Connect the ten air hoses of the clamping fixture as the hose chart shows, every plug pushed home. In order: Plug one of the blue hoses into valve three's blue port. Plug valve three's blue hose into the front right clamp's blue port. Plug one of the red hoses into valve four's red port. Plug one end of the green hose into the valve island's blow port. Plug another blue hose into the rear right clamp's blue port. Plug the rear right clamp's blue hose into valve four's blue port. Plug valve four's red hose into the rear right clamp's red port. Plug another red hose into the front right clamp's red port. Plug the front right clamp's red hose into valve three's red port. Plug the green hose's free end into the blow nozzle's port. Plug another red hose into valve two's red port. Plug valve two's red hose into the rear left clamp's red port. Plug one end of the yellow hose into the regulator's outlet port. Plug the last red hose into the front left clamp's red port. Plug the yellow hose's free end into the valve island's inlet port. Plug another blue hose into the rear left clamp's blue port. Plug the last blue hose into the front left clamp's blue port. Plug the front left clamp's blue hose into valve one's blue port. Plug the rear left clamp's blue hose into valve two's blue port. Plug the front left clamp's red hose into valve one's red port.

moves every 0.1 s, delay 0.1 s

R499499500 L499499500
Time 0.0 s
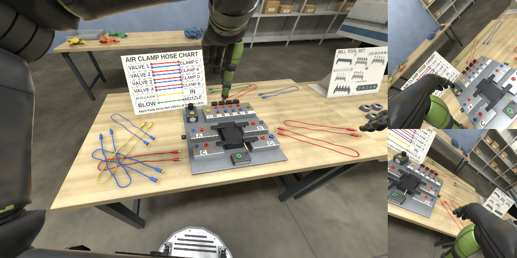C547 R601558292499600500507500600096t515488623i521606624m504606625r487607622l472604602e623535200 L517540331501600500493500400096t515512623i521394624m504394625r487393622l472396602e438505303

Lm500502500
Li498500500m500519499r500511501l500502501
Li496500500m500544485r500542494l502524507
Li495500500m501555462r502563467l506554496
Lm502541456r503551448l507561468
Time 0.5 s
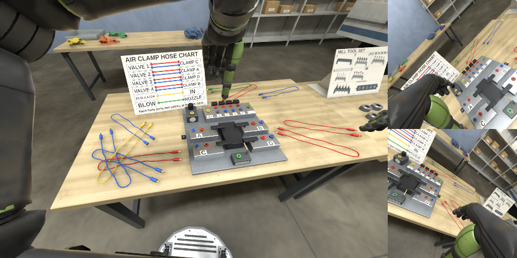C547 R601558292499600500507500600096t515488623i521606624m504606625r487607622l472604602e622535200 L517540331501600500493500400080t515512623i517394624m504439609r488437614l474423609e439505303

Li498500500m502518469l505539455
Lm501504487l501511465
Lm500501494l500499484
Lm500500495r500499495l500499494
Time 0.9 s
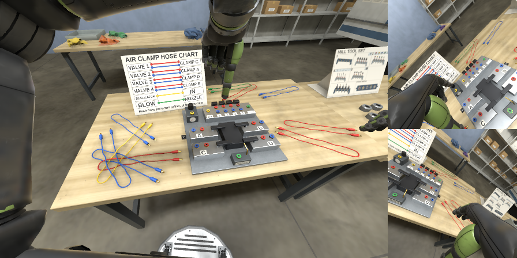C547 R601558292499600500507500600096t515488623i521606624m504606625r487607622l472604602e623535200 L517540331501600500493500400072t515512623i516395624m506456578r490460571l478461563e439505303

Rm500498500 Ll501500497
Ri498500500m500481499r500489501l500498501
Ri496500500m500456485r500458494l502476507 Lr500500499
Ri495500500m502445462r502437467l506446496
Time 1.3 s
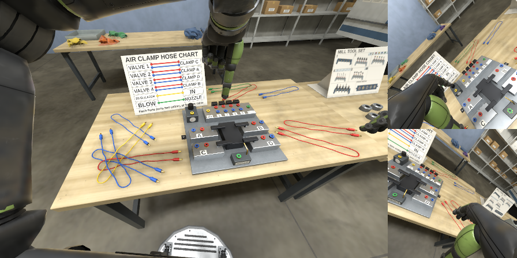C547 R601558292499600500507500600092t515488623i519606624m504584623r487590622l472598605e623535200 L517540331501600500493500400072t515512623i516395624m506456574r490460566l479461560e439505303

Rm502459456r503449447l507439468
Ri498500500m502482469r502476457l505461455
Rl501488464
Rm500499494r500500496l500500486
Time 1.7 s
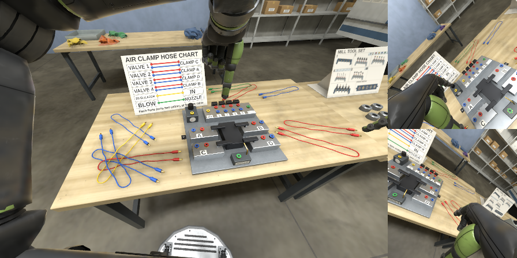C547 R601558292499600500507500600071t515488623i516604624m506544580r490539572l479537570e623535200 L517540331501600500493500400072t515512623i516395624m506456574r490460566l479461560e439505303

Rm500500495r500500498l501500497
R499496499r500500498l501500498 L498497499
R498490499r500500498e500491499 L498491499e501491500
R498483500r500500498e500482499 L499482500e501482500
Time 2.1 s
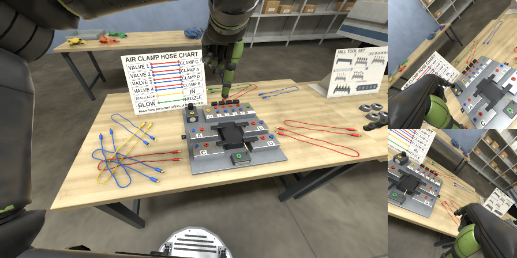C547 R601558292499600500507500600072t515488623i516605624m506544574r490539569l479538562e622535200 L517540331501600500493500400072t515512623i516395624m506456574r490460566l479461560e438505303

R499476501r500500498l500501499e500478500 L499476500e502478500
R499474500e501479502 L499475500e502478499
R499475500r500501499l500501499e501480501 L499476499e502478499
R499478500r500501499e500480500 L499478499e501479500
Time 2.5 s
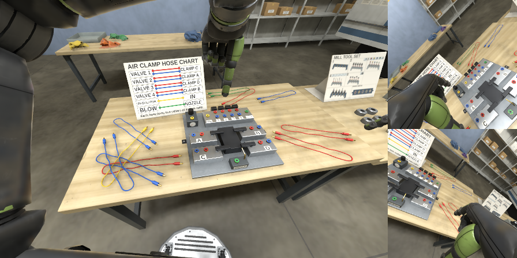C547 R601557292499600500507500600072t515488623i516605624m506544574r490539567l479539560e623535200 L517539331501600500493500400072t515512623i516395624m506456574r490460566l479461560e439504302

R498479499e500480499 L499479499e501480500
R498478499e500480499 L499479500e501480500
R499480499e499480498 L498481499e501480500
R499486500e498481496 L498487499e500483502
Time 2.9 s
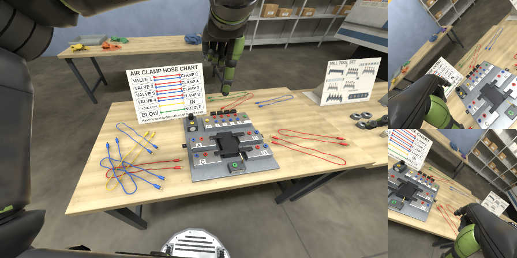C547 R601557292499600500507500600072t515488623i516605624m506544574r490540567l479539560e623535200 L517539331501600500493500400072t515512623i516395624m506456574r490460566l479461560e439504302

Le500491502
hold
L499499499
hold
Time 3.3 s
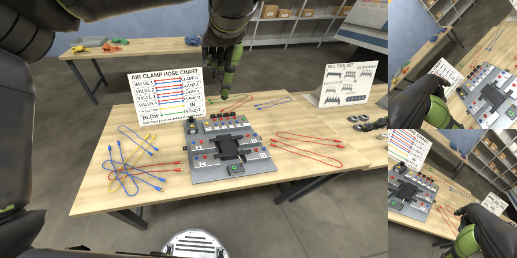C547 R601559292499600500507501600072t515488623i516605624m506544574r490540567l479539560e622535199 L517541331501600500493500400072t515512623i516395624m506456574r490460566l479461560e438505303

hold
R509500504500500498500t500506502i500494502 L498511499500502498500t500494502i500506502
R521501510500500495500t500512501i500489501 L497526499500504496500t500488501i500511501
R531502516500500490500i500488501 L495541501499508492500i500512501
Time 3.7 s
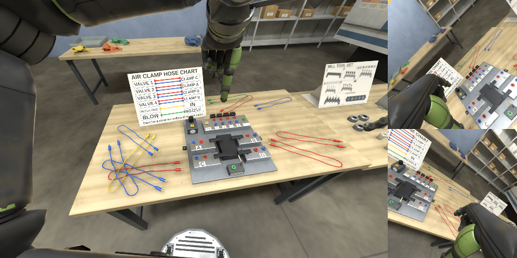C547 R606559295503600500507500600063t515493625i516599626m506544574r490540567l479539560e623535201 L517547331503600500490500401063t515507625i516401626m506456574r490460566l479461560e436508305

R539503521499500485500t500511499i500489496 L495550501498513488500t500489499i500511496
R543503523499500482500t500509495i500488489 L494555501497515487500t500491495i500512489e463544514
R545503524500500480500t500511489i500487483 L494557501496516486500t500489489i500513483e463548510
R546504523500500480500t501511484i501489487 L495558500496517486500t501489484i501511487e464555507
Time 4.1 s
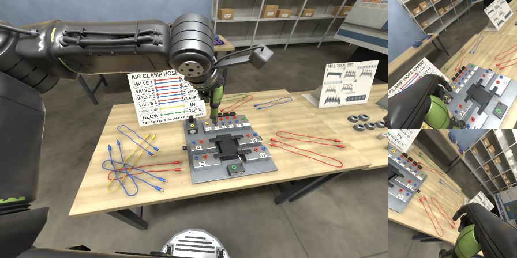C547 R627561304527596498506500600039t515508620i516581615m506544574r490540567l479539560e626535209 L516570331521597492469500405039t515492620i516419615m506456574r490460566l479461560e420527311

R545504521500500481500t501510487i501490493 L494558499495517486500t501490487i501510493e465555501
R540503519500500486500t501512492i501490498 L491558499493516486500t501488492i501510498
R532502515500500492500t501510497i501494499 L486554500493515487500t501490497i501506499
R517500508500500496500t500504499i501495500 L476539500495512490500t500496499i501505500
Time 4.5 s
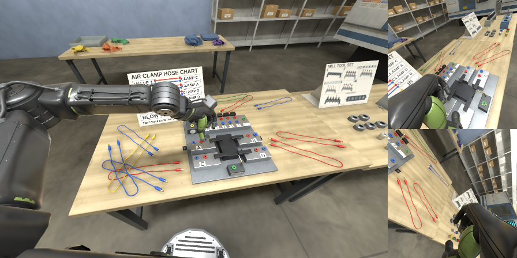C547 R646564312546589497507501600019t517522607i517569608m506544574r490540567l479539560e629538216 L513595330537590476446500416019t517478607i517431608m506456574r490460566l479461560e405551309

R504499501 L469522499497508494500
R499497498t500499500 L478508499498504497500t500501500
Rt500502500 L492501499t500498500
Rt501503500 L499499500t501497500
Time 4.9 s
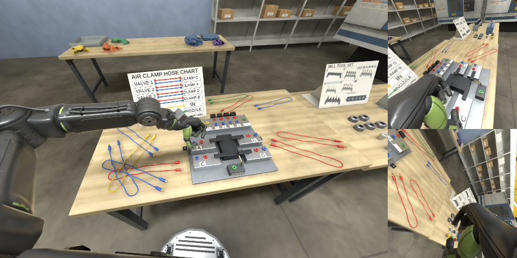C547 R647563313547588497507500600017t517523607i518567608m506544574r490540567l479539560e630538217 L505601330540587470440500420017t517477607i518433608m506456574r490460566l479461560e397556304

Rt500503500 Lt500497500
Rt500502499i500497499r500500499l500500499 Lt500498499i500503499r500500499l500500499 B501499500
Ri500498499 Li500502499 B508495501
Rt500503499i500496498m500500498r500501498l500500499 Lt500497499i500504499m500500499r500500498l500500498 B521487502
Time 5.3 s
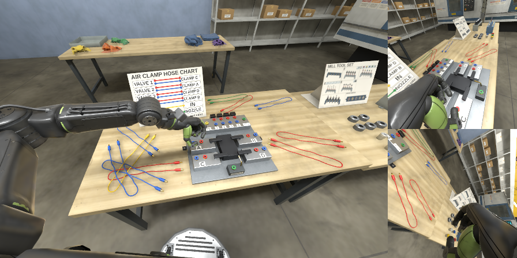C547 R647563313547588497507500600013t517526606i518565607m506544574r490540566l479539559e630539218 L505601331540587470440500420013t517474606i518435607m506456574r490460566l479461559e398556305

Rt500501500i500501500m500500501r500501500l500500501 Lt500499500i500499500m500500501r500500501l500500501 B533480503
R504504507t500500501m500500501 Lt500500501m500500501r500500501l500500501 B539476504
Rr500500501 Lm500500501 B538476504
B531481503
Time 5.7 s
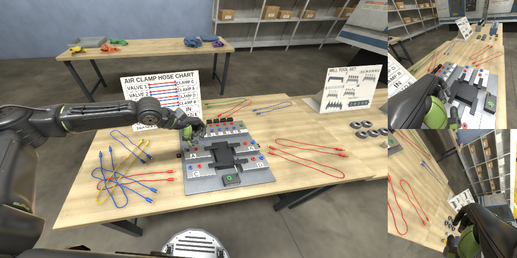C547 R647564313547588496506501600012t517527606i518566607m506543574r490541566l478539560e629539217 L505602330540587470440500420012t517473606i518434607m506456574r490460566l479461560e397556303

Rl501500500 B518490501
hold
hold
hold
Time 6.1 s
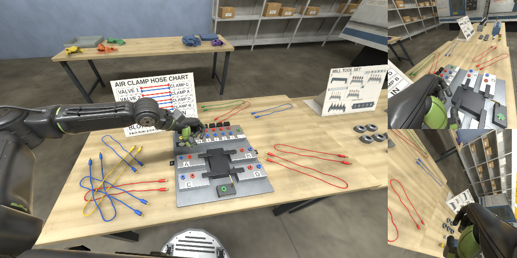C547 R646563312547588497506500600013t517527606i518566607m506543574r490540566l479539560e628537215 L504601329540587470440500420012t517473606i518434607m506456574r490460566l479461560e395556303

hold
hold
hold
hold
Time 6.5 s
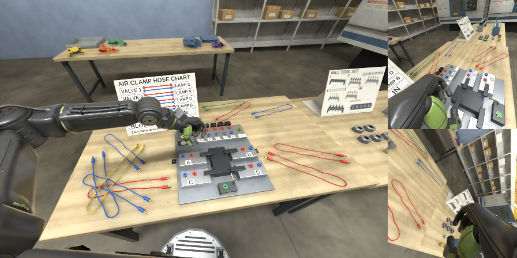C547 R647564313547588496507501600013t517527606i518566607m506543574r490540566l479539560e629539217 L505602330540587470440500420012t517473606i518434607m506456574r490460566l479461560e397556304

hold
hold
hold
L489500507
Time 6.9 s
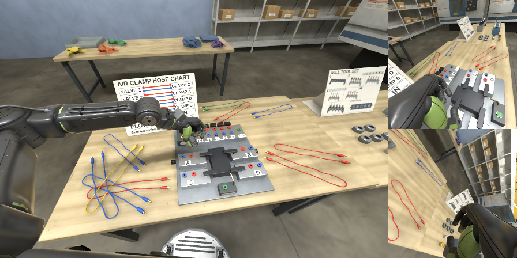C547 R647563313547588497507500600013t517527606i518566607m506543574r490540566l479539560e629538217 L505601330540587470440500420012t517473606i518434607m506456574r490460566l479461560e397556304

L478502515
L466502522501500499500
L457502526502500498500
L451502527502500498500
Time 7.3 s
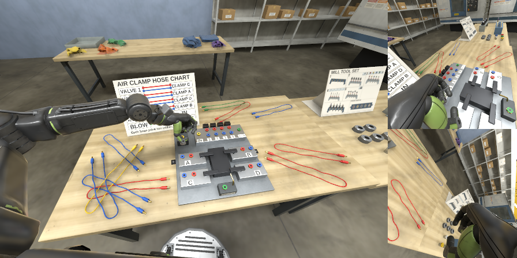C547 R647564313547588497506500600013t517527606i518566607m506543574r490540566l479539560e629539217 L491602340541587472440502420012t517473606i518434607m506456574r490460566l479461560e389557298

L448502525502501498500
L446502517502501498500
L445502506502500498500e477502471
L445501491503500498500
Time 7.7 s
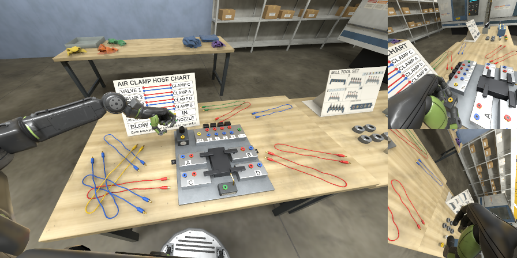C547 R647564313547588497506500600013t517527606i518566607m506543574r490540566l479539560e629538217 L468604348543586474440506420012t517473606i518434607m506456574r490460566l479461560e380560287

L446500479
L449501470502500499500
L454504465502501498500
L457512465502501498500
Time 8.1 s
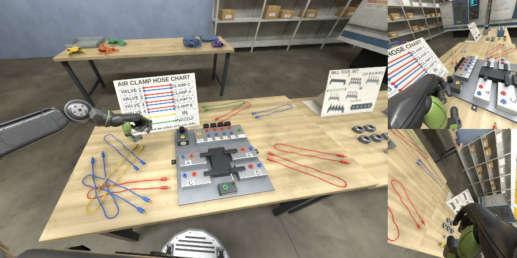C547 R647564313547588497507500600013t517527606i518566607m506543574r490540566l479539560e630538217 L446605337546586478441511420012t517473606i518434607m506456574r490460566l479461560e369559266

L460521469502500498500
L468535479502500498500
L477547489502501498500
L486552495502501498500
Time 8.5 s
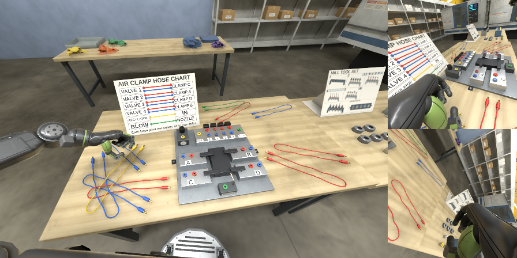C547 R647564313547588497506500600013t517527606i518566607m506543574r490540566l479539560e630539218 L431620328548585481441515421012t517473606i518434607m506456574r490460566l479461560e366558255

L493550498
L498542498501500499500
L501531498
L501516498
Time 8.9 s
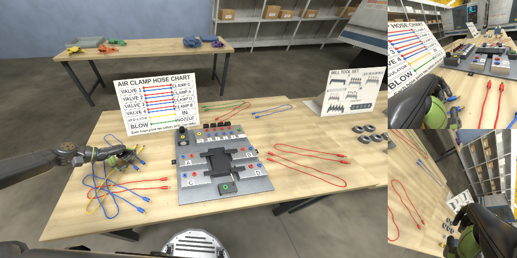C547 R647564313547588497506500600013t517527606i518566607m506543574r490540566l479539560e630539217 L430638327550585482441517421012t517473606i518434607m506456574r490460566l479461560e367563258

L500504499
L499499500501500501500
L500499499
hold
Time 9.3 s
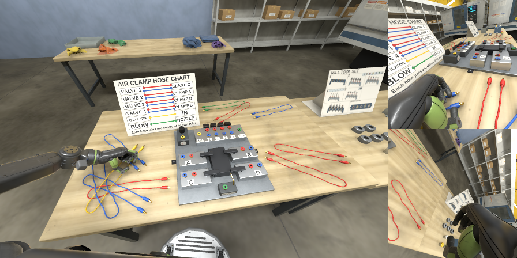C547 R647564313547588497507500600013t517527606i518566607m506543574r490540566l479539560e630539218 L430640327549585482441518421012t517473606i518434607m506456574r490460566l479461560e367565260

hold
hold
hold
L500498499
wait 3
L500500501
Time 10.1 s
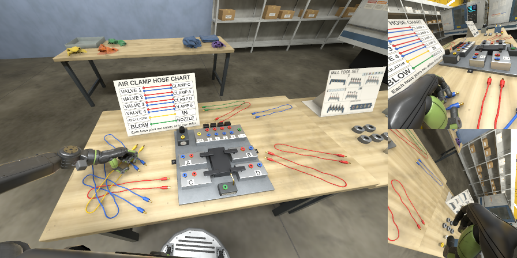C547 R647564313547588497507500600013t517527606i518566607m506543574r490540566l479539560e630539217 L430640327549585482441518421012t517473606i518434607m506456574r490460566l479461560e367564259

L500502502
L500503503500501500500e502501507
L500504502
L500504501
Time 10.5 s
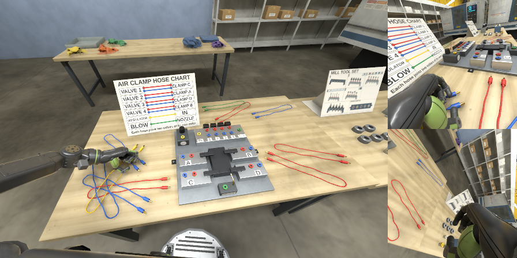C547 R647564313547588497507500600013t517527606i518566607m506543574r490540566l479539560e630539218 L430641328549585482440518422012t517473606i518434607m506456574r490460566l479461560e368565261

L500505499
L500505499
L500505499
L500504499
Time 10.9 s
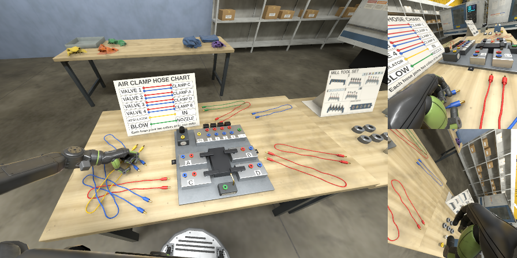C547 R647564313547588497506500600013t517527606i518566607m506543574r490540566l479539560e630539217 L430644328549585482440517422012t517473606i518434607m506456574r490460566l479461560e368566262

L500504499
L500505500
L500505500
L499505499e501507499
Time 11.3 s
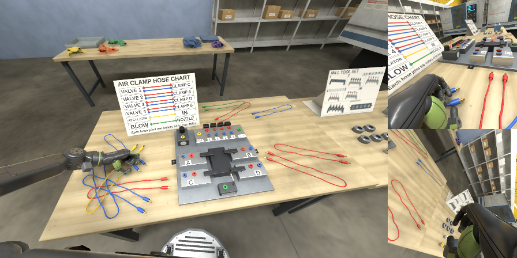C547 R647564313547588497507500600013t517527606i518566607m506543574r490540566l479539560e630539217 L430647328549585482440517422012t517473606i518434607m506456574r490460566l479461560e369568263

L499505499e501508498
L500505499e501506500
L500504500e501505500
L500505499
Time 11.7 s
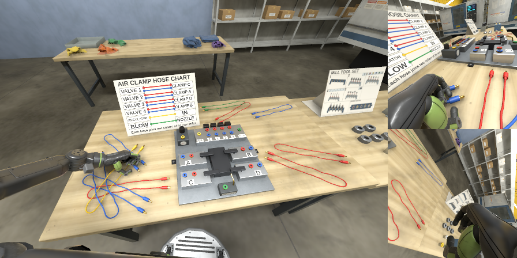C547 R647563313547588497507500600013t517527606i518566607m506543574r490540566l479539560e630539218 L430648329549585482440517422013t518473606i518434607m506456574r490460566l479461560e369570262

L500499499
hold
hold
hold
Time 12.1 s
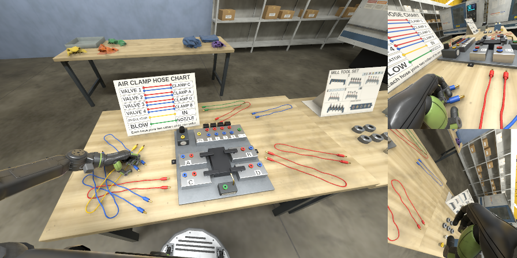C547 R647563313547588497507500600013t517527606i518566607m506543574r490540566l479539560e630539217 L430648328549585482440517422013t517473606i518434607m506456574r490460566l479461560e369570262

hold
hold
L498500497497500501500
L497502496494500504500
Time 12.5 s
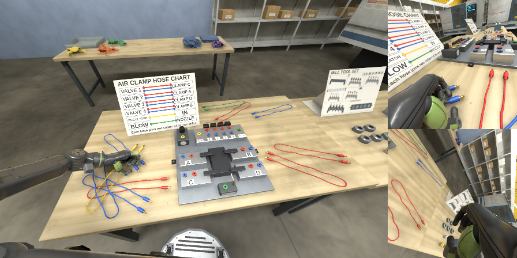C547 R647563313547588497507500600013t517527606i518566607m506543574r490540566l479539560e630539218 L430648328548585480440515421013t517473606i518434607m506456574r490460566l479461560e369570262

L497504496493500506500
L498506496493500506500t500495500
L498505497495500503500
hold
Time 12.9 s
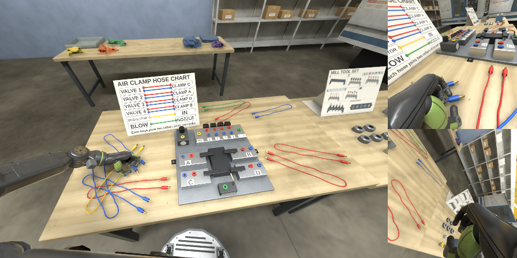C547 R647564313547588497507500600013t517527606i518566607m506543574r490540566l479539560e629539218 L429649327542587473440504420009t518469606i518434607m506456574r490460566l479461560e369569264

hold
Lt499498500
hold
Lt499501500i500502500r500500499
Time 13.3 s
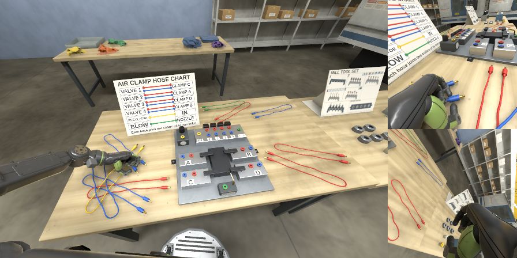C547 R647564313547588497507500600013t517527606i518566607m506543574r490540566l479539560e629539218 L429649327542587473439504420007t518467606i518434607m506456574r490459567l479461560e369569264

Lt500496498i501507498m500500497r500500497l500499498
Lt500490495i502513494l501500497
Lt501485493i503515492m500500497r500500497l501500497
Lt501487494i502512494m500500497r500500497l501500497
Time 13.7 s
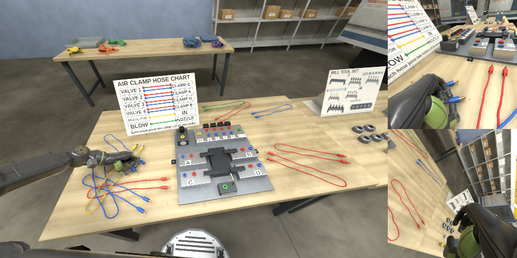C547 R647564313547588497507500600013t517527606i518566607m506543574r490540566l479539560e629539218 L429650327542587473439504421001t518464604i518440605m506457572r490459564l479461558e369569264

Lm500500497r500500497
Lt501487493i502513494m500500497r500500497l500500498
Lm500500497r500500497l500500498
Lt501487492i503514493m500500497l500500498
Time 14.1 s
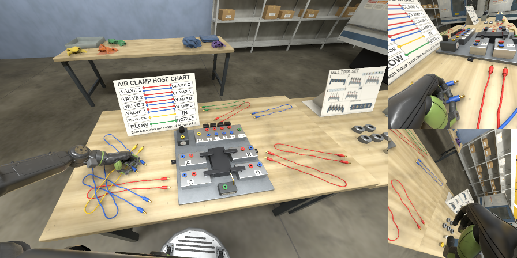C547 R647564313547588497507500600013t517527606i518566607m506543574r490540566l479539560e629539218 L429650327542587473439504421000t519462605i518440606m506456568r490459561l479461555e369569264

hold
Li503515493m500500497r500499497l500499498
hold
hold
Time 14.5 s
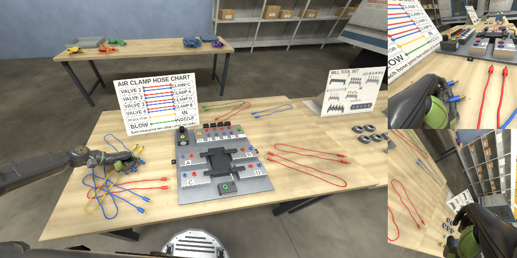C547 R647564313547588497507500600013t517527606i518566607m506543574r490540566l479539560e629539218 L429650327542587473440504420000t519462605i519440607m506456565r490458559l479460553e369569264

Lt501486492i503515492m500499499r500499498l500499499
hold
hold
hold
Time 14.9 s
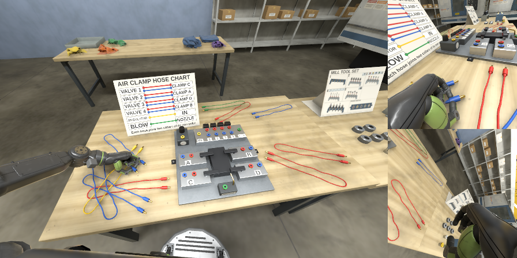C547 R647564313547588497507500600013t517527606i518566607m506543574r490540566l479539560e629539218 L429650327542587472440504420000t519462605i518440607m506456563r490457557l478459551e369569264

hold
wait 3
L500501497
L506493494500501501500
L515483491502502503500
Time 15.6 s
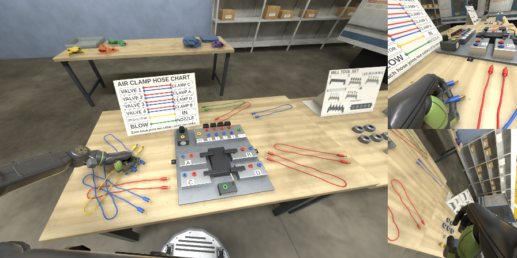C547 R647564313547588497507500600013t517527606i518566607m506543574r490540566l479539560e630539218 L429649326541587472439503420000t519462605i518440607m506456563r490457557l478459551e369568264

L528475490504503506500
L538470488506505508500
L540463490508507509500
L535457495508507510500
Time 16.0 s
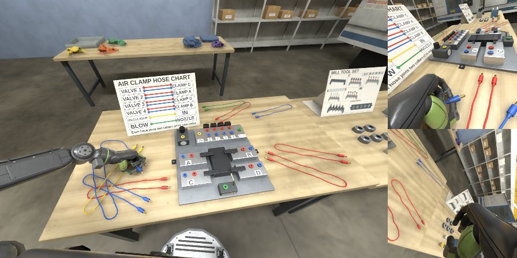C547 R647563313547588497507500600013t517527606i518566607m506543574r490540566l479539560e630539218 L440640323533591475435503424000t519462606i518440607m506456563r490457556l478459551e368564263

L527451500509506510500e501486509
L521448504509506510500e503486513
L522451510509507510500e507491522
L529458515509507509500e515497535
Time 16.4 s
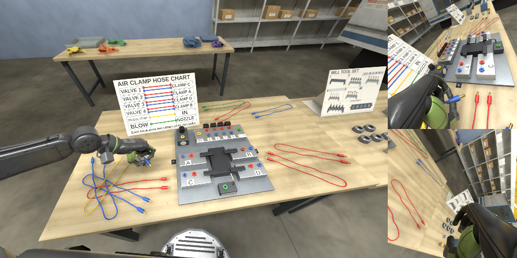C547 R647563313547588497507500600013t517527606i518566607m506543574r490540566l479539560e630539218 L453619322517598486427503432000t519462606i518440607m506456563r490457556l478459551e369558266

L538469522510507509500e524498548
L544481526510507509500
L548490528511507508500
L549496528511507507500
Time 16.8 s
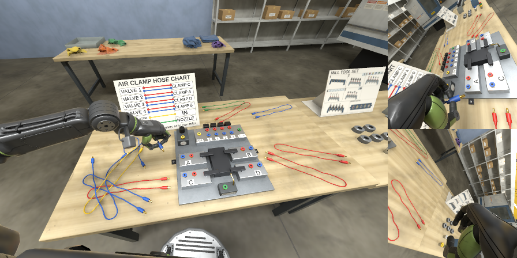C547 R647564313547588497507500600013t517527606i518566607m506543574r490540566l479539560e630539217 L471605333500600501419501442000t519462606i518440607m506456563r490457556l478459551e383558291

L548499527511506507500
L547499527512506507500e548496539
L547499527512507507500
L547500527512507507500
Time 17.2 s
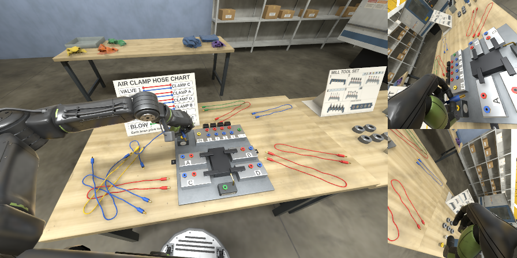C547 R647563313547588497507500600013t517527606i518566607m506543574r490540566l479539560e629539217 L493604346490598519413501450000t519462606i518440607m506456563r490457556l478459551e405556309

L547501527513507506500
L547501527513507506500
L546502527512507506500
L546503528513507505500e551501510
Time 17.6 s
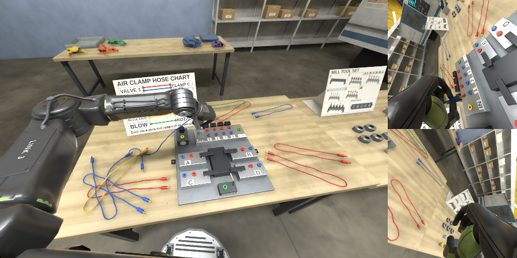C547 R647563313547588497507500600013t517527606i518566607m506543574r490540566l479539560e629539217 L514605359483591537409500460000t519462606i518440607m506456563r490457556l478459551e427556317

L546507527513507504500e550503506
L543514525513507504500e548509502
L532528519513507504500e539518499
L520538512512506503500
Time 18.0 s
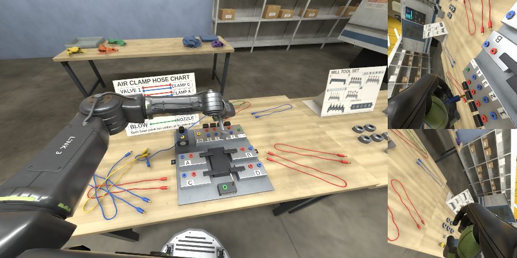C547 R647563313547588497507500600013t517527606i518566607m506543574r490540566l479539560e629539217 L534609371482581555405500469000t519462606i518440607m506455563r490457556l478459551e448560318

L507538506508504502500
L500531501
L497518499501501500500
L498506499501501500500
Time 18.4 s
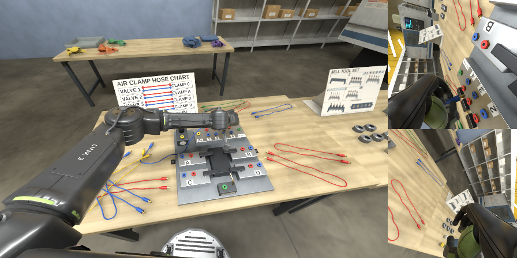C547 R647563313547588497506500600013t517527606i518566607m506543574r490540566l479539560e629539217 L538624373482575563404499473000t519462606i518440607m506455563r490457556l478459551e452568317

hold
hold
hold
hold
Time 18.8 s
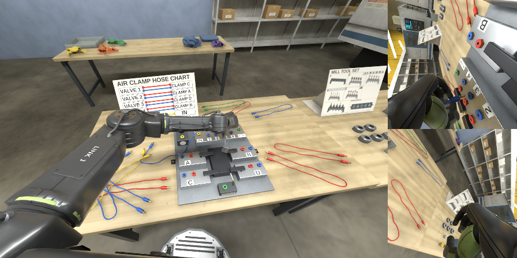C547 R647563313547588497506500600013t517527606i518566607m506543574r490540566l479539560e629539217 L538624374483575564403500474000t519462606i518440607m506455563r490457556l478459551e452568317

L497499499
L497498499
hold
hold
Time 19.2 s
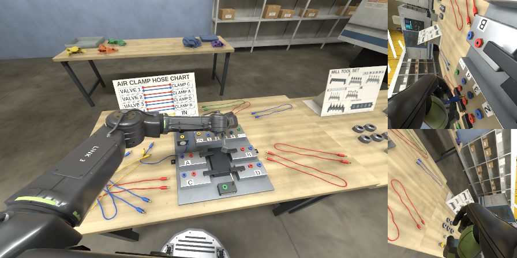C547 R647563313547588497507500600013t517527606i518566607m506543574r490540566l479539560e629539217 L538624374482575564403500474000t519462606i518440607m506455563r490457556l478459551e451568317

L499499499
hold
hold
hold
hold
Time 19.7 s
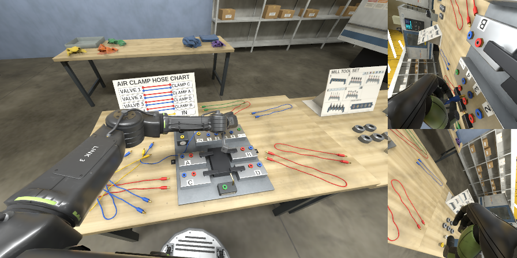C547 R647563313547588497507500600013t517527606i518566607m506543574r490540566l479539560e629539217 L537624374482575564403500474000t519462606i518440607m506455563r490457556l478459551e451568317

hold
hold
L499501499503500500500
L499504500505500501500
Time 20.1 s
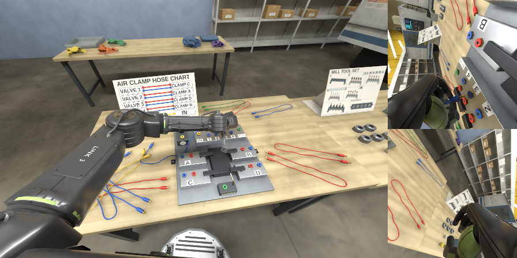C547 R647563313547588497506500600013t517527606i518566607m506543574r490540566l479539560e629539217 L538624374483574564403500474000t519462606i518440607m506455563r490457556l478459551e451569317

L499505500506500501500
L499504500506500501500
L500504501
L500503502
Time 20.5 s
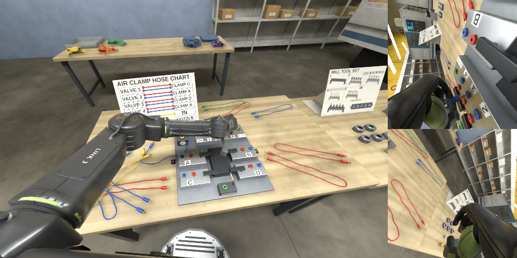C547 R647563313547588497507500600013t517527606i518566607m506543574r490540566l479539560e629539217 L537626374481569570403500474000t519462606i518440607m506455563r490457556l478459551e451572316

L499503502501500500500
L499503501
L499502499
L499501496
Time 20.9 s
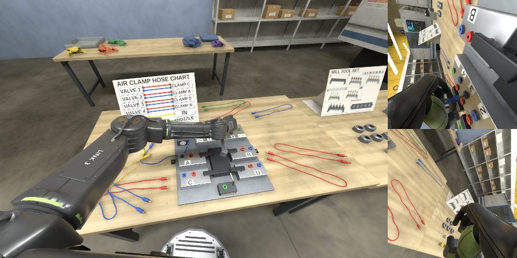C547 R647563313547588497507500600013t517527606i518566607m506543574r490540566l479539560e629539217 L538628376481568571403501474000t519462606i518440607m506455563r490457556l478459551e453573316

L500500494
L501500493
L501501492
L501501491
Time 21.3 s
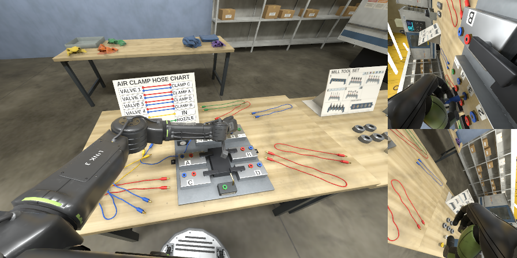C547 R647563313547588497506500600013t517527606i518566607m506543574r490540566l479539560e629539217 L538629374481568571404501474000t518462606i518440607m506455563r490457556l478459551e452574315

hold
L500500496
hold
hold
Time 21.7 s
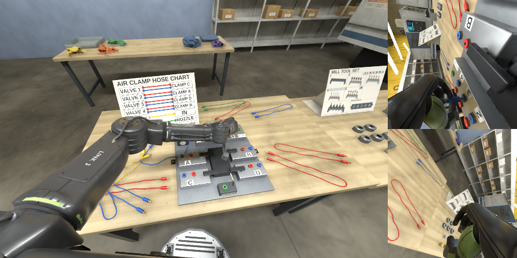C547 R647563313547588497506500600013t517527606i518566607m506543574r490540566l479539560e629539217 L539629372481568571404501474000t518462606i518440608m506456563r490457556l478459551e452574315

hold
hold
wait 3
Lt503484489i504517489
L499502497t503482488i504518488
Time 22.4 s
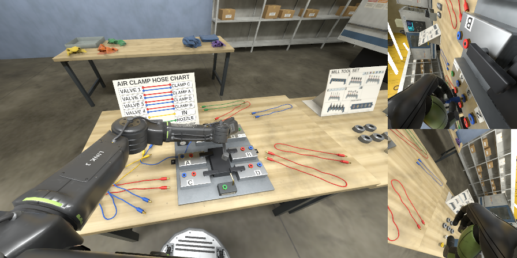C547 R647563313547588497507500600013t517527606i518566607m506543574r490540566l479539560e629539217 L539629372481568571404501474000t518462606i518440608m506455563r490457556l478459551e452574315

L499504497
L499505497
L499506497i504519488
L499507497
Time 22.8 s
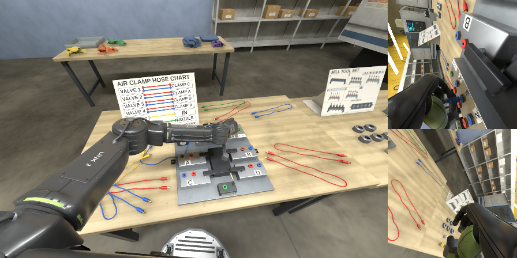C547 R647563313547588497507500600013t517527606i518566607m506543574r490540566l479539560e629539217 L539630372481568571403501474000t517462606i518440608m506455563r490457556l478459551e453575315

L499508497
L499510497
L498512498
L498512498
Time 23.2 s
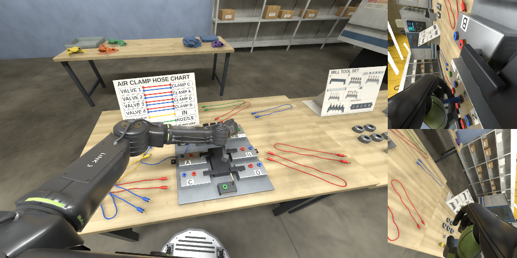C547 R647563313547588497507500600013t517527606i518566607m506543574r490540566l479539560e629539218 L539631373482568571403501474000t516462605i518440608m506455563r490457556l478459551e453576315

L499511498
L499513497499500500500
L499515497
L499516497
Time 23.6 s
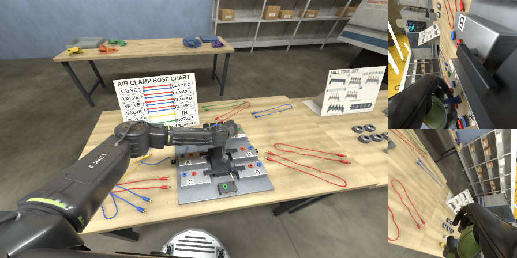C547 R647563313547588497507500600013t517527606i518566607m506543574r490540566l479539560e629539218 L539633373482568571404502474000t515462605i518440608m506455563r490457556l478459551e454578315

L499515498e505503498
Le504502498
L499499499500500500500
L499499499499500500500
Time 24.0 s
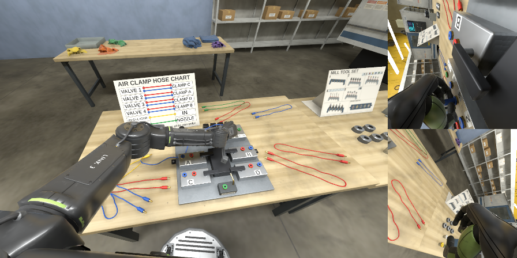C547 R647564313547588497507500600013t517527606i518566607m506543574r490540566l479539560e629539218 L539635373482568571403502474000t515462605i518440608m506455563r490457556l478459551e454578315

hold
hold
hold
hold
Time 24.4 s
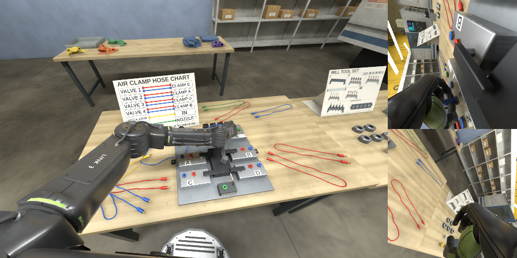C547 R647564313547588497507500600013t517527606i518566607m506543574r490540566l479539560e629539217 L539634373482568571403502474000t515463605i519440608m506455563r490457556l478459551e453577314

hold
hold
hold
hold
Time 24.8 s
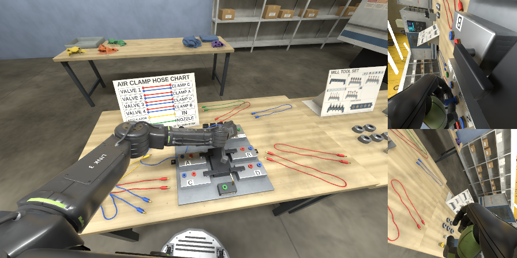C547 R647564313547588497506500600013t517527606i518566607m506543574r490540566l479539560e629539217 L539634372482568571403502474000t515463605i519440608m506456563r490457556l478459551e453577314

hold
hold
hold
hold
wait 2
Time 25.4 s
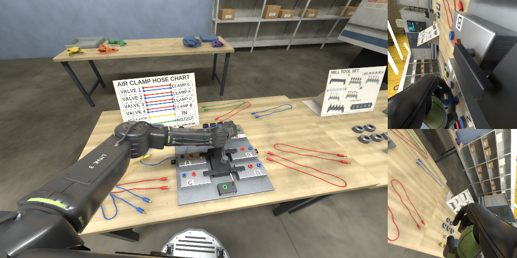C547 R647564313547588497507500600013t517527606i518566607m506543574r490540566l479539560e629539217 L539634372482568571403502474000t515463605i519440608m506455563r490457556l478459551e453577314

hold
hold
hold
hold
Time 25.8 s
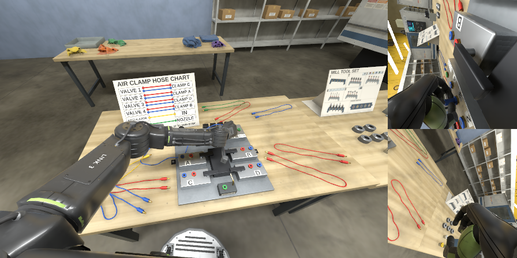C547 R647564313547588497507500600013t517527606i518566607m506543574r490540566l479539560e629539217 L539634372482568571403502474000t515463605i519440608m506455563r490457556l478459551e453577314

hold
hold
hold
hold
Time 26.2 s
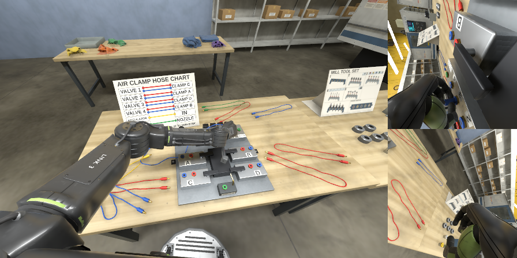C547 R647564313547588497507500600013t517527606i518566607m506543574r490540566l479539560e629539217 L539634372482568571403502474000t515463605i519440608m506455563r490457556l478459551e453577314

hold
hold
hold
hold
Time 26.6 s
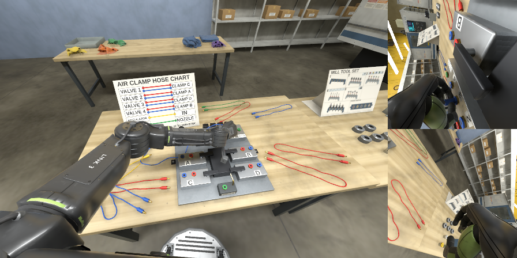C547 R647564313547588497507500600013t517527606i518566607m506543574r490540566l479539560e629539217 L539634372482568571403502474000t515463605i519440608m506455563r490457556l478459551e453577314

hold
hold
hold
hold
L499500497499500501500t504483490i503517489
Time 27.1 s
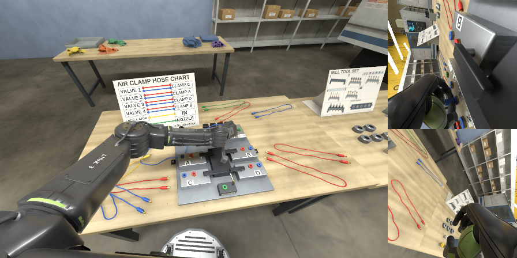C547 R647564313547588497507500600013t517527606i518566607m506543574r490540566l479539560e629539217 L539634372482568571403502474000t515463605i519440608m506455563r490457556l478459551e453577314

Lt503492495i501509494m500501504r500500503l500501501
Lt503503501i500500498m500501509r500503505l501502506
Lt502507501i499496499m500500508r500502505l501502507
Lt502508502r500501504l501501506
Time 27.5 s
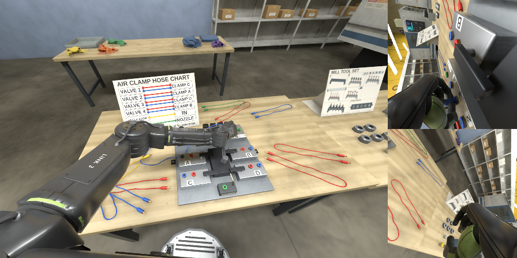C547 R647564313547588497506500600013t517527606i518566607m506543574r490540566l479539560e629538217 L539635372482569570403501474000t517464605i518440607m506457569r490459560l478460555e453577314

Lt500506501i499496501m500500502r500500504l500500504
Lt500502500i500499500m500500502r500500505l500500502
Lr500500505
L500494497499498499500t500502500i500498500m500500502r500500506
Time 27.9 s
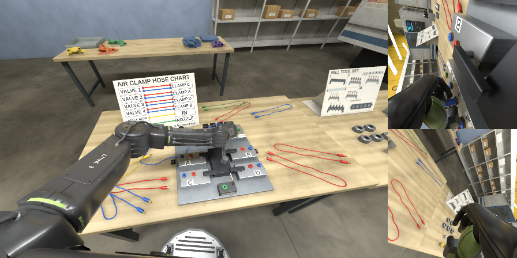C547 R647564313547588497506500600013t517527606i518566607m506543574r490540566l479539560e629539217 L539635372482569570403501474009t518470607i518436608m506456572r490460565l479461560e453577314

L502484490497495499500m500500502
L504475486493490498500r499500503e506495501
L504469485488484496500r500500499e511494500
L501467487486480494500e515489501
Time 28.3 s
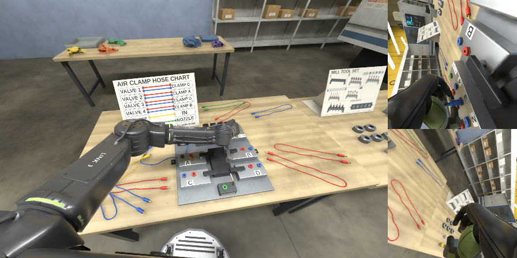C547 R647563313547588497506500600013t517527606i518566607m506543574r490540566l479539560e629539217 L540627367476575562407501463012t518472607i518434608m506456574r490460570l479461560e455575315

L499464491486479492500r500500498
L495465496486479491500r500500498
L490466500487479491500r500500498e505479503
L484469503488479490500e496473505
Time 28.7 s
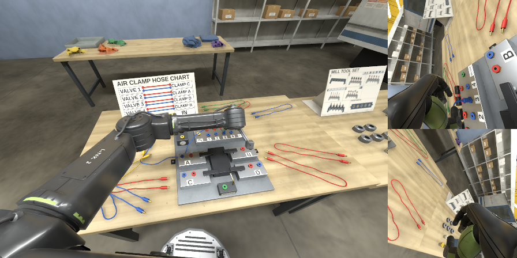C547 R647563313547588497507500600013t517527606i518566607m506543574r490540566l479539560e629539217 L539613364471589535423500436012t518472607i518434608m506456574r490460567l479461560e458567316

L476473505489479488500e488479506
L469479504491481489500
L464484504494486491500
L471491503497491495500
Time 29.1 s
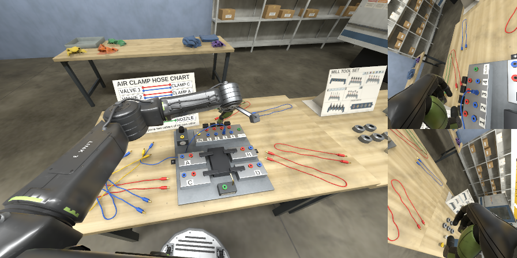C547 R647563313547588497506500600013t517527606i518566607m506543574r490540566l479539560e629539217 L528603365479597513446499416012t518472607i518434608m506456574r490460566l479461560e448562318

L486496501
L497499499
hold
L500499499500500500500
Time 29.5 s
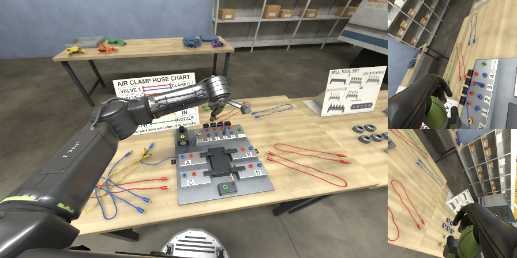C547 R647563313547588497507500600013t517527606i518566607m506543574r490540566l479539560e629539217 L523601366481598510450499413012t518472607i518434608m506456574r490460566l479461560e446563318

hold
hold
B499498500
B496490500
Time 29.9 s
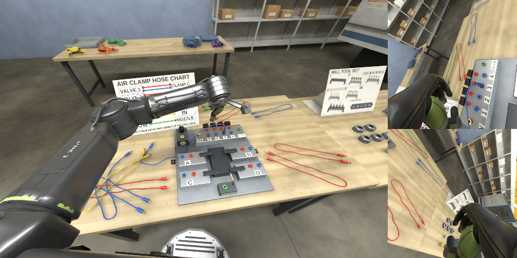C547 R647563313547588497507500600013t517527606i518566607m506543574r490540566l479539560e629539217 L523601366481598510450499413012t518472607i518434608m506456574r490460566l479461560e446563318

B492480500
B488470500
B484461500
B482455500
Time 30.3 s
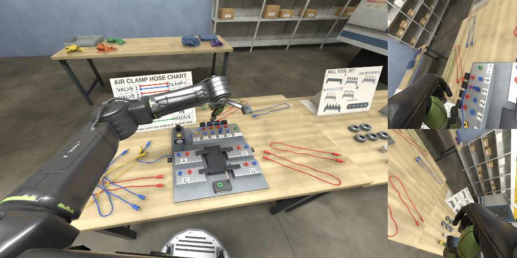C547 R648563312547588496507500600013t517527606i518566607m506543574r490540566l479539560e633538214 L524601365481598510450499413012t518472607i518434608m506456574r490460566l479461560e450562316

B480451500
B480450500
B481452500
B482455500
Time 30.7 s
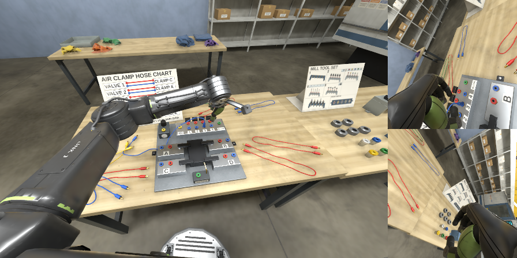C547 R647563313547588497507500600013t517527606i518566607m506543574r490540566l479539560e631539216 L523601366481598510450499413012t518472607i518434608m506456574r490460566l479461560e448562317

L496499500 B484461500
B487469500
B491478500
B495488500
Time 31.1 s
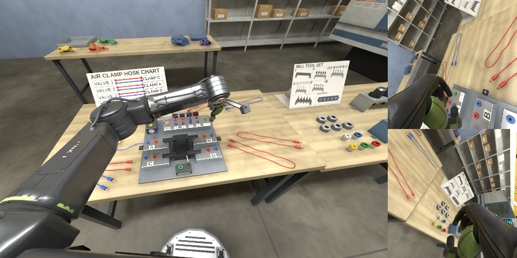C547 R646564313547588497506500600013t517527606i518566607m506543574r490540566l479539560e628539218 L522601366481598510450499413012t518472607i518434608m506456574r490460566l479461560e444563318

R496498501
hold
hold
hold
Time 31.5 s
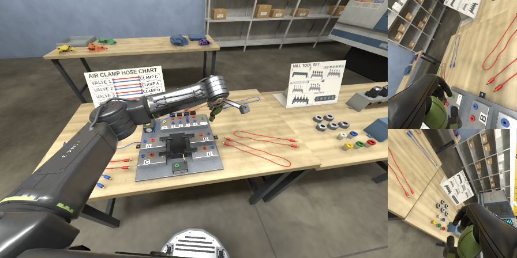C547 R646563313547588497506500600013t517527606i518566607m506543574r490540566l479539560e629539217 L522602366481598510450499413012t518472607i518434608m506456574r490460566l479461560e445563318

hold
hold
hold
hold
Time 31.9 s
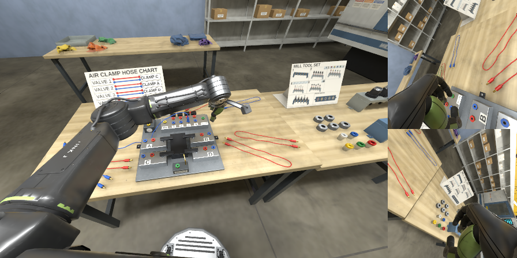C547 R647563313547588497507500600013t517527606i518566607m506543574r490540566l479539560e629538217 L523601366481598510450499413012t518472607i518434608m506456574r490460566l479461560e446562318

hold
hold
L486499500500498499500
L471499501500495498500
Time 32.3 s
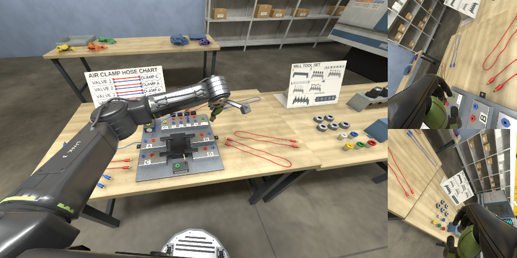C547 R647563313547588497506500600013t517527606i518566607m506543574r490540566l479539560e629539217 L522601366481598510451499413012t518472607i518434608m506456574r490460566l479461560e444563318

L455499504499489497500
L444500505498484495500
L439501505499482494500e456504492
L439500505499481494500
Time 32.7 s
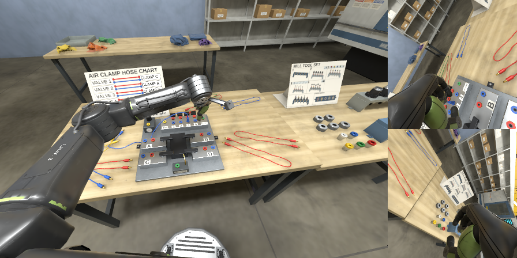C547 R647563313547588497506500600013t517527606i518566607m506543574r490540566l479539560e629539217 L502602368486599505468501405012t518472607i518434608m506456574r490460566l479461560e425565316

L439500505499481493500
L439500504500480494500
L438500504501480494500
L438500505501481494500e462501479
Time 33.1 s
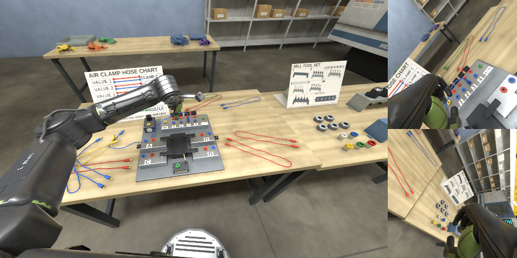C547 R647563313547588497506500600013t517527606i518566607m506543574r490540566l479539560e629539217 L476602371495600502497502400012t518472607i518434608m506456574r490460566l479461560e407568308

L438501505502481494500e465500478
L439500504503480494500e468501477
L439501503502480494500e471500477
L439500504503481495500e474499477
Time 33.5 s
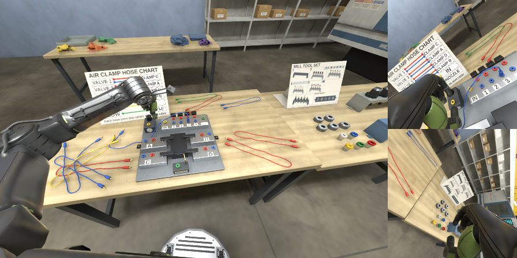C547 R647563313547588497507500600013t517527606i518566607m506543574r490540566l479539560e629539217 L452603373503600505524504403012t518472607i518434608m506456574r490460566l479461560e395568301

L439500504504481495500e476497477
L439501504504480495500
L439503504504480495500
L441508503505480496500
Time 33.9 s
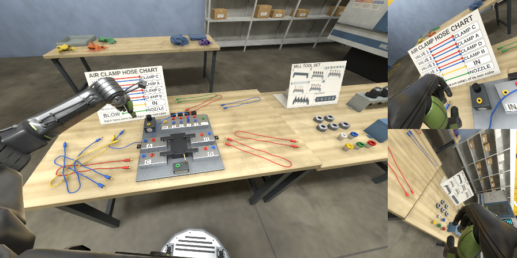C547 R647563313547588497507500600013t517527606i518566607m506543574r490540566l479539560e629539217 L422603376510599512555505417012t518472607i518434608m506456574r490460566l479461560e382567288

L445518503506480497500
L451530502506481497500
L465542501506481497500
L478552500506480498500e505518499
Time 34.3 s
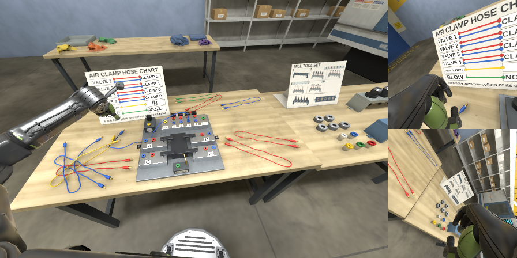C547 R647563313547588497506500600013t517527606i518566607m506543574r490540566l479539560e630539217 L399614379510597524578507438012t518472607i518434608m506456574r490460566l479461560e379572282

L488556500506481498500e511521506
L493553501506483499500
L497544500504488500500
L499532500503494500500
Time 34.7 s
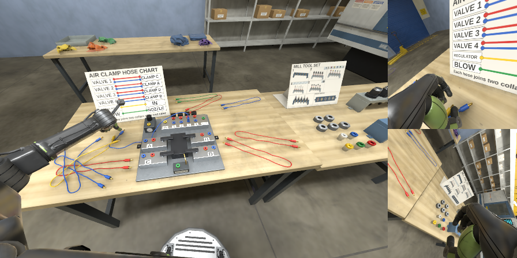C547 R647563313547588497507500600013t517527606i518566607m506543574r490540566l479539560e630539217 L394638380506594533592508461012t518472607i518434608m506456574r490460566l479461560e385581284

L500517500
L500505499500499500500
hold
hold
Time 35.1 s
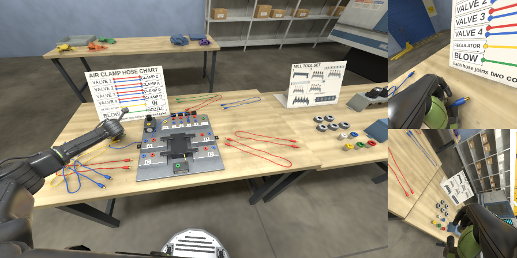C547 R647563313547588497507500600013t517527606i518566607m506543574r490540566l479539560e630539217 L394645380504594535593509465012t518472607i518434608m506456574r490460566l479461560e386584285

hold
hold
L501499499
L502498499
hold
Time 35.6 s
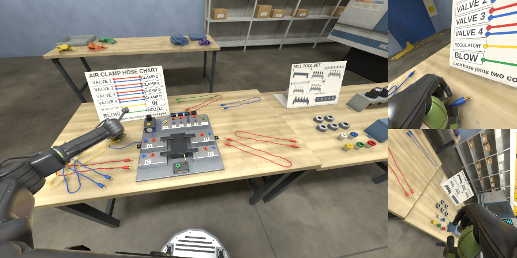C547 R647563313547588497507500600013t517527606i518566607m506543574r490540566l479539560e630539217 L395644380504594535593509465012t518472607i518434608m506456574r490460566l479461560e386584285

L500499500
hold
hold
L499500500
L499500502500501500500
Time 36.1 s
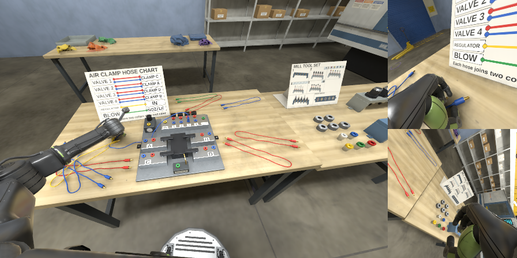C547 R647563313547588497507500600013t517527606i518566607m506543574r490540566l479539560e630539217 L395644380504594535593509465012t518472607i518434608m506456574r490460566l479461560e387584285

L500501504
L500501504
L499501504501501500500
L499501504
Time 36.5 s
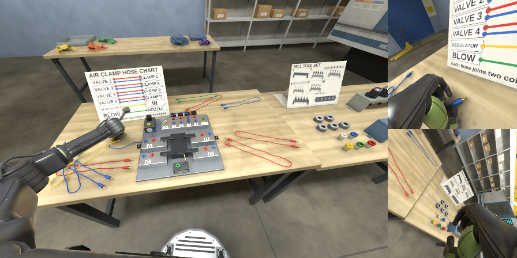C547 R647563313547588497507500600013t517527606i518566607m506543574r490540566l479539560e630539217 L395645382505594535593509464012t518472607i518434608m506456574r490460566l479461560e388585287

L500503502
L500504500
L499505499
L499504499
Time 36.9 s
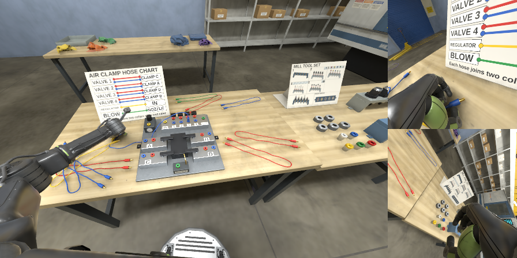C547 R647563313547588497506500600013t517527606i518566607m506543574r490540566l479539560e630539217 L395647383505593535593509463012t518472607i518434608m506456574r490460566l479461560e389586287

L499504499
L499505499
L500505499
L499499499
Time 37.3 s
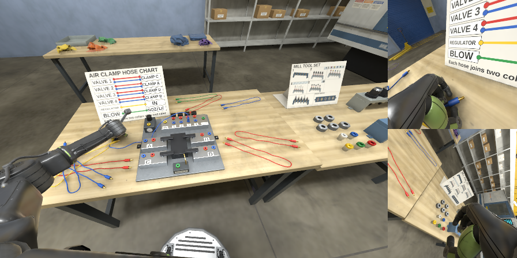C547 R647563313547588497507500600013t517527606i518566607m506543574r490540566l479539560e629539217 L395649383505593535593509463012t518472606i518434608m506456574r490460566l479461560e389586287

Lt499501501
L499499500
hold
hold
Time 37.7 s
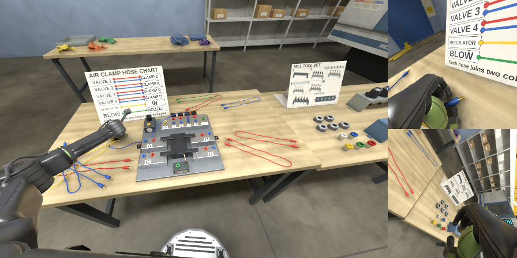C547 R647563313547588497507500600013t517527606i518566607m506543574r490540566l479539560e630539217 L395649383505593535593509463012t517472606i518434608m506456574r490460566l479461560e389586287

hold
L500502499
L500504499t500495500i500505500
hold
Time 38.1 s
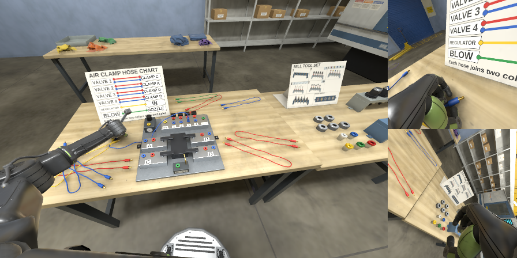C547 R647563313547588497507500600013t517527606i518566607m506543574r490540566l479539560e629539218 L395649384505593535593509463011t517471606i518435608m506456574r490460566l479461560e389586287

L499504499i500505500
Li501505500
Li501505500
Lt500498501i501505500
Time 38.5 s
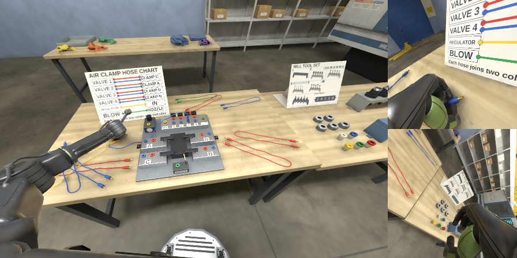C547 R647563313547588497507500600013t517527606i518566607m506543574r490540566l479539560e629539218 L395649384505593535593509463003t518467606i518441608m506456574r490460566l479461560e389587288

Li500501500
Lt500496498i501505497m500500499r500500499l500500499
Lt501490495i502511493m500500497r500500497l501500497
Lt501485492i503515490
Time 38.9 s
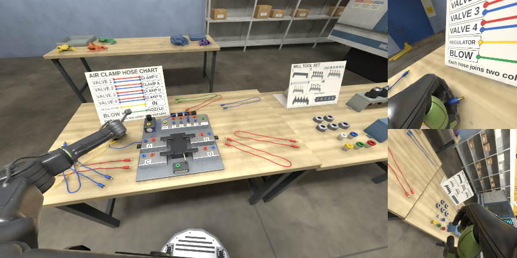C547 R647563313547588497506500600013t517527606i518566607m506543574r490540566l479539560e629539218 L395649384505593535593509463001t518466606i519443608m506456574r490460565l479461559e389587288

Lm500500497r500500497l501499497
Lt501484492i503516491m500500497r500500497l501500497
Lm500500497l500500498
Lm500500497r500500497l500500498
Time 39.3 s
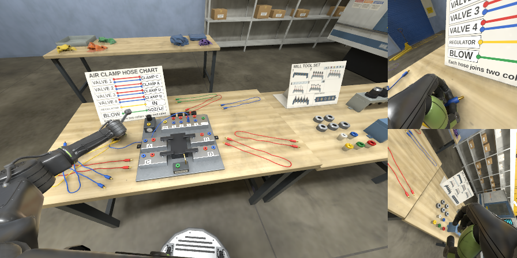C547 R647563313547588497507500600013t517527606i518566607m506543574r490540566l479539560e629539218 L395649384505593535593509463000t518465606i519444608m507456569r490460561l479461555e389587288

Lm500500497l500500498
hold
Lt501484491m500500497r500499497l500499498
hold
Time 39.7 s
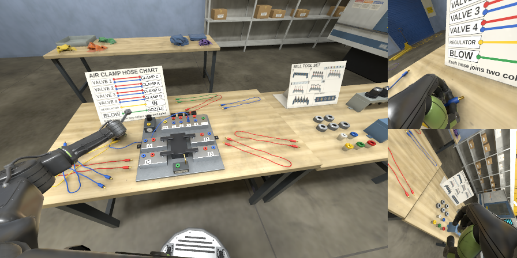C547 R647563313547588497507500600013t517527606i518566607m506543574r490540566l479539560e629539218 L395649384505593535593509463000t518465606i519444608m507456566r490460559l479460553e389587288

Lm500500497
hold
Lm500499498r499499499l500499499
L500502499
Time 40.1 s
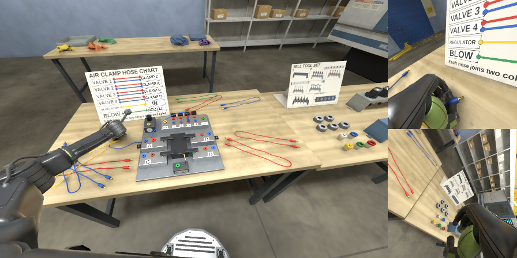C547 R647563313547588497507500600013t517527606i518566607m506543574r490540566l479539560e629539218 L395649384505593536593509463000t518465606i519444608m507456563r490459557l478459552e389587288

L500493499499502500500
L500479499497504500500r500498499
L501461500495509501500t501487493i503513492
L505449499493515503500t501492496i502509495
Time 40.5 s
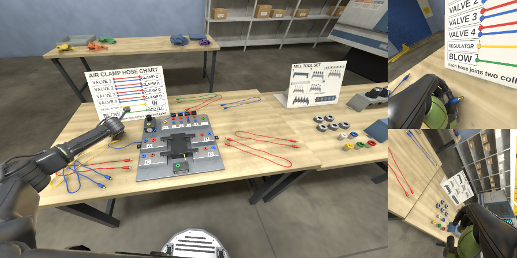C547 R647563313547588497507500600013t517527606i518566607m506543574r490540566l479539560e630539217 L395640383506595531589508456001t518465606i519444608m507455562r490457556l478458551e387582286

L507444499492518504500t500493497i501507496e487472499
L510443498491520504500t501493496i502508495
L518446496490520505500t501490495i502510494
L528451494491520506500t501488494i502511493
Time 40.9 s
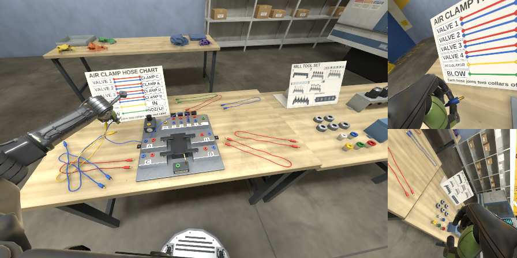C547 R647563313547588497507500600013t517527606i518566607m506543574r490540566l479539560e630539217 L401616382506598516572507431001t518466606i519444608m507455562r490457556l478458551e382571287

L540463492492521507500t501487493i502513492
L549475489493521508500t501485492i502514491
L554486487493520508500t502484490i503515489e513494517
L556494486493519509500e516495519
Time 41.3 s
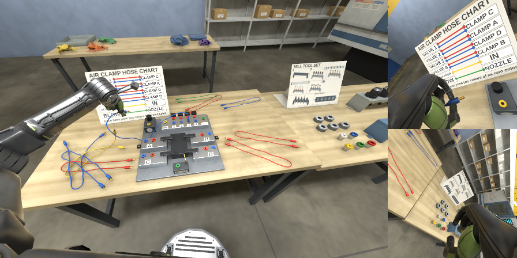C547 R647563313547588497507500600013t517527606i518566607m506543574r490540566l479539560e630539217 L418605378498600506550506413001t518465606i520444608m507455562r490457556l478458551e384568290

L556498486495520509500
L556499486496520509500t501486492i502514491
L557499486496520509500
L557499486497520510500t501490495i502510494
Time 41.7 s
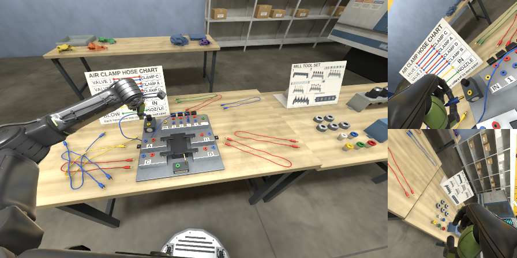C547 R647563313547588497507500600013t517527606i518566607m506543574r490540566l479539560e629539217 L446604370483598501517504402001t518465606i520444608m507455562r490457556l478458551e395567301

L556499485498520510500t500493496i500507496e531498522
L556499484498519510500e534495522
L556499484499519510500t501493496e537496521
L556500484501520510500e539496519
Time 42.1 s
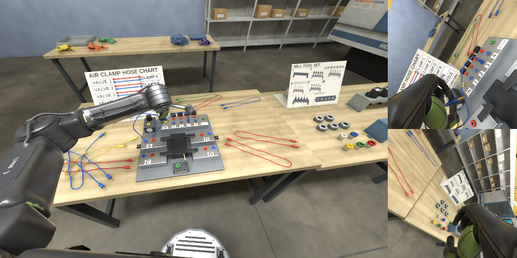C547 R647563313547588497507500600013t517527606i518566607m506543574r490540566l479539560e629539217 L471604364468594507486502401001t518465606i518444608m507455562r490457556l478458551e410566310

L555500484502520510500
L555499484502519510500
L555500484503519509500
L555501484504520509500
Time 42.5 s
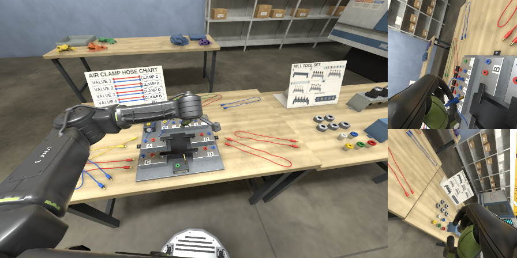C547 R647563313547588497507500600013t517527606i518566607m506543574r490540566l479539560e629539217 L495604357457588521457501410001t518466606i518444608m507455562r490457556l478458551e428565317

L554506483505520509500e544497506
L552513484506519508500e543499503
L540526487506518507500t501492496i502508496
L524540490506517507500t501490495i502510495
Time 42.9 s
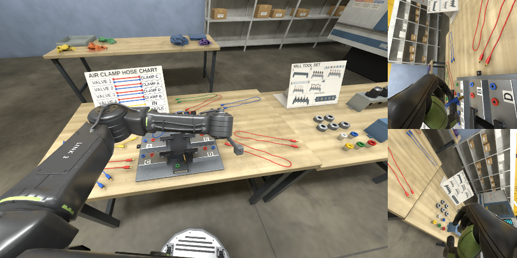C547 R647563313547588497507500600013t517527606i518566607m506543574r490540566l479539560e629539217 L516608352455580539435501424001t518466606i519444608m507455562r490457556l478458551e442564318

L511541494504512504500t501489494i502511494
L503533497502507501500t501487493i502513492
L499519499501503500500
Lt501492495i502508495
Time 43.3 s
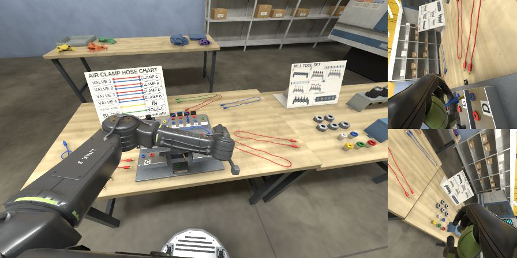C547 R647563313547588497506500600013t517527606i518566607m506543574r490540566l479539560e629539217 L521625350457575550424500435001t518465606i519444608m507455562r490457556l478458551e447573316

L499500499t500493496i501507496
hold
hold
hold
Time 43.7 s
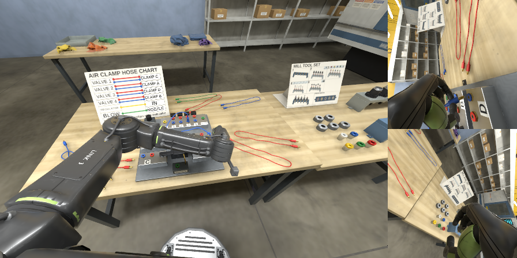C547 R647563313547588497507500600013t517527606i518566607m506543574r490540566l479539560e629539217 L521625350457575550424500435001t518466606i519444608m507455562r490457556l478458551e447573316

L498499499
L497498499
hold
hold
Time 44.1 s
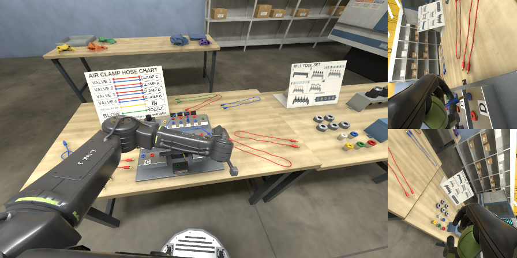C547 R647563313547588497507500600013t517527606i518566607m506543574r490540566l479539560e629539217 L520625350457575550424500435001t518466606i519444608m507455562r490457556l478458551e446573316

L499499499
hold
L499500499501500501500
L500501499503500504500
L500502499504500506500
L500502498505500506500
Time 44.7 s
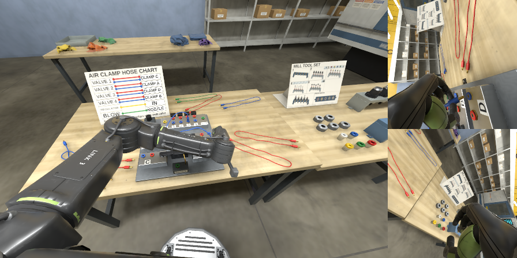C547 R647563313547588497507500600013t517527606i518566607m506543574r490540566l479539560e629539217 L520626350454571553424499435001t518466606i519444608m507455562r490457556l478458551e449573316

L500502498505500506500
L500503498505500506500e513498499
L500503499504500505500
L499502501
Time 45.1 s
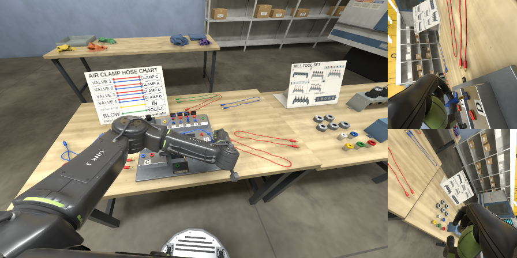C547 R647563313547588497507500600013t517527606i518566607m506543574r490540566l479539560e629539217 L520627350448563558424497435001t518466606i519444608m507455562r490457556l478458551e452573316

L498503502
L498504502
L498503501
L499501498
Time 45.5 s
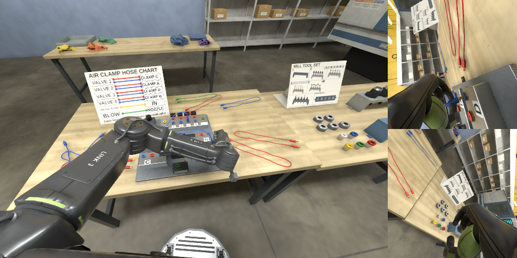C547 R647563313547588497507500600013t517527606i518566607m506543574r490540566l479539560e629539217 L520629352448562558424497435001t518466606i519444608m507455562r490457556l478458551e454574315

L501500496
L502500495500500499500
L503501495499500498500t501492496
L503501494498500498500t502490495i502510494
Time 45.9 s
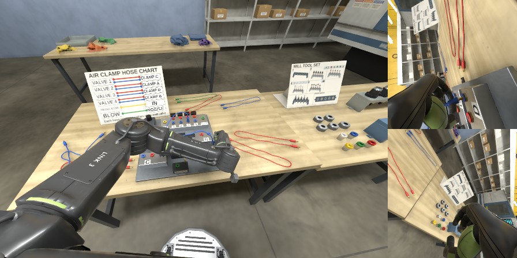C547 R647563313547588497506500600013t517527606i518566607m506543574r490540566l479539560e629539217 L521629350448563558424498435001t517465606i518443608m507455562r490457556l478458551e454575315

L503501494498500499500t502489494i502512493
L502501495t503487493i503513492
Lt502485491i501515490
Lt503484490i499517488
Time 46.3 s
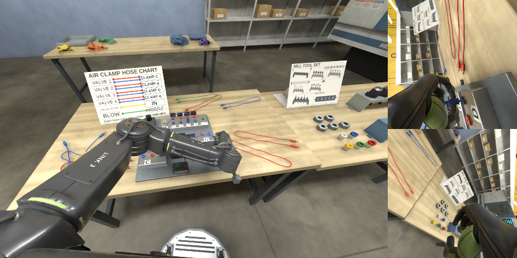C547 R647563313547588497507500600013t517527606i518566607m506543574r490540566l479539560e629539217 L522630349449564557424497435001t517465606i521443609m507455562r490457556l478458551e455575315

Lt503487493i502514491
Lt502492496i501510494
Lt503493496i502508495
Li502509495
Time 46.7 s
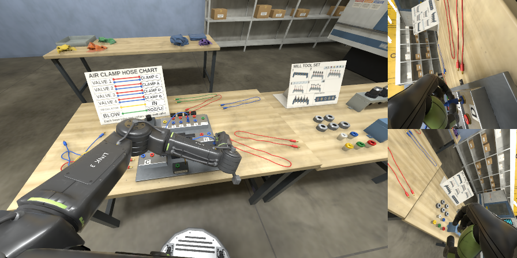C547 R647563313547588497507500600013t517527606i518566607m506543574r490540566l479539560e629539217 L522630349449565557424497435001t517465606i518443609m507455562r490457556l478458551e455575315

L499500499t502492496i502510494
L499503500t502490495i502512493
L498505499t502487493i503514491
L498506499t503485492i504515490
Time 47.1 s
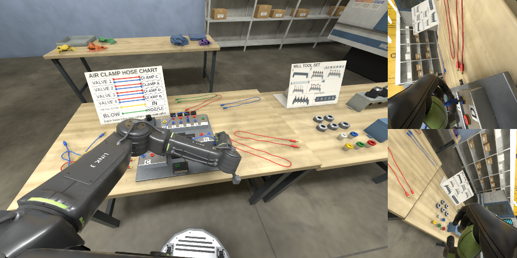C547 R647563313547588497507500600013t517527606i518566607m506543574r490540566l479539560e629539218 L522631349449565557424497435001t517465606i518443609m507455562r490457556l478458551e455576315

L499506499t503483490i504517488
L499508498t503481489i504519487e500509497
L499509498t504481488i504519486e499512496
L499510498499500500500e499514495
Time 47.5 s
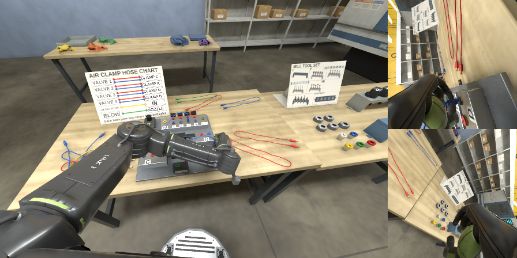C547 R647563313547588497507500600013t517527606i518566607m506543574r490540566l479539560e629539218 L522632350449564557424498435001t516465606i519443609m507455562r490457556l478458551e455578314

L499512498e500510496
L499512499
L499511499
L499513499
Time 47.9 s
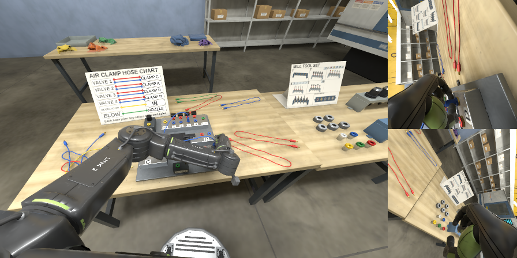C547 R647563314547588497507500600013t517527606i518566607m506543574r490540566l479539560e629539218 L522634350449565557424498435001t515465605i519443609m507455562r490457556l478458551e455581314

L499499500499500500500
hold
hold
L500500499
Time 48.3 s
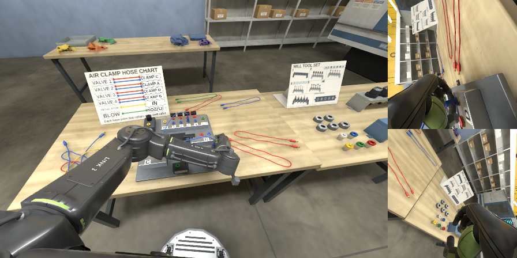C547 R647564313547588497507500600013t517527606i518566607m506543574r490540566l479539560e629539218 L522633349449565556424498435001t516465606i519443609m507455562r490457556l478458551e454580313

hold
hold
L499499499
hold
hold
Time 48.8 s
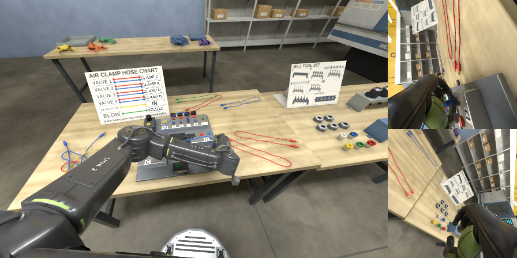C547 R647563313547588497506500600013t517527606i518566607m506543574r490540566l479539560e629539218 L522634349449565556424498435001t516465606i519443609m507455562r490457556l478458551e454581313

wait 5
Lt503484491i503517488
Lt501494497i501507496
Lt500501500i500499500
Lt500504501i500497500
Lt500506501i500495500
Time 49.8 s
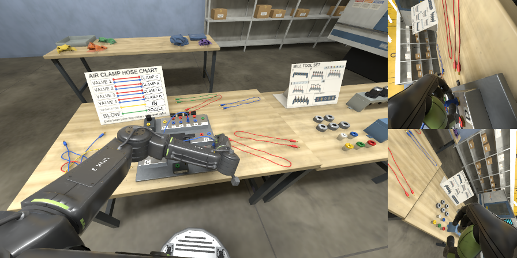C547 R647563313547588497507500600013t517527606i518566607m506543574r490540566l479539560e629539217 L522633349449565556424498435003t516467606i519442609m507455562r490457556l478458551e454581313

Lt501506500i499493499m500501505r500501502l500501501
Lt501502500i499495499m500502507r500502506l501502505
Lt501499500i499498500m500502508r500502504l500501504
L499497498t500501500i499497500m500500506r500503504l500501503
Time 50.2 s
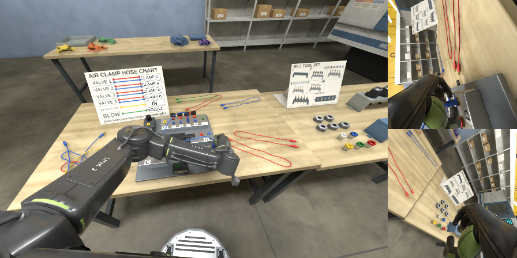C547 R647563313547588497507500600013t517527606i518566607m506543574r490540566l479539560e629539217 L522634349449565556424497435010t517471606i518436608m507457568r490459559l478460554e454581313

L504490493t500502500m500499505r500501505l500500502
L509480488499501500500e507505497
L510467484l501500502e505510495
L505455484r500500502e505500499
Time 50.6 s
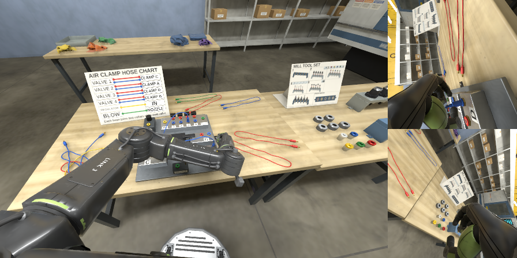C547 R647564313547588497506500600013t517527606i518566607m506543574r490540566l479539560e629539217 L525628346450566556424497435013t517473607i517433608m507456574r490460565l478460557e455581313

L492450490500499499500r500500501l500500502e495481508
L478451496499499499500l500500502e483473512
L463458499499500499500e468477510
L452466500499500499500
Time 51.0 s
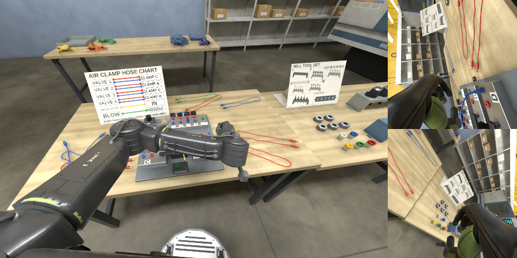C547 R647564313547588497506500600013t517527606i518566607m506543574r490540566l479539560e629539218 L517605342451567556424498436013t517473607i517433608m507456574r490460566l478460559e447574316

L446473501499499499500
L445478501
L444480500499499499500
L444481500
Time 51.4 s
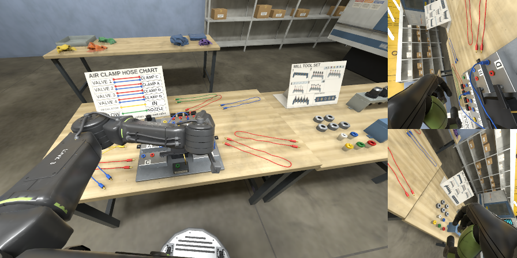C547 R647563313547588497506500600013t517527606i518566607m506543574r490540566l479539560e629539217 L497596343452568555424498435013t517473607i517433608m507456574r490460566l478460559e430570316

L444482500499500500500
L444482501499500499500
L443481501
L443481500499499499500
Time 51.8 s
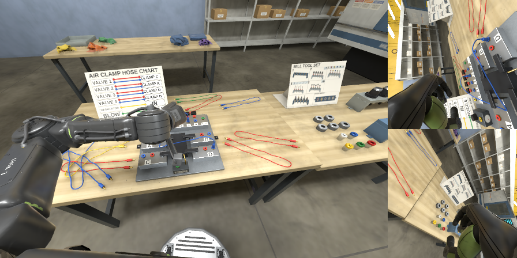C547 R647563313547588497506500600013t517527606i518566607m506543574r490540566l479539560e629539217 L469587344453570554424499435013t517473607i517433608m507456574r490460566l478460559e398565304

L444481500
L445482500499500499500
L445482500498500499500
L444482500
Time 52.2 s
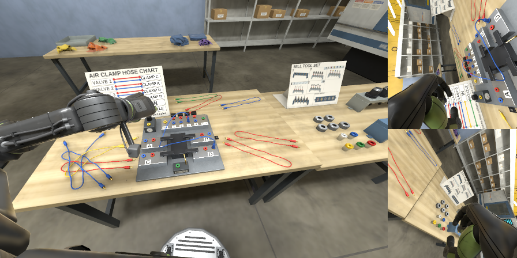C547 R647563313547588497506500600013t517527606i518566607m506543574r490540566l479539560e629539217 L445579344454572553424499435013t517473607i517433608m507456574r490460566l478460559e378560284

L444481500499500499500
L444481500499500499500
L445481500499500499500
L445482500499500499500
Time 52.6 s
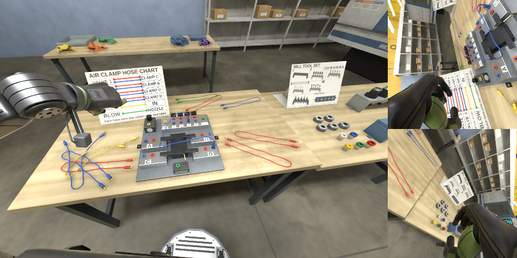C547 R647563313547588497506500600013t517527606i518566607m506543574r490540566l479539560e630539218 L424572345455573552424499435013t517473607i517433608m507456574r490460566l478460559e368555266

L445482500499500499500
L445482500499500499500
L445482500499500499500
L447482500499500499500
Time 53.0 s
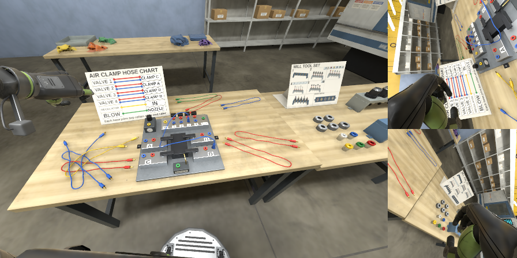C547 R647563313547588497506500600013t517527606i518566607m506543574r490540566l479539560e630539218 L397563346456574551424499435013t517473607i517433608m507456574r490460566l478460559e364550245

L453484500
L462487500
L478492500500500500500
hold
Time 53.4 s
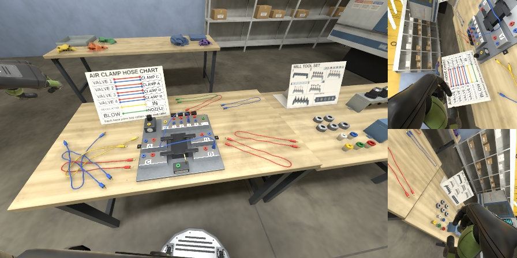C547 R647563313547588497506500600013t517527606i518566607m506543574r490540566l479539560e630539218 L381558346457575550424500435013t517473607i517433608m507456574r490460566l478460559e364549242

hold
hold
hold
hold
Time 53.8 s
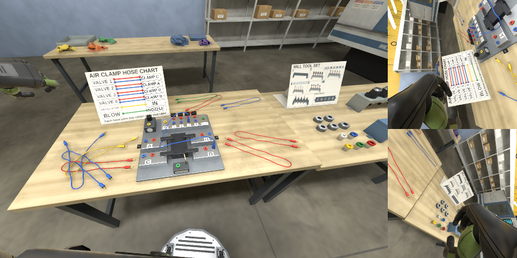C547 R647563313547588497507500600013t517527606i518566607m506543574r490540566l479539560e630539218 L380558346457575550424499435013t517473607i517433608m507456574r490460566l478460559e364549242

L501501500
hold
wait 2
B502500501
B509499504
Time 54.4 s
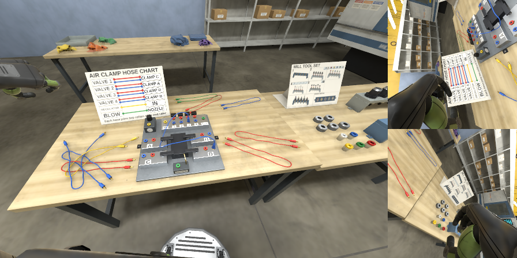C547 R647563313547588497507500600013t517527606i518566607m506543574r490540566l479539560e630539218 L381558346457575550424499435013t517473607i517433608m507456574r490460566l478460559e364549242

B520497510
B531495515
B540495520
B548494523
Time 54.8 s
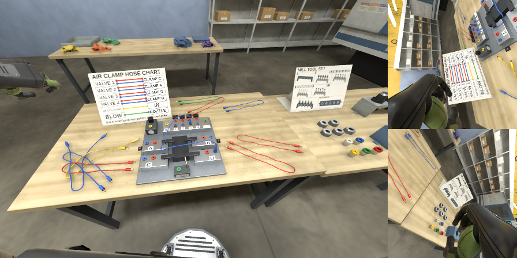C546 R648563314547588497507500600013t517527606i518566607m506543574r490540566l479539560e631539224 L381558347457575551424500435013t517473607i517433608m507456574r490460566l478460559e365549246

B553493526
B556493527
B556493528
B555493527
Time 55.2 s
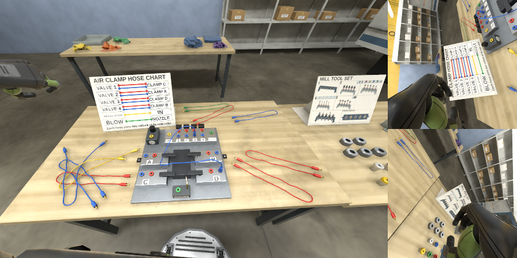C547 R647564313547588497506500600013t517527606i518566607m506543574r490540566l479539560e630539222 L381558346457575550424499435013t517473607i517433608m507456574r490460566l478460559e364549243

B551494525
B545495522
B538495519
B529496514
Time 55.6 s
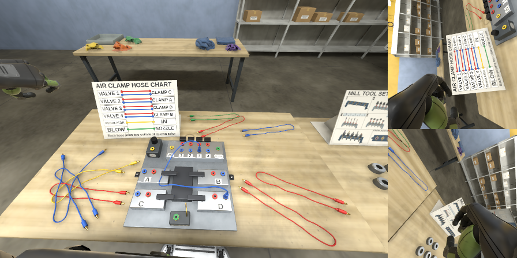C547 R647564313547588496506501600013t517527606i518566607m506543574r490540566l479539560e630538219 L381558346457575550424499435013t517473607i517433608m507456574r490460566l478460559e364549241

B518497509
hold
hold
hold
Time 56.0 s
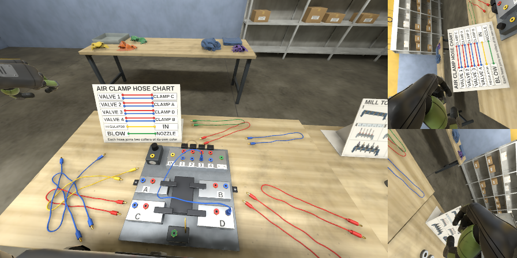C547 R647563312547588496507501600013t517527606i518566607m506543574r490540566l479539560e629538215 L381558345457575550424499435013t517473607i517433608m507456574r490460566l478460559e364549239

hold
hold
L501501504
hold
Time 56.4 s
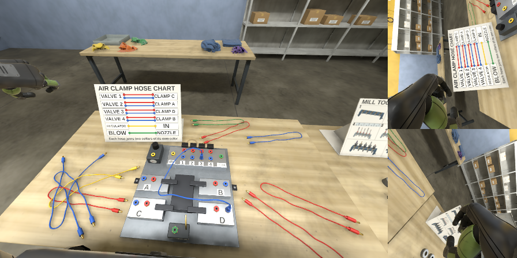C547 R647563314547588497506500600013t517527606i518566607m506543574r490540566l479539560e630539218 L381558346457575550424499435013t517473607i517433608m507456574r490460566l478460559e364549242

hold
hold
R489504504500500501500
R478511511500499502500
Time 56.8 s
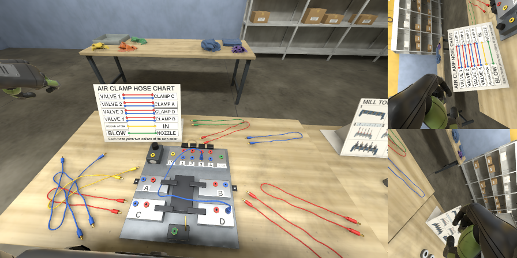C547 R647564314547588497507500600013t517527606i518566607m506543574r490540566l479539560e630540219 L381558346457575550424499435013t517473607i517433608m507456574r490460566l478460559e364549242

R467517518500498505500
R460520522500498508500
R456522524499497509500
R455523524499497510500
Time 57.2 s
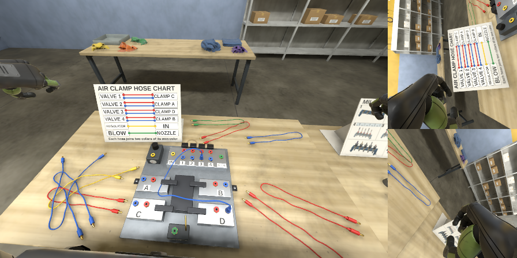C547 R631572322539592498504501600013t517527606i518566607m506543574r490540566l479539560e632552232 L381558346457575550424499435013t517473607i517433608m507456574r490460566l478460559e364549242

R454523524499497510500
R454522524499497510500e492532539
R454522525499497510500
R454522524499497510500
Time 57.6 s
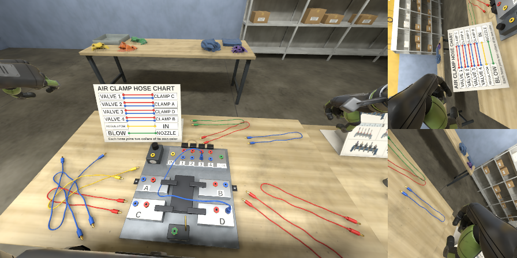C547 R612582332526597497499503600013t517527606i518566607m506543574r490540566l479539560e630564246 L381558346457575550424499435013t517473607i517433608m507456574r490460566l478460559e364549242

R454523524499497510500
R454522524499496510500
R453519523498496510500
R452516522498497510500
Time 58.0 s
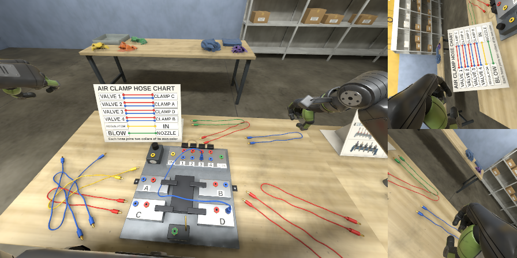C547 R588593345509600496493505600013t517527606i518566607m506543574r490540566l479539560e621577266 L381558346457575550424499435013t517473607i517433608m507456574r490460566l478460559e364549241

R450513522498497510500
R448511521498497510500
R448508520498496509500
R448506520498496509500
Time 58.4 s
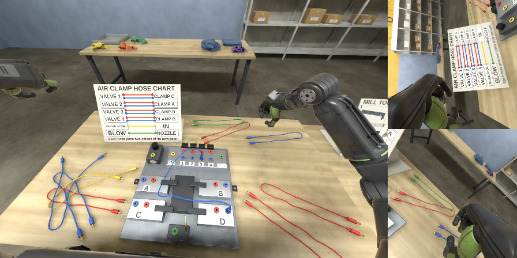C547 R565599355494599491487508599013t517527606i518566607m506543574r490540566l479539560e608584280 L381558346457575550424499435013t517473607i517433608m507456574r490460566l478460559e365549241

R447504520498497510500
R447505519498497510500
R448508519497496510500
R450512519497496510500
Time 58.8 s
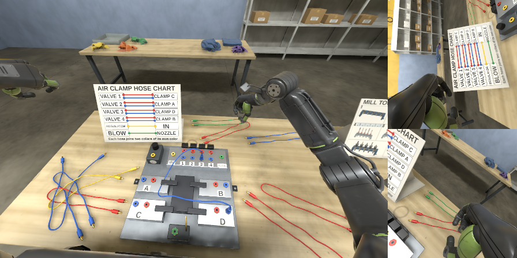C547 R540602364481597486480510598013t517527606i518566607m506543574r490540566l479539560e593587292 L381558346457575550424499435013t517473607i517433608m507456574r490460566l478460559e365549241

R455522518497496509500
R461533516497497509500
R473545512497497510500
R484553507497496510500
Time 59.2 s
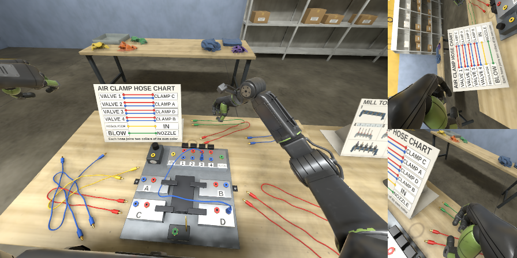C547 R522612371470593480474512596013t517527606i518566607m506543574r490540566l479539560e582590296 L381558346457575550424499435013t517473607i517433608m507456574r490460566l478460559e365549241

R492555504497497509500
R495553503497497508500
R497544501498498505500
R498533499499499502500
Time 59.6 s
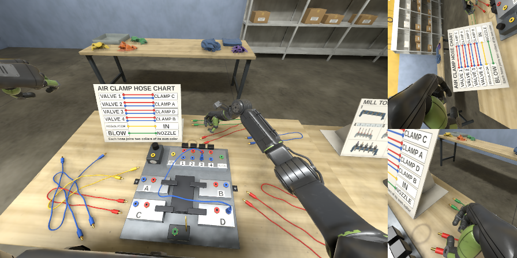C547 R515638373458586472466514593013t517527606i518566607m506543574r490540566l479539560e572599294 L381558346457575550424499435013t517473607i517433608m507456574r490460566l478460559e365549241

R500517498500500501500
hold
hold
hold
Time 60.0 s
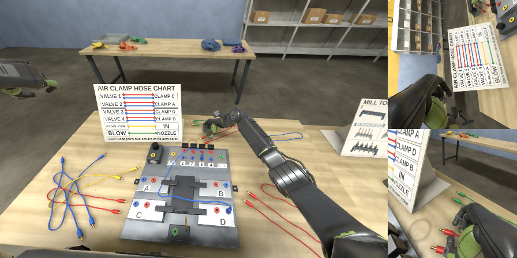C547 R515644372457586471466514593013t517527606i518566607m506543574r490540566l479539560e571600293 L381558346457575550424499435013t517473607i517433608m507456574r490460566l478460559e365549241

hold
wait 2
R502498499
hold
hold
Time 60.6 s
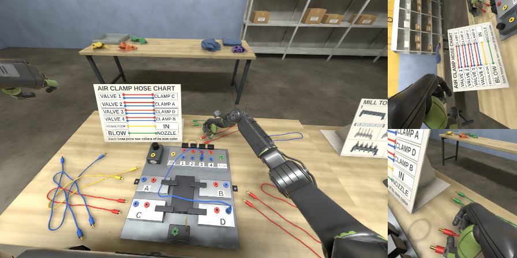C547 R515644373457586471466514593013t517527606i518566607m506543574r490540566l479539560e571600293 L381558346457575550424499435013t517473607i517433608m507456574r490460566l478460559e365549241

hold
R500499498500499500500
R498501498500498500500
R497502498501497500500
R498503498501497501500
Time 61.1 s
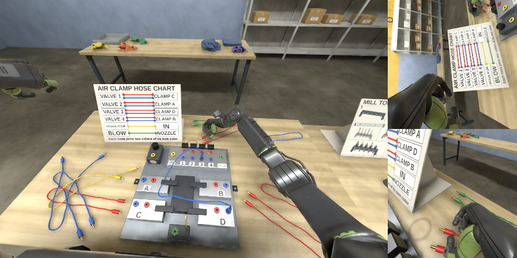C547 R514645372458586471463514592013t517527606i518566607m506543574r490540566l479539560e570600293 L381558346457575550424499435013t517473607i517433608m507456574r490460566l478460559e365549241

R500504498
R501505498
R500504499500500500500
R500504499
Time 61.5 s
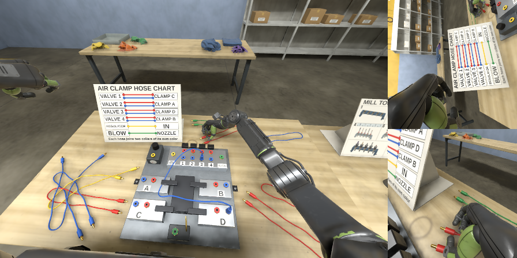C547 R514647372458586470462513592013t517527606i518566607m506543574r490540566l479539560e570600293 L381558346457575550424499435013t517473607i517433608m507456574r490460566l478460559e365549241

R501504499
R501505499
R501504499
R501504499
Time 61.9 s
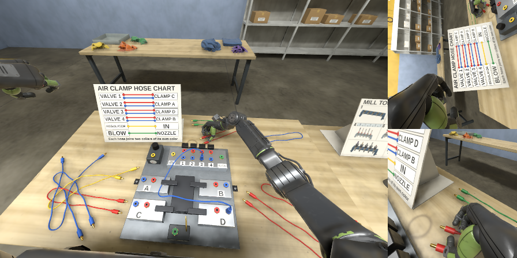C547 R514650372458586470462514592013t517527606i518566607m506543574r490540566l479539560e569601293 L381558346457575550424499435013t517473607i517433608m507456574r490460566l478460559e365549241

R501505499
R500504500501500500500
R501498499500500500500
R501497498
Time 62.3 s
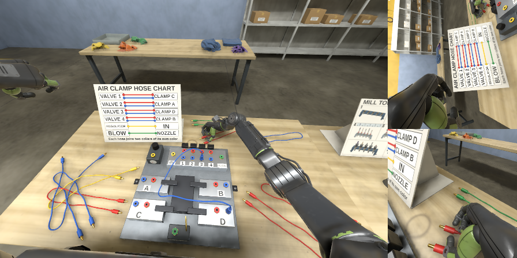C547 R514651372458586470462513592013t517527606i518566607m506543574r490540566l479539560e568601293 L381558346457575550424499435013t517473607i517433608m507456574r490460566l478460559e365549241

hold
hold
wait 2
R500502501505500502500
R499505503509500504500t500505500i500496501
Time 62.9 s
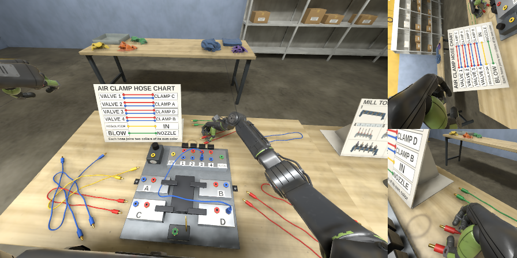C547 R514651372458586471462512592013t517527606i518566607m506543574r490540566l479539560e568602292 L381558346457575550424499435013t517473607i517433608m507456574r490460566l478460559e365549241

R500504501507500503500
Rt500505500i500495500
Ri501494500
Rt500502500i501494500
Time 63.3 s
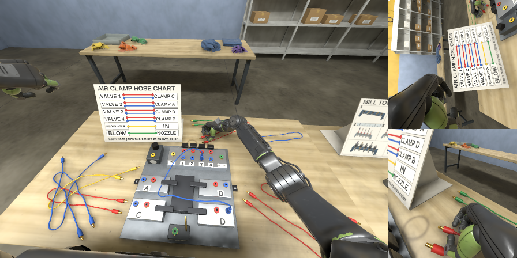C547 R514651374455586478462504592006t518532606i518562608m506543574r490540566l479539560e569603291 L381558346457575550424499435013t517473607i517433608m507456574r490460566l478460559e365549241

Ri501495500
Rt500498500
Rt501504497i501495497m500500499r500500499l500500499
Rt501511494i502489493m500500497r500500497l500500497
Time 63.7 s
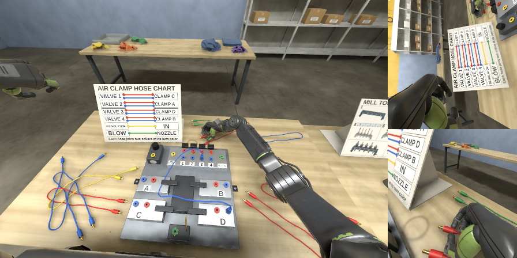C547 R514651374455586478462503592004t518532607i519557608m506543574r490540566l479539560e569604291 L381558346457575550424499435013t517473607i517433608m507456574r490460566l478460559e365549241

Rt502518491i503485490
Rm500500497r500500497l501500497
Ri502485491m500500497r500500497l501501498
Rm500500497l501501498
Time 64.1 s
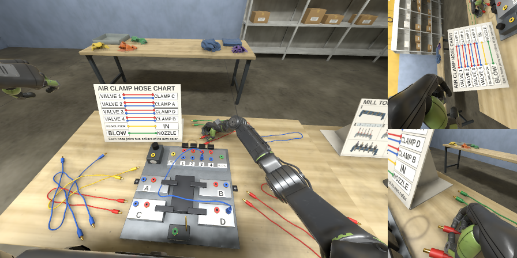C547 R513652374455586478462503592001t518534606i519556607m506543571r490540563l479539557e569604291 L381558346457575550424499435013t517473607i517433608m507456574r490460566l478460559e365549241

Rm500500497r500500497l500500498
hold
R500499498m500500497r500501497l500500498
R500487498501498497500
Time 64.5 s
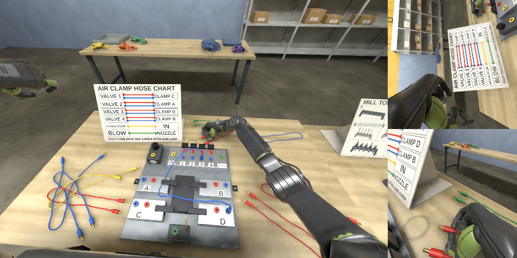C547 R514652374455586478462503592000t518534606i519556607m506544567r490540560l479540554e569604291 L381558346457575550424499435013t517473607i517433608m507456574r490460566l478460559e365549241

R500473497503494494500t501514493i502486492m500500497r500501497l500501498
R499461495506489488500t501512494i502488493m500500497l500501498
R499456493509486484500t501513493i502487492m500501498r500501498
R499454492512484482500t502515491i503485490l500501499
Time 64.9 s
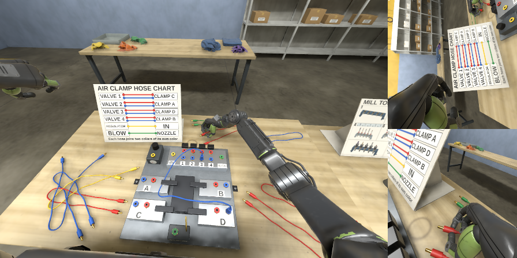C547 R514642373466592479454503589000t518534606i519556608m506544564r490541557l478541552e572601292 L381558346457575550424499435013t517473607i517433608m507456574r490460566l478460559e365549241

R499455490513483482500t502516491m500501499r499502499
R500455489514483484500
R501456487514483485500
R502458483515483485500
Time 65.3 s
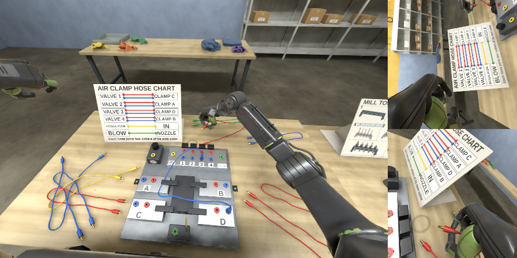C547 R514620370498600496431501573001t517534606i519556608m506545562r490543556l478542551e578591297 L381558346457575550424499435013t517473607i517433608m507456574r490460566l478460559e365549241

R503462478517483486500
R507472469518483488500
R510485461517483489500
R511503459518483490500e533507477
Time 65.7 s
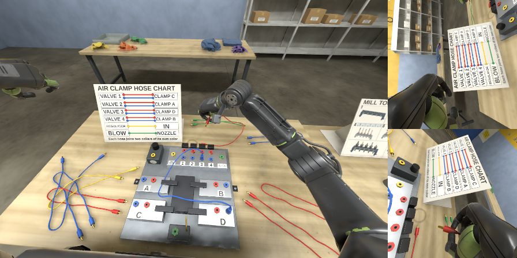C547 R517605360516595525415500553001t517534606i519556608m506545562r490543556l478542551e588588294 L381558346457575550424499435013t517473607i517433608m507456574r490460566l478460559e365549241

R510518461519483491500
R508531470519483493500
R505539479519484494500t502514492i503486491
R503537488513489496500t502512493i503488492
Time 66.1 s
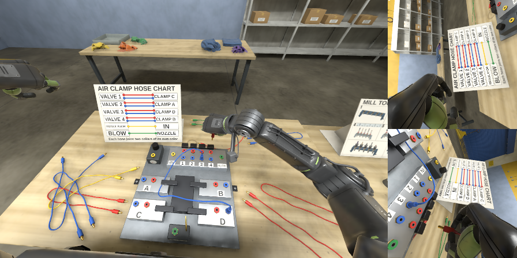C547 R520613348518583552405500532001t517534606i519556608m506545562r490543556l478542551e598594283 L381558346457575550424499435013t517473607i517433608m507456574r490460566l478460559e365549241

R502531494507494499500t501507496i502492495l500500499
R501517498503497500500t501506497i502493496
R501505499
Rl501500500
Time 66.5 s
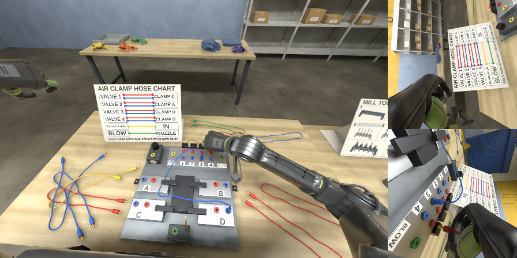C547 R520625345514574566402500521001t518534606i520556608m506545562r490543556l478542550e603599273 L381558346457575550424499435013t517473607i517433608m507456574r490460566l478460559e365549241

hold
R501500499500500501500
R501505499501500505500
R500509499501500508500
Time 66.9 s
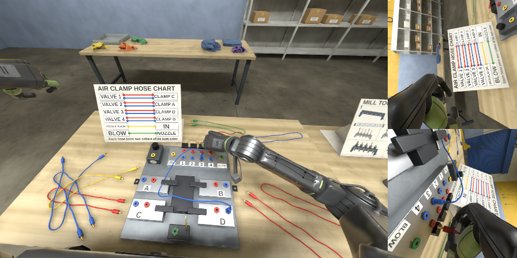C547 R520626345513574566402499521001t518534606i520556608m506545562r490543556l478542550e603600272 L381558346457575550424499435013t517473607i517433608m507456574r490460566l478460559e365549241

R500508501501500506500
R500505502
R500504502
R499503502
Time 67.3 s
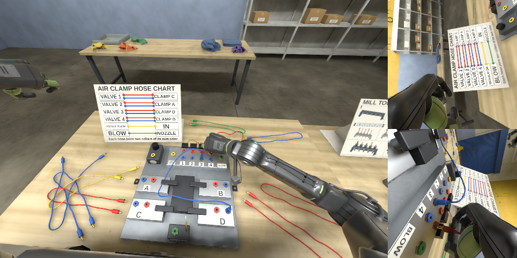C547 R520630346508574566403492521001t518534606i520556608m506545562r490543556l478542550e603602270 L381558346457575550424499435013t517473607i517433608m507456574r490460566l478460559e365549241

R500501499
R501501496
R501501493
R500501492t501508496i500491495
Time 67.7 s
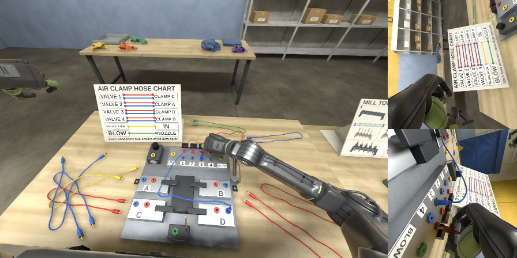C547 R520630345508574567403491521001t517534606i520556608m506545562r490543556l478542550e603602269 L381558346457575550424499435013t517473607i517433608m507456574r490460566l478460559e365549241

R500502491t502510495i501489494
R500502491t503512494i502488493
Rt503513493i502486492
Rt504515492i501484490
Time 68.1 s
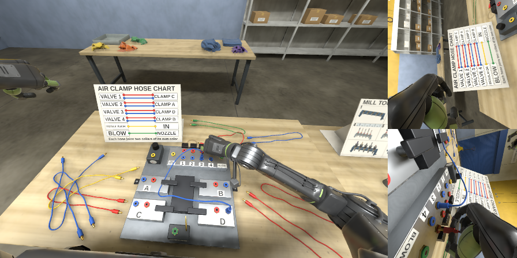C547 R519630343508574567403492521001t516534606i519557608m506545562r490543556l478542550e604603268 L381558346457575550424499435013t517473607i517433608m507456574r490460566l478460559e365549241

Rt504515491i504484489
hold
R501502498t504517490i504483488
R501504497t504519489i504482487
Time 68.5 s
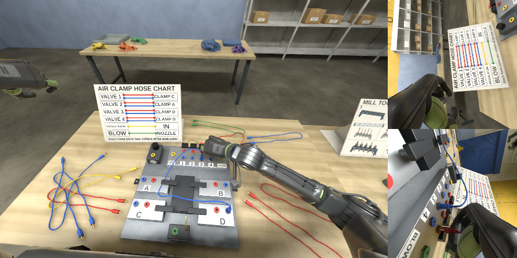C547 R519630343508574567403492521001t517534606i519556608m506545562r490543556l478542550e604603268 L381558346457575550424499435013t517473607i517433608m507456574r490460566l478460559e365549242

R501506495i504481487
R501508495
R501510497i504481486
R501512498
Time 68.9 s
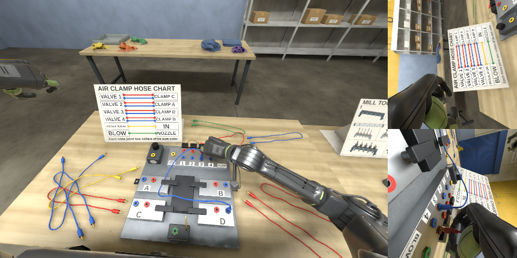C547 R519631342507574567403491520001t516535606i519557608m506545562r490543556l478542550e604603267 L381558346457575550424499435013t517473607i517433608m507456574r490460566l478460559e365549242

R501514498
R502514498t504520488i504480486
R502515498
R502516498
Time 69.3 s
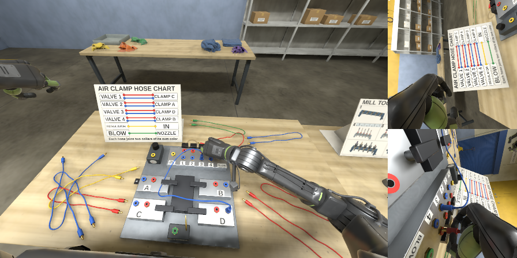C547 R519632342507574567403491520001t514535605i519557608m506545562r490543556l478542550e603604267 L381558346457575550424499435013t517473607i517433608m507456574r490460566l478460559e365549242

R502517498
R502518498
R501499499499500499500
hold
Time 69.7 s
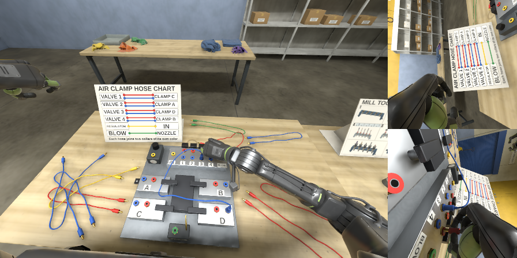C547 R519633342507573568403490520000t512536605i519557608m506545562r490543555l478542550e603605267 L381558346457575550424500435013t517473607i517433608m507456574r490460566l478460559e365549242

hold
hold
hold
hold
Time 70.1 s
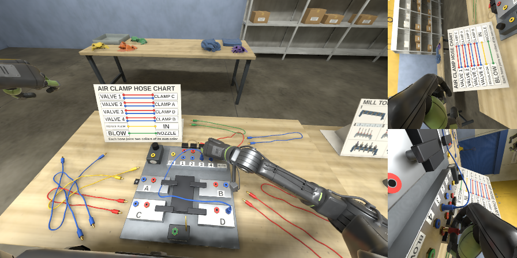C547 R519633342507574567402491520000t514535606i519557608m506545562r490543556l478542550e603604267 L381558346457575550424499435013t517473607i517433608m507456574r490460566l478460559e365549242

hold
R502490498
R502482498499501499500
R501485499t505516491i503482489
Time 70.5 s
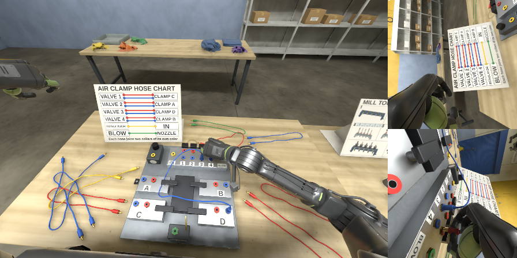C547 R519630341508574567402492521000t514535606i519557608m506545562r490543556l478542550e604603268 L381558346457575550424499435013t517473607i517433608m507456574r490460566l478460559e365549241

Rt504512494i502486492m500501499r500500499
Rt504509496i502489494
hold
Rm500500501
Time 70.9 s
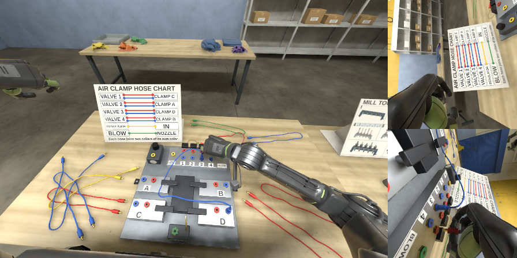C547 R519628341509575566403492521001t515535606i521556609m506546561r490543555l478542550e604602268 L381558346457575550424499435013t517473607i517433608m507456574r490460566l478460559e365549241

hold
hold
R502501500502500503500
R502503501503500507500
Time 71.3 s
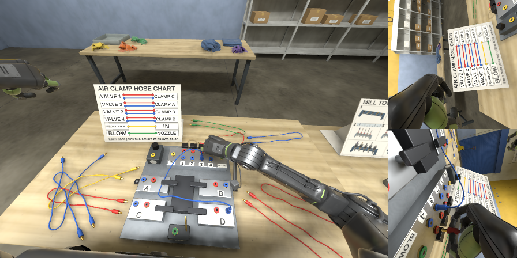C547 R519628341508574567403492521001t515535606i522556609m506546562r490543555l478542550e604603267 L381558346457575550424499435013t517473607i517433608m507456574r490460566l478460559e365549241

R503505501502499507500
R504505501502499506500
R502504502502500504500
R500504502
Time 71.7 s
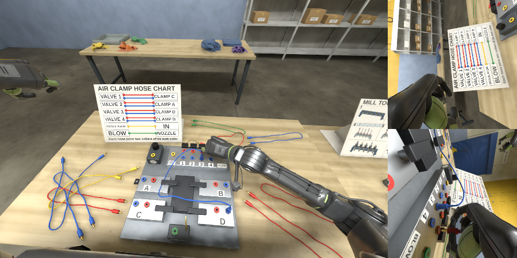C547 R520630342501572569404482520001t515535606i522556609m506546562r490543555l478542550e605604264 L381558346457575550424499435013t517473607i517433608m507456574r490460566l478460559e365549241

R500503502
R500503501
R501501499
R501501496
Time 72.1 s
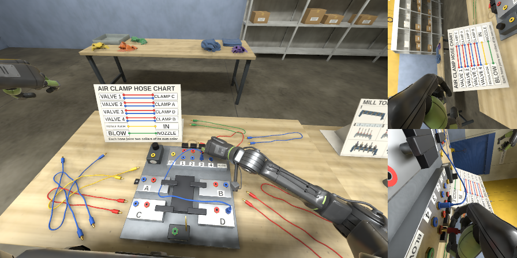C547 R519632343501572569404481520001t515535606i522556609m506546562r490543555l478542550e605604264 L381558346457575550424499435013t517473607i517433608m507456574r490460566l478460559e365549241

R501501495
R500503495t504511495i499488493r500500501
R500503496t504513493i499486491
Rt505515492i501484490
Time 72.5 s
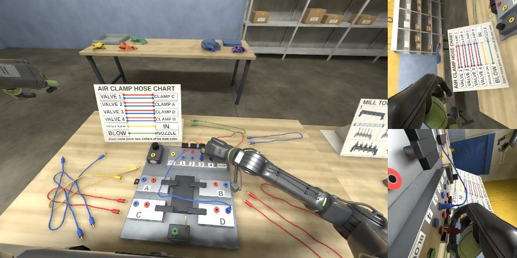C547 R519632342501572570404481520001t515535606i519556609m506546562r490543556l478542550e605605263 L381558346457575550424499435013t517473607i517433608m507456574r490460566l478460559e365549242

Rt505517490i504483488
Rt505519489i504481487
R501499499500500500500t505521487i504479485
hold
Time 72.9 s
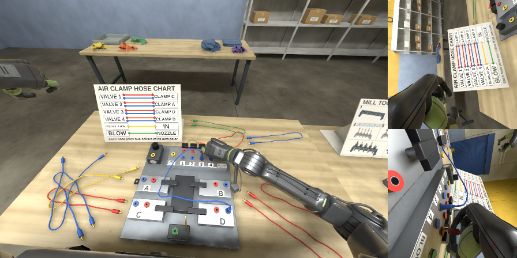C547 R519633342501572570404481520001t515535606i519556609m506546562r490543556l478542550e605605263 L381558346457575550424499435013t517473607i517433608m507456574r490460566l478460559e365549242

hold
Ri504479485
hold
Rt504517491i503484489m500499502r500499501l500499501
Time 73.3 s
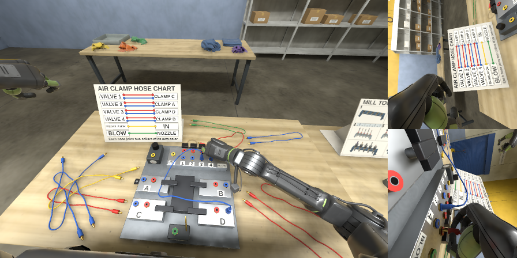C547 R519632342501572570404481520001t515535606i519556609m506546562r490543556l478542550e605605262 L381558346457575550424499435013t517473607i517433608m507456574r490460566l478460559e365549241

Rt503505496i501497495m500499505r500498503l501498505
Rt503495500i499508499m500498509r500496507
Rt502493500i498511499m500500507r500498508l501498507
Rt501491502i498510500m500500506
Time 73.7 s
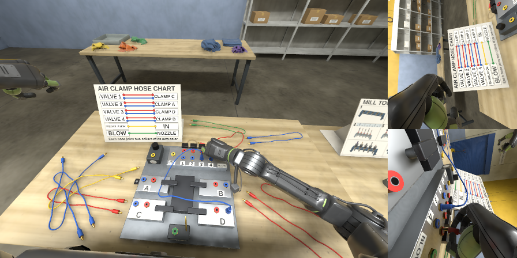C547 R519633342501572570404481520002t516534605i519559607m506544568r490541560l479540554e605605262 L381558346457575550424499435013t517473607i517433608m507456574r490460566l478460559e365549241

Rt500495501i499505500m500500502r500501503l500500504
Rt500499500i500501500m500500502r500500502
Ri500499500m500500502r500500501
R501493494
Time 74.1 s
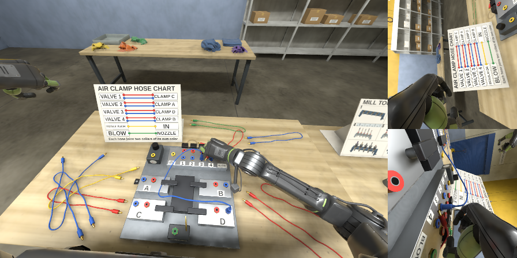C547 R519633342501572570404481520015t517526607i517568608m506544573r490540566l479539560e605605262 L381558346457575550424499435013t517473607i517433608m507456574r490460566l478460559e365549241

R501486489
R501489491
R501495496
hold
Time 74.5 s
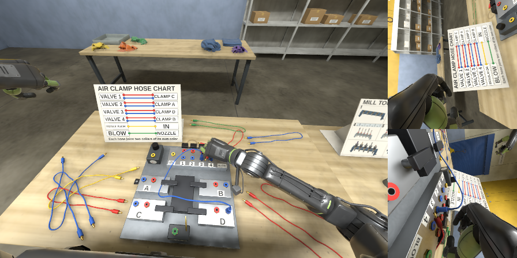C547 R519629339501572570404481520013t517527606i517567608m506544574r490540566l479539560e606604262 L381558346457575550424499435013t517473607i517433608m507456574r490460566l478460559e365549241

R501499499
Rt500496500i500504500
Rt499491501i499508500
R501499499t499492500
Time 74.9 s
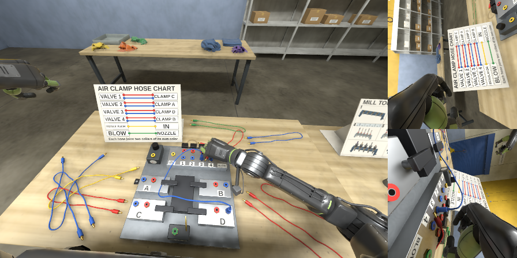C547 R519629339501572570404481520016t517525606i517569608m506544575r490540566l479539560e606604262 L381558346457575550424499435013t517473607i517433608m507456574r490460566l478460559e365549241

hold
hold
hold
Rt499497501i499504500
R501493499497500500500t499491510i499511512
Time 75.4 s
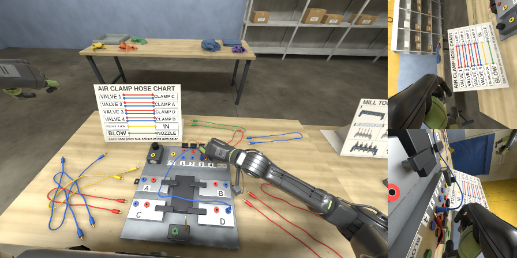C547 R519629339501572570404481520026t516519606i516575608m506544575r490540566l479539560e606604262 L381558346457575550424499435013t517473607i517433608m507456574r490460566l478460559e365549241

R501486499494500500500t499490512
R501486500489500499500
R501489502483499499500
R501490502481499499500t499499501
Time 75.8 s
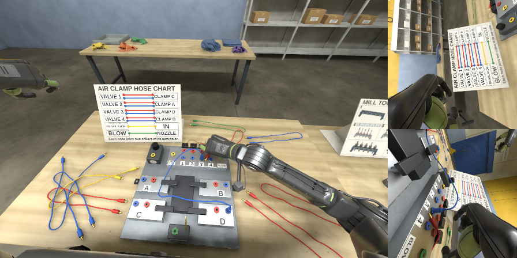C547 R519625339501578562404484522041t515509618i515586619m506544575r490540566l479539560e607600267 L381558346457575550424499435013t517473607i517433608m507456574r490460566l478460559e365549242

R501490502480499499500t500499500
R501491501480498499500t500499500
R501491501481498499500
R501491502481498499500
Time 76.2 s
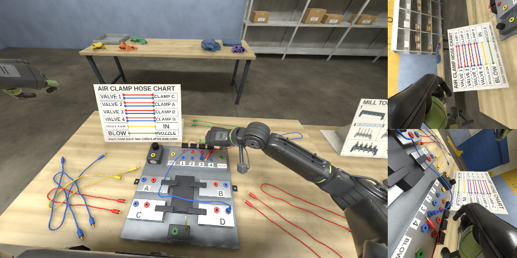C547 R519621339501594533403493523043t515507618i515586620m506544575r490540566l479539560e604591280 L381558346457575550424499435013t517473607i517433608m507456574r490460566l478460559e365549241

R500490502481497499500
R501486501486497499500
R501482500492499500500
R501487499
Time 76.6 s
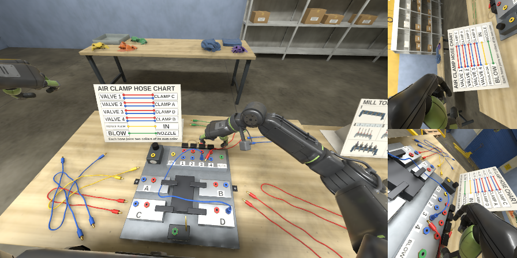C547 R519617339502599511402499521043t515507619i515586620m506544575r490540566l479539560e600587286 L381558346457575550424499435013t517473607i517433608m507456574r490460566l478460559e365549241

hold
R501499499500500500500
R501499499
hold
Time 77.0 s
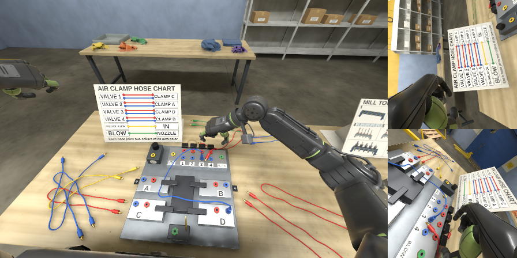C547 R519614339501600508402500521043t515507619i515586620m506544575r490540566l479539560e599586288 L381558346457575550424499435013t517473607i517433608m507456574r490460566l478460559e365549241

hold
R498503495t500501499i500498497
R496507492499501500500t501510490i501488488
R496510492496503501500t501512488
R497511495492507501500t501510490i501491492
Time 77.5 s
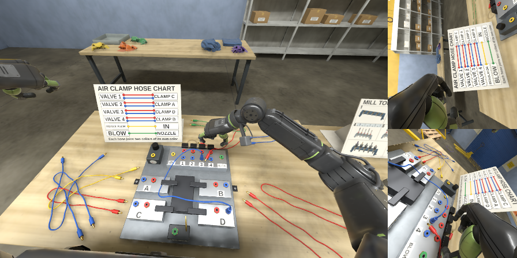C547 R518616337501600506402500522032t516514613i516577612m506544575r490540566l479539560e599587287 L381558346457575550424499435013t517473607i517433608m507456574r490460566l478460559e365549241

R498513497489509502500t501508496i501493498
R499513498487509503500t501504499
R500513499487510503500i501495500
R500513499488510503500
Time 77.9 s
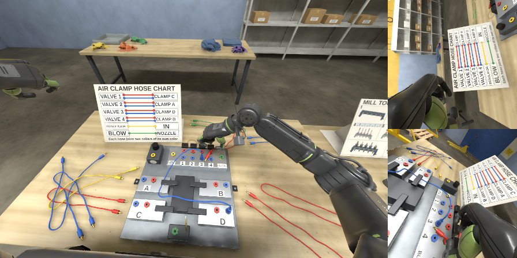C547 R517622336498600491406501533019t517522607i517570608m506544575r490540566l479539560e597590287 L381558346457575550424499435013t517473607i517433608m507456574r490460566l478460559e365549241

R500513498491507503500t500501500i500498500
R500513498494505502500t500503500
R500513499t500504500
R500513498t500501499i500498499m500500499
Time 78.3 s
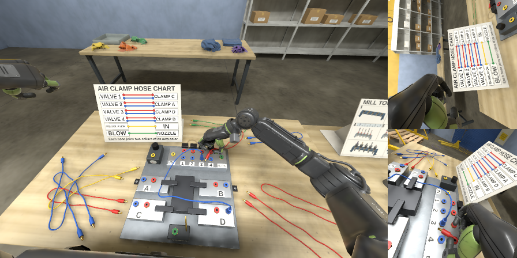C547 R516629335493597477410504544016t517525607i517567608m506544575r490540566l479539560e596593285 L381558346457575550424499435013t517473607i517433608m507456574r490460566l478460559e365549241

R500508498t500503498i501495498m500500498r500500498l500500498
Rt500500499i500499500m500499500r500501500l500500499
R501499499t500503500i500497500m500500499r500500499l500500499
Rt500500501i499503501m500500501r500500501l500500501
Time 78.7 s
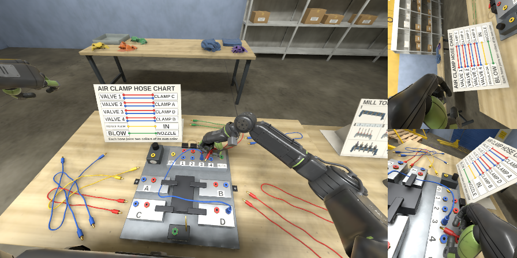C547 R516632335493597477410504544011t517528606i518564607m506543573r490540565l478539559e595594285 L381558346457575550424499435013t517473607i517433608m507456574r490460566l478460559e365549241

hold
R500499500
R498500501499500501500
R499502501
R501503500
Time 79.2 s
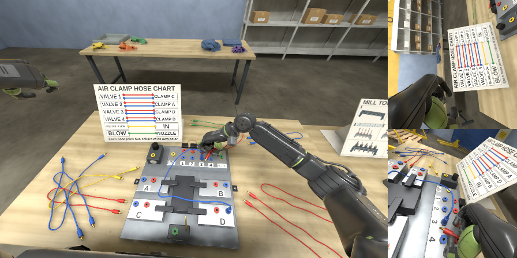C547 R515632335492597476410503544013t517528606i517567608m506544574r490540566l478539560e594595285 L381558346457575550424499435013t517473607i517433608m507456574r490460566l478460559e365549241

R501504499
R501504499
R500504499
R500503499t500501500i500499500
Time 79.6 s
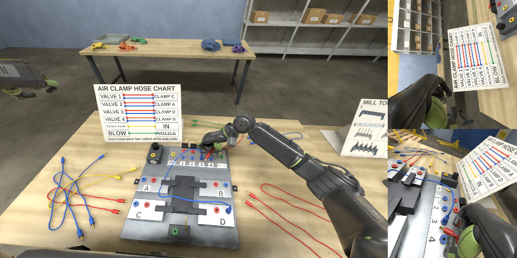C547 R515634335492597476410503544013t517527606i517567608m506544574r490540566l478539560e594595285 L381558346457575550424499435013t517473607i517433608m507456574r490460566l478460559e365549241

R501503499t500502500i500498500
R501503499t501507498i501493498m500500498r500500498l501500498
R501502499t501504500i501495500m500500501r500500501l501500500
R501501499i500496501m500500501r500500501
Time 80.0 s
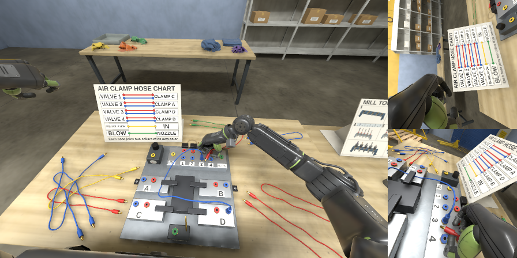C547 R515636335492597476410504544007t517531605i518563607m506544573r490540565l479539559e594596285 L381558346457575550424499435013t517473607i517433608m507456574r490460566l478460559e365549241

Rt500500501i500496501r500500501
R501500499t500501501i501495501
Rt500502501i501495500
Rt500504500i501495500
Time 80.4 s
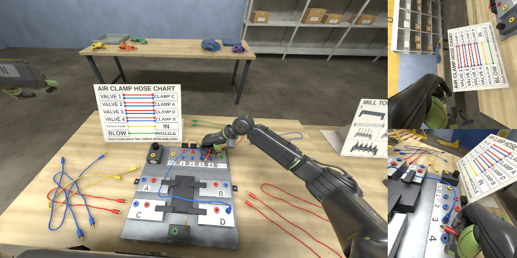C547 R515637335492597476410503544003t518533606i518559608m506543574r490540566l479539559e594596284 L381558346457575550424499435013t517473607i517433608m507456574r490460566l478460559e365549241

Rt500502500
Rt501505497i501494497m500500499r500500499l500500499
Rt501510494i502490493m500500498r500500498l500500498
Rt500505497i500495497m500500499r500500499l500500499
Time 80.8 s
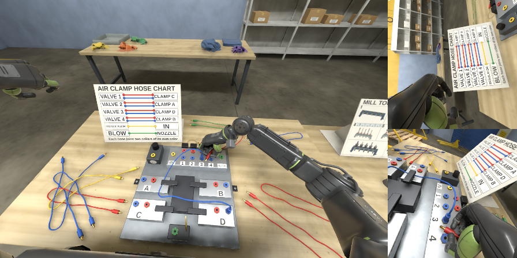C547 R515637335492597476410503544002t518533607i519556609m506544574r490540566l479539559e594596284 L381558346457575550424499435013t517473607i517433608m507456574r490460566l478460559e365549241

Rt500500501i500501500m500500501r500500501l500500501
Rt500497502i499503501
Rt500495502i500506501
Rt500495501i499509500
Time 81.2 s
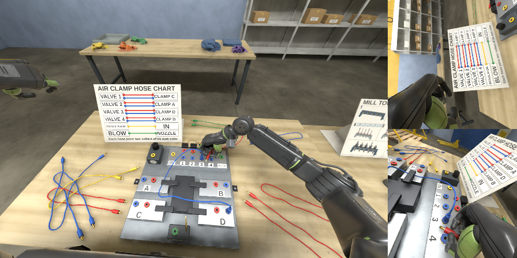C547 R515637335492597476410503544002t518533608i519557609m506543574r490540566l479539559e594596284 L381558346457575550424499435013t517473607i517433608m507456574r490460566l478460559e365549241

Rt500499498i499506499
Ri499503499
Ri499500499
R501500499
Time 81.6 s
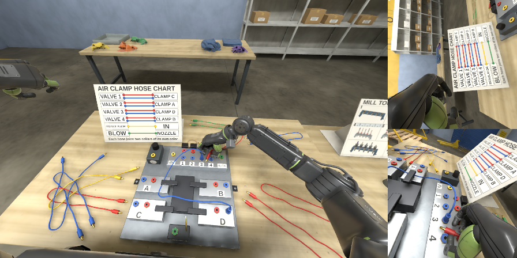C547 R515637335492597476410503544009t518530607i518565608m506544574r490540566l479539560e594596284 L381558346457575550424499435013t517473607i517433608m507456574r490460566l478460559e365549241

R500503499t500501500i500498500
R500503498t500505500i501495500
hold
R501499499i501495500
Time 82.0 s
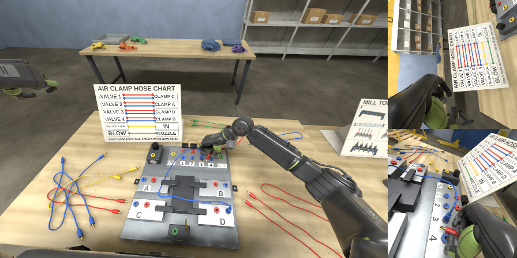C547 R515638335492597476410503544005t518533607i518561608m506544574r490540566l479539560e594597284 L381558346457575550424499435013t517473607i517433608m507456574r490460566l478460559e365549241

Ri500495500
Rt500501500i500495500
Rt500498499i500499499
Rt500505496i501494496m500500498r500500498l500500499
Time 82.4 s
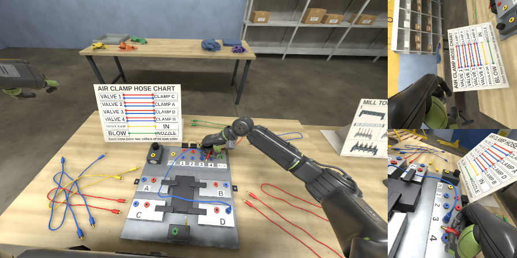C547 R515638335492597476410503544002t518534607i518557609m506544574r490540566l479539560e594597284 L381558346457575550424499435013t517473607i517433608m507456574r490460566l478460559e365549241

Rt501512492i502489492m500500497r500500497l500500497
Rt502516491i503486491m500500497l501500497
Rm500500497r500500497
Rt502518490i504484490m500500497r500500497l501501498
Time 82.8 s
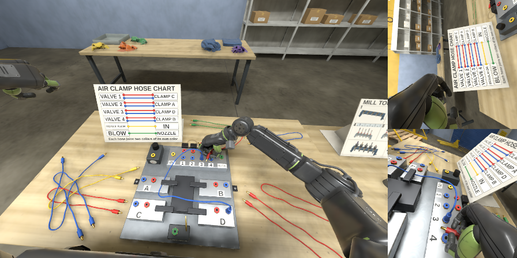C547 R515638335492597476410503544002t518534606i518557608m506544571r490540563l479539557e594597284 L381558346457575550424499435013t517473607i517433608m507456574r490460566l478460559e365549241

Rm500500497l500500498
Rm500500497r500500497l500500498
Rt502518489m500500497l500500498
Rm500500497r500501497l500501498
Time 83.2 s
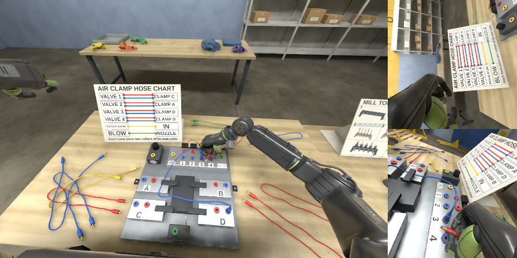C547 R515638335492597476410503544002t518534607i519556608m507544568r490540560l479540554e594597284 L381558346457575550424499435013t517473607i517433608m507456574r490460566l478460559e365549241

R505494499
R511485500500499501500m500500497r500501498l500501498
R520483501499498502500
R528488502497496502500
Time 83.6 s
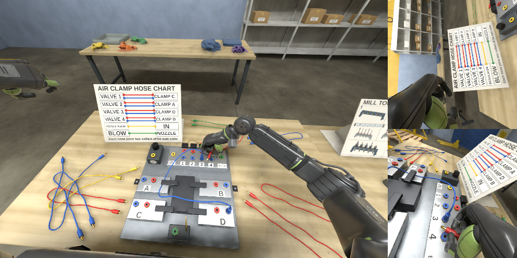C547 R518634335491597476410503543002t518534607i519556608m507544564r490541558l478541552e597595284 L381558346457575550424499435013t517473607i517433608m507456574r490460566l478460559e365549241

R532494502496496503500i503485491m500501499r499501499l500501499
R534497503496496503500
R534500503496496503500
R533501503497496503500t501518488r500502499
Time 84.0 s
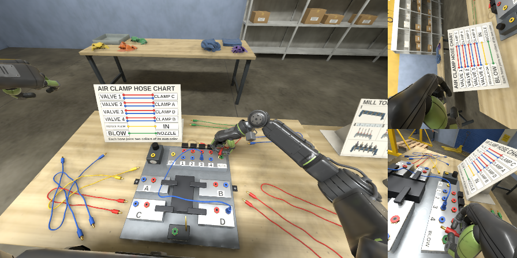C547 R532632337489595470407501537002t518534607i519556608m507545563r490542556l478542551e601592281 L381558346457575550424499435013t517473607i517433608m507456574r490460566l478460559e365549241

R533503503497495502500
R534503503496495502500
R533506503496496502500
R532510503496496502500
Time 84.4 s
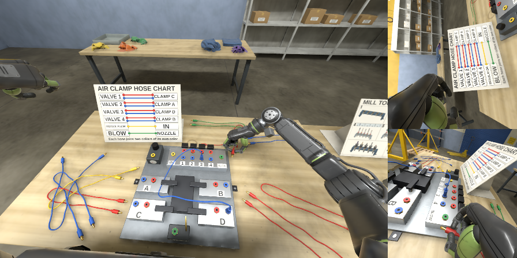C547 R544633338487593465405499532002t518534607i519556608m507545563r490543556l478542551e603591281 L381558346457575550424499435013t517473607i517433608m507456574r490460566l478460559e365549241

R529514503496496503500
R525519503496496503500
R519523502498497501500
R511525501499498500500
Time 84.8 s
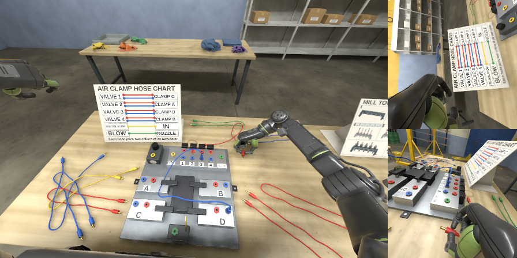C547 R558641339485590458403496526002t518534607i519556608m507545563r490543556l478542551e599592283 L381558346457575550424499435013t517473607i517433608m507456574r490460566l478460559e365549241

R506519500
hold
R501500499
hold
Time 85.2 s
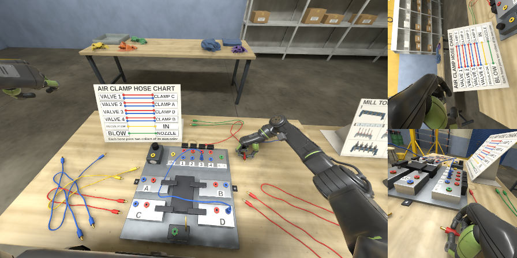C547 R560648339486589457403496524002t518534607i519557608m507545563r490543556l478542551e597593284 L381558346457575550424499435013t517473607i517433608m507456574r490460566l478460559e365549241

hold
R501500499
R501503499
R501504499
R501504499499500501500
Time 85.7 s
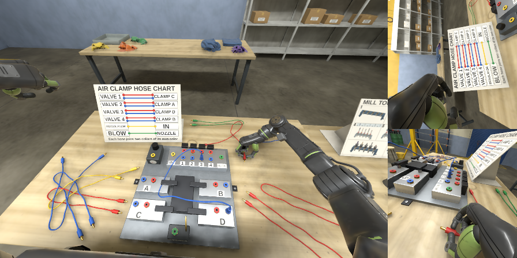C547 R560649339486589457403497524002t518534607i519557608m507545563r490543556l478542551e597593285 L381558346457575550424499435013t517473607i517433608m507456574r490460566l478460559e365549241

R501505499
R500505500500500500500
R500505500
R501498499
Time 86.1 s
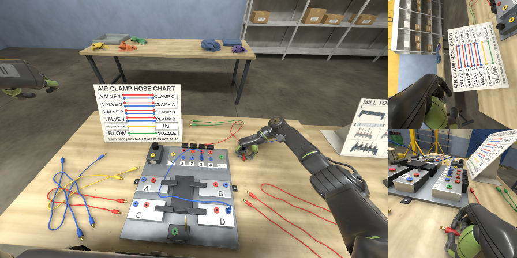C547 R560651339486589456403496525001t518534607i519557608m507545563r490543556l478542551e595593286 L381558346457575550424499435013t517473607i517433608m507456574r490460566l478460559e365549241

hold
hold
hold
Rt502517490i503484489
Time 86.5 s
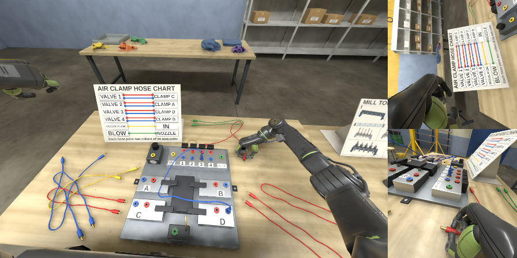C547 R560650339486589456403496525001t518535606i519557609m507545563r490543556l478542551e596593285 L381558346457575550424499435013t517473607i517433608m507456574r490460566l478460559e365549241

hold
Rt501510495i502490494
R501498499t500501500i501499500
R500500499t500498500i500502500
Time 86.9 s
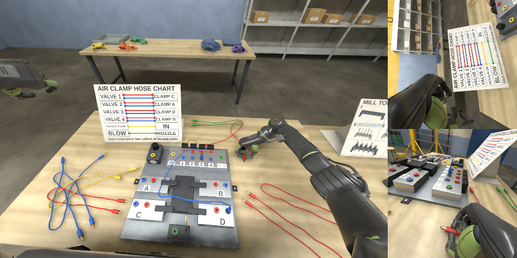C547 R560650339486589457403496525001t518535606i520557609m507545563r490543556l478542551e596593285 L381558346457575550424499435013t517473607i517433608m507456574r490460566l478460559e365549241

R500504499t500496501i499504500
R501505499t500507497i500493496m500499511r500497509l501497508
R501503499t501513494i502487493m500499508r500497507l501498506
Rt501516492i503484491m500500502r500499502l501499502
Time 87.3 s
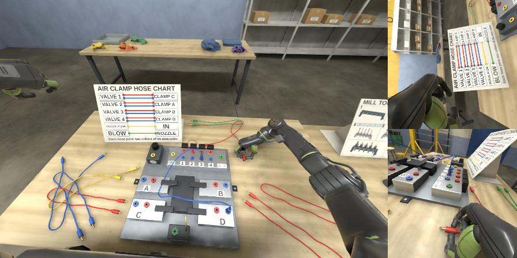C547 R560651339486589456403496525001t518534606i519557608m507543568r490541560l479540555e595594285 L381558346457575550424499435013t517473607i517433608m507456574r490460566l478460559e365549241

Rt501517492i502484491m500500497
Rt502518490i501483489m500500497
Ri503484490m500500497r500501497l500501498
Rm500500497l500501498
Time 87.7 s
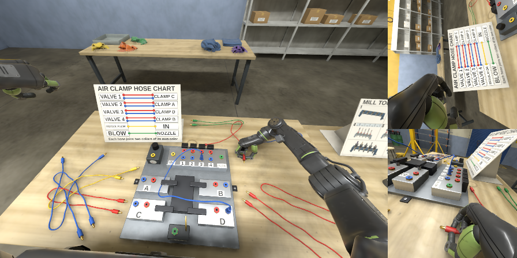C547 R560651339486589457403497525000t519535606i519556608m507544567r490541560l479540554e595594286 L381558346457575550424499435013t517473607i517433608m507456574r490460566l478460559e365549241

R500495499501500500500m500500497r500501497
R500485498503500499500m500501498l500501498
R499471497507500498500
R497458496513500497500
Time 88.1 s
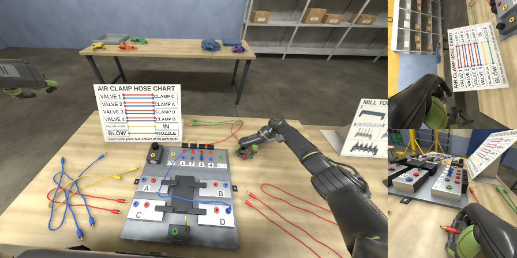C547 R560647339487591460403497524000t519535606i519556608m507544564r490542557l478542552e600593282 L381559346457575550424499435013t517473607i517433608m507456574r490460566l478460559e365549241

R495449495518500496500
R492446495520500495500
R489446495521499495500e522482487
R485448497521499495500
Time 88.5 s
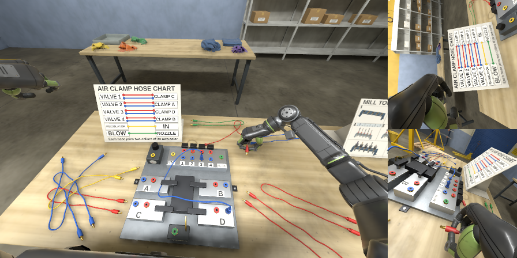C547 R557625340494599486403498524000t519535606i519556608m507545563r490542556l478542551e611586274 L381558346457575550424499435013t517473607i517433608m507456574r490460566l478460559e364549241

R478453498521500495500
R467462500521500495500
R457474501521499495500
R450489503522499495500
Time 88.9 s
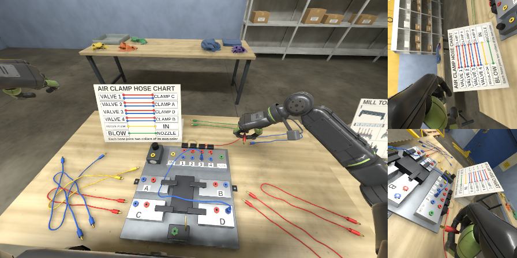C547 R545607341503598519403499522000t519535606i519556608m507545563r490542556l478542551e612583276 L381558346457575550424499435013t517473607i517433608m507456574r490460566l478460559e364549241

R450504503522500495500
R453518503522500496500
R462531502521500496500
R476540500520500496500
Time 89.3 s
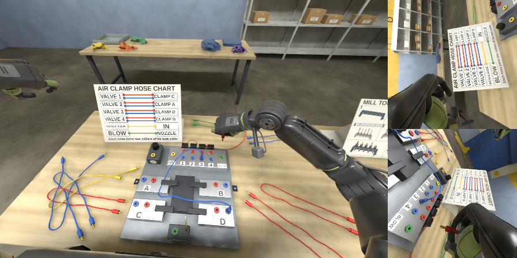C547 R524610344511586549402500522000t519535606i519556608m507545563r490542556l478542551e603592280 L381558346457575550424499435013t517473607i517433608m507456574r490460566l478460559e365549241

R488542499516500497500
R496536498509499498500
R501525498504499499500
R502512499
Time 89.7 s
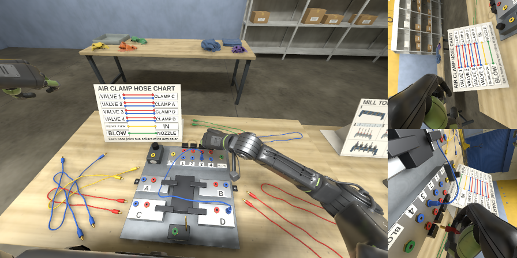C547 R519626345514575565402500521000t519535606i519556608m507545563r490542556l478542551e601602273 L381558346457575550424499435013t517473607i517433608m507456574r490460566l478460559e365549241

hold
hold
hold
R503503500500500501500
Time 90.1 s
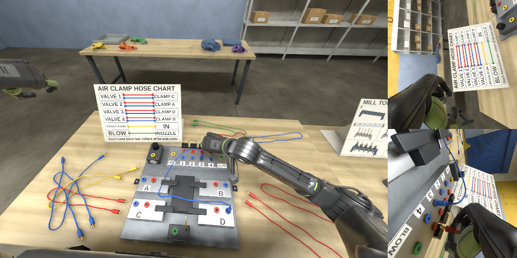C547 R519628345514574565402500521000t519535606i519556608m507545563r490542556l478542551e601602273 L381558346457575550424499435013t517473607i517433608m507456574r490460566l478460559e365549241

R504507501501501503500
R503507502
R501505502500500501500
R499503502
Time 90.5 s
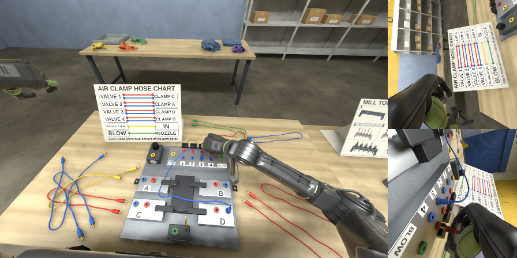C547 R520631346513574566402497522000t519535606i519556608m507545563r490542556l478542551e601603271 L381558346457575550424499435013t517473607i517433608m507456574r490460566l478460559e365549241

R499503502
R500502499
R501501495
R501501494
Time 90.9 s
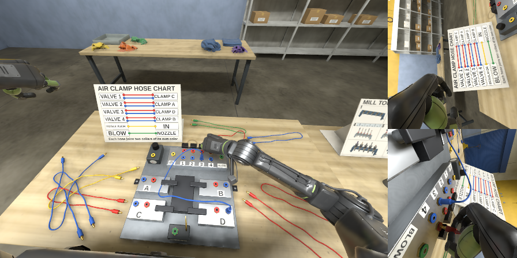C547 R519632346512574566402497522000t518535606i519556608m507545563r490542556l478542551e601603271 L381558346457575550424499435013t517473607i517433608m507456574r490460566l478460559e365549241

R500501495
R500502494
R500502493
R500502494
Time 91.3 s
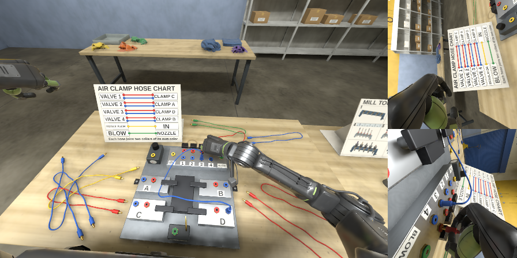C547 R519632345512574566402497522000t518535606i518556608m507545563r490542556l478542551e601604270 L381558346457575550424499435013t517473607i517433608m507456574r490460566l478460559e365549241

hold
hold
hold
R501502496t503520488i504481487m500500499r499501499
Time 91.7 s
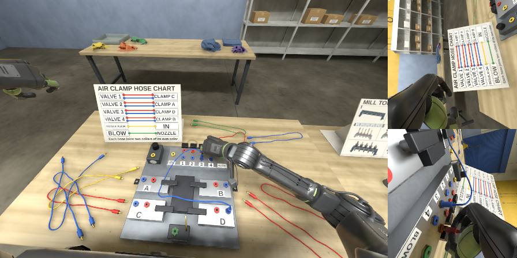C547 R519632344513574566402497522001t518535606i518556608m507545563r490542556l478542551e601604269 L381558346457575550424499435013t517473607i517433608m507456574r490460566l478460559e365549241

R501504495t503521487i504480486
R501506495
R501507496
R501508496
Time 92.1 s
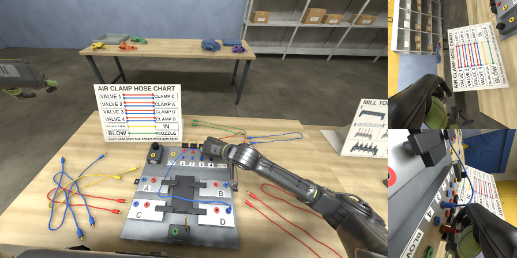C547 R519633344512574566402497522000t517535606i519557609m507545563r489543556l478542551e601605268 L381558346457575550424499435013t517473607i517433608m507456574r490460566l478460559e365549241

R501509496
R501511496
R502513497
R502513497
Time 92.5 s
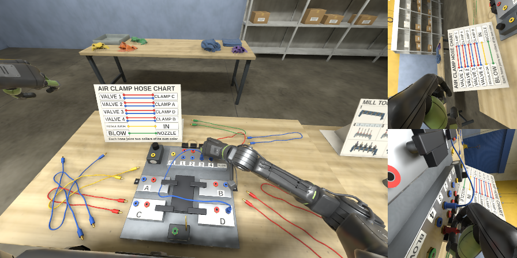C547 R519635344512574567402496522000t516535606i519557609m507545563r489543556l478542551e601605268 L381558346457575550424499435013t517473607i517433608m507456574r490460566l478460559e365549242

R502513497
R501515497
R501517497
R501500500500500500500
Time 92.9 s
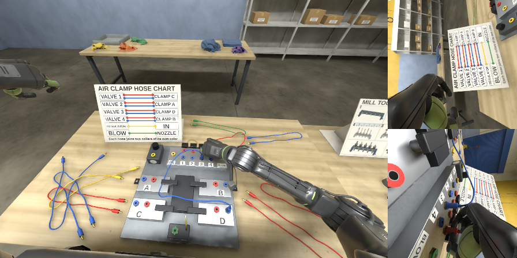C547 R519635344511573567402496521001t515535605i519557608m507545563r489543556l478542551e601606268 L381558346457575550424500435013t517473607i517433608m507456574r490460566l478460559e365549242

hold
hold
hold
hold
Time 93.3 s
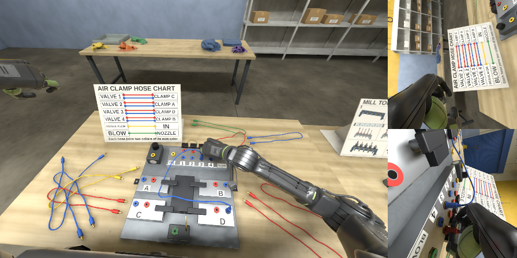C547 R519635344511573567402496521001t516535606i519557609m507545562r489543556l478542551e601605268 L381558346457575550424499435013t517473607i517433608m507456574r490460566l478460559e365549242

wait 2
Rt504517491i503484489m500500502r500499502l501499501
Rt503507497i501495495m500499506r501497503l501498503
Rt502497502i499505499m500499510r500498508l501497506
Rt502495500i499507499m499499509r501497506l501498506
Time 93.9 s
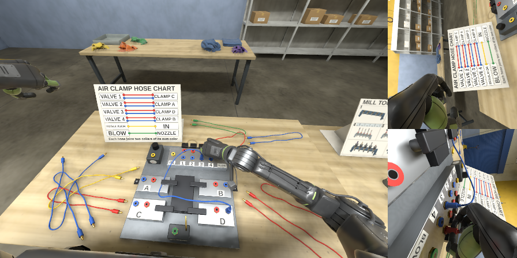C547 R519635344511573567402496521001t516535606i519557608m507544566r490541558l479540553e601605268 L381558346457575550424499435013t517473607i517433608m507456574r490460566l478460559e365549242

R500500500t502495501i499507500m499500508r500500504l500499505
Rt501496500i499505500m499501507r500500504
Rt500499500i499503500r500500505
R500501500t500499500i499503500r500500505l500500501
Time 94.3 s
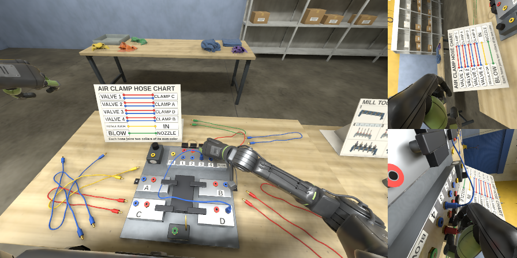C547 R519635344511573567402496521009t518530607i517565607m506542572r490539566l479539559e601606268 L381558346457575550424499435013t517473607i517433608m507456574r490460566l478460559e365549242

R500494496498502500500i499503500m500502506r500501504
R499484490497504500500m500502506
R498471487494510502500
R500463486490517504500i500499500m500500499r500500499
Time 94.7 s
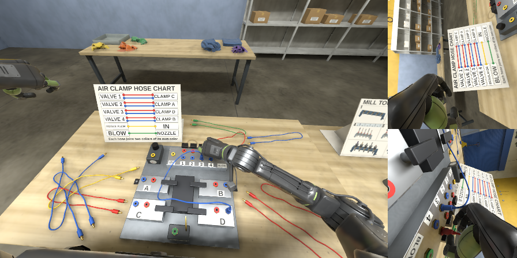C547 R518628340515577562404496529012t518529607i517568608m506544578r490540569l478539560e599606269 L381558346457575550424499435013t517473607i517433608m507456574r490460566l478460559e365549241

R503459491488520505500i500497500r500500498
R507458498488521505500m500500498
R513461506488521506500m500500498r500500498
R520465513489520507500
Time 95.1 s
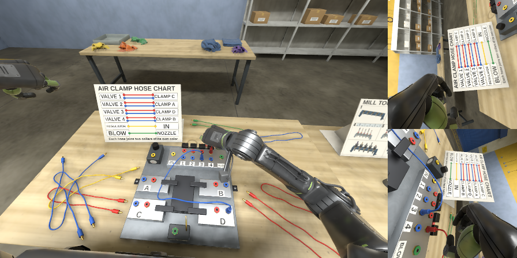C547 R520613338524587544416496554011t518529607i517566608m506544576r490540568l478539560e593605277 L381558346457575550424499435013t517473607i517433608m507456574r490460566l478460559e365549242

R527474519490520508500i500499500
R532484522491520509500
R534494524491520510500
R534503524492520511500
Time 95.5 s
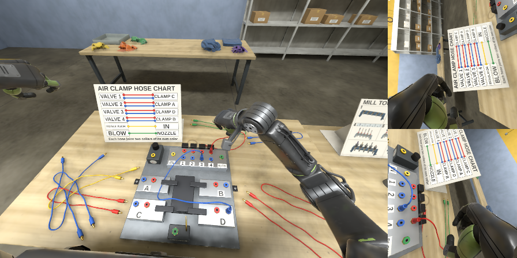C547 R534605347521596520440497580011t518529607i517565608m506544574r490540567l478539560e592600283 L381558346457575550424499435013t517473607i517433608m507456574r490460566l478460559e365549241

R531513521494520511500
R527523518495520511500
R521531514496520512500
R515535509496519512500
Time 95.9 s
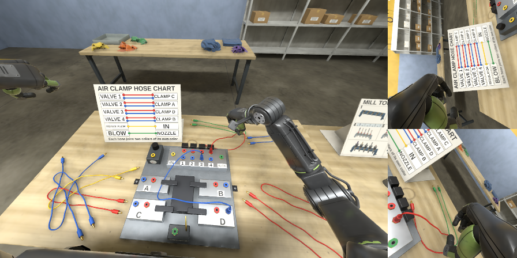C547 R545615355507600506468497595011t518529607i517565608m506544574r490540567l478539560e592604278 L381558346457575550424499435013t517473607i517433608m507456574r490460566l478460559e365549241

R509533505498514508500
R505527503500507504500
R502516501
hold
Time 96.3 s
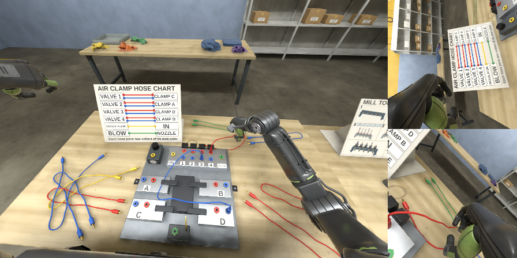C547 R547627357499600503482497598011t518529607i517565608m506544574r490540567l478539560e591609273 L381558346457575550424499435013t517473607i517433608m507456574r490460566l478460559e365549241

R501500498
hold
R501499499
hold
R500494500t500498500i500501500
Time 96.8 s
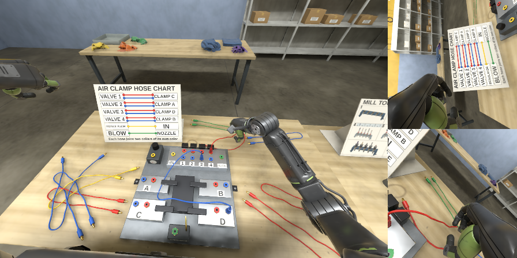C547 R547627357500600503481497598011t518529607i517565608m506544574r490540567l478539560e591609273 L381558346457575550424499435013t517473607i517433608m507456574r490460566l478460559e365549241

R498483502500501502500
R493470506500502504500
R486460513500502506500
R478458520501503508500
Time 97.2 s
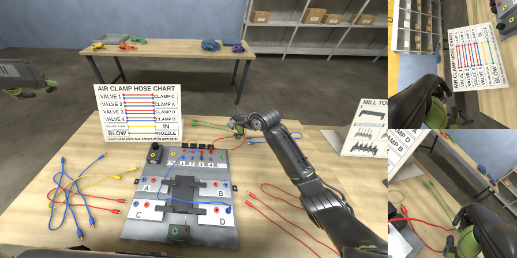C547 R546620358497600503483496598013t518527607i517566608m506544574r490540567l478539560e590607277 L381558346457575550424499435013t517473607i517433608m507456574r490460566l478460559e365549241

R470464527501504509500
R464475533501505510500
R460486536502505510500
R458495537503504510500e473483522
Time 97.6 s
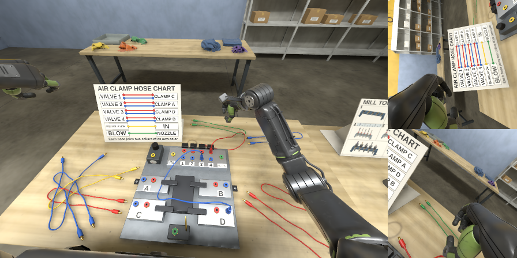C547 R530605373482598505491493599013t518527607i517566608m506544574r490540567l478539560e574599293 L381558346457575550424499435013t517473607i517433608m507456574r490460566l478460559e365549241

R458503538503504510500e482478520
R461512536503505510500e476484516
R465524533503505510500
R471537527504505510500
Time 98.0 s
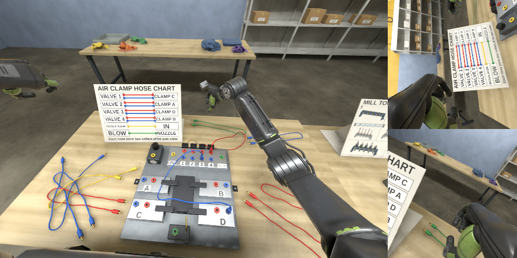C547 R511608389469595509498490599013t518527607i517566608m506544574r490540566l478539560e563592300 L381558346457575550424499435013t517473607i517433608m507456574r490460566l478460559e365549241

R481549518504506510500
R490556510504506510500
R495557505505505509500
R497553503504504507500e489513491
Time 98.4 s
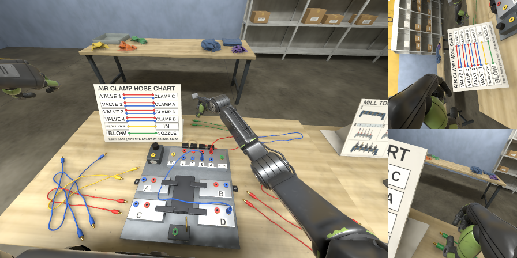C547 R502630397457589517508485599013t518527607i517566608m506544574r490540566l478539560e555600296 L381558346457575550424499435013t517473607i517433608m507456574r490460566l478460559e365549241

R497543502503503505500e493503498
R498530501e496497502
R500514499e498497502
hold
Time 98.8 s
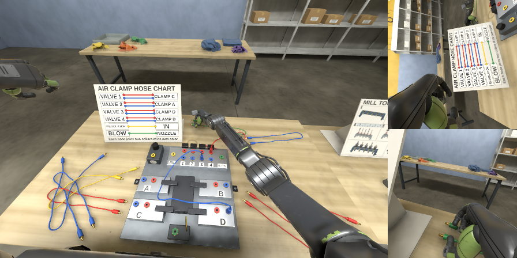C547 R501646398452585521512483598013t518527607i517566608m506544574r490540566l478539560e553600295 L381558346457575550424499435013t517473607i517433608m507456574r490460566l478460559e365549241

hold
hold
R502499499
R502500498
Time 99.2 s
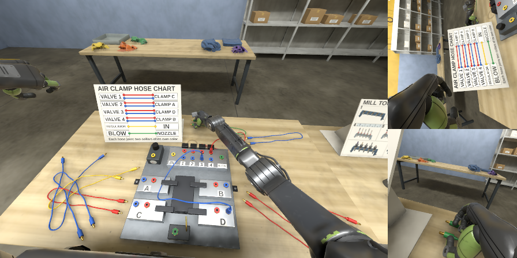C547 R501646398452585521512483598013t518527607i517566608m506544574r490540566l478539560e553600295 L381559346457575550424499435013t517473607i517433608m507456574r490460566l478460559e365549241

R501501497
R500502495500499500500
R500503496
R501504497500499500500
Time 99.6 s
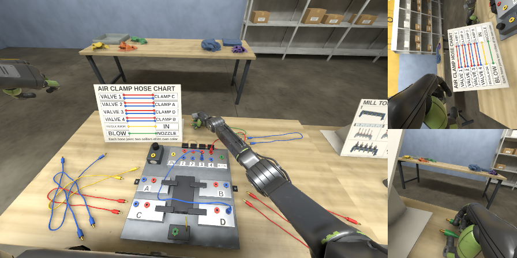C547 R501648397452585521512482598013t518527607i517566608m506544574r490540566l478539560e554601295 L381559346457575550424499435013t517473607i517433608m507456574r490460566l478460559e365549241

R501504498
R501504499
R500504499
R501504499
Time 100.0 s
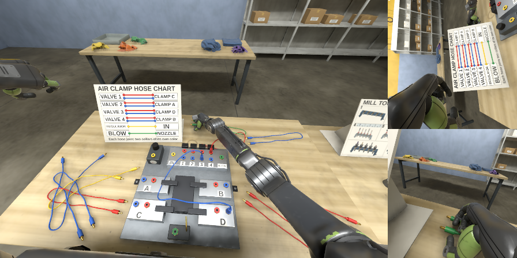C547 R501650397452585521511483598013t518527607i517566608m506544574r490540566l478539560e553601295 L381559346457575550424499435013t517473607i517433608m507456574r490460566l478460559e365549241

R501504499
R500504499t499500500
R501499499
hold
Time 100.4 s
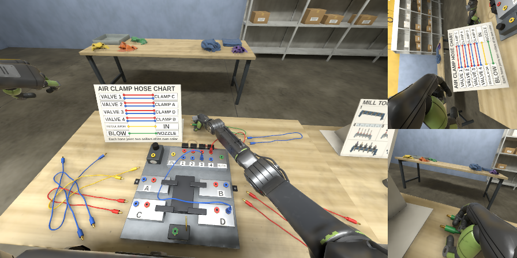C547 R501651398452585520511483598013t518527606i517566608m506544574r490540566l478539560e552601295 L381558346457575550424499435013t517473607i517433608m507456574r490460566l478460559e365549241

R501499499t499500500
hold
hold
hold
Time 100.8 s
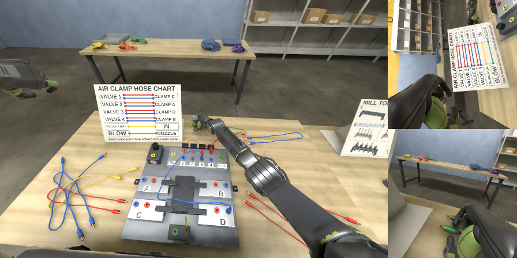C547 R501651397452585520511483598013t517527606i517566608m506544574r490540566l478539560e553601295 L381559346457575550424499435013t517473607i517433608m507456574r490460566l478460559e365549241

R501500497497500501500
R500501495493500501500
R499503494491500501500
R499505494491500501500t500505500i501495500e497488508
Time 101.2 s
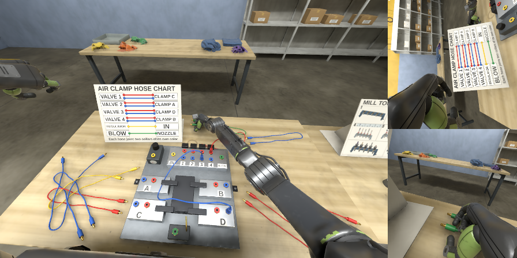C547 R500652396451586513511492599011t518529606i517566608m506544574r490540566l478539560e552599296 L381559346457575550424499435013t517473607i517433608m507456574r490460566l478460559e365549241

R500504496494500501500
Ri501495500
Ri500495500
Rt499501501i500495500
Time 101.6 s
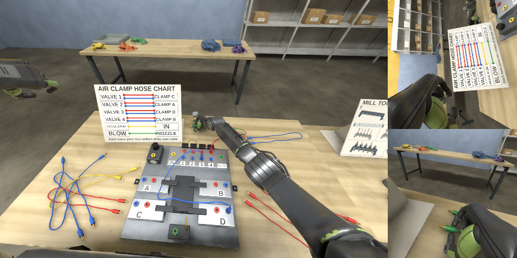C547 R500652395450586508511497599005t518533605i518561608m506544574r490540566l478539560e552597298 L381559346457575550424499435013t517473607i517433608m507456574r490460566l478460559e365549241

Rt499502501i500495500
Rt499503501i500499500
Rt500502499i501496498m500500499r500500499
Rt500509496i502489494m500500497r500500497l501501498
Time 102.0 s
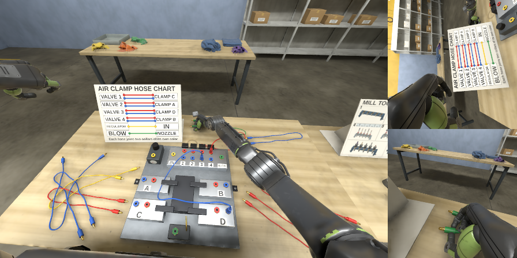C547 R500652395450586508511497599002t518534606i518558609m506544574r490540566l478539560e552597298 L381559346457575550424499435013t517473607i517433608m507456574r490460566l478460559e365549241

Rt501515492i503484490
Rt501516492i503484490m500500497r500500497l501501497
Rt501516492m500500497r500500497
Rm500500497l500500498
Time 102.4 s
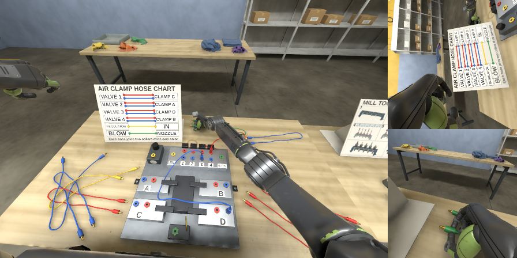C547 R500652395450586508511497599001t519534605i519556607m506544570r490540562l479540557e552597298 L381559346457575550424499435013t517473607i517433608m507456574r490460566l478460559e365549241

Rm500500497r500500497l500500498
Rm500500497r500500497l500500498
R501500498500499499500
R501490498500498498500m500500497r500501497l500501498
R501476498500496496500
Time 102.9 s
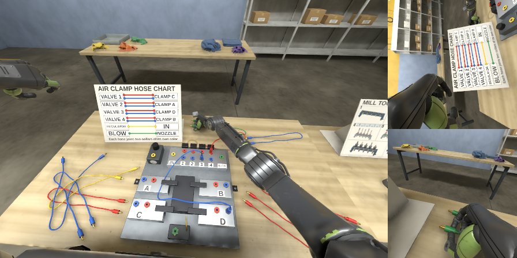C547 R500652395451587507510497599000t519535606i519556607m506544566r491540559l479540554e553597298 L381559346457575550424499435013t517473607i517433608m507456574r490460566l478460559e365549241

R501460497500491491500t500512494i502488493m500500497l500501498
R501450494500485485500t500509495i502490495m500501498r499501498l500501498
R501445492501482483500t500511494i502489494
R502446491502482482500t500513493i501487492r499501499
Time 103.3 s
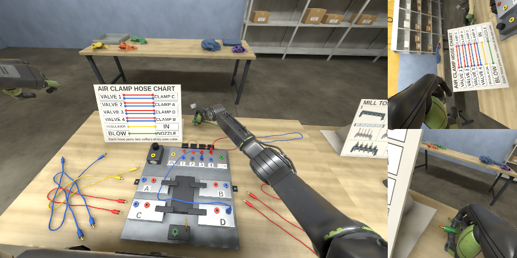C547 R501635393465594501493497600001t519534606i521556608m506545563r490542556l478541551e558589302 L381559346457575550424499435013t517473607i517433608m507456574r490460566l478460559e365549241

R504448487503482482500t501515492i499486491r500502499e510471513
R508450481503482482500t503517490i498485490
R513458472505482483500r500501500
R518467463506481483500
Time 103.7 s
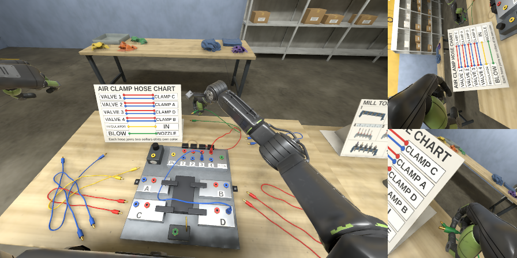C547 R504613387492600500466498594001t517535606i520556607m506545563r490543555l478542551e566580305 L381559346457575550424499435013t517473607i517433608m507456574r490460566l478460559e365549240

R523479457507482483500
R524488453508482484500
R525496451509482485500
R526500451510482486500
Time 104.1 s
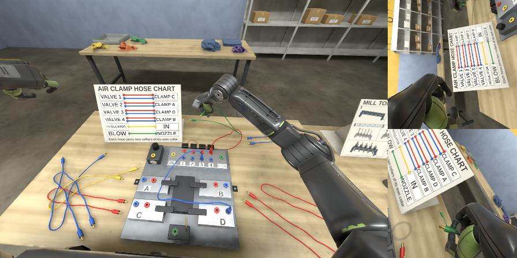C547 R513605371513599511444498583001t518535606i519556607m506545563r490543556l478542551e579581302 L381559346457575550424499435013t517473607i517433608m507456574r490460566l478460559e365549241

R526504451511482486500
R526508451511482487500
R525515454512482488500e542503467
R523524459513482489500
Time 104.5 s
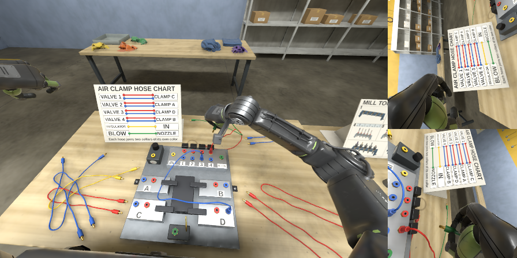C547 R526607349528589537421499562001t518535606i519556607m506545563r490543556l478542551e602583286 L381559346457575550424499435013t517473607i517433608m507456574r490460566l478460559e365549241

R516535470514482491500
R510542481513484493500t503515491i502487492
R505539490508490496500t503513493i502488494
R502529496504495498500t503509495i501492496m500500499r500500499
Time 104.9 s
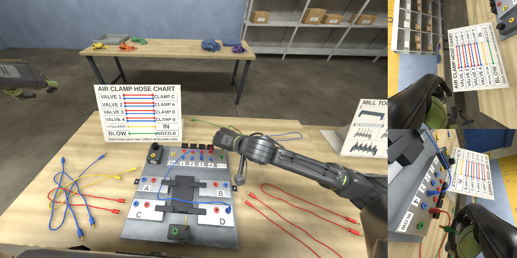C547 R532623339527576560408500540001t518535606i519556607m506545563r490543556l478542551e612589272 L381559346457575550424499435013t517473607i517433608m507456574r490460566l478460559e365549241

R501516499t501507496i501494497
hold
Ri501493496
hold
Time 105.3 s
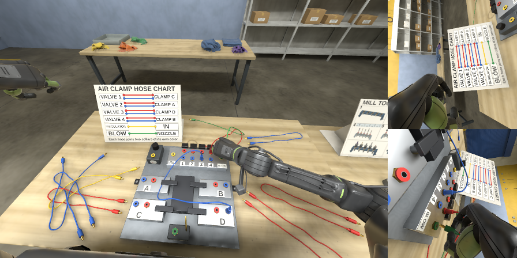C547 R532629338526574562407501538001t519535606i518557608m506545562r490543555l478542551e612591270 L381559346457575550424499435013t517473607i517433608m507456574r490460566l478460559e365549241

hold
R502500500503500499500
R503502501506500498500
R503504501
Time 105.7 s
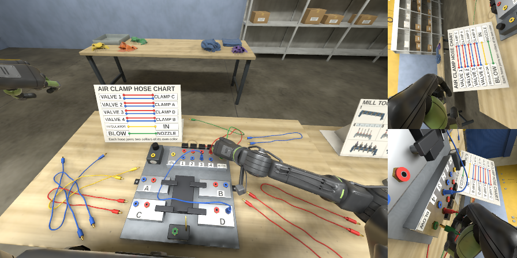C547 R532629339527572564407501538001t519535606i518557608m506545562r490543555l478542551e612592269 L381559346457575550424499435013t517473607i517433608m507456574r490460566l478460559e365549241

R502504502
R501503503
R500503502
R500502499
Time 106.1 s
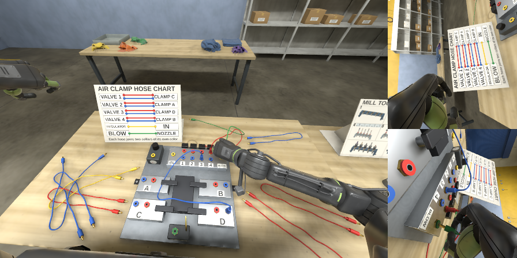C547 R533631340527570566407500538001t519535606i518557608m506545562r490543555l478542551e611593269 L381559346457575550424499435013t517473607i517433608m507456574r490460566l478460559e365549241

R500501495
R500500493
R499500493
R498500492t500508496i502490494m500500501r500500501
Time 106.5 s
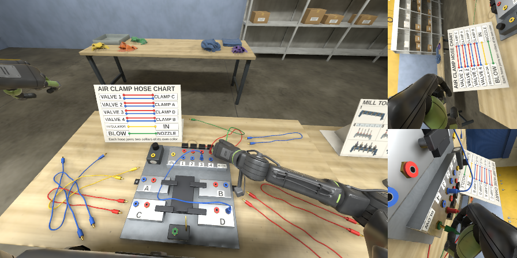C547 R532631339527570566407500538001t519535605i518557608m506545562r490543555l478542551e611594268 L381559346457575550424499435013t517473607i517433608m507456574r490460566l478460559e365549241

R498501492t501510495i503489493
R499501494t501512494i503487492
Rt501513493i501485490
Rt501516491i498483489
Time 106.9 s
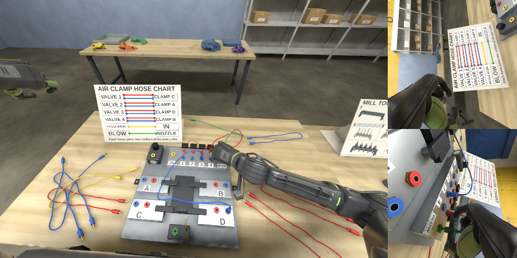C547 R531632336527570566407500538001t518535606i521557609m506545563r490543556l478542551e611595267 L381559346457575550424499435013t517473607i517433608m507456574r490460566l478460559e365549241

Rt501512494i501487492m500500499r500501499
Rt501507497i501490495
Rt501508496
Rt501510495i500488493
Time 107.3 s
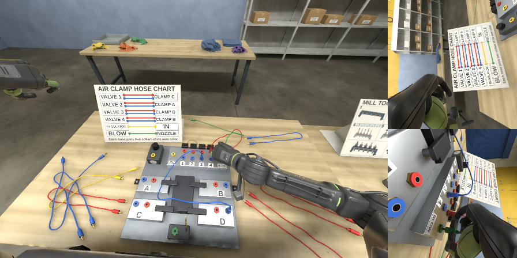C547 R531632336527570566407500538001t518535606i520557609m506545562r490544556l478542551e611594267 L381559346457575550424499435013t517473607i517433608m507456574r490460566l478460559e365549241

Rt501509496i501490494
hold
Rt501510495i499488493m500500501
Rt502509495i502489493
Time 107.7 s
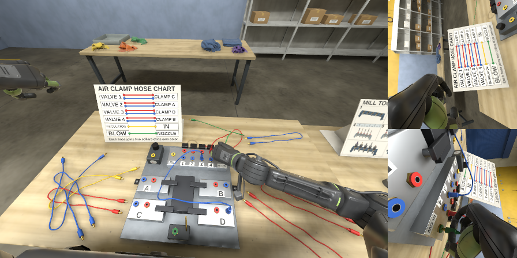C547 R531632336527570566407500538001t517535606i518557609m506545562r490544555l478542551e611594267 L381559346457575550424499435013t517473607i517433608m507456574r490460566l478460559e365549241

R501499499t501508496i501490494
Rt501510495i499488493
R502501498t502514492i501485490r499500500
R501503498t502511495i503488493
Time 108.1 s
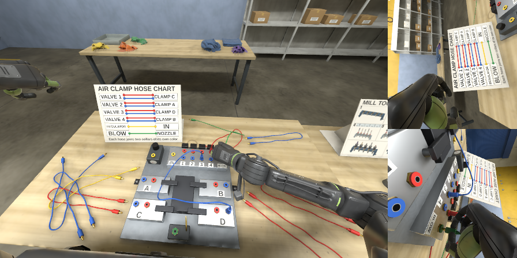C547 R531632336527570566407500538001t517535606i518557609m506545563r490544555l478542551e611594267 L381559346457575550424499435013t517473607i517433608m507456574r490460566l478460559e365549241

R500505498
R501507498t502512493i502486491
R503507498t502515492i496485490
R503507499t503517490i498483488
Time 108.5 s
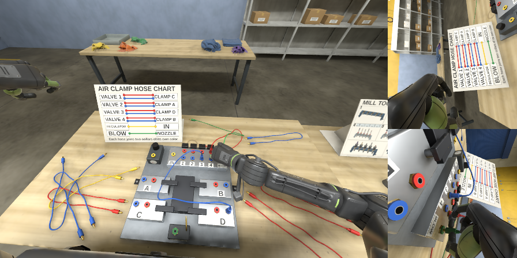C547 R531634336527570566407500538001t516535606i521557609m506545563r489543556l478542551e611596266 L381559346457575550424499435013t517473607i517433608m507456574r490460566l478460559e365549241

R502507500t504519489i504480487
R502509499t504521487i503479485
R502510499t505521487i504479485
R502512500
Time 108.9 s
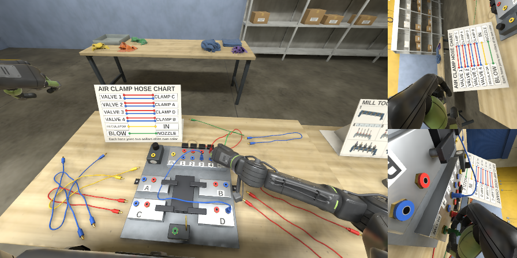C547 R531635336527570567407500538001t515535606i518557609m506545563r489543556l478542551e611596267 L381559346457575550424499435013t517473607i517433608m507456574r490460566l478460559e365549242

R502513500
R502512500
R502513500
R502514500
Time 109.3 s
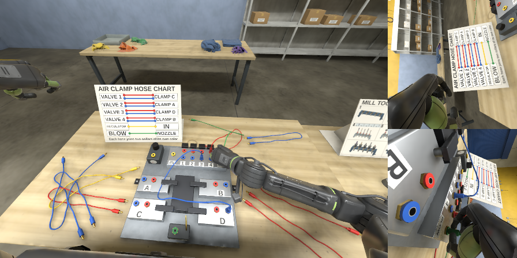C547 R531636337527569567407500538001t515535606i518557609m506545563r489543556l478542551e610597266 L381559346457575550424500435013t517473607i517433608m507456574r490460566l478460559e365549242

R501499500499500500500
hold
hold
hold
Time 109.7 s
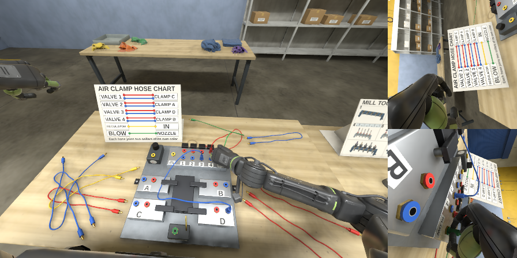C547 R531636336527570566407500537001t515535606i519557609m506545563r489543556l478542551e610597265 L381559346457575550424499435013t517473607i517433608m507456574r490460566l478460559e365549241

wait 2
R502500500t505520488
Rt504513493i503487490m500499503r500499502l500499501
Rt503502499i500499496m500500506r500499505l501498505
Rt503496500i500506498m500498508r500497509
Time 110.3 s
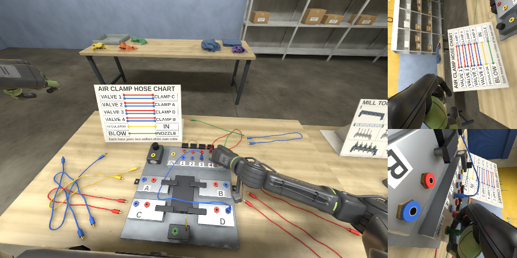C547 R531637336527570566407500537001t515535606i518557609m506544564r490543557l478541551e611597265 L381559346457575550424499435013t517473607i517433608m507456574r490460566l478460559e365549241

Rt502495501i499506499m500499508l501499507
Rt501494501i499506500r500499506
Rt500498501i499502501r500500504l500499502
Rm500501503r501500504l500500501
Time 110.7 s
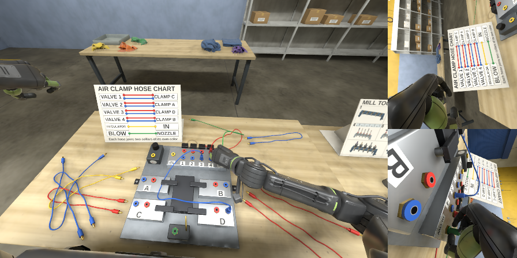C547 R531637336527570566407500538008t518530606i518564607m506543572r490540565l479539559e610597265 L381559346457575550424499435013t517473607i517433608m507456574r490460566l478460559e365549242

R500497498499501500500t500497500i500502500m500501503
R498488492498502500500m500501503
R495475488495503502500t500498500
R496462486490507506500m500500499r499500499
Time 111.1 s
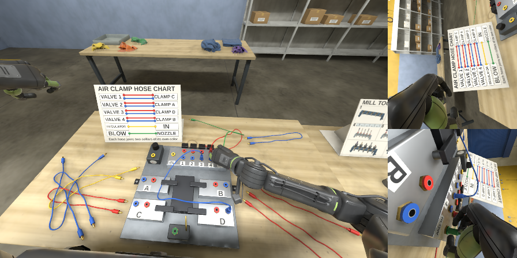C547 R530633334528572564408501540012t518527606i518566608m506544575r491540568l479539559e610596267 L381559346457575550424499435013t517473607i517433608m507456574r490460566l478460559e365549241

R500453488486511508500m500500499r499500498
R508450497485512509500
R519454508485512510500
R531464519485513512500
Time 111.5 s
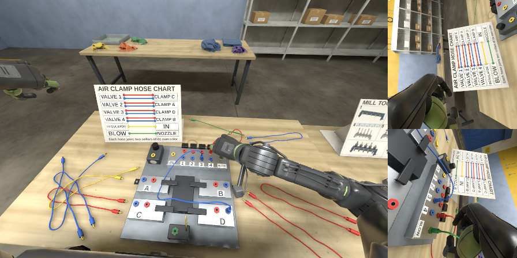C547 R532614331526586544416498553012t518528607i518566608m506544575r490540567l479539559e611587275 L381559346457575550424499435013t517473607i517433608m507456574r490460566l478460559e365549241

R540475526486513513500
R544485529487513514500
R546492530489513515500
R546497531490513515500
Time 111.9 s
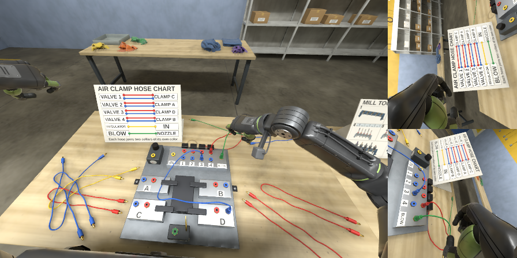C547 R549605342514597520429495570012t518528607i518566608m506544575r490540567l479539559e618580270 L381559346457575550424499435013t517473607i517433608m507456574r490460566l478460559e365549241

R546501530491513516500
R546507529492513517500
R544516527492514517500
R537528523493514517500
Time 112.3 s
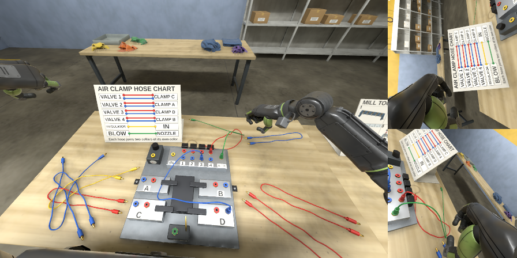C547 R568607355491599506446490584012t518528607i518566608m506544575r490540567l479539559e619580267 L381559346457575550424499435013t517473607i517433608m507456574r490460566l478460559e365549241

R530538518495514517500
R521546511497514518500
R513550506498514518500e494522490
R508551504498513517500
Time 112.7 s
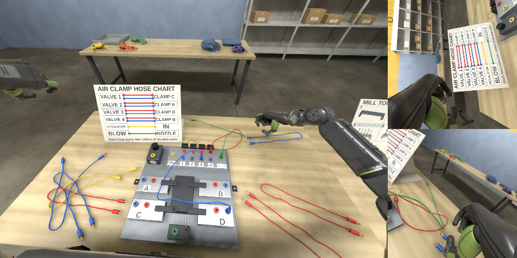C547 R579625361465594503469486594012t518528607i518566608m506544575r490540567l479539559e617588263 L381559346457575550424499435013t517473607i517433608m507456574r490460566l478460559e364549241

R505547503499512515500
R501538501500508509500
R499527500500504504500
R499512500
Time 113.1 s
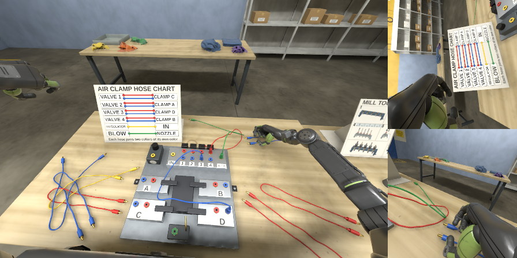C547 R580645363449586508487483598012t518528607i518566608m506544575r490540567l478539559e611598261 L381559346457575550424499435013t517473607i517433608m507456574r490460566l478460559e364549241

R500503499
hold
hold
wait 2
R499500498
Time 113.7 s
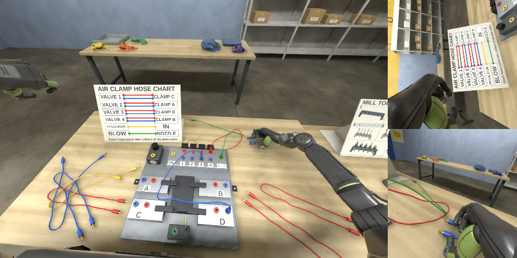C547 R579647363449586508487483598012t518528607i518566608m506544575r490540567l479539559e611598261 L381559346457575550424499435013t517473607i517433608m507456574r490460566l478460559e364549241

R499502497501499500500
R499504497
R499504498
R500504499
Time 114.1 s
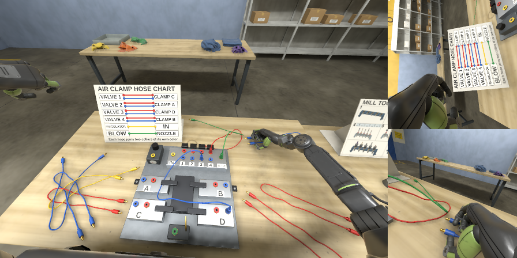C547 R579648362449586508486483598012t518528607i518566608m506544575r490540567l479539559e611599261 L381559346457575550424499435013t517473607i517433608m507456574r490460566l478460559e364549241

R501504499
R500505499
R500505499
R501505499
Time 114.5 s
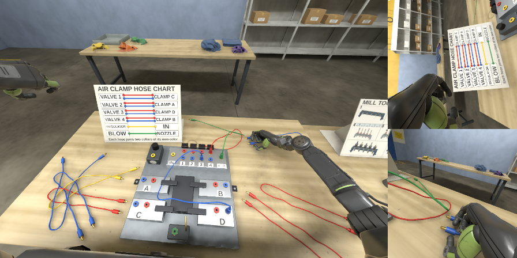C547 R579651362449586508486483598012t518528607i518566608m506544575r490540567l479539559e610600261 L381559346457575550424499435013t517473607i517433608m507456574r490460566l478460559e364549241

R501504499
R500499499
hold
Rt499499500
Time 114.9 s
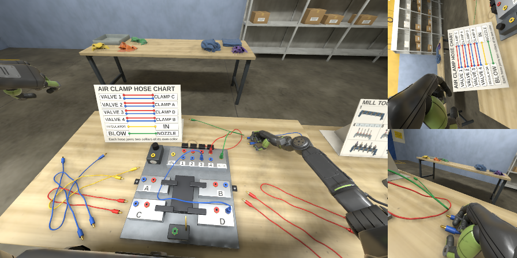C547 R579651362449586508486483598012t518528607i518566608m506544575r490540567l479539559e610600261 L381559346457575550424499435013t517473607i517433608m507456574r490460566l478460559e365549241

Rt499499500
hold
Rt499500500
Rt499500500
R501500497498500500500
R501501495494500500500t499499500
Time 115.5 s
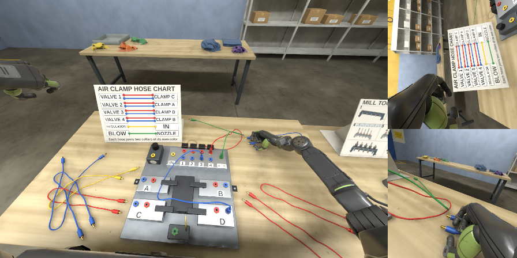C547 R579651362449586508486483598012t517528606i518566608m506544575r490540567l479539559e610600261 L381559346457575550424499435013t517473607i517433608m507456574r490460566l478460559e365549241

R501503495492500499500
R502506495491500498500t499503500i500497500
R502505496493500499500t500504501i500495500
hold
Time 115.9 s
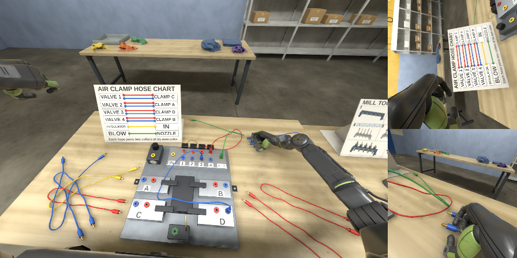C547 R579652360450587497486495599009t518530605i518565608m506544574r490540567l478539559e610598264 L381559346457575550424499435013t517473607i517433608m507456574r490460566l478460559e365549241

Ri500495500
Rt499501501i501495500
Rt499501501i501495500
Rt499502501i501495500
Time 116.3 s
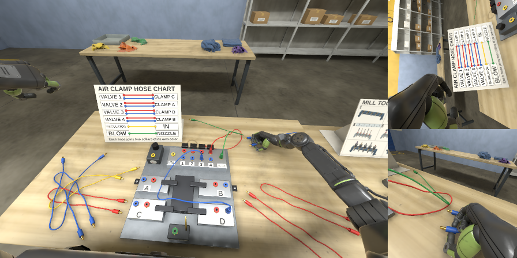C547 R579652360450587496486497599004t519533606i518559608m506544574r490540567l478539559e610598265 L381559346457575550424499435013t517473607i517433608m507456574r490460566l478460559e365549242

Rt498501500i500498499
Rt499508496i501491495m500500497r500500497l500500498
Rt500515493i503486491
Rt501517491i504484490m500500497r500500497l501500497
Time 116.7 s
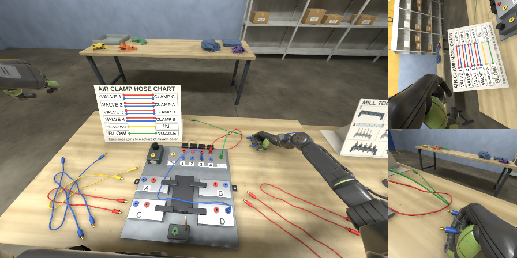C547 R579652360450587496486497599002t519534605i519557607m506544573r490540565l478539558e610598264 L381559346457575550424499435013t517473607i517433608m507456574r490460566l478460559e365549241

Ri503485491m500500497r500500497
Rm500500497r500500497l501501498
Rm500500497r500500497l501501498
Rm500500497r500500497l500501498
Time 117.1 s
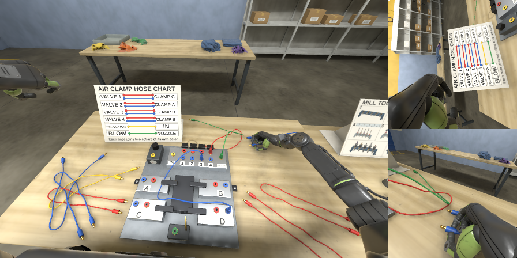C547 R579652360450587496486497599000t520535605i519556607m506544569r490540562l479540555e610598264 L381559346457575550424499435013t517473607i517433608m507456574r490460566l478460559e365549241

hold
Rm500500497r500501497l500500498
R499492499501498499500
R498479499501495497500m500500497r500501498l500501498
R497466498502488493500t500513494i502488493m500501498r500501498l500501498
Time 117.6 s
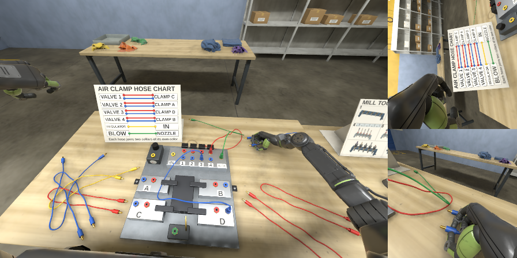C547 R579650359452587495484496599000t519535606i519556607m507544565r490541558l478541553e611596264 L381559346457575550424499435013t517473607i517433608m507456574r490460566l478460559e364549241

R496458496503481489500t499509496i501491495m500501498
R495455495504478488500t500511495i502489494r500501499
R494456494505478488500t501513493i503488493r500502499
R493457493506478488500t501515492i503486492
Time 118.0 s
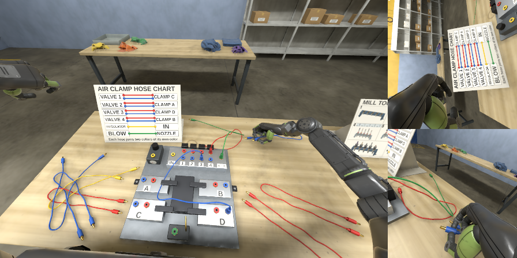C547 R577633358468594489456496590001t519534606i519556607m507545563r490542556l478542551e614588269 L381559346457575550424499435013t517473607i517433608m507456574r490460566l478460559e364549241

R493458491507477489500t501517490i503485490
R489460487507477490500
R484463483508478490500e505484504
R480470477510478491500t501515492i502486492e507487498
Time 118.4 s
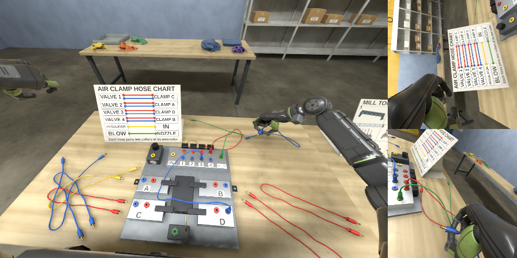C547 R574615354489599492428497569001t519535606i519556607m507545563r490543556l478542551e616580271 L381559346457575550424499435013t517473607i517433608m507456574r490460566l478460559e364549241

R476477472510478492500t501516490i502485490
R473484469510478493500
R472491468511477494500
R472496467511477496500
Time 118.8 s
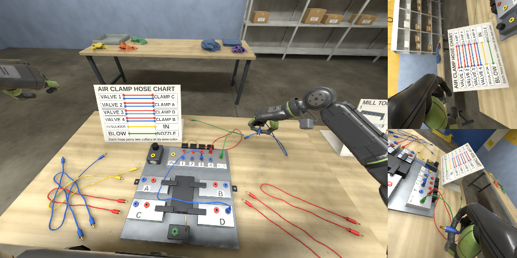C547 R564606345501600505410498544001t519534606i520556608m507545563r490543556l478542551e618578269 L381559346457575550424499435013t517473607i517433608m507456574r490460566l478460559e365549241

R472499467512478497500
R472501466512478498500
R472501466512478499500
R472501466512477500500t502516491i502486491
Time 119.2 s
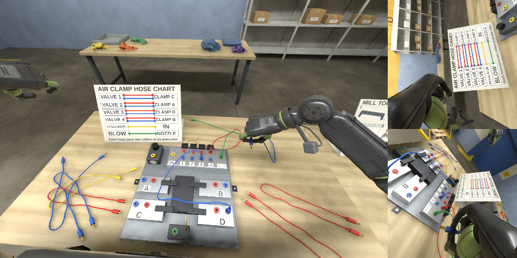C547 R550605329501596527400499507001t519534606i520556608m507545563r490543556l478542551e621580263 L381559346457575550424499435013t517473607i517433608m507456574r490460566l478460559e365549241

R473502467513477501500
R474504468513478502500t502517490i503485490
R475506468512478503500i503485491
R477513470511477504500
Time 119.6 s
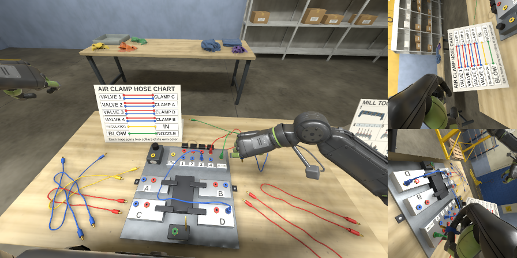C547 R537607316487589544404500472001t519535606i519556607m507545563r490543556l478542551e622583259 L381559346457575550424499435013t517473607i517433608m507456574r490460566l478460559e365549241

R479521473511477505500
R485529480511478507500
R492536488510479508500t501516491i503486491
R497537494507484506500t501514492i502487492
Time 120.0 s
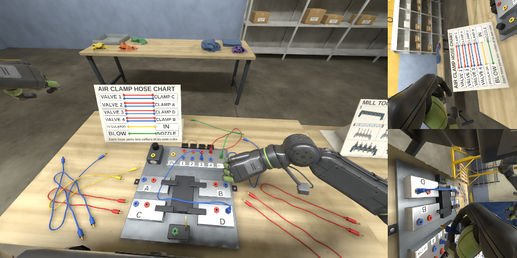C547 R528617306464579550419500442001t519535606i519556608m507545563r490543556l478542551e621589252 L381559346457575550424499435013t517473607i517433608m507456574r490460566l478460559e365549241

R500531497504491503500t501509495i502491496
R501518499502496501500t500507496i501493497
R501506500i500493496
hold
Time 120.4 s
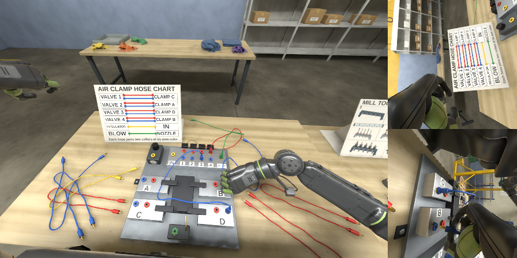C547 R527628305454574550426500432001t520534606i519556608m507545563r490543556l478542551e620593250 L381559346457575550424499435013t517473607i517433608m507456574r490460566l478460559e365549241

hold
hold
hold
hold
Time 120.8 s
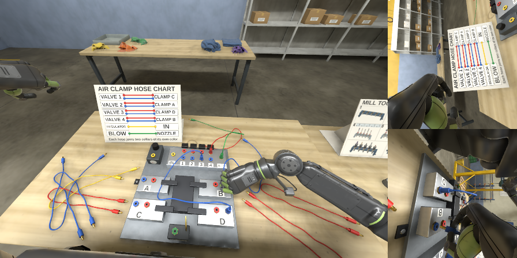C547 R527628306455574550426500432001t519534606i519556608m507545563r490543556l478542551e620593250 L381559346457575550424499435013t517473607i517433608m507456574r490460566l478460559e365549241

hold
hold
R501501500501500503500
R502503501501500505500
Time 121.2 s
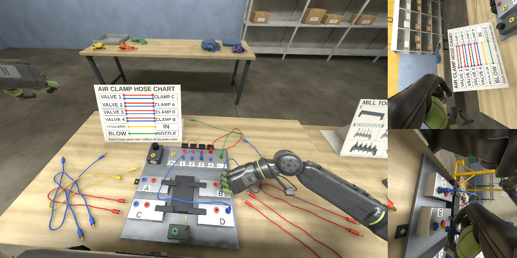C547 R527628306454574550426500432001t519534606i519556608m507545563r490543556l478542551e620593249 L381559346457575550424499435013t517473607i517433608m507456574r490460566l478460559e365549241

R501504501501500504500
R499504501
R498504501
R498504500
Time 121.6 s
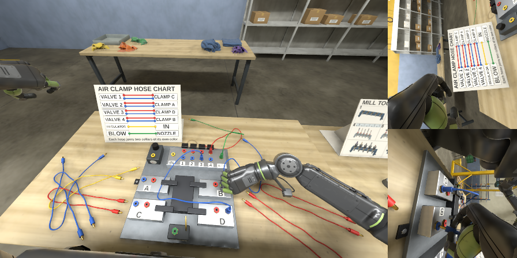C547 R526630306451571550426497432001t519534606i519556608m507545563r490543556l478542551e619594249 L381559346457575550424499435013t517473607i517433608m507456574r490460566l478460559e365549241

R501502499
R503501498
R504500496
R505500495
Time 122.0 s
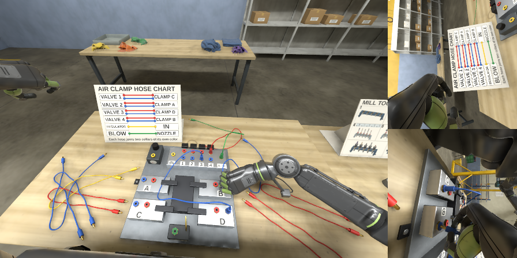C547 R526631306451571551426497432001t519534606i519556608m507545563r490543556l478542551e619594248 L381559346457575550424499435013t517473607i517433608m507456574r490460566l478460559e365549241

R505501495
R505501495t501509495i502491495
R504501496t501511494i502490494
Rt500513494i502487493
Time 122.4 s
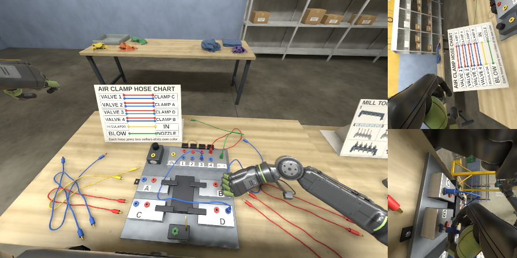C547 R528632304451571551426497433001t519534606i519557608m507545563r490543556l478542551e621593246 L381559346457575550424499435013t517473607i517433608m507456574r490460566l478460559e365549241

Rt501515492i503486491
Rt501516491i503484490
Rt502517490i502483489
Rt502513493i503487492
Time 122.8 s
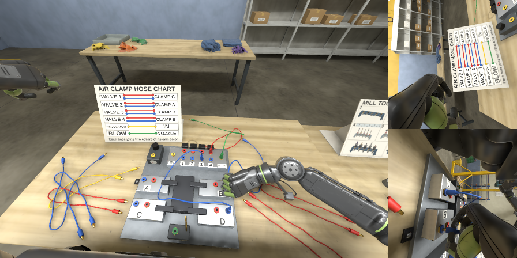C547 R528632304451571551426497433001t517535606i518557608m507545563r490543556l478542551e621593246 L381559346457575550424499435013t517473607i517433608m507456574r490460566l478460559e365549241

Rt501511495i502489494
Rt502512494i503487493
Rt502516491i503484490
R502502499
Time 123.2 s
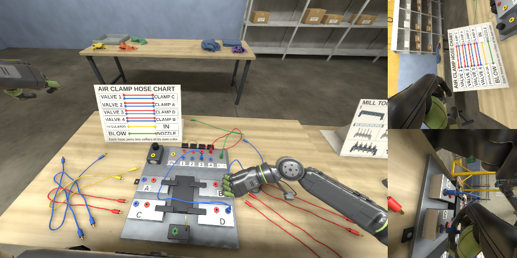C547 R528632304451571551426497432001t517535606i518556608m507545563r490543556l478542551e621593246 L381559346457575550424499435013t517473607i517433608m507456574r490460566l478460559e365549241

R502504499t502518489i504483488e502498500
R503505499t503520488i504481487
R503505499t503521487i504480486
R502507499
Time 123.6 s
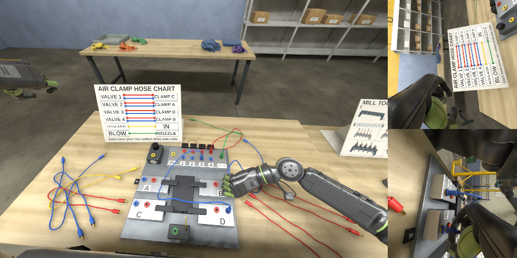C547 R529633304451571551426497432001t517535606i518557608m507545563r490543556l478542551e621592246 L381559346457575550424499435013t517473607i517433608m507456574r490460566l478460559e365549242

R502508499
R502509499
R502510499
R502510499
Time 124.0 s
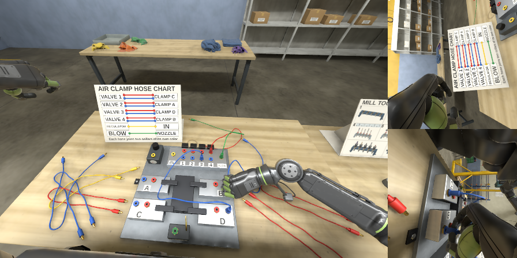C547 R529635304451571551426497432001t516535606i518557608m507545563r490543556l478542551e621593246 L381559346457575550424499435013t517473607i517433608m507456574r490460566l478460559e365549242

R502512499
R502513499
R501499500
hold
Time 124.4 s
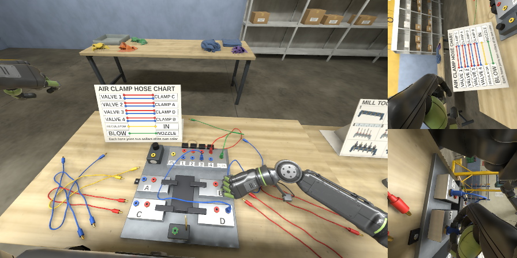C547 R529636305451570551426497433001t514535605i518557609m507545563r490543555l478542551e621593246 L381559346457575550424500435013t517473607i517433608m507456574r490460566l478460559e365549242

hold
R501499499
hold
hold
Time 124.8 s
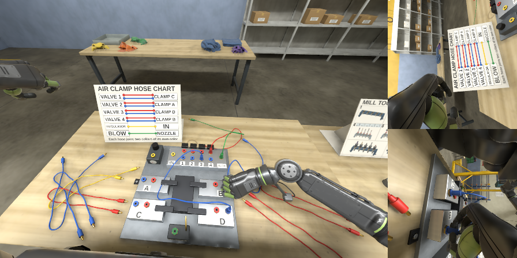C547 R529635304451571550426497432001t515535606i518557609m507545563r490543556l478542551e621593246 L381559346457575550424499435013t517473607i517433608m507456574r490460566l478460559e365549242

Rt505517490i504482487
Rt505516492i504484489
Rt504509495i502491493m500499504r500499503l500500502
Rt503500499i500501497m500499509r500497505l500499503
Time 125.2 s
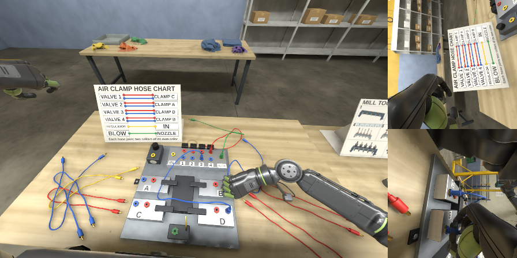C547 R529635304451571551426497432001t515535606i518557609m507545563r490543556l478542551e621593246 L381559346457575550424499435013t517473607i517433608m507456574r490460566l478460559e365549241

Rt502495502i499506499m500500508r500499507l501498507
Rt502494502i499507499m500500507r500499506l501499504
Ri499506500m500500505r500499505
R500500499t500499500i500502500m499500504r499500504l500500502
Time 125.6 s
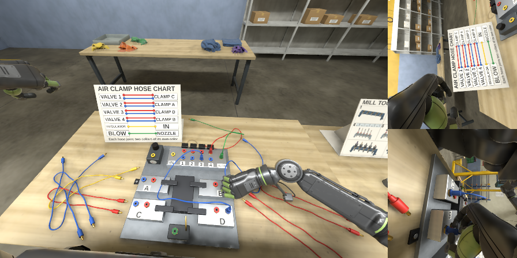C547 R529635304451571551426497432008t518530607i518563608m507544572r490541563l479540557e621593246 L381559346457575550424499435013t517473607i517433608m507456574r490460566l478460559e364549242

Rt500501499m499500504r499500505
R502496498500501500500t500498499i500502500r499500505
R506486493499504499500r500500504l500500501
R510475489497509497500
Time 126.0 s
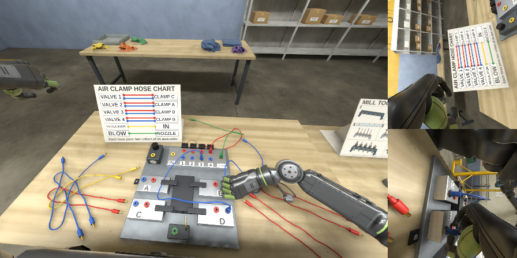C547 R529634303452571551425497434011t518529606i518566608m506543576r490540568l478540559e622590244 L381559346457575550424499435013t517473607i517433608m507456574r490460566l478460559e364549241

R512466489494517496500m500500499r500500499
R512461492492522495500r500500498l501499501
R510459499491524495500
R510461509491525496500r500500498
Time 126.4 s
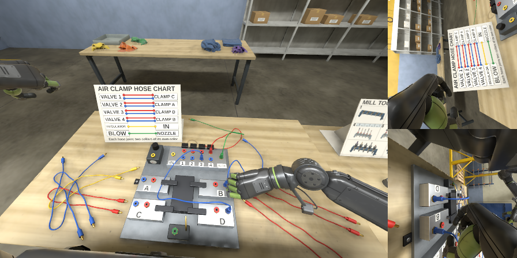C547 R535618300471579554410498456012t518528606i518567608m506543575r490540568l479539560e628576241 L381559346457575550424499435013t517473607i517433608m507456574r490460566l478460559e364549242

R514468519490525497500
R519477527490525499500
R523485531490525500500
R525490532490525500500
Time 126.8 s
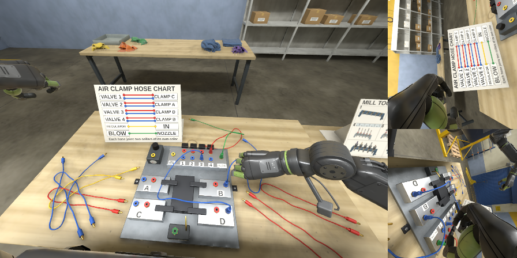C547 R543606309494588548400497493012t518528606i518567608m506543575r490540567l479539560e628575246 L381559346457575550424499435013t517473607i517433608m507456574r490460566l478460559e365549241

R526494533490525501500
R526496534490524502500
R527497533490524503500
R528498533491525503500
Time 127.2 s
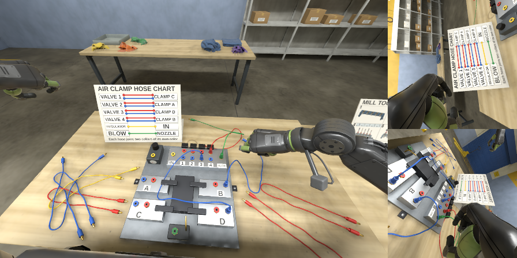C547 R555604324507594532405497530012t518528606i518567608m506543575r490540567l479539560e626576252 L381559346457575550424499435013t517473607i517433608m507456574r490460566l478460559e365549241

R528499533492525504500
R528498533492524505500
R528498533493524506500
R528498533494524507500
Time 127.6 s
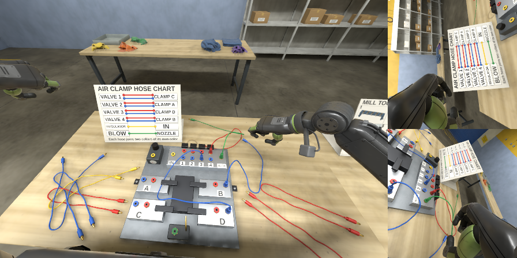C547 R566604336510598517420497560012t518528606i518567608m506543575r490540567l479539560e624578257 L381559346457575550424499435013t517473607i517433608m507456574r490460566l478460559e365549241

R529498533494524508500
R529498533495524508500
R529498532496524508500
R525498532496524509500
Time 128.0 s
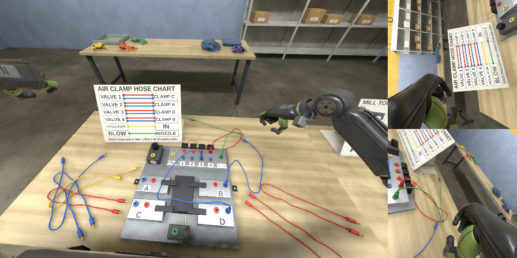C547 R580604352500600503452497588012t518528606i518567608m506543575r490540567l479539560e620580265 L381559346457575550424499435013t517473607i517433608m507456574r490460566l478460559e364549241

R516498533497524510500
R501499527499524510500
R481501510500524509500
R467506496500524509500
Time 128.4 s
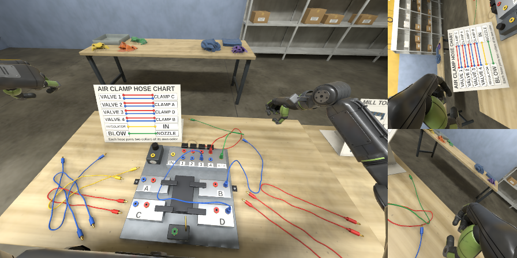C547 R583605365486599501488497599013t518528606i518567608m506543575r490540567l479539560e615582271 L381559346457575550424499435013t517473607i517433608m507456574r490460566l478460559e364549241

R467516491501525510500
R475527494502525511500e493521493
R487535500503524511500
R496540504504524511500
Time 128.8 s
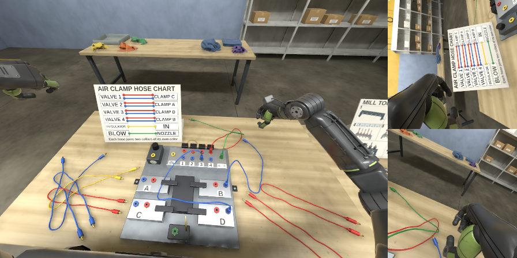C547 R570613363473596510525497597013t518528606i518567608m506543575r490540567l479539560e612591269 L381559346457575550424499435013t517473607i517433608m507456574r490460566l478460559e365549241

R502542505504524510500
R503542504505524509500
R503542504506524509500
R502539504506521507500
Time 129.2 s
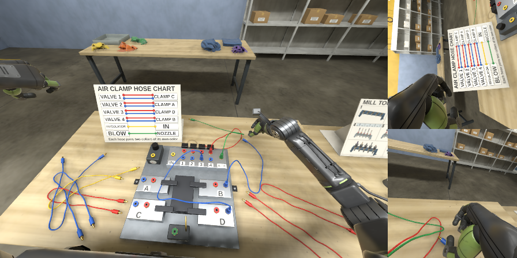C547 R570630365467591525555497583013t518528606i518567608m506543575r490540567l479539560e607601265 L381559346457575550424499435013t517473607i517433608m507456574r490460566l478460559e364549241

R500535503504514504500
R500526502503508502500e488512496
R500512500
hold
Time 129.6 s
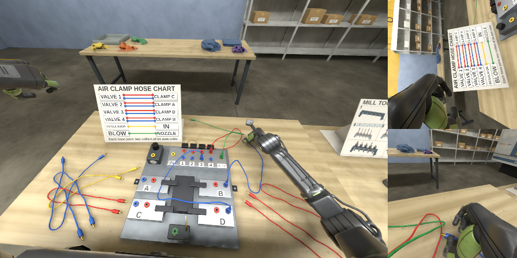C547 R570645367468587538573497568013t518528606i518567608m506543575r490540567l479539560e599610262 L381559346457575550424499435013t517473607i517433608m507456574r490460566l478460559e365549241

hold
R501499499
R501500499500499500500
R501501497500497500500
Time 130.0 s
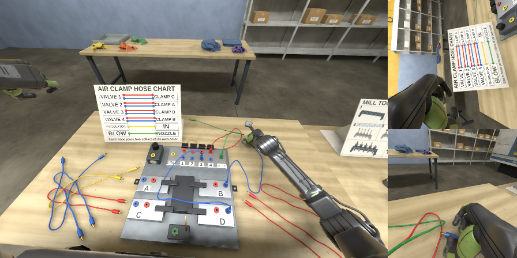C547 R570646367468586539573496568013t518528606i518567608m506543575r490540567l479539560e599610261 L381559346457575550424499435013t517473607i517433608m507456574r490460566l478460559e365549241

R500503495499496500500
R500503495499496500500
R500503497
R501504499
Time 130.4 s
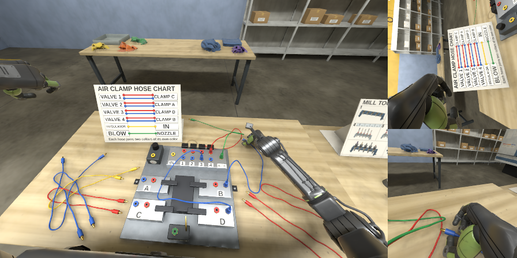C547 R569648366466587536569497572013t518528606i518567608m506543575r490540567l479539560e601610260 L381559346457575550424499435013t517473607i517433608m507456574r490460566l478460559e365549241

R501505500
R501505499
R500505499
R501505499
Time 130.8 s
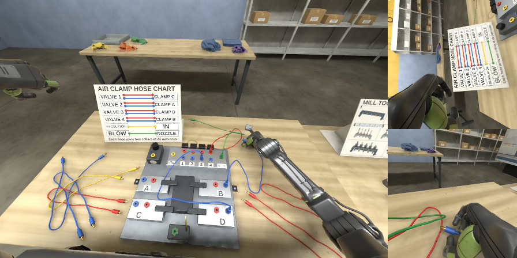C547 R569651366466587536569497572013t518528606i518567608m506543575r490540567l479539560e600611260 L381559346457575550424499435013t517473607i517433608m507456574r490460566l478460559e365549241

R501504499
R501504500
R501505500
R501499499
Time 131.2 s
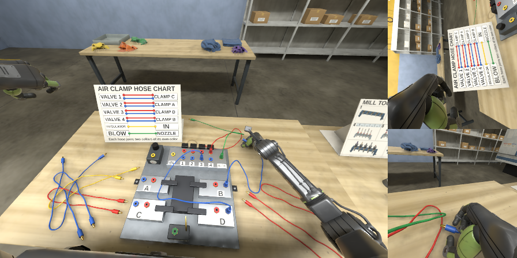C547 R570652366466587537569497572012t518528606i518567608m506543575r490540567l479539560e599611260 L381559346457575550424499435013t517473607i517433608m507456574r490460566l478460559e365549241

Rt499500501
hold
hold
Rt499499500
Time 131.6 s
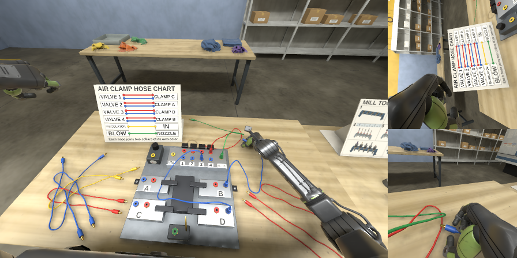C547 R570652366466587536569497572013t517527606i518567608m506543575r490540567l479539560e599611260 L381559346457575550424499435013t517473607i517433608m507456574r490460566l478460559e365549241

hold
Rt499502500i500498500
Rt500504500i500495500
hold
Rt500504500i500495500
Ri501495500
Ri501495500
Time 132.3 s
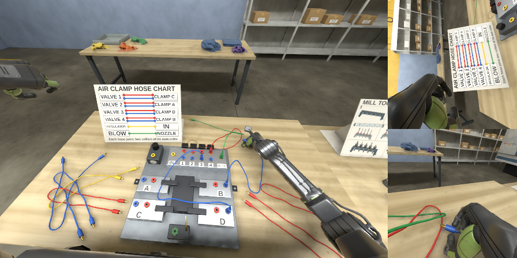C547 R570652366466587536569497572007t518531606i518562608m506543575r490540567l479539560e599611260 L381559346457575550424499435013t517473607i517433608m507456574r490460566l478460559e365549241

Rt500502500i501495500
Rt500503500i500497500
Rt500502499i500497498m500500499r500500499l500500499
Rt500507496i501492495m500500497r500500497l500500498
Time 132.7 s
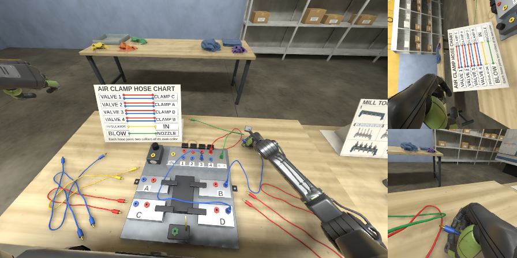C547 R570652366466587536569497572002t518534607i519558609m506543575r490540567l479539560e599611260 L381559346457575550424499435013t517473607i517433608m507456574r490460566l478460559e365549241

Rt502512493i503487492l501500497
Rt501510495i502490494m500500497r500500497
Rt501505498i501494497m500500497r500500497l501501497
Rm500500497r500500497
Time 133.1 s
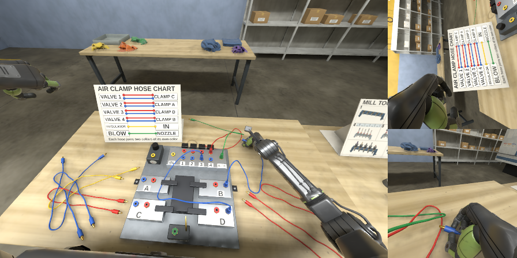C547 R570652366466587536569497572000t518535605i519557607m506543572r490540564l479539557e599611260 L381559346457575550424499435013t517473607i517433608m507456574r490460566l478460559e365549241

Rm500500497r500500497l500500498
Rm500500497r500500497l500500498
hold
Rm500500497r500501497l500501498
R500490499499498499500
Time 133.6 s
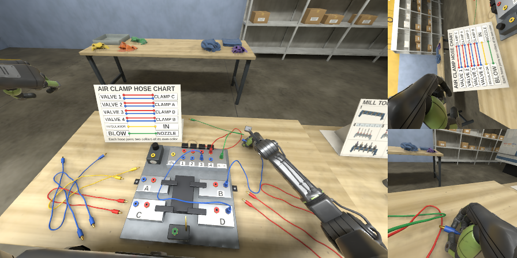C547 R570652366466587536569497572001t518534606i518557608m506543567r490540559l479540553e599611260 L381559346457575550424499435013t517473607i517433608m507456574r490460566l478460559e365549241

R500477499498495497500m500500497l500501498
R499464498495490493500i501494496m500501498r500501499
R496456497491484489500r500501499l500501499
R494452497490480486500t501507496i502492495m500502499
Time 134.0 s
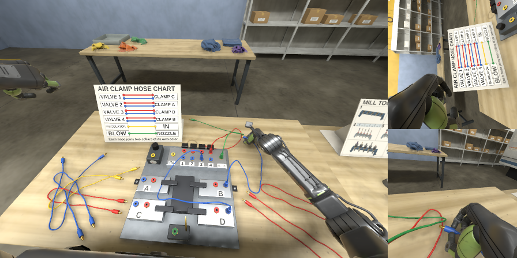C547 R569641366469591528561496580001t518534606i519557608m506544563r490541557l478541551e604604265 L381559346457575550424499435013t517473607i517433608m507456574r490460566l478460559e365549241

R493452497491479485500t501509495i502491494r500501499
R491453495492480485500t501510494i502489493
R488454492493480484500t501512494i502487492r499501499e503471525
R482458488495479483500t501513493i503486491r499501499
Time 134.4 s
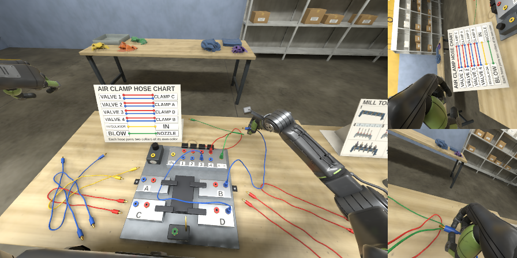C547 R566623364483598510536497593001t518535605i518557607m506545563r490542556l478542551e606595273 L381559346457575550424499435013t517473607i517433608m507456574r490460566l478460559e365549241

R475464483496480483500
R467473478497480483500t502512494i502487492
R462482476499480483500t502513493i502486491
R460491474500480483500i503486491
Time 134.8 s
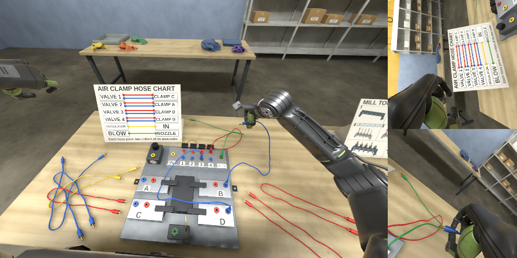C547 R556607357508600502504498600001t517535605i519557607m506545563r489543556l478542551e605585283 L381558346457575550424499435013t517473607i517433608m507456574r490460566l478460559e365549241

R460497473501480483500t502516492i503484491
R460501472503480483500i503484490
R460505471504480484500
R462511473506480485500e480501512
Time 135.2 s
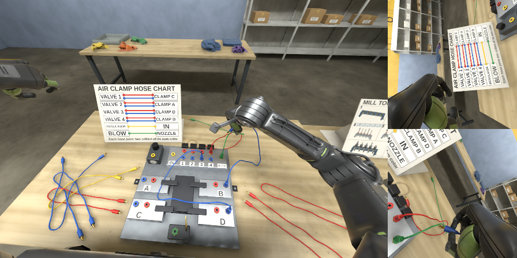C547 R536605345535593513469499595001t517535606i519556608m506545563r489543556l478542551e595584292 L381559346457575550424499435013t517473607i517433608m507456574r490460566l478460559e365549241

R465518474507480485500
R473529479508480485500t502511494i502488493
R482540486509481487500t502507497i502492496m500500499r500501499
R491540492507486491500
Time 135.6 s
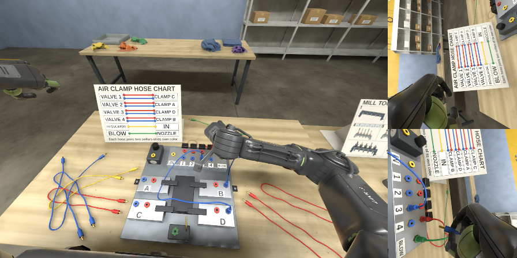C547 R523615336548580536441499581001t517535606i522556608m506545563r489543556l478542551e590589293 L381559346457575550424499435013t517473607i517433608m507456574r490460566l478460559e365549241

R498534495504492495500t502509496i497491495r500501500e503510492
R501522498502496498500t502510495i500490494
R501508499t502508496i501492495m500500501
hold
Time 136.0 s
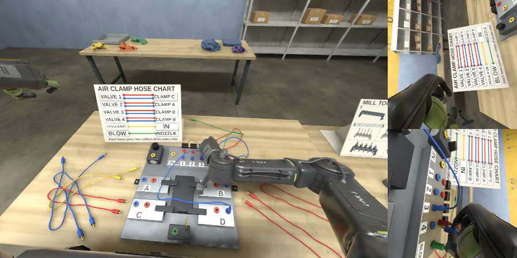C547 R521627335549574546432500574001t518534606i519556608m506545562r490543556l478542551e591592290 L381559346457575550424499435013t517473607i517433608m507456574r490460566l478460559e365549241

hold
hold
hold
hold
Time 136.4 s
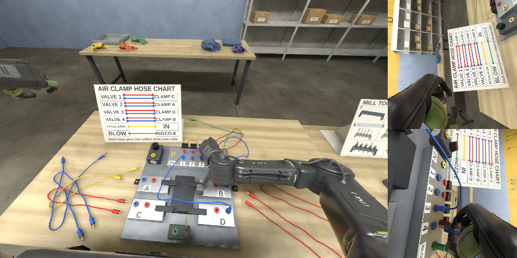C547 R521628335549574546432500573002t518534606i519556608m506545563r490544556l478542551e591592290 L381559346457575550424499435013t517473607i517433608m507456574r490460566l478460559e365549241

hold
hold
R502502499501500501500
R504505499503500502500
R504506500
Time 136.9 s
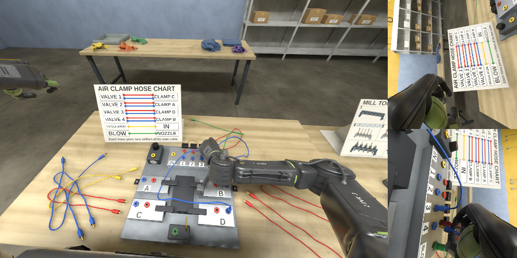C547 R522629335548574547432497574002t518534606i519556608m506545563r490544556l478542551e592592289 L381559346457575550424499435013t517473607i517433608m507456574r490460566l478460559e365549241

R503505502
R502504503
R502503502
R500502499
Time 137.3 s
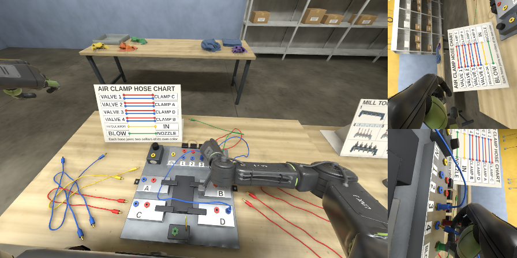C547 R522631336548574548432497573002t518534606i519556608m506545563r490544556l478542551e593593288 L381559346457575550424499435013t517473607i517433608m507456574r490460566l478460559e365549241

R499501496
R498500495
R496499494
R494500493t502509496i501491495
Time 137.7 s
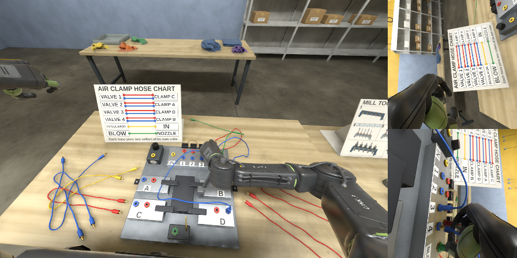C547 R521631335548574548432496573002t518534606i519556608m506545563r490544556l478542551e591594288 L381559346457575550424499435013t517473607i517433608m507456574r490460566l478460559e365549241

R494501492t502511495i502489494
R496501494t502513493i503487492
Rt502515492i502485490
R501500497t502517491i500483489
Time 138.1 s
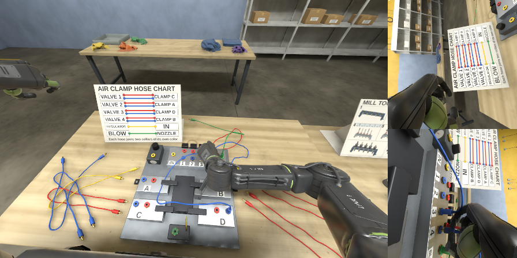C547 R519631333548574548432497573002t517535606i519557609m506545563r490544556l478542551e590595288 L381559346457575550424499435013t517473607i517433608m507456574r490460566l478460559e365549241

Rt502513494i503487492
Rt502508496i502490495m500500499r500500499
Rt501511494i502487493
R500501499t502511494i503488493
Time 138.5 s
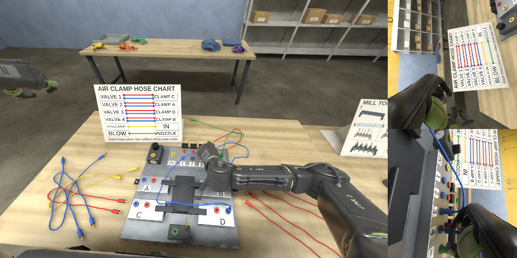C547 R519631333548574548432496573002t517535606i520557609m506545562r490543555l478542551e590595288 L381559346457575550424499435013t517473607i517433608m507456574r490460566l478460559e365549241

R500504498t502513493i502486491m500500501
R501506497t502515491i498484489
R502507497t504517490i498483488
R502507499t504519489i503480486
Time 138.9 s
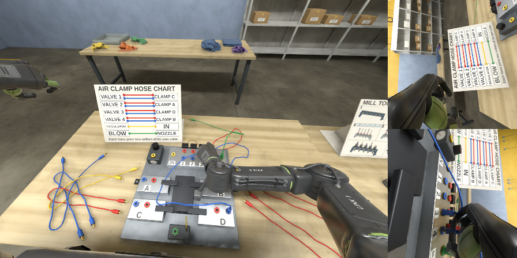C547 R519633333547574548432496573001t516535606i519557610m506545563r490543555l478542551e590596288 L381559346457575550424499435013t517473607i517433608m507456574r490460566l478460559e365549241

R502508500t504521487i504478484
R502509500
R502511500
R503512500
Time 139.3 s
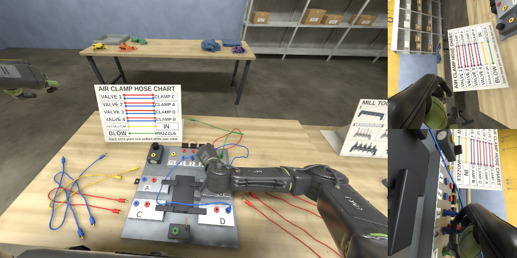C547 R518634333547574549432495573001t514535606i518557610m506545563r490543555l478542551e590597288 L381559346457575550424500435013t517473607i517433608m507456574r490460566l478460559e365549242

R501500500500500500500
R502499500499500499500
hold
hold
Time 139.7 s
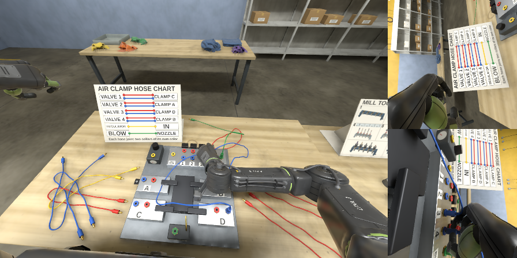C547 R519634333547574548432496573001t515535606i518557610m506545563r490543555l478542551e590596287 L381559346457575550424499435013t517473607i517433608m507456574r490460566l478460559e365549241

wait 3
R502501499
R502503499
R502506499
R502508499
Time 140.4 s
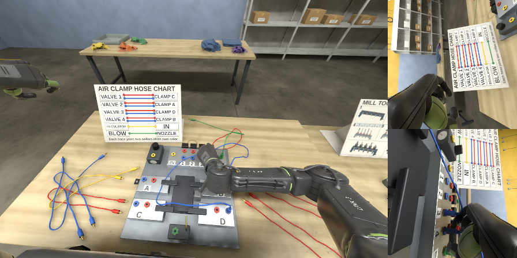C547 R519634333547574549432495573001t515535606i518557610m506546563r490543555l478542551e590597287 L381559346457575550424499435013t517473607i517433608m507456574r490460566l478460559e365549242

R502510499
R502512499
R502513500
R502513500
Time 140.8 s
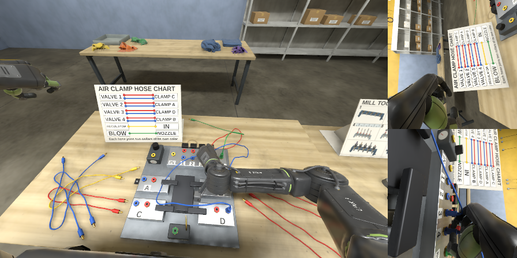C547 R518635333547574549432494573001t514535606i518557610m506545563r490543555l478542551e590597287 L381559346457575550424500435013t517473607i517433608m507456574r490460566l478460559e365549242

R502515499
R501500501499500500500
R501499500498500499500
hold
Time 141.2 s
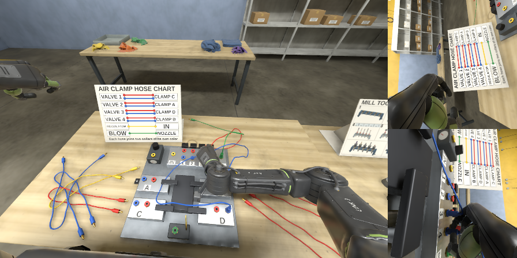C547 R518635333546574548432494573001t514535606i518557610m506545563r490543555l478542551e590598287 L381559346457575550424499435013t517473607i517433608m507456574r490460566l478460559e365549242

hold
hold
hold
R501499499500500500500
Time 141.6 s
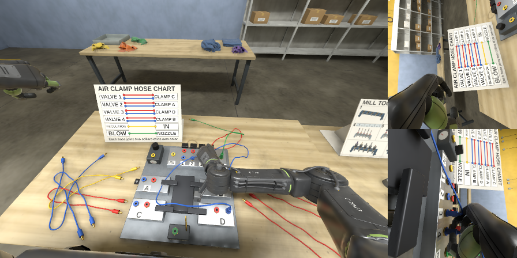C547 R518635333547574548432495573001t514535606i518557610m506545563r490543555l478542551e590598287 L381559346457575550424499435013t517473607i517433608m507456574r490460566l478460559e365549242

hold
hold
hold
Ri505478483r500500501
Rt505518490i504482487m500499502r500499502l500500501
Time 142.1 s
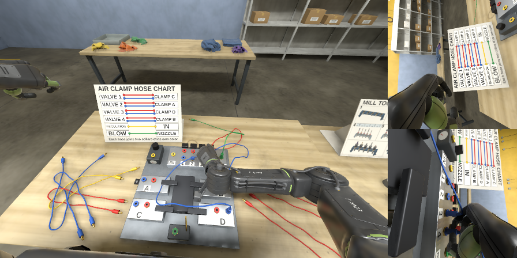C547 R518635333546574548432495573001t515535606i518557610m506546563r490543555l478542551e590597287 L381559346457575550424499435013t517473607i517433608m507456574r490460566l478460559e365549241

Rt504507497i502494493m500498506r500499504l500499503
Rt503498500i500505497m500499507r500498507l500499505
Rt503495500i499507497m500500506l501498507
Rt502495501i499507499m500500506r500499504
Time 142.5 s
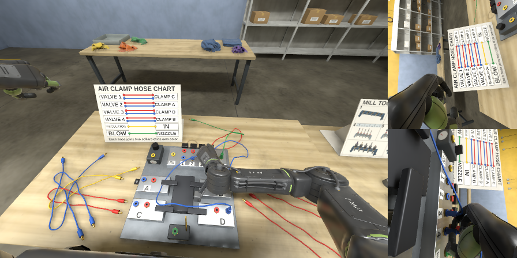C547 R518635333546574548432495573004t517533606i519560607m506544570r490541562l478540556e590597287 L381559346457575550424499435013t517473607i517433608m507456574r490460566l478460559e365549241

Rt501496500i499505500m500499504r500500504l501499503
Rt500499500i499503500m500500502r500500505
Rm500500501r500500505
R498492496498498500500r500499504l500500501
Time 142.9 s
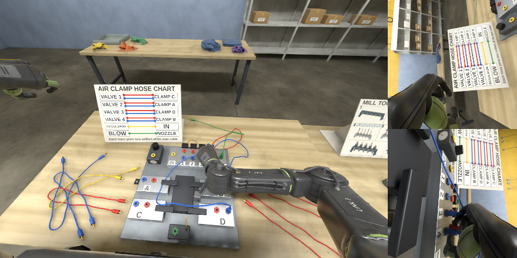C547 R518635333546574548432495573010t518530606i517565607m506543574r490541566l479539559e590597287 L381559346457575550424499435013t517473607i517433608m507456574r490460566l478460559e365549241

R494482491495495502500
R493474489490491506500i500498500r500499500
R494470490485487510500r500500498
R495468492483484511500
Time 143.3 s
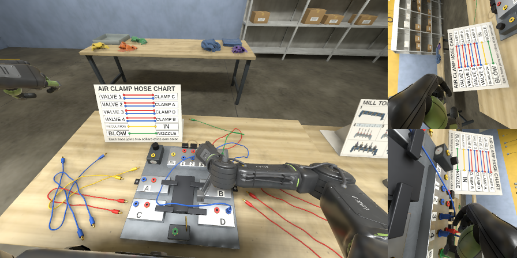C547 R515625329534584542423499564009t518530606i518565607m506543574r490540568l478539560e594592288 L381559346457575550424499435013t517473607i517433608m507456574r490460566l478460559e365549241

R497467495482483511500
R500467499481483510500i500499500r500500499
R501466503481483508500
R502465508484486506500
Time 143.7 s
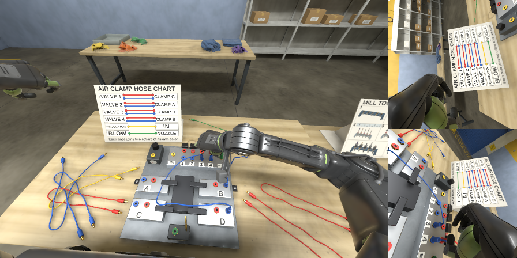C547 R513612328512597522409502542009t518530606i518564608m506543574r490540567l478539560e602579289 L381559346457575550424499435013t517473607i517433608m507456574r490460566l478460559e365549241

R504466514487490505500
R503477511492494503500
hold
R502498499
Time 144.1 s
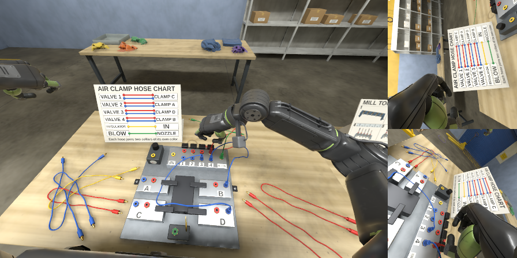C547 R514602332506599511406502533008t518530606i518564608m506543574r490540567l478539560e602573291 L381559346457575550424499435013t517473607i517433608m507456574r490460566l478460559e365549241

hold
hold
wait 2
R501500499
hold
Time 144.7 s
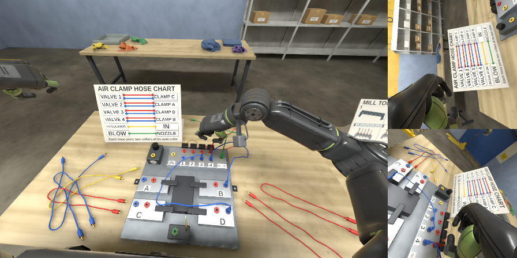C547 R514602332506599511406502533008t518530606i518564608m506543574r490540567l478539560e602573291 L381559346457575550424499435013t517473607i517433608m507456574r490460566l478460559e365549241

hold
hold
B504495508
B511486525
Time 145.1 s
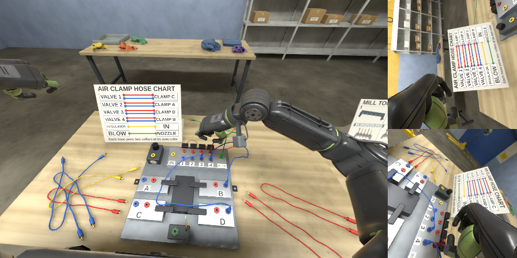C547 R514602332506599511406502533008t518530606i518564608m506543574r490540567l478539560e603573292 L381559346457575550424500435013t517473607i517433608m507456574r490460566l478460559e366549242

B518476542
R505501502 B523470552
B524469553
B520474545
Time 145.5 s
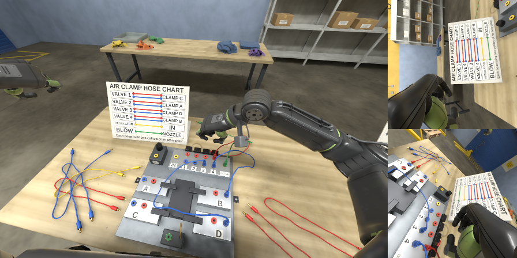C547 R514603332505599511406502533008t518530606i518564608m506543574r490540567l478539560e602574291 L382558346457575550424499435013t517473607i517433608m507456574r490460566l478460559e364549242

B513483529
hold
hold
hold
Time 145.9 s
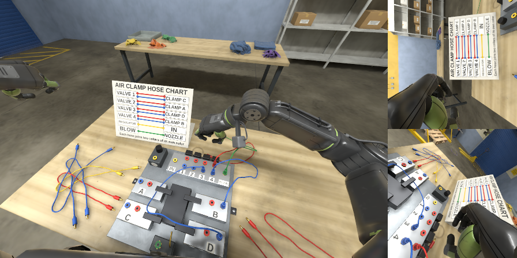C547 R513603331506599510406502533008t518530606i518564608m506543574r490540567l478539560e600573291 L380558345457575550424499435013t517473607i517433608m507456574r490460566l478460559e363549239

hold
hold
hold
hold
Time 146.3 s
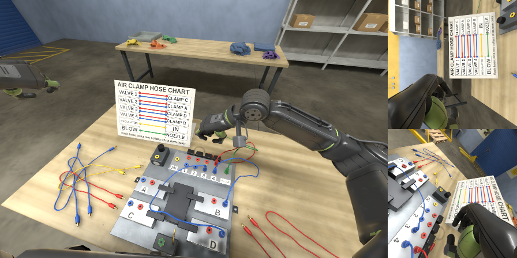C547 R514603332506599511406502533008t518530606i518564608m506543574r490540567l478539560e602573292 L381559346457575550424499435013t517473607i517433608m507456574r490460566l478460559e365549241

hold
hold
R503503509499500501500t500505500i501495500 L500499498
R507511520496500502500
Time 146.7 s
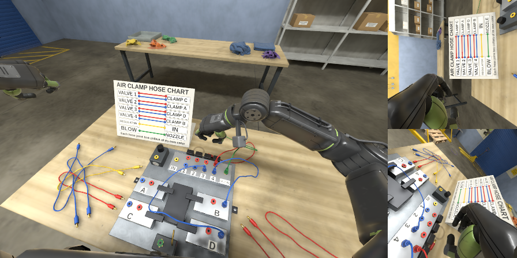C547 R514603333505599510406502533007t518531606i518563608m506543574r490540567l478539560e602574292 L381559346457575550424500435013t517473607i517433608m507456574r490460566l478460559e365549241

R508525523490500504500i501495500 L503498500
R506538521486500506500i500495500
R505548515483500506500t500501500
R504551510483500507500t500501500
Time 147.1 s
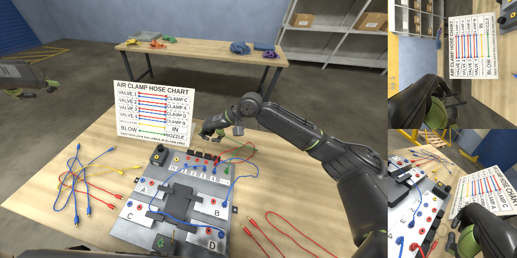C547 R516619341498599490406501533000t518535606i518557608m506543574r490540567l478539560e597581291 L381559346457575550424499435013t517473607i517433608m507456574r490460566l478460559e365549241

R502550506483500507500t500502500
R502547504485500506500t500499499i500498499
R502538502491500504500t500503498i501495498m500500498r500501498l501500498
R501528500497500502500t500500499i500499499m500501500r500501499l501500500
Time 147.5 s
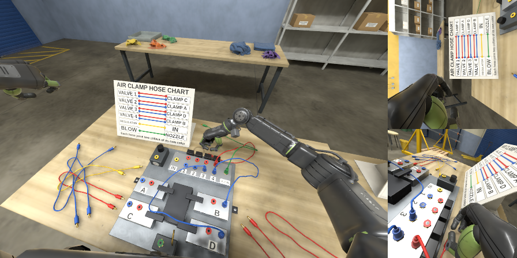C547 R517640343489594468405500532000t518536606i519554607m506543574r490540566l479539560e589591291 L381559346457575550424499435013t517473607i517433608m507456574r490460566l478460559e365549241

R500514499t500504499i500497499m500500499r500501498l500500498
R501504498t500499501i500501501m500500501r500500501l500500501
Rt500502499i500498499m500500499r500500499l500500499
Rt500500501i500503501m500500501r500500501l500500501
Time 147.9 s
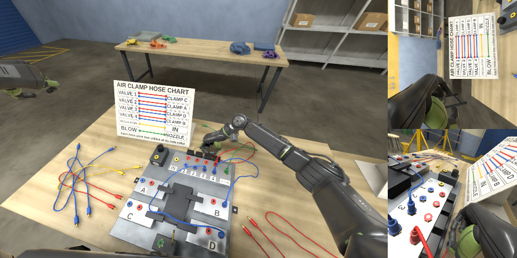C547 R517644342489594468405500532000t518538605i519553607m506543573r490540565l479539559e588593291 L381559346457575550424499435013t517473607i517433608m507456574r490460566l478460559e365549241

hold
hold
R501498500
R501497500
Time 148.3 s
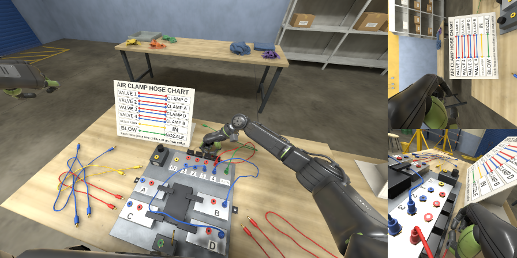C547 R517644342489594468405500532000t518538606i519556608m506543574r490541566l478539559e588593291 L381559346457575550424499435013t517473607i517433608m507456574r490460566l478460559e365549241

hold
hold
hold
R501500498499501500500
R500502498499502500500
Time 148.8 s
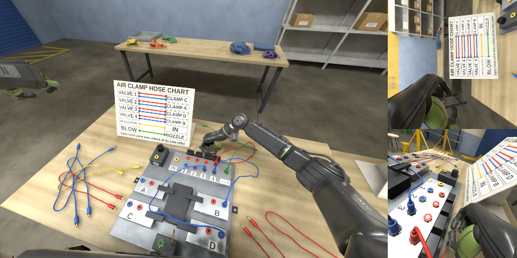C547 R517644342489594468406500533000t518538606i519556608m506543574r490541566l478539559e588593291 L381559346457575550424499435013t517473607i517433608m507456574r490460566l478460559e365549241

R499504498500503500500
R499505497500504500500
R500505497500504500500
R500505498500503500500
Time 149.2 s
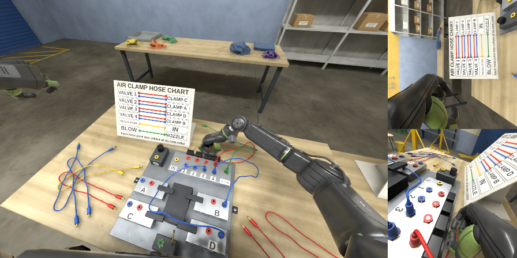C547 R516646342487594468407500537000t518538606i519556608m506543574r490541566l478539559e589594290 L381559346457575550424499435013t517473607i517433608m507456574r490460566l478460559e365549241

R500504498500502500500
R500504498
R501504498500501500500
R501504500
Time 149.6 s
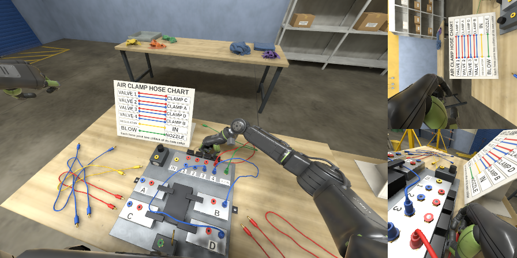C547 R516649341486594468408500540000t518538606i519556608m506543574r490541566l478539559e589595289 L381559346457575550424499435013t517473607i517433608m507456574r490460566l478460559e365549241

R502504502
R502503502
R503502503500499500500
R503501504500498500500
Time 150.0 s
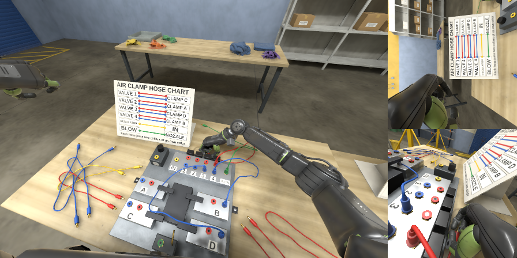C547 R516650343487594468408501540000t519539606i519556608m506543574r490541566l478539559e588596289 L381559346457575550424499435013t517473607i517433608m507456574r490460566l478460559e365549241

R504501505500498500500
R503500505500497500500t499499501
R504500505500496500500t498499501
R504500505501496500500
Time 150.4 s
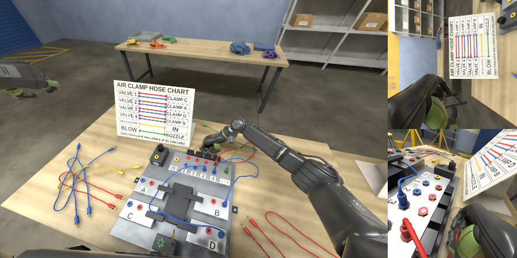C547 R517650345488594467407501536000t518539606i519556608m506543574r490541566l478539559e585595291 L381559346457575550424499435013t517473607i517433608m507456574r490460566l478460559e365549241

R503500504501496500500
R503500504500495501500t498499501
R504500505500495501500
R503499505500496500500
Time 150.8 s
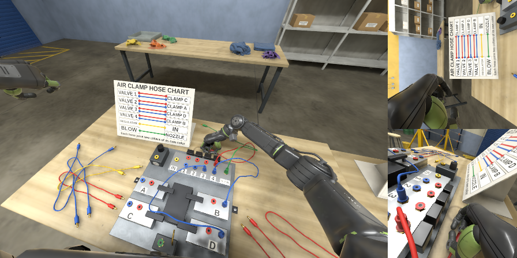C547 R519651347490594467404500529000t517538607i519556608m506543574r490541566l478539559e582594294 L381559346457575550424499435013t517473607i517433608m507456574r490460566l478460559e365549241

R503498504500496500500
R502498503500495500500t501500500
R502498504500496500500
R503499505500496500500
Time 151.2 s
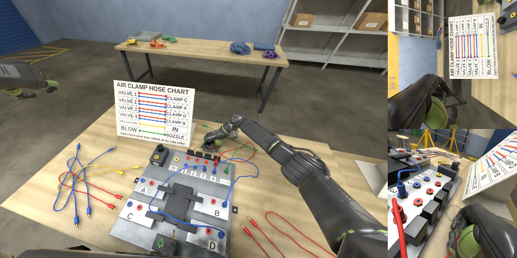C547 R520650350492594466403500523000t517538607i519556608m506543574r490541566l478539559e578592296 L381559346457575550424499435013t517473607i517433608m507456574r490460566l478460559e365549241

R503499504500496500500
R503499504500496500500
R502499502t500500499
hold
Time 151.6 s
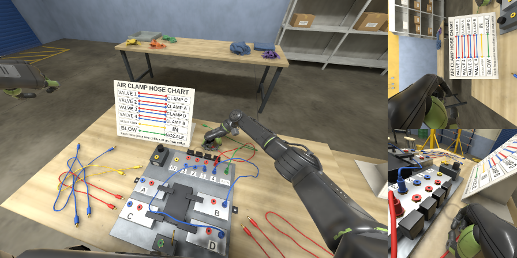C547 R521651352494594465402500518000t518538607i519556608m506543574r490541566l478539559e574590299 L381559346457575550424499435013t517473607i517433608m507456574r490460566l478460559e365549241

hold
hold
hold
hold
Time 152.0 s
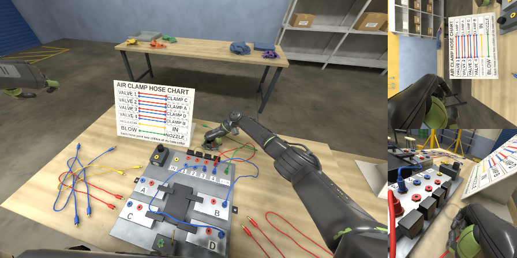C547 R520651351494594465402500518000t518538606i519556608m506543574r490541566l478539559e574590299 L381559346457575550424499435013t517473607i517433608m507456574r490460566l478460559e365549241

R501500498
hold
hold
Rt500500501
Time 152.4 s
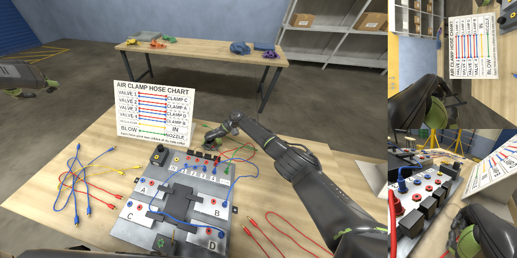C547 R521651351494594465402500518000t518538606i519556608m506543574r490541566l478539559e574590299 L381559346457575550424499435013t517473607i517433608m507456574r490460566l478460559e365549241

R501497499t500494501i499505500
R501487499500503500500t499488501i498511500e510495499
R501475499500508500500e521494496
R503469498499516501500t500494500e530495491
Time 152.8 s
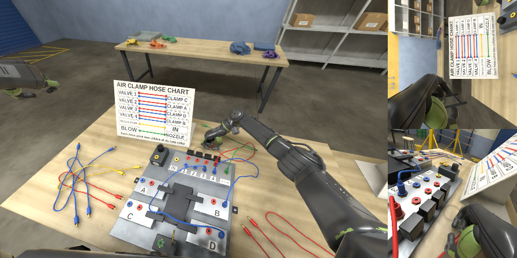C547 R521645351492594466403501523011t517528607i518565608m506543574r490541566l478539559e579589298 L381559346457575550424499435013t517473607i517433608m507456574r490460566l478460559e365549241

R504466498498523501500
R504465498498527501500
R503465498498527502500
R503465498498527502500
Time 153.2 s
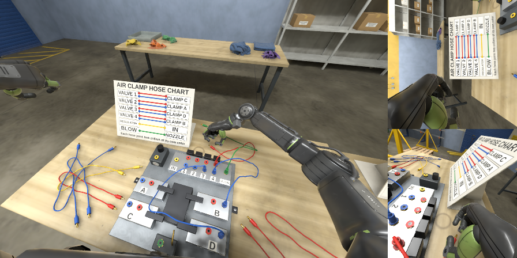C547 R521633352481593468416501554013t517527607i517567608m506543574r490541566l478539559e590587293 L381559346457575550424499435013t517473607i517433608m507456574r490460566l478460559e365549241

R503465498498527502500
R504466498499527502500
R504466499499527502500
R505465499498527503500
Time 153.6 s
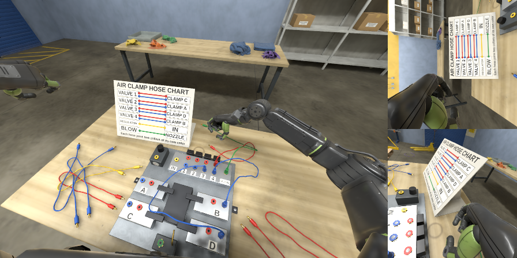C547 R522617352467592478444500583013t518527607i517567608m506543574r490541566l478539559e602583287 L381559346457575550424499435013t517473607i517433608m507456574r490460566l478460559e365549241

R506468500498527503500e512486496
R507484501499527503500
R509503502499527503500
R508520502499527503500
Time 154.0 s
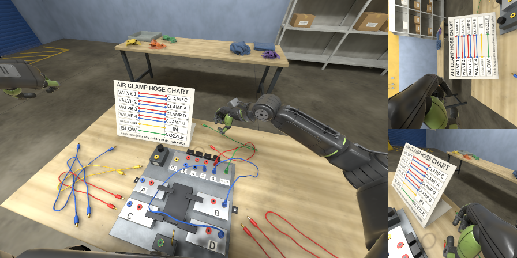C547 R525608354457590494487500599013t518527607i517567608m506543574r490541566l478539559e608579283 L381558346457575550424499435013t517473607i517433608m507456574r490460566l478460559e365549241

R505529501500526503500
R503533500500526502500
R503533500500527502500
R502533500501528503500
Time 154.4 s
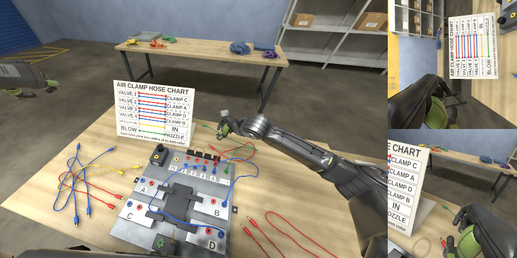C547 R526623355455588512527501596013t518527607i517567608m506543574r490541566l478539559e604590280 L381558346457575550424499435013t517473607i517433608m507456574r490460566l478460559e365549241

R502533500501527503500e480527497
R501533500501527502500e476526499
R501534500501526502500e472527498
R499532500501519501500e476523497
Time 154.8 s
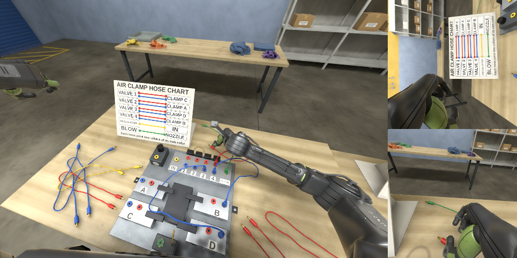C547 R526636355460587528560501580013t517527607i517567608m506543574r490541566l478539559e597599279 L381558346457575550424499435013t517473607i517433608m507456574r490460566l478460559e365549241

R499528501501511501500e483515497
R500517501500505500500
R500506499
R500500499500500500500
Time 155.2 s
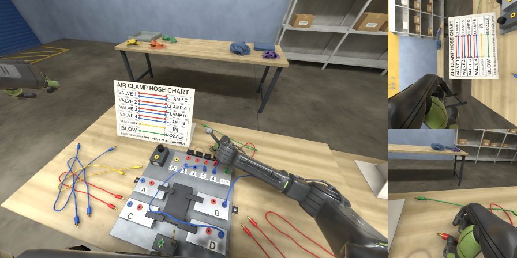C547 R526646356464587535571501570013t517527607i517567608m506543574r490541566l478539559e590606278 L381559346457575550424499435013t517473607i517433608m507456574r490460566l478460559e365549241

hold
R501499499
hold
R500499499499500498500
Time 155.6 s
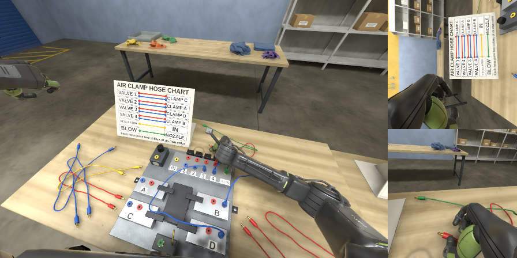C547 R526646356464587535571502571013t517527607i517567608m506543574r490541566l478539559e590606278 L381559346457575550424499435013t517473607i517433608m507456574r490460566l478460559e365549241

R498500499496499495500
R497501499493499493500
R496501498492499492500
R497501499494499493500
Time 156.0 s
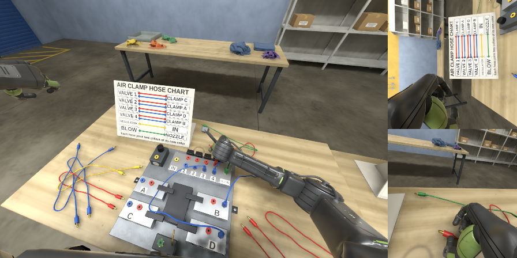C547 R525647356470592527570501571013t518527607i517567608m506543574r490541566l478539559e587605281 L381559346457575550424499435013t517473607i517433608m507456574r490460566l478460559e365549241

R499504499
R501505499
R501505499
R501504499500500500500
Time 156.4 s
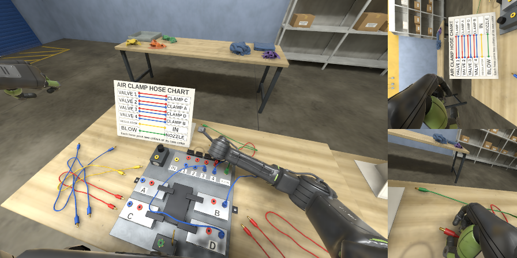C547 R525649355474594523570501572013t517527607i517567608m506543574r490541566l478539559e584605283 L381559346457575550424499435013t517473607i517433608m507456574r490460566l478460559e365549241

R501504499
R500505499
R500505499 L501499499
R501505499
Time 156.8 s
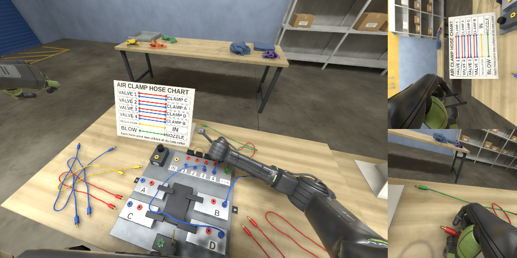C547 R525652355475594523570501572013t518527607i517567608m506543574r490541566l478539559e584606283 L381559346457575550424499435013t517473607i517433608m507456574r490460566l478460559e365549241

R501505499
R501499499
hold
Rt499500500
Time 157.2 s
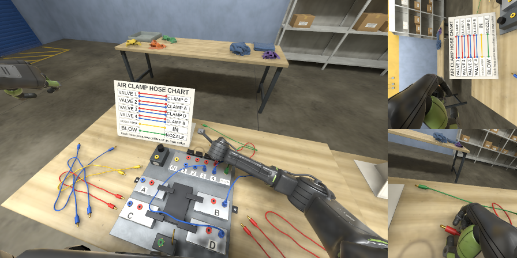C547 R525652356475594523570501572013t518527607i517567608m506543574r490541566l478539559e583606283 L381559346457575550424499435013t517473607i517433608m507456574r490460566l478460559e365549241

hold
hold
hold
R502502498
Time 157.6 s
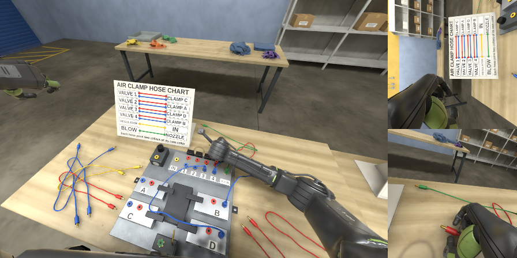C547 R525652355475594523570501572013t517527606i517567608m506543574r490541566l478539559e583606283 L381559346457575550424499435013t517473607i517433608m507456574r490460566l478460559e365549241

R502504499t500505500i500495500
hold
R501504499
Ri501495500
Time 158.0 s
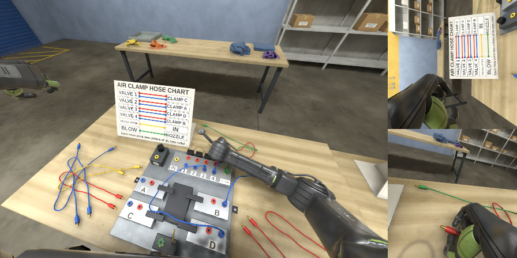C547 R525652356474594523570501572007t518531606i518563607m506543574r490541566l478539559e584606283 L381559346457575550424499435013t517473607i517433608m507456574r490460566l478460559e365549242

hold
Rt500502501i501496501
Rt500503501i500496501
Ri500496501
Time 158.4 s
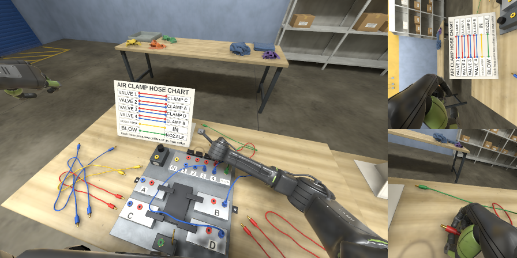C547 R525652356474594523570501572003t518533606i519559608m506543574r490541566l478539559e584606283 L381559346457575550424499435013t517473607i517433608m507456574r490460566l478460559e365549242

Rt500499500i500499500
Rt500505497i501495497m500500499r500500499l500500499
Rt501512494i502489493m500500497r500500497l501500497
Rt501516492i502486491
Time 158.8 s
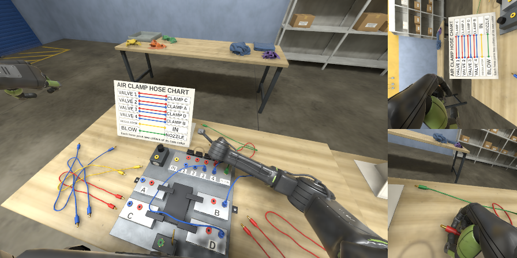C547 R525652356474594523570501572002t518533605i519557607m506543573r490541565l478539559e584606283 L381559346457575550424499435013t517473607i517433608m507456574r490460566l478460559e365549242

Rm500500497r500500497l501501497
Rt501515492i502486492m500500497r500500497l501500498
Rt501515493i501485492m500500497l500500498
Rm500500497r500500497l500500498
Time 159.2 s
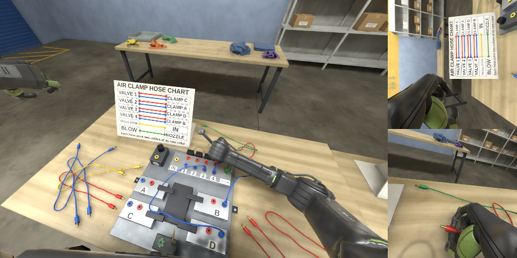C547 R525652356474594523570501572000t518535605i520557607m506543569r490540561l479540555e584606283 L381559346457575550424499435013t517473607i517433608m507456574r490460566l478460559e365549242

hold
R502501498499500500500m500500497r500501497l500501498
R504490496498498499500
R507476495497494496500m500500497r500501498l500501498
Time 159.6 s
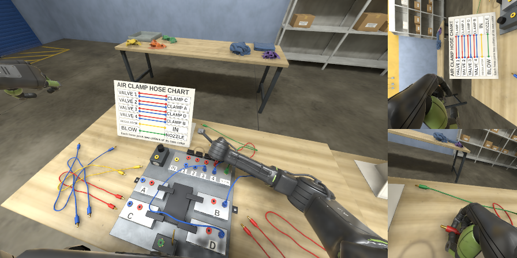C547 R525651355475594521569502573000t517535605i519556607m506544565r490541558l479540553e584606283 L381559346457575550424499435013t517473607i517433608m507456574r490460566l478460559e365549241

R511463492495487492500t502513493i503487492m500501498r499501498
R517458488492481488500t502509496i502491495m500501498l500501498e522471511
R521457484491479486500t502507497i502493496e525467510
R523459482492479485500t502509496i502491495m500501499r500501499e525469506
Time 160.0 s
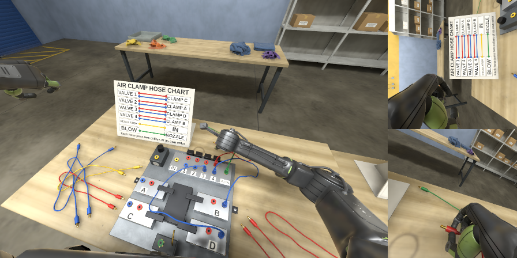C547 R532634350487599506549501587001t518535606i519556608m506544563r490542556l478542551e593595286 L381559346457575550424499435013t517473607i517433608m507456574r490460566l478460559e365549241

R523459481494478484500t501511495i501490494e523469504
R520458483495478483500t501512494i501488493
R511455488496478483500t502514493i503487492r500501500
R499454494497479484500t502515491i503485490
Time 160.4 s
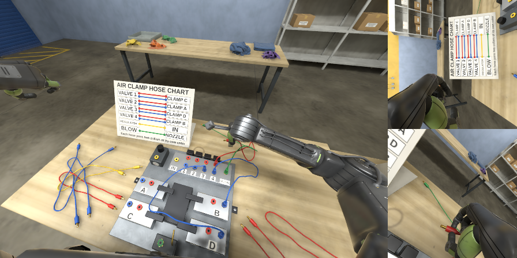C547 R540616343511599498517500599001t517535606i520556607m506545562r490543556l478542550e601582289 L381559346457575550424499435013t517473607i517433608m507456574r490460566l478460559e365549241

R484461502498484487500
R474472507499489491500t502513493i503487492
R481485505500494495500t502509496i502491495r500500499
Rt501506497i501494497
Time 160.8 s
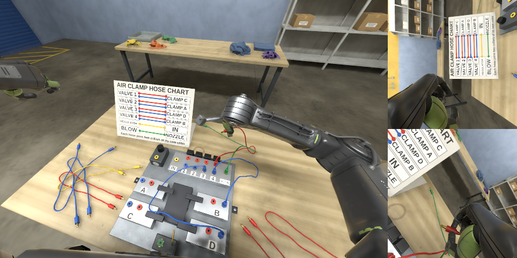C547 R533603345526597500498500600001t518535606i519556607m506545562r490543556l478542550e593574297 L381559346457575550424499435013t517473607i517433608m507456574r490460566l478460559e365549241

hold
hold
hold
R500499499
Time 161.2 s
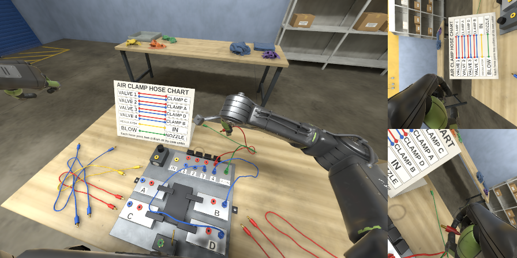C547 R533603345526597500498500600001t518535606i518557608m506545562r490543555l478542550e593574297 L381559346457575550424499435013t517473607i517433608m507456574r490460566l478460559e365549241

R499499500
R499499500
hold
hold
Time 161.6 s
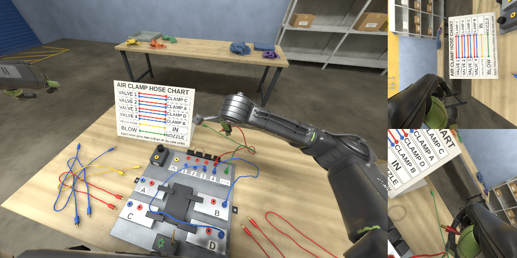C547 R533603345526597500498500600001t518535606i518557608m506545562r490543555l478542550e593574297 L381559346457575550424499435013t517473607i517433608m507456574r490460566l478460559e365549241

hold
hold
B497500498
B488501494
B475503487
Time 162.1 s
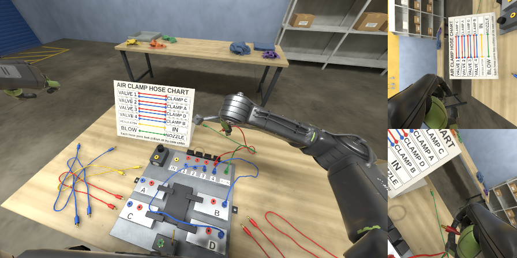C547 R532604345526597500499500600001t518535606i518557608m506545562r490543555l478542550e593574295 L381559346457575550424499435013t517473607i517433608m507456574r490460566l478460559e365549239

B463504481
B453505476
B445507472
B440508470
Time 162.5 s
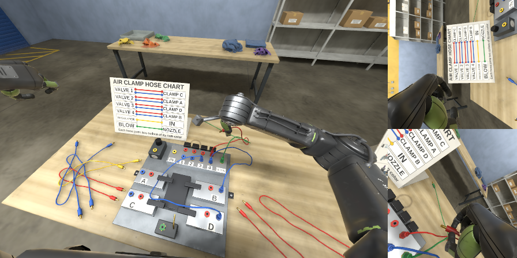C547 R532603344526597500499500600001t518535606i518557608m506545562r490543555l478542550e593574292 L381559345457575550424499435013t517473607i517433608m507456574r490460566l478460559e364548237

B439507469
B442507470
B447507472
B454505476
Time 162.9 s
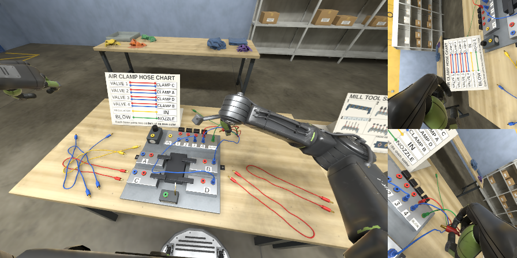C547 R532603346525597500498500600001t518535606i518557608m506545562r490543555l478542550e592574298 L381559346457575550424500435013t517473607i517433608m507456574r490460566l478460559e365549242

B463504481
B475503487
B488501494
R501501504499500500500
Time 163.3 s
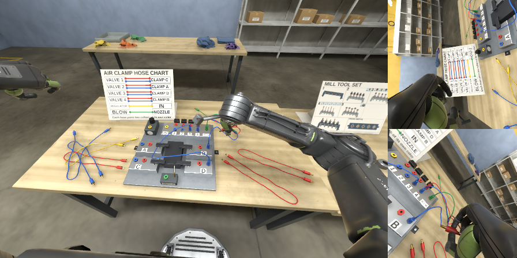C547 R533603346526597501498500600001t518535606i518557608m506545562r490543555l478542550e593574299 L381559347457575551424500435013t517473607i517433608m507456574r490460566l478460559e365549243

hold
hold
hold
hold
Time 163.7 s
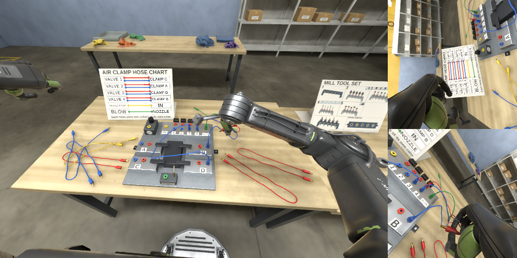C547 R532604345526597499498501600001t518535606i518557608m506545562r490543555l478542550e592574297 L381559346457575550424499435013t517473607i517433608m507456574r490460566l478460559e365549240

hold
hold
hold
hold
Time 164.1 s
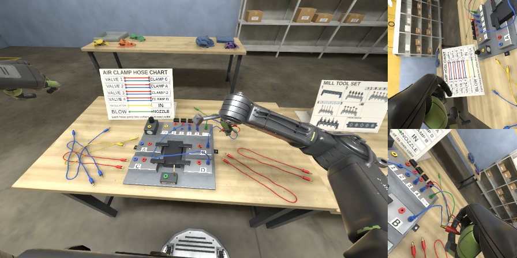C547 R532603346526597500498500600001t518535606i518557608m506545562r490543555l478542550e592574298 L381559346457575550424500435013t517473607i517433608m507456574r490460566l478460559e365549241

R501499499
Rt501506498i502493496
L501498497
R494499501500499499500
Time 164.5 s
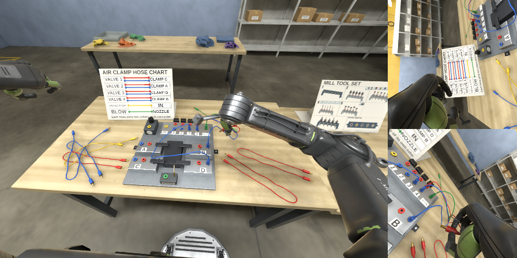C547 R532603345526597500498501600002t518534606i519557608m506545562r490543555l478542550e592574298 L381559346457575550424499435013t517473607i517433608m507456574r490460566l478460559e365549241

R483501505500496497500
R475503507501491493500
R470505508502485489500
R470509507503482487500t501507497i500492496
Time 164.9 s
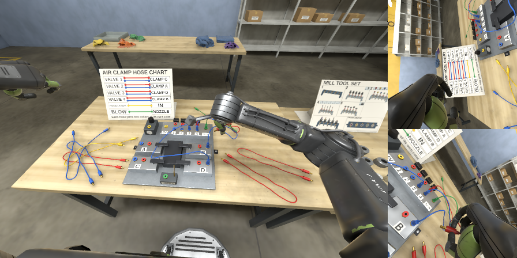C547 R526604348531595502491501600002t518534606i520557608m506545562r490543555l478542550e586573301 L381559346457575550424499435013t517473607i517433608m507456574r490460566l478460559e365549241

R471512507504481487500i500492495
R476518505505480487500t502509495i501490494
R482524503506480487500t502511494i502489493
R487529501507481488500t502513493i503488492e495505500
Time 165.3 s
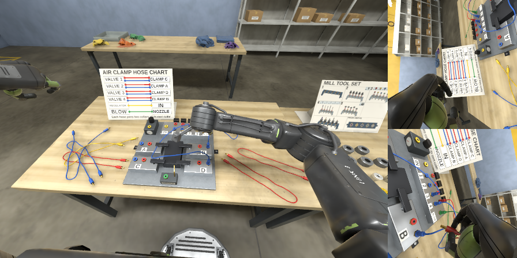C547 R514610352547586518463501593002t518534606i519556607m506545562r490543555l478542550e576573305 L381559346457575550424499435013t517473607i517433608m507456574r490460566l478460559e365549241

R491532499507481489500t502514492i503486491e499505499
R496530498506486492500t502515492
R499527498503493497500
R501517499t501512494i502488492
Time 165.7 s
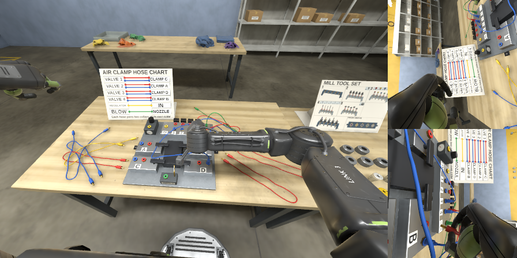C547 R509624353553574540439500579001t518535605i519556607m506545562r490543555l478542550e575577304 L381559346457575550424499435013t517473607i517433608m507456574r490460566l478460559e365549241

Rt501508497i502492496
R501500499t500506498i500493497
Rt501506497i499493496
hold
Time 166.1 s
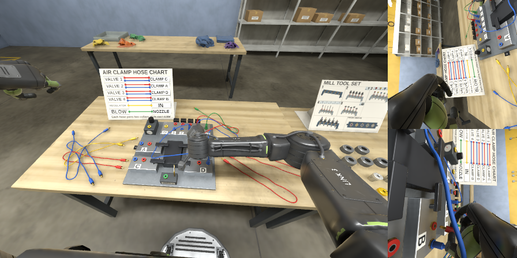C547 R509627353553575541438500579001t518534606i520556608m506545562r490543555l478542550e575578304 L381559346457575550424499435013t517473607i517433608m507456574r490460566l478460559e365549241

hold
hold
R503504498504500498500
R504508497507500497500
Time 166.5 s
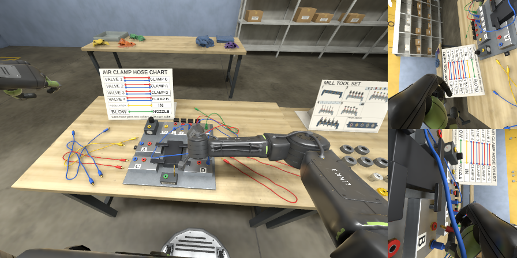C547 R509628353553574542439500579002t518534606i519556608m506545562r490543555l478542550e575579304 L381559346457575550424499435013t517473607i517433608m507456574r490460566l478460559e365549241

R503507498
R502505501
R502504502
R502503501
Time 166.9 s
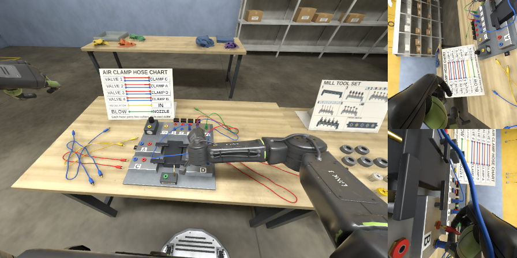C547 R510631353555571545438497579002t518534606i519556608m506545562r490543555l478542550e575580303 L381559346457575550424499435013t517473607i517433608m507456574r490460566l478460559e365549241

R501501499
R500500497
R497500495500500501500
R496499495498500502500
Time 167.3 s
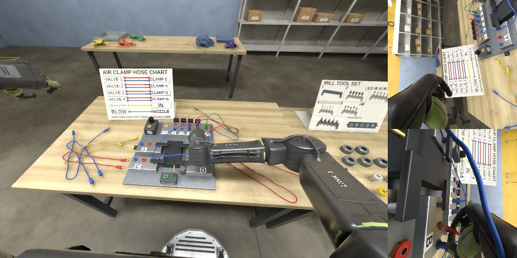C547 R510632353554571545438497579002t518534606i519556608m506545562r490543555l478542550e574581303 L381559346457575550424499435013t517473607i517433608m507456574r490460566l478460559e365549241

R495500494497499503500t502508496i501492495
R494501493498499503500t502510496i501490494
R496501494t502511495i502488493
Rt502513493i503487491
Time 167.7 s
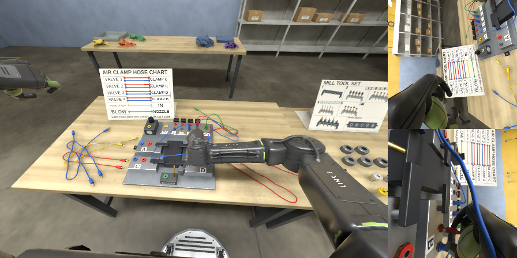C547 R508632352552574544438497579002t518534606i518557608m506545562r490543555l478542550e574582303 L381559346457575550424499435013t517473607i517433608m507456574r490460566l478460559e365549241

Rt502515492i503486491
Rt503516491i503484489
Rt503517490i503483488
R500502497t503519489i504482487
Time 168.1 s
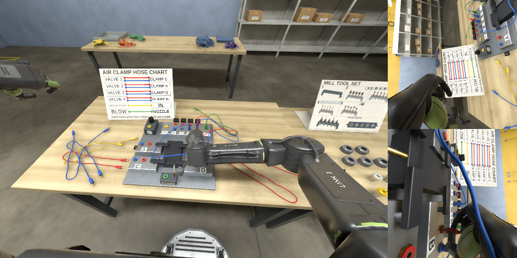C547 R508632351551574544438497579002t518535606i518557608m506545562r490543555l478542550e574582303 L381559346457575550424499435013t517473607i517433608m507456574r490460566l478460559e365549241

R499504497t503520488i504481486
R499506497i504480486
R499506497
R499507497499500500500t504520488
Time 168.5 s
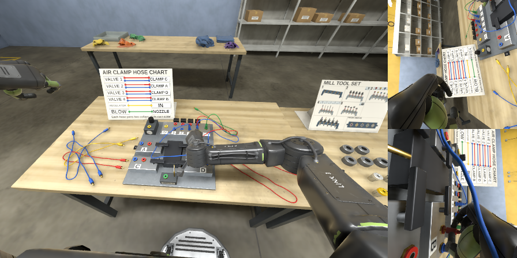C547 R507633351552574544438496579001t517535606i519557608m506545562r490543555l478542550e574582303 L381559346457575550424499435013t517473607i517433608m507456574r490460566l478460559e365549241

R500508497t503520487
R500509498
R501510498
R501510498
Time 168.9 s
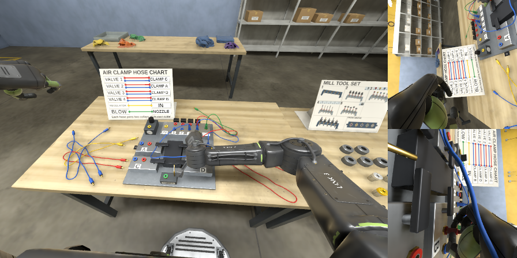C547 R507635351552574543438497579001t516535606i519557608m506545562r490543555l478542550e573584303 L381559346457575550424499435013t517473607i517433608m507456574r490460566l478460559e365549241

R501511498e497502500
R501513498
R501515498
R501499500499500500500
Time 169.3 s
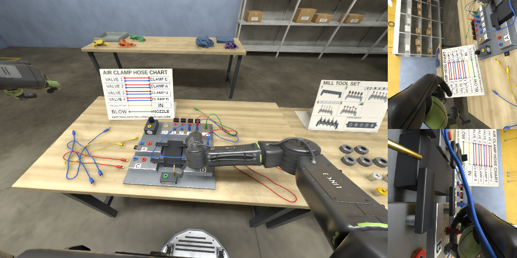C547 R507636352551574544438496579001t513535605i518558609m506545562r490543555l478542550e573584303 L381559346457575550424500435013t517473607i517433608m507456574r490460566l478460559e365549242

hold
hold
hold
hold
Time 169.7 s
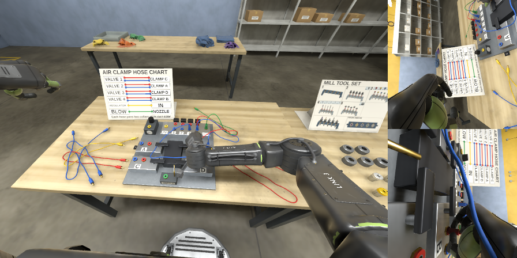C547 R507636351551574543438497579001t514535605i519557609m506545562r490543555l478542550e573583302 L381559346457575550424499435013t517473607i517433608m507456574r490460566l478460559e365549241

hold
R500499499t505519489i504480486m500500501r500500501l500500501
R500499498t504512494i502488491m500499504r500500503l500500503
Rt504501500i500500496m500500507r500498508l501498507
Rt502495501i498506499m500499509r500498506l501498505
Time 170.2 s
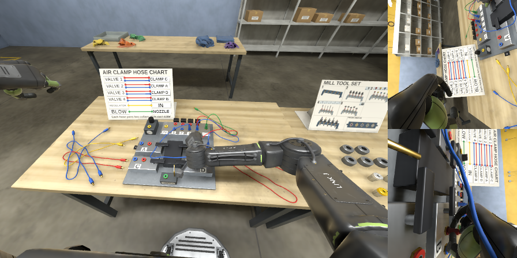C547 R507636351551574543439496579001t515535606i522557609m506544566r490542559l478541553e573583302 L381559346457575550424499435013t517473607i517433608m507456574r490460566l478460559e365549241

Rt503495501i496507499m500500506l500499503
Rt501494501i497506500m500499504r500500504l500500502
Rt500498500i499502500m500500503r500499504
Rr500499505
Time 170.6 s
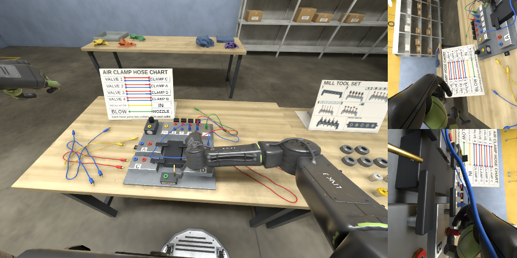C547 R507636351551574543438497579010t518529607i518564607m507544573r490541564l478540558e573584303 L381559346457575550424499435013t517473607i517433608m507456574r490460566l478460559e365549241

R501495499499501500500t500498499i500502500m499500503r499499505l500500502
R496485495498503502500t500498500m499500503
R491474491496506506500t500498500
R491465488494510510500m500500499r500500499l501499500
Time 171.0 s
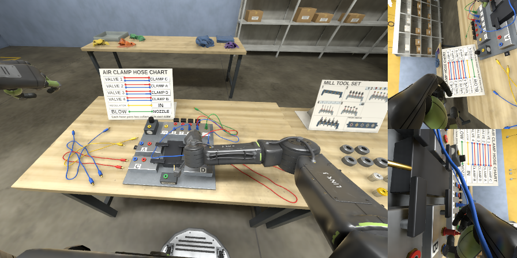C547 R504630349550578538442497582012t518528606i518566607m506544576r489539569l478540559e571582303 L381559346457575550424499435013t517473607i517433608m507456574r490460566l478460559e365549241

R496459489493514514500l501499500e494490505
R503458492493516516500r501500498
R512460494494516516500
R522465493495515516500
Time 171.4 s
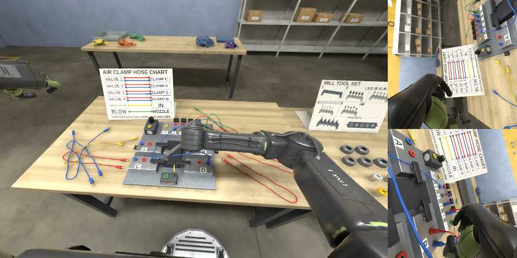C547 R505613344537591520464495593012t518528606i518566607m506544574r490539567l479539559e573579304 L381559346457575550424499435013t517473607i517433608m507456574r490460566l478460559e365549241

R531472491496515516500r500501499
R538482490498516517500
R541491489499516517500
R542500488500516517500e540511474
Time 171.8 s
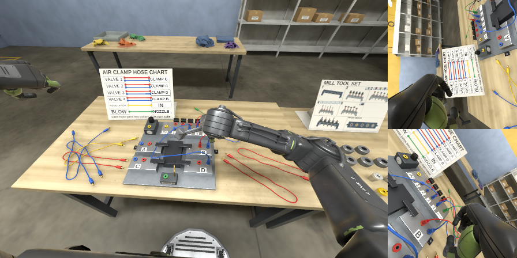C547 R519605340515598510489492599012t518528606i518566607m506544574r490540566l479539559e588582297 L381559346457575550424499435013t517473607i517433608m507456574r490460566l478460559e365549241

R539508488501516517500
R535518489503516516500
R529527490504516516500
R522534493505516517500
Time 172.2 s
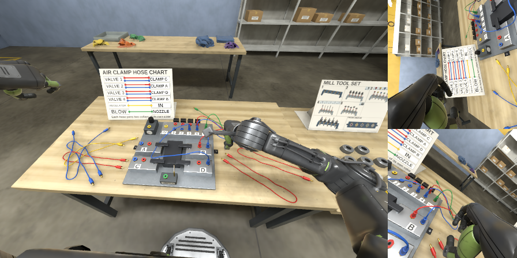C547 R533613336492599513516489598012t518528606i518566607m506544574r490540566l479539559e603590281 L381559346457575550424499435013t517473607i517433608m507456574r490460566l478460559e365549241

R516538495507517516500
R511539496508517515500e510522465
R508540496509517515500e505521467
R507541497510517514500
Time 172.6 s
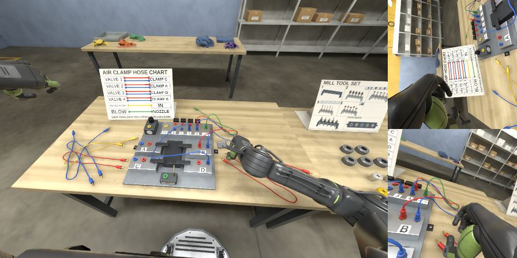C547 R538630335475593528544485588012t518528606i518566607m506544574r490540566l479539559e608600265 L381559346457575550424499435013t517473607i517433608m507456574r490460566l478460559e365549241

R505540498509515512500
R502535499507509508500
R501525500504504504500
R500512500
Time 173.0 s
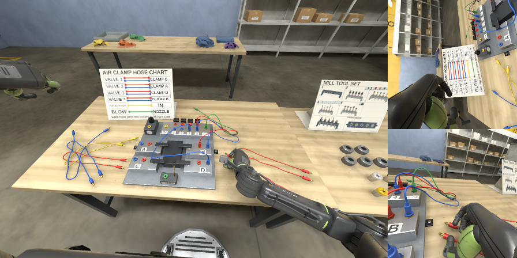C547 R539645335469585542559483579012t518528606i518566607m506544574r490540566l479539559e605608256 L381559346457575550424499435013t517473607i517433608m507456574r490460566l478460559e365549241

hold
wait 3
R502499499
R503499499
hold
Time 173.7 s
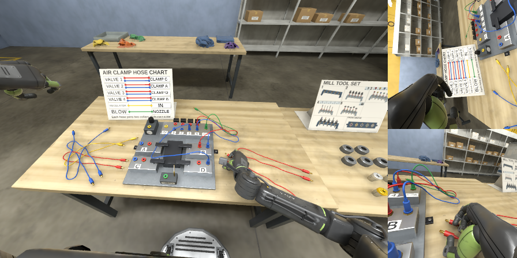C547 R539646335469585542559483579012t518528606i518566607m506544574r490540566l479539559e605608255 L381559346457575550424499435013t517473607i517433608m507456574r490460566l478460559e365549241

hold
hold
R500500499500501500500
R499502499500502500500
R498503499
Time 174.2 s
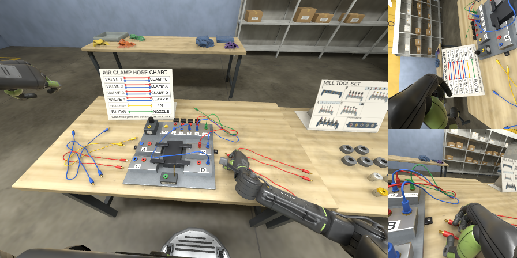C547 R539646335470585542560483578012t518528606i518566607m506544574r490540566l479539559e604609255 L381559346457575550424499435013t517473607i517433608m507456574r490460566l478460559e365549241

R499504499500501500500
R500505499
R500505500
R501504500e500499502
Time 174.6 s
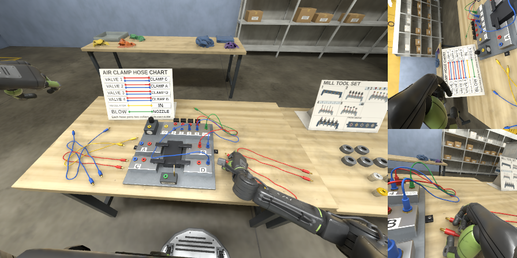C547 R538649335470586542561483577012t518528606i518566607m506544574r490540566l479539559e603610255 L381559346457575550424499435013t517473607i517433608m507456574r490460566l478460559e365549241

R501504499
R501504499
R501505499
R501505499
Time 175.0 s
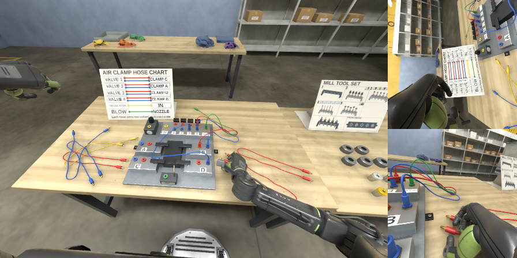C547 R538651335470586542561483577012t518528606i518566607m506544574r490540566l479539559e603610255 L381559346457575550424499435013t517473607i517433608m507456574r490460566l478460559e365549241

R501499499
hold
Rt499499500
Rt499499500
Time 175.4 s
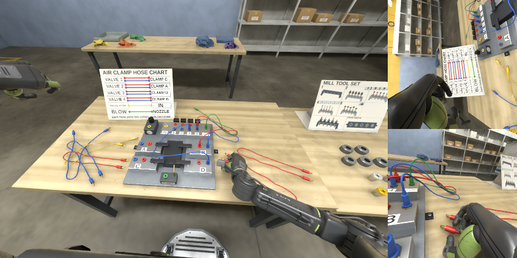C547 R538651335470586542561483578012t518528606i518566607m506544574r490540566l479539559e603610255 L381559346457575550424499435013t517473607i517433608m507456574r490460566l478460559e365549241

hold
hold
R500501497498500502500t499500501
R498502496495500505500
R498503496493500506500
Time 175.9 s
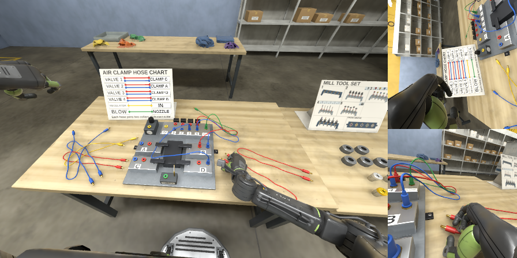C547 R538651335469586541561485578012t518528606i518566607m506544574r490540566l479539559e603610255 L381559346457575550424499435013t517473607i517433608m507456574r490460566l478460559e365549241

R498505496493500505500t499504501i500495501
R499505497496500503500t500503500i500495500
Rt500502501
Ri501494500
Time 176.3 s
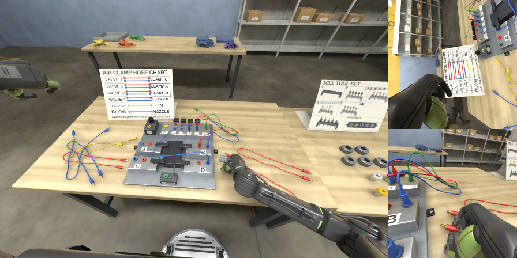C547 R537652333463586534562496578006t518532605i518563608m506543574r490540566l479539559e604609256 L381559346457575550424499435013t517473607i517433608m507456574r490460566l478460559e365549242

Rt499501501
Rt499501501i501495500
Rt499500500i500497498
Rt500508497i501491495m500500498r500500497l500501498
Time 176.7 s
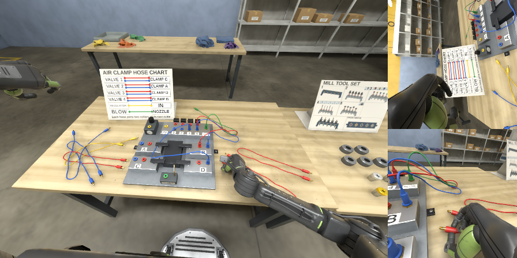C547 R537652333463586534562496578003t518533605i519559608m506543574r490540566l479539559e604609256 L381559346457575550424499435013t517473607i517433608m507456574r490460566l478460559e365549242

Rt501514493i503486491m500500497
Rt501516493i503485491m500500497r500500497l501500497
Rm500500497r500500497l501500498
Ri503485492m500500497r500500497l501500498
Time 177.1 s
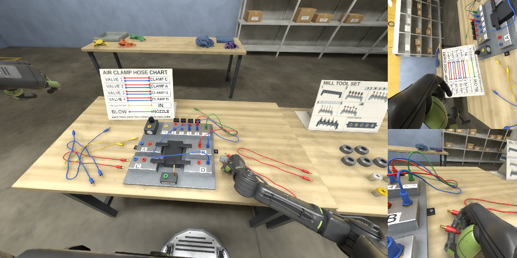C547 R537652333463586534562496578000t519535605i519556606m506543571r490540564l479540557e604609256 L381559346457575550424499435013t517473607i517433608m507456574r490460566l478460559e365549242

Rm500500497r500500497l500500498
Rm500500497r500500497l500500498
hold
R501500500499499500500t501516492m500500497r500501497l500501498
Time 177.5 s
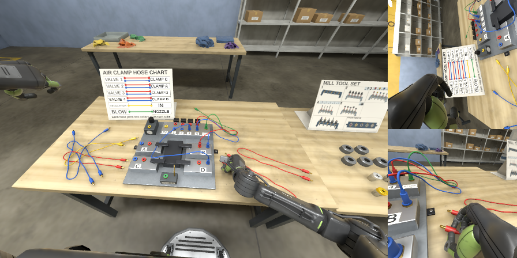C547 R537652333463586534562496578000t519535605i519556607m506543567r491540560l479540554e604609256 L381559346457575550424499435013t517473607i517433608m507456574r490460566l478460559e365549242

R501491500498497498500
R500478501497495495500m500500497l500501498
R498468501495490491500t500512493i502489493m500501498r499501498e504484522
R496464500492484487500t499507496i501493496m500501498l500501498e504479530
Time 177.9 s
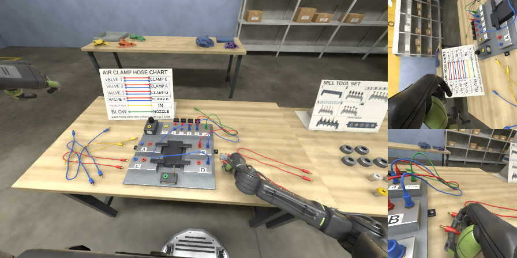C547 R536646333465590528557497582000t519535606i519556608m506544564r491541557l479541552e606605261 L381559346457575550424499435013t517473607i517433608m507456574r490460566l478460559e365549241

R495463500492482485500m500501499r499501499e501478532
R494464500492482485500t500509495i500491495r500502499
R493464500493482484500t501511494i502489494
R493464499495482483500i502490494
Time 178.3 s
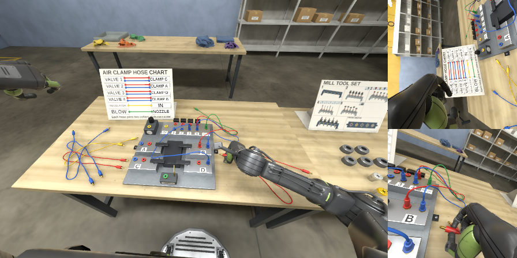C547 R534631333481598509532498595001t518535606i518557608m506545563r490543556l478542550e604596275 L381559346457575550424499435013t517473607i517433608m507456574r490460566l478460559e365549241

R492465499496482483500t501508496i502492496
R490465499497482483500t500507496i501493496
R487467498498482483500
R484469497499482483500e478474531
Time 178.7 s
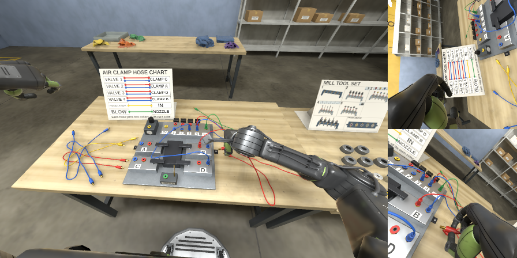C547 R531615333506600502504498600001t518535606i518557608m506545563r490543555l478542550e598587288 L381559346457575550424499435013t517473607i517433608m507456574r490460566l478460559e365549241

R478475496501483483500
R471483496502483483500e470476529
R467496495503482483500e468475526
R468507495504482484500e468483520
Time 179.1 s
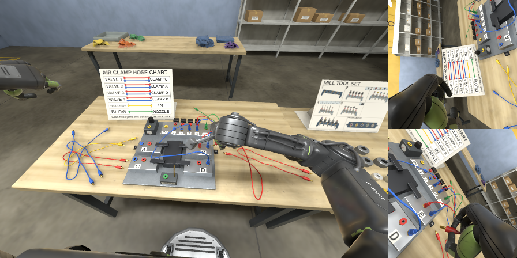C547 R520606332531595508476500597001t518535606i518557608m506545563r490543555l478542550e585576301 L381559346457575550424499435013t517473607i517433608m507456574r490460566l478460559e365549241

R473518494506483485500
R479526494507483485500
R485531495508482485500
R490534496508483487500
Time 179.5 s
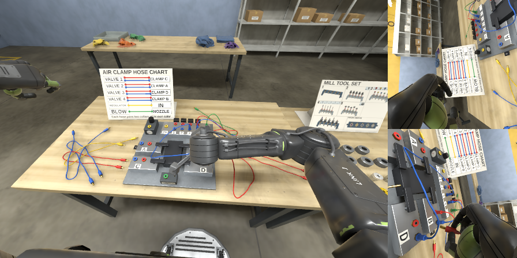C547 R510615331549583527451501587001t518535606i518557608m506545563r490543555l478542550e575575305 L381559346457575550424499435013t517473607i517433608m507456574r490460566l478460559e365549241

R495532497506489492500t501508496
R499527498503494496500t501510495i502490494
R501515498t501512494i503488493e499503499
Rt500508497i501492496
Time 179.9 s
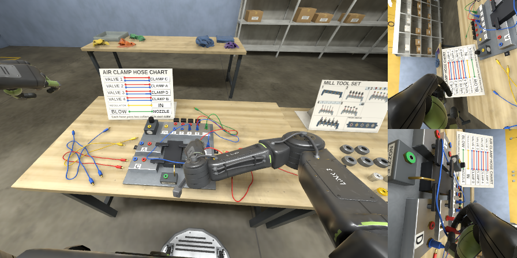C547 R508627331553574541438501579001t518535606i519557607m506545563r490543555l478542550e573579304 L381559346457575550424499435013t517473607i517433608m507456574r490460566l478460559e365549241

R501500499
hold
hold
hold
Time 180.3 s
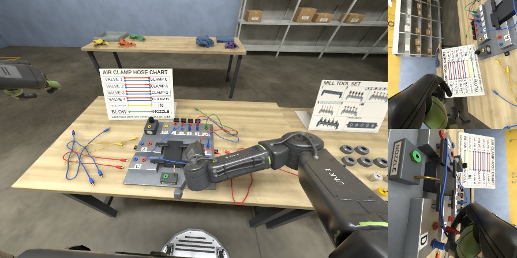C547 R508628330553575541438501578001t518535606i518557608m506545563r490543555l478542550e573579304 L381559346457575550424499435013t517473607i517433608m507456574r490460566l478460559e365549241

hold
hold
R501501498502500501500
R501504497503500502500
R502505498503500502500
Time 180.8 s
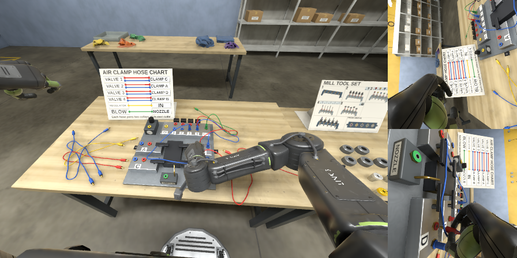C547 R508629330552574542438498579001t518535606i518557608m506545563r490543555l478542550e573580304 L381559346457575550424499435013t517473607i517433608m507456574r490460566l478460559e365549241

R503505500
R502504502
R502503502
R501502499
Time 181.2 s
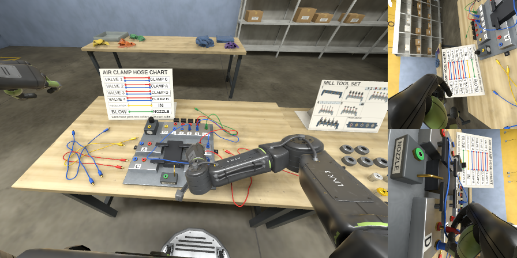C547 R508631331551574543438497579001t517535606i518557608m506545563r490543555l478542550e574581303 L381559346457575550424499435013t517473607i517433608m507456574r490460566l478460559e365549241

R499501497
R496501495
R495502493t501510495i502490495
R496502494t501511494i502489494
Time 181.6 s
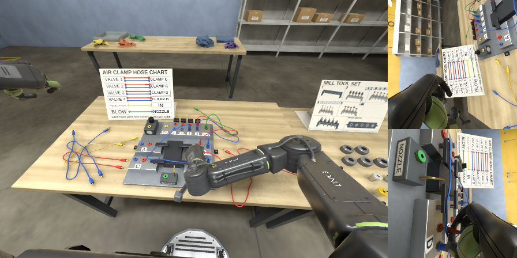C547 R507631330551574544438496579001t517535606i518557608m506545563r490543555l478542550e573582303 L381559346457575550424499435013t517473607i517433608m507456574r490460566l478460559e365549241

Rt502513493i503487492
Rt503515492i503485491
Rt503516491i503484490
Rt503517490i504483489
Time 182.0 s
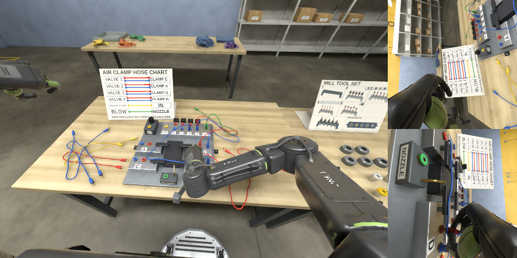C547 R506632329551574544438496579001t517535606i519557608m506545563r490543555l478542550e572582303 L381559346457575550424499435013t517473607i517433608m507456574r490460566l478460559e365549241

hold
R500501497t503519489i503481488
R500503497t504520488i505480487
R500505496i505480486
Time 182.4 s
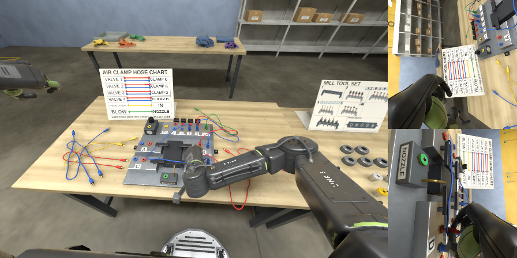C547 R506632329551574544438496579001t516535606i518557608m506545563r490543555l478542550e572583303 L381559346457575550424499435013t517473607i517433608m507456574r490460566l478460559e365549241

R500506496t504521487
R500507496
R500508496
R500509497
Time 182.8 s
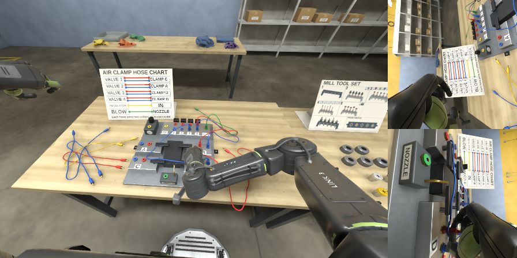C547 R506634329551574544438496579001t515535606i518557609m506545563r490543555l478542550e571584303 L381559346457575550424499435013t517473607i517433608m507456574r490460566l478460559e365549241

R501510497
R501510497
R501511497
R501513497
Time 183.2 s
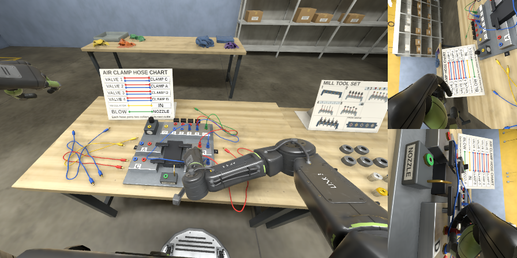C547 R505635329551574544438495579001t514536605i518557609m506545563r490543555l478542550e571585303 L381559346457575550424499435013t517473607i517433608m507456574r490460566l478460559e365549242

R501499500500500500500
R501498499499500500500
hold
hold
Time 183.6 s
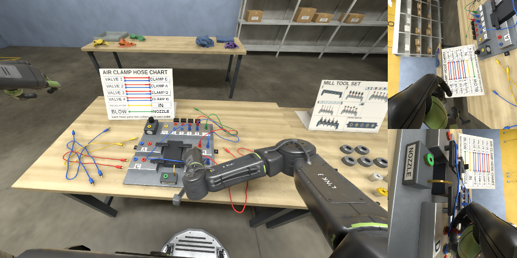C547 R506635329551574544438496579000t514535606i518557609m506545563r490543555l478542550e571585302 L381559346457575550424499435013t517473607i517433608m507456574r490460566l478460559e365549241

hold
hold
Ri505479485
R501500498499500500500t505516491i504483488m500500502r500499502l500500501
Rt504506497i502494495m500499506r500498506l501498505
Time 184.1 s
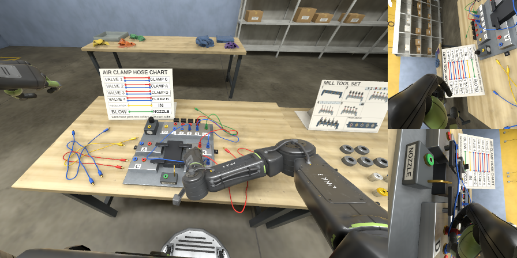C547 R506635329551574544438496579000t514536606i518557609m506545563r490543556l478542550e571585302 L381559346457575550424499435013t517473607i517433608m507456574r490460566l478460559e365549241

Rt503497500i500504498m500499510r500496507
Rt503494502i499506499m500499509r500498508l501498507
Rt503494502i499507499m500500506r500499506
R501500499t503495501i499504500r500501505
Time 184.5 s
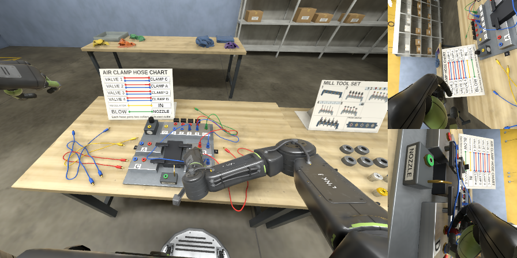C547 R506635329551574543438497579007t516531607i518563608m506543572r490540564l479539558e571585303 L381559346457575550424499435013t517473607i517433608m507456574r490460566l478460559e365549241

Ri500501500m500501504r500501504l500500502
Rt502495499i499502500
R498492496499501501500t502495500
R493480492498503502500i500502500m500501503
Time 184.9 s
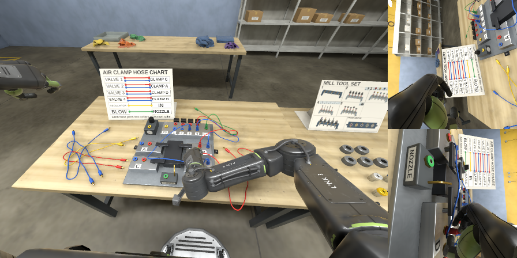C547 R505633328551575542439497579014t518526606i517566608m506544575r490540568l479539560e571584303 L381559346457575550424499435013t517473607i517433608m507456574r490460566l478460559e365549241

R491465491496508505500m500501500r499500500
R493452493494513509500t499502500m500500499r500500498e486490507
R505448502494515511500e499485506
R521452514494516512500e516476505
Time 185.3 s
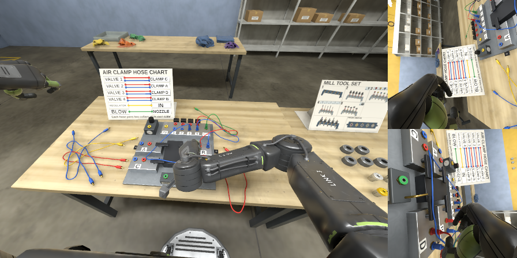C547 R502618325548582530451497587015t519525606i518567608m506544575r490540567l479539560e567582304 L381559346457575550424499435013t517473607i517433608m507456574r490460566l478460559e365549241

R535465525494517513500t499501500e535464503
R543479532494517514500t499501500e545461497
R546488535496517514500e548479488
R547494536497517514500e543496482
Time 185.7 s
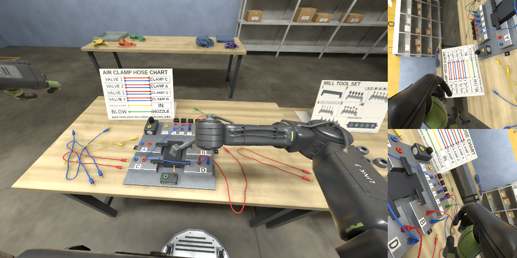C547 R520605338533594510479498598013t517527606i518567608m506544575r490540566l479539560e586567303 L382559346457575550424499435013t517473607i517433608m507456574r490460566l478460559e365549241

R547497536498516514500e537502480
R548498536499516514500e534502479
R548498536500517515500e526509480
R548498535501517515500
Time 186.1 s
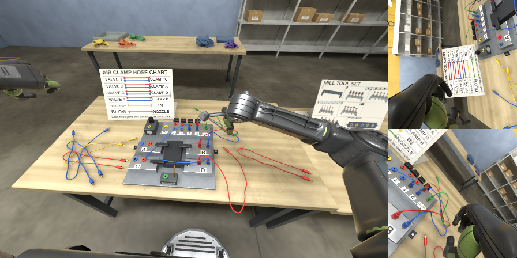C547 R540605355513599501505498600013t517527606i518567608m506544575r490540566l479539560e601569294 L381559346457575550424499435013t517473607i517433608m507456574r490460566l478460559e365549241

R542499527503516514500
R532499514504516514500
R506501490504517514500
R479504468505517513500
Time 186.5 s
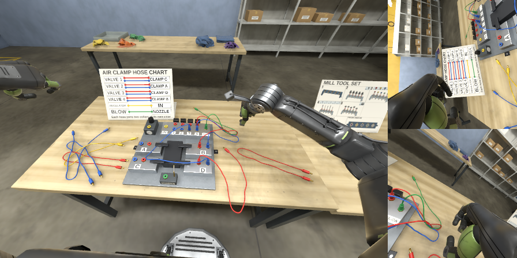C547 R552605362494600504528498596013t517527606i518567608m506544575r490540566l479539560e606572288 L381559346457575550424499435013t517473607i517433608m507456574r490460566l478460559e364549240

R471517462506517513500
R477533468507516513500e498529488
R490547481507516513500e500532482
R502555494508517513500e500533478
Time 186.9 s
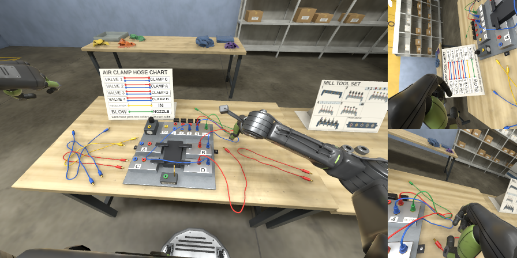C547 R541618348476595519554497584013t517527606i518567608m506544575r490540566l479539560e607585281 L381559346457575550424499435013t517473607i517433608m507456574r490460566l478460559e365549241

R507556501509516511500e498532477
R507552502509514510500e495530479
R503544501506510507500e493524485
R500534501503506503500e492517492
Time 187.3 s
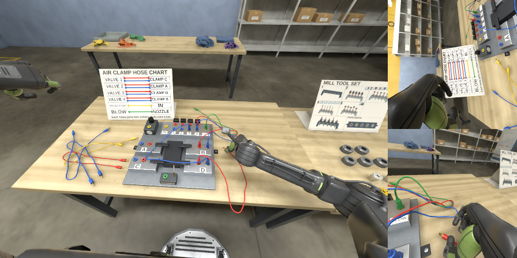C547 R543642349468588536571497570013t517527606i518567608m506544575r490540566l479539560e605598272 L381559346457575550424499435013t517473607i517433608m507456574r490460566l478460559e365549241

R499519501502502501500e494509497
hold
R501500499
hold
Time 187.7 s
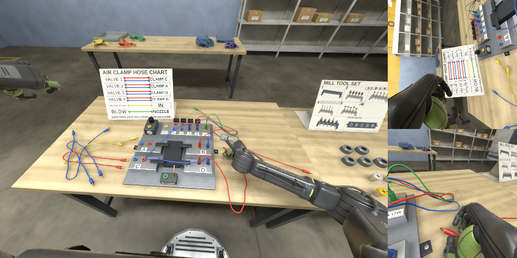C547 R542647350468587538572497569013t517527606i518567608m506544575r490540566l479539560e603600271 L381559346457575550424499435013t517473607i517433608m507456574r490460566l478460559e365549241

R501499499500501500500
R501500500500503501500
R500502501501506501500
R500504500501505501500
R501505499
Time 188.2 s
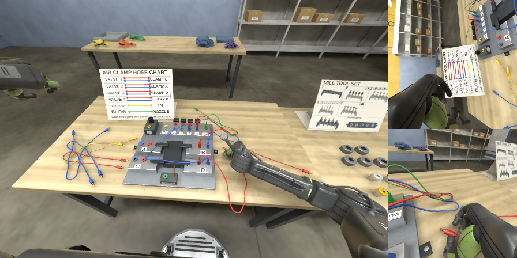C547 R542648350470587540576497565013t517527606i518567608m506544575r490540566l479539560e601602272 L381559346457575550424499435013t517473607i517433608m507456574r490460566l478460559e365549241

R501505499500501500500
R501505499
R501505499
R501505500
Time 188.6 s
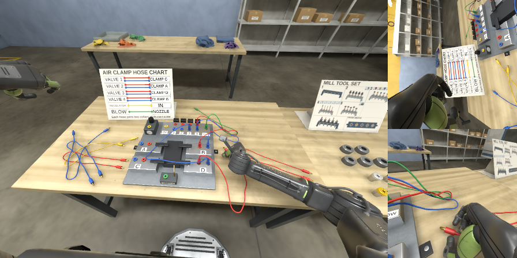C547 R542650350470587540577497563013t517527606i518567608m506544575r490540566l479539560e601603271 L381559346457575550424499435013t517473607i517433608m507456574r490460566l478460559e365549241

R501505500
R501504499
R501499499
hold
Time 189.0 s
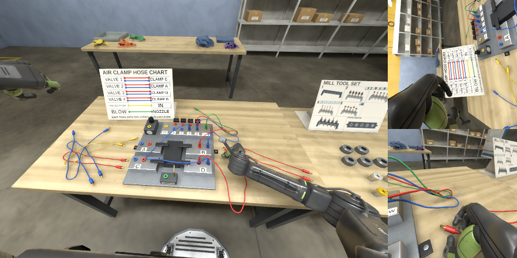C547 R542652351470586541577497563012t518528606i518567608m506544575r490540566l479539560e600604271 L381559346457575550424499435013t517473607i517433608m507456574r490460566l478460559e365549241

hold
hold
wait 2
R501500498
R501502498
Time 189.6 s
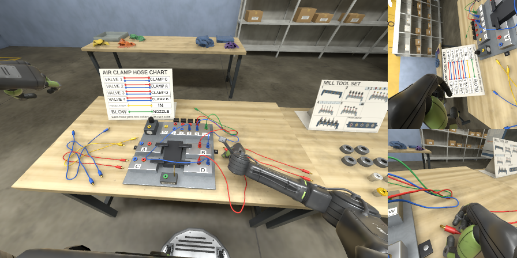C547 R543652351470587540577497563013t517528606i518567608m506544575r490540566l479539560e600603271 L381559346457575550424499435013t517473607i517433608m507456574r490460566l478460559e365549241

R501504499t500504500i500495500
R501504499
Ri500495500
Ri500495500
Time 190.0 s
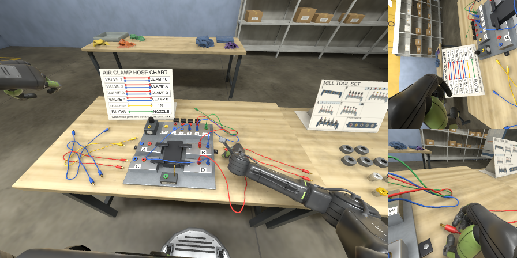C547 R542652351470586541577497564008t518530606i518563608m506544575r490540566l479539560e600604271 L381559346457575550424500435013t517473607i517433608m507456574r490460566l478460559e365549242

Rt499502501i501495500
Rt499502501i501495500
Rt499503501i501495500
Ri499500500
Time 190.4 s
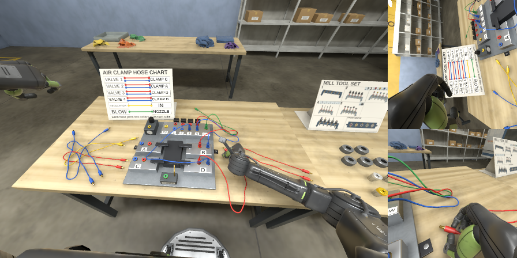C547 R542652351470586541577497564004t519532606i519558608m506544575r490540566l479539560e600604271 L381559346457575550424499435013t517473607i517433608m507456574r490460566l478460559e365549241

Rt499506498i501494497m500500498r500500499l500500499
Rt500512494i502488492m500500497r500500497l500500497
Rt501517491i504483489m500500497l501500497
Ri502484490m500500497r500500497
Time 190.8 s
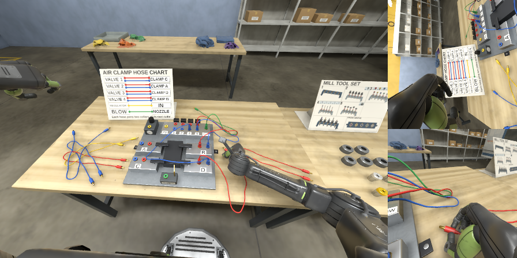C547 R542652351470586541577497564001t519534605i520556608m506544573r490540565l479539559e600604271 L381559346457575550424499435013t517473607i517433608m507456574r490460566l478460559e365549241

Rm500500497r500500497l501501497
Rm500500497
Rm500500497r500500497l500500498
R502501499m500500497r500500497l500500498
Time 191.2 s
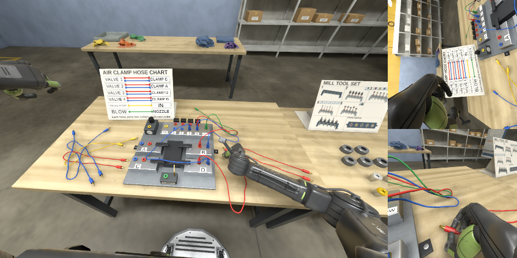C547 R542652351470586541577497564001t519534605i519556607m506544569r490540561l479540555e600604271 L381559346457575550424499435013t517473607i517433608m507456574r490460566l478460559e365549241

R501491499499498499500
R501478500497495497500m500500497r500501497l500501498
R498463503494489493500t500512494i502488493m500500497l500501498
R496456504491483490500t500507497i502492496r499501498e507471522
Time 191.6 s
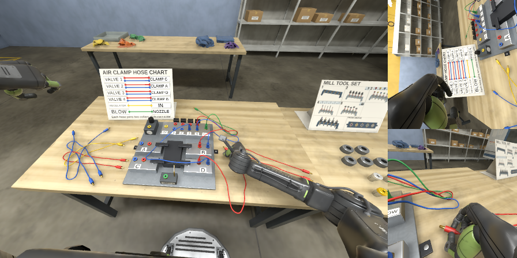C547 R542646351471589536573497568000t519534606i519556608m506544565r491541558l479540552e602599274 L381559346457575550424499435013t517473607i517433608m507456574r490460566l478460559e365549241

R495454504489481488500t500508496m500501498l500501499e506466525
R495454505490480487500r499501499
R492454506491480487500t501510495i500490494
R490456508492481486500t501507496i500492496r500502499
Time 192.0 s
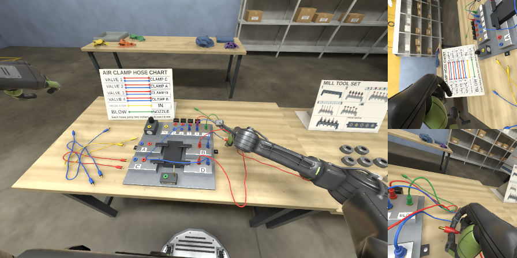C547 R540629352479596517553497585001t518534606i520556608m506545563r490541557l478541551e603589282 L381559346457575550424499435013t517473607i517433608m507456574r490460566l478460559e365549241

R485460513494481485500
R479465517495480485500
R473473521495480485500e468472531
R469480525497481484500
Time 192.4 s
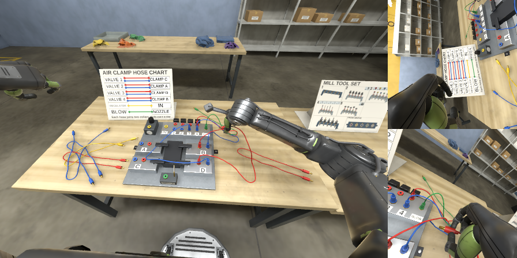C547 R534612358498600503525498597001t518534606i519556608m506545563r490543556l478541551e596577294 L381559346457575550424499435013t517473607i517433608m507456574r490460566l478460559e365549241

R467487527499481484500t501509495i501491494
R466494528500480485500t502511494i502489493
R466499528501480485500t502512493i503488492
R466501527503481484500t502514492i503487492
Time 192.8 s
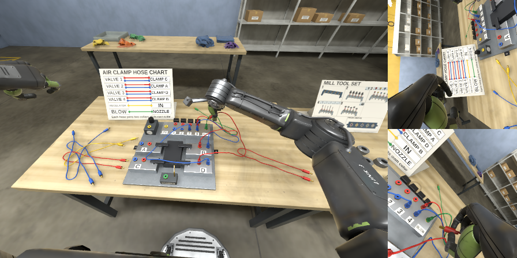C547 R520606370521598501494500600001t518534606i519556608m506545563r490543556l478541551e579567306 L381559346457575550424499435013t517473607i517433608m507456574r490460566l478460559e365549241

R466504527505481485500t502516491i503485491
R466507526506480485500
R469515524506480486500
R473524520507480486500i503485490
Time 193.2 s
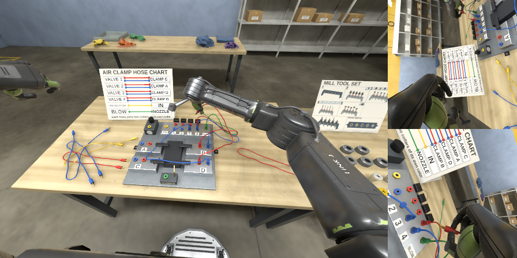C547 R504608384544588518461501592001t519534606i519556608m506545563r490543556l478541551e555564310 L381559346457575550424499435013t517473607i517433608m507456574r490460566l478460559e365549240

R482535513509481487500e480513497
R490541507509482489500
R497538502507488493500
R500531499504494497500
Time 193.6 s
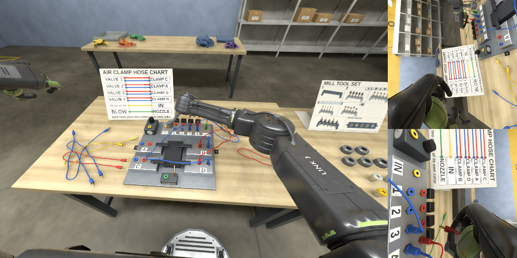C547 R497623391552576539438501579001t519534606i519556608m506545563r490543556l478541551e550571309 L382559346457575550424499435013t517473607i517433608m507456574r490460566l478460559e365549240

R501517498t501514492i503486491
R500505498t501510495i502490495m500500499l500501499
R500500498500499501500t500507496i501493496
hold
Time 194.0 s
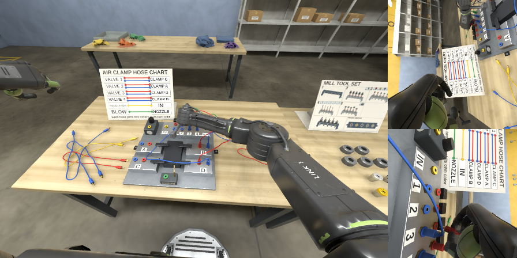C547 R497629391552574543436500577001t519534606i519556608m506545562r490543556l478542551e549573308 L381559346457575550424499435013t517473607i517433608m507456574r490460566l478460559e365549240

R502499499500500500500t501507496
Rm500500501
hold
hold
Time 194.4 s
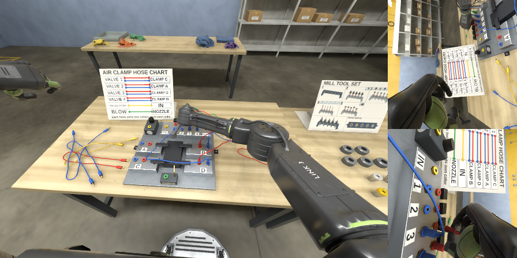C547 R497629391551574543435500576001t519534606i518556608m506545562r490543556l478542550e549573308 L381559346457575550424499435013t517473607i517433608m507456574r490460566l478460559e365549240

R502501499
R503502499
R504503500e498508498
R503503501e496508498
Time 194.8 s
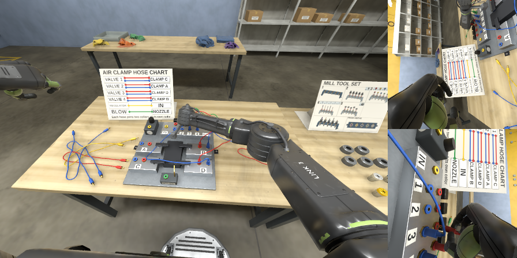C547 R498630391551574543435500576001t519534606i518556608m506545563r490543556l478542550e549575308 L381559346457575550424499435013t517473607i517433608m507456574r490460566l478460559e365549241

R503504501e496506498
R502503501
R501502499
R499500496
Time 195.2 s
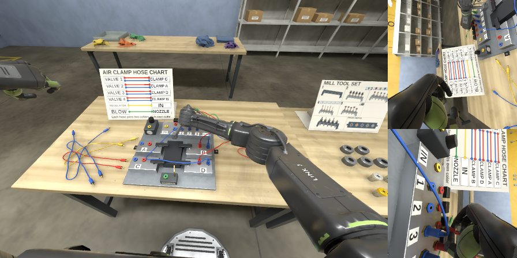C547 R498632392551574543436500576001t519534606i518556608m506545563r490543556l478542550e549577307 L381559346457575550424499435013t517473607i517433608m507456574r490460566l478460559e365549241

R498500495
R497500495t500508496i502491495l500499501
R495501495t500509495i502490494
R495501494t501511494i503488493
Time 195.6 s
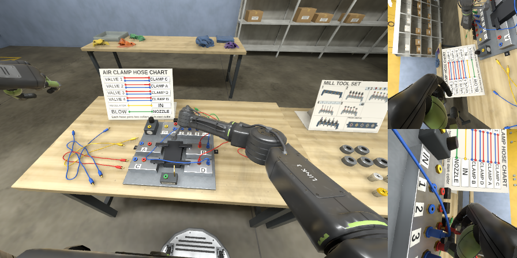C547 R497632391552574543435500576001t519534606i519556608m506545563r490543556l478542551e548577307 L381559346457575550424499435013t517473607i517433608m507456574r490460566l478460559e365549241

R497501495t502513493i503487492
Rt502514492i503485490
Rt502516491i504484489
hold
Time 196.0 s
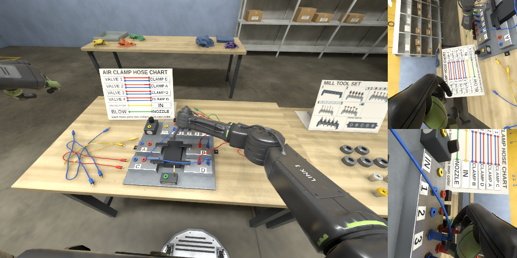C547 R496632390552574543436500576001t518534606i519556608m506545563r490543556l478541551e548577307 L381559346457575550424499435013t517473607i517433608m507456574r490460566l478460559e365549241

Rt503518490i504482488
R500502496t503519489i505481487
R499504495t503519488
R499506496i505481486
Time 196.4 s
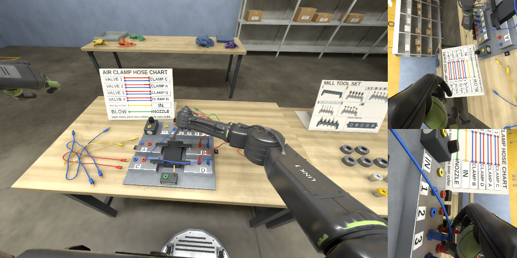C547 R496632390552574543436500576001t518535606i518557608m506545563r490543556l478541551e548578307 L381559346457575550424499435013t517473607i517433608m507456574r490460566l478460559e365549241

R500507497t502520487i505479485
R501507497
R501509497
R501510497
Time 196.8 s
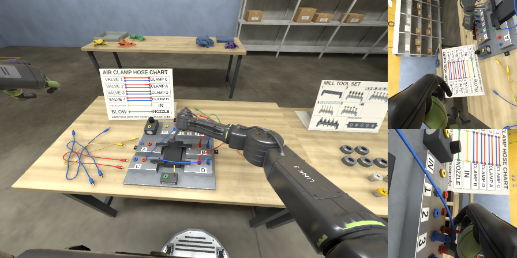C547 R495634390552574544435500576001t518535606i518557609m506545563r490543556l478541551e547578307 L381559346457575550424499435013t517473607i517433608m507456574r490460566l478460559e365549241

R501512497
R501512497
R501513497
R501515497
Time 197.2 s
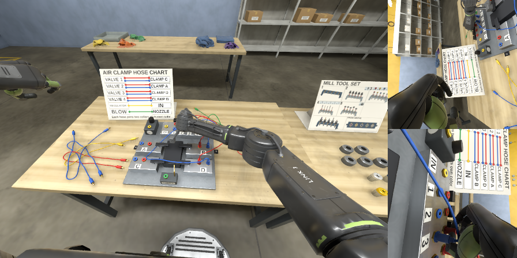C547 R495635390551574544435499576001t516535605i518557609m506545563r490543556l478541551e546579307 L381559346457575550424499435013t517473607i517433608m507456574r490460566l478460559e365549242

R501516498
R501499501500500500500
hold
hold
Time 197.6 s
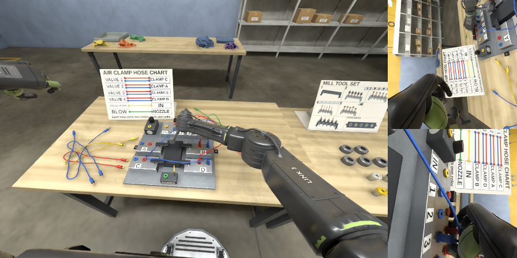C547 R495636390551574544435499576001t515535606i518557609m506545563r490543556l478541551e546580307 L381559346457575550424499435013t517473607i517433608m507456574r490460566l478460559e365549242

hold
hold
hold
R501499499
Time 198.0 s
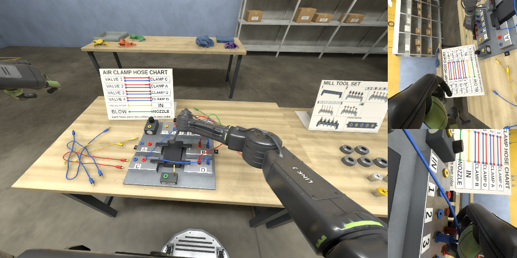C547 R495635390551574544435500576001t515535606i518557609m506545563r490543556l478541551e547579306 L381559346457575550424499435013t517473607i517433608m507456574r490460566l478460559e365549241

hold
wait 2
Rt505520488i505480485
Rt504512494i503488491m500499504r500498503l501499502
Rt502501499i500500497m500499509r500498507l501498505
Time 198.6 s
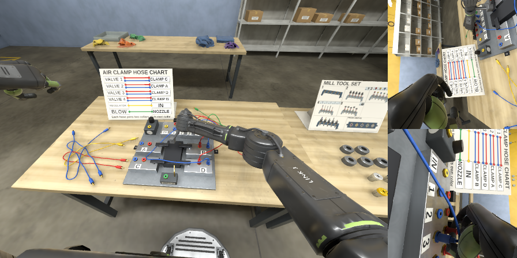C547 R495635390551574544435499576001t515535606i518557609m506545563r490543556l478541551e547579306 L381559346457575550424499435013t517473607i517433608m507456574r490460566l478460559e365549241

Rt502495502i499507499m500500508r500498506
Ri499507499m500500506r500499504l501499504
Rt501495502i499507500r500500504
Rt501498500i500502500m499500503r500500504l500500502
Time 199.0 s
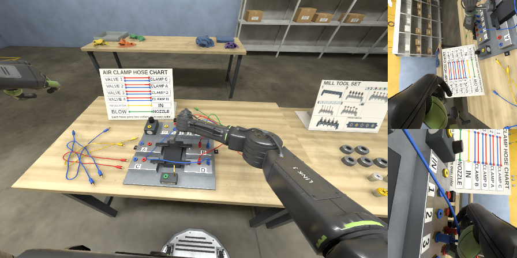C547 R495635390551574544435499576008t517531607i518563608m507544571r490541562l479539556e547579306 L381559346457575550424499435013t517473607i517433608m507456574r490460566l478460559e365549241

Rt500500499m499500504r500500505l500500502
R500495498499501501500t500498499i500502500r500500505
R495486494498504502500m500500504r500500504l501500502
R491475491496508505500m500500501r500500503
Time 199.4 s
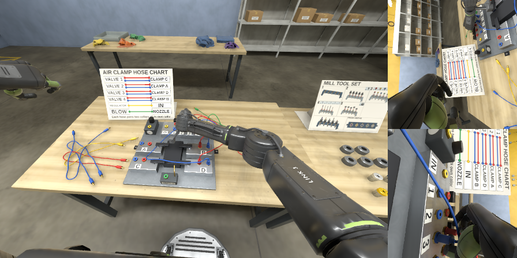C547 R495634389551574543437500577011t518529607i518566608m506543575r490540568l478539559e547578307 L382559346457575550424499435013t517473607i517433608m507456574r490460566l478460559e365549241

R489466489493515510500m500500499r500499500
R492462489492520513500r500500498e485478504
R497461489492521515500r500500498e491472506
R504461489493521515500r500500498e502471505
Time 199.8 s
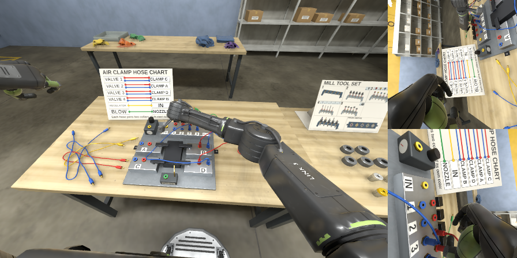C547 R490620384546586523457499590013t518527607i518567608m506543575r490540568l479539560e543569308 L382559346457575550424499435013t517473607i517433608m507456574r490460566l478460559e365549241

R511464487495521516500e512472506
R517469482496521516500e523476505
R522476476497521516500r500500499
R524483471498519515500
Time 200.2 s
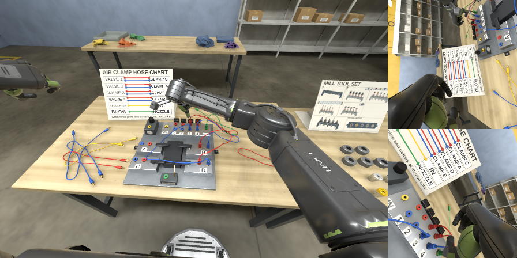C547 R495606377528596504488499599013t518527607i518567608m506543575r490540567l479539560e554560311 L382559346457575550424499435013t517473607i517433608m507456574r490460566l478460559e365549241

R525489468499515512500
R522493472499510507500
R512497484499504503500
hold
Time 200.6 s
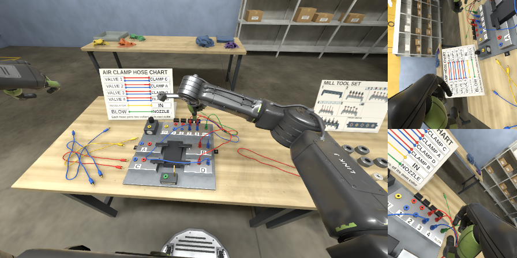C547 R503602365513599499508499600013t518527607i518567608m506543575r490540566l479539560e566562310 L381559346457575550424499435013t517473607i517433608m507456574r490460566l478460559e365549241

hold
R501500499500500500500
R502499499
B502500502
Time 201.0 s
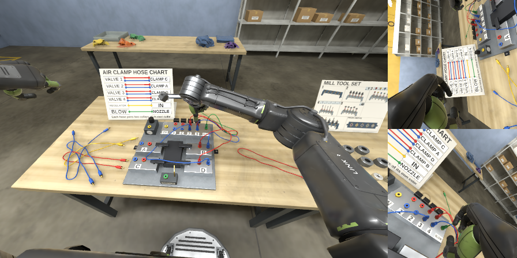C547 R503602365513599499508500600013t518527607i518567608m506543575r490540566l479539560e566563309 L381559346457575550424499435013t517473607i517433608m507456574r490460566l478460559e365549241

B510499511
B523498524
B535498536
B542498544
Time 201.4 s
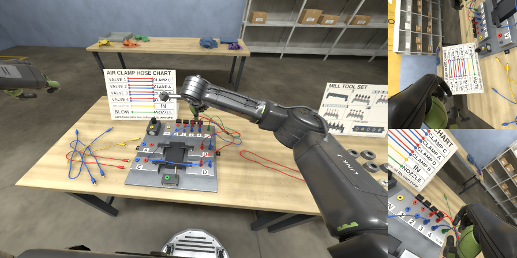C546 R503601366513599500508499600013t518527607i518567608m506543575r490540566l479539560e565563315 L381558347457575551424500435013t517473607i517433608m507456574r490460566l478460559e365549244

B544498546
B541498543
B533498535
B522498524
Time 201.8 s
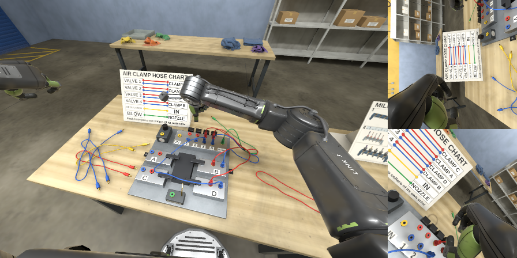C547 R503603364513599498508501600013t518527607i518567608m506543575r490540566l479539560e565562310 L381559346457575550424499435013t517473607i517433608m507456574r490460566l478460559e365548238

hold
hold
hold
hold
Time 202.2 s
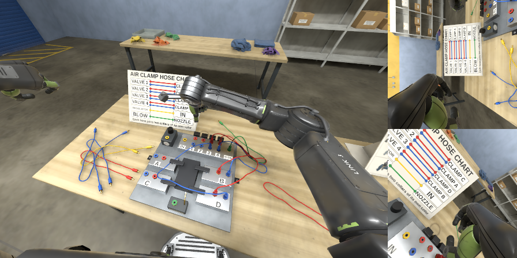C547 R503602364513599499508500600013t518527607i518567608m506543575r490540566l479539560e566562309 L381558345457575550424500435013t517473607i517433608m507456574r490460566l478460559e365548239

hold
hold
hold
hold
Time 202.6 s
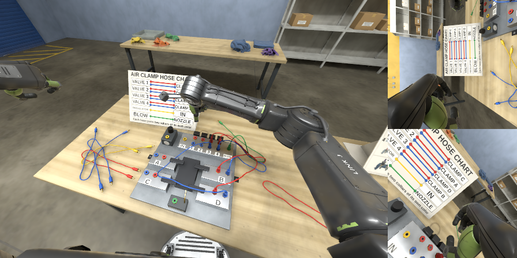C547 R503603365513599499508500600013t518527607i518567608m506543575r490540566l479539560e566563309 L381559346457575550424499435013t517473607i517433608m507456574r490460566l478460559e365549241

hold
hold
R510500507500502501500
R520501518500504503500
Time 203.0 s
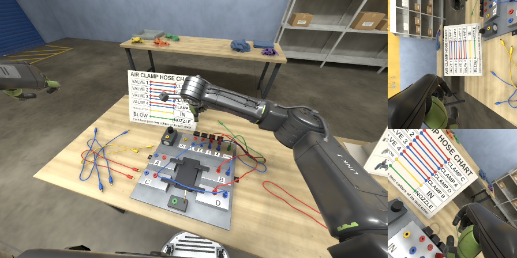C547 R503602365513599499508500600013t518527607i518567608m506543575r490540566l479539560e567563310 L381559346457575550424500435013t517473607i517433608m507456574r490460566l478460559e365549241

R530501527501510507500
R538500532503516511500
R542501534505518513500
R543503535506519514500
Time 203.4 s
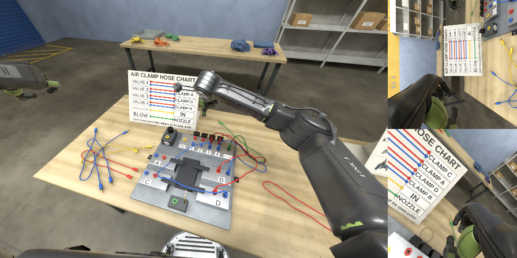C547 R515603376503600499523500597013t518527607i518567608m506543575r490540566l479539560e572564308 L381559346457575550424499435013t517473607i517433608m507456574r490460566l478460559e365549241

R542508535506520513500e510506496
R540515534507520512500
R535526529509520512500
R528537523510520511500
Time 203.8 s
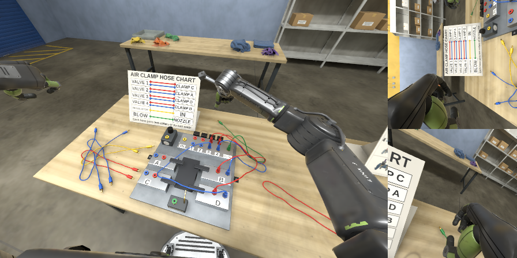C547 R534609394483598512554499584013t518527607i518567608m506543575r490540566l479539560e577570305 L381559346457575550424499435013t517473607i517433608m507456574r490460566l478460559e365549240

R519546515510520510500
R511552508511520510500
R506553504511519508500e485529493
R503549503510517507500e480524495
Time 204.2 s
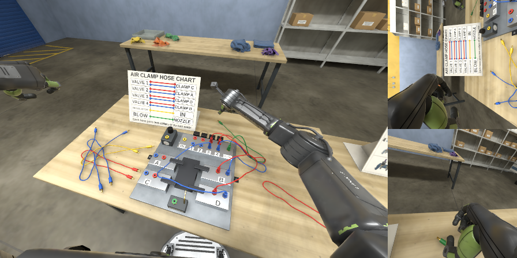C547 R541630401476591533577498563013t518527607i518567608m506543575r490540566l479539560e573583302 L381559346457575550424499435013t517473607i517433608m507456574r490460566l478460559e365549240

R500540503507511504500e478517496
R500530501504505502500
R500515500
hold
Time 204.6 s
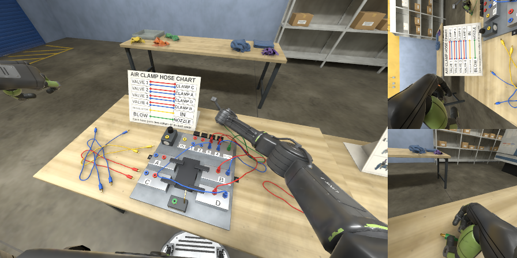C547 R542646402476587544586497552013t518527607i518567608m506543575r490540566l479539560e567589301 L381559346457575550424499435013t517473607i517433608m507456574r490460566l478460559e365549240

hold
hold
hold
R500501497500497499500 L501499499
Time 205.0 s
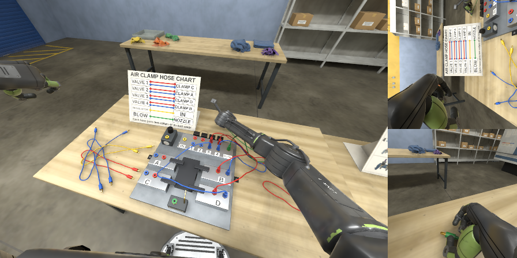C547 R542646403477587544586497552013t518527607i518567608m506543575r490540566l479539560e566589301 L381559346457575550424499435013t517473607i517433608m507456574r490460566l478460559e365549240

R500503496500494499500
R501504496500494500500
R501503497
R500504498
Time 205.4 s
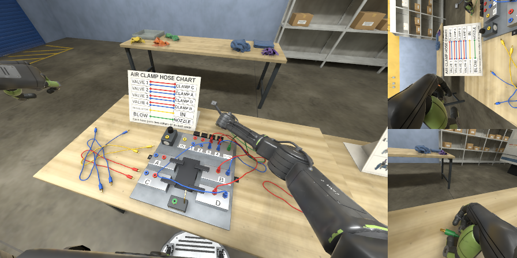C547 R541648402474587542582496558013t518527607i518567608m506543575r490540566l479539560e569590300 L381559346457575550424499435013t517473607i517433608m507456574r490460566l478460559e365549241

R501504499
R501504499
R500504499
R500505499
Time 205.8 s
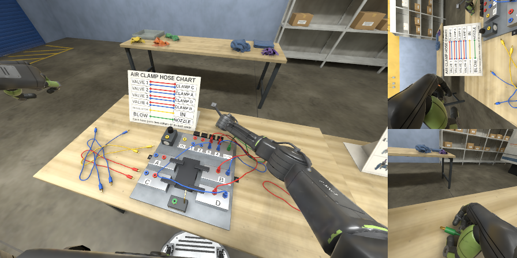C547 R541651402474587542582496558013t518527607i518567608m506543575r490540566l479539560e568591300 L381559346457575550424499435013t517473607i517433608m507456574r490460566l478460559e365549240

R501505499
R502504499
R502505499
R501499499
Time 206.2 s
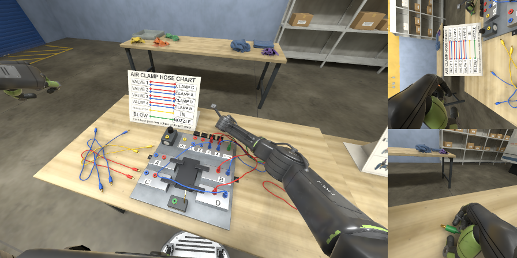C547 R541652402474586543582496558013t518528606i518567608m506543575r490540566l479539560e566591300 L381559346457575550424499435013t517473607i517433608m507456574r490460566l478460559e365549241

Rt499500501
hold
hold
hold
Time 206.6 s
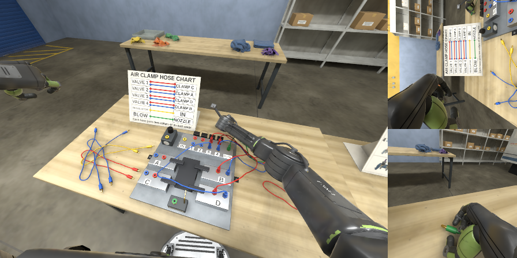C547 R541652402474587542582497558013t518528606i518567608m506543575r490540566l479539560e567591300 L381559346457575550424499435013t517473607i517433608m507456574r490460566l478460559e365549241

hold
Rt499504500i500495500
R502499498
Rt500504500i501495500
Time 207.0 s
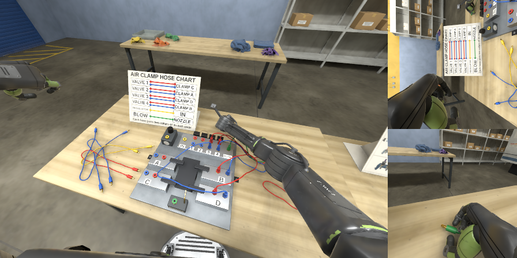C547 R541652402474587542582496558008t517530606i518564608m506543574r490540566l479539560e567591300 L381559346457575550424499435013t517473607i517433608m507456574r490460566l478460559e365549241

Ri501495500
Rt500502500i500495500
Rt500502500i500495500
Rt500503500i501495500
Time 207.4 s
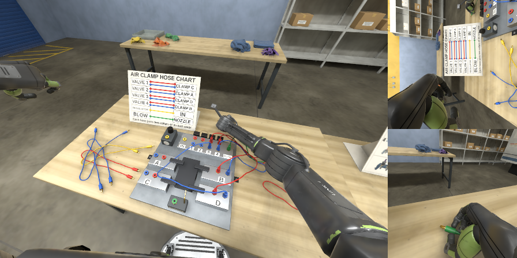C547 R542652402474587542582496558003t518533606i518559608m506543574r490540566l479539560e567591300 L381559346457575550424499435013t517473607i517433608m507456574r490460566l478460559e365549241

Rt500501500i500499499
Rt500504497i501494496m500500499r500500499l500500499
Rt501510494i502489493m500500497r500500497l500500497
Rt502515491i503485490
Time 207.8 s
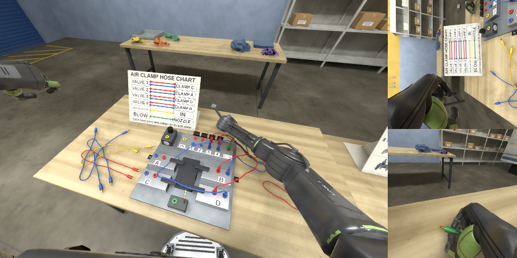C547 R542652402474587542582496558001t518534606i519557607m506543573r490540565l479539559e567591300 L381559346457575550424499435013t517473607i517433608m507456574r490460566l478460559e365549241

Rt501513494i502487493m500500497r500500497l501500497
Rt501508497i501492496m500500497r500500497l501501497
Rt500507497m501500497r500500497
Rm501500497r500500497l500500498
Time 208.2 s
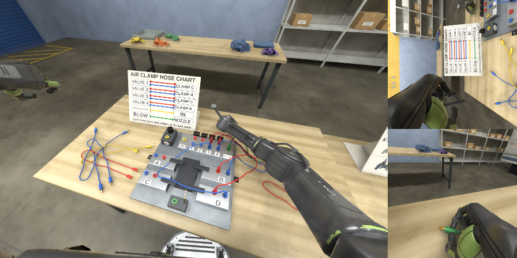C547 R541652402474587542582496558001t517534606i519556608m506543569r490540561l479540555e567591300 L381559346457575550424499435013t517473607i517433608m507456574r490460566l478460559e365549241

Rm500500497r500500497l500500498
R501498499
R503488498500499500500m500500497r500501498l500501498
R505476495499497499500
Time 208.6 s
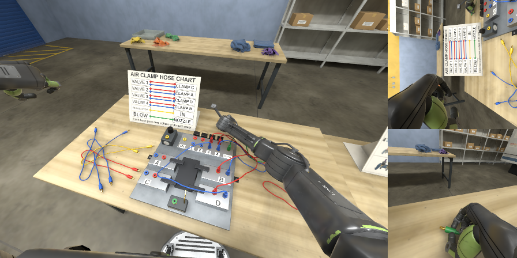C547 R542650401474587542581496558001t517534606i519556608m506543566r490540558l479540553e569591299 L381559346457575550424499435013t517473607i517433608m507456574r490460566l478460559e365549240

R512466487496493497500
R519460479493490495500t501508496m500501498r499501499l500501499
R525459473492488494500t501510495i502490495e547479491
R527462469492486493500t501511494i502489494m500501499
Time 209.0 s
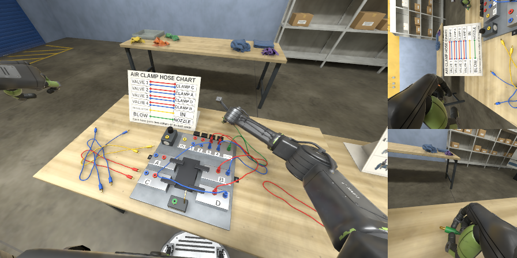C547 R549634393475592531573496569001t517534606i519556608m507544563r490541557l478542551e586585296 L381559346457575550424499435013t517473607i517433608m507456574r490460566l478460559e365549240

R528465465492486492500t502513493i503487492m500501499r500501499
R526467462492486492500t502515492i503486491
R521470458492486492500t502516491i503484490r500502499
R517472454493486492500e533479479
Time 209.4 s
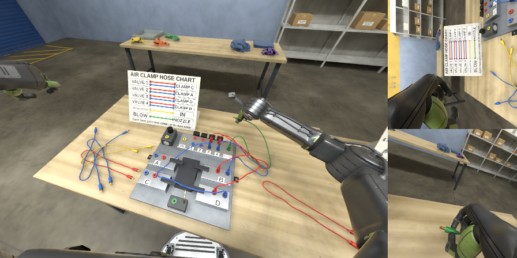C547 R560620377482597516556497583001t517534606i519556608m507545562r490542556l478542551e604576288 L381559346457575550424499435013t517473607i517433608m507456574r490460566l478460559e365549241

R510477450493486491500e529479479
R504481447493486490500
R499484446494486490500
R494484447495487491500
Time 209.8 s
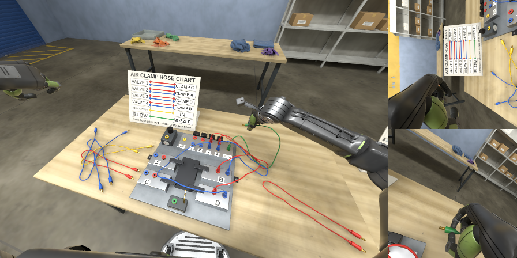C547 R562612357492599506540498592001t517534606i520556608m507545562r490543556l478542551e613570281 L381559346457575550424499435013t517473607i517433608m507456574r490460566l478460559e365549241

R482482457495487490500
R469480470495487490500
R461484483496490492500
R460489492498493495500e473494531
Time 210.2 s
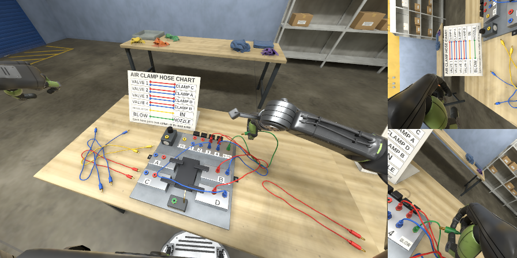C547 R551604341507600499520499598001t517534606i520556608m507545562r490543556l478542551e612566284 L381559346457575550424499435013t517473607i517433608m507456574r490460566l478460559e364549241

R473494496t501515491i502486490
Ri502485490
hold
Rt501510494i501490493l500500499
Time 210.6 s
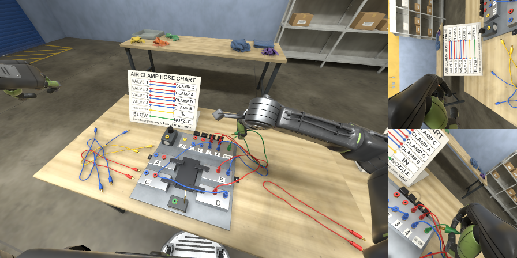C547 R544602339509600499517499599001t517534606i519556608m507545562r490543556l478542551e608565288 L381559346457575550424499435013t517473607i517433608m507456574r490460566l478460559e365549241

R501499499t501507496i501493495
hold
R499499500
R499499500
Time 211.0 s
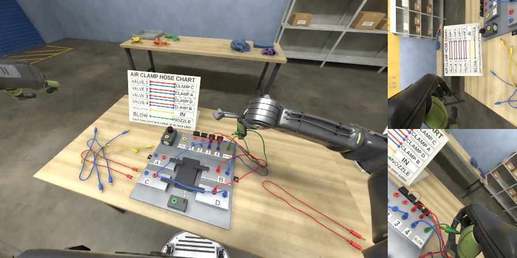C547 R544602340509600499517500599001t517534606i519556608m507545562r490543556l478542550e607565289 L381559346457575550424499435013t517473607i517433608m507456574r490460566l478460559e365549241

hold
hold
hold
B493502500
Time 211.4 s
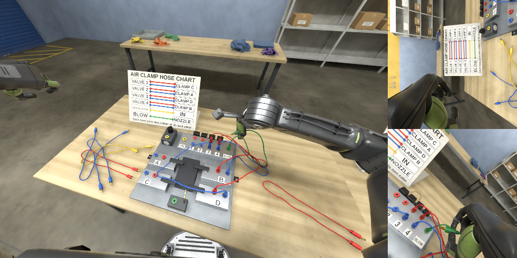C547 R543602340509600499517500599001t517534606i519556608m507545562r490543556l478542550e607565289 L381559346457575550424499435013t517473607i517433608m507456574r490460566l478460559e365549241

B480504499
B467507499
B455510499
B447512499
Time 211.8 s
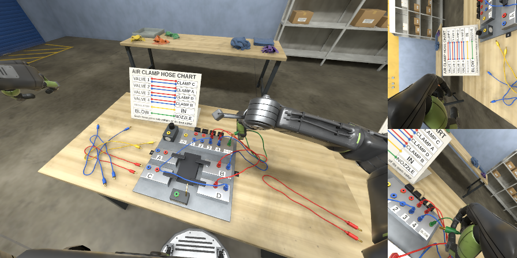C547 R543602338508600499517500599001t517534606i519556608m507545562r490543556l478542550e607564286 L381559344456575550424499435013t517473607i517433608m507456574r490460566l478460559e364548237

B444512498
B447512498
B453511498
B463508499
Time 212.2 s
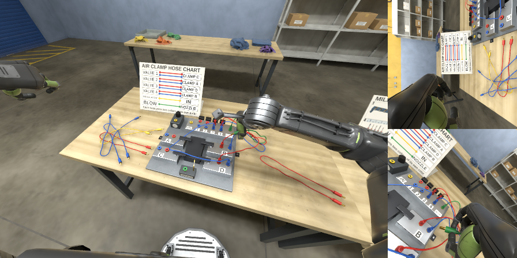C547 R543602341509600499517499599001t517534606i519556608m507545562r490543556l478542550e608565291 L381558347457575551424500435013t517473607i517433608m507456574r490460566l478460559e365549243

B475505499
B489502500
hold
hold
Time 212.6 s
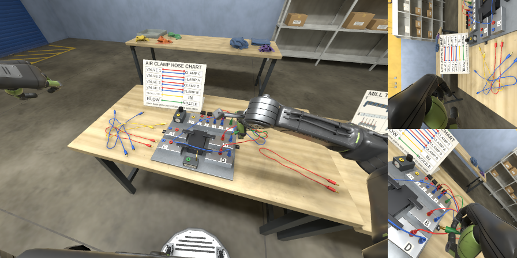C547 R544602341509600499517499598001t517534606i519556608m507545562r490543556l478542550e608565290 L381558347457575550424500435013t517473607i517433608m507456574r490460566l478460559e365549243

hold
hold
hold
R500498496
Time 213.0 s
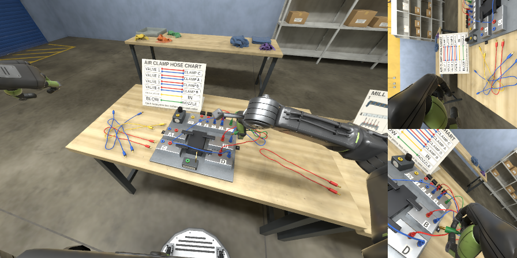C547 R543602340509600499517500599001t517534606i519556608m507545562r490543556l478542550e607565289 L381559346457575550424499435013t517473607i517433608m507456574r490460566l478460559e365549240

hold
hold
hold
hold
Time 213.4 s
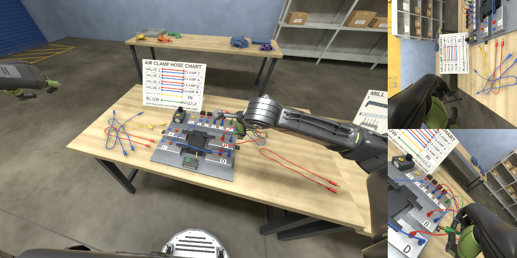C547 R543602340509600499517500599001t517534606i519556608m507545562r490543556l478542550e607565289 L381559346457575550424499435013t517473607i517433608m507456574r490460566l478460559e365549241

hold
R488499496500498498500
R474500496500494496500
R462501496499488491500
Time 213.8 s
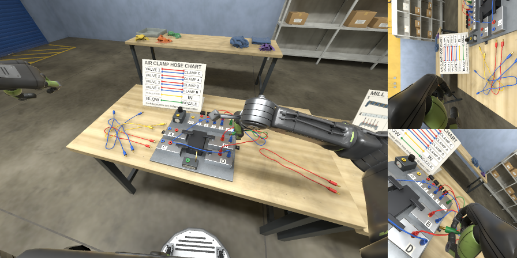C547 R537602339511599499513499599001t517534606i519556608m507545562r490543556l478542550e602565293 L381559346457575550424499435013t517473607i517433608m507456574r490460566l478460559e364549241

R456502494499482486500
R453503493501479485500t500507497i501492496l500500501e456493526
R452504492502479485500e456492523
R454505491503479485500e452491520
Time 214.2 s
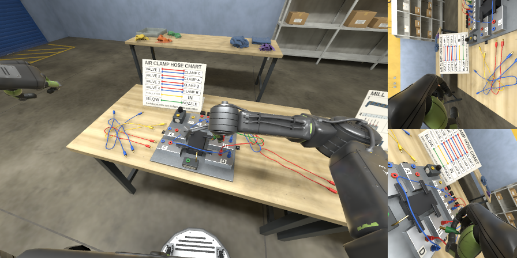C547 R518604337533594506483500599001t516534606i519556608m507545562r490543556l478542551e584563304 L381559346457575550424499435013t517473607i517433608m507456574r490460566l478460559e365549241

R455509491504479485500
R458517492506478486500
R464525493507478486500t500508496i501491495
R475535494508479487500t501509495i502490494
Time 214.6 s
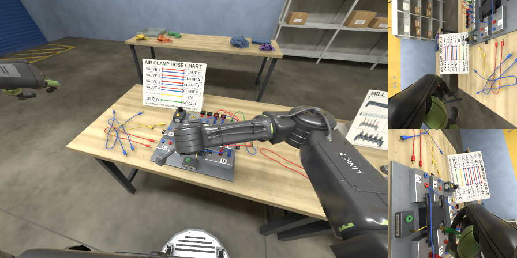C547 R500611335548583527451500587001t516534606i518556608m507545562r490543556l478542551e565562310 L381558346457575550424499435013t517473607i517433608m507456574r490460566l478460559e365549241

R486541494508481489500t501511494i503488493e482512500
R495538496505487493500t501513493i503487492e490511499
R499530498503493497500t501514492i503485491
R500516498t502516491i504484490
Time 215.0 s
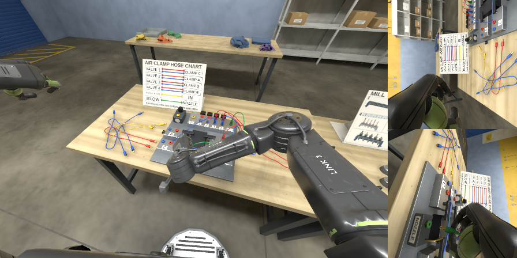C547 R495627334551574544434500576001t516534606i519556608m507545562r490543556l478542551e560567310 L382559346457575550424499435013t517473607i517433608m507456574r490460566l478460559e365549241

R501504498t501512493i503488492l501500500
R501499499t501507496i502492495r500500499l501500499
Rt500507496
hold
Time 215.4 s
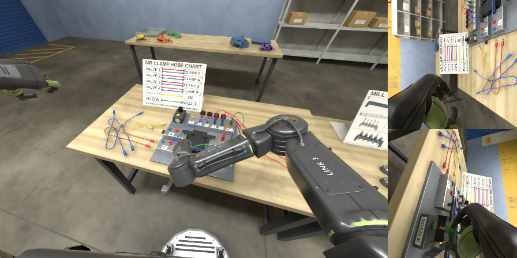C547 R495629334551574544434500575001t516534606i519556608m507545562r490543555l478542550e560568309 L381559346457575550424499435013t517473607i517433608m507456574r490460566l478460559e365549241

hold
hold
R502499498
hold
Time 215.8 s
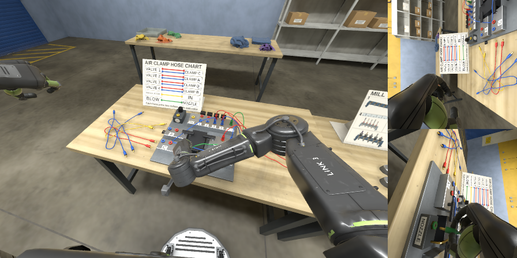C547 R496629334550574544434500575001t516534606i520556608m507545562r490543555l478542550e560568309 L381559346457575550424499435013t517473607i517433608m507456574r490460566l478460559e365549241

hold
hold
R501500499504500501500
R500502498508500503500
R500504498509500503500
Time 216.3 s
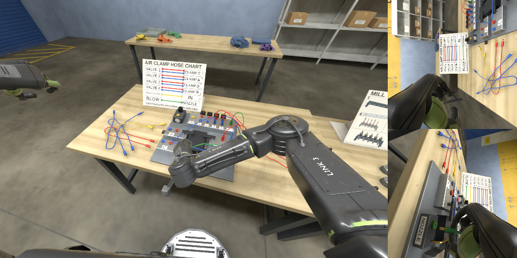C547 R496629334550573546434498575001t516534606i520556608m507545562r490543555l478542550e560569309 L381559346457575550424499435013t517473607i517433608m507456574r490460566l478460559e365549241

R500504499509499502500
R501503500506499501500
R502504501
R502504502
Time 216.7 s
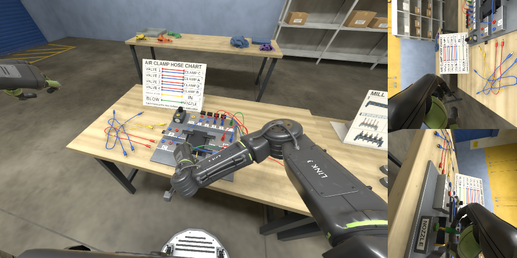C547 R495631334547569555434487574001t516534606i520556608m507545562r490543555l478542550e559572309 L381559346457575550424499435013t517473607i517433608m507456574r490460566l478460559e365549241

R502503502
R501502499
R499501496
R498501495t502507496l500500501
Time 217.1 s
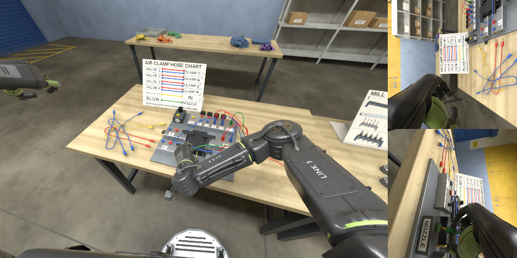C547 R496632335547569555434487574001t515535606i520556608m507545562r490543555l478542550e559573308 L381559346457575550424499435013t517473607i517433608m507456574r490460566l478460559e365549241

R497500495t502506497
R496501494t502508496i501491495
R496501494t502510495i501489494
Rt502512493i501487492
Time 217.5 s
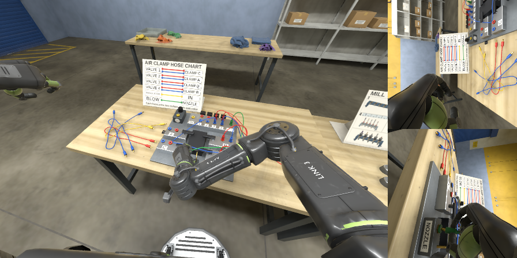C547 R494632334547569555434487574001t515534606i520556608m507545562r490543555l478542551e557574308 L381559346457575550424499435013t517473607i517433608m507456574r490460566l478460559e365549241

Rt503513493i503486491
R500500497500500501500t504515491i503484489
R500500497t504516491
hold
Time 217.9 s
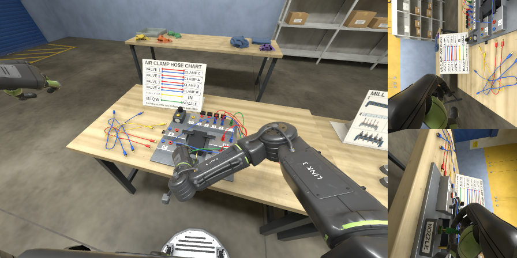C547 R494633333547569555434486574001t515535606i518556608m507545562r490543555l478542551e557574308 L381559346457575550424499435013t517473607i517433608m507456574r490460566l478460559e365549241

R499500498500500500500t504518489i504482487
R499502497t504519488i504481486
R498504497
R498505497t505519488
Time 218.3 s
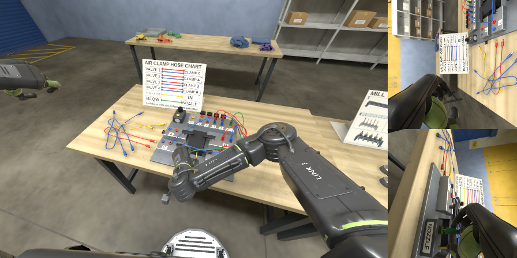C547 R493633333547569555434486574001t515535606i519557608m507545562r490543555l478542551e557574308 L381559346457575550424499435013t517473607i517433608m507456574r490460566l478460559e365549241

R499506496e495501500
R500507497
R500508498
R500509498
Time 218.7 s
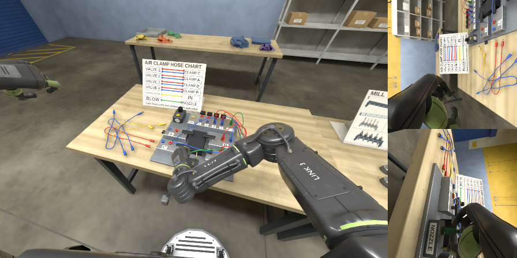C547 R493635333547568555434486574001t514535606i519557608m507545562r490543555l478542551e555575308 L381558346457575550424499435013t517473607i517433608m507456574r490460566l478460559e365549242

R500509498
R500510497
R500512497t507520488i504479486
R500513498
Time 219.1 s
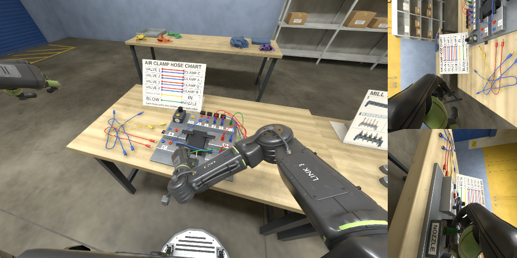C547 R493636333547568556434485574001t512536605i519557609m507545562r490543555l478542551e555576308 L381558346457575550424499435013t517473607i517433608m507456574r490460566l478460559e365549242

R500498499
hold
R500497500501500500500t507521487i505478483
hold
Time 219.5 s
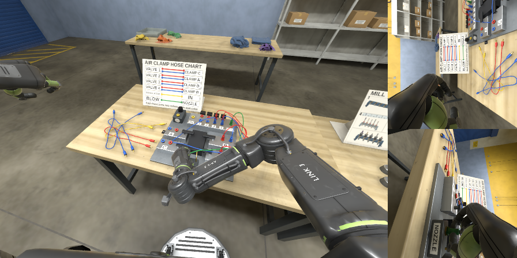C547 R493636332547569555434487574001t514535606i519557610m507545562r490543555l478542551e556576307 L381559346457575550424499435013t517473607i517433608m507456574r490460566l478460559e365549241

R500497499
hold
R500497498500500500500t506520488i505480485m500500501r500500501
Rt505511494i503489491m500499505r500499504l501499503
Rt504501499i500501496m500499509r500497509l501498507
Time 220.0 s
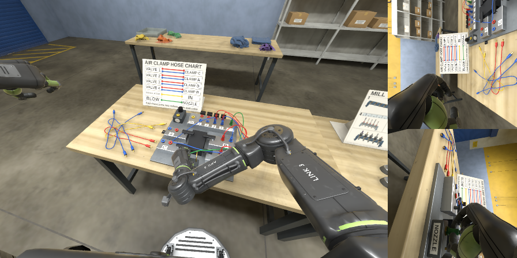C547 R493636332548569555434487574001t514535606i518557610m507545563r490543556l478542551e556576308 L381559346457575550424499435013t517473607i517433608m507456574r490460566l478460559e365549241

Rt503495502i498507498m500501508r500498506l501498505
Rt502494502i495508499m500500506
Rt501495500i497506500m500499504r500500504l500500502
Rt500499499i499502500r500500503
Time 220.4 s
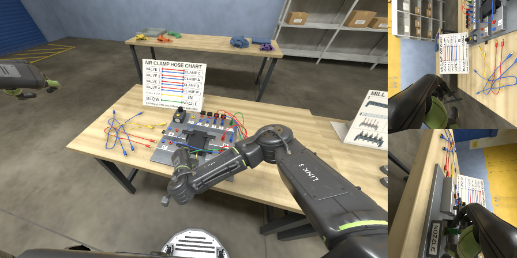C547 R493636332547569555434486574008t518531608i518563608m507544572r490541563l479539557e556576308 L381559346457575550424499435013t517473607i517433608m507456574r490460566l478460559e365549241

Ri500499500
R499495497t500497500i500502500r500500501l500500501
R494484491
R491469486499500500500t500498500
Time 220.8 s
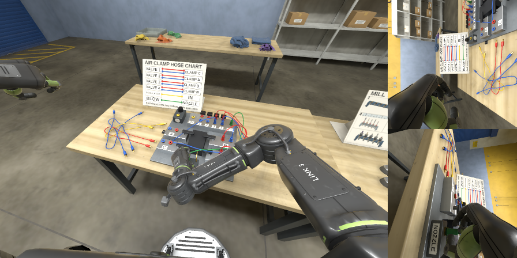C547 R492634331548569555434486574010t518529607i518565608m507543574r490540566l478539559e554575308 L381559346457575550424499435013t517473607i517433608m507456574r490460566l478460559e365549241

R491455485l501500501
R495445487499500500500
R500440492
R504439496499500499500
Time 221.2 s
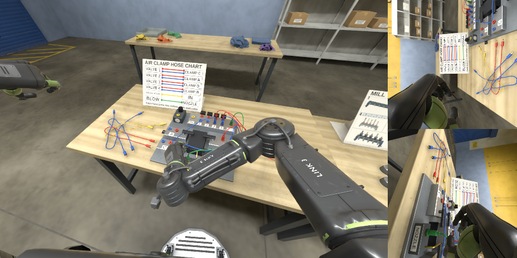C547 R489614326547570554434487574012t518528607i518566608m507543574r490540566l479539560e554566310 L382559346457575550424499435013t517473607i517433608m507456574r490460566l478460559e365549241

R507439498e503464504
R508440499499500499500e504444502
R510440499498500499500e508427497
R517443499e517423488
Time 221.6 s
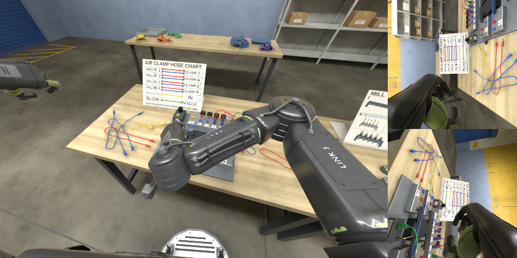C547 R491587326548570553433490574012t518528606i518567608m507543574r490540566l479539560e557543310 L382559346457575550424499435013t517473607i517433608m507456574r490460566l478460559e365549241

R528448499e531427479
R541458499498501500500e545439472
R552472499e555465472
R558485500498500500500e562492475
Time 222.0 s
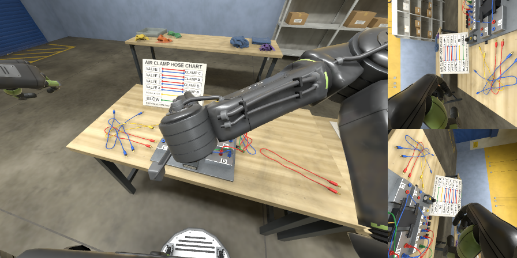C547 R503568326548571551434491574012t518528606i518567608m507543574r490540566l479539560e570520302 L382559346457575550424500435013t517473607i517433608m507456574r490460566l478460559e366549241

R560494501e564507474
R561498501499500499500
R560499500498500499500
R560498500
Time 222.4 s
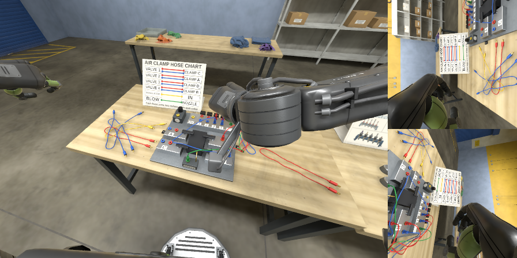C547 R528564326548572550433493574012t518528606i518567608m507543574r490540566l479539560e598521289 L381558346457575550424499435013t517473607i517433608m507456574r490460566l478460559e365549241

R561499500499501499500
R561499500498501499500
R561497500
R561496501499500500500
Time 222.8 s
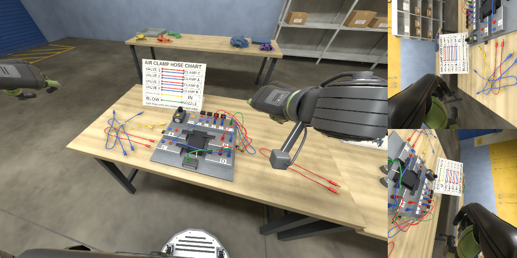C547 R558564327549573548434496575012t518528606i518567608m507543574r490540566l479539560e626537260 L381558346457575550424499435013t517473607i517433608m507456574r490460566l478460559e365549241

R560495501499500500500
R560495501498500499500
R560494501
R560494501499500500500
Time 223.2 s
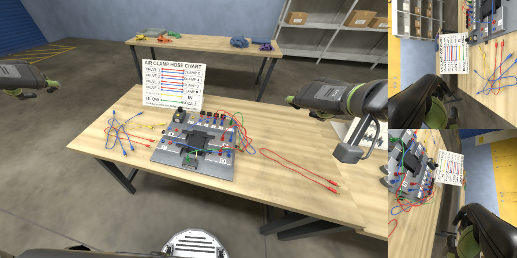C547 R585562328549574546433497575012t518528606i518567608m507543574r490540566l479539560e632548237 L381558346457575550424499435013t517473607i517433608m507456574r490460566l478460559e364549242

R560494501499500500500
R560494501498500499500
R560494501
R556494501499500499500
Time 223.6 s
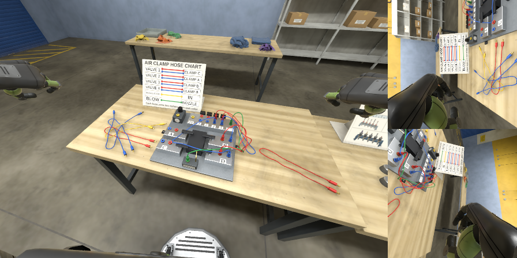C547 R612560328549575545433499575012t518528606i518567608m507543574r490540566l479539560e632553225 L381558346457575550424499435013t517473607i517433608m507456574r490460566l478460559e364549242

R548495501
R534496501
R516497500
hold
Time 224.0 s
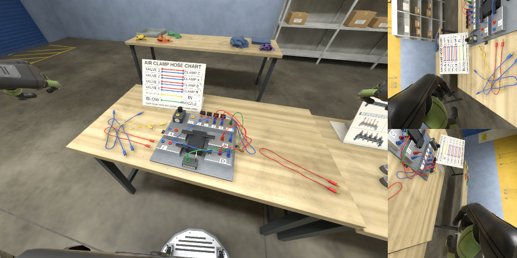C547 R630558328549575544433500575012t518528606i518567608m507543574r490540566l479539560e632553224 L381558346457575550424499435013t517473607i517433608m507456574r490460566l478460559e364549242

hold
hold
hold
R499500500
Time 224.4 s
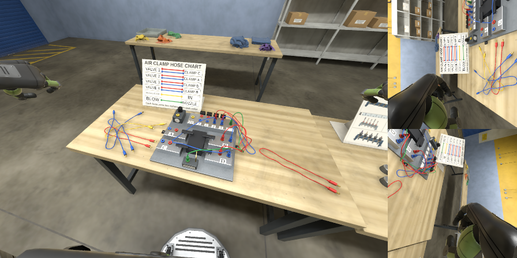C547 R630558328549575544433500575012t518528606i518567608m507543574r490540566l479539560e632553224 L381558346457575550424499435013t517473607i517433608m507456574r490460566l478460559e364549242

hold
R499499500
hold
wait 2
B500495498
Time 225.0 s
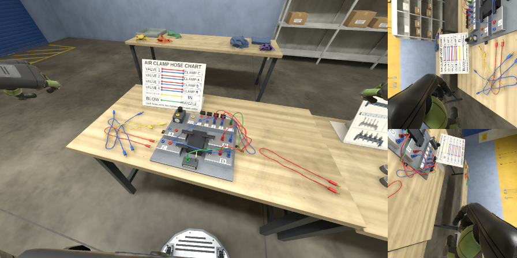C547 R630558328549575544434500575012t518528606i518567608m507543574r490540566l479539560e632553224 L381558346457575550424499435013t517473607i517433608m507456574r490460566l478460559e364549242

B499486494
B497476490
B496467487
B495458483
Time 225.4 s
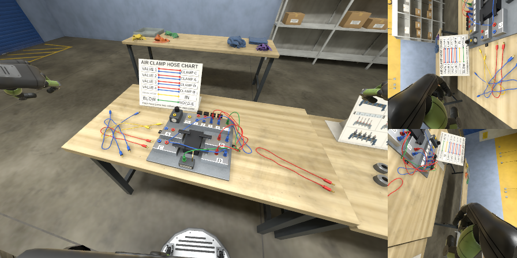C547 R631558328550575544434500575012t518528606i518567608m507543574r490540566l479539560e636553222 L382559346457575550424500435013t517473607i517433608m507456574r490460566l478460559e369549242

B494451480
B494446478
B494442477
B493441476
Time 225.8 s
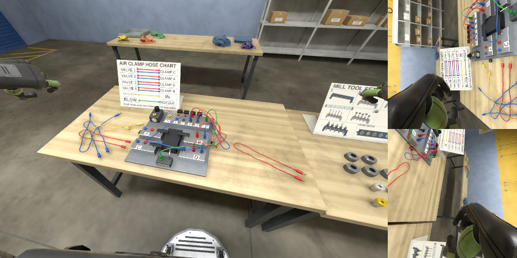C547 R630558328549575544434500575012t518528606i518567608m507543574r490540566l479539560e635553222 L381558346457575550424499435013t517473607i517433608m507456574r490460566l478460559e368549242

B493441476
B493444477
B494448479
B495454481
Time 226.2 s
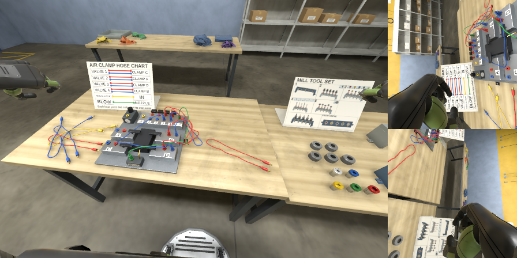C547 R630558328549575544433500575012t518528606i518567608m507543574r490540566l479539560e634553222 L381558346456575550424499435013t517473607i517433608m507456574r490460566l478460559e366549242

B495461484
B496469488
B498479492
B499490496
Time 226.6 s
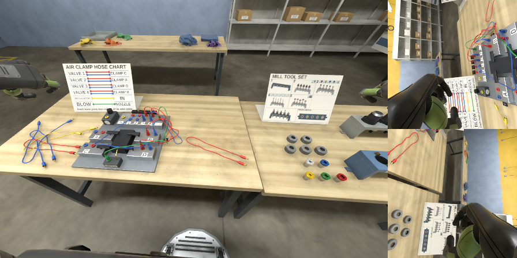C547 R629558329549575544433500575012t518528606i518567608m507543574r490540566l479539560e631553224 L380558346456575550424499435013t517473607i517433608m507456574r490460566l478460559e363549242

hold
hold
hold
hold
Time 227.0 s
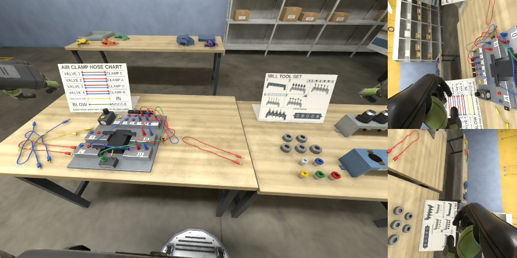C547 R629558329550575544433500575012t518528606i518567608m507543574r490540566l479539560e632553224 L380559346457575550424499435013t517473607i517433608m507456574r490460566l478460559e365549241

hold
hold
hold
R499499499
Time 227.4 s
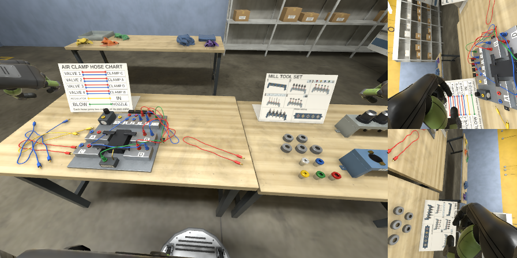C547 R630558328549575544434500575012t518528606i518567608m507543574r490540566l479539560e632553224 L381558346457575550424499435013t517473607i517433608m507456574r490460566l478460559e364549242

hold
hold
L507502498
L519508497499499499500
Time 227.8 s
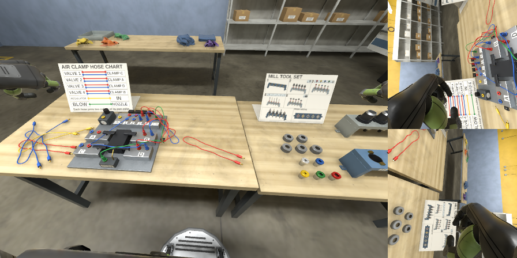C547 R630558328549575544434500575012t518528606i518567608m507543574r490540566l479539560e632553224 L381559346457575550424499435013t517473607i517433608m507456574r490460566l478460559e364549241

L532514496497499497500
L543518495495498495500
L549521494493498493500
L552523494493498492500
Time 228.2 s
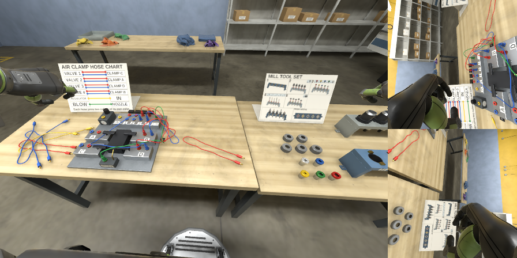C547 R630558328549575544434500575012t518528606i518567608m507543574r490540566l479539560e632553224 L397566344460580545425500433013t517473607i517433608m507456574r490460566l478460559e364550246

L552524494493497492500
L552523494493497492500
L552523493493497491500
L551523493493497491500
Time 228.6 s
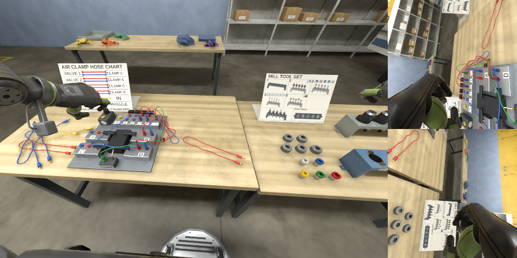C547 R630558328549575544434500575012t518528606i518567608m507543574r490540566l479539560e632553224 L418575341468588535428501431013t517473607i517433608m507456574r490460566l478460559e366553256

L551523494494497491500e511513535
L552523494494497491500e515513537
L552521494494497491500e519515539
L553520495495497491500e522517539
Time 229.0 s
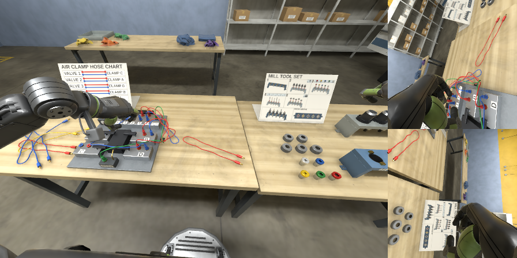C547 R630558328549575544434500575012t518528606i518567608m507543574r490540566l479539560e632553224 L444588338480595523432503427013t517473607i517433608m507456574r490460566l478460559e373561276

L554518495495498491500
L554515496495498491500
L555513497495497490500
L556510498495497490500
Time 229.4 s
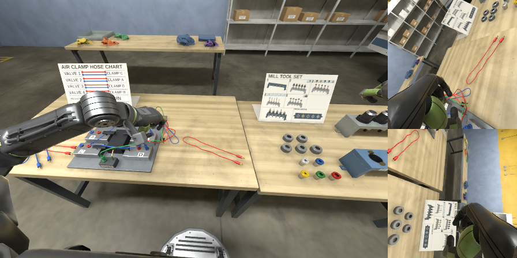C547 R630558328549575544434500575012t518528606i518567608m507543574r490540566l479539560e632553223 L469596335492599514435506424013t517473607i517433608m507456574r490460566l478460559e387570293

L556507499495497490500
L556506500496497490500
L556505500496496490500e545512525
L555505500496496490500
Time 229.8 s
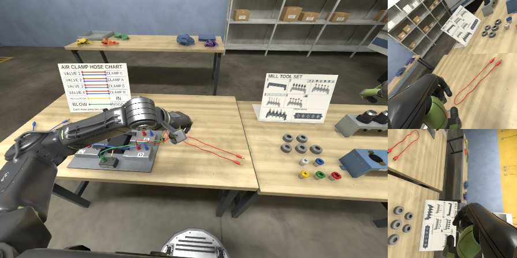C547 R630558328549575544434500575012t518528606i518567608m507543574r490540566l479539560e631553223 L495600335507600506440509421013t517473607i517433608m507456574r490460566l478460559e406577306

L555504500496497490500
L556505500496497490500
L555508500497497490500
L554511500497496489500
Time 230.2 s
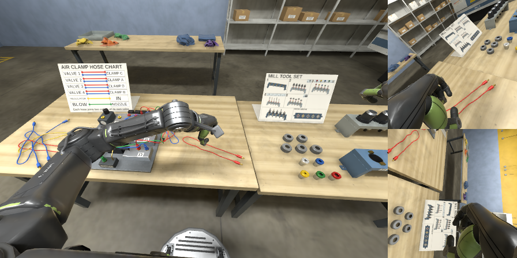C547 R630558328549575544434500575012t518528606i518567608m507543574r490540566l479539560e631553223 L521602335521598499446511417013t517473607i517433608m507456574r490460566l478460559e426583311

L551519500497496489500
L545530499497496489500e532524492
L534541499497496489500
L521551499498496489500
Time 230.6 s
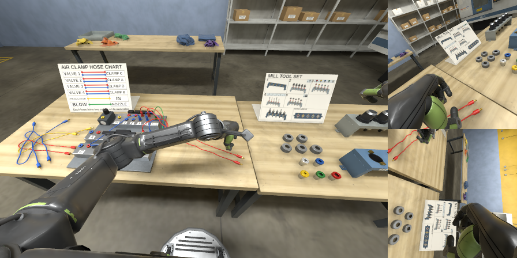C547 R629558328549575544434500575012t518528606i518567608m507543574r490540566l479539560e631553223 L543613334536593495453514413013t517473607i517433608m507456574r490460566l478460559e440594307

L511555499498496489500
L506556499498497490500
L504549499499498493500e502525478
L503538499500498496500e503516484
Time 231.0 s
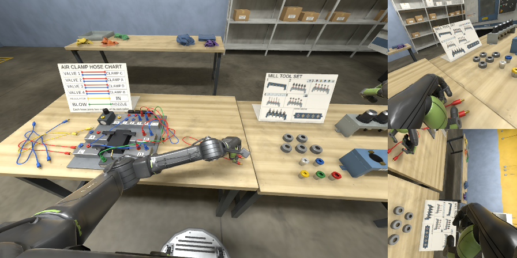C547 R629558328549575544434500575012t518528606i518567608m507543574r490540566l479539560e631553224 L550636334549587493459516410013t517473607i517433608m507456574r490460566l478460559e441608297

L501524499
L499509499500499499500
hold
hold
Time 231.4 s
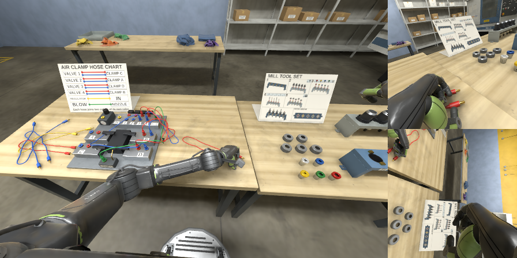C547 R629558328549575544434500575012t518528606i518567608m507543574r490540566l479539560e631553223 L551645334552585494461517410013t517473607i517433608m507456574r490460566l478460559e442611294

hold
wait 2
L498499499
hold
hold
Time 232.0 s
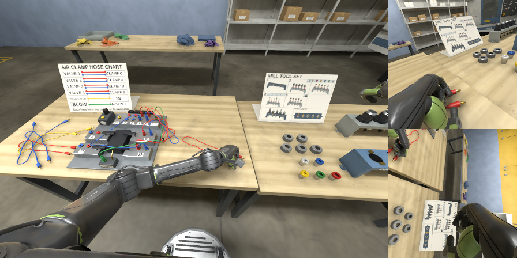C547 R629558328549575544434500575012t518528606i518567608m507543574r490540566l479539560e631553224 L551645334552585494461517409013t517473607i517433608m507456574r490460566l478460559e441611294

hold
L499499499500503500500
L498501499500506500500
L498503500500505499500
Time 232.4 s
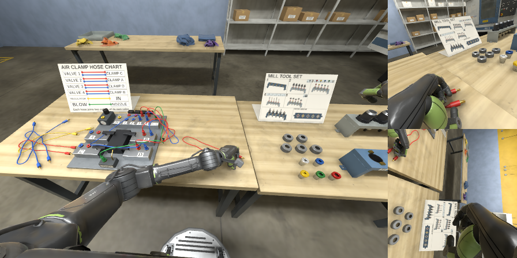C547 R629558328549575544434500575012t518528606i518567608m507543574r490540566l479539560e631553224 L551645334551585492458517411013t517473607i517433608m507456574r490460566l478460559e441610295

L499504499
L499504499
L499504499
L499505499
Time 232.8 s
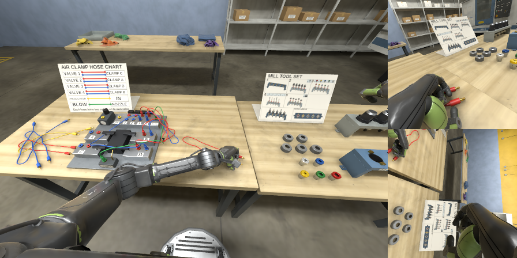C547 R629558328549575544433500575012t518528606i518567608m507543574r490540566l479539560e631553223 L551647334552585491456517412013t517473607i517433608m507456574r490460566l478460559e440610295

L499505499
L499499499
hold
hold
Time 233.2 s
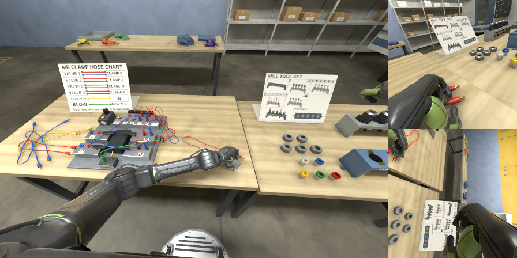C547 R630558328549575544434500575012t518528606i518567608m507543574r490540566l479539560e631553224 L551648334552585490456517412013t517473606i517433608m507456574r490460566l478460559e441610295

hold
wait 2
L498500497498500502500
L497501495494500503500
L497503495492500504500
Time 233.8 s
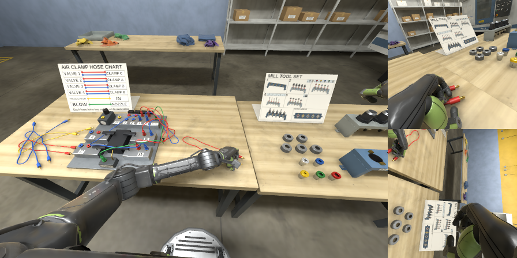C547 R629558328549575544433500575012t518528606i518567608m507543574r490540566l479539560e631553224 L550648333550586488455514412013t517472606i517433608m507456574r490460566l478460559e441609296

L497505496492500504500t501495500i501505500
Lt500497501
L498502498498500501500i501505500
L499502499t499499501i500505500
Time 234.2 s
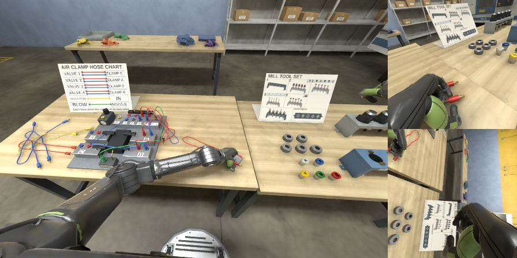C547 R629558328549575544434500575012t518528606i518567608m507543574r490540566l479539560e631553224 L549649332547586481455504411006t518468605i518437608m507456574r490460566l478460559e442607298

Lt499499501i500505500
Lt499498501i500505500
Lt499497501i500505500
Lt500498499i501503498
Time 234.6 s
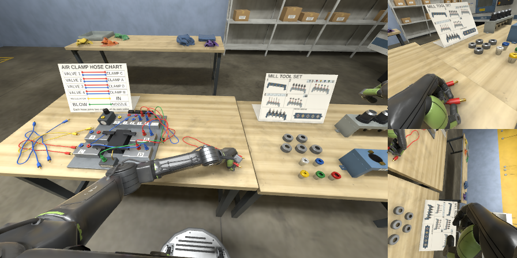C547 R630558328549575544434500575012t518528606i518567608m507543574r490540566l479539560e631553224 L550649332546586480455503411003t518467606i518442608m507456574r490460566l478460559e442607298

Lt500491496i502509495m500500498r500499498l501500498
Lt501485492i503515491m500500497r500500497
Lt501483491i503516490m500500497r500500497l501500497
Lm500500497r500500497
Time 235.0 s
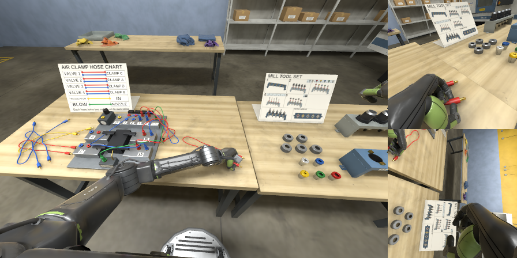C547 R630558328549575544434500575012t518528606i518567608m507543574r490540566l479539560e631553224 L550649332546586480455503411001t519466606i519444607m507456572r490460564l479460557e442607298

Lm500500497r500500497l500500498
Li503515491m500500497r500500497l500500498
Lm500500497r500500497l500499498
L499499499
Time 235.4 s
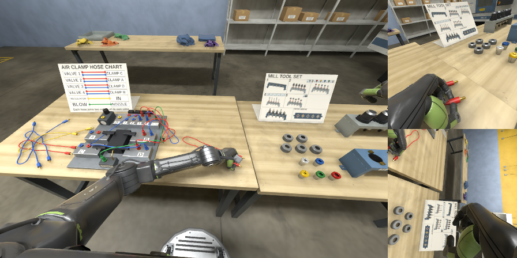C547 R630558328549575544434500575012t518528606i518567608m507543574r490540566l479539560e631553224 L550649332546586480455503411000t519465605i519444607m507456568r490460560l479460555e442607298

L499488500501501501500m500500497r500499497l500499498
L499473500502501502500
L497456501503502504500t500488493i502512493m500500497l500499498e500478518
L494446502504503507500t500492496i502508496m500499497r500499498l500499498
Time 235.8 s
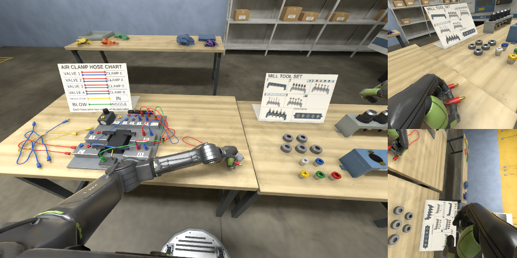C547 R629558328549575544433500575012t518528606i518567608m507543574r490540566l479539560e631553223 L549642332544588481454504411000t519465606i519444607m507456565r490459557l478459552e441602302

L492441503504504509500i501509495
L489441505504505510500t500489494i499511494r499499499
L481446510505505510500t501487493i501512493r499498500
L471453515505504510500t501486492i503513492e487462517
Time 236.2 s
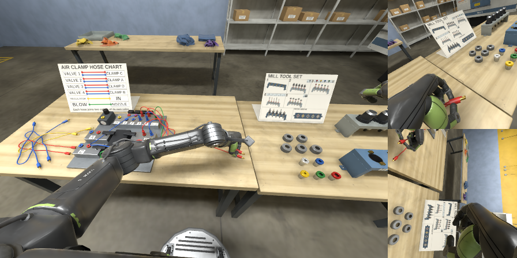C547 R629558328549575544433500575012t518528606i518567608m507543574r490540566l479539560e631553223 L546620334532593485449503414001t518466606i519444607m507455562r490458556l478458551e442591309

L460466521505504509500t501484491i503514491e477467512
L453479525506505509500t501483490i503515490
L449490527506505509500
L449495527505504509500t501487493i502512493r500500499
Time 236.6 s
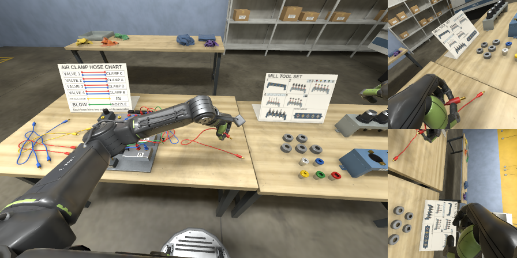C547 R629558328549575544433500575012t518528606i518567608m507543574r490540566l479539560e631553223 L526605345516598493442503418001t518466606i519444607m507455562r490457556l478458551e428576314

L449498527505504509500t500492496i501508496
L449498527506504509500t500493496i500507496
L449499527506504509500i500507496
L449499527507504509500e473489492
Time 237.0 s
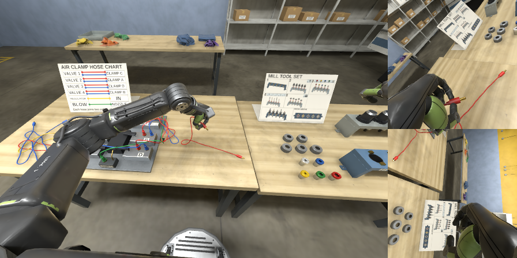C547 R630558328549575544433500575012t518528606i518567608m507543574r490540566l479539560e631553223 L503605358502600501437502422001t518466606i519444608m507455562r490457556l478458551e415572311

L449499527507504509500e474489491
L449499527506504508500
L449499527507504508500t501491496i502508496
L449499527507504508500t501490495i502510495
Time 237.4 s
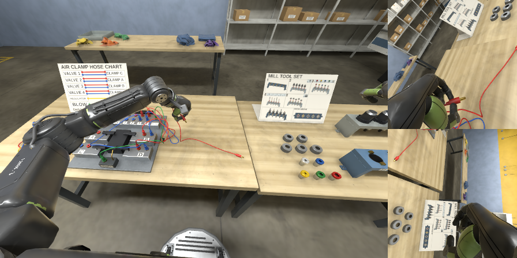C547 R630558328549575544433500575012t518528606i518567608m507543574r490540566l479539560e631553223 L484605370491599510433501426001t518466606i519444608m507455562r490457556l478458551e407569308

L449499527507504508500t501488494i502511494
L449499527508504508500t501486492i502513492
L448499526508504508500t502485491i503514491
L448500526508504508500t502483490i503515491e488496492
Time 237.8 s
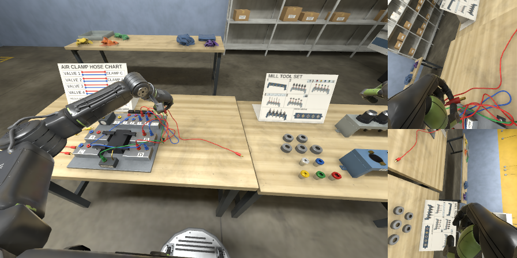C547 R630558328549575544433500575012t518528606i518567608m507543574r490540566l479539560e631553223 L458605385478595524428501431001t518466606i519444607m507455562r490457555l478458551e397567303

L449500526508504507500e490494494
L449500527508504507500
L448501527508504507500
L449503526508504507500
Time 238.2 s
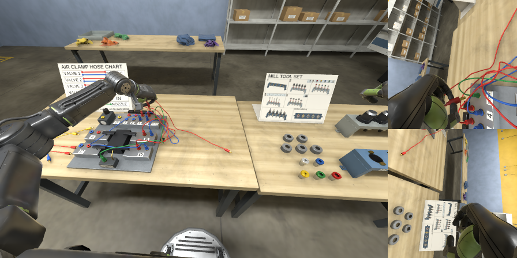C547 R630558328549575544434500575012t518528606i518567608m507543574r490540566l479539560e632553223 L435605398470588536424501435001t519466606i519444608m507455562r490457555l478458551e394566300

L450508525509504507500
L453516524509504507500
L465531518508504506500
L479542511507503506500
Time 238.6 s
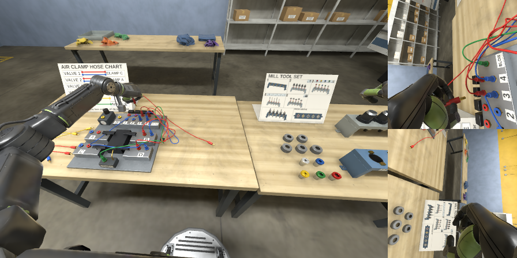C547 R630558328549575544434500575012t518528606i518567608m507543574r490540566l479539560e632553223 L414610410464580549420500440001t519466606i519444608m507455562r490457555l478458551e396570300

L490541504506502504500
L497531500504502502500
L499517499t501485491i502513491
Lt501490494i502509494
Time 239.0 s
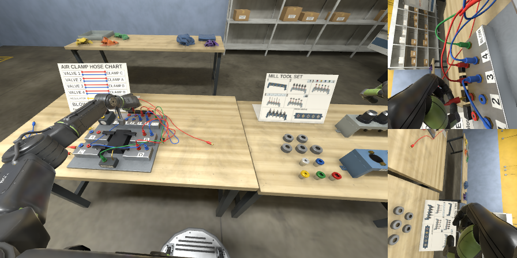C547 R630558328549575544433500575012t518528606i518567608m507543574r490540566l479539560e632553223 L410625412462574555418500442001t519466606i519444608m507455562r490457555l478458551e398576300

Lt500492496i500507496
Li500508496
hold
hold
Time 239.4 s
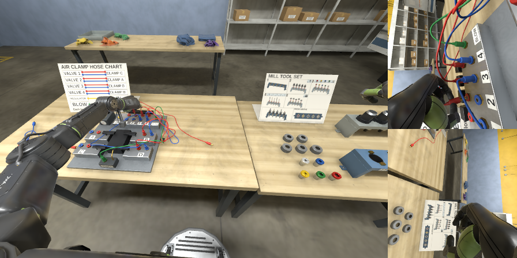C547 R630558328549575544434500575012t518528606i518567608m507543574r490540566l479539560e632553223 L410627412462574555418500442001t518466606i519444608m507455562r490457555l478458551e398577300

L500499498
L501499498
hold
hold
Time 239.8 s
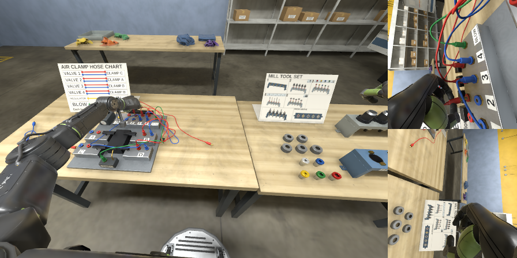C547 R630558328549575544434500575012t518528606i518567608m507543574r490540566l479539560e632553223 L410627412461574555418500442001t518466606i520444608m507455562r490457555l478458551e398577300

hold
L499499500502500498500
L498500501505500497500
L497500501506500497500
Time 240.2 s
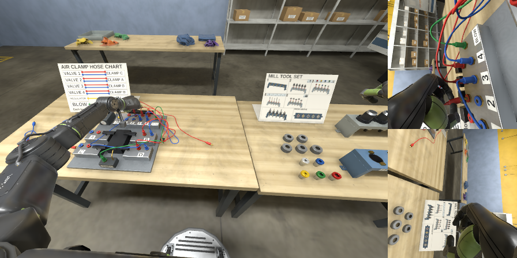C547 R630558328549575544434500575012t518528606i518567608m507543574r490540566l479539560e632553223 L410627412462574556418502443001t518466606i520444608m507455562r490457555l478458551e398578300

L497500501506500497500
L498502502504500498500
L499503502
L500503502
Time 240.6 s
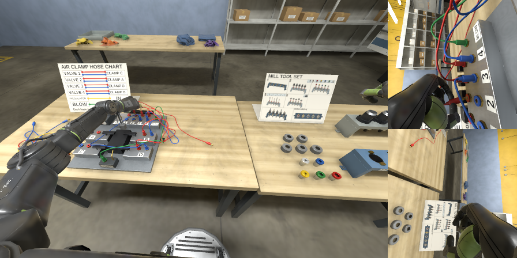C547 R630558328549575544434500575012t518528606i518567608m507543574r490540566l479539560e632553223 L410628414465571562418510443001t518466606i520444608m507455562r490457555l478458551e399581299

L499503502
L500501499
L501500495
L501500494499500499500
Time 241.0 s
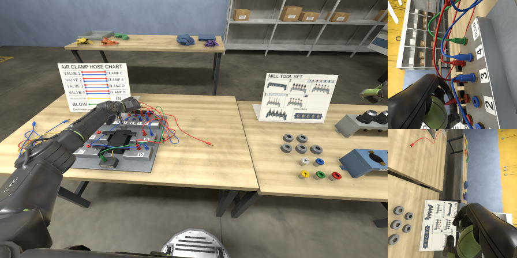C547 R630558328549575544434500575012t518528606i518567608m507543574r490540566l479539560e632553223 L410629415465571562418510443001t518466606i520444608m507455562r490457555l478458551e399581299

L502500494498500499500e497496500
L503501494497500499500t501490495i501509495
L504501493497500498500t501489494i501511494
Lt502487493i502512493
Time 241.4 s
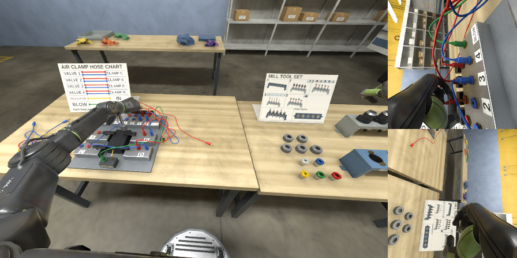C547 R630558328549575544434500575012t518528606i518567608m507543574r490540566l479539560e632553223 L410629413466573560419509443001t517466606i519444608m507455562r490457555l478458551e398580298

Lt502485492i503514492
Lt503484491i504515490
Lt503482490i504517489
Lt503480488i504519487
L501502497t503479487
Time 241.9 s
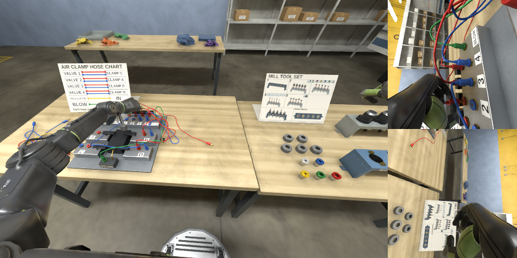C547 R630558328549575544434500575012t518528606i518567608m507543574r490540566l479539560e632553223 L411630412467574559419510442001t517466607i518444608m507455562r490457555l478458551e397580298

L501504497i505520486
L501506497
L501508497
L500509497t504479486
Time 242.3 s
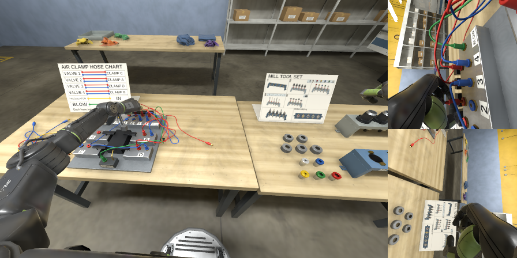C547 R630558328549575544434500575012t518528606i518567608m507543574r490540566l479539560e632553223 L411630412467574559419510442001t516465607i518444608m507455562r490457555l478458551e398581298

L500510497
L500511497
L500513497
L500515498
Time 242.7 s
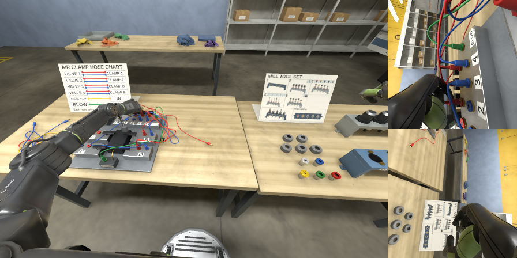C547 R630558328549575544434500575012t518528606i518567608m507543574r490540566l479539560e631553224 L411631412467574559419511442001t515465606i518443609m507455562r490457555l478458551e398582299

L500516498
L500518498
L500519498
L500519498
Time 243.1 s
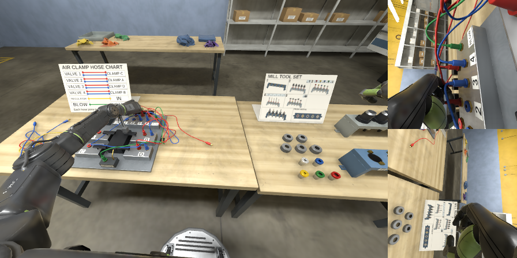C547 R630558328549575544434500575012t518528606i518567608m507543574r490540566l479539560e631553224 L411633413468573560419511442001t514465606i518443609m507455562r490457555l478458551e399583299

L499501501500500500500
hold
hold
hold
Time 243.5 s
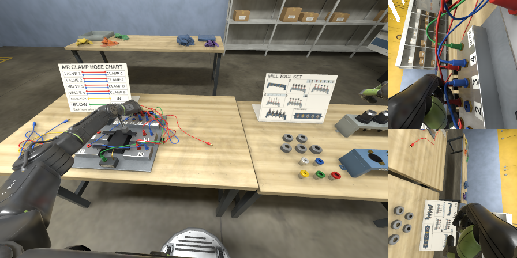C547 R630558328549575544433500575012t518528606i518567608m507543574r490540566l479539560e632553224 L411632412469574560419512443001t515465607i518444609m507455562r490457555l478458551e399582298

hold
hold
L499499500500500500500
hold
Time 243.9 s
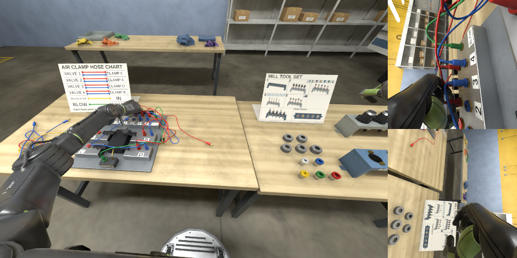C547 R630558328549575544434500575012t518528606i518567608m507543574r490540566l479539560e632553224 L411632412468574560419512443001t515465607i518444609m507455562r490457555l478458551e398583298

hold
hold
L500499499500500500500
hold
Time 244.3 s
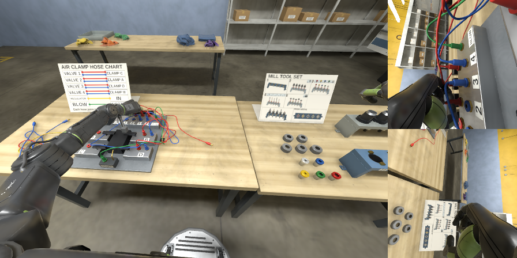C547 R630558328549575544434500575012t518528606i518567608m507543574r490540566l479539560e632553223 L411632412469574560419512443001t516465607i518444609m507455562r490457555l478458551e398582298

hold
hold
L500499499
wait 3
L500499499500500500500t505478486i505521485
Lt504481489i504517488m500500502r500500501l500501501
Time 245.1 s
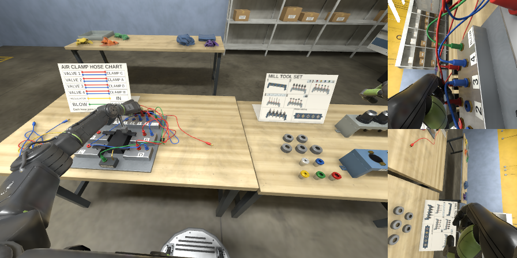C547 R630558328549575544434500575012t518528606i518567608m507543574r490540566l479539560e632553223 L411632412469574560419512443001t516465607i518444609m507455562r490457555l478458551e398582297

Lt503491496i502506494m500501506r500501503l501501503
Lt502501499i500496498m499501510r500503507l501502507
Lt502504500i499493499m499501509r500502506l501502505
Lt502505500i499492500m500500506r500501505l500501502
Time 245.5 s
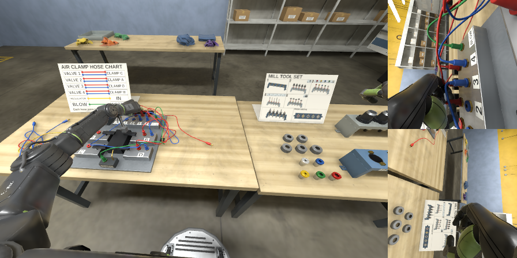C547 R630558328549575544434500575012t518528606i518567608m507543574r490540566l479539560e632553223 L411632412469574560419512443002t517466607i519442607m506457570r490459560l479460555e398582298

L499500499t501504500i499494500r500500504l500500502
Lt500501500i499496500m500499503
Lt500502500i499495500l501501502
L502493496499499501500t499502500r500500502l500500502
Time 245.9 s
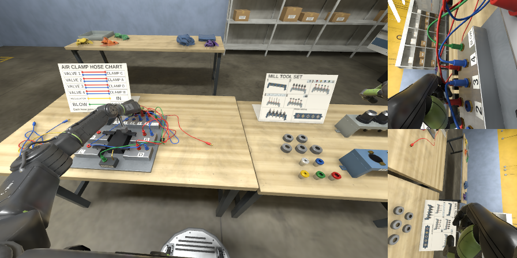C547 R630558328549575544434500575012t518528606i518567608m507543574r490540566l479539560e632553223 L411632412469574560419512443010t518470607i517435607m507457573r490460565l478461558e398582298

L505485491498498500500i499497500m500500502r500500501
L508471486496498498500i500499500l500500501
L512458482492497495500i500502500m500500499
L519452482490496493500
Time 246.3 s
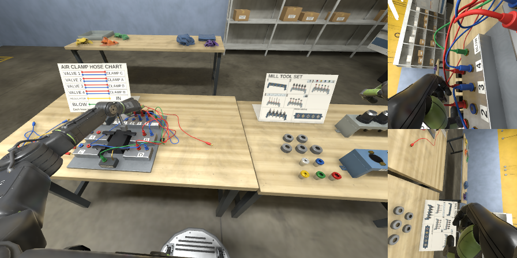C547 R630558328549575544433500575012t518528606i518567608m507543574r490540566l479539560e632553223 L414623407469578555420511440014t517472607i517431608m506456576r490460566l478461560e391575294

L526454485489496493500m500500499
L536464485488496492500i500501500
L546477484488496492500i500501500
L551489482489496492500e511492512
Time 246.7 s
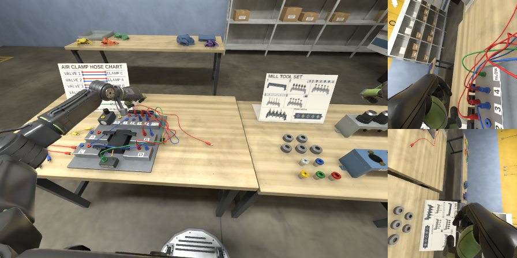C547 R630558328549575544434500575012t518528606i518567608m507543574r490540566l479539560e632553223 L428607400476589539425509434013t517472607i517433608m506456574r490460566l478461560e392569298

L551495480490496492500
L551497480490496491500
L551498480490496491500
L551498481490497491500
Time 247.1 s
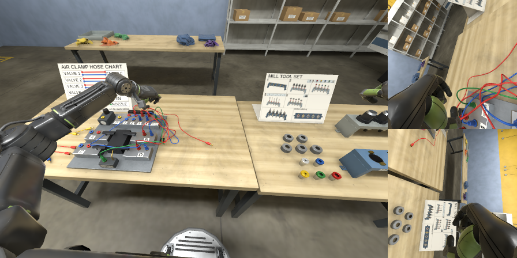C547 R630558328549575544434500575012t518528606i518567608m507543574r490540566l479539560e632553223 L449605392484595525430507429012t517472607i517433608m506456574r490460566l478461560e396568301

L551498481490497490500
L550499480490497490500
L550500480490497490500
L550499480491496490500e522503511
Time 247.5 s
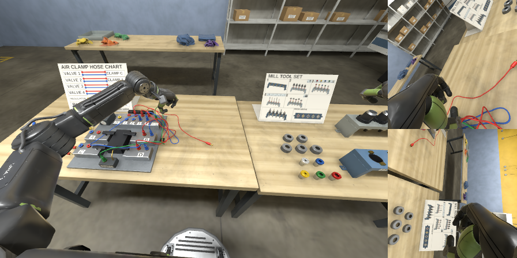C547 R630558328549575544434500575012t518528606i518567608m507543574r490540566l479539560e631553223 L472605382497600509434505425012t517472607i517433608m506456574r490460566l478461560e404570306

L550500480491496490500e523502511
L550502481492497490500
L549507481492497490500
L545518482492497489500
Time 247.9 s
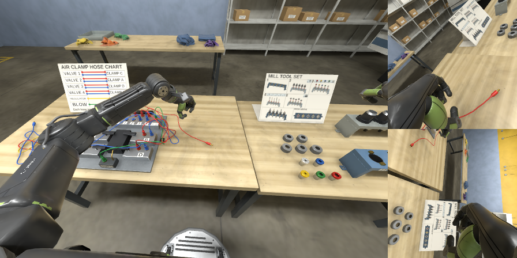C547 R630558328549575544434500575012t518528606i518567608m507543574r490540566l479539560e631553223 L496606373512599496439504421012t517472607i517433608m506456574r490460566l478461560e414572311

L539530484492497489500
L528541488492497489500
L516549492493497489500
L509553494493497489500
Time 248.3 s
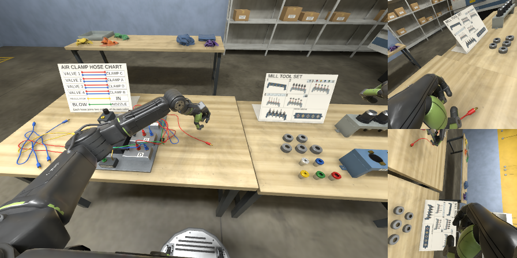C547 R630558328549575544434500575012t518528606i518567608m507543574r490540566l479539560e631553223 L515622366530594482444502417012t517472607i517433608m506456574r490460566l478461560e424586309

L506552495494497490500
L504544496496498492500e509521490
L502533497498498495500
L501519498
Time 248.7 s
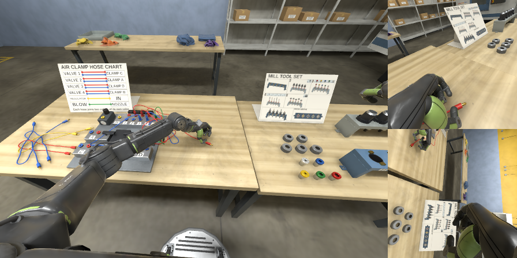C547 R630558328549575544433500575012t518528606i518567608m507543574r490540566l479539560e631553223 L518642364543587476447503415012t517472607i517433608m506456574r490460566l478461560e427596304

L500507498
hold
hold
hold
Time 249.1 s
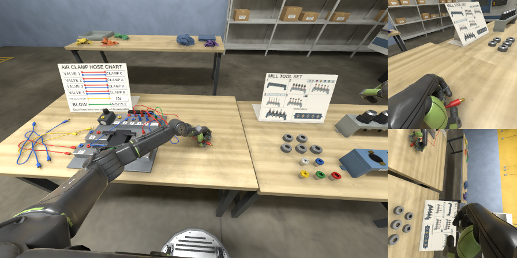C547 R630558328549575544434500575012t518528606i518567608m507543574r490540566l479539560e631553223 L518646364544587476448503415012t517472607i517433608m506456574r490460566l478461560e428598303

hold
L498499500
hold
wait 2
L499498499500498500500
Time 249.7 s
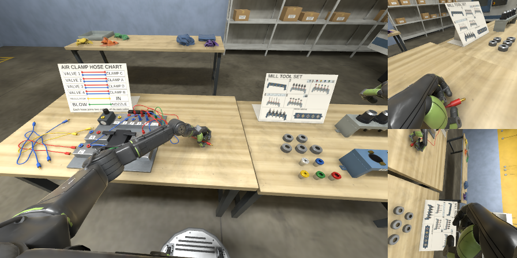C547 R630558328549575544434500575012t518528606i518567608m507543574r490540566l479539560e631553223 L518646364544587476448503415012t517472607i517433608m506456574r490460566l478461560e428597303

L499498499500494500500
L499501498500495499500
L500503498501498499500
L500504499
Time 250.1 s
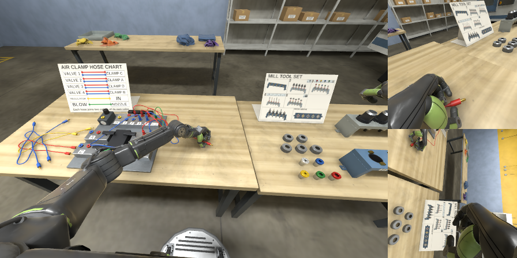C547 R630558328549575544434500575012t518528606i518567608m507543574r490540566l479539560e631553223 L518647364546586479453503412012t517472607i517433608m506456574r490460566l478461560e427598303

L500504499500500500500
L499505499
L499504499
L499504499
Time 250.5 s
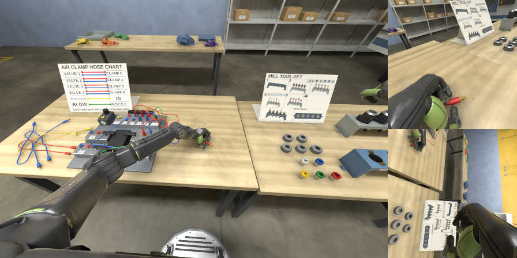C547 R630558328549575544434500575012t518528606i518567608m507543574r490540566l479539560e631553223 L518649364546586479453503412012t517472606i517433608m506456574r490460566l478461560e428599302

L499499499
L499498499
hold
hold
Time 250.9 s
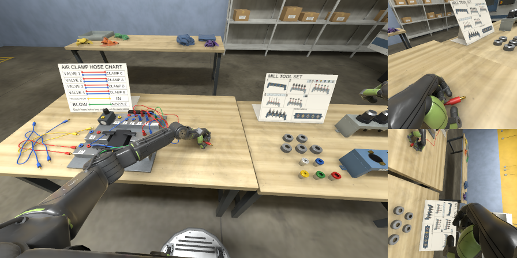C547 R630558328549575544434500575012t518528606i518567608m507543574r490540566l479539560e631553223 L518649364546586479453503412012t517472606i517433608m506456574r490460566l478461560e428599302

Lt500501500
hold
L499500499
L499502499
L499504499t500495500i501505500
hold
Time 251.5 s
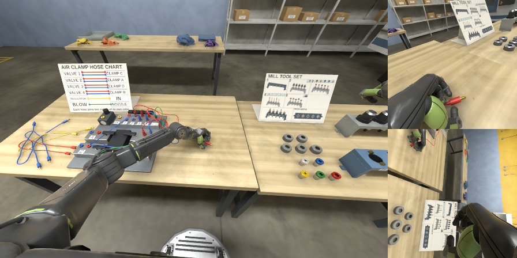C547 R630558328549575544434500575012t518528606i518567608m507543574r490540566l479539560e631553223 L518649364546586479453504412012t518473606i517434608m506456574r490460566l478461560e428599302

Li500505500
Li500505500
Li501505500
Lt499498501i501505500
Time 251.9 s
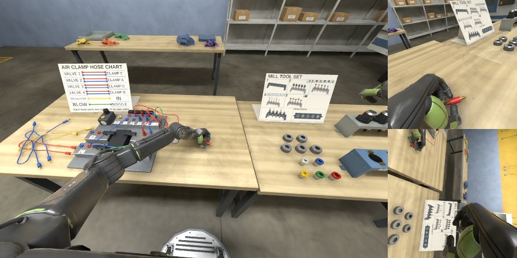C547 R630558328549575544434500575012t518528606i518567608m507543574r490540566l479539560e631553224 L518649364546586479453504412005t519468606i518441608m506456574r490460566l478461560e428599302

Lt499497501i501505500
Lt499499501i499500500
Lt499495498i500505497m500500499r500500499l501500499
Lt500488494i502512493m500500497r500500497l501500497
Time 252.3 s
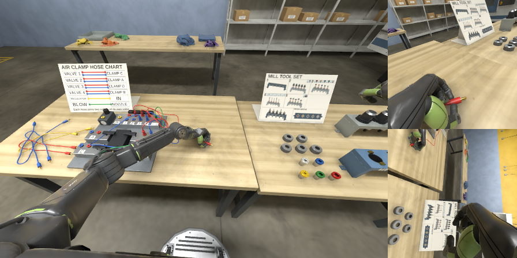C547 R630558328549575544434500575012t518528606i518567608m507543574r490540566l479539560e631553224 L518649364546586479453504412002t519467606i518443608m506456574r490460566l479461559e428599302

Lt501483491i504517490
Lm500500497r500500497l501500497
Lm500500497r500500497l501499497
Lm500500497
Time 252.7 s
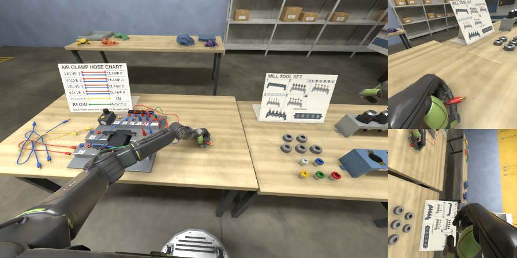C547 R630558328549575544434500575012t518528606i518567608m507543574r490540566l479539560e631553224 L518649364546586479453504412001t519466606i519444607m507456570r490460562l479461556e428600302

Lt501484491m500500497r500500497l500500498
Lm500500497r500500497l500500498
hold
L498498499m500500497r500499497l500499498
L496486499500500502500
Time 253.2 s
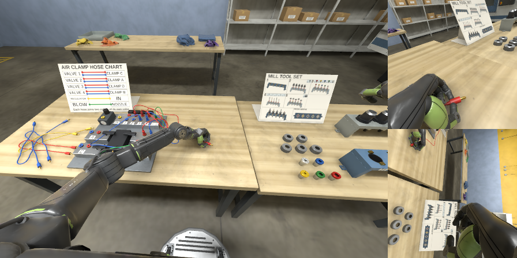C547 R630558328549575544434500575012t518528606i518567608m507543574r490540566l479539560e631553224 L518649364546586479453504412001t519466606i519444608m507456566r490460559l479460553e428599302

L492471501502500503500t501485492i503515491m500500497
L484457503504501506500t500488494i502512493m500499498r500499499l500499499
L476452505504502509500t501486493i503514492m500499498
L471450506504502510500t501484491i502515490r500499499l500499499
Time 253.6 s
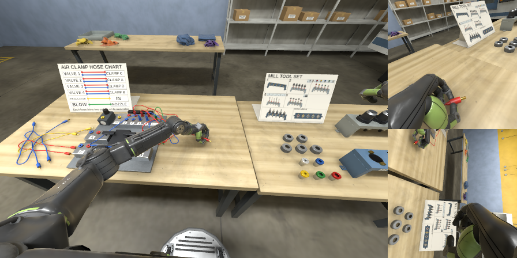C547 R630558328549575544433500575012t518528606i518567608m507543574r490540566l479539560e631553223 L513636365539590482452504412001t518466606i521444608m507456563r490459557l478459551e421592305

L467452507505501510500t502483490i501516489r499499499
L465453508505501510500e480468507
L463454508505502510500r500499499
L461457507505502510500
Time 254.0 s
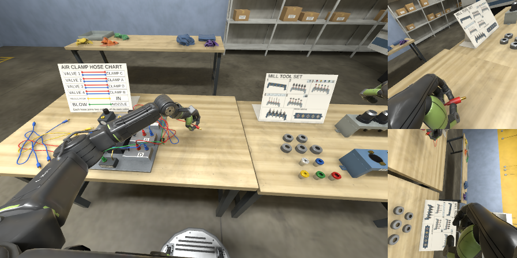C547 R630558328549575544434500575012t518528606i518567608m507543574r490540566l479539560e631553223 L498616369525596489450503413001t518466606i519444608m507455562r490458556l478458551e412579308

L457462506505502510500
L452469505505502511500
L449477504505501510500t502484491i503514491
L446485503505501510500t502489494i502510494
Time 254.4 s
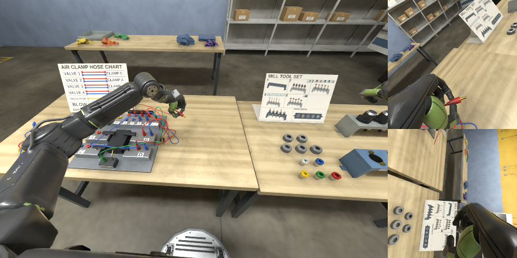C547 R630558328549575544433500575012t518528606i518567608m507543574r490540566l479539560e631553223 L478601373509600497448502415001t518466606i519444608m507455562r490457556l478458550e402570305

L444493501505502510500t501493496i501507496r499499500e472487483
L443498500505502510500e472491480
L443502499506501510500e474496478
L443504499506501510500e476498477
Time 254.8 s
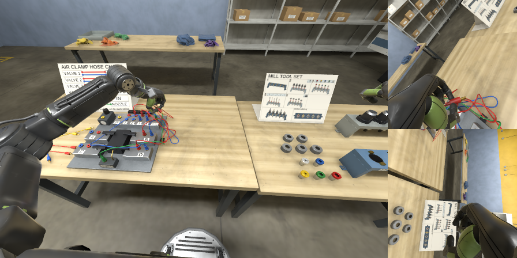C547 R630558328549575544434500575012t518528606i518567608m507543574r490540566l479539560e632553223 L453598374494600506446501416001t518466606i519444608m507455562r490457556l478458550e389566296

L443505499505501510500e477496476
L443505499505501510500
L443504499506501510500
L444504500506502510500
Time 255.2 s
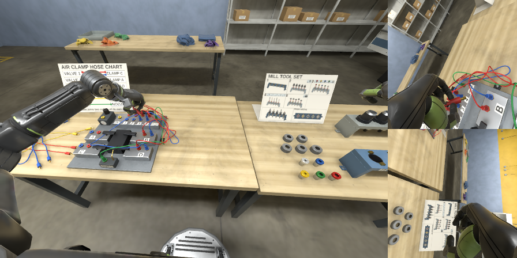C547 R630558328549575544433500575012t518528606i518567608m507543574r490540566l479539560e632553223 L431601375480597513445500417001t518466606i518444608m507455562r490457556l478458550e382565288

L443504500506502510500
L443504499507501510500
L443505499507501510500t501493496
L444506499506501509500
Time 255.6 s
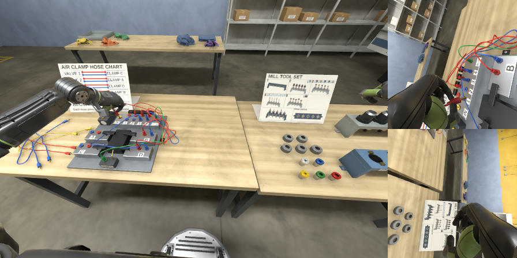C547 R630558328549575544433500575012t518528606i518567608m507543574r490540566l479539560e632553223 L402603376465590525442500418001t518466606i518444608m507455562r490457556l478458550e373563275

L445508499506501509500
L446513499507501509500
L452522499507501509500
L466535499506501509500
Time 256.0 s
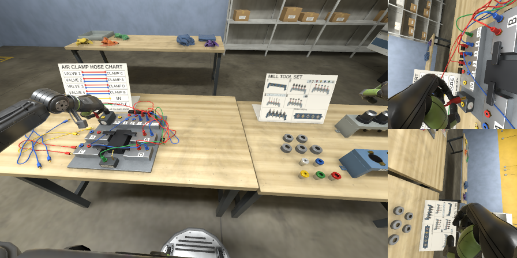C547 R630558328549575544434500575012t518528606i518567608m507543574r490540566l479539560e632553223 L380607377455583533441500419001t518466606i518444608m507455562r490457556l478458550e370563269

L480542498505501508500t501491496i502509495
L491537498504501505500t501489495i502511494e501508500
L497526499502500502500t500488494i502512493e502505503
L501511499t500492496i502509495
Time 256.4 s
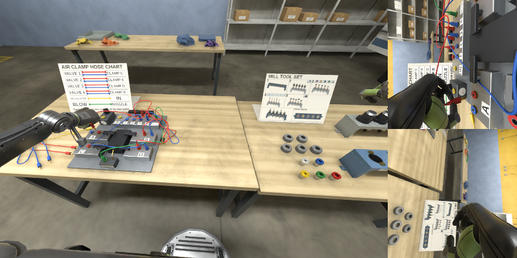C547 R630558328549575544434500575012t518528606i518567608m507543574r490540566l479539560e632553223 L369624377446574540440499420001t518466606i519444608m507455562r489457556l478458550e371566267

hold
hold
hold
hold
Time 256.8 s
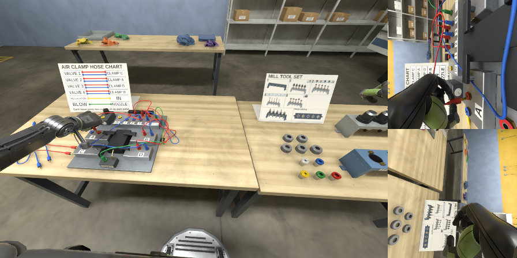C547 R630558328549575544434500575012t518528606i518567608m507543574r490540566l479539560e632553223 L369626377446574539440499420001t517466607i519444608m507455562r489457556l478458550e371567268

hold
hold
L501499500
hold
hold
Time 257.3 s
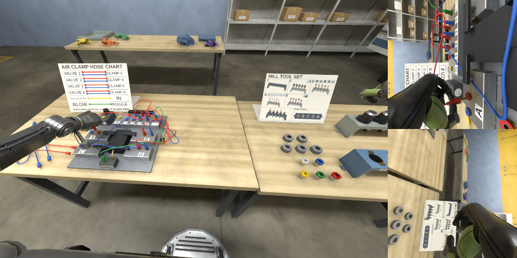C547 R630558328549575544434500575012t518528606i518567608m507543574r490540566l479539560e632553223 L370626377446574539440499420001t517466607i519444608m507455562r490457556l478458550e371567268

hold
L499499500503500499500
L499500501506500498500
L498501501506500498500
L498501501505500499500
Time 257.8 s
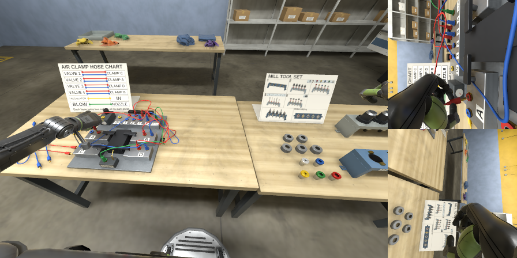C547 R630558328549575544434500575012t518528606i518567608m507543574r490540566l479539560e632553223 L369626378448573543440505420001t517466607i519444608m507455562r490457556l478458550e370567267

L499502502504500499500
L500503503
L499504502
L498503501
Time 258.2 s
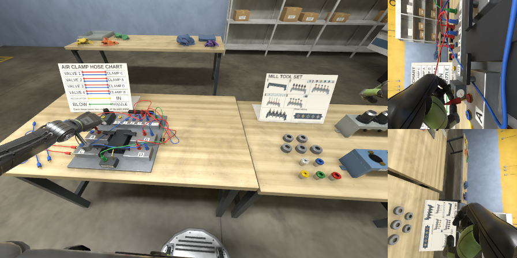C547 R630558328549575544434500575012t518528606i518567608m507543574r490540566l479539560e632553223 L369628379449572547440509420001t517466607i519444608m507455562r489457556l478458550e371569267

L500502498
L502501496t501491495
L503502495499500500500t502489494i502511494
L504502495499500499500t502487494i502513493
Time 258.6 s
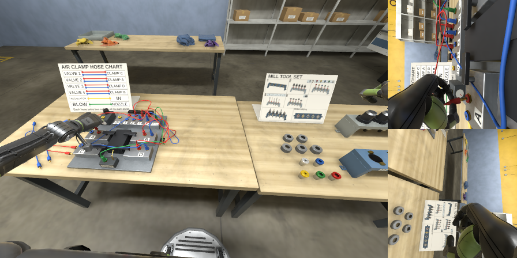C547 R630558328549575544434500575012t518528606i518567608m507543574r490540566l479539560e632553224 L369628379449572547440509420001t517466606i519444608m507455562r489457556l478458550e371569267

L504502495499500499500t502485492i500514491
L504502494498500499500t504484491i499515490
L504501495t505482490i502517489
hold
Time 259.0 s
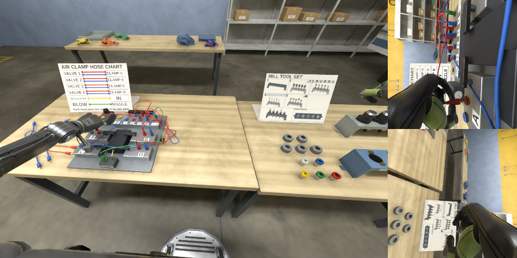C547 R630558328549575544434500575012t518528606i518567608m507543574r490540566l479539560e632553223 L371629377450573546441509420001t515466606i519444608m507455562r489457556l478458550e370569266

hold
hold
hold
hold
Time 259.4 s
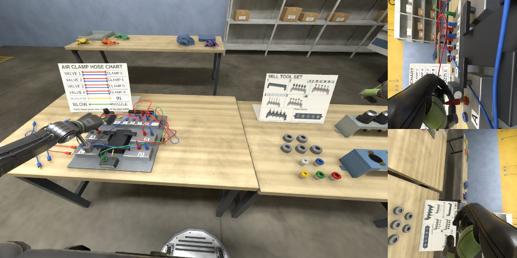C547 R630558328549575544434500575012t518528606i518567608m507543574r490540566l479539560e632553224 L371629377450574546440509420001t514466607i518444609m507455562r489457556l478458550e370569266

hold
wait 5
L502495498
L502489498
L500489499t504484491i503516490
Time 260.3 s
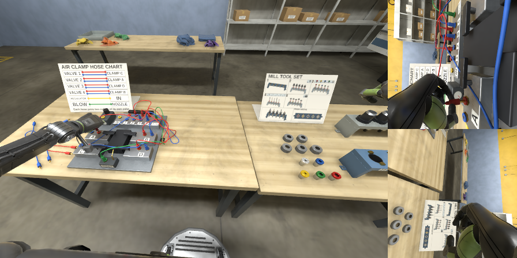C547 R630558328549575544434500575012t518528606i518567608m507543574r490540566l479539560e632553223 L371628377450574545440509420001t515466607i518444609m507455562r489457556l478458550e370568266

Lt503488494i503512493
Lt502491496i502509495
L500499499
hold
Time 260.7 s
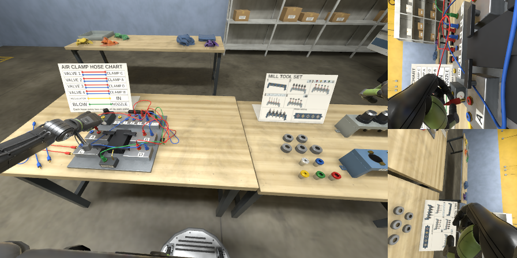C547 R630558328549575544434500575012t518528606i518567608m507543574r490540566l479539560e632553223 L371626377450574545440509420001t516466607i519444609m507455562r489457556l478458550e370567266

hold
hold
L497501501501500499500
L494504502502500499500
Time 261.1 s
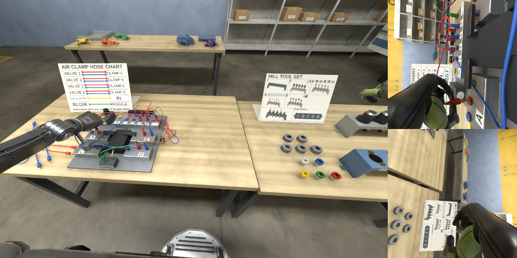C547 R630558328549575544434500575012t518528606i518567608m507543574r490540566l479539560e632553223 L372626377450574545440509420001t516466607i520444609m507455562r489457556l478458550e370567266

L496503501
hold
hold
hold
hold
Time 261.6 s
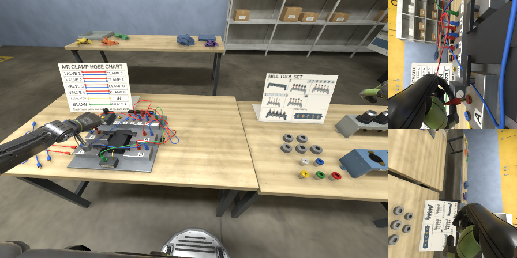C547 R630558328549575544434500575012t518528606i518567608m507543574r490540566l479539560e632553223 L370627378451573547440510420001t516466607i520444609m507455562r489457556l478458550e370568266

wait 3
L500501500500500499500
L500502501
L499503501
L499503501
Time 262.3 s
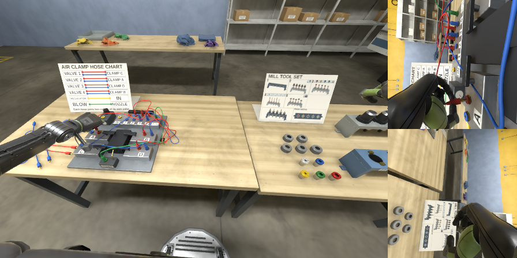C547 R630558328549575544434500575012t518528606i518567608m507543574r490540566l479539560e632553223 L370628378451574546441511420001t516466607i520444609m507455562r489457556l478458550e371569267

L500501499
L502500496
L505501494
L506502494t503490495i501510494
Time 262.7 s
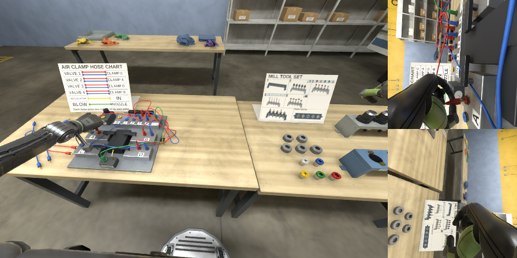C547 R630558328549575544434500575012t518528606i518567608m507543574r490540566l479539560e632553223 L370629378451574547441511420001t516466607i520444609m507455562r489457556l478458550e370569266

L504502495t503488494i501512493
Lt504486492i501514491
Lt504485491i501515490
Lt504483490i503517488
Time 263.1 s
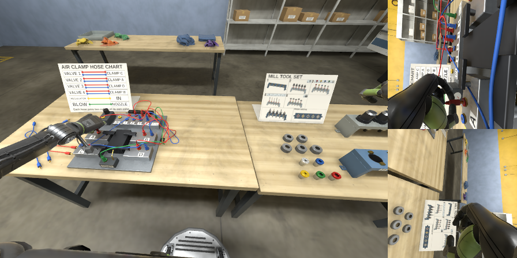C547 R630558328549575544434500575012t518528606i518567608m507543574r490540566l479539560e632553224 L372630377451574547440511420001t515466607i518444609m507455562r489457556l478458550e370569266

Lt504481489i504518487
Lt505480488i505519486
L501502499t505479487i505521485
L501504499t505478486i505521484
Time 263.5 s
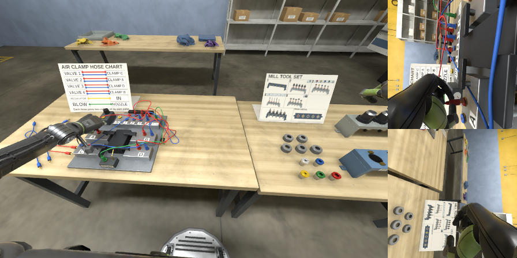C547 R630558328549575544434500575012t518528606i518567608m507543574r490540566l479539560e632553224 L372630377451574547441511420001t515466607i518444609m507455562r489457556l478458550e370569266

L501506499
L501506499
L501508499
L501509499
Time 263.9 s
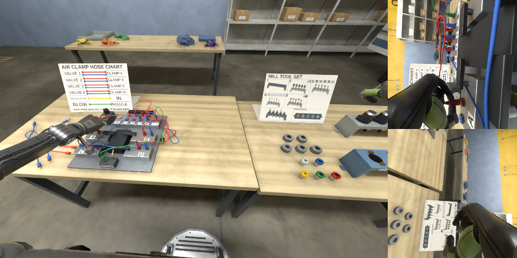C547 R630558328549575544434500575012t518528606i518567608m507543574r490540566l479539560e632553224 L372631377451574547441511420001t515465606i518444609m507455562r489457556l478458550e371570266

L501511499
L501512499
L501512500
L501513499
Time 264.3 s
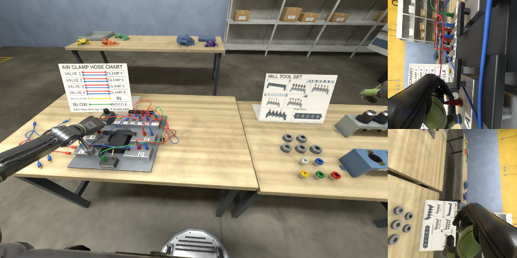C547 R630558328549575544434500575012t518528606i518567608m507543574r490540566l479539560e632553224 L372632377451573547441511420001t514465606i518444609m507455562r489457556l478458550e371571267

L501516499
L501518500
L499501501500500500500
hold
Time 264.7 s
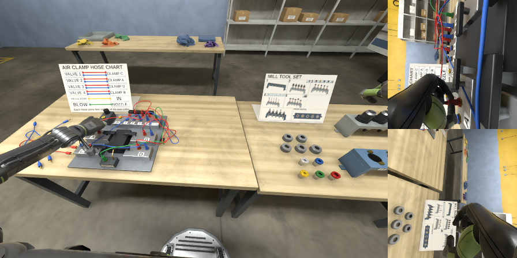C547 R630558329549575544434500575012t518528606i518567608m507543574r490540566l479539560e631553225 L371633377451573548441512420001t513465606i518444610m507455562r489456556l478458550e370572267

hold
L500501501
hold
hold
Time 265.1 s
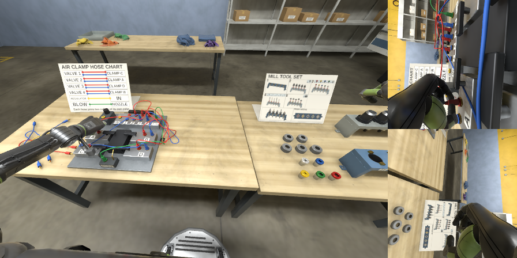C547 R630558328549575544434500575012t518528606i518567608m507543574r490540566l479539560e632553224 L371632377451573548441512420001t514465606i518444609m507455562r489457556l478458550e371571266

L500500500
hold
hold
hold
L500499499
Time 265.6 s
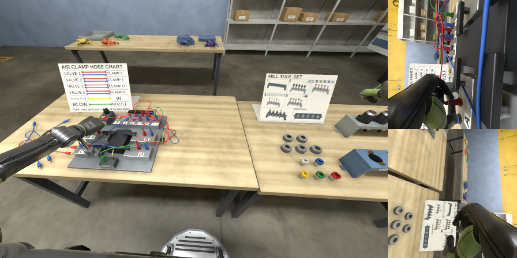C547 R630558328549575544434500575012t518528606i518567608m507543574r490540566l479539560e632553224 L372632377451573548440512421001t514465606i518444610m507455562r489457556l478458550e371571266

hold
L500499500
hold
hold
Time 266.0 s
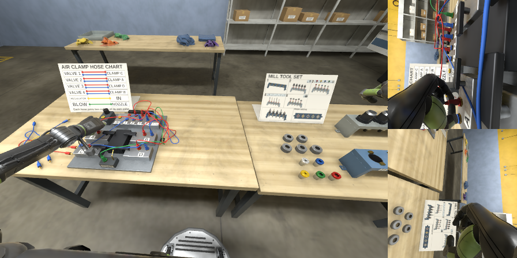C547 R630558328549575544434500575012t518528606i518567608m507543574r490540566l479539560e632553224 L372632377451573547441512420001t514465606i518444610m507455562r489457556l478458550e371571265

Lt505481489i504518486m500500501r500501501l500500501
Lt504490496i502508493m500501505l501501503
Lt503501501i500496498m500501510r501504506l501502507
Lt503504500i499493498r500502506l501502505
Lt503505500i499492499m500500503r500501506l500501503
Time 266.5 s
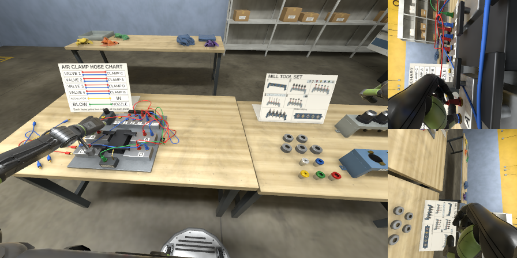C547 R630558328549575544434500575012t518528606i518567608m507543574r490540566l479539560e632553224 L372632377451573548441512420003t516467607i518441608m507457571r490460561l479460556e371571266

Lt502504500m499500503r500500504l500500502
Lt501501500i500499500m499500503r500500505
Lt500501500i500499500m499500504r500500505
L502494497499498499500t499502500i499498500m500499504r500499505l500500501
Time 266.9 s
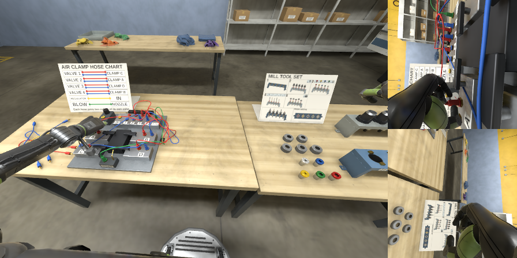C547 R630558328549575544434500575012t518528606i518567608m507543574r490540566l479539560e632553224 L372632377451573548441512421009t518470606i518436607m506457573r490460566l478460558e371571265

L506486494498496498500l500500501
L508480493495492495500i500499500r500500501
L510476493492486492500t500501500m500500499r500500499
L510474493492483490500r500500498
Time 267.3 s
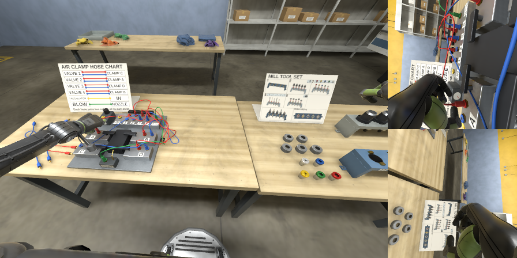C547 R630558328549575544434500575012t518528606i518567608m507543574r490540566l479539560e632553224 L375625374451580535452510413012t517472607i517433608m506456576r490460569l478460559e370568265

L509474494492483488500r500500498
L507474495493483488500m500500499r500500498
L506473497493483488500
L507474498494483487500
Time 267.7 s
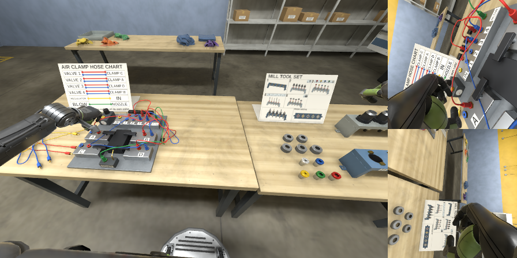C547 R630558328549575544434500575012t518528606i518567608m507543574r490540566l479539560e632553224 L379614371461591514478506403013t517473606i518433608m506456574r490459567l478460559e371567268

L509475498496483486500
L512478497497483487500
L516482496497484487500
L522485495498487488500
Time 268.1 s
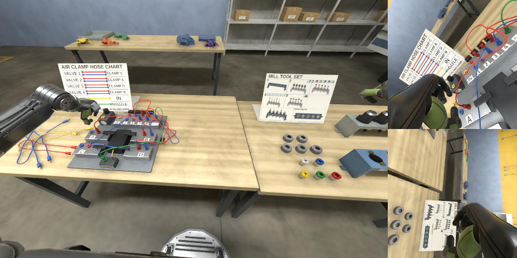C547 R630558328549575544434500575012t518528606i518567608m507543574r490540566l479539560e632553223 L385605370479598501504502400013t517473606i518433608m506456574r490459566l478460559e372566272

L528489494499490491500
L522492495500494496500
L510496497500498499500
hold
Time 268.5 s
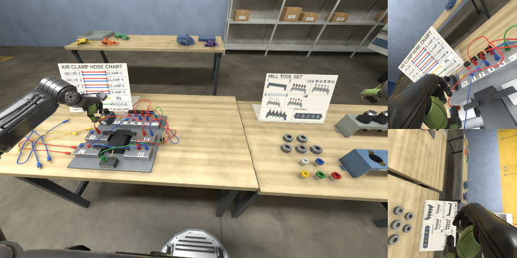C547 R630558328549575544434500575012t518528606i518567608m507543574r490540566l479539560e632553223 L394602368487599498514500401013t517473606i518433608m506456574r490459566l478460559e373567275

hold
hold
hold
hold
B500504499
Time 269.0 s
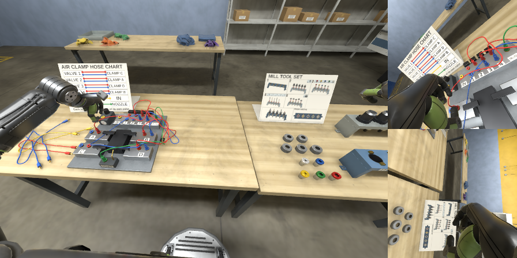C547 R630558328549575544434500575012t518528606i518567608m507543574r490540566l479539560e632553223 L394602368487599498514500401013t517473606i518433608m506456574r490459566l478460559e374567275

B500512497
B500520496
B501527494
B501534493
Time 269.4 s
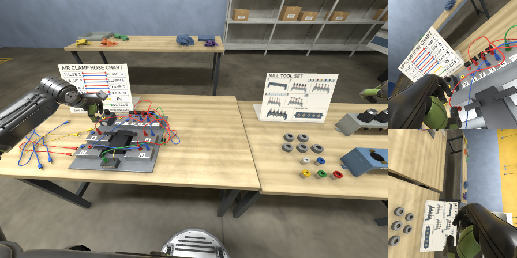C547 R629559328549575544434500575012t518528606i518567608m507543574r490540566l479539560e630553224 L393602368487599498514500401013t517473606i518433608m506456574r490459566l478460559e372567275

B501540491
B501545490
B501551489
B502555488
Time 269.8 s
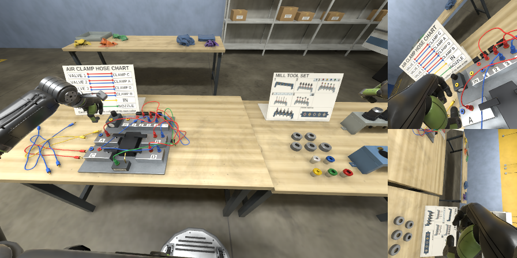C547 R630558328549575544433500575012t518528606i518567608m507543574r490540566l479539560e628553223 L393602368487599498514500401013t517473606i518433608m506456574r490459566l478460559e370567275

B502559487
L498500500 B502561486
B502563486
B502564486
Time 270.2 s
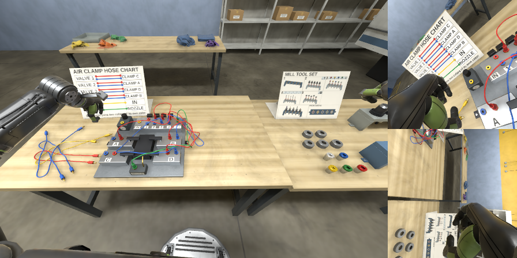C547 R630558328549575544433500575012t518528606i518567608m507543574r490540566l479539560e632553224 L393602368487599498514500401013t517473606i518433608m506456574r490459566l478460559e373567275

B502564486
B502563486
B502562487
B501559487
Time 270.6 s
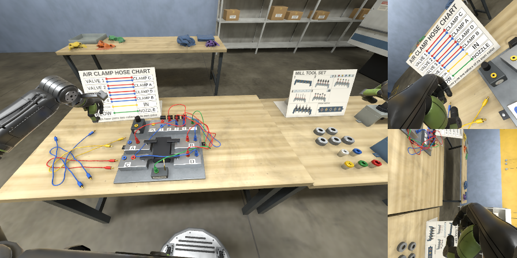C547 R630558328549575544434500575012t518528606i518567608m507543574r490540566l479539560e629553223 L394602368487599498514500401013t517473606i518433608m506456574r490459566l478460559e371567276

B501555488
B501550489
B501545490
B501539491
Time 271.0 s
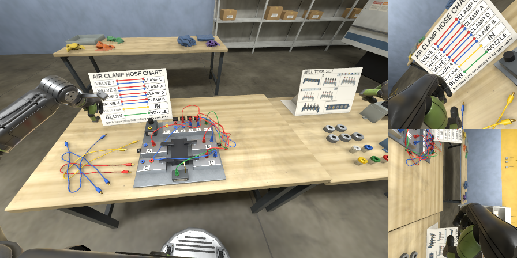C547 R630558328550575544434500575012t518528606i518567608m507543574r490540566l479539560e633553223 L394602368487599498514500401013t517473606i518433608m506456574r490459566l478460559e375567275

B501533493
B501526494
B501519496
B500512498
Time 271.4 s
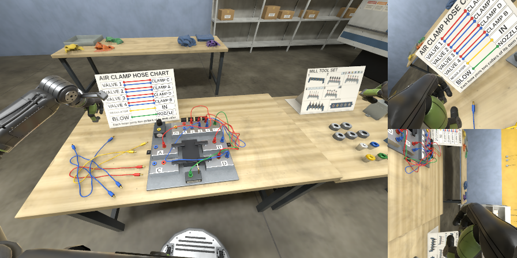C547 R630558328550575544434500575012t518528606i518567608m507543574r490540566l479539560e633553223 L394602368487599498514500401013t517473606i518433608m506456574r490459566l478460559e375567275

hold
hold
hold
hold
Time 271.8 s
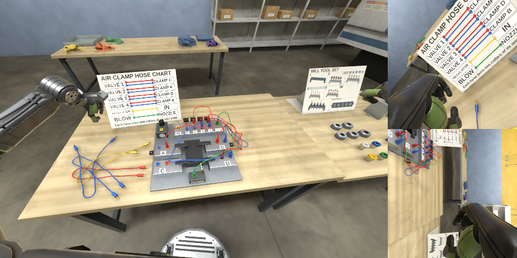C547 R630558328550575544434500575012t518528606i518567608m507543574r490540566l479539560e632553223 L394602368487599498514500401013t517473606i518433608m506456574r490459566l478460559e374567275

hold
hold
hold
hold
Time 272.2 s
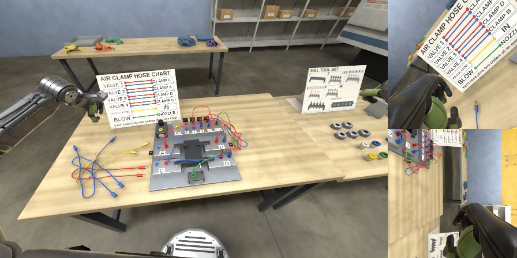C547 R630558328549575544434500575012t518528606i518567608m507543574r490540566l479539560e632553223 L394602368487599498514500401013t517473606i518433608m506456574r490459566l478460559e374567275

hold
L511499497500499499500
L523500496501498497500
L535502495502494492500
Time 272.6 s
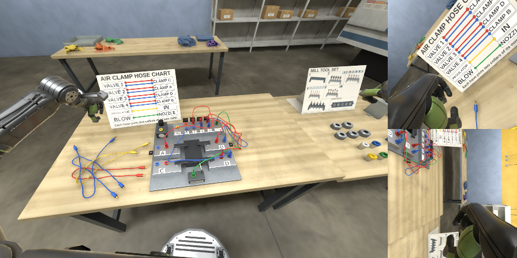C547 R630558328549575544434500575012t518528606i518567608m507543574r490540566l479539560e632553223 L397602367489599498515500401013t517473606i518433608m506456574r490459566l478460559e374567275

L543504493503491487500
L547509492503489485500
L546516492504488484500
L540527493506489484500
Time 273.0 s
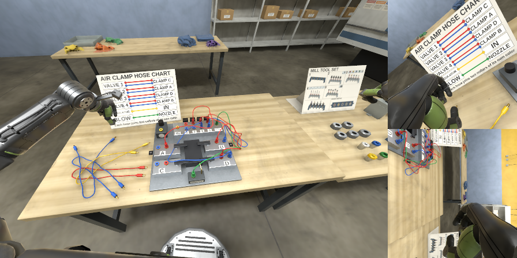C547 R630558328549575544434500575012t518528606i518567608m507543574r490540566l479539560e632553223 L417606365508600502529500404013t517473606i518433608m506456574r490459566l478460559e376573277

L532537493506489484500
L521546494506488484500
L512550496507488485500e500519485
L507550497508489486500
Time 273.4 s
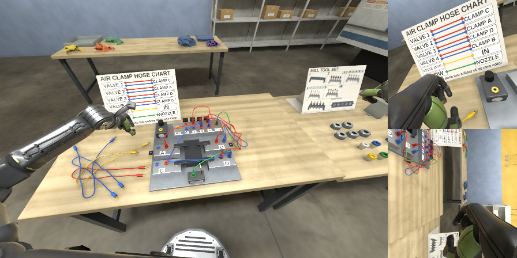C547 R630558328549575544433500575012t518528606i518567608m507543574r490540566l479539560e632553223 L430624362530594514545499411013t517473606i518433608m506456574r490459566l478460559e377582273

L505547498508491488500
L504539499505494492500
L502528500502497496500
L501514500
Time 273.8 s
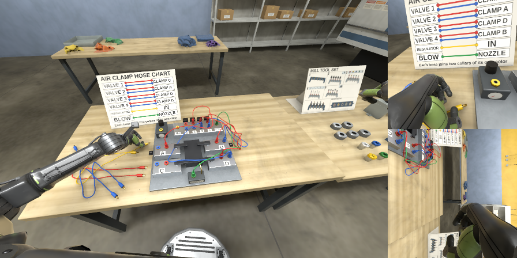C547 R630558328549575544433500575012t518528606i518567608m507543574r490540566l479539560e632553223 L433641362542587525554498416013t517473606i518433608m506456574r490459566l478460559e379589269

hold
L499499499
hold
hold
hold
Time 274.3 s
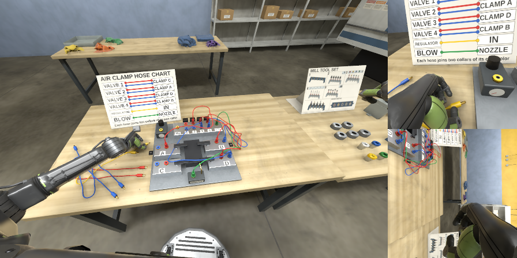C547 R630558328549575544434500575012t518528606i518567608m507543574r490540566l479539560e632553223 L433645363543587526555498417013t517473606i518434608m506456574r490459566l478460559e380591269

L499499500
L498499500
hold
L499498499
hold
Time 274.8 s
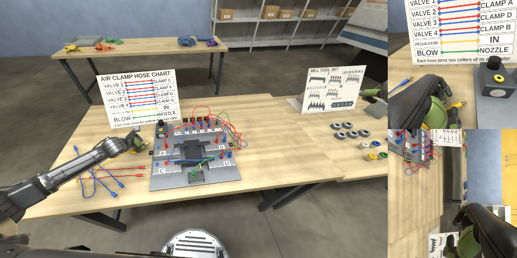C547 R630558328549575544434500575012t518528606i518567608m507543574r490540566l479539560e632553223 L433645363543587526555498417013t517473606i518433608m506456574r490459566l478460559e380591269

hold
L500500499
L501502499501501500500
L502504498
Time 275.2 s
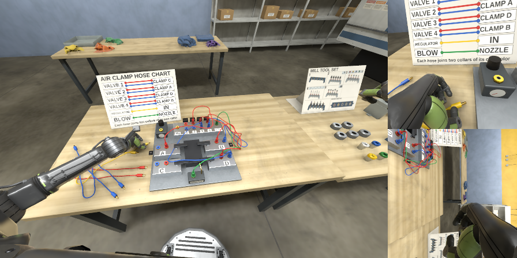C547 R630558328549575544434500575012t518528606i518567608m507543574r490540566l479539560e632553223 L433645363543587526555499416013t517473606i518433608m506456574r490459566l478460559e380591269

L501505498500501500500
L500505499
L500505499
L499505499
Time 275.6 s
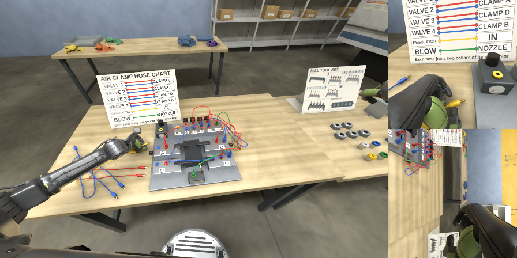C547 R630558328549575544434500575012t518528606i518567608m507543574r490540566l479539560e632553223 L434648363543587526554498416013t517473606i518433608m506456574r490459566l478460559e381593268

L499504499
L499504499
L499505499
L500505499
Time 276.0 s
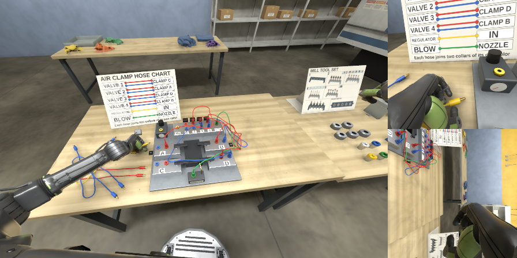C547 R630558328549575544434500575012t518528606i518567608m507543574r490540566l479539560e632553224 L434650363543587526554499416013t518473606i518434607m506456574r490459566l478460559e381593268

L500499499
Li499500501
hold
hold
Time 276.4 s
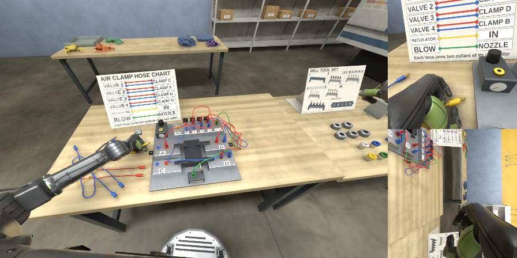C547 R630558328549575544434500575012t518528606i518567608m507543574r490540566l479539560e632553223 L434650363543587526554499416012t518473606i517434607m506456574r490459566l478460559e381593268

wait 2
L499502499i500499500
L499504499t500495500i501505500
L499504498
hold
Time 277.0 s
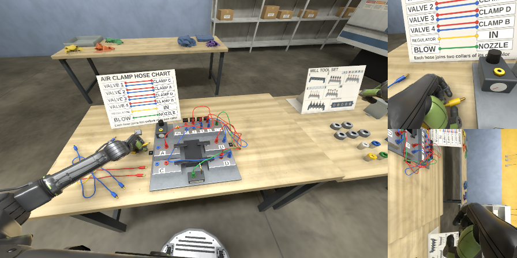C547 R630558328549575544434500575012t518528606i518567608m507543574r490540566l479539560e632553224 L434650363543586526554499416008t518470606i518437607m506456574r490459566l478460559e381594269

L499504499i500504500
Lt499498500i500504500
Lt499498500i500504500
Lt499497500i500504501
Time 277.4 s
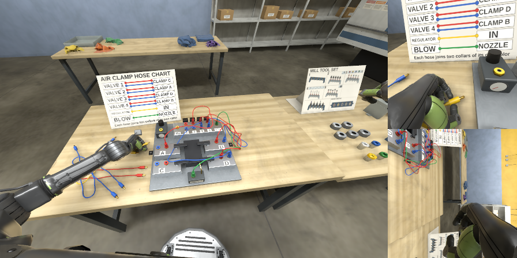C547 R630558328549575544434500575012t518528606i518567608m507543574r490540566l479539560e632553224 L434650363543586526554499416004t518468606i519441607m506456574r490459566l478460559e381594269

Lt499496500i500504501
Lt499498499i500502499r500500499
Lt500490495i501508495m500500497r500500497l501500498
Lt501484491i503514491
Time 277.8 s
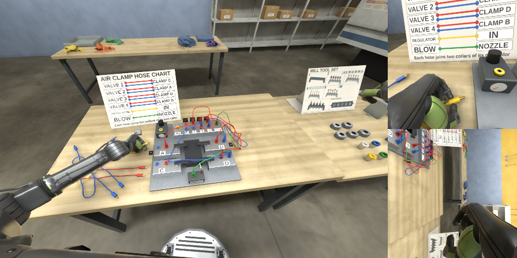C547 R630558328549575544434500575012t518528606i518567608m507543574r490540566l479539560e632553224 L434650363543586526554499416002t518466606i518442607m506456574r490459566l478460559e381594269

Lt501483491i503515491m500500497r500500497l501499497
Li503515492m500500497r500500497
Lm500500497r500500497l500500498
Lm500500497r500500497l500500498
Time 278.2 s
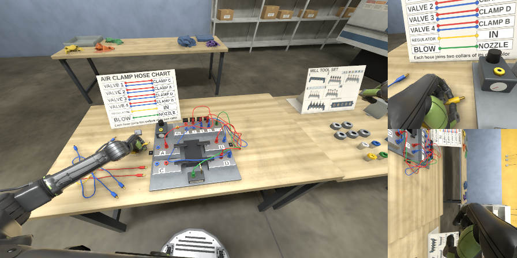C547 R630558328549575544434500575012t518528606i518567608m507543574r490540566l479539560e632553224 L434650363543586526554499416000t518465605i519443607m506456569r490460562l479460555e381594269

Lm500500497r500500497l500500498
hold
L499502499m500500497r500499497l500499498
L498491503498503502500
L497479508497507504500m500500497l500499498
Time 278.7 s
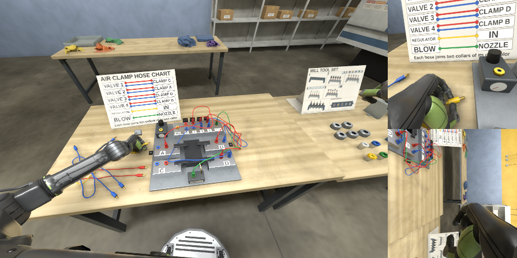C547 R630558328549575544434500575012t518528606i518567608m507543574r490540566l479539560e632553224 L434650363542587525553499415000t518465606i519443607m506456565r490459558l478459553e381593269

L495469518496513508500m500499498r500499499
L493467524494519513500t502488494i502511494r499499499
L494463523494521515500t502488493i502512493m500499499
L496460518495522516500t501492496i501508496r500499499l500500499
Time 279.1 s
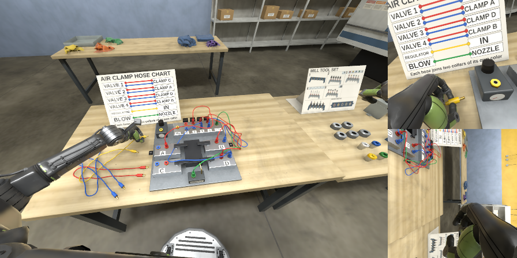C547 R630558328549575544434500575012t518528606i518567608m507543574r490540566l479539560e632553223 L431637371532594511534499406001t518465606i519443607m506455563r490458557l478458551e382584279

L499457512496522516500t501494497i500507496
L502456506498522516500r500499499
L505457502500522517500
L507458500501521516500e505479516
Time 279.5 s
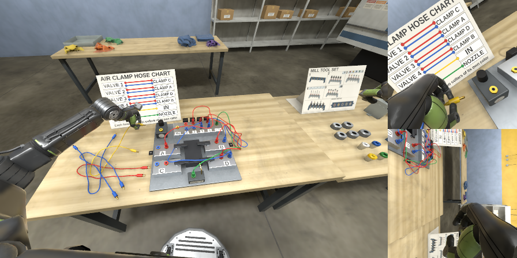C547 R630558328549575544434500575012t518528606i518567608m507543574r490540566l479539560e632553223 L431619375509600500501500400001t518465606i519443607m506455562r490457556l478458550e384575287

L513461501501517512500
L517466502501512509500
L513480501
hold
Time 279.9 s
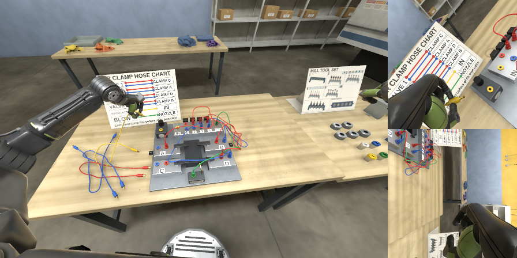C547 R630558328549575544434500575012t518528606i518567608m507543574r490540566l479539560e632553223 L436604376492600501479500402001t518465606i519443607m506455562r490457556l478458550e387570293

L499499499500500500500
hold
hold
hold
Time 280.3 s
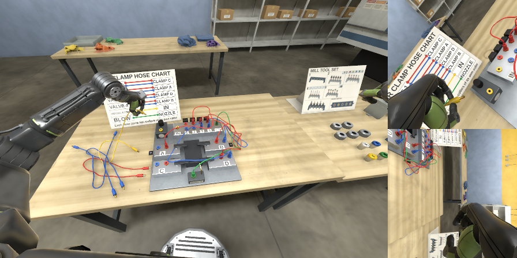C547 R630559328549575544434500575012t518528606i518567608m507543574r490540566l479539560e632553223 L436603376492600501478499402001t518465606i519443607m506455562r490457556l478458550e387570293

L510500502501503503500
L520502505502507506500
L524504505504512511500
L523506504506516515500
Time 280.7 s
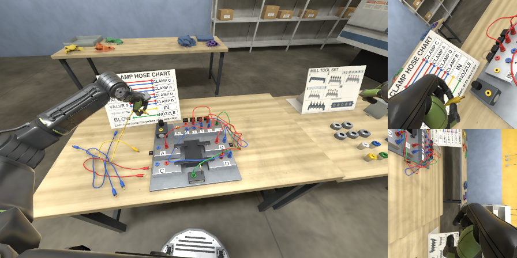C547 R630558328549575544434500575012t518528606i518567608m507543574r490540566l479539560e632553223 L441604378487599503473500404001t518465606i519443607m506455562r490457556l478458550e390570296

L520508503507519517500
L517512501508519517500
L513516500510519515500
L509519499511519514500
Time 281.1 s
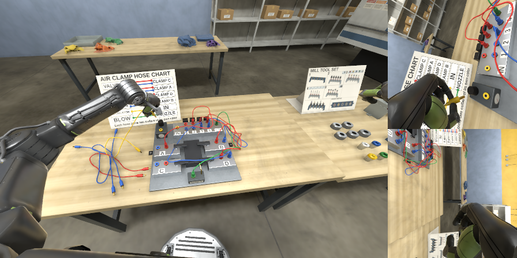C547 R630559328549575544434500575012t518528606i518567608m507543574r490540566l479539560e631553223 L450609380465591523446500416001t518465606i519443607m506455562r490457556l478458550e395573299

L506521498512519514500
L504522498512518513500
L502525498509513508500
L500524498505507504500e498508495
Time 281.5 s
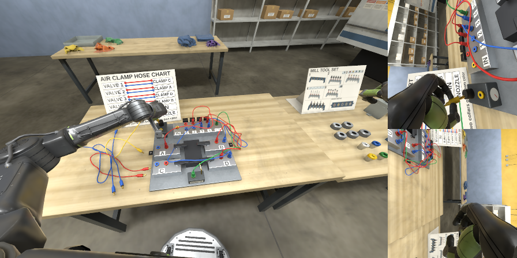C547 R630558328549575544434500575012t518528606i518567608m507543574r490540566l479539560e632553223 L453618381457576548425500434001t518465606i519443607m506455562r490457556l478458550e393578296

L499515499
hold
hold
hold
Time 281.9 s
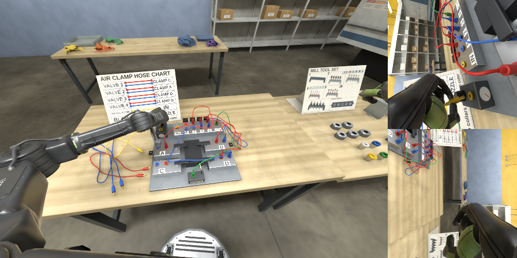C547 R630558328549575544434500575012t518528606i518567608m507543574r490540566l479539560e632553223 L453624381457574552422500437001t518465606i519443607m506455562r490457556l478458550e393578296

hold
hold
hold
hold
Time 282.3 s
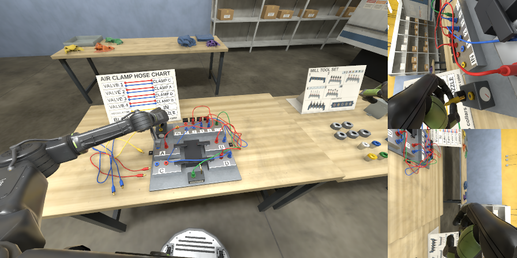C547 R630558328549575544434500575012t518528606i518567608m507543574r490540566l479539560e632553223 L453624380458574552423500437001t518465606i519443607m506455562r490457556l478458550e393578296

hold
hold
hold
hold
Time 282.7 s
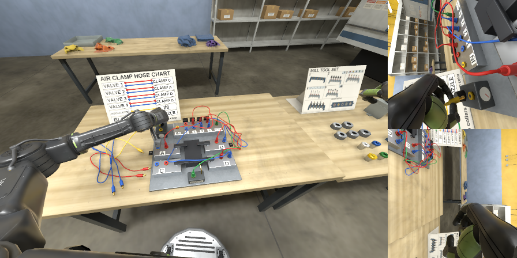C547 R630558328549575544434500575012t518528606i518567608m507543574r490540566l479539560e631553223 L453623381458574552423500437001t518465606i519443607m506455562r490457556l478458550e393578296

hold
hold
hold
hold
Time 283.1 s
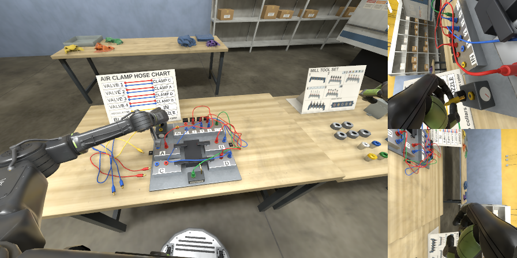C547 R630558328549575544434500575012t518528606i518567608m507543574r490540566l479539560e632553223 L453623381458574552423500437001t518465606i519443607m506455562r490457556l478458550e393578296

hold
L499501498502500501500
L499503497504500503500
L500504496505500504500
L500504497504500503500
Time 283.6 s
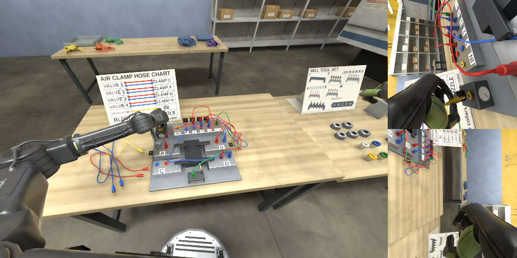C547 R630558328549575544434500575012t518528606i518567608m507543574r490540566l479539560e632553223 L453624380456571555423500437001t518465606i519443607m506455562r490457556l478458550e393580295

L499504499503500502500
L499503501
L499504502
L499504501
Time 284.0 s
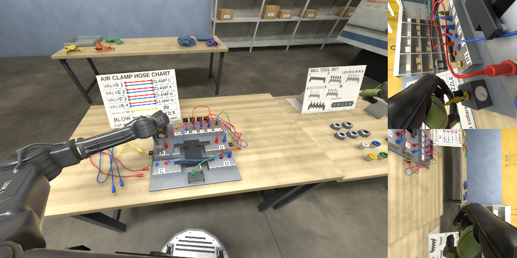C547 R630558328549575544434500575012t518528606i518567608m507543574r490540566l479539560e631553223 L453626380454568557423501437001t518465606i519443607m506455562r490457556l478458550e394582295

L499502499
L500502496t500491496i502508495
L501502495t500490495i502510494
L502503494t501488494i502511493
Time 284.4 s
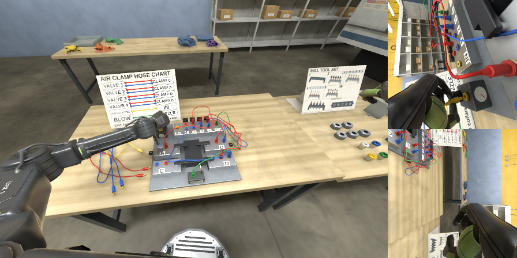C547 R630558328549575544434500575012t518528606i518567608m507543574r490540566l479539560e631553223 L453627380454568557423501437001t517465605i519443607m506455562r490457556l478458550e394582295

L503502493t502487493i503513492
L504501493t501489494i502511493
Lt502487493i503513492
Lt502485492i503514491
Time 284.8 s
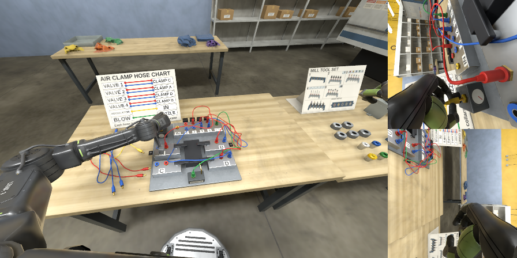C547 R630558328549575544434500575012t518528606i518567608m507543574r490540566l479539560e632553223 L455628378454568557423501437001t517465605i518443607m506455562r490457556l478458550e395583294

L500500497i503515490
hold
hold
hold
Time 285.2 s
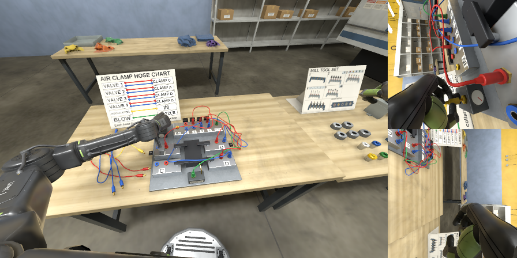C547 R630558328549575544433500575012t518528606i518567608m507543574r490540566l479539560e631553223 L455628378454567557423501437001t517465606i519443608m506455562r490457556l478458550e395583294

hold
hold
Lt503483490i503517488
L499502497t503482489i503518487
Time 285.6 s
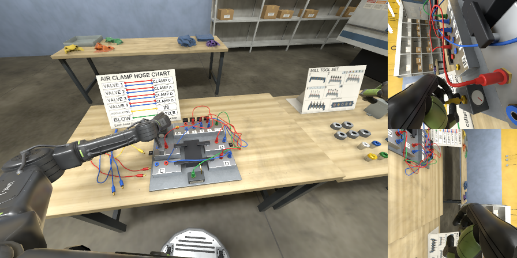C547 R630558328549575544434500575012t518528606i518567608m507543574r490540566l479539560e631553223 L455628378454567557423501437001t517465606i519443608m506455562r490457556l478458550e395583294

L499504496t503481489
L500506496
L500508496
L499508497
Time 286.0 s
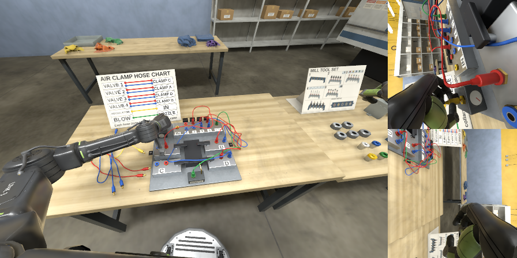C547 R630558328549575544434500575012t518528606i518567608m507543574r490540566l479539560e631553223 L455629378454567558423501437001t516465606i519443608m506455562r490457556l478458550e395584294

L499509497
L499510497
L499511497
L499513497
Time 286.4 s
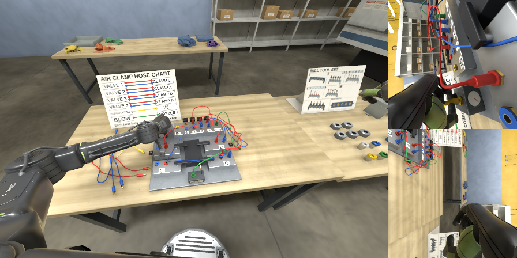C547 R630558328549575544434500575012t518528606i518567608m507543574r490540566l479539560e631553224 L455630378454567558423501437001t515464605i519442608m506455562r490457556l478458550e395585294

L499513497
L499514497
L499516497
L499517497
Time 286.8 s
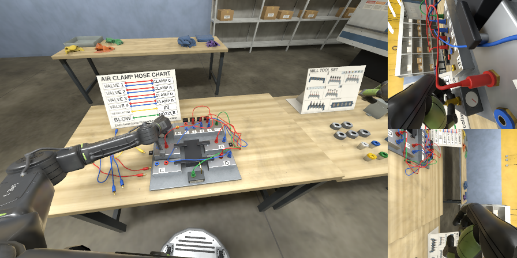C547 R630558328549575544434500575012t518528606i518567608m507543574r490540566l479539560e631553224 L455632379454567558423502437001t513464605i519442608m506455562r490457556l478458550e395586295

L499500501500500500500
hold
Lt507480489i504520487
hold
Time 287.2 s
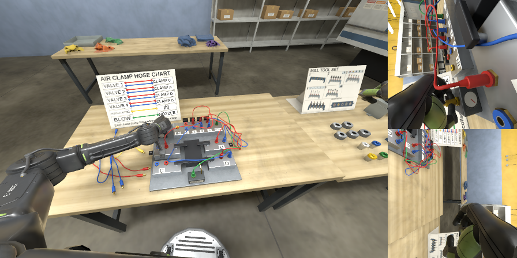C547 R630558328549575544434500575012t518528606i518567608m507543574r490540566l479539560e632553223 L455632378454567558422502437001t514465605i519443608m506455562r490457556l478458550e395586294

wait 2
Lt504484491i503515490
Lt502494497i501505497
Lt500501500i500499500
Lt500503500i500497500
Lt500506501i499495500
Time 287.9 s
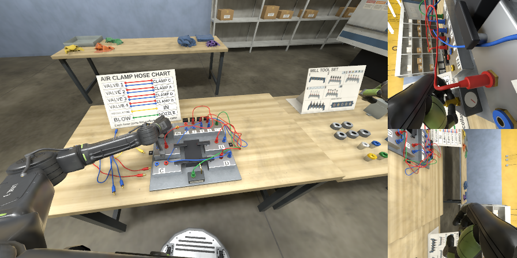C547 R630558328549575544434500575012t518528606i518567608m507543574r490540566l479539560e632553224 L455632378454567558422502437002t514466606i519442609m506455562r490457556l478458550e395586294

Lt502506501i499493499m500501505r500502504l501502502
Lt503505501i499495499m500502507r500501503l501502505
Lt503500500i500498499m500502508r500502507l500501504
L499496498t502501500i500497500m500500506r500501504l500501506
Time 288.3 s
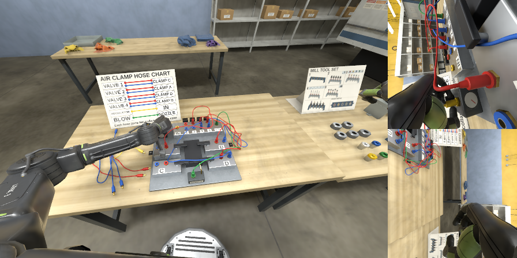C547 R630559328549575544434500575012t518528606i518567608m507543574r490540566l479539560e631553223 L455632378454567558422502437011t516472607i518436608m506456567r490459558l479460553e395586293

L503488493498499498500m500500503
L508478487496497496500t500501500m500499504r500500502l501501504
L510465482493493492500m500500502r500500502
L508456479489489488500r500500502
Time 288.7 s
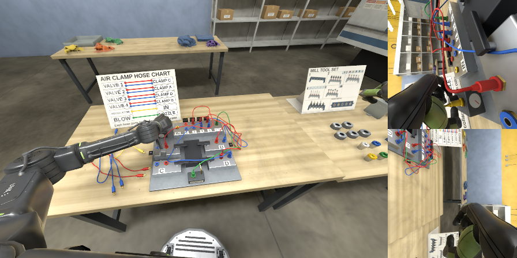C547 R630558328549575544434500575012t518528606i518567608m507543574r490540566l479539560e632553223 L458625374455571554425502434013t517473607i518433608m506457573r490460563l479461559e395583295

L500454475488487486500r500500502
L490458470488487484500r500500502e486480496
L482470463489487483500e477483485
L478482456490487483500e471488474
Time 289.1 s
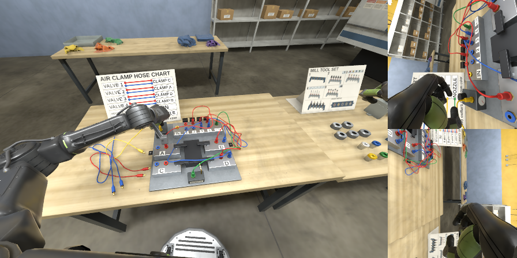C547 R630559328549575544434500575012t518528606i518567608m507543574r490540566l479539560e631553223 L456607362465588532439505421013t517473607i518433608m506457574r490460566l479461559e388575292

L476492452491487482500
L476496451493487481500
L476504451494486481500
L476511453495486481500
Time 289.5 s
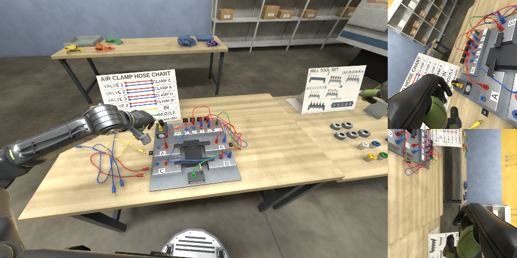C547 R630559328549575544433500575012t518528606i518567608m507543574r490540566l479539560e632553223 L448605341486598517458509410013t517473607i518433608m506457574r490460566l479461559e374570273

L478522457496486480500
L481532464498486480500
L487542475499486480500
L491548484500486480500
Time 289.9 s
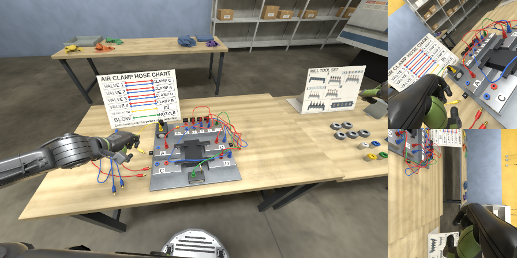C547 R630558328549575544434500575012t518528606i518567608m507543574r490540566l479539560e632553224 L440614325510599511479513403013t517473607i518433608m506457574r490460566l479461559e366560255

L494550491502487481500
L496549493503488483500
L499541495502491488500
L501531498501495493500
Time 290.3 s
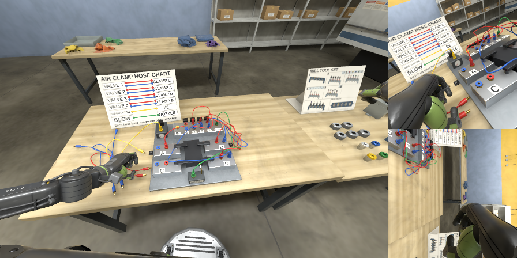C547 R630559328549575544433500575012t518528606i518567608m507543574r490540566l479539560e632553223 L438639319536592517504517402013t517473607i518433608m506457574r490460566l479461559e366563251

L501518500
hold
hold
hold
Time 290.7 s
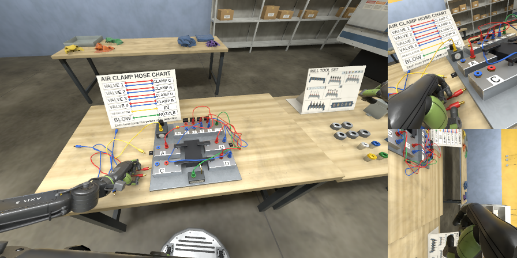C547 R630559328549575544434500575012t518528606i518567608m507543574r490540566l479539560e632553224 L439645319539590519507517402013t517473607i518433608m506457574r490460566l479461559e366567252

hold
hold
L498501500
L498504499
L499505499501500500500
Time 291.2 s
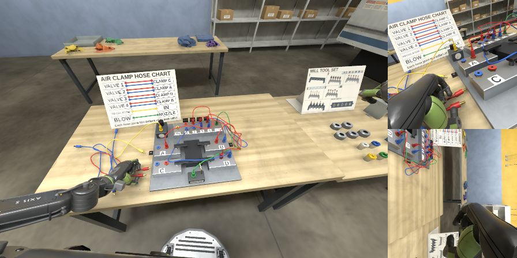C547 R630559328549575544434500575012t518528606i518567608m507543574r490540566l479539560e632553224 L438646320539590519508517402013t517473607i518433608m506457574r490460566l479461559e366567252

L499505499
L499505499
L500505499
L500505500
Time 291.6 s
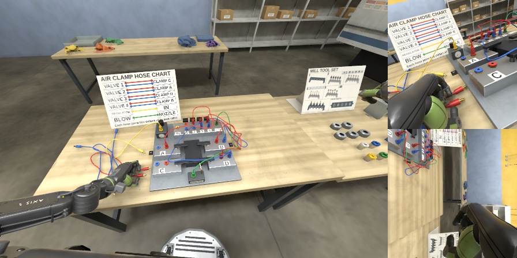C547 R630559328549575544434500575012t518528606i518567608m507543574r490540566l479539560e632553224 L438648319539590520507518402013t517473607i518433608m506457574r490460566l479461559e367569252

L500505500
L499505499
L499499500
hold
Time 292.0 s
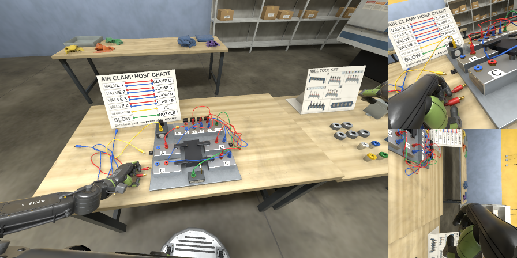C547 R630559328549575544434500575012t518528606i518567608m507543574r490540566l479539560e632553224 L438649319539590519507518402012t518472606i518433608m506457574r490460566l479461559e367569252

hold
hold
L500499499
hold
L500500498498500500500
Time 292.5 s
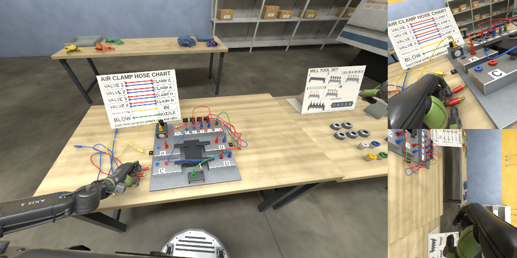C547 R630559328549575544434500575012t518528606i518567608m507543574r490540566l479539560e632553224 L438649319539590519507518402013t517473606i518433608m506457574r490460566l479461559e367570252

L500500496495500499500
L500500495493500499500
L500500496491500499500
L500500495492500499500
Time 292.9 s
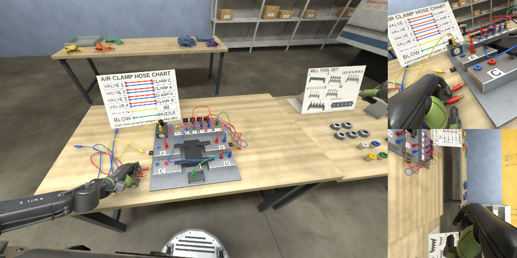C547 R630559328549575544434500575012t518528606i518567608m507543574r490540566l479539560e632553224 L439649318540591513508511401013t517473606i518433608m506457574r490460566l479461559e367568252

L500500492
L500499489499500500500
L500499489
L500496493
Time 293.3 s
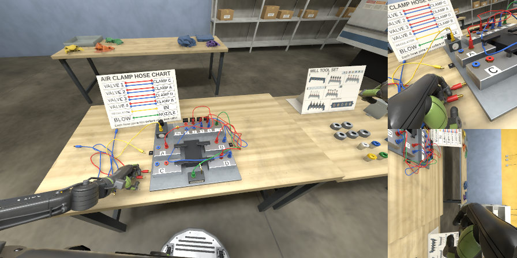C547 R630559328549575544434500575012t518528606i518567608m507543574r490540566l479539560e632553224 L439649314540591507508504400013t517473606i518433608m506457574r490460566l479461559e366566251

L500490499
L501486507499499499500
L503486515496498497500
L504490522494496495500
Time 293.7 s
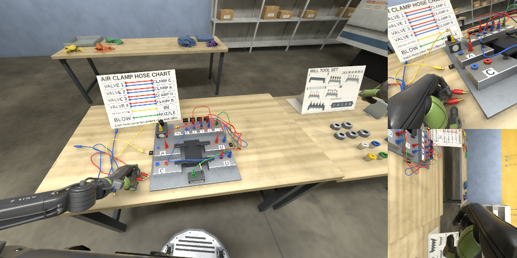C547 R630559328549575544434500575012t518528606i518567608m507543574r490540566l479539560e632553224 L439645315541591506509502400013t517473606i518433608m506457574r490460566l479461559e366564252

L505496527494496494500
L505502526494496494500
L503506518495496495500
L501506509497497496500
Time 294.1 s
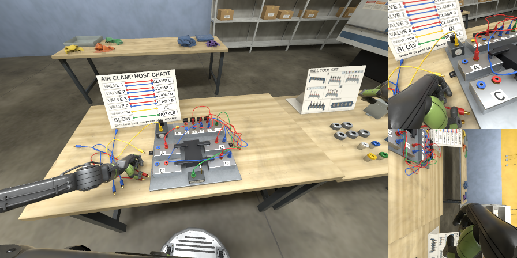C547 R630559328549575544434500575012t518528606i518567608m507543574r490540566l479539560e632553223 L442644326549587500515492401013t517473606i518433608m506457574r490460566l479461559e368570257

L500503503
hold
hold
hold
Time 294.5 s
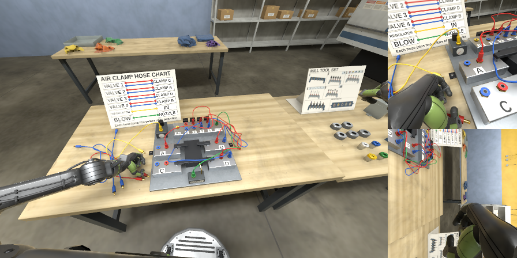C547 R630559328549575544434500575012t518528606i518567608m507543574r490540566l479539560e632553223 L442646327551586500516490402013t517473606i518433608m506457574r490460566l479461559e368571258

L499492499500505501500t500495500i500505500
L499485498500511502500
L500488498500517504500i500505500
L500494498500523505500i500505500
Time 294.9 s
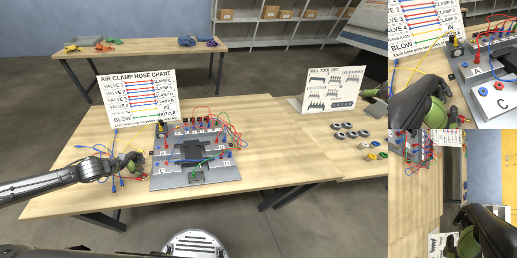C547 R630559328549575544434500575012t518528606i518567608m507543574r490540566l479539560e632553223 L442642327548587494505491401007t517469606i518437608m506457574r490460566l479461559e368568258

L500496499501526505500t500499500i500505500
L500496498502526505500t500499500i500505500
L500496497503526504500t500497500i500504500
L500497497503526504500t500497500
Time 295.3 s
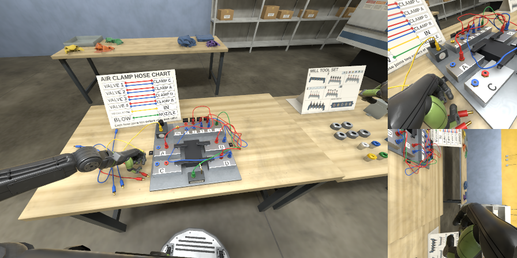C547 R630559328549575544434500575012t518528606i518567608m507543574r490540566l479539560e632553223 L442641326536591480469492405002t517467607i518442608m506457574r490460566l479461559e368567261

L501497497503527504500t500496500
L501496497504527503500t500497500
L500497496504526503500t500500499i500502499
L500498496504526503500t501498498i501505498m500500499r500500498l500499499
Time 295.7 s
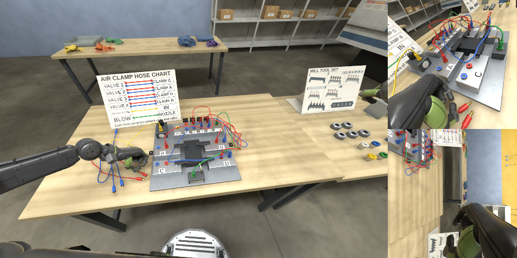C547 R630559328549575544434500575012t518528606i518567608m507543574r490540566l479539560e632553223 L441640325523594474439494421000t517463607i518444608m506457574r490460566l479461559e369568264

L499498496505526502500t500500499i500501499m500500501r499500500l500499500e504503510
L499499496505526501500t500499500i500499500r500500501e505502512
L499499496505526501500t500499501r500500501l500500501
L499499495505526501500
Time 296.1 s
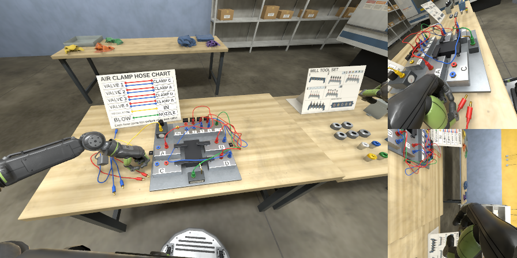C547 R630559328549575544434500575012t518528606i518567608m507543574r490540566l479539560e632553223 L441640323508597475411496455000t518462606i519445607m506457574r490460566l478460559e372570270

L499499495506526500500
L499499495506526500500
L498499495505525500500
L499500496505525499500
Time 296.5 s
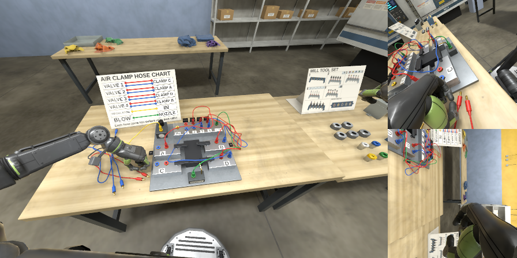C547 R630559328549575544434500575012t518528606i518567608m507543574r490540566l479539560e632553223 L440640322499598483400498493000t518461606i519445608m506457575r490460566l478461560e374573274

L499500496505526498500
L498502495504525498500
L497509494503518498500
L497515494502510499500
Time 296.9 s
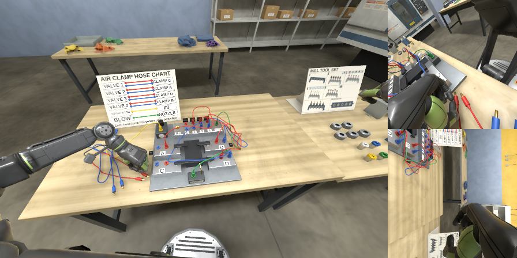C547 R630559328549575544434500575012t518528606i518567608m507543574r490540566l479539560e632553223 L439641320497599490404500530000t518461606i519445608m506457575r490460566l478461560e377575277

L498510495501505500500
hold
hold
hold
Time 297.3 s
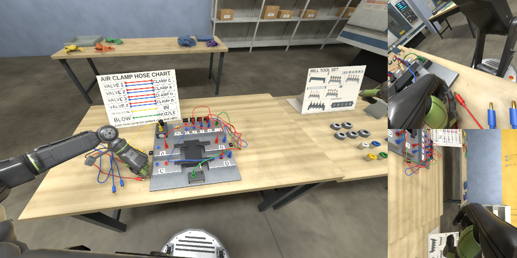C547 R630559328549575544434500575012t518528606i518567608m507543574r490540566l479539560e632553223 L439644319496600492407499536000t518461606i519445608m506457575r490460566l478461560e377576277

L500501500500499500500
L500503500500498499500
L500505499500497499500
L500505499500497500500
L500505499500497500500
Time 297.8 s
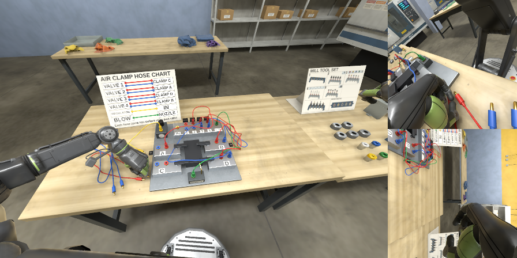C547 R630559328549575544434500575012t518528606i518567608m507543574r490540566l479539560e632553223 L439646319497600492406500533000t518461606i519445608m506457575r490460566l478461560e378577277

L500505499
L500504498500498500500
L500504497500498500500
L499503495500498500500
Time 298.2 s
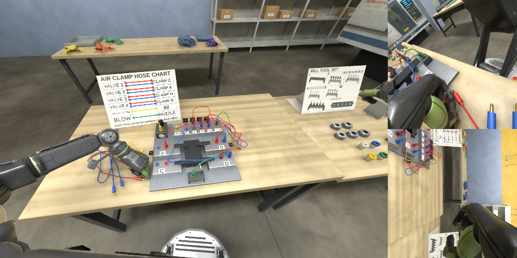C547 R630559328549575544434500575012t518528606i518567608m507543574r490540566l479539560e632553223 L440649319498600491404500530000t518461606i519445608m506457575r490460566l478461560e377578276

L498502494
L499500494
L499499494500501500500
L499499493
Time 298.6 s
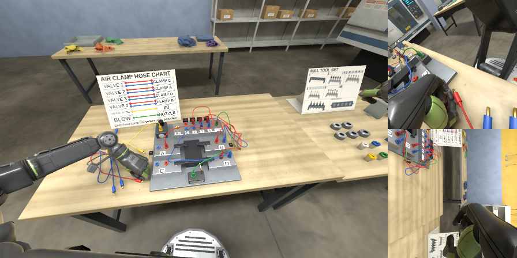C547 R630559328549575544434500575012t518528606i518567608m507543574r490540566l479539560e632553223 L439649317498600491404500528000t518461606i519445608m506457575r490460566l478461560e377578275

L499500493
L499500494500501500500
L499499494
L499499493500501500500
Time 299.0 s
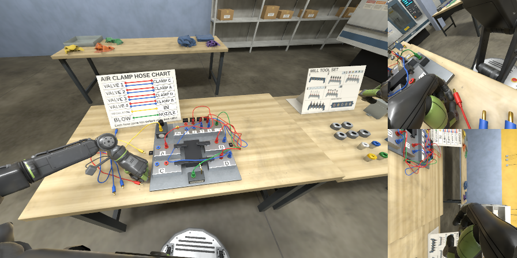C547 R630559328549575544434500575012t518528606i518567608m507543574r490540566l479539560e632553223 L439650314497600491405500530000t518461606i519445608m506457575r490460566l478461560e376577273

L499499493501501500500
L499499493501501500500
L499499494500501499500
L499499494500502499500
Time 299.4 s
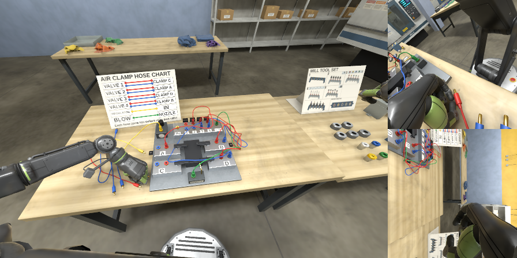C547 R630559328549575544434500575012t518528606i518567608m507543574r490540566l479539560e632553223 L439650312497600492405500531000t518461606i519445608m506457575r490460566l478461560e375576272

L499499494e499496500
L499499495500501500500
L499499497
hold
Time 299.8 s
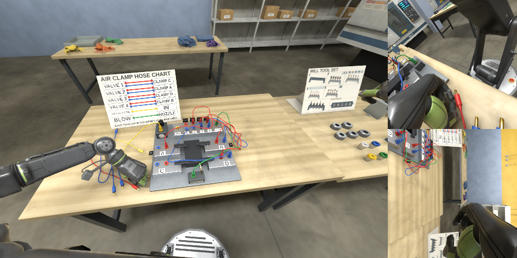C547 R630559328549575544433500575012t518528606i518567608m507543574r490540566l479539560e632553223 L439650310498600492406500533000t518461606i519445608m506457575r490460566l478461560e374575271

hold
L500491499499496501500
L500483500497491501500t500506500i499493500
L500484502495485501500t499511500i498489500
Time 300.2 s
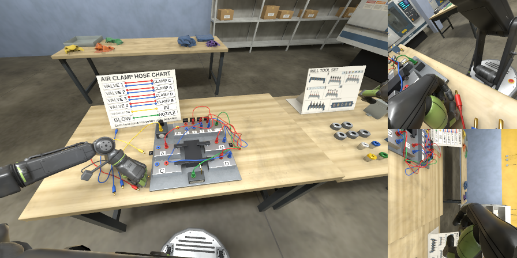C547 R630559328549575544434500575012t518528606i518567608m507543574r490540566l479539560e632553223 L439647310497599490404500529000t518462606i519445608m506457575r490460566l478461560e373574270

L500489502494479501500
L500492503493476500500t500506500
L501492504493476499500i500498500
L501493505493476499500
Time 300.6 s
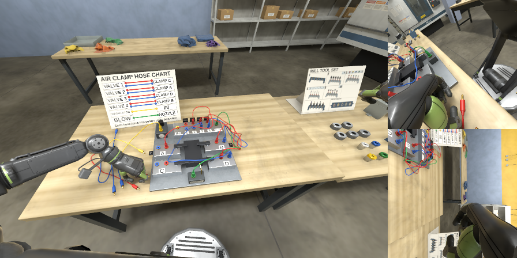C547 R630559328549575544434500575012t518528606i518567608m507543574r490540566l479539560e632553223 L439643311501598480400501497011t517472606i517434608m506457575r490460566l478461560e371571267

L501494505493476498500
L501496506493476497500
L501497507494477497500
L501498507494477497500
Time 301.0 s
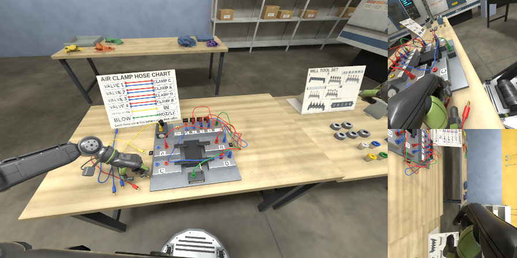C547 R630559328549575544434500575012t518528606i518567608m507543574r490540566l479539560e632553223 L440640314514595472408502461012t518472606i518433608m506457575r490460566l478461560e369569263

L501499507494476496500
L502500507495476495500
L501501506496476495500
L501502506496476494500
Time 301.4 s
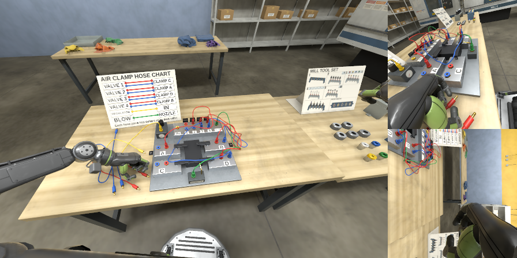C547 R630559328549575544434500575012t518528606i518567608m507543574r490540566l479539560e632553223 L442640317530591471428502431012t518472606i518433608m506457575r490460566l478461560e368567260

L502504506497477494500
L502510506498484496500
L502515506499492498500
L502511503
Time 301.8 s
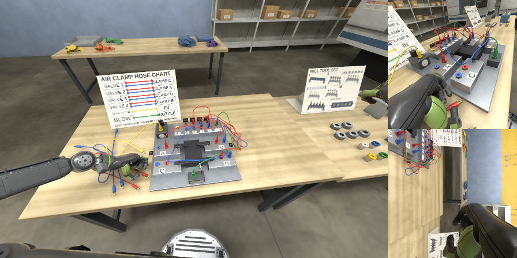C547 R630559328549575544434500575012t518528606i518567608m507543574r490540566l479539560e632553224 L443643320544587478451503413012t518472606i518433608m506457575r490460566l478461560e368568259

L500504501500499500500
hold
L500499499
hold
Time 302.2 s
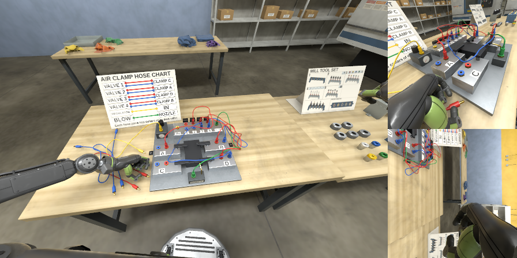C547 R630559328549575544434500575012t518528606i518567608m507543574r490540566l479539560e632553223 L443646321545587478452503412012t518472606i518433608m506457575r490460566l478461560e368569259

hold
L498501499501497500500
L496502498501494499500
L496503497500494499500
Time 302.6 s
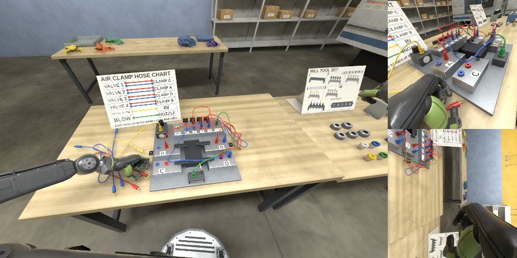C547 R630559328549575544434500575012t518528606i518567608m507543574r490540566l479539560e632553223 L443646321546587480455504411012t518472606i518433608m506457575r490460566l478461560e368568258

L498504498
L499505499
L499506500
L500505500e501501504
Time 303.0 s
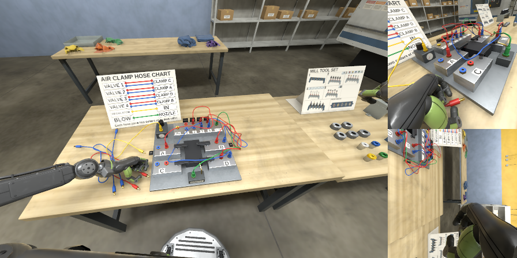C547 R630559328549575544434500575012t518528606i518567608m507543574r490540566l479539560e632553223 L442648321547586482459504409012t518472606i518433608m506457575r490460566l478461560e368569258

L500505499
L499504500
L500505499
L500499499
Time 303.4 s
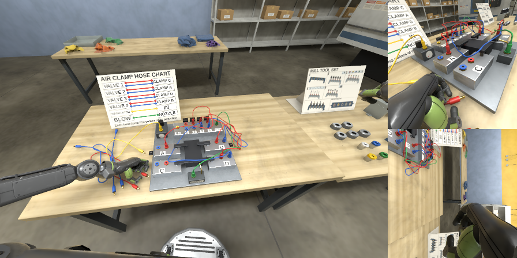C547 R630559328549575544434500575012t518528606i518567608m507543574r490540566l479539560e632553224 L442650321547586482459504409012t518472606i518433608m506457575r490460566l478461560e368569259

hold
Lt499501501
hold
hold
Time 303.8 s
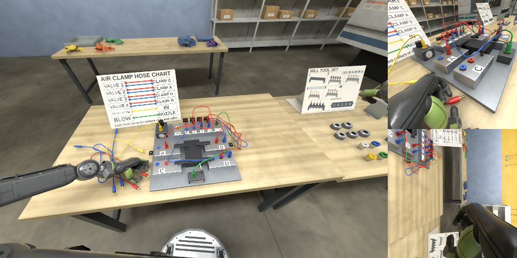C547 R630559328549575544434500575012t518528606i518567608m507543574r490540566l479539560e632553223 L442650321547586482459504409012t518473606i518433608m506457575r490460566l478461560e368569259

hold
L500502499
L500504499t500495500i500505500
L500505499
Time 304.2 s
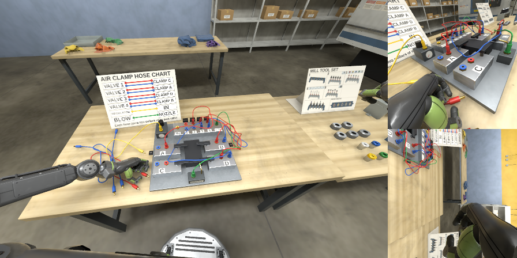C547 R630559328549575544434500575012t518528606i518567608m507543574r490540566l479539560e632553224 L442650321547586482459504409012t518473606i518433608m506457575r490460566l478461560e368569259

L500504499t499496501i500505500
Li501505500
Lt498498501
Li500505501
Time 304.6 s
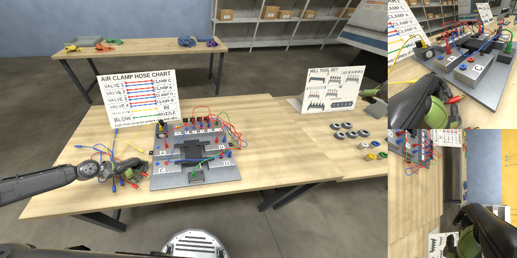C547 R630559328549575544434500575012t518528606i518567608m507543574r490540566l479539560e632553224 L442650321547587482459504409005t519469606i518440608m506457575r490460566l478461560e368569260

Lt498497501i500505501
Lt498496500i500505500
Lt499497499i501503498m500500499
Lt500490495i502509494m500500497r500500498l501500498
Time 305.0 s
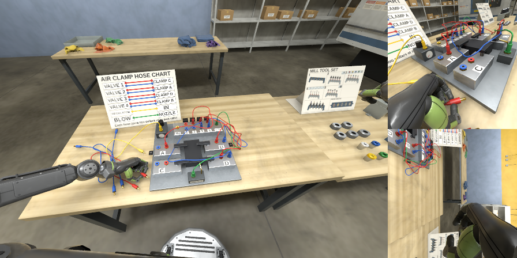C547 R630559328549575544434500575012t518528606i518567608m507543574r490540566l479539560e632553224 L442650321547587483459504409002t519467606i518443608m506457575r490460566l478461560e368569260

Lt500484492i503515491r500500497
Lt500483492i503516491m500500497r500500497l501500497
Lm500500497r500500497
Lm500500497r500500497l501500497
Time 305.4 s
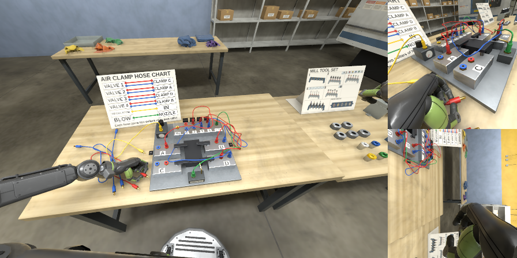C547 R630558328549575544434500575012t518528606i518567608m507543574r490540566l479539560e632553224 L442650321547587482459504409000t519466606i519444607m506457571r490460563l479461557e368569260

Li503515490m500500497r500500497
Lm500500497r500500497l500500498
Lm500500497r500499497l500500498
hold
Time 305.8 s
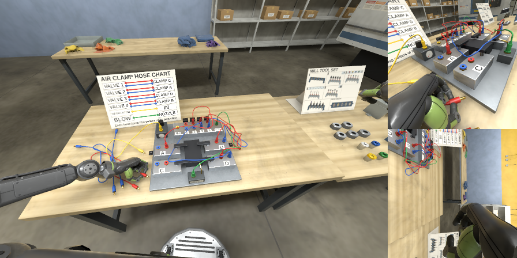C547 R630558328549575544434500575012t518528606i518567608m507543574r490540566l479539560e632553224 L442650321547587482459504409000t519466606i519444607m506457567r490460560l479461554e368569260

Lm500500497r500499498l500499498
L500501499
L501492499501504503500
L502480500503508506500m500499499r499499499l500499499
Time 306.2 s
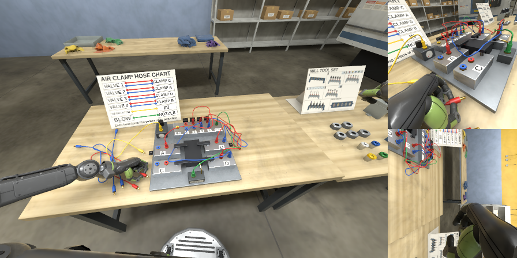C547 R630559328549575544434500575012t518528606i518567608m507543574r490540566l479539560e632553224 L442650321546587482458503409000t519466606i519444608m507457564r490459557l479460552e368568260

L504473501506514510500t501485492i503514492
L505473501508519513500t501487493i502513493m500499499r500499499l500499499
L505473501509521513500t501488493i502512493m500499499r500499499
L506474501510521513500t501490494i502510494
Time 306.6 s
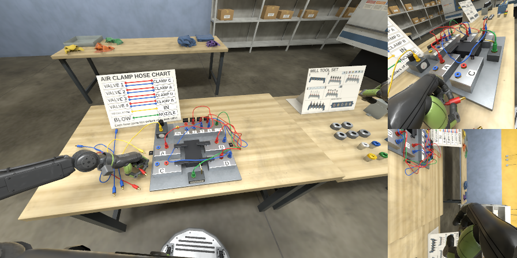C547 R630558328549575544434500575012t518528606i518567608m507543574r490540566l479539560e632553223 L443641321530594482440504420001t518466606i519444608m507456563r490458557l478459551e368565260

L507475501512521512500t500493496i499507496r500499499
L507475500512521511500t501493496
L508475500513521510500
L510477501514521508500
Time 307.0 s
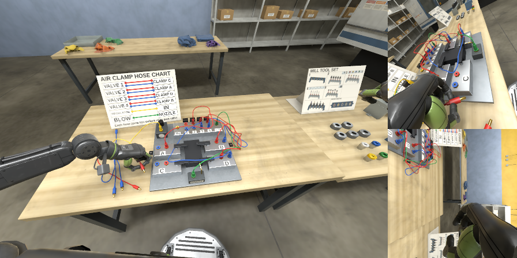C547 R630559328549575544434500575012t518528606i518567608m507543574r490540566l479539560e632553223 L446628322505600495415502447001t518466606i519444608m506455562r490457556l478458551e368564263

L513479502515521507500
L515482503515521506500
L518485504515521505500
L520489505516521504500
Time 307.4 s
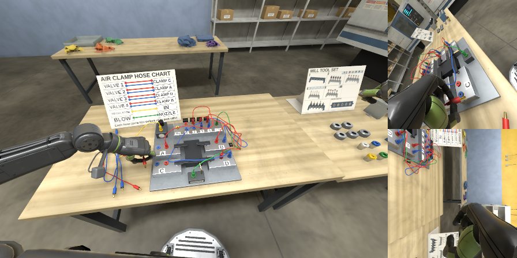C547 R630559328549575544434500575012t518528606i518567608m507543574r490540566l479539560e632553223 L452620324497598518403501477001t519466606i519444608m506455562r490457556l478458551e370565268

L520493506517521502500e505502512
L520497506517521500500
L520500506516521499500t501491496i502509495
L520503505516520498500t500493497i501507496
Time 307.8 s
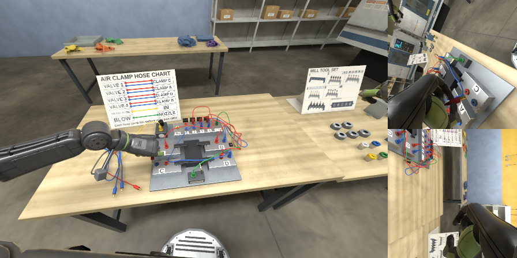C547 R630559328549575544434500575012t518528606i518567608m507543574r490540566l479539560e632553223 L461617328504590543400500510001t519466606i519444608m506455562r490457556l478458551e372567273

L519508505516521496500
L516513505515520495500t500493496
L510519504511515496500
L505523502507509497500
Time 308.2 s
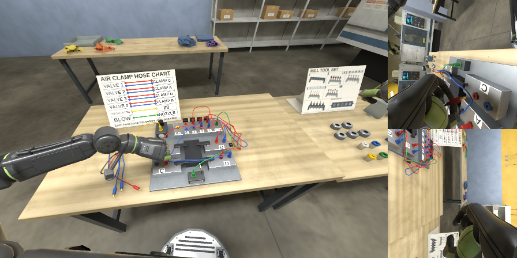C547 R630559328549575544434500575012t518528606i518567608m507543574r490540566l479539560e632553223 L470622331524578558408500538001t519466606i519444608m506455562r490457556l478458551e375572275

L502515500
L500504499
L499499499501500500500
hold
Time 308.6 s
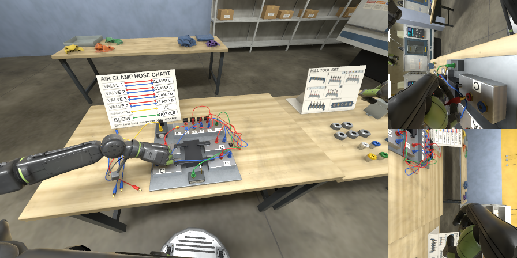C547 R630559328549575544434500575012t518528606i518567608m507543574r490540566l479539560e632553223 L471627332529575560410500543001t519466606i519444608m506455562r490457556l478458551e375574275

L499499499
hold
hold
hold
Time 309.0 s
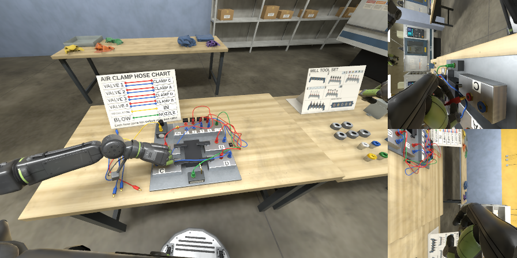C547 R630559328549575544434500575012t518528606i518567608m507543574r490540566l479539560e632553223 L471627332529574560410500543001t519466606i518444608m506455562r490457556l478458551e375574275

hold
hold
hold
L498500498502500497500
L496500498503500495500
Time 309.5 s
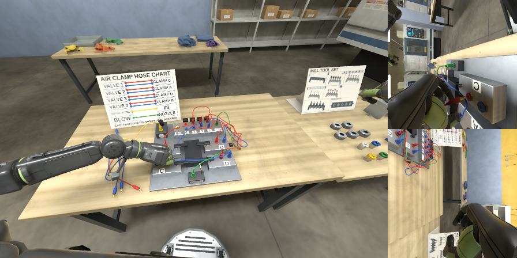C547 R630559328549575544434500575012t518528606i518567608m507543574r490540566l479539560e632553223 L471627332530573561410501543001t519466606i518444608m506455562r490457556l478458551e375574274

L497502499502500496500
L501503500
L502504500
L502504500
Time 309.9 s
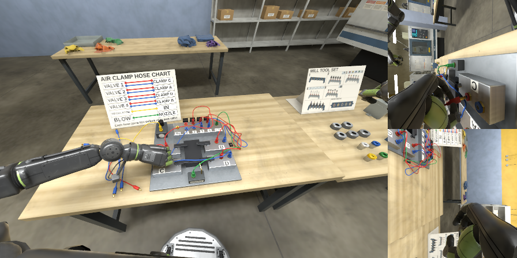C547 R630559328549575544434500575012t518528606i518567608m507543574r490540566l479539560e632553224 L471628332533571563410503543001t519466606i518444608m506455562r490457556l478458551e375575273

L500502499
L497501497
L496500495
L497500493
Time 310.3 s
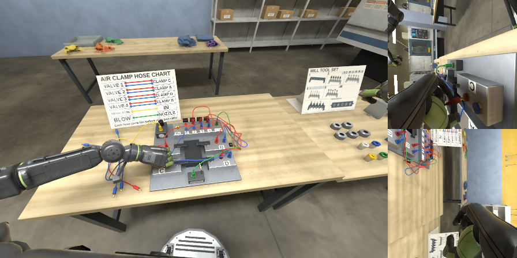C547 R630559328549575544434500575012t518528606i518567608m507543574r490540566l479539560e632553223 L471629332532571563410503543001t519466606i518444608m506455562r490457556l478458551e375575273

L497501492t501491496i502509495
L496501492t501492496
Lt501490495i502510494
Lt501489494i502512493
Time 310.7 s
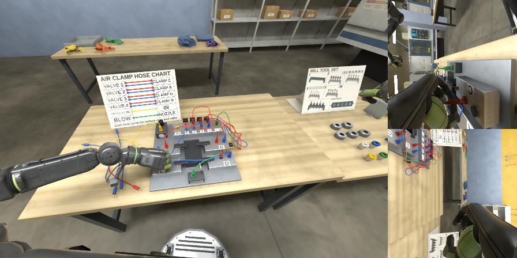C547 R630559328549575544434500575012t518528606i518567608m507543574r490540566l479539560e632553223 L470629329532571563410503543001t518466606i519444608m506455562r490457556l478458551e373574271

Lt502487493i503513492
Lt502485492i503515490
Lt502484491i502516489
Lt502485492i503515491
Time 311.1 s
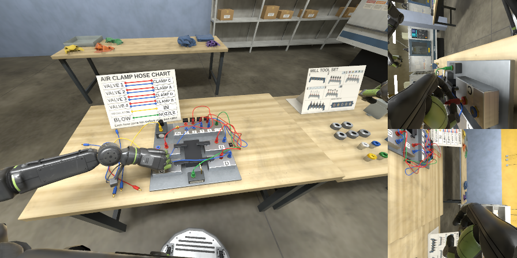C547 R630559328549575544434500575012t518528606i518567608m507543574r490540566l479539560e632553223 L470630329532571562410503543001t518466606i518444608m506455562r490457556l478458551e373574271

Lt503482490i504518488
L499502499t503481488i504519486
L499504499t503479488i504520486
L499505499
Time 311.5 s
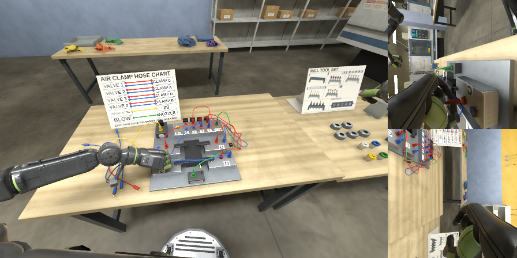C547 R630559328549575544434500575012t518528606i518567608m507543574r490540566l479539560e632553223 L470630329532571563410503543001t518466606i518444608m506455562r490457556l478458551e374575271

L499506499
L499507499t504479487
L499508498
L499510498
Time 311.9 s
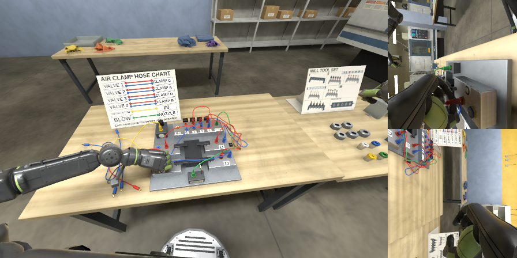C547 R630559328549575544434500575012t518528606i518567608m507543574r490540566l479539560e632553224 L470631330533570563410503543001t517465606i518444608m506455562r490457556l478458551e374575271

L499511498
L499511498
L499512498
L499514498t504479488
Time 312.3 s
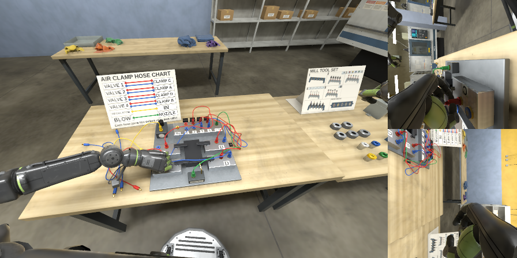C547 R630559328549575544434500575012t518528606i518567608m507543574r490540566l479539560e632553224 L470633330533570563410503543001t516465605i518443608m506455562r490457556l478458551e374576271

L499499499499500500500
hold
hold
hold
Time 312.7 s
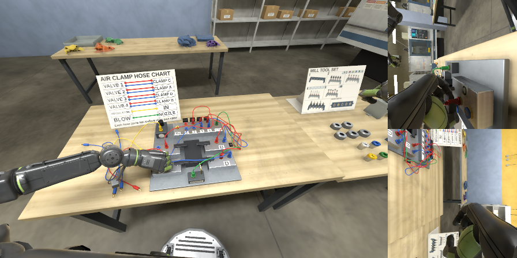C547 R630559328549575544434500575012t518528606i518567608m507543574r490540566l479539560e632553223 L470633329533571563410504543001t516465606i519443609m506455562r490457556l478458551e374576271

hold
hold
L499499498t503481488i504519486m500500501r500500501
Lt502489494i502511492m500501505r500502503l500500502
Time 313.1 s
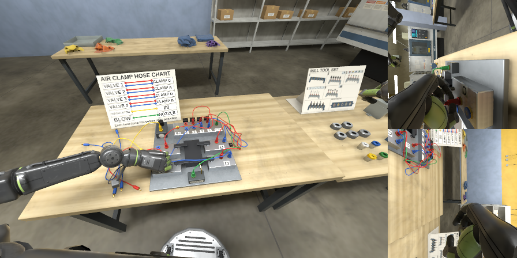C547 R630559328549575544434500575012t518528606i518567608m507543574r490540566l479539560e632553223 L470633329533571563410504543001t516465606i519443609m506455563r490457556l478458551e374576271

Lt501500500i500499497m500501508r500502505l501503505
Lt501504501i499493499m500500507r500502508l501502507
Lt501505501i499493499m500500506r500501508
Lt501505500i499494500m500501504l500500503
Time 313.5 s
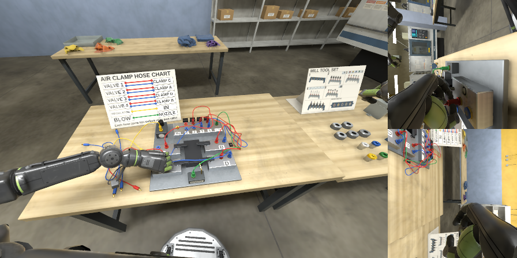C547 R630559328549575544434500575012t518528606i518567608m507543574r490540566l479539560e632553223 L470633329533571563410504543006t517468607i518438608m507456571r490460564l479461558e374576271

L500499499t501502500i500498500m500501503r500500505l500500502
hold
L498495497499499501500t500502500i500498500
L495485491497497502500r499499501
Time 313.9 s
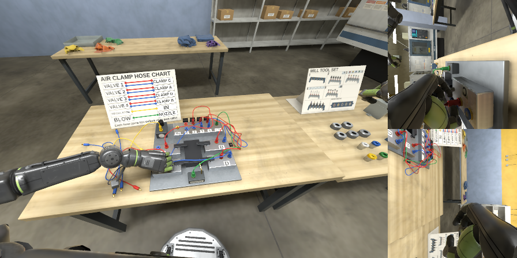C547 R630559328549575544434500575012t518528606i518567608m507543574r490540566l479539560e632553223 L469632329532571562410503542010t518471607i518435608m507457574r490460568l479461559e374575270

L493475487493493503500
L492468487488487505500r500500498
L491465492485483506500
L490464498483481505500
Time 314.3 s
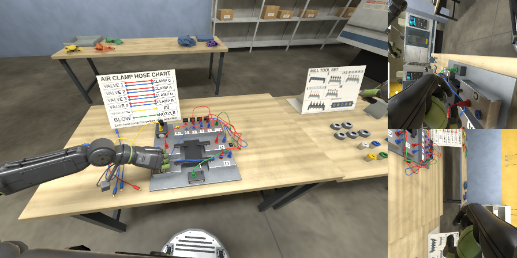C547 R630559328549575544434500575012t518528606i518567608m507543574r490540566l479539560e632553224 L466621324520581556404503529012t518473607i518434608m507457574r490460567l479461560e371570268

L488466505482481503500
L485470514482481501500
L481476520482482500500
L477484523482482499500
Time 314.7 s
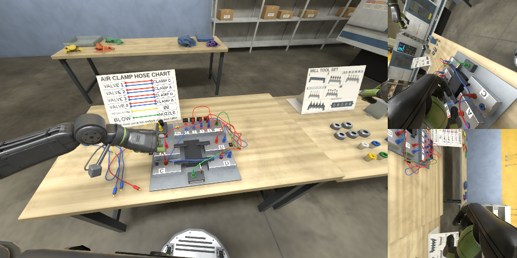C547 R630559328549575544434500575012t518528606i518567608m507543574r490540566l479539560e632553224 L460608327503594535400503500012t518473607i518434608m507457574r490460567l479461560e371565271

L474490525482482498500
L472494526483482497500
L472497526484482496500
L472501526484482494500
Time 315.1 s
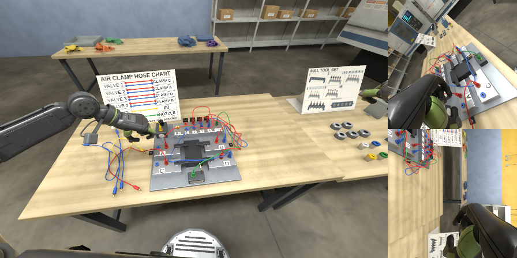C547 R630559328549575544434500575012t518528606i518567608m507543574r490540566l479539560e632553223 L447605339501600505405503469012t518473607i518434608m507457574r490460567l479461560e373564276

L472506525484482493500
L473512523485482492500e504502507
L475518521485482491500
L479524517486482490500
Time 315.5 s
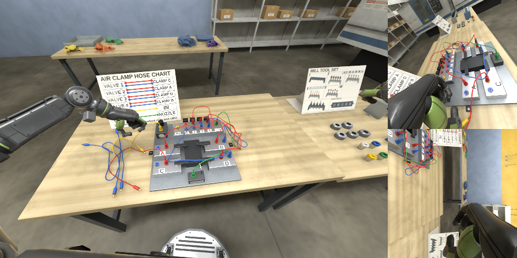C547 R630559328549575544434500575012t518528606i518567608m507543574r490540566l479539560e632553223 L436610349515597482418503443012t518473607i518434608m507457574r490460567l479461560e375565278

L484531512487482489500
L488535508489482488500
L492535504491485489500
L497531501495491493500
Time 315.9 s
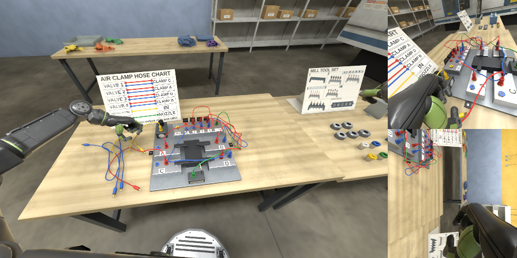C547 R630558328549575544433500575012t518528606i518567608m507543574r490540566l479539560e632553223 L431624353538588472436503424012t518473607i518434608m507457574r490460567l479461560e377572278

L500522500498496497500
L501510499
hold
hold
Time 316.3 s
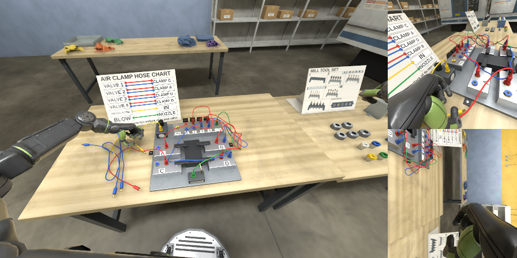C547 R630558328549575544434500575012t518528606i518567608m507543574r490540566l479539560e632553223 L432631354541586471439503421012t518473607i518434608m507457574r490460567l479461560e378575278

L499499499
L500502502
L501508507499500501500
L502515511497501503500
L504521514494504505500
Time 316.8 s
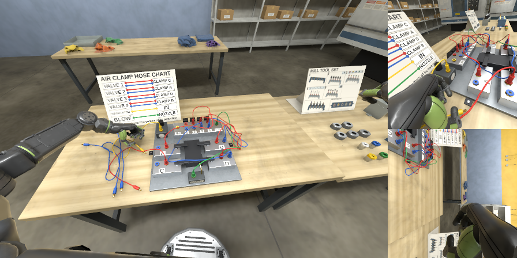C547 R630558328549575544434500575012t518528606i518567608m507543574r490540566l479539560e632553223 L432633356540587470438501421012t518473607i518434608m507457574r490460567l479461560e381577283

L504523512493504506500
L502521506496502504500
L499515499e506503505
L497507492
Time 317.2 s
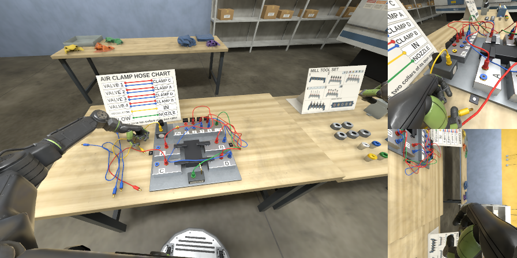C547 R630559328549575544434500575012t518528606i518567608m507543574r490540566l479539560e631553223 L433643359533586462435491424012t518473607i518434608m507457574r490460567l479461560e388581289

L495500488
L495500487
L496500490
hold
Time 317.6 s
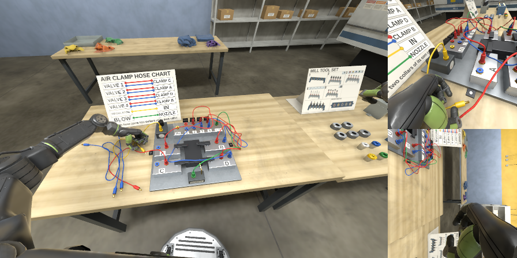C547 R630558328549575544434500575012t518528606i518567608m507543574r490540566l479539560e632553223 L431645355533587462435492424012t518473607i518434608m507457574r490460567l479461560e385580286

hold
L500499499
hold
L500500499500501500500
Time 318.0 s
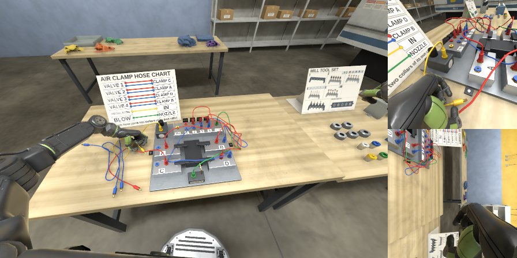C547 R630559328549575544434500575012t518528606i518567608m507543574r490540566l479539560e632553223 L431645355533587462435492424012t518473607i518434608m507457574r490460567l479461560e385580285

L502501498500503499500
L504501498500505499500
L505502498500506499500
L503503499501505499500
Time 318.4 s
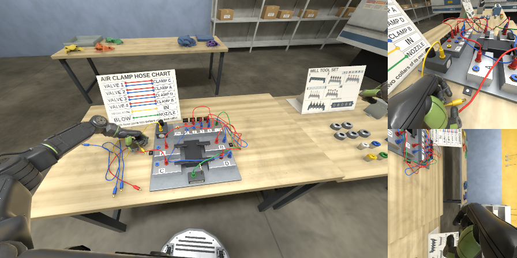C547 R630559328549575544434500575012t518528606i518567608m507543574r490540566l479539560e632553223 L432645354532586460431492428012t518473607i518434608m507457574r490460567l479461560e387581287

L501504499
L500504499
L499504499
L499505499
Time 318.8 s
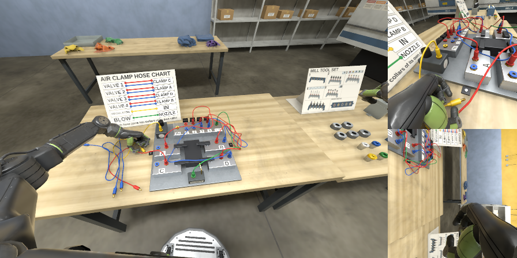C547 R630559328549575544434500575012t518528606i518567608m507543574r490540566l479539560e632553223 L433647354531586460429493430012t518473607i518434608m507457574r490460567l479461560e388582288

L500505499
L500505499
L500505499
L500505499
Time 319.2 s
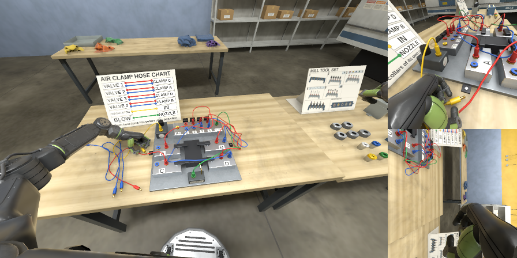C547 R630559328549575544434500575012t518528606i518567608m507543574r490540566l479539560e632553223 L433650354531586460429493430012t518473607i518434607m507457574r490460567l479461560e389584288

L499499499
Li499498502
hold
hold
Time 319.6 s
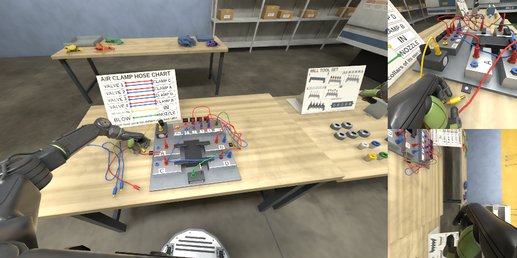C547 R630559328549575544434500575012t518528606i518567608m507543574r490540566l479539560e632553223 L433650354531586460429493430012t518473607i518434607m507457574r490460566l479461560e389584288

hold
hold
L499502498
L499505498t500495500i500504501
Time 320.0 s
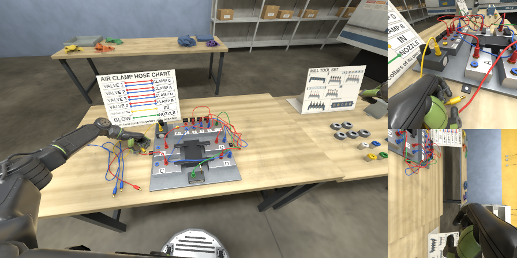C547 R630559328549575544434500575012t518528606i518567608m507543574r490540566l479539560e632553223 L433650354531586460429493430012t518473607i517434608m507457574r490460566l479461560e389584288

Li500504501
Li500504501
Lt500497500i501504501
Li501504501
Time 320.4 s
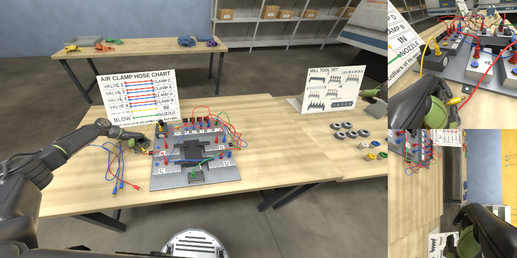C547 R630559328549575544434500575012t518528606i518567608m507543574r490540566l479539560e631553223 L433650355531586461429494430006t518469607i518438607m507457574r490460566l479461560e389584289

Lt500498500i500504501
L498504497t500497500i500504501
Lt499498500i499499501
Lt500495497i500505498m500500499r500500498l500500499
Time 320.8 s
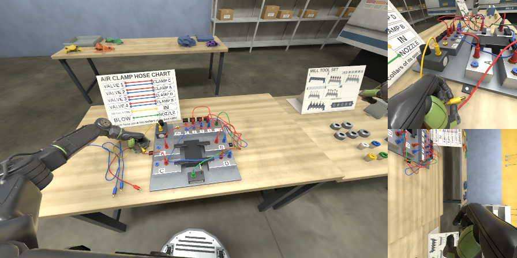C547 R630559328549575544434500575012t518528606i518567608m507543574r490540566l479539560e631553223 L433650355531586461429494430002t518467607i519442607m507457574r490460566l479461560e389584289

Lt501488493i502511494m500500497r500500497l500500497
Lt502483490i503516491r500500497l501500497
Lm500500497r500500497
Lm500500497r500500497l501499498
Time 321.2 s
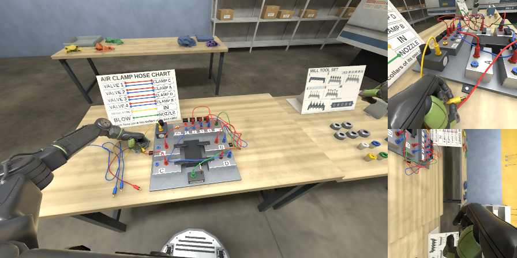C547 R630559328549575544434500575012t518528606i518567608m507543574r490540566l479539560e632553223 L433650355531586461429494430000t518465606i519443607m507457571r490460563l479461557e389584289

Lm500500497r500500497l501500498
Lm500500497r500500497l500500498
L499501497m500500497r500500497l500500498
L499491497501501502500
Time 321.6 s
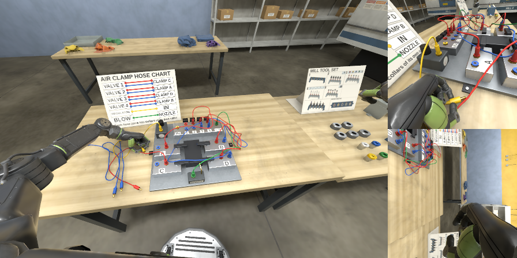C547 R630559328549575544433500575012t518528606i518567608m507543574r490540566l479539560e632553223 L433650355531586461429494430000t518465606i519443607m507457567r490460560l479460554e389584289

L500478498503501504500m500500497r500499497l500499498
L503461500508501508500t501488493i502513493l500499498
L506450501514503512500t501492496i501508496m500499497
L509445502517504514500r499499499l500499499
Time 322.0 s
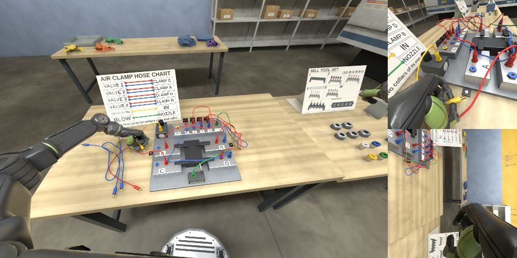C547 R630559328549575544434500575012t518528606i518567608m507543574r490540566l479539560e632553223 L434638355522592468428493431000t518465606i518443607m507457564r490459557l479459552e382575284

L511445505517504514500t501490495i502510495m500499499l500499499e489470497
L518449511517504514500t501488494i502512494r500498499e498476506
L526456517517504514500t501487493i502513493m500499500
L534469523518504514500t501485491i502514491
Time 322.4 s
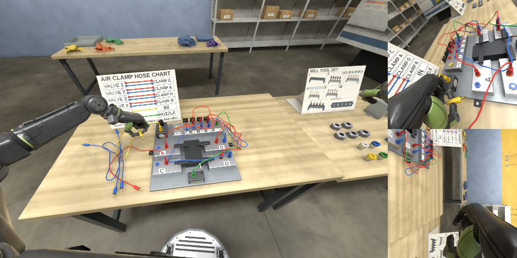C547 R630559328549575544434500575012t518528606i518567608m507543574r490540566l479539560e632553223 L438618359503599490426495433001t518465606i519443608m507455563r490458556l478458551e379567284

L539481528518504514500t502486492i502513492
L543491531518504514500t502488493i502511493
L544499532519504514500t501487492i502513492r499499500
L544506531520505513500t502485491i503514491
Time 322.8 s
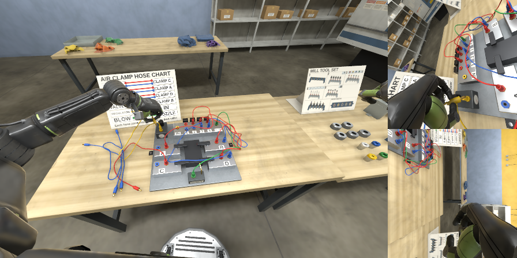C547 R630559328549575544434500575012t518528606i518567608m507543574r490540566l479539560e632553223 L455609371482597518422497437001t518465606i519443608m507455563r490457556l478458551e389565296

L540514529519505513500t501483490i502516490
L530529521518504512500t502483490
L519540513517504511500e523524507
L508539505511503507500
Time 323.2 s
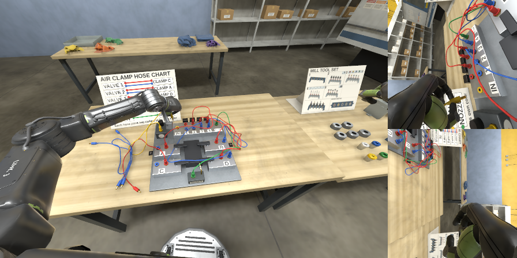C547 R630559328549575544434500575012t518528606i518567608m507543574r490540566l479539560e631553223 L472617385465581548418499442001t518465606i519443608m507455563r490457556l478458551e407573307

L501530500505501503500
L498518498502500501500t502485492i503514491
Lt501490495i501510494r500500499
Lt501493496i502507496
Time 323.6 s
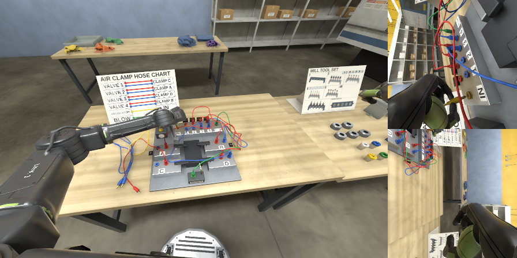C547 R630559328549575544433500575012t518528606i518567608m507543574r490540566l479539560e631553223 L474628387462575554417499444001t518465606i519443608m507455563r490457556l478458551e409578306

hold
hold
hold
hold
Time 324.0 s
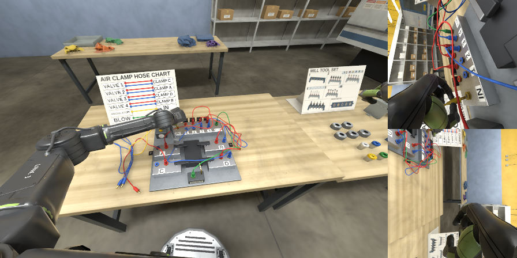C547 R630559328549575544434500575012t518528606i518567608m507543574r490540566l479539560e631553223 L474628386462575554417499444001t518465606i520443608m507455563r490457555l478458551e409578306

L498499499501500501500
hold
L499499499500500500500
hold
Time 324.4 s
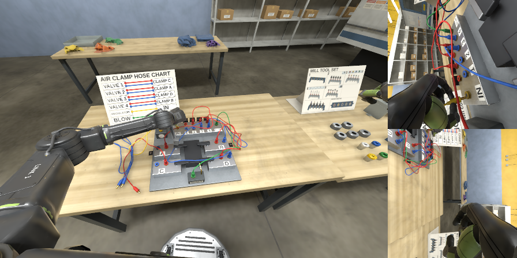C547 R630559328549575544434500575012t518528606i518567608m507543574r490540566l479539560e631553223 L474628386462574555417499444001t518465606i520443608m507455563r490457555l478458551e409578306

hold
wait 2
L500501501501500499500
L501502503503500498500
L501503503
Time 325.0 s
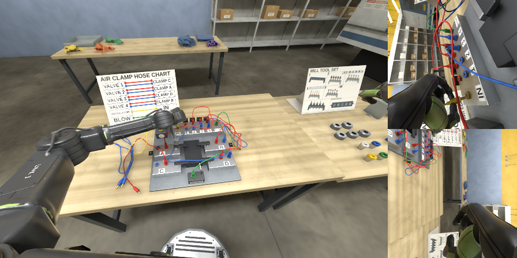C547 R630559328549575544434500575012t518528606i518567608m507543574r490540566l479539560e631553223 L474629387462574556417500444001t518465606i520443608m507455563r490457555l478458551e409579306

L500503502
L499502499
L500501496
L501500495
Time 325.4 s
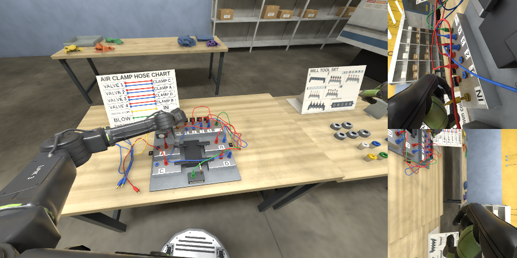C547 R630559328549575544434500575012t518528606i518567608m507543574r490540566l479539560e631553223 L475630388463574557417502444001t518465606i520443608m507455563r490457555l478458551e409580306

L502500494
L503501494t502491496i501509495
L503501493t502489494i501511493
Lt502487493i501513492
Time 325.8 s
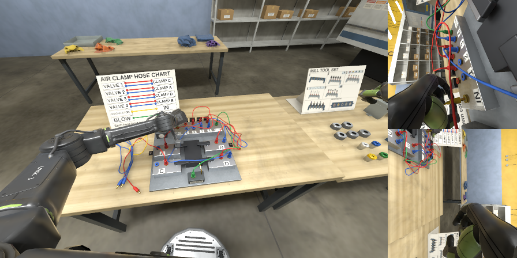C547 R630559328549575544434500575012t518528606i518567608m507543574r490540566l479539560e631553223 L476630386463574557417502444001t518465606i520443608m507455563r490457555l478458551e410581306

L500501497t502485493i501514491
Lt503484491i502515490
Lt503483491i502516489
Lt503481489i503518487
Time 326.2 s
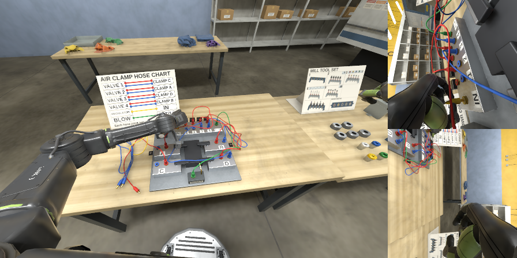C547 R630559328549575544434500575012t518528606i518567608m507543574r490540566l479539560e631553223 L476630385463574557417502444001t517465606i519443608m507455563r490457555l478458551e410581306

L500502498t504480488i504519487
L500504498i504519486
L500505498
L500506498
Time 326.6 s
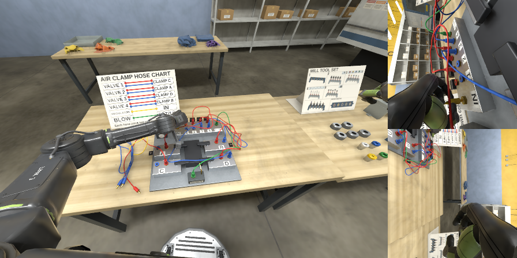C547 R630559328549575544434500575012t518528606i518567608m507543574r490540566l479539560e631553223 L476631385463574557417502444001t517465606i518443608m507455563r490457555l478458551e410581306

L500507498
L500509498
L499510498t503479488
L499512498
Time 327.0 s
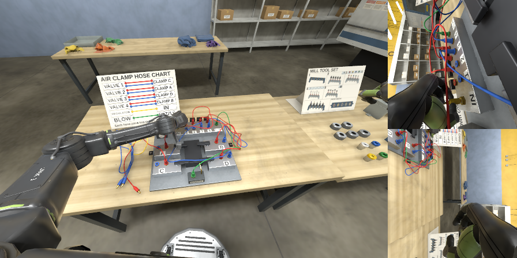C547 R630559328549575544434500575012t518528606i518567608m507543574r490540566l479539560e631553224 L476632386463573557417502444001t517465606i518443608m507455563r490457555l478458551e410583306

L499512498
L499512498
L499514498
L499516499
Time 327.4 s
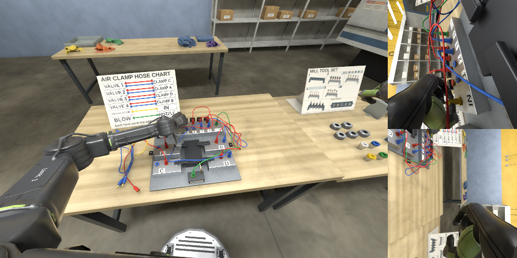C547 R630559328549575544434500575012t518528606i518567608m507543574r490540566l479539560e631553224 L476634386463573557417503444001t515465605i518443608m507455563r490457555l478458551e410584306

L499517499
L499499500499500500500
hold
hold
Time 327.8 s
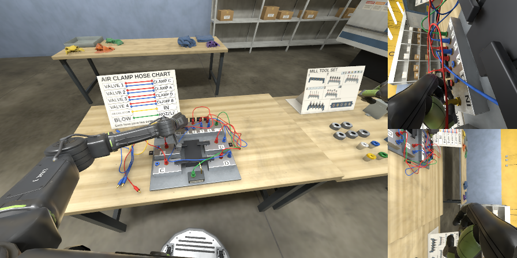C547 R630559328549575544434500575012t518528606i518567608m507543574r490540566l479539560e631553224 L476634385463574557417502444001t514465606i518443609m507455563r490457555l478458551e410583305

hold
hold
hold
L500499499t505481489i504519487r500500501l500500501
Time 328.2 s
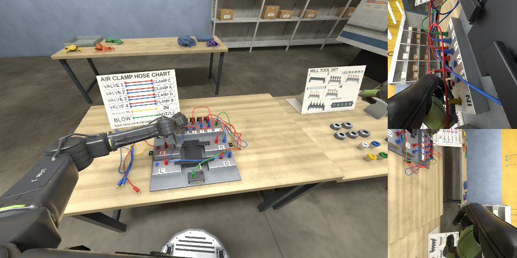C547 R630559328549575544434500575012t518528606i518567608m507543574r490540566l479539560e631553223 L476634385463574557417502444001t514465606i518443609m507455563r490457555l478458551e410583305

Lt505488494i503511492m500501504r500501504l500500502
Lt503499500i500500497m500500507r500503508l501503504
Lt502505502i497494499m500501509r500502505l501503507
Lt502506502i493493499l500501504
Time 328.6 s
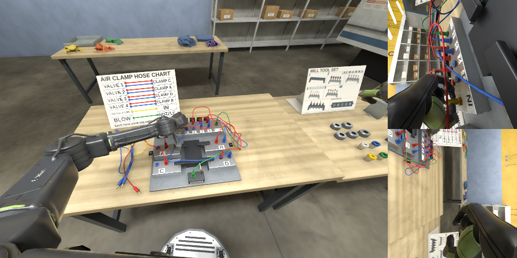C547 R630559328549575544434500575012t518528606i518567608m507543574r490540566l479539560e632553223 L476634385463574557417502444001t516465606i522442607m507455568r490459561l478460554e410583305

Li497494501m500501505r500500503l500500502
Lt500502499i499498500r500500504l501500502
Lt500500499m499500503r500500504
L499495497499501500500t500502499i500498500r500500505
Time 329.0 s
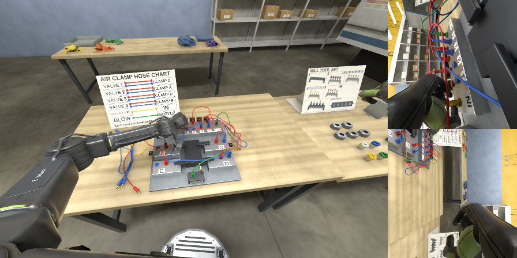C547 R630559328549575544434500575012t518528606i518567608m507543574r490540566l479539560e631553223 L477634385463574557417502444009t517470607i518436608m507457574r490460564l479461558e410584305

L502486492497504499500l500500501
L505477488494509497500i500498500r500500503
L506471487489515494500m500500499r500500499
L503470487485519494500r500500498
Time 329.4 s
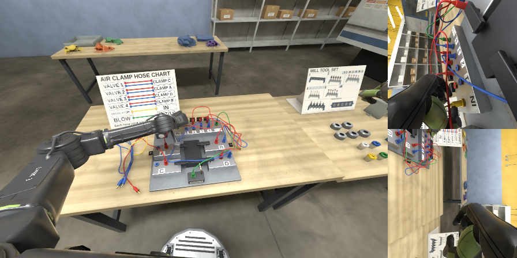C547 R630559328549575544433500575012t518528606i518567608m507543574r490540566l479539560e631553223 L479628381471578555412501452012t518472606i518434608m506456575r490460569l479461559e405576305

L502468489484521494500e489471502
L500467490484521495500e496487501
L499467490483521496500r500500499e504494504
L498469488482522497500e508489507
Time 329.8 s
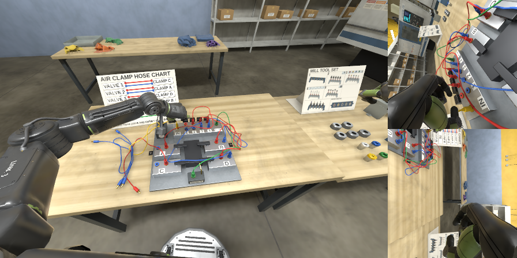C547 R630559328549575544433500575012t518528606i518567608m507543574r490540566l479539560e631553223 L480616377489590543403500477012t518472606i518434608m506456574r490460567l479461559e402569306

L497472482483522498500e511490509
L495477476484521499500e509491507
L493483469487516500500
L493488469491511501500
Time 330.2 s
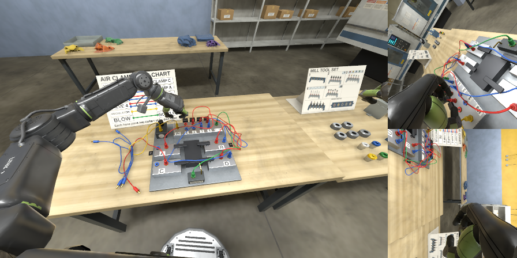C547 R630559328549575544434500575012t518528606i518567608m507543574r490540566l479539560e631553223 L479604367502598519401500512012t518472606i518434608m506456574r490460566l479461559e404564308

L495494481
hold
hold
hold
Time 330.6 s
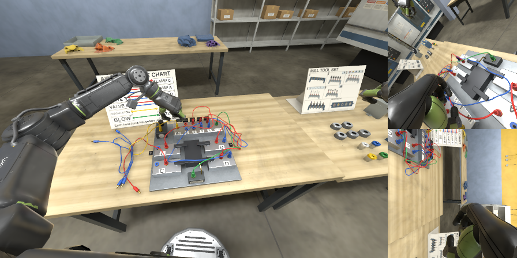C547 R630559328549575544434500575012t518528606i518567608m507543574r490540566l479539560e632553223 L478602360503599513402500518012t518472606i518434608m506456574r490460566l479461559e403564307

hold
hold
L499499498500501500500
L498499498
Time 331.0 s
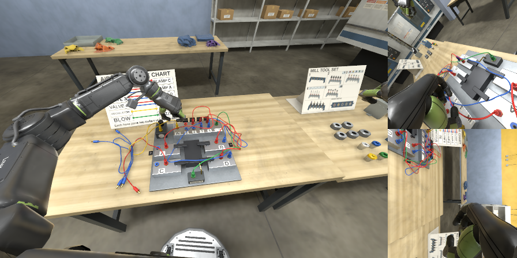C547 R630559328549575544433500575012t518528606i518567608m507543574r490540566l479539560e631553223 L478602360502599513402500519012t518472606i518434608m506456574r490460566l479461559e403564307

L499499498500500500500
hold
hold
hold
B501505500
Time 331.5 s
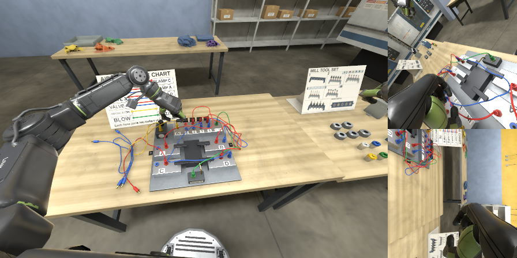C547 R630559328549575544434500575012t518528606i518567608m507543574r490540566l479539560e631553223 L478602360502599513402500519012t518472606i518434608m506456574r490460566l479461559e403564307

B503516499
L496500500 B505530498
B506542498
B508551498
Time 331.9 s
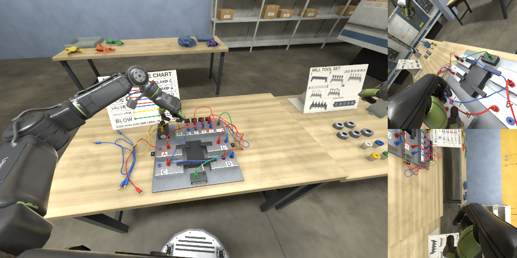C547 R628559328549575544434499575012t518528606i518567608m507543574r490540566l479539560e626553224 L476602360502599513402499519012t518472606i518434608m506456574r490460566l479461559e397564308

L496499499 B509556498
B509557497
B509553497
B508546498
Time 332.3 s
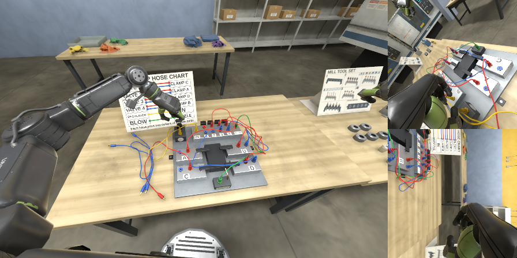C547 R629558328550575544433500575012t518528606i518567608m507543574r490540566l479539560e632553223 L477603360503599512402500519012t518472606i518434608m506456574r490460566l479461559e404564307

B506535499
B504523499
hold
hold
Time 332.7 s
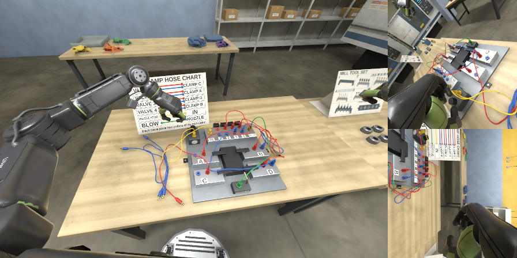C547 R631558328550575544434500575012t518528606i518567608m507543574r490540566l479539560e633553222 L478602360503599513402500519012t518472606i518434608m506456574r490460566l479461559e405564307

hold
hold
hold
hold
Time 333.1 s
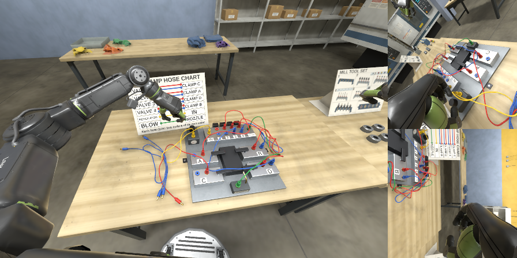C547 R630559328549575544434500575012t518528606i518567608m507543574r490540566l479539560e630553223 L477602360502599513402499519012t518472606i518434608m506456574r490460566l479461559e402564307

hold
hold
hold
R500499498 L497499486499500500500
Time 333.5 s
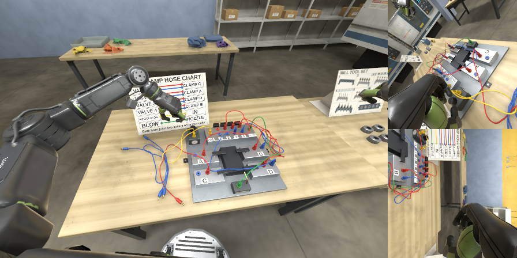C547 R630559328549575544433500575012t518528606i518567608m507543574r490540566l479539560e632553223 L478602360502599513402500519012t518472606i518434608m506456574r490460566l479461559e404564307

L493500472497500500500
L490501460493501501500
L489501451489502502500
L489502446487502502500e480500484
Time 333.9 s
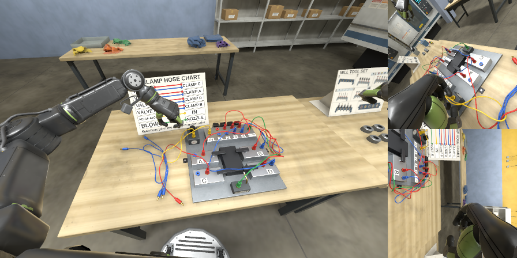C547 R630559328549575544434500575012t518528606i518567608m507543574r490540566l479539560e631553223 L475603349502600507402500520012t518472606i518434608m506456574r490460566l479461559e397565303

L489502444486502502500e480499483
L489505443485501502500e481502482
L489511445485501502500e483505482
L489521449486502502500
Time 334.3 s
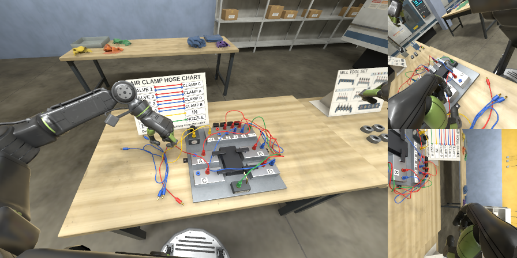C547 R630559328549575544434500575012t518528606i518567608m507543574r490540566l479539560e631553223 L470604325498599488402501522012t518472606i518434608m506456574r490460566l479461559e388565295

L491532456486502502500
L494544469486502502500
L496552481486502502500
R499499500 L497554488487501502500e512524503
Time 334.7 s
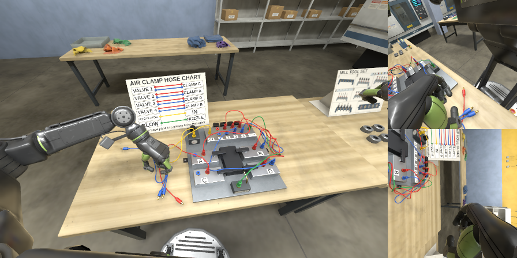C547 R630558328549575544434500575012t518528606i518567608m507543574r490540566l479539560e632553224 L466621305494593465403503524012t518472606i518434608m506456574r490460566l479461559e385574290

L498552491488501502500e514522505
L498543493493501502500
L498531495497501501500
L498516497
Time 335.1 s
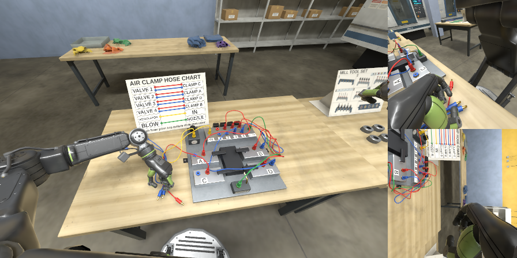C547 R630559328549575544434500575012t518528606i518567608m507543574r490540566l479539560e632553223 L466641301490587451403503525012t518472606i518434608m506456574r490460566l479461559e389581290

hold
hold
hold
hold
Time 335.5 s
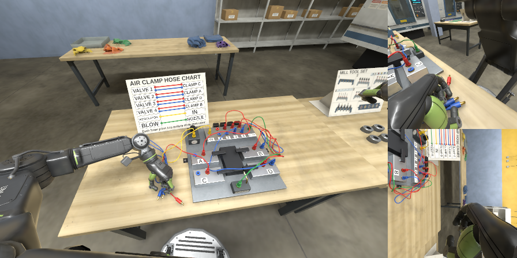C547 R630558328549575544434500575012t518528606i518567608m507543574r490540566l479539560e632553223 L465645300490587451403503526012t518472606i518434608m506456574r490460566l479461559e390583291

L500499500
L500499500
L500499500
hold
hold
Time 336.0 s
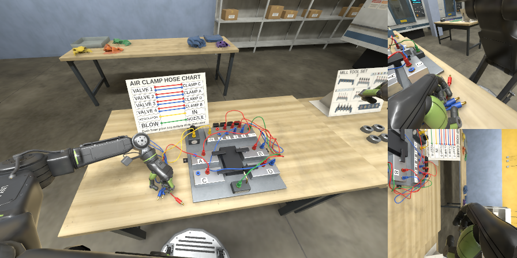C547 R630559328549575544434500575012t518528606i518567608m507543574r490540566l479539560e632553223 L466645301490587451403503526012t518472606i518434608m506456574r490460566l479461559e391583291

hold
L498501493505500500500
L498502486510501501500
L498502482512501501500
L499502484512501500500
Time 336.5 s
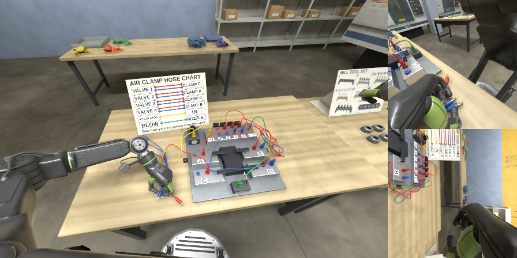C547 R630559328549575544433500575012t518528606i518567608m507543574r490540566l479539560e632553223 L465646296488592462404499527012t518472606i518434608m506456574r490460566l479461559e387582287

L499501490
L499500496502500500500
hold
hold
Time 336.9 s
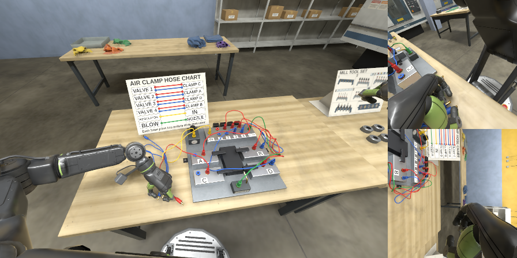C547 R630558328549575544434500575012t518528606i518567608m507543574r490540566l479539560e632553224 L465647294488594468404497527012t518472606i518434608m506456574r490460566l479461559e385581286

hold
L499501500
L499503500
L499505499
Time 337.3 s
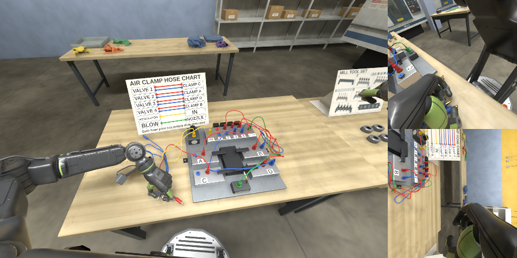C547 R630559328549575544434500575012t518528606i518567608m507543574r490540566l479539560e632553223 L465647294488594468404497527012t518472606i518434608m506456574r490460566l479461559e385581286

L499505499
L499505499
L499505499
L499505499
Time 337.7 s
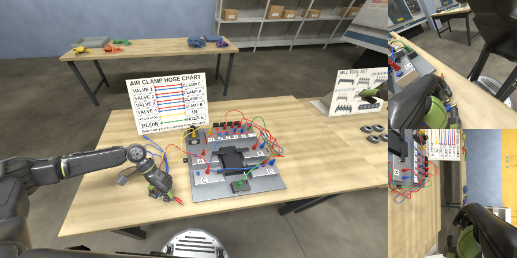C547 R630559328549575544434500575012t518528606i518567608m507543574r490540566l479539560e632553223 L465650294489594468404498527012t518472606i518434608m506456574r490460566l479461559e386582285

L499505499
L498499499
Lm500500503
hold
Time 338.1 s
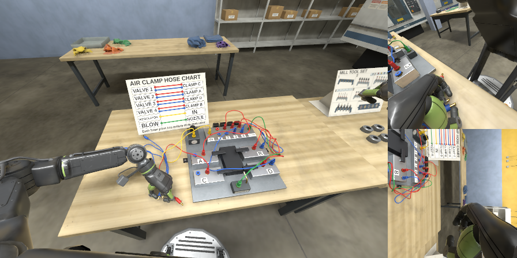C547 R630559328549575544434500575012t518528606i518567608m507543574r490540566l479539560e631553224 L465650295489594468404498527012t518472606i518434608m506456574r490460566l479461559e385582286

hold
hold
hold
L499502499
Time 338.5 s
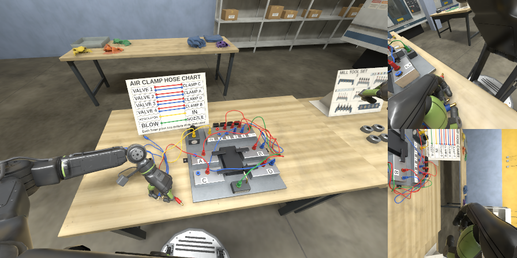C547 R630559328549575544434500575012t518528606i518567608m507543574r490540566l479539560e632553224 L465650294489594468404498527012t518472606i518434608m506457574r490460566l479461559e385582285

L499505499t500495500i500505500
Lm500500501
Li500505500
Lt500502500i501505501
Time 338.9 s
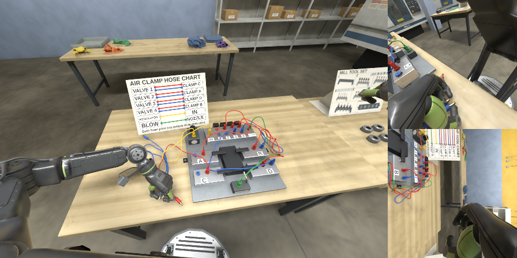C547 R630559328549575544434500575012t518528606i518567608m507543574r490540566l479539560e631553224 L466650295489594468404498527007t518469607i518437607m506457573r490460566l479461559e386583286

hold
Li500505501
Li500505500
Lt500498499i500502499
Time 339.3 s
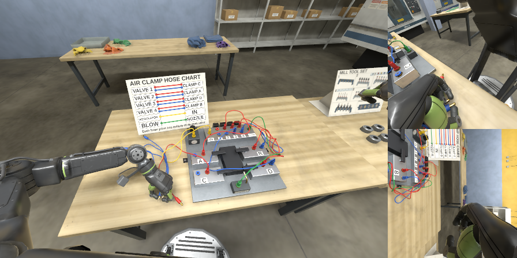C547 R630559328549575544434500575012t518528606i518567608m507543574r490540566l479539560e631553224 L466650295489594468404498527007t518471607i518442608m506457573r490460566l479461559e385583286

Lt500494497i501504497m500499499r500500498l500500498
Lt501489496i502509495m500500497r500500497l501500497
Lt501489496i502510495m500500497r500500497
Lt500491497m500500497r500500497l501499497
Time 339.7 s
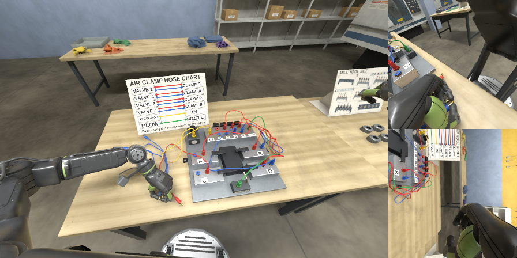C547 R630558328549575544433500575012t518528606i518567608m507543574r490540566l479539560e632553224 L465651294489594468404498527000t519465604i520447605m506457569r490460563l479461557e386583286

Lt500492497i501507497m500500497r500500497
Lt500492497m500500497l500500498
Lt500491497i501508497m500500497r500499497l500500498
Ll500500498
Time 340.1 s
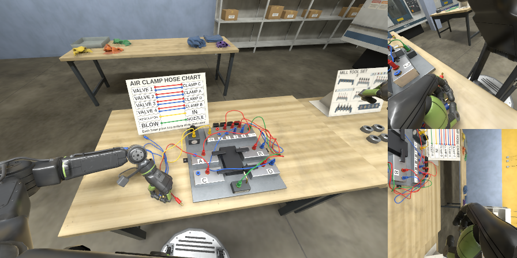C547 R630559328549575544433500575012t518528606i518567608m507543574r490540566l479539560e632553224 L465651294489594468404498527000t519463605i521448606m506457566r490460560l479460554e386583285

Lt500491496i500508496m500499498r500499497l500499498
hold
hold
L492501503t501491496i502509495m500499499r500499499l500499499
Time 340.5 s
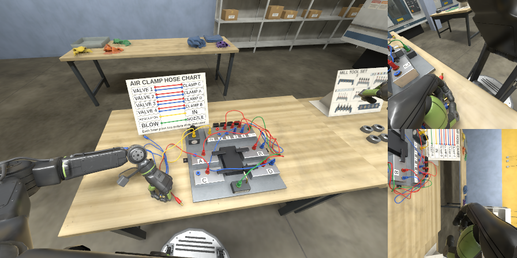C547 R630558328549575544434500575012t518528606i518567608m507543574r490540566l479539560e632553224 L465651294489594468404498527000t518463605i519448606m506456564r490459557l478459552e386583286

L485500505
L477500506
L473500506
L475500505
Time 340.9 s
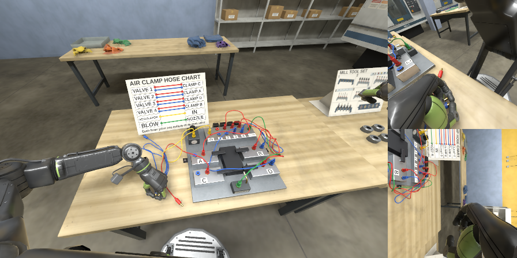C547 R630559328549575544434500575012t518528606i518567608m507543574r490540566l479539560e631553223 L457650297489594468404498527000t518463605i519448607m506455563r490458556l478459551e382580282

L479500504t501493497i502507496r500499500
L488500503t500498499i500502499r500499500
Lt500501500i499499500r500501500
Lt500505501i497495501r500501500
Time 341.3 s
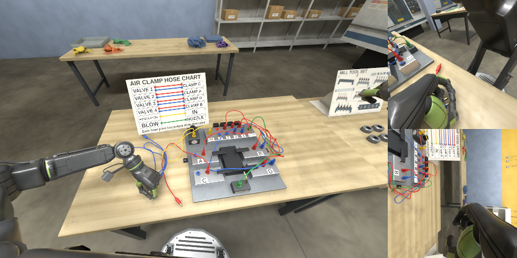C547 R630558328549575544433500575012t518528606i518567608m507543574r490540566l479539560e632553224 L452650298489594468404498527000t518461605i521450606m506455563r490457556l478459551e380579280

Lt500507501i499493501
Lt499508501i498489501m500501505r500501505l500501501
Lm500501506l501502505
Lm500500506r500501510l500501504
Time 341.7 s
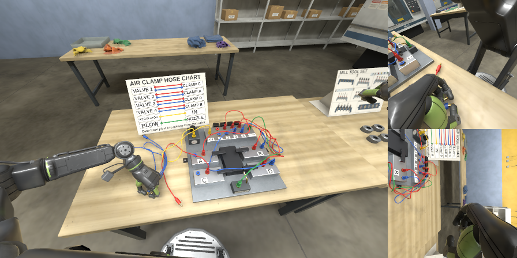C547 R630559328549575544434500575012t518528606i518567608m507543574r490540566l479539560e631553224 L452650299489594468404498527008t517470606i518439608m506456567r490459559l478460553e380579280

L498500500498500500500t500504501i499495500m500500506r499501508l500501503
L499495502494500500500t500502500i499495499m500500505r499500508l500500502
L500491506489501500500t500501500m500500502r499500506
L503491513487501500500i500498500m500500502r500500502l501500502
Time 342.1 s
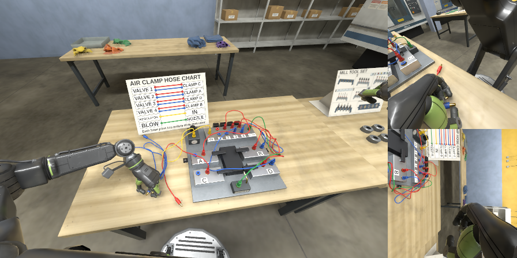C547 R630558328549575544434500575012t518528606i518567608m507543574r490540566l479539560e632553224 L452648300489591461404500528013t517473606i517433607m506456573r490460569l478460557e382580283

L505495516489500500500i500500501r500500499
L503498510493500500500l500500502
Li500501500r500500498
L499499499r500500498
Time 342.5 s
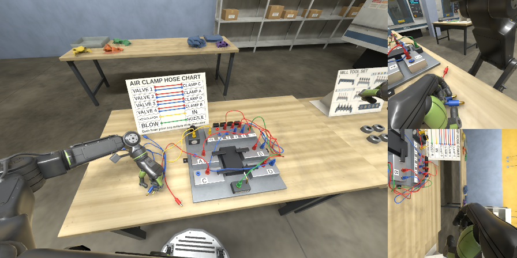C547 R630559328549575544434500575012t518528606i518567608m507543574r490540566l479539560e631553223 L454647303489586450404503528013t517473606i517433608m506456574r490460568l478460559e387582287

hold
hold
hold
hold
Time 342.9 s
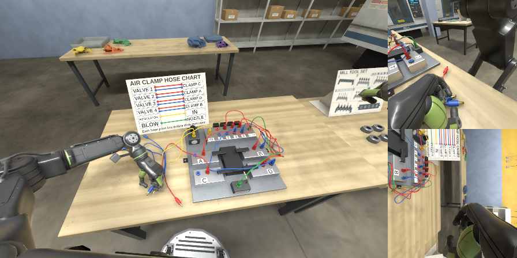C547 R630558328549575544434500575012t518528606i518567608m507543574r490540566l479539560e632553223 L454647304488586451404503528013t517473606i517433608m506456574r490460567l478460559e387582288

hold
hold
L498499496503505498500
L497498494506510497500
L497498493507512497500e498495501
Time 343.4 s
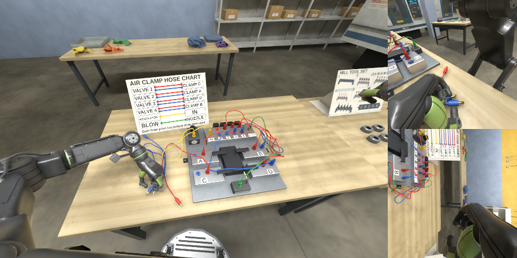C547 R630558328549575544434500575012t518528606i518567608m507543574r490540566l479539560e632553223 L453647303487588454406504533013t517473606i517433608m506456574r490460567l478460559e387582287

L497498493508512497500
L496499493507512496500
L497499494506512496500
L498499496504507498500
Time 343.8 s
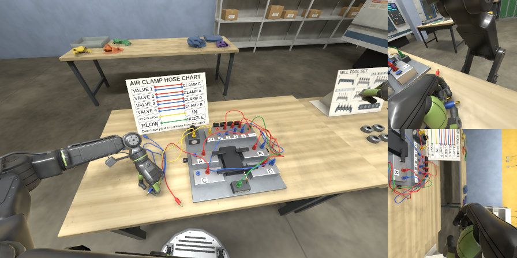C547 R630558328549575544434500575012t518528606i518567608m507543574r490540566l479539560e632553223 L452646301485593467414504551013t517473606i517433608m506456574r490460567l478460559e386580287

hold
hold
L499499499500500500500
hold
L499501498
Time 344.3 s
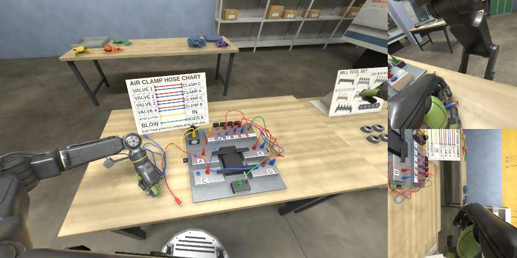C547 R630558328549575544434500575012t518528606i518567608m507543574r490540566l479539560e632553223 L452646300484594470416504554013t517473606i517433608m506456574r490460567l478460559e386580287

L498504498
L498505498500501500500
L499505499
L500505499
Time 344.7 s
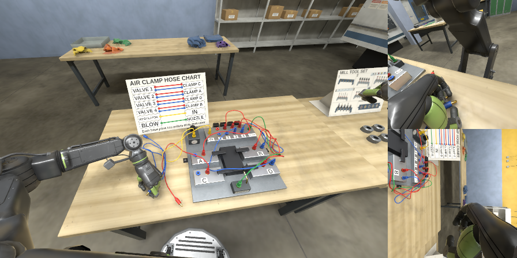C547 R630558328549575544434500575012t518528606i518567608m507543574r490540566l479539560e632553223 L452648300484594470416503555013t517473606i517433608m506456574r490460567l478460559e386581287

L499505499
L499505499
L499505499
L499499499
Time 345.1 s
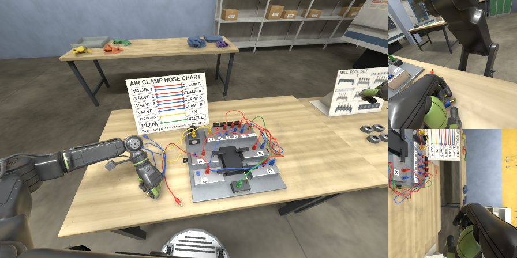C547 R630558328549575544434500575012t518528606i518567608m507543574r490540566l479539560e631553224 L452650300485594470417504555013t517473606i517433608m506456574r490460566l478460559e386582287

Lr501500500
hold
hold
hold
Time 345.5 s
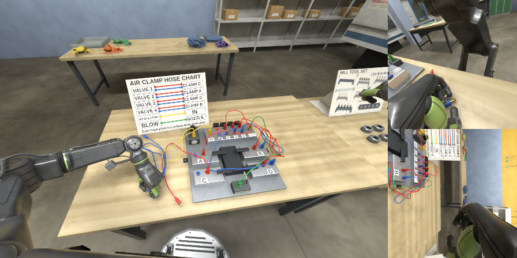C547 R630558328549575544434500575012t518528606i518567608m507543574r490540566l479539560e632553223 L452650300484594470416504555013t517473606i517433608m506456574r490460566l478460559e386582287

Lm500500501
L499500499r499500500
L499503500
L499505499t500495500i500505500
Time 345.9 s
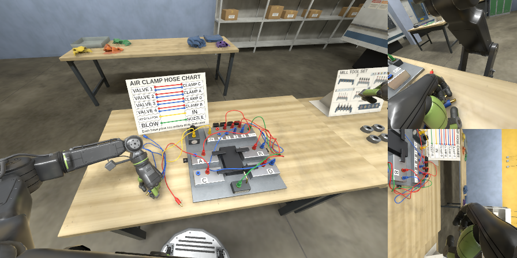C547 R630558328549575544434500575012t518528606i518567608m507543574r490540566l479539560e632553223 L452650300484594470416504555013t517473606i517433608m506456574r490460566l478460559e386582287

hold
Li501505500
Li501505500
Lt500499500i501505500
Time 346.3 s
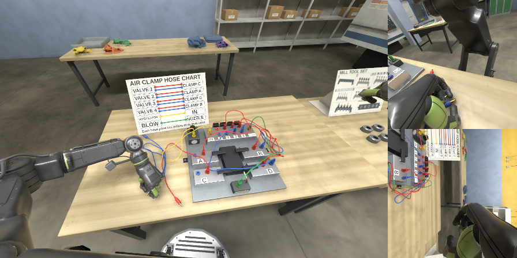C547 R630558328549575544434500575012t518528606i518567608m507543574r490540566l479539560e631553224 L452650300485594470417504555005t518468606i518439608m506456574r490460565l478460559e386582287

Lt500498500i500505500
Lt500497500i500505500
Lt500497500i501505500
Li501503499
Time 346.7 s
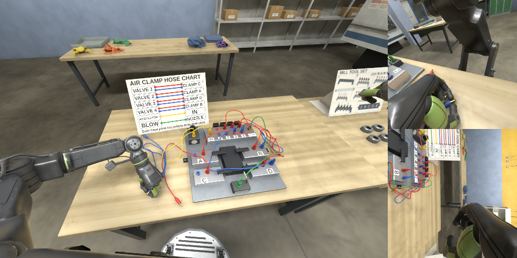C547 R630558328549575544434500575012t518528606i518567608m507543574r490540566l479539560e631553224 L452650300485594470417504555001t518466606i519444609m506456574r490460565l478460559e386582287

Lt500498499i500503498m500500499
Lt501494496i501506495m500500497r500499498l501500498
Lt501490495i502510494r500500497
Li502508495m500500497r500500497l501499497
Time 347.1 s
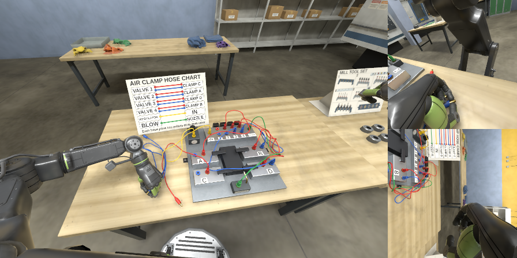C547 R630558328549575544434500575012t518528606i518567608m507543574r490540566l479539560e631553224 L452650300485594470417504555000t518464605i519447606m506456572r490459564l479460558e386582287

L498503500t500491496i501508496m500500497r500500497
Lm500500497l501500498
Li499509496m500500497r500499497l500500498
Lt501490496i499509495m500500497l500500498
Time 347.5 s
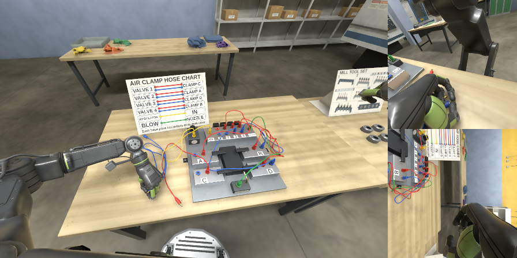C547 R630558328549575544434500575012t518528606i518567608m507543574r490540566l479539560e631553224 L452650300485594470417504555000t518463605i523448607m506456568r490459561l479460555e386582287

hold
Li498509494m500500497r500499497l500499498
L497502501
L492501504
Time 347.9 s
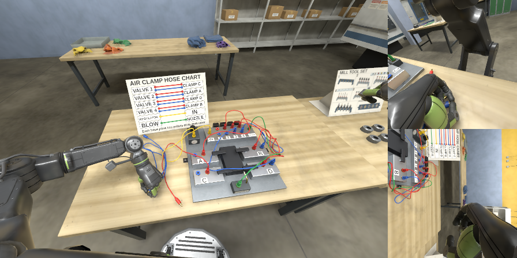C547 R630558328549575544434500575012t518528606i518567608m507543574r490540566l479539560e631553224 L452650300484594470417504555000t518463605i519448608m506456564r490458557l478459552e386582287

L486500508m500499499r500499499l500499498
L480500511
L477500513
L478500512
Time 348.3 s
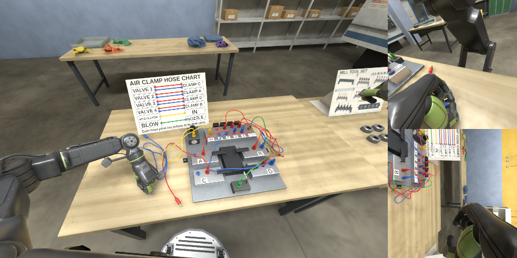C547 R630558328549575544434500575012t518528606i518567608m507543574r490540566l479539560e632553224 L445650305484594470417504555000t518463605i519448608m506455563r490457556l478458551e385581286

L482500509t501493497i501506496
L489501504t500498499i500502499
Lt500501500i500499500
Lt500504500i499497500
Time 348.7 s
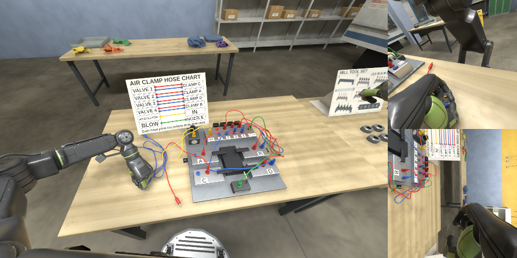C547 R630558328549575544433500575012t518528606i518567608m507543574r490540566l479539560e632553224 L440650308485594470417504555000t517463606i519447608m506455563r490457556l478458551e384580286

Lt500506500i499493500m500500501r500500501l500500501
Lt500509501i499489500m500499504r500501502l501502503
Lt500504501i499492500m500500505r500502508l501502506
Lm500500506r500502506l501503504
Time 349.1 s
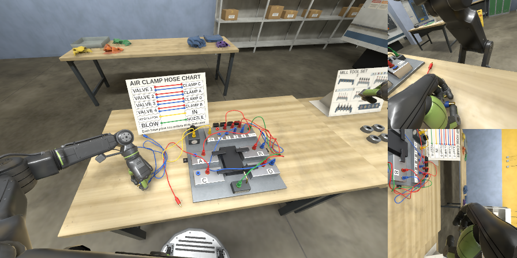C547 R630558328549575544434500575012t518528606i518567608m507543574r490540566l479539560e632553224 L440650308485594470417504555010t517471606i518437608m506455566r490458559l478460554e384580286

L499500499498500502500t500502500i499496500m500501505r500503508l501501504
L500495502494500504500m500501505r500501508l501501504
L503491505491500507500m500501504r500500507l500500503
L506492510490500507500l500500502
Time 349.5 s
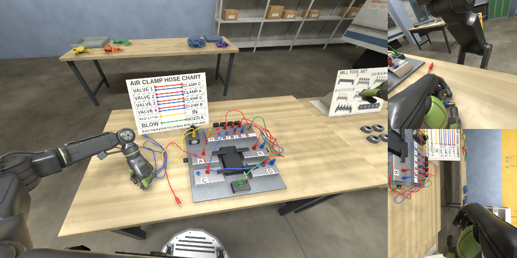C547 R630558328549575544434500575012t518528606i518567608m507543574r490540566l479539560e632553224 L441648309480591463416503555013t517473606i517433608m506456573r490461569l479461559e388581289

L507496512491500506500r500500499
L505498507495500504500
L501498502r500500498
Lr500500498
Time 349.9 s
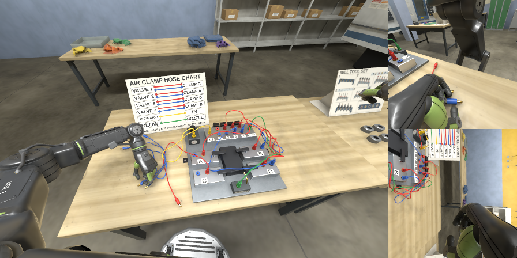C547 R630558328549575544434500575012t518528606i518567608m507543574r490540566l479539560e631553223 L442646312474586456416503554013t517473606i517433608m506456574r490461568l479461559e393582294

hold
Lr500499499
Lr500499499
L500500499
L499501499
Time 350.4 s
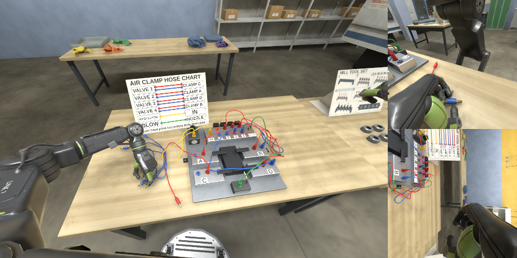C547 R630558328549575544434500575012t518528606i518567608m507543574r490540566l479539560e632553223 L442646312474586456416503554013t517473606i517433608m506456574r490460566l479461560e394582294

hold
hold
hold
Le500493504
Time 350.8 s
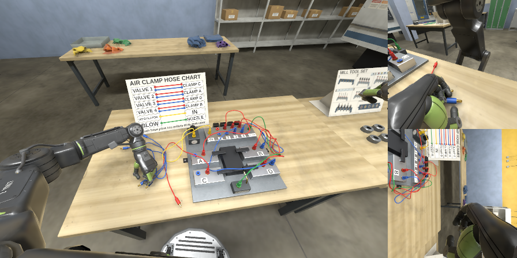C547 R630558328549575544434500575012t518528606i518567608m507543574r490540566l479539560e632553223 L442647312474586456416503554013t517473606i517433608m506456574r490460566l479461560e394582294

L500499499e500485507
Le501481509
Le502481510
Le503483509
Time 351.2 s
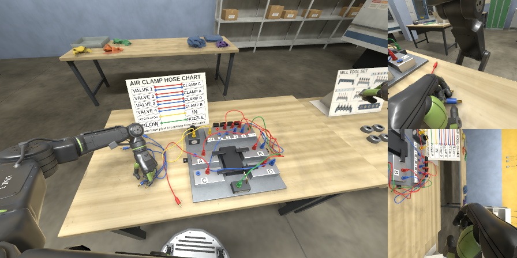C547 R630558328549575544434500575012t518528606i518567608m507543574r490540566l479539560e632553223 L443647312474586456416503554013t517473606i517433608m506456574r490460566l479461560e394575298

Le504483509
Le505481509
Le508481512
Le508481510
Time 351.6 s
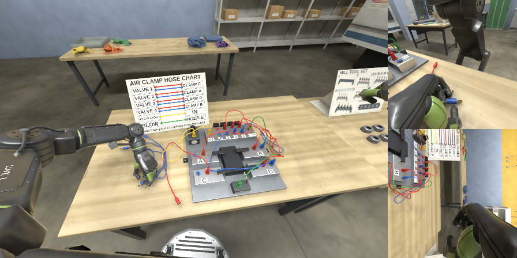C547 R630558328549575544434500575012t518528606i518567608m507543574r490540566l479539560e632553223 L442647312474586456416503554013t517473606i517433608m506456574r490460566l479461560e396567302

L500499499e508484509
L500499499500499499500e510484510
Le508488507
L499498500500500500500
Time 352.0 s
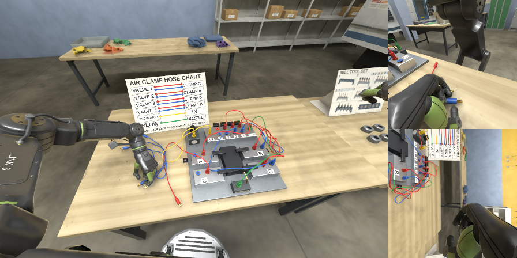C547 R630558328549575544434500575012t518528606i518567608m507543574r490540566l479539560e632553223 L443647311475586456416503554013t517473606i517433608m506456574r490460566l479461560e399561305

hold
hold
hold
L500496498500507500500e502503501
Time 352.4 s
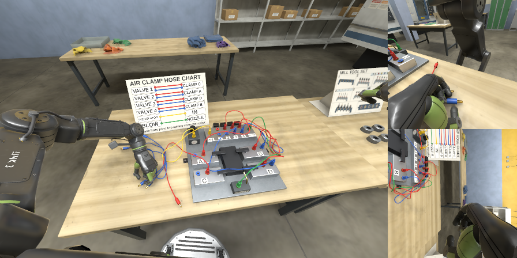C547 R630559328549575544433500575012t518528606i518567608m507543574r490540566l479539560e632553223 L443647312474586456416503554013t517473606i517433608m506456574r490460566l479461560e400560306

L502493498500514499500e504505502
L503494498500519499500e508508504
L503496499501521499500e513506507
L504500498501519499500
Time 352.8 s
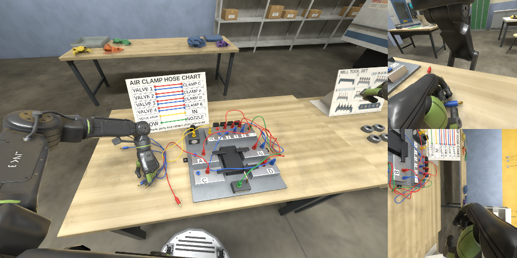C547 R630558328549575544434500575012t518528606i518567608m507543574r490540566l479539560e632553223 L444645312465587464433504574013t517473606i517433608m506456574r490460566l479461560e404562308

L504504498500515500500
L502504498500508500500
L500501499500503500500
hold
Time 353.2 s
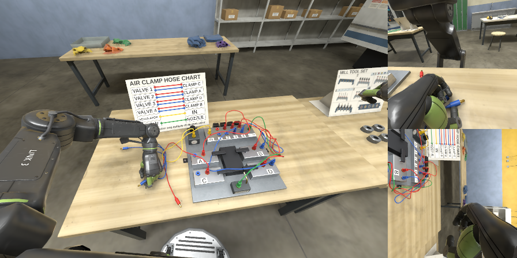C547 R630559328549575544434500575012t518528606i518567608m507543574r490540566l479539560e631553223 L445646311460587470445503583013t517473606i517433608m506456574r490460566l479461560e408563310

L499499499
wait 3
L499499499
hold
L499499499
hold
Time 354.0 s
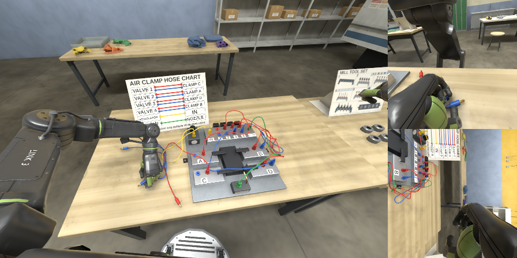C547 R630559328549575544434500575012t518528606i518567608m507543574r490540566l479539560e631553223 L445646311460587470445503583013t517473606i517433608m506456574r490460566l479461560e408563310

hold
L499500500500498500500
L498501500500496500500
L497503500500496500500
L498505500
L500505499500499499500
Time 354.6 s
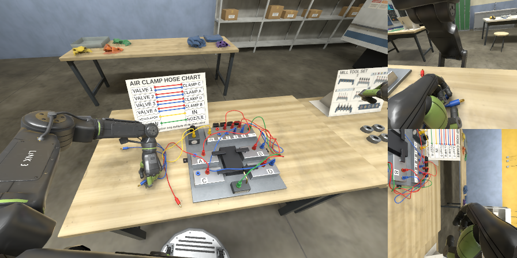C547 R630559328549575544434500575012t518528606i518567608m507543574r490540566l479539560e631553223 L444647312461586468441503580013t517473606i517433608m506456574r490460566l479461560e407564309

L500504499
L499505500
L499499499
hold
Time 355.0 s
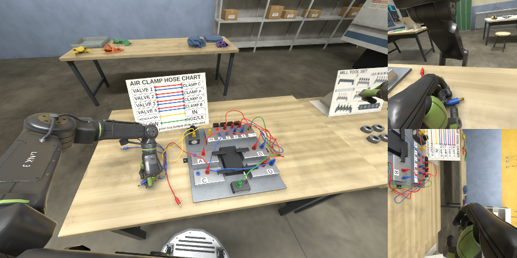C547 R630558328549575544434500575012t518528606i518567608m507543574r490540566l479539560e631553223 L444649312462587467440504580012t517473606i517434607m506456574r490460566l479461560e407565309

L499498500
hold
hold
hold
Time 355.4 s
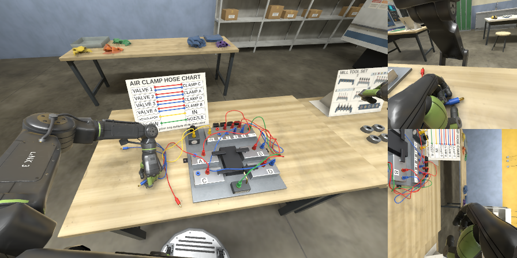C547 R630559328549575544434500575012t518528606i518567608m507543574r490540566l479539560e631553223 L444648312462587468440504580013t517473606i517433608m506456574r490460566l479461560e407565309

L499502499
L500504500t500495500i501505500
L500503500
Li500505500
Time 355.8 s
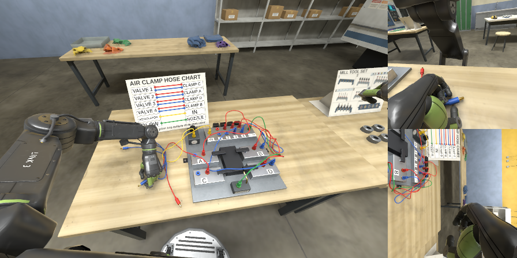C547 R630558328549575544434500575012t518528606i518567608m507543574r490540566l479539560e631553223 L445649312462587467440504580011t517472606i518434608m506456574r490460566l479461560e407566309

Lt500498500i500505500
Li500504500
Lt500498500i500504500
Lt500497500i500504501
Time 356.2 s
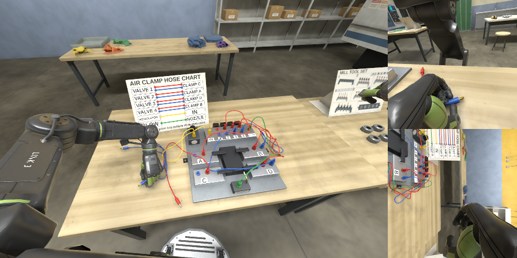C547 R630559328549575544434500575012t518528606i518567608m507543574r490540566l479539560e631553223 L445649312462587467441504580003t517467606i518441607m506456574r490460566l479461559e407566309

Lt500496500i500504501
Lt500498499i500502499
Lt501491495i502509495m500500498r500500498l500500498
Lt502484491i503515491m500500497r500500497l501500497
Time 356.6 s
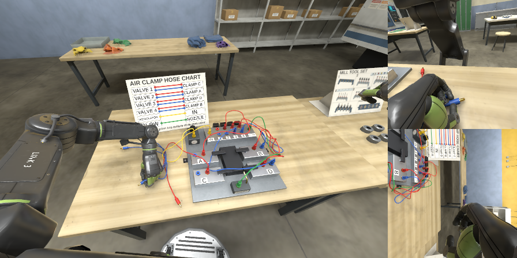C547 R630559328549575544434500575012t518528606i518567608m507543574r490540566l479539560e631553223 L445649312462587467441504580001t517466607i518443608m506456574r490460566l479461559e407566309

Lt502482489i503516489m500500497
Lm500500497r500500497l501499497
Li503517489m500500497r500500497
Lm500500497l500500498
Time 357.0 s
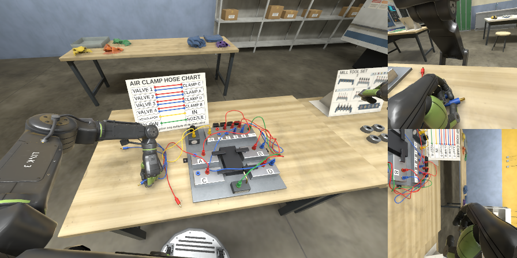C547 R630559328549575544434500575012t518528606i518567608m507543574r490540566l479539560e631553223 L445649312462587467440504580001t518466607i519443608m506456570r490460563l479461556e407566309

Lm500500497r500500497l500500498
hold
Lm500500497r500499497l500499498
hold
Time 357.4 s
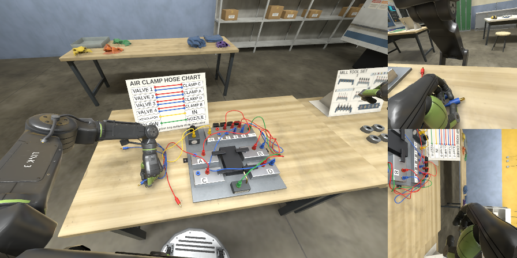C547 R630559328549575544434500575012t518528606i518567608m507543574r490540566l479539560e631553223 L445649312462587467441504580001t518466607i519443608m507456566r490460559l479460553e407566309

hold
L499501499502500502500m500499498r500499498l500499498
L499500499504500504500l500499499
L499500499t501486492i502513492m500500501r500500501l500500501
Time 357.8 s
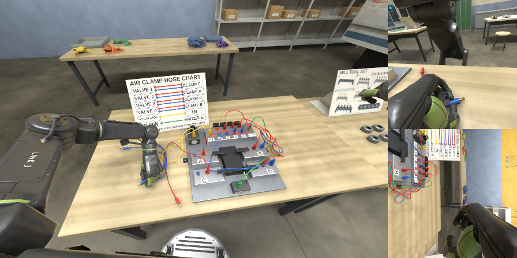C547 R630559328549575544434500575012t518528606i518567608m507543574r490540566l479539560e631553223 L445649312462587468441503580001t518466607i519443608m507456564r490459557l478459552e407566309

Lt500495497i500503497m500501506r500502503l501502503
L498500499t500503499i499494499m500501509r500501505l501502507
Lt500506500i498491499m500500509l500501504
Lt500507501i498491500r500500503l500501503
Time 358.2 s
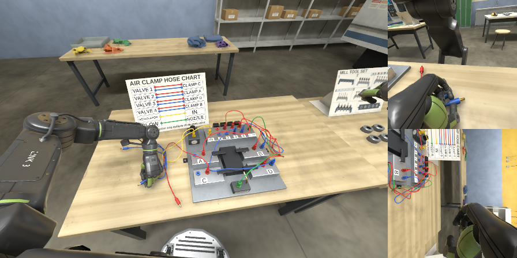C547 R630559328549575544434500575012t518528606i518567608m507543574r490540566l479539560e631553223 L445649312460586470441500580002t518466606i519441607m507457571r490460561l479461556e407565309

Lt500504501i498493501r500500502l500500503
Lt500501500r500500503
Lr500500503l501500504
L499504499r499500504
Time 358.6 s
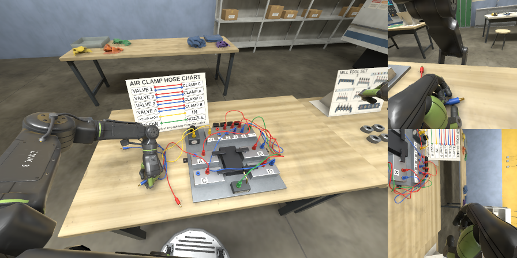C547 R630559328549575544433500575012t518528606i518567608m507543574r490540566l479539560e631553223 L445649312460587470440500580012t518472607i517433607m507456574r490460564l479461559e407565309

L499509499t500496500i500501501l500500501
L498510499t500495500i500504501r500500501l500500499
hold
Li500504501
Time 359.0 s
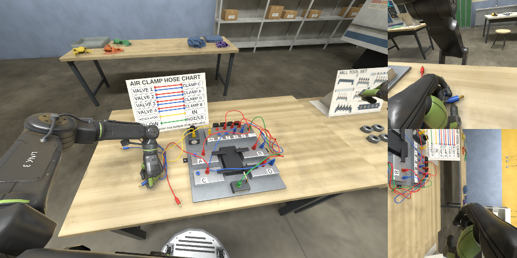C547 R630559328549575544434500575012t518528606i518567608m507543574r490540566l479539560e631553224 L445649312461587470441501580007t518468607i518435607m507456574r490460566l479461561e407566310

Li500503501
Li500503501
Lt500498499i500503501
Li500503501
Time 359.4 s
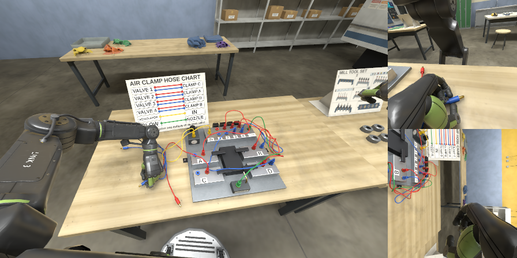C547 R629559328549575544434500575012t518528606i518567608m507543574r490540566l479539560e631553224 L445649312461587470441502580004t518466607i519438607m506456574r490460566l479461560e407566310

Lt500497500i500504501
hold
Lt500498500i499499500
Li499499500
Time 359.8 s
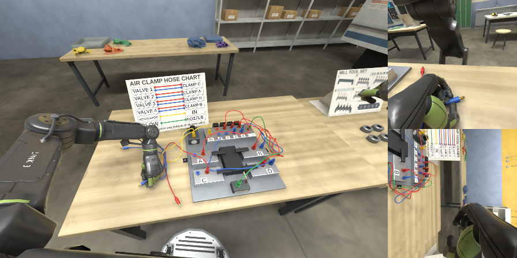C547 R629559328549575544434500575012t518528606i518567608m507543574r490540566l479539560e631553224 L445649312461587470441502580001t518464607i519440607m507457574r490460566l479461560e407566310

Lt500498497i500504498m500500499r500500499l500499499
Lt501492495i501511496m500500497r500500497l500500497
Lt502486491i503516492m500500497l501500497
Lm500500497r500500497l501500497
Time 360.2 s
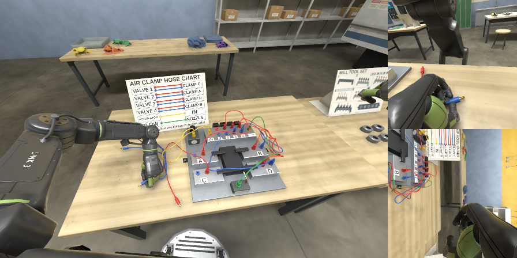C547 R629558328549575544434500575012t518528606i518567608m507543574r490540566l479539560e631553224 L445649312461587470441502581000t518464606i519441606m507456572r490460564l479461558e407566310

Lm500500497r500500497l501499497
Lm500500497
Lm500500497r500500497l500500498
Lm500500497l500500498
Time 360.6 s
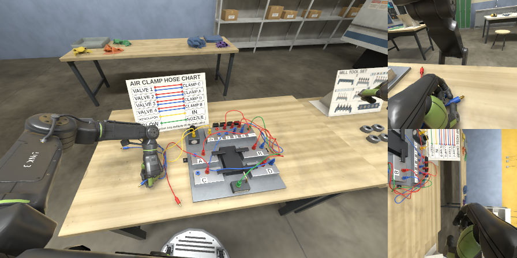C547 R629558328549575544433500575012t518528606i518567608m507543574r490540566l479539560e631553224 L445649312461587470441502581001t518464607i518441606m507456568r490460561l479460555e407566310

Lm500500497r500499497l500500498
L499500500500500500500
Lm500499497r500499498l500499498
hold
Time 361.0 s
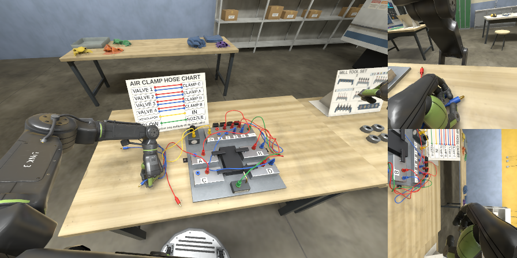C547 R629559328549575544434500575012t518528606i518567608m507543574r490540566l479539560e631553224 L445649312461587469441502581001t518464607i518441606m507456565r490459558l479460553e407566310

hold
L499499498500500500500t501484489r499499499l500499499
L499499499
hold
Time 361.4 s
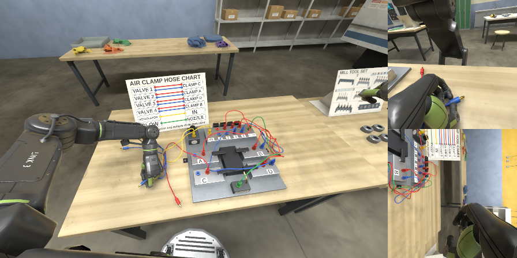C547 R630559328549575544434500575012t518528606i518567608m507543574r490540566l479539560e631553223 L445649312462587469441503581001t518464607i518441607m507455563r490458557l478459551e407566309

Lr500499499
hold
Lt501491495i502508496
Lt500499500i500501500r500501500
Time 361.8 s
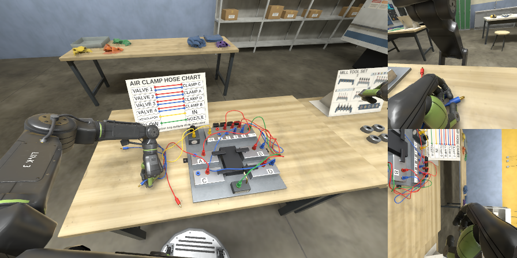C547 R630558328549575544434500575012t518528606i518567608m507543574r490540566l479539560e631553223 L445649312461587469441503581001t518464607i518441607m507455563r490457556l478458551e407566309

Lt500502500i500498500
Lt500505500i499496500
Lt500508500i499493500m500501502r500501502l500501501
Li499494500m500501506r500501506l500501504
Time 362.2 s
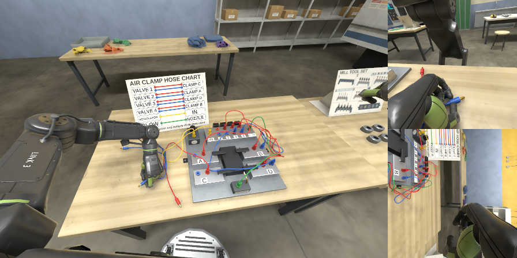C547 R630558328549575544434500575012t518528606i518567608m507543574r490540566l479539560e631553223 L445649312461587469441503581005t518467607i518439607m507455563r490458556l478458551e407566309

Lt499504500i499496501l500501503
Lm500500506l501501505
L499497499501499501500m500500506r500500503
L498492499503499503500r500500504l500500503
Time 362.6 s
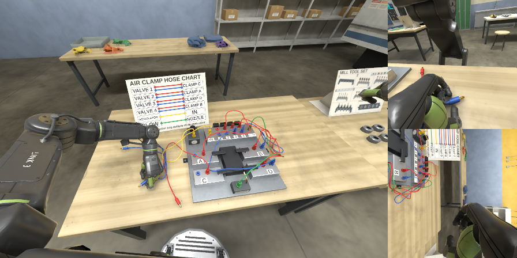C547 R630559328549575544434500575012t518528606i518567608m507543574r490540566l479539560e631553223 L445649312461587469441503581013t517473607i517433608m507456570r490460562l478460556e407565309

L497490499r500500503l500500502
Lr500500502
Lm500500501r500500501
Ll501500501
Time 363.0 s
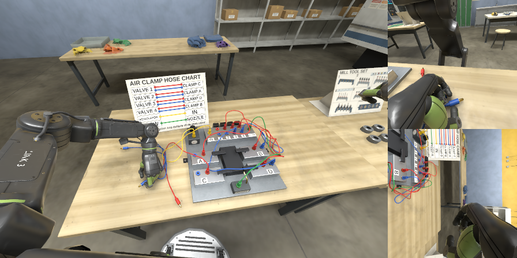C547 R630558328549575544434500575012t518528606i518567608m507543574r490540566l479539560e631553223 L445646312459587471440499580013t517473607i517433608m507456573r490460565l478460558e406563309

hold
Ll500501501
hold
L500500499499499499500
L501502498498498498500
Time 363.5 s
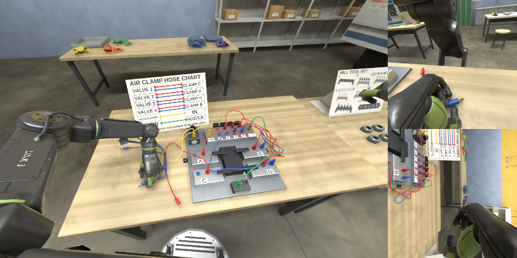C547 R630559328549575544434500575012t518528606i518567608m507543574r490540566l479539560e631553223 L445646312459587471440499580013t517473607i517433608m507456574r490460566l478461560e406563309

L501504498497498498500
L500504499
L499504499
L499505499
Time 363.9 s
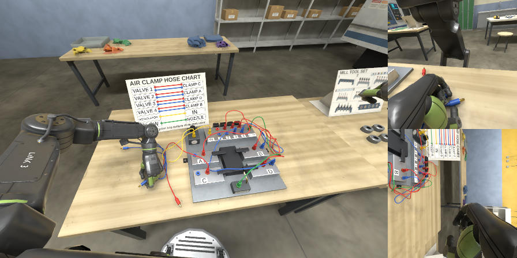C547 R630559328549575544434500575012t518528606i518567608m507543574r490540566l479539560e631553223 L445648311462586467438503579013t517473607i517433608m507456574r490460566l478461560e406566309

L500505499500500499500
L499499499500500500500
hold
hold
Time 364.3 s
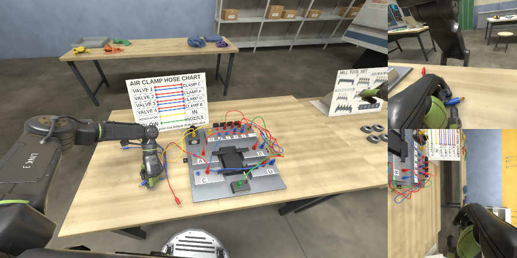C547 R630558328549575544434500575012t518528606i518567608m507543574r490540566l479539560e631553223 L445649311462586466439504579012t517473607i517434608m507456574r490460566l478461560e407567309

hold
hold
hold
L500500500
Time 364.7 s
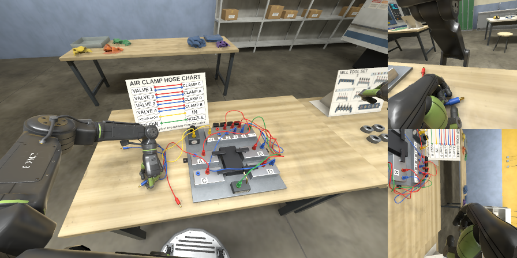C547 R630559328549575544434500575012t518528606i518567608m507543574r490540566l479539560e631553223 L445649311462586466439503579013t517473607i517434608m507456574r490460566l478461560e407566309

L500502500500500499500
L499504499t500495500i500505500
L499504499
Li500504501
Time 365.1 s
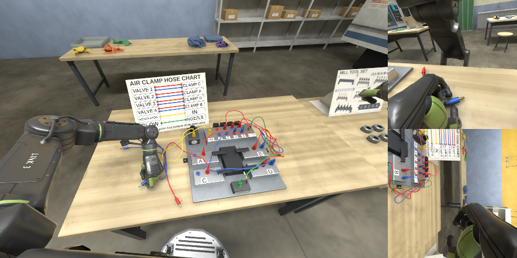C547 R630559328549575544434500575012t518528606i518567608m507543574r490540566l479539560e631553223 L446649311463587466439505579009t517471607i518436607m507456574r490460566l478461560e407567309

Lt500498500i500504501
Li500504501
L498504499501500501500t500498500i500504501
Lt500497500i500504501
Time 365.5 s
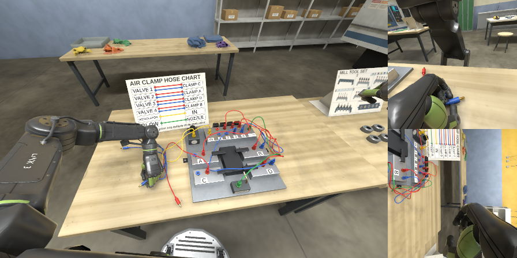C547 R630559328549575544434500575012t518528606i518567608m507543574r490540566l479539560e631553224 L446649311463587466439505579004t517467607i518441607m507456574r490460566l478461560e407567309

Lt500496500i500504501
Lt500498498i500502499
Lt502491495i502509495m500500497r500500498l501499498
Lt502484491i503514491r500500497
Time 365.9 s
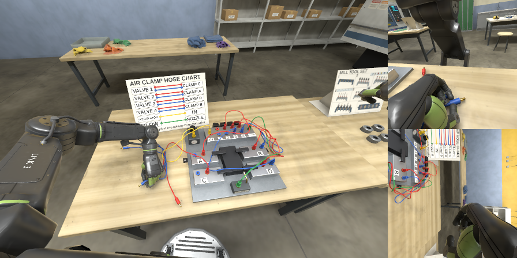C547 R630559328549575544434500575012t518528606i518567608m507543574r490540566l479539560e631553224 L446649311463587466439505579001t517466607i519443608m507456574r490460566l478461560e407567309

Lt502482490i503516490m500500497l501499497
Lm500500497r500500497
L498503499t502482489m500500497r500500497l500500498
Lm500500497l500500498
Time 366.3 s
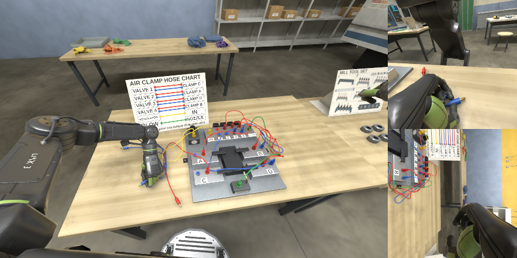C547 R630559328549575544434500575012t518528606i518567608m507543574r490540566l479539560e631553223 L446649311463587467439504579001t518466607i519444607m507456570r490460562l479460556e407567309

Lm500500497r500500497l500500498
hold
Lm500500497r500499497l500499498
hold
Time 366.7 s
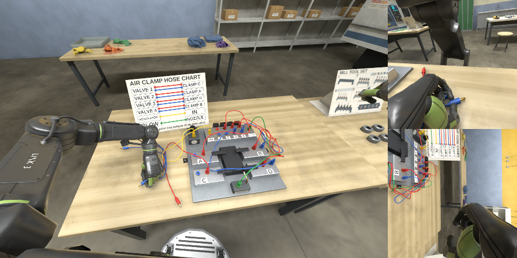C547 R630559328549575544434500575012t518528606i518567608m507543574r490540566l479539560e631553223 L446649311463587467439504579001t518466607i519444608m507456566r490459559l479460554e407567309

Lm500500497r500499498l500499498
L498502499502500502500
L498501498504500504500m500499499r500499499
Lt502487493i502510494m500500502r500500501l500500501
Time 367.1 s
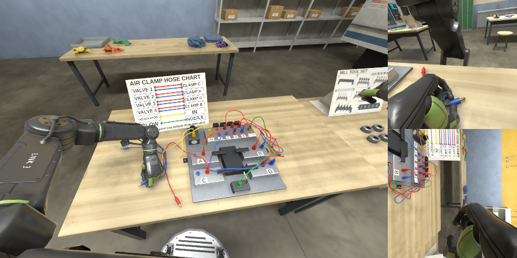C547 R630559328549575544434500575012t518528606i518567608m507543574r490540566l479539560e631553223 L446649311461587469439501579001t518466607i519444608m507456563r490458557l478459552e407566309

Lt501497498i500500498m500500506r500500504
L498502499t500504500i499493500m500502508r500503505l500501505
Lt500506500i497491500m500501508r500501507
Lt499507501i497491501m499500506r500501506
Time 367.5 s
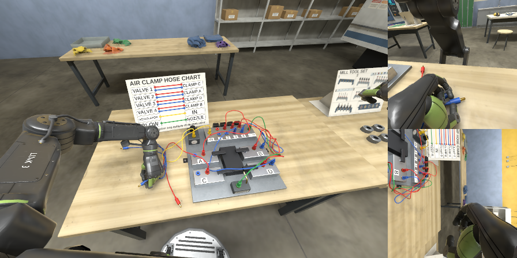C547 R630559328549575544434500575012t518528606i518567608m507543574r490540566l479539560e631553223 L445649311460586469439500579003t518467606i520441606m507457570r490460561l478460555e407566309

Lt499503500i497493502r500499505l500500502
Li497495502m499499502r499499504l500500502
L499503499m500499501l501501502
L499507499
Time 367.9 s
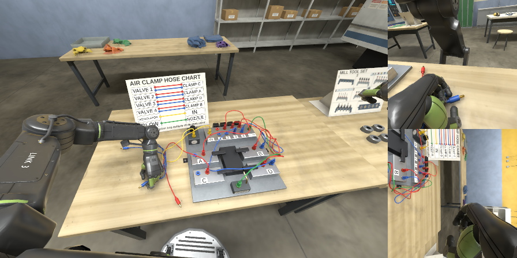C547 R630559328549575544434500575012t518528606i518567608m507543574r490540566l479539560e631553223 L446649311460587469439500579011t517472607i517433607m506456575r490459568l478460559e406566309

L498512499t500495500i499502501m500500499r500500499l501501501
L498512499i500503501
Li500503502
Li500503502
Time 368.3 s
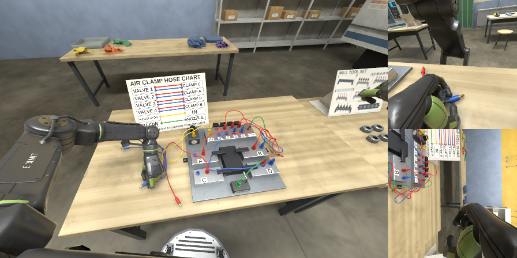C547 R630559328549575544434500575012t518528606i518567608m507543574r490540566l479539560e631553224 L446649312462587469439502579006t517467607i519436606m506457574r490460566l479461559e406567310

hold
Lt500499500i499503502
Lt501498500i499498502
hold
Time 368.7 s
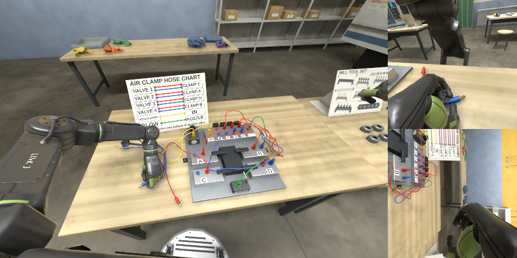C547 R629559328549575544434500575012t518528606i518567608m507543574r490540566l479539560e631553224 L446649312462587469439502579003t517466607i519438606m506457573r490460566l479461560e406567310

Lt500498500
Lt500498500
Lt500498500
Lt500501499i499499501r500500499
Lt501496496i500504499m501500499r500500498l500500498
Lt501490493i501510496m501500497r500500497l501500497
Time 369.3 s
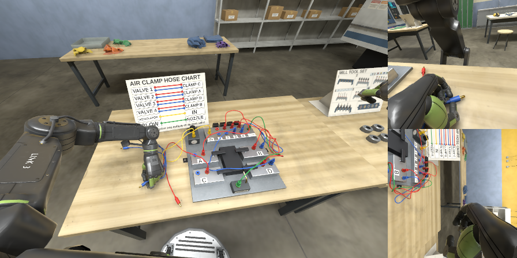C547 R629558328549575544433500575012t518528606i518567608m507543574r490540566l479539560e631553224 L446649312462587469439502579001t518463607i519438606m506456573r490460566l479461560e406567309

Lt502486491i502513494m501500497r500500497
Lm500500497r500500497l501499497
Lm500500497r500500497
Li500513495m500500497l500500498
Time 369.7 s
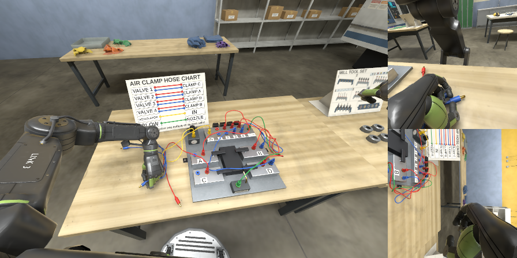C547 R629559328549575544434500575012t518528606i518567608m507543574r490540566l479539560e631553224 L446650312462587469439502579000t518463606i521440605m506456568r490460562l479460556e406567309

Lt501485491m500500497r500500497l500500498
Lm500500497l500500498
hold
Lm500499498r500499497l500499498
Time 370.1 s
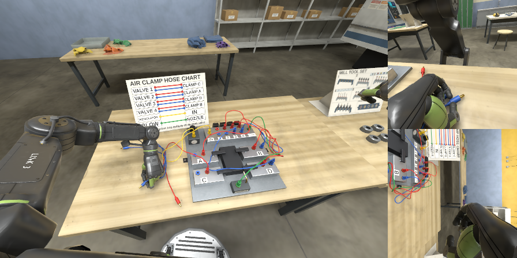C547 R629558329549575544433500575012t518528606i518567608m507543574r490540566l479539560e631553224 L446650312462587469439502579001t518464606i519441604m506456565r490460560l479460554e407567310

hold
hold
hold
Lt501484490r500499499l500499499
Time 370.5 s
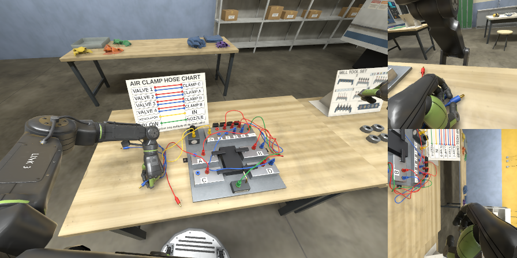C547 R629558328549575544434500575012t518528606i518567608m507543574r490540566l479539560e631553224 L446650311461587469439502580001t518464607i519441604m506455563r490458557l478459552e407567310

L496509501502499502500
L497498501503498501500
L498484501504497499500
L501463501507495494500t502483489i503513494m500500499r500499499e476474489
L504447500511493489500t501486492i502511495e466465481
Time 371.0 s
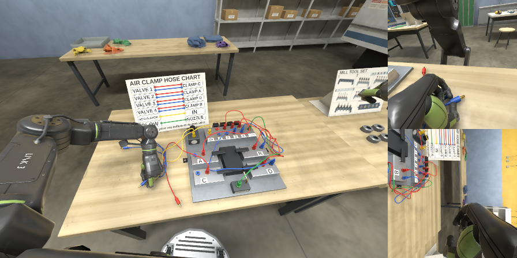C547 R629559328549575544433500575012t518528606i518567608m507543574r490540566l479539560e631553223 L446645311465589471437500578001t518463607i518440606m506455563r490458556l478458551e400561306

Re501501500 L508441499514492487500i500512494e463467474
Re500501502 L512443497514491487500t501489494i497509496e466474471
L522451491514491487500t503489494i501510495e474480474
L526467486512493489500t501501503i500501503m500502512r500503510l501503509e483488481
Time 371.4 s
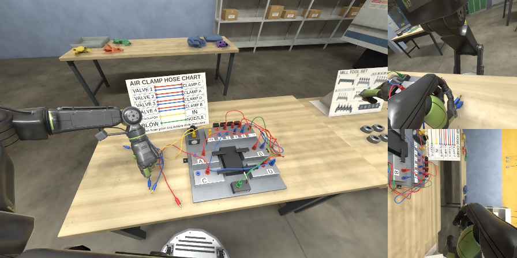C547 R630558328549575544434500575012t518528606i518567608m507543574r490540566l479539560e632553223 L452620312486598488427498569000t516456604i519446605m506455562r490457556l478458551e386548294

L516486491506496494500t501499503i500502503
L504497498t501498502i500502502
Lt501496500i501504500
Lt501495499i501506498
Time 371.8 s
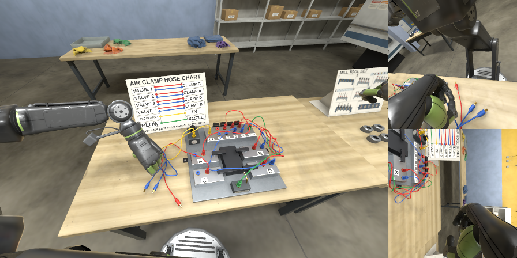C547 R630558328549575544434500575012t518528606i518567608m507543574r490540566l479539560e632553224 L458614309494600496424498565000t517457607i519446609m506457574r490460566l478461559e384547292

Lt501496499
Lt501500499i500502499
L499499499t501499498i500502498
Lt501499498
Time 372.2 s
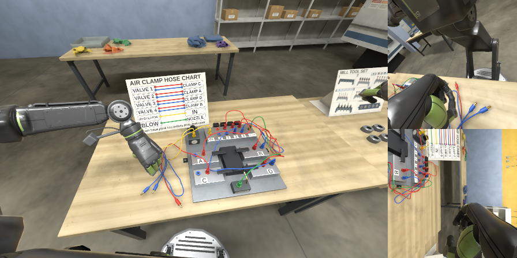C547 R630558328549575544434500575012t518528606i518567608m507543574r490540566l479539560e632553223 L458614309494600495424498565000t517458608i519447609m506457574r490460566l478461560e384547292

Lt501501499i500499499
Lt500511502i499489500
Lt499520501i498480500
Lt499521499i497480499
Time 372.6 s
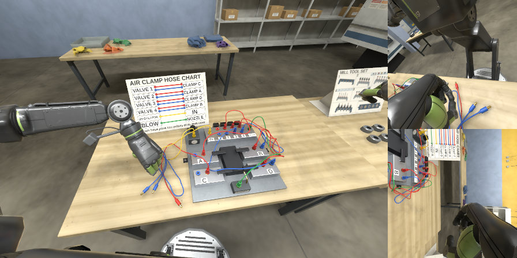C547 R630558328549575544434500575012t518528606i518567608m507543574r490540566l479539560e632553223 L458614309494600495424498565000t517464608i519441608m506457574r490460566l478461560e384547292

Lt499514499
Lt500507499
Lt500502499i500499500
hold
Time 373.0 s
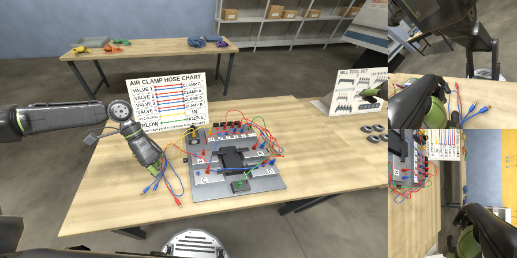C547 R630558328549575544434500575012t518528606i518567608m507543574r490540566l479539560e632553223 L458614309494600495424498565026t516482607i516424607m506457574r490460566l478461560e384547292

L498499498504500496500t499508508i499490512
L497500497510500490500t499510512i499492512
L497500497510500490500i500494508
L498499498505500495500i500497502
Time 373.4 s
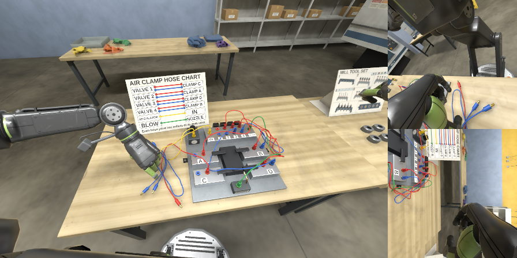C547 R630558328549575544433500575012t518528606i518567608m507543574r490540566l479539560e631553223 L458614309503600504424499565038t516490616i515416619m506457574r490460566l478461560e380548288

Lt499501501
Lt500501501
hold
Lt500501500
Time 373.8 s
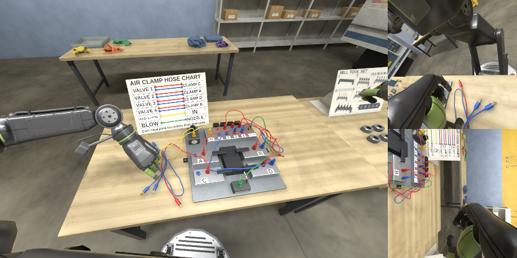C547 R630558328549575544434500575012t518528606i518567608m507543574r490540566l479539560e632553223 L458614309505600507424500565042t515492619i515413620m506457574r490460566l478461560e378549285

hold
hold
hold
L498500499
hold
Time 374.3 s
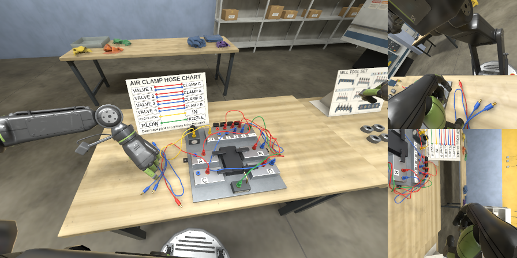C547 R630558328549575544434500575012t518528606i518567608m507543574r490540566l479539560e632553224 L458614309505600507424500565043t515493619i515413620m506457574r490460566l478461560e378549285

hold
L498498498500500499500i500501499
L492490494502499498500t501492492i501512488
L484480489503498497500t501488488
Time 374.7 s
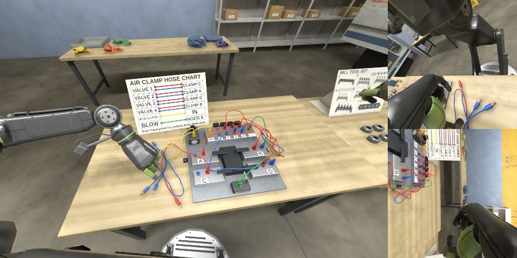C547 R630558328549575544434500575012t518528606i518567608m507543574r490540566l479539560e631553223 L457612308507599508423500564038t515491617i515418617m506457574r490460566l478461560e376549282

L475470483507495495500t501489489i501510491
L468462480511493492500t501492494i501508497
L465458481513491491500i501506499
L464457485513491491500i501505500
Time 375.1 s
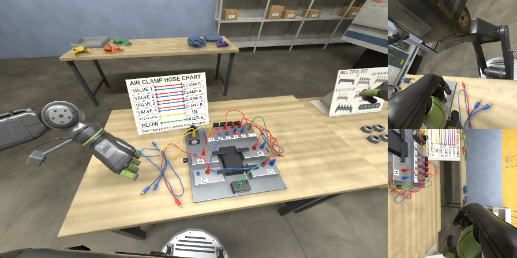C547 R630558328549575544433500575012t518528606i518567608m507543574r490540566l479539560e632553224 L445597302516596524417500556019t517478606i517431607m506457574r490460566l478461560e366551255

L465456495513491491500i500503500
L466456506513491492500t500499500
L468459519514491493500t500497500i500501500e502513478
L471462529515491493500
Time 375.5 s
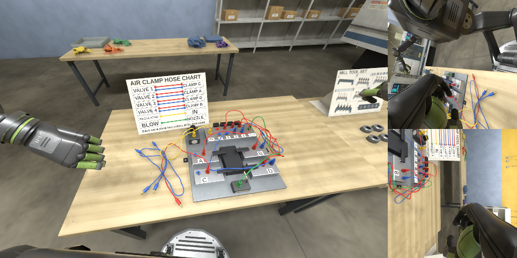C547 R630558328549575544433500575012t518528606i518567608m507543574r490540566l479539560e632553224 L430577305523586546410500544016t517476606i517433607m506457574r490460566l478461560e364558236

L475465536515491493500t500498499i500503499m500500499l500499499
L477467539515491494500t501498500i500501500m500499500l501500500
L478468540515491495500t500498499i500503499m500500499l501500500
L479470538515491496500t500499501i500499501m500500501
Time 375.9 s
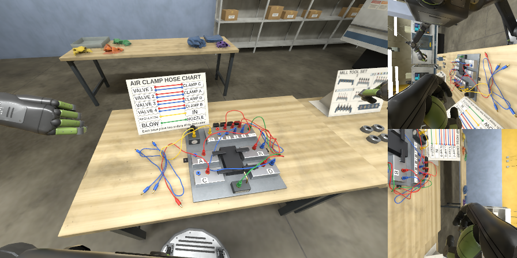C547 R630558328549575544434500575012t518528606i518567608m507543574r490540566l479539560e632553224 L419562322523571567405501531012t517473606i518435607m506456574r490460566l479461559e364557237

L481473534512493497500
L485478527507496498500
R500499500 L492487515i500499500
L498496504501499500500
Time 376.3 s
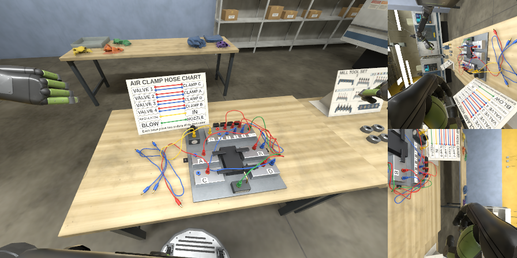C547 R630558328549575544434500575012t518528606i518567608m507543574r490540566l479539560e632553224 L413553334520562576403501525012t517473607i518434608m506457574r490460566l479461559e364555242

hold
hold
hold
hold
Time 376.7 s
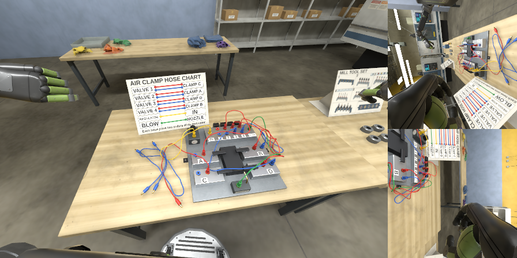C547 R630558328549575544434500575012t518528606i518567608m507543574r490540566l479539560e632553224 L413552334520561577403501524013t517473607i518433608m506457574r490460566l479461559e364554242

L500500500
hold
L500499500
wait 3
B498502504
B493508515
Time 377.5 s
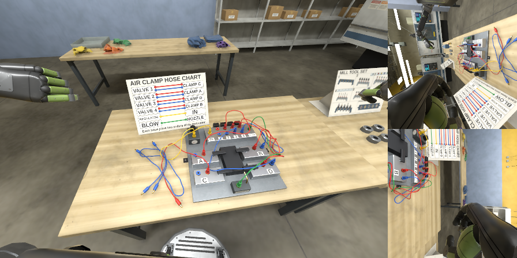C547 R630558328549575544434500575012t518528606i518567608m507543574r490540566l479539560e632553224 L413553334520561577403501524013t517473607i518433608m506457574r490460566l479461559e364554242

B485515531
B477522545
B471528557
B468532565
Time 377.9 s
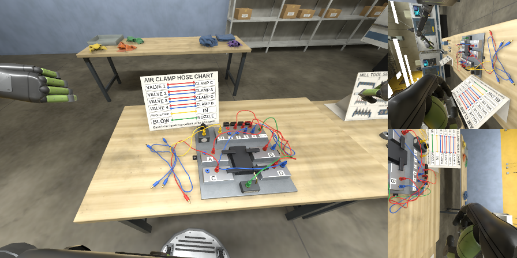C547 R629559328549575544433500575012t518528606i518567608m507543574r490540566l479539560e628553224 L412552334519562576403501524013t517473607i518433608m506456574r490460566l479461559e360555235

B466533568
B466532567
B468530562
B473526554
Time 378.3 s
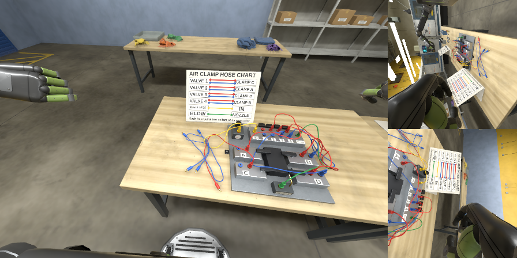C547 R630558328550575544434500575012t518528606i518567608m507543574r490540566l479539560e631553225 L413553334520561577403501524013t517473607i518433608m506456574r490460566l479461559e363554238

B480520541
B487513526
B495505511
hold
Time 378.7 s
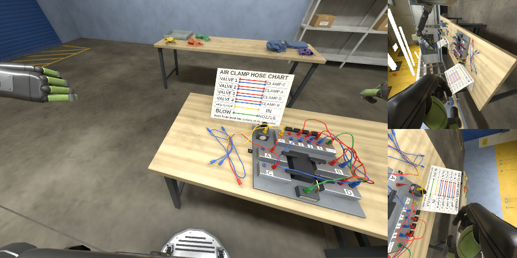C547 R631558329550575544434500575012t518528606i518567608m507543574r490540566l479539560e634553225 L414552335520561577403501524013t517473607i518433608m506456574r490460566l479461559e366554244

hold
hold
hold
hold
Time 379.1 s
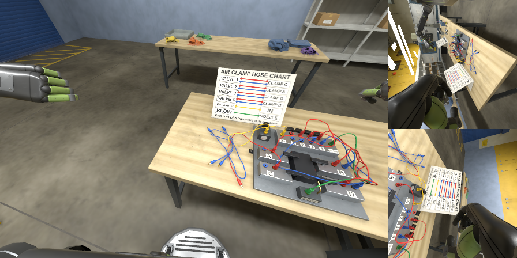C547 R630559328549575544434500575012t518528606i518567608m507543574r490540566l479539560e631553223 L413552334520561576403501524013t517473607i518433608m506456574r490460566l479461559e363554242

hold
hold
hold
hold
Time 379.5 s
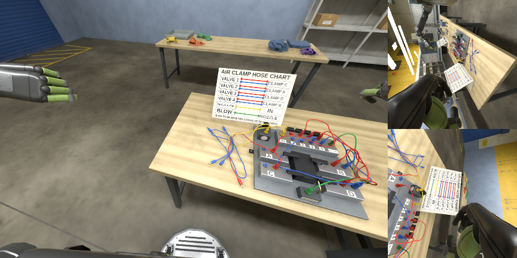C547 R630558328550575544434500575012t518528606i518567608m507543574r490540566l479539560e632553224 L413553334520561577403501524013t517473607i518433608m506456574r490460566l479461559e364554243

R491506506499500501500
R479514512498501503500
R468522519495503505500
R462527524492504507500
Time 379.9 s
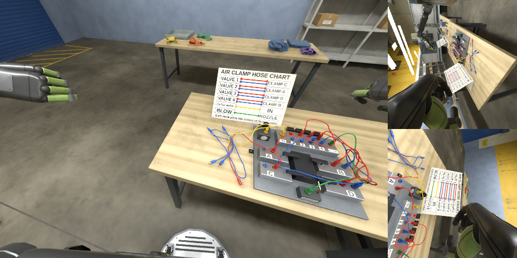C547 R625561331548577543434500575012t518528606i518567608m507543574r490540566l479539560e632552226 L413552334520561577403501524013t517473607i518433608m506456574r490460566l479461559e364554243

R459529526491504509500
R458530527491504510500
R458530527491504510500
R458530526491505510500
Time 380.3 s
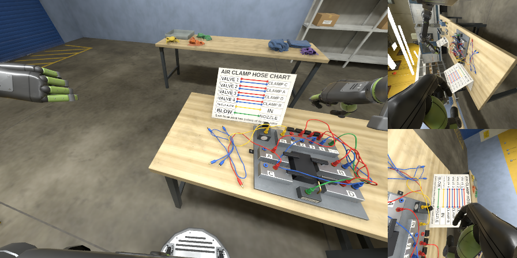C547 R605577344538588527439502580012t518528606i518567608m507543574r490540566l479539560e631548247 L413553334520561577403501524013t517473607i518433608m506456574r490460566l479461559e364554242

R457529524491505510500e488495542
R455528521492504511500
R452526514492504511500
R449524505492504510500
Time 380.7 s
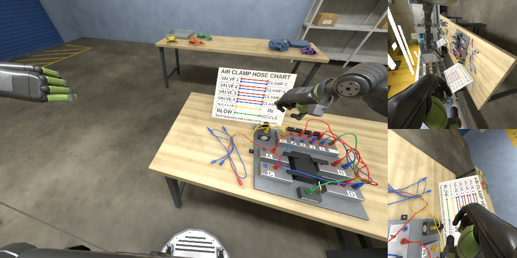C547 R585591353525596511445504583012t518528606i518567608m507543574r490540566l479539560e625547265 L413552334520561576403501524013t517473607i518433608m506456574r490460566l479461559e364554242

R447519495492504510500
R447515487492504511500e487501522
R448512481492504511500
R449510476492503511500
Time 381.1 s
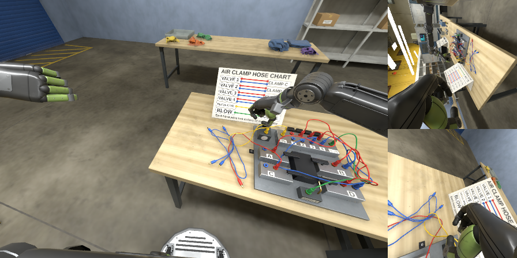C547 R560600350509600498450507586012t518528606i518567608m507543574r490540566l479539560e620549275 L413553334520561577403501524013t517473607i518433608m506456574r490460566l479461559e364554242

R450512475492503511500
R451516476492504511500
R456526480491504511500e488511516
R462536484491503511500
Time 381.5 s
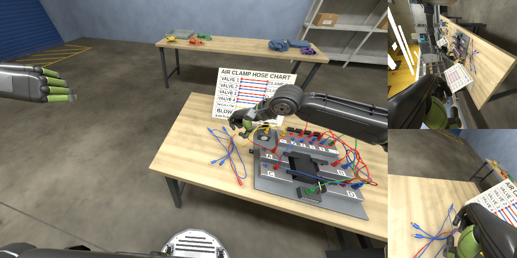C547 R537607340492599485453510588012t518528606i518567608m507543574r490540566l479539560e615553282 L413553334520561577403501524013t517473607i518433608m506456574r490460566l479461559e365555242

R473546491492503512500
R484554497493504512500
R491556500493504511500
R494554500494503510500
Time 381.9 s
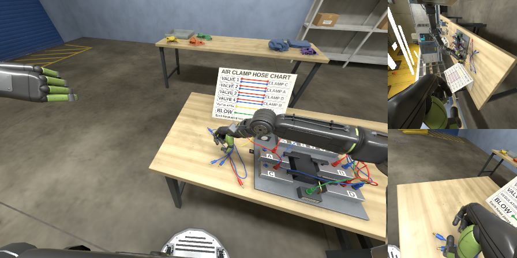C547 R526625337477594475456513589012t518528606i518567608m507543574r490540566l479539560e612563285 L413553334520561576403501524013t517473607i518433608m506456574r490460566l479461559e365554242

R497545499496502507500e493523500
R499533498498501504500
R500517499
R501505499
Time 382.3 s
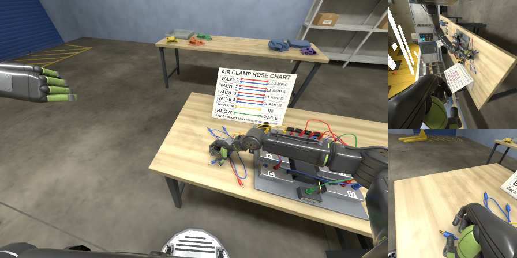C547 R523646336466589469457515589012t518528606i518567608m507543574r490540566l479539560e608575285 L413553334520561577403501524013t517473607i518433608m506456574r490460566l479461559e365554242

hold
hold
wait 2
R502499499
hold
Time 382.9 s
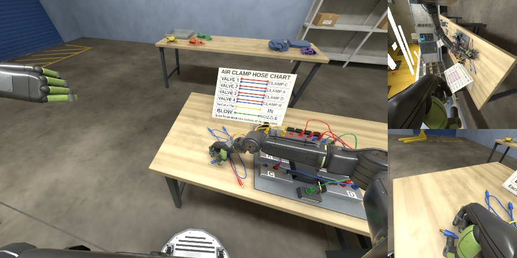C547 R523646336466589469457514589012t518528606i518567608m507543574r490540566l479539560e608575285 L413553334520561577403501524013t517473607i518433608m506456574r490460566l479461559e365554242

hold
hold
R501500499
R501502499
R501504498501500500500
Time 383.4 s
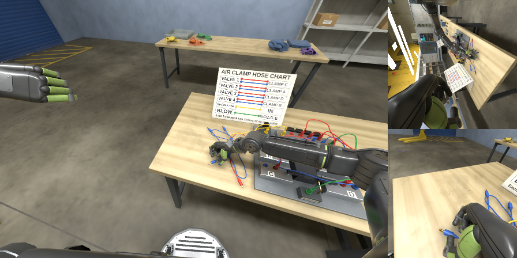C547 R523647336466589469457514589012t518528606i518567608m507543574r490540566l479539560e608575285 L413553334520561577403501524013t517473607i518433608m506456574r490460566l479461559e365554242

R501505498
R501505499
R500505499
R500505499
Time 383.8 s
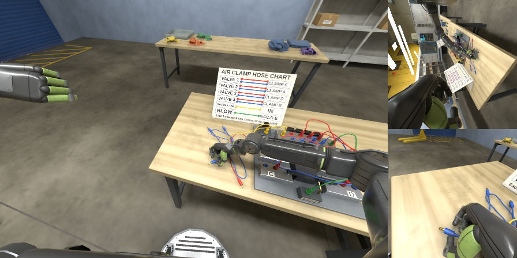C547 R523650336466589470457514589012t518528606i518567608m507543574r490540566l479539560e608576285 L413553334520561577403501524013t517473607i518433608m506456574r490460566l479461559e365554242

R501504499
R501504499
R501505499
R501499499
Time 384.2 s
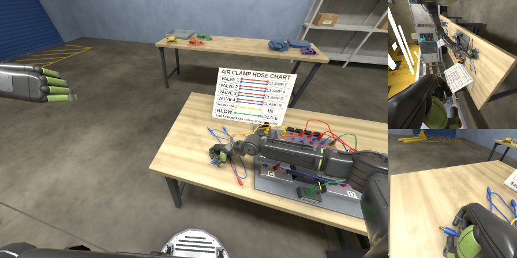C547 R523651336466589470457513589012t518528606i518565606m507543574r490540566l479539560e607577285 L413553334520561577403501524013t517473607i518433608m506456574r490460566l479461559e365554242

Ri499502502
hold
hold
hold
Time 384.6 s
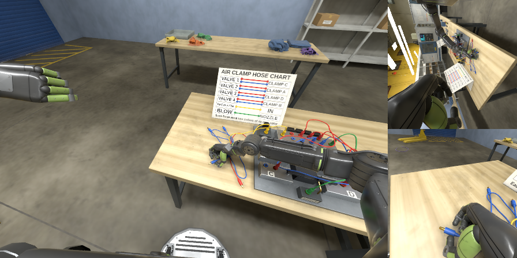C547 R523651336466589470457513589012t518528606i517566607m507543574r490540566l479539560e607577285 L413553334520561577403501524013t517473607i518433608m506456574r490460566l479461559e365554242

hold
hold
R500501502504500502500
R498502505508500504500
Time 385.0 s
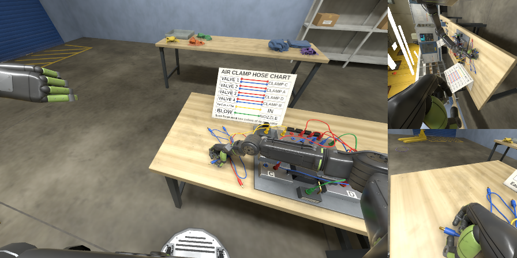C547 R523651336466589471457513589012t518528606i517566607m507543574r490540566l479539560e607577285 L413553334520561577403501524013t517473607i518433608m506456574r490460566l479461559e365554242

R497504505510500505500
R498506504510500505500t499505500i500496501
R500506502506500504500
Ri501495500
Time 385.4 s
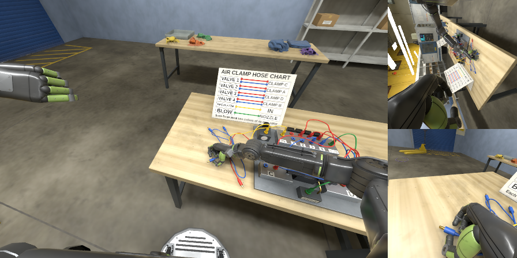C547 R521652340459590484456496590008t520530606i518563608m507543574r490540566l479539560e608581283 L413553334520561577403501524013t517473607i518433608m506456574r490460566l479461559e365554242

Ri501495500
Ri501495500
Rt497502501i500495500
Rt497503501i500495500
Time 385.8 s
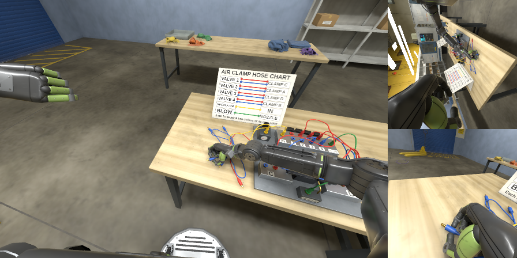C547 R521652340459590484456496590004t520532606i519559608m507543574r490540566l479539560e608581282 L413553334520561577403501524013t517473607i518433608m506456574r490460566l479461559e365554243

Rt498502499i500497498
Rt499508496i502492495m500500497r500500497l500500498
Rt500514493i503487491
Rt500516493i503484491m500500497r500500497l500500497
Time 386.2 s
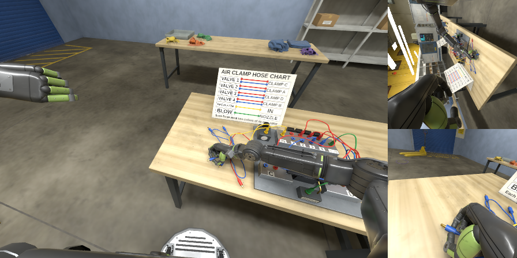C547 R522652340459590484456496590001t520534604i519557607m507543572r490540564l479539558e608581282 L413553334520561577403501524013t517473607i518433608m506456574r490460566l479461559e365554242

Rt500515493m500500497r500500497
Rm500500497r500500497l501501498
Rt500515493m500500497r500500497l501501498
Rm500500497r500500497l501501498
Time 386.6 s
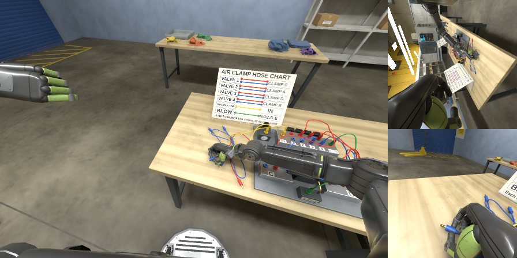C547 R522652340459590484456496590000t520535605i519556607m507543568r490540561l479540555e608581282 L413553334520561577403501524013t517473607i518433608m506456574r490460566l479461559e365554242

Rm500500497l500500498
Rm500500497r500501497l500500498
R501502498
R501492498500501498500m500501498l500501498
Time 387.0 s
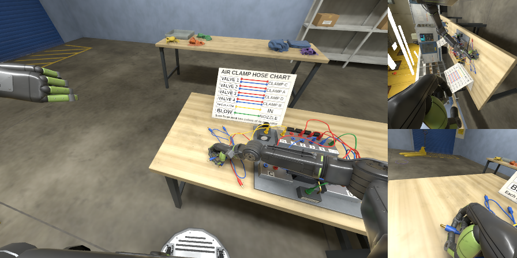C547 R522652340459590484456496590000t519535605i519556607m507543565r490541558l479541553e608581282 L413553334520561577403501524013t517473607i518433608m506456574r490460566l479461559e365554242

R502479497501501496500
R502462498504500491500t501515492i503484490m500501498r499501499
R504451498507501486500
R507445499508502484500e504473507
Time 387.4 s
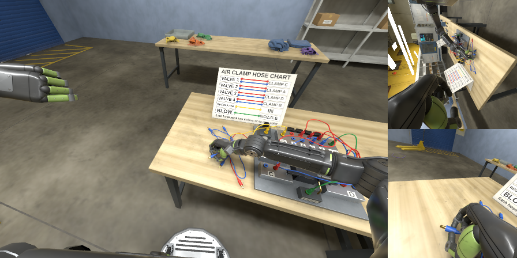C547 R522641339468594488457497590000t518535605i519556608m507545563r490542557l478541552e610578281 L413553334520561576403501524013t517473607i518433608m506456574r490460566l479461559e364554242

R510446499507502483500t502515492r500501499e503468509
R520451500507501482500
R531459502507501482500
R541471503507502482500
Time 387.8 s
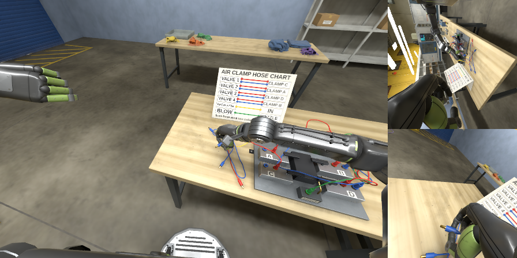C547 R533617340497600501459498591000t518535605i519556608m507545563r490543556l478541551e614563283 L413553334520561577403501524013t517473607i518433608m506456574r490460566l479461559e365554242

R548481504507502482500
R551491505507502482500t502513493i503486491l500500499
R552497505506502482500t502512494i503487492m500501500e512490484
R552499506506502482500t501510495i502489493r500501499e511492484
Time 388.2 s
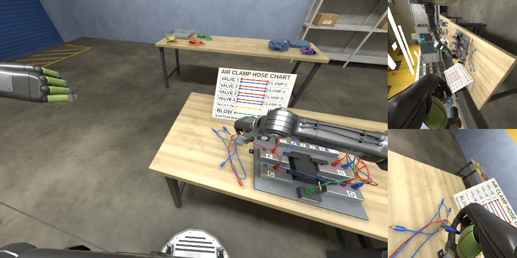C547 R555612343525596511461499592001t518535605i519556608m507545562r490543556l478542551e619557276 L413553334520561577403501524013t517473607i518433608m506456574r490460566l479461559e364554242

R552500506507502482500t501506498i502492496e512495482
R552504505507502482500
R550508505507502482500
R540520504506502483500t501508496i501491494
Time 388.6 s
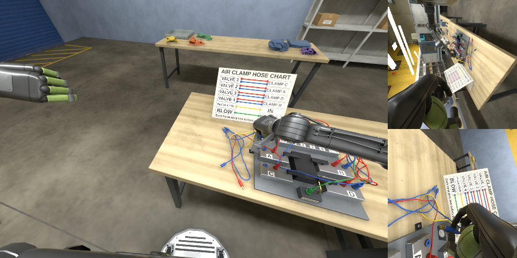C547 R579614346550584519464500593002t518534606i520557608m507545563r490543555l478541550e624557268 L413553334520561577403501524013t517473607i518433608m506456574r490460566l479461559e364554242

R528531503506502486500t501510495i501489493
R514532501504501491500t502511494i502488492
R504527500502500495500t502509495i502490494
R500515499t502508496i502491495
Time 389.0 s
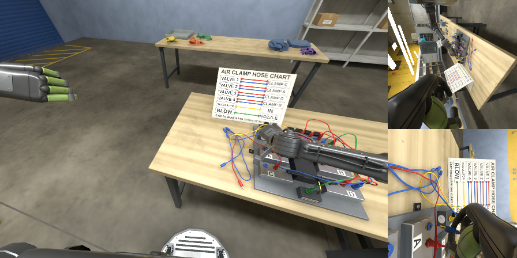C547 R588627347563574523465501594001t518535605i518556608m507545563r490543555l478541550e623563268 L413553334520561576403501524013t517473607i518433608m506456574r490460566l479461559e364554242

R499504498t501507497i501492496
hold
hold
R501499499i502492495
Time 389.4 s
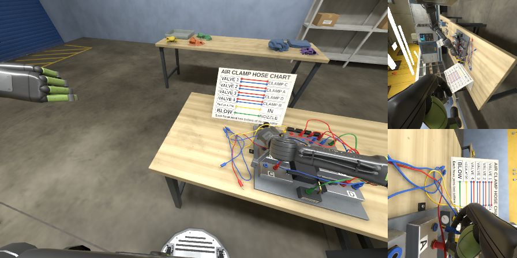C547 R587628347563574523465501594002t519534606i518557608m507545563r490543555l478541550e623564269 L413553334520561577403501524013t517473607i518433608m506456574r490460566l479461559e364554242

hold
hold
hold
hold
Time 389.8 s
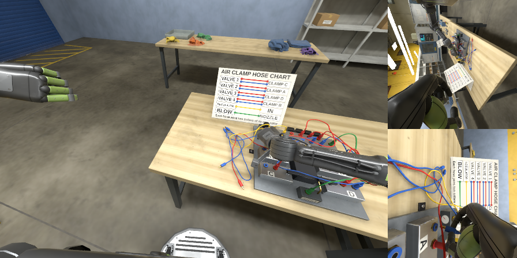C547 R587628347563574523465501594002t518534606i519557608m507545563r490543555l478541550e623564268 L413553334520561577403501524013t517473607i518433608m506456574r490460566l479461559e364554242

R503502498503501500500
R505505497505501500500
R505506498504500500500
R503505500
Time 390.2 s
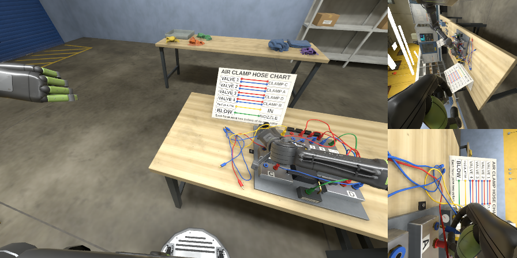C547 R589630347563573526466496594002t518535606i519557608m507545563r490543555l478541550e623565267 L413553334520561577403501524013t517473607i518433608m506456574r490460566l479461559e364554242

R503504501
R502504501
R500502499
R498501497
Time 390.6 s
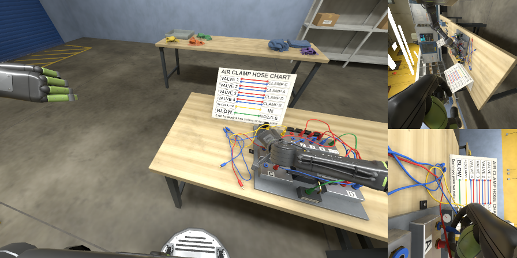C547 R589632347563573526466496594002t518535606i519557608m507545563r490543555l478541550e623566267 L413553334520561577403501524013t517473607i518433608m506456574r490460566l479461559e364554242

R497500497
R496500497e498498504
R495501497t500509496i501489494
R494501497t501511495i502488493
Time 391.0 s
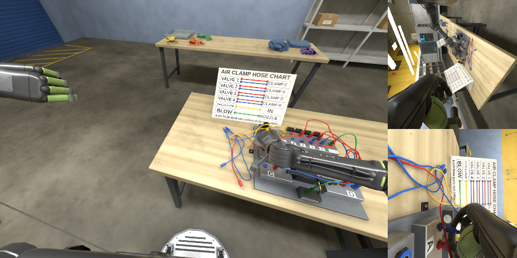C547 R588632347563573526466496594002t517535606i518557608m507545563r490543555l478541550e622566269 L413553334520561577403501524013t517473607i518433608m506456574r490460566l479461559e364554242

R496501497t502512494i503487492
Rt502514493i503485491
Rt503516492i504484490
Rt503516491i504483489
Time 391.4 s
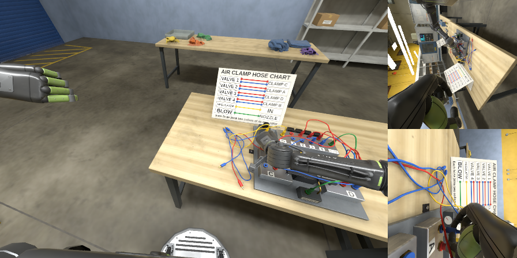C547 R587632346564573527466496594001t517535606i518557608m507545563r490543555l478541550e622566269 L413553334520561576403501524013t517473607i518433608m506456574r490460566l479461559e364554242

Rt503518489i504481487
R499502497t504520488i505480486
R498504496
R498506496
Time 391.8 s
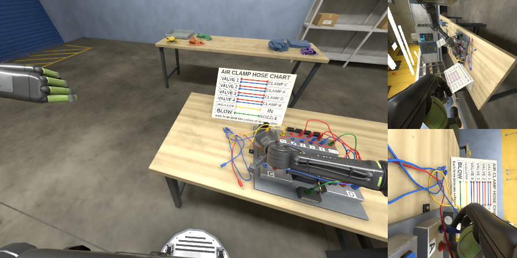C547 R586633346564572527466496594001t517535606i518557608m507545563r490543555l478541550e622567269 L413553334520561577403501524013t517473607i518433608m506456574r490460566l479461559e364554242

R498506497i505479486
R498507497
R499509497
R499510497
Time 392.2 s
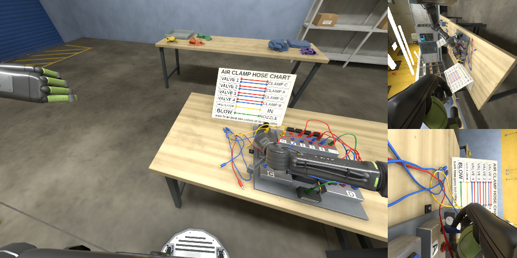C547 R586634346564572527466495594001t516535606i518557609m507545563r490543555l478541550e622568270 L413553334520561577403501524013t517473607i518433608m506456574r490460566l479461559e365555242

R500511497
R499511497
R499513497
R500514497
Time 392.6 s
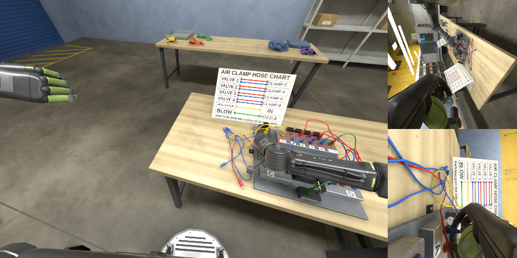C547 R586635347564572527466494594001t514535605i518557609m507545563r490543555l478541550e621569270 L413553335520561577403501524013t517473607i518433608m506456574r490460566l479461559e365555243

R501500501500500500500
hold
hold
hold
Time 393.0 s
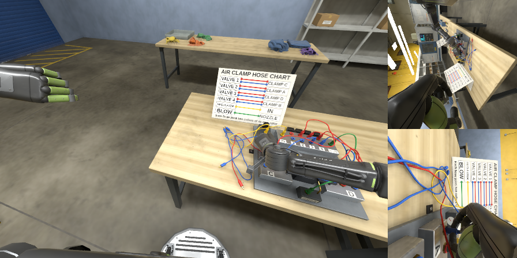C547 R586635347564572527466494594001t515535606i518556609m507545563r490543555l478541550e621568270 L413553334520561577403501524013t517473607i518433608m506456574r490460566l479461559e364554242

hold
hold
R501500500
hold
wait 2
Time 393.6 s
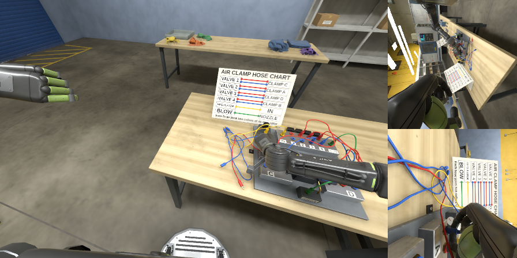C547 R586635346564572527466495594001t515535606i518556609m507545563r490543556l478541550e622568270 L413553334520561577403501524013t517473607i518433608m506456574r490460566l479461559e365554242

Rr500500501
Rt505516491i504484489m500499502r500499502l500499501
Rt503505498i501496495m500498507r500498506l501499503
Rt503497502i500506499m499500508r500499506l501498507
Rt502495501i499507499m499499509r500498508l501499505
Rt502495501i499507500r500499507
R501499500i499504500m500499505r500498506l500500502
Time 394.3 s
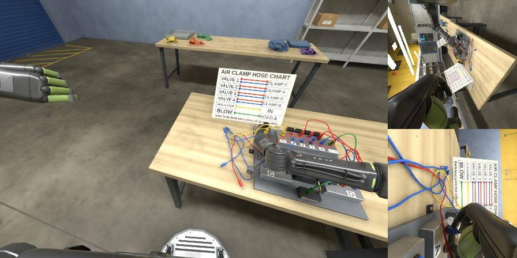C547 R586635346564572528466494594006t517531607i518562608m506543571r490541563l479539556e621568270 L413553334520561577403501524013t517473607i518433608m506456574r490460566l479461559e365554242

Ri500501500m500501504r499500504
R502499500t500497500i500502500m500501504r499500503l500500502
R497491498499502502500m500501504l500500502
R491480496499505504500r500501501
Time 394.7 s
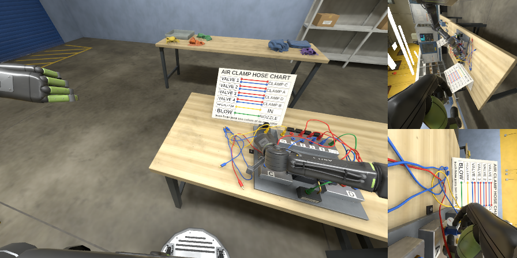C547 R585635346564572527466495594011t518528607i518566608m506543575r490540568l478539559e622568270 L413553334520561577403501524013t517473607i518433608m506456574r490460566l479461559e365554242

R486469496498511508500m500501500
R483462497497516512500m500500498r501500498
R485459501498518514500
R488459507499518515500r500500498e492485516
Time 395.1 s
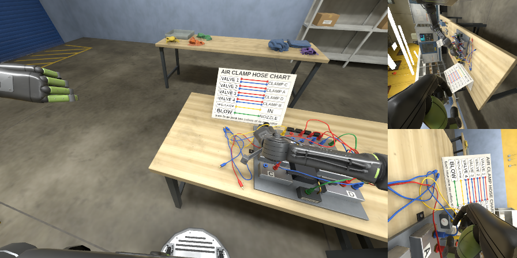C547 R579623345558580516482494598014t518527607i518567608m506544575r490540568l478539560e620566273 L413553334520561576403501524013t517473607i518433608m506456574r490460566l479461559e364554242

R487464515500518515500
R484471523501519514500
R480480529502519514500
R477487531504518514500
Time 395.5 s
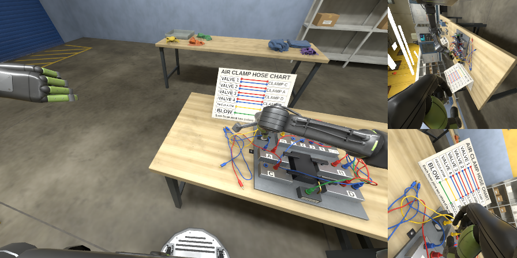C547 R571607353538592501515493599013t517527607i518567608m506544574r490540567l478539560e611561286 L413553334520561577403501524013t517473607i518433608m506456574r490460566l479461559e364554242

R476493532506518514500
R477497532507518513500
R477501531508519512500e469507522
R477506530509519512500e468508520
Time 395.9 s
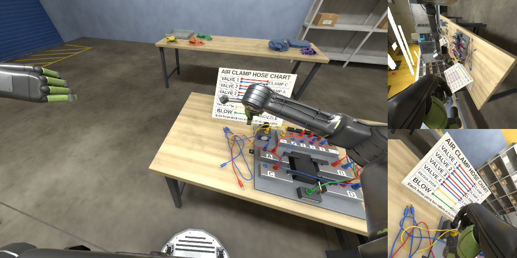C547 R561605365521598500541491591013t517527607i518567608m506544574r490540567l478539560e602563294 L413553334520561576403501524013t517473607i518433608m506456574r490460566l479461559e365554242

R479513528511518511500e470511516
R481521524511518510500
R485529518512519509500
R490536513513519509500
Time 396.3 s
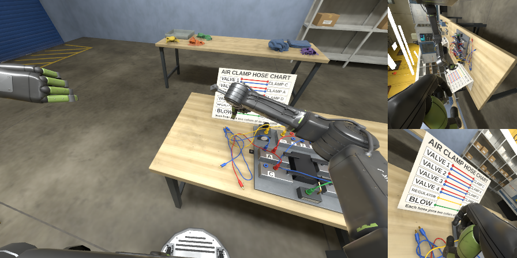C547 R550613380504599512570488571013t517527607i518567608m506544574r490540567l478539560e585571302 L413553334520561576403501524013t517473607i518433608m506456574r490460566l479461559e365555241

R494540508514519508500
R496541504514519506500
R497541503514519505500e475525499
R497541503514519504500e472523498
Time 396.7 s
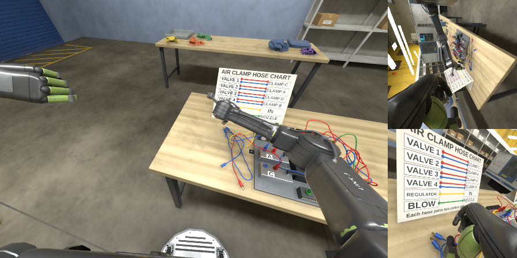C547 R546631384501595531588484544013t517527607i518567608m506544574r490540567l478539560e576583302 L413553334520561576403501524013t517473607i518433608m506456574r490460566l479461559e365555242

R498537503510513503500e474520498
R500530502505507502500
R501517500503503501500
R501505499
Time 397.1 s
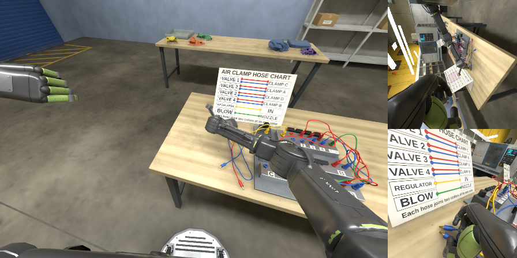C547 R546646386504590543595483526013t517527607i518567608m506544574r490540567l478539560e568590300 L413553334520561576403501524013t517473607i518433608m506456574r490460566l479461559e365555241

hold
hold
hold
hold
R501500499500501499500
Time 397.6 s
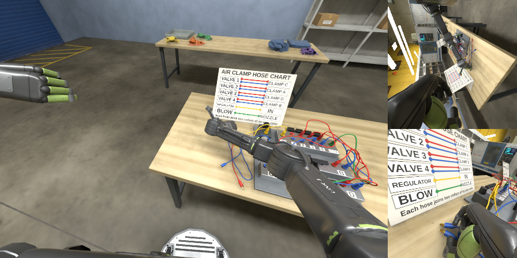C547 R546647386504590543595483526013t517527607i518567608m506544574r490540567l478539560e568590301 L413553334520561577403501524013t517473607i518433608m506456574r490460566l479461559e365555242

R500501498500503497500
R500502497501505496500
R499502498501506495500
R500502498501505496500
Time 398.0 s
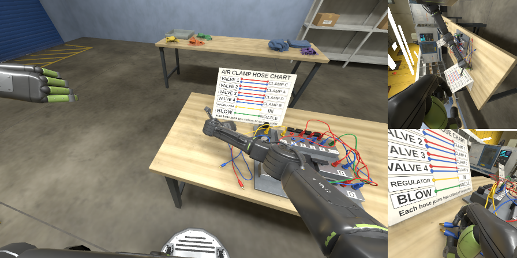C547 R546648385511589544595478521013t517527607i518567608m506544574r490540567l478539560e562590301 L413553334520561577403501524013t517473607i518433608m506456574r490460566l479461559e365555242

R500503498
R501505498
R502505499
R501504499
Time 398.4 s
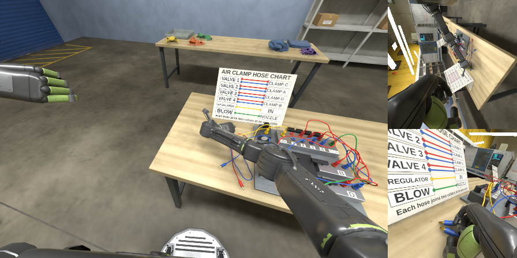C547 R546650385514589544595476518013t517527607i518567608m506544574r490540567l478539560e560591301 L414553334520561576403501524013t517473607i518433608m506456574r490460566l479461559e365555242

R501504499t500501499
R501499499
hold
Rt499500500
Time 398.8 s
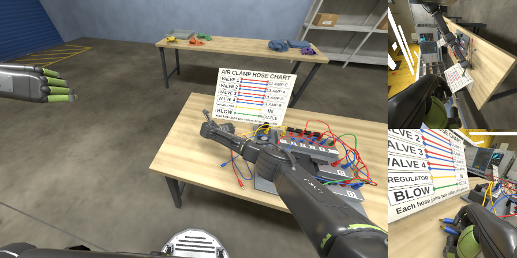C547 R546650385514589544595476518012t518528606i518567608m506544574r490540567l478539560e559591301 L414553334520561577403501524013t517473607i518433608m506456574r490460566l479461559e365554242

hold
hold
hold
R497500498499500505500
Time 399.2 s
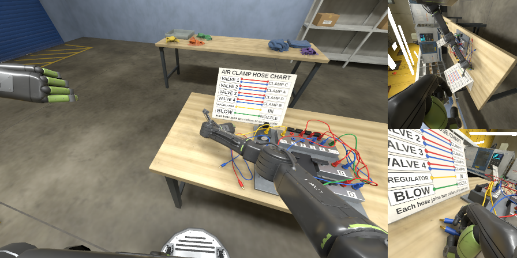C547 R546650385514589544595476518012t517528606i518567608m506544574r490540567l478539560e559591301 L414553334520561576403501524013t517473607i518433608m506456574r490460566l479461559e365554242

R492501497498500510500
R492503497498500513500t500499501
R494505498498500513500t500504500i500495500
R497503498498499508500i500499500
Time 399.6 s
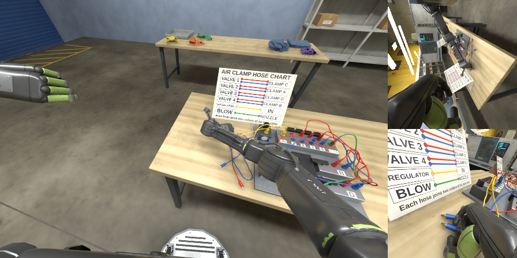C547 R542652385501591541598491518012t517528606i518567608m506544574r490540567l478539560e562592300 L414553334520561577403501524013t517473607i518433608m506456574r490460566l479461559e365555242

R499502498499499503500t500503501
R500501499500500501500i500502500
Rt500501501
Rt500501501
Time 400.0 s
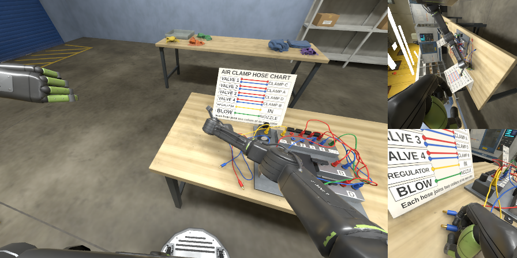C547 R541652385496591540598497519007t518533606i518566608m506543574r490540567l478539560e563592300 L413553334520561577403501524013t517473607i518433608m506456574r490460566l479461559e365554242

Rt500502500
hold
Rt500502500
hold
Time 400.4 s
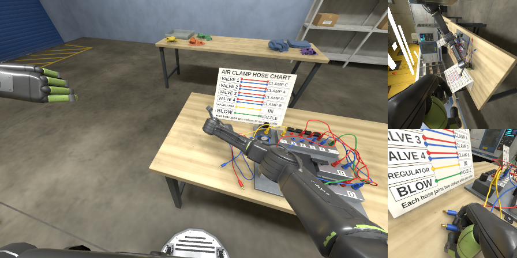C547 R541652385495591540598497519006t518534606i518566608m506543574r490540567l478539560e563592300 L414553334520561577403501524013t517473607i518433608m506456574r490460566l479461559e365554242

hold
Rt500498501
Rt500500499i501495498m500500499r500500499l501500499
Rt500506496i501490495m500500497r500500497l501500497
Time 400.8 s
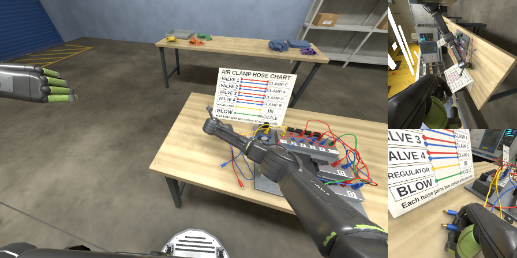C547 R541652385495591540598497519005t518535606i518566608m506543574r490540567l478539560e563592300 L414553334520561577403501524013t517473607i518433608m506456574r490460566l479461559e365554242

Rt501513493i503485493m500500497
Rt501514493i502487494m500500497r500500497l501500497
Rt500509496i501492497m500500497r500500497l501500498
Rm500500497r500500497l500500498
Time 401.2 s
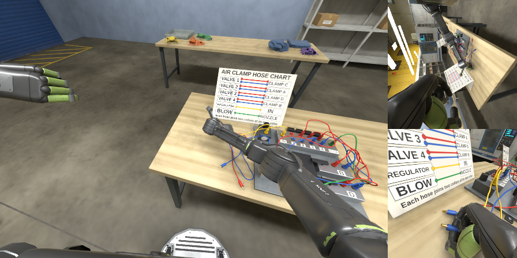C547 R541652384496591540598496519000t518538604i518560605m506543570r490540563l479539556e563592300 L413553334520561576403501524013t517473607i518433608m506456574r490460566l479461559e365554242

Rm500500497r500500497l500500498
Rt501509495i502491496m500500497r500500497l500500498
hold
R501498499t501510495i502490496m500500497r500501497l500501498
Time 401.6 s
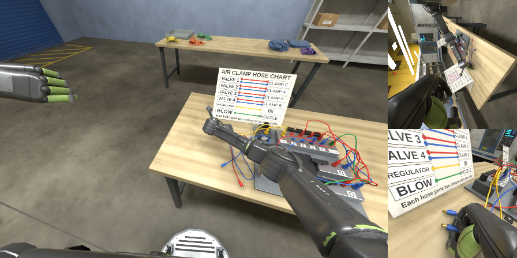C547 R541652384496591540598496519000t518538605i519560606m506544567r490540560l479540554e563592300 L413553334520561577403501524013t517473607i518433608m506456574r490460566l479461559e365555242

R502487498498498500500l500501498
R502473498496494499500t501511494i502489495m500501498
R504460497492487497500t501512493i502488494m500501498r500501499l500501499
R505453496487481496500e525473508
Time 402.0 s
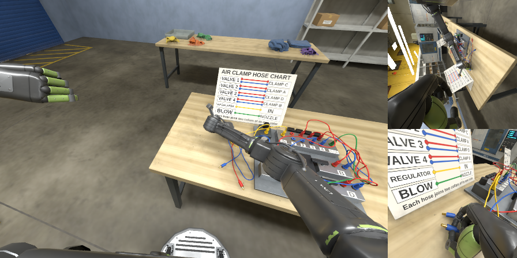C547 R541645384494593535597496526000t519538605i520560606m506544564r490541557l478541552e569588301 L414553334520561576403501524013t517473607i518433608m506456574r490460566l479461559e365554242

R506450494485479495500t501513492i500487493m500501499r500501499l500501499e523469508
R507451491485479493500t501515492i500486493r499501499e521470505
R512457483486479492500
R517464476487478491500i502486492r499502499
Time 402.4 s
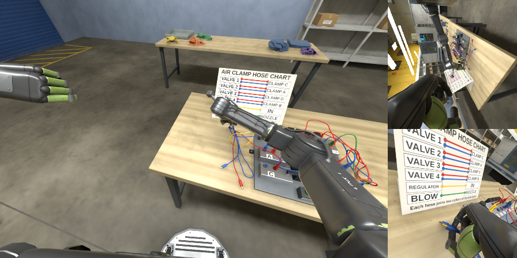C547 R543627381494599515586497551000t518538605i519560607m506545563r490542556l478542551e577578303 L413553334520561577403501524013t517473607i518433608m506456574r490460566l479461559e365555242

R522473469488478489500t502515490i497487492
R525483464488479488500
R527491461489480488500
R527497460490479487500e534489481
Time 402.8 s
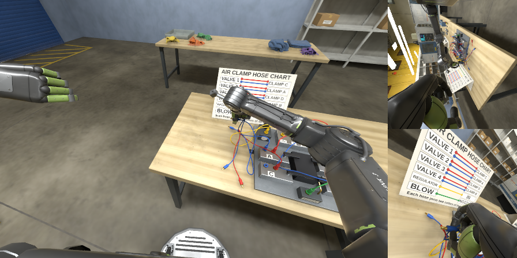C547 R554614366511599495560497580000t517539605i518560607m506545563r489543556l478542551e596570297 L413553334520561577403501524013t517473607i518433608m506456574r490460566l479461559e365555242

R526500460491479486500
R526500459492479486500
R526501459494479485500
R526502459495480485500
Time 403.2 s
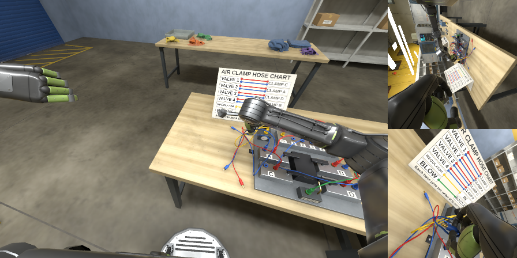C547 R566614348534594491531498595000t517539605i518560607m506545563r489543556l478542551e610566286 L413553334520561577403501524013t517473607i518433608m506456574r490460566l479461559e365555242

R526503458496480485500
R525506458497480484500
R523515463499480484500e522497467
R518524471500481486500
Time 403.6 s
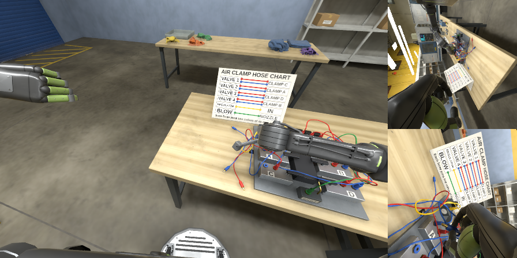C547 R578616330557582501499499600000t517539605i518560607m506545563r489543556l478542551e621565271 L413553334520561577403501524013t517473607i518433608m506456574r490460566l479461559e364554242

R510529483500487491500
R504528493500494495500
R502517498
R500505499
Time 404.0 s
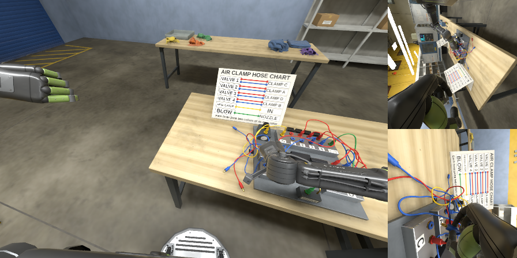C547 R582627325566574511482501598000t517539605i518560607m506545563r489543556l478542551e623568267 L413553334520561576403501524013t517473607i518433608m506456574r490460566l479461559e364555242

hold
hold
hold
hold
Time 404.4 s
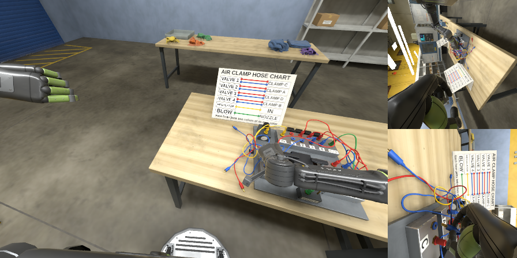C547 R582628325566574511483500598000t517539605i518560607m506545563r489543556l478542551e623569267 L413553334520561576403501524013t517473607i518433608m506456574r490460566l479461559e365555242

hold
hold
hold
R501501499503499497500
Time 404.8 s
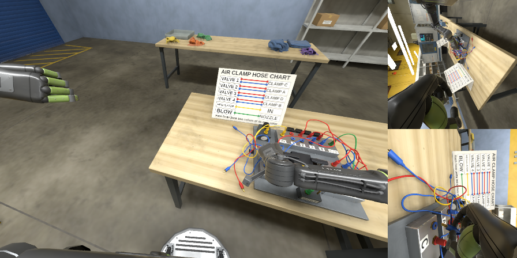C547 R582628325566574511483500598000t517539605i518560607m506545563r489543556l478542551e623569267 L413553334520561577403501524013t517473607i518433608m506456574r490460566l479461559e364554242

R501502498505499493500
R501502497505500492500
R501502497505500492500
R501503498505500492500
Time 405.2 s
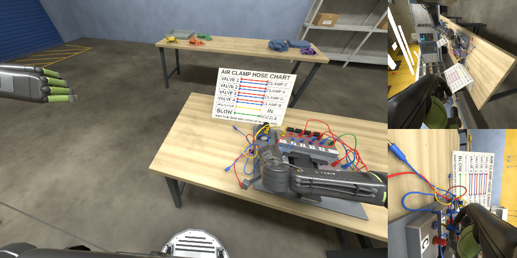C547 R582628324572568516482497598000t517539605i518560607m506545563r489543556l478542551e621571268 L413553334520561577403501524013t517473607i518433608m506456574r490460566l479461559e364554242

R502503498505500491500
R502502497506500491500e493506509
R502502497505500493500
R502503499503500496500
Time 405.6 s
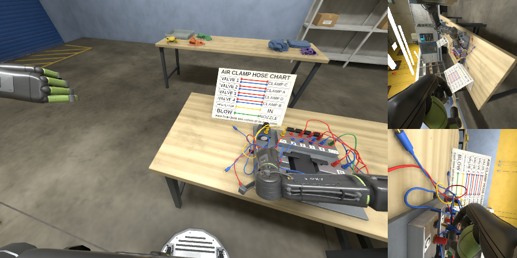C547 R583629324581555522480490598000t517539605i518560607m506545563r489543556l478542551e618575272 L413553334520561576403501524013t517473607i518433608m506456574r490460566l479461559e365554242

R503504501501500498500
R503504501
R503504500
R500502499
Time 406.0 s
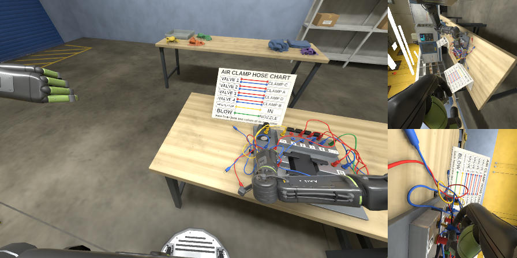C547 R584631325582552523480490597000t517539605i518560607m506545563r489543556l478542551e617576272 L413553334520561576403501524013t517473607i518433608m506456574r490460566l479461559e365554242

R498501497500500501500
R496500497499500505500
R495500498498500508500
R494500497497499510500
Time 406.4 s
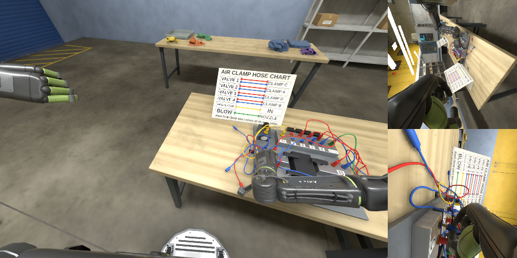C547 R583632324580556522481489598000t517538605i518560607m506545563r489543556l478542551e618576272 L413553334520561577403501524013t517473607i518433608m506456574r490460566l479461559e364554242

R493501497497499510500
R494501497
Ri503485492
hold
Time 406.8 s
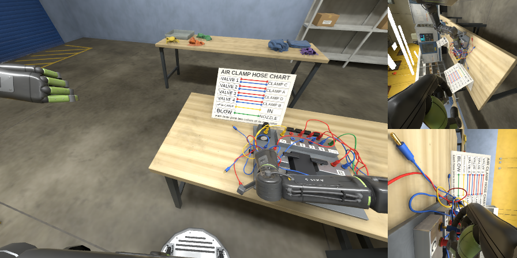C547 R580632324574564521481490598000t516538605i518560607m506545563r489543556l478542551e619575270 L413553334520561577403501524013t517473607i518433608m506456574r490460566l479461559e364554242

R498500499500500501500
hold
Rt504518489i504483490
R498502498t504519488i504482489
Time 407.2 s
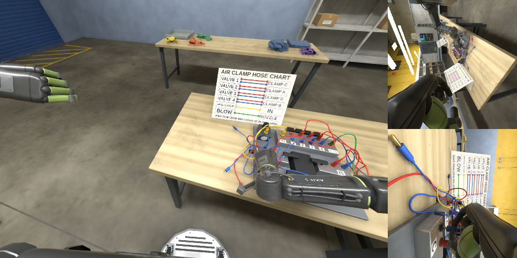C547 R580632324574565520482490598000t516538606i518560607m506545563r489543556l478542551e619575270 L413553334520561577403501524013t517473607i518433608m506456574r490460566l479461559e364554242

R497504499i504481488
R497506499
R497506499
R498508498
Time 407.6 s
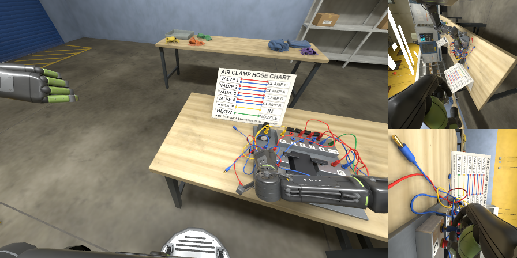C547 R580633324574565521482490598000t515538606i518560608m506545563r489543556l478542551e618576271 L413553334520561577403501524013t517473607i518433608m506456574r490460566l479461559e364555242

R498509498
R499510498
R499510499
R499510499
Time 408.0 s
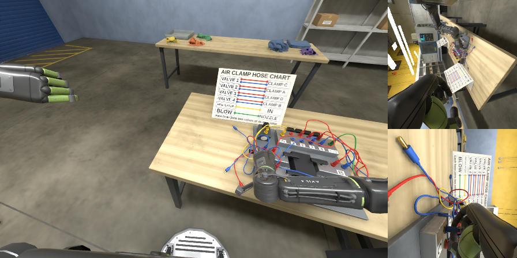C547 R580635324574564521482489598000t514538606i518560608m506545563r489543556l478542551e618577271 L413553334520561577403501524013t517473607i518433608m506456574r490460566l479461559e365555242

R499512499
R500514499498499501500
R500515499
R501500501500500500500
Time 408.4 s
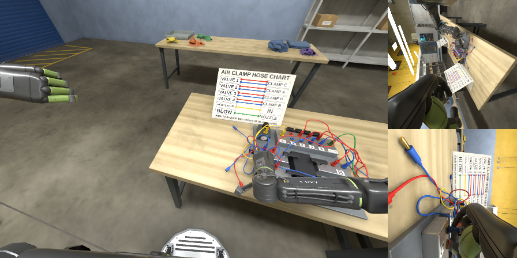C547 R580637324573565521482489598000t512539605i518560608m506545563r489543555l478542551e618578272 L413553335520561577403501524013t517473607i518433608m506456574r490460566l479461559e365555243

R500499500499500500500
hold
hold
hold
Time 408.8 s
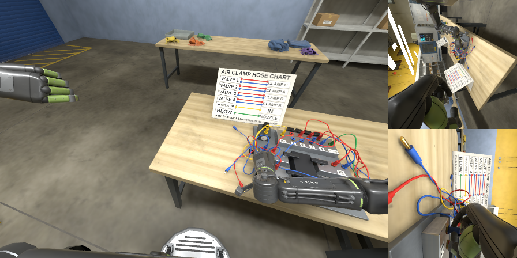C547 R580636324573565521482489598000t513538605i519560608m506545563r489543555l478542551e618578271 L413553334520561577403501524013t517473607i518433608m506456574r490460566l479461559e364554242

hold
R501499500500500500500
hold
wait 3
R501499499500500500500
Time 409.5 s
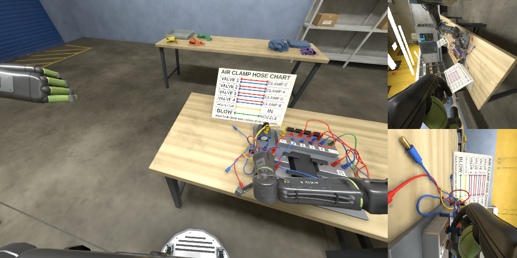C547 R580636324574564521481489598000t513538606i519560608m506545563r489543555l478542551e618578271 L413553334520561577403501524013t517473607i518433608m506456574r490460566l479461559e364554242

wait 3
Rr500500501
Rt506512493i502488492m500499504l501499502
Rt505499500i500498498m500498507r501498506l501498505
Rt504493501i499504500m500499506l501497506
Rt504492501m500499509r500498505l501498507
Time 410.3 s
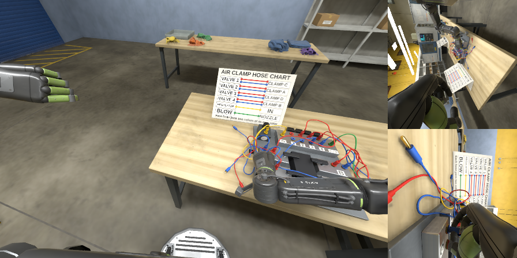C547 R580636324574564521481489598000t516537606i518560608m506543567r490542559l479540554e618578271 L413553334520561576403501524013t517473607i518433608m506456574r490460566l479461559e365554242

Rt502492501i500504500m500500507r500499504
Rt500497500m500501507r500499505l500500503
Ri500500499r500500505
R500498500499501501500t499498500i499502500m500502504r499500506
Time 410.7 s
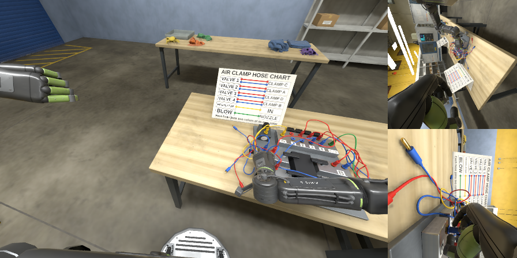C547 R580636324574564521481489598009t518529607i518564608m506543574r490540565l479539560e618578271 L413553334520561577403501524013t517473607i518433608m506456574r490460566l479461559e365555242

R493489497498502503500
R485477496498505507500
R481463499497510512500m499500500r500500502
R483453505497514515500r501500500
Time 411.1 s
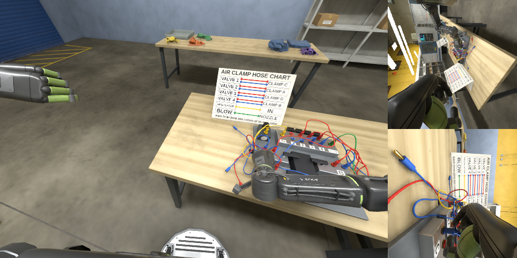C547 R576631323571568517486490598013t517528607i517566608m506545577r490540569l479539560e617577273 L413553334520561577403501524013t517473607i518433608m506456574r490460566l479461559e364554242

R489449514498517517500m500500498r500501498e493482518
R495453526499517518500r500501497
R497465540501517518500m500499498r500500498
R496479549502517518500r500500498
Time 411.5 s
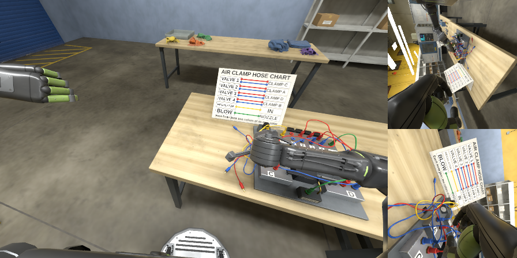C547 R569609331550586498516493599013t517527607i517566608m506545576r490541568l479539560e613570282 L413553334520561577403501524013t517473607i518433608m506456574r490460566l479461559e365554242

R496488554503517518500m500499499
R496494555505516518500r500500499e481500519
R496498554507516517500e480501518
R496501554509517517500e477504518
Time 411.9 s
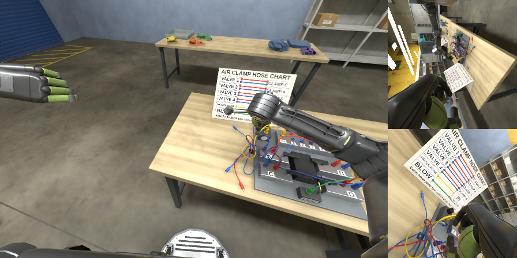C547 R566606355523597493542497591013t517527607i517566608m506543575r490541566l479539560e604570290 L413553334520561576403501524013t517473607i518433608m506456574r490460566l479461559e365554242

R496506553510517516500
R497514550511516515500
R497526544512516514500
R498538535514517513500
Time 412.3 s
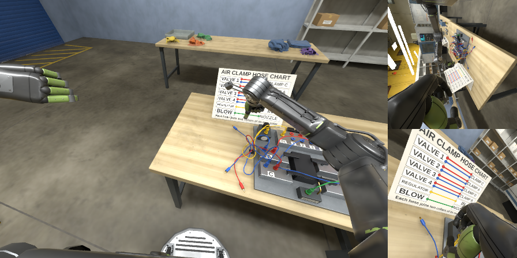C547 R563610378499600503565498576013t517527607i517566608m506543575r490540566l479539560e593575297 L413553334520561577403501524013t517473607i518433608m506456574r490460566l479461559e365555241

R499547523515517512500
R500553512515516512500e492531491
R501555506515515510500e492531489
R500552504514514508500e489529490
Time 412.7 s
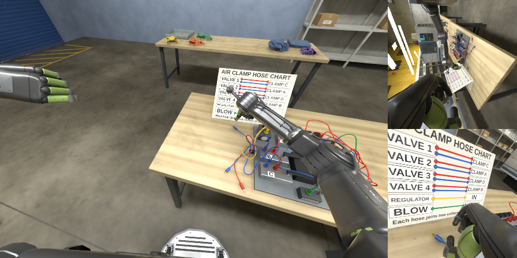C547 R562628388485596523581499559013t517527607i517566608m506543575r490540566l479539560e589584295 L413553334520561576403501524013t517473607i518433608m506456574r490460566l479461559e365555241

R499542502510509505500
R499530501505504502500
R500515500
hold
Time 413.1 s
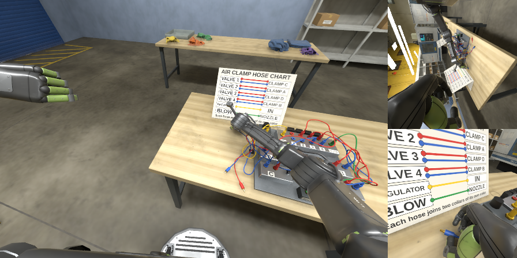C547 R561646390482590538589498546013t517527607i517566608m506543575r490540566l479539560e584593292 L413553334520561577403501524013t517473607i518433608m506456574r490460566l479461559e365555242

hold
hold
hold
R502500499
R503501498501498499500
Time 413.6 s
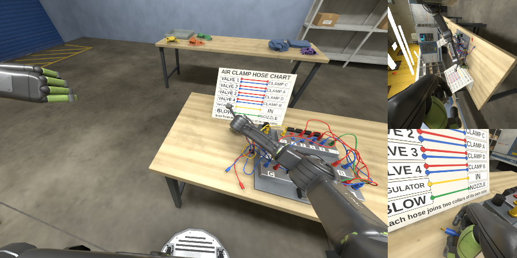C547 R561648390482590539589498546013t517527607i517566608m506543575r490540566l479539560e584594292 L413553334520561577403501524013t517473607i518433608m506456574r490460566l479461559e365555242

R504503498502496499500
R504504498
R502504499501498500500
R501504499
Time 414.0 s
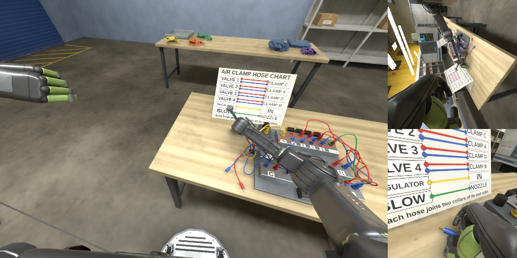C547 R562650390481590540586496550013t517527607i517566608m506543575r490540566l479539560e585595291 L413553334520561577403501524013t517473607i518433608m506456574r490460566l479461559e365554242

R501505499500500500500
R501505499
R501504499
R500504499
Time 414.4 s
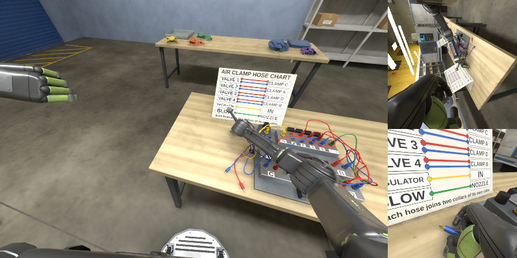C547 R562652390481590540586496550013t517527606i517566608m506543575r490540566l479539560e585596291 L413553334520561577403501524013t517473607i518433608m506456574r490460566l479461559e365555242

R500506499
R501499499
hold
hold
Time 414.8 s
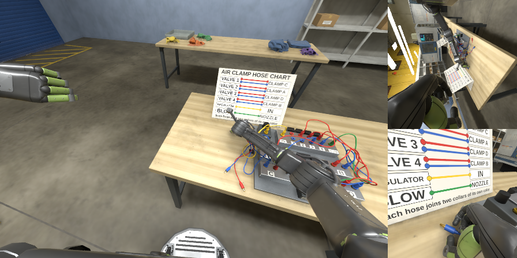C547 R562652390481590540586496550012t518528606i517566608m506543575r490540566l479539560e585596291 L413553334520561576403501524013t517473607i518433608m506456574r490460566l479461559e365554242

hold
hold
hold
R500502500
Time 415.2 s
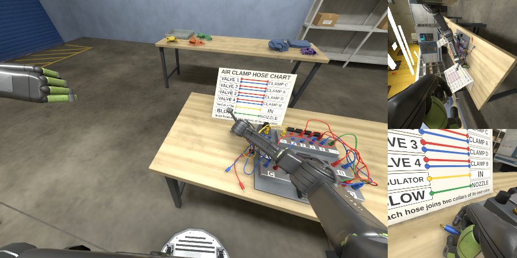C547 R562652390481590540586496550012t518528606i517566608m506543575r490540566l479539560e585596291 L413553334520561577403501524013t517473607i518433608m506456574r490460566l479461559e365554242

R500504500t500505500i501495500
hold
R501504499i501495500
Ri500495500
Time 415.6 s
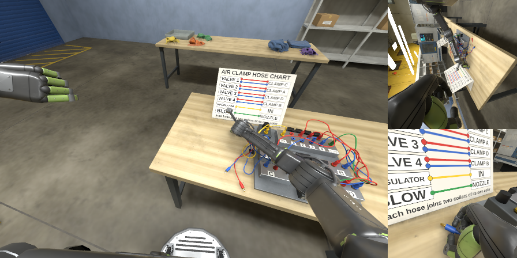C547 R562652391481590540586496550006t518531605i518562608m506543574r490540566l479539560e584596291 L413553334520561577403501524013t517473607i518433608m506456574r490460566l479461559e365555242

Ri500495500
Rt499501501i500495500
Rt499503501i500499500
Rt500505499i501494497m500500499r500500499l500501499
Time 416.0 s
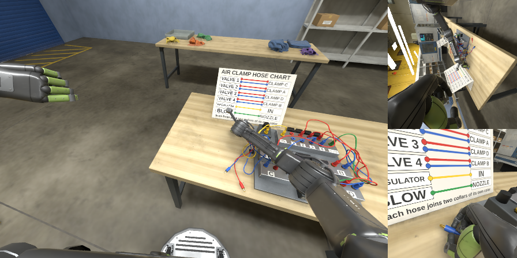C547 R562652391481590540586496550003t518533606i518558608m506543574r490540566l479539560e584596291 L413553334520561577403501524013t517473607i518433608m506456574r490460566l479461559e365554242

Rt500512495i502488493m500500497r500500497l501500497
Rt501516491i504483489l501500497
Rt501516492m500500497r500500497l501500497
Rm500500497r500500497l501500497
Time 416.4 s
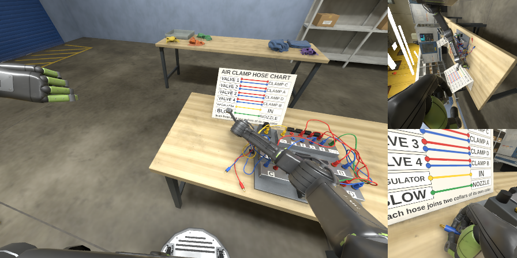C547 R562653391481590540586496550000t519535605i519556607m506543572r490540564l479539557e584596291 L413553334520561577403501524013t517473607i518433608m506456574r490460566l479461559e365554242

Ri503484491m500500497r500500497
Rm500500497r500500497l500500498
Rm500500497r500500497l500500498
R502501499
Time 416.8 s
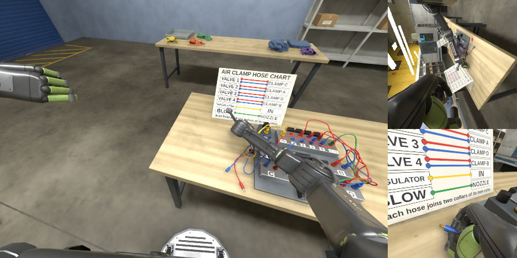C547 R562653391481590540586496550000t519535605i519556608m506543567r490540560l479539554e584596291 L413553334520561577403501524013t517473607i518433608m506456574r490460566l479461559e365554242

R503489499498499499500t501516491i503483489m500500497r500501497l500501498
R504474499496498498500
R504455499492496495500
R506445497487493492500t501512494i503487492m500501498r500501499l500501499e507468516
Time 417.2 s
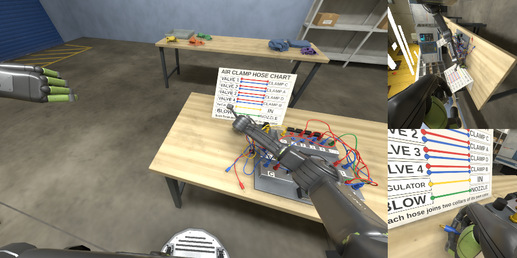C547 R563645390483592535585496552000t518535606i519556608m506543565r490541557l479540552e586594291 L413553334520561576403501524013t517473607i518433608m506456574r490460566l479461559e365554242

R510439496485492490500t501513493i503486492
R514441494484492489500t501515492i503485491r499501499l500501499
R525449489484492489500t502517491i504483489m500501499r499501499
R538459484485492488500l500501500
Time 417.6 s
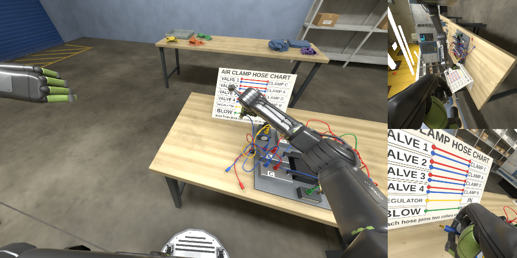C547 R570618387496600509577497564000t518535606i519556608m506545563r490542556l478541551e590576298 L413553334520561577403501524013t517473607i518433608m506456574r490460566l479461559e365555241

R547473480485492488500r500501500
R552486478486492488500t501515492i503485491e523483491
R554494477486492487500t501510495i502489494r500501499e523487488
R554498477487492486500t501507497i502492496e522491486
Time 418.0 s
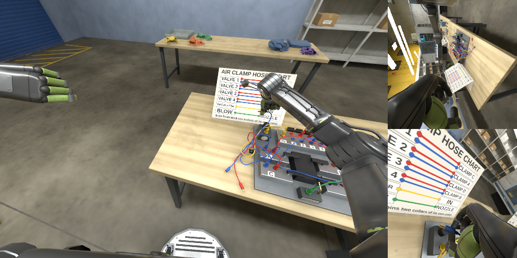C547 R593610377515598488568499574001t518535606i518556608m506545562r490543556l478542551e600569293 L413553334520561577403501524013t517473607i518433608m506456574r490460566l479461559e364555242

R553501477487493486500
R553502476488493486500i502491495
R553504476489492486500t500508496
R551509477489492485500
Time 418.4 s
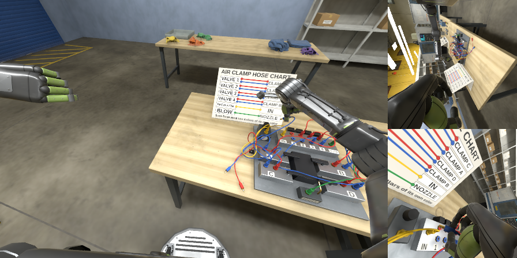C547 R617611366538589473558500581001t518534606i519556609m506545562r490543555l478542551e610567285 L413553334520561577403501524013t517473607i518433608m506456574r490460566l479461559e365555242

R542522481490493485500
R530535486491494486500
R517537492494496490500t501510495i501490494e498511498
R505531498497497495500t501508496i501491495
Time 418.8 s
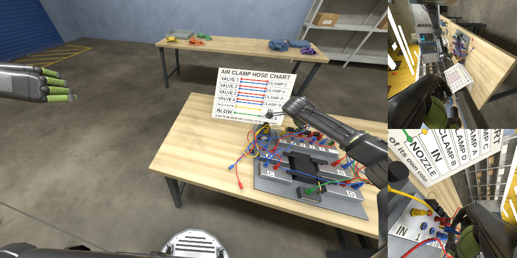C547 R631622360556576466551501586001t518534606i519556609m506545562r490543555l478542551e612570281 L413553334520561577403501524013t517473607i518433608m506456574r490460566l479461559e364555242

R500517499t501509496i502490495
R500505498t501508496i502491495
hold
hold
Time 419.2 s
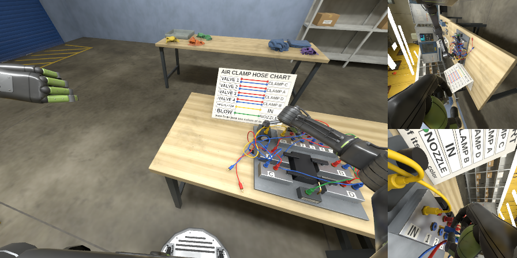C547 R632629359558574466549501587001t518534606i519556609m506545562r490543555l478542551e612573282 L413553334520561576403501524013t517473607i518433608m506456574r490460566l479461559e364555242

hold
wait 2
R499499499
hold
R500499499
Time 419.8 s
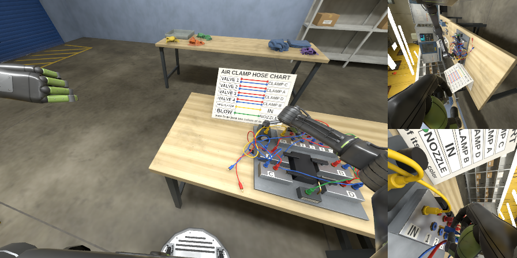C547 R632629359558574466549501587001t518534606i519556609m506545562r490543555l478542551e611573282 L413553334520561576403501524013t517473607i518433608m506456574r490460566l479461559e364555242

hold
hold
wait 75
R499502498502500499500
R498504496503500498500
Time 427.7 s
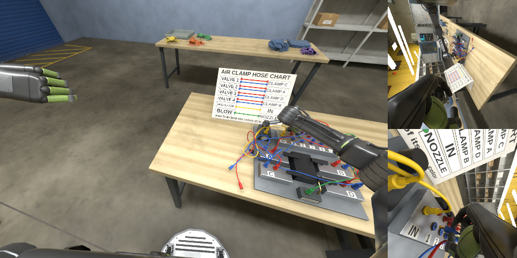C547 R631629359558574467549500587001t518534606i519556609m506545562r490543555l478542551e612573281 L413553334520561577403501524013t517473607i518433608m506456574r490460566l479461559e364555242

R500505497
R503504498500500499500
R504504499
R503503499
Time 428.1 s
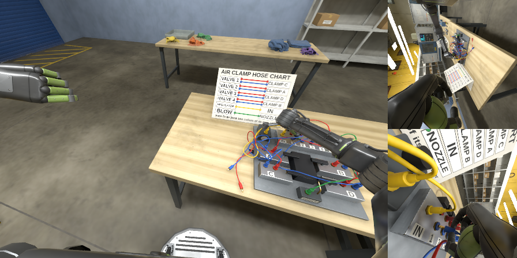C547 R632631359560573468549497587001t518534606i519556609m506545562r490543555l478542551e612575281 L413553334520561577403501524013t517473607i518433608m506456574r490460566l479461559e364555242

R500502499
R498501499
R496500500
R495501502
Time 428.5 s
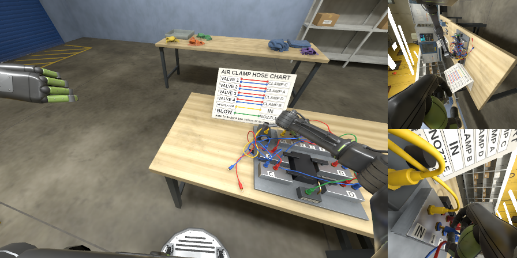C547 R632632359560573468549497587001t518534606i519556609m506545562r490543555l478542551e611575281 L413553334520561577403501524013t517473607i518433608m506456574r490460566l479461559e364555242

R494501503t501510496i502489494
R494501503t501512494i502488492
R496501501t502514493i502486491
Rt502515492i500484489
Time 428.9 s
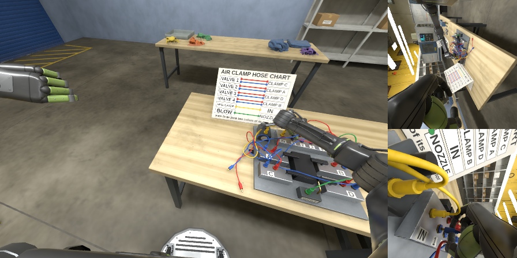C547 R630632360560573468549497587001t517535606i521557609m506545562r490543555l478542551e609575283 L413553334520561576403501524013t517473607i518433608m506456574r490460566l479461559e364555242

Rt503517491i502483488
Rt503513494i503486492
R500500499t502512494i502487492
R499502499t503515492i503484490
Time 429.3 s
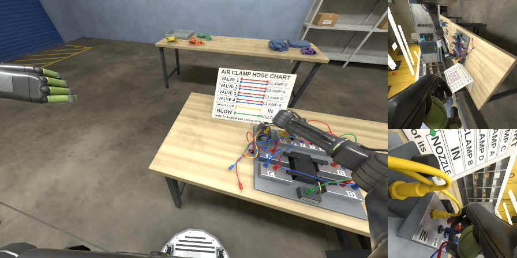C547 R629632360560573468549497587001t516535606i519557609m506545562r490543555l478542551e610575283 L413553334520561577403501524013t517473607i518433608m506456574r490460566l479461559e364555242

R499504499t503517490i503482487
R499506499t503519489i502480486
R499506499t504521487i504479484
R499507499
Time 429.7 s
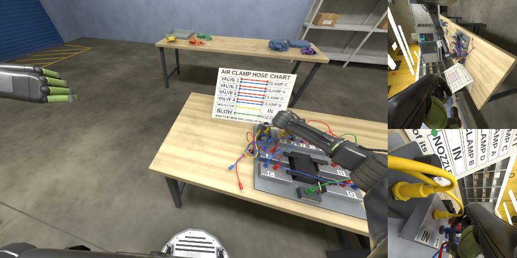C547 R629634361560573468549497587001t515535606i518557609m506545562r490543555l478542551e609576283 L413553334520561577403501524013t517473607i518433608m506456574r490460566l479461559e364555242

R500508499
R500510499
R500511499
R500510499
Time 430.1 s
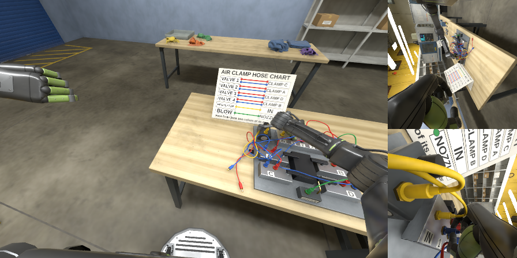C547 R629635361560573468550497587001t515535606i519557609m506545562r490543555l478542551e608577284 L413553334520561577403501524013t517473607i518433608m506456574r490460566l479461559e365554242

R500512499
R500515499
R502501501500500500500
R501500500499500501500
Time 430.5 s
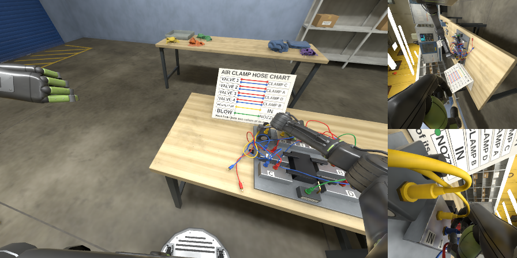C547 R630636362561573469549496587001t513535605i518557609m506545562r490543555l478542551e609578285 L413553335520561577403501524013t517473607i518433608m506456574r490460566l479461559e365555243

L502499501
hold
hold
hold
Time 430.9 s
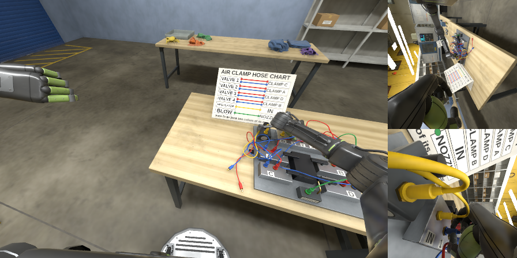C547 R629636361560573468550497587001t514535606i519557610m506545562r490543555l478542551e608577284 L413553334520561577403501524013t517473607i518433608m506456574r490460566l479461559e365554242

R501500499
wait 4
Rt506519489i504480485m500500501r500500501
Rt505511494i502489491m500499505r500500503l500500502
Rt504500499i500501496m500499508r500498508l501497505
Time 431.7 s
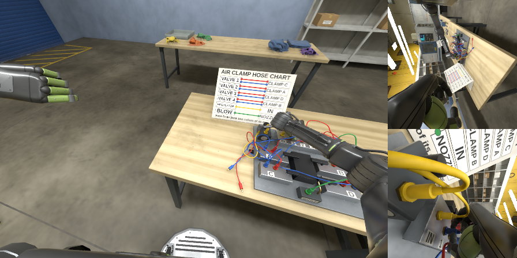C547 R629636361560573468549497587001t514535606i519557610m506545563r490543556l478542551e609577283 L413553334520561577403501524013t517473607i518433608m506456574r490460566l479461559e365555242

Rt503495501i499507498m500499510r500498506l501497507
Rt503495502i499507499r500499505
R501499500t502495502i499506501m500499504r500499504l500500504
Rt501499500i500502500m500500503r500499505
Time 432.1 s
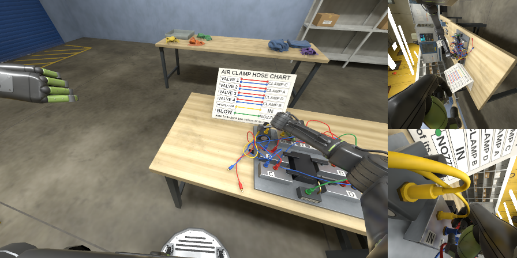C547 R629636361560573468549497587008t517531607i518563607m506543573r490541562l479539558e608577284 L413553334520561577403501524013t517473607i518433608m506456574r490460566l479461559e365555242

Rt500500499r500500505
R499495500t500498499i500502500m499501502r500500506
R493486502501498502500
R486473504502495505500t500498500
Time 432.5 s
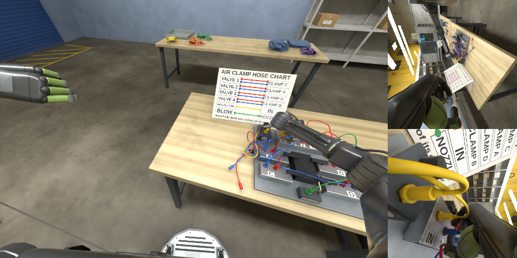C547 R628634361560574469549497587011t518529606i518565608m506544575r490540568l478539559e609576283 L413553334520561577403501524013t517473607i518433608m506456574r490460566l479461559e364555242

R481458503504491509500m500500499r500500499
R477451499505487513500
R476449491505486514500r500500498
R470457484504486515500r500500498e521480477
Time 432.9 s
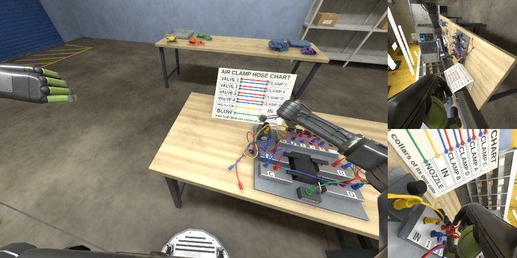C547 R619617363552584482535498593012t518528606i518566608m506544575r490540569l478539559e617569276 L413553334520561577403501524013t517473607i518433608m506456574r490460566l479461559e364555241

R461470478503486515500r500500498
R453483475502485515500
R450493474501485516500r500500499
R450497473500486516500
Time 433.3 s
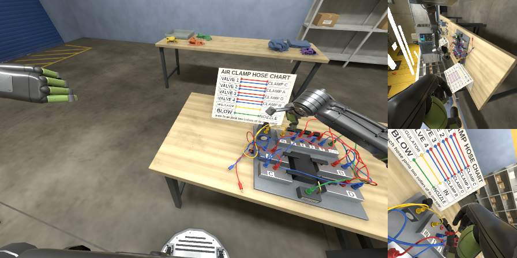C547 R602606356537593495517498599012t518528606i518566608m506544575r490540567l478539559e622565269 L413553334520561577403501524013t517473607i518433608m506456574r490460566l479461559e364555242

R450499473499486516500
R449500473498485516500
R449501474498485516500
R450503474497485516500
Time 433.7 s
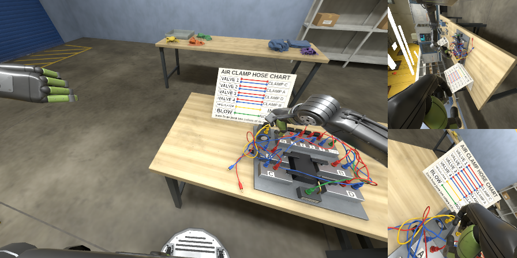C547 R576605344512599501492500600012t518528606i518566608m506544575r490540566l478539559e625566262 L413553334520561576403501524013t517473607i518433608m506456574r490460566l479461559e364555242

R450507475496485516500e500504498
R453515477495485516500e499505500
R459528479494485516500
R468540484493485515500
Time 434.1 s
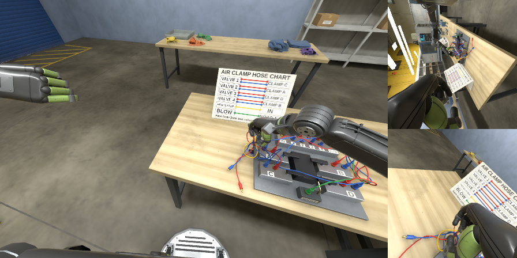C547 R557608335491600497473501596012t518528606i518566608m506544575r490540566l478539559e625567262 L413553334520561576403501524013t517473607i518433608m506456574r490460566l479461559e364554242

R479549490493485515500
R488555495493486514500
R493555497493487513500
R495549497494489510500
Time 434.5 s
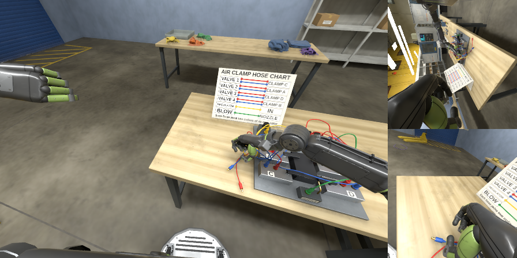C547 R545629329473595482452502588012t518528606i518566608m506544575r490540566l478539559e623576262 L413553334520561577403501524013t517473607i518433608m506456574r490460566l479461559e365554242

R497539497496494506500
R499526498499497503500
R500511498500499501500
hold
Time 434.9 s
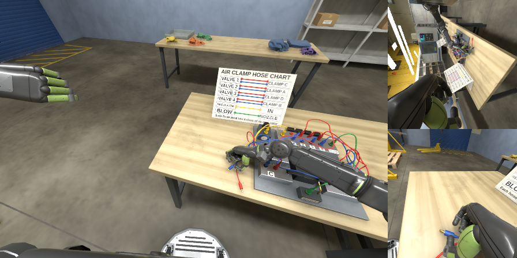C547 R543647328465590473442502581012t518528606i518566608m506544575r490540566l478539559e619585263 L413553334520561576403501524013t517473607i518433608m506456574r490460566l479461559e364554242

hold
R501499500
R501500500
R500502501501498500500
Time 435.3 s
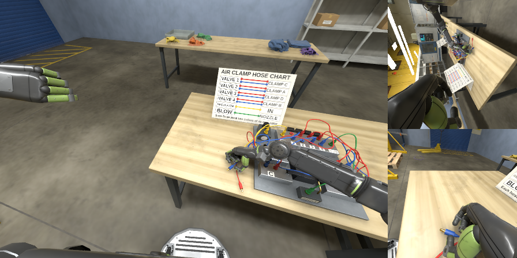C547 R543647328465590473442502581012t518528606i518566608m506544575r490540566l478539559e619585263 L413553334520561577403501524013t517473607i518433608m506456574r490460566l479461559e364554242

R500503502501496500500
R500504501
R501505500
R501505499
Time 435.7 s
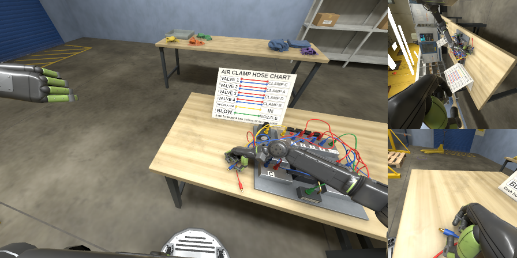C547 R543649329466590472439502579012t518528606i518566608m506544575r490540566l478539559e618586264 L413553334520561576403501524013t517473607i518433608m506456574r490460566l479461559e365554242

R501504499
R501505499
R500505499
R500505499
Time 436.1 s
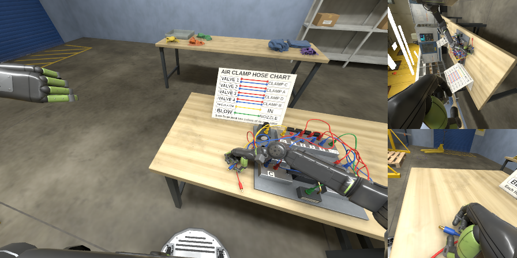C547 R543652329466590472439502579012t518528606i518566608m506544575r490540566l478539559e617587264 L413553334520561577403501524013t517473607i518433608m506456574r490460566l479461559e364554242

R501505499
R501499499t499500500
hold
hold
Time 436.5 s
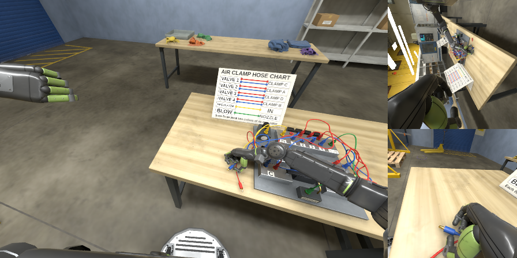C547 R543652329466590472439502579012t518528606i518566608m506544575r490540566l478539559e617587264 L413553334520561577403501524013t517473607i518433608m506456574r490460566l479461559e365554242

hold
Rt499499500
hold
Rt499499501
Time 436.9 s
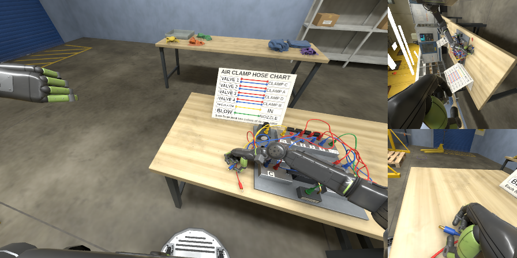C547 R543652329466590472439502579013t518527606i518566608m506544575r490540566l478539559e617587264 L413553334520561576403501524013t517473607i518433608m506456574r490460566l479461559e365554242

R501502499
R501504499t499504500i500495500
R501504498t500505500
hold
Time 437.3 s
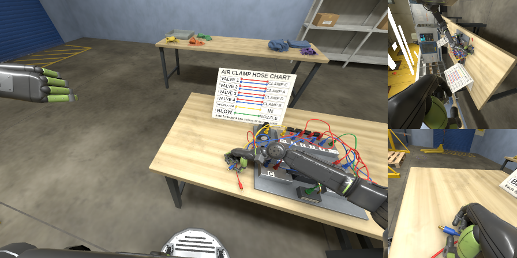C547 R543652329466590473439501580012t518527606i518564607m506544574r490540566l478539559e617588265 L413553334520561577403501524013t517473607i518433608m506456574r490460566l479461559e365554242

Ri500496500
Rt499503500i500496500
Rt499503500i500496501
R500504498t499498500i501496501
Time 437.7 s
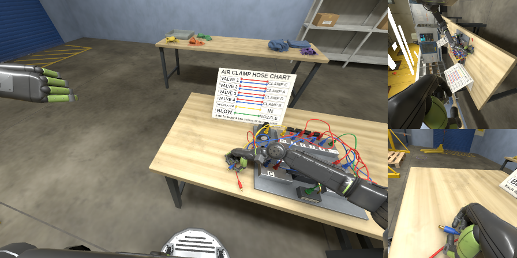C547 R543652329466590473439501580006t519531606i518560607m506543574r490540566l478539559e617588265 L413553334520561577403501524013t517473607i518433608m506456574r490460566l479461559e365554242

Ri501496501
Ri500496500
Ri500496501
Ri500496501
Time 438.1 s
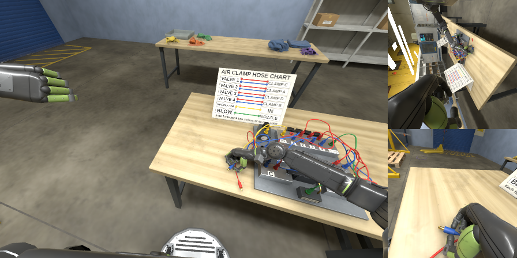C547 R543652329466590473439501580006t518529606i519555607m506544574r490540566l478539559e617588265 L413553334520561577403501524013t517473607i518433608m506456574r490460566l479461559e365554242

Ri500498501
Rt500507498i501495497m500500499r500500498l501500499
Rt500514495i502490493m500500497r500500497l501500497
Rt501518492i503486490r500500497
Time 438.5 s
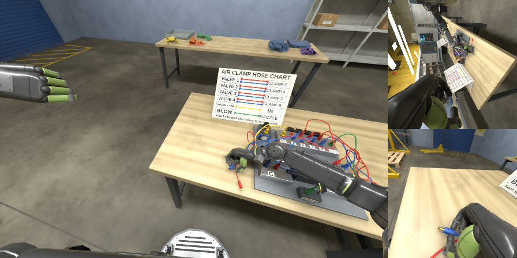C547 R543652329466590473439501580002t519532606i519554607m506544573r490540565l479539558e617588265 L413553334520561577403501524013t517473607i518433608m506456574r490460566l479461559e365554242

Rt501517492i503485491m500500497r500500497l501500497
Rm500500497r500500497
Rt501516491i504483490m500500497r500500497l500500498
Rt501516491m500500497r500500497l500500498
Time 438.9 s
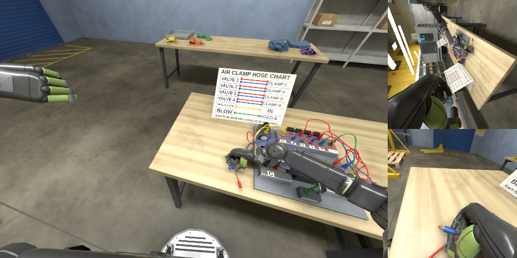C547 R543652329466590473439501580001t519533606i519555608m506544569r490540561l479540555e617588265 L413553334520561577403501524013t517473607i518433608m506456574r490460566l479461559e365554242

hold
R501502498m500500497r500501497l500501498
R501491498500500498500
R502476498502501497500t501517491i504482489m500500497l500501498
R503459499505502494500t500515492i503484490m500500497r500501498
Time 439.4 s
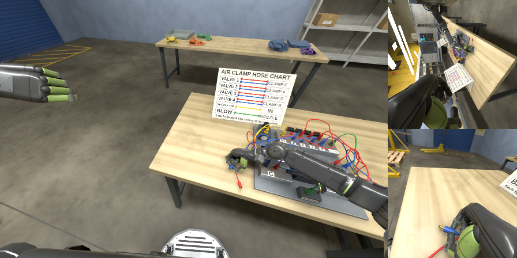C547 R543649329468591473440502580001t519533607i519554608m506544566r490541558l479541553e618585264 L413553334520561576403501524013t517473607i518433608m506456574r490460566l479461559e364554242

R505448499507503491500t500513493i503486491m500501498l500501499
R507444500508503490500t501515491i504484489m500501498r499501499l500501499
R511445501508503489500t501516490i503483488r499502499
R519449504507503489500t502517490i504482488
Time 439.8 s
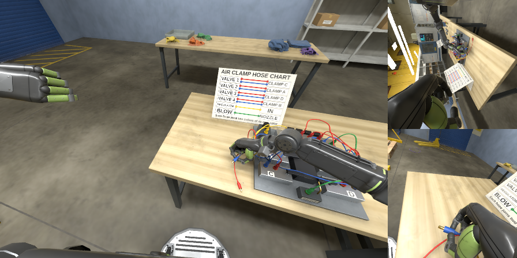C547 R546627330479597485443501582001t518533607i519554609m506545563r490542556l478542551e623574262 L413553334520561577403501524013t517473607i518433608m506456574r490460566l479461559e364554242

R529455508507503489500
R539467511508503489500
R547479513508503488500
R551489515507504488500t500513492i503486491e507486487
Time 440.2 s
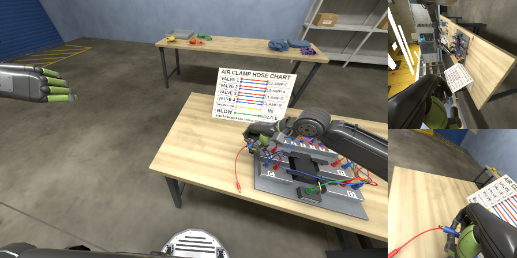C547 R561610335496600497448501585001t518533607i519554609m506545562r490543556l478542551e627566258 L413553334520561576403501524013t517473607i518433608m506456574r490460566l479461559e365554242

R552495516507504488500t500508495i502490494
R552499516507503488500t500509495
R552500516507503488500i502489494
R552499516507503488500t500511494i502487492
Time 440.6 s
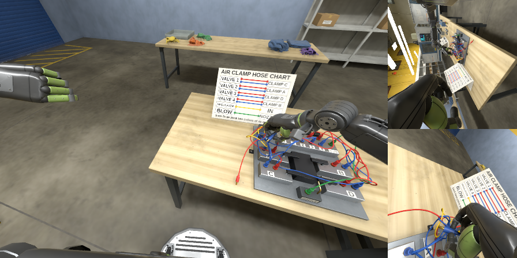C547 R585609342515599507452501588001t518533607i520555609m506545562r490543556l478542551e629563252 L413553334520561577403501524013t517473607i518433608m506456574r490460566l479461559e364554242

R552499516507503488500t501512493i503486491
R553499516507504488500t501514492i503484490
R553499516507504488500t502516491i504483489
R552501516506503487500t502518489i504481487
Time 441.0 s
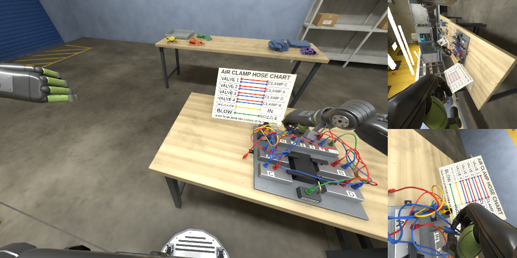C547 R606608349531594514456501590001t518533607i519554609m506545562r490543556l478542551e630562250 L413553334520561577403501524013t517473607i518433608m506456574r490460566l479461559e364554242

R552503516506503487500
R550508516506504487500
R547516514506504487500e498504506
R534530510506503488500
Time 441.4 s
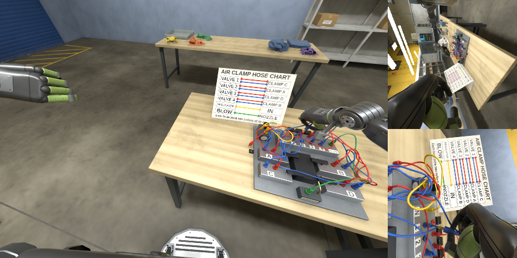C547 R632611357551583520462501593001t518533607i519554609m506545562r490543556l478542551e629564252 L413553334520561577403501524013t517473607i518433608m506456574r490460566l479461559e364554242

R520538507505502490500
R508537503503502493500
R502528500502501496500
R500515499t501516491i503483489
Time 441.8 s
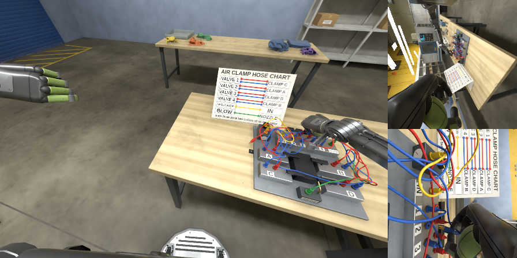C547 R641627360563575522465501594001t518533607i519554609m506545562r490543556l478542551e627570254 L413553334520561576403501524013t517473607i518433608m506456574r490460566l479461559e364554242

R499504499501500500500t500511494i502487493
Rt500509495i502490494
hold
hold
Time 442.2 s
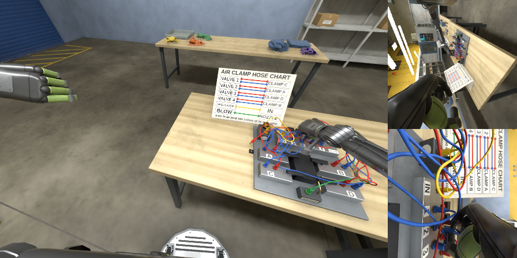C547 R641629360563574523465501594001t518533607i519554609m506545562r490543556l478542551e627570254 L413553334520561577403501524013t517473607i518433608m506456574r490460566l479461559e364555242

Ri502489494
hold
hold
hold
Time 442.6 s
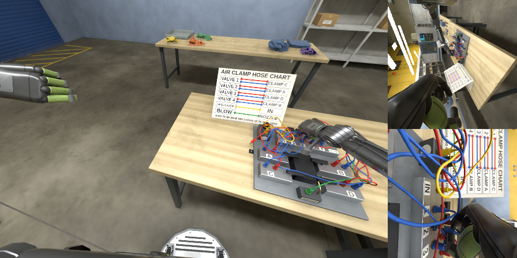C547 R641629360563574523465501594001t518533607i519555609m506545562r490543556l478542551e627570254 L413553334520561577403501524013t517473607i518433608m506456574r490460566l479461559e364555242

hold
hold
hold
hold
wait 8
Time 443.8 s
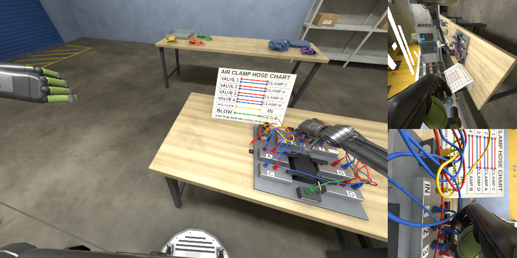C547 R641629360563574523465501594002t517533607i519555609m506545562r490543556l478542551e627570254 L413553334520561577403501524013t517473607i518433608m506456574r490460566l479461559e364555242

hold
hold
hold
hold
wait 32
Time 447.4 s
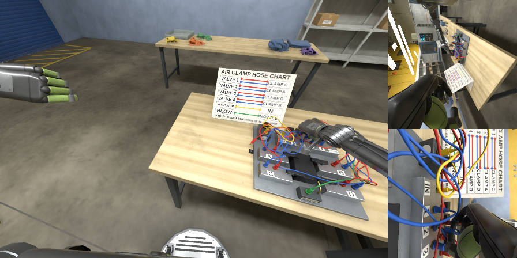C547 R641629360563574523465501594002t517533607i519555609m506545562r490543556l478542551e627570254 L413553334520561577403501524013t517473607i518433608m506456574r490460566l479461559e364555242

hold
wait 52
R501500499503500500500
R502500498506500501500
R502500498507500501500
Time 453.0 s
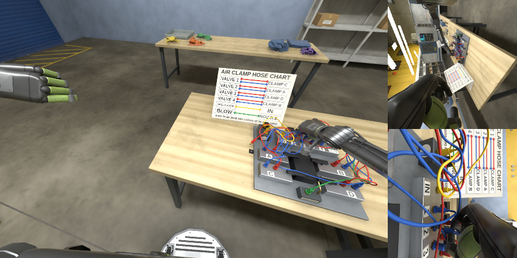C547 R641629360562574526465496594002t517533607i519555609m506545562r490543556l478542551e628571252 L413553334520561576403501524013t517473607i518433608m506456574r490460566l479461559e364554242

R501501499507500501500
R502503500
R503504501
R503504502
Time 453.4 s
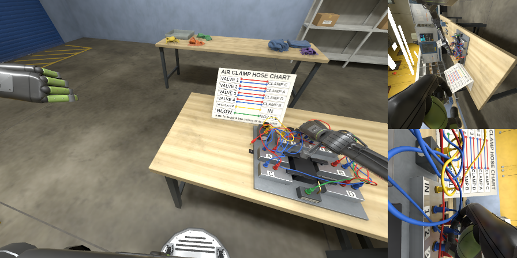C547 R642631360562572531465490593002t517533607i519555609m506545562r490543556l478542551e628572252 L413553334520561577403501524013t517473607i518433608m506456574r490460566l479461559e364554242

R502503501
R500502499
R499501497i502488493
R497500496t501512494i502487492
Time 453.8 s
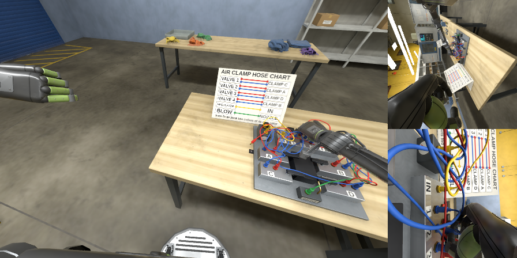C547 R642632360562572531465490593002t517533607i519555609m506545562r490543556l478542551e627573252 L413553334520561576403501524013t517473607i518433608m506456574r490460566l479461559e364554242

R495500496t502513492i503485490
R493501497t502512494i503487492
R493501496t502513492i503485490
R494502497t503515491i504484489
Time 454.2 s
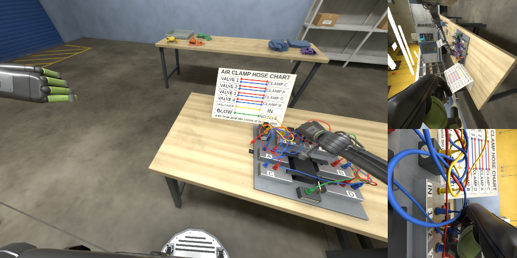C547 R640631360562572531465490593001t517533607i519555609m506545562r490543556l478542551e627573251 L413553334520561576403501524013t517473607i518433608m506456574r490460566l479461559e364554242

Rt503517490i504482488
Rt503518489i504481487
hold
Rt503520487i505479485
R496504497t504521486i505478483
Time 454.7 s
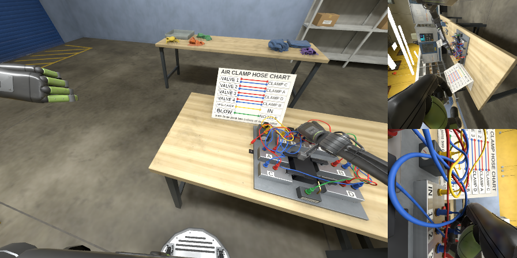C547 R639631359562572531465490593001t516533607i519555609m506545562r490543556l478542551e627573251 L413553334520561577403501524013t517473607i518433608m506456574r490460566l479461559e364554242

R495506497
R495508497
R496511497t504521486
R497513497
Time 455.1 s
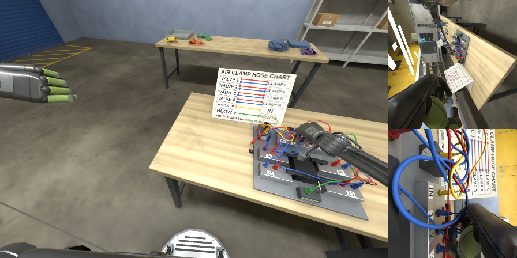C547 R639632359562572531465490593001t515534607i518555609m506545562r490543556l478542551e628573251 L413553334520561577403501524013t517473607i518433608m506456574r490460566l479461559e365554242

R497515498
R498516498
R498518498
R499519498
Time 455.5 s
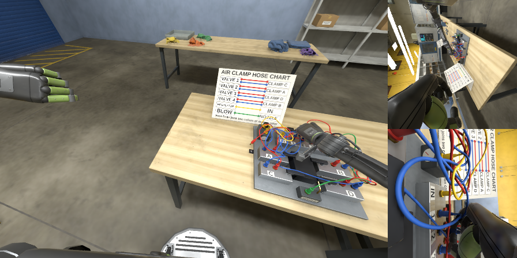C547 R639633360562571532465489593000t513535606i518556610m506545562r490543556l478542551e628574252 L413553335520561577403501524013t517473607i518433608m506456574r490460566l479461559e365555243

R499521498
R499522499
R502500501500500500500
hold
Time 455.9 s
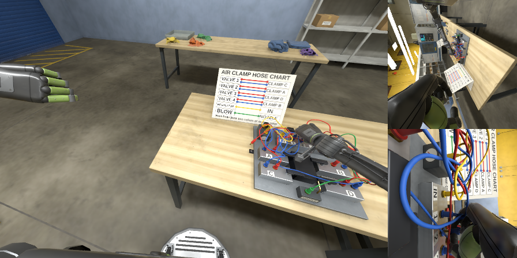C547 R639633359562572532465489593000t513535607i519555609m506545562r490543556l478542551e628575251 L413553335520561577403501524013t517473607i518433608m506456574r490460566l479461559e365555243

hold
hold
hold
hold
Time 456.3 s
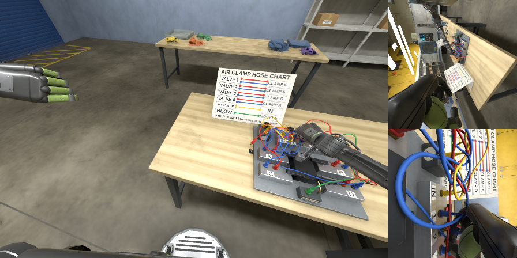C547 R639633359562571532465489593000t514534607i519555609m506545562r490543556l478542551e627574251 L413553334520561577403501524013t517473607i518433608m506456574r490460566l479461559e364554242

R500499500
R500498499
R502498499t506519488i505478485
R504498499t505515491i504482488r500501499
Rt504510494i503486492m500501499l500501499
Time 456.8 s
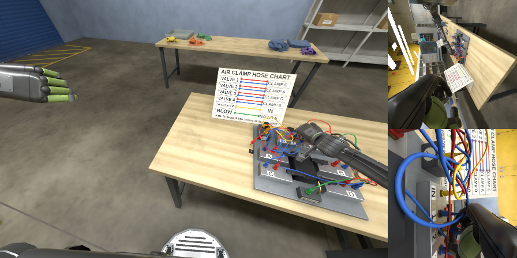C547 R639633359562572532465489593001t515534607i519555609m506545562r490543556l478542551e627574250 L413553334520561576403501524013t517473607i518433608m506456574r490460566l479461559e364554242

R501499499m500501500
hold
Rm500500501l501499501
hold
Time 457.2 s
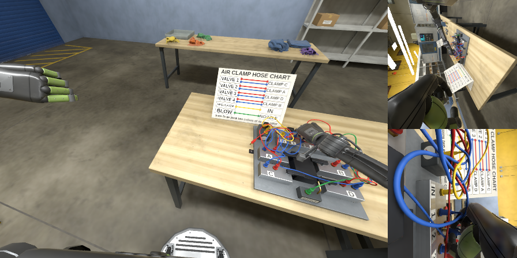C547 R640633359562571532465489593002t516534607i518555610m506546562r490544555l478543550e627574251 L413553334520561577403501524013t517473607i518433608m506456574r490460566l479461559e364554242

hold
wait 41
R501498499
R502497499
R502498499
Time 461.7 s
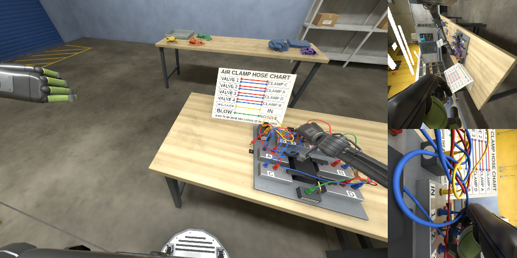C547 R640633359562571532465489593002t516534607i518555610m506545562r490544555l478542551e627574250 L413553334520561577403501524013t517473607i518433608m506456574r490460566l479461559e364554242

R502500499
R502501499
R501502499
R500502499
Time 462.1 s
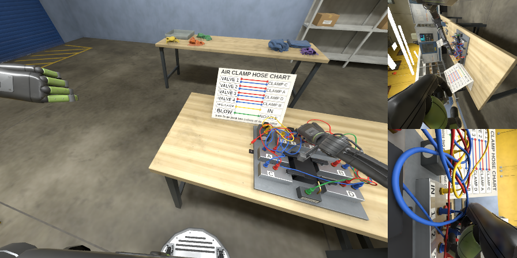C547 R640633359562571532465489593002t516534607i518555610m506545562r490544555l478542551e627574251 L413553334520561577403501524013t517473607i518433608m506456574r490460566l479461559e364554242

R500502499
hold
R501501499t503512494i503486491r500499501
Rt503514492i504484489
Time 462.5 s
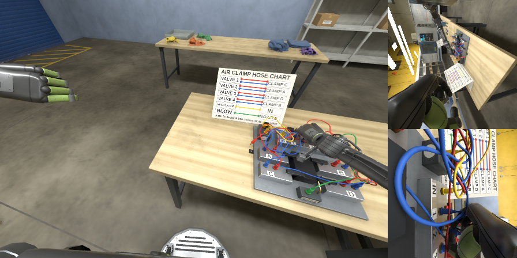C547 R640634359562571532465489593002t516534607i518555610m506545562r490544555l478542551e627574251 L413553334520561577403501524013t517473607i518433608m506456574r490460566l479461559e364554242

Rt503516491i504482488
Rt504518489i505480486
Rt504520488i505479485
R500502499t504521487i505477483
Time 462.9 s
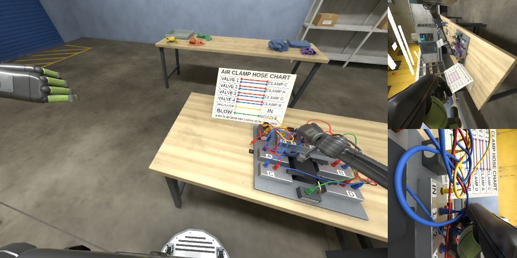C547 R640634359562571532465489593001t516534607i518555609m506545562r490543556l478542551e627575251 L413553334520561577403501524013t517473607i518433608m506456574r490460566l479461559e364554242

R500504500
R500506500
R499507499
R499509499
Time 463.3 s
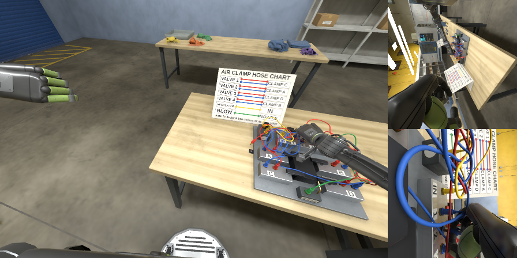C547 R640634360562571532465488593001t515534607i519555609m506546563r490543556l478542551e627575251 L413553334520561577403501524013t517473607i518433608m506456574r490460566l479461559e365555243

R500511500
R501511500
R501513500
R501515500
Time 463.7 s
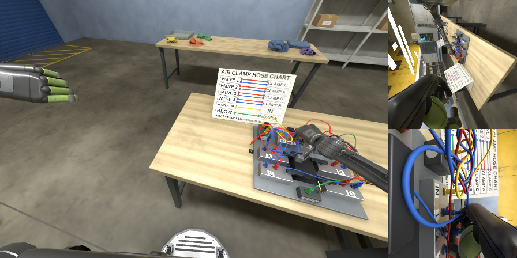C547 R640636360562571533465488593001t513534607i519555609m506546563r490543556l478542551e627576252 L413553335520561577403501524013t517473607i518433608m506456574r490460566l479461559e365555243

R502517500
R502518500
R502502501500500500500
R502501500499500500500
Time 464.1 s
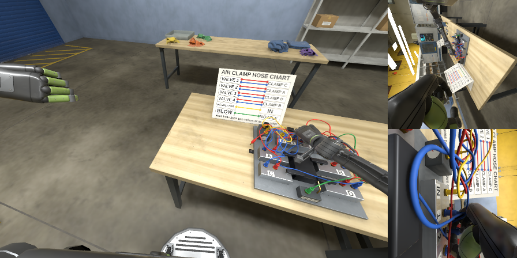C547 R640636360562571533465487593001t513534607i519555609m506546563r490543556l478542551e627577252 L413553335520561577403501524013t517473607i518433608m506456574r490460566l479461559e365555243

hold
hold
hold
hold
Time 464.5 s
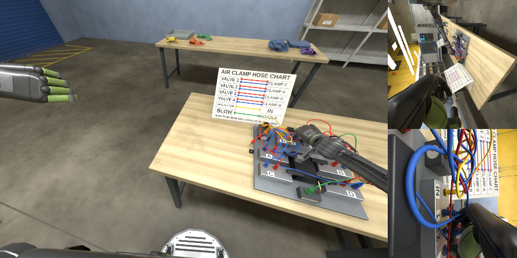C547 R640636360562571533465488593001t513534607i519555609m506546563r490543556l478542551e627576251 L413553334520561577403501524013t517473607i518433608m506456574r490460566l479461559e365554242

R502502500499500500500
R502504499
R502506498
R502508498
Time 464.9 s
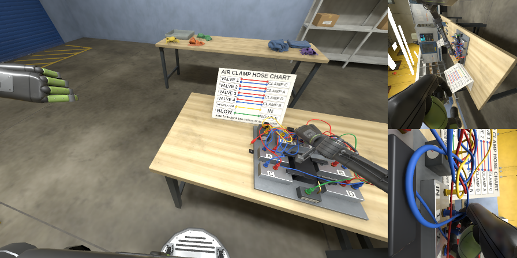C547 R640636360562571533465488593001t513534607i519555609m506546563r490543556l478542551e627576251 L413553334520561577403501524013t517473607i518433608m506456574r490460566l479461559e365554242

R501511498
R501513498
R501515498
R502517498
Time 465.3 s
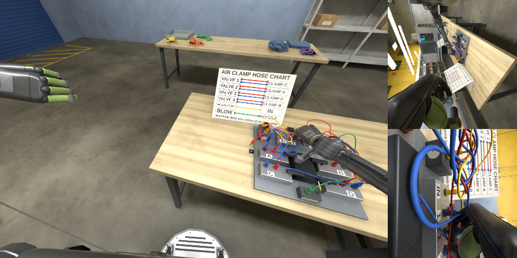C547 R640636360562571533465487593001t513534607i519555609m506546563r490543556l478542551e627577252 L413553335520561577403501524013t517473607i518433608m506456574r490460566l479461559e365555243

R502518499
R502518498
R502520498
R502522498
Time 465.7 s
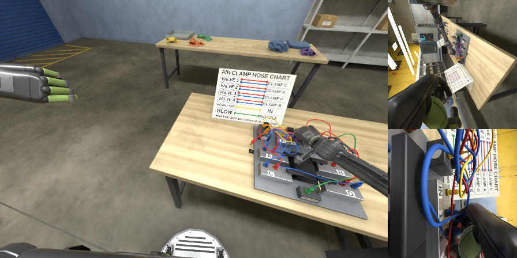C547 R640637361562571534465487593001t512534606i519555609m506546563r490543556l478542551e627578252 L413553335520561577403501524013t517473607i518433608m506456574r490460566l479461559e365555243

R502502502500500500500
hold
hold
hold
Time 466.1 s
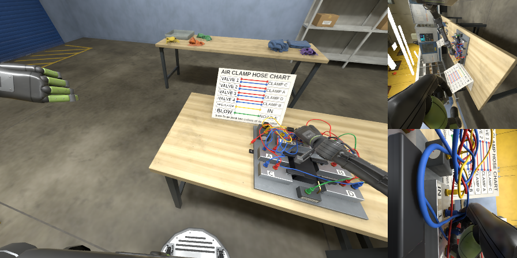C547 R639637360562571534465486593001t513534607i519554609m506546563r490543556l478542551e626577251 L413553335520561577403501524013t517473607i518433608m506456574r490460566l479461559e364554243

hold
hold
R501500501500500500500
hold
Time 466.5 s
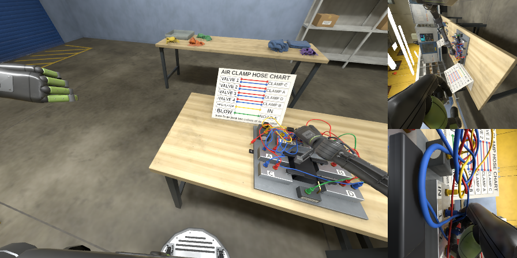C547 R640637360562571534465486593001t513534607i519554609m506546563r490543556l478542551e627577251 L413553335520561577403501524013t517473607i518433608m506456574r490460566l479461559e365554243

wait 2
R500500500
hold
Rt507522486
hold
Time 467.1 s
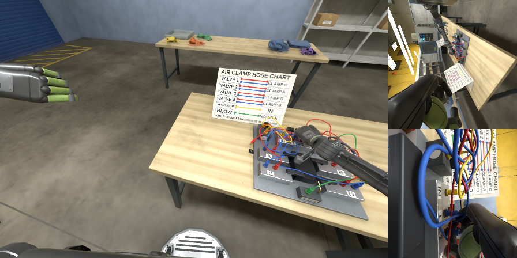C547 R639637360562571534465486593001t513534607i519554609m506546563r490543556l478542551e626577251 L413553334520561577403501524013t517473607i518433608m506456574r490460566l479461559e364554242

R500499499
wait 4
Rt506520488i504480485m500499501
Rt506511494i502491492m500499505r500499502l501498502
Rt505501498i500504497m500498508r500498507l500499504
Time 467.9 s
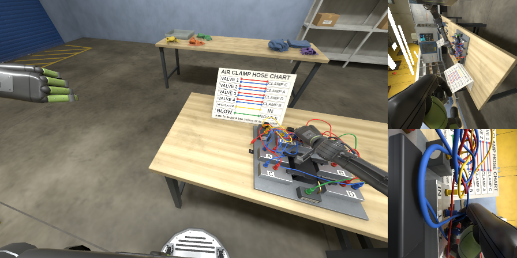C547 R639637360562571534465486593001t513534607i520555609m506545564r490542557l478541551e626577250 L413553334520561577403501524013t517473607i518433608m506456574r490460566l479461559e364554242

Rt504496500i499509498m500500506r500498505l500498505
Ri498509499m500500504l500499504
Rt502496501i497508500m500500503r500500502l500500502
Rt502498499m500500504r500500502l501500502
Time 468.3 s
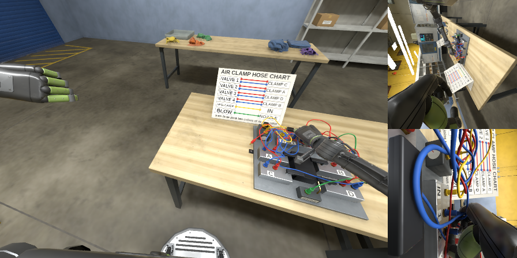C547 R639636360562571534465486593009t517530607i518564607m506544570r490540562l478539557e627577250 L413553334520561577403501524013t517473607i518433608m506456574r490460566l479461559e364554242

Rm500500505r500500502
R498497499t501495499i498505501m500500505r500500502l500500502
R493489496499501500500m500501506r500500502l500500502
R487475494498501500500m500501504r500500502
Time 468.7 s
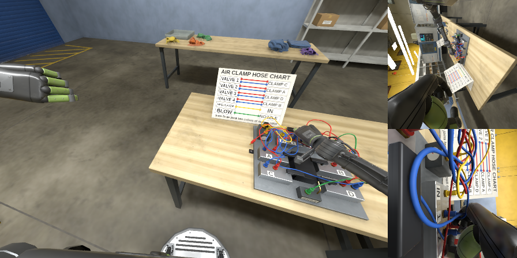C547 R638634359562571533465487593015t518526606i517569608m506543576r490540565l478539559e627576250 L413553334520561577403501524013t517473607i518433608m506456574r490460566l479461559e364554242

R481460491498502501500t499500500m500500499
R479450491498503501500t499502500i500497499
R480445494497503501500
R476449497497503501500
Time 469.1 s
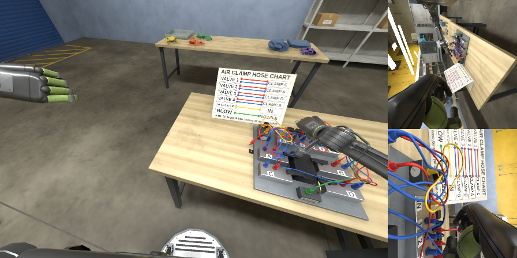C547 R630617356562573529468489594015t517526606i517569608m506543575r490540566l478539560e629570247 L413553334520561577403501524013t517473607i518433608m506456574r490460566l479461559e364554242

R465458500497503501500i500498500
R455470501497503501500
R447481501497503501500
R444491502498503501500e484511536
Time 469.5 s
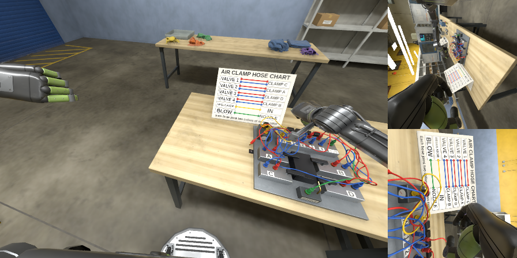C547 R613601357562575523473493596013t517527606i517567608m506543575r490540566l478539560e628568254 L413553334520561577403501524013t517473607i518433608m506456574r490460566l479461559e364554242

R443497502498503501500
R444505501497503501500
R445513500497503501500
R454525501498503501500
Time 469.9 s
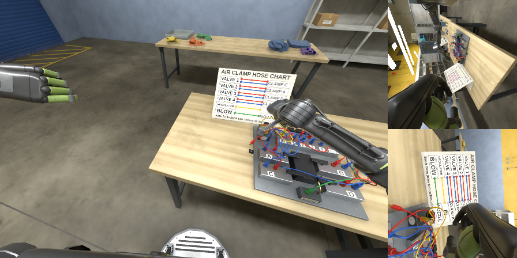C547 R588602358562577518477496597013t517527606i517567608m506543575r490540566l478539560e619575270 L413553334520561576403501524013t517473607i518433608m506456574r490460566l479461559e364554242

R466539501498503501500
R479548500497502501500e483521508
R489551500497502502500e488519502
R496546500e491517498
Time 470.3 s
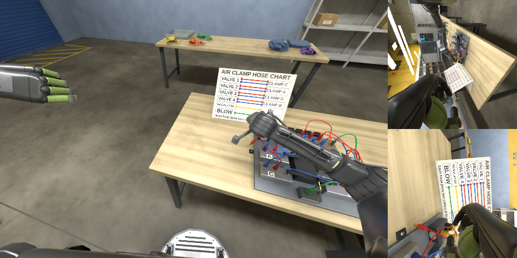C547 R574620358561578512481500598013t517527606i517567608m506543575r490540566l478539560e609584279 L413553334520561576403501524013t517473607i518433608m506456574r490460566l479461559e365554242

R501537500
R503523500500500500500
R502510499
hold
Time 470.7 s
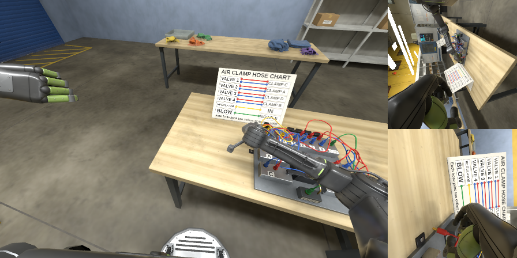C547 R574634358561579511482501598013t517527606i517567608m506543575r490540566l478539560e606591277 L413553334520561577403501524013t517473607i518433608m506456574r490460566l479461559e364555242

hold
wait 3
R502499499
hold
hold
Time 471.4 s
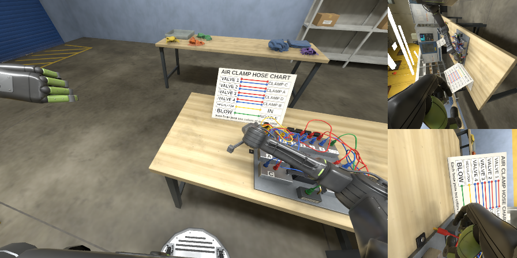C547 R574634358561579511482501598013t517527606i517567608m506543575r490540566l478539560e606590277 L413553334520561576403501524013t517473607i518433608m506456574r490460566l479461559e365555242

hold
R502504500
R504509500501501501500
R506511501
R508509501
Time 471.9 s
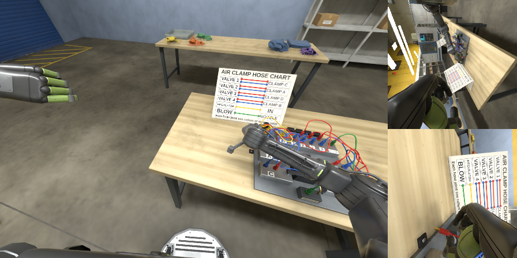C547 R575637358560579511483500598013t517527606i517567608m506543575r490540566l478539560e606592276 L413553334520561577403501524013t517473607i518433608m506456574r490460566l479461559e365555242

R507507500
R505505500
hold
R501500499
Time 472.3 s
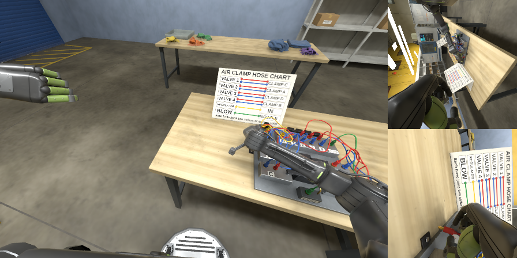C547 R577640359560579511483500598013t517527606i517567608m506543575r490540566l478539560e607592276 L413553334520561577403501524013t517473607i518433608m506456574r490460566l479461559e364555242

Rt500504500i500495500
hold
Ri500495500
Rt500502500i500495500
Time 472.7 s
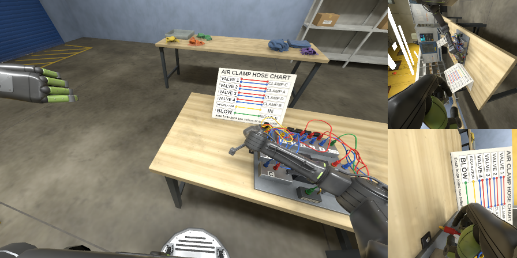C547 R577641359560579511483500598009t517530606i518563608m506543575r490540566l478539560e607592275 L413553334520561577403501524013t517473607i518433608m506456574r490460566l479461559e365555242

Rt500502500i501495500
Rt500502500i501495500
Rt500503500i501495500
Rt500503500i500495500
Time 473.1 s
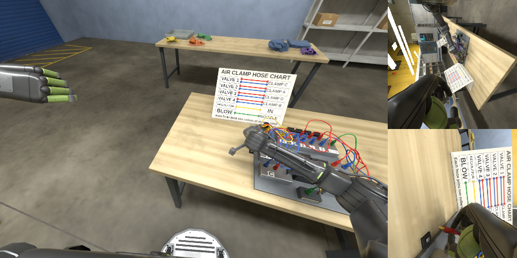C547 R577641359560579511483500598002t517533606i519557608m506543575r490540566l478539560e607592275 L413553334520561577403501524013t517473607i518433608m506456574r490460566l479461559e365555242

Rt500502499i500497498
Rt501508495i501492494m500500497r500500498l500500498
Rt502515491i503486490r500500497l501500497
Rt502516490i504484489m500500497
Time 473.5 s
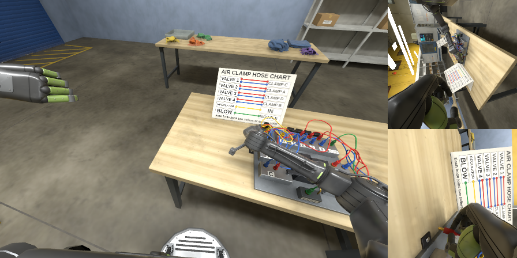C547 R577640359560579511483500598002t518533607i518557608m506543573r490541565l478539559e607592275 L413553334520561577403501524013t517473607i518433608m506456574r490460566l479461559e365555242

Rt502518490i504483489m500500497r500500497l501501497
Rm500500497r500500497
Rm500500497l500500498
Rt502518488m500500497r500500497l500500498
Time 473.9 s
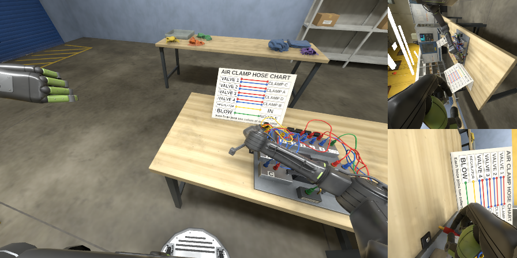C547 R577640359560579511483500598002t518533607i519556608m506543569r490540561l479540555e607592275 L413553334520561577403501524013t517473607i518433608m506456574r490460566l479461559e365555242

hold
Rt501514491i503487492m500500498
Rt500505498i501495498m500500501r500500501
Rt500499500i500501500l500500501
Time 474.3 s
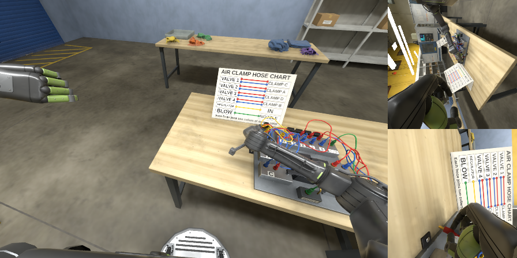C547 R577640359560579511483500598002t518533607i519556608m507544567r490540559l479540553e607592275 L413553334520561577403501524013t517473607i518433608m506456574r490460566l479461559e365555242

Rt500496501i500503500
Rt500494501i499506500
Rt500494500i499509499m500500502r500500502l501499502
Rt500499499i499506500m500500505r500500504l501499504
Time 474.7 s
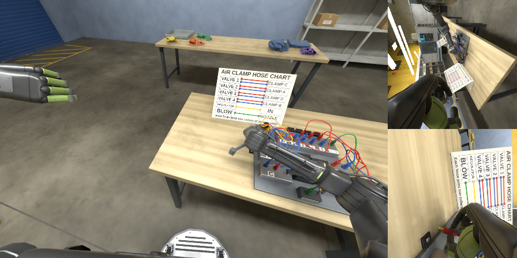C547 R577640359560579511483500598007t518530608i518559608m507544568r490540560l478540554e607592275 L413553334520561577403501524013t517473607i518433608m506456574r490460566l479461559e365555242

Rr500500504
Ri500501500m500500504l500500503
Rt499501499r500500502
hold
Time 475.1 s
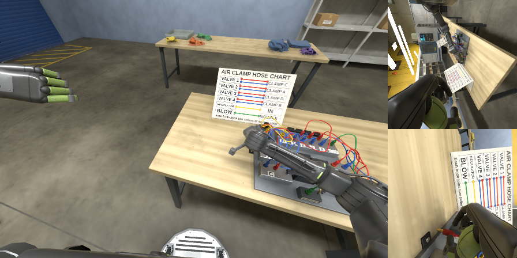C547 R577640359560579511483500598010t517529607i518565608m507543574r490540565l479539559e607592275 L413553334520561577403501524013t517473607i518433608m506456574r490460566l479461559e365555242

hold
R503501498
R505503496t500505500i500495500
R504503497
Ri500495500
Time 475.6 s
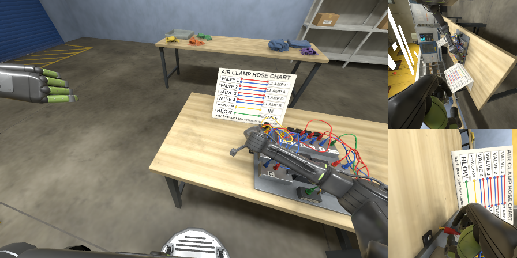C547 R578642358560579511483500598007t517531607i518563608m507543574r490540566l479539559e607592275 L413553334520561576403501524013t517473607i518433608m506456574r490460566l479461559e365555242

R501499499i500495500
Rt500501500i500495500
Rt500498500i500499500
Rt501504497i501495497m500500499r500500499l500500499
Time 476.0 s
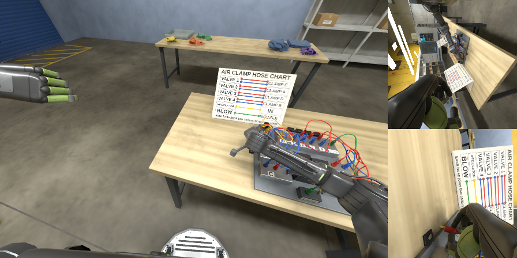C547 R578642358560579511483500598003t517533607i518558609m507543574r490540566l479539559e607592274 L413553334520561577403501524013t517473607i518433608m506456574r490460566l479461559e365555242

Rt502511493i503490493m500500497r500500497l500500497
Rt502516491i503486491
Rt502514493m500500497r500500497l501501497
Rt501515492i501485492m500500497r500500497l501501498
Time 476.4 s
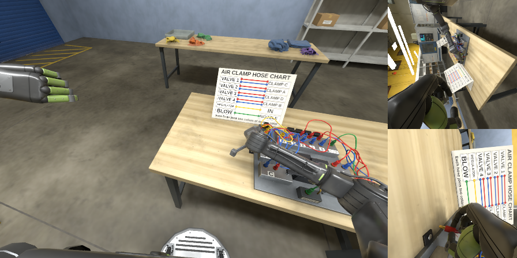C547 R578642358560579511483500598000t518535605i519557607m507543571r490540562l479539556e607592274 L413553334520561577403501524013t517473607i518433608m506456574r490460566l479461559e365555242

Rm500500497l501501498
Rt502515492m500500497r500500497l500500498
R500498499i503485491m500500497l500500498
R497489496m500500497r500501497l500500498
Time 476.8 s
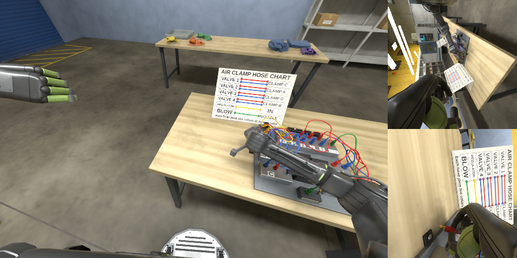C547 R578642358560579511483500598000t518535606i519557608m507543567r491540560l479540554e607592274 L413553334520561577403501524013t517473607i518433608m506456574r490460566l479461559e365555242

R494476494500499500500
R494463492500497499500m500501497l500501498
R497454491500496499500r499501499e509481504
R506450493500496499500e514476501
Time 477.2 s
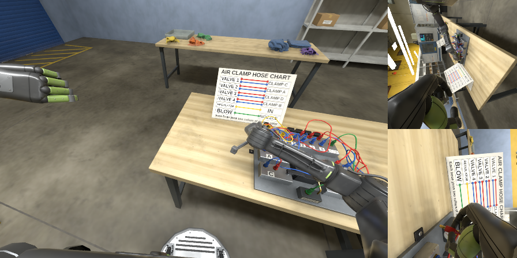C547 R576627356561578513479500598000t518535606i519556608m507544563r490541557l479541551e610587275 L413553334520561576403501524013t517473607i518433608m506456574r490460566l479461559e365555242

R517451494500496499500
R531458495500496499500m500501499r500501499l500501500
R543467497500496499500
R550476500500496499500
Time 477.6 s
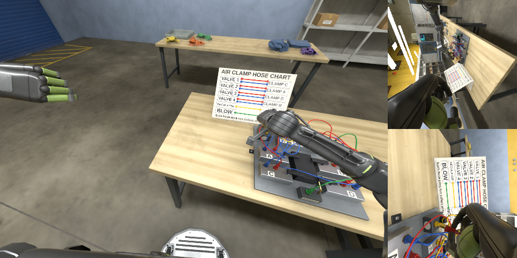C547 R588608354561577517473500596001t518535606i519556608m507545562r490542556l478542551e620576269 L413553334520561577403501524013t517473607i518433608m506456574r490460566l479461559e365554242

R553482504500496499500
R553489509500496499500
R552494514501496498500
R550500520501496499500
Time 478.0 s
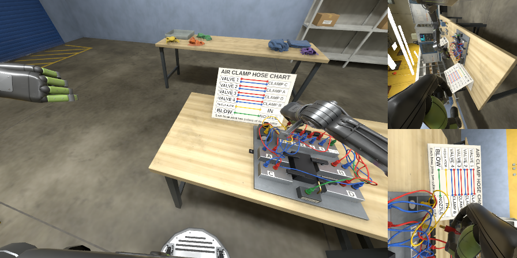C547 R611603359561576521467500594001t518535606i519556608m507545562r490542556l478542551e626569259 L413553334520561577403501524013t517473607i518433608m506456574r490460566l479461559e364554242

R548507523501496499500e501495500
R544516524501496499500
R538524522501495499500
R524536516501495499500
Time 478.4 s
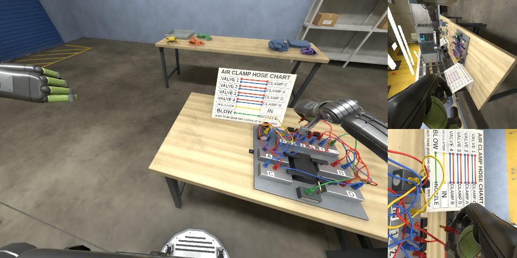C547 R631610369561575526461500592001t518535606i519556608m507545562r490542556l478542551e625570260 L413553334520561576403501524013t517473607i518433608m506456574r490460566l479461559e364554242

R511543510501496499500
R503540505
R500530501501499499500
R499515499t502517491i504484490r500501500
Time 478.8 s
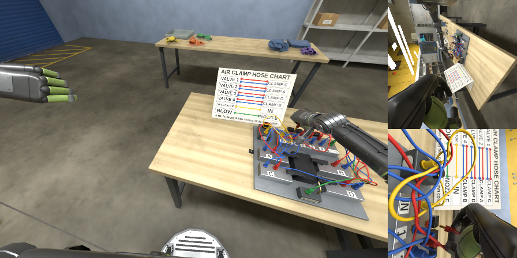C547 R634627372561574528457500590001t518535606i519556608m507545562r490542556l478542551e622576262 L413553334520561576403501524013t517473607i518433608m506456574r490460566l479461559e364555242

hold
R499499499
hold
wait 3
R499499500
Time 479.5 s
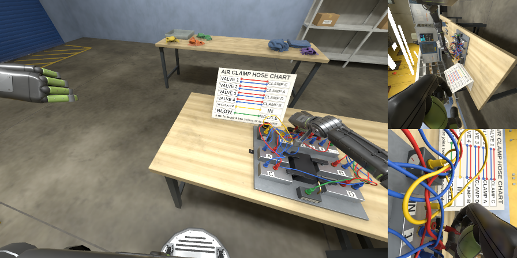C547 R634628372561574529457500590001t518535606i519556608m507545562r490543556l478542551e622576263 L413553334520561577403501524013t517473607i518433608m506456574r490460566l479461559e364555242

hold
R500499499
hold
hold
R502504498501500500500
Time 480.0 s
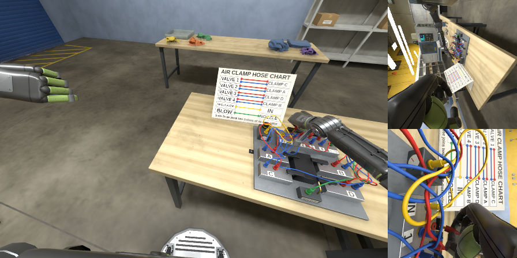C547 R633628372561574529457500590001t518535606i519556608m507545562r490543556l478542551e622577263 L413553334520561577403501524013t517473607i518433608m506456574r490460566l479461559e364555242

R504508497502500500500
R504508498
R503505501
R502504502
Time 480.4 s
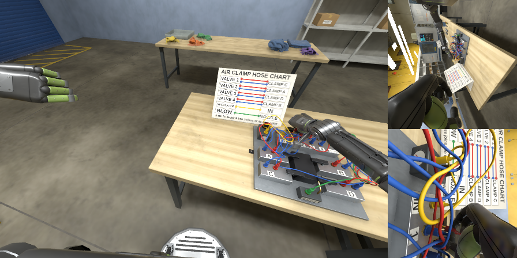C547 R635631372561574530457498590001t518535606i519556608m507545562r490543556l478542551e622578263 L413553334520561577403501524013t517473607i518433608m506456574r490460566l479461559e364555242

R502503501
R500501499
R497500497
R496500496
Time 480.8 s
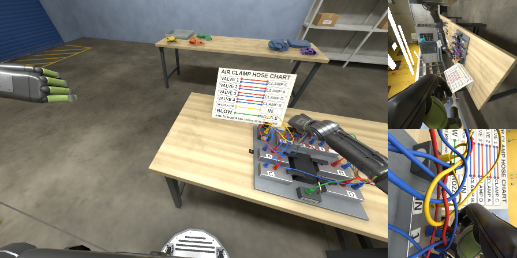C547 R635632372561574530457498590001t518535606i518556608m507545562r490543556l478542551e622579263 L413553334520561576403501524013t517473607i518433608m506456574r490460566l479461559e364555242

R495501496
R494501496
R493502495
R494502496500500500500
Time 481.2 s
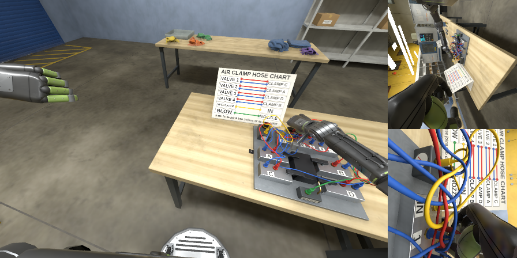C547 R633632371561573530457498590001t517535606i518557608m507545562r490543556l478542551e622579262 L413553334520561577403501524013t517473607i518433608m506456574r490460566l479461559e364555242

hold
R498503497
hold
Rt503519488i504481487
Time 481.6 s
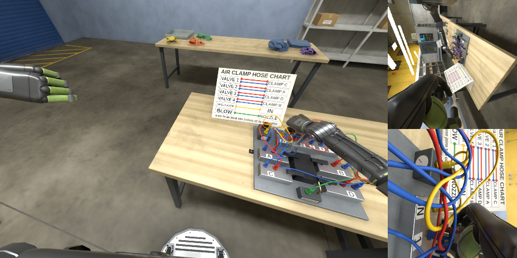C547 R632632371561573531457498590001t517535606i518557609m507545562r490543556l478542551e622579261 L413553334520561577403501524013t517473607i518433608m506456574r490460566l479461559e364555242

R498505497t503520487i504480486
R498507497i505480486
R499509497
R499511497
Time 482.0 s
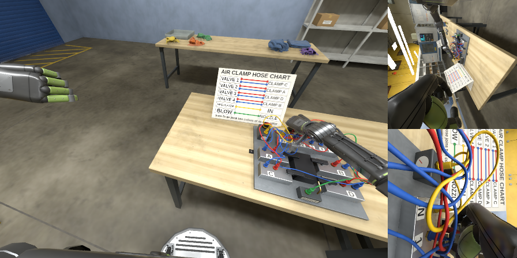C547 R632632371561573531457497590000t515536606i518557609m507545562r490543556l478542551e622579262 L413553334520561577403501524013t517473607i518433608m506456574r490460566l479461559e365555242

R499513497
R499515497
R499517498
R499518497
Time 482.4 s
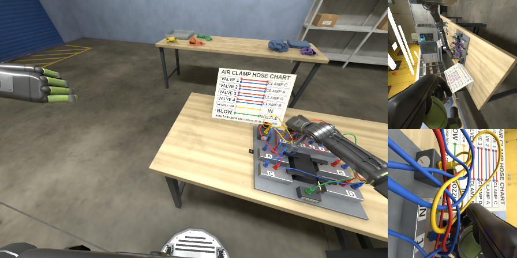C547 R633633372561573531457497590000t513536605i518557609m507545562r490543556l478542551e622580262 L413553335520561577403501524013t517473607i518433608m506456574r490460566l479461559e365555243

R499519497
R499519497
R499519497
R499519497
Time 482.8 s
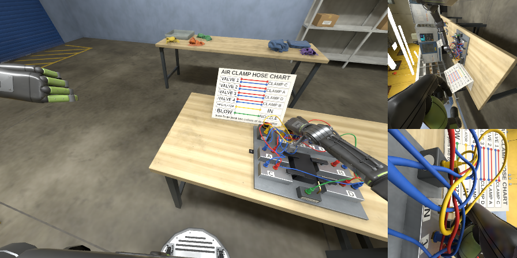C547 R633635372561573531457497590000t512536605i518557608m507545562r490543556l478542551e621581263 L413553335520561577403501524013t517473607i518433608m506456574r490460566l479461559e365555243

R499520497
R499521496
R499521496
R502500501500500500500
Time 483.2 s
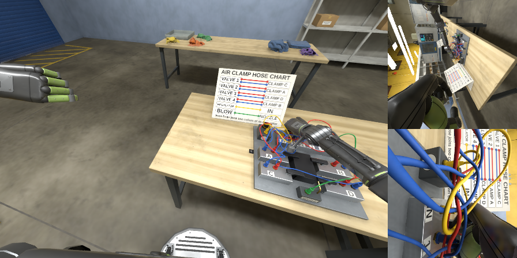C547 R632637372560573532457496590000t510537604i519556608m507545562r490543556l478542551e621582263 L413553335520561577403501524013t517473607i518433608m506456574r490460566l479461559e365555243

hold
Rt508517491i504485490
hold
hold
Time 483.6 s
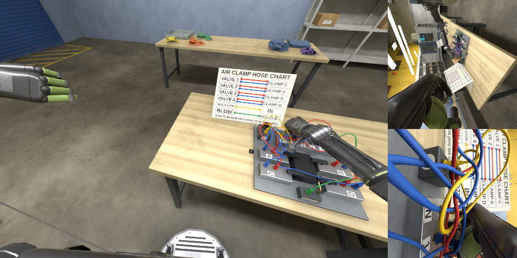C547 R632636372560573531457496590000t512539604i519552606m507545562r490543556l478542551e621581262 L413553334520561577403501524013t517473607i518433608m506456574r490460566l479461559e364554242

Rt508518490i504483489
hold
R502498500
R501494499t508520488i504483487
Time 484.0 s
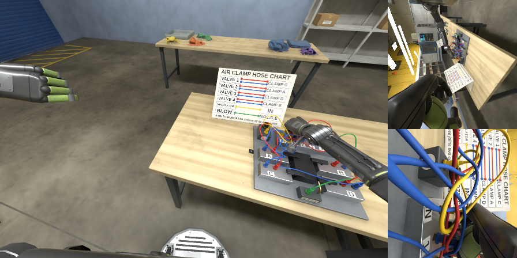C547 R632636372561573531457496590000t512539605i519551607m507545562r490543556l478542551e621581263 L413553334520561577403501524013t517473607i518433608m506456574r490460566l479461559e364554242

R501490499
R501486499
R500484499
R500484499
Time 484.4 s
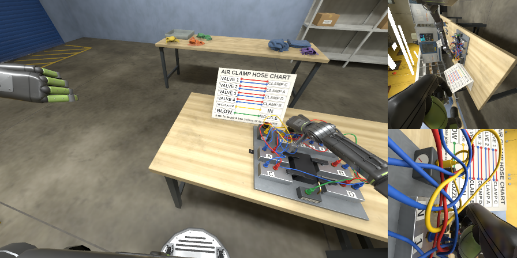C547 R633631372561573531457496590000t512539605i519551607m507545562r490543556l478542551e622579261 L413553334520561576403501524013t517473607i518433608m506456574r490460566l479461559e364554242

R500489499
hold
hold
hold
R498487498500501501500
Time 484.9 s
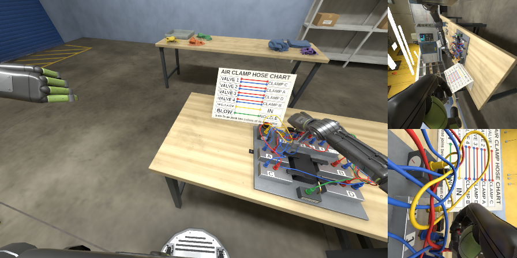C547 R633629372561573531457496590000t512539605i519551607m507545562r490543556l478542551e622578261 L413553334520561577403501524013t517473607i518433608m506456574r490460566l479461559e364555242

R496473496499502502500t508519489i504484488
R490461492498504504500t508518490
R482456487496507507500i504485489
R471461481496509509500
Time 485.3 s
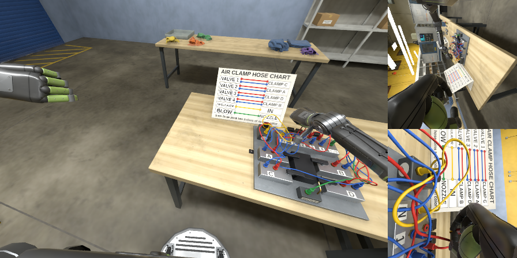C547 R629616370559576527462496592000t512539605i519551607m507545562r490543556l478542551e624573260 L413553334520561576403501524013t517473607i518433608m506456574r490460566l479461559e364555242

R461471476496509509500t508517490
R455483474496509509500
R451494476496509509500
R448504481497509510500e493505513
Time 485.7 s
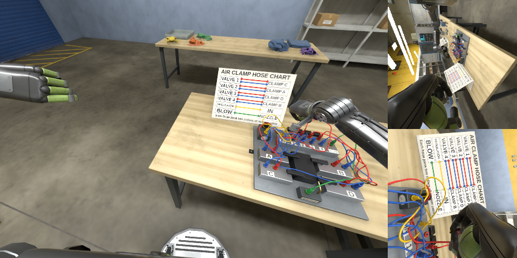C547 R614606361551584517474497596000t512539605i519551607m507545562r490543556l478542551e625571260 L413553334520561577403501524013t517473607i518433608m506456574r490460566l479461559e364555242

R447511488497510510500
R448517495497509510500
R449521499498509510500
R452526500498509510500
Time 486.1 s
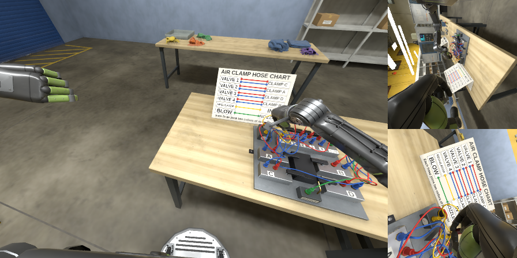C547 R588612356539592506490498599000t512539605i519551607m507545562r490543556l478542551e618578270 L413553334520561576403501524013t517473607i518433608m506456574r490460566l479461559e364554242

R457532501498509510500
R463539502499509510500
R468544501500508510500
R474545501501508510500
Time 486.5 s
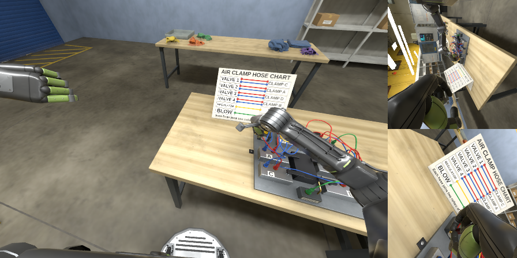C547 R571625356526596499502500600000t512539605i519551607m507545562r490543556l478542551e610587276 L413553334520561576403501524013t517473607i518433608m506456574r490460566l479461559e365555242

R480543500501507508500e485521499
R486537499501505505500e489515499
R492528499501502503500
R496515499
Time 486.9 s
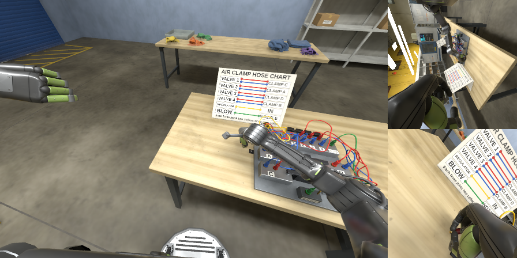C547 R560645356515599498513500599000t512539605i519551607m507545562r490543556l478542551e602597276 L413553334520561577403501524013t517473607i518433608m506456574r490460566l479461559e365555242

hold
R501499499500500500500
hold
R501499499
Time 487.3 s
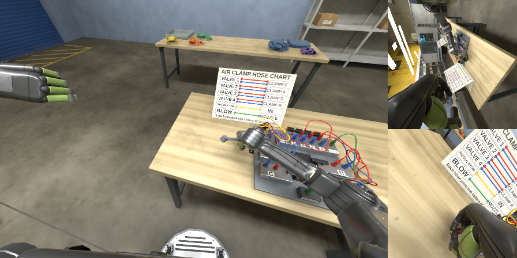C547 R559648356514599498513500599000t512539605i519551607m507545562r490543556l478542551e602598276 L413553334520561577403501524013t517473607i518433608m506456574r490460566l479461559e365554242

hold
hold
hold
hold
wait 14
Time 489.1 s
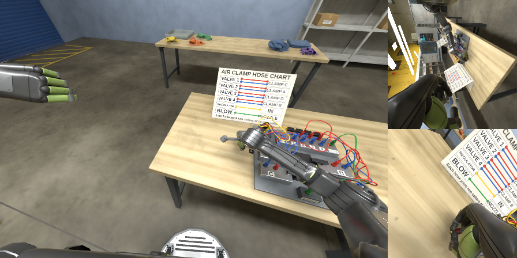C547 R559648356514599498513500599000t512539605i519551607m507545562r490543556l478542551e602598276 L413553334520561577403501524013t517473607i518433608m506456574r490460566l479461559e365554242

hold
hold
hold
hold
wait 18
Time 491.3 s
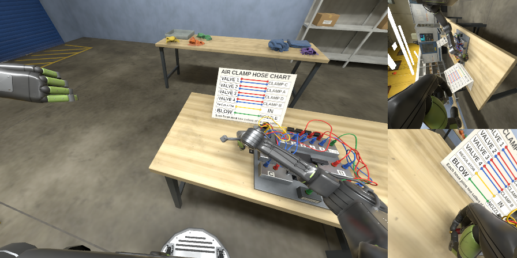C547 R559648356514599498513500599000t512539605i519551607m507545562r490543556l478542551e602598276 L413553334520561577403501524013t517473607i518433608m506456574r490460566l479461559e365554242

R501501499
R501503499
R500504499
R500505499
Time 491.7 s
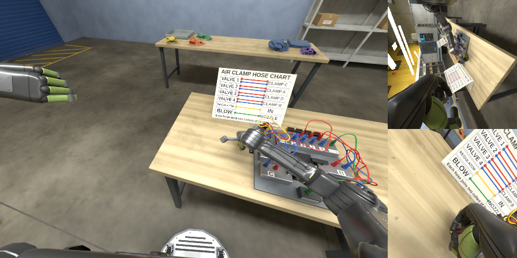C547 R559649356514599498513500599000t512539605i519551607m507545562r490543556l478542551e602598275 L413553334520561577403501524013t517473607i518433608m506456574r490460566l479461559e365554242

R501505499
R501505499
R500505499
R500505499
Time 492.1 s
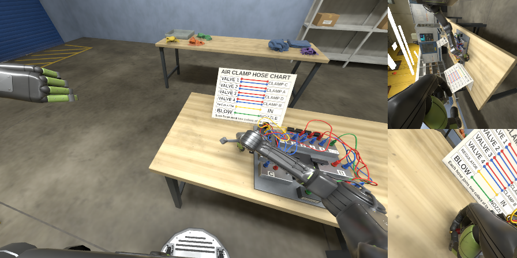C547 R559652356514599498513500599000t512539605i519551607m507545562r490543556l478542551e601599275 L413553334520561577403501524013t517473607i518433608m506456574r490460566l479461559e365554242

R501503499
R501499499
hold
hold
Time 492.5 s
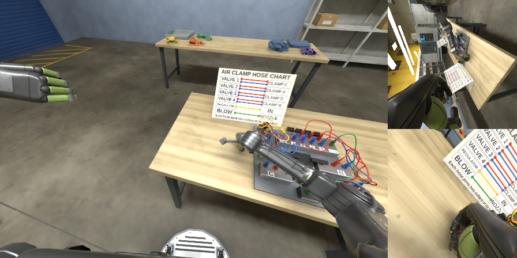C547 R559652356514599498513500599000t512539605i519551607m507545562r490543556l478542551e601599275 L413553334520561576403501524013t517473607i518433608m506456574r490460566l479461559e365554242

hold
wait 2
Rt504509496i502492495
Rt500500499i500499500
Rt500498500i500502500
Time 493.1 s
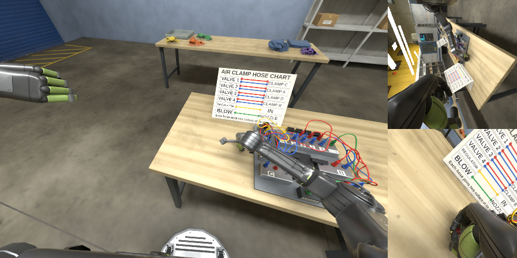C547 R559652356514599498513500599000t512538605i519551608m507545562r490543556l478542551e601599275 L413553334520561577403501524013t517473607i518433608m506456574r490460566l479461559e365554242

Rt500496500i499504500
Rt502490500i498513500m500500502r500499502l500499501
Rt504489501i498515500m500498506r500500504l501498505
Rt504494501i498513499m500499506r500499505l500499503
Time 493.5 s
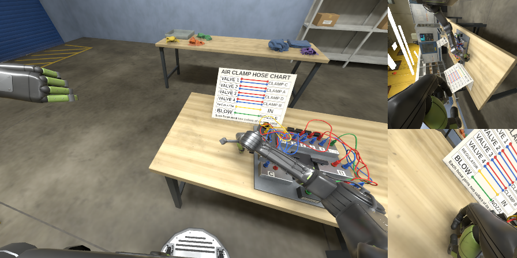C547 R559652356514599498513500599010t513529606i518562608m507545564r490542558l478541553e601599275 L413553334520561577403501524013t517473607i518433608m506456574r490460566l479461559e365554242

Rt504500501i499508500m500500506r500499503l501498505
R501494499t502500500i500503500m500500506r500497504l500499504
R501484499t501500500i500499501r500498504
R501482499i500497501m499499504
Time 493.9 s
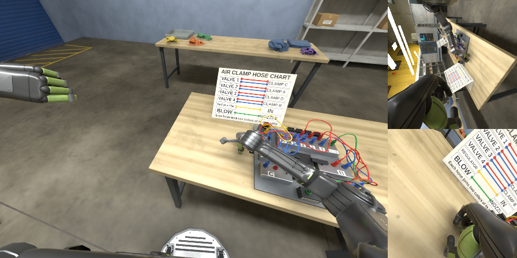C547 R559649356514599498513500599014t517527606i517569608m507544572r490540564l478539558e602598275 L413553334520561576403501524013t517473607i518433608m506456574r490460566l479461559e365554242

R501490499i500497500r500500502l500500501
R500497499m500500501
hold
Rl501500501
R503496499499498499500
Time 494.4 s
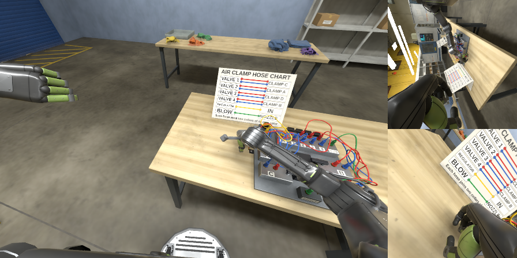C547 R559647356514599498513500599012t517528607i517567608m506543574r490540565l478539559e602598276 L413553334520561577403501524013t517473607i518433608m506456574r490460566l479461559e365554242

R506490499497495497500
R507487499495490493500
R505491499494486489500
R503494500493484487500
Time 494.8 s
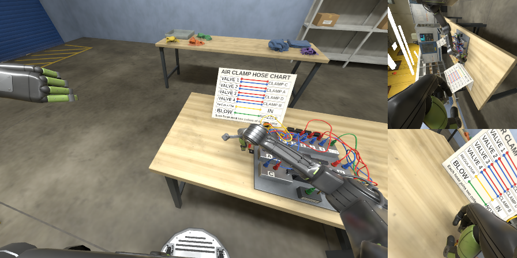C547 R561643356522597495502505600012t517528606i517566608m506543574r490540566l479539560e603594278 L413553334520561577403501524013t517473607i518433608m506456574r490460566l479461559e365554242

R503496500493483487500
R504496500493483486500
R504497499494484486500
R504497499495485486500
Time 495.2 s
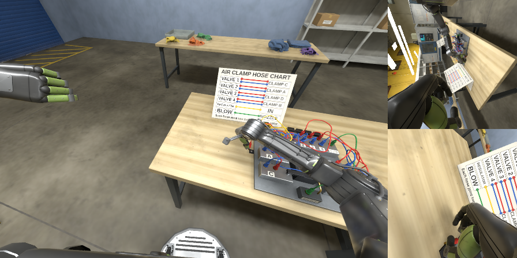C547 R563641356544590493479518596012t517528606i517566608m506543574r490540566l479539560e602590282 L413553334520561576403501524013t517473607i518433608m506456574r490460566l479461559e365554242

R505498498496485485500
R509498499497487487500
R515497501498491491500
R515497501499496495500
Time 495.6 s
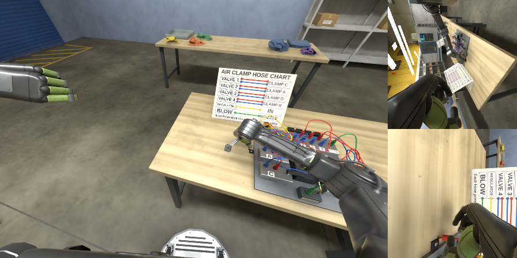C547 R567640357562579499464529589012t517528606i517566608m506543574r490540566l479539560e603587284 L413553334520561577403501524013t517473607i518433608m506456574r490460566l479461559e365555242

hold
hold
hold
R502505501501501493500
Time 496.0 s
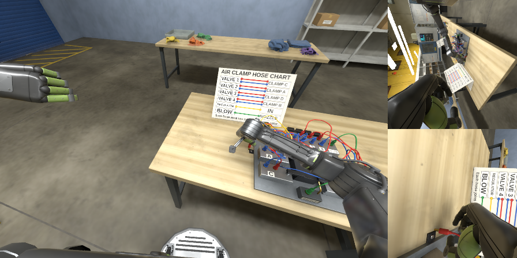C547 R570640357564577500463531588012t517528606i517566608m506543574r490540566l479539560e603587283 L413553334520561577403501524013t517473607i518433608m506456574r490460566l479461559e364555242

R504510502501503487500e486503511
R506511501501502491500
R509508500
R509507499
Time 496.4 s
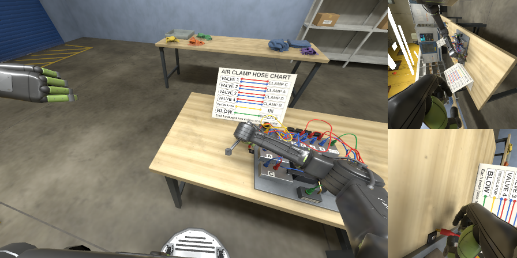C547 R572643358573568499469534589012t517528606i517566608m506543574r490540566l479539560e600588286 L413553334520561576403501524013t517473607i518433608m506456574r490460566l479461559e365554242

R507504499500500500500
R504502499
hold
hold
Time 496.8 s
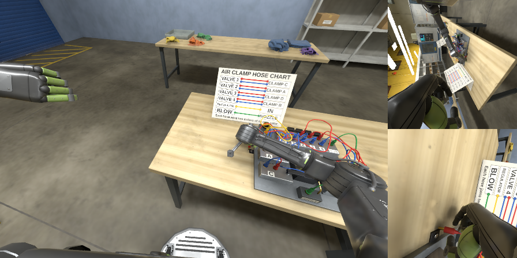C547 R574645358573568499469534589012t517528606i517566608m506543574r490540566l479539560e601588285 L413552334520561577403501524013t517473607i518433608m506456574r490460566l479461559e364554242

hold
hold
R502500498t501503499i501497499m500500499l500500499
Rt501504500i501495500m499500500l500499500
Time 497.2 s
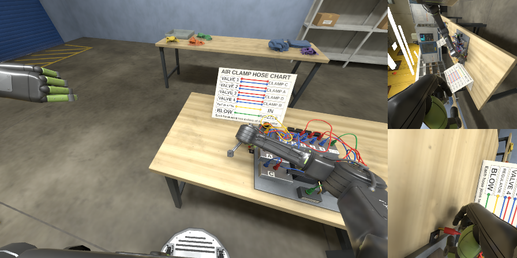C547 R575645358573568499469534589012t517528606i517566607m506543574r490540566l479539560e601588285 L413553334520561576403501524013t517473607i518433608m506456574r490460566l479461559e365554242

Rt500504500
Ri500496501m500500501
Rt500502500i500495500
Rt500502500i500495500l500501500
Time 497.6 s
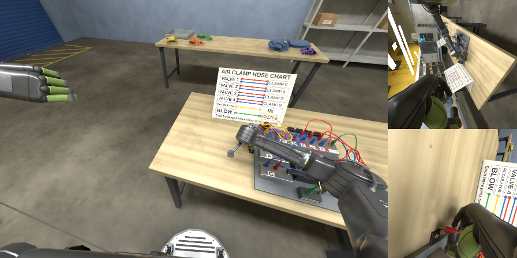C547 R575645358573568499469534589005t517532606i518560608m506543574r490540566l479538560e601588284 L413553334520561577403501524013t517473607i518433608m506456574r490460566l479461559e365554242

Rt500503500i500495500
Rt500501499i500497499
Rt501507496i502492495m500500497r500501498l500500498
Rt502513492i503487491r500500497
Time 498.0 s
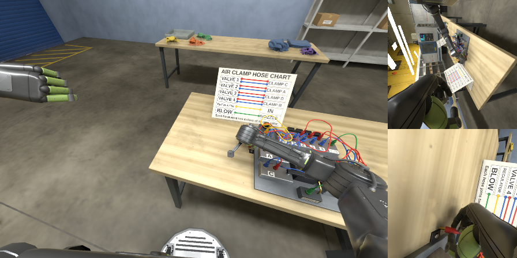C547 R575645358573568499469534589002t517533606i518557608m506543574r490540565l479539559e601588284 L413553334520561577403501524013t517473607i518433608m506456574r490460566l479461559e365554242

Rt502515491i503486490m500500497l501500497
Rt502516491i503485491m500500497r500500497
Rt502516492i503485492m500500497r500500497l501501497
Rm500500497r500500497
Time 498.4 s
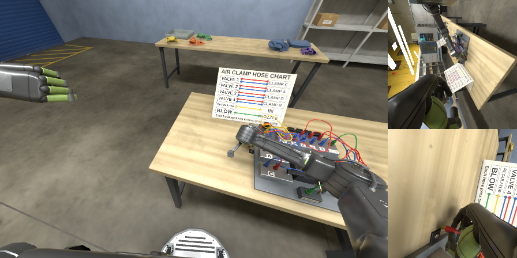C547 R575645358573568499469534589000t518535606i519556607m506543569r490540561l479540556e601588284 L413553334520561577403501524013t517473607i518433608m506456574r490460566l479461559e365554242

Rm500500497r500500497l500500498
Rm500500497r500500497l500500498
hold
R502499499m500500497r499501498l500501498
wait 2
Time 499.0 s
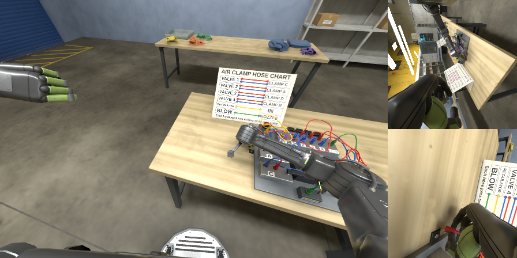C547 R575645358573568499469534589000t518535606i519556607m507543565r490541557l479541552e601588284 L413553334520561577403501524013t517473607i518433608m506456574r490460566l479461559e365554242

Rm500501499r500501499l500501499
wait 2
R499487498m500501499r500502499
R498473498501500501500
R499459497503499501500
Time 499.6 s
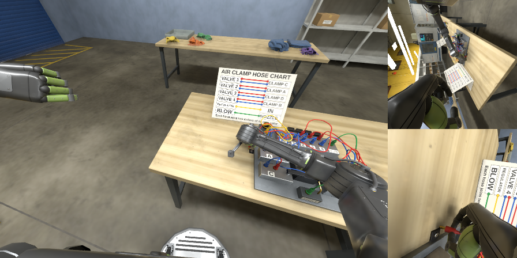C547 R574642357573568499469534589001t518535606i519556607m506545563r490542556l478542551e602586284 L413553334520561576403501524013t517473607i518433608m506456574r490460566l479461559e365554242

R501450495504499502500
R507446493505499502500e518477495
R516447493505499502500
R529454495505499502500
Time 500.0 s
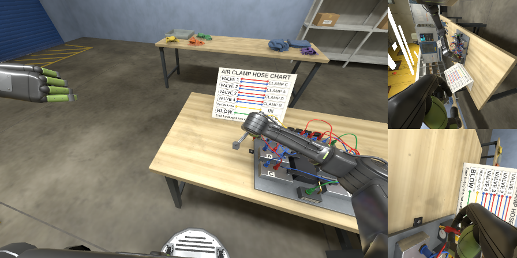C547 R576620356571570506466527590001t518535606i519556607m506545562r490543556l478542551e610577282 L413553334520561577403501524013t517473607i518433608m506456574r490460566l479461559e365554242

R541463496505498502500
R550472498505498503500
R554480501504499503500
R555487507504499502500
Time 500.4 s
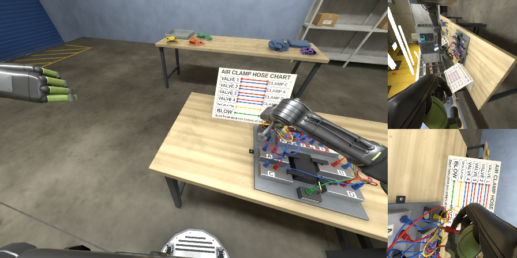C547 R594605356568572513463519591001t518535606i519556607m506545562r490543556l478542551e621570269 L413553334520561577403501524013t517473607i518433608m506456574r490460566l479461559e364554242

R554493512505498502500
R553499517506498503500
R552505521506498503500
R548514522505498502500e501501497
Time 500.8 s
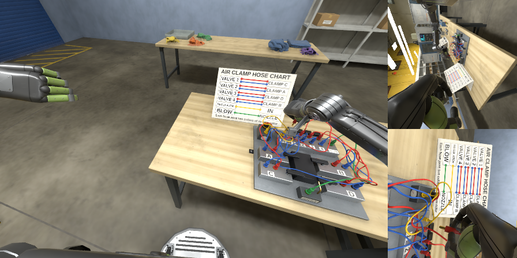C547 R618604362565574520461510591001t518535606i519556607m506545562r490543556l478542551e626568261 L413553334520561577403501524013t517473607i518433608m506456574r490460566l479461559e364554242

R542523522505498502500e498504502
R528535517505498503500e496510504
R513545511505499502500
R503541505504499501500
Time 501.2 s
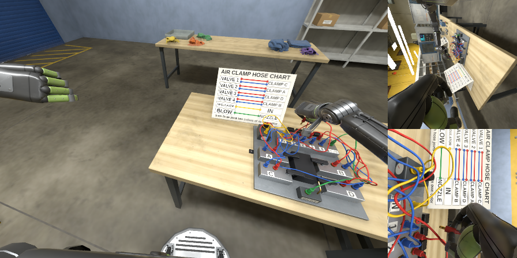C547 R634617371561575526458503591001t518535606i519556607m506545562r490543556l478542551e624572262 L413553334520561576403501524013t517473607i518433608m506456574r490460566l479461559e364555242

R500531501
R499517499t502517490i503484490
hold
hold
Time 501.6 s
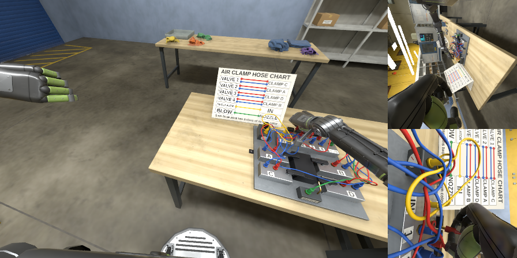C547 R634628371561574528458500591001t518535606i519556607m506545562r490543556l478542551e623575262 L413553334520561577403501524013t517473607i518433608m506456574r490460566l479461559e364555242

hold
hold
R499499500
R498499500
hold
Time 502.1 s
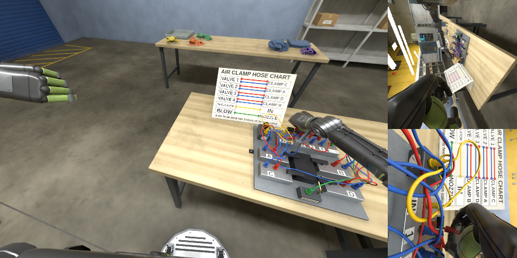C547 R634628372561574528458500591001t518535606i519556607m506545562r490543556l478542551e623575263 L413553334520561577403501524013t517473607i518433608m506456574r490460566l479461559e364554242

hold
hold
R501502499504500499500
R502505500507500499500
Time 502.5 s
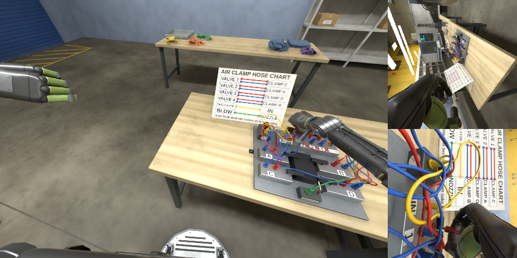C547 R634628372561573530458498591001t518535606i519556607m506545562r490543556l478542551e623576262 L413553334520561577403501524013t517473607i518433608m506456574r490460566l479461559e364554242

R502506500509500498500
R502505500508500498500
R500503500505499499500
hold
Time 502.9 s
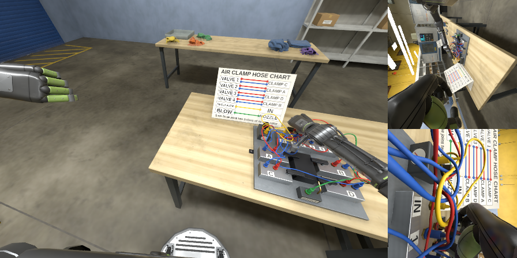C547 R634631372563569537457490590001t518535606i519556607m506545562r490543556l478542551e622579260 L413553334520561577403501524013t517473607i518433608m506456574r490460566l479461559e364554242

hold
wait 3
R501498499
hold
hold
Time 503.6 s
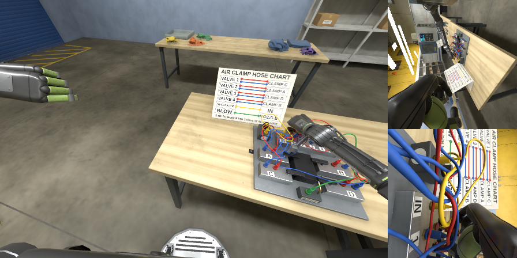C547 R635631373563568538457490590001t518535606i519556607m506545562r490543556l478542551e622580260 L413553334520561577403501524013t517473607i518433608m506456574r490460566l479461559e364554242

hold
R501500498
R501502498
R500502499
R499502499
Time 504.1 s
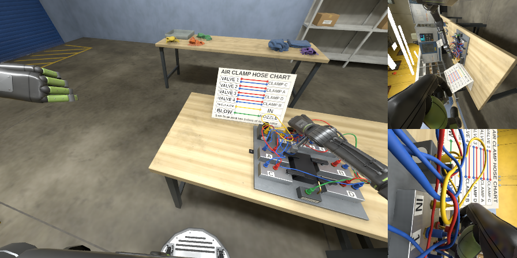C547 R635632372563568538457490590001t518535606i519556607m506545562r490543556l478542551e622580260 L413553334520561577403501524013t517473607i518433608m506456574r490460566l479461559e364554242

R499503499
R500503499
hold
hold
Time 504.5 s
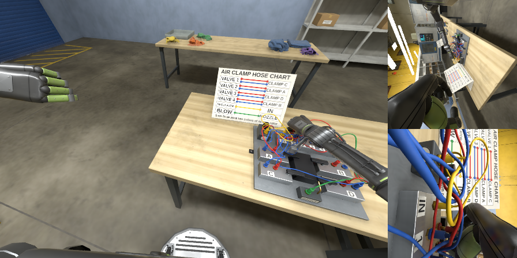C547 R635633372563568538457489589001t517535606i519556607m506545562r490543556l478542551e622581260 L413553334520561577403501524013t517473607i518433608m506456574r490460566l479461559e364554242

hold
R498501498
R497501497499500501500
R496502496498500502500
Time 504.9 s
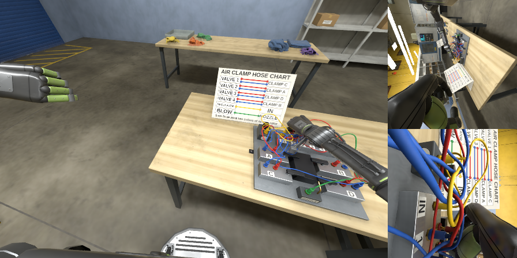C547 R634633372562569538457489590001t517535606i519556607m506545562r490543556l478542551e622581260 L413553334520561577403501524013t517473607i518433608m506456574r490460566l479461559e364554242

R496502496498500502500
R495502496499500503500
R495502496499500502500
R496502497499500501500
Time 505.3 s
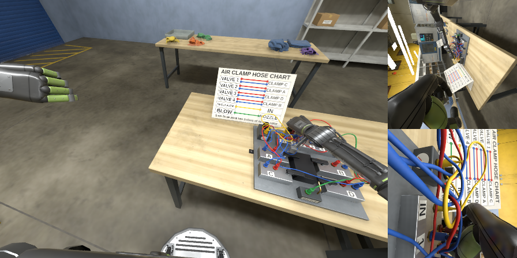C547 R633633371560571537457489590001t517535606i519556608m506545562r490543556l478542551e622580259 L413553334520561576403501524013t517473607i518433608m506456574r490460566l479461559e364554242

R498502497499500501500
hold
R498501498
Rt503519489i503482488
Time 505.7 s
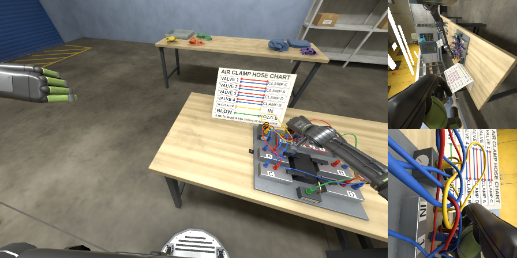C547 R632633371560571537458489590001t517535606i519556608m506545562r490543556l478542551e622580259 L413553334520561577403501524013t517473607i518433608m506456574r490460566l479461559e364554242

R498503498t504520488i504481487
R498505498t504521487i504480486
R499506498
R499506498
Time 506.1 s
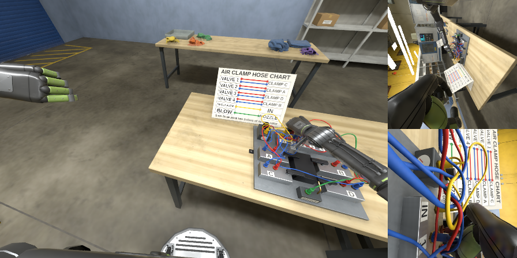C547 R632634371560571537458490590001t516535606i519556608m506545562r490543556l478542551e622580259 L413553334520561577403501524013t517473607i518433608m506456574r490460566l479461559e364555242

R498508498
R499509498
R499510498
R499512498
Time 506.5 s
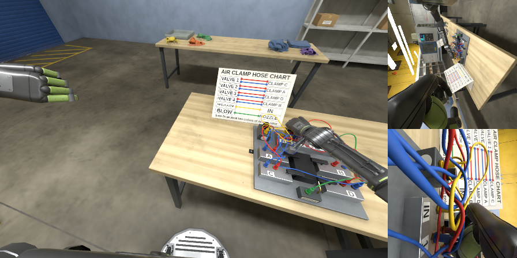C547 R633635372560571537458489590001t515535606i519556608m506545562r490543556l478542551e622581260 L413553334520561577403501524013t517473607i518433608m506456574r490460566l479461559e365554242

R499513497
R499512498
R500514498
R500516498
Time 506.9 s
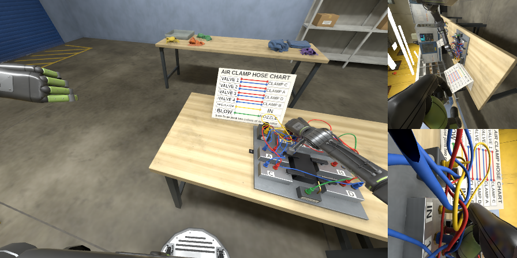C547 R633636372560571537457489590001t514535606i519556608m506545562r490543556l478542551e622582261 L413553335520561577403501524013t517473607i518433608m506456574r490460566l479461559e365555243

R500517498
R502501501500500500500
hold
hold
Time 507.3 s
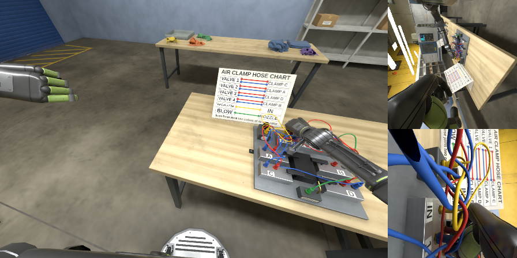C547 R633636372560571537457489590001t515535606i519556608m506545562r490543556l478542551e622582260 L413553334520561577403501524013t517473607i518433608m506456574r490460566l479461559e364554242

hold
R501502500
hold
R501500500
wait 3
Rt505521487
Rt505518489i504484489m500499502r500499501l500500501
Rt503508496i501494495m500499506r500500503l501499504
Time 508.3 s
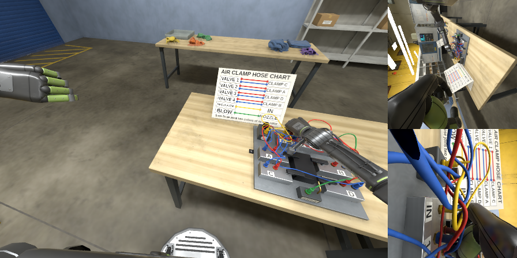C547 R633636372560571537457489590001t515535606i519556608m506545563r490543556l478542551e622582260 L413553334520561577403501524013t517473607i518433608m506456574r490460566l479461559e364554242

Rt503498499i500505499m500497508r500499506l501498506
Rt502496500i499508500m500499505r500498506l501498507
Rt503495501i499508501m500500504r500499504
Rt502496501i499505501m499502508
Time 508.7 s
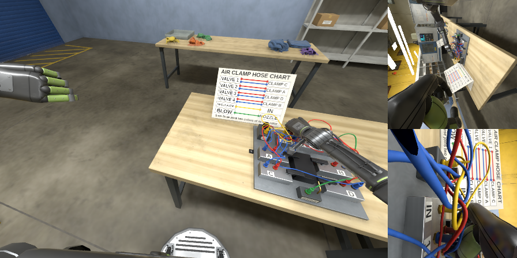C547 R632636372560571537457489590005t517532606i518562607m507542569r490541562l479539558e622582260 L413553334520561577403501524013t517473607i518433608m506456574r490460566l479461559e364554242

Ri500501500m499502508r500500502
R501500499t501496500i500502500m499502508
R498493498t501496500m500502506r500500502
R495482496499500501500t500496500r500500502
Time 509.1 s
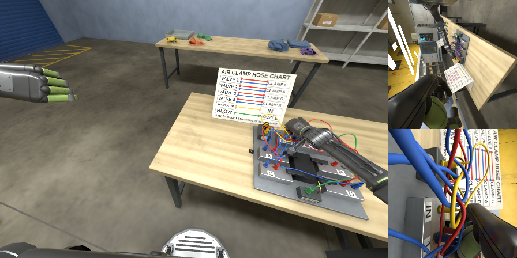C547 R632635371560571537457489590013t518527606i518566608m506543576r490541565l479539559e622581260 L413553334520561577403501524013t517473607i518433608m506456574r490460566l479461559e364554242

R493465495498500501500r500499501
R492451493497500501500t499501500m500500499r500499501
R494442489497500501500t499502500m500500498
R498441485497500501500
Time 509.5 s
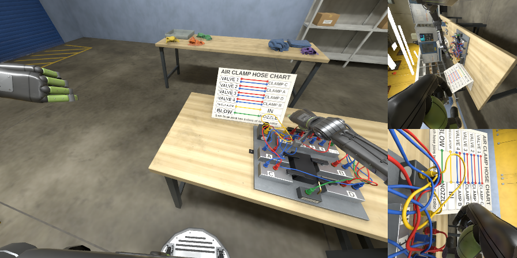C547 R629615369559573535458491590015t518526607i518567608m506544577r490540566l479539559e626572256 L413553334520561576403501524013t517473607i518433608m506456574r490460566l479461559e364554242

R503445478497500502500m500500498
R507450469497500502500t500501500m500499498
R509454462496500501500
R510456458496500501500
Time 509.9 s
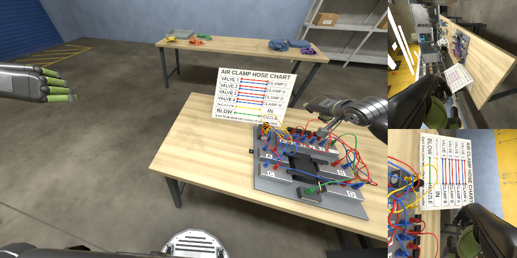C547 R631592356557576531458495590013t517527607i518567608m506544575r490540566l479539559e631561246 L413553334520561577403501524013t517473607i518433608m506456574r490460566l479461559e364554242

R510458457496500502500
R511459456496500502500
R511460456497500502500
R510460456497500502500
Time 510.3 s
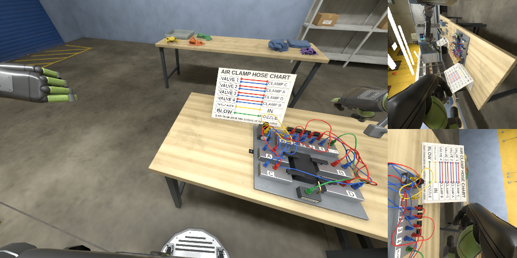C547 R635574338555579528457498590013t517527607i518567608m506544575r490540566l479539559e632551230 L413553334520561577403501524013t517473607i518433608m506456574r490460566l479461559e364554242

R509464461497500501500
R508469467498500501500
R506480479
R503492492
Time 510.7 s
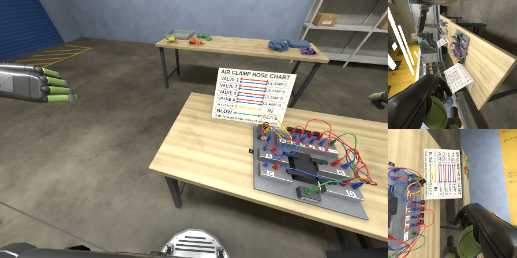C547 R638561324554580526457499590013t517527607i518567608m506544575r490540566l479539559e631546220 L413553335520561577403501524013t517473607i518433608m506456574r490460566l479461559e364554243

hold
hold
hold
hold
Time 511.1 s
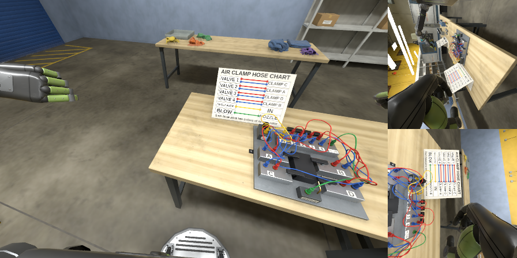C547 R638561323554580526457500590013t517527607i518567608m506544575r490540566l479539559e631546219 L413553334520561577403501524013t517473607i518433608m506456574r490460566l479461559e364554242

hold
hold
hold
hold
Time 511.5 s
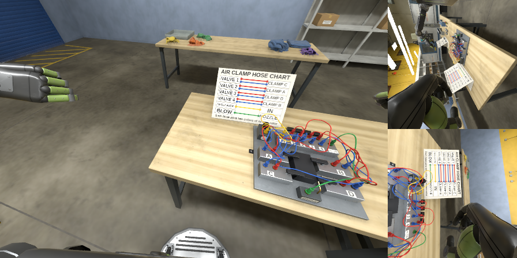C547 R638561324554580526457500590013t517527607i518567608m506544575r490540566l479539559e631546220 L413553334520561577403501524013t517473607i518433608m506456574r490460566l479461559e364554242

hold
hold
hold
hold
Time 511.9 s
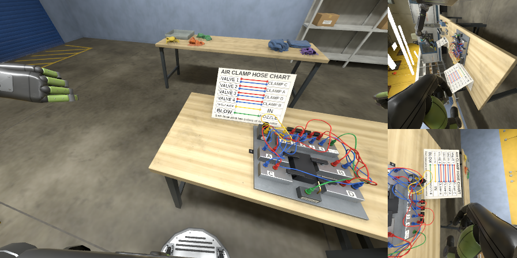C547 R638561324554580526457500590013t517527607i518567608m506544575r490540566l479539559e631546220 L413553334520561577403501524013t517473607i518433608m506456574r490460566l479461559e364554242

done
